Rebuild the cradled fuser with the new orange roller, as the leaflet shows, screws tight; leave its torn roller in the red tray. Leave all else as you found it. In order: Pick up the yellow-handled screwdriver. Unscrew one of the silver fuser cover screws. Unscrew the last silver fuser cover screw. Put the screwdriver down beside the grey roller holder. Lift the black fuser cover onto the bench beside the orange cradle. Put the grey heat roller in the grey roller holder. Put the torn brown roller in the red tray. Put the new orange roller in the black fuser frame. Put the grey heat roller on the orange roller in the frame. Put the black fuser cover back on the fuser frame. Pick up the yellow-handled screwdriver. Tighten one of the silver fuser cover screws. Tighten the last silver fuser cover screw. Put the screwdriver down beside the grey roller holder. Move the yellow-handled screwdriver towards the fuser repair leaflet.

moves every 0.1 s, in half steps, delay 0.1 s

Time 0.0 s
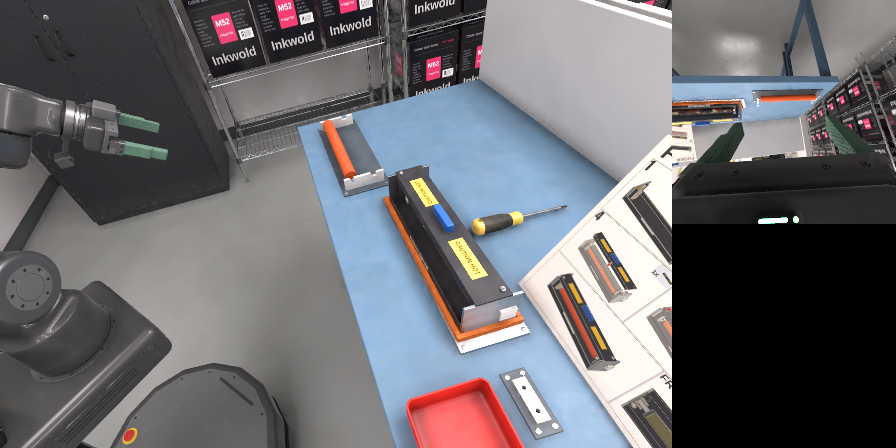C544 R391584417568562538455495589110e339490326

hold
B501498497
B503494488
B506488476
B509482464
B512477453
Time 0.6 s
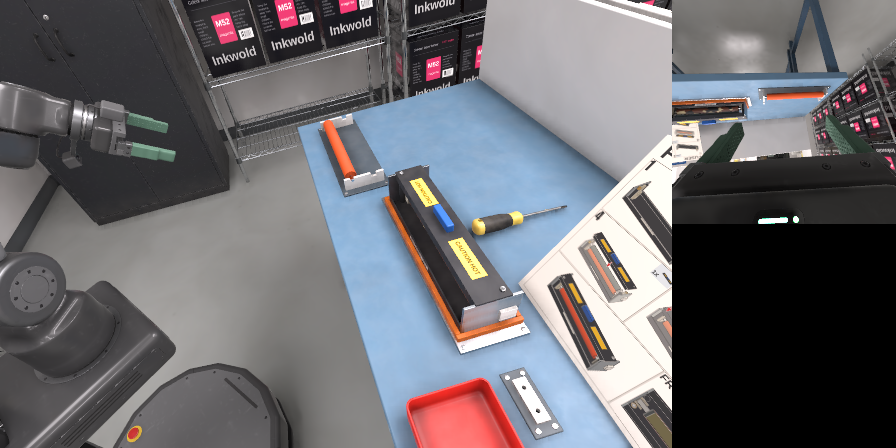C544 R401584412571562534461495592110e344490324

B514472443
B516468435
B517465429
B518463425
B519461422
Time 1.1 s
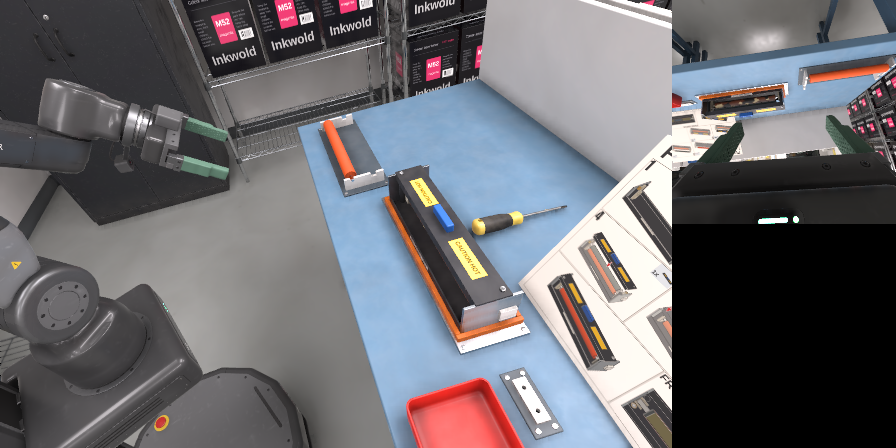C544 R435584392576562518481495598110e358490319

B519461421
B518462423
B517464427
B516467433
B515470440
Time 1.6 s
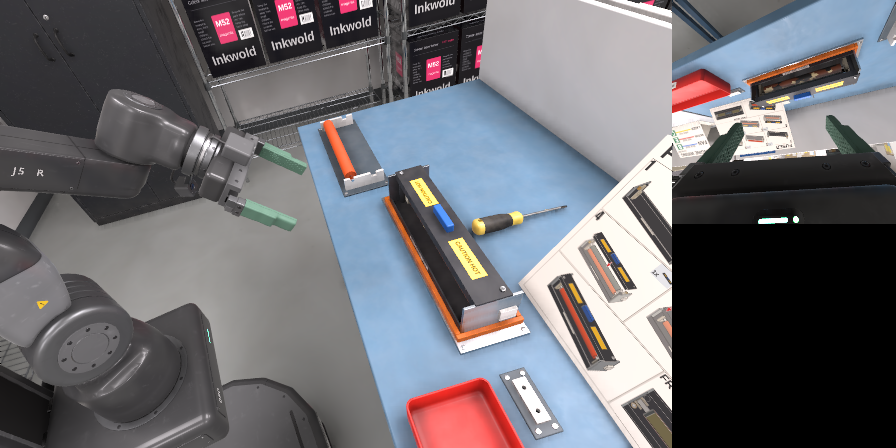C544 R470584355578562496510495599110e377490307

B513474448
B510480458
B507486470
B505492483
hold
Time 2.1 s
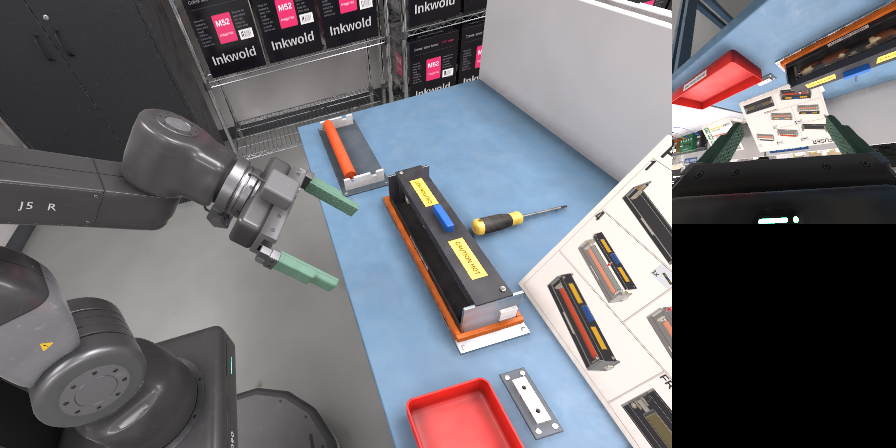C544 R485584330576562483525495597110e386490297

hold
hold
hold
hold
R516504510513512500490
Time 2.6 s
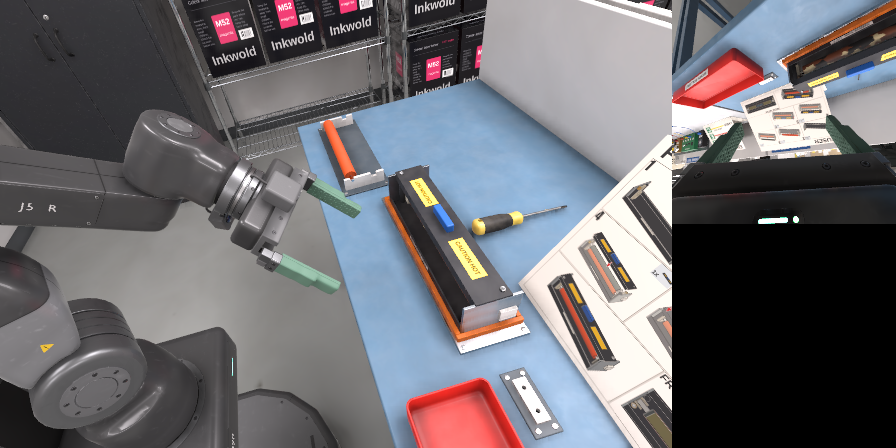C544 R485584330576562483526495596110e386490296

R532508524528524502466
R555514544545540505500
R571518556559554508460
R585524568569566508460
R591524575573574507478
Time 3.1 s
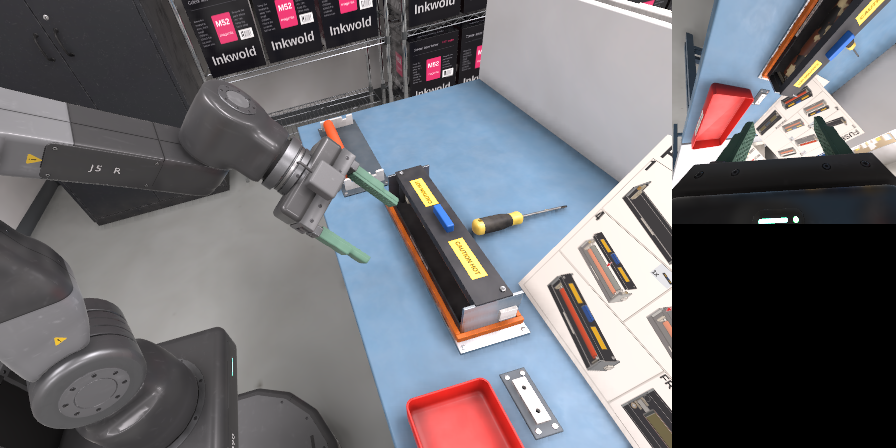C544 R501588342566573484562459567059e403489311

R594524576571580508500
R593524574568584511500
R593522574564586512500
R591522575562588511500
R591524575556592512500
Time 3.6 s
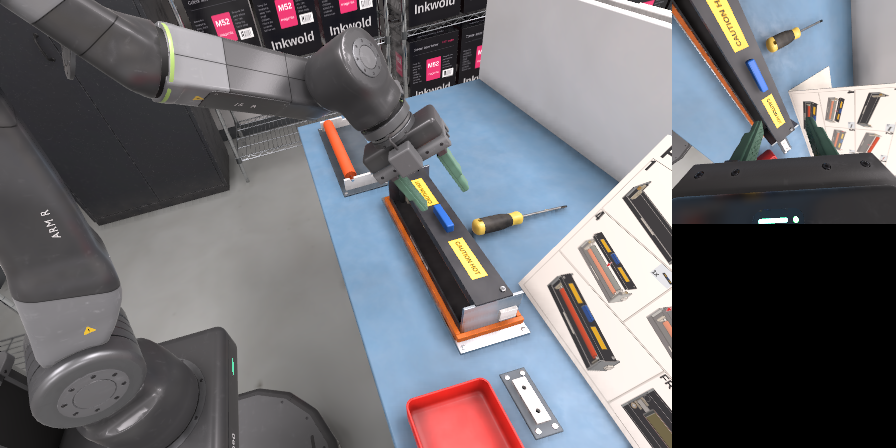C544 R526595362547588490583452473056e429497331

R591528573551594516500
R586546572544590522500
R576566567539584526500
R560582555531568526500
R542580542522550525500
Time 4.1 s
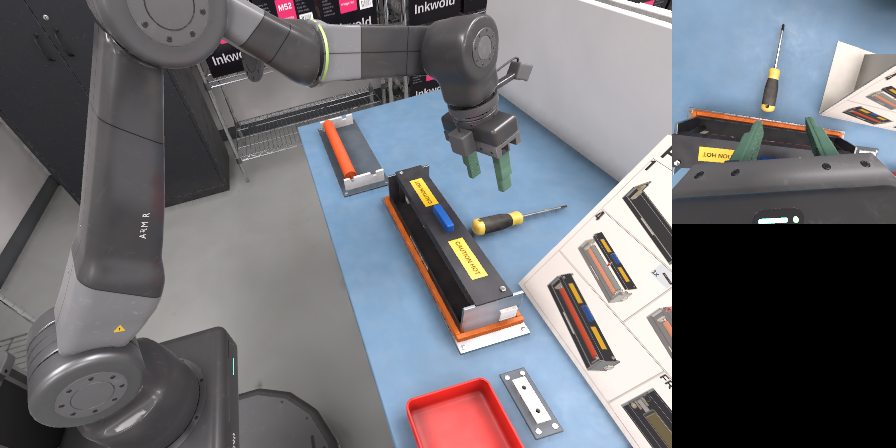C544 R548610381521598497538489408056e458517348

R526562525514534519500
R517540514510522512500
R506518507506510507500
hold
hold
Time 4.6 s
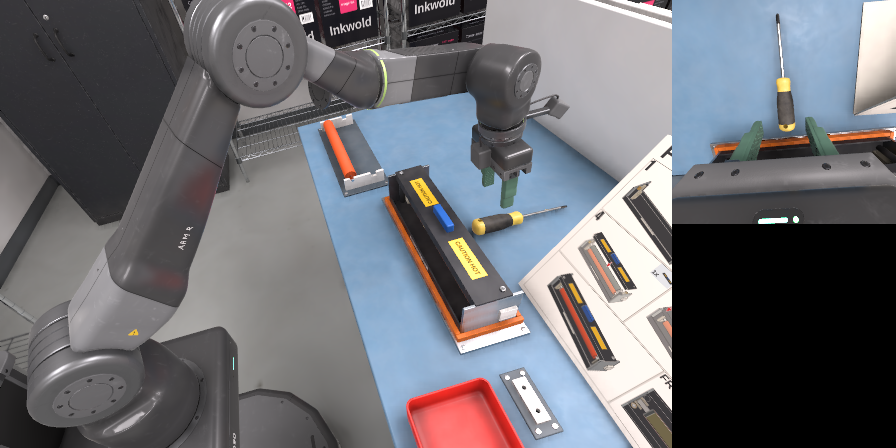C544 R552621385510600502521500402056e467527351

hold
hold
hold
R499496496
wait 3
R499516496500500500497
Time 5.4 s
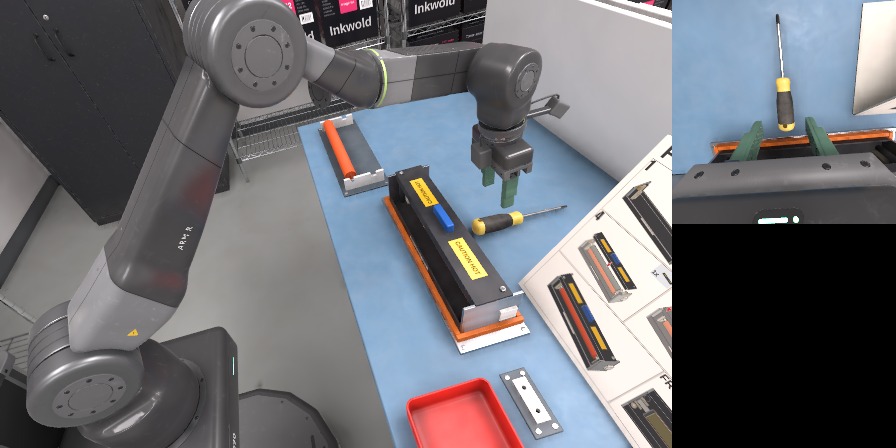C544 R552620385510599502521500402056e467527351

R503538497500500500494
R505556496
R505562496
R503558497
R502548499
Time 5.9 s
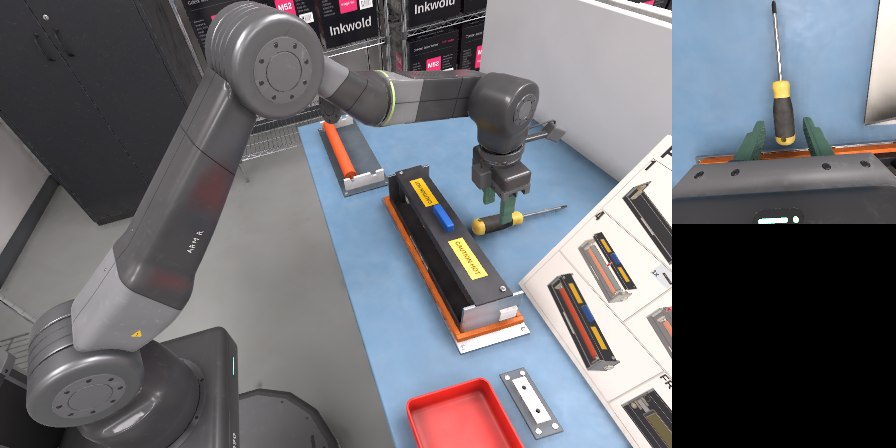C544 R554633385509600502521500402050e470532353

R500538500
R499528498499500498460
R499516498499500498460
R498506499502500499467
hold
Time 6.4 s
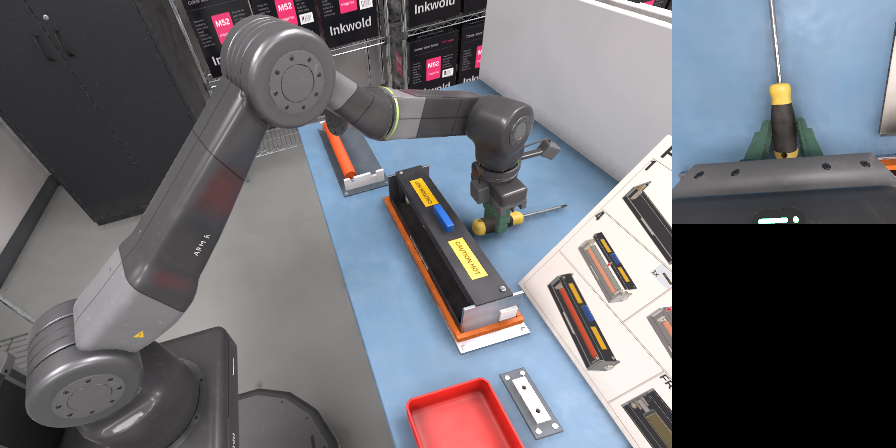C544 R554640385511599502521500402033e473536355

hold
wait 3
R498488499
R498464499
R499428498
R498402499
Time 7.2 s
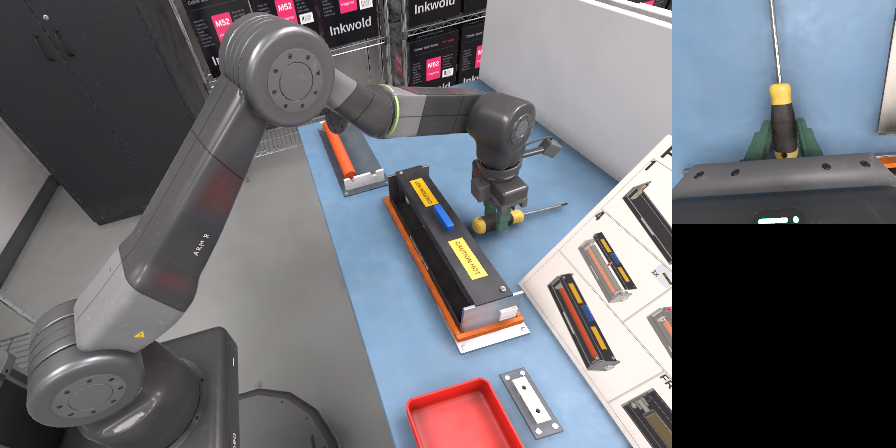C544 R554636385510599502521500402033e471533353

R494382500
R484380503500504500500
R451408517500510500500
R411446531498516501500
R385474541498520501500
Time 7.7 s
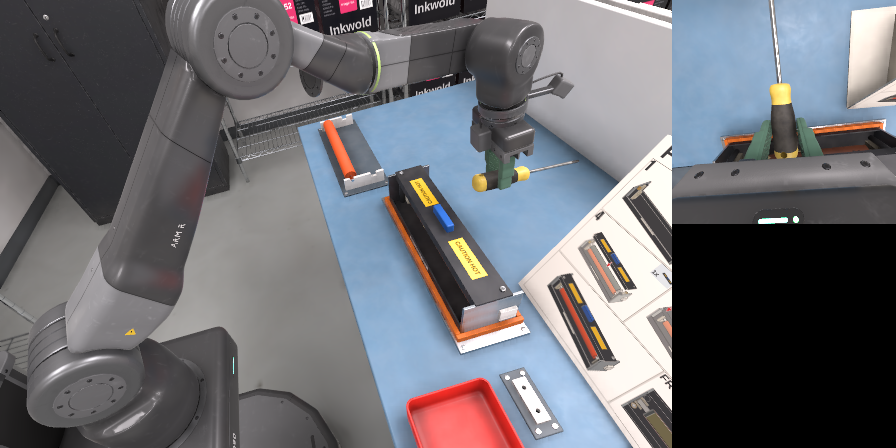C544 R547609387510599502516500401033e458519350

R379490542500524500500
R377498543500524500500
R378498545500522500500
R378498545500522500500
R379498542502524501500
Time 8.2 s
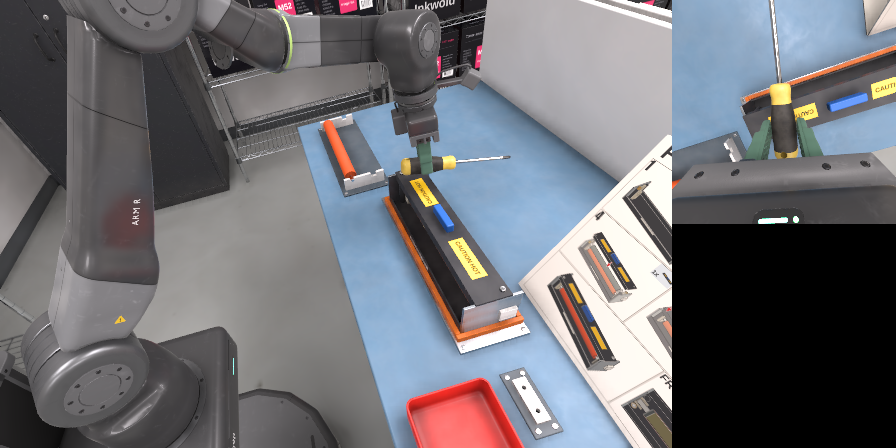C544 R515607400511599499495499400033e438508352

R379498542502524501500
R377498541500522500500
R377498543500522500500
R379502542501522502500
R387518540501522502500
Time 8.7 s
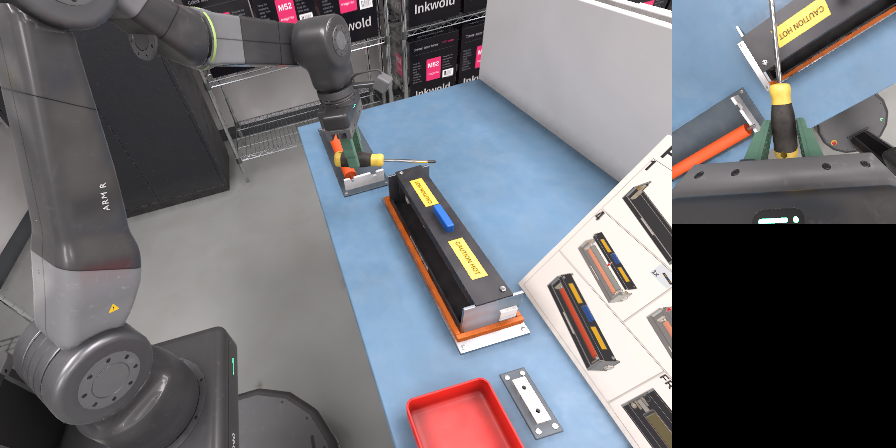C544 R482607412511599497474500404033e422503353

R402542534500520500500
R439578520500512500500
R477606507
R498608499
R501590498
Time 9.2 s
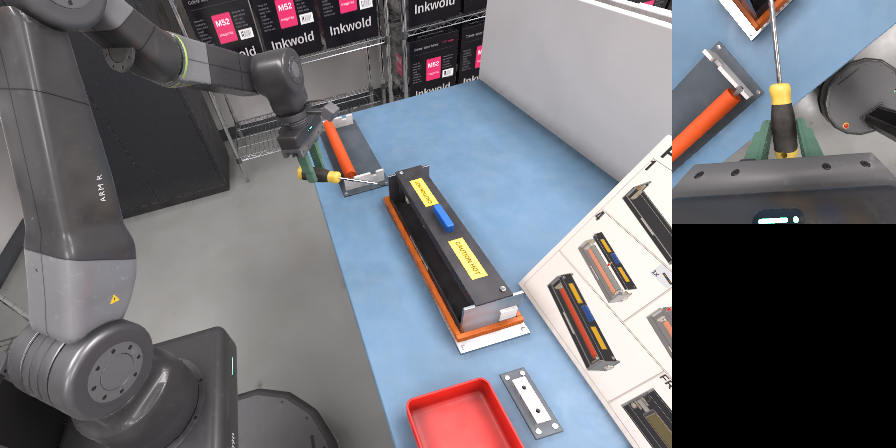C544 R465626418510599495463499407033e420509364

R499562498
R499540496
R499526496
R499518498
R499510498
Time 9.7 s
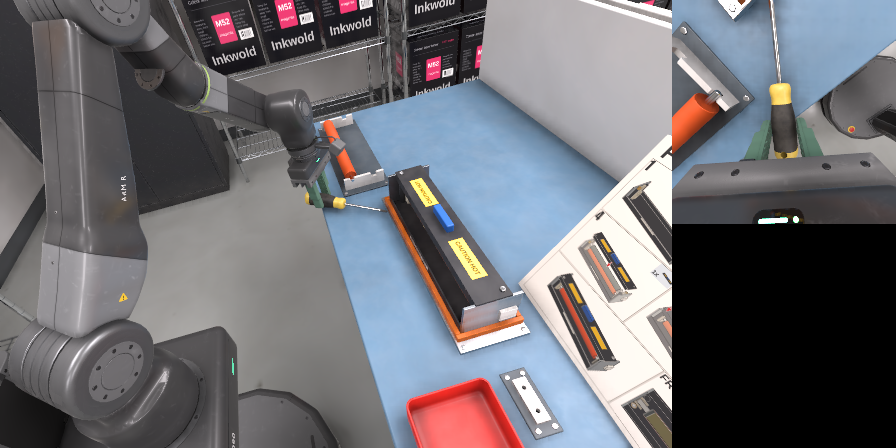C544 R465640418510599496463500407033e422514370

hold
hold
R500500500500500500500
hold
hold
hold
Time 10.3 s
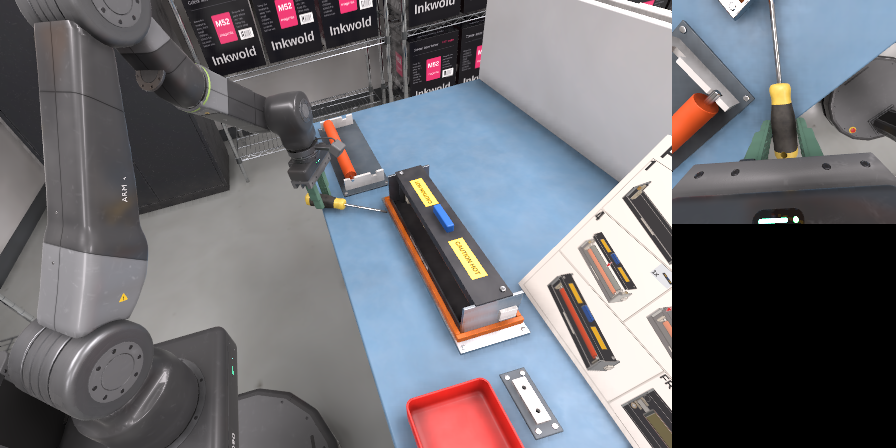C544 R465640418510599496463500407033e422514370

R499498498
hold
hold
hold
hold
R499498498500500500517
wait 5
R501502498498500492500
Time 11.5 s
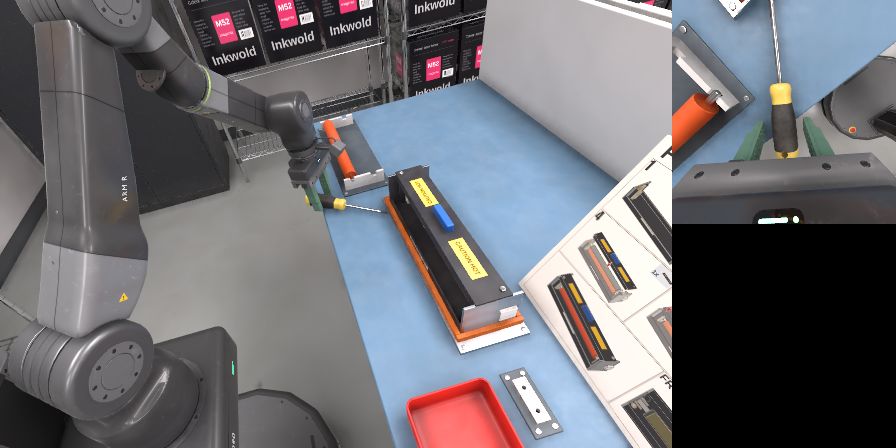C544 R465640418510599496463500407050e422514370

R501508496492500481500
R501510496486500467500
R503504497482500453500
R504500499479500444500
R504498499476500440500
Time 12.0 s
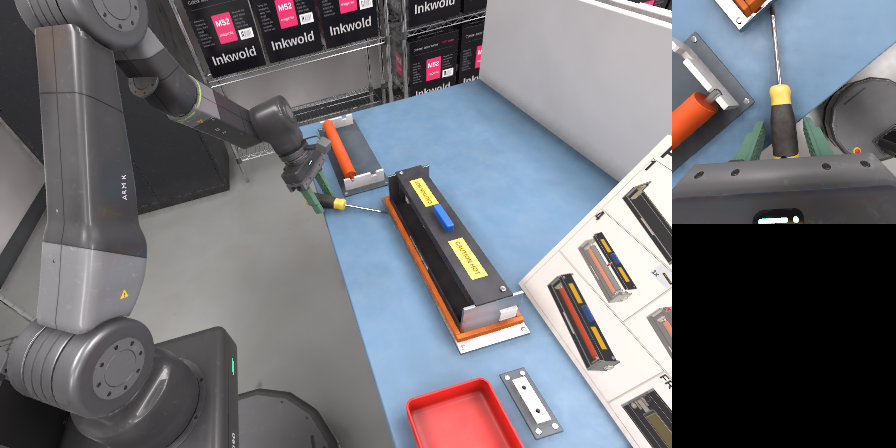C544 R466641418537592484463499407050e415518378

R504496499476500440500
R506496498478500440500
R505496496478498440500
R505496496476498440500
R507498496476500440500
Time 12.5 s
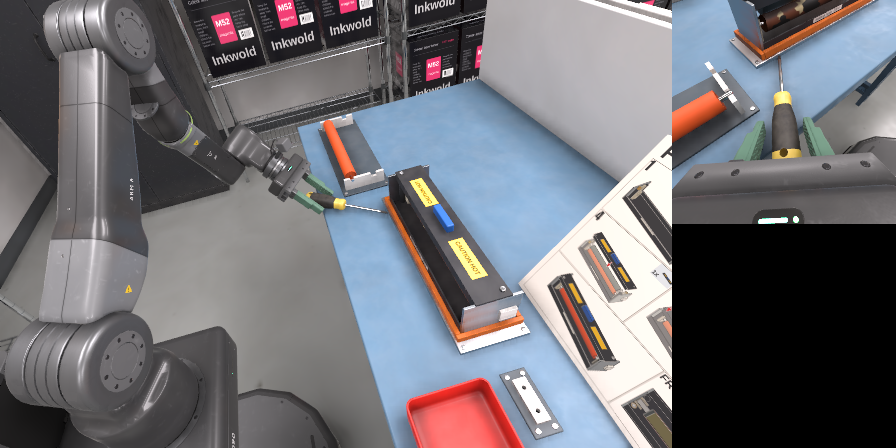C544 R467641418578553468463500407050e407534393

R507498494478500442500
R505498494481500449500
R503498495484500461500
R503498495489502476460
R501498498495502491460
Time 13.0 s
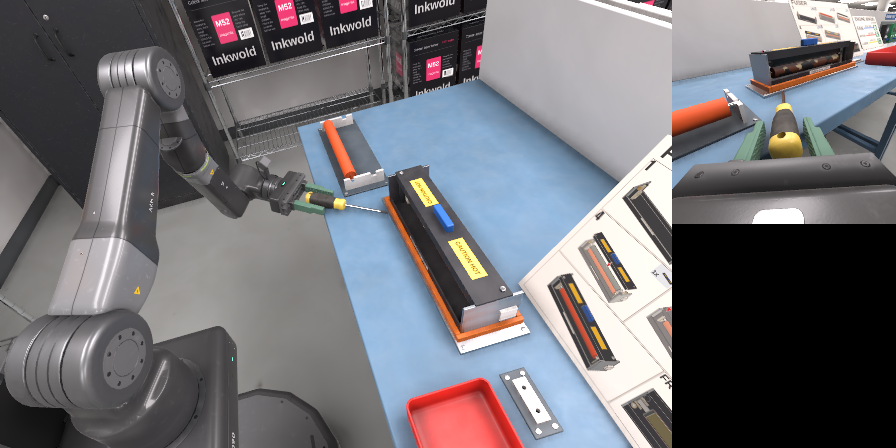C544 R468641418592511463463500407050e405551404

R501498498499500498460
R501500496500500500460
R501500496500500500490
R501500498500500500490
R501500498500500500490
hold
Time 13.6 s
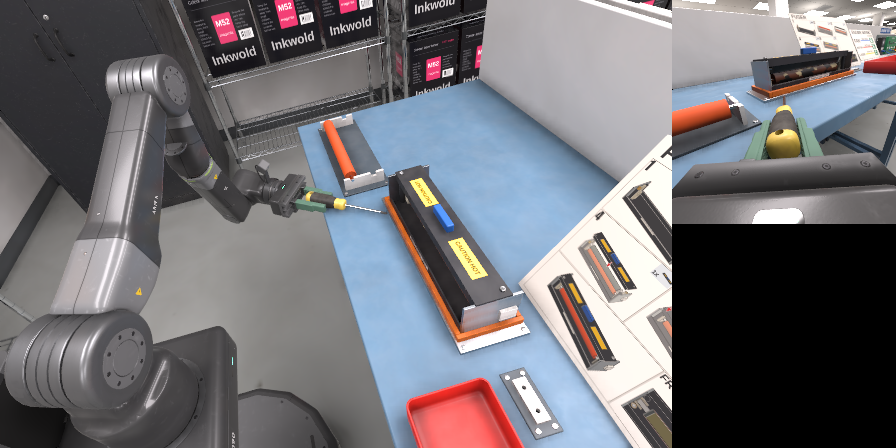C544 R468640417593506463463500407033e406553405

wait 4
R501480498
R501454498502500501500
R505422496510502505500
R509402495516504512500
R513384494525506520500
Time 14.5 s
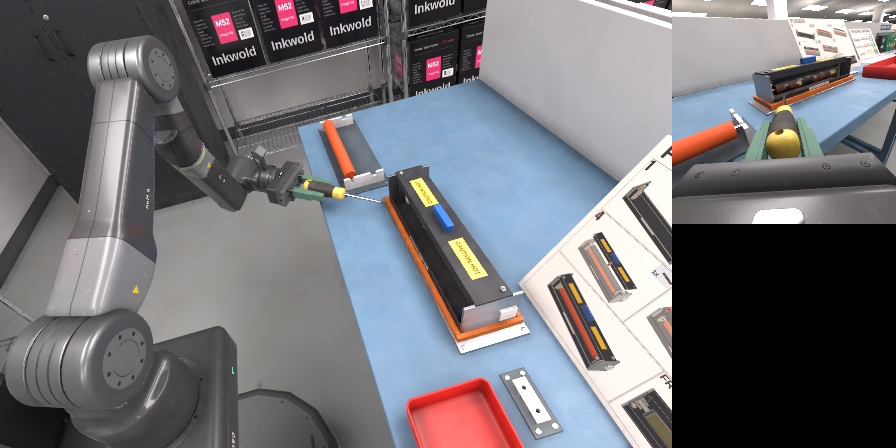C544 R469626417592513462461504408033e406539397

R515376495532508524500
R517372495535510525500
R522374496537514526500
R533380492546524528500
R547390488555538531500
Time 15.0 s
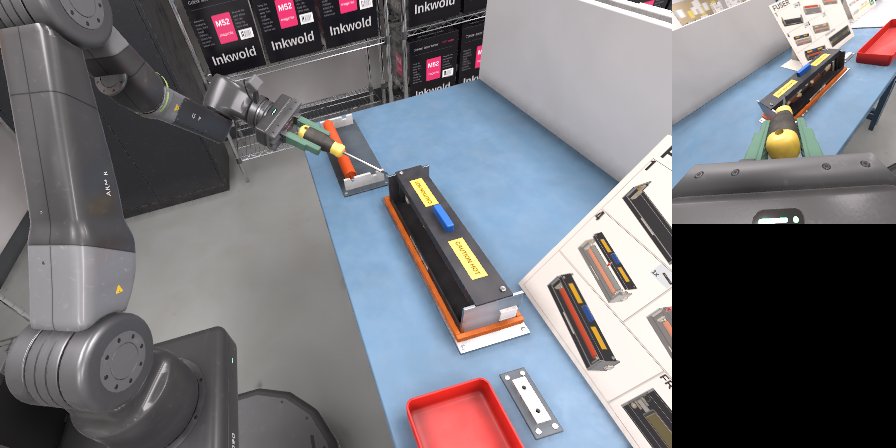C544 R475593416579548462447524419033e408510369

R564414485562554534500
R576438483565568537500
R583460484563576537500
R586474487563578535500
R584482489560578534500
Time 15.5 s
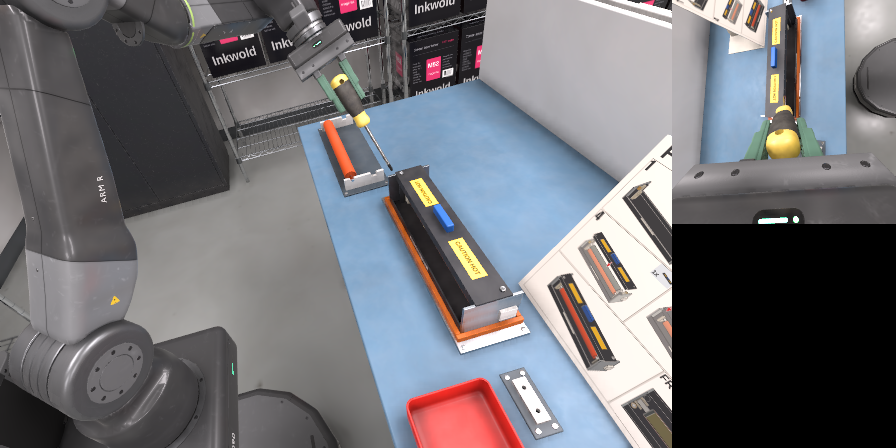C544 R493578413537587466408530477033e419505358

R581484490558576533500
R569488494548566527500
R553496495538550522500
R529514498522528512500
R510526497
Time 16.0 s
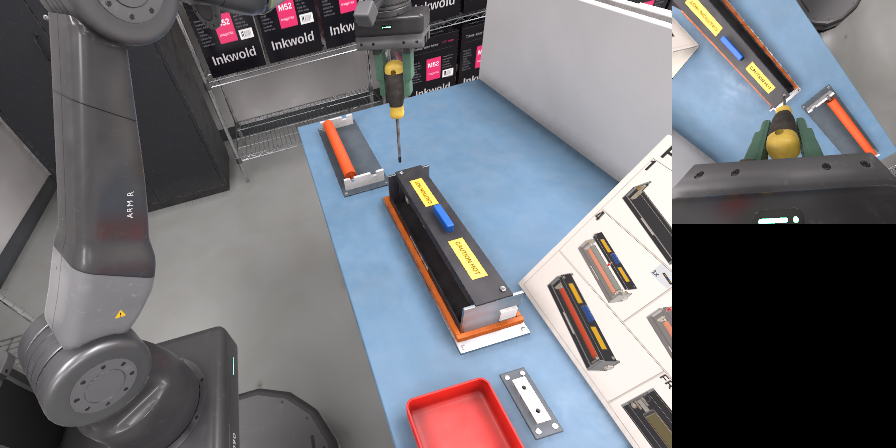C544 R511576411500600498409501542033e438509354

R498520499
hold
hold
hold
R498510494
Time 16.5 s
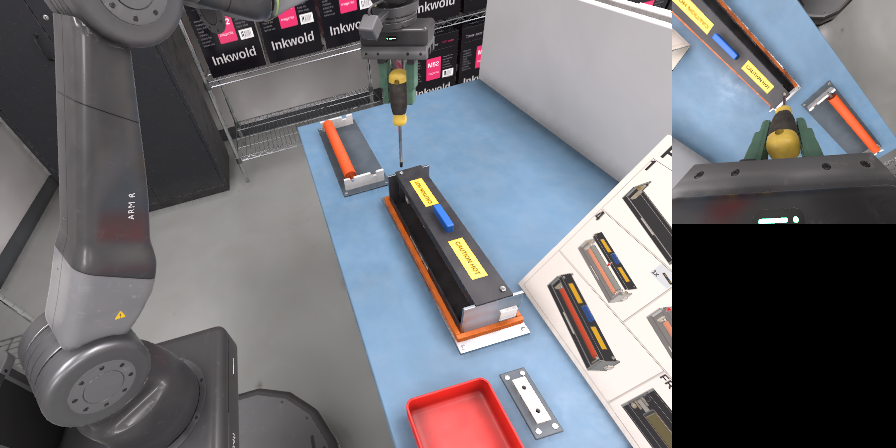C544 R512580411500600500410500543033e440510354

R496520493502500499500
R496520495
R497512497
R498510499
R499514498
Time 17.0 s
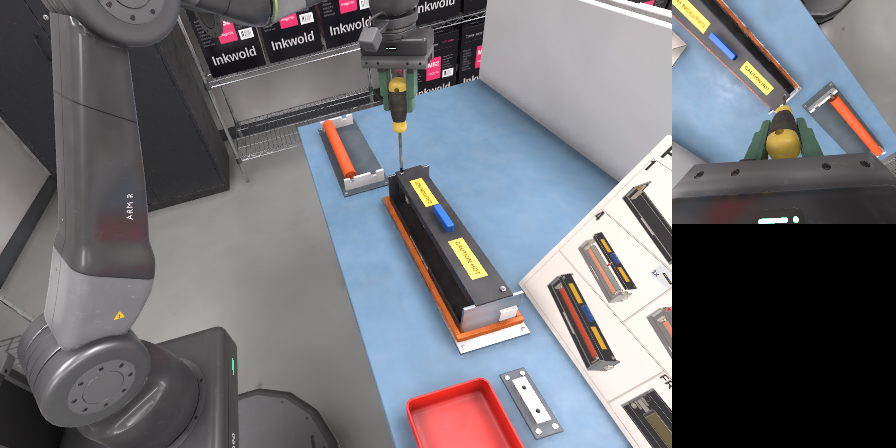C544 R511583411501600500410501543033e439509354

hold
hold
R496512501500452500500
R494510502500404500500
R494510502500384500500
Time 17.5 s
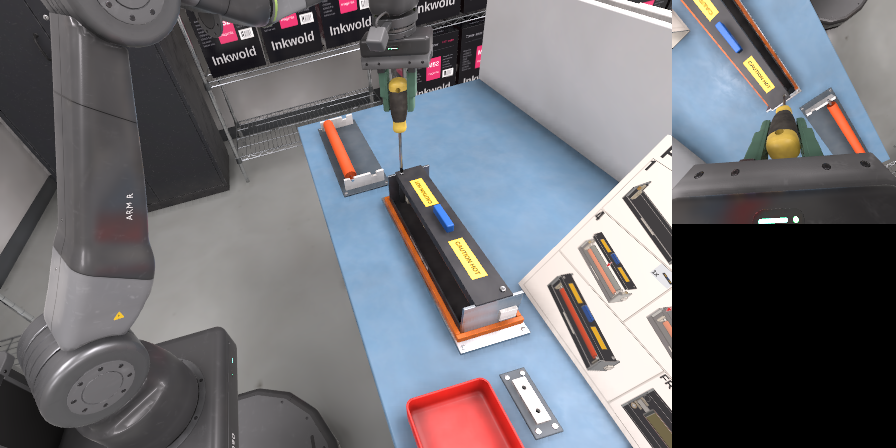C544 R511583411501600500401501510033e439510354

R494510500500382500500
R494508500501382502500
R495508497501380502500
R495508497501380502500
R494508495500382500500
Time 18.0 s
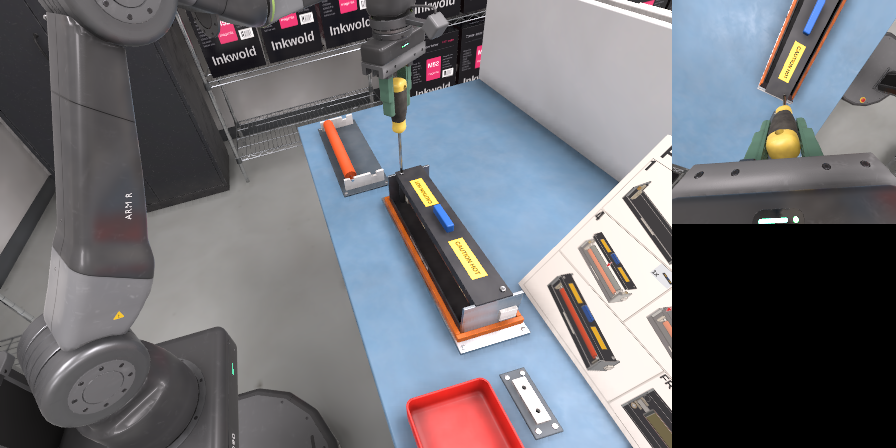C544 R510583411501600500437501423033e439509354

R494508495500382500500
R494508495500382500500
R496508495498382501500
R498508494498382501500
R500508494501382502500
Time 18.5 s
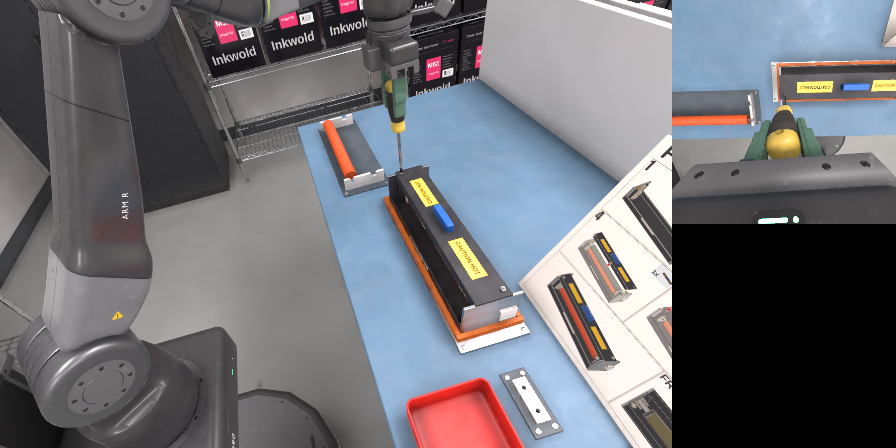C544 R509583410501600500539499408033e438508353

R500508494501380502500
R501508496500380500500
R501508496500382500500
R501508498500382500500
R501508498500382500500
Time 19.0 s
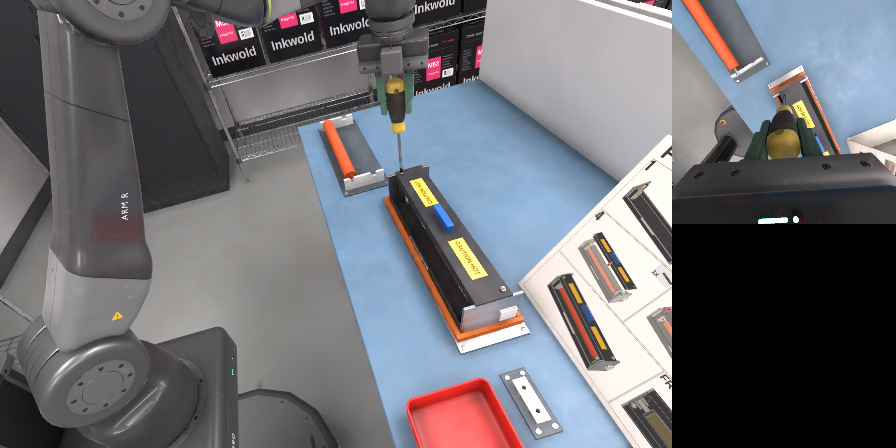C544 R510583409501600500600499504033e438508352

R502508499498382501500
R504508499500382500500
R502508499501380502500
R502508499500380500500
R501508502500382500500
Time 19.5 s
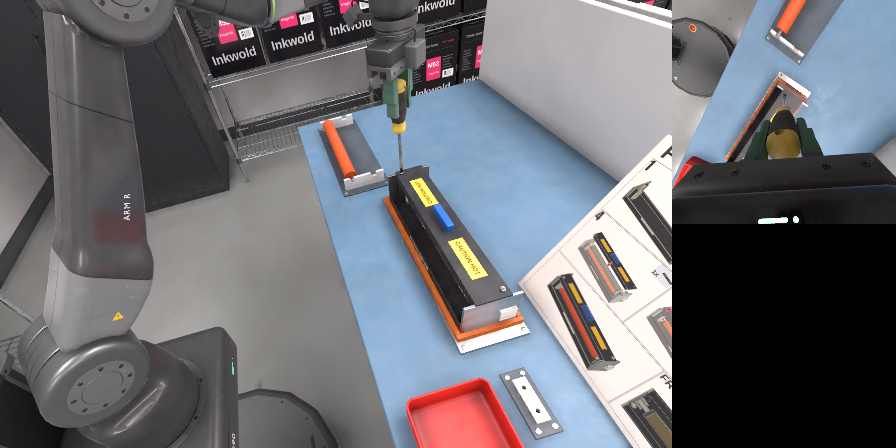C544 R511583409501600500542499591033e439509353

R501508502500382500500
R501508504500382500500
R499508502500390500500
R499508502500430500500
R498508501500472500500
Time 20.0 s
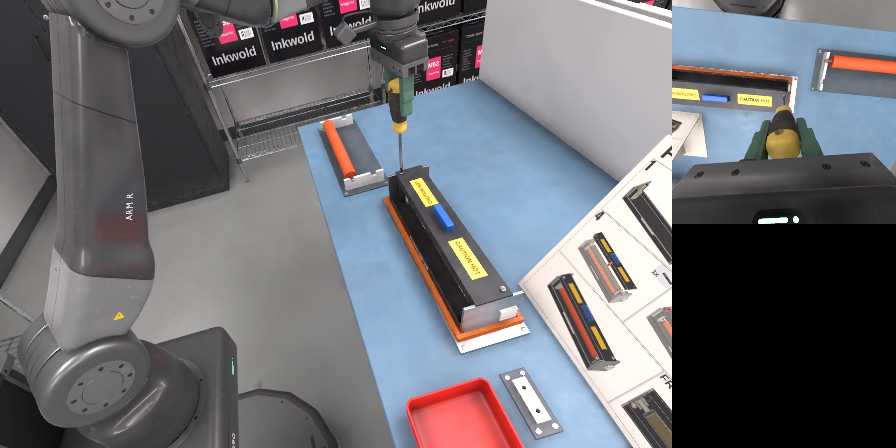C544 R512583410501600500452500588033e439509353

hold
hold
R499500498501518502500
R499492496501540502500
R495490497500572500500
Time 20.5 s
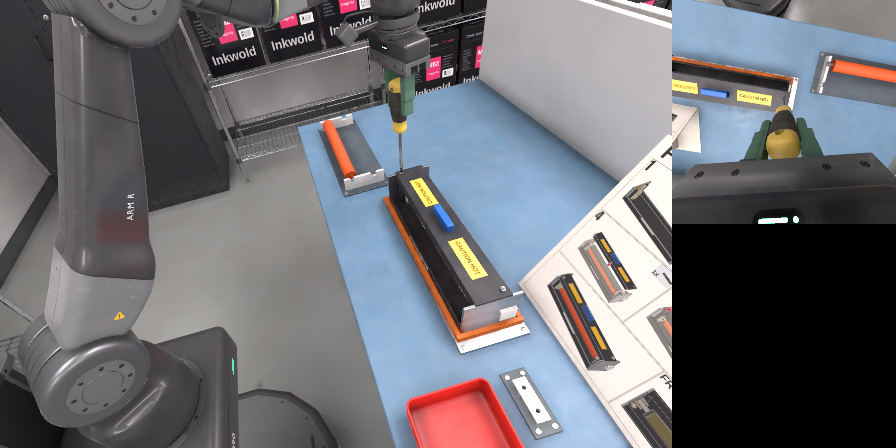C544 R512583410500600500462500592033e440510354

R492490500502600499500
R492496502500612500500
R495498504500614500500
R497498503500616500500
R498496499500616500500
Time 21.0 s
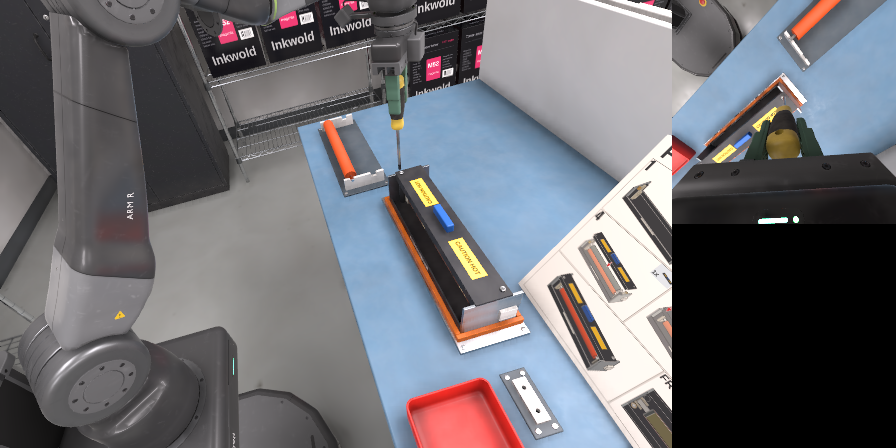C544 R511582411500600500557500582033e439509354

R497498497500616500500
R498498499500616500500
R499498498500614500500
R499498496500614500500
R499498496502616499500
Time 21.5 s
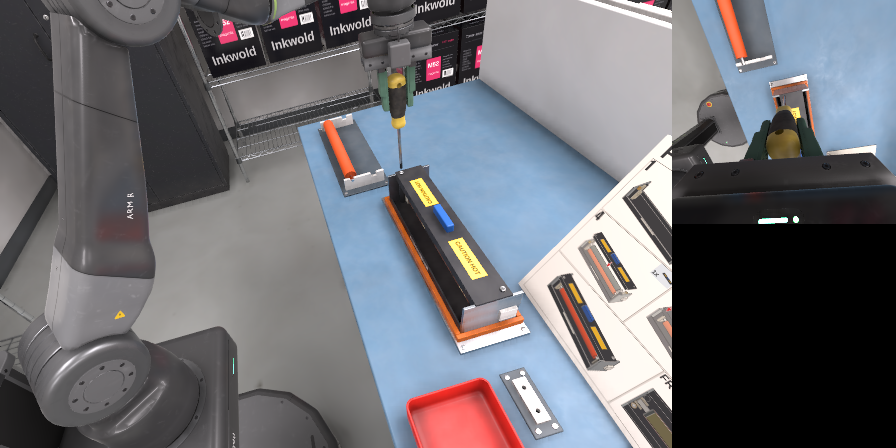C544 R511582411500600500599500489033e439509354

R498498499502616499500
R498498499501616502500
R499498498501616502500
R499498496500616500500
R497496497500614500500
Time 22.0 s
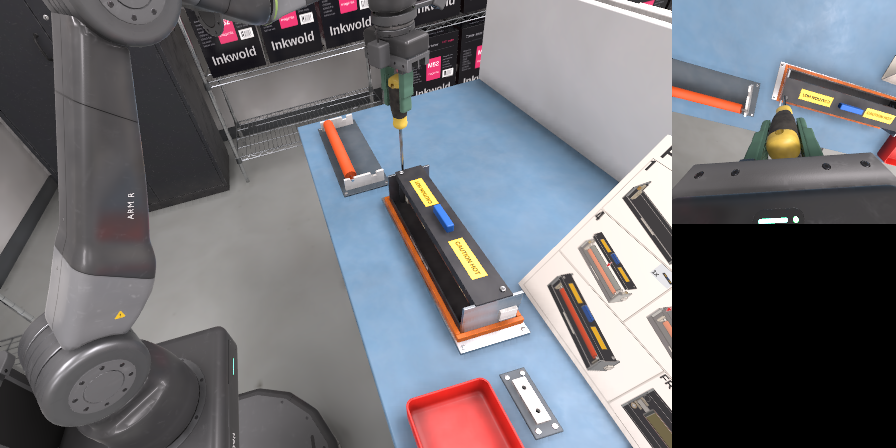C544 R511582411500600500537500407033e439510354

R497496497500614500500
R499498498500616500500
R499498498500616500500
R499498496502616499500
R497498497502616499500
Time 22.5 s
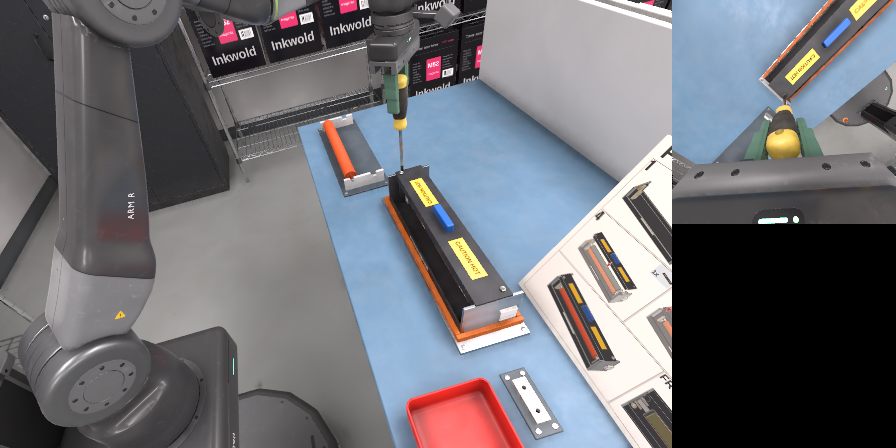C544 R511582411500600500436500423033e439509354

R497498497500608500500
R499498498500566500500
R499498498500524500500
hold
hold
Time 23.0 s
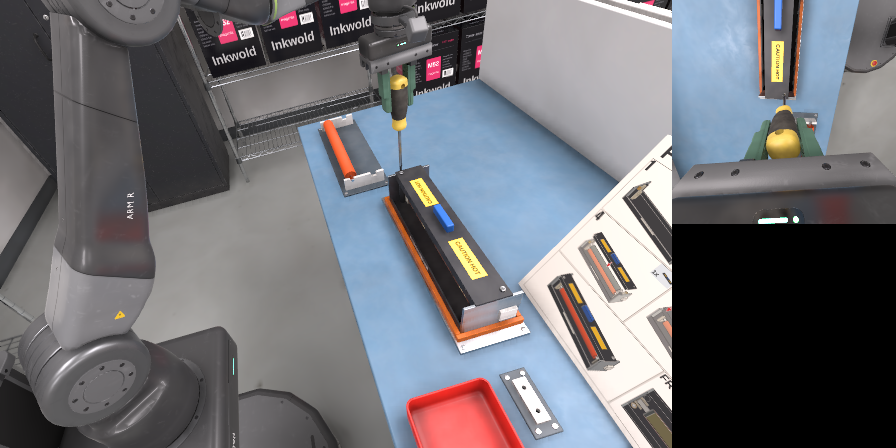C544 R511582411500600500406500465033e439509354

R499504498
R499510498
R499508496
hold
hold
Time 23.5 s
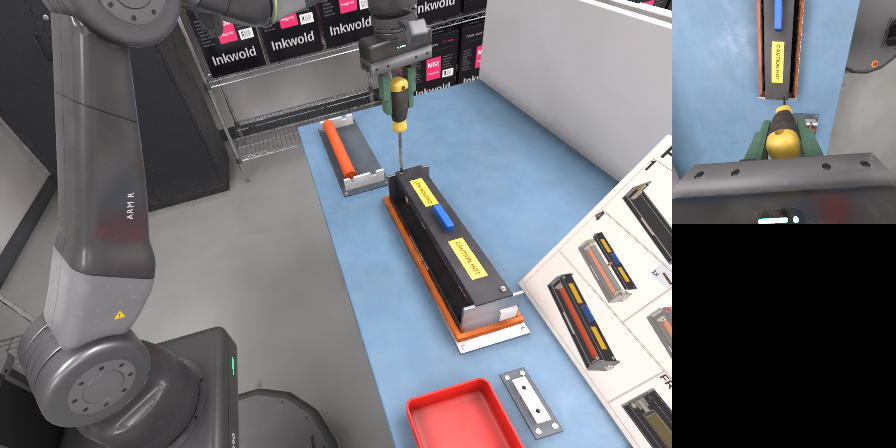C544 R511583411500600500406500465033e439510354

R497504497500452500500
R495506497500402500500
R494506495500382500500
R494506495500380500500
R496506495500378500500
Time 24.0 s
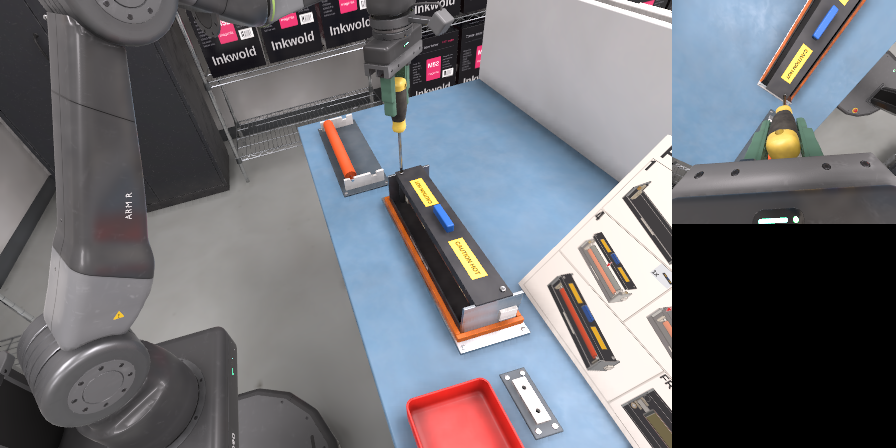C544 R510583411500600500459500409033e439509353

R496506495500378500500
R498506492500380500500
R498506492500380500500
R500506494500378500500
R500506494500378500500
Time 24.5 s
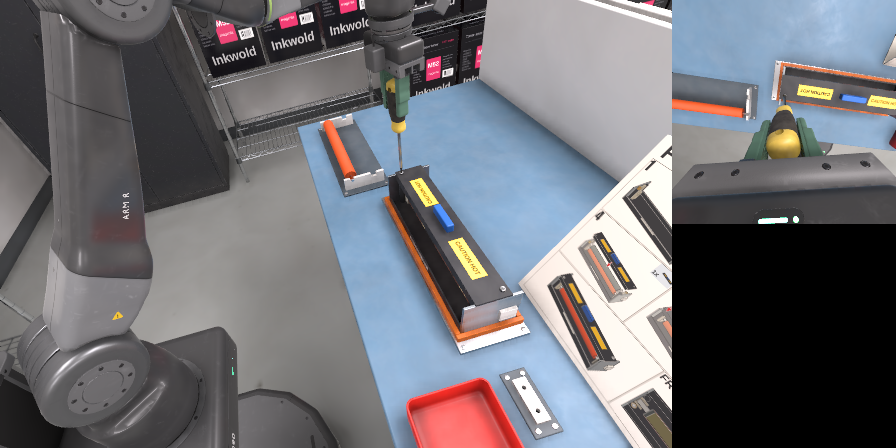C544 R510583410500600500564500423033e438508353

R502506493500380500500
R502506493500380500500
R503506495500380500500
R503506497499378498500
R503506497499378498500
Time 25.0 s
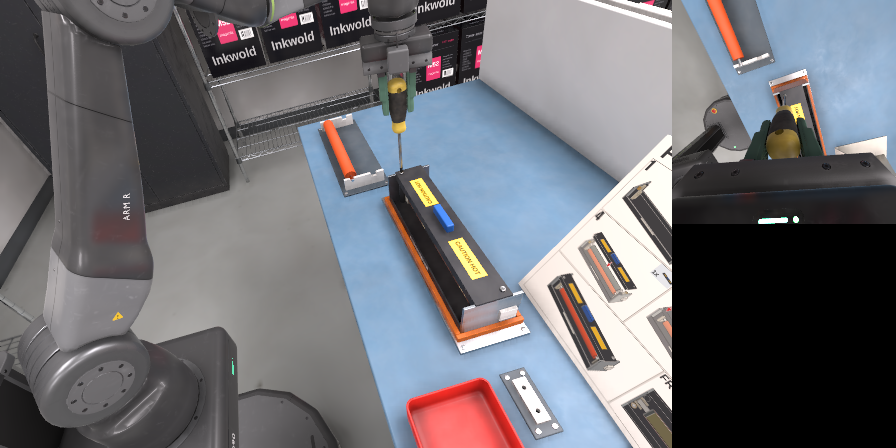C544 R511583409500600500597500523033e439509352

R504506499500380500500
R504506499500380500500
R502506499499378498500
R502506499499378498500
R502506501500380500500
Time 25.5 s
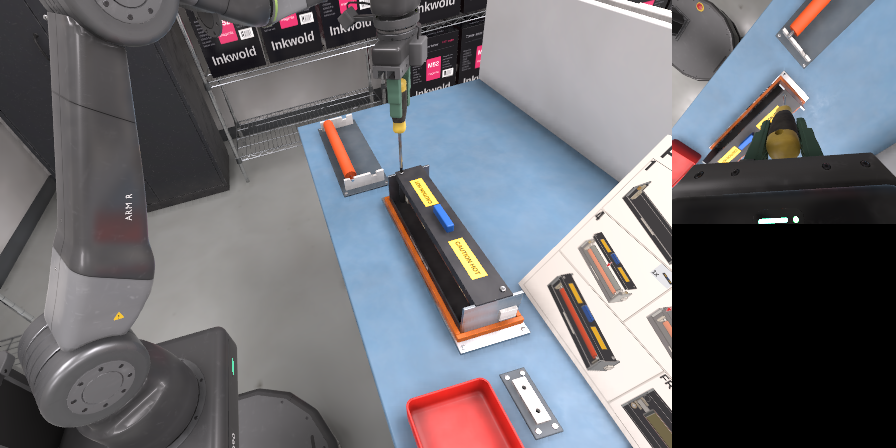C544 R512583409500600500533500594033e439509353

R501506502500380500500
R501504502500390500500
R500498500500446500500
R499492496500512500500
R495490497501566498500
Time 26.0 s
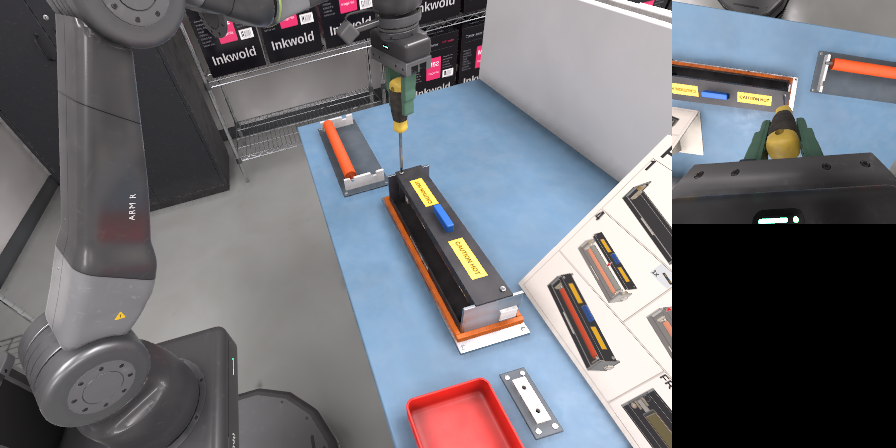C544 R512583410499600500458500591033e440510354

R494490500501602498500
R492494502500616500500
R493498504501620502500
R495500504500620500500
R498498499500620500500
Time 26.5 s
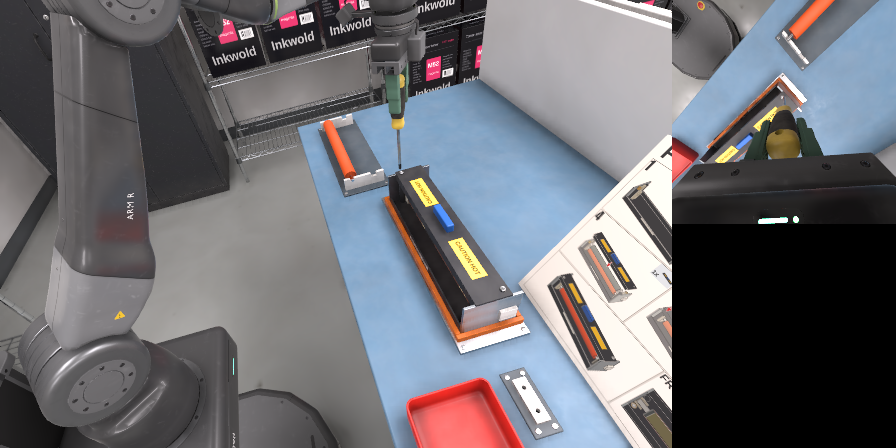C544 R511582411500600500561500579033e439509354

R499498496500620500500
R499498496500620500500
R498498499500620500500
R498498499500620500500
R499496496500620500500
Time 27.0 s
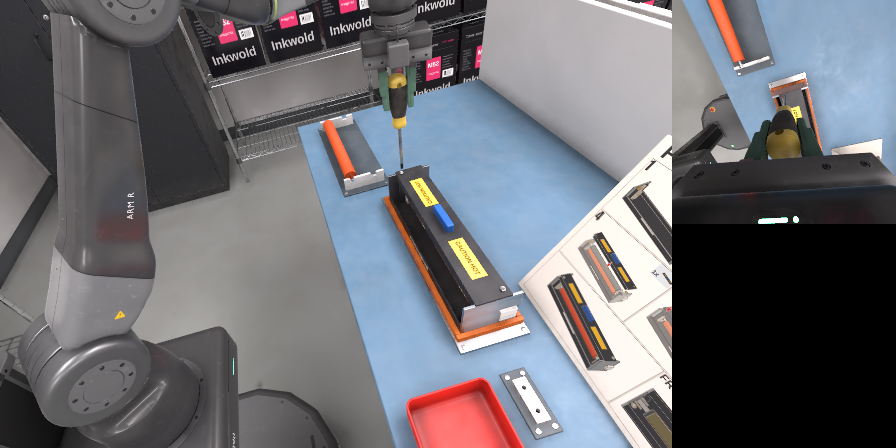C544 R511582411500600500598500480033e439510354

R499496496502620499500
R499498496502620499500
R497498497501620502500
R498498499501620502500
R499498498500620500500
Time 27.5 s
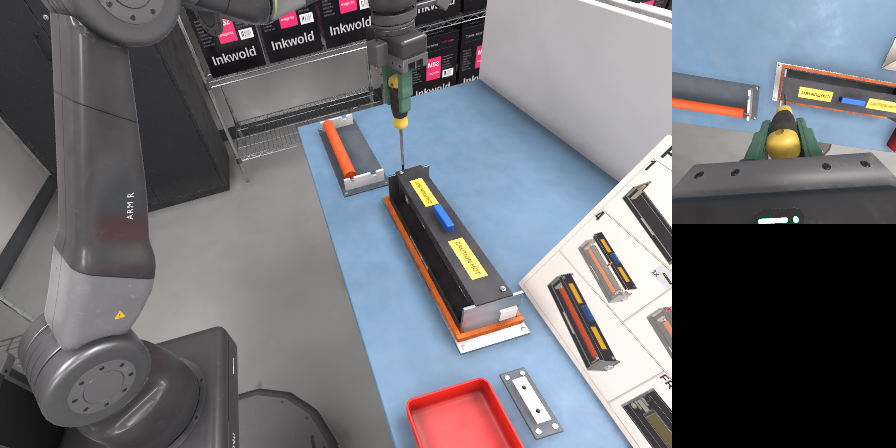C544 R511582411500600500536500407033e439509354

R499498498500618500500
R499498498500618500500
R497498497500620500500
R497498497502618499500
R497502497502600499500
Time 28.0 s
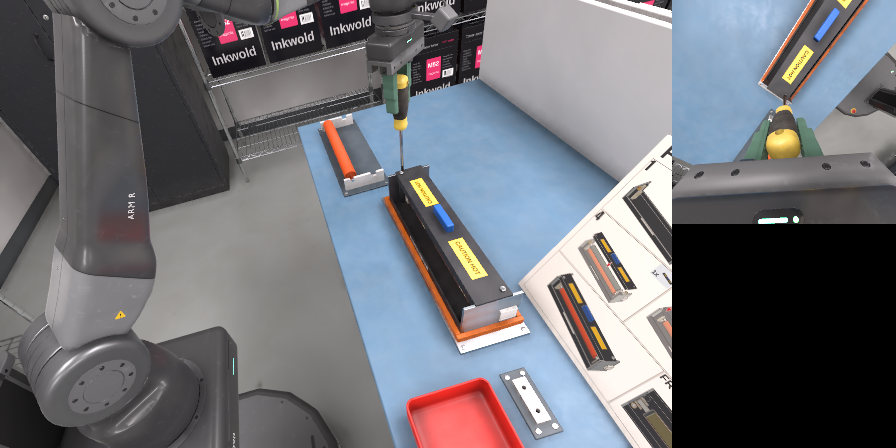C544 R511582411500600500425500434033e439509354

R499508498500576500500
R499508498500542500500
R499504498500516500500
hold
hold
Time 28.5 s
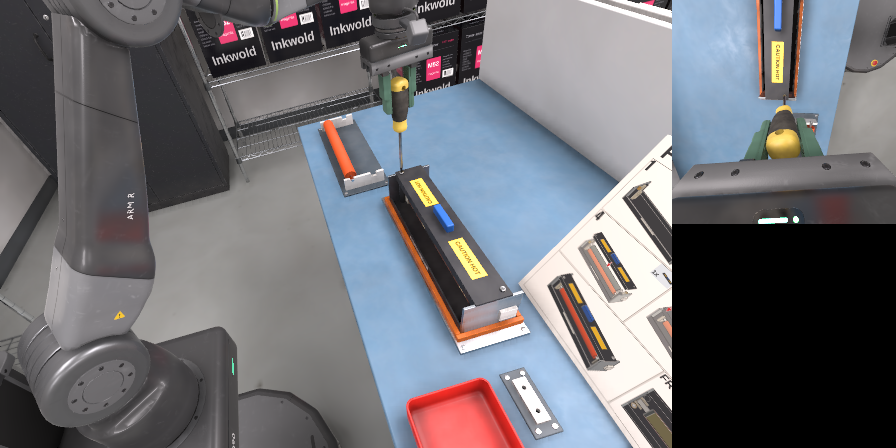C544 R511583411500600500406500466033e439510354

R495504497500448500500
R493506498499400498500
R493506496500380500500
R496506495500378500500
R496506493500378500500
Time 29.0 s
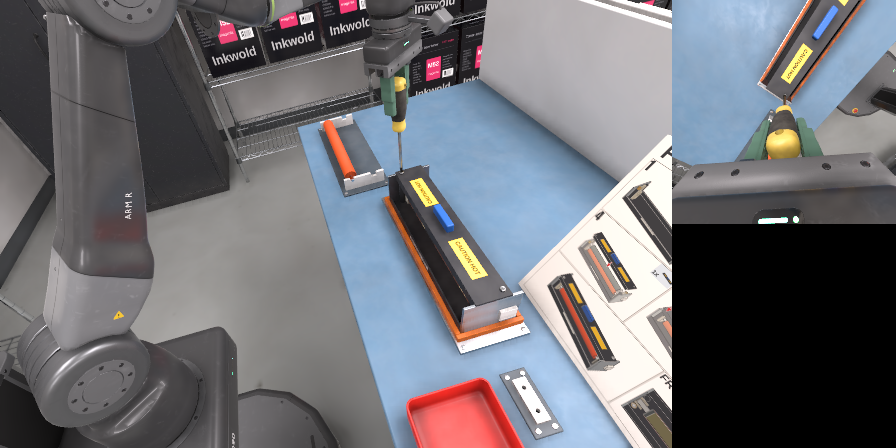C544 R510583411500600500459500409033e439509354

R496506493500378500500
R498506494500378500500
R500506494500378500500
R500506494500378500500
R500506494500378500500
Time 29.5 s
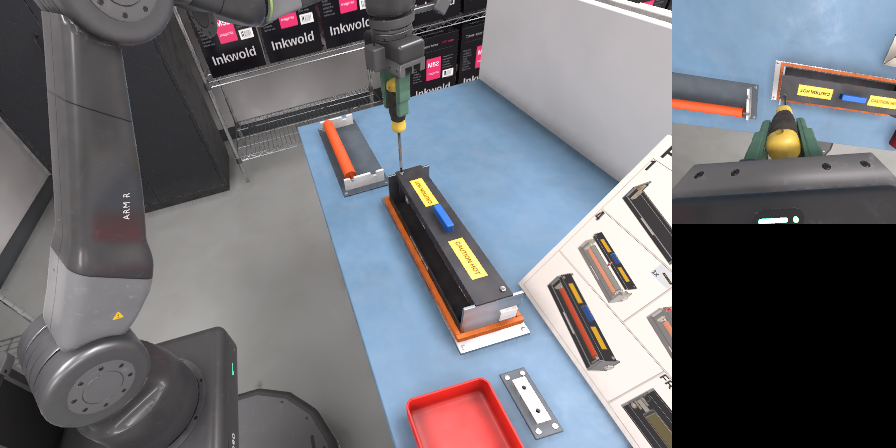C544 R510583410500600500563500423033e438509353

R500506494499378498500
R503506495499378498500
R503506495500378500500
R503506497500378500500
R503506497500378500500
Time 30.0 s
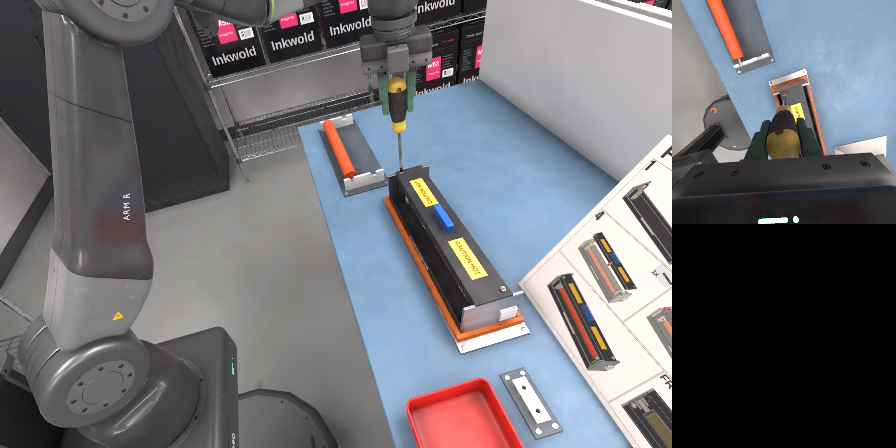C544 R511583409500600500598500522033e439509352

R504506499500378500500
R504506499500378500500
R502506499501378498500
R502506499501378498500
R501506502500378500500
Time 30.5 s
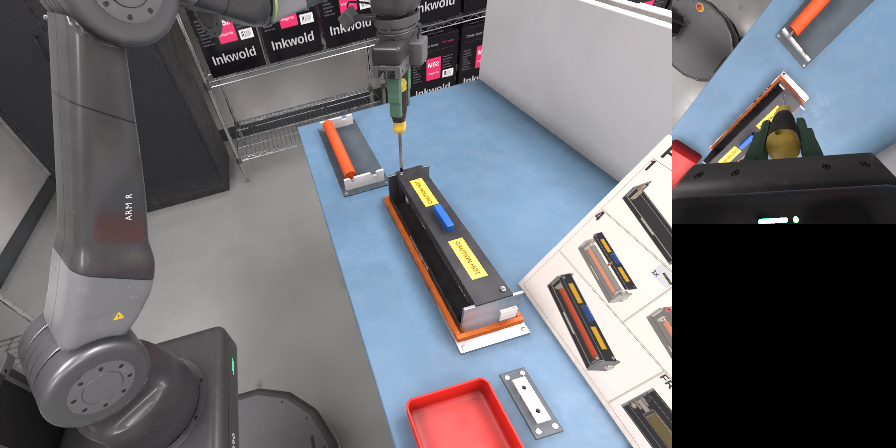C544 R512583409500600500523499597033e439509353

R501506504500378500500
R499504502500388500500
R498498501500444500500
R499492498500510500500
R497490497502566499500
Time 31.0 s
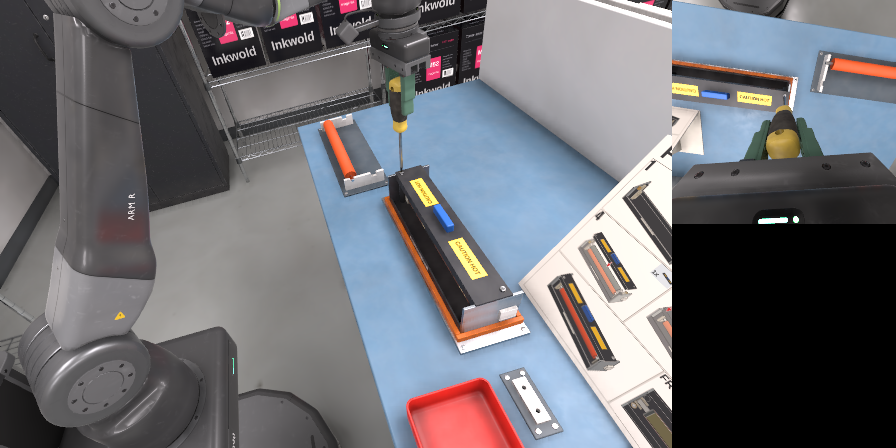C544 R512583410500600500462500593033e440510354

R493492498502602499500
R492494502500618500500
R493498506500620500500
R495498504500620500500
R498498499500620500500
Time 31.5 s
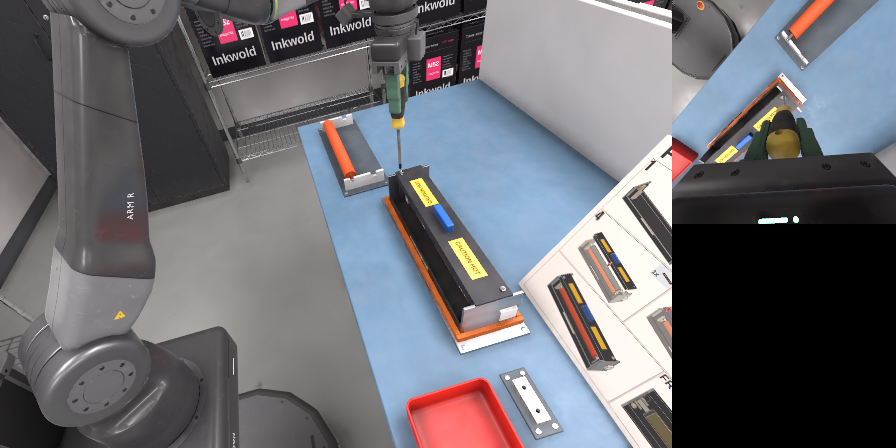C544 R511582411500600500561500579033e439509354

R499498496500620500500
R499498496500620500500
R497496497501620502500
R498498499501620502500
R499498498500620500500
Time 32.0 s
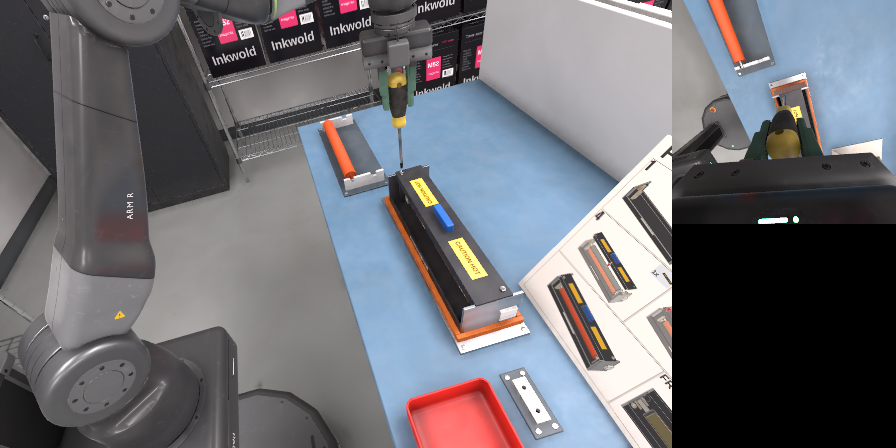C544 R511582411500600500598500480033e439509354

R499498498500620500500
R497498497500620500500
R499498496500620500500
R499498496500618500500
R499498496502620499500
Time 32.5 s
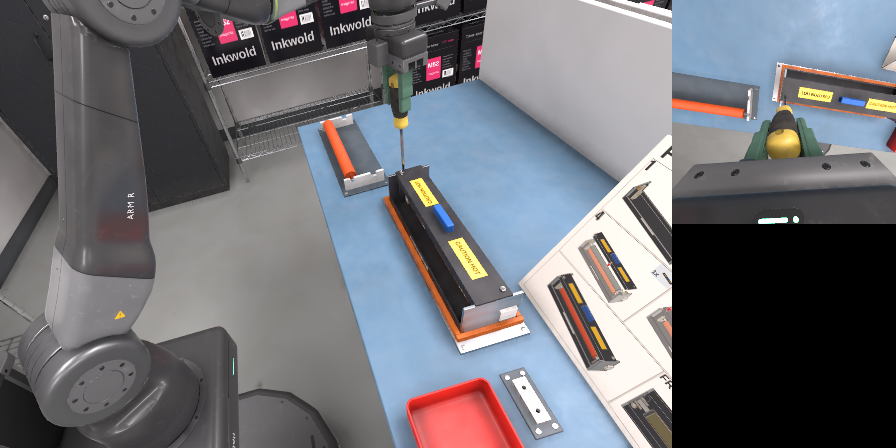C544 R511582411500600500526500403033e439510354

R498498499502620499500
R498496499500620500500
R498498499500620500500
R499498496500616500500
R499504496502600499500
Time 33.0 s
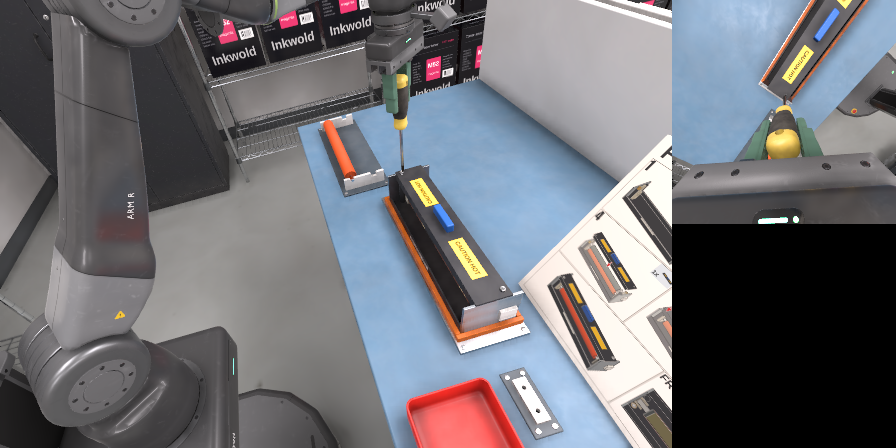C544 R511582411500600500432500426033e439510354

R499510498502576499500
R499508498500542500500
hold
R498504499500502500500
hold
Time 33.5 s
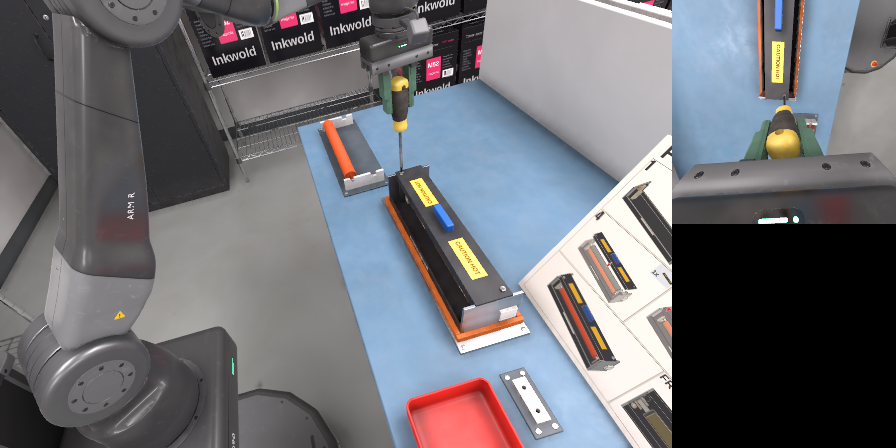C544 R511583411500600500406500465033e439510354

hold
R497504497502450499500
R494506495502400499500
R494506495500380500500
R494506495500378500500
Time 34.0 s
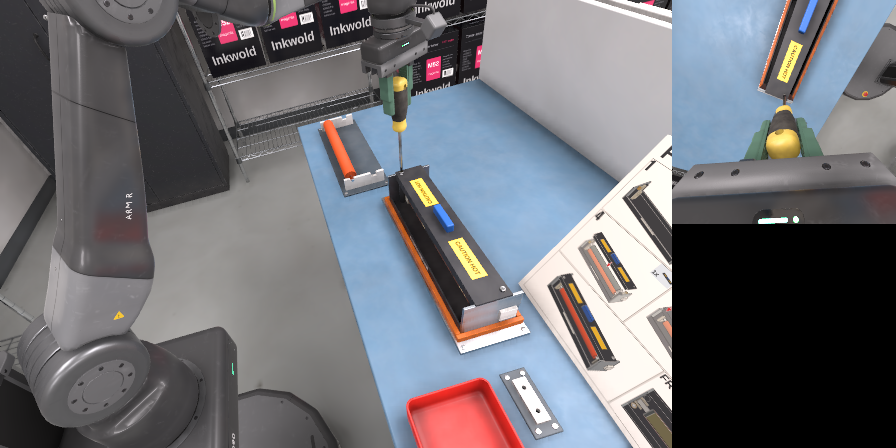C544 R510583411500600500431501427033e439509354

R496506495500378500500
R496506495500378500500
R498506494500378500500
R498506492499378498500
R500506494499378498500
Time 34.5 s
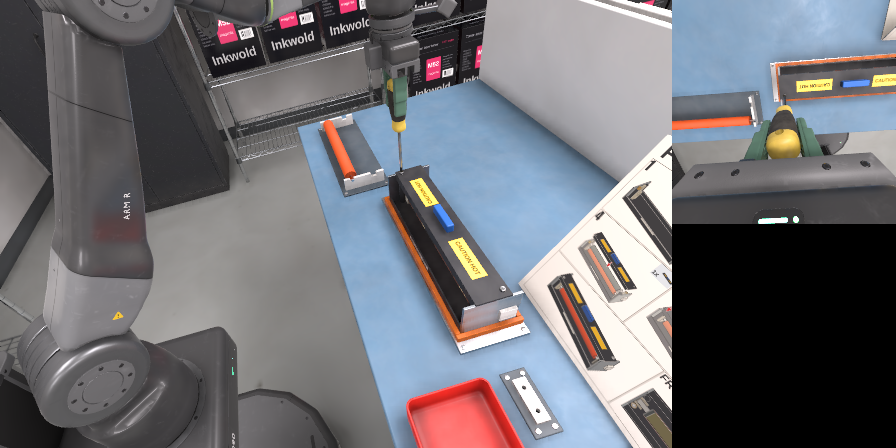C544 R510583410500600500535500406033e438509353

R500506494500378500500
R502506493500378500500
R502506493499378498500
R503506495499378498500
R503506497499378498500
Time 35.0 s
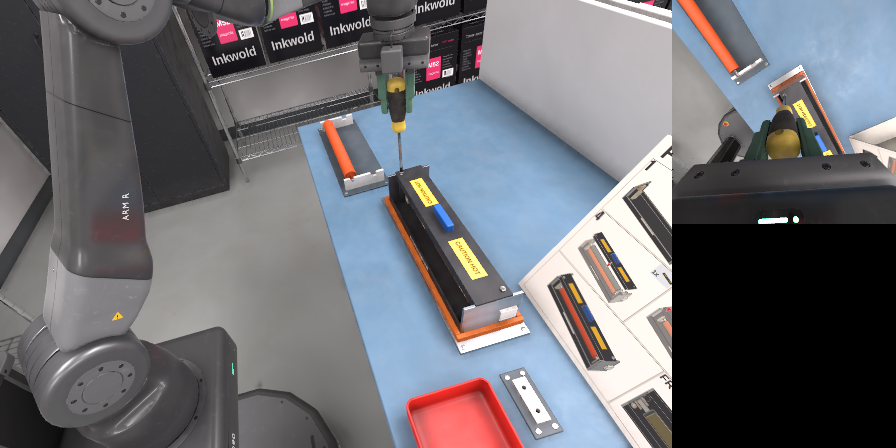C544 R510583409500600501599500489033e438508352

R503506497499378498500
R504506499499378498500
R504506499500378500500
R504506501500378500500
R502506501499378498500
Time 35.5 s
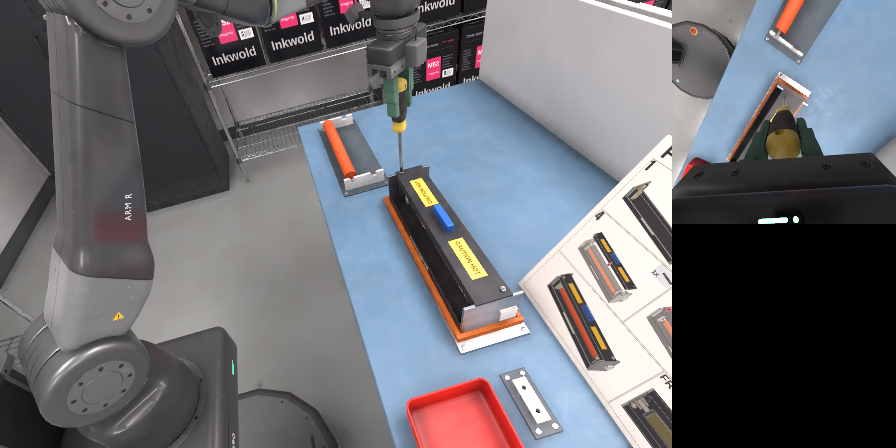C544 R512583409500600500544500590033e440509353

R501506502499378498500
R501506502499378498500
R501504502500390500500
R500498500500444500500
R499492496502510499500
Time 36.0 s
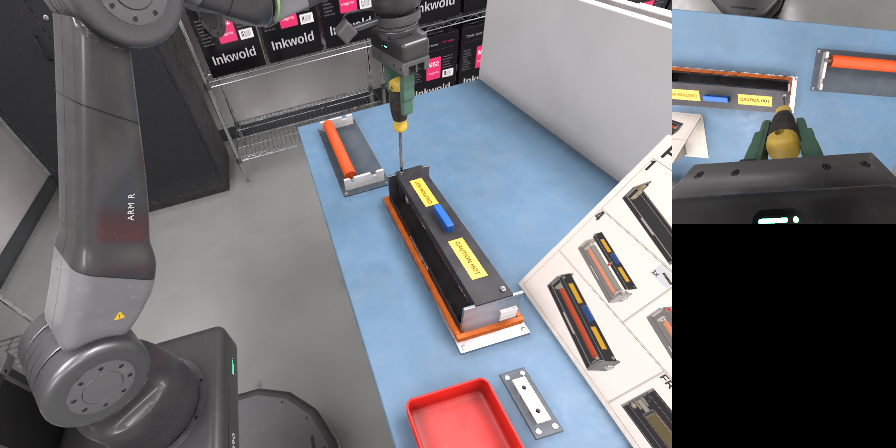C544 R512583410500600500456500590033e440510354

R495490497502566499500
R494490500502602499500
R492496502500616500500
R495498504500620500500
R497498503500620500500
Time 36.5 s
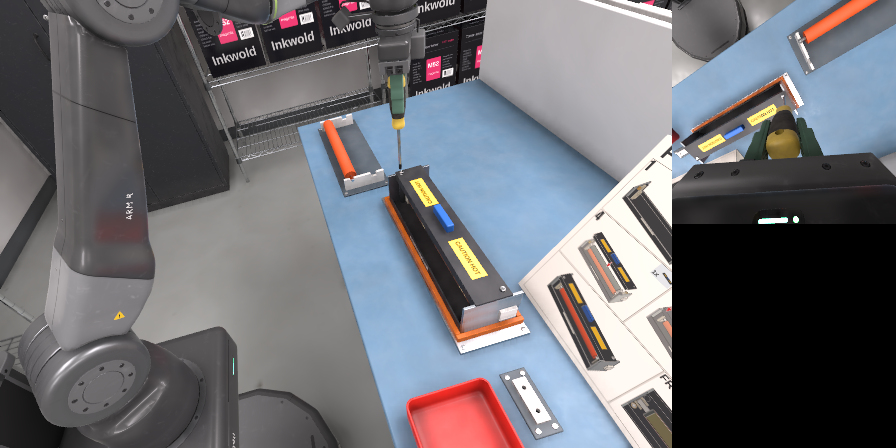C544 R511582411500600501542499591033e439509353

R498498499500620500500
R497498497501620502500
R497498497501620502500
R499498498500620500500
R499498498500620500500
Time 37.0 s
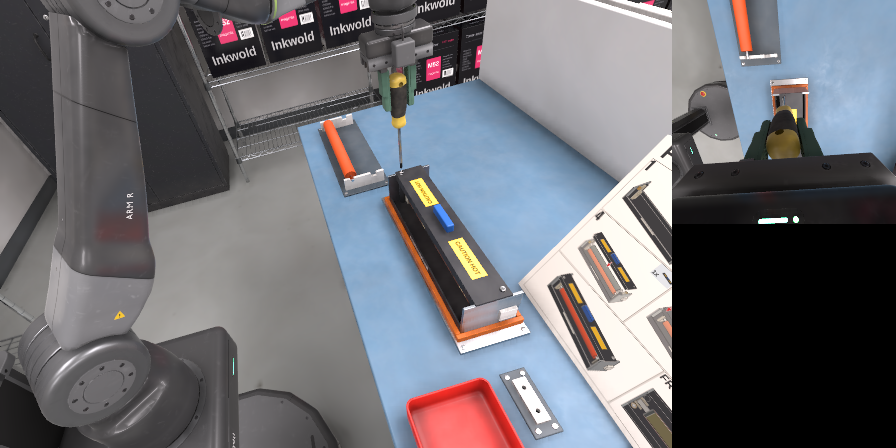C544 R511582411500600500600500503033e439509354

R498498499500620500500
R497496497501620502500
R497496497501620502500
R499498496500620500500
R499498498500620500500
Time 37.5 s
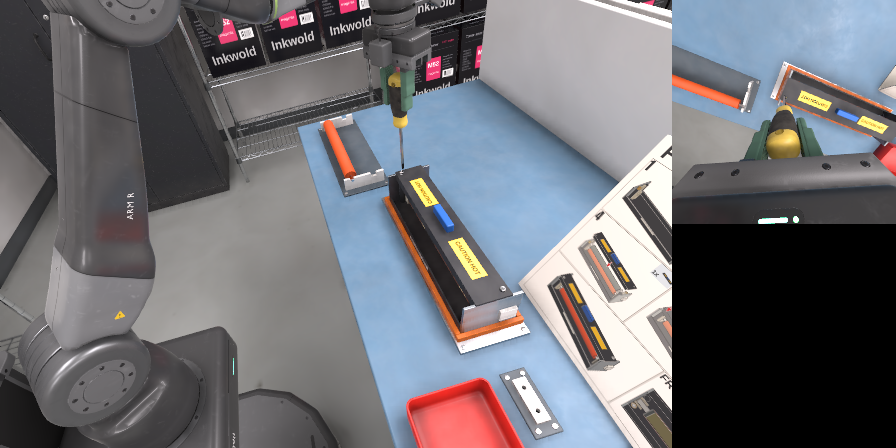C544 R511582411500600500546500411033e439509354

R499498498500620500500
R499498496500620500500
R497498497500620500500
R497498497502620499500
R498498499502616499500
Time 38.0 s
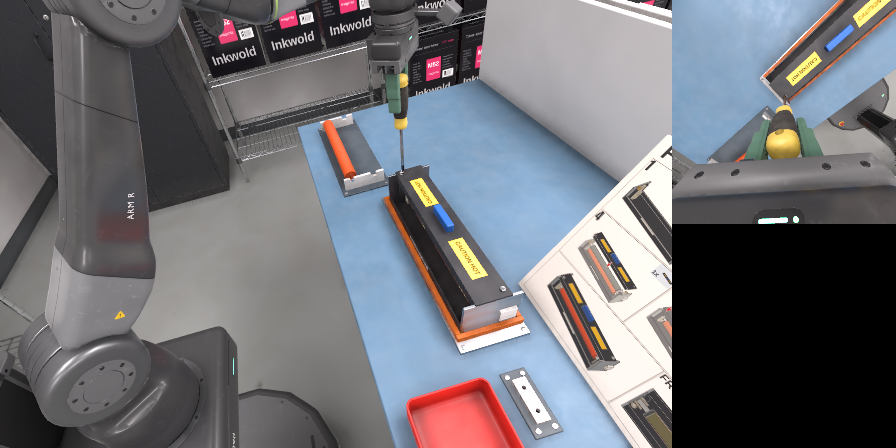C544 R511582411500600500440500420033e439509354

R499504498500598500500
R499510498500576500500
R499508498500544500500
hold
hold
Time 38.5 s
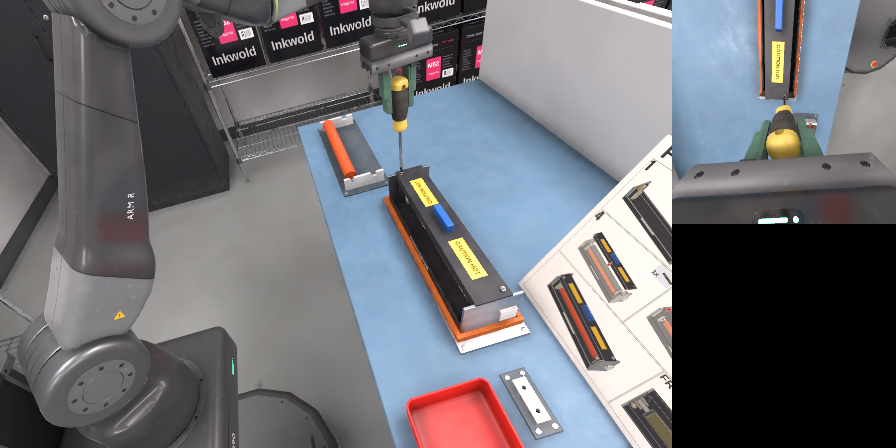C544 R511583411500600500406500465033e440510354

hold
R497504497502450499500
R495506497502400499500
R494506495500380500500
R494506495499378498500
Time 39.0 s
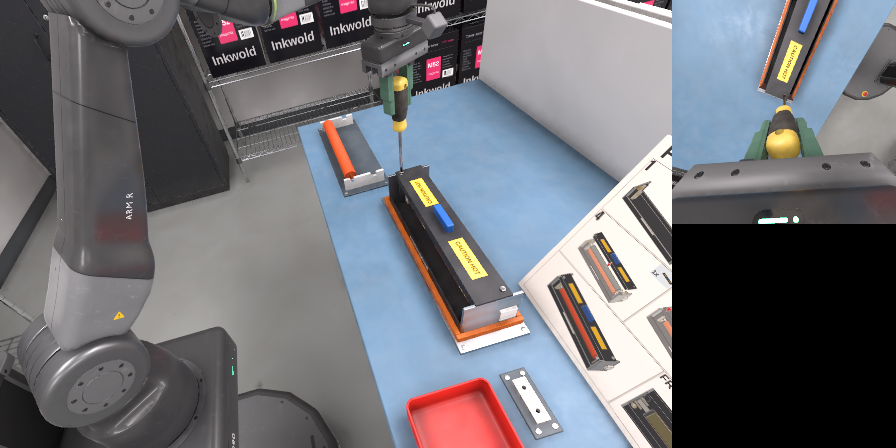C544 R510583411500600500440500420033e439509354

R494506495500378500500
R496506495500378500500
R498506494500378500500
R498506492500378500500
R500506492500378500500
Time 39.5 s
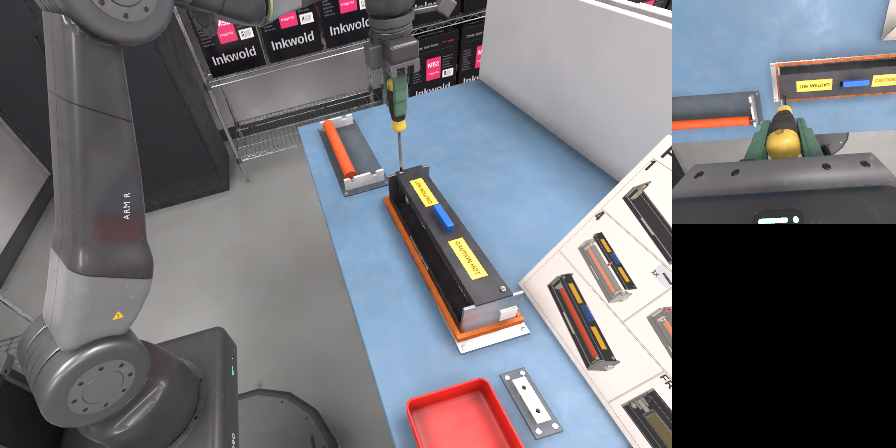C544 R510583410500600500545500411033e438509353

R500506494500378500500
R500506494500378500500
R501506496499378498500
R503506495500378500500
R503506497500378500500
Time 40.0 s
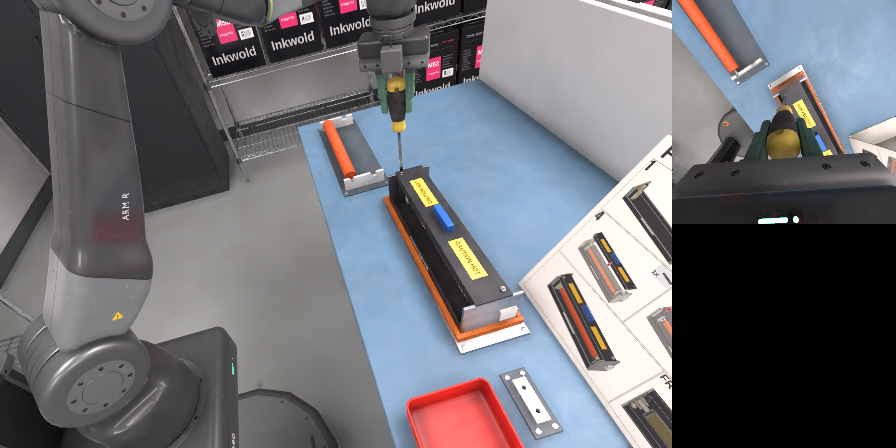C544 R510583409500600500600500500033e439508352

R503506497500378500500
R503506497499378498500
R504506499500378500500
R502506499500378500500
R502506501499378498500
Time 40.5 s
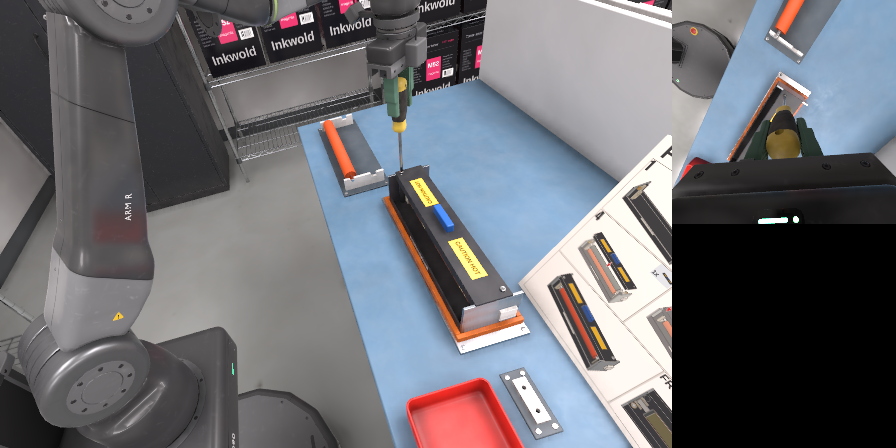C544 R512583409500600500544500590033e439509353

R501506502499378498500
R501506502500378500500
R501504502500388500500
R499498498500444500500
R499492496500510500500
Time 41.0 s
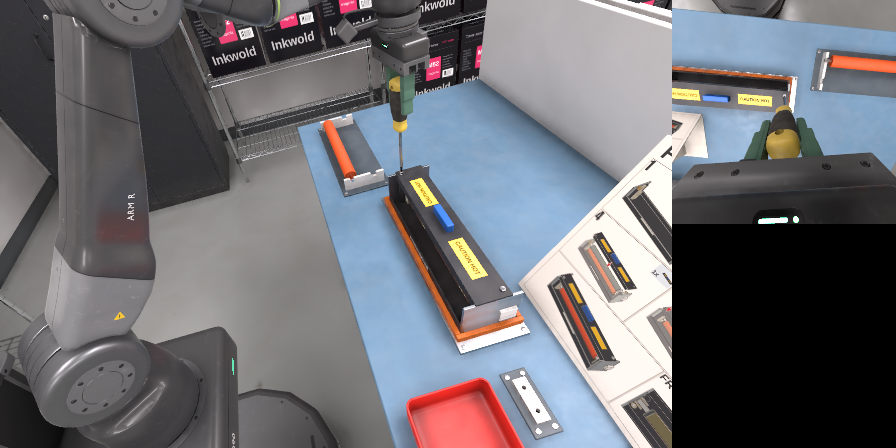C544 R512583410500600500456500590033e440510354

R495490497502566499500
R494492500501602498500
R492494502500618500500
R493498504500620500500
R497498503500620500500
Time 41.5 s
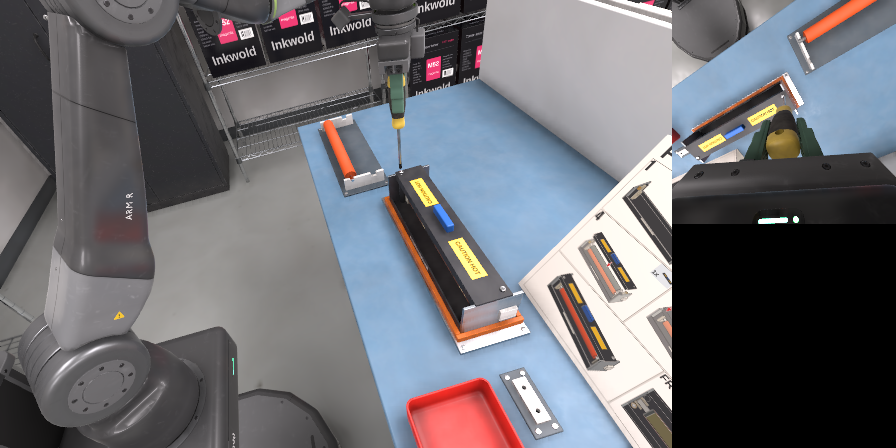C544 R511582411500600500541500591033e439509353

R498498499500620500500
R499498496501620502500
R499498496501620502500
R498498499500620500500
R498498499500620500500
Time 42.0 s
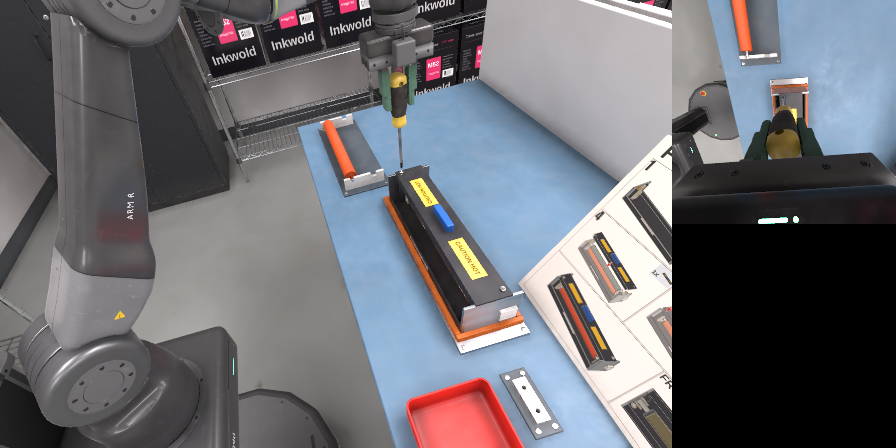C544 R511582411500600500600500503033e439509354

R498496499500620500500
R499496496500620500500
R499498496500620500500
R499498496502620499500
R499498498502620499500
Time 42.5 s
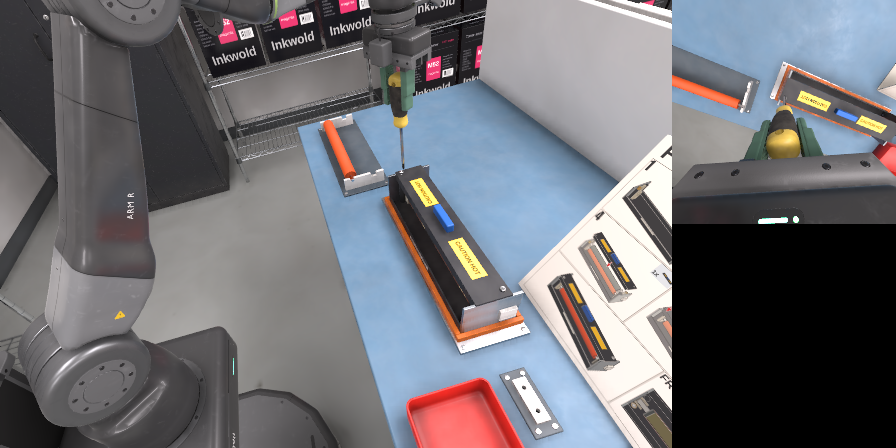C544 R511582411500600500546500411033e439509354

R498498499500620500500
R498498499501620502500
R497498497500620500500
R499498496500620500500
R497498497502616499500
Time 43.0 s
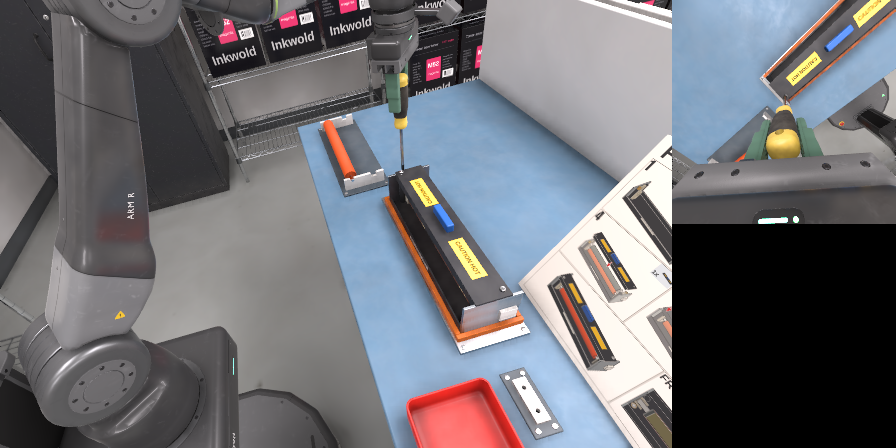C544 R511582411500600500440500420033e439510354

R499504498502598499500
R499508496500576500500
R499508498500544500500
hold
hold
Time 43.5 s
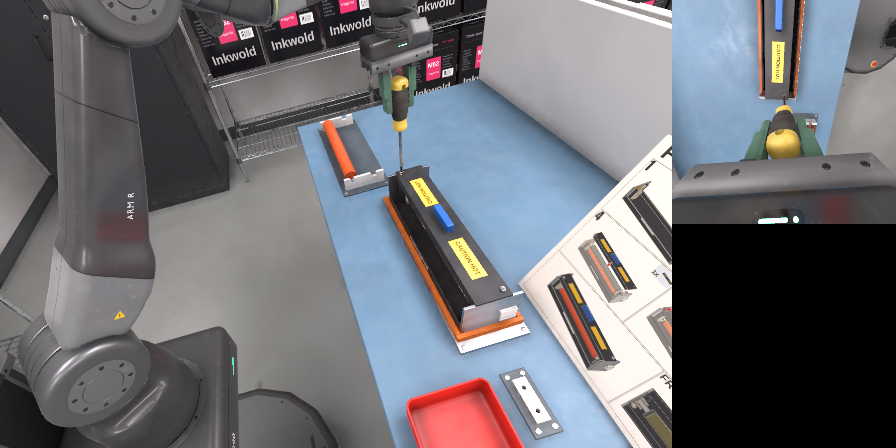C544 R511583411500600500406500465033e439510354

hold
R497504497500450500500
R495506497500400500500
R494506495500380500500
R494506495500378500500
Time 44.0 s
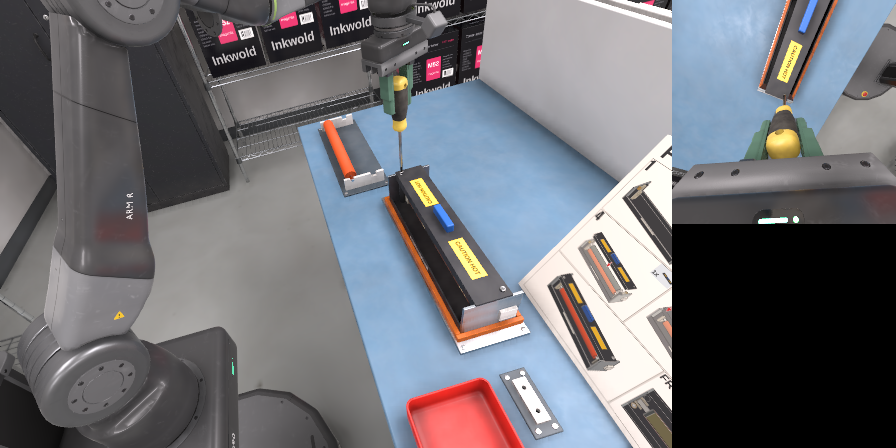C544 R510583411500600500440500420033e439509354

R494506495500378500500
R496506495500378500500
R498506492500378500500
R498506492500378500500
R498506492500378500500
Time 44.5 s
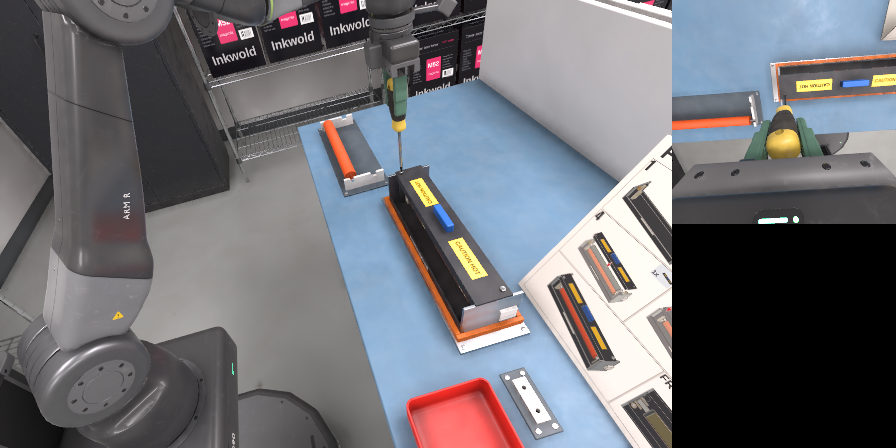C544 R510583410500600500545500411033e438508353

R500506494500378500500
R500506494500378500500
R501506496499378498500
R503506495499378498500
R503506497500378500500
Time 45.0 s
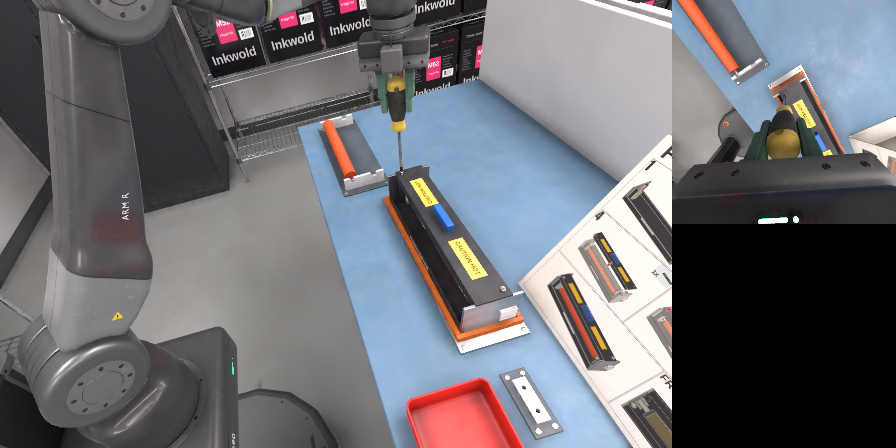C544 R510583409500600500600500500033e438508352

R503506497500378500500
R504506499499378498500
R502506499499378498500
R502506499500378500500
R502506501500378500500
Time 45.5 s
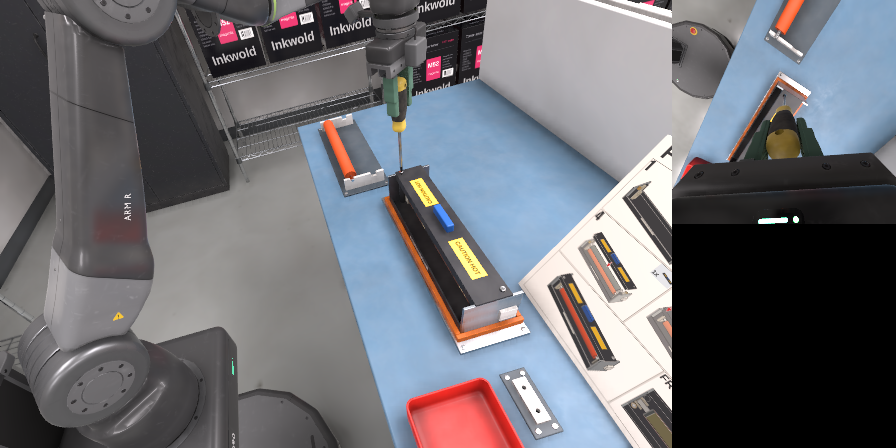C544 R511583409500600500554500584033e439509353

R502506501500378500500
R501506502500378500500
R499504502500388500500
R498498501499444498500
R499492496500510500500
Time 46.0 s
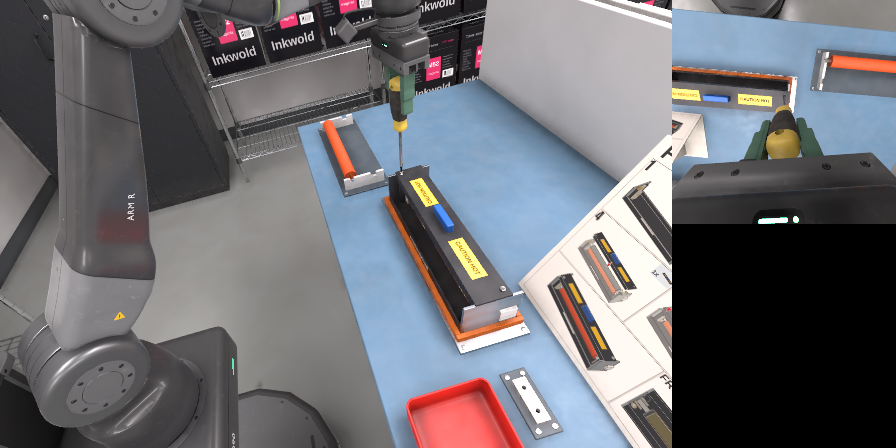C544 R512582410500600500456500590033e440510354

R497490497502566499500
R494492500502602499500
R492496502500618500500
R493498504500620500500
R496498501500620500500
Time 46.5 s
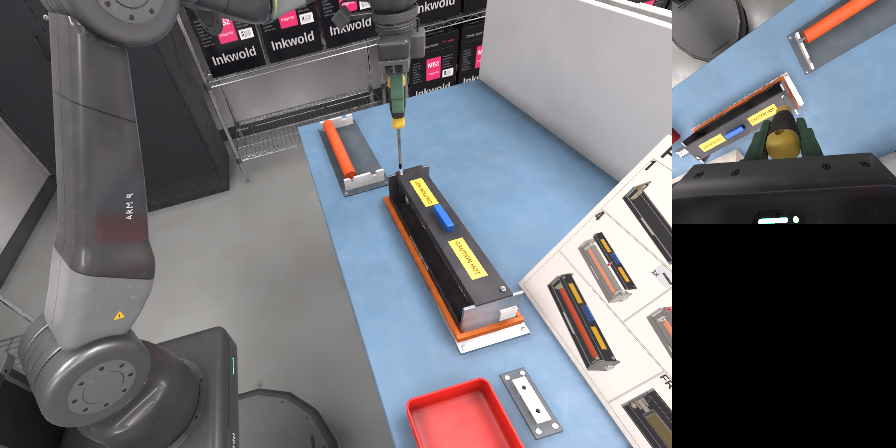C544 R511581411500600500531500595033e439509353

R498496499500620500500
R499496498500620500500
R498498499501618502500
R497498497501620502500
R499498496500620500500
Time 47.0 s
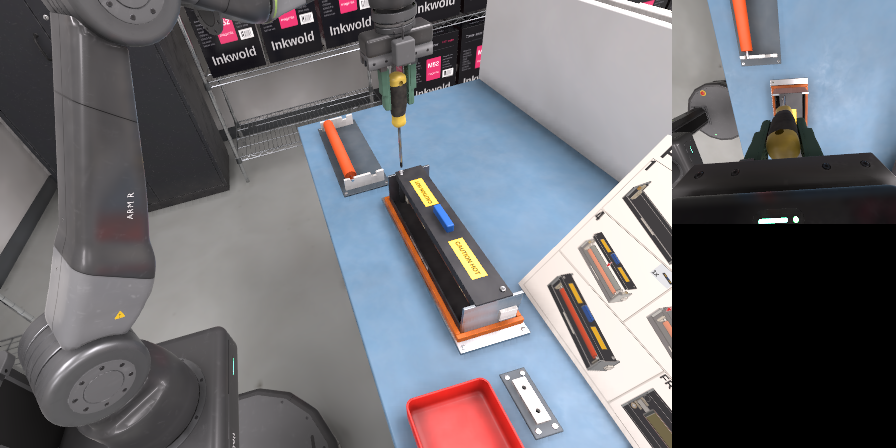C544 R511581411500600500599500514033e439509354

R499498496500620500500
R498498499500620500500
R498498499500620500500
R498498499500620500500
R499498496500620500500
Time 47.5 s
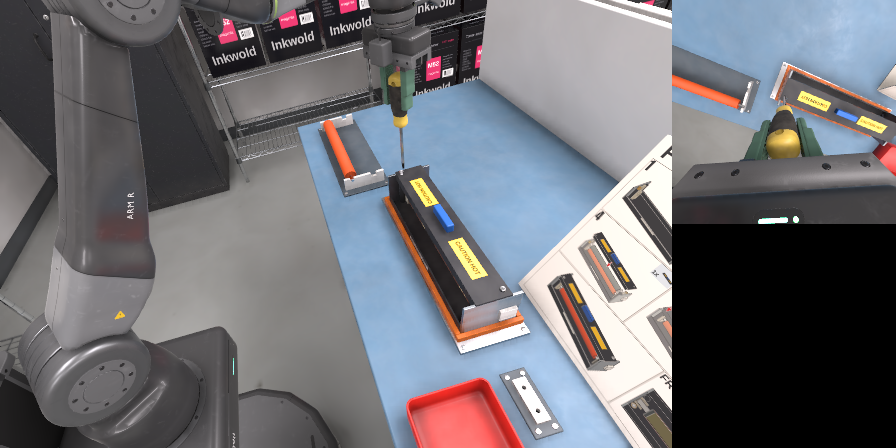C544 R511581411500600500546500411033e439510354

R499498496502620499500
R499498496502620499500
R497496497500620500500
R499496498500620500500
R499498498500616500500
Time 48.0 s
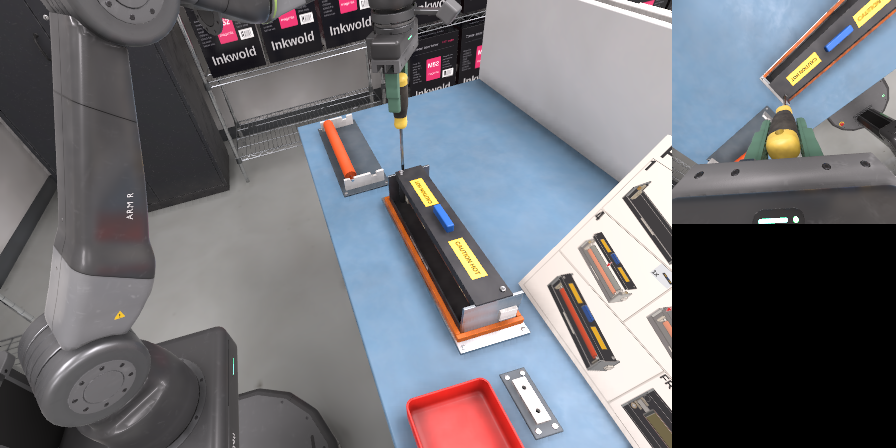C544 R511581411500600500441500420033e439509354

R499506496502600499500
R497510497502576499500
R499506498500542500500
R499504498500514500500
hold
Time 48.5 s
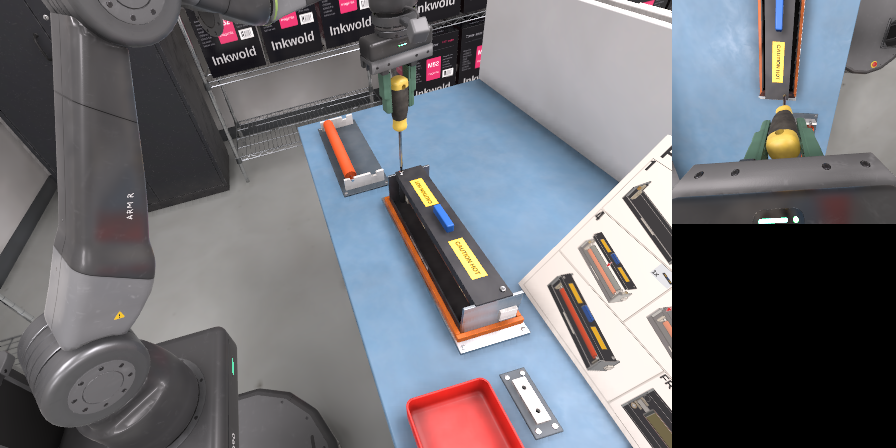C544 R511582411500600500406500465033e439510354

hold
R496504499499450498500
R495504497499400498500
R494504495500380500500
R496504495500378500500
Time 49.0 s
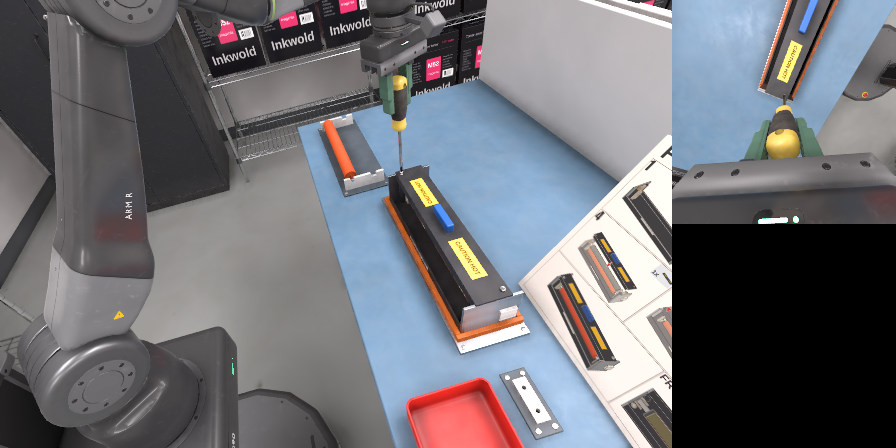C544 R510582411500600500440500420033e439509353

R496504495500378500500
R496504495500376500500
R498504492500376500500
R498504492499378498500
R498504494499378498500
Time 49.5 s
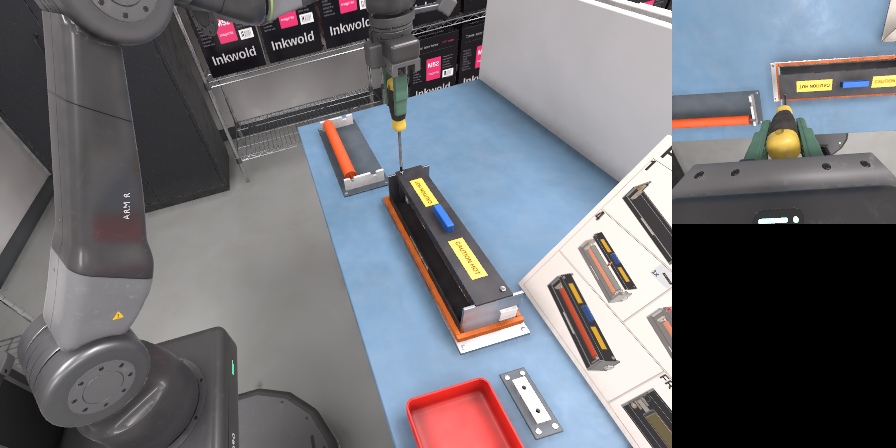C544 R510582410500600501536501407033e438509353

R500504494499376498500
R502504493500376500500
R503504495500378500500
R503504495499378498500
R503504497499376498500
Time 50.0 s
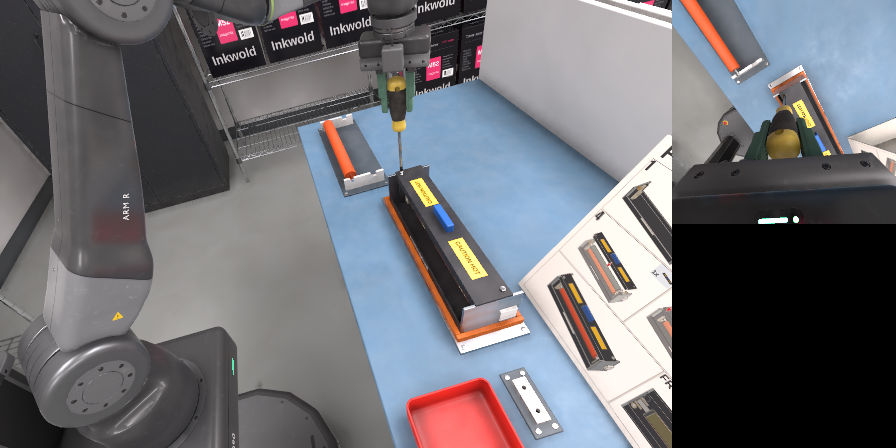C544 R510582409500600500600500502033e439508352

R503504497499376498500
R504504499499378498500
R504504499500378500500
R504504499500378500500
R502504501499376498500
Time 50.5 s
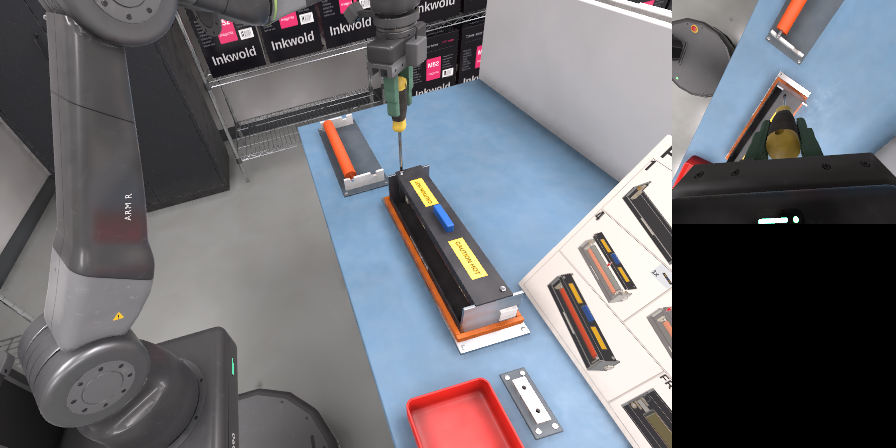C544 R512582409500600500552500586033e439509353

R501504502499376498500
R501504502499378498500
R501504502500386500500
R498504501500426500500
hold
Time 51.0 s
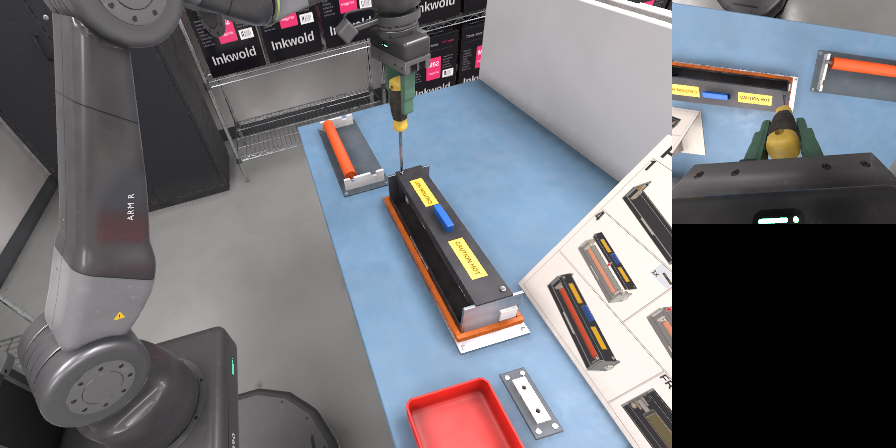C544 R512582410500600500449500586033e440510354

hold
hold
R499498498
R499492498
R499484496
R499480496502500499500
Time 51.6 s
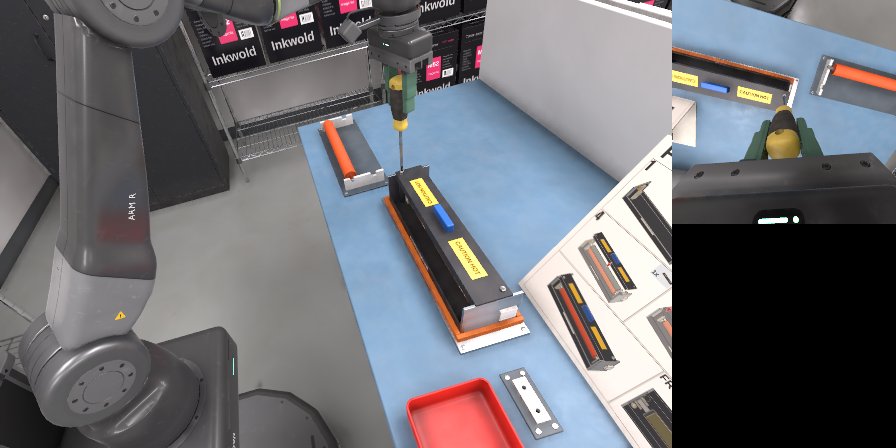C544 R512581410500600500447500585033e440510353

R499478496502514499500
R499478496500534500500
R500476492500558500500
R502474485500580500500
R509480468500596500500
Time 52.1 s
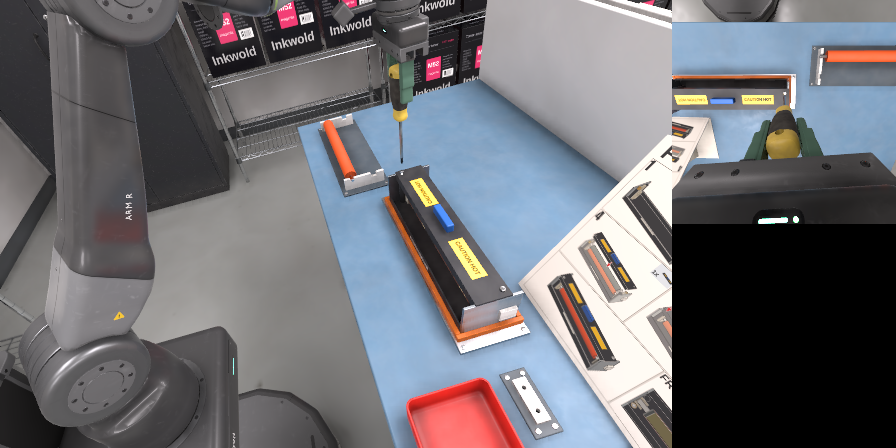C544 R512576409500600500485500599033e439509352

R515490452500606500500
R518496442500610500500
R519498444500610500500
R517498445500610500500
R516496443500610500500
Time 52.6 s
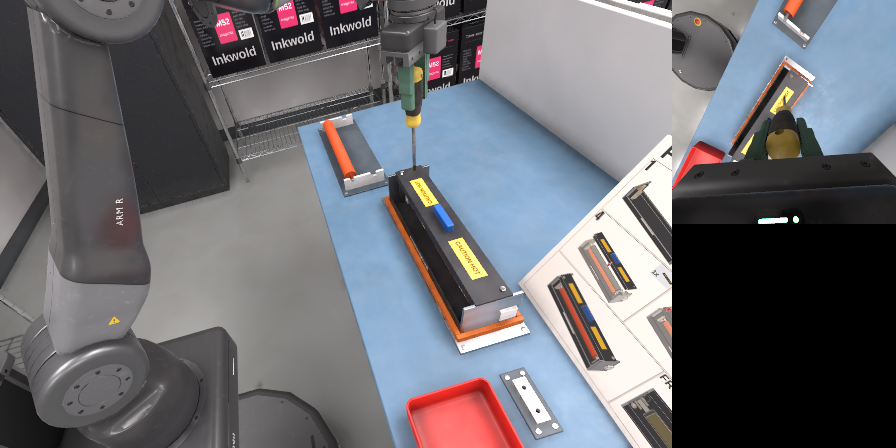C544 R517575395500600500576500565033e440506345

R516496443500610500500
R517498445500610500500
R517498445500612500500
R519496444500612500500
R519498444501610502500
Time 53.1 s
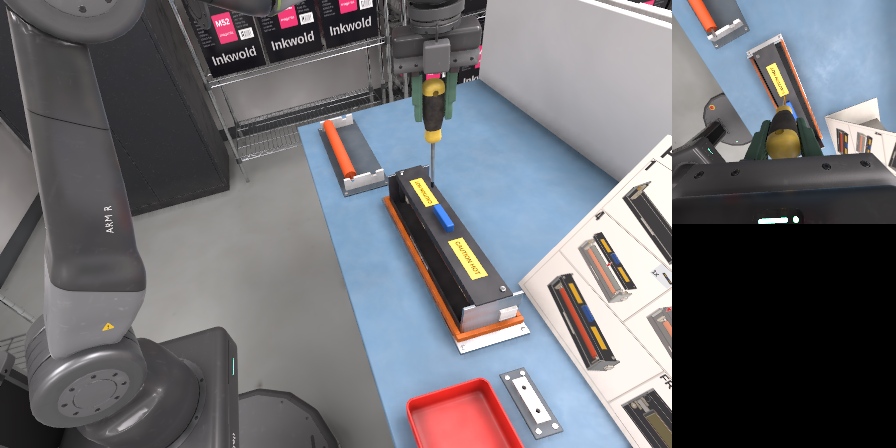C544 R523574381500600500595500468033e440503339

R517498445500610500500
R517496445500610500500
R517496445500610500500
R517498445500610500500
R517498445500612500500
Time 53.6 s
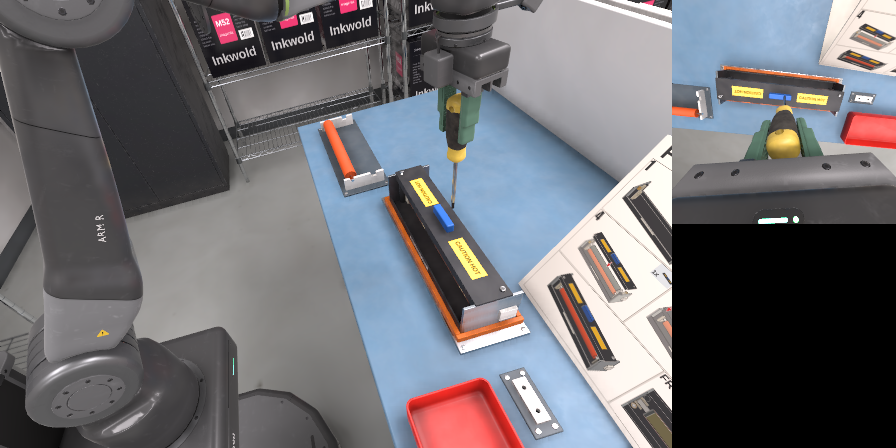C544 R527574368500600500532500405033e442503334

R517496445500612500500
R517496445500610500500
R517498445500610500500
R517498445500610500500
R517498445500610500500
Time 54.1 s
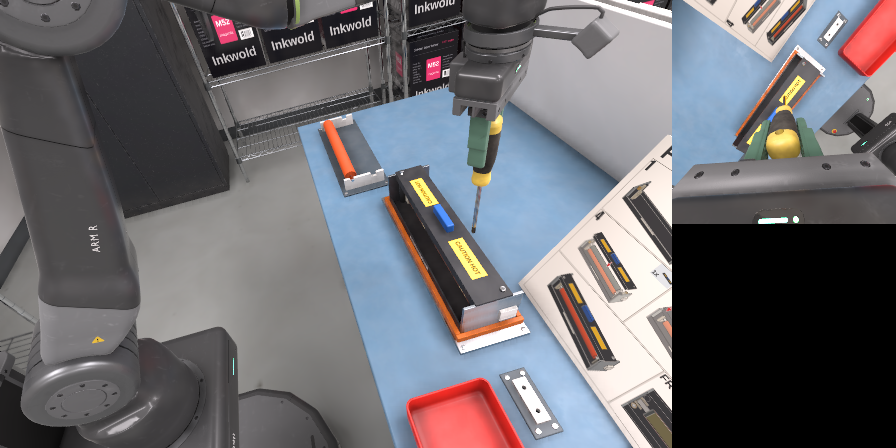C544 R532574353500600500435500424033e444502329

R517496445500612500500
R517496445500612500500
R517498447499610498500
R517500447499610498500
R514502450500608500500
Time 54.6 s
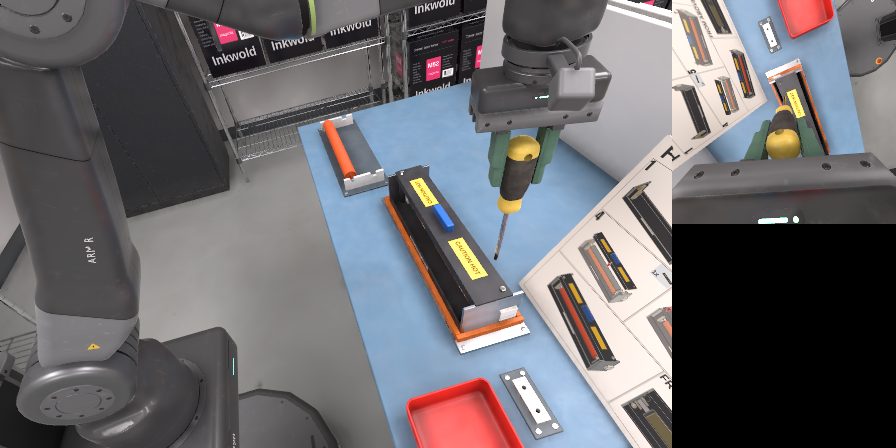C544 R538574337500600500404500528033e447502323

R509514466500598500500
R504526484500584500500
R499524496500562500500
R498516499500540500500
R498508499500520500500
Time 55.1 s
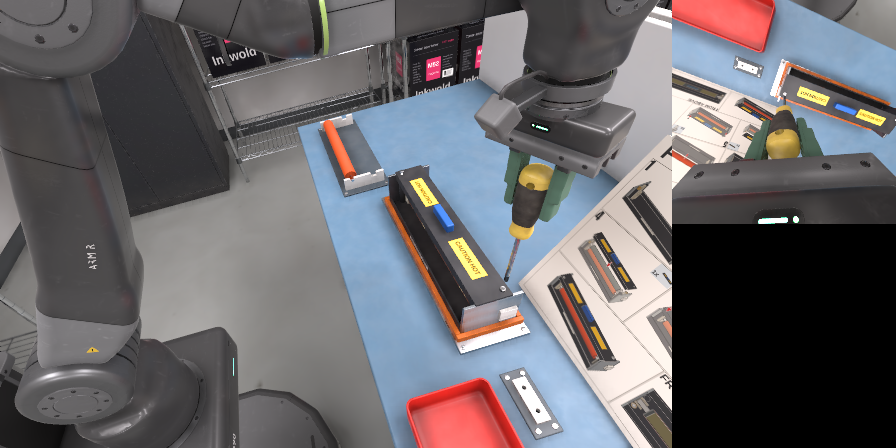C544 R540579333500600500441500581033e449503322

hold
hold
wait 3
R496498501
hold
hold
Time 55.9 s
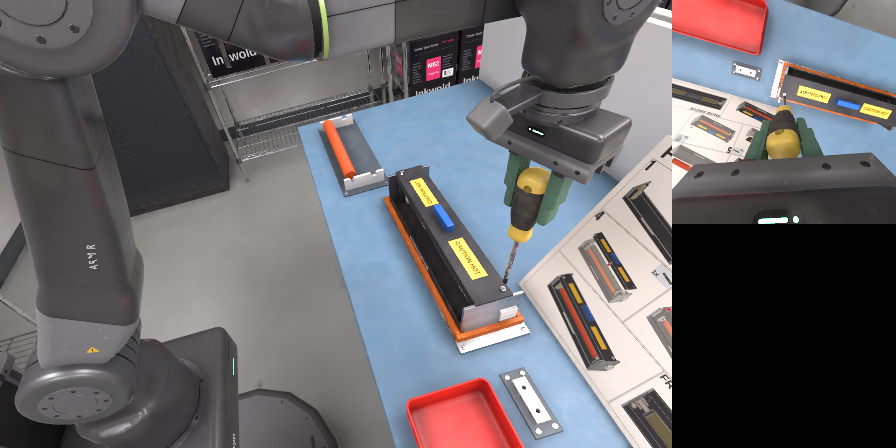C544 R539580333500600500445500584033e449503322

hold
R498508501
R498518501
R498520501
R498514499
R498508499
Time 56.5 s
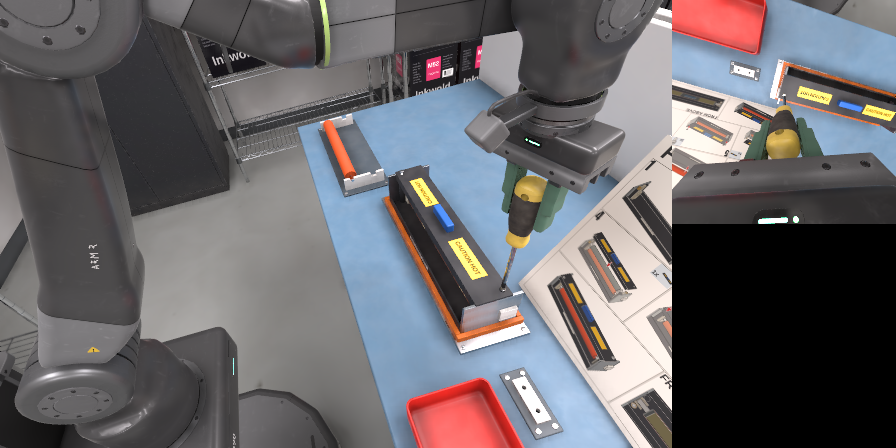C544 R539583333500600500445500584033e450504322

hold
hold
R499506502500452500500
R497508503500404500500
R495508504500384500500
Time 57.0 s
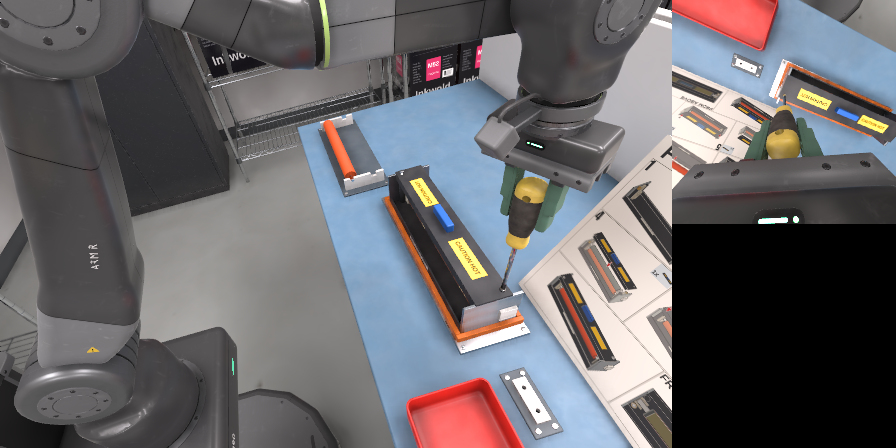C544 R539583333500600500420500560033e450504322

R495508504500382500500
R494508502500380500500
R494508502500380500500
R492506500500382500500
R492506500500382500500
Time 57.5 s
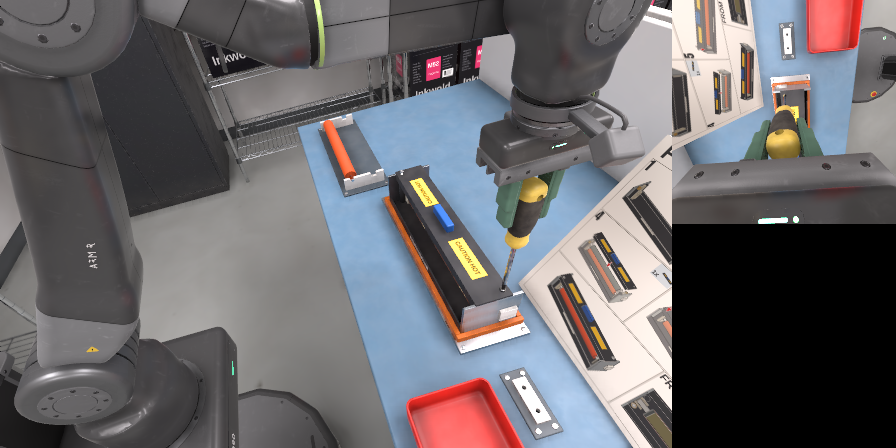C544 R538583334501600500410501457033e449503322

R493506498500382500500
R493506498499382502500
R495506497498380501500
R494506495498380501500
R496506495500382500500
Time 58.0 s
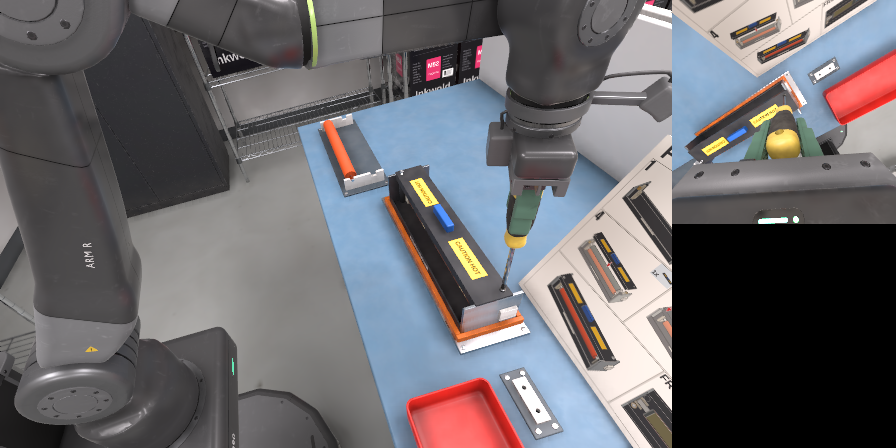C544 R537583333501600500497500400033e448503322

R496506495500382500500
R498506494498382501500
R498506494498382501500
R500506494498382501500
R501506496498380501500
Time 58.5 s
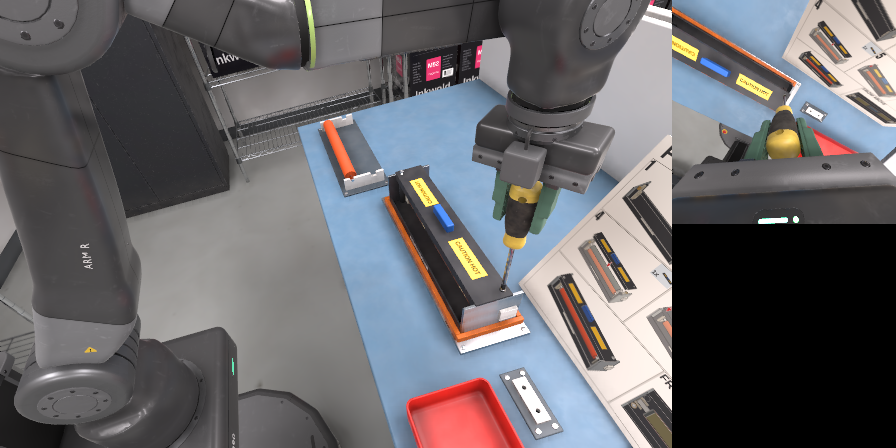C544 R537583332501600500587500451033e448503321

R503506495498380501500
R503506497498382501500
R503506497498382501500
R502506499500382500500
R502506499500382500500
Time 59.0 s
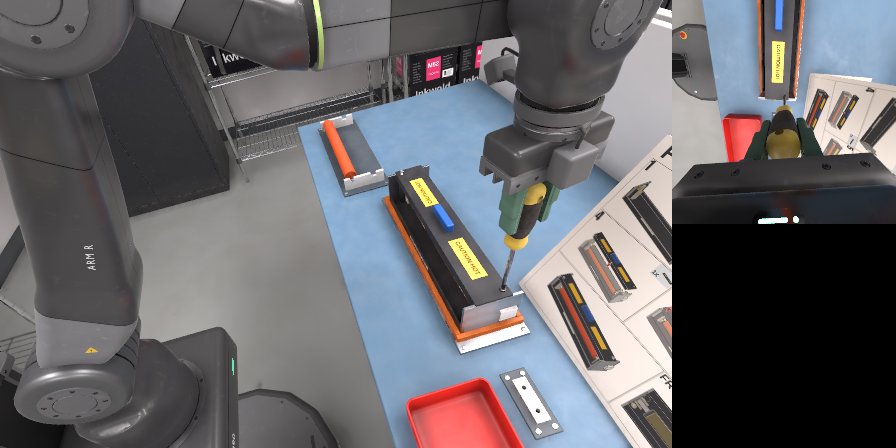C544 R539583331500600500584500555033e449503321

R502506501499380498500
R501506502499380498500
R501506504498390501500
R501506502498430501500
R500506500500474500500
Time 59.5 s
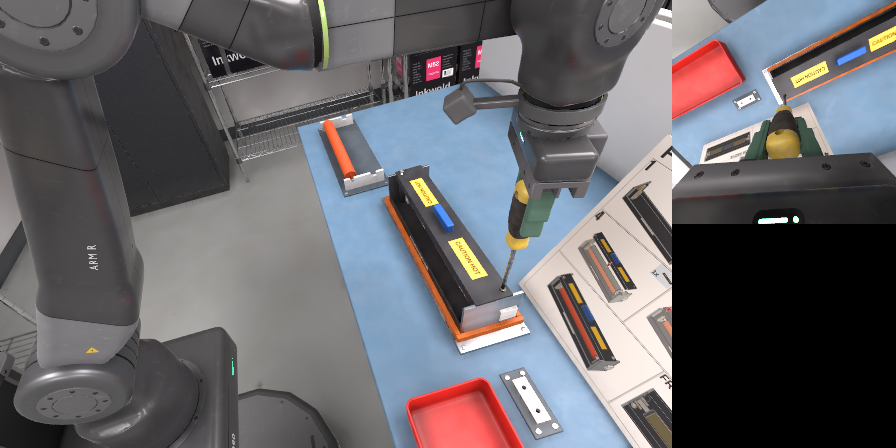C544 R539583332500600500504500600033e450504322

hold
hold
R498498499500516500500
R498490499500540500500
R496488501500572500500
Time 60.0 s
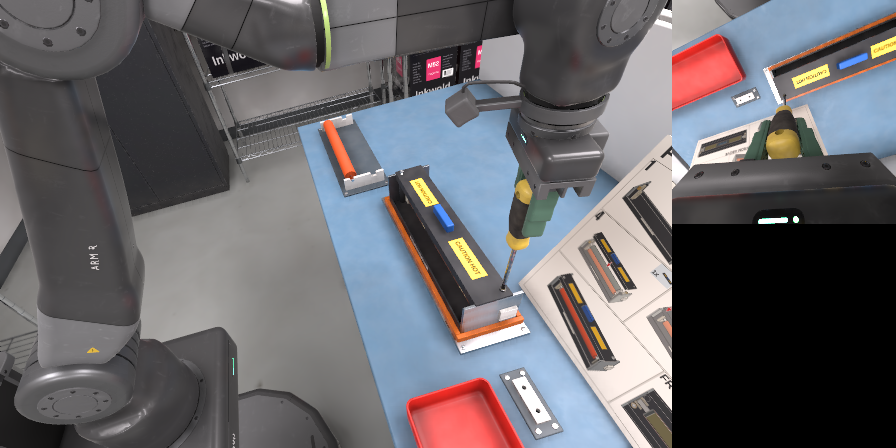C544 R540583332500600500515500599033e450504322

R495492504499600498500
R494498508500612500500
R496498507500614500500
R499498504500614500500
R499498502500616500500
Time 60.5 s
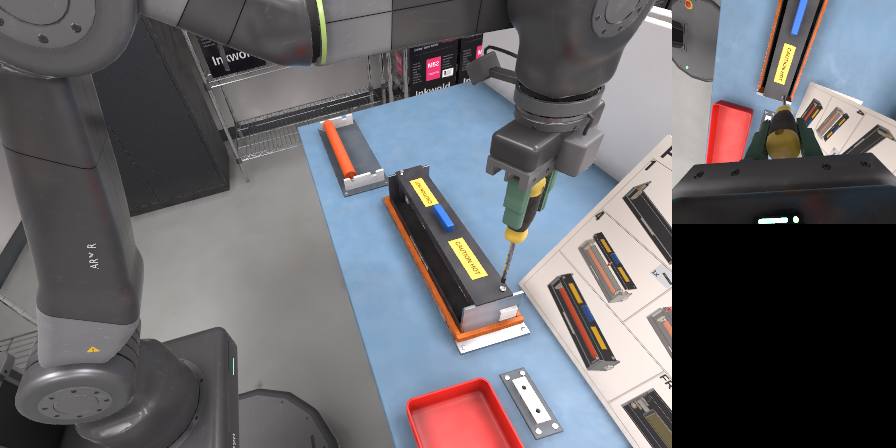C544 R539582334500600500591500540033e449503322

R498498501500616500500
R498498499500616500500
R498498499500616500500
R498498499500614500500
R498498501500614500500
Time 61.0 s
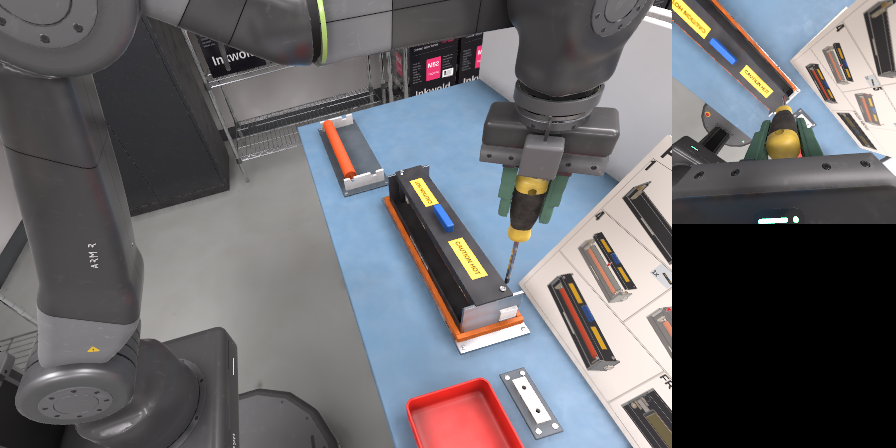C544 R539582334500600500585500447033e449503322

R498498501502616499500
R498498499502616499500
R498498499500616500500
R498500501500616500500
R498500501500614500500
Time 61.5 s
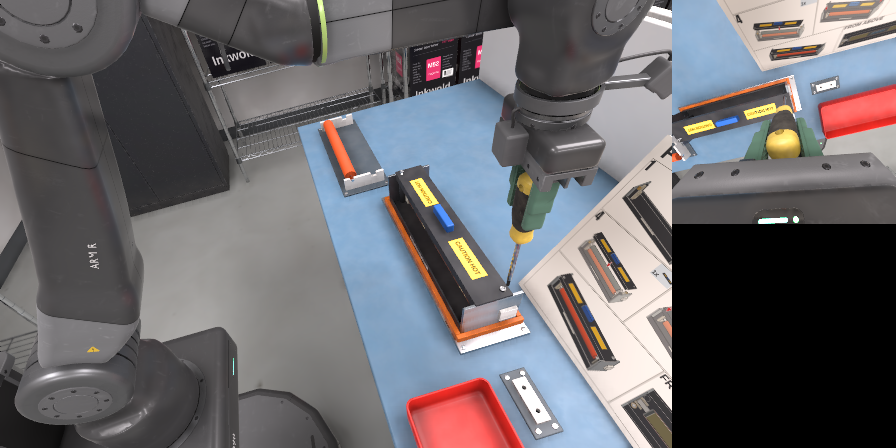C544 R539582334500600500483500401033e449504323

R498498499500614500500
R498498499502616499500
R498498499502616499500
R498498499500616500500
R498498501500616500500
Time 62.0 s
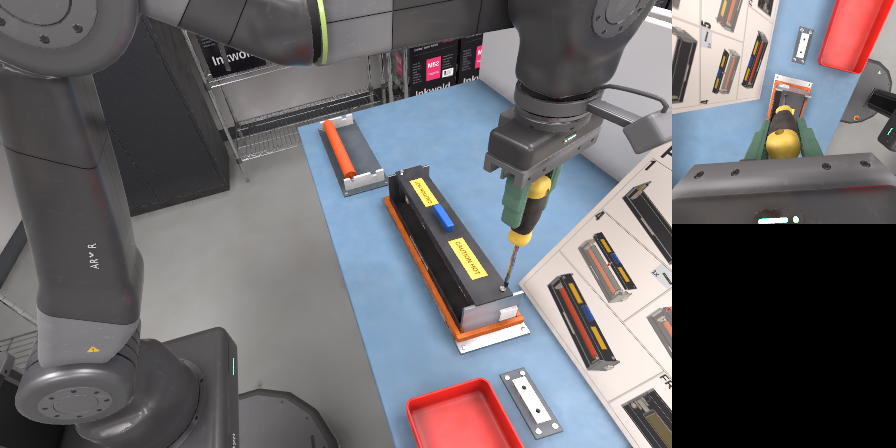C544 R539582334500600500409500458033e449503322

R498498501500608500500
R498498499500568500500
R498498499
hold
hold
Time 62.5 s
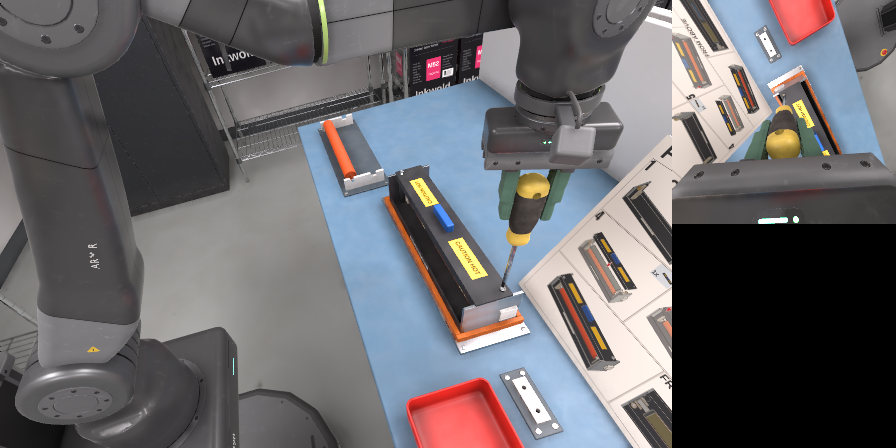C544 R539582334500600500402500519033e449504322

R498504501
R498510501
R498508501500502500500
R498504501
R498502499500500500500
hold
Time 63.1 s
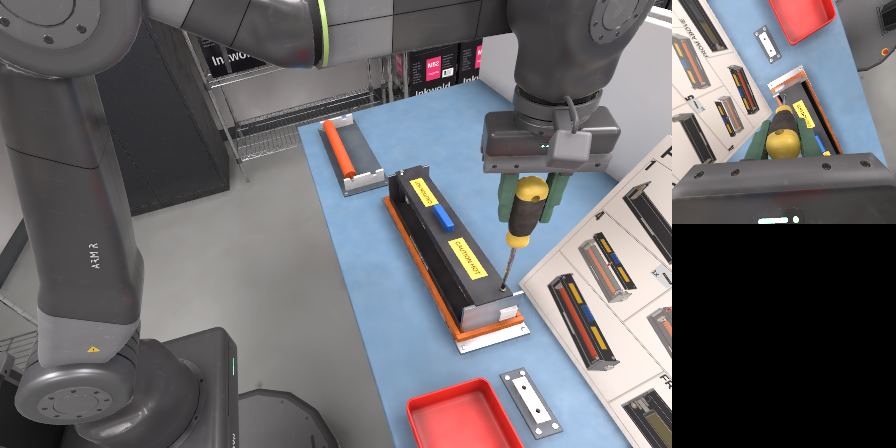C544 R539583334500600500402500519033e449504323

R498502499500492500500
R496504501500450500500
R494504502500406500500
R494506500500384500500
R493506498500380500500
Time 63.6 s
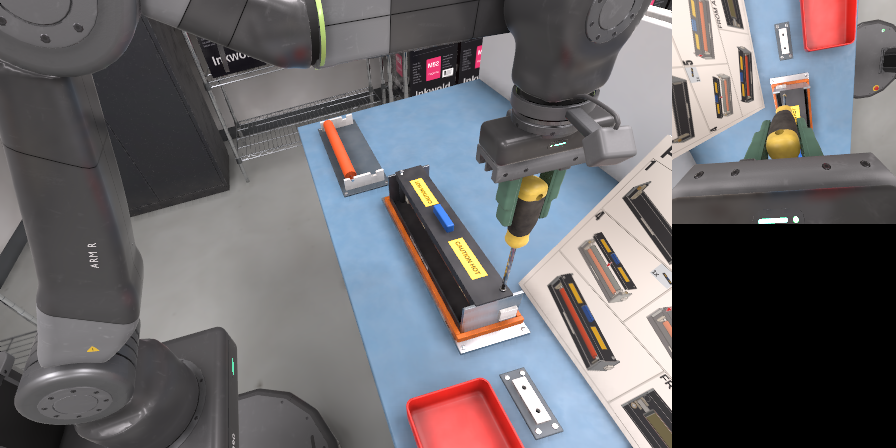C544 R539583334500600500404500474033e449504323

R493506498500380500500
R495506497500380500500
R495506497500378500500
R494506495500378500500
R496506495500378500500
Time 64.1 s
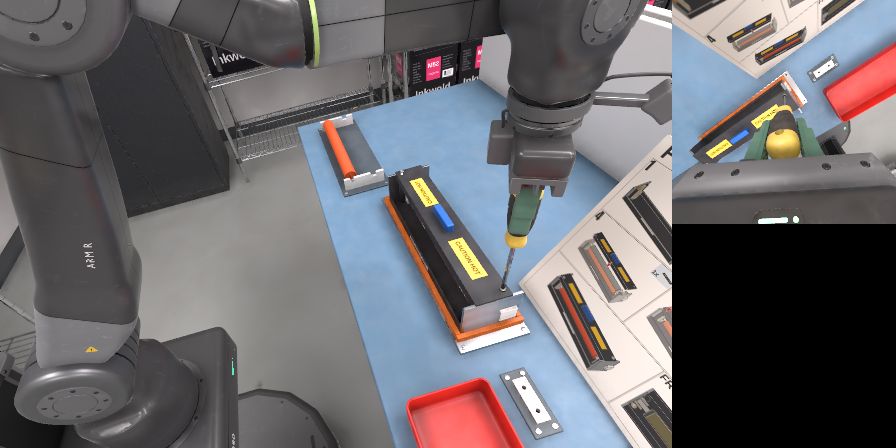C544 R537583333500600500492500400033e448503322

R498506494500380500500
R498506494500380500500
R498506494500380500500
R501506496500378500500
R501506496498378501500
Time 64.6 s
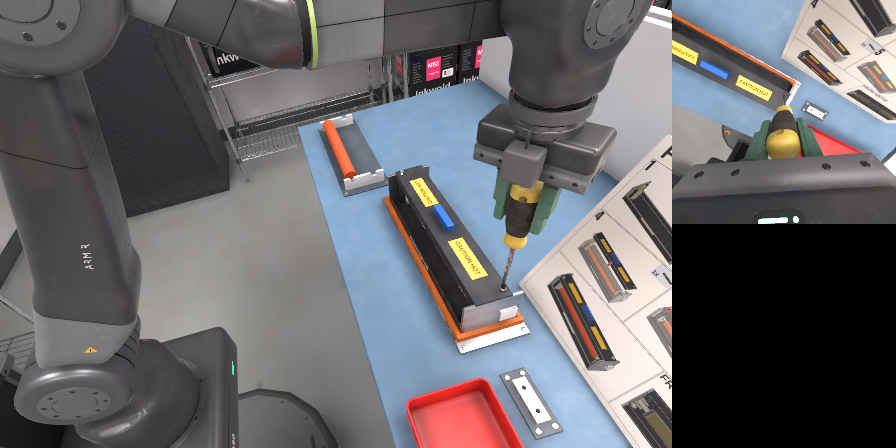C544 R537583332500600500579500439033e448503322

R501506498500380500500
R501506498500380500500
R503506497500378500500
R504506499500378500500
R502506499500380500500
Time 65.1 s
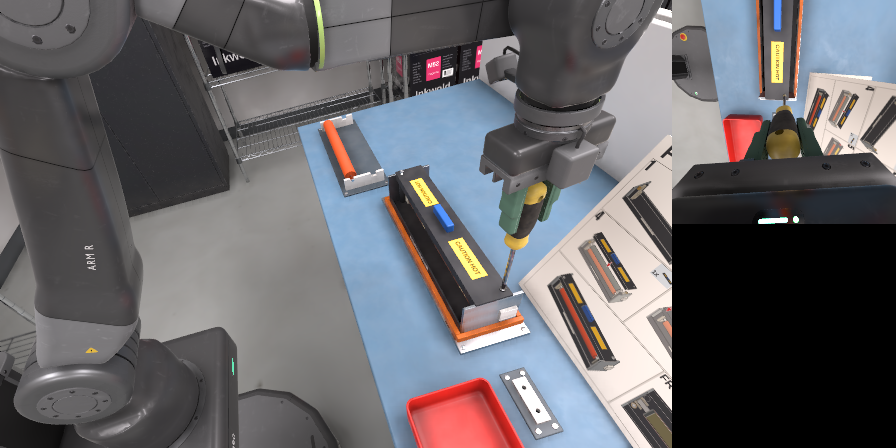C544 R539583332500600500584500554033e449503322

R502506501499380498500
R501506502499380498500
R501504504500390500500
R501496502500446500500
R498490499500510500500
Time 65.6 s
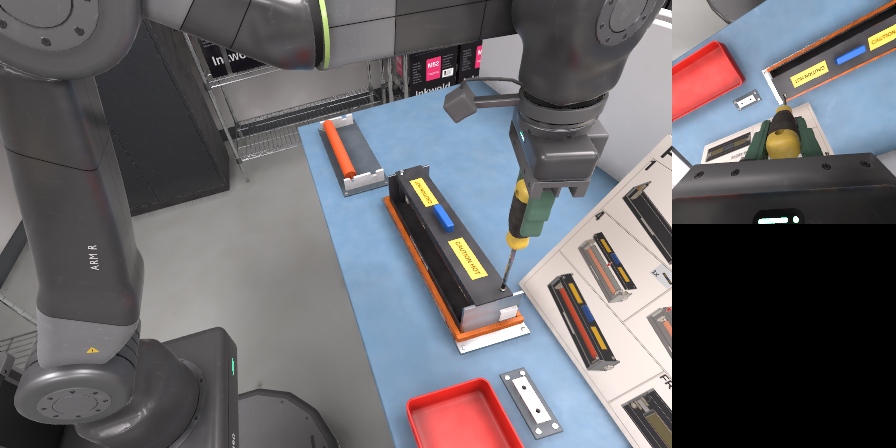C544 R540583332500600500509500600033e450504322

R496488499499566498500
R495492504499602498500
R496498507500618500500
R498498507500620500500
R497498505500620500500
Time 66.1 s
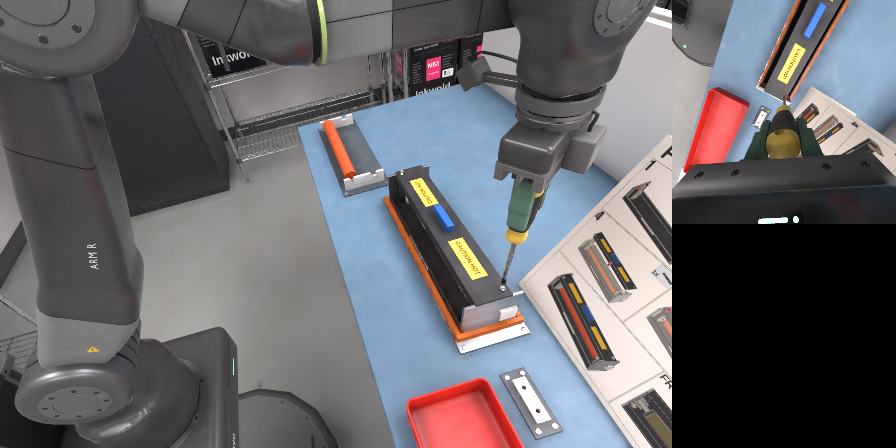C544 R539582333500600500583500556033e449503322

R497498503500620500500
R498498501502620499500
R498498499500618500500
R498498499500620500500
R498500501500620500500
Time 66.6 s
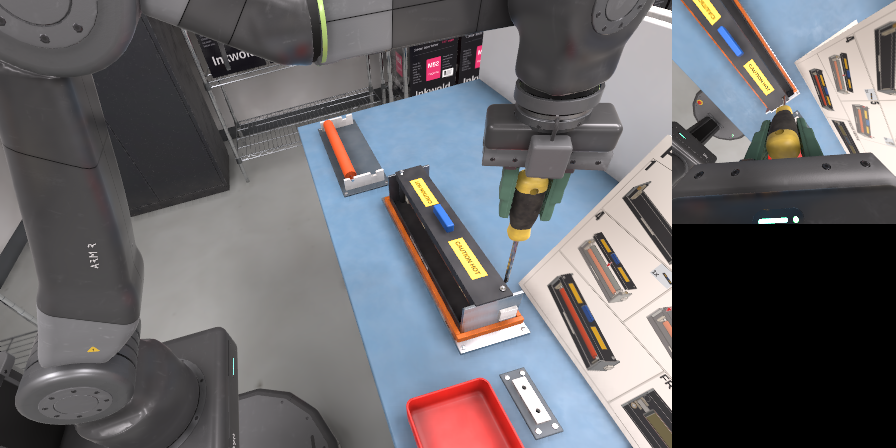C544 R539582334500600500587500450033e449503322

R498498501500620500500
R498498499500620500500
R498498499502620499500
R498498499502620499500
R498498499500620500500
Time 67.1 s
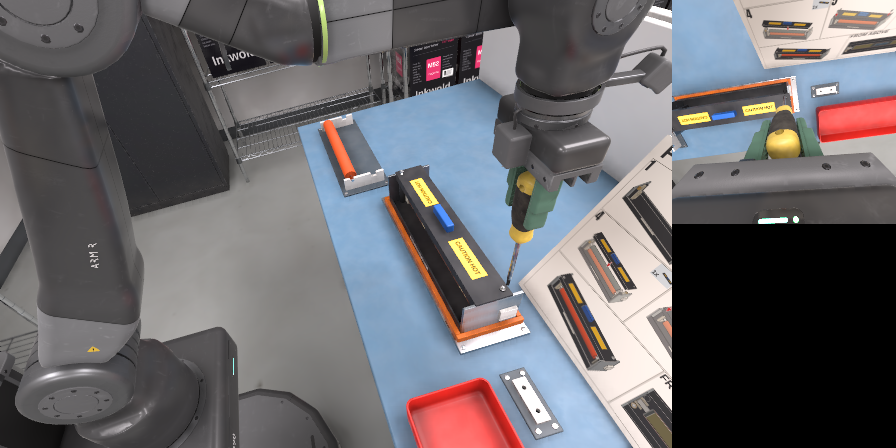C544 R539582334500600500493500400033e449503322

R498498501500620500500
R498498501500620500500
R498498499500620500500
R498498499500620500500
R498500499500616500500
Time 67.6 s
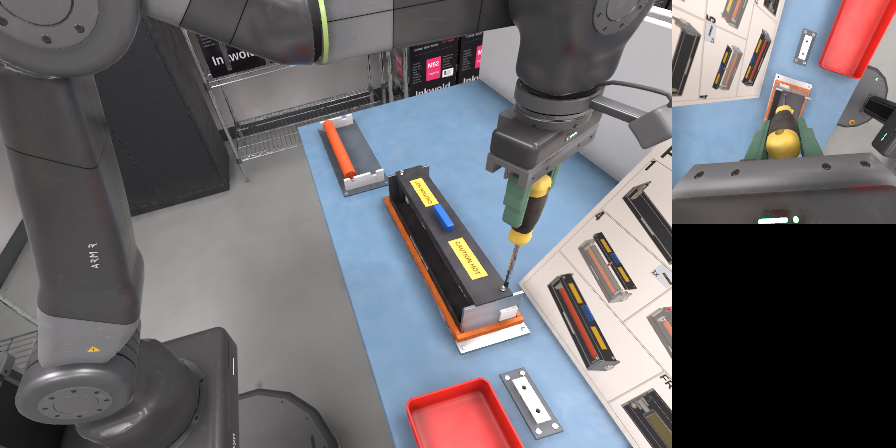C544 R539582334500600500407500462033e449504322

R498506501499600498500
R500510500499576498500
R498506501500542500500
R499504498
R498502499502502499500
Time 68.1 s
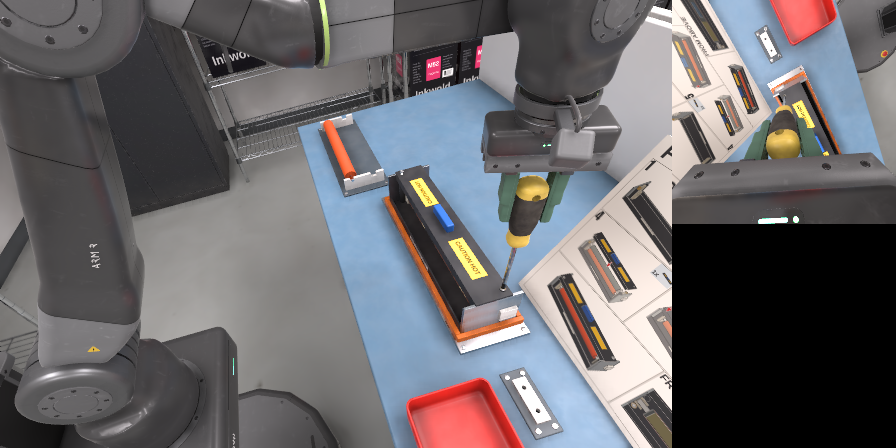C544 R539583334500600500402500519033e450504323

hold
hold
R496504501500450500500
R494504502500400500500
R494506500500380500500
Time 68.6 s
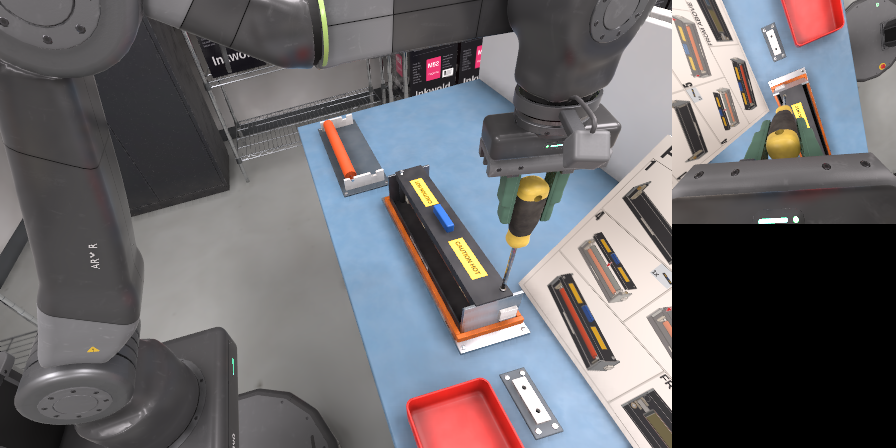C544 R539583334500600500400500495033e449504322

R494506500500378500500
R493506498500378500500
R493506498500378500500
R494506495500378500500
R494506495500378500500
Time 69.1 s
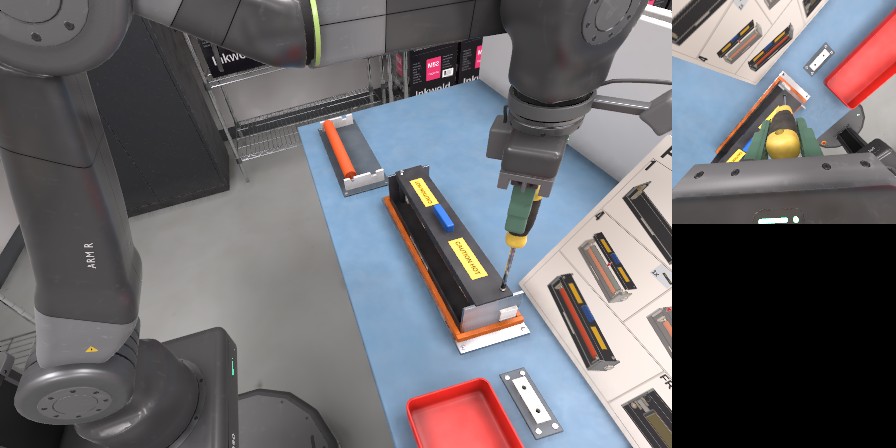C544 R538583333500600500470500405033e448503322

R496506495500378500500
R496506495500378500500
R498506494500378500500
R499506496499378498500
R501506496498378499500
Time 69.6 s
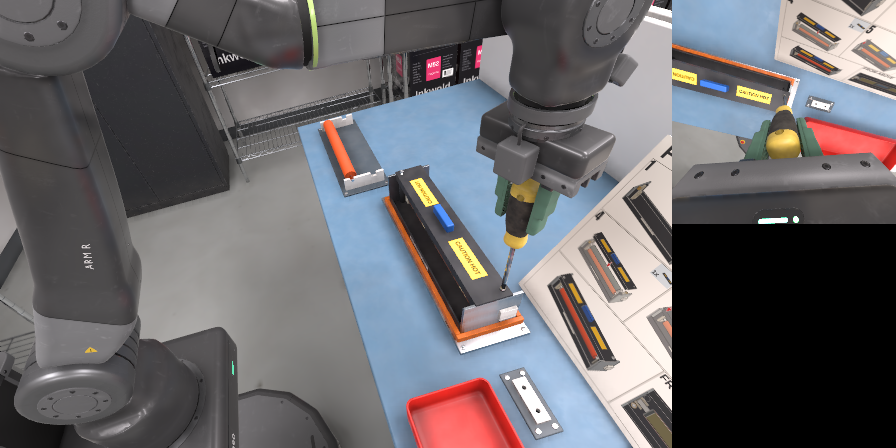C544 R537583332500600500572500431033e448503322

R501506496498378501500
R503506495500378500500
R501506496500378500500
R501506498499378498500
R502506499499378498500
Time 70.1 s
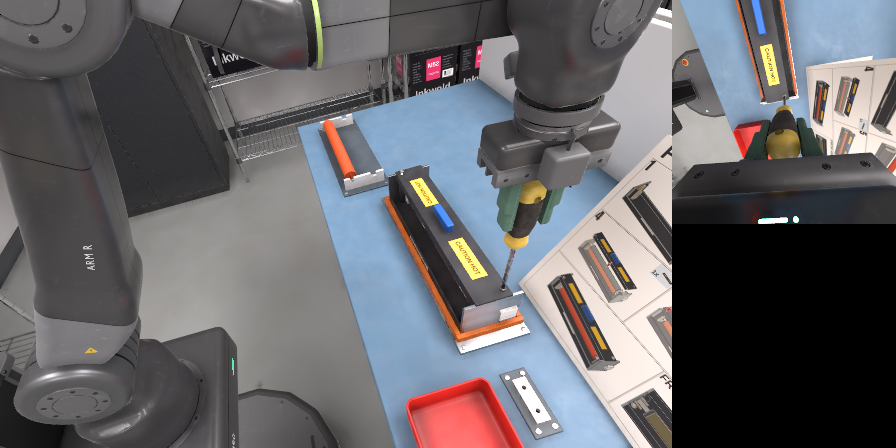C544 R538583332500600500594500534033e449503321

R504506501498378501500
R504506501498378501500
R502506501500378500500
R501504502499390498500
R498496501499446498500
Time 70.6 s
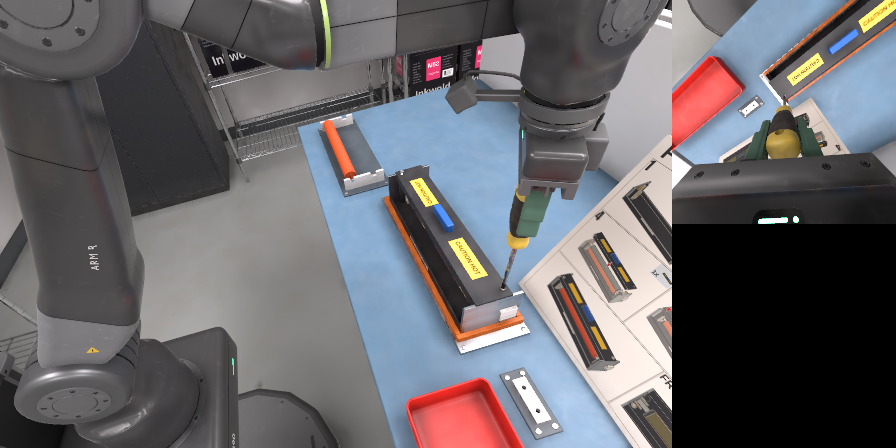C544 R539583332500600500514500599033e450504322

R498490499499510498500
R496488501500566500500
R495492504500602500500
R496498507500616500500
R498498507500620500500
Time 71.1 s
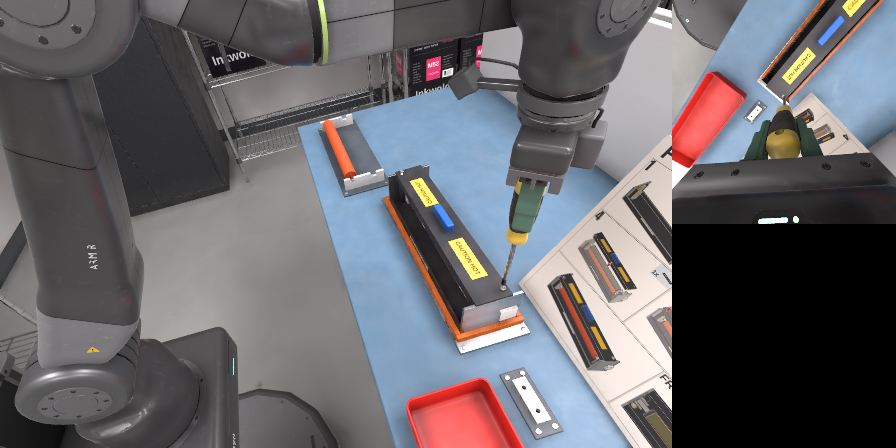C544 R539582333500600500568500573033e449503322

R497498505500620500500
R498498501500620500500
R498498499500620500500
R498498499500620500500
R498498501500620500500
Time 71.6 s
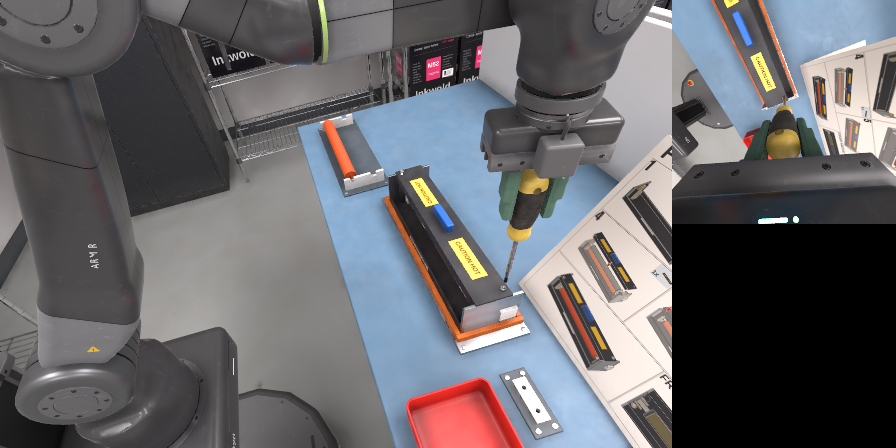C544 R539582334500600500596500471033e449504322

R498498501500620500500
R498500501500620500500
R498500499500620500500
R498498499500620500500
R498498499502620499500
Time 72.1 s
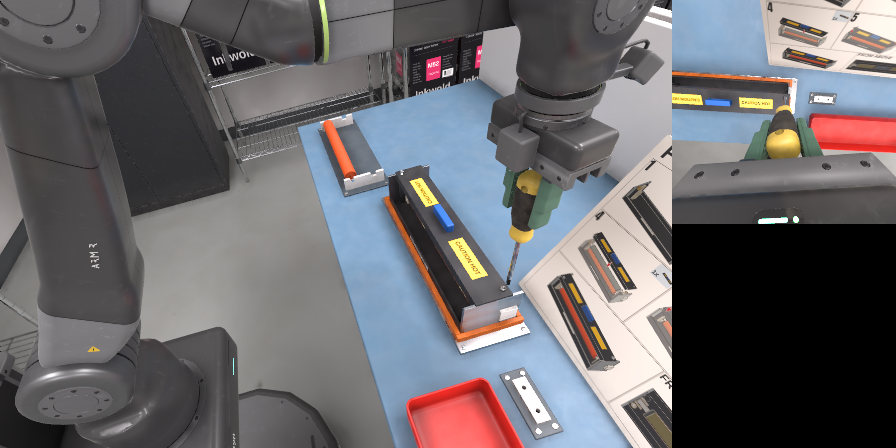C544 R539582334500600500527500404033e449504323

R498498501502620499500
R498498499500620500500
R498498499500620500500
R498498501500620500500
R498498501500620500500
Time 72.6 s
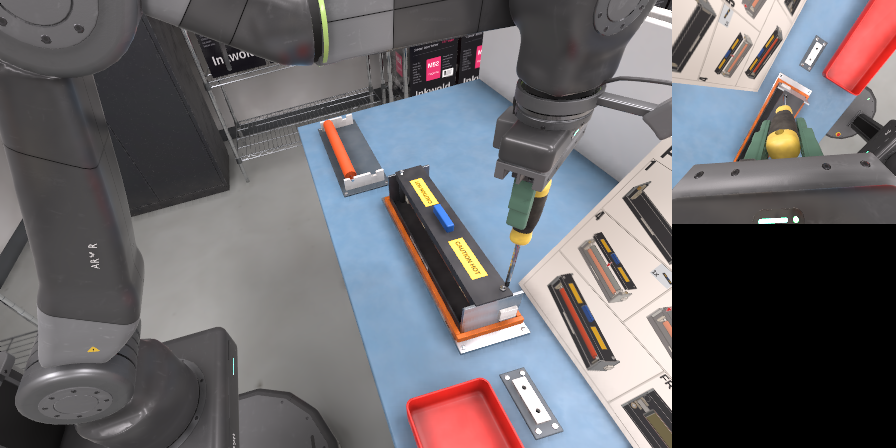C544 R539582334500600500418500443033e449504322

R498500499500616500500
R498504499500598500500
R498510499499576498500
R498508501499544498500
hold
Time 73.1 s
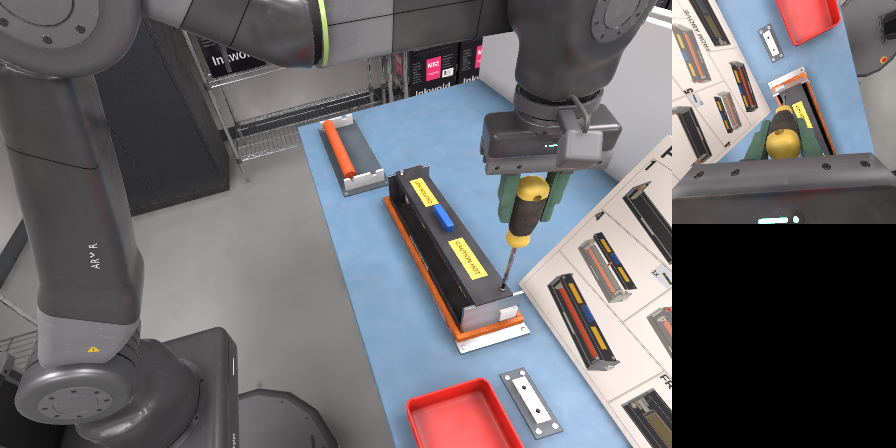C544 R539583334500600500401500516033e449504322

hold
hold
R498504499500450500500
R496504499500400500500
R494504500500380500500
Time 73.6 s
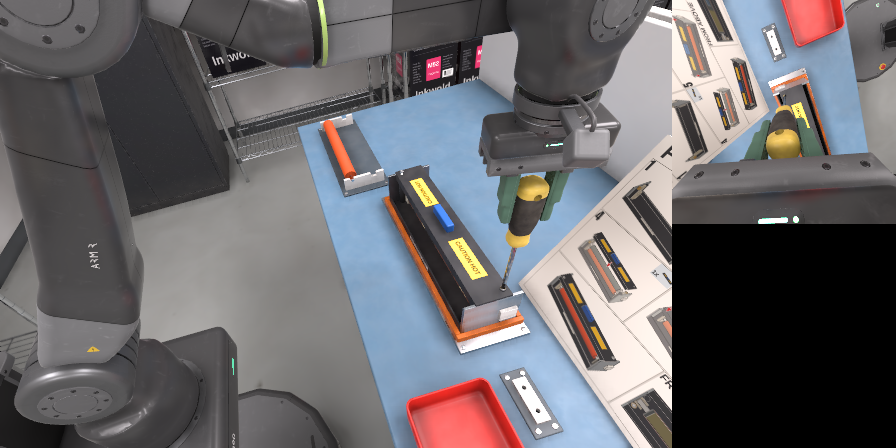C544 R539583334500600500401500484033e449504322

R494506500500378500500
R494506500500378500500
R493506498500378500500
R495506497500378500500
R494506495500378500500
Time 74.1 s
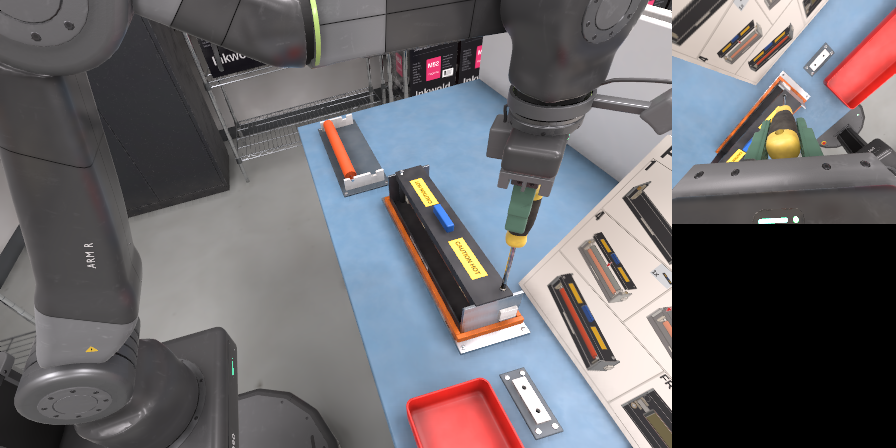C544 R538583333500600500470500405033e448503322

R496506495500378500500
R496506495500378500500
R498506494498378501500
R498506494498378499500
R500506494500378500500
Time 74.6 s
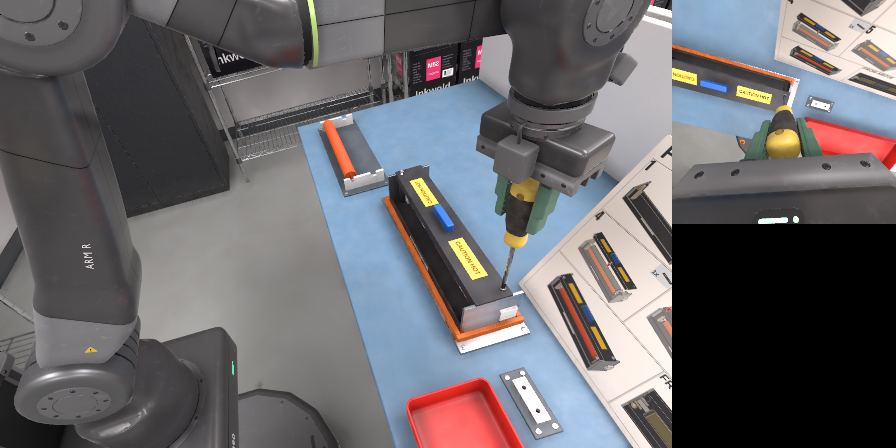C544 R537583332500600500572500431033e448503322

R501506496500378500500
R501506498498378501500
R501506498498378499500
R503506497500378500500
R503506497500378500500
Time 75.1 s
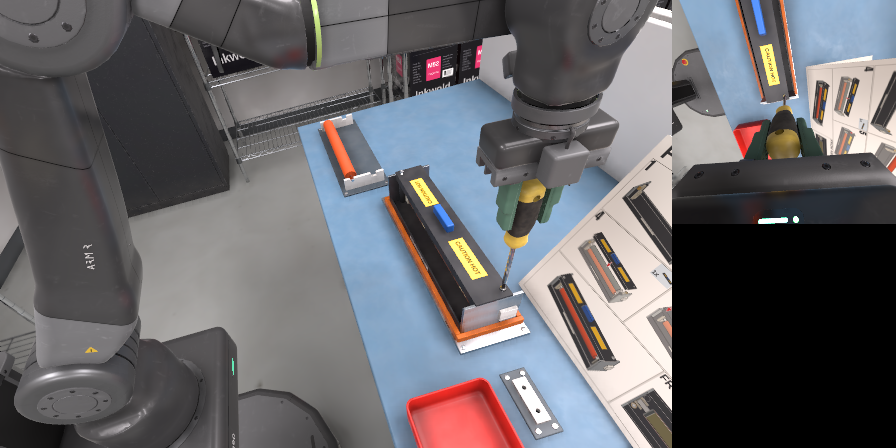C544 R538583332500600500594500534033e449503322

R502506499499378498500
R502506501499378498500
R503506503498378499500
R503504503498390501500
R500496500500446500500
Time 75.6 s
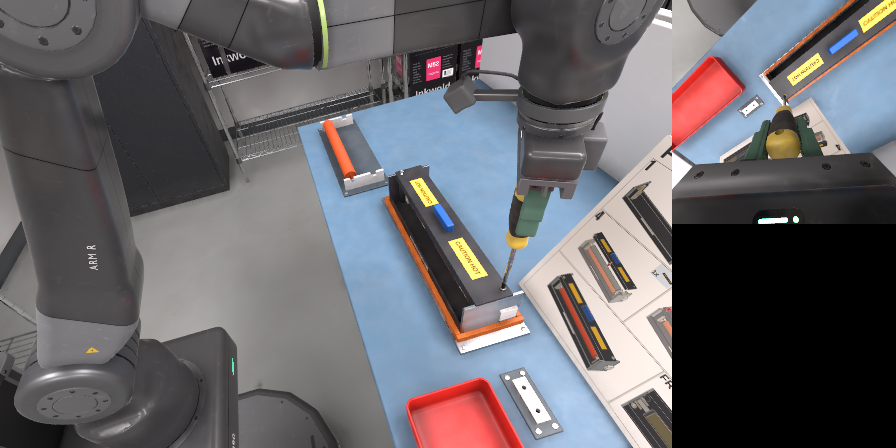C544 R539583332500600500515500599033e450504322

R498490499502510499500
R496488499499566498500
R495492504499602498500
R496498507500616500500
R498498507500618500500
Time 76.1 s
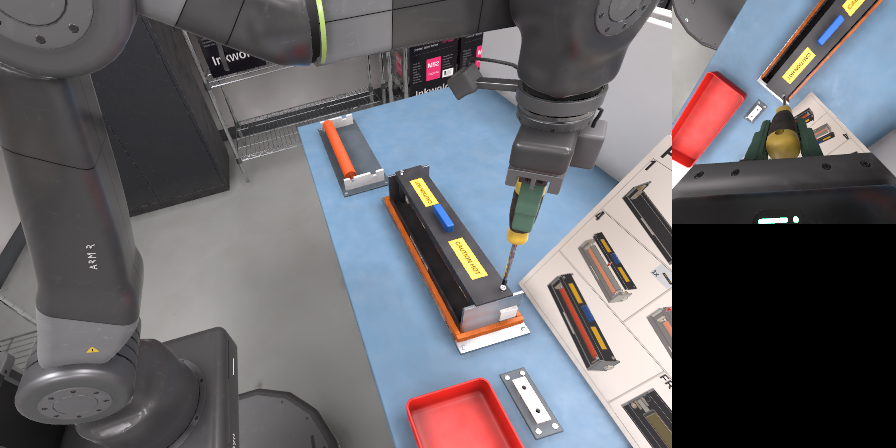C544 R539582333500600500568500573033e449503322

R499498504500620500500
R499498502500620500500
R498498501500620500500
R498498499500620500500
R498498499502620499500
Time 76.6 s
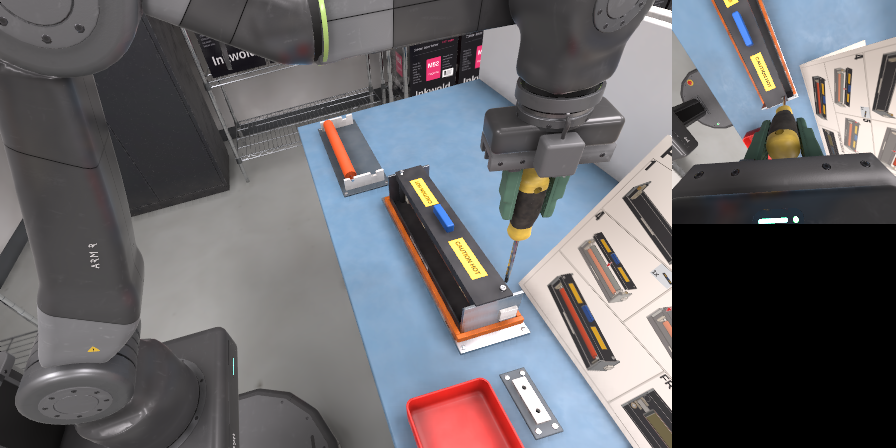C544 R539581334500600500598500482033e449504322

R498498499502620499500
R498498499500620500500
R498500501500620500500
R498500501500620500500
R498498499500620500500
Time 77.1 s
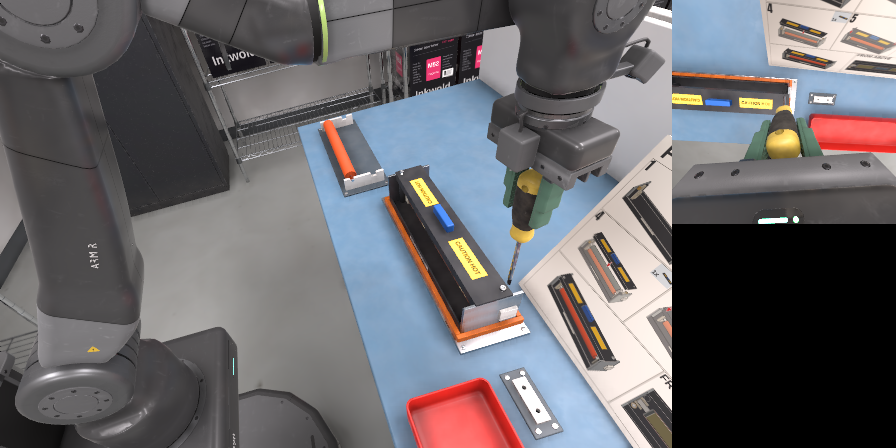C544 R539582334500600500516500401033e449504322

R498498499502620499500
R498498501502620499500
R498498501500620500500
R498498499500620500500
R498498499500620500500
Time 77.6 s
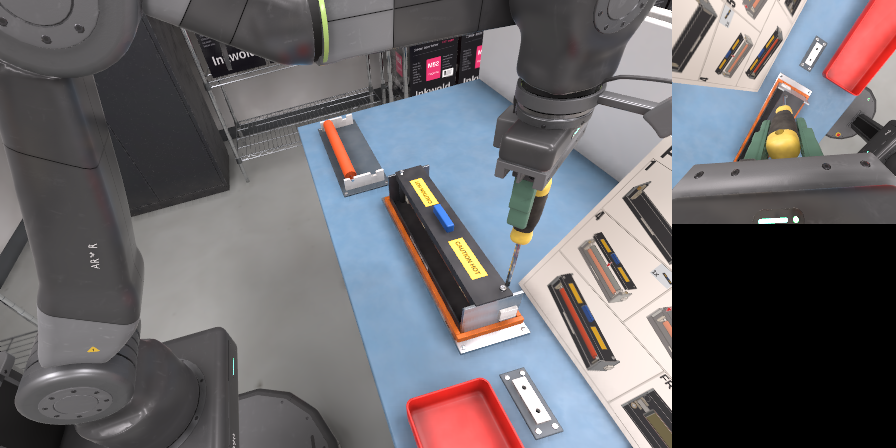C544 R539582334500600500418500443033e449504322

R498498499500616500500
R498506501500600500500
R498510501500576500500
R498508499499542498500
R498502499499514498500
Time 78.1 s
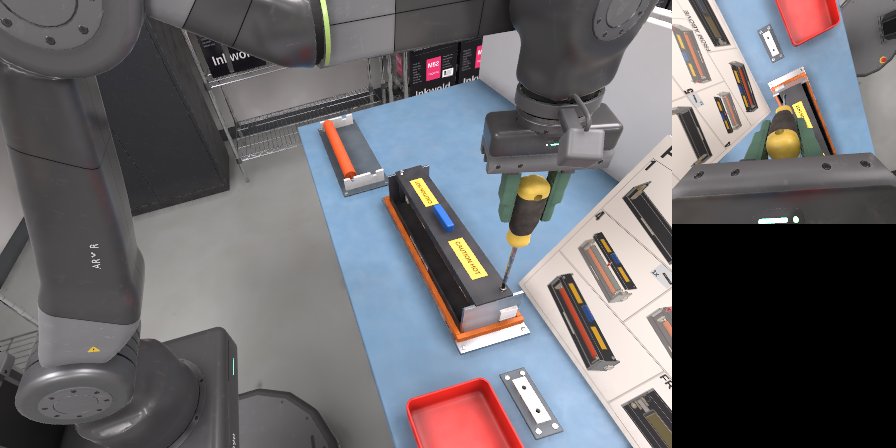C544 R539583334500600500402500518033e449504323

hold
R500502500500500500500
R498502501500492500500
R496504499500450500500
R494504500500404500500
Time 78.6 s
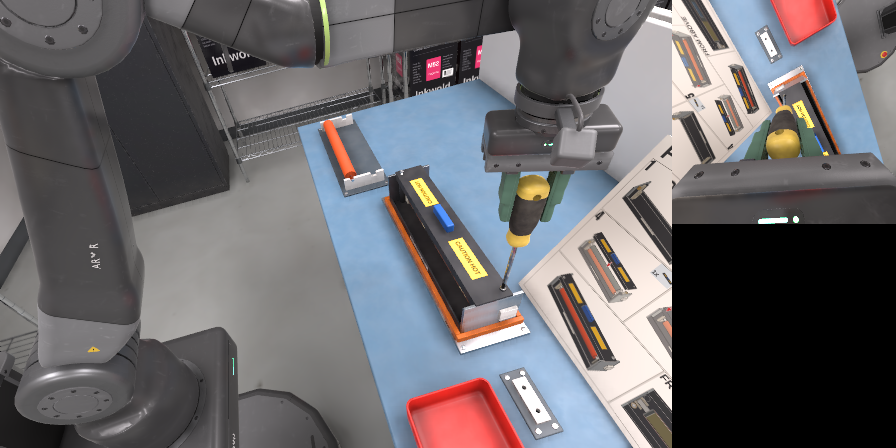C544 R539583334500600500401500513033e450504323

R494504500500384500500
R494504500500380500500
R493504498500378500500
R493504498500378500500
R495504497500378500500
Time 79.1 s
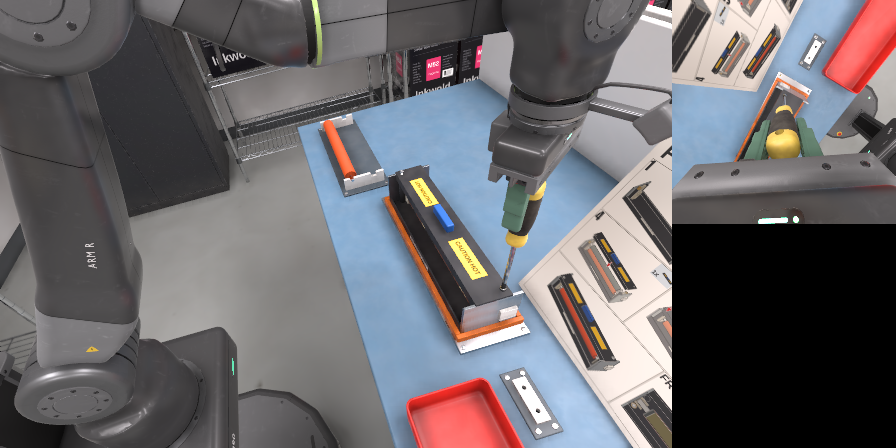C544 R538583334500600500440500420033e448503322

R494506495500378500500
R496504495500378500500
R496504495500378500500
R498506494500378500500
R498506494500378500500
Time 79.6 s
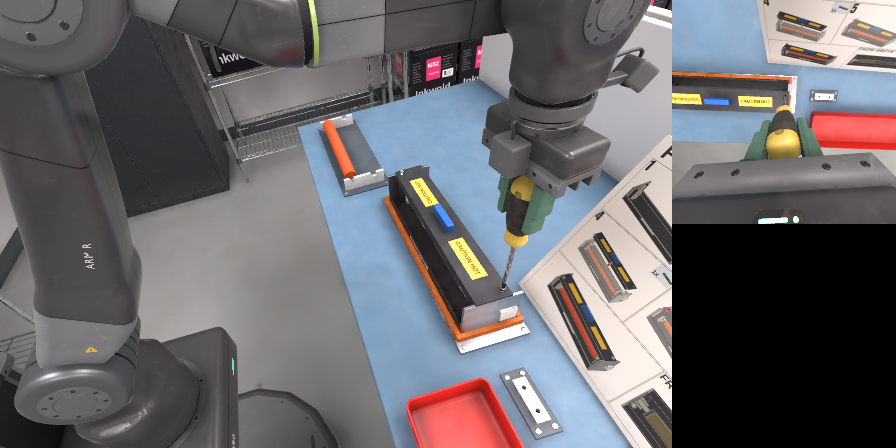C544 R537583332500600500555500416033e448503322

R499506496499378498500
R501504496499378498500
R501504496500378500500
R503506497500378500500
R501504498499378498500
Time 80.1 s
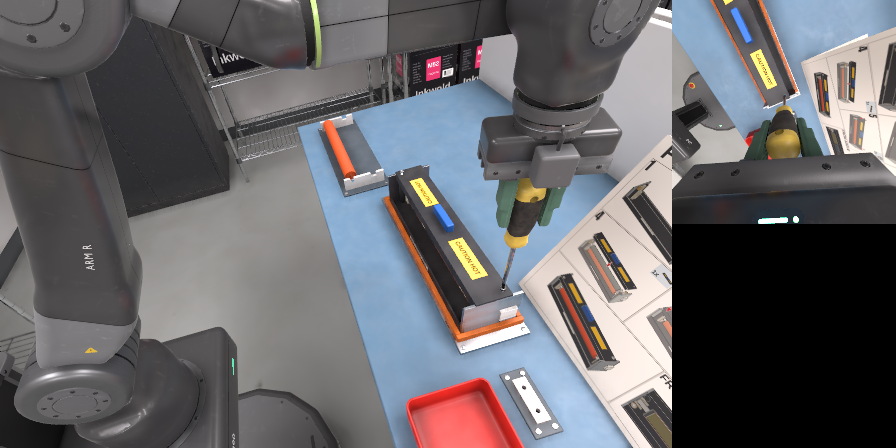C544 R538583332500600501599500512033e449503321

R502504499499378498500
R502506501499378498500
R502506501498378501500
R502506501500378500500
R502504501500388500500
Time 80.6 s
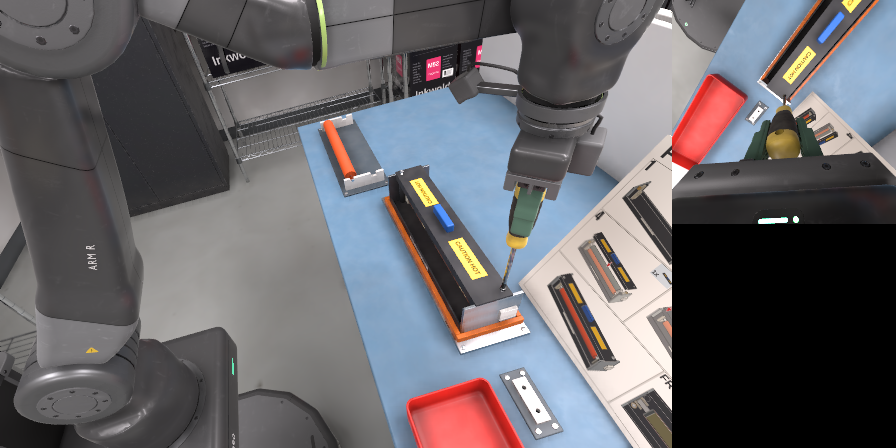C544 R539583332500600500533500594033e450504322

R500496500499444498500
R498490501499510498500
R496488501499566498500
R495492504500602500500
R495498506500616500500
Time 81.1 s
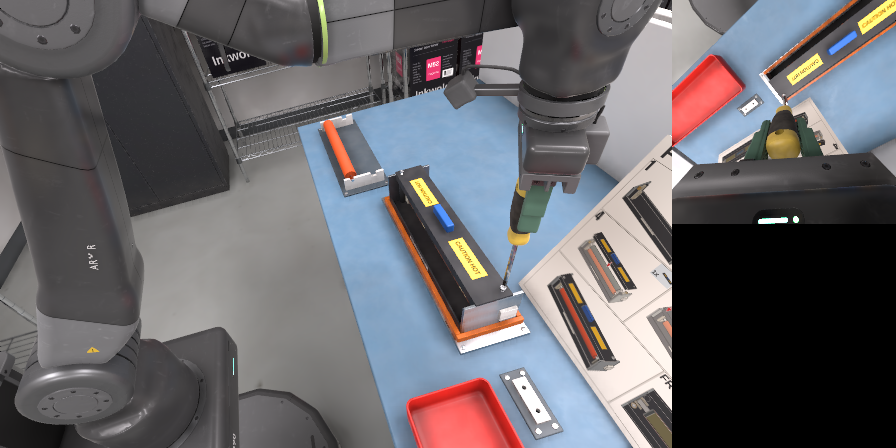C544 R539581333500600500550500586033e449503322

R498500507500620500500
R497498505500620500500
R498498501500620500500
R498498501500620500500
R498498501500620500500
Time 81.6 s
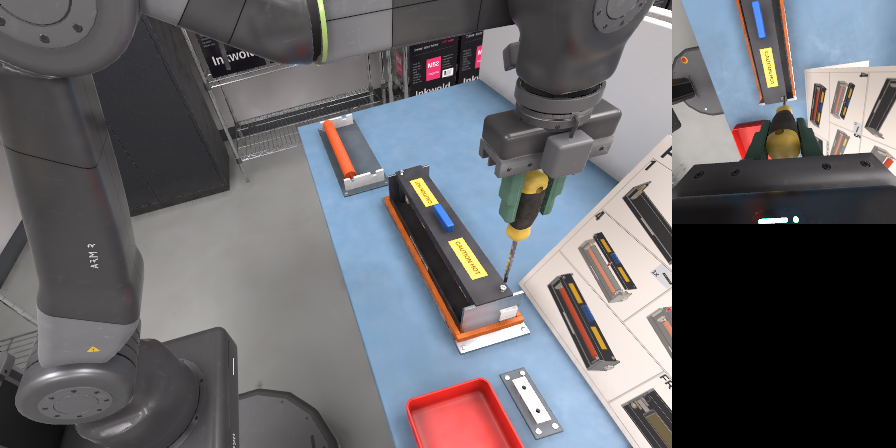C544 R539581334500600500600500504033e449503322

R498498499500620500500
R498498499500620500500
R498498499502620499500
R498498501502620499500
R498498499500620500500
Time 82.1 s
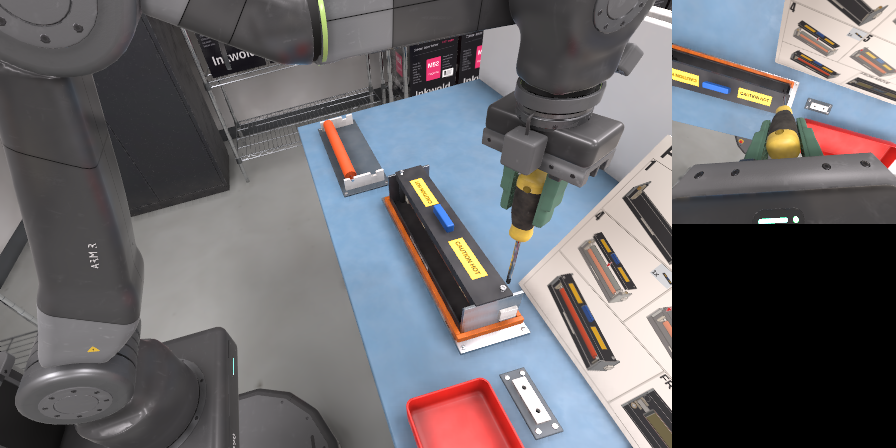C544 R539581334500600500537500407033e449503322

R498498499500620500500
R498498501500620500500
R498498501500620500500
R498498501500620500500
R498498499502620499500
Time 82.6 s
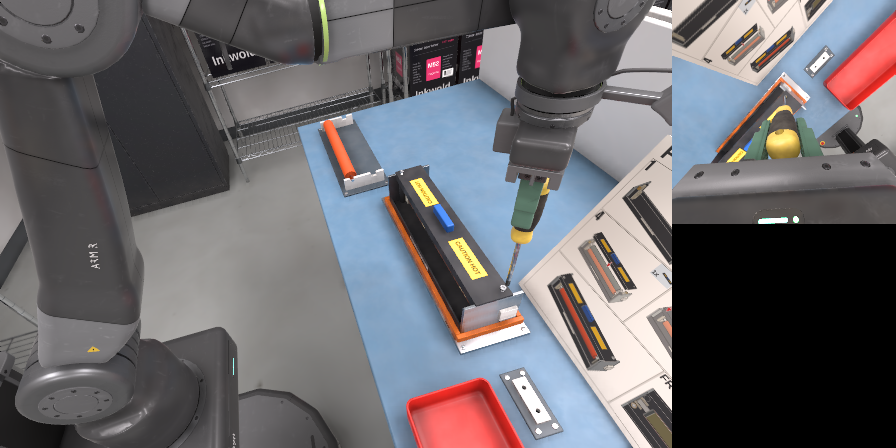C544 R539581334500600500433500426033e449504322

R498498499502620499500
R498500499500616500500
R498506499500598500500
R498510501500576500500
R498506499500544500500
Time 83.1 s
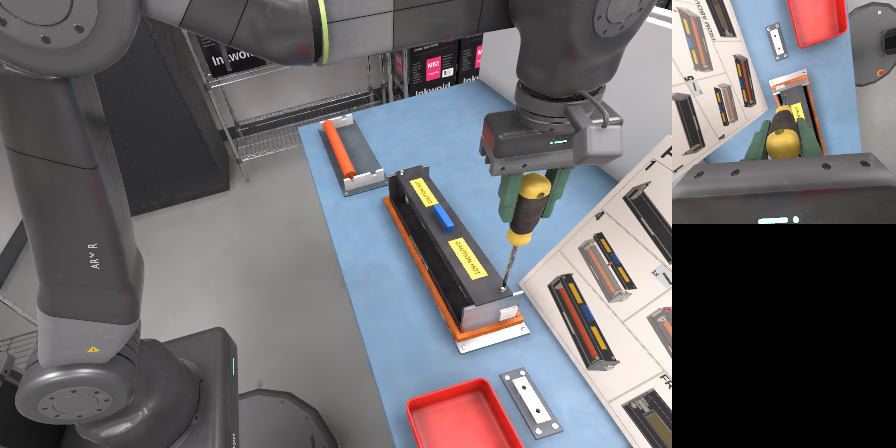C544 R539583334500600500401500512033e449504322

R498502501
hold
hold
R496504501500450500500
R494504502500400500500
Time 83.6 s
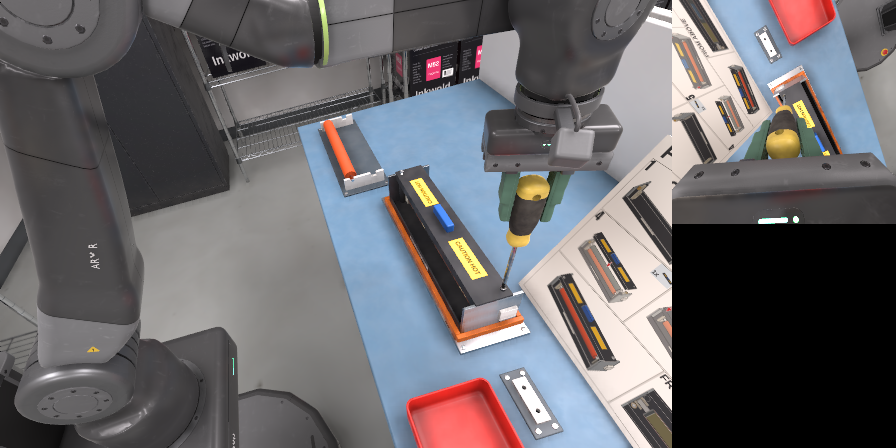C544 R539583334500600500400500506033e449504322

R494504500500380500500
R494504500500380500500
R493504498500378500500
R493504498500378500500
R495504497500378500500
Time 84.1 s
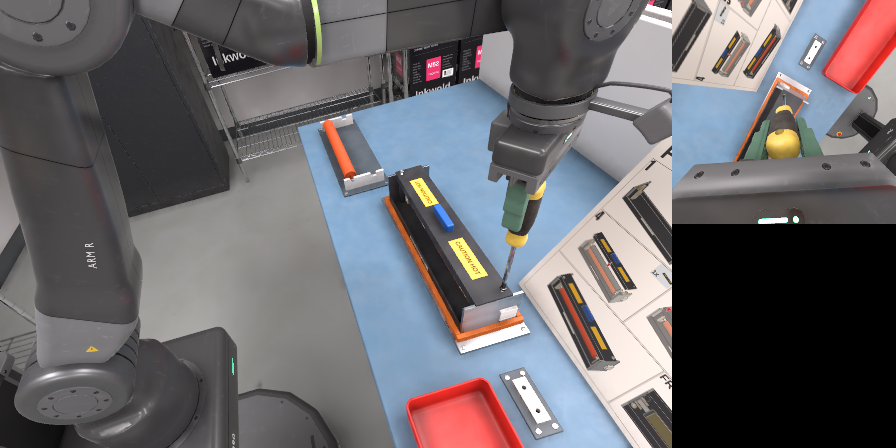C544 R538583334500600500450500414033e448503322

R494506495500378500500
R496504495500378500500
R496504495500378500500
R498506494500378500500
R498506494500378500500
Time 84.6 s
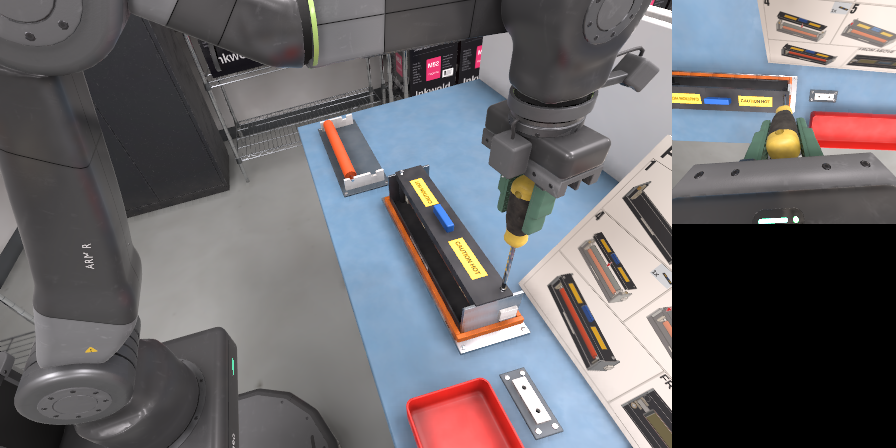C544 R537583333500600500545500411033e448503322

R499504496499378498500
R501504496498378499500
R501504498498378501500
R503506497500378500500
R501506498500378500500
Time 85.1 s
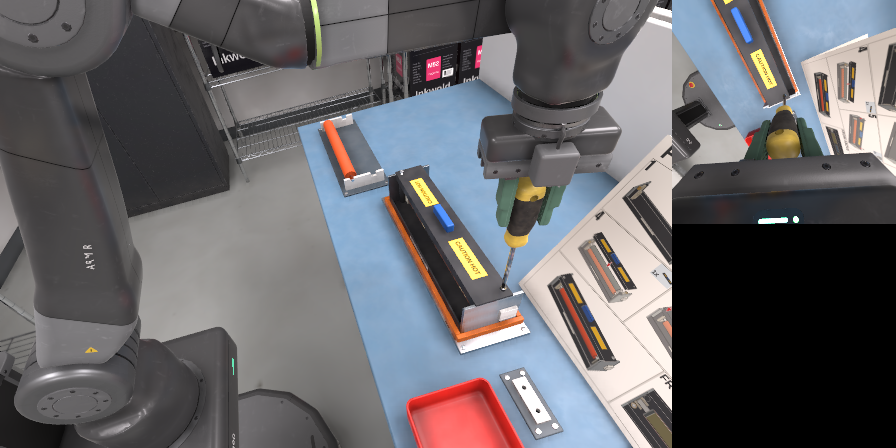C544 R538583332500600500599500512033e449503322

R501504498499378498500
R502506499499378498500
R502506501500378500500
R503506503498378501500
R501504504500388500500
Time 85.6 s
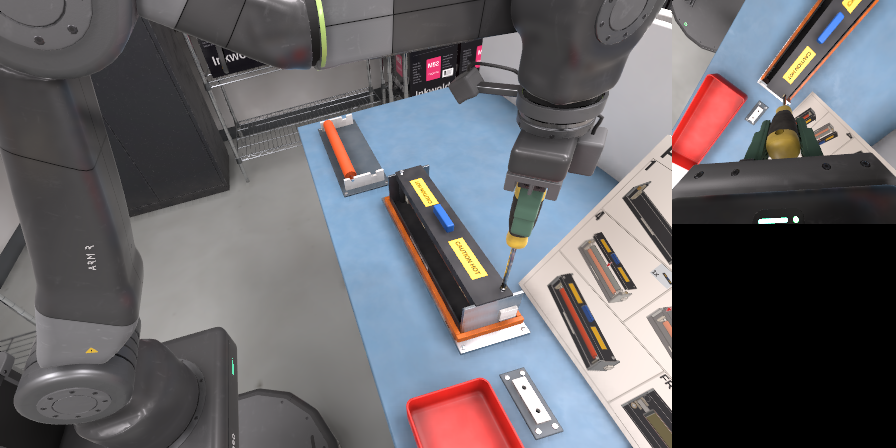C544 R539583332500600500533500594033e449504322

R500496500500444500500
R498490499500510500500
R496488501499566498500
R495492504499602498500
R495498506500618500500
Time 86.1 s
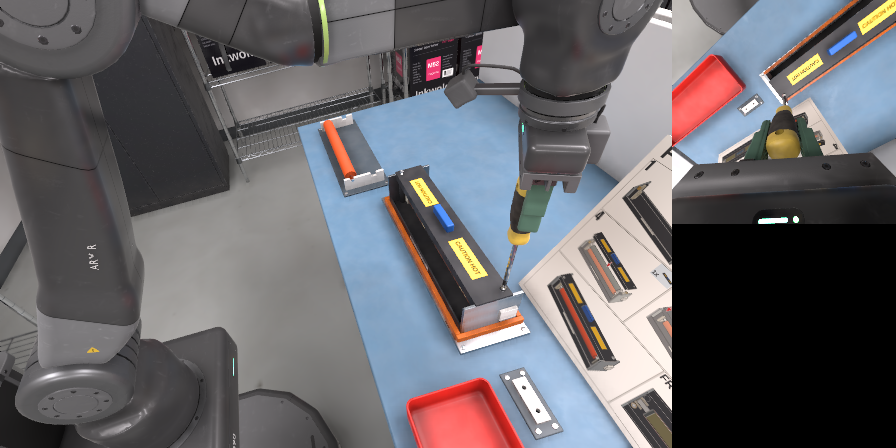C544 R539581333500600500550500586033e449503322

R498498507500620500500
R497498505500620500500
R497498503500620500500
R498498501500620500500
R498498499500620500500
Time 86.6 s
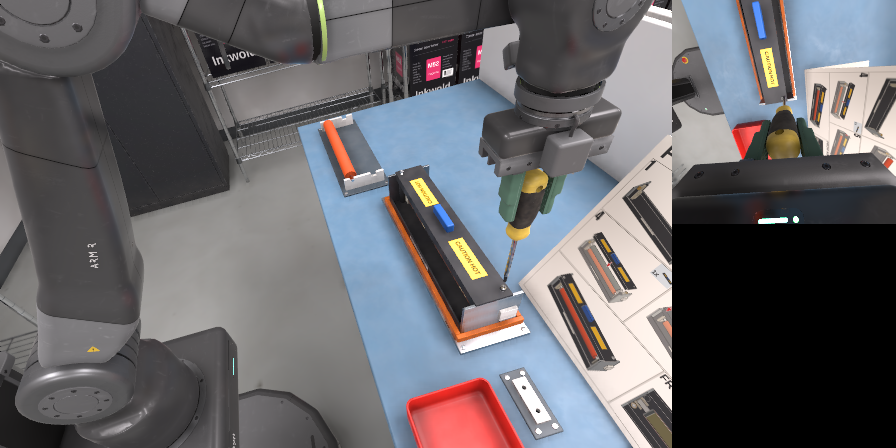C544 R539581334500600500600500493033e449503322

R498498499502620499500
R498498499502620499500
R498498499500620500500
R498500501500620500500
R498498501500620500500
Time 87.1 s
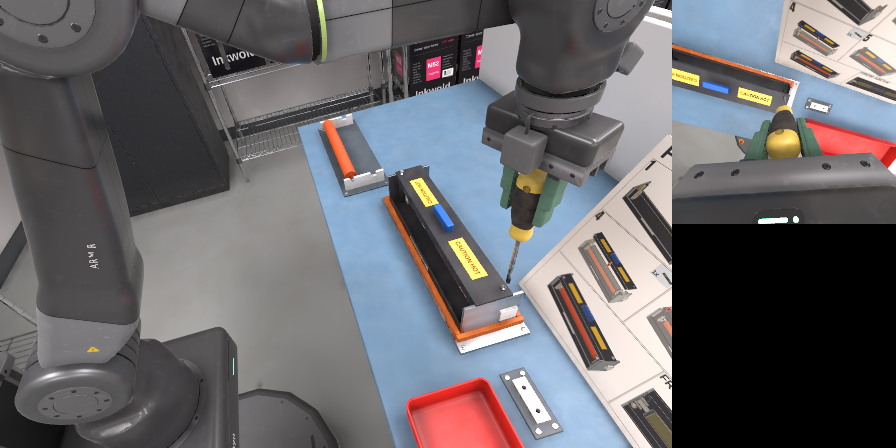C544 R539581334500600500537500407033e449503322

R498498499500620500500
R498498499500620500500
R498498501502620499500
R498498501502620499500
R498498499500620500500
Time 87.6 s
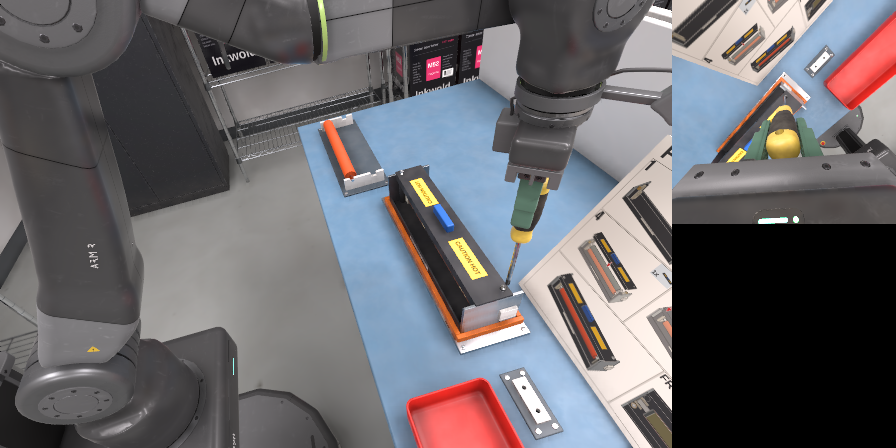C544 R539581334500600500433500426033e449503322

R498498499500620500500
R500500500500616500500
R498506499500598500500
R498510499500576500500
R498506499499544498500
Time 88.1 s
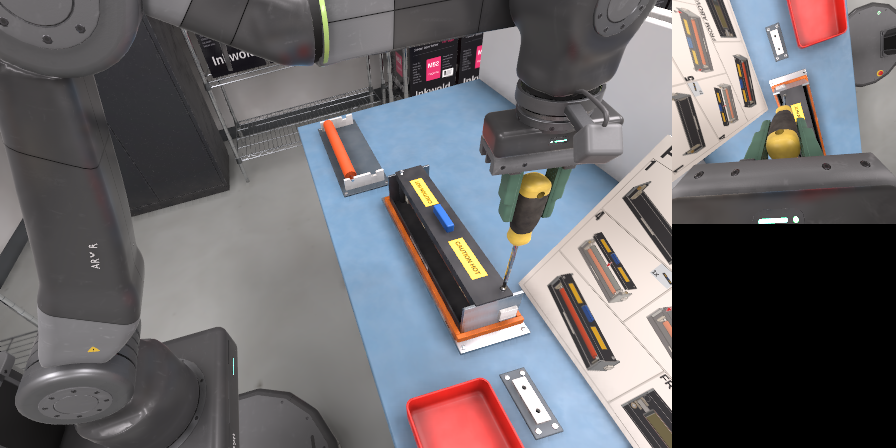C544 R539582334500600500400500506033e449504322

hold
hold
hold
R498502501500450500500
R494502502500400500500
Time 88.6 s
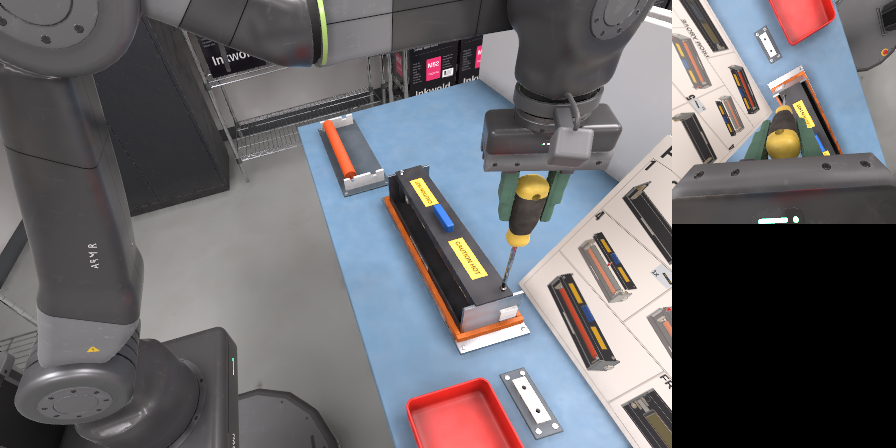C544 R539583334500600500400500506033e449504322

R494502500500380500500
R494504500500378500500
R493502498500376500500
R493502498500376500500
R495504497500378500500
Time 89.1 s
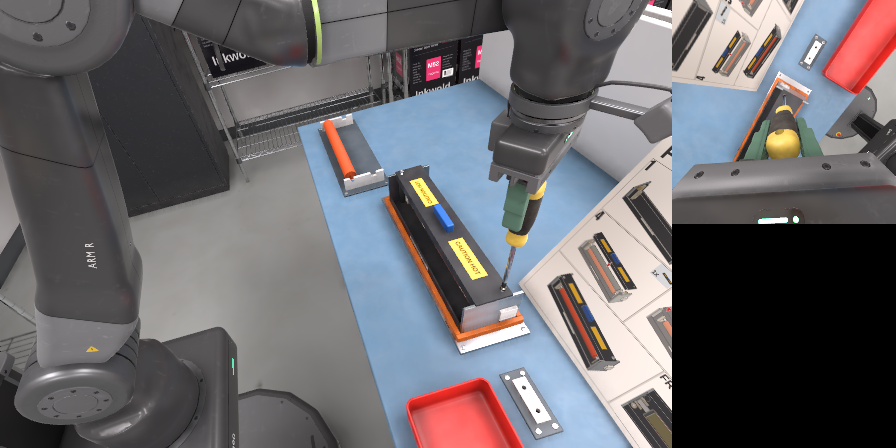C544 R538582334500600500441500419033e448503322

R494504495500378500500
R494502495500378500500
R496502495500378500500
R498504494500376500500
R498504494500376500500
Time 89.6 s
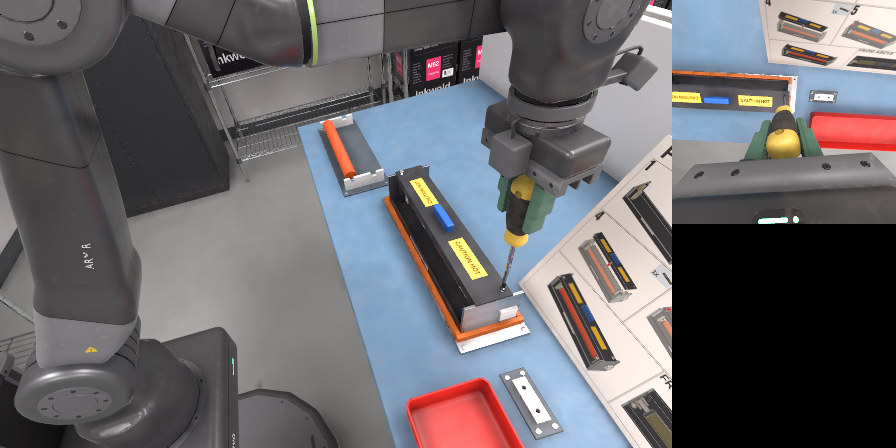C544 R537582332500600500556500417033e448503322

R499504496499378498500
R501502496498378499500
R501502498498378501500
R503504497500378500500
R501504498500376500500
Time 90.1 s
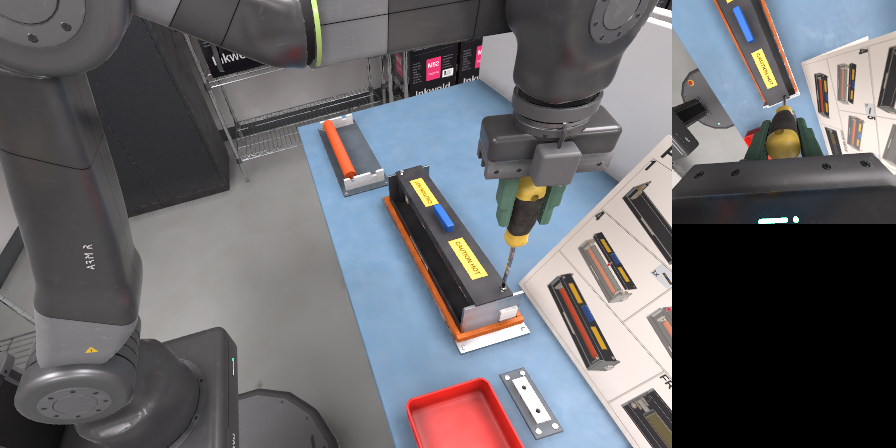C544 R538582332500600500599500514033e448503322

R501502498499376498500
R502502499499378498500
R502502501500378500500
R503502503500378500500
R501502504499384498500
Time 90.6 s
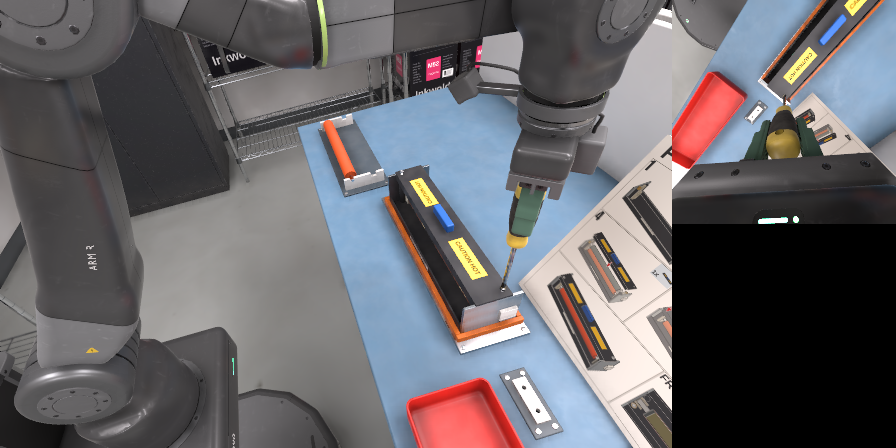C544 R539582332500600500530500595033e450504322

R501502502499426498500
hold
R499502498500494500500
R498502499
hold
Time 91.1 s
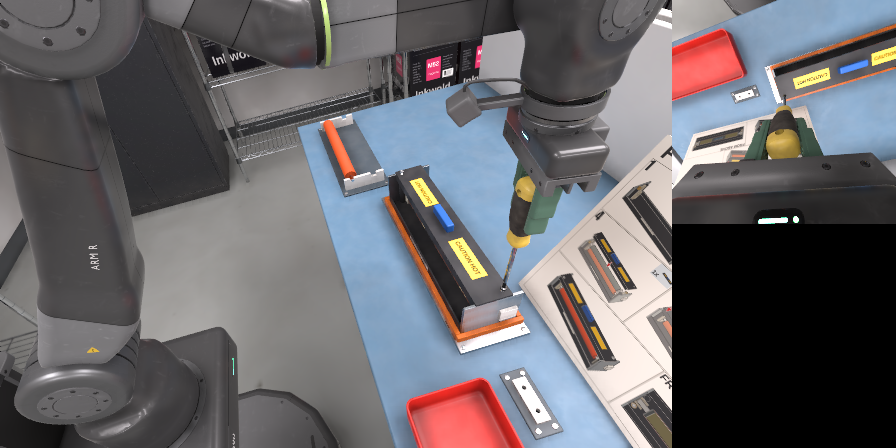C544 R540582332500600500498500600033e450504322

hold
R498498499
R499492498
R499484498
R498476499
R496466501
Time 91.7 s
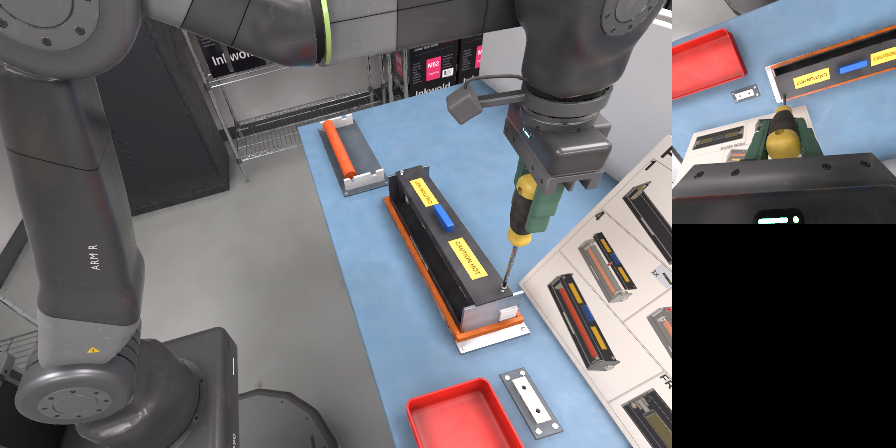C544 R540581332500600500498500600033e449503322

R493460506499506498500
R473466529500528494500
R448478557502552487500
R428492580501572483500
R419502591503584480500
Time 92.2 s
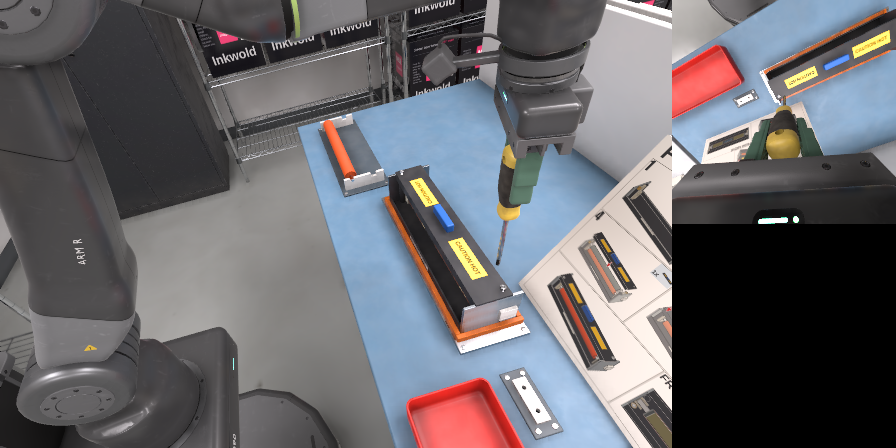C544 R534573338505600500518499598033e441500322

R416508596504590480500
R415510594504592480500
R415510594510590478500
R415508594515588475500
R416508590519586473500
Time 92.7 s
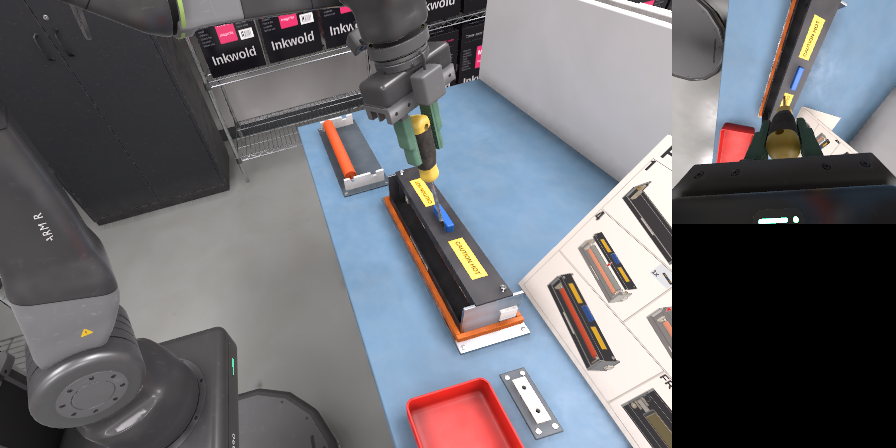C544 R510576367524597492586483547033e419493326

R418508589519584473500
R420508589522582475500
R420508589524582474500
R419508591529582471500
R417508594534580469500
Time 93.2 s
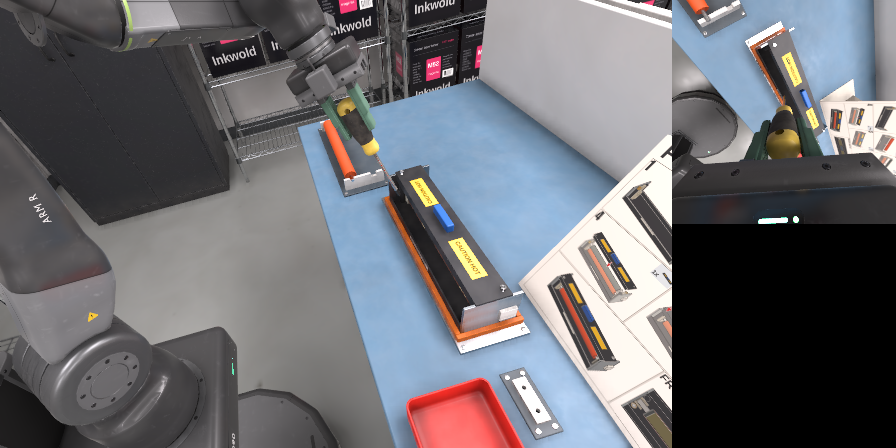C544 R489578391540591485586458471033e411493334

R419514591538578466500
R423520586539576461500
R437542575539570455500
R453566560538562447500
R472588540535550437500
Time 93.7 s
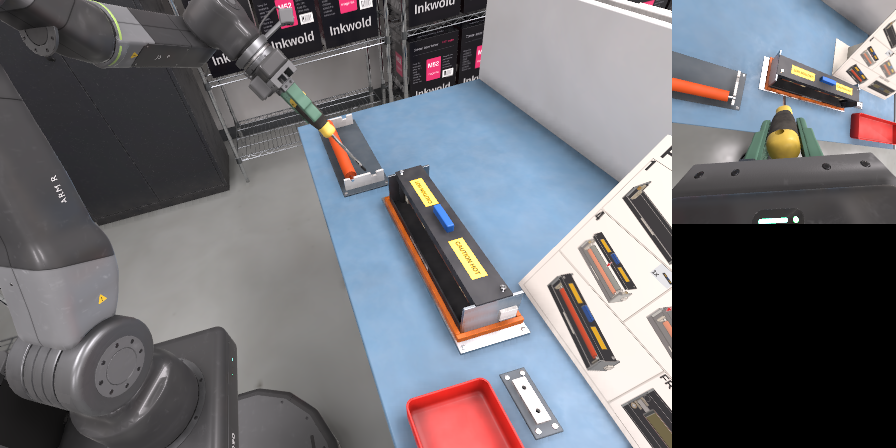C544 R469586414561577480527457414033e406500352

R491604517530536433500
R502616501526528432500
R507618496524524432500
R505614494520522434500
R502608493518522436500
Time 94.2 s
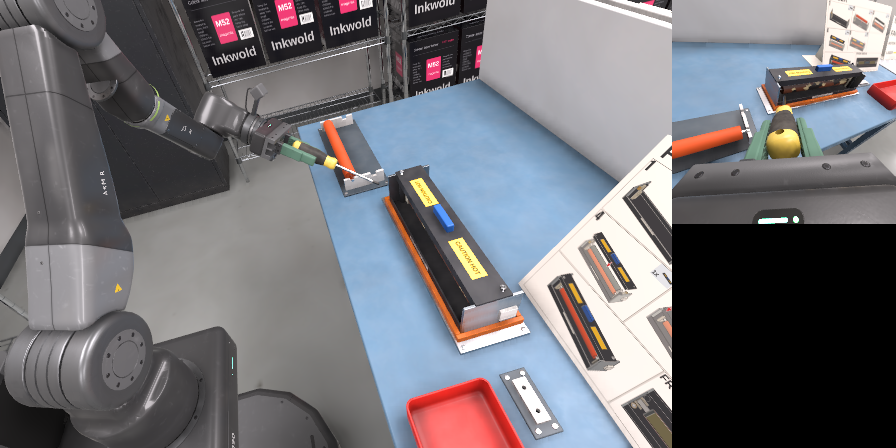C544 R467615418589535472477480405033e404525386

R502596493516518447500
R503580495511512466500
R501560496507506481500
R499542496
R499526498
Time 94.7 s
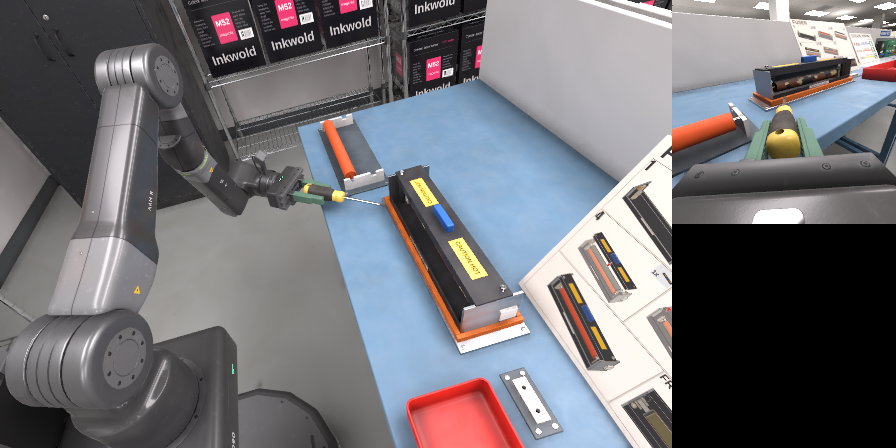C544 R468637418593505463463500407033e405552404

R499518498
R501512498
hold
hold
R499498498
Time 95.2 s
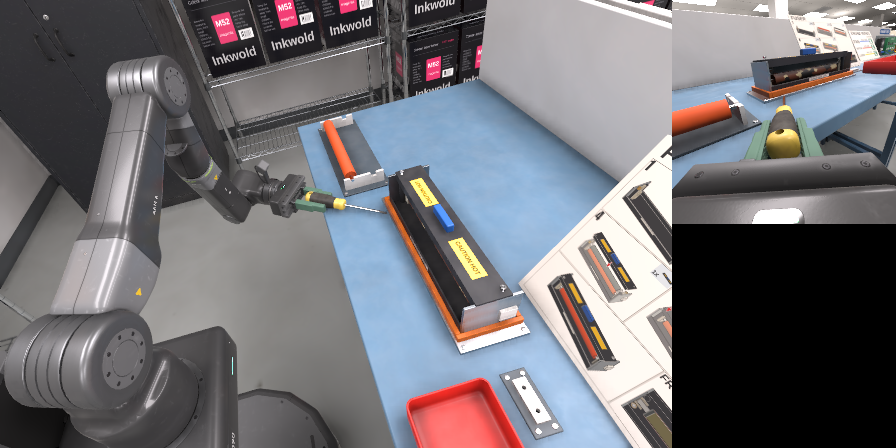C544 R467640417593505463463500407033e406554405

hold
hold
hold
R501500498500500500523
hold
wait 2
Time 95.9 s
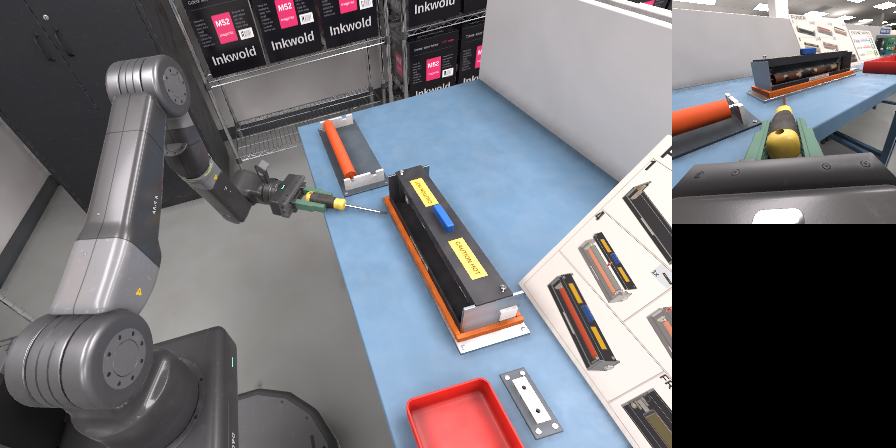C544 R467640417593506463463500407041e405554405

R499498498
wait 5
R501500498
hold
hold
hold
R501480498
R503456497501500502504
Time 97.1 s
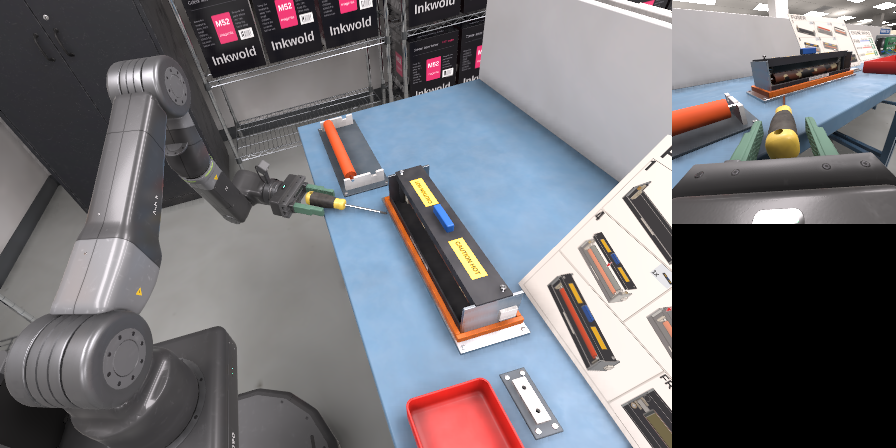C544 R468639417593506463463500407056e406553404

R506428492505498515500
R513408488511496530512
R520400482517492549500
R525404478521490565506
R538410466521486571500
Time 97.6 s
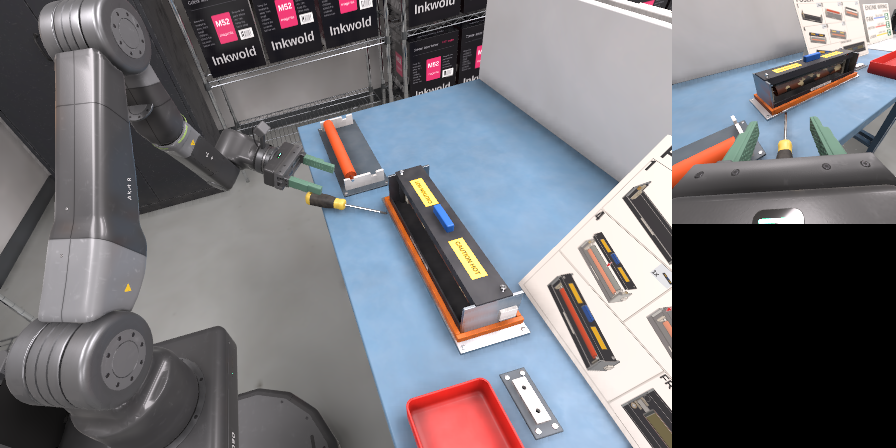C544 R471619415589534469467498406074e407528388

R555418452520482573500
R573440438515478564500
R587466428509472550500
R595488421503470539500
R598498416502472533500
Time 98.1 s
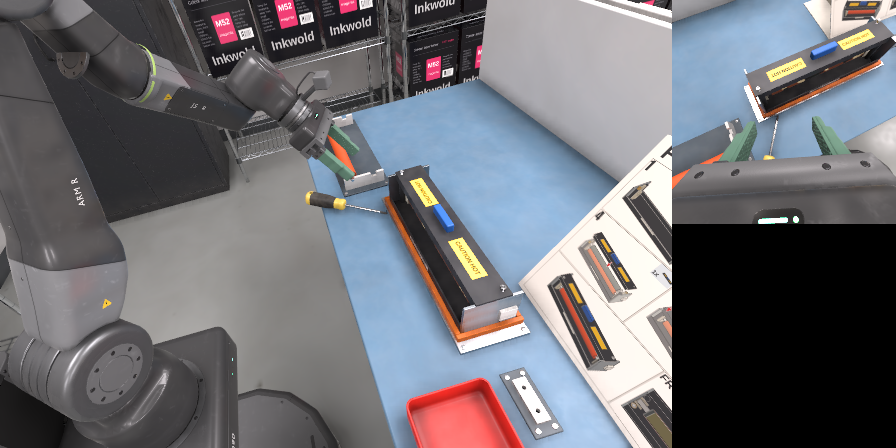C544 R492604397556583492491497400074e417498345

R600502416500472529500
R598502414500472527500
R591500421500472527500
R581500428499476525500
R561502446499482519500
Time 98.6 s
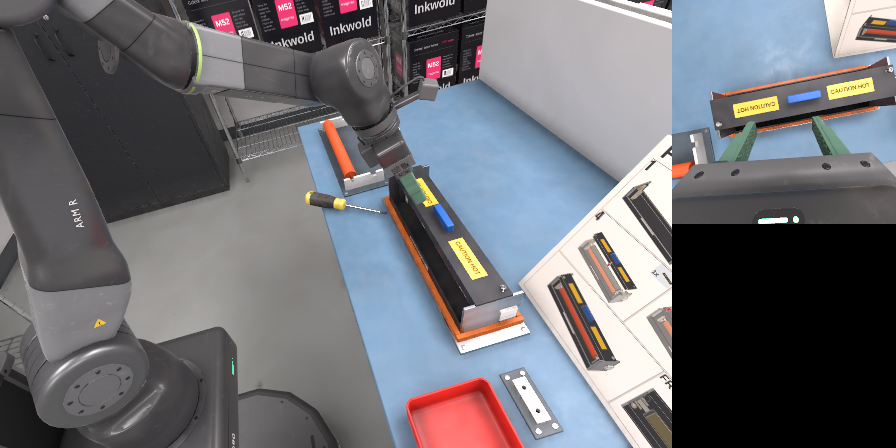C544 R515604378535594504514499401074e428498336

R539500463499486511500
R519498480499492504500
R506498492499498502500
hold
hold
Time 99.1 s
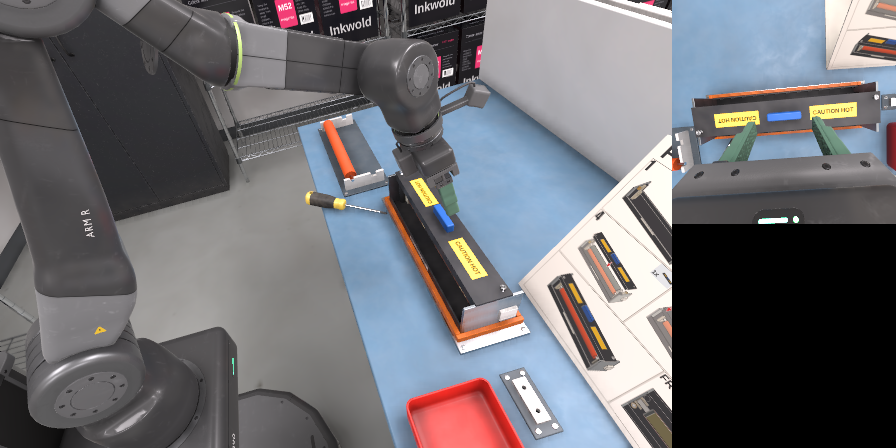C544 R523604371527596506522500402074e436500334

hold
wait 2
R495498497
hold
R498498499
hold
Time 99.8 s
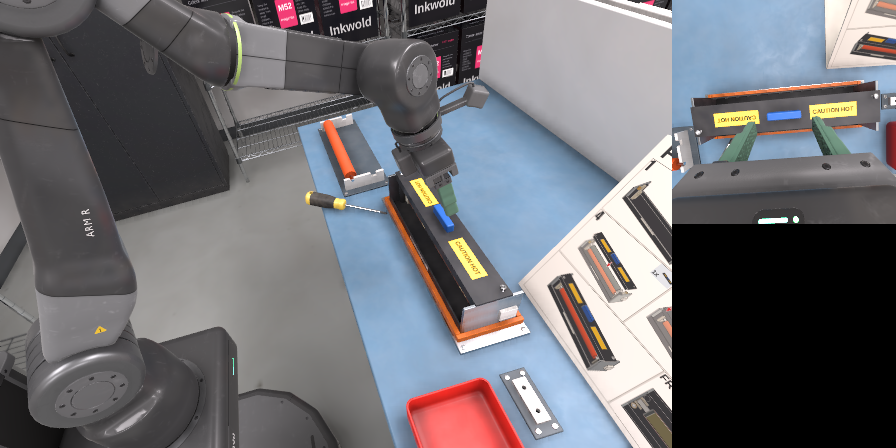C544 R523604371527596506522500402074e436500334

hold
R502512499
R504528499
R506540500
R506542500
R504538501
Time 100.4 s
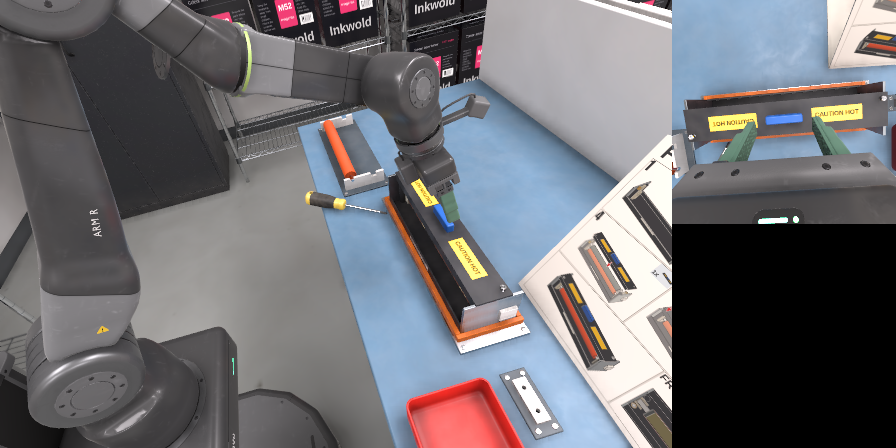C544 R524610371527596506522500402074e439502336

R502532499
R500524500
R499520498500500500460
R499512498500498500460
R499504498500500500460
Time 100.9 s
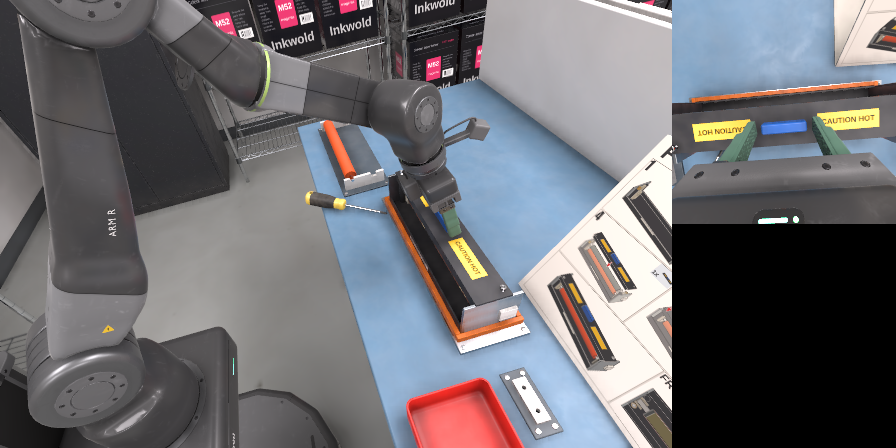C544 R525619371527596506522500402074e443505339

R498498499
R498498499500500500460
R498498499500500500490
R498498499500500500490
R498498499500500500490
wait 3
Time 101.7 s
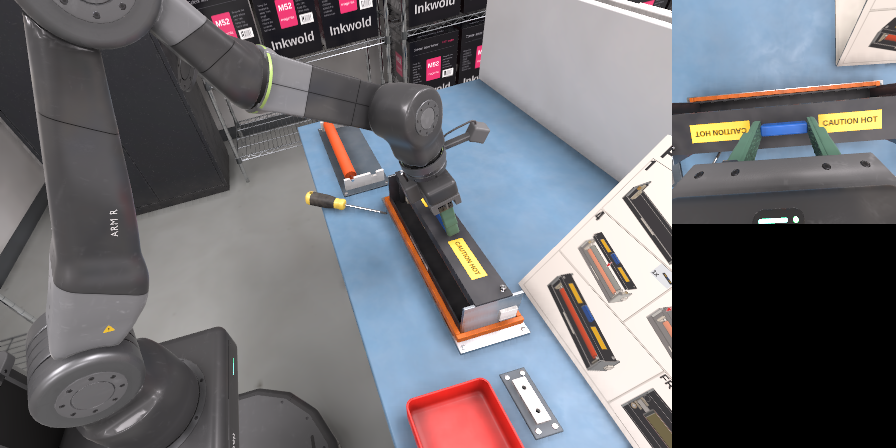C544 R525619372527596506522500403059e443505339

hold
R499492498
R499486498
R498484499
R498486499
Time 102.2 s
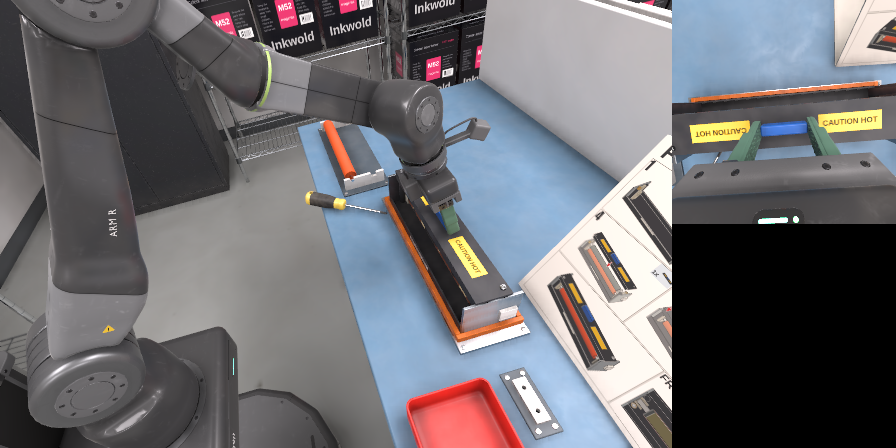C544 R525617371526596506522500403059e442504339

hold
hold
hold
R499482498
R495468497
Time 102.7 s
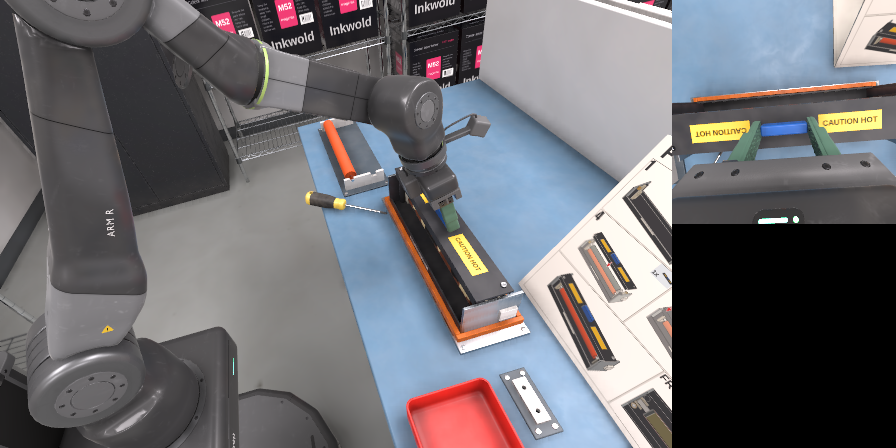C544 R525616371526596506522500403059e442504339

R480458487
R459458475
R426472455
R399494441
R391516435
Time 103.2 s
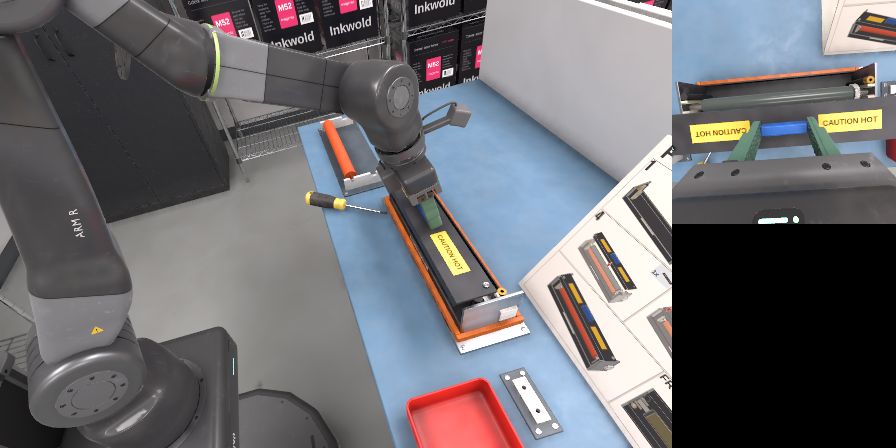C544 R511608363527596506522500403059e428496329

R401538440500500500500
R437574463
R473602485
R495600497
R499576498
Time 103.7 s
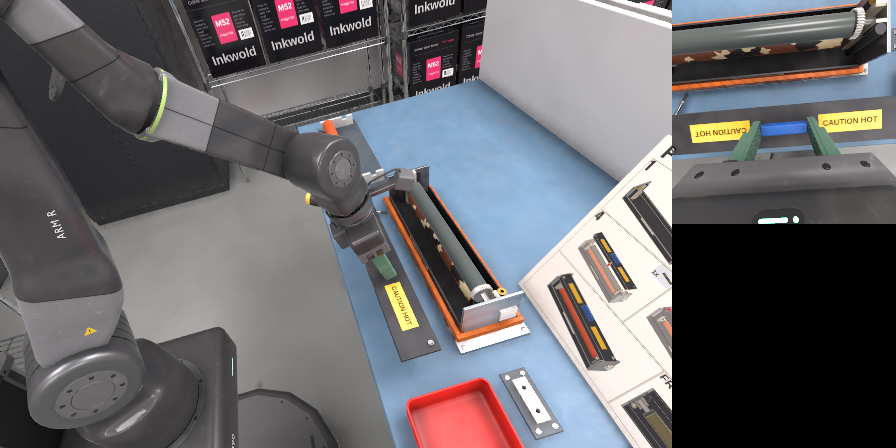C544 R496626355527596506522500403059e427496329

R499548498
R498528499
R498518499
R498514499
R499508498
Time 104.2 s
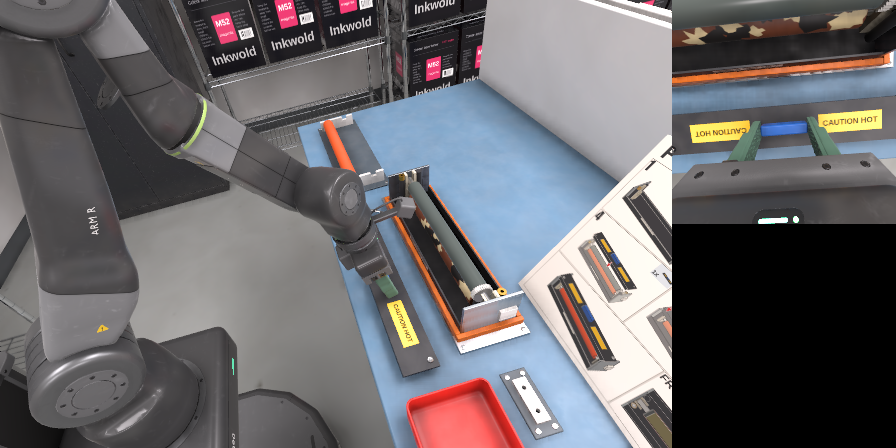C544 R496637355527596506522500403059e437501337

hold
hold
hold
hold
hold
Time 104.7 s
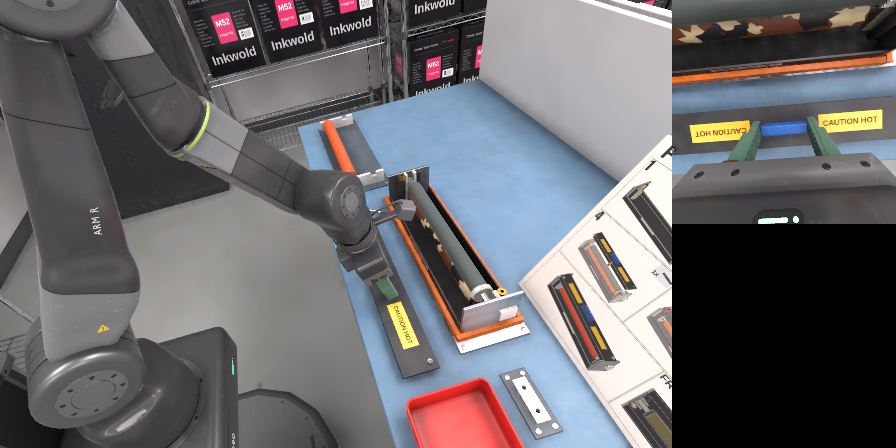C544 R496637354527596506522500402059e437501337

R500500500
hold
hold
hold
R500502500500500500516
hold
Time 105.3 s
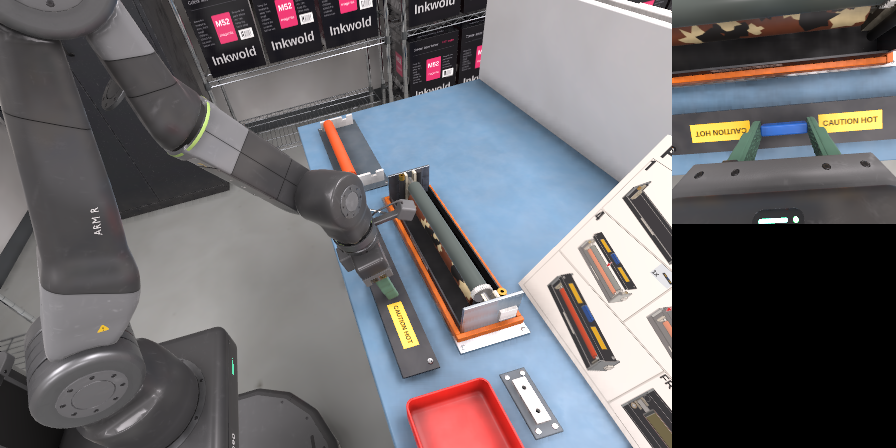C544 R496638355527596506522500402059e437501337

hold
hold
hold
hold
hold
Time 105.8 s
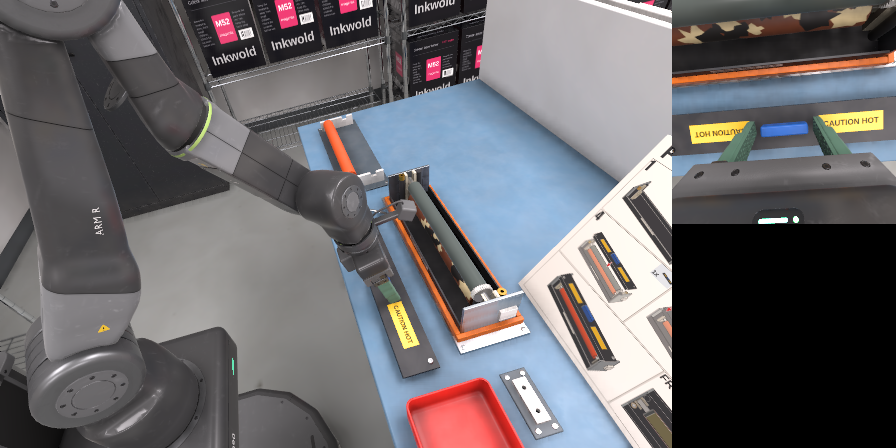C544 R497638355527596506522500402075e438502337

hold
R499480498
R499456498
R498428499
R500410500499494498495
R517406509498472492500
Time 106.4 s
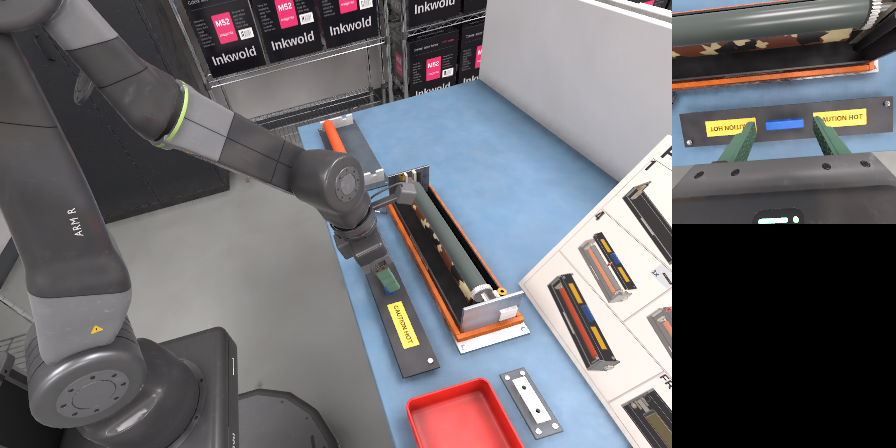C544 R497627355527596506523500403075e431498332

R535418521497446489488
R550450529495426483500
R556482533494416481487
R556498533494414479500
R553498532496416478494
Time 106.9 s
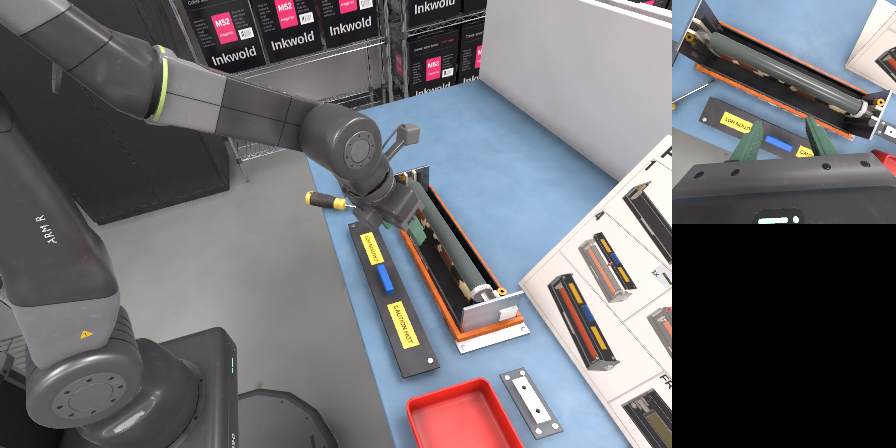C544 R510613362532592523577488438056e427495326

R551496531496416478500
R551496531494416479495
R547498530494420481500
R541498525495428483500
R530502518498446486500
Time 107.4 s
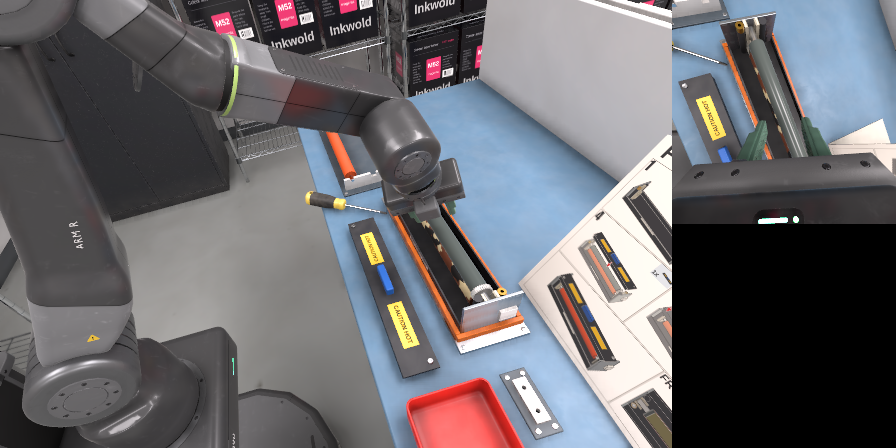C544 R523612371524588540596471506045e440500328

R518506511500466492500
R506506505499484496500
R500500500499494498500
hold
hold
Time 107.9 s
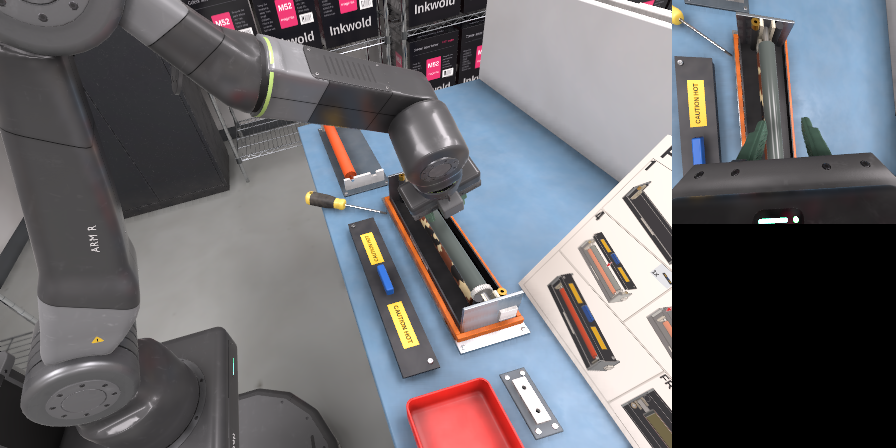C544 R525613372521588543592467522045e443502329

R498520499
R496540499
R496552499
R498548499
R498542499
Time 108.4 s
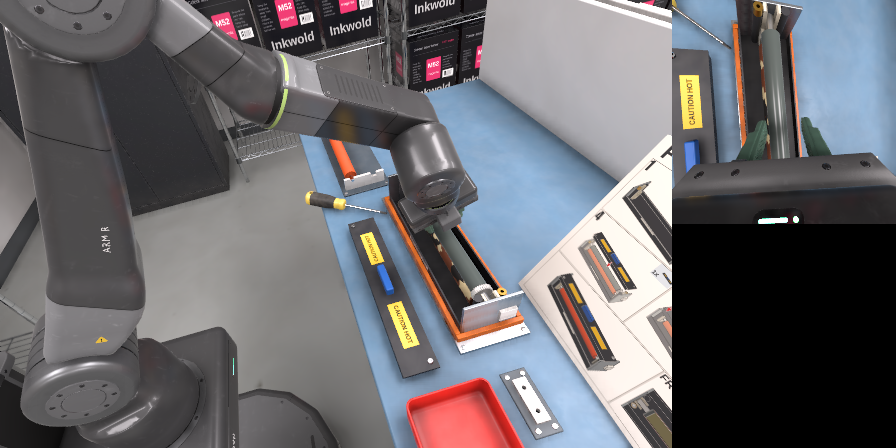C544 R525622372521588543592467521045e447504331

R498534499500500500460
R498520499500500500460
R498506499500500500460
R498498499
R498498499500500500460
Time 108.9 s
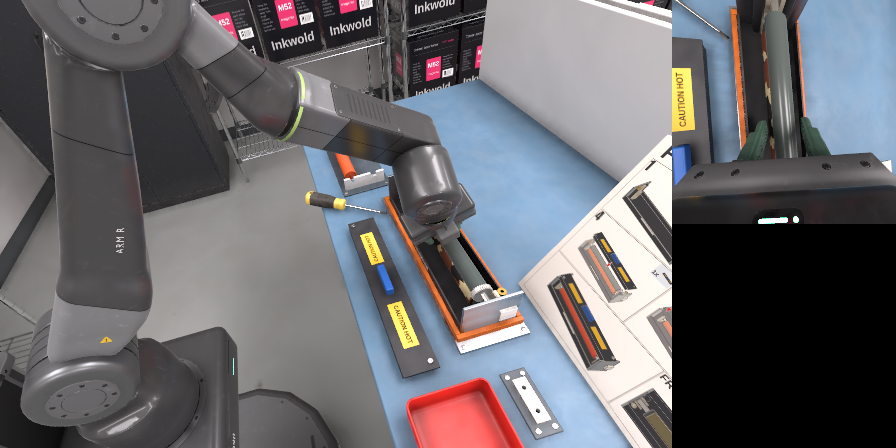C544 R525628372521588543592467521027e451507332

R498498499500500500473
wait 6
R498496501
hold
R498496499
hold
hold
R498480499
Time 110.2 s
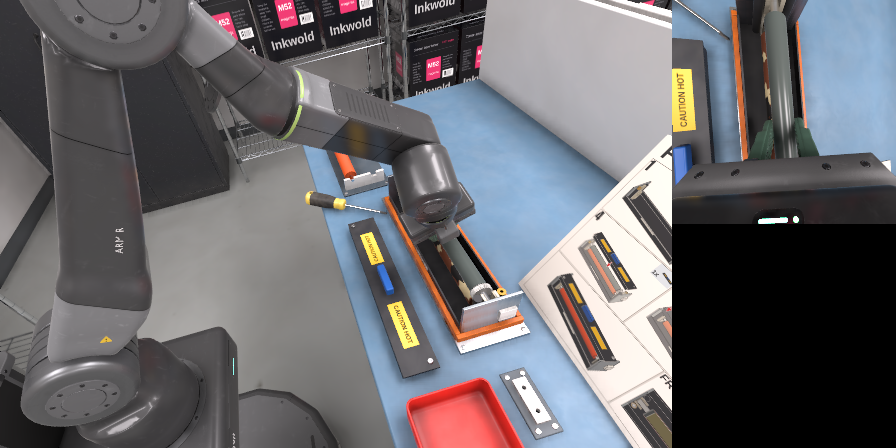C544 R525628373521588543592468521027e451507332

R498460499
R498438499
R497428503
R488430524
R479444550
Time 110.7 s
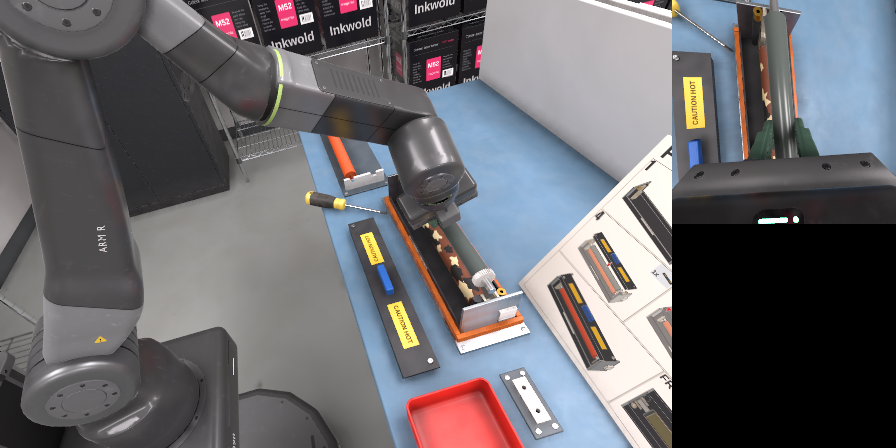C544 R524615373521588543592468521027e442502330

R467470585499500502500
R458490611499500504500
R451498623499500504500
R452496625501500504500
R450498626501500504500
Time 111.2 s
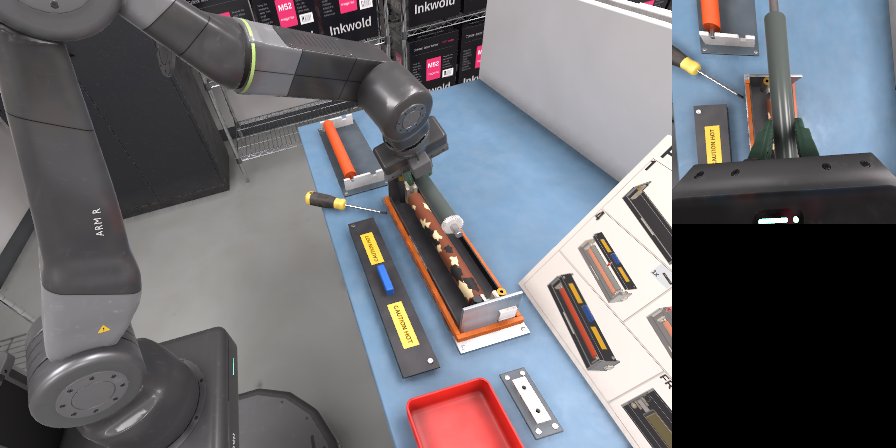C544 R516610396519589542593470521027e438502338

R452498625499500504500
R449498624499500504500
R449498624501500504500
R451498623501500504500
R451498623501498504500
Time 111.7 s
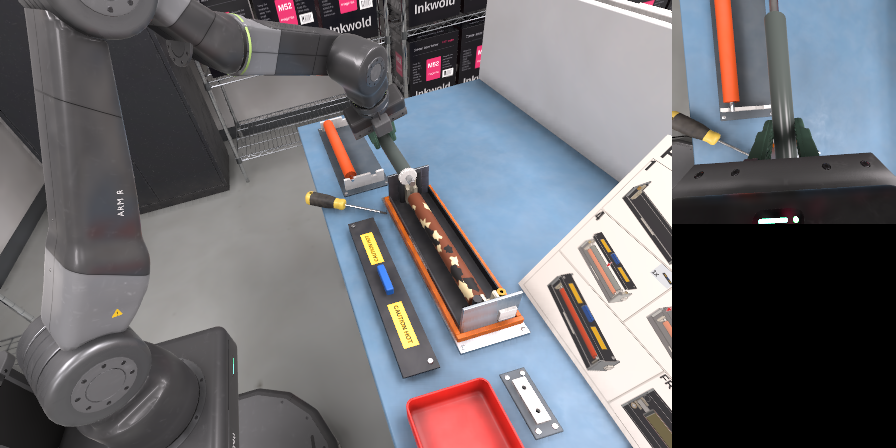C544 R503610431515590541594474521027e434508355

R451496623501498504500
R453500621501500504500
R455520614501500504500
R460546602501500504500
R475576564
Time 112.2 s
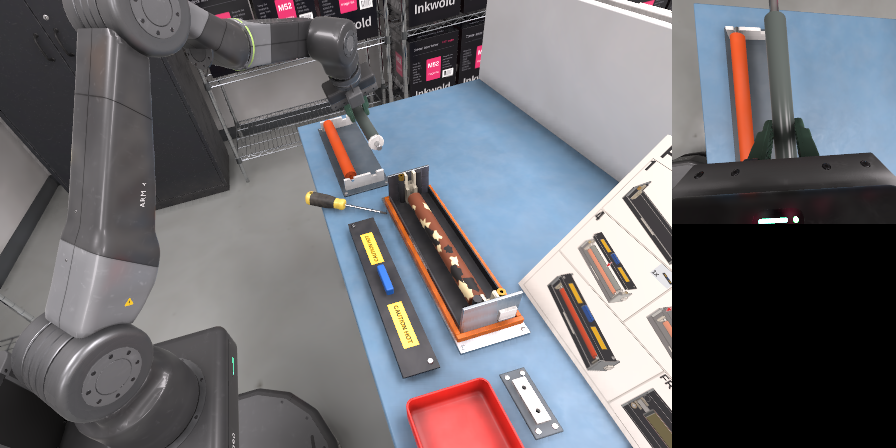C544 R489613467511591541595478522027e432523377

R490594524
R498582501
R499558496500500500500
R498536494
R499522496
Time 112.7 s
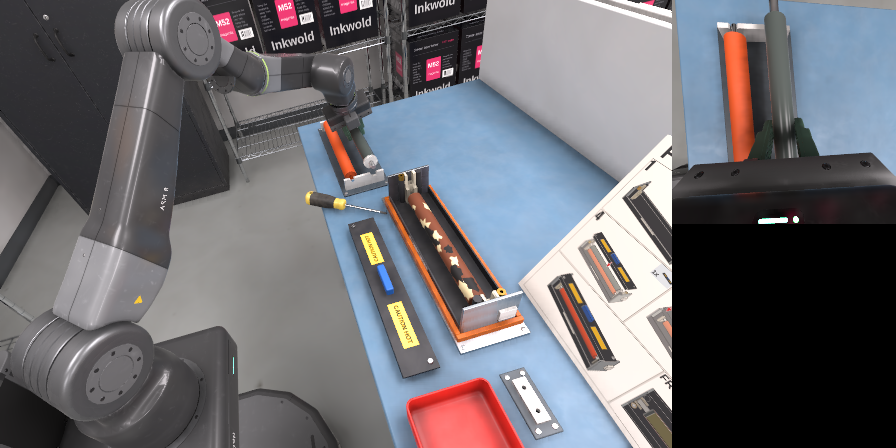C544 R487633473511591541595479522027e434533385

R499514496
R499514496
hold
hold
hold
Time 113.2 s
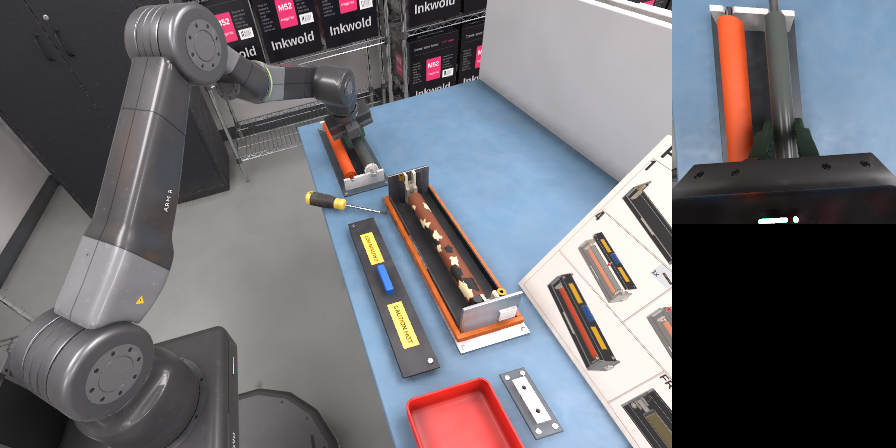C544 R487637473511591541595479522027e434534386

hold
hold
R499498498500500500513
hold
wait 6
R497478497
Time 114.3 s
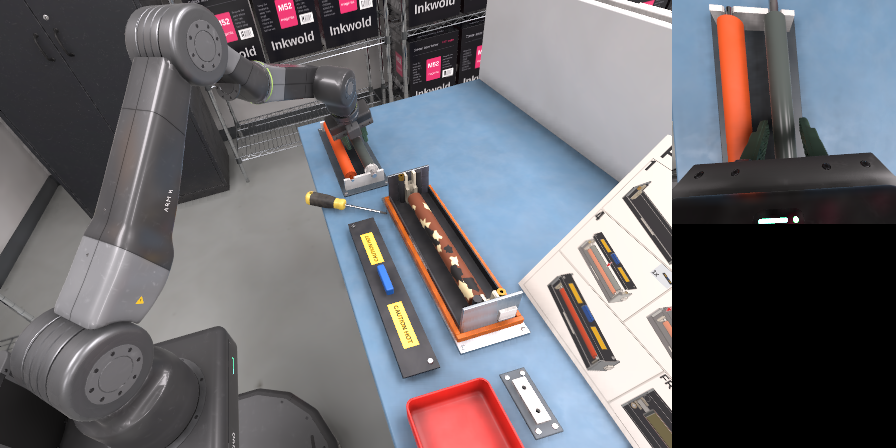C544 R487637473511591541595479522040e434534386

R497456497
R499428498
R502410493498500501500
R512404463493502498500
R525416430488504493500
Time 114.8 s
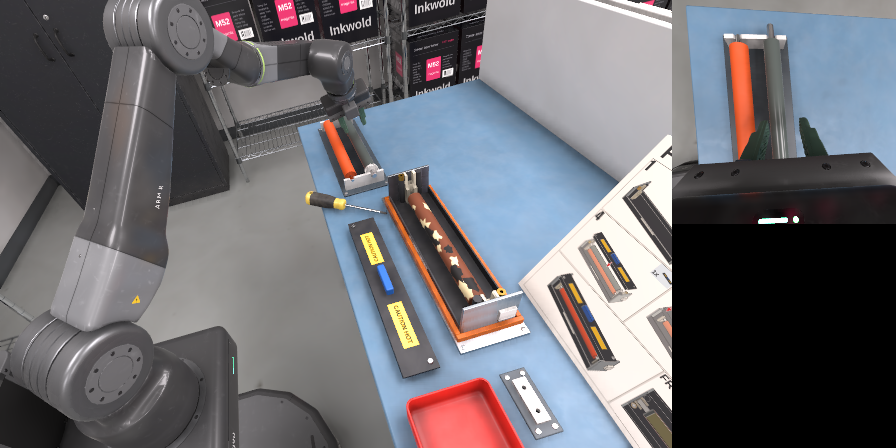C544 R488619470511591539595479522040e432525379

R537450399483506491500
R544482380480508489500
R547498371478508488500
R546500369478506488503
R546500369478506488500
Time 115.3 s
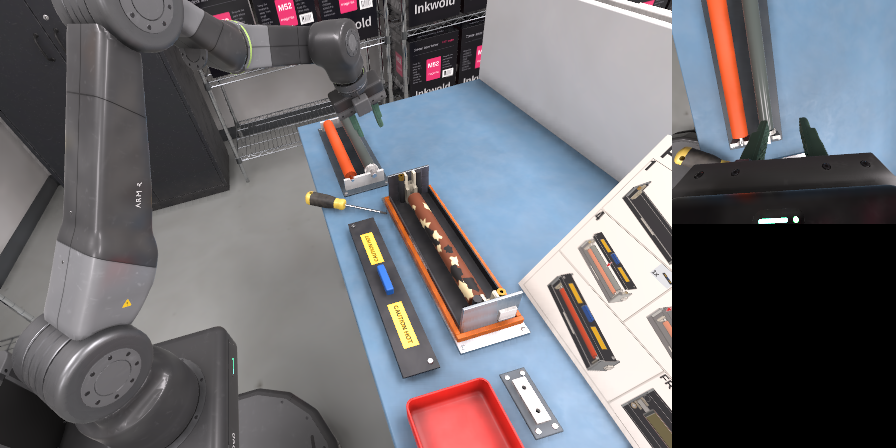C544 R500613439522595521594473520040e432514366

R547500371476508488500
R547500371476508488500
R546500369478508488500
R546498369478508488500
R546498369476508488500
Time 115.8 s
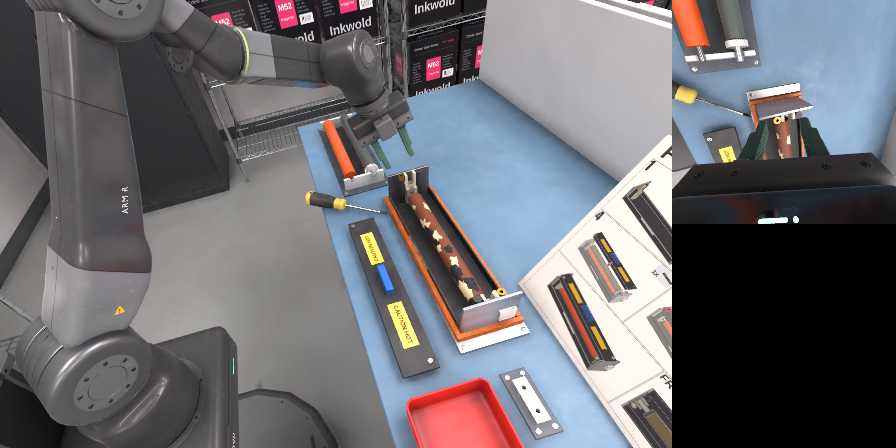C544 R513612405533594500593468520043e435508354

R547498371476508488500
R546498374478508488500
R541498385480506489500
R532500405483506491500
R520514440
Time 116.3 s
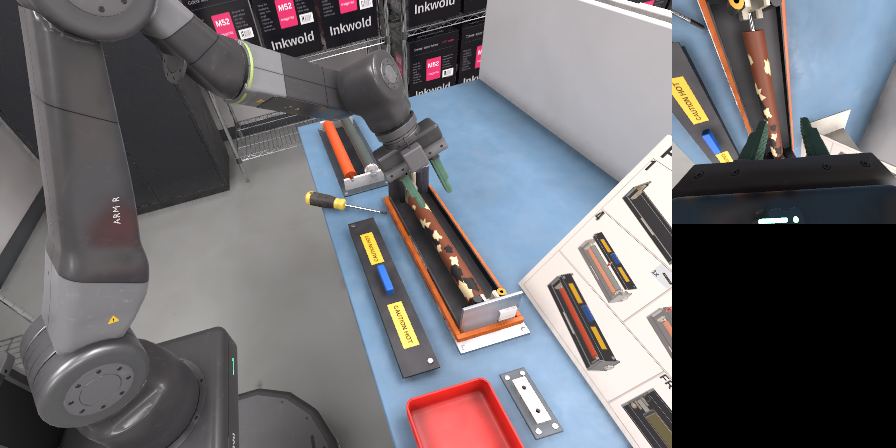C544 R524612374541589480591463521043e439505346

R508524472495502497500
R500518492
R498506499
hold
hold
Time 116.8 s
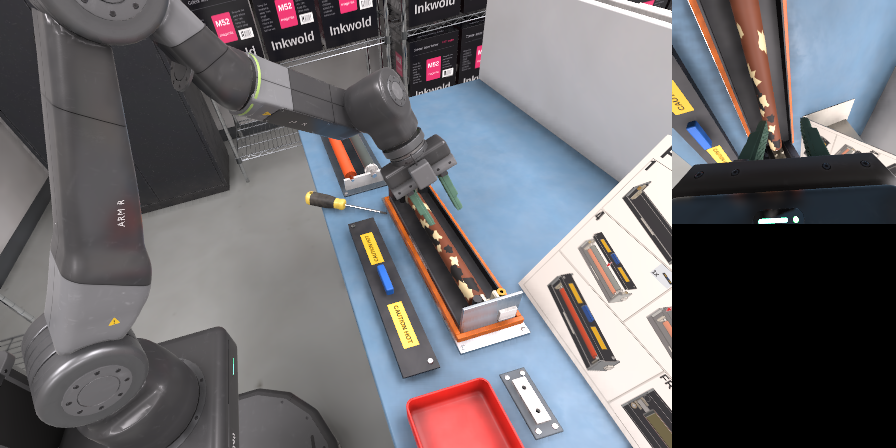C544 R525616371541588478590463521043e441507346

R499514498
R499532498
R498552499
R498560499
R497554497
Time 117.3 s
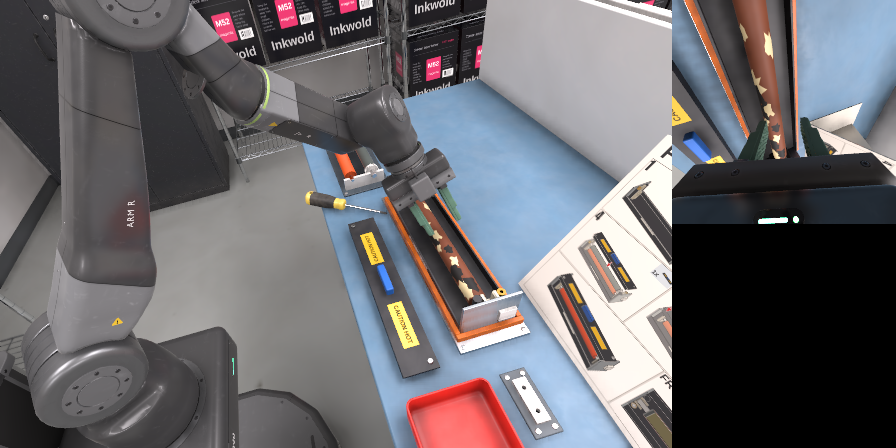C544 R525624371541588478590463521043e444509349

R497544497
R497534497
R499526498502500499460
R499516498500500500460
R499504498500500500460
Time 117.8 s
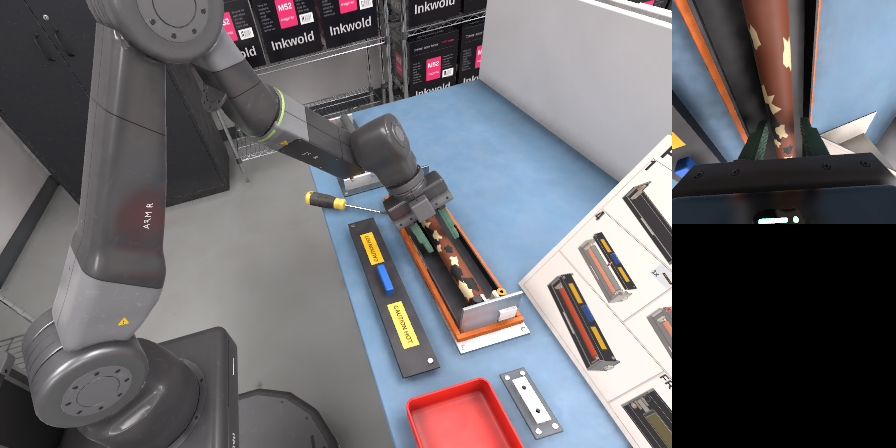C544 R525635371541588478590463521030e449515353

R498498499500500500470
hold
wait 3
R499480498
R499462498
R498440499
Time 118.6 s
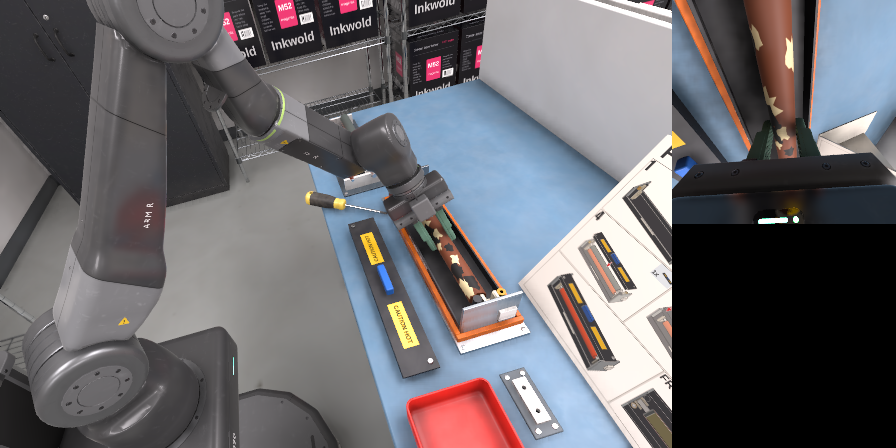C544 R525632371541588478591463521029e448513352

R498426499
R499420498
R500422492
R503434468
R506452436499500502500
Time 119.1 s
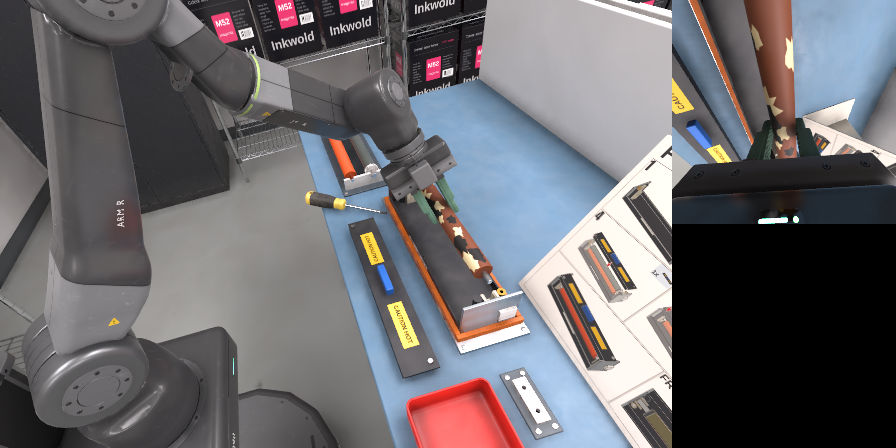C544 R525613369541588478590463521029e439505344

R511474403498500507500
R513490381498500507500
R513496371498500507500
R512498367498500507500
R513498369498500507500
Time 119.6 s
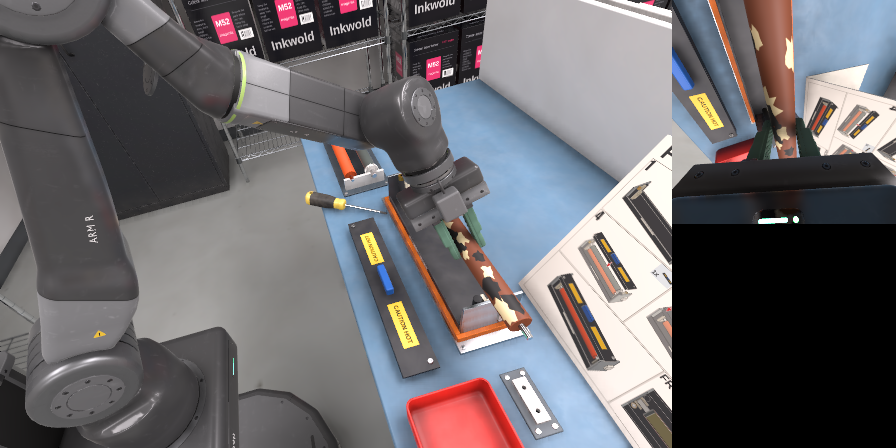C544 R529610342536590477592469522029e439501332

R512498367496500507500
R508498368496500507500
R502500368498500507500
R494502368498500507500
R488504368496500507500
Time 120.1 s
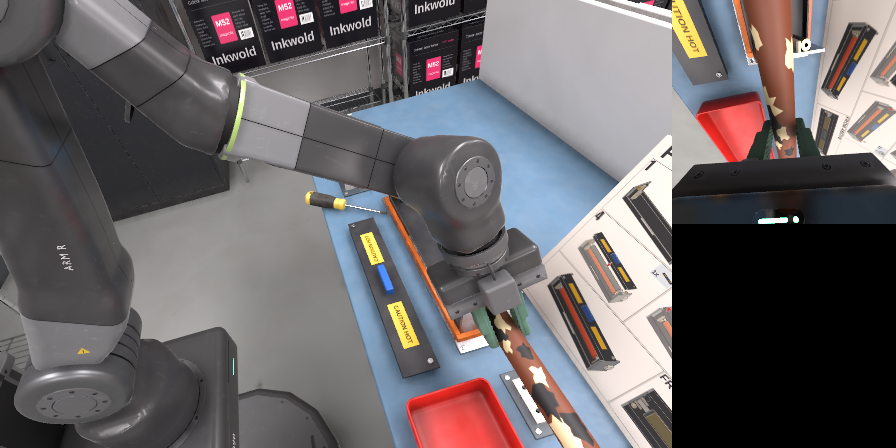C544 R531610302529593476594476523029e442499316

R482504370496500507500
R476506371498502507500
R472508371498502507500
R469510376496500507500
R475520395496500507500
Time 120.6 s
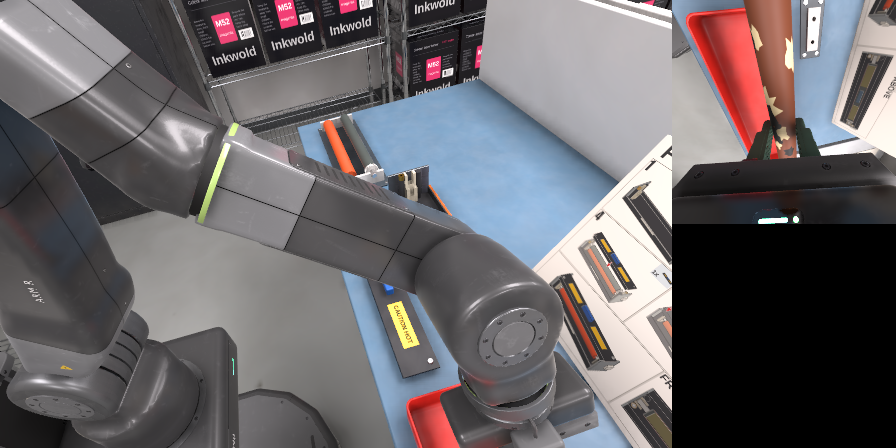C544 R525613268522594474596484523029e444499303

R480530420
R489534457499500502500
R494532487
R497520503
hold
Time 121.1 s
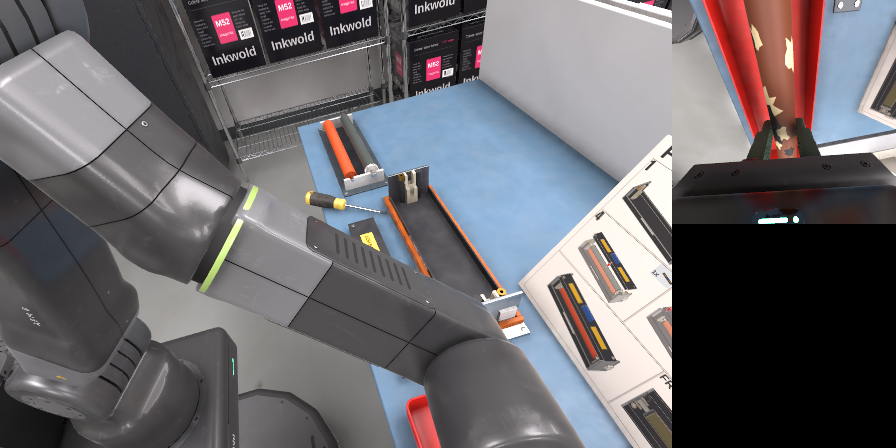C544 R522621257520594473596486523029e449502298

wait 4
R499496502
hold
R499498502
hold
hold
R499512502
R501528502500502500500
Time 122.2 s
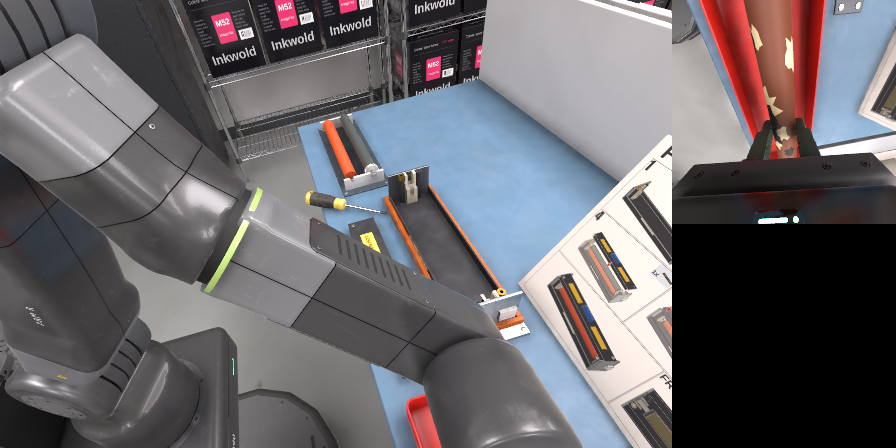C544 R522622257520594473596486523029e450503298

R501548502
R498558501
R498554501499500498500
R498540501
R496526501
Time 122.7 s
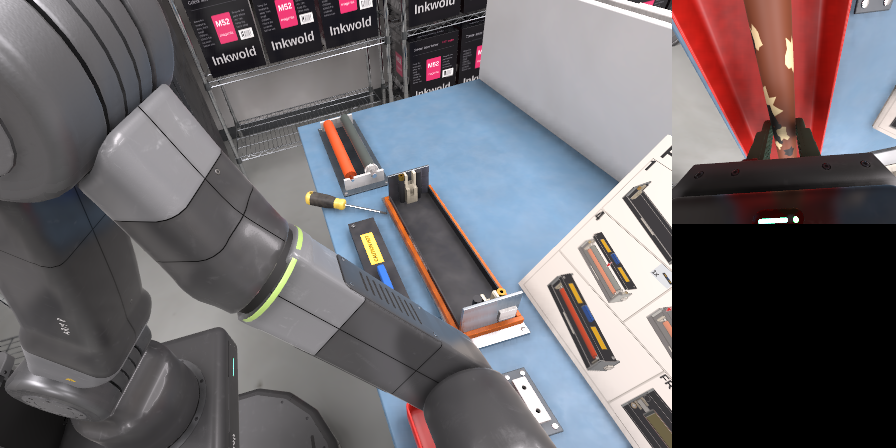C544 R523636257520594473596486522029e459509296

R496516501
R497512503
R499510502
hold
hold
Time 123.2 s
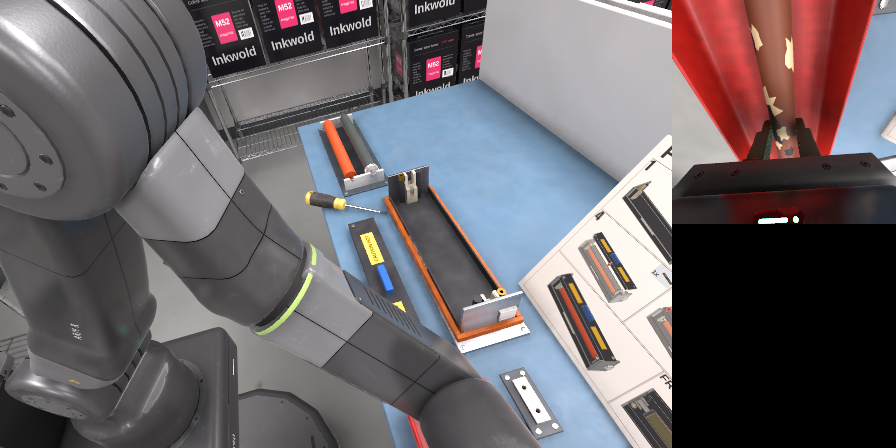C544 R523640257520594473596486522029e462511296

hold
R498500501500500500511
hold
hold
hold
hold
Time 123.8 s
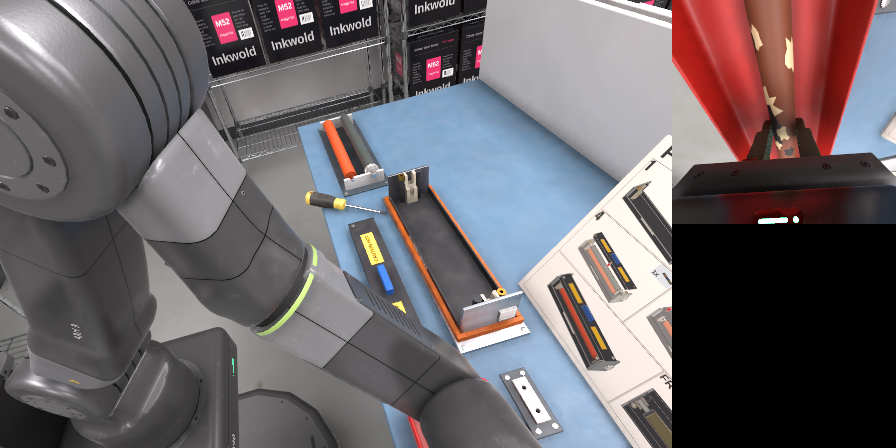C544 R523640257520594473596486522035e462511296

hold
hold
hold
hold
hold
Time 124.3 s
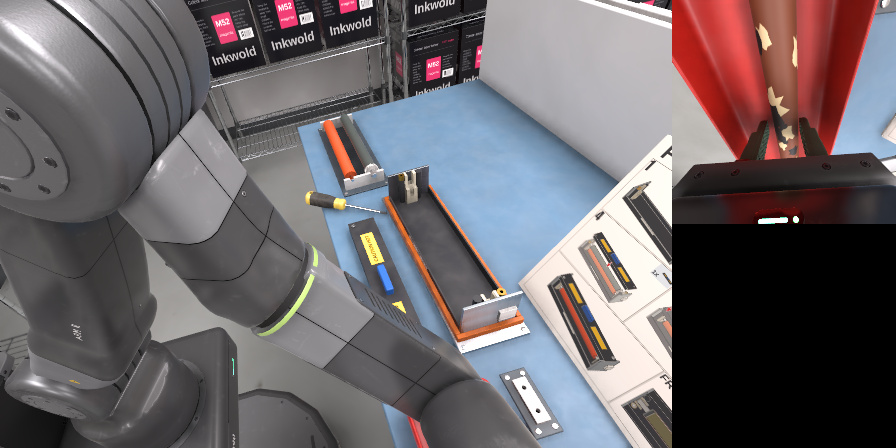C544 R523640257520594473596486522040e462511295

hold
R498476501
R498452501
R496420501
R496400507
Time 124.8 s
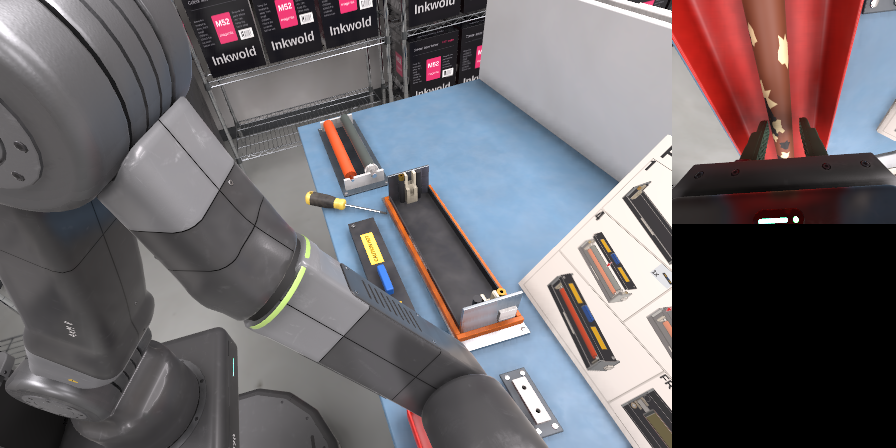C544 R523635257520594473596486522040e459509296

R490396536504500501500
R482410572506498500500
R475444606509498502500
R469480628511498501500
R468500637513498502500
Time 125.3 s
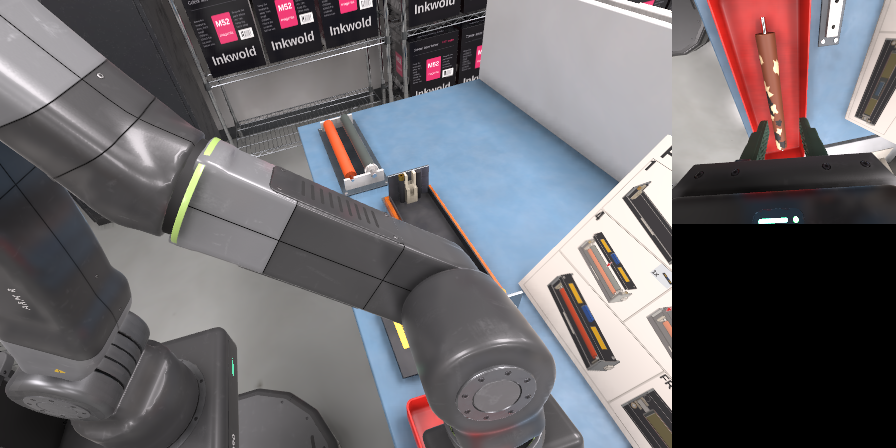C544 R519612274520595478596485523040e438497306

R466502638515498502500
R466502638515496502500
R467500639515496500500
R467502639515498502500
R466502638515498502500
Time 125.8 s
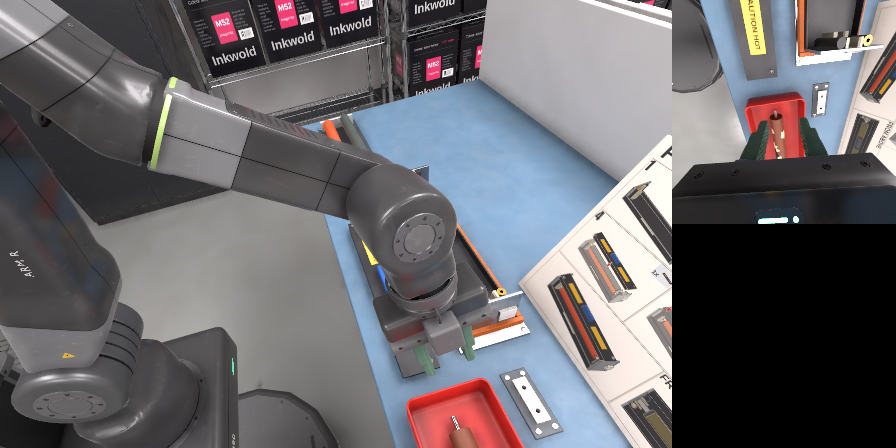C544 R511612311520597490596483523040e429494316

R466502638515498502500
R467502639515498502503
R469500639515496502500
R469500639515496500500
R468502637515498500500
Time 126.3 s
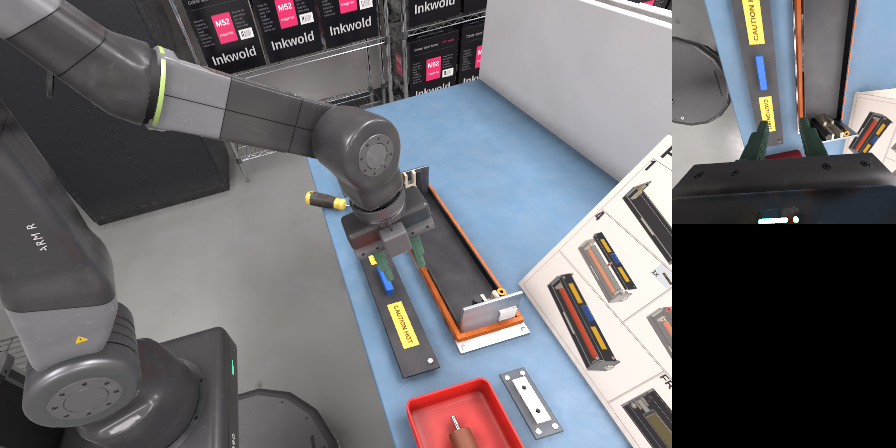C544 R502612348519598502595481523043e425494325

R466502638515498502500
R469500639515498502500
R469500639515498502500
R468502637515496502500
R468500637515496502500
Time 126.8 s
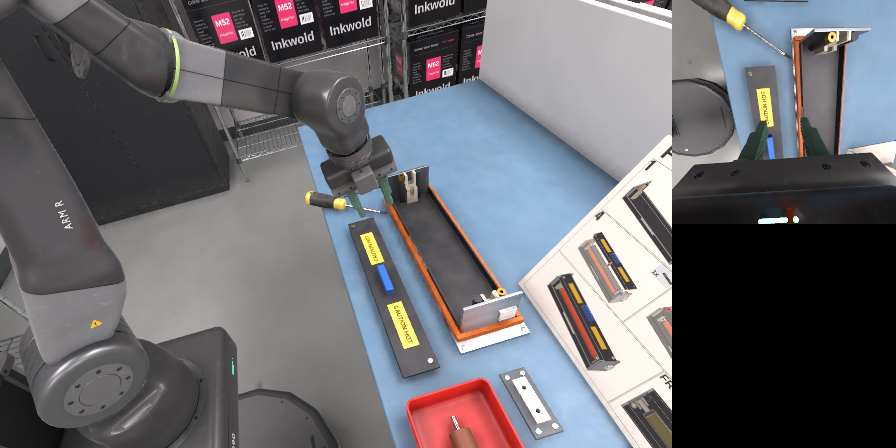C544 R494612385518597514595479523043e424497337

R469500639515498500500
R469500639515498500500
R468500637515498502500
R468500637515496502500
R468500637515496502500
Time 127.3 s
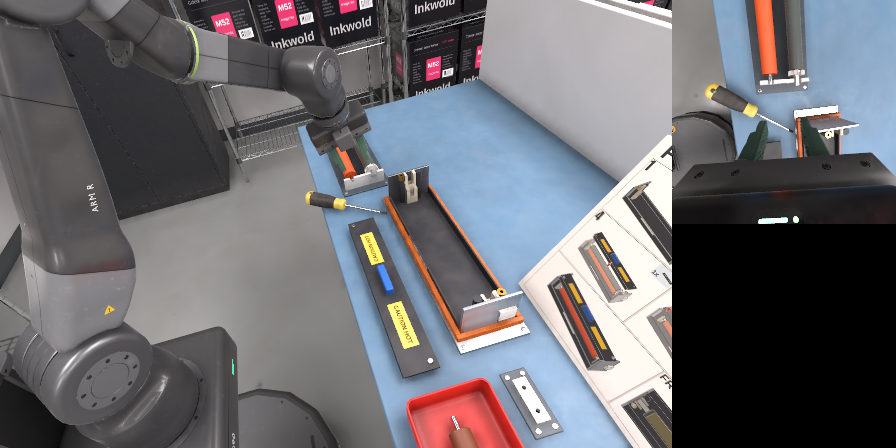C544 R485612422517595527595477522043e424503353

R468500637515498500500
R468500637515498500500
R469500634515498500500
R473506619513498500500
R479516596511498501500
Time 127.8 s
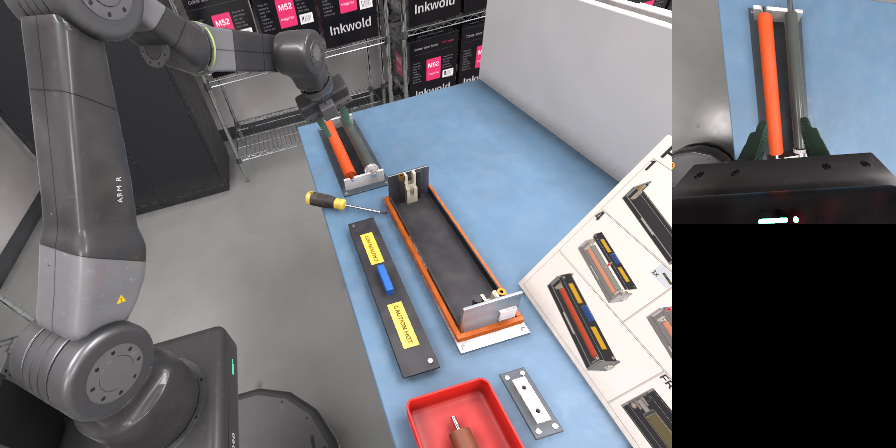C544 R477612459516591538594474522043e423514371

R488528556
R496534520504500501500
R501522502
hold
hold
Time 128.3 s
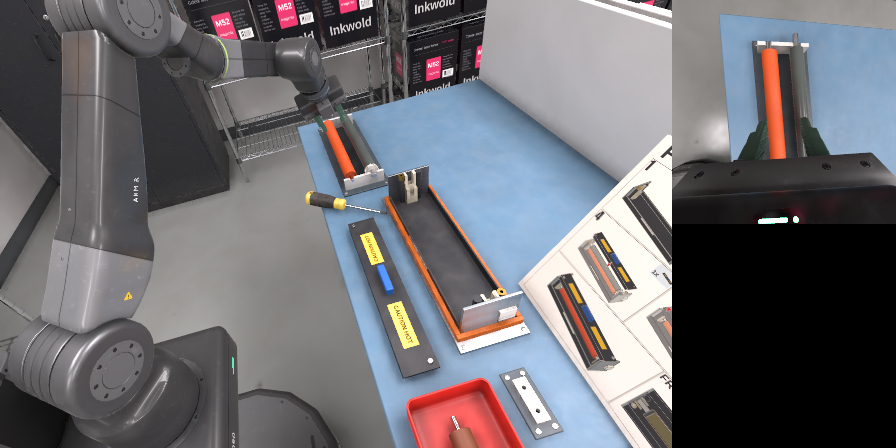C544 R474619469515590541594474522043e423519376

hold
hold
R499498496
R498498494
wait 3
R501514498
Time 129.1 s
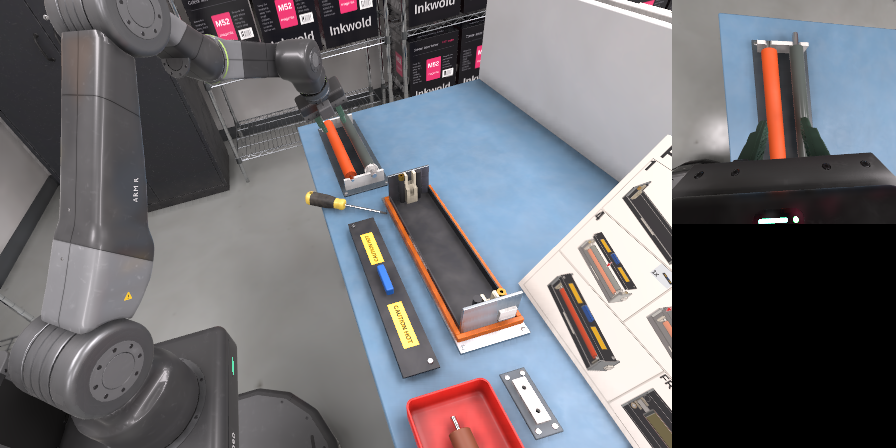C544 R475619469515590542594474522043e423519376

R501532498
R499550498
R499558496
R499554496
R499542498
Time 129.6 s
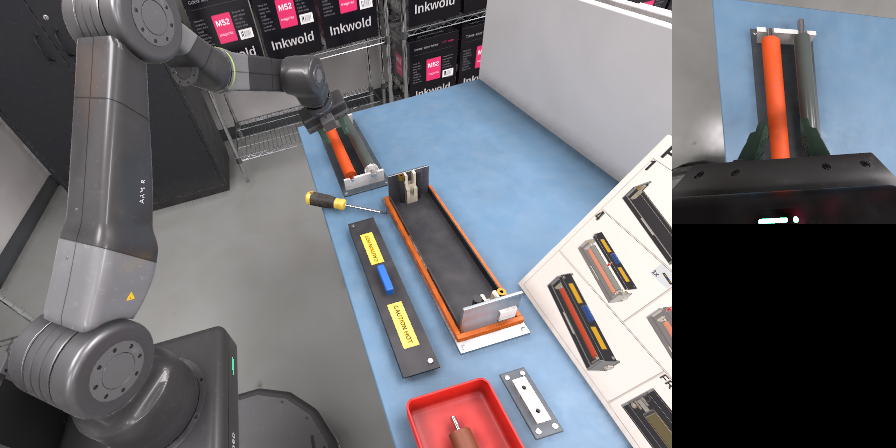C544 R475629469515590541594474522043e425523380

R499532498
R499526496500500500460
R499514496500500500460
R499504498502500499460
R499498498502500499470
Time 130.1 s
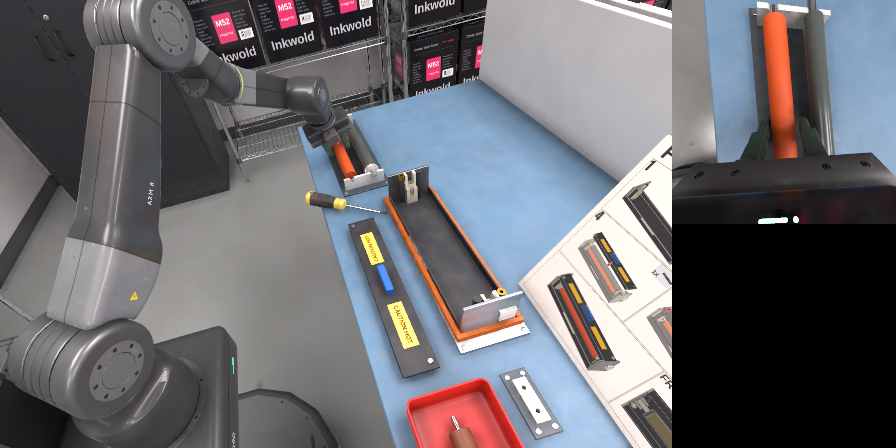C544 R475637468515590541594474522029e426527383

hold
hold
R500482500
R500462500
R499434498
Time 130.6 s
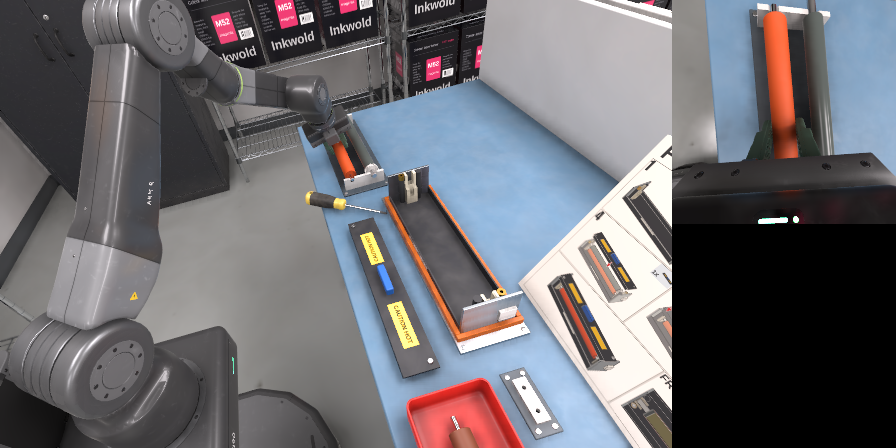C544 R475634469515590542594474522029e426525382

R500416494
R504398486
R514392471
R533422436499500498500
R549462404
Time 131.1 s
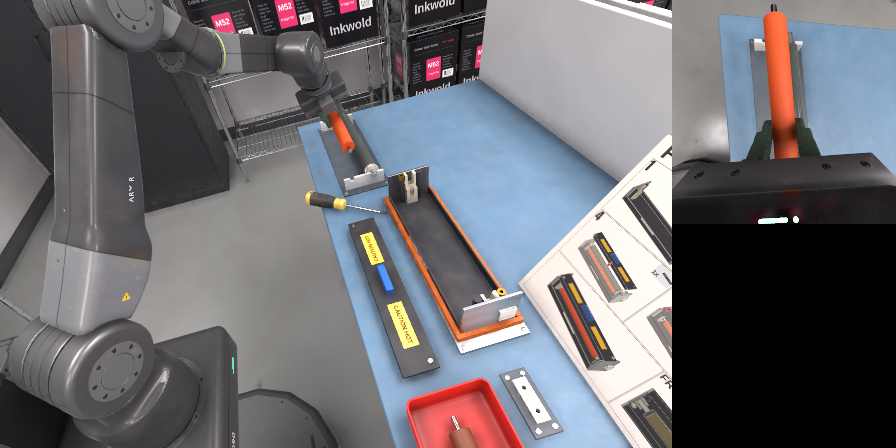C544 R478611461516590542594474522029e424514369

R556488387
R559494384
R559496384499500498500
R557496385
R557498385499500498500
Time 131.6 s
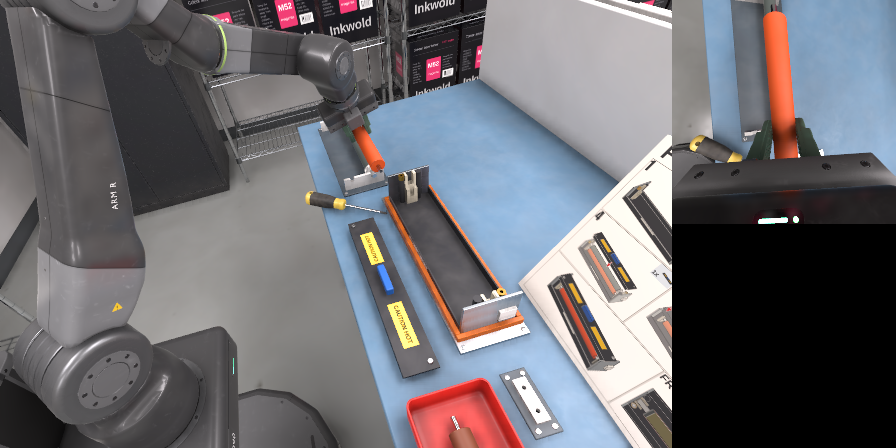C544 R494610431516589542594473522029e429505353

R559498384
R559498384
R557498385499500498500
R557496385
R557496383
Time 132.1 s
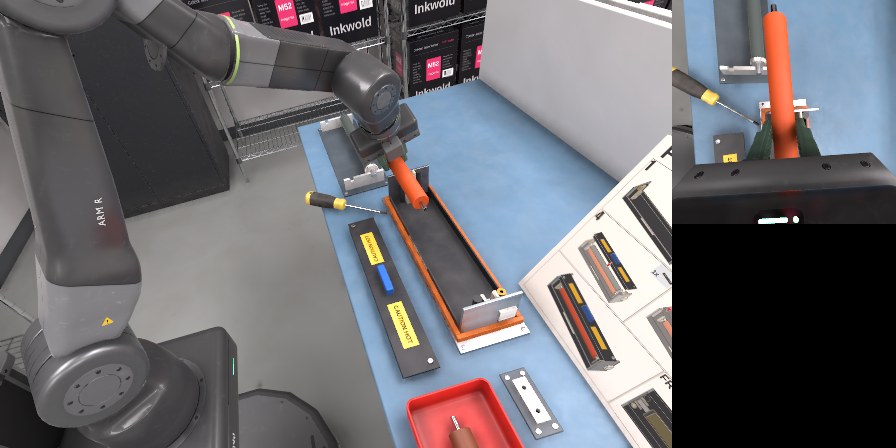C544 R509610404517589542593472522029e434502342

R557496385501502498500
R557498389
R549506404
R538516424
R520524456
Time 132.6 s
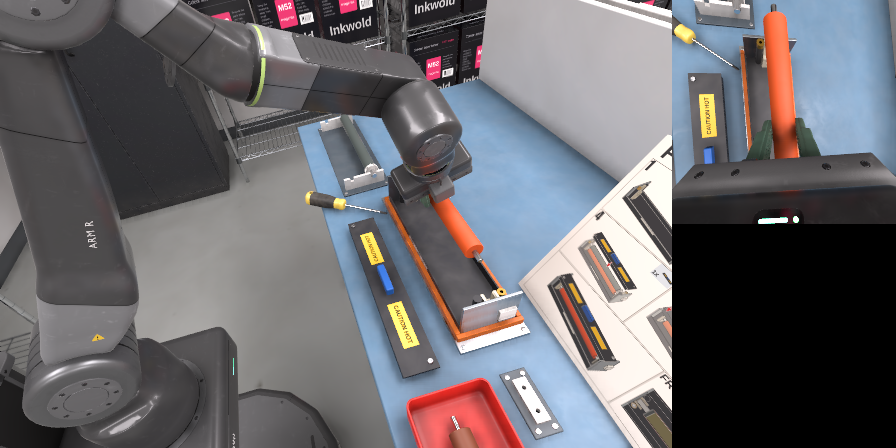C544 R524612374518589543593471521029e443502329

R506528484
R498520499
hold
hold
hold
hold
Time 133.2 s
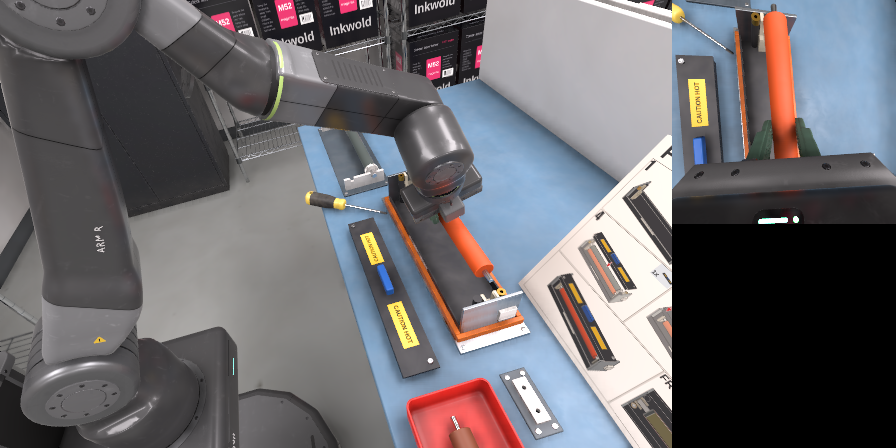C544 R525616372518589542593471521029e445503330

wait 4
R498516499498500499500
R498534499496500499500
R498544499496500499500
R497542497495500497500
R497530497
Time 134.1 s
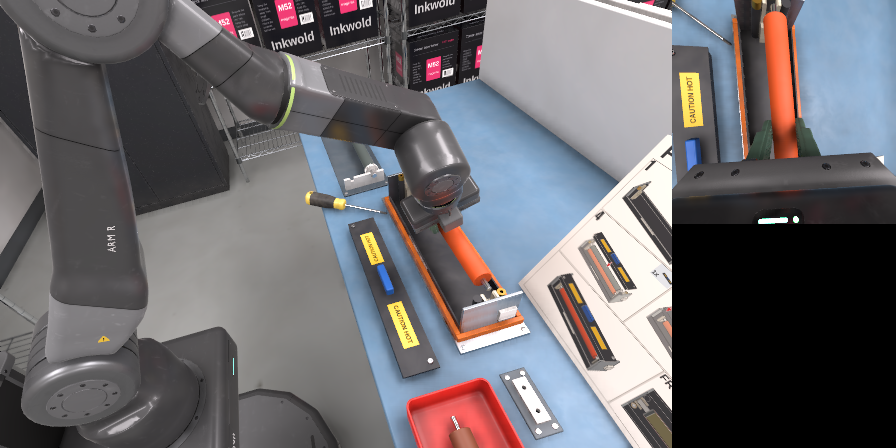C544 R525623372519590540593471522029e448505332

R498520499
R498510501
R497506503
R497504503
R497504503502500501500
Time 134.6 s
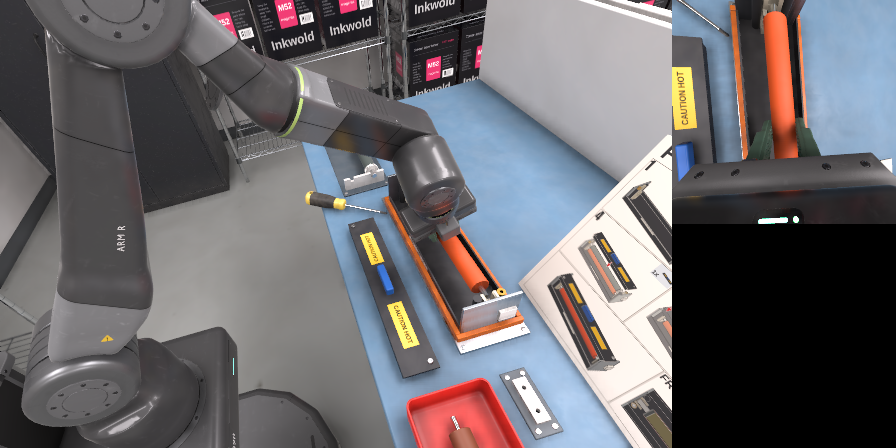C544 R525628372519590539593470522029e451507334

R498504501504500501500
R500504500504500501500
R498506501504500501500
R498510499
R498516499
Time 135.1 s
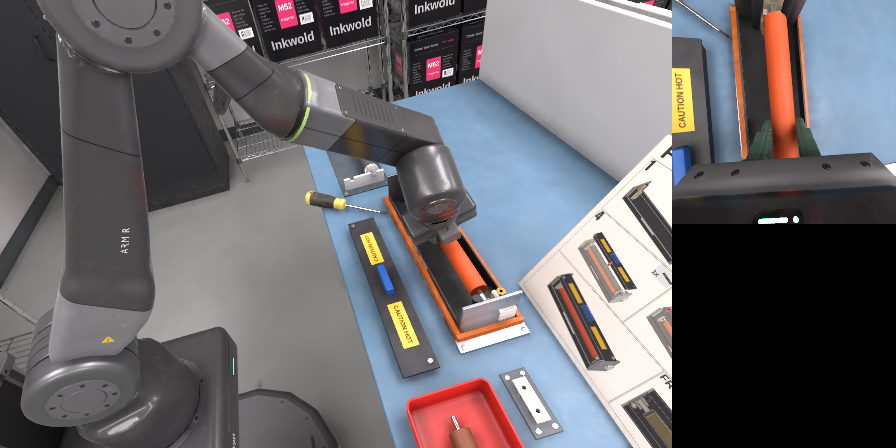C544 R525631373518589542593471521029e453509334

R498518499500500500500
R499520498
R499520498
R499510498
hold
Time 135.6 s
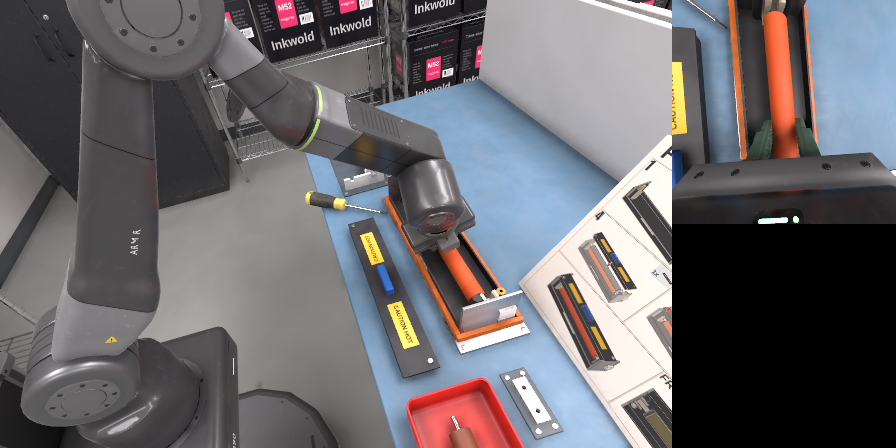C544 R525636373518589542593471521029e456511335

hold
R498500499502500499511
hold
hold
hold
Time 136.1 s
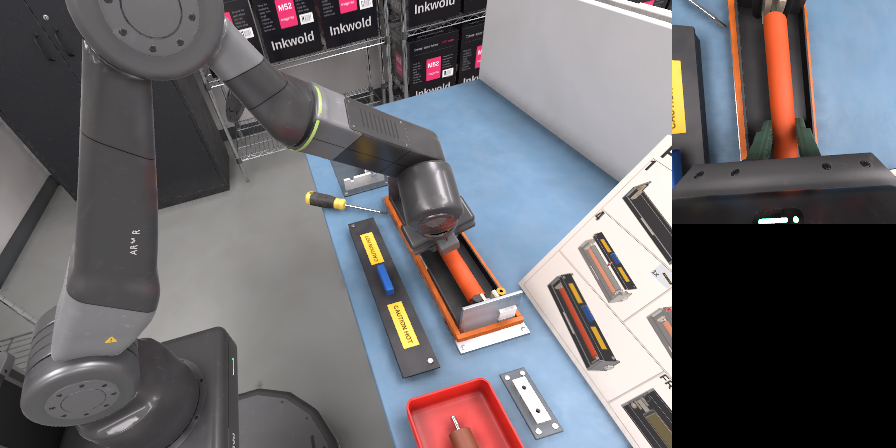C544 R525636372519589542593470521039e456511335

hold
hold
hold
hold
R500478500
R500454500
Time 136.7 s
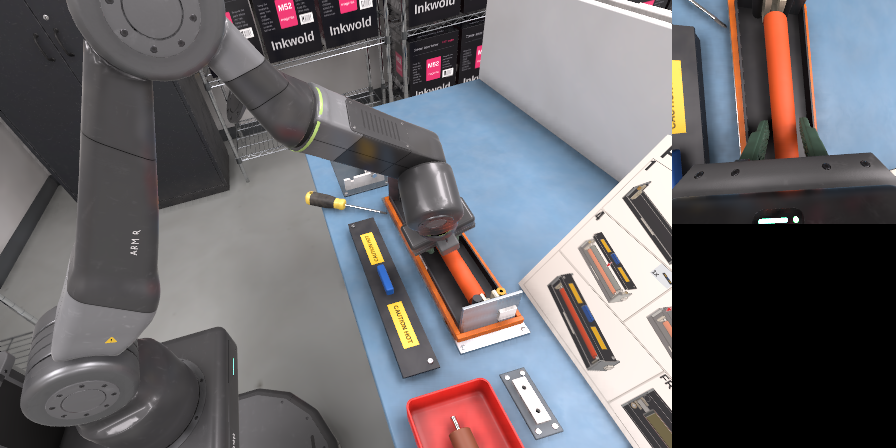C544 R525635372518589543593470521040e455510334

R498424501
R494408508
R481410541499500502500
R469430578
R459460606499498502500
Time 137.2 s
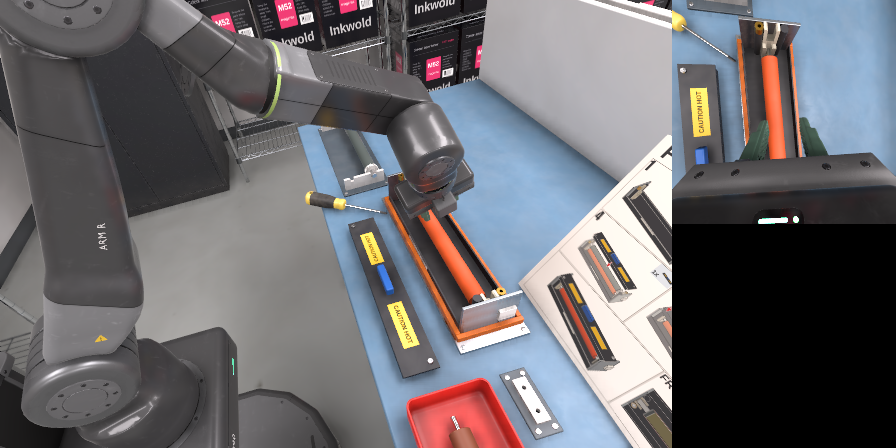C544 R522614381518589542593472521040e443503333

R455486620501500502500
R451498623501500504500
R451498623501500502503
R451498623499500502500
R451500623
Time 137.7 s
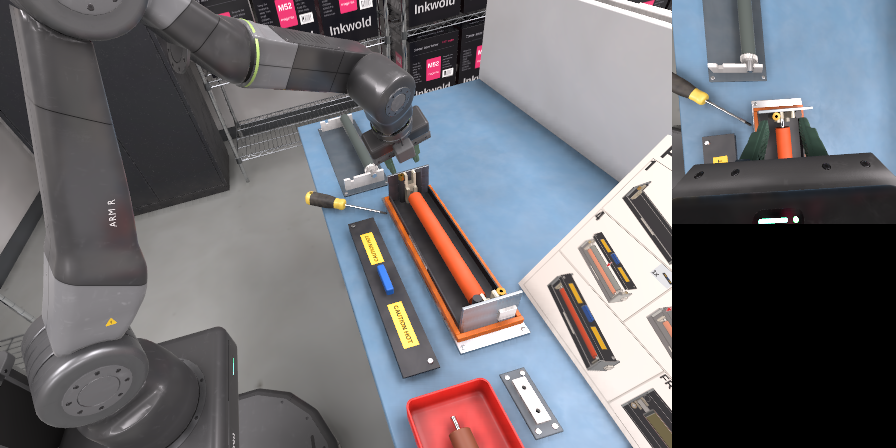C544 R509612414515590541594474522040e437505347

R451500621501500504500
R451498621
R451498621501498504500
R451498621
R453498621501500502500
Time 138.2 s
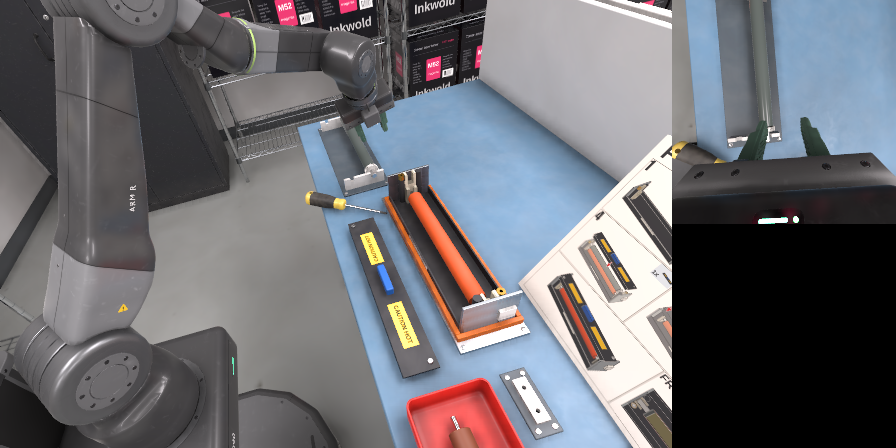C544 R497612448512591541595477522043e434514365

R454498618501500504500
R458506604
R466516583501500502500
R480524546
R494528514
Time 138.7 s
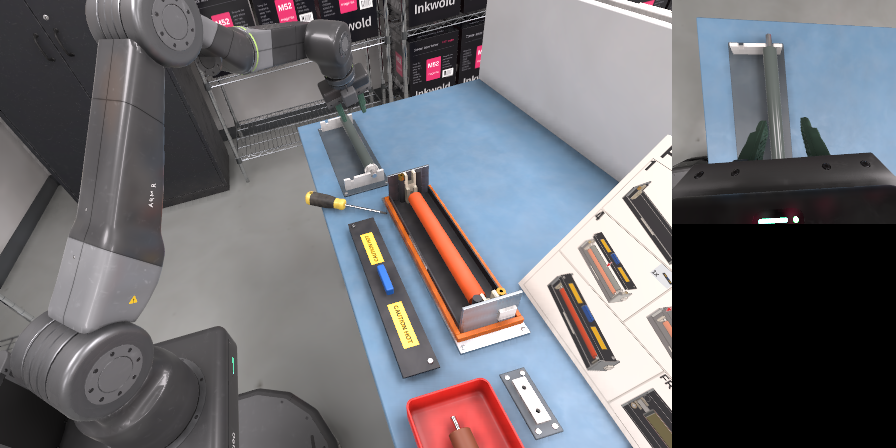C544 R487616473511591540595479522043e431525380

R499518498
hold
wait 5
R499498496
hold
hold
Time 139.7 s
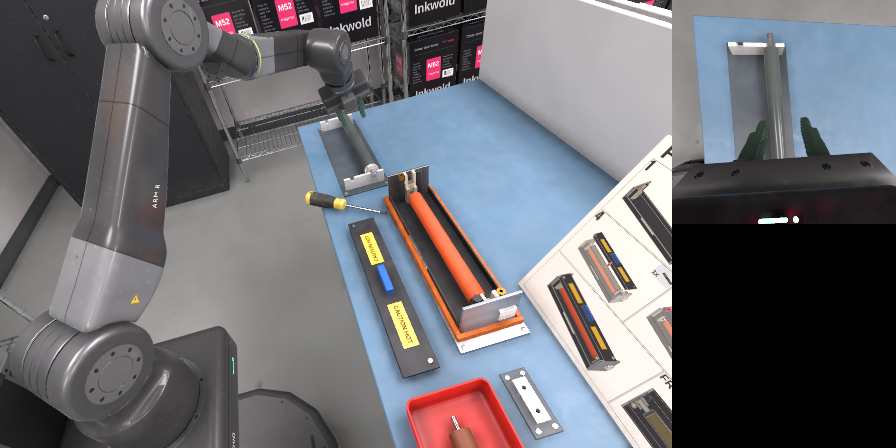C544 R487619473511591541595479522043e432526380

hold
R497512497
R497530497
R498548499
R499556498
R499552498
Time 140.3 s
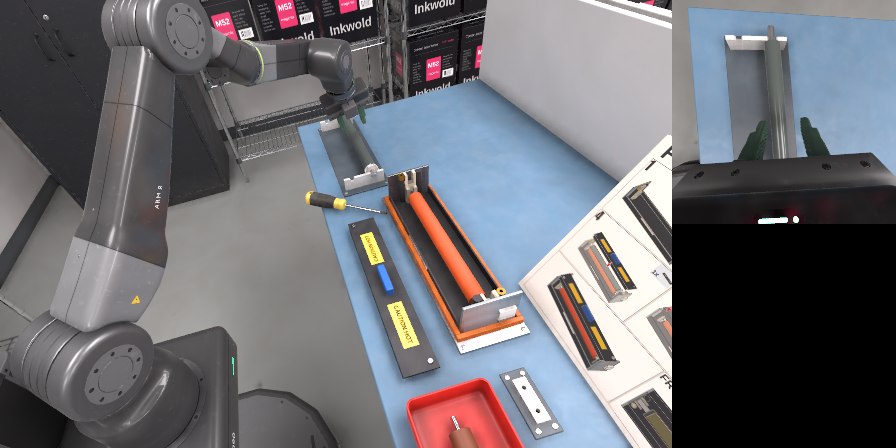C544 R487625473511591541595479522043e432528382

R499540498
R497532497
R497526497502500499460
R499514498500500500460
R499504498500500500460
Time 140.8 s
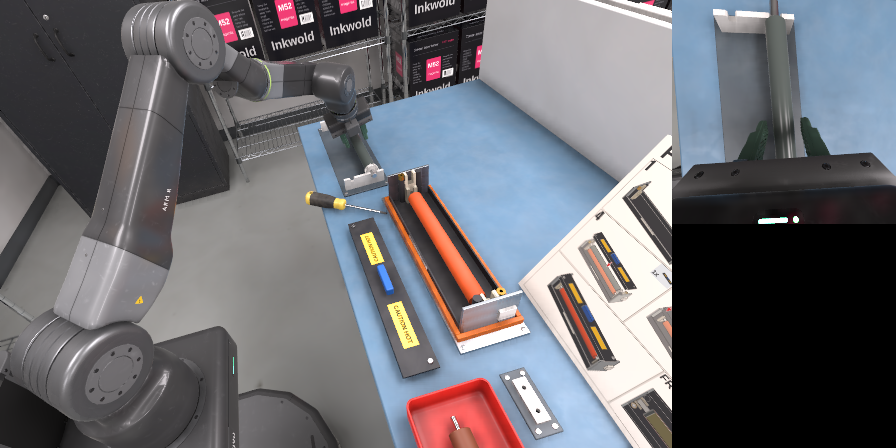C544 R487636473511591541595479522043e434533385

hold
R499496498500500500471
hold
hold
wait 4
R497478497
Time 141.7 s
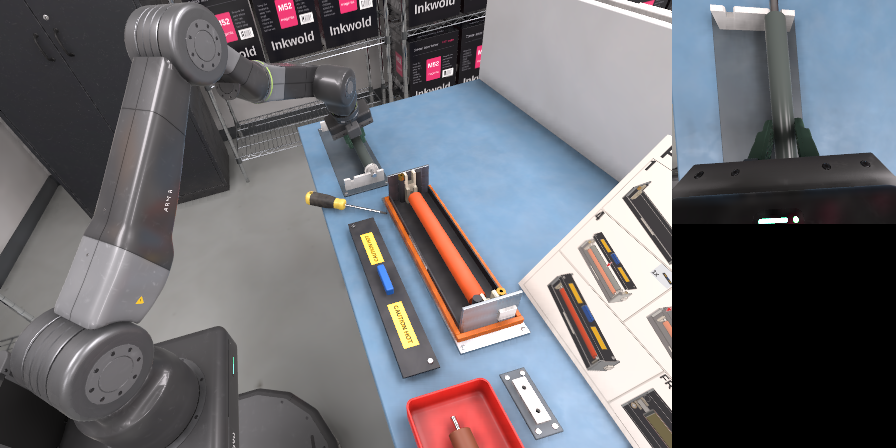C544 R487637473510591540595479522027e434534386

R497456497
R497428497
R500408494
R509394474
R519398446501500498500
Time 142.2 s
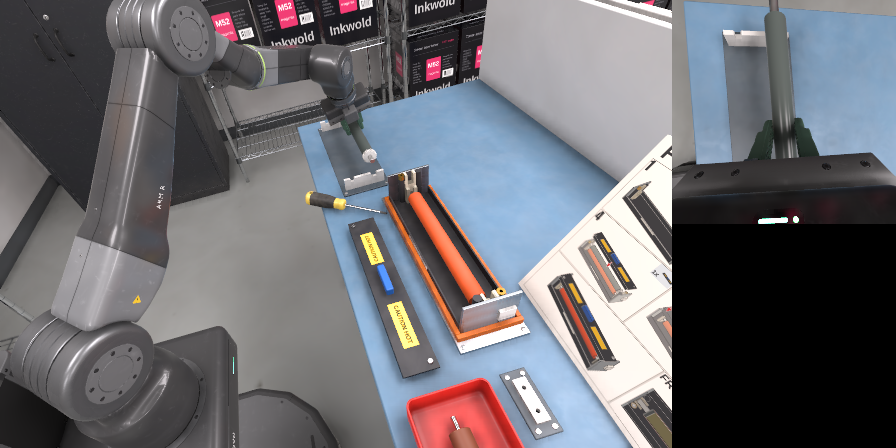C544 R487621472510591540595479522027e432525379

R531434409
R542474381501500496500
R549494371501500496500
R548498369501500496500
R548498369501500496500
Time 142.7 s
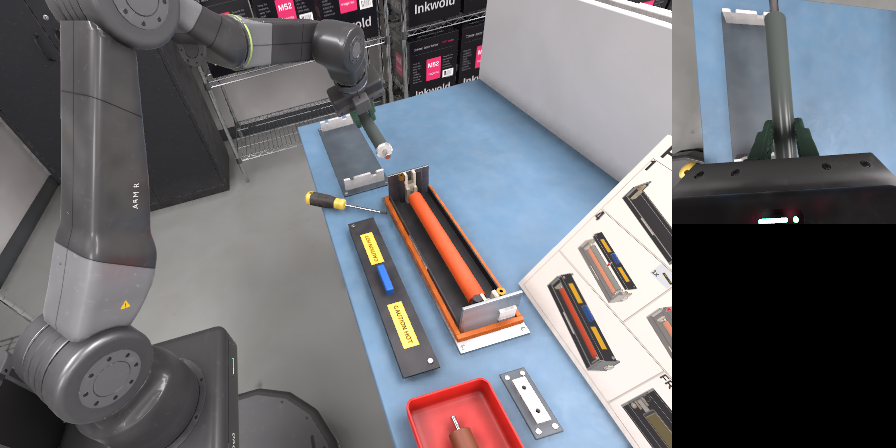C544 R498609445513590542595476522027e434510360

R546498369501500496500
R546496369499500496500
R548498369499500496500
R548498369500502494500
R548498369
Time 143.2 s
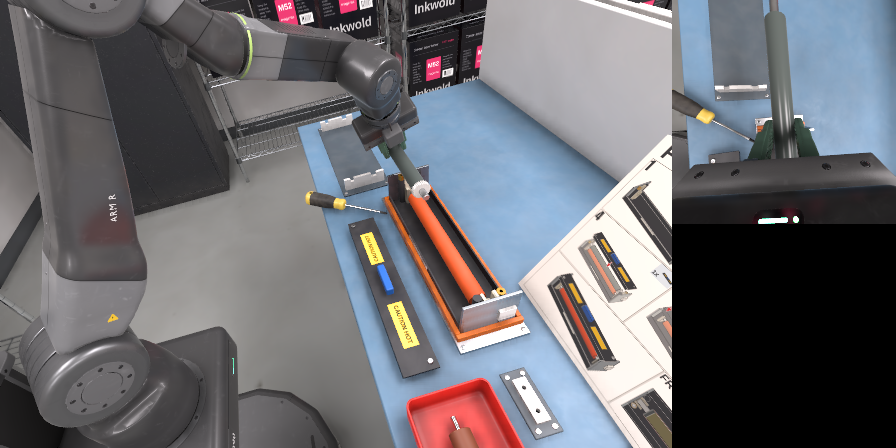C544 R511610410517589543593472522027e437503342

R546496367501500496500
R547498371501500496500
R540504384501500496500
R534512404499500496500
R519524444
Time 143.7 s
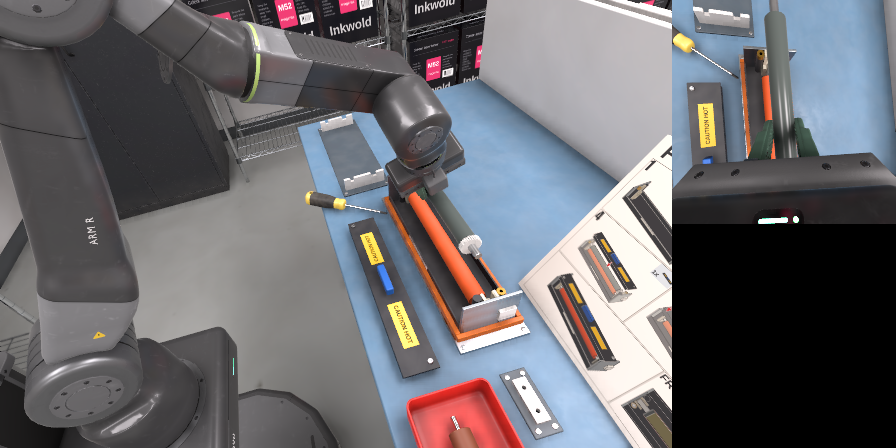C544 R522610379520588544592468521027e440501331

R505532482
R499522498
hold
hold
hold
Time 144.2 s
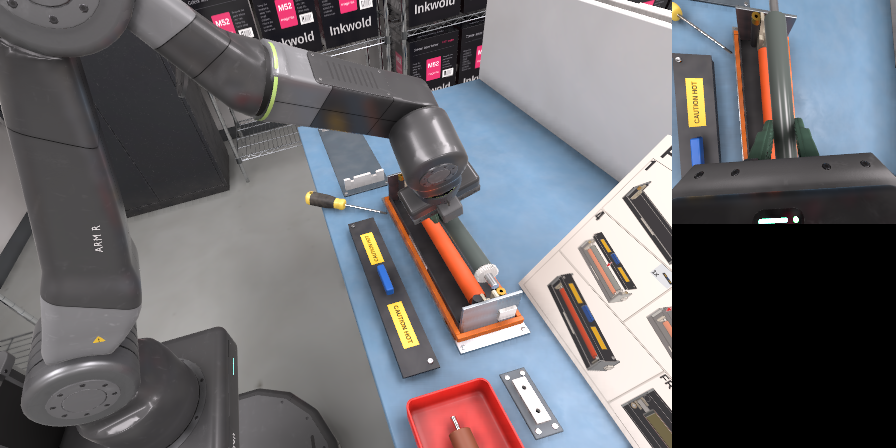C544 R525616372521588543592468522027e444503329

hold
hold
R498498501
hold
R498498501
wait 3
R497508497498500499500
R498518494493500498500
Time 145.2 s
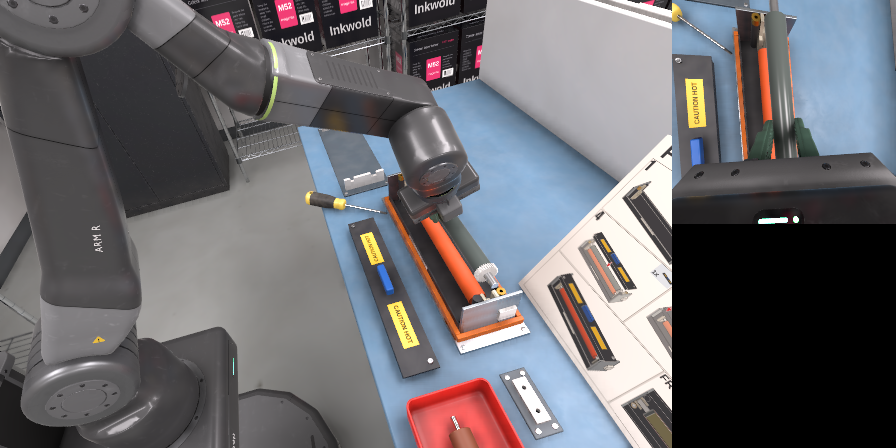C544 R525616372521588543592468522027e444503329

R499522496493500498500
R498518499
R498512501
R497506503
R497504503
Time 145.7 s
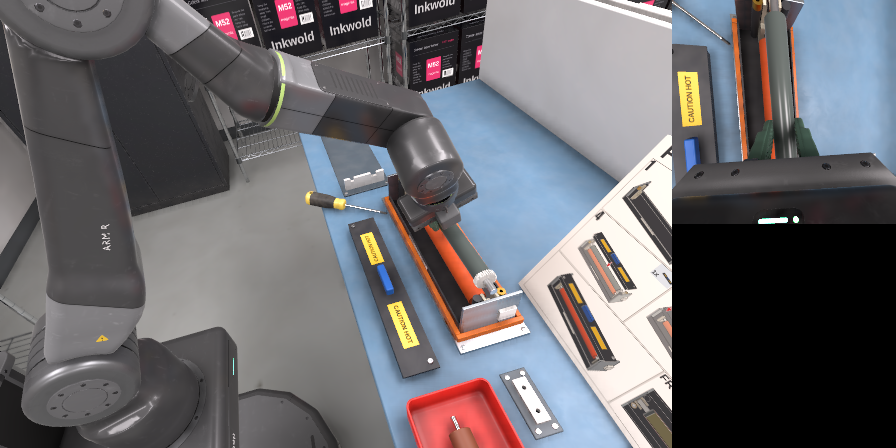C544 R525621372522589540592467523027e447504332

R496504501502500499500
R498504501504500501500
R498504501506500500500
R498506501504500501500
R498510501504500501500
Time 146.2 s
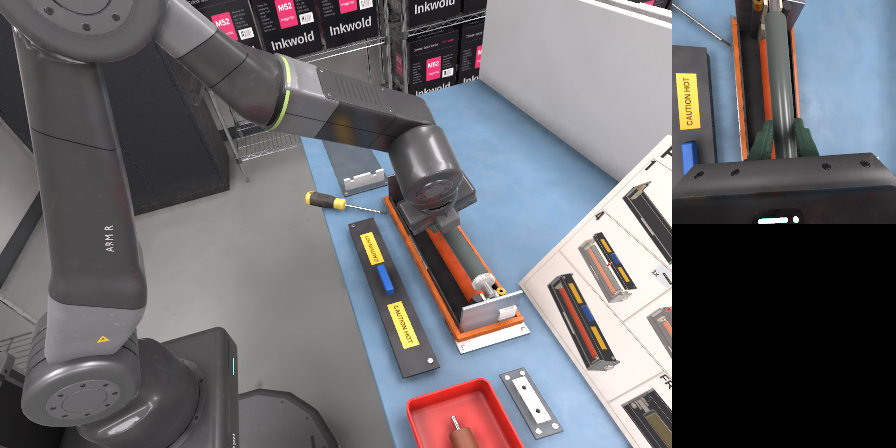C544 R525623373521588543592467521027e448505331

R498514499
R498518499
R498520499
R499518498
R499510498
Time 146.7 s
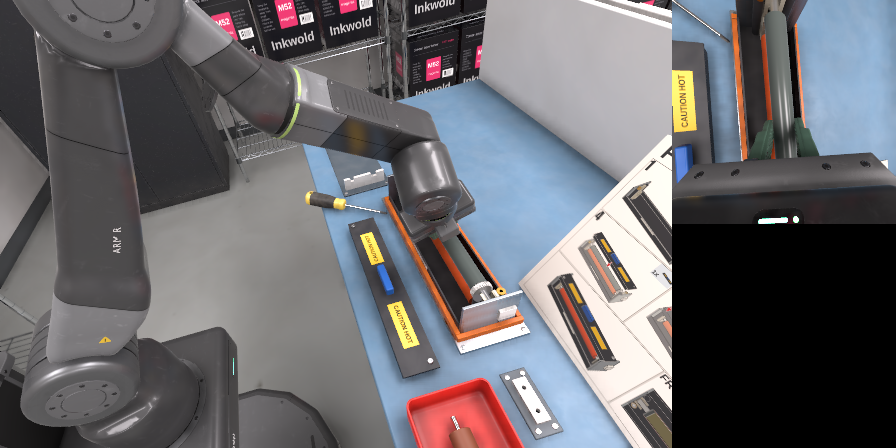C544 R525628373521587544592467521027e451507332

hold
hold
R498500499500500500513
hold
hold
hold
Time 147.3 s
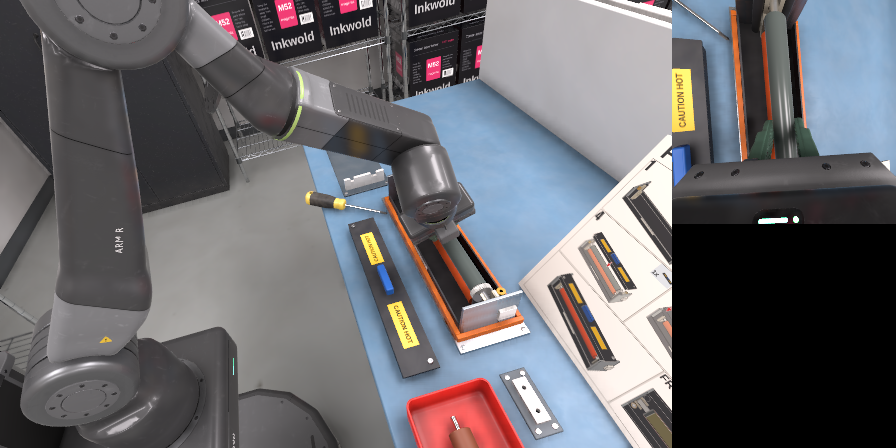C544 R525628373521588543592467521040e451507333

hold
hold
R500480500
R499458498500502500500
R493432496501508502500
R485420492502520506509
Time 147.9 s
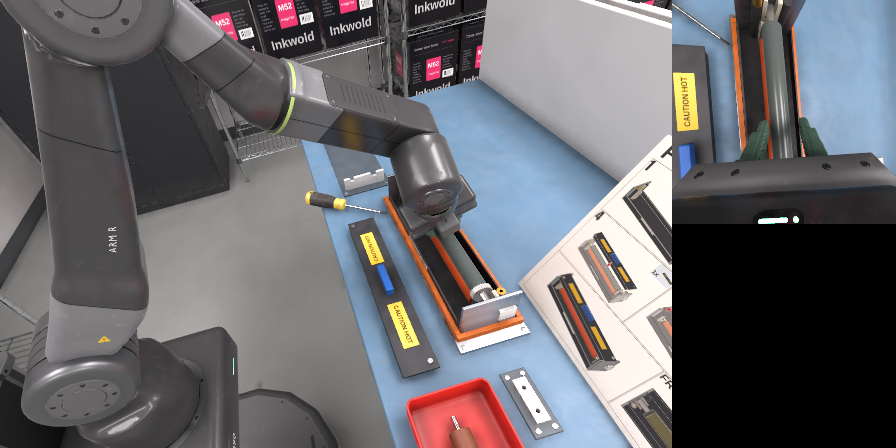C544 R525620372522588543593468519040e446504330

R467442481503548511500
R452476471505572517516
R444496467504584520500
R444502465504586520518
R442506465506584519500
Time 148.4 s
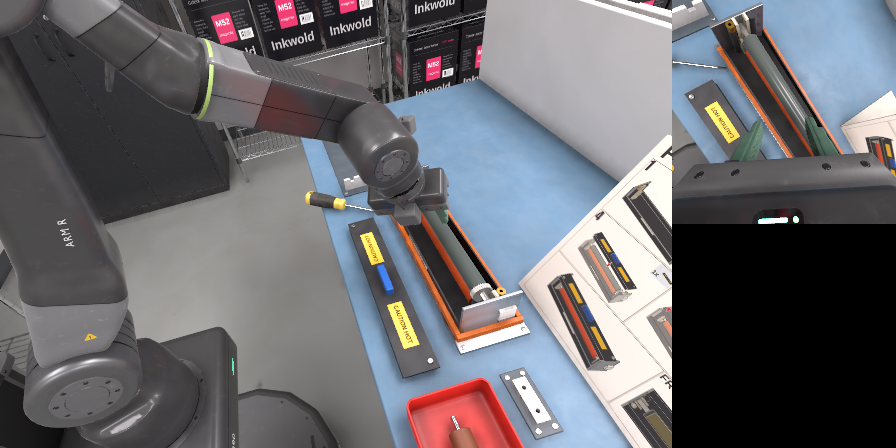C544 R514613366531590531592480466063e433497327

R442506465506584521507
R441506463506586521500
R439506464506586521504
R447516468505576517500
R457528475504560513500
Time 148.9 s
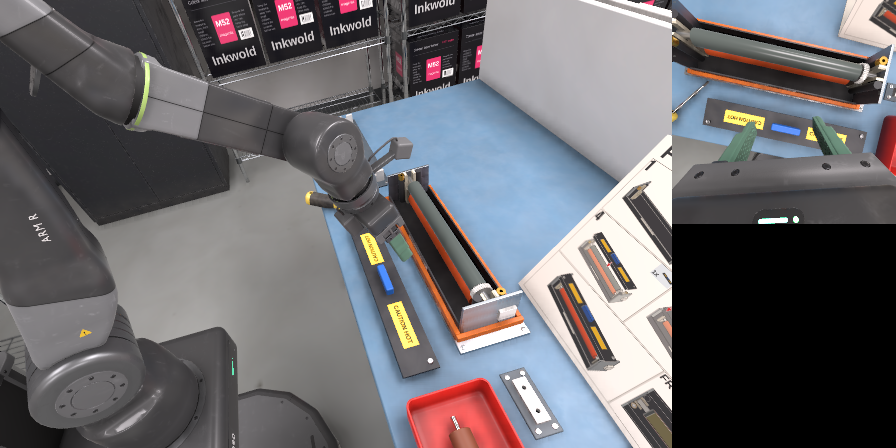C544 R497616356530595510538498408075e422493325

R475536487503536510500
R490534495
R498524499
R499508498500500500500
hold
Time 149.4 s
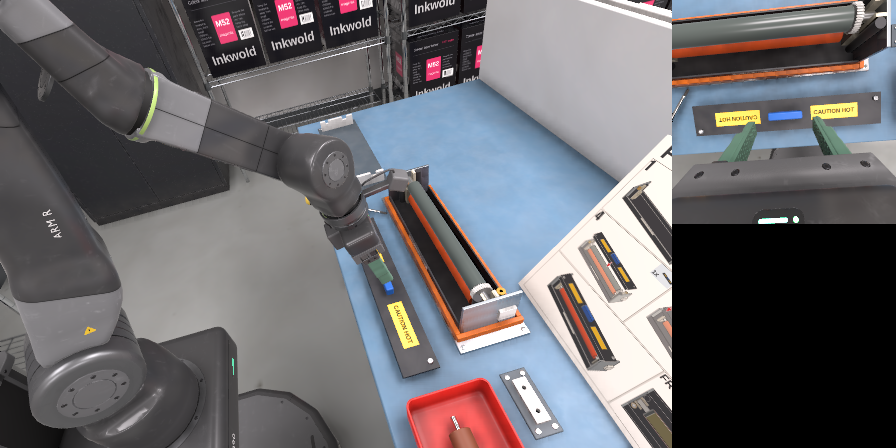C544 R494623354527596506523500403075e425495328

hold
R502514499
R504530501
R504542501
R506542500500502500500
R504538499
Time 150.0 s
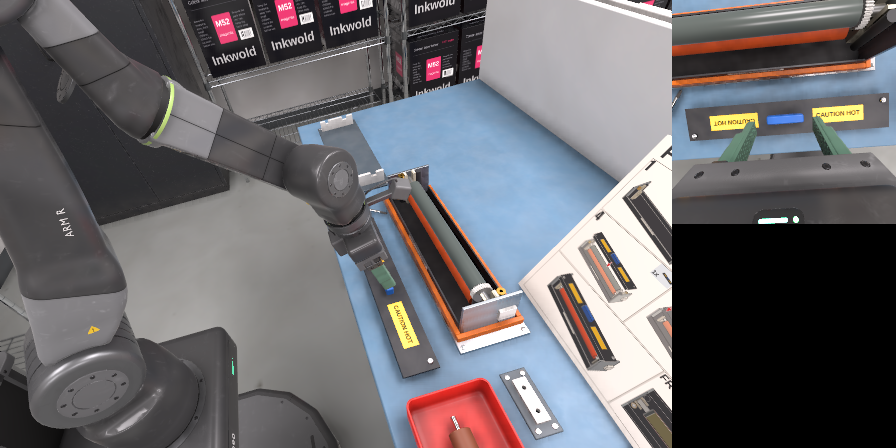C544 R495629355527596506523500403075e431498333

R502532499500500500500
R502526499
R502522499500500500460
R500512500500500500460
R498504499500500500460
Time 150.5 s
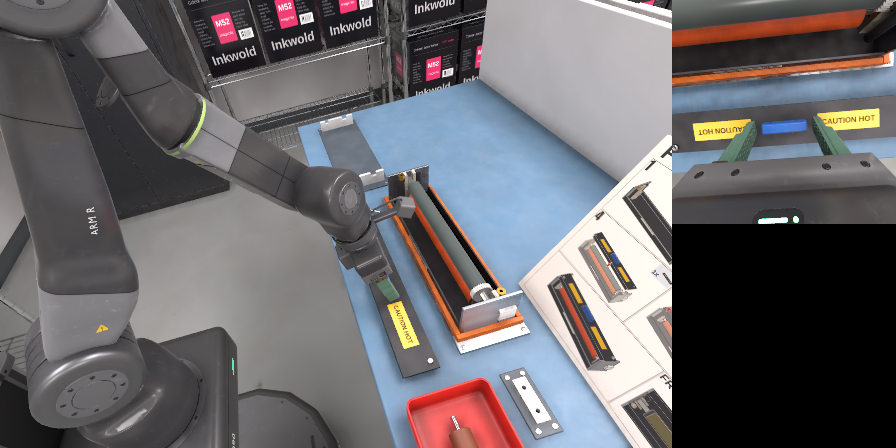C544 R496637355527596506522500402075e437501337

R498498499
hold
R500498500500500500460
R500498500502500499490
R498498499500500500490
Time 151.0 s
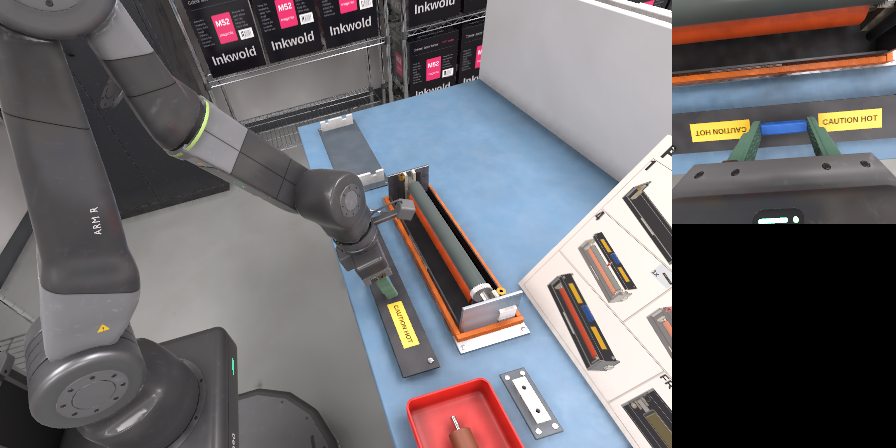C544 R496637355527596506522500402059e437501337

R498498499500500500490
hold
hold
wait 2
R499482498
R499464498
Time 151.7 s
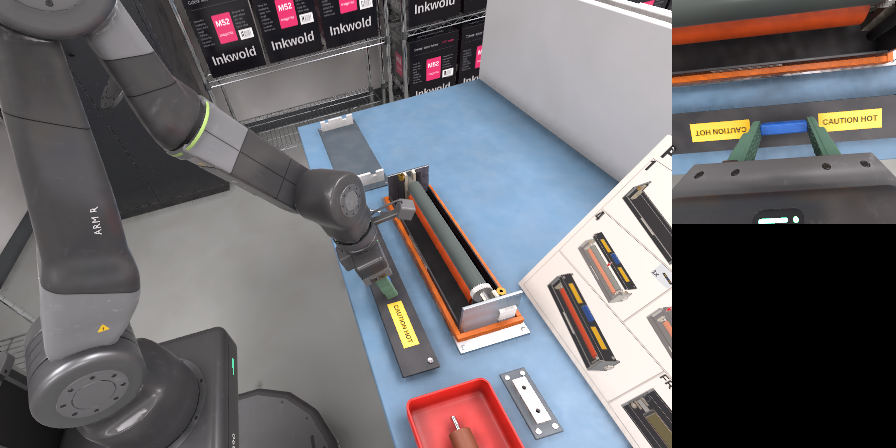C544 R496637355527596506522500402059e437501337

R498440499
R498420499
R502400501
R512392507
R545420524497500505500
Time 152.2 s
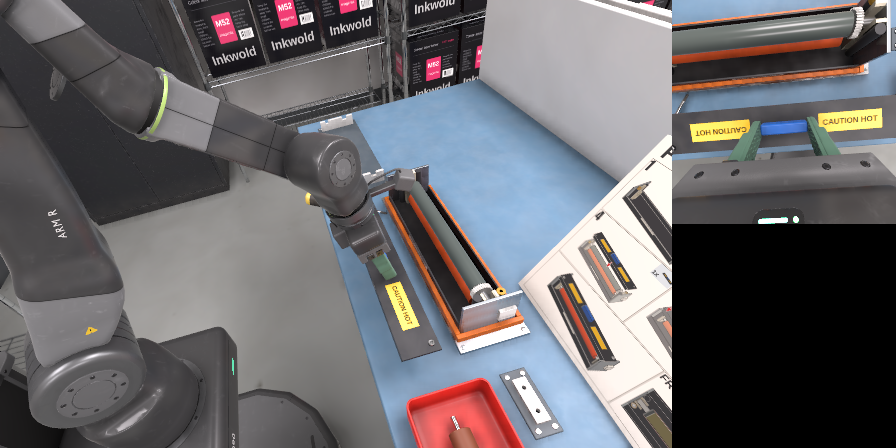C544 R497617355527596506522500402059e421493325

R580458543497500509500
R602488555495500512500
R600498554495500510500
R585502546497500509500
R565502535
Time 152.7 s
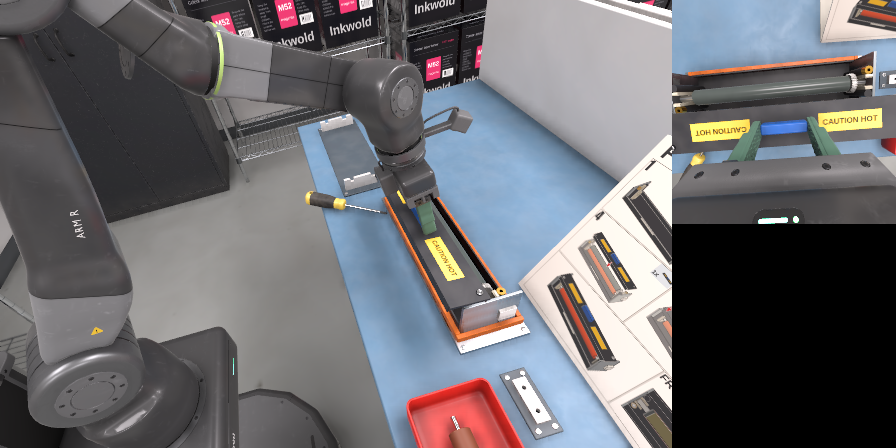C544 R519609367518598502522498403059e439502336

R537510520501500502500
R515516508
R502512501500500500500
R499504498
hold
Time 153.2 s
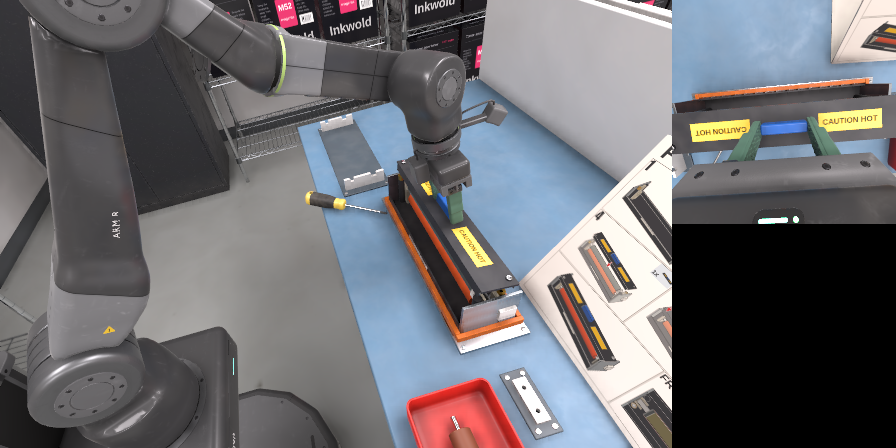C544 R526612371516599502522498403059e444505339

hold
hold
R499502498
R499506496
R499508496
R499508498
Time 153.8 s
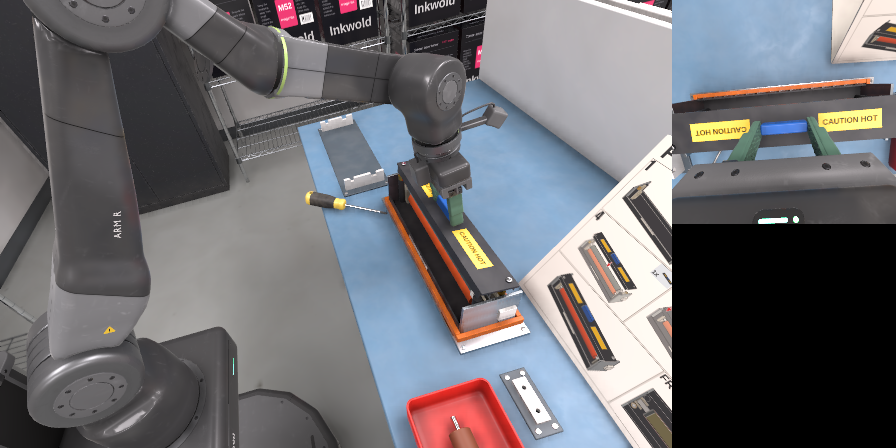C544 R526614371516599502522498403059e445506339

R497504503
R496500507
R495500506502500499500
R498502501504500501500
R497502497
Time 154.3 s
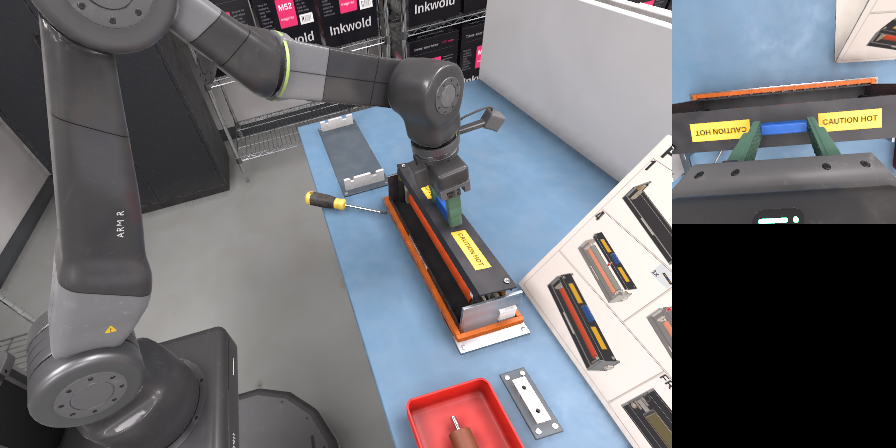C544 R526615372516599502522499402059e445506340

R494500495
R491498497
R491498497
R493500498500500494500
R495502497503500489500
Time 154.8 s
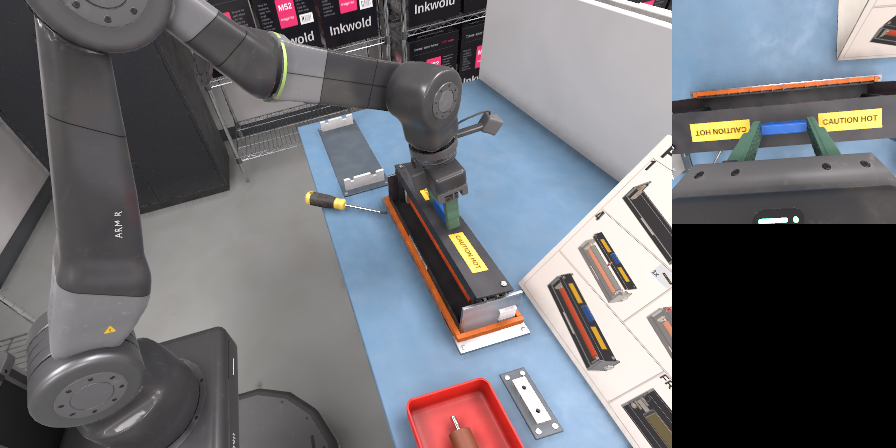C544 R525616372516599504522500403059e444505339

R495502497504500484500
R497502497504500486500
R499504498502500491500
R502504499
R500506500
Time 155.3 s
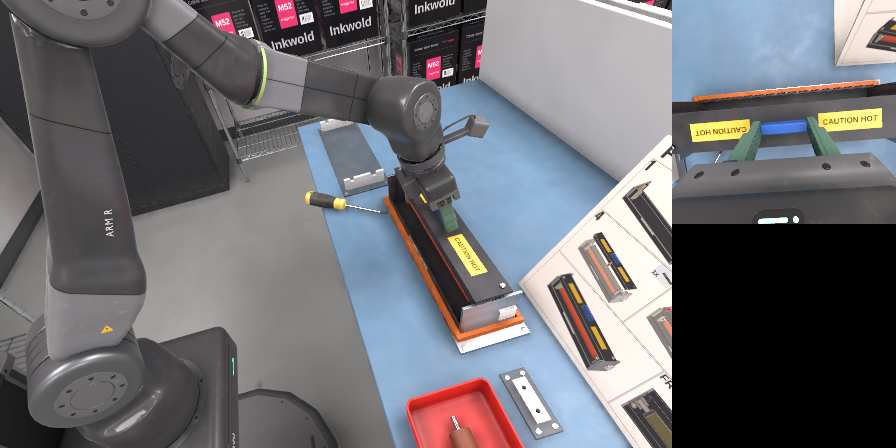C544 R525617372527596506522500403059e442504339

R499504498
R499506498
R499506498
hold
hold
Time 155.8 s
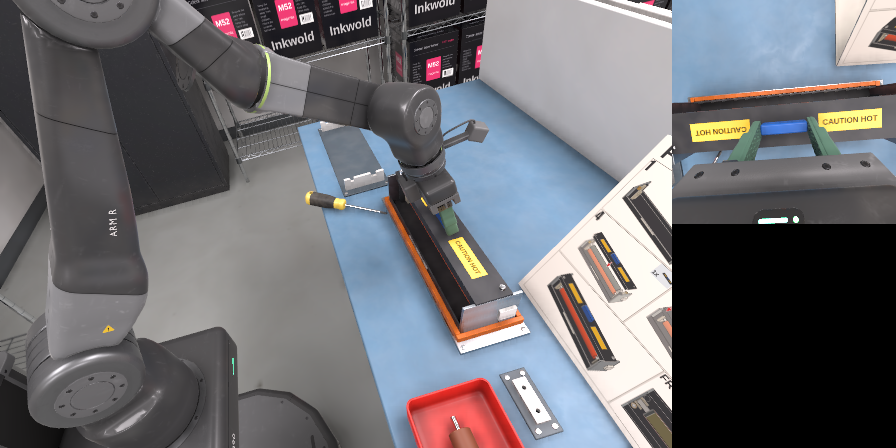C544 R525619372527596506522500403059e443505339

R498498499
hold
hold
hold
R499498498500500500516
hold
hold
R498498499
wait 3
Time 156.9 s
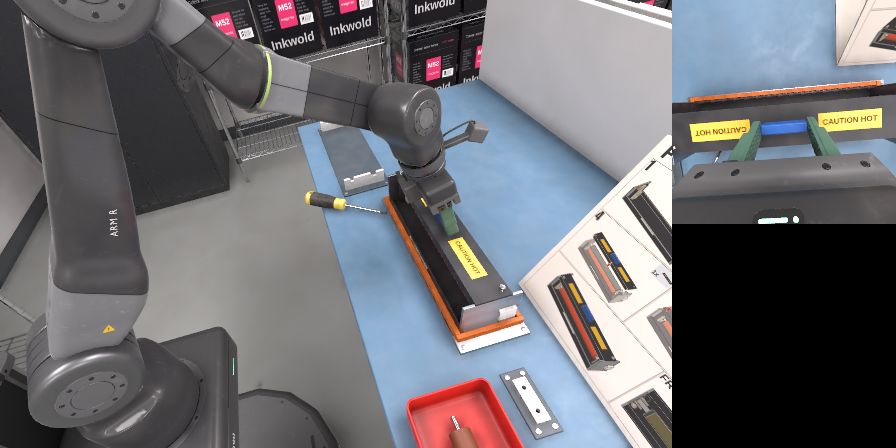C544 R525619372527596506522500403059e443505339

hold
hold
hold
R499480498
R498460499
R489440503499502498500
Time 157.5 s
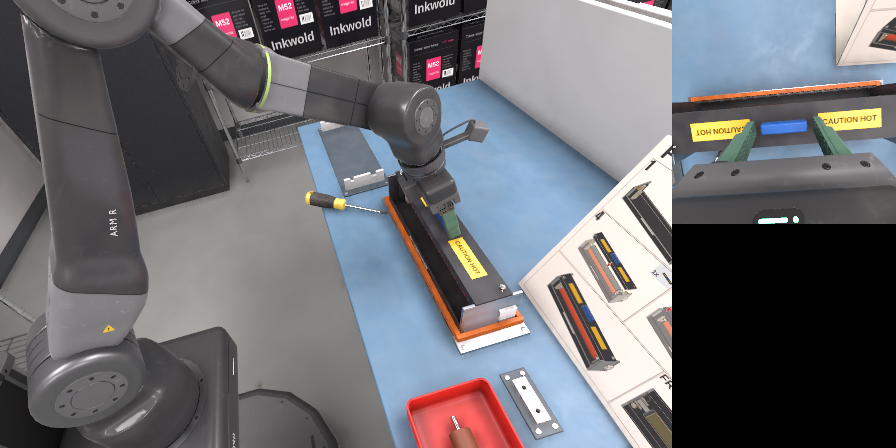C544 R525616372527596506522500403075e441504338

R475434516499506498492
R449452538499514496500
R422478559498522492487
R404496570497526490500
R399502574499526490483
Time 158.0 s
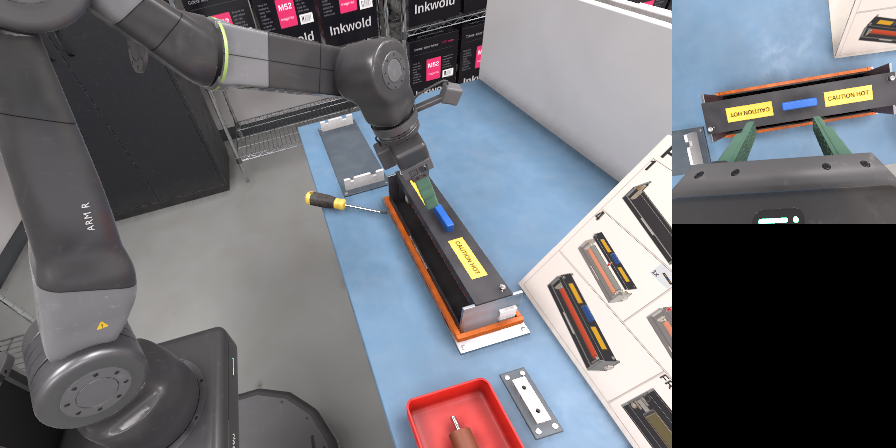C544 R512605382532595501510498401065e428499339

R398508572499526490500
R398514572499528490500
R400524572501528489500
R402532571501526489500
R406538570501526489500
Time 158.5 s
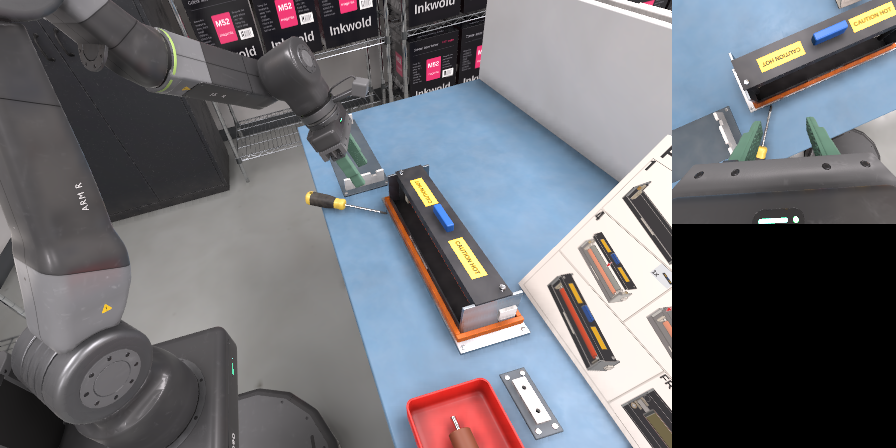C544 R485610402540591491485497401058e417501351

R409542567501524489497
R418540560502522491500
R429534550502518491500
R450524534502514493500
R466514520501508498500
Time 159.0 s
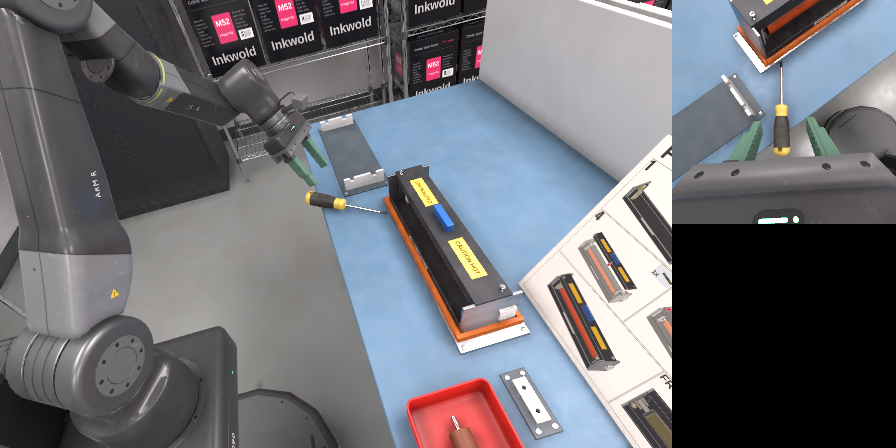C544 R463620418546587482465499406055e409508366

R484506511
hold
hold
hold
hold
hold
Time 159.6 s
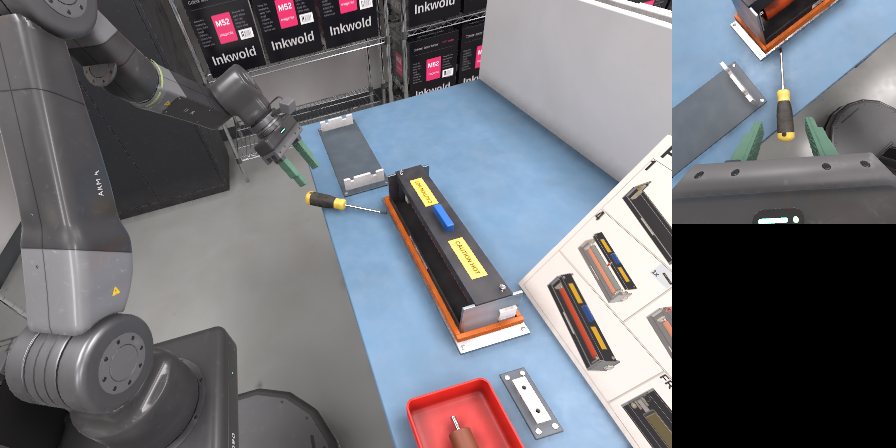C544 R461621420546587482463500407055e408509368

hold
hold
R501498496
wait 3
R505514496497502490500
R513532494492502479500
R519552492486502467500
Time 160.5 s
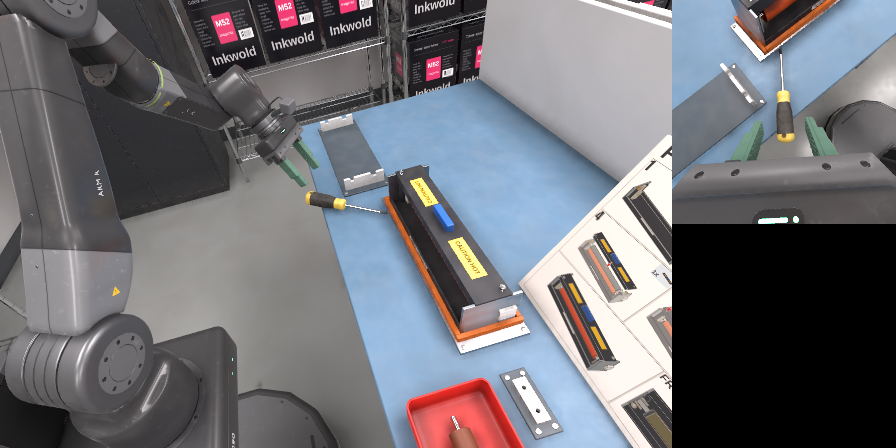C544 R461623420550584480462500407055e408512371

R522562491483502457500
R521560492481500449500
R516548491478500448500
R511534495478500448500
R507522496480500448500
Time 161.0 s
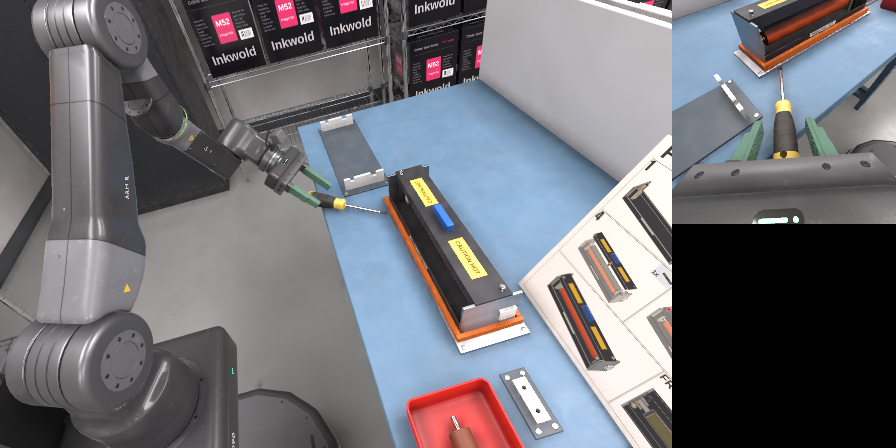C544 R466637418576556467461500408055e407528389

R505510496480500448500
R503502497479498452500
R501498496483500463500
R501498496490500474460
R501498498496500487460
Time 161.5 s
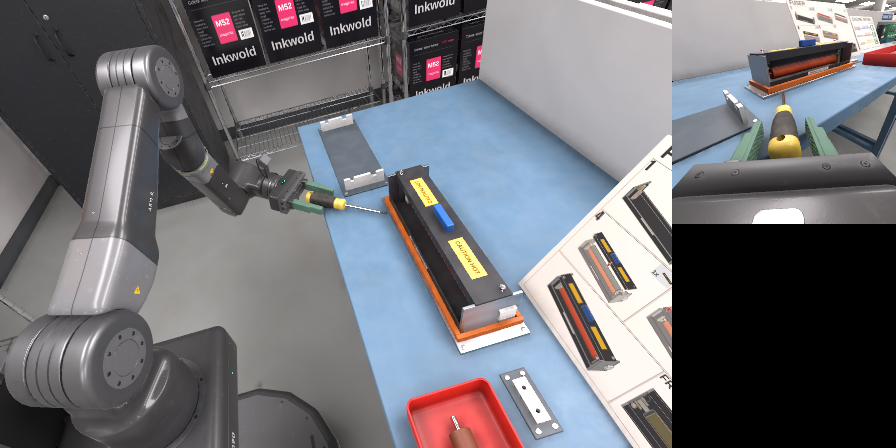C544 R467639418592510461461500408055e405552404

R501500498499500496460
R501498498
R501498498500500500460
hold
hold
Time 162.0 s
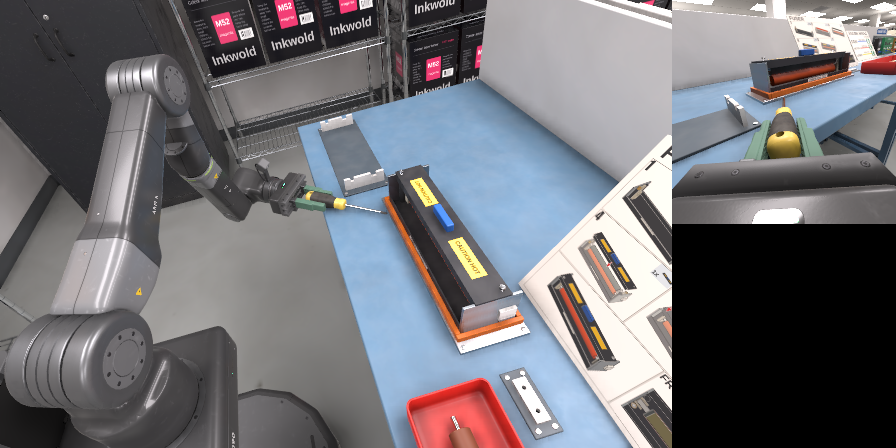C544 R468640418592506461461500408033e406553405

hold
R499478498
R499454498499498502500
R500428500492492521500
R499408502484484544500
R498394501477476563500
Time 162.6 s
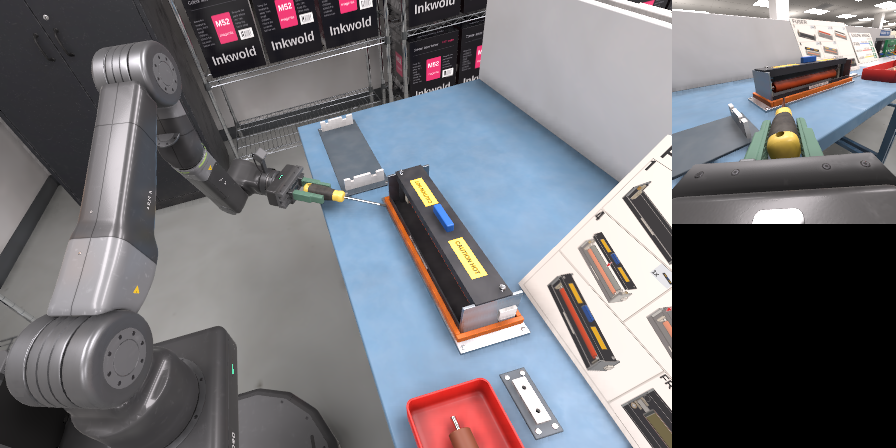C544 R468629418593514465466492406033e405535395

R496392501474472575500
R496396501471468578500
R496400501469464576500
R502408499465458571500
R510422499461450564500
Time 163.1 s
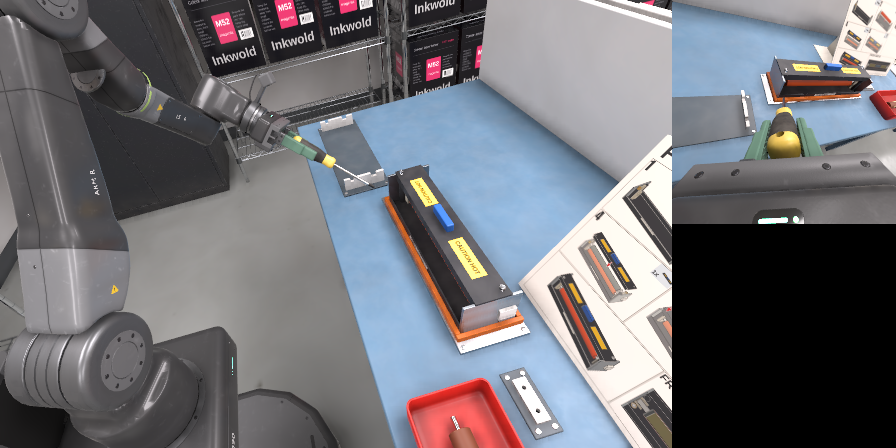C544 R467601418572566479512458410033e406504360

R520436496456440557500
R531450493456428549500
R543464489456418542500
R548474488457412538500
R550478487456408536500
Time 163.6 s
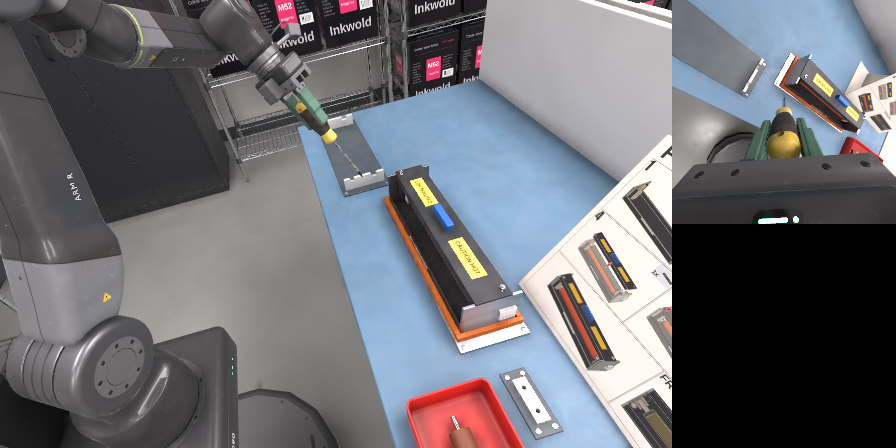C544 R475587417545588484578452460033e412500351

R553478488462404532500
R553478488469400530500
R553478488475398528500
R550478487477398528500
R550478487477396528500
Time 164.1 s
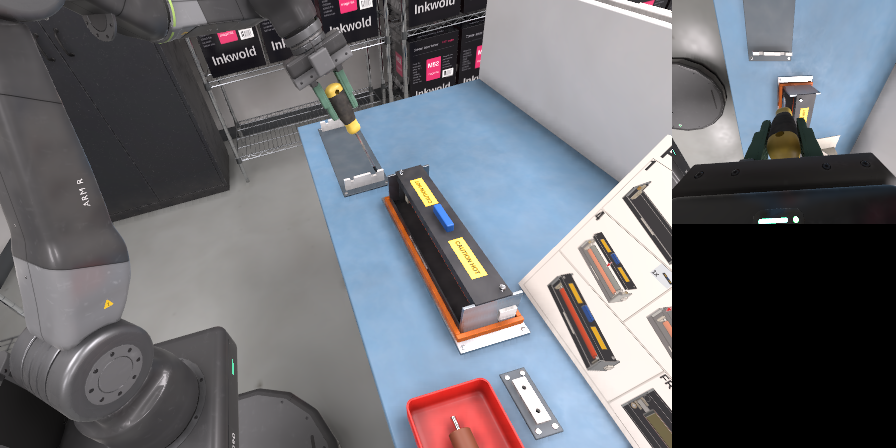C544 R488582415531595490587476544033e418500349

R551478489479396527500
R551478489486394523500
R551476489494394521500
R548476488496394520500
R547478488496398520500
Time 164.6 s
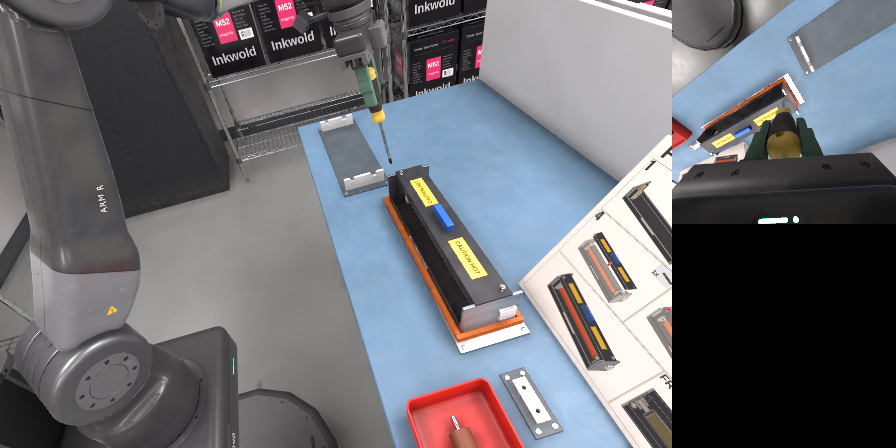C544 R503576412512599498504501600033e431504350

R539486490497414518500
R531496491500434513500
R515514493500462506500
R505526494
R497518497500498500500
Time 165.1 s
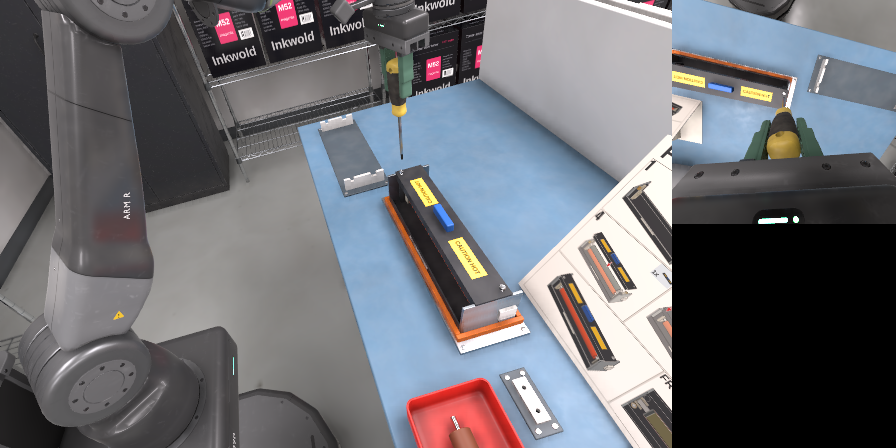C544 R511577410500600500447500585033e439509353

hold
hold
R499498498
R499500498
R498508499
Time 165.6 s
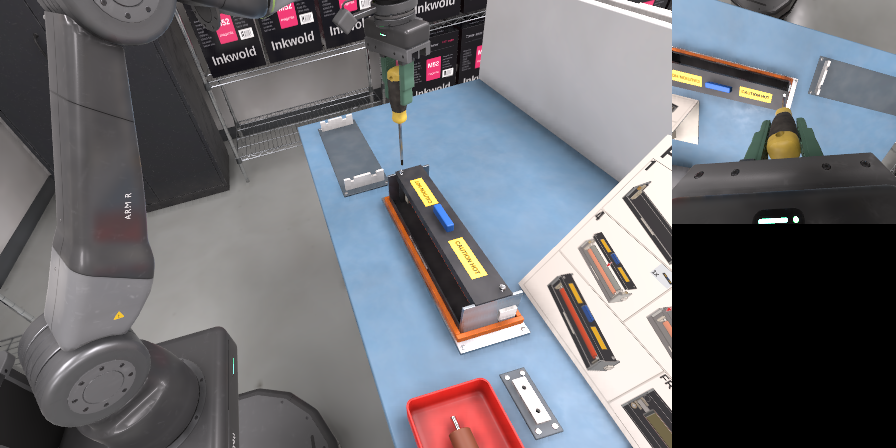C544 R511578410500600500447500585033e439509353

R495516497
R495516497
R497512497
R498510499
R498508499
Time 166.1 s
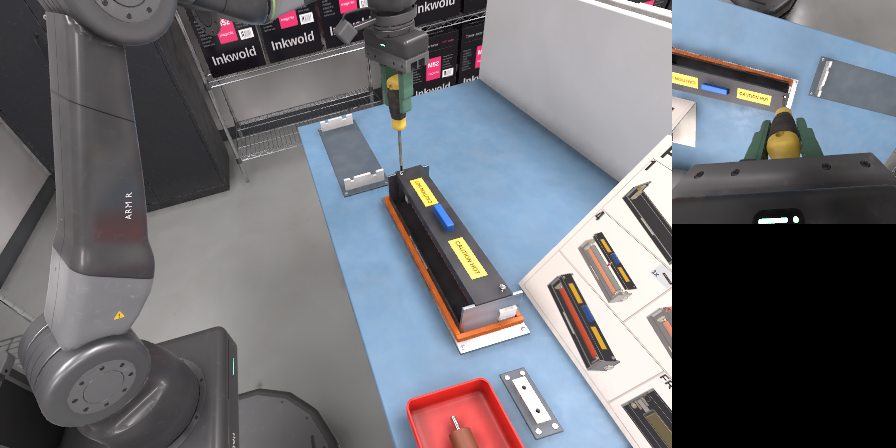C544 R511582410500600500447500585033e439509353

hold
hold
R499506498501546502500
R499506498501594502500
R499506498500614500500
R499506498500616500500
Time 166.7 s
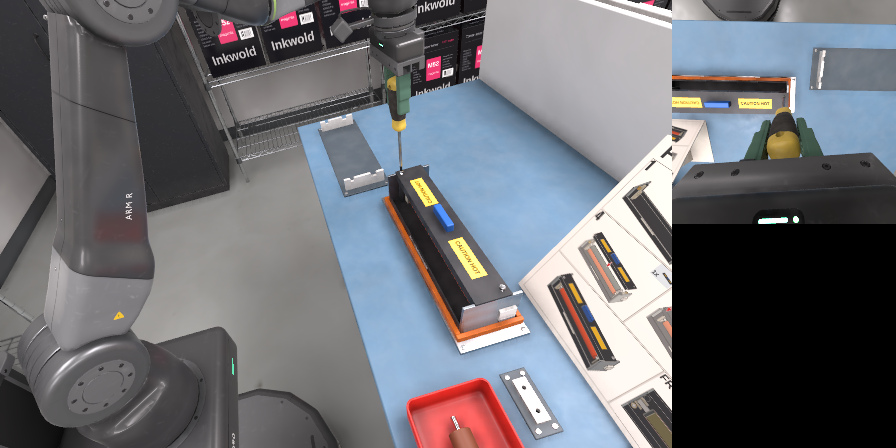C544 R511582410500600500477500597033e439509353

R499506498500618500500
R499506496500618500500
R499506496500616500500
R499506496500616500500
R498506499500616500500
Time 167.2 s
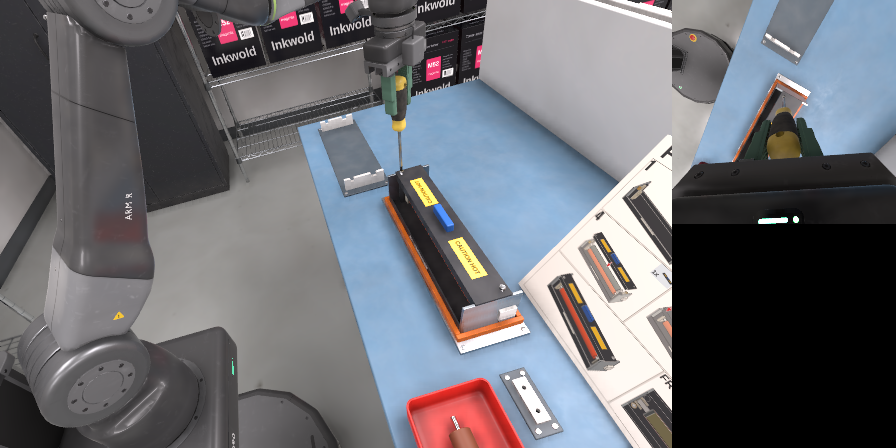C544 R511582410500600500581500558033e439509353

R498506499500618500500
R498506499500618500500
R499506496500616500500
R499506496500616500500
R499506496500618500500
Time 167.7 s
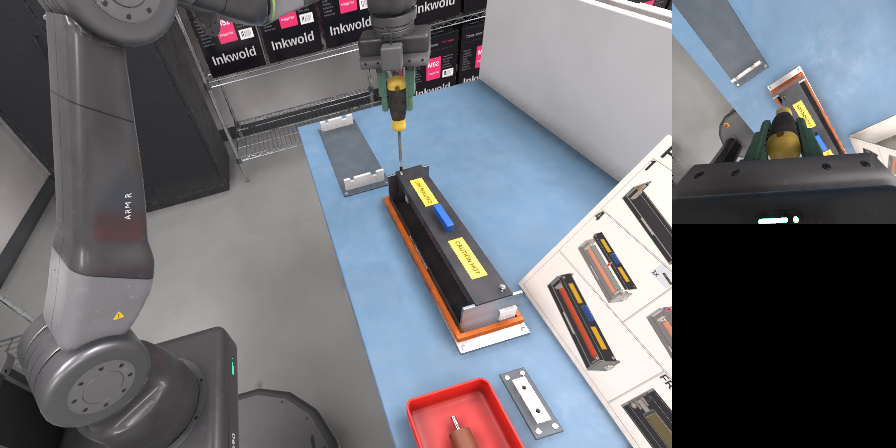C544 R511582410500600500594500466033e439509353

R498506499500618500500
R498506499500616500500
R498506499501616502500
R499506498501616502500
R499506498501616502500
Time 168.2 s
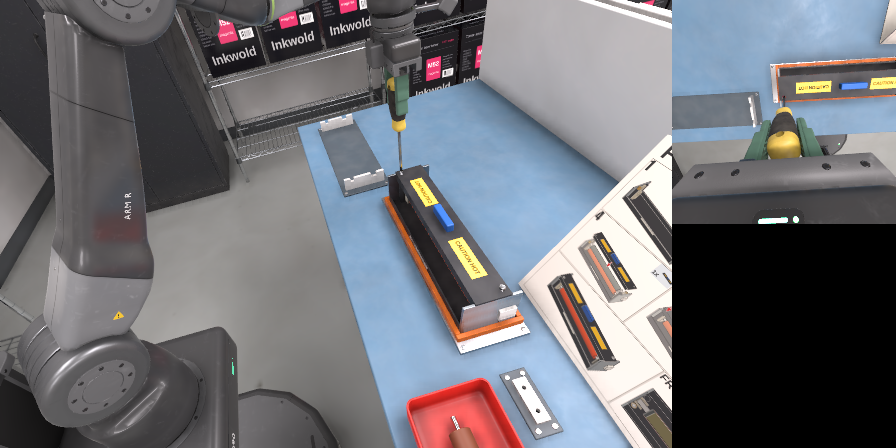C544 R511582410500600500504500400033e439509353

R498506499500618500500
R498506499500618500500
R498506499500616500500
R499506498500616500500
R499506498500616500500
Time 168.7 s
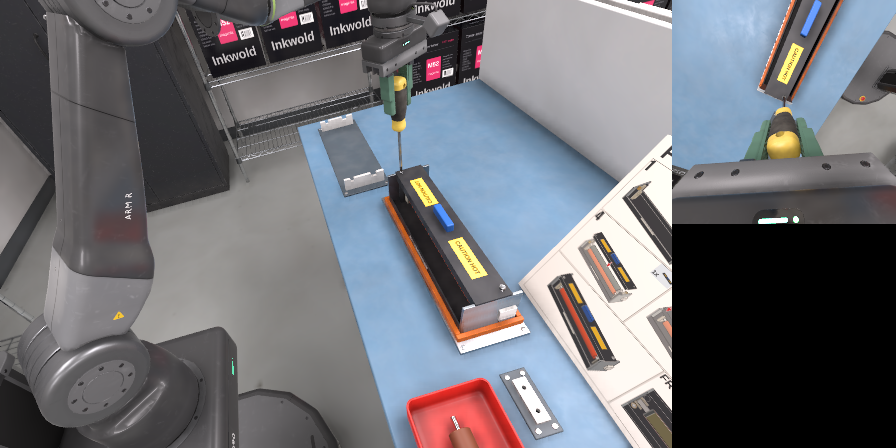C544 R511582410500600500420500440033e439509353

R499506498500618500500
R499506498500610500500
R498506499500570500500
hold
hold
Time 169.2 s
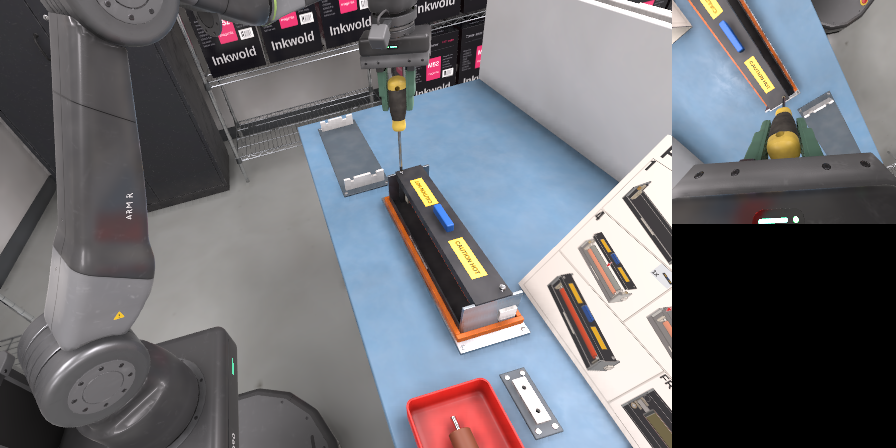C544 R511582410500600500404500530033e439509354

hold
R499498496501484502500
R499490496501462502500
R497488497500428500500
R497492497502400499500
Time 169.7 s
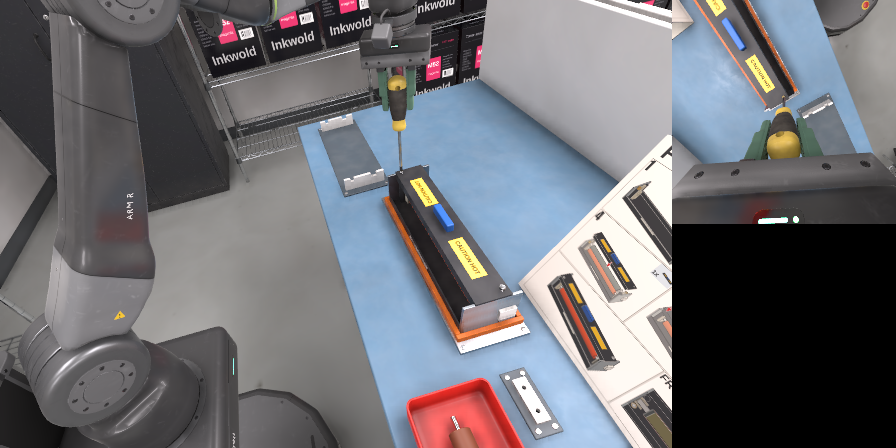C544 R511582410500600500401500510033e439509353

R499496496502388499500
R501498498500386500500
R499498498500384500500
R498498499500384500500
R499496496500386500500
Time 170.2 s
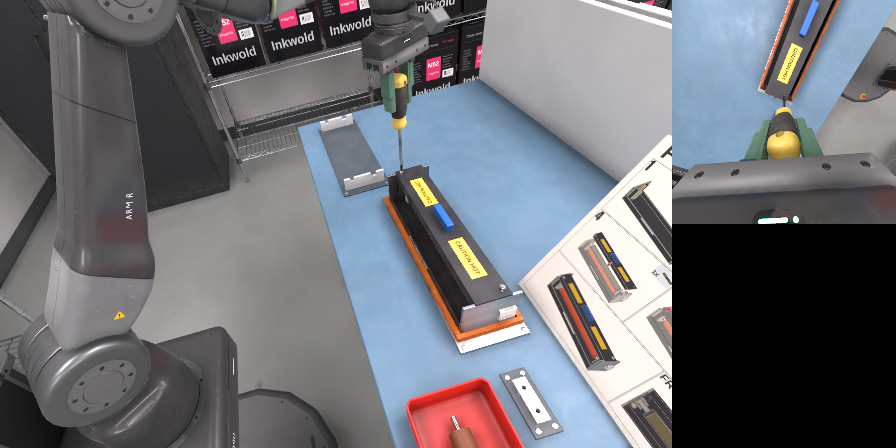C544 R511581410500600500441500419033e439509353

R499496496500386500500
R499498496500384500500
R498498499500384500500
R498498499500384500500
R498498499500384500500
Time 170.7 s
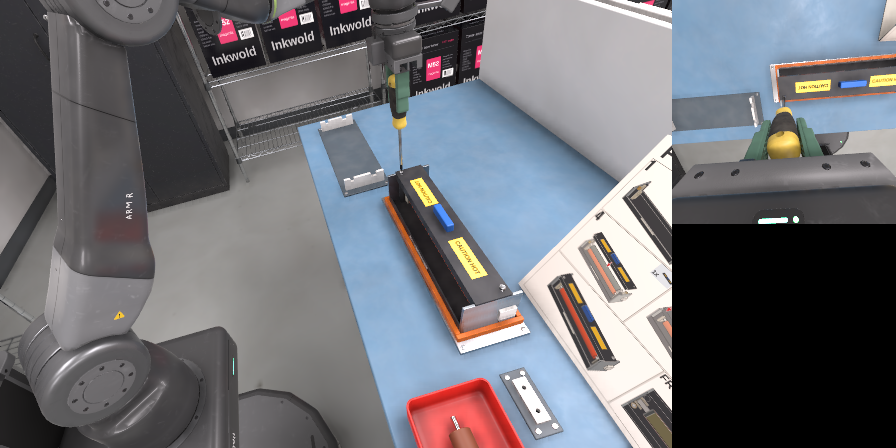C544 R511581410500600500543500410033e439509353

R499498496500386500500
R499498496500386500500
R499498496500384500500
R498498499500384500500
R498498499502384499500
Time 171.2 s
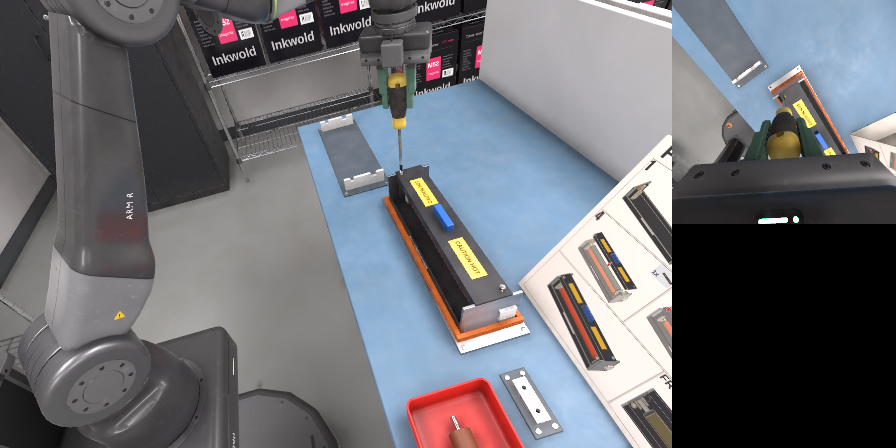C544 R511581410500600500600500495033e439509353

R499498498502384499500
R499496496500386500500
R499496496500386500500
R497498497500384500500
R497498497502392499500
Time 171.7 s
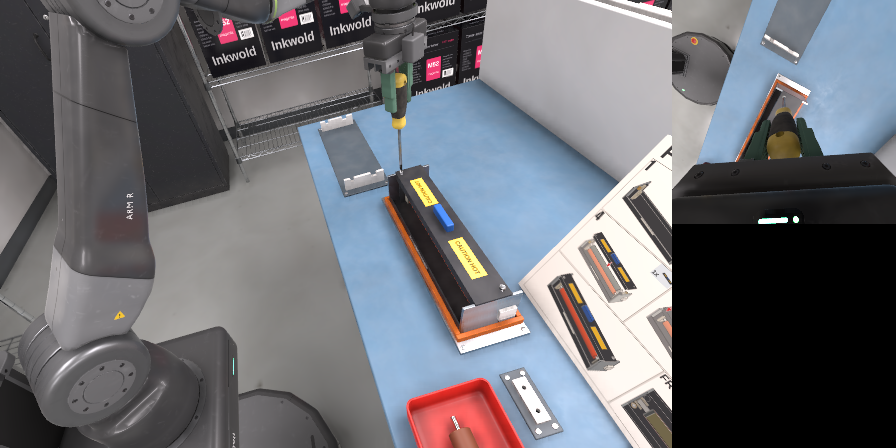C544 R511581410500600500561501579033e439509353

R498498499502432499500
hold
R499498498500496500500
hold
hold
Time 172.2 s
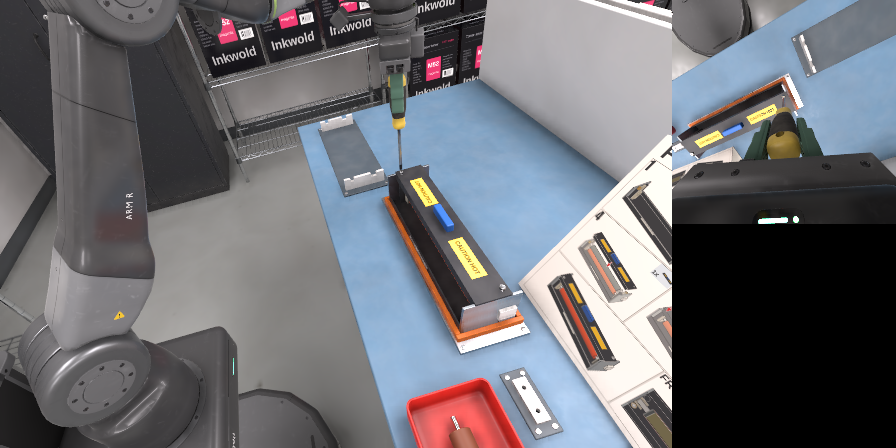C544 R511581410500600500513500599033e439509353

hold
hold
R497496497
hold
hold
R497498497
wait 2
R499504498
R501510498
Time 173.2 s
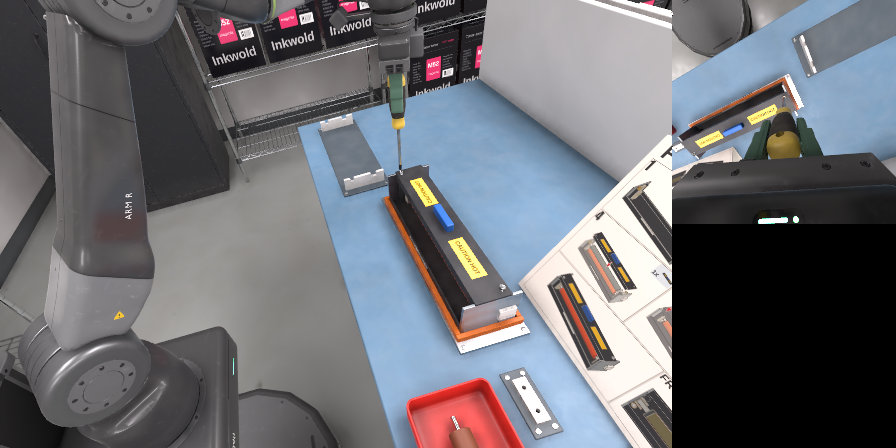C544 R511582410500600500514500599033e439509353

hold
R499502496
hold
hold
R499502498500548500500
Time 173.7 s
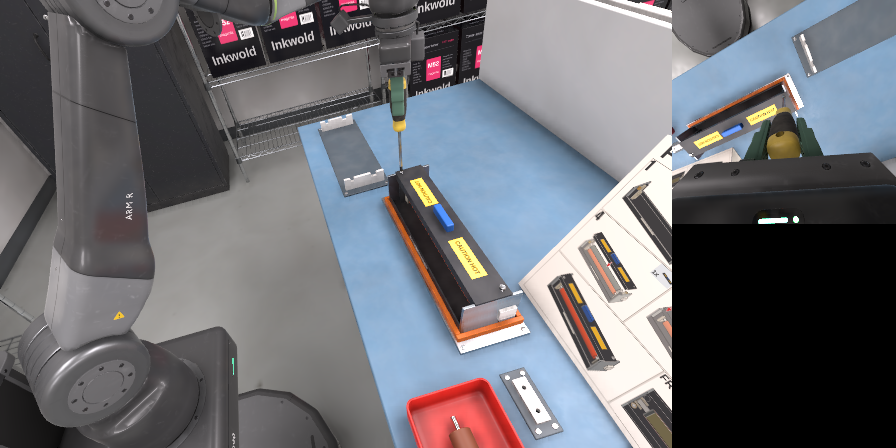C544 R511582410500600500514500599033e439509353

R499504496500598500500
R499504496500618500500
R497504497500620500500
R497504497498620501500
R497504497498620501500
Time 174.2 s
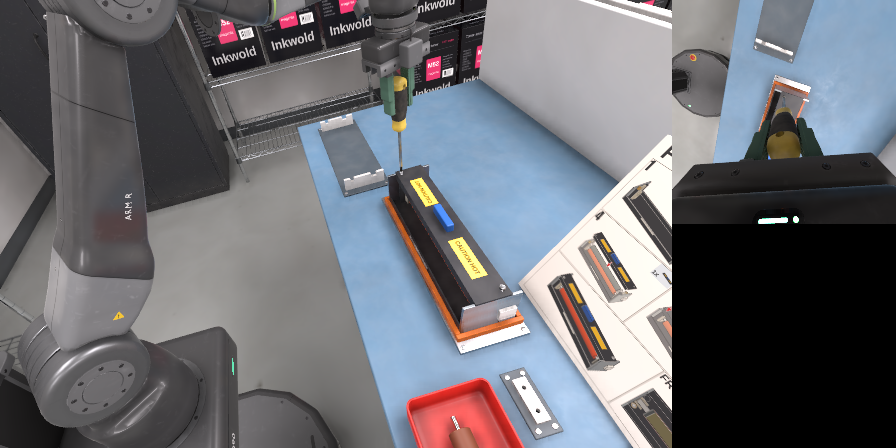C544 R511583410500600500591500541033e439509353

R499504496498622501500
R499504496500622500500
R499504496500620500500
R497504497500620500500
R498504499498620501500
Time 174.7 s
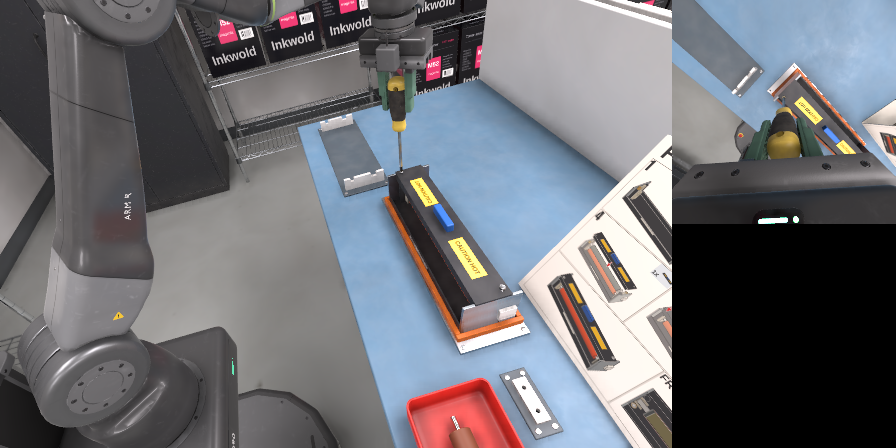C544 R511583410500600501577500437033e439509353

R498504499498620501500
R497504497500622500500
R497504497500622500500
R499504496501620502500
R499504498501620502500
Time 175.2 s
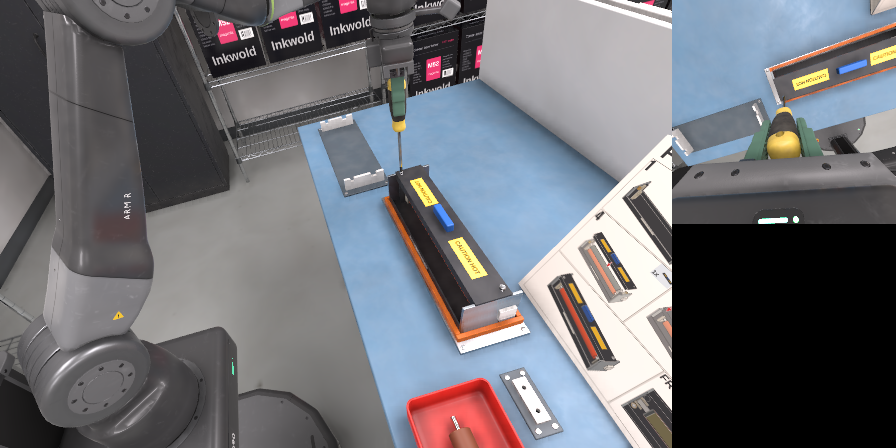C544 R511583410500600500478500403033e439509353

R498504499500620500500
R498504499500620500500
R499504498500622500500
R499504498501622502500
R499504498500620500500
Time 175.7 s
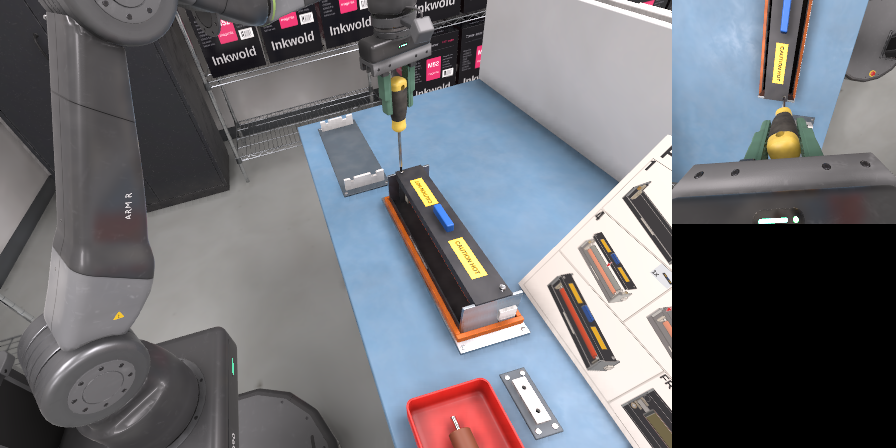C544 R511583410500600500406500466033e439509353

R498502499500610500500
R498496499500554500500
R499488496500488500500
R499488496500432500500
R499492496502398499500
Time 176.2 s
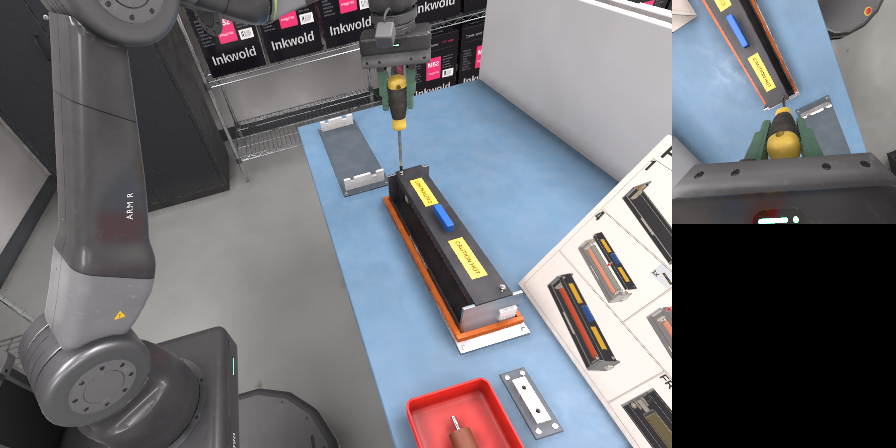C544 R511581410500600500400500500033e439509353

R499496496500384500500
R499498496500382500500
R499498498500380500500
R499498498500380500500
R497498497500380500500
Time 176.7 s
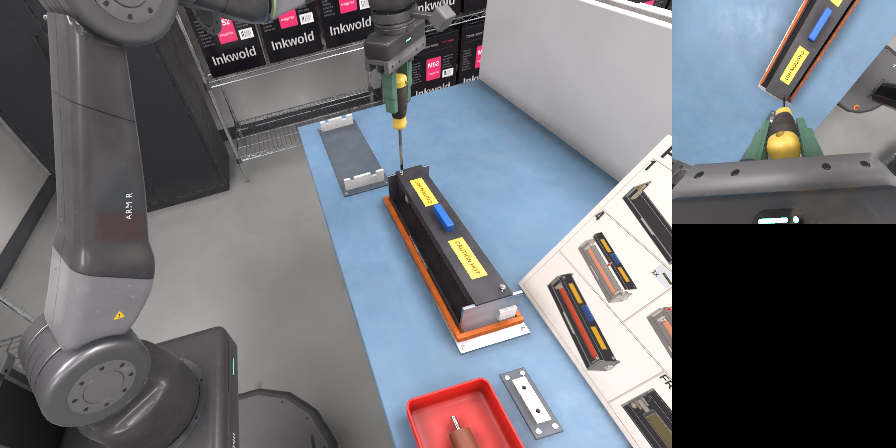C544 R511581410500600500454500411033e439509353

R497498497500380500500
R498496499500380500500
R499496498500380500500
R499498496500380500500
R499498496500380500500
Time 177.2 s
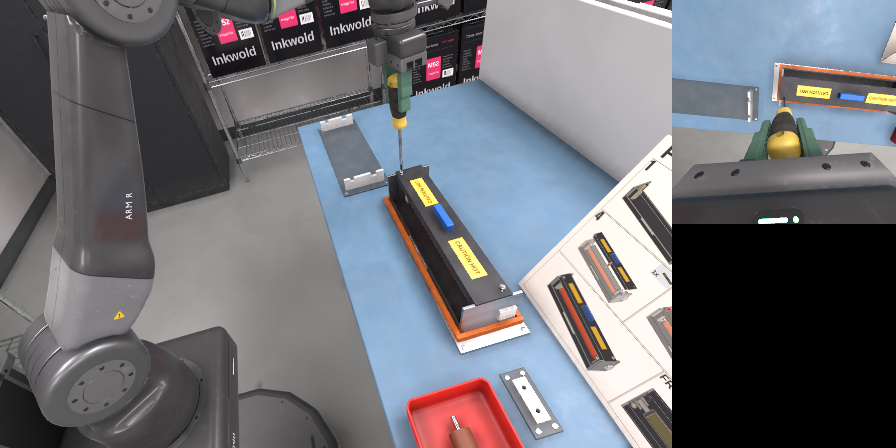C544 R511581410500600500551500414033e439509353

R498498499500380500500
R498498499500380500500
R499498496500380500500
R499498496500380500500
R499498496500380500500
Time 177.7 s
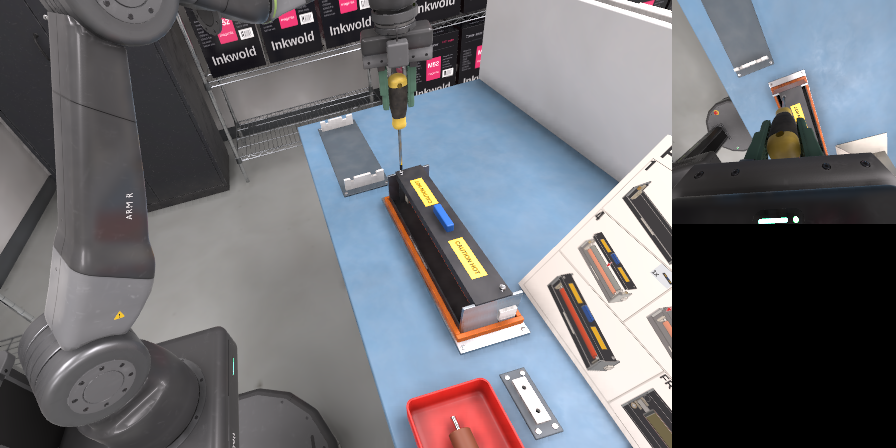C544 R511581410500600500598500519033e439509353

R498498499500380500500
R498496499502380499500
R498498499502384499500
R499504496500402500500
R499510496500424500500
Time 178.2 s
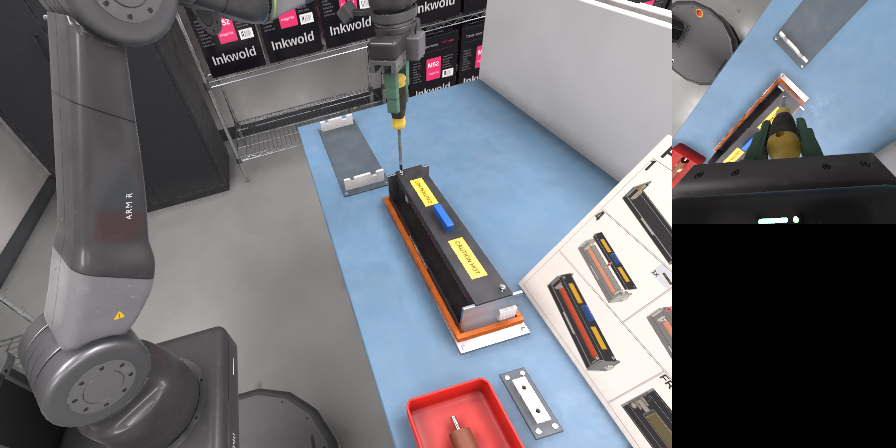C544 R511582410500600500532500595033e439509353

R499508498500456500500
hold
hold
hold
R499502496500550500500
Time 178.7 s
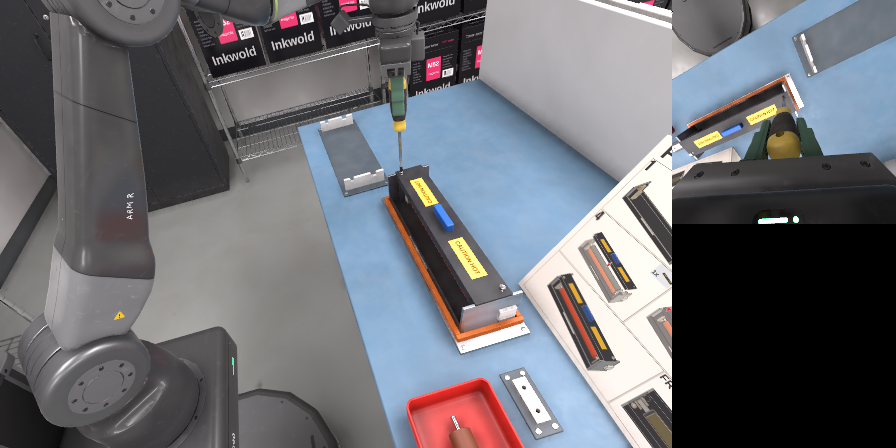C544 R511583410500600500513500599033e439509354

R499504496500600500500
R499504496499620498500
R497504497499620498500
R499504496500622500500
R499504496500622500500
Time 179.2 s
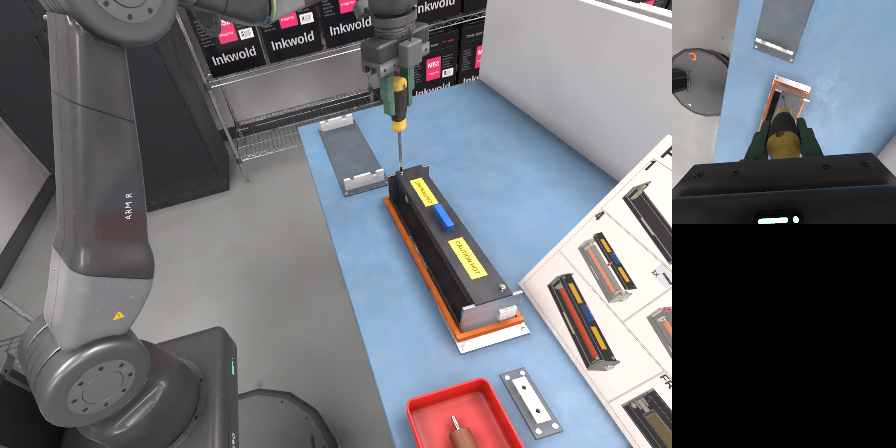C544 R511583410500600500591500541033e439509353

R499504496500622500500
R497504497500622500500
R497504497500622500500
R497504497498622501500
R499504498498622501500
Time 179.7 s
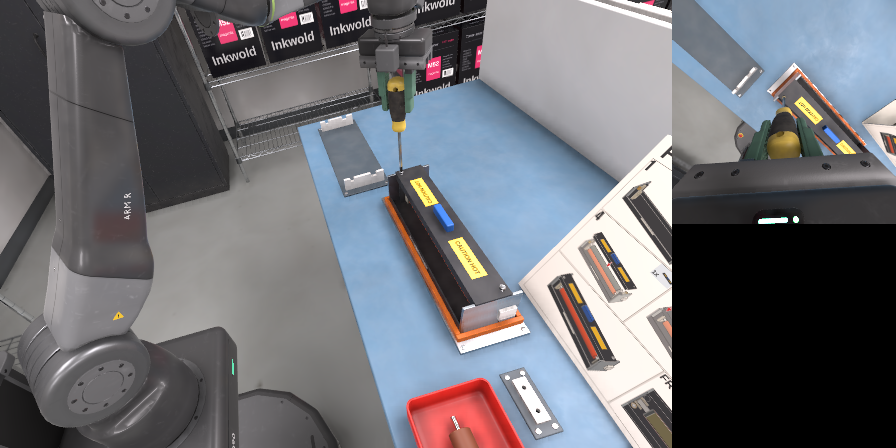C544 R511583410500600500577500437033e439509353

R499504496500622500500
R497504497500622500500
R497504497500622500500
R499504498500622500500
R499504498501622502500
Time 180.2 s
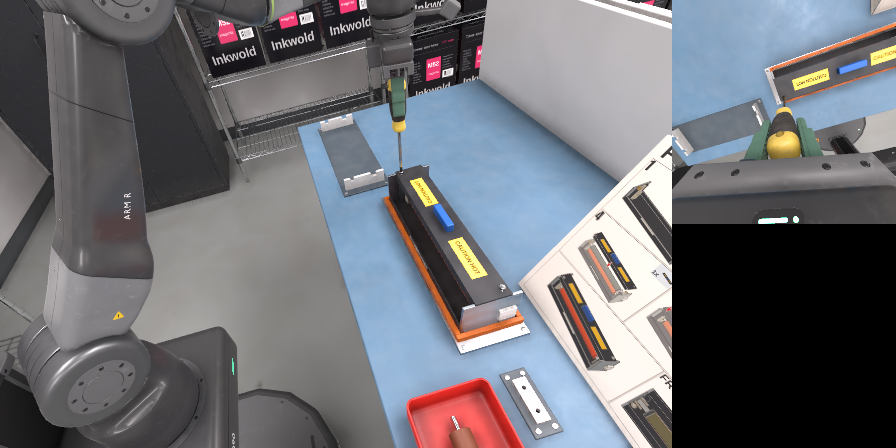C544 R510583410501600500488500401033e439509353

R499504498501622502500
R498504499500622500500
R498504499500622500500
R499504498500620500500
R499504498500620500500
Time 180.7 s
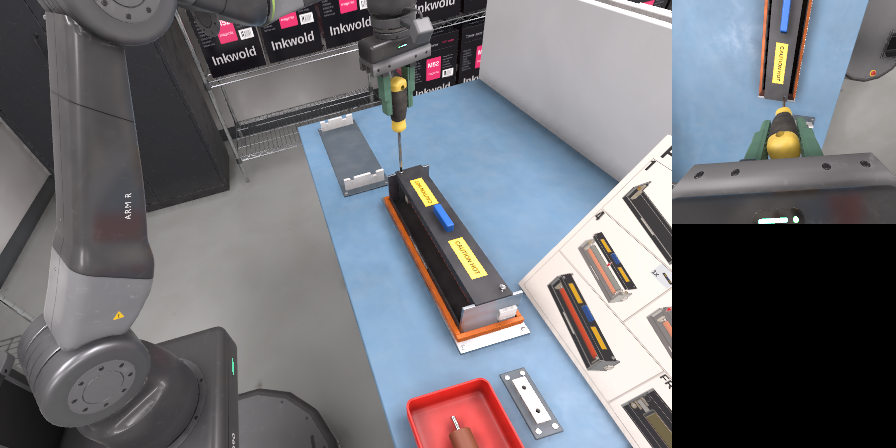C544 R511583410500600500403500477033e439509353

R499502498500612500500
R499496498500556500500
R499488496500490500500
R499488496500434500500
R497492497500398500500
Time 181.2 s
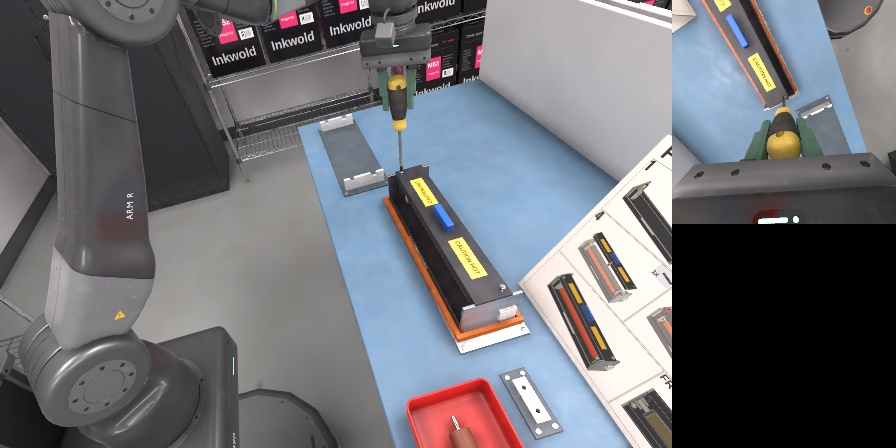C544 R511582410500600500400500501033e439509353

R499496496500382500500
R499498496500380500500
R499498496500380500500
R499498498500380500500
R499498498501380502500
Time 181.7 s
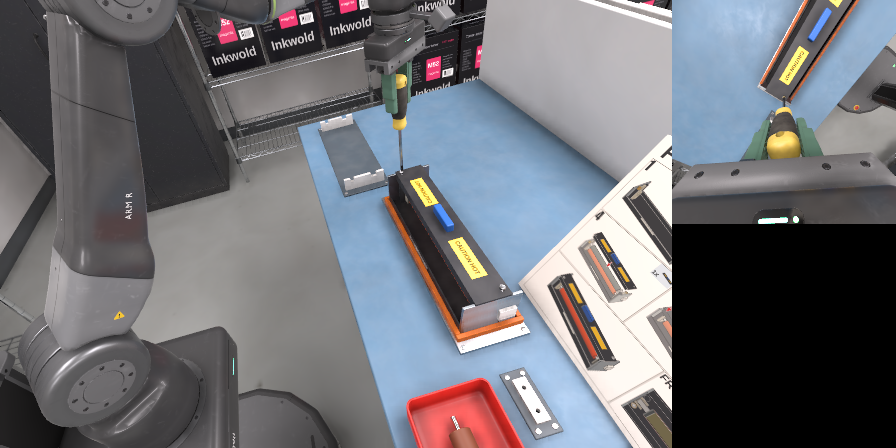C544 R511581410500600500455500411033e439509353

R499498498501380502500
R499498496500380500500
R497496497500380500500
R497496497500380500500
R498498499500380500500
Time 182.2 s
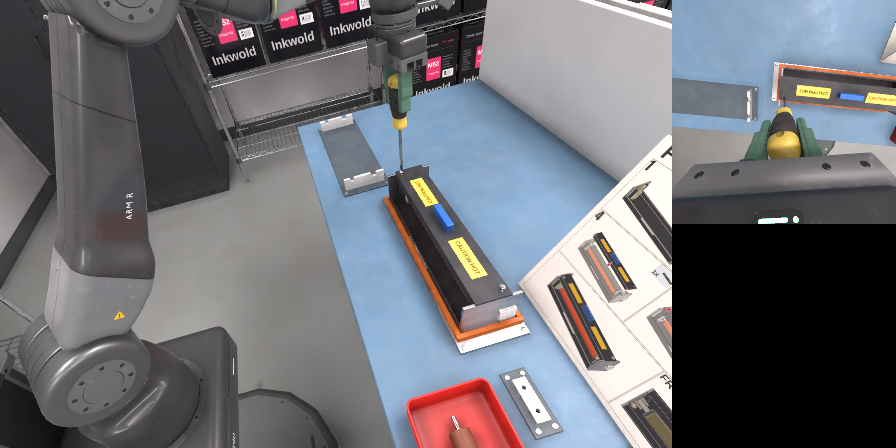C544 R511581410500600500551500414033e439509353

R499498498500380500500
R499498498500380500500
R499498496502382499500
R497498497502382499500
R497496497500380500500
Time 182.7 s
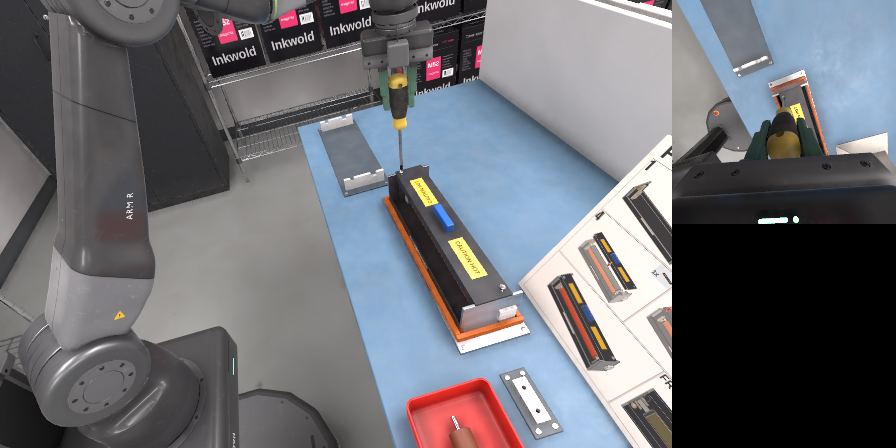C544 R511582410500600500600500507033e439509353

R498498499500380500500
R499498498500380500500
R499498496502382499500
R499504496502400499500
R497510497499424498500
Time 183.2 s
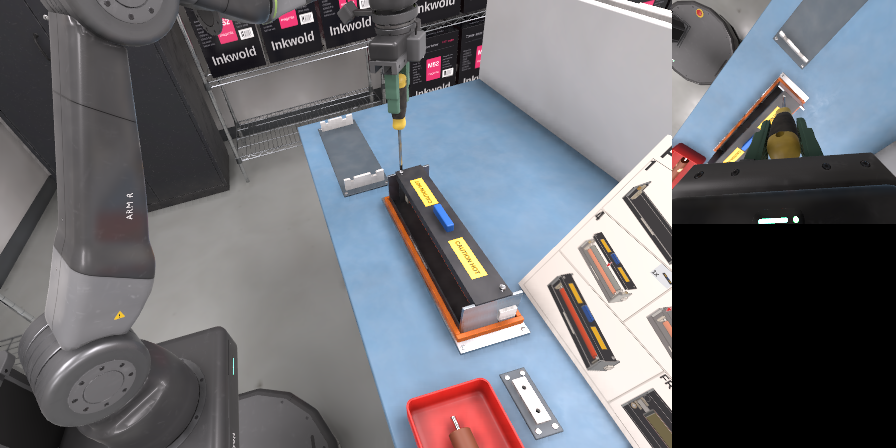C544 R511582410500600500532500595033e439509353

R498508499499458498500
R499502498500486500500
hold
R499500498500500500500
R497502497500508500500
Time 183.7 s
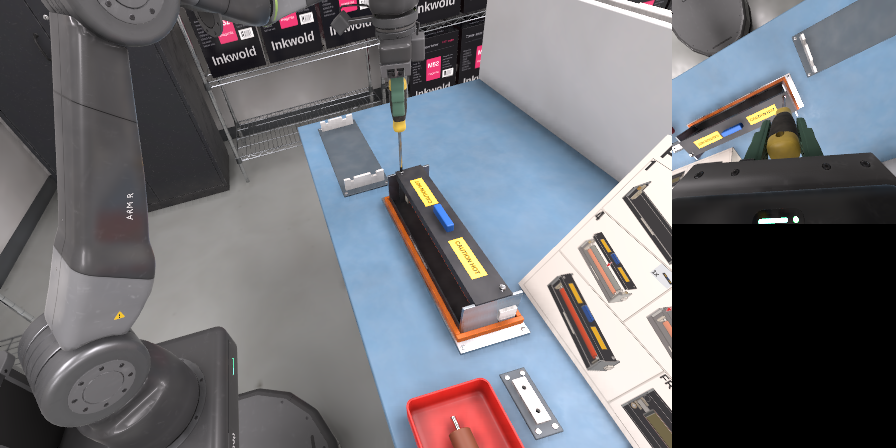C544 R511583410500600500513500599033e439509353

R499502496500550500500
R499504496500594500500
R499504496500616500500
R499504496500622500500
R497504497500622500500
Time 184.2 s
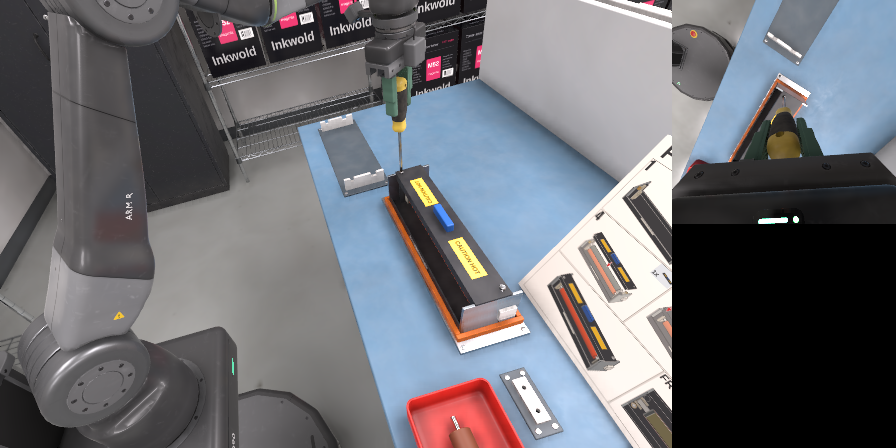C544 R511583410500600500580500560033e439509353

R497504497500622500500
R497504497500622500500
R499504496500622500500
R499504498500622500500
R499504498498622501500
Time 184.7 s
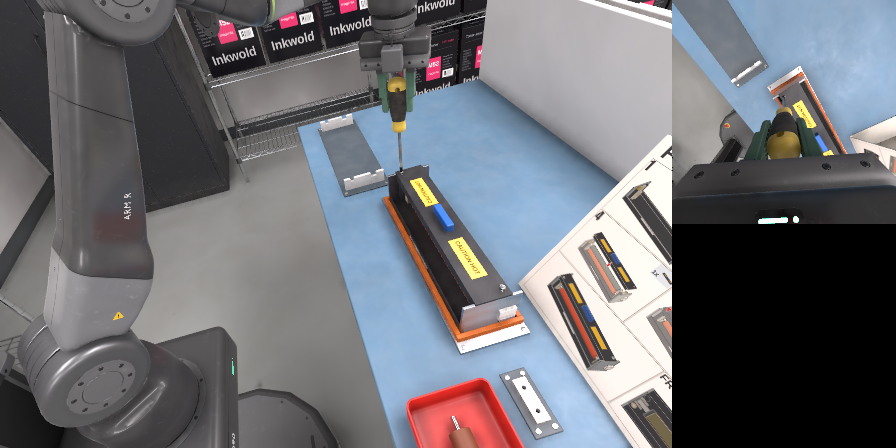C544 R511583410500600501589500455033e439509353

R498504499500620500500
R497504497500620500500
R497504497500622500500
R499504498500622500500
R499504498500622500500
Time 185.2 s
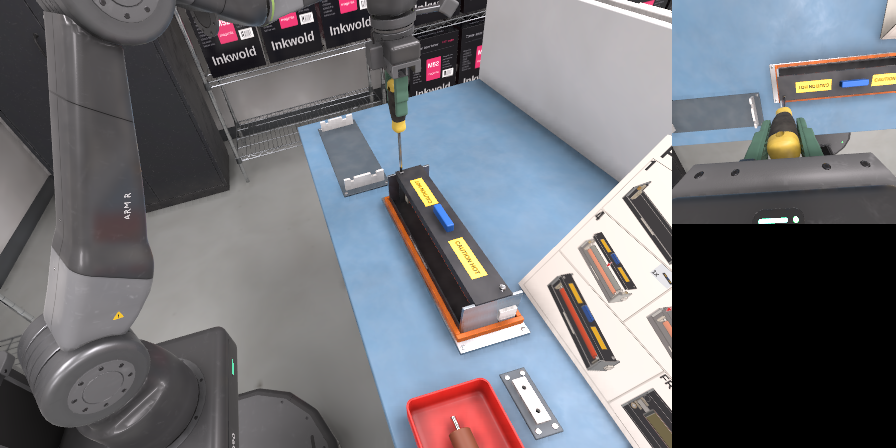C544 R510583410500600500500500400033e439509353

R499504498500622500500
R499504498500622500500
R499504498500622500500
R499504498500622500500
R499504498500622500500
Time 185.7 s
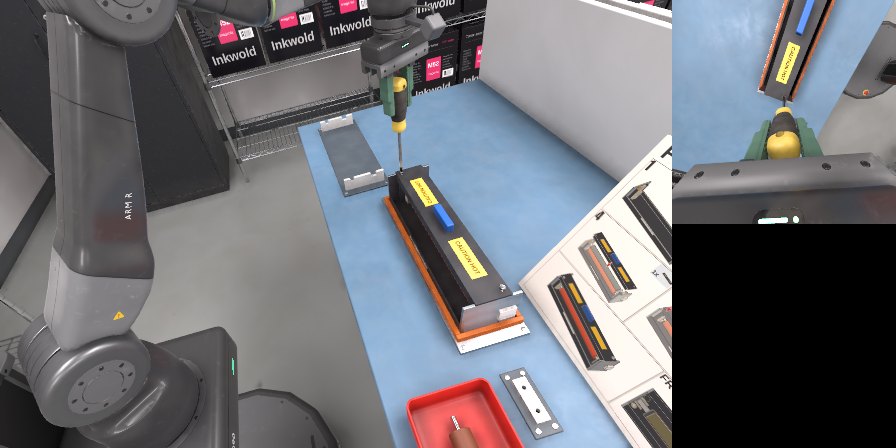C544 R511583410500600500410500456033e439509353

R499504498500622500500
R499502498500610500500
R499496496500554500500
R499488496500490500500
R499488496500434500500
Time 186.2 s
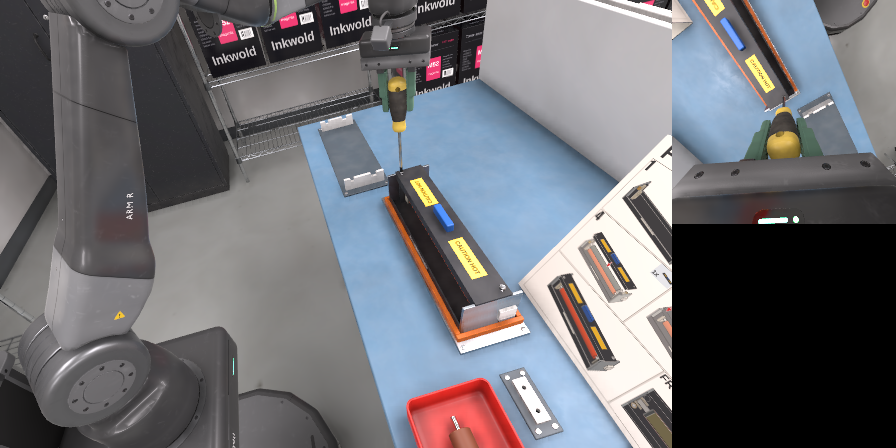C544 R511582410500600500401500516033e439509353

R499492496500398500500
R499496496500384500500
R499498496500380500500
R499498496500380500500
R499498498500380500500
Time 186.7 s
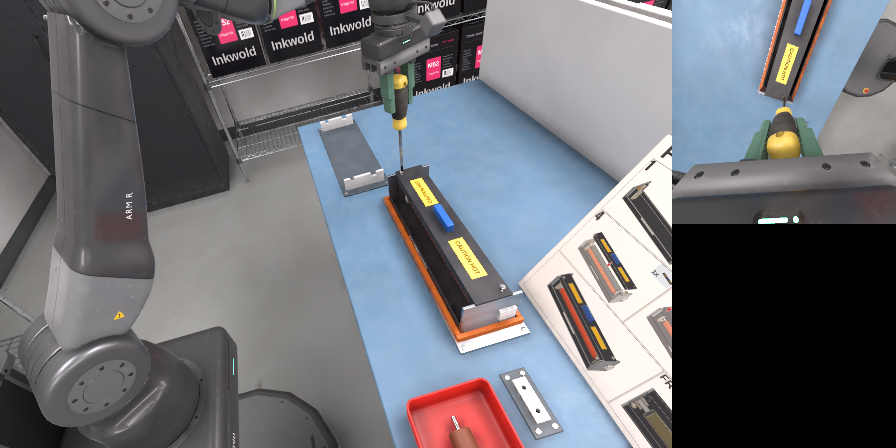C544 R511582410500600500436500423033e439509353

R499498498500380500500
R498498499500380500500
R497498497500380500500
R497496497500380500500
R499496496500380500500
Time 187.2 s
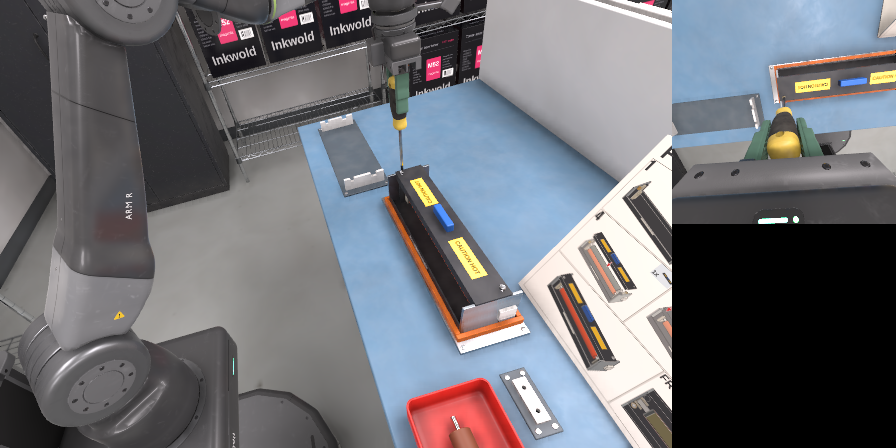C544 R511582410500600500541500409033e439509353

R499498498500380500500
R499498498500380500500
R498498499500380500500
R497498497500380500500
R497498497500380500500
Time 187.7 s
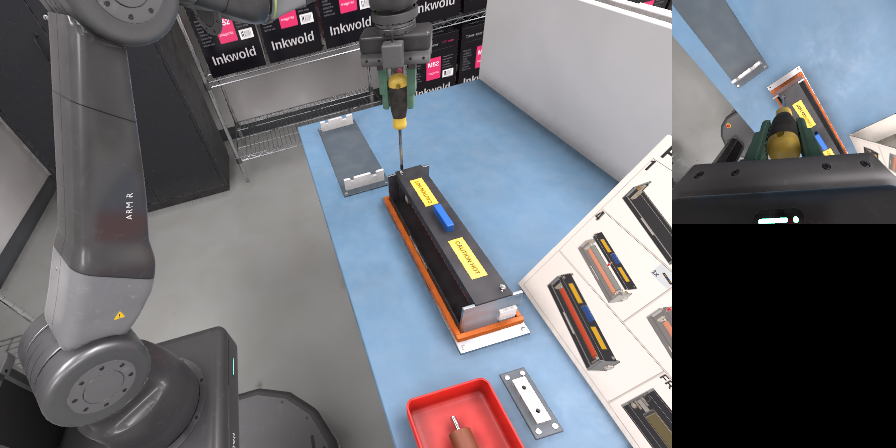C544 R511582410500600500599500485033e439509353

R499498496500380500500
R499498498500380500500
R499498498500380500500
R498498499502384499500
R497504497502402499500
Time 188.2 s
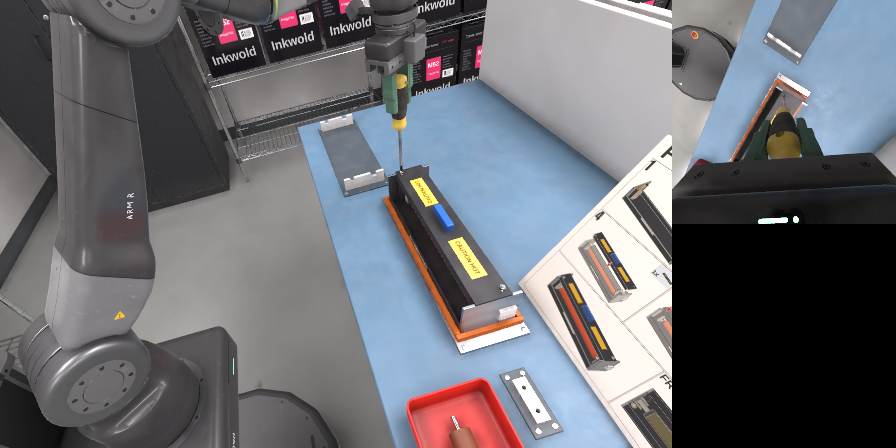C544 R511582410500600500548500588033e439509353

R499508496500424500500
R499506498500456500500
hold
hold
hold
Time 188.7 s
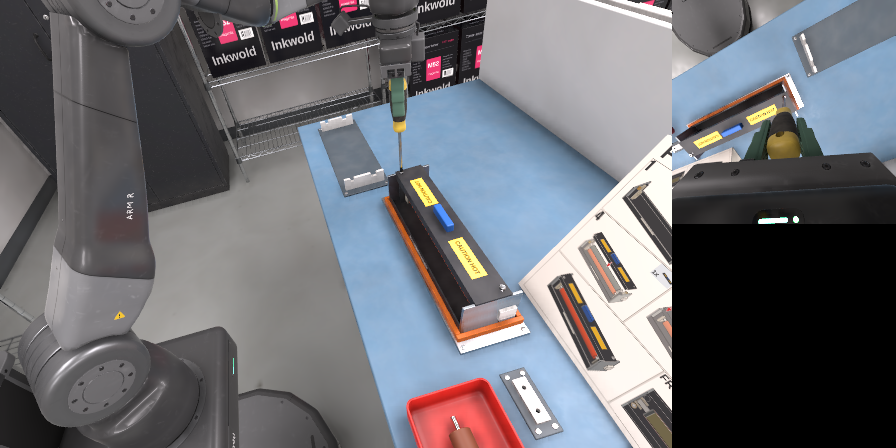C544 R511583410500600500514500599033e439509353

R499502496500550500500
R499504496500598500500
R499504496500618500500
R497504497500620500500
R497504497500622500500
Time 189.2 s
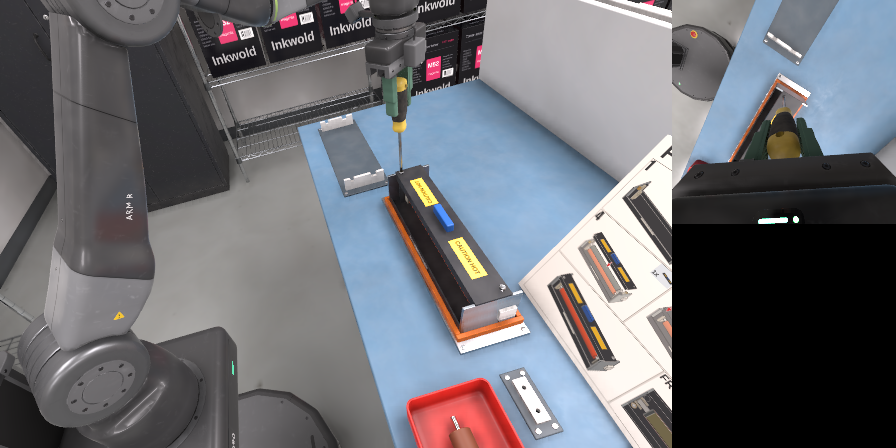C544 R511583410500600500573500569033e439509353

R497504497500622500500
R499504496500622500500
R499504496500620500500
R497504497500620500500
R498504499498622501500
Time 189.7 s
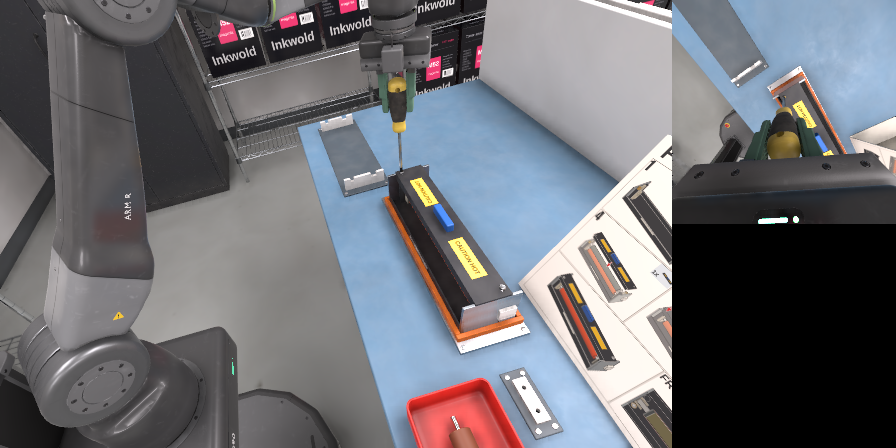C544 R511583410500600501590500456033e439509353

R498504499498622501500
R497504497500622500500
R497504497500622500500
R499504498500620500500
R499504498501620502500
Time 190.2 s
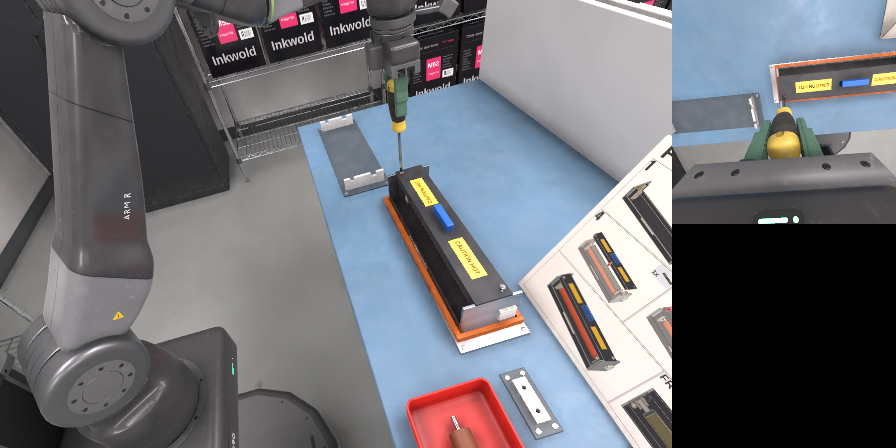C544 R510583410500600500500500400033e439509353

R499504498500622500500
R498504499500622500500
R499504498500622500500
R499504498500622500500
R499504498500620500500
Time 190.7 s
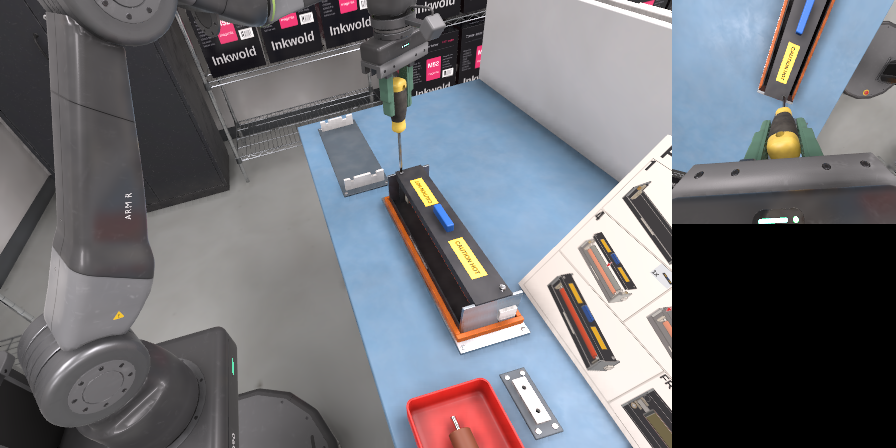C544 R511583410500600500410500456033e439509353

R499504498500620500500
R499502496500610500500
R499496496500556500500
R499488496500490500500
R499488496500434500500
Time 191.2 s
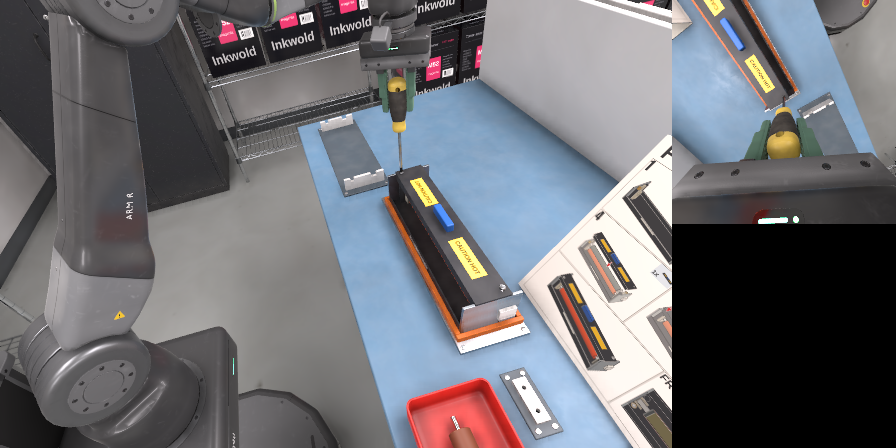C544 R511583410500600500402500521033e439509353

R499492496500398500500
R499496496500382500500
R499498496500380500500
R499498496500380500500
R499498498500380500500
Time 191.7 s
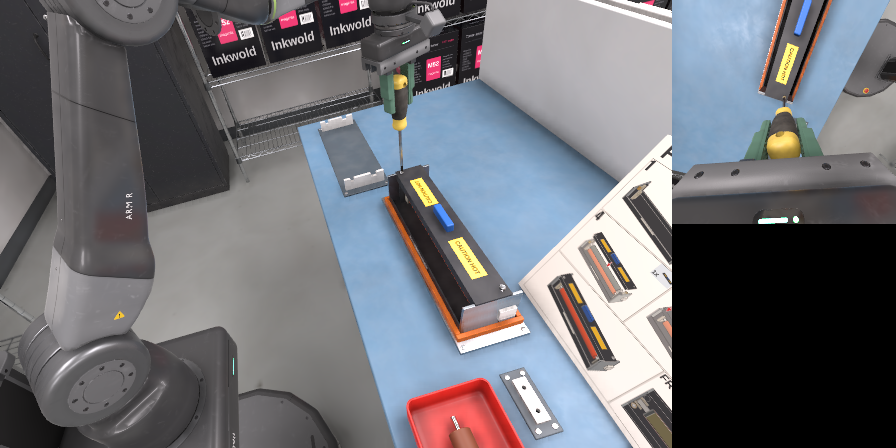C544 R511582410500600500436500423033e439509353

R499498498500380500500
R499498498500380500500
R497496497500380500500
R497496497500380500500
R497498497500380500500
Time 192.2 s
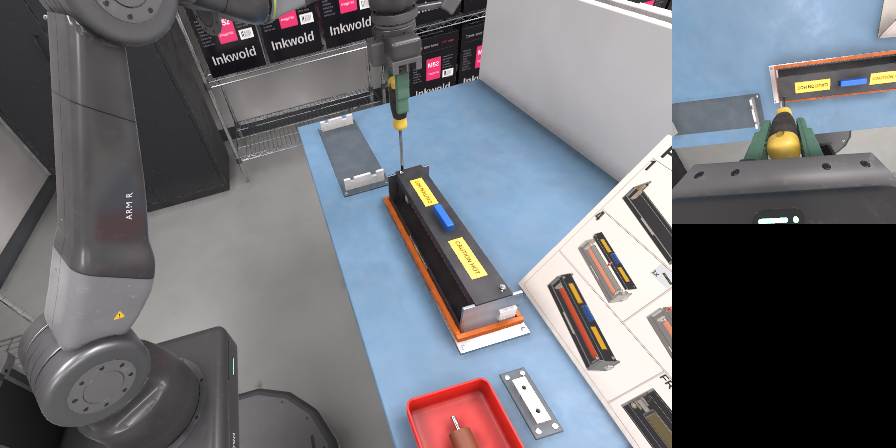C544 R511582410500600500530500405033e439509353

R499498498500380500500
R499498498500380500500
R499498498500380500500
R497498497500380500500
R497498497500380500500
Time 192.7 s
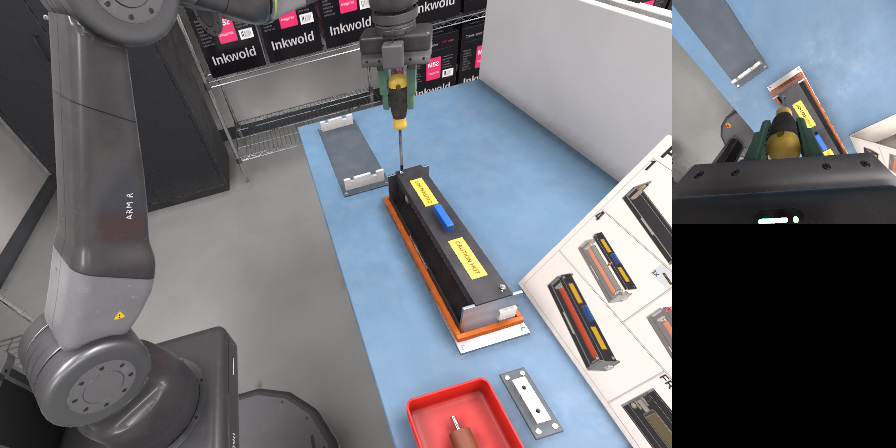C544 R511582410500600500599500486033e439509353

R499498496500380500500
R499498498500380500500
R499498498500380500500
R498498499502384499500
R497504497502402499500
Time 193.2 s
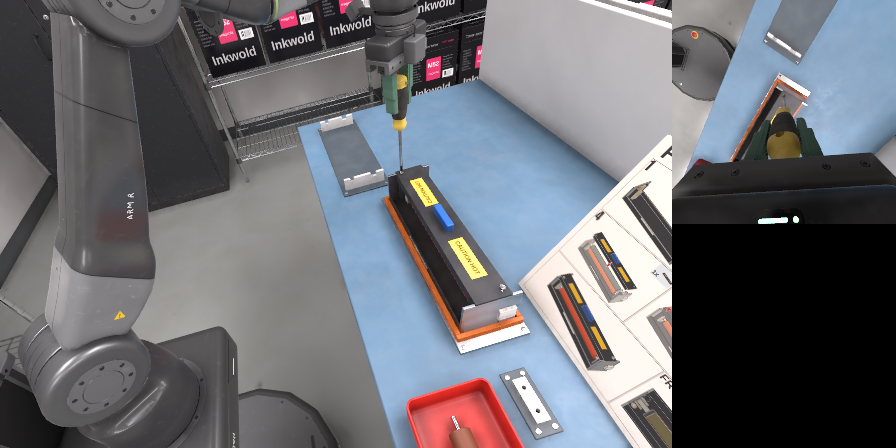C544 R511582410500600500548500588033e439509353

R499508496502424499500
R499506496500456500500
hold
hold
hold
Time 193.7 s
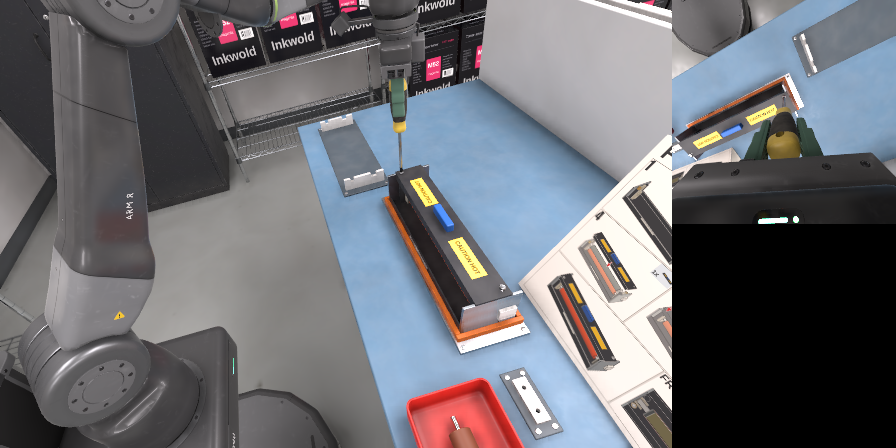C544 R511583410500600500513500599033e439509353

R499502498500550500500
R497504497500598500500
R497504497500618500500
R497504497500620500500
R499504496500622500500
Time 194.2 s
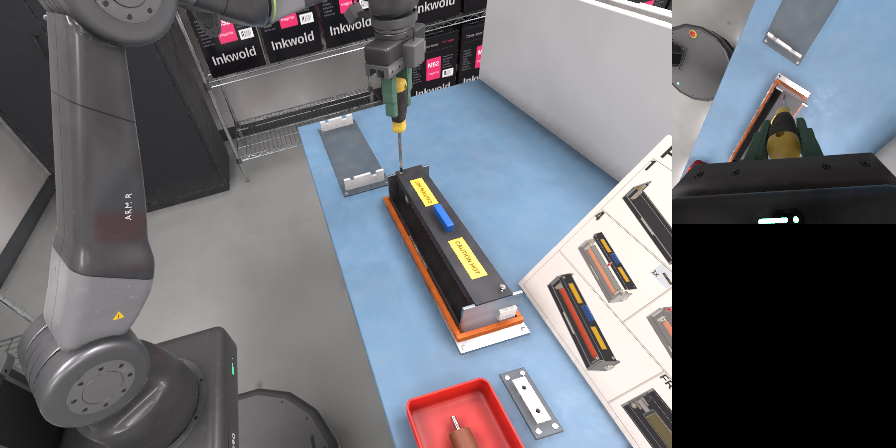C544 R511583410500600500580500560033e439509353

R499504496500622500500
R499504496500622500500
R498504499498622501500
R498504499498622501500
R497504497500620500500
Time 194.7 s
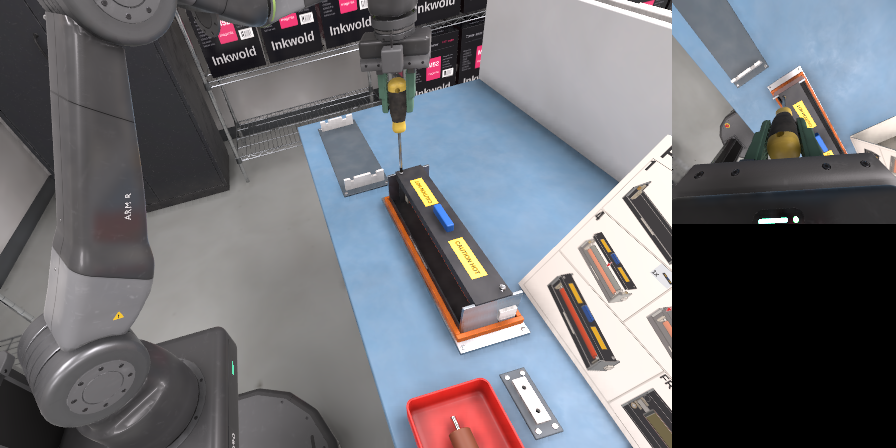C544 R511583410500600500589500455033e439509353

R499504496500620500500
R499504498500622500500
R499504498500622500500
R498504499500622500500
R498504499500622500500
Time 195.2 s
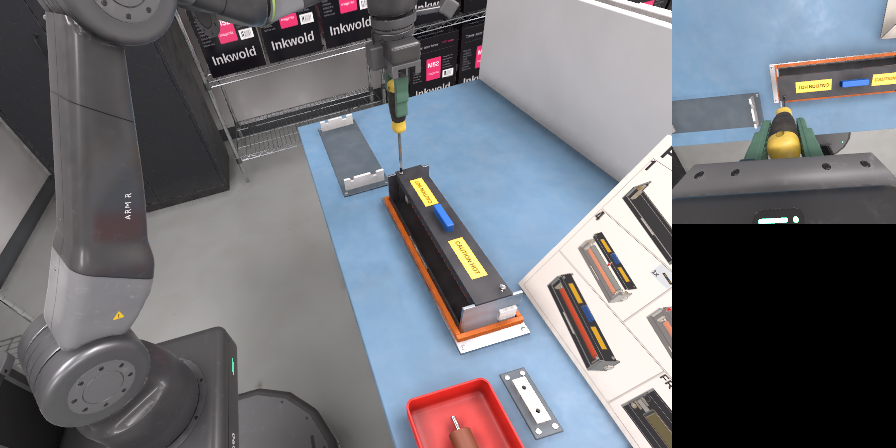C544 R510583410500600500499500400033e439509353

R499504498500620500500
R499504498500620500500
R499504498500622500500
R499504498500622500500
R499504498500622500500
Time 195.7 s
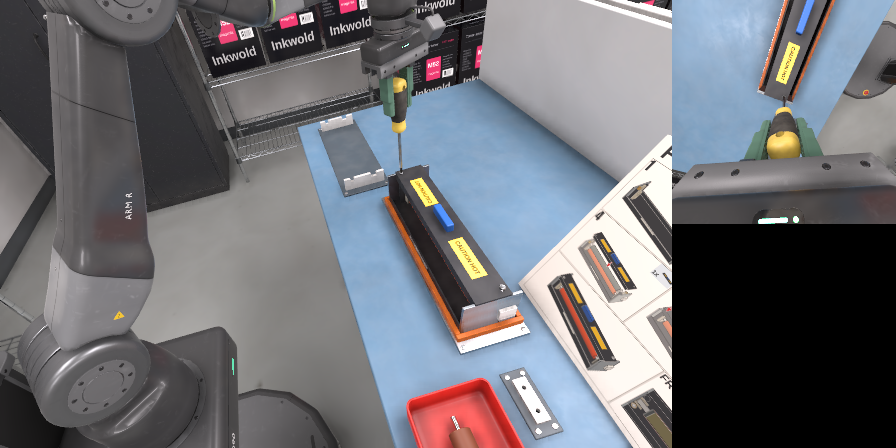C544 R511583410500600500410500456033e439509353

R499504498500622500500
R499502498500610500500
R499496496500554500500
R499488496500488500500
R499488496500434500500
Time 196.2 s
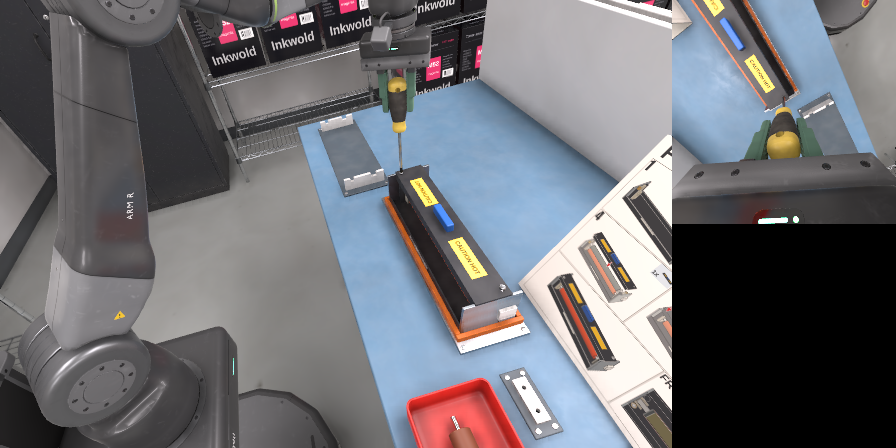C544 R511583410500600500402500521033e439509354

R499492496500398500500
R499496496500384500500
R499498496500380500500
R499498496500380500500
R499498498500380500500
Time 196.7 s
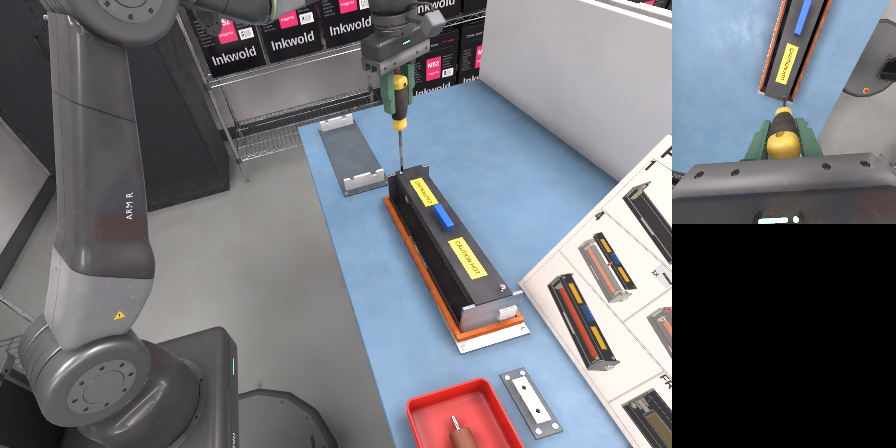C544 R511582410500600500436500423033e439509353

R499498498501380502500
R498498499501380502500
R497498497500380500500
R497496497500380500500
R499496496500380500500
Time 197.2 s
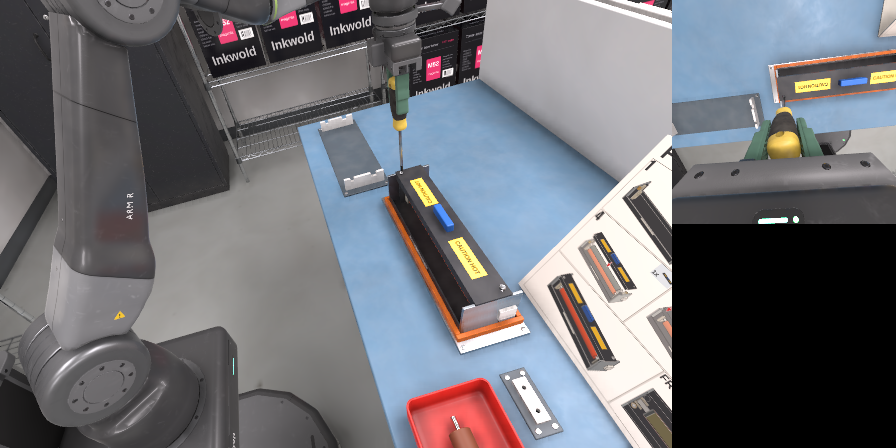C544 R511582410500600500541500409033e439509353

R499498498500380500500
R499498498500380500500
R498498499500380500500
R497498497502380499500
R497498497502380499500
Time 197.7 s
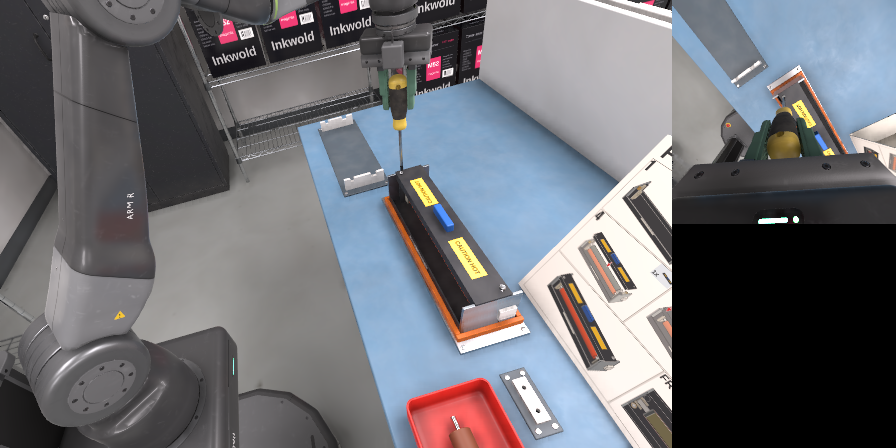C544 R511582410500600500599500485033e439509353

R499496496500380500500
R499498498500380500500
R499498498500380500500
R499498496500384500500
R497504497502400499500
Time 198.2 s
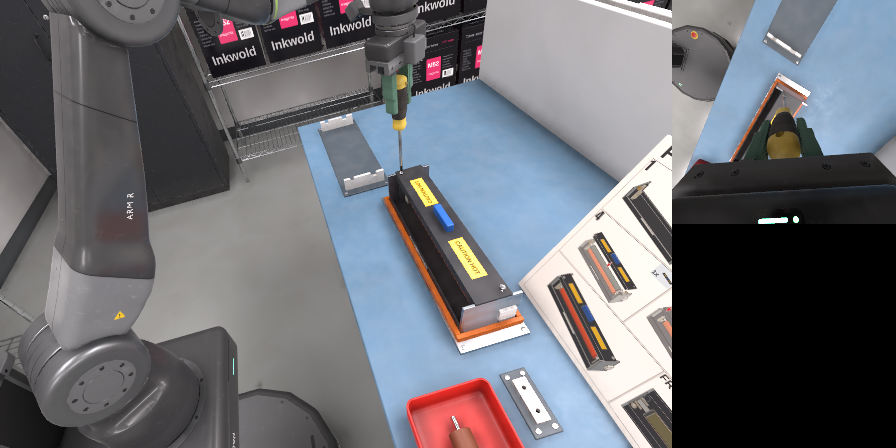C544 R511582410500600500557501582033e439509353

R498510499502424499500
R499506498500458500500
R499502498500486500500
hold
hold
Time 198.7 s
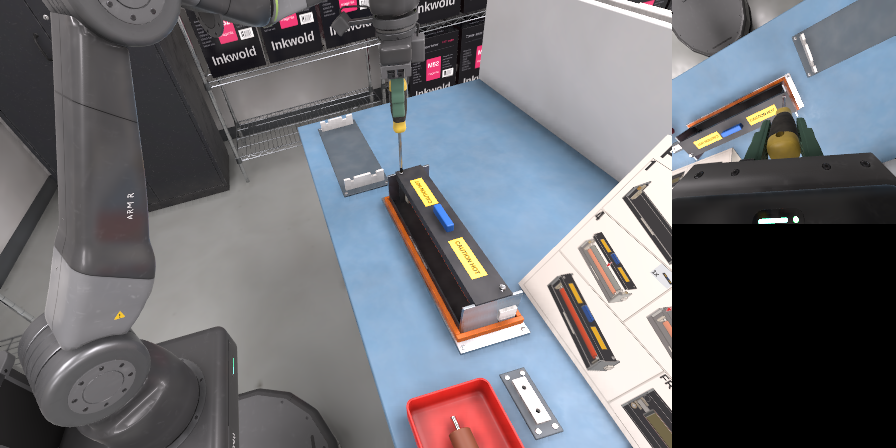C544 R511583410500600500514500599033e439509353

R499504496500548500500
R499506496500596500500
R497506497500616500500
R497506497500616500500
R497506497500618500500
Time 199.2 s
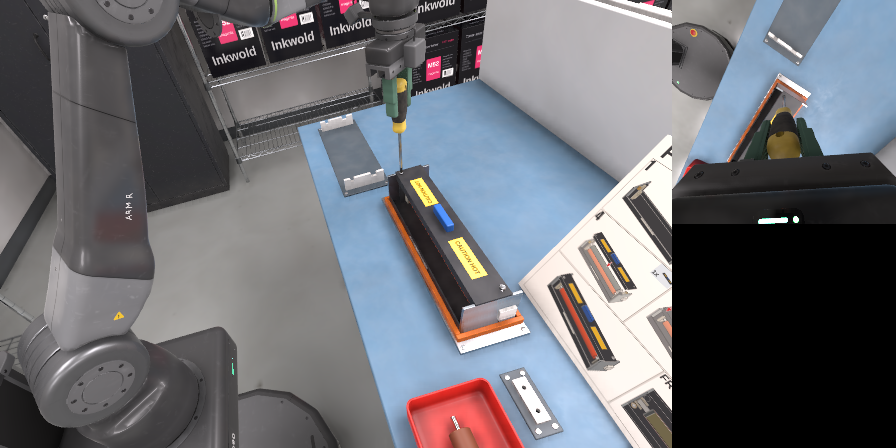C544 R511583410500600500578500562033e439509353

R499506496500618500500
R499506498500618500500
R499506498500618500500
R498506499500618500500
R497506497500618500500
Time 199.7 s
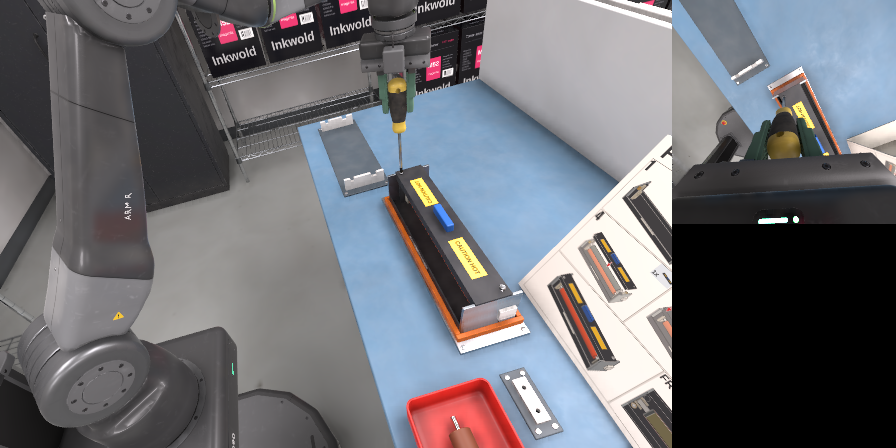C544 R511583410500600500596500471033e439509353

R498506499500618500500
R499506498500618500500
R499506498500618500500
R499506498500618500500
R499506498500618500500
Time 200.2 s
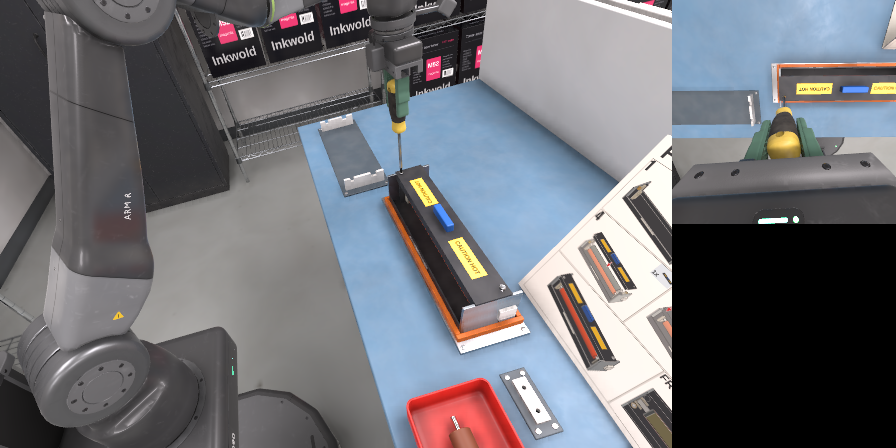C544 R510583410500600500509500400033e439509353

R499506498500618500500
R499506498500620500500
R499506498500612500500
R499506498500572500500
R499506498500530500500
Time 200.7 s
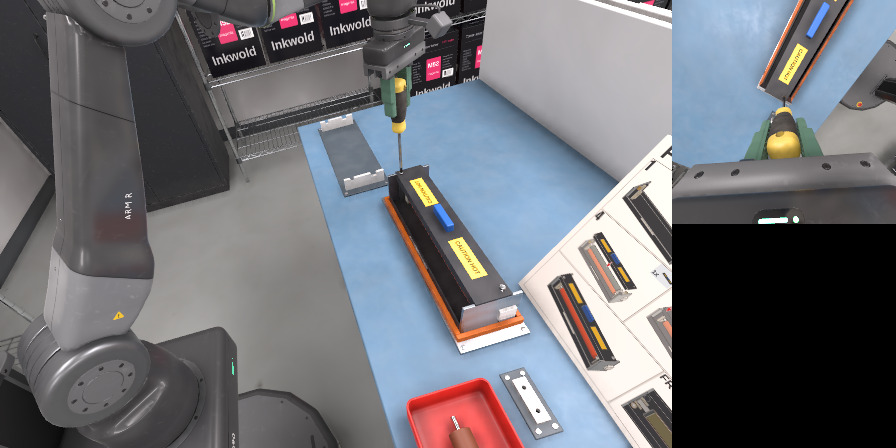C544 R510583410500600500428500430033e439509353

hold
hold
R499506496500528500500
R499506496500548500500
R499506498500538500500
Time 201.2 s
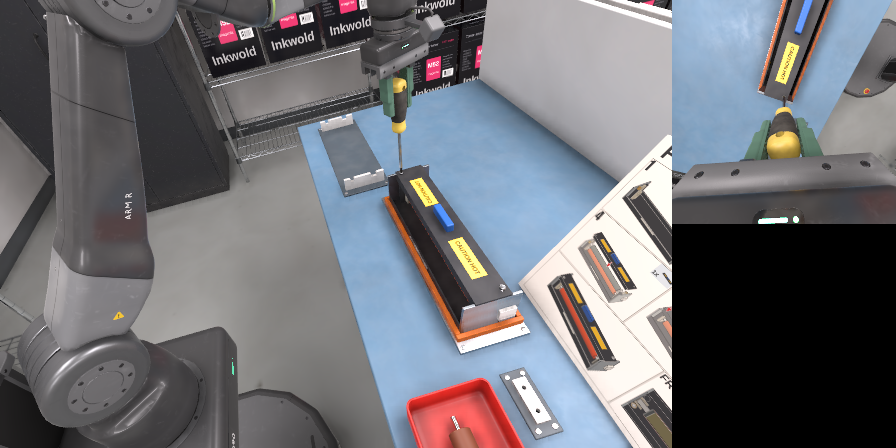C544 R511583410500600500416500446033e439509353

hold
hold
hold
R499502496500494500500
R499498496500484500500
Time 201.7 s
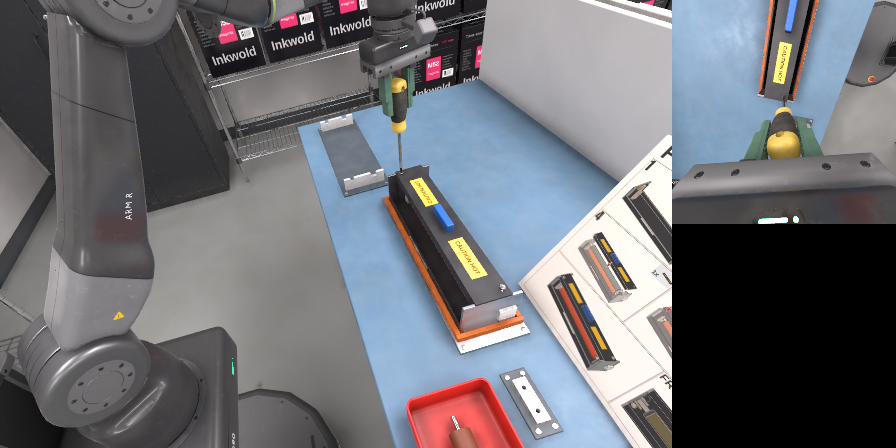C544 R511583410500600500414500449033e439509353

R497494497500486500500
R497490497
R497482497
R499478496500498500500
R499476498500484500500
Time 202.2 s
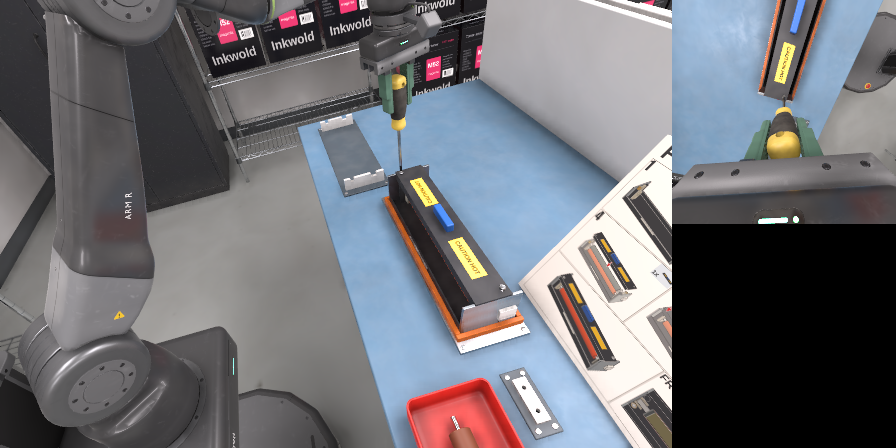C544 R510581410500600500418500443033e439509353

R501474496500466500500
R504472480500444500500
R511476459500424500500
R519484438500406500500
R525492424500396500500
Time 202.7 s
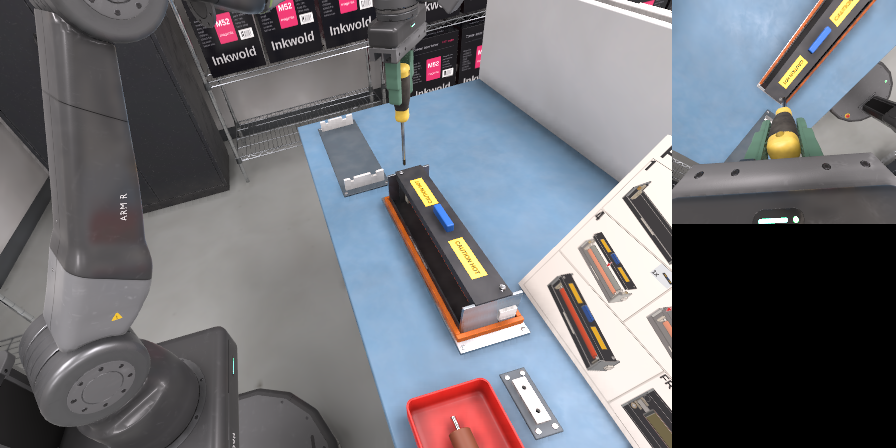C544 R513575403500600500463500407033e438506349

R528494419500392500500
R528494419500390500500
R528494419500390500500
R527494417500390500500
R527496417498390499500
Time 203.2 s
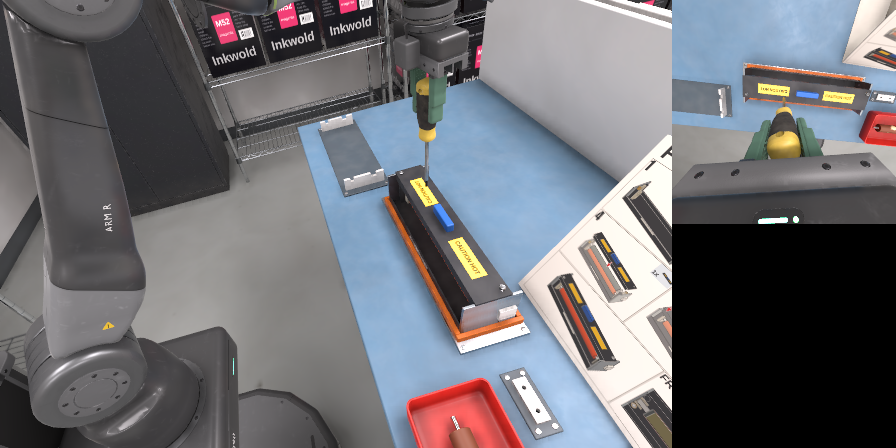C544 R521574381499600501559501419033e440503339

R527494417499390498500
R527494417500392500500
R527494417500392500500
R528496419499390498500
R528496419499390498500
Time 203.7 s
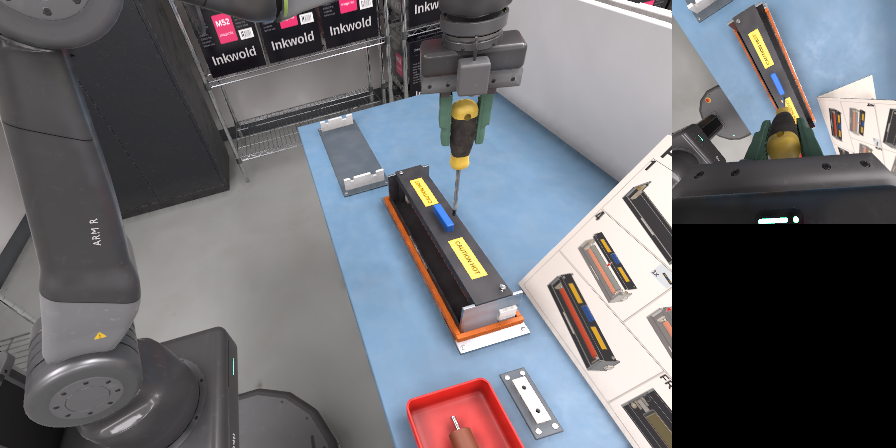C544 R529573359500600501600500508033e442502330

R528494419499390498500
R528494419500390500500
R526494419498390501500
R525498424499392498500
R520510440499404498500
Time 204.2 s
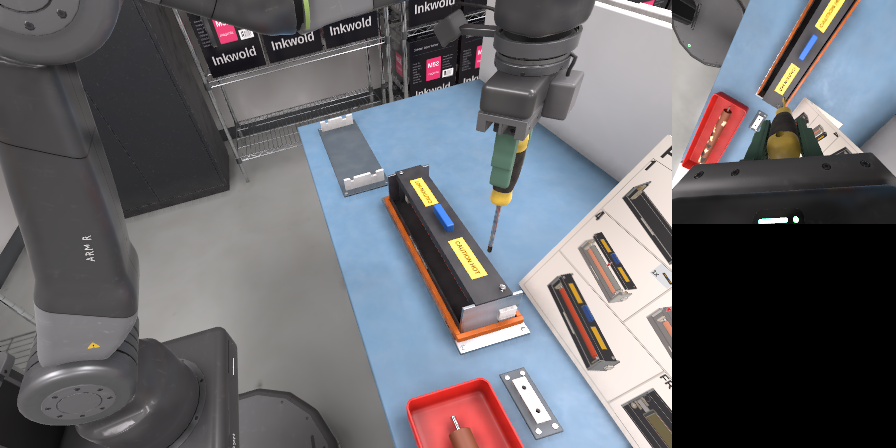C544 R537572338500600500546500589033e446502323

R513520459500418500500
R505526482500440500500
R500522494500460500500
R498512499499480498500
hold
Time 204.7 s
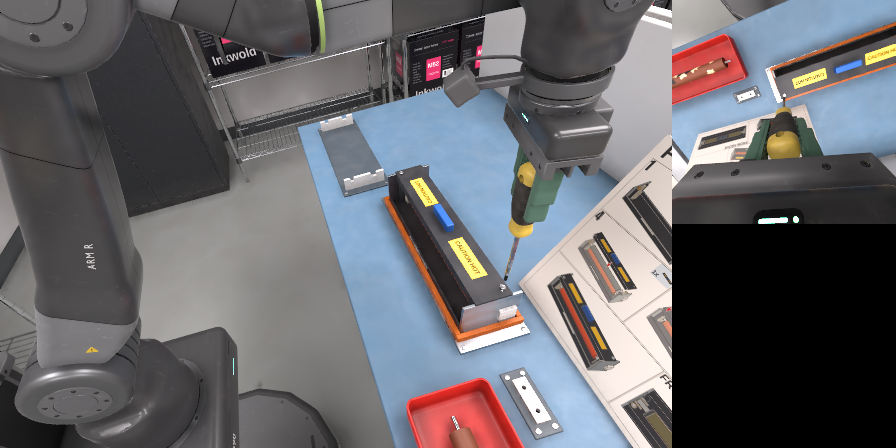C544 R539578332500600500498500600033e448503322

hold
R498498501500500500500
hold
R497508503
R497518503
R497520503
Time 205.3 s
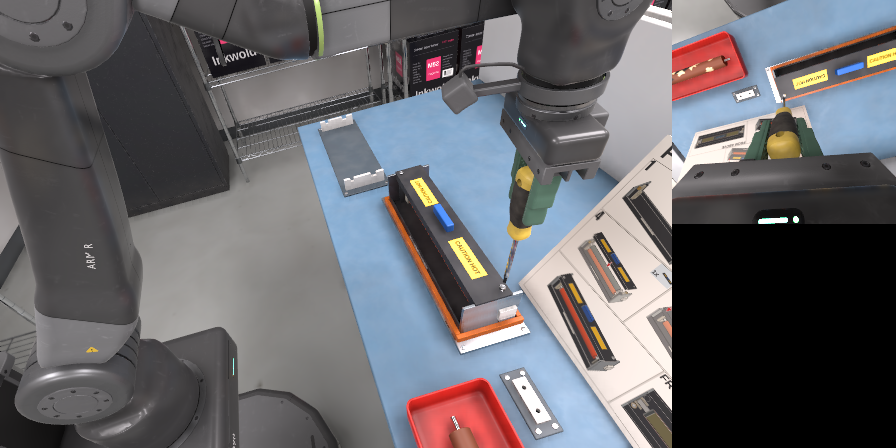C544 R539580333500600500498500600033e448503322

R496516501
hold
R498502499
hold
hold
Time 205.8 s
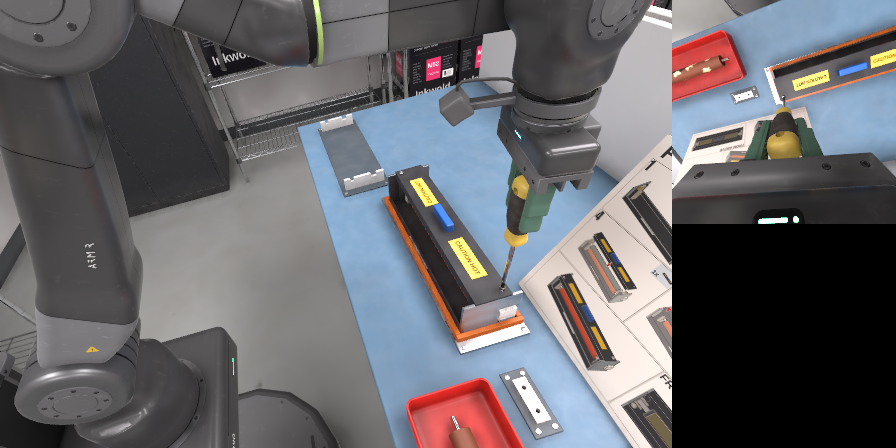C544 R538582333500600500498500600033e449503322

R498504501500548500500
R498504501500596500500
R498506499500614500500
R498506499502616499500
R498506499502616499500
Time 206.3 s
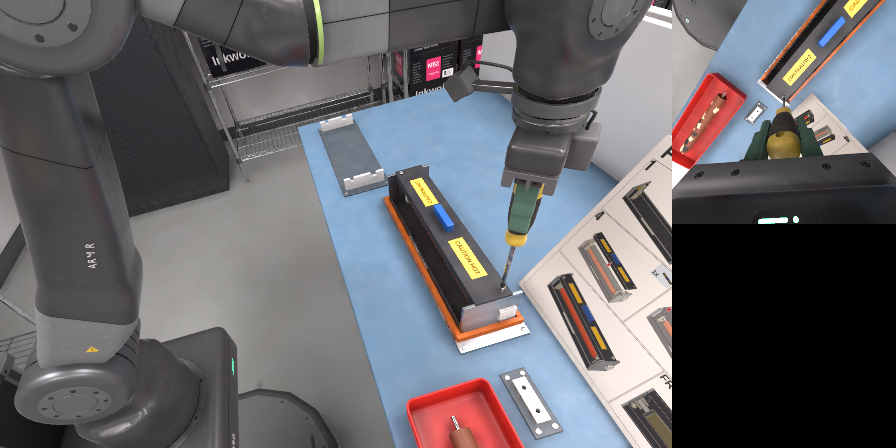C544 R538582333500600500568500573033e448503322

R498506499500616500500
R498506501500616500500
R498506499500618500500
R498506499500618500500
R498504499500616500500
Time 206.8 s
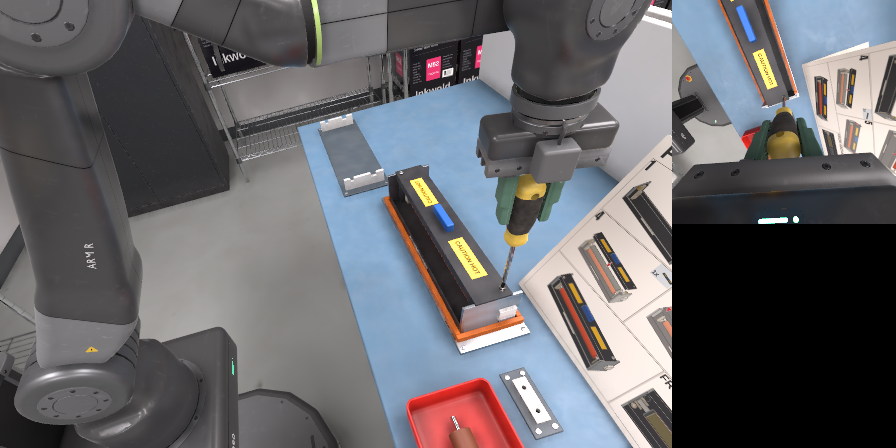C544 R538582333500600500597500475033e448503322

R498506501500616500500
R498506501500618500500
R496506501500618500500
R496504501502616499500
R498506501502616499500
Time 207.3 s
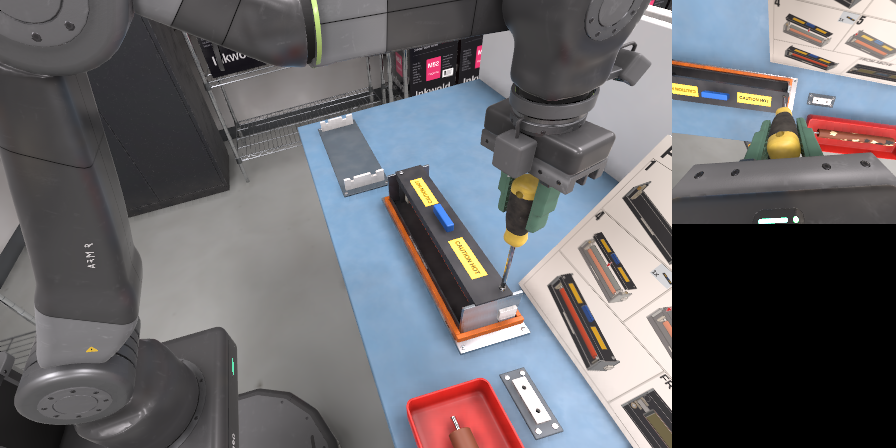C544 R538582333500600499525499403033e448503322

R498506501502616501500
R498504501502616501500
R498504501500618500500
R498504501500618500500
R498506501500616500500
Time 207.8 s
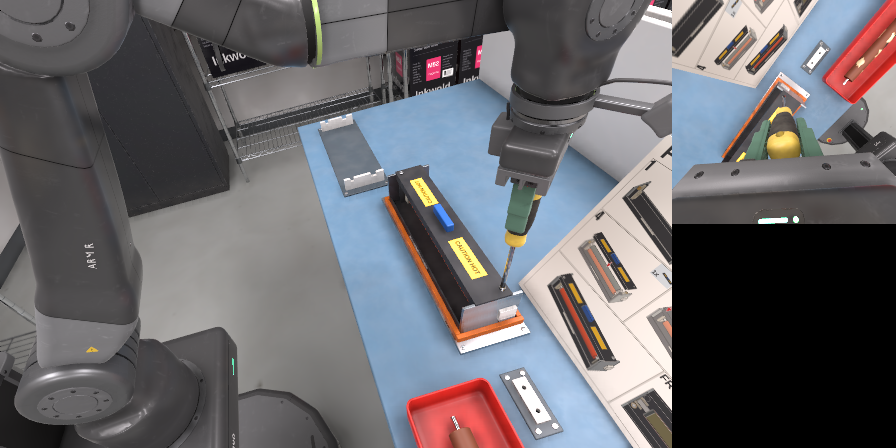C544 R538582333500600500434500425033e448503322

R498504501502616499500
R498504501500616500500
R498504501500618500500
R498506501500618500500
R498504501502616499500
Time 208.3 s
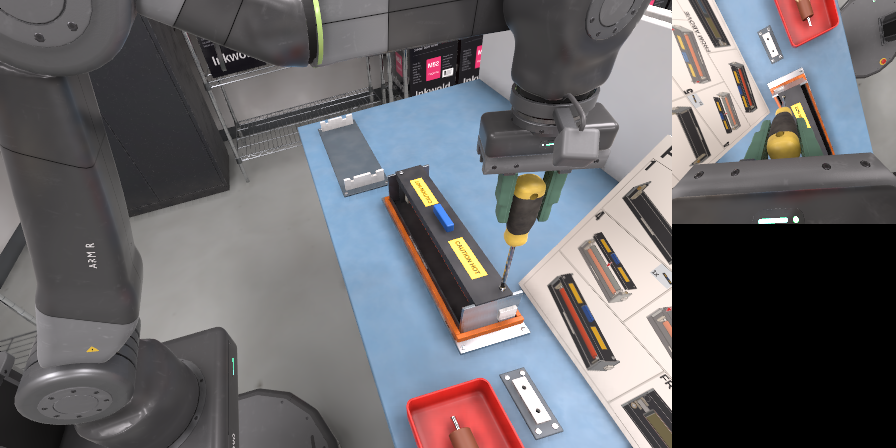C544 R538582333500600499402500522033e449503322

R500504500502608499500
R500504500502570499500
R498504501
hold
hold
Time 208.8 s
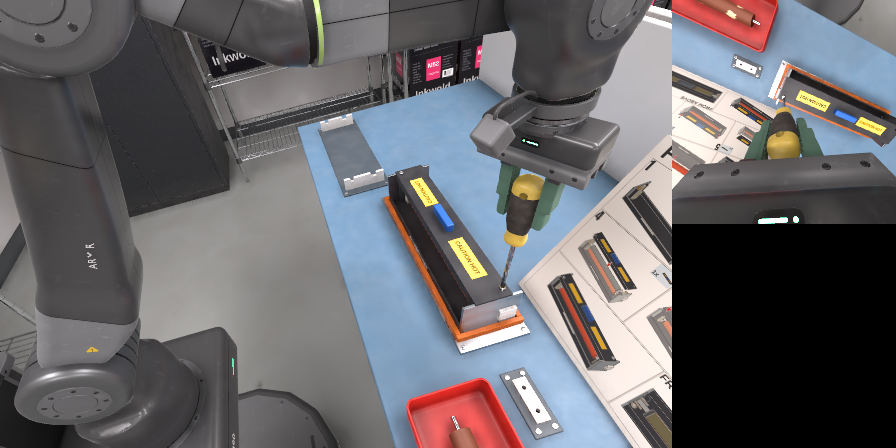C544 R538583333500600500434500575033e449503322

R498496501500484500500
R498488501500462500500
R498488499500428500500
R498492499502400499500
R498496499500388500500
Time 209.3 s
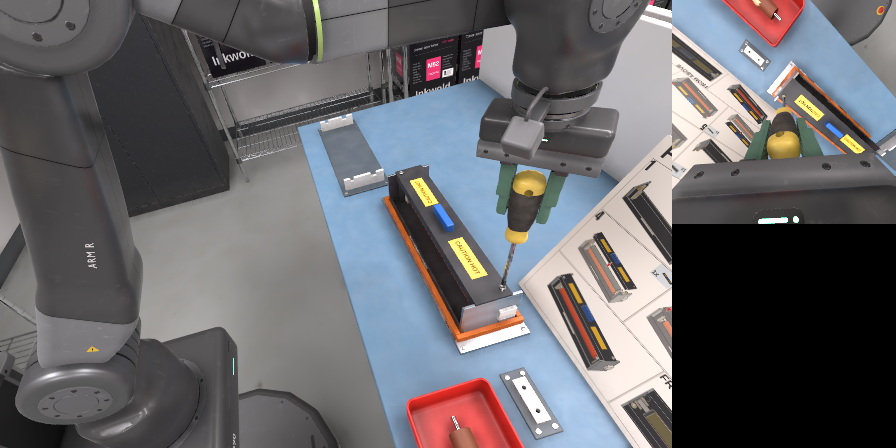C544 R538581333500600500406500534033e448503322

R499498498500386500500
R499498498500386500500
R498498499500384500500
R498498499500384500500
R498498499500384500500
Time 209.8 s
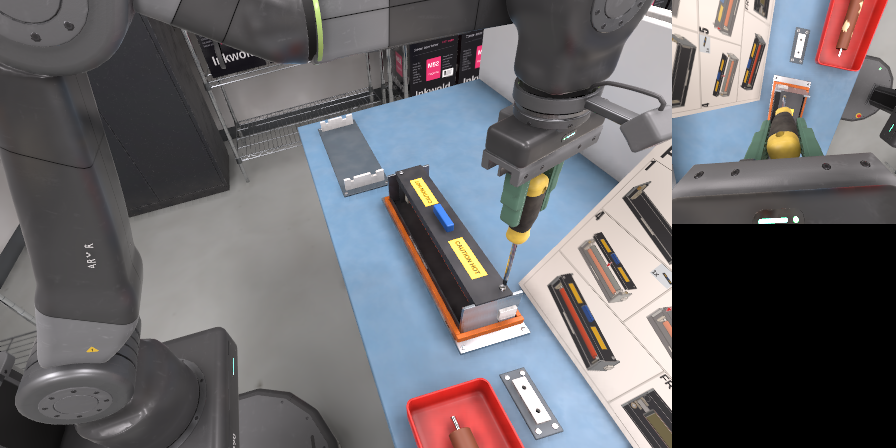C544 R538581333500600500425500434033e448503322

R498498499500386500500
R498498499500386500500
R498498499498384501500
R498500499498384501500
R498500501500384500500
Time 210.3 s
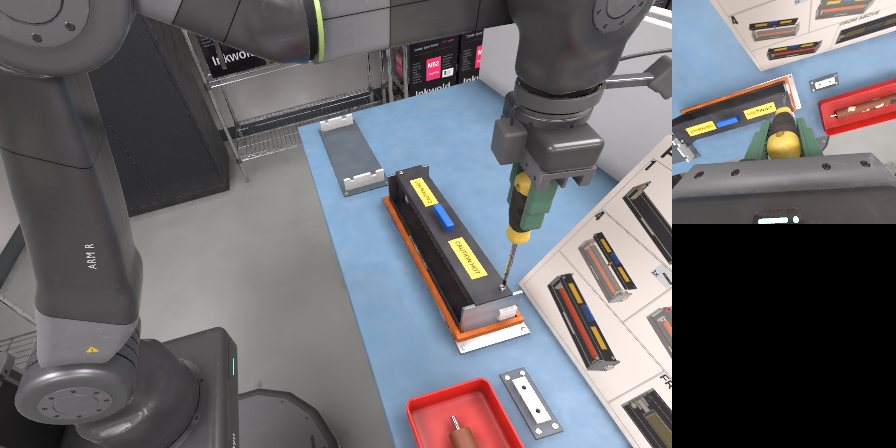C544 R538581333500600500522500402033e448503322

R498498501500384500500
R498498499500386500500
R498498499500386500500
R498498499500384500500
R498498501500384500500
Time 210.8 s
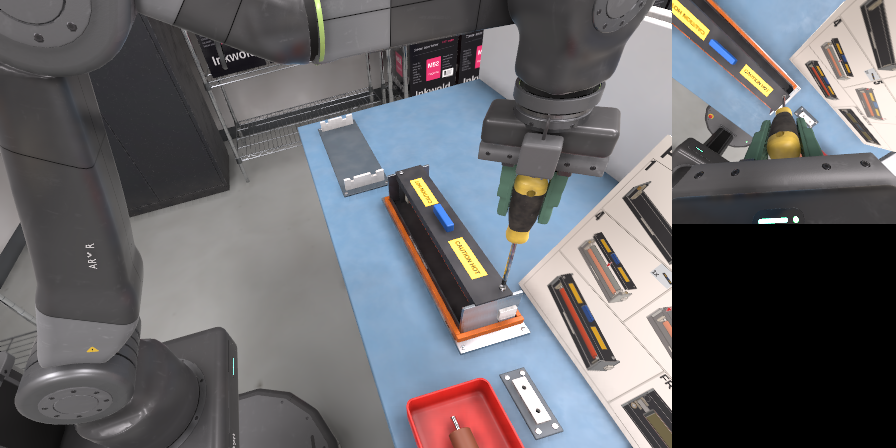C544 R538581333500600500593500463033e449503322

R498498501500384500500
R498498499500384500500
R498498499502384499500
R498498499502392499500
R498498499500432500500
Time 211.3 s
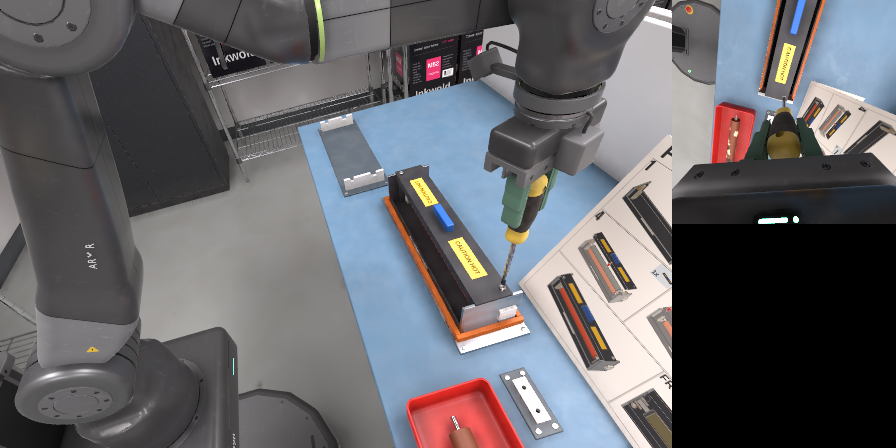C544 R538581333500600500571500571033e448503322

hold
R498498501
hold
hold
hold
R498498501
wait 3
R498506499
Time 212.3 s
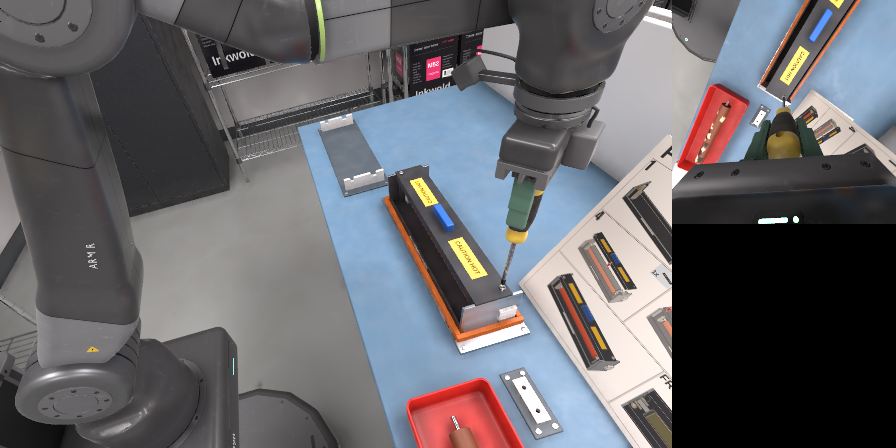C544 R538581333500600500563500578033e449503322

R498512499500498500500
hold
hold
R498504501500550500500
R498506499500600500500
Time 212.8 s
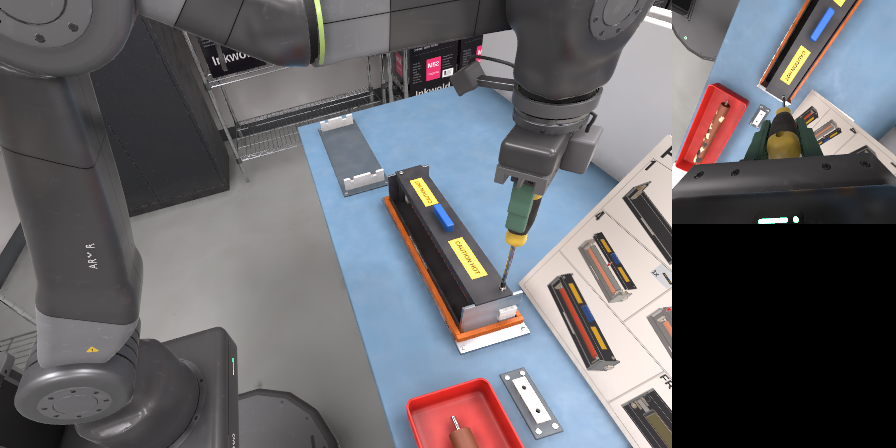C544 R538583333500600500573500569033e449503322

R498504499502618499500
R498504499500618500500
R498504501500620500500
R496504499500620500500
R496504499500620500500
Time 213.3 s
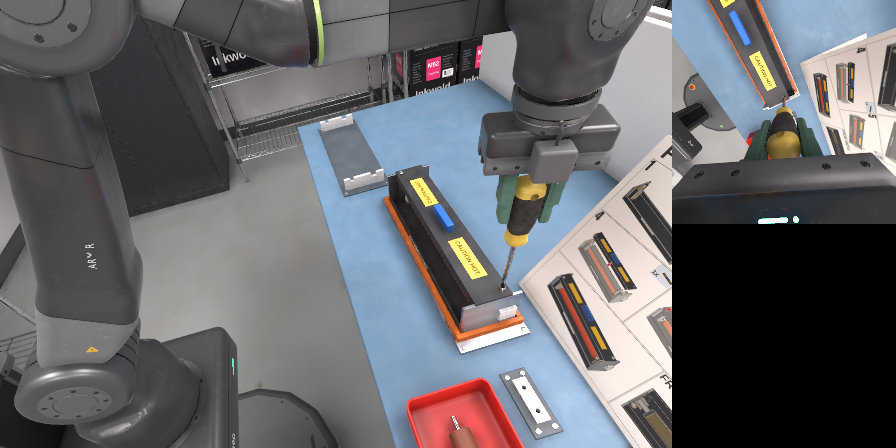C544 R538583333500600500594500466033e448503322

R496504501500620500500
R498504501500620500500
R498504501500620500500
R498504501502620499500
R496504501502620499500
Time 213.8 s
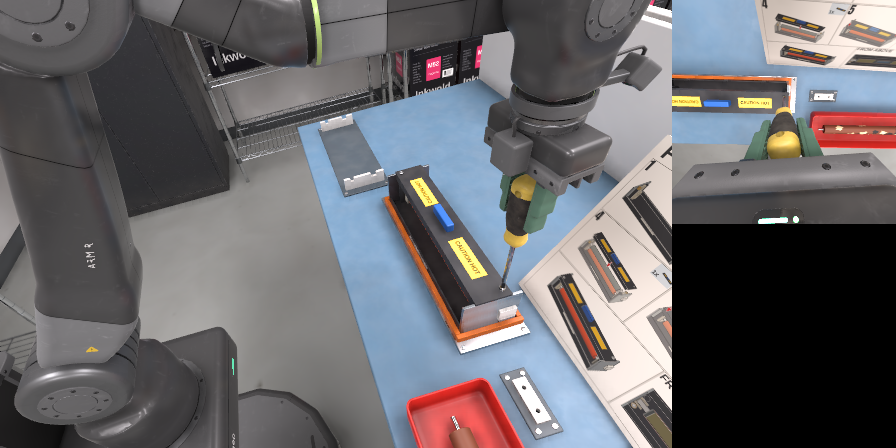C544 R538583333500600499523499403033e448503322

R496504501502622499500
R498504501501620502500
R498504501501620502500
R498504501500620500500
R498504501500620500500
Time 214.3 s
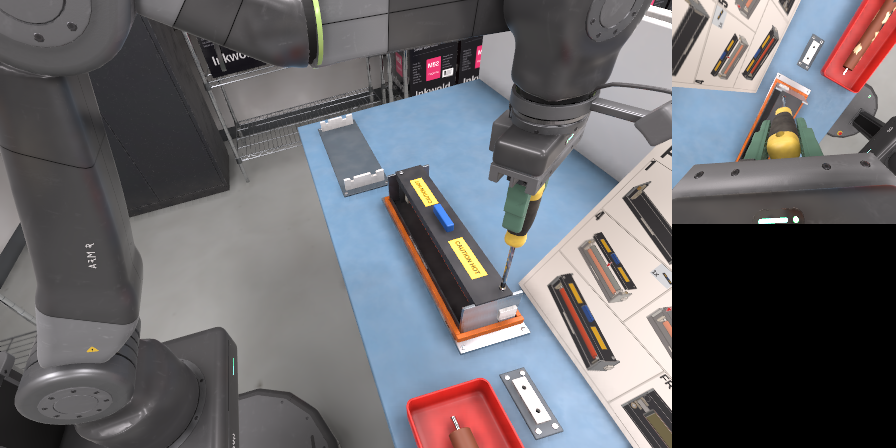C544 R538583333500600500416500445033e448503322

R498504501502620499500
R498504501502620499500
R498504501500620500500
R498504501500620500500
R498504501502610499500
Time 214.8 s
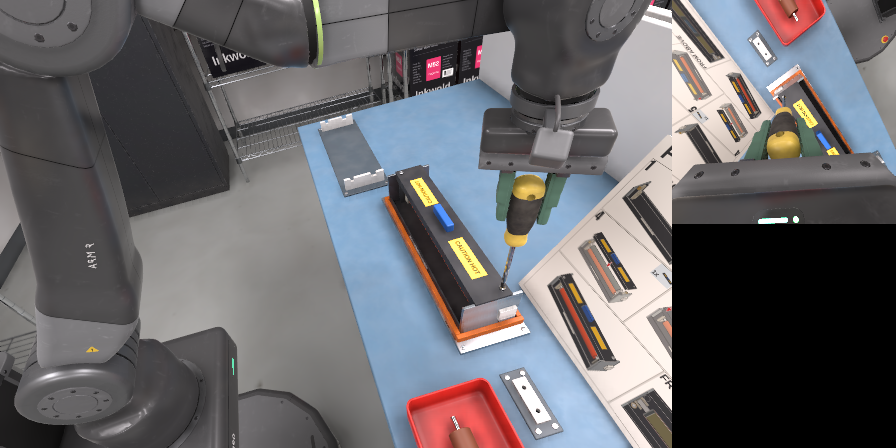C544 R538583333500600499414500551033e449503322

R498496501502554499500
R498490501500488500500
R498488501500432500500
R498492499502398499500
R499496496500384500500
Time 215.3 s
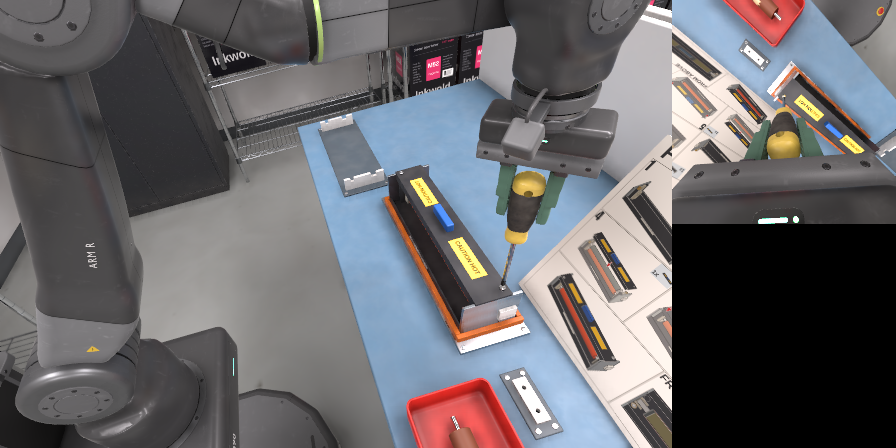C544 R538581333500600500410500543033e448503322

R499498498500380500500
R499498498500380500500
R498498499500382500500
R498498499500380500500
R498498501500380500500
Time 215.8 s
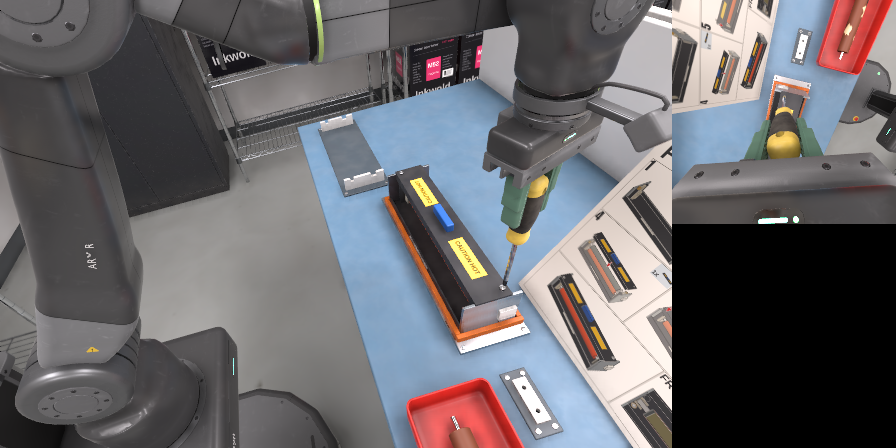C544 R538581333500600500429500430033e448503322

R498498499500380500500
R498498499500380500500
R498498499500380500500
R498498501500380500500
R498498501500380500500
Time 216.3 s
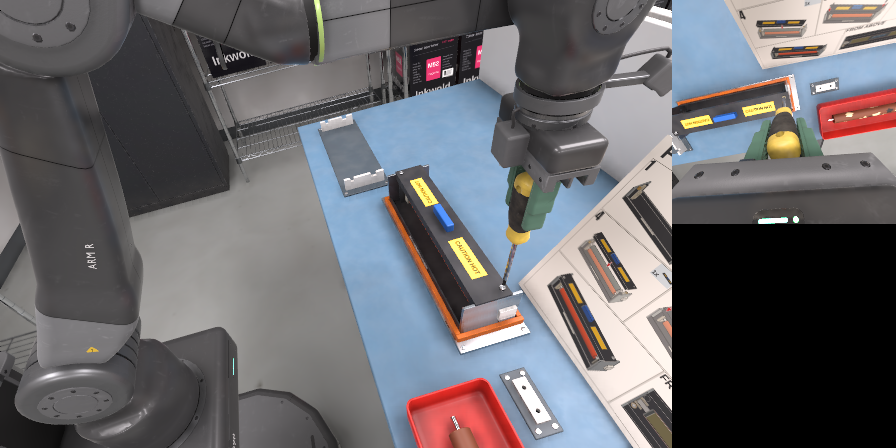C544 R538581333500600500532500405033e449503322

R498498499500380500500
R498498499499380498500
R498498499499380498500
R498498501500380500500
R498498501500380500500
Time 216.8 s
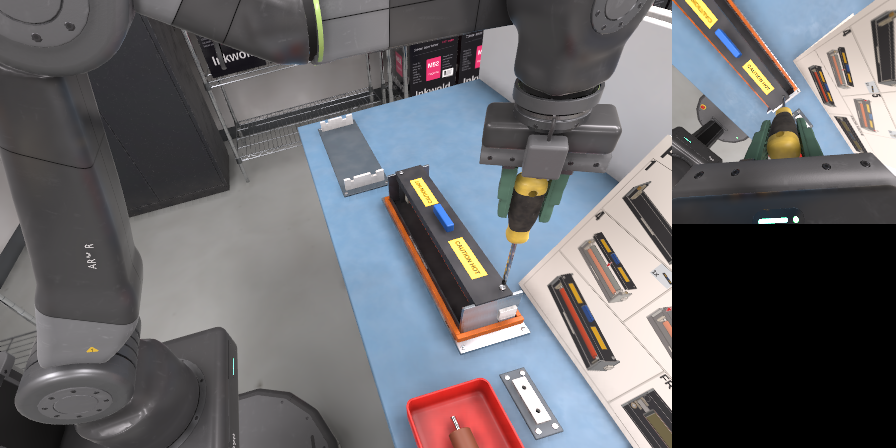C544 R538581333500600500597500476033e448503322

R498500499500380500500
R498500499499384498500
R498504499500402500500
R498508501500424500500
R498508501500456500500
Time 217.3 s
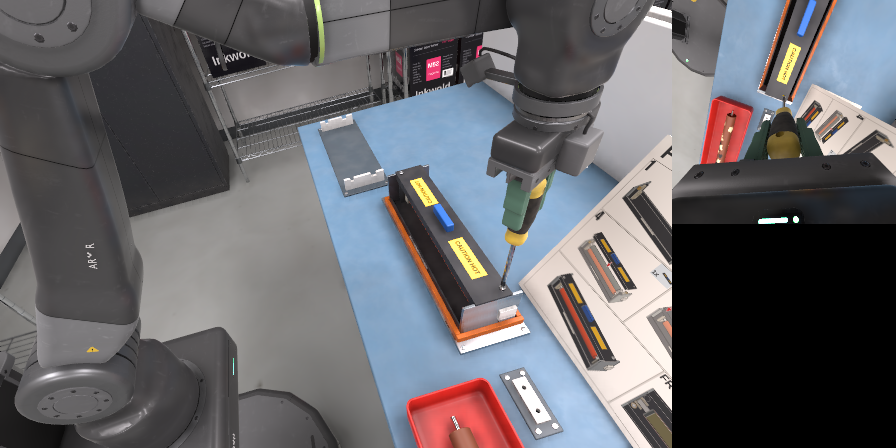C544 R538582333500600500572500569033e449503322

hold
hold
hold
R498502499502550499500
R498504499502600499500
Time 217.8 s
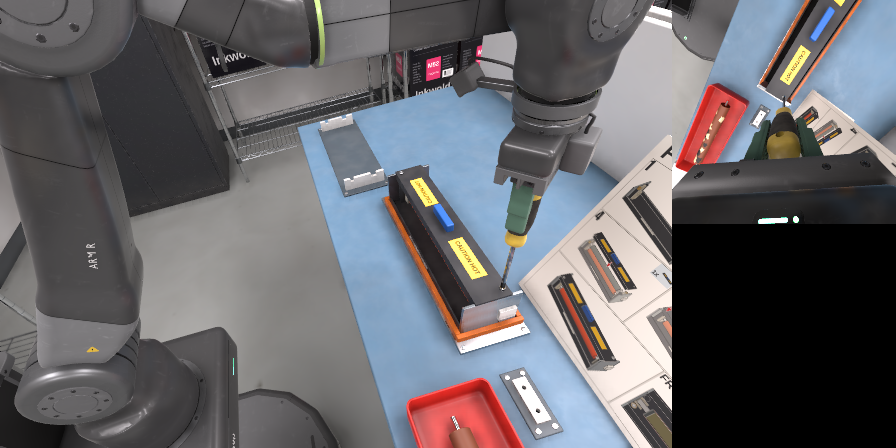C544 R538583333500600500566500575033e449503322

R498504499500620500500
R498504501500620500500
R498504499500622500500
R498504499500622500500
R496504499500622500500
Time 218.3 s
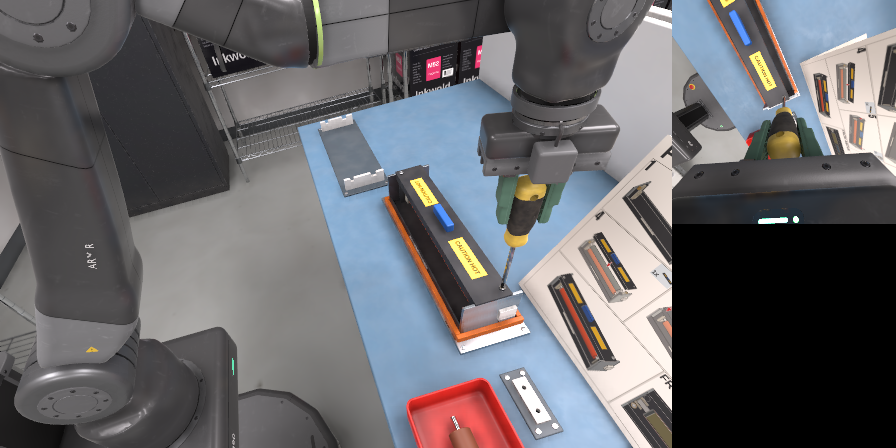C544 R538583333500600500594500467033e449503322

R496504501500622500500
R496504501500622500500
R498504501500622500500
R498504501502622499500
R498504501502622499500
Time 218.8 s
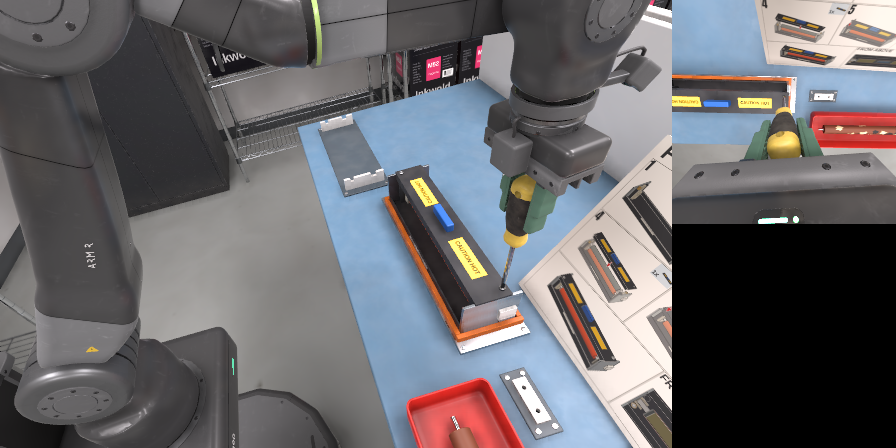C544 R538583333500600499523499403033e448503322

R496504501502622499500
R496504501500622500500
R498504501500622500500
R498504501502622499500
R498504501502622499500
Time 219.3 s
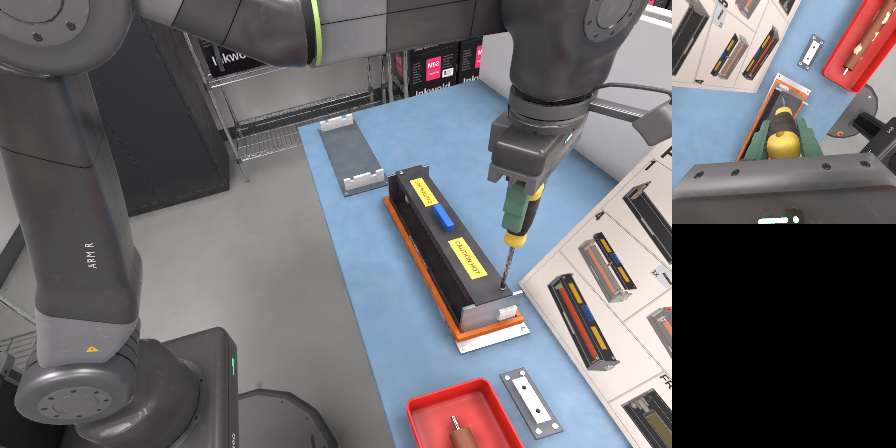C544 R538583333500600499416500445033e448503322

R498504501502622499500
R498504501502622499500
R498504501502622499500
R500504500500622500500
R500504500500610500500
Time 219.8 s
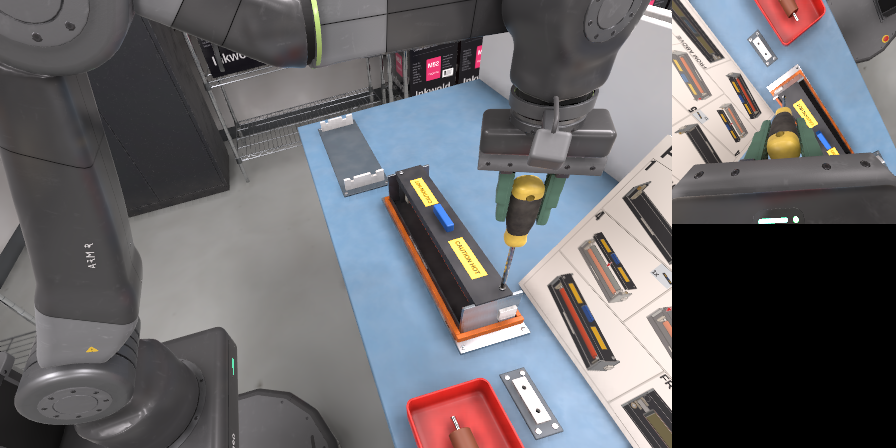C544 R538583333500600500414500551033e449503322

R498496501502554499500
R498490501502490499500
R498488501502434499500
R498492499500398500500
R497496497500384500500
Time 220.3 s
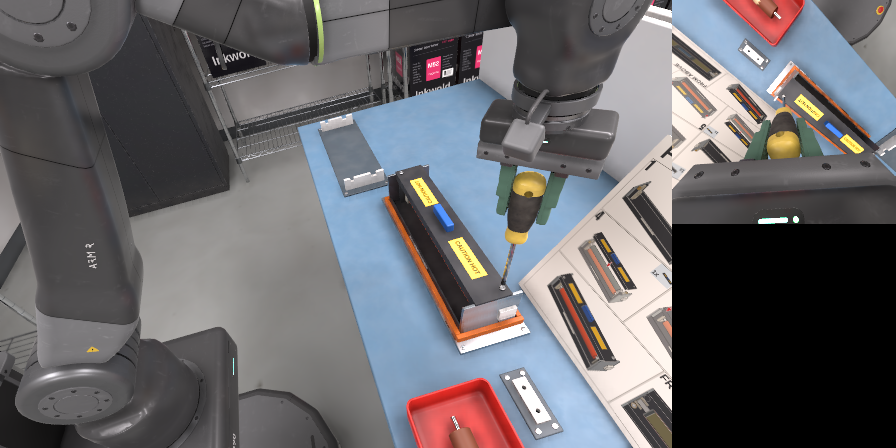C544 R538582333500600500410500543033e448503322

R499498498500380500500
R499498498500380500500
R498498499500380500500
R498498499500380500500
R498498499500380500500
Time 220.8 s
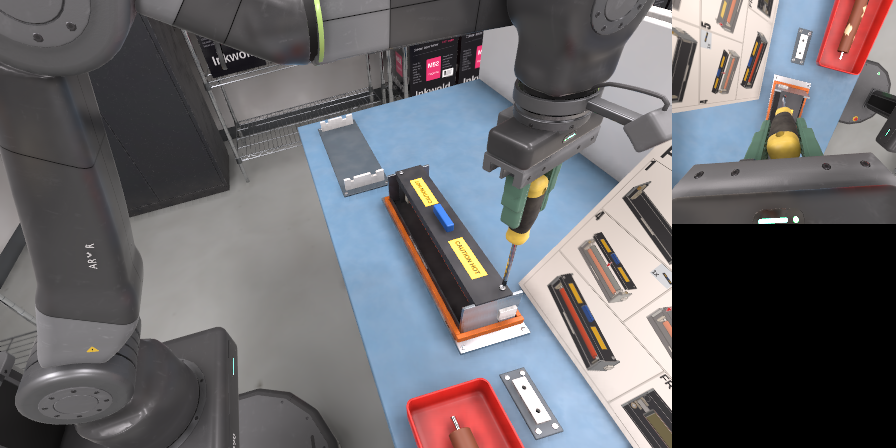C544 R538581333500600500429500430033e448503322

R498498499500380500500
R498498501500380500500
R498498501500380500500
R498500499500380500500
R498500499500380500500
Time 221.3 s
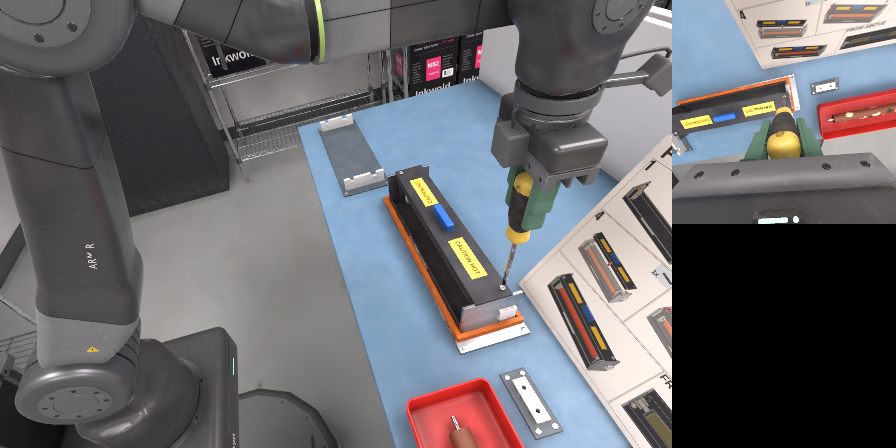C544 R538581333500600500532500405033e449503322

R498498499500380500500
R498498501499380498500
R498498501499380498500
R498498499500380500500
R498498499500380500500
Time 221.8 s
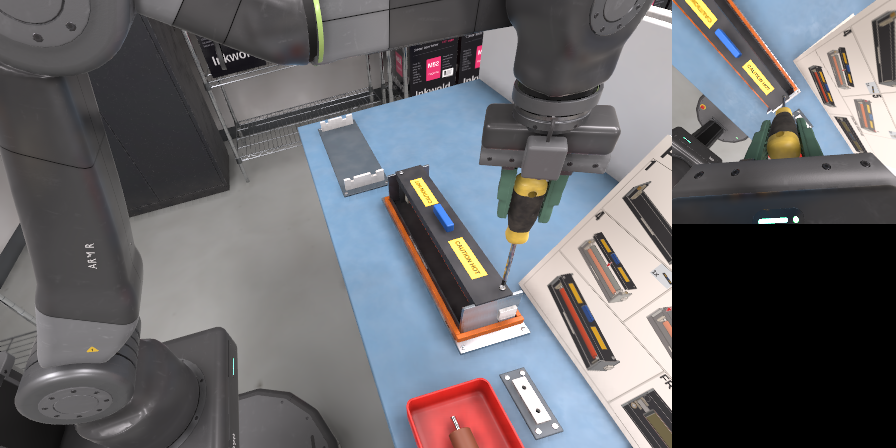C544 R538581333500600500599500487033e448503322

R498498499500380500500
R498498501500384500500
R498504501500402500500
R498510499500424500500
R498508499500456500500
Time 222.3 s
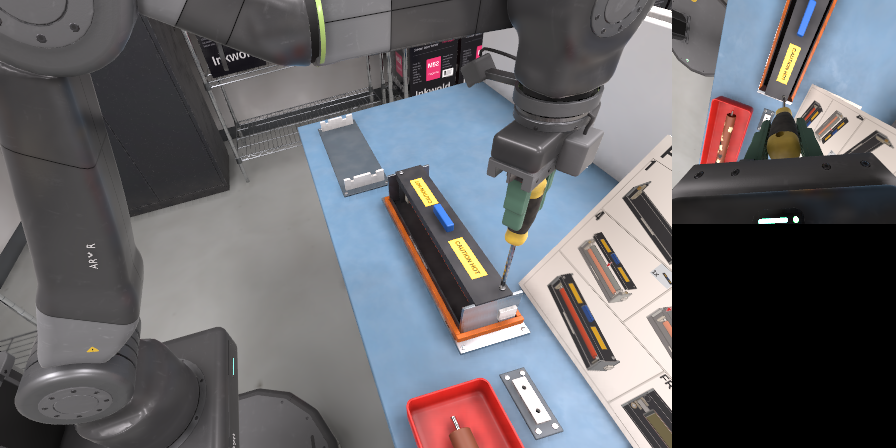C544 R538583333500600500568500573033e449503322

hold
hold
hold
R498502499500550500500
R498504499500600500500
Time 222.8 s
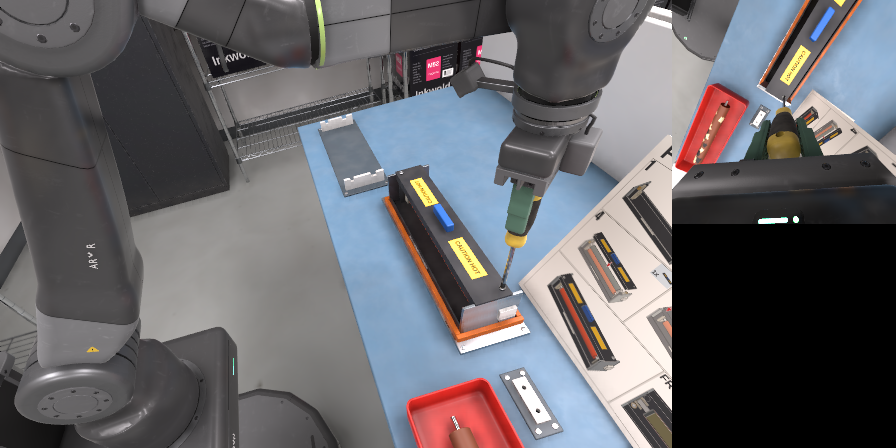C544 R538583333500600500573500569033e449503322

R498504499500620500500
R498504499500620500500
R498504499500622500500
R496504499500622500500
R496504499500622500500
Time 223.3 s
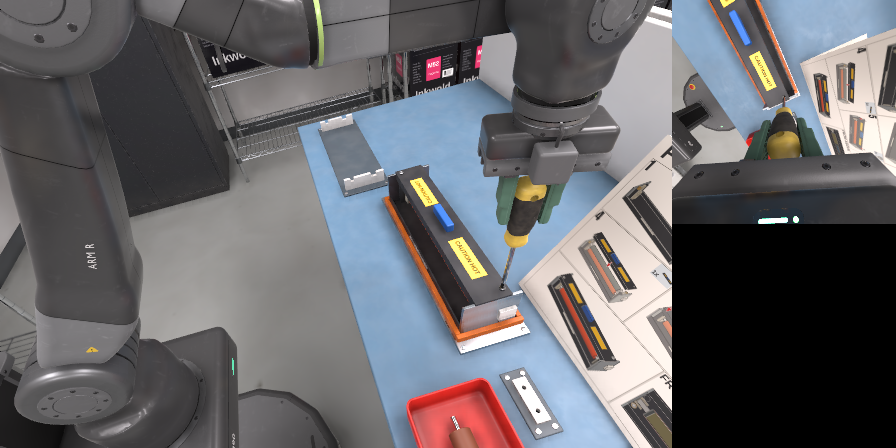C544 R538583333500600500597500477033e449503322

R496504501500622500500
R496504501500622500500
R496504501500622500500
R498504501502622499500
R498504501502622501500
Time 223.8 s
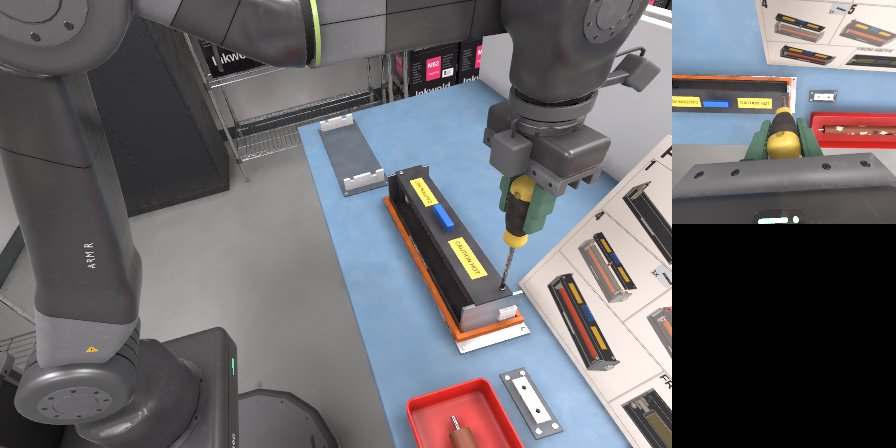C544 R538583333501600500512499401033e448503322

R498504501502622501500
R496504501500622500500
R496504501500622500500
R498504501500622500500
R498504501502622499500
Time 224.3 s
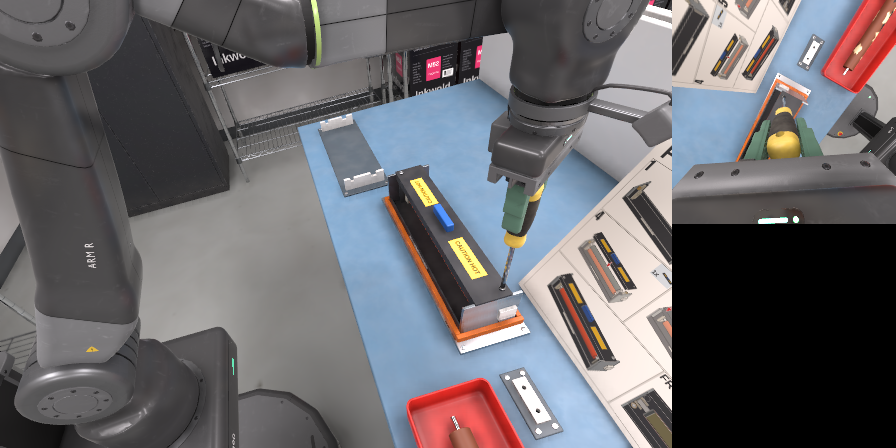C544 R538583333500600499416500445033e448503322

R498504501502622499500
R498504501502622499500
R499504502502622499500
R499504502500622500500
R500504500502610499500
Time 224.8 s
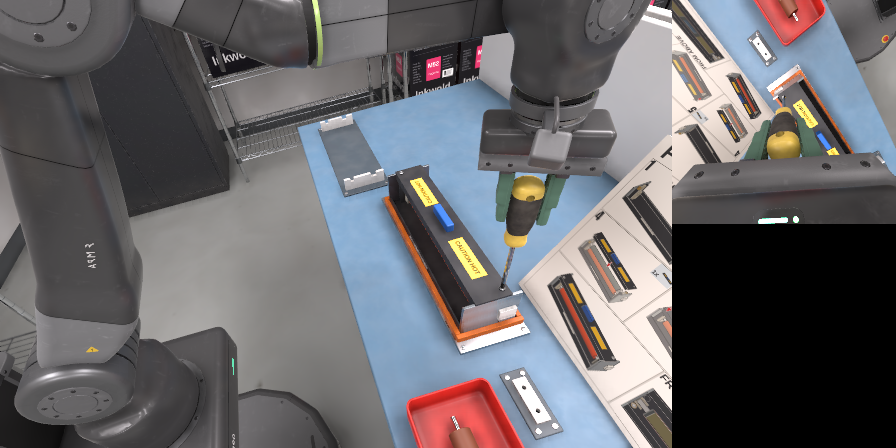C544 R538583333500600499414501551033e449503322

R498496501502554499500
R498490501502490499500
R498488501500434500500
R498492499500398500500
R497496497500384500500
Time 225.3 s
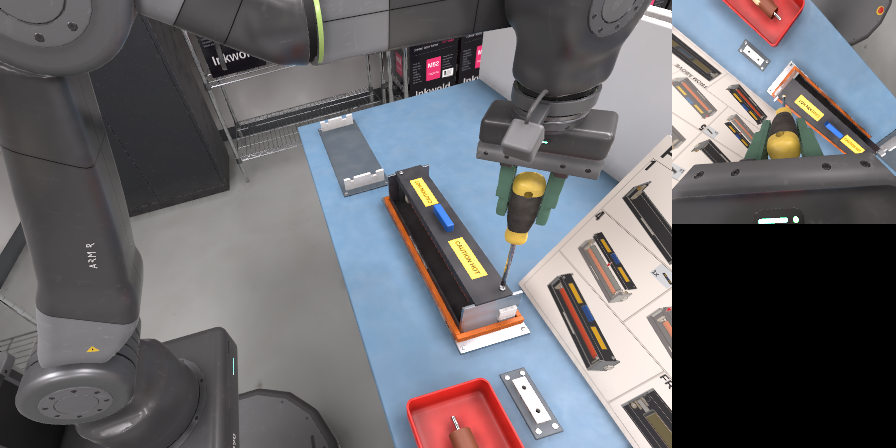C544 R538582333500600500406500533033e448503322

R499498496500380500500
R499498498500380500500
R500498500500380500500
R498498499500380500500
R498498499500380500500
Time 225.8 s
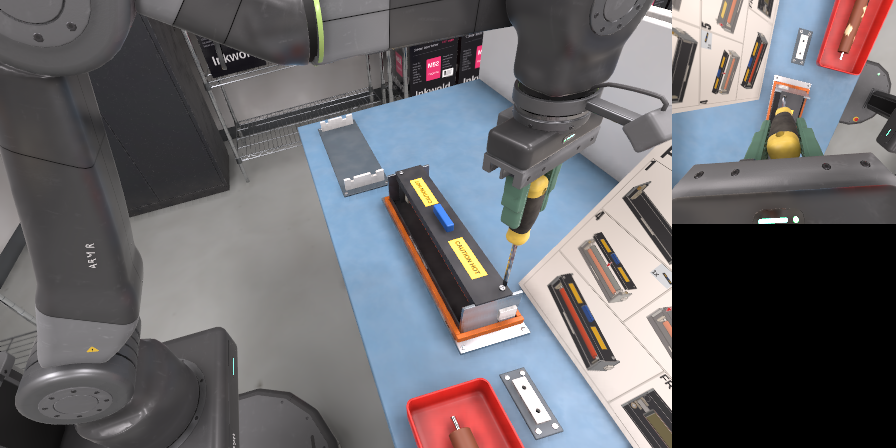C544 R539582333500600500429500430033e448503322

R498498499500380500500
R498498501500380500500
R498498501500380500500
R498498499500380500500
R498498499500380500500
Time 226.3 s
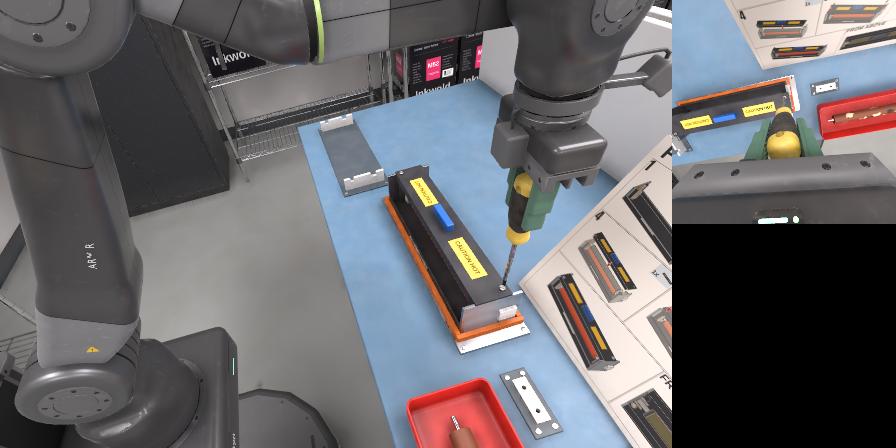C544 R539582333500600500532500405033e448503322

R498498499500380500500
R498498501500380500500
R498498499499380498500
R498500499499380498500
R498498499500380500500
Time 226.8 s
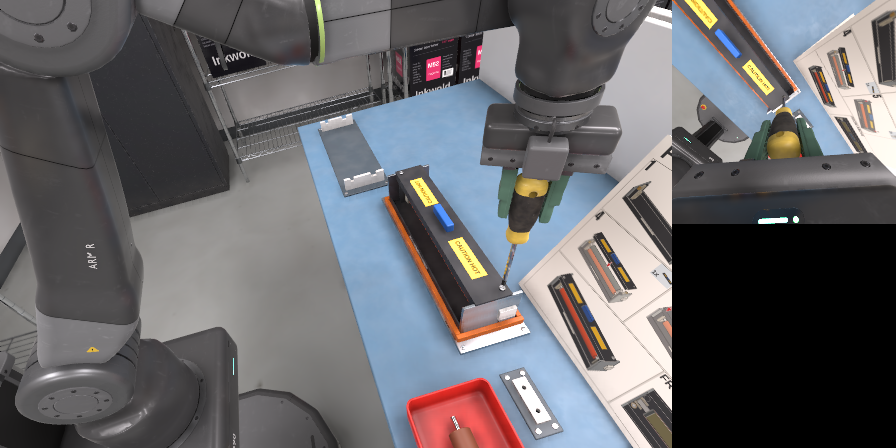C544 R538582333500600500599500487033e448503322

R498498501500380500500
R498500501499384498500
R498506499499402498500
R498508499500424500500
R498506501500456500500
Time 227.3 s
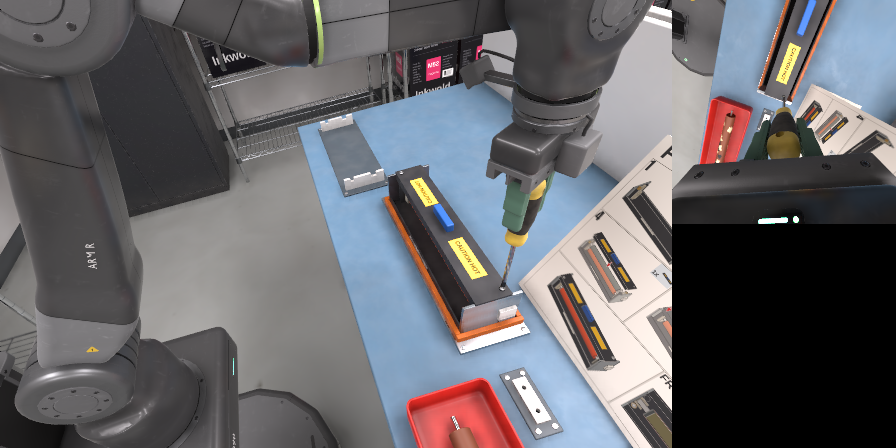C544 R538583333500600500568500573033e449503322

R498504501
hold
hold
R498502499500550500500
R498504499500600500500
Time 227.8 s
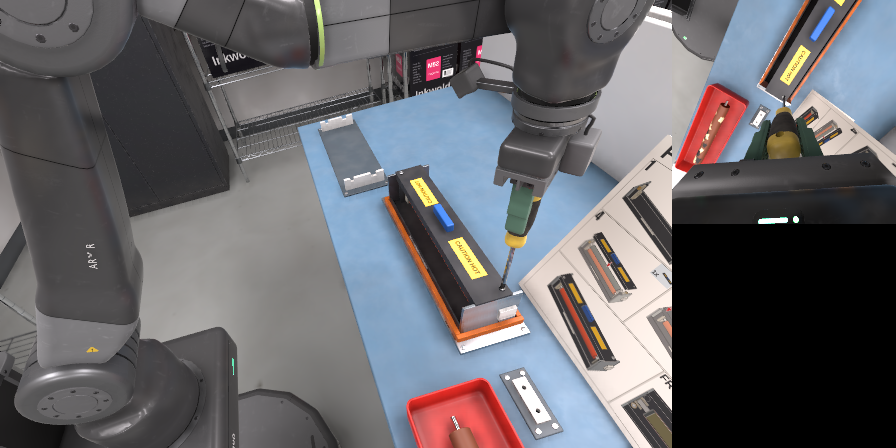C544 R538583333500600500566500575033e449503322

R498504499500620500500
R498504499500620500500
R498504499500620500500
R496504499500622500500
R496504499500622500500
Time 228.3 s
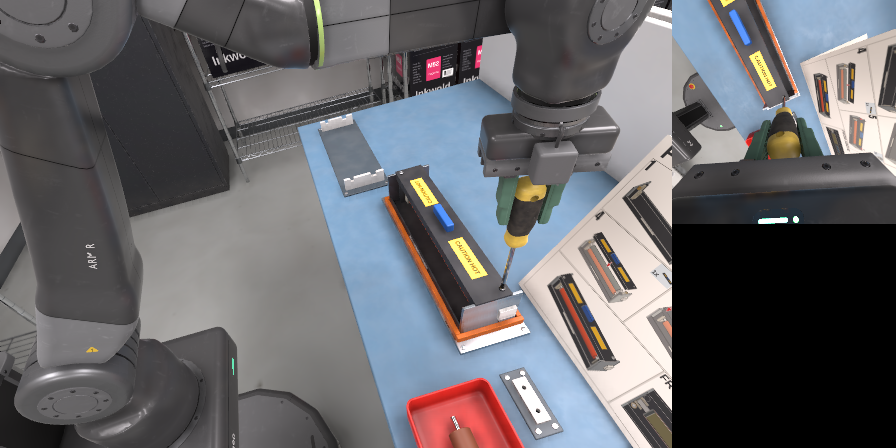C544 R538583333500600500594500467033e449503322

R496504499500622500500
R496504501500622500500
R496504501500622500500
R496504501500622500500
R498504501502622499500
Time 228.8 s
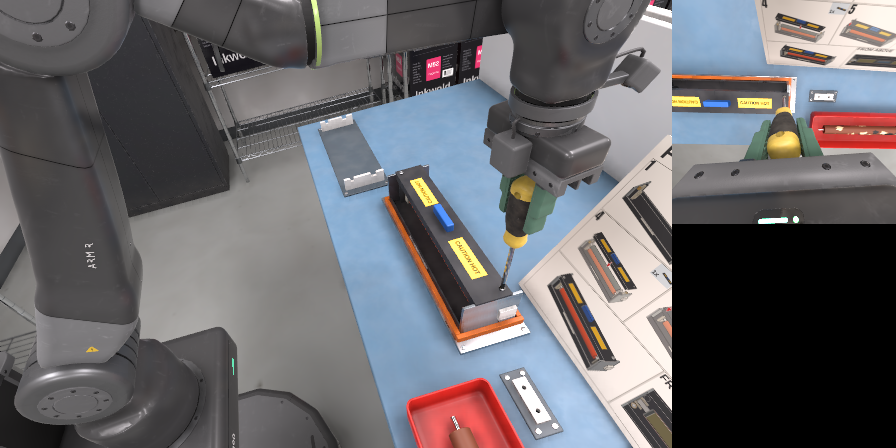C544 R538583333500600499512499401033e448503322

R498504501502622499500
R498504501502622499500
R498504501502622499500
R498504501502622499500
R498504501500622500500
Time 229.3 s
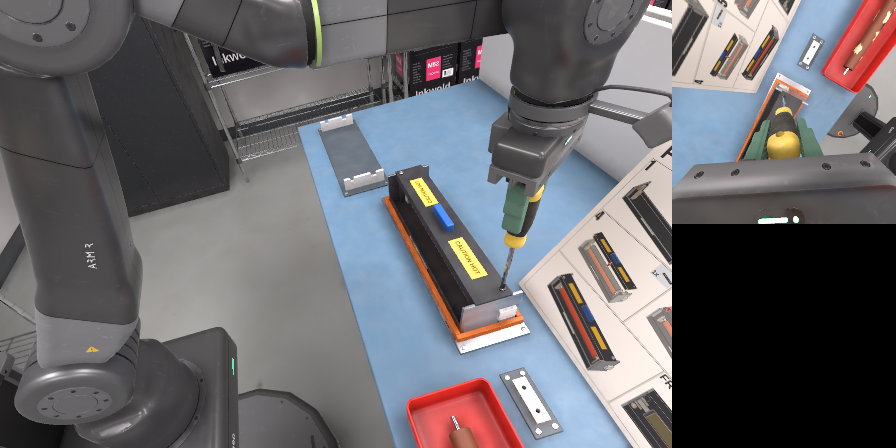C544 R538583333500600500423500437033e448503322

R499504502500622500500
R498504501502622499500
R498504501502620499500
R498504501502620499500
R498504501500610500500
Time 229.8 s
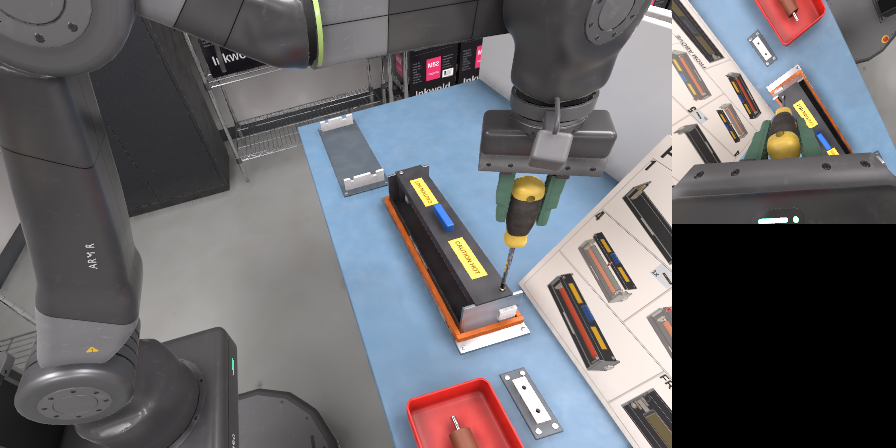C544 R538583333500600500409500541033e449503322

R498496501500556500500
R498490501502490499500
R498488499502434499500
R498492499500398500500
R499496498500384500500
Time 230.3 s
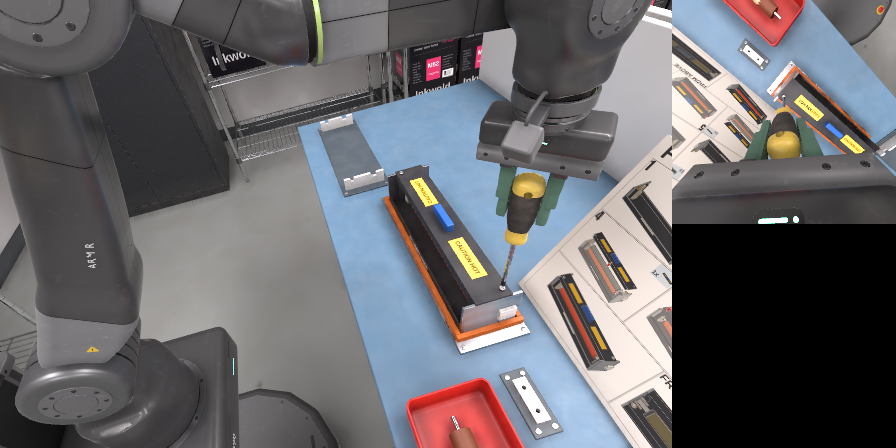C544 R538582333500600500406500533033e448503322

R499498498500380500500
R497498497500380500500
R498498499500380500500
R498498499500380500500
R498498501500380500500
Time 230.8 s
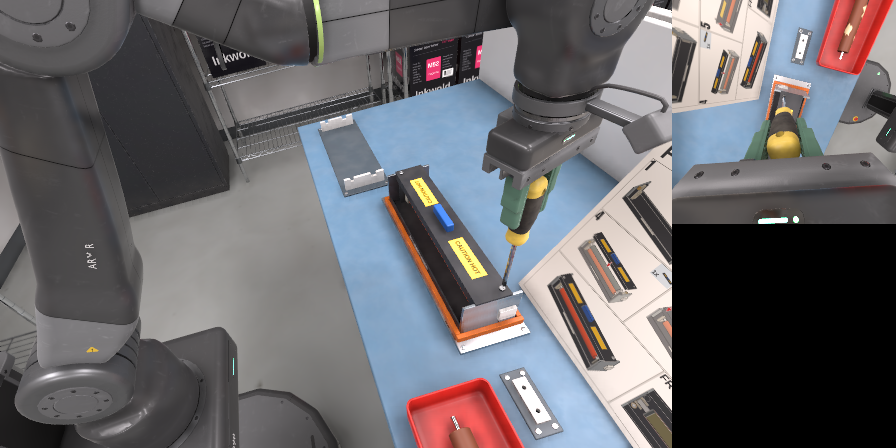C544 R538582333500600500429500430033e448503322

R498498499500380500500
R498498499500380500500
R498498499500380500500
R498498501500380500500
R498498501500380500500
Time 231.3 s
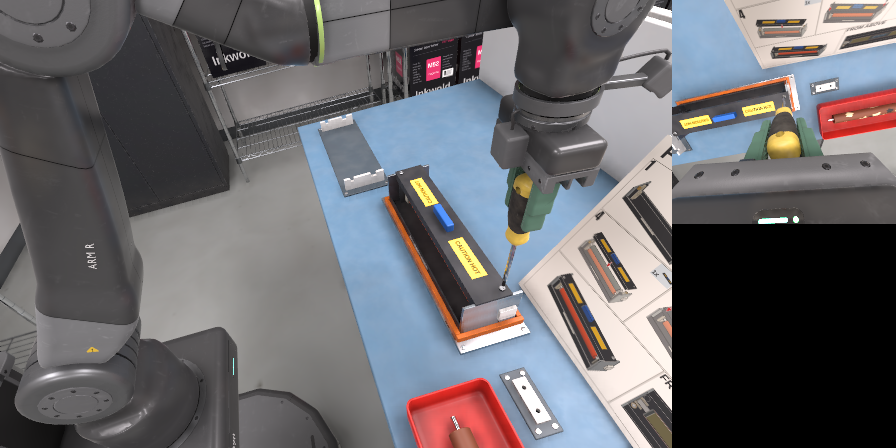C544 R538582333500600500532500405033e449503322

R498500501500380500500
R498500499499380498500
R498498499499380498500
R498496499500380500500
R500498500500380500500
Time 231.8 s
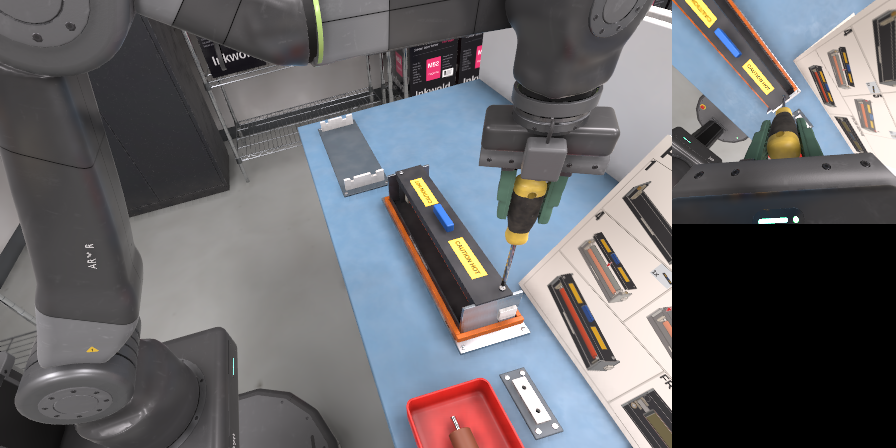C544 R538582333500600500599500487033e448503322

R500500500500380500500
R498500499500384500500
R496504499500402500500
R498510499500424500500
R498506501500456500500
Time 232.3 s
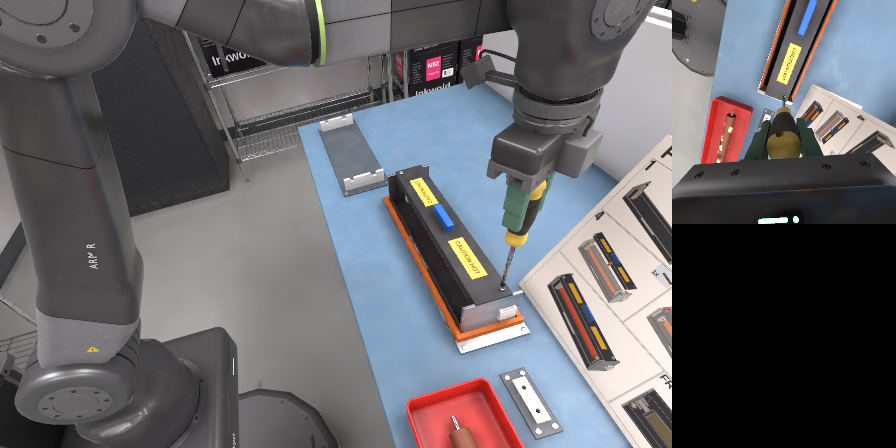C544 R538583333500600500568500573033e449503322

R498502501
hold
hold
R498502499502550499500
R498504499502598499500
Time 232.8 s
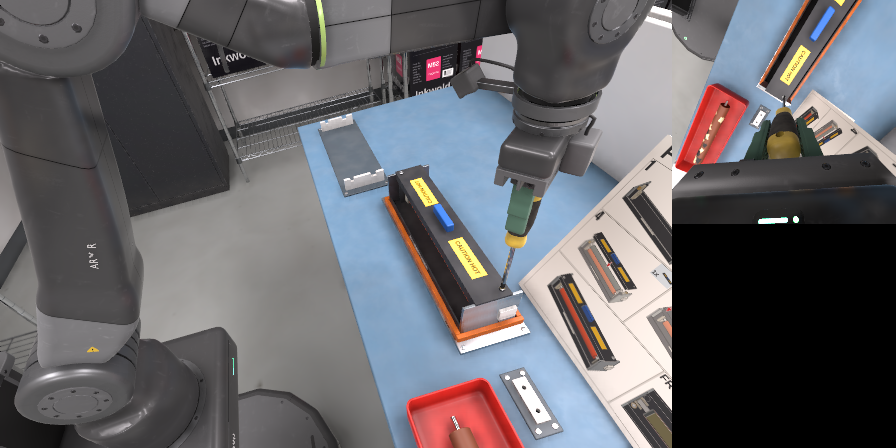C544 R539583333500600500566500575033e449503322

R498504499500618500500
R498504499500622500500
R496504499500622500500
R496504499500622500500
R496504499500622500500
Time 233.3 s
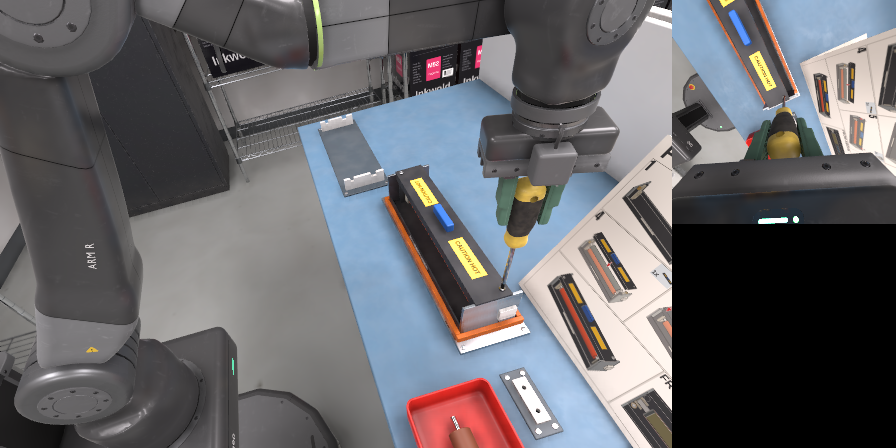C544 R538583333500600500594500466033e449503322

R496504499500622500500
R496504501500622500500
R498504501501622502500
R498504501501620502500
R496504501502620499500
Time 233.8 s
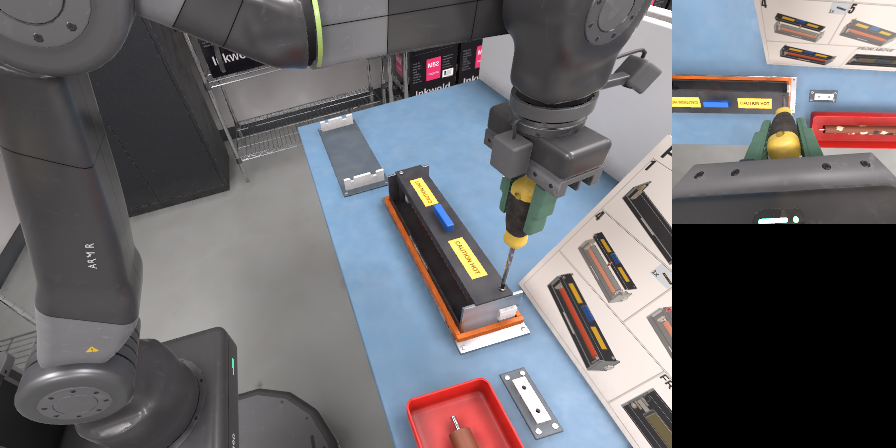C544 R538583333500600500512500401033e449503322

R496504501500622500500
R496504501500622500500
R498504501502622499500
R498504501502622499500
R498504501502622499500
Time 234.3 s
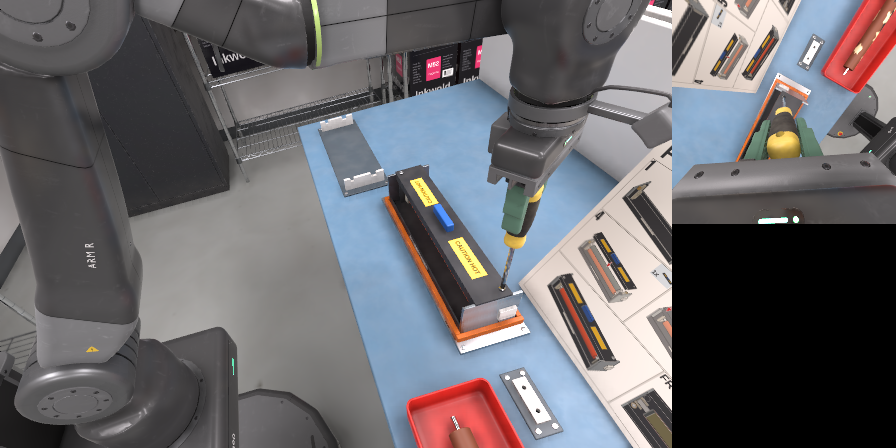C544 R538583333500600500423500437033e448503322

R498504501500622500500
R498504501500620500500
R498504501502620499500
R498504501502622499500
R498504501502612499500
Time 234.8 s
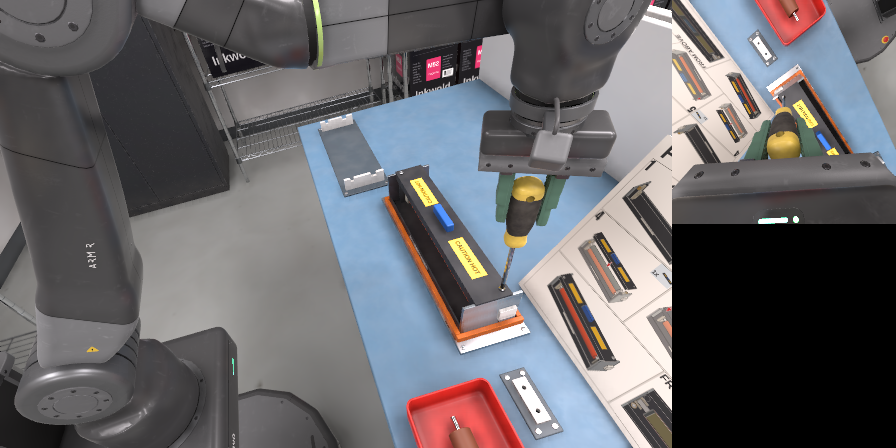C544 R538583333500600500414500551033e449503322

R498496501500556500500
R498490501500490500500
R498488501500432500500
R498492499502398499500
R499496496502384499500
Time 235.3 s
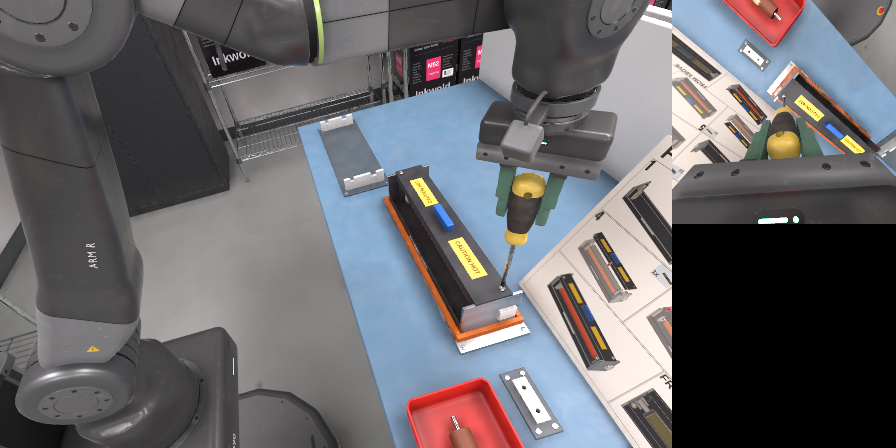C544 R538582333500600500406500533033e448503322

R499498496500380500500
R499498498500380500500
R498498501500380500500
R498498499500380500500
R498498499500380500500
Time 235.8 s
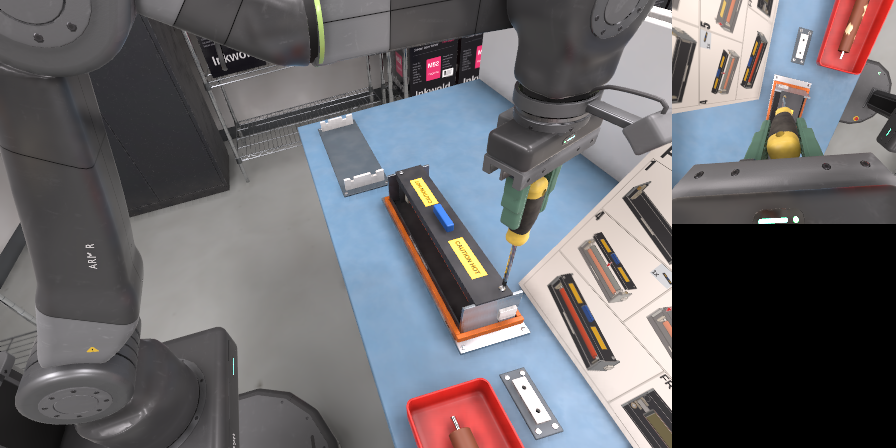C544 R538582333500600500429500430033e448503322

R498498499500380500500
R498498501500380500500
R498498501500380500500
R498498499500380500500
R498498499499380498500
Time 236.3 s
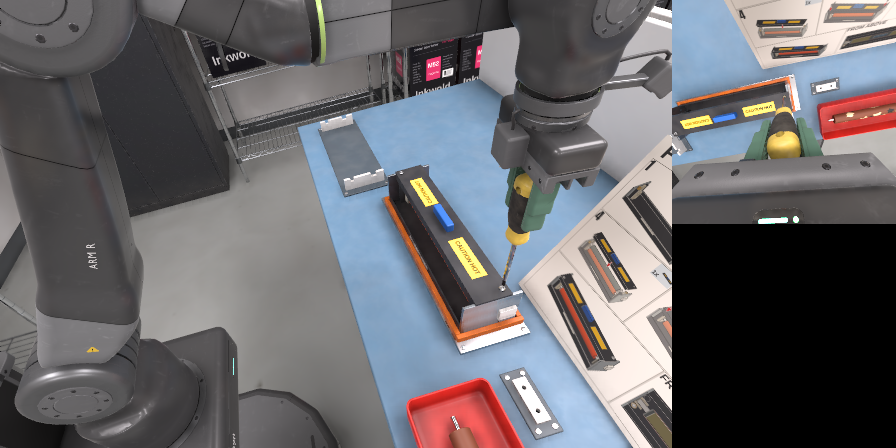C544 R539582333500600500521500402033e449503322

R498498499499380498500
R498498501500380500500
R498498501500380500500
R498500499500380500500
R498498499499380498500
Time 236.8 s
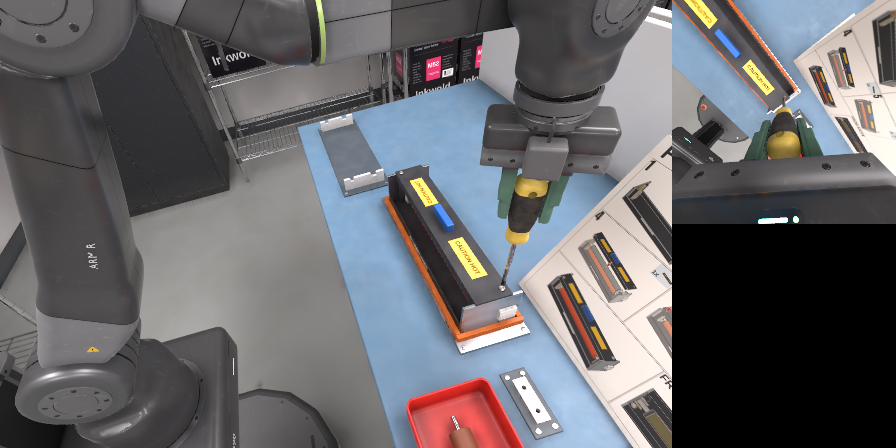C544 R538582333500600500599500487033e449503322

R498498499499380498500
R498498501500384500500
R498504501500400500500
R500510500500424500500
R498508499500458500500
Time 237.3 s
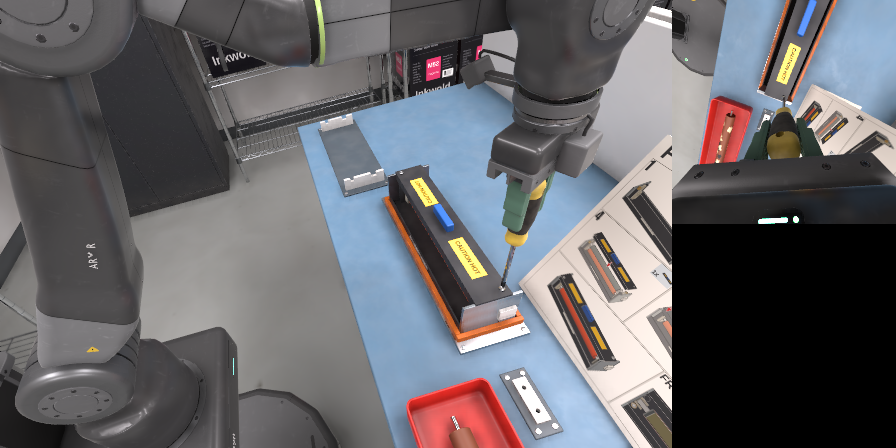C544 R539583333500600500568500573033e449503322

hold
R498502499502498499500
hold
R498502501500500500500
hold
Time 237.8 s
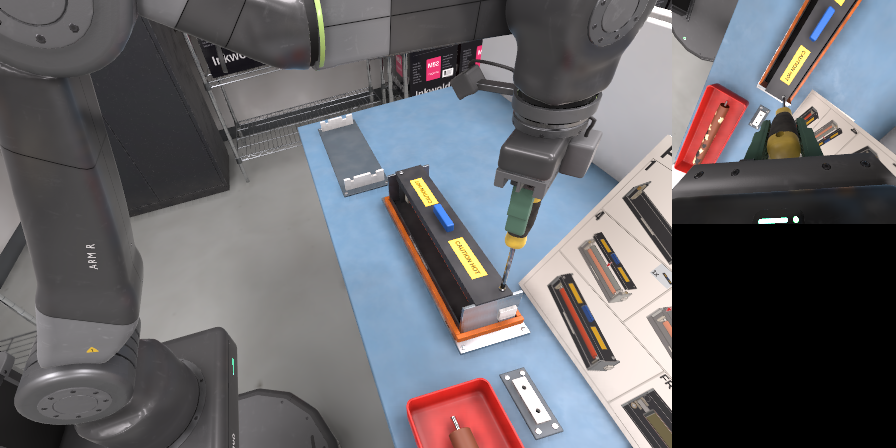C544 R539583333500600500563500578033e449503322

R498502501500508500500
R498504499502548499500
R498506499502592499500
R498506499500614500500
R498506501500618500500
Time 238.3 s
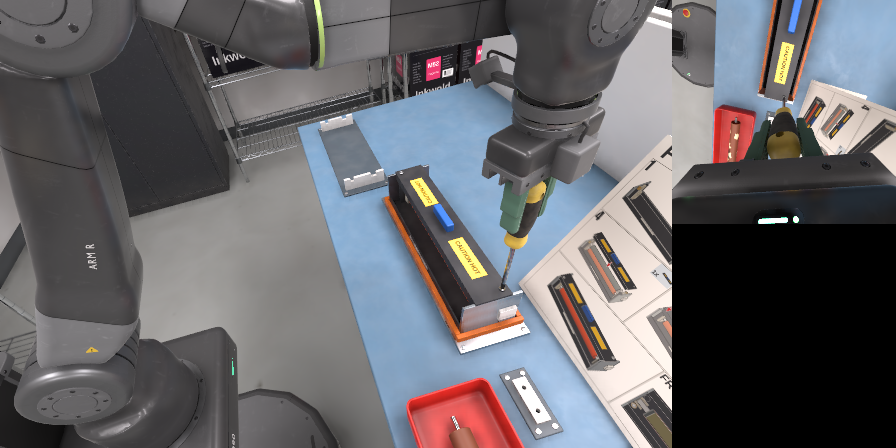C544 R538583333500600500594500533033e449503322

R498506499500618500500
R496506499500618500500
R496506499500618500500
R496506499500618500500
R496506501500618500500
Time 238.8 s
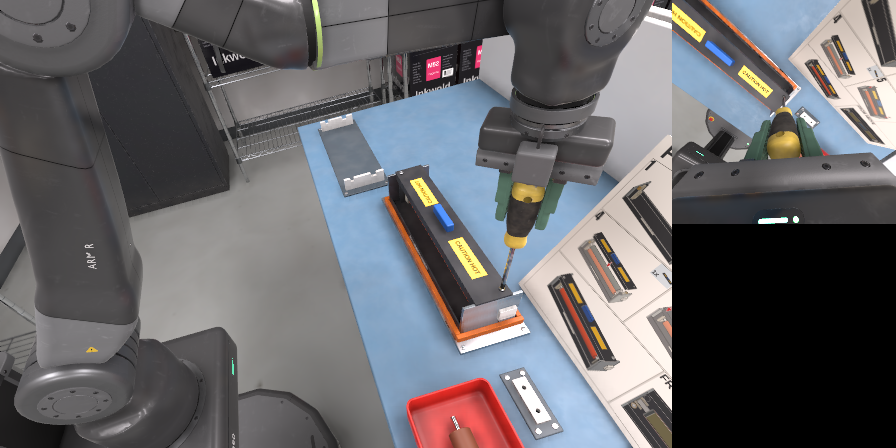C544 R538583333500600500574500433033e448503322

R496506501500618500500
R498506501500618500500
R498506501502618499500
R498506501502618499500
R498506501502618499500
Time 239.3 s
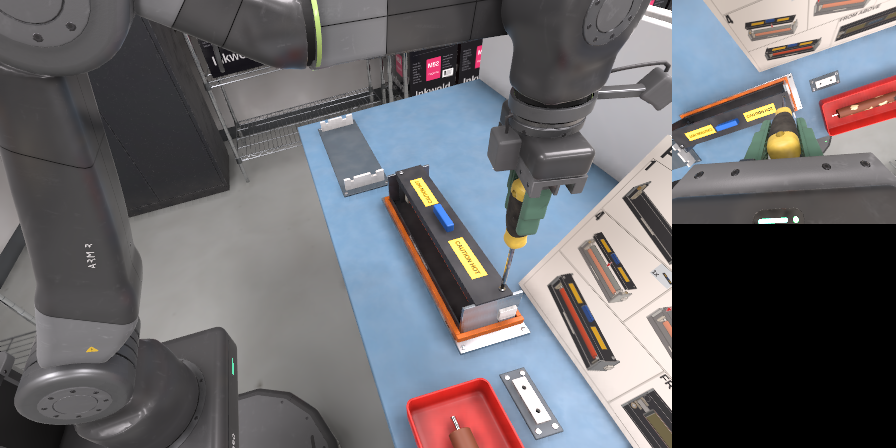C544 R538583333500600500487500401033e448503322

R498506501502618499500
R498506501502618499500
R498506501500618500500
R499506502500612500500
R498506501502574499500
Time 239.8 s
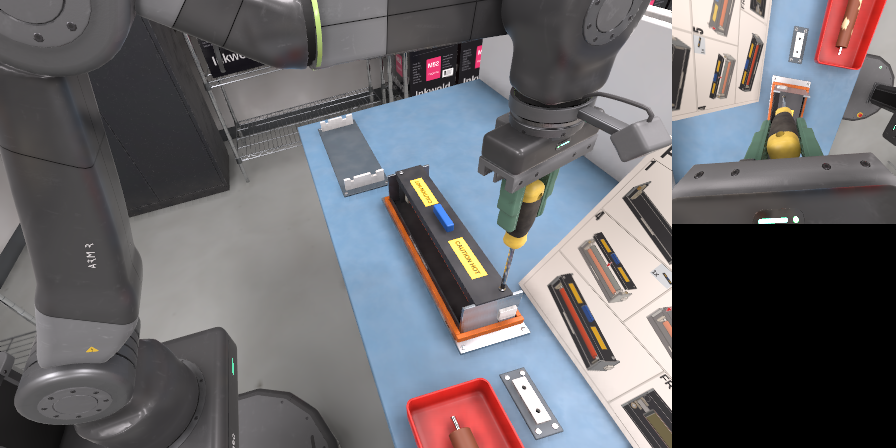C544 R538583333500600499407500463033e449503322

R498506501502530499500
hold
hold
R498502501502494499500
R498498501502484499500
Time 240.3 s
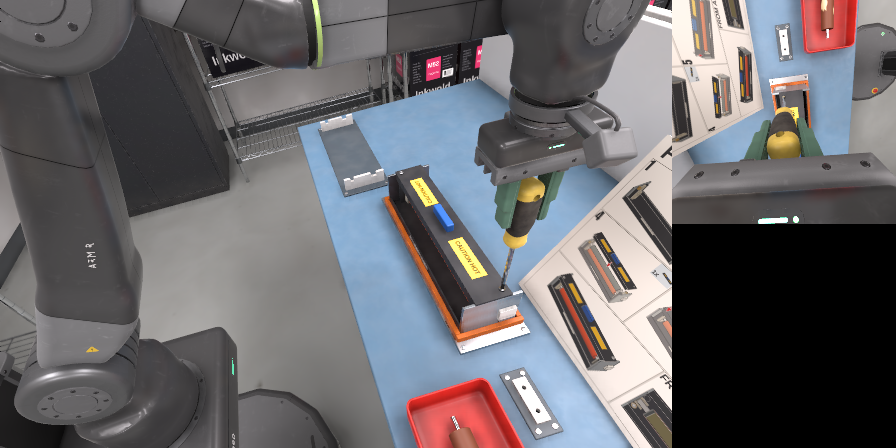C544 R538583333500600499402500480033e449503322

R498494501502486499500
R498490501
R496484501
R496478499
R498466499
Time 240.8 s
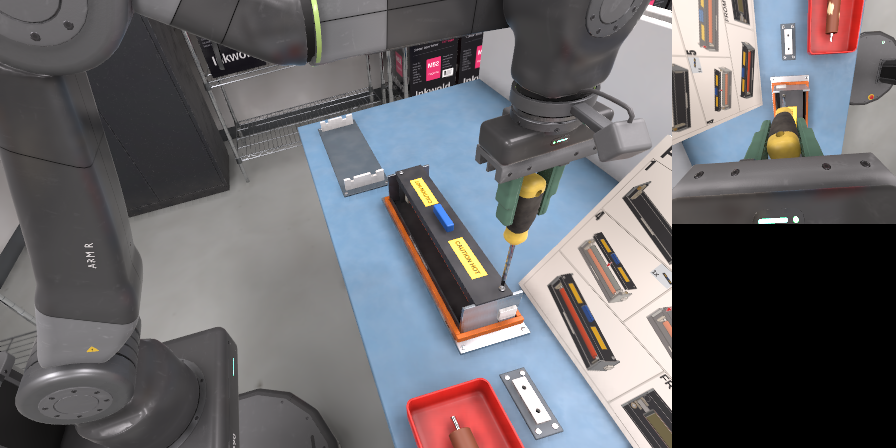C544 R538581333500600500403500474033e448503322

R493456504498498499500
R469464530491492492500
R445480560485486486500
R425496583479482479500
R417504594478478475500
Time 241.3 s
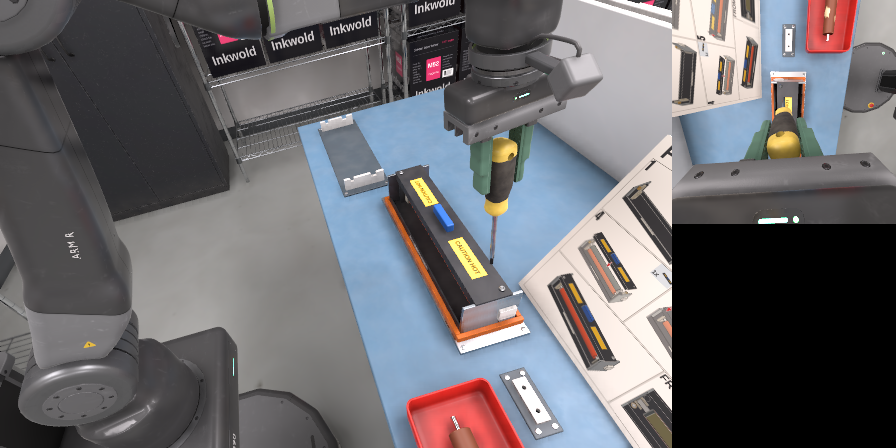C544 R528574345511599491407507465033e435497325

R414508597478476475500
R414508597479476477500
R414508597479478477500
R414506597478478475500
R414508597478478475500
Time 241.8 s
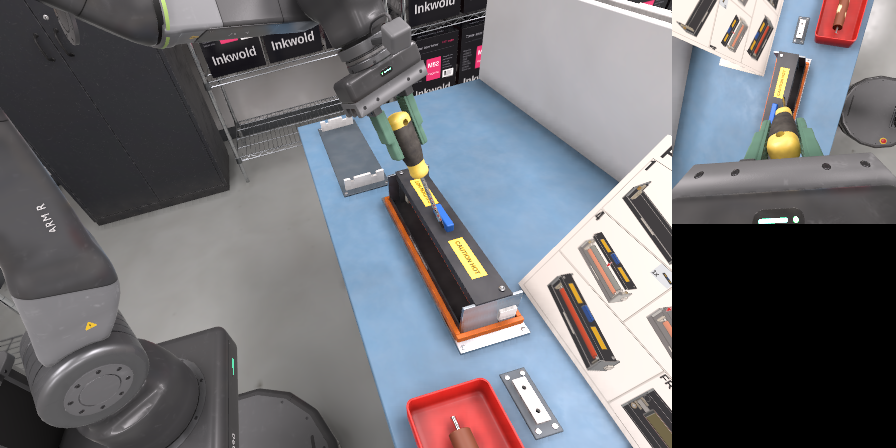C544 R505576371537590475419517443033e418494330

R414508597478476475500
R416506596479476477500
R416506596479478477500
R417510598476478476500
R419516597475478474500
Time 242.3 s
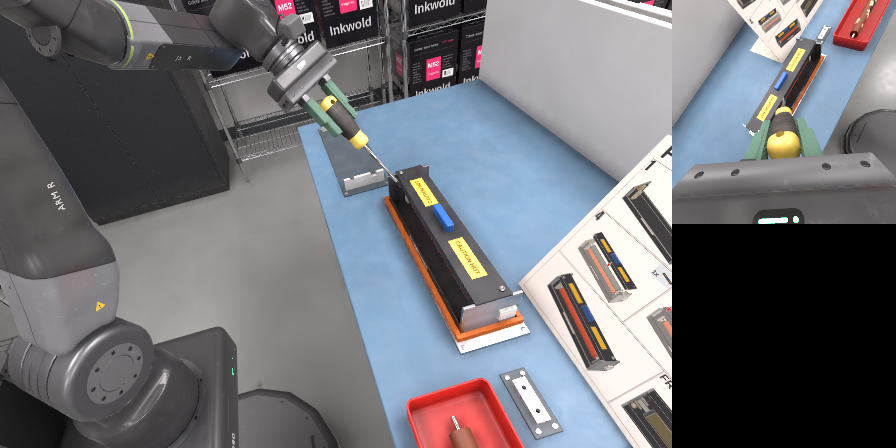C544 R485578395559574469436519426033e411495340

R424536589472478471500
R434560578469480467500
R452588556469484466500
R472608533469488467500
R489622514472492469500
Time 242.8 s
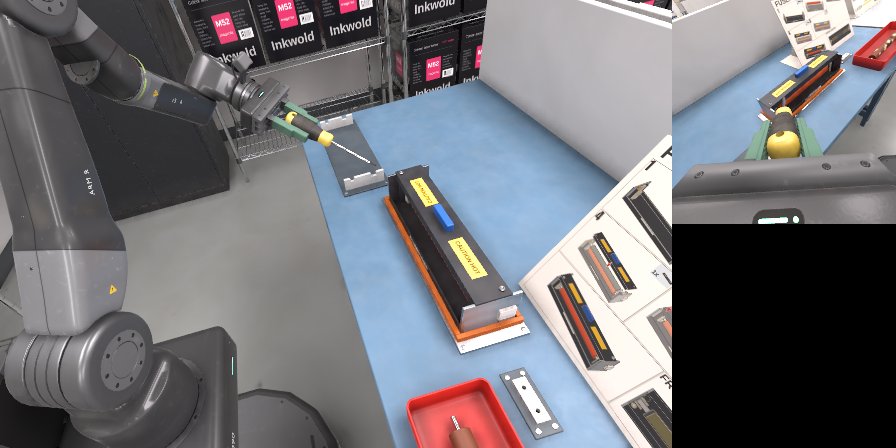C544 R467597417584540464457511411033e404512372

R499626502474494470500
R503624497474496470500
R503616497475496474500
R501600498482496480500
R501580496490498486500
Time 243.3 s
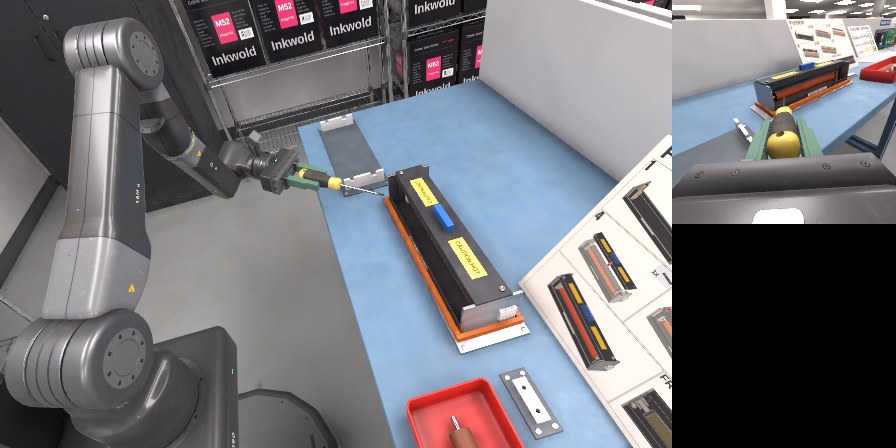C544 R467629418592509463462501407033e405542399

R501556496
R501538498499500498500
R499524498
R499518498
R499508498
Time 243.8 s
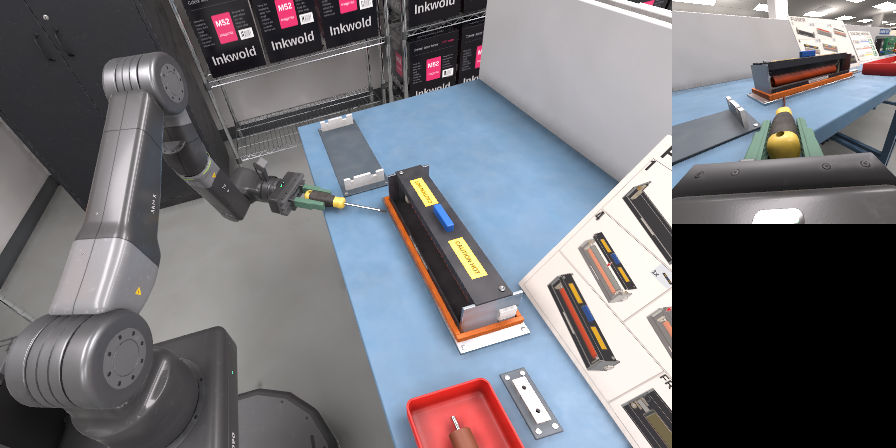C544 R467639417593506463463500407033e405552404

hold
hold
R501500498500500500523
hold
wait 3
R499498498
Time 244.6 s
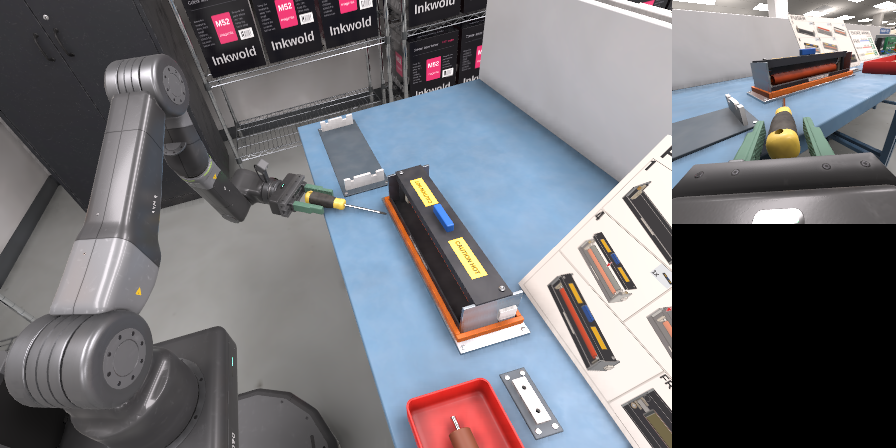C544 R467640417593506463463500407056e405553405

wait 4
R501498498
hold
hold
hold
R499500498504500513500
R498500499511500528500
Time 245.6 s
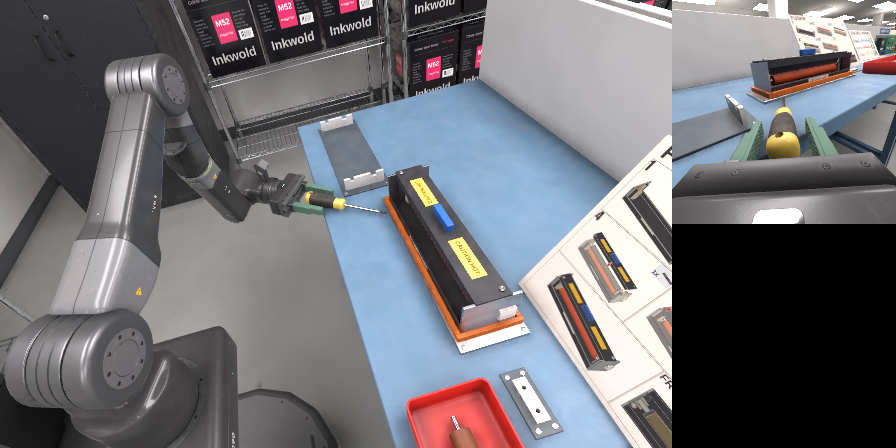C544 R467640417593507463463500407056e405551404

R496498499517500543500
R494500502522500554500
R494500502524500558500
R494500502524500560500
R494500500524500560500
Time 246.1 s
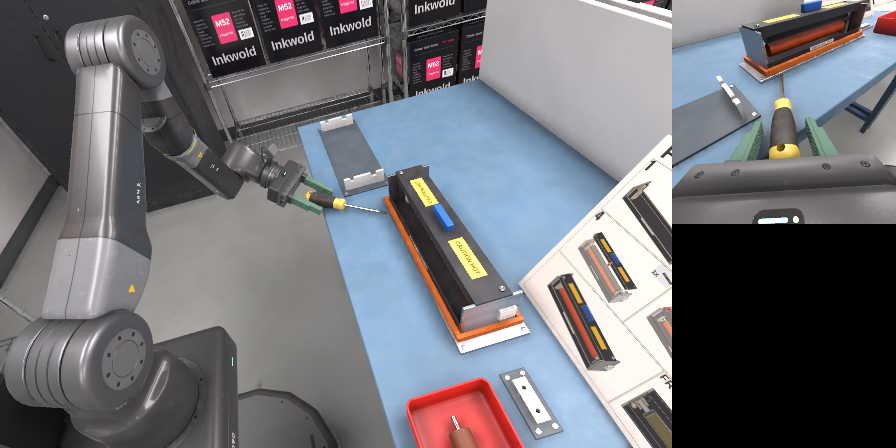C544 R466640418579552468463500407056e407530390

R496500499524500560500
R496502499524500560500
R496500501524502560500
R496500501524502560500
R496502501523500556500
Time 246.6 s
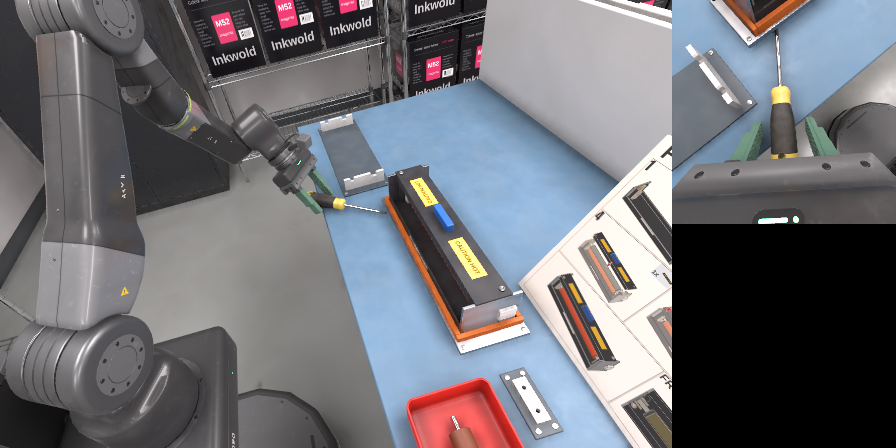C544 R465641418539591484462500407056e416516375

R496502499518500545500
R496500499512500532460
R498498499507500517460
R499498498504500505460
R499498498500500500460
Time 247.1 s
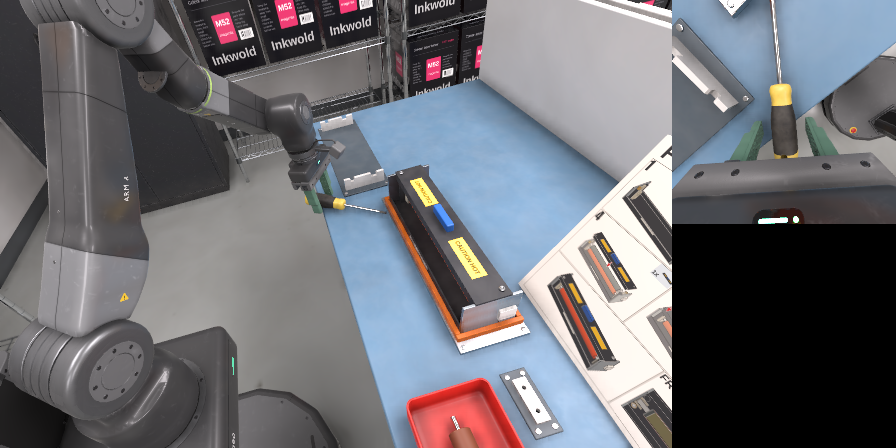C544 R465641419510599496463500407054e422514371

R499498498500500500467
hold
hold
hold
R499480498
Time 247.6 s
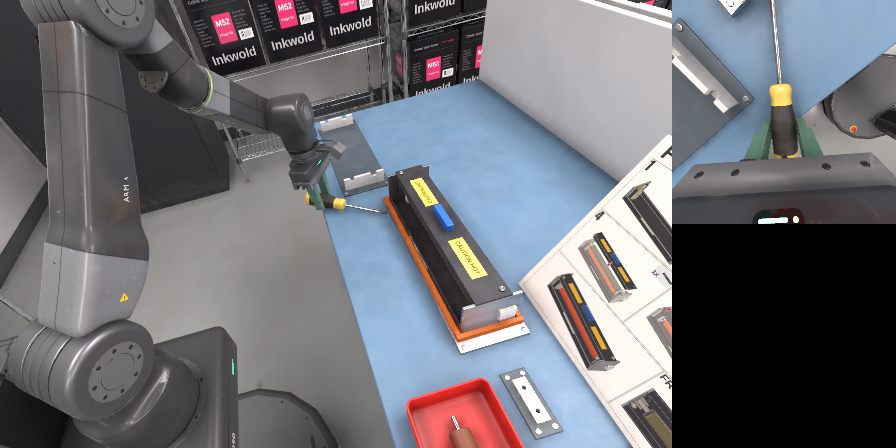C544 R465641419510599496462500407032e422514371

R499456498
R497426497
R499404498
R503386497
R512382492498498501500
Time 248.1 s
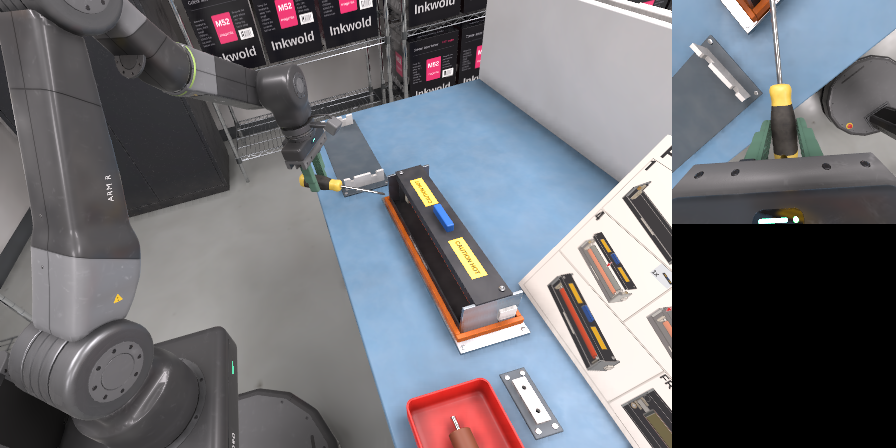C544 R465624419510599497463501407032e419508363

R550410479498490501500
R590446467500482500500
R616478457500478500500
R622492453499478498500
R622500453499478498500
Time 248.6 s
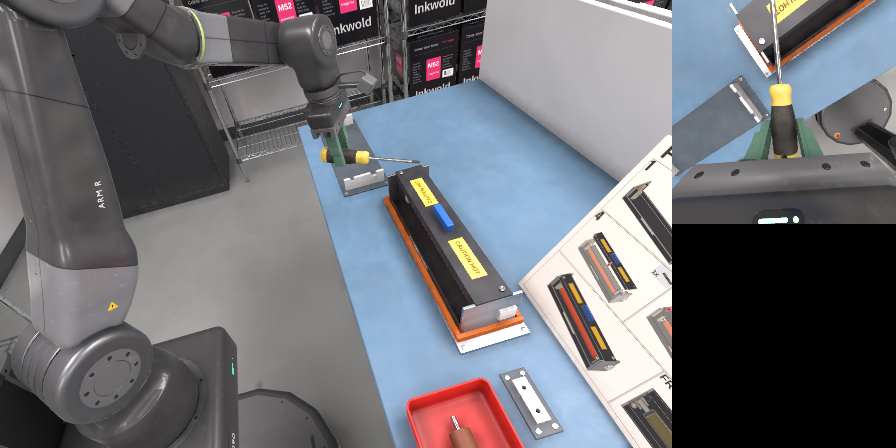C544 R488607410509600498477500403032e427504353

R622500453499476498500
R622498453499476498500
R620498454499478498500
R620500454499478498500
R621500451499478498500
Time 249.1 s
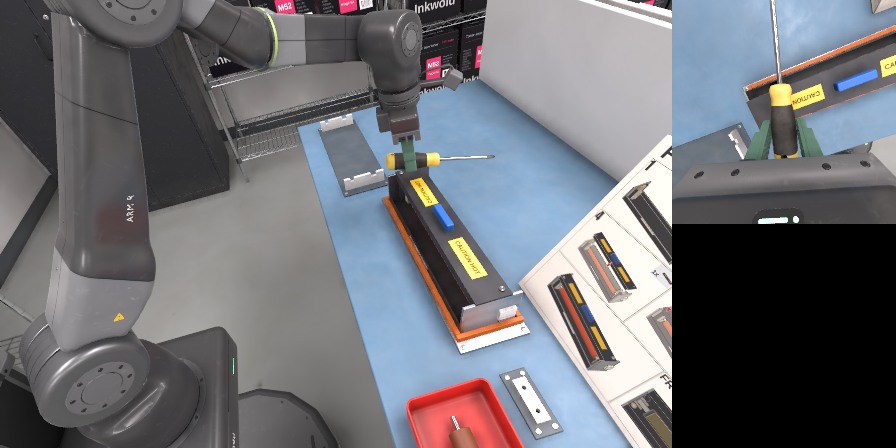C544 R521607398510600500499500400032e444511352

R621498451499476498500
R620500454502476499500
R612516456502478499500
R599538460499482498500
R562576475499490498500
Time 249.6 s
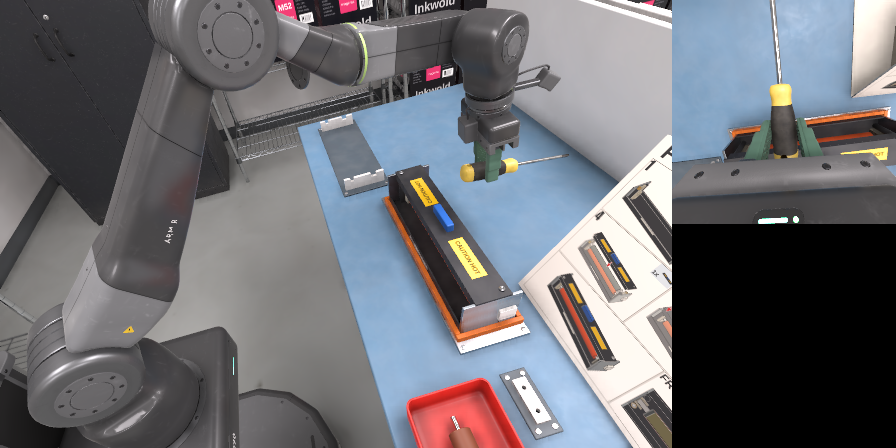C544 R552612386509600502519500402032e465525351

R522606491499496498500
R501608498
R496590499
R498562499
R496542499
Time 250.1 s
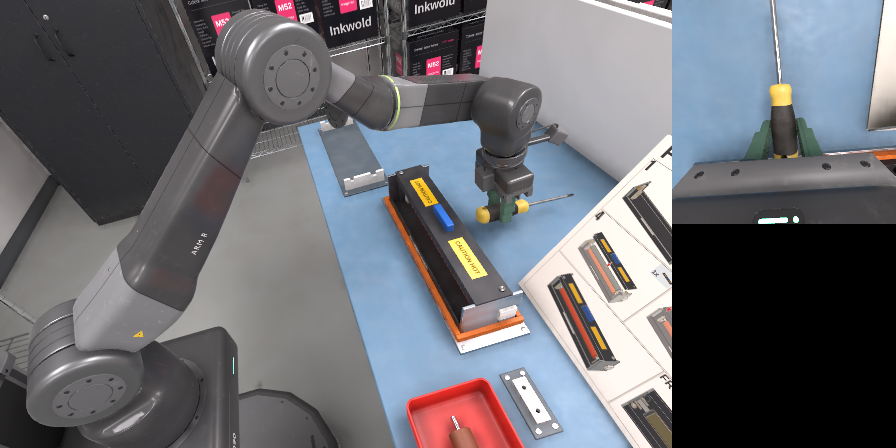C544 R555636385510600502521499402032e472536354

R498526499
R498518499
R499508498
hold
hold
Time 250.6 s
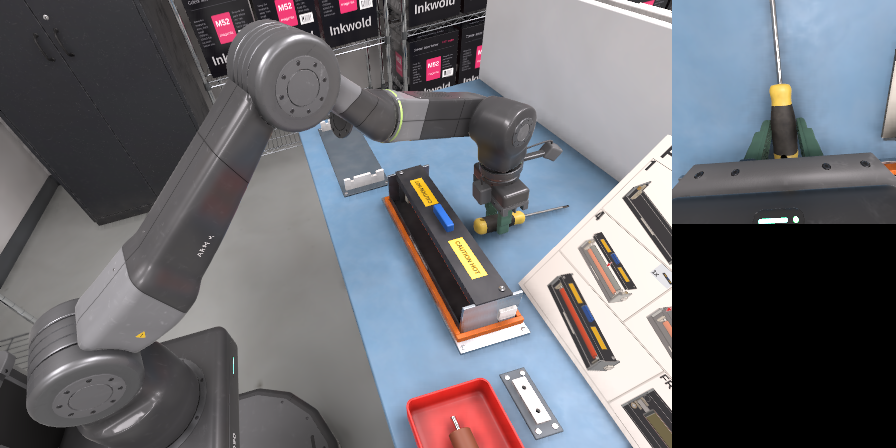C544 R555641385510599502521500402032e474538355

R498498499502500499527
hold
hold
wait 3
R499496498
R499480498
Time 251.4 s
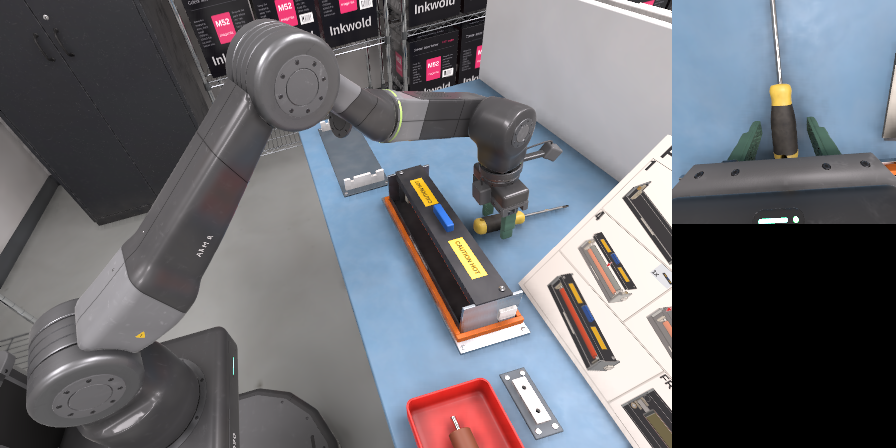C544 R555641385510599502521500402059e473537355

R498458499
R495430497
R493410496
R485390492
R476380488
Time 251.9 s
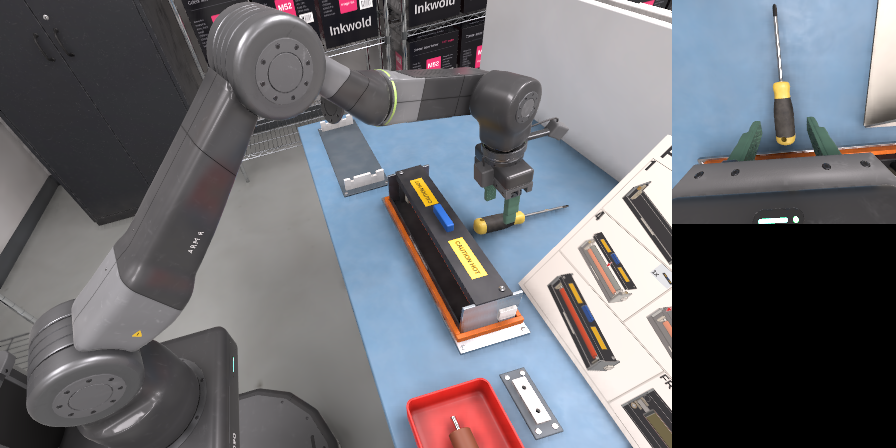C544 R554625385510599502521500402059e468528351

R470376484
R468378484
R471392486
R475408487
R483434491
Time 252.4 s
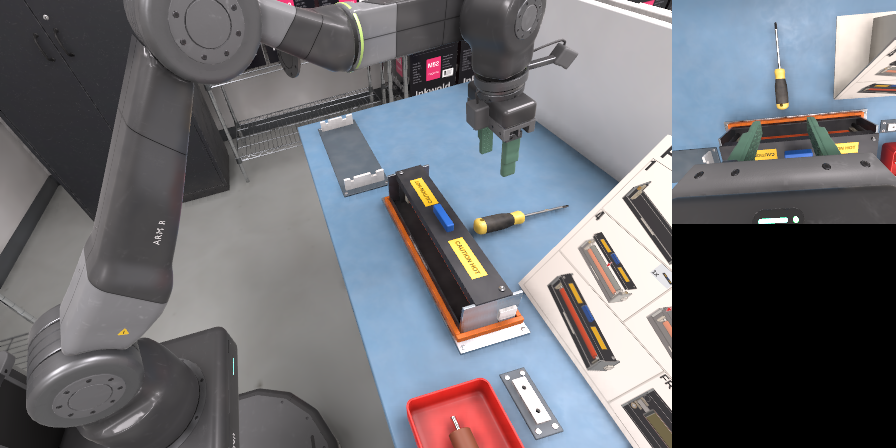C544 R547594381511599503521500402059e456515344

R489458493
R494480495
R497492497
hold
hold
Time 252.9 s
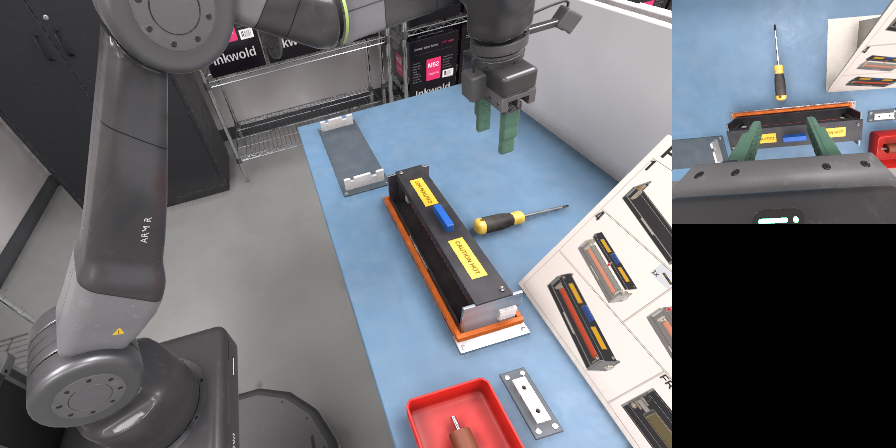C544 R545586380510599502521500402059e454513343

hold
hold
hold
hold
R498498499
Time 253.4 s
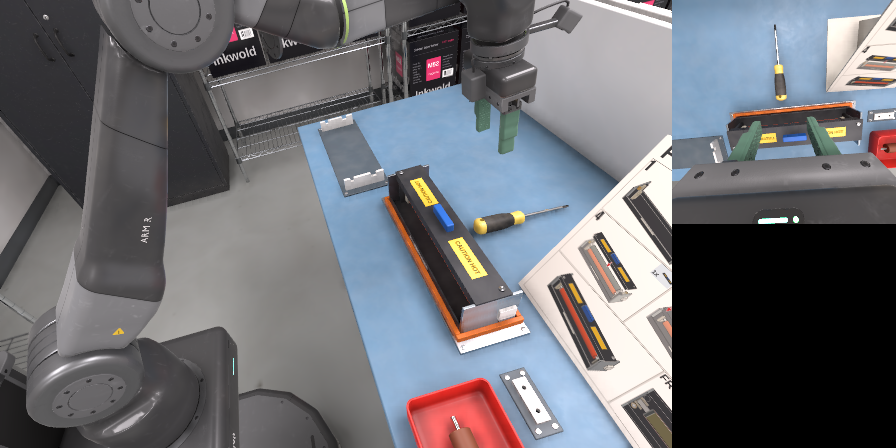C544 R545586380510599502521500402059e454513343

hold
hold
hold
hold
hold
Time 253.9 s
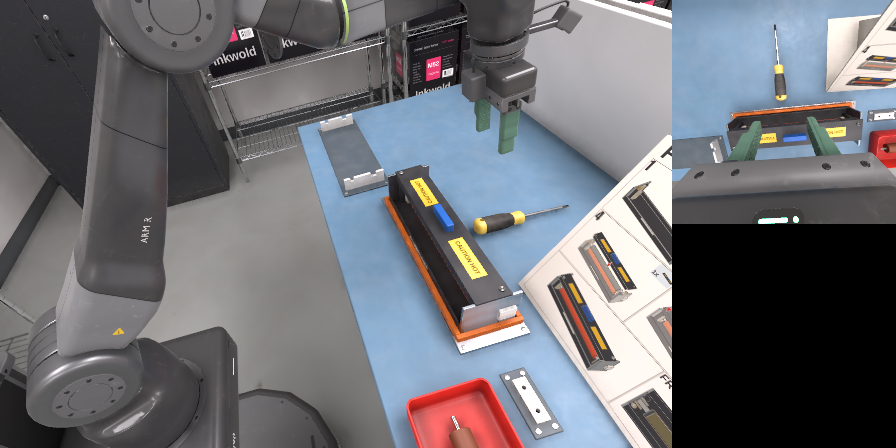C544 R545586380510599502521500402059e454513343

done
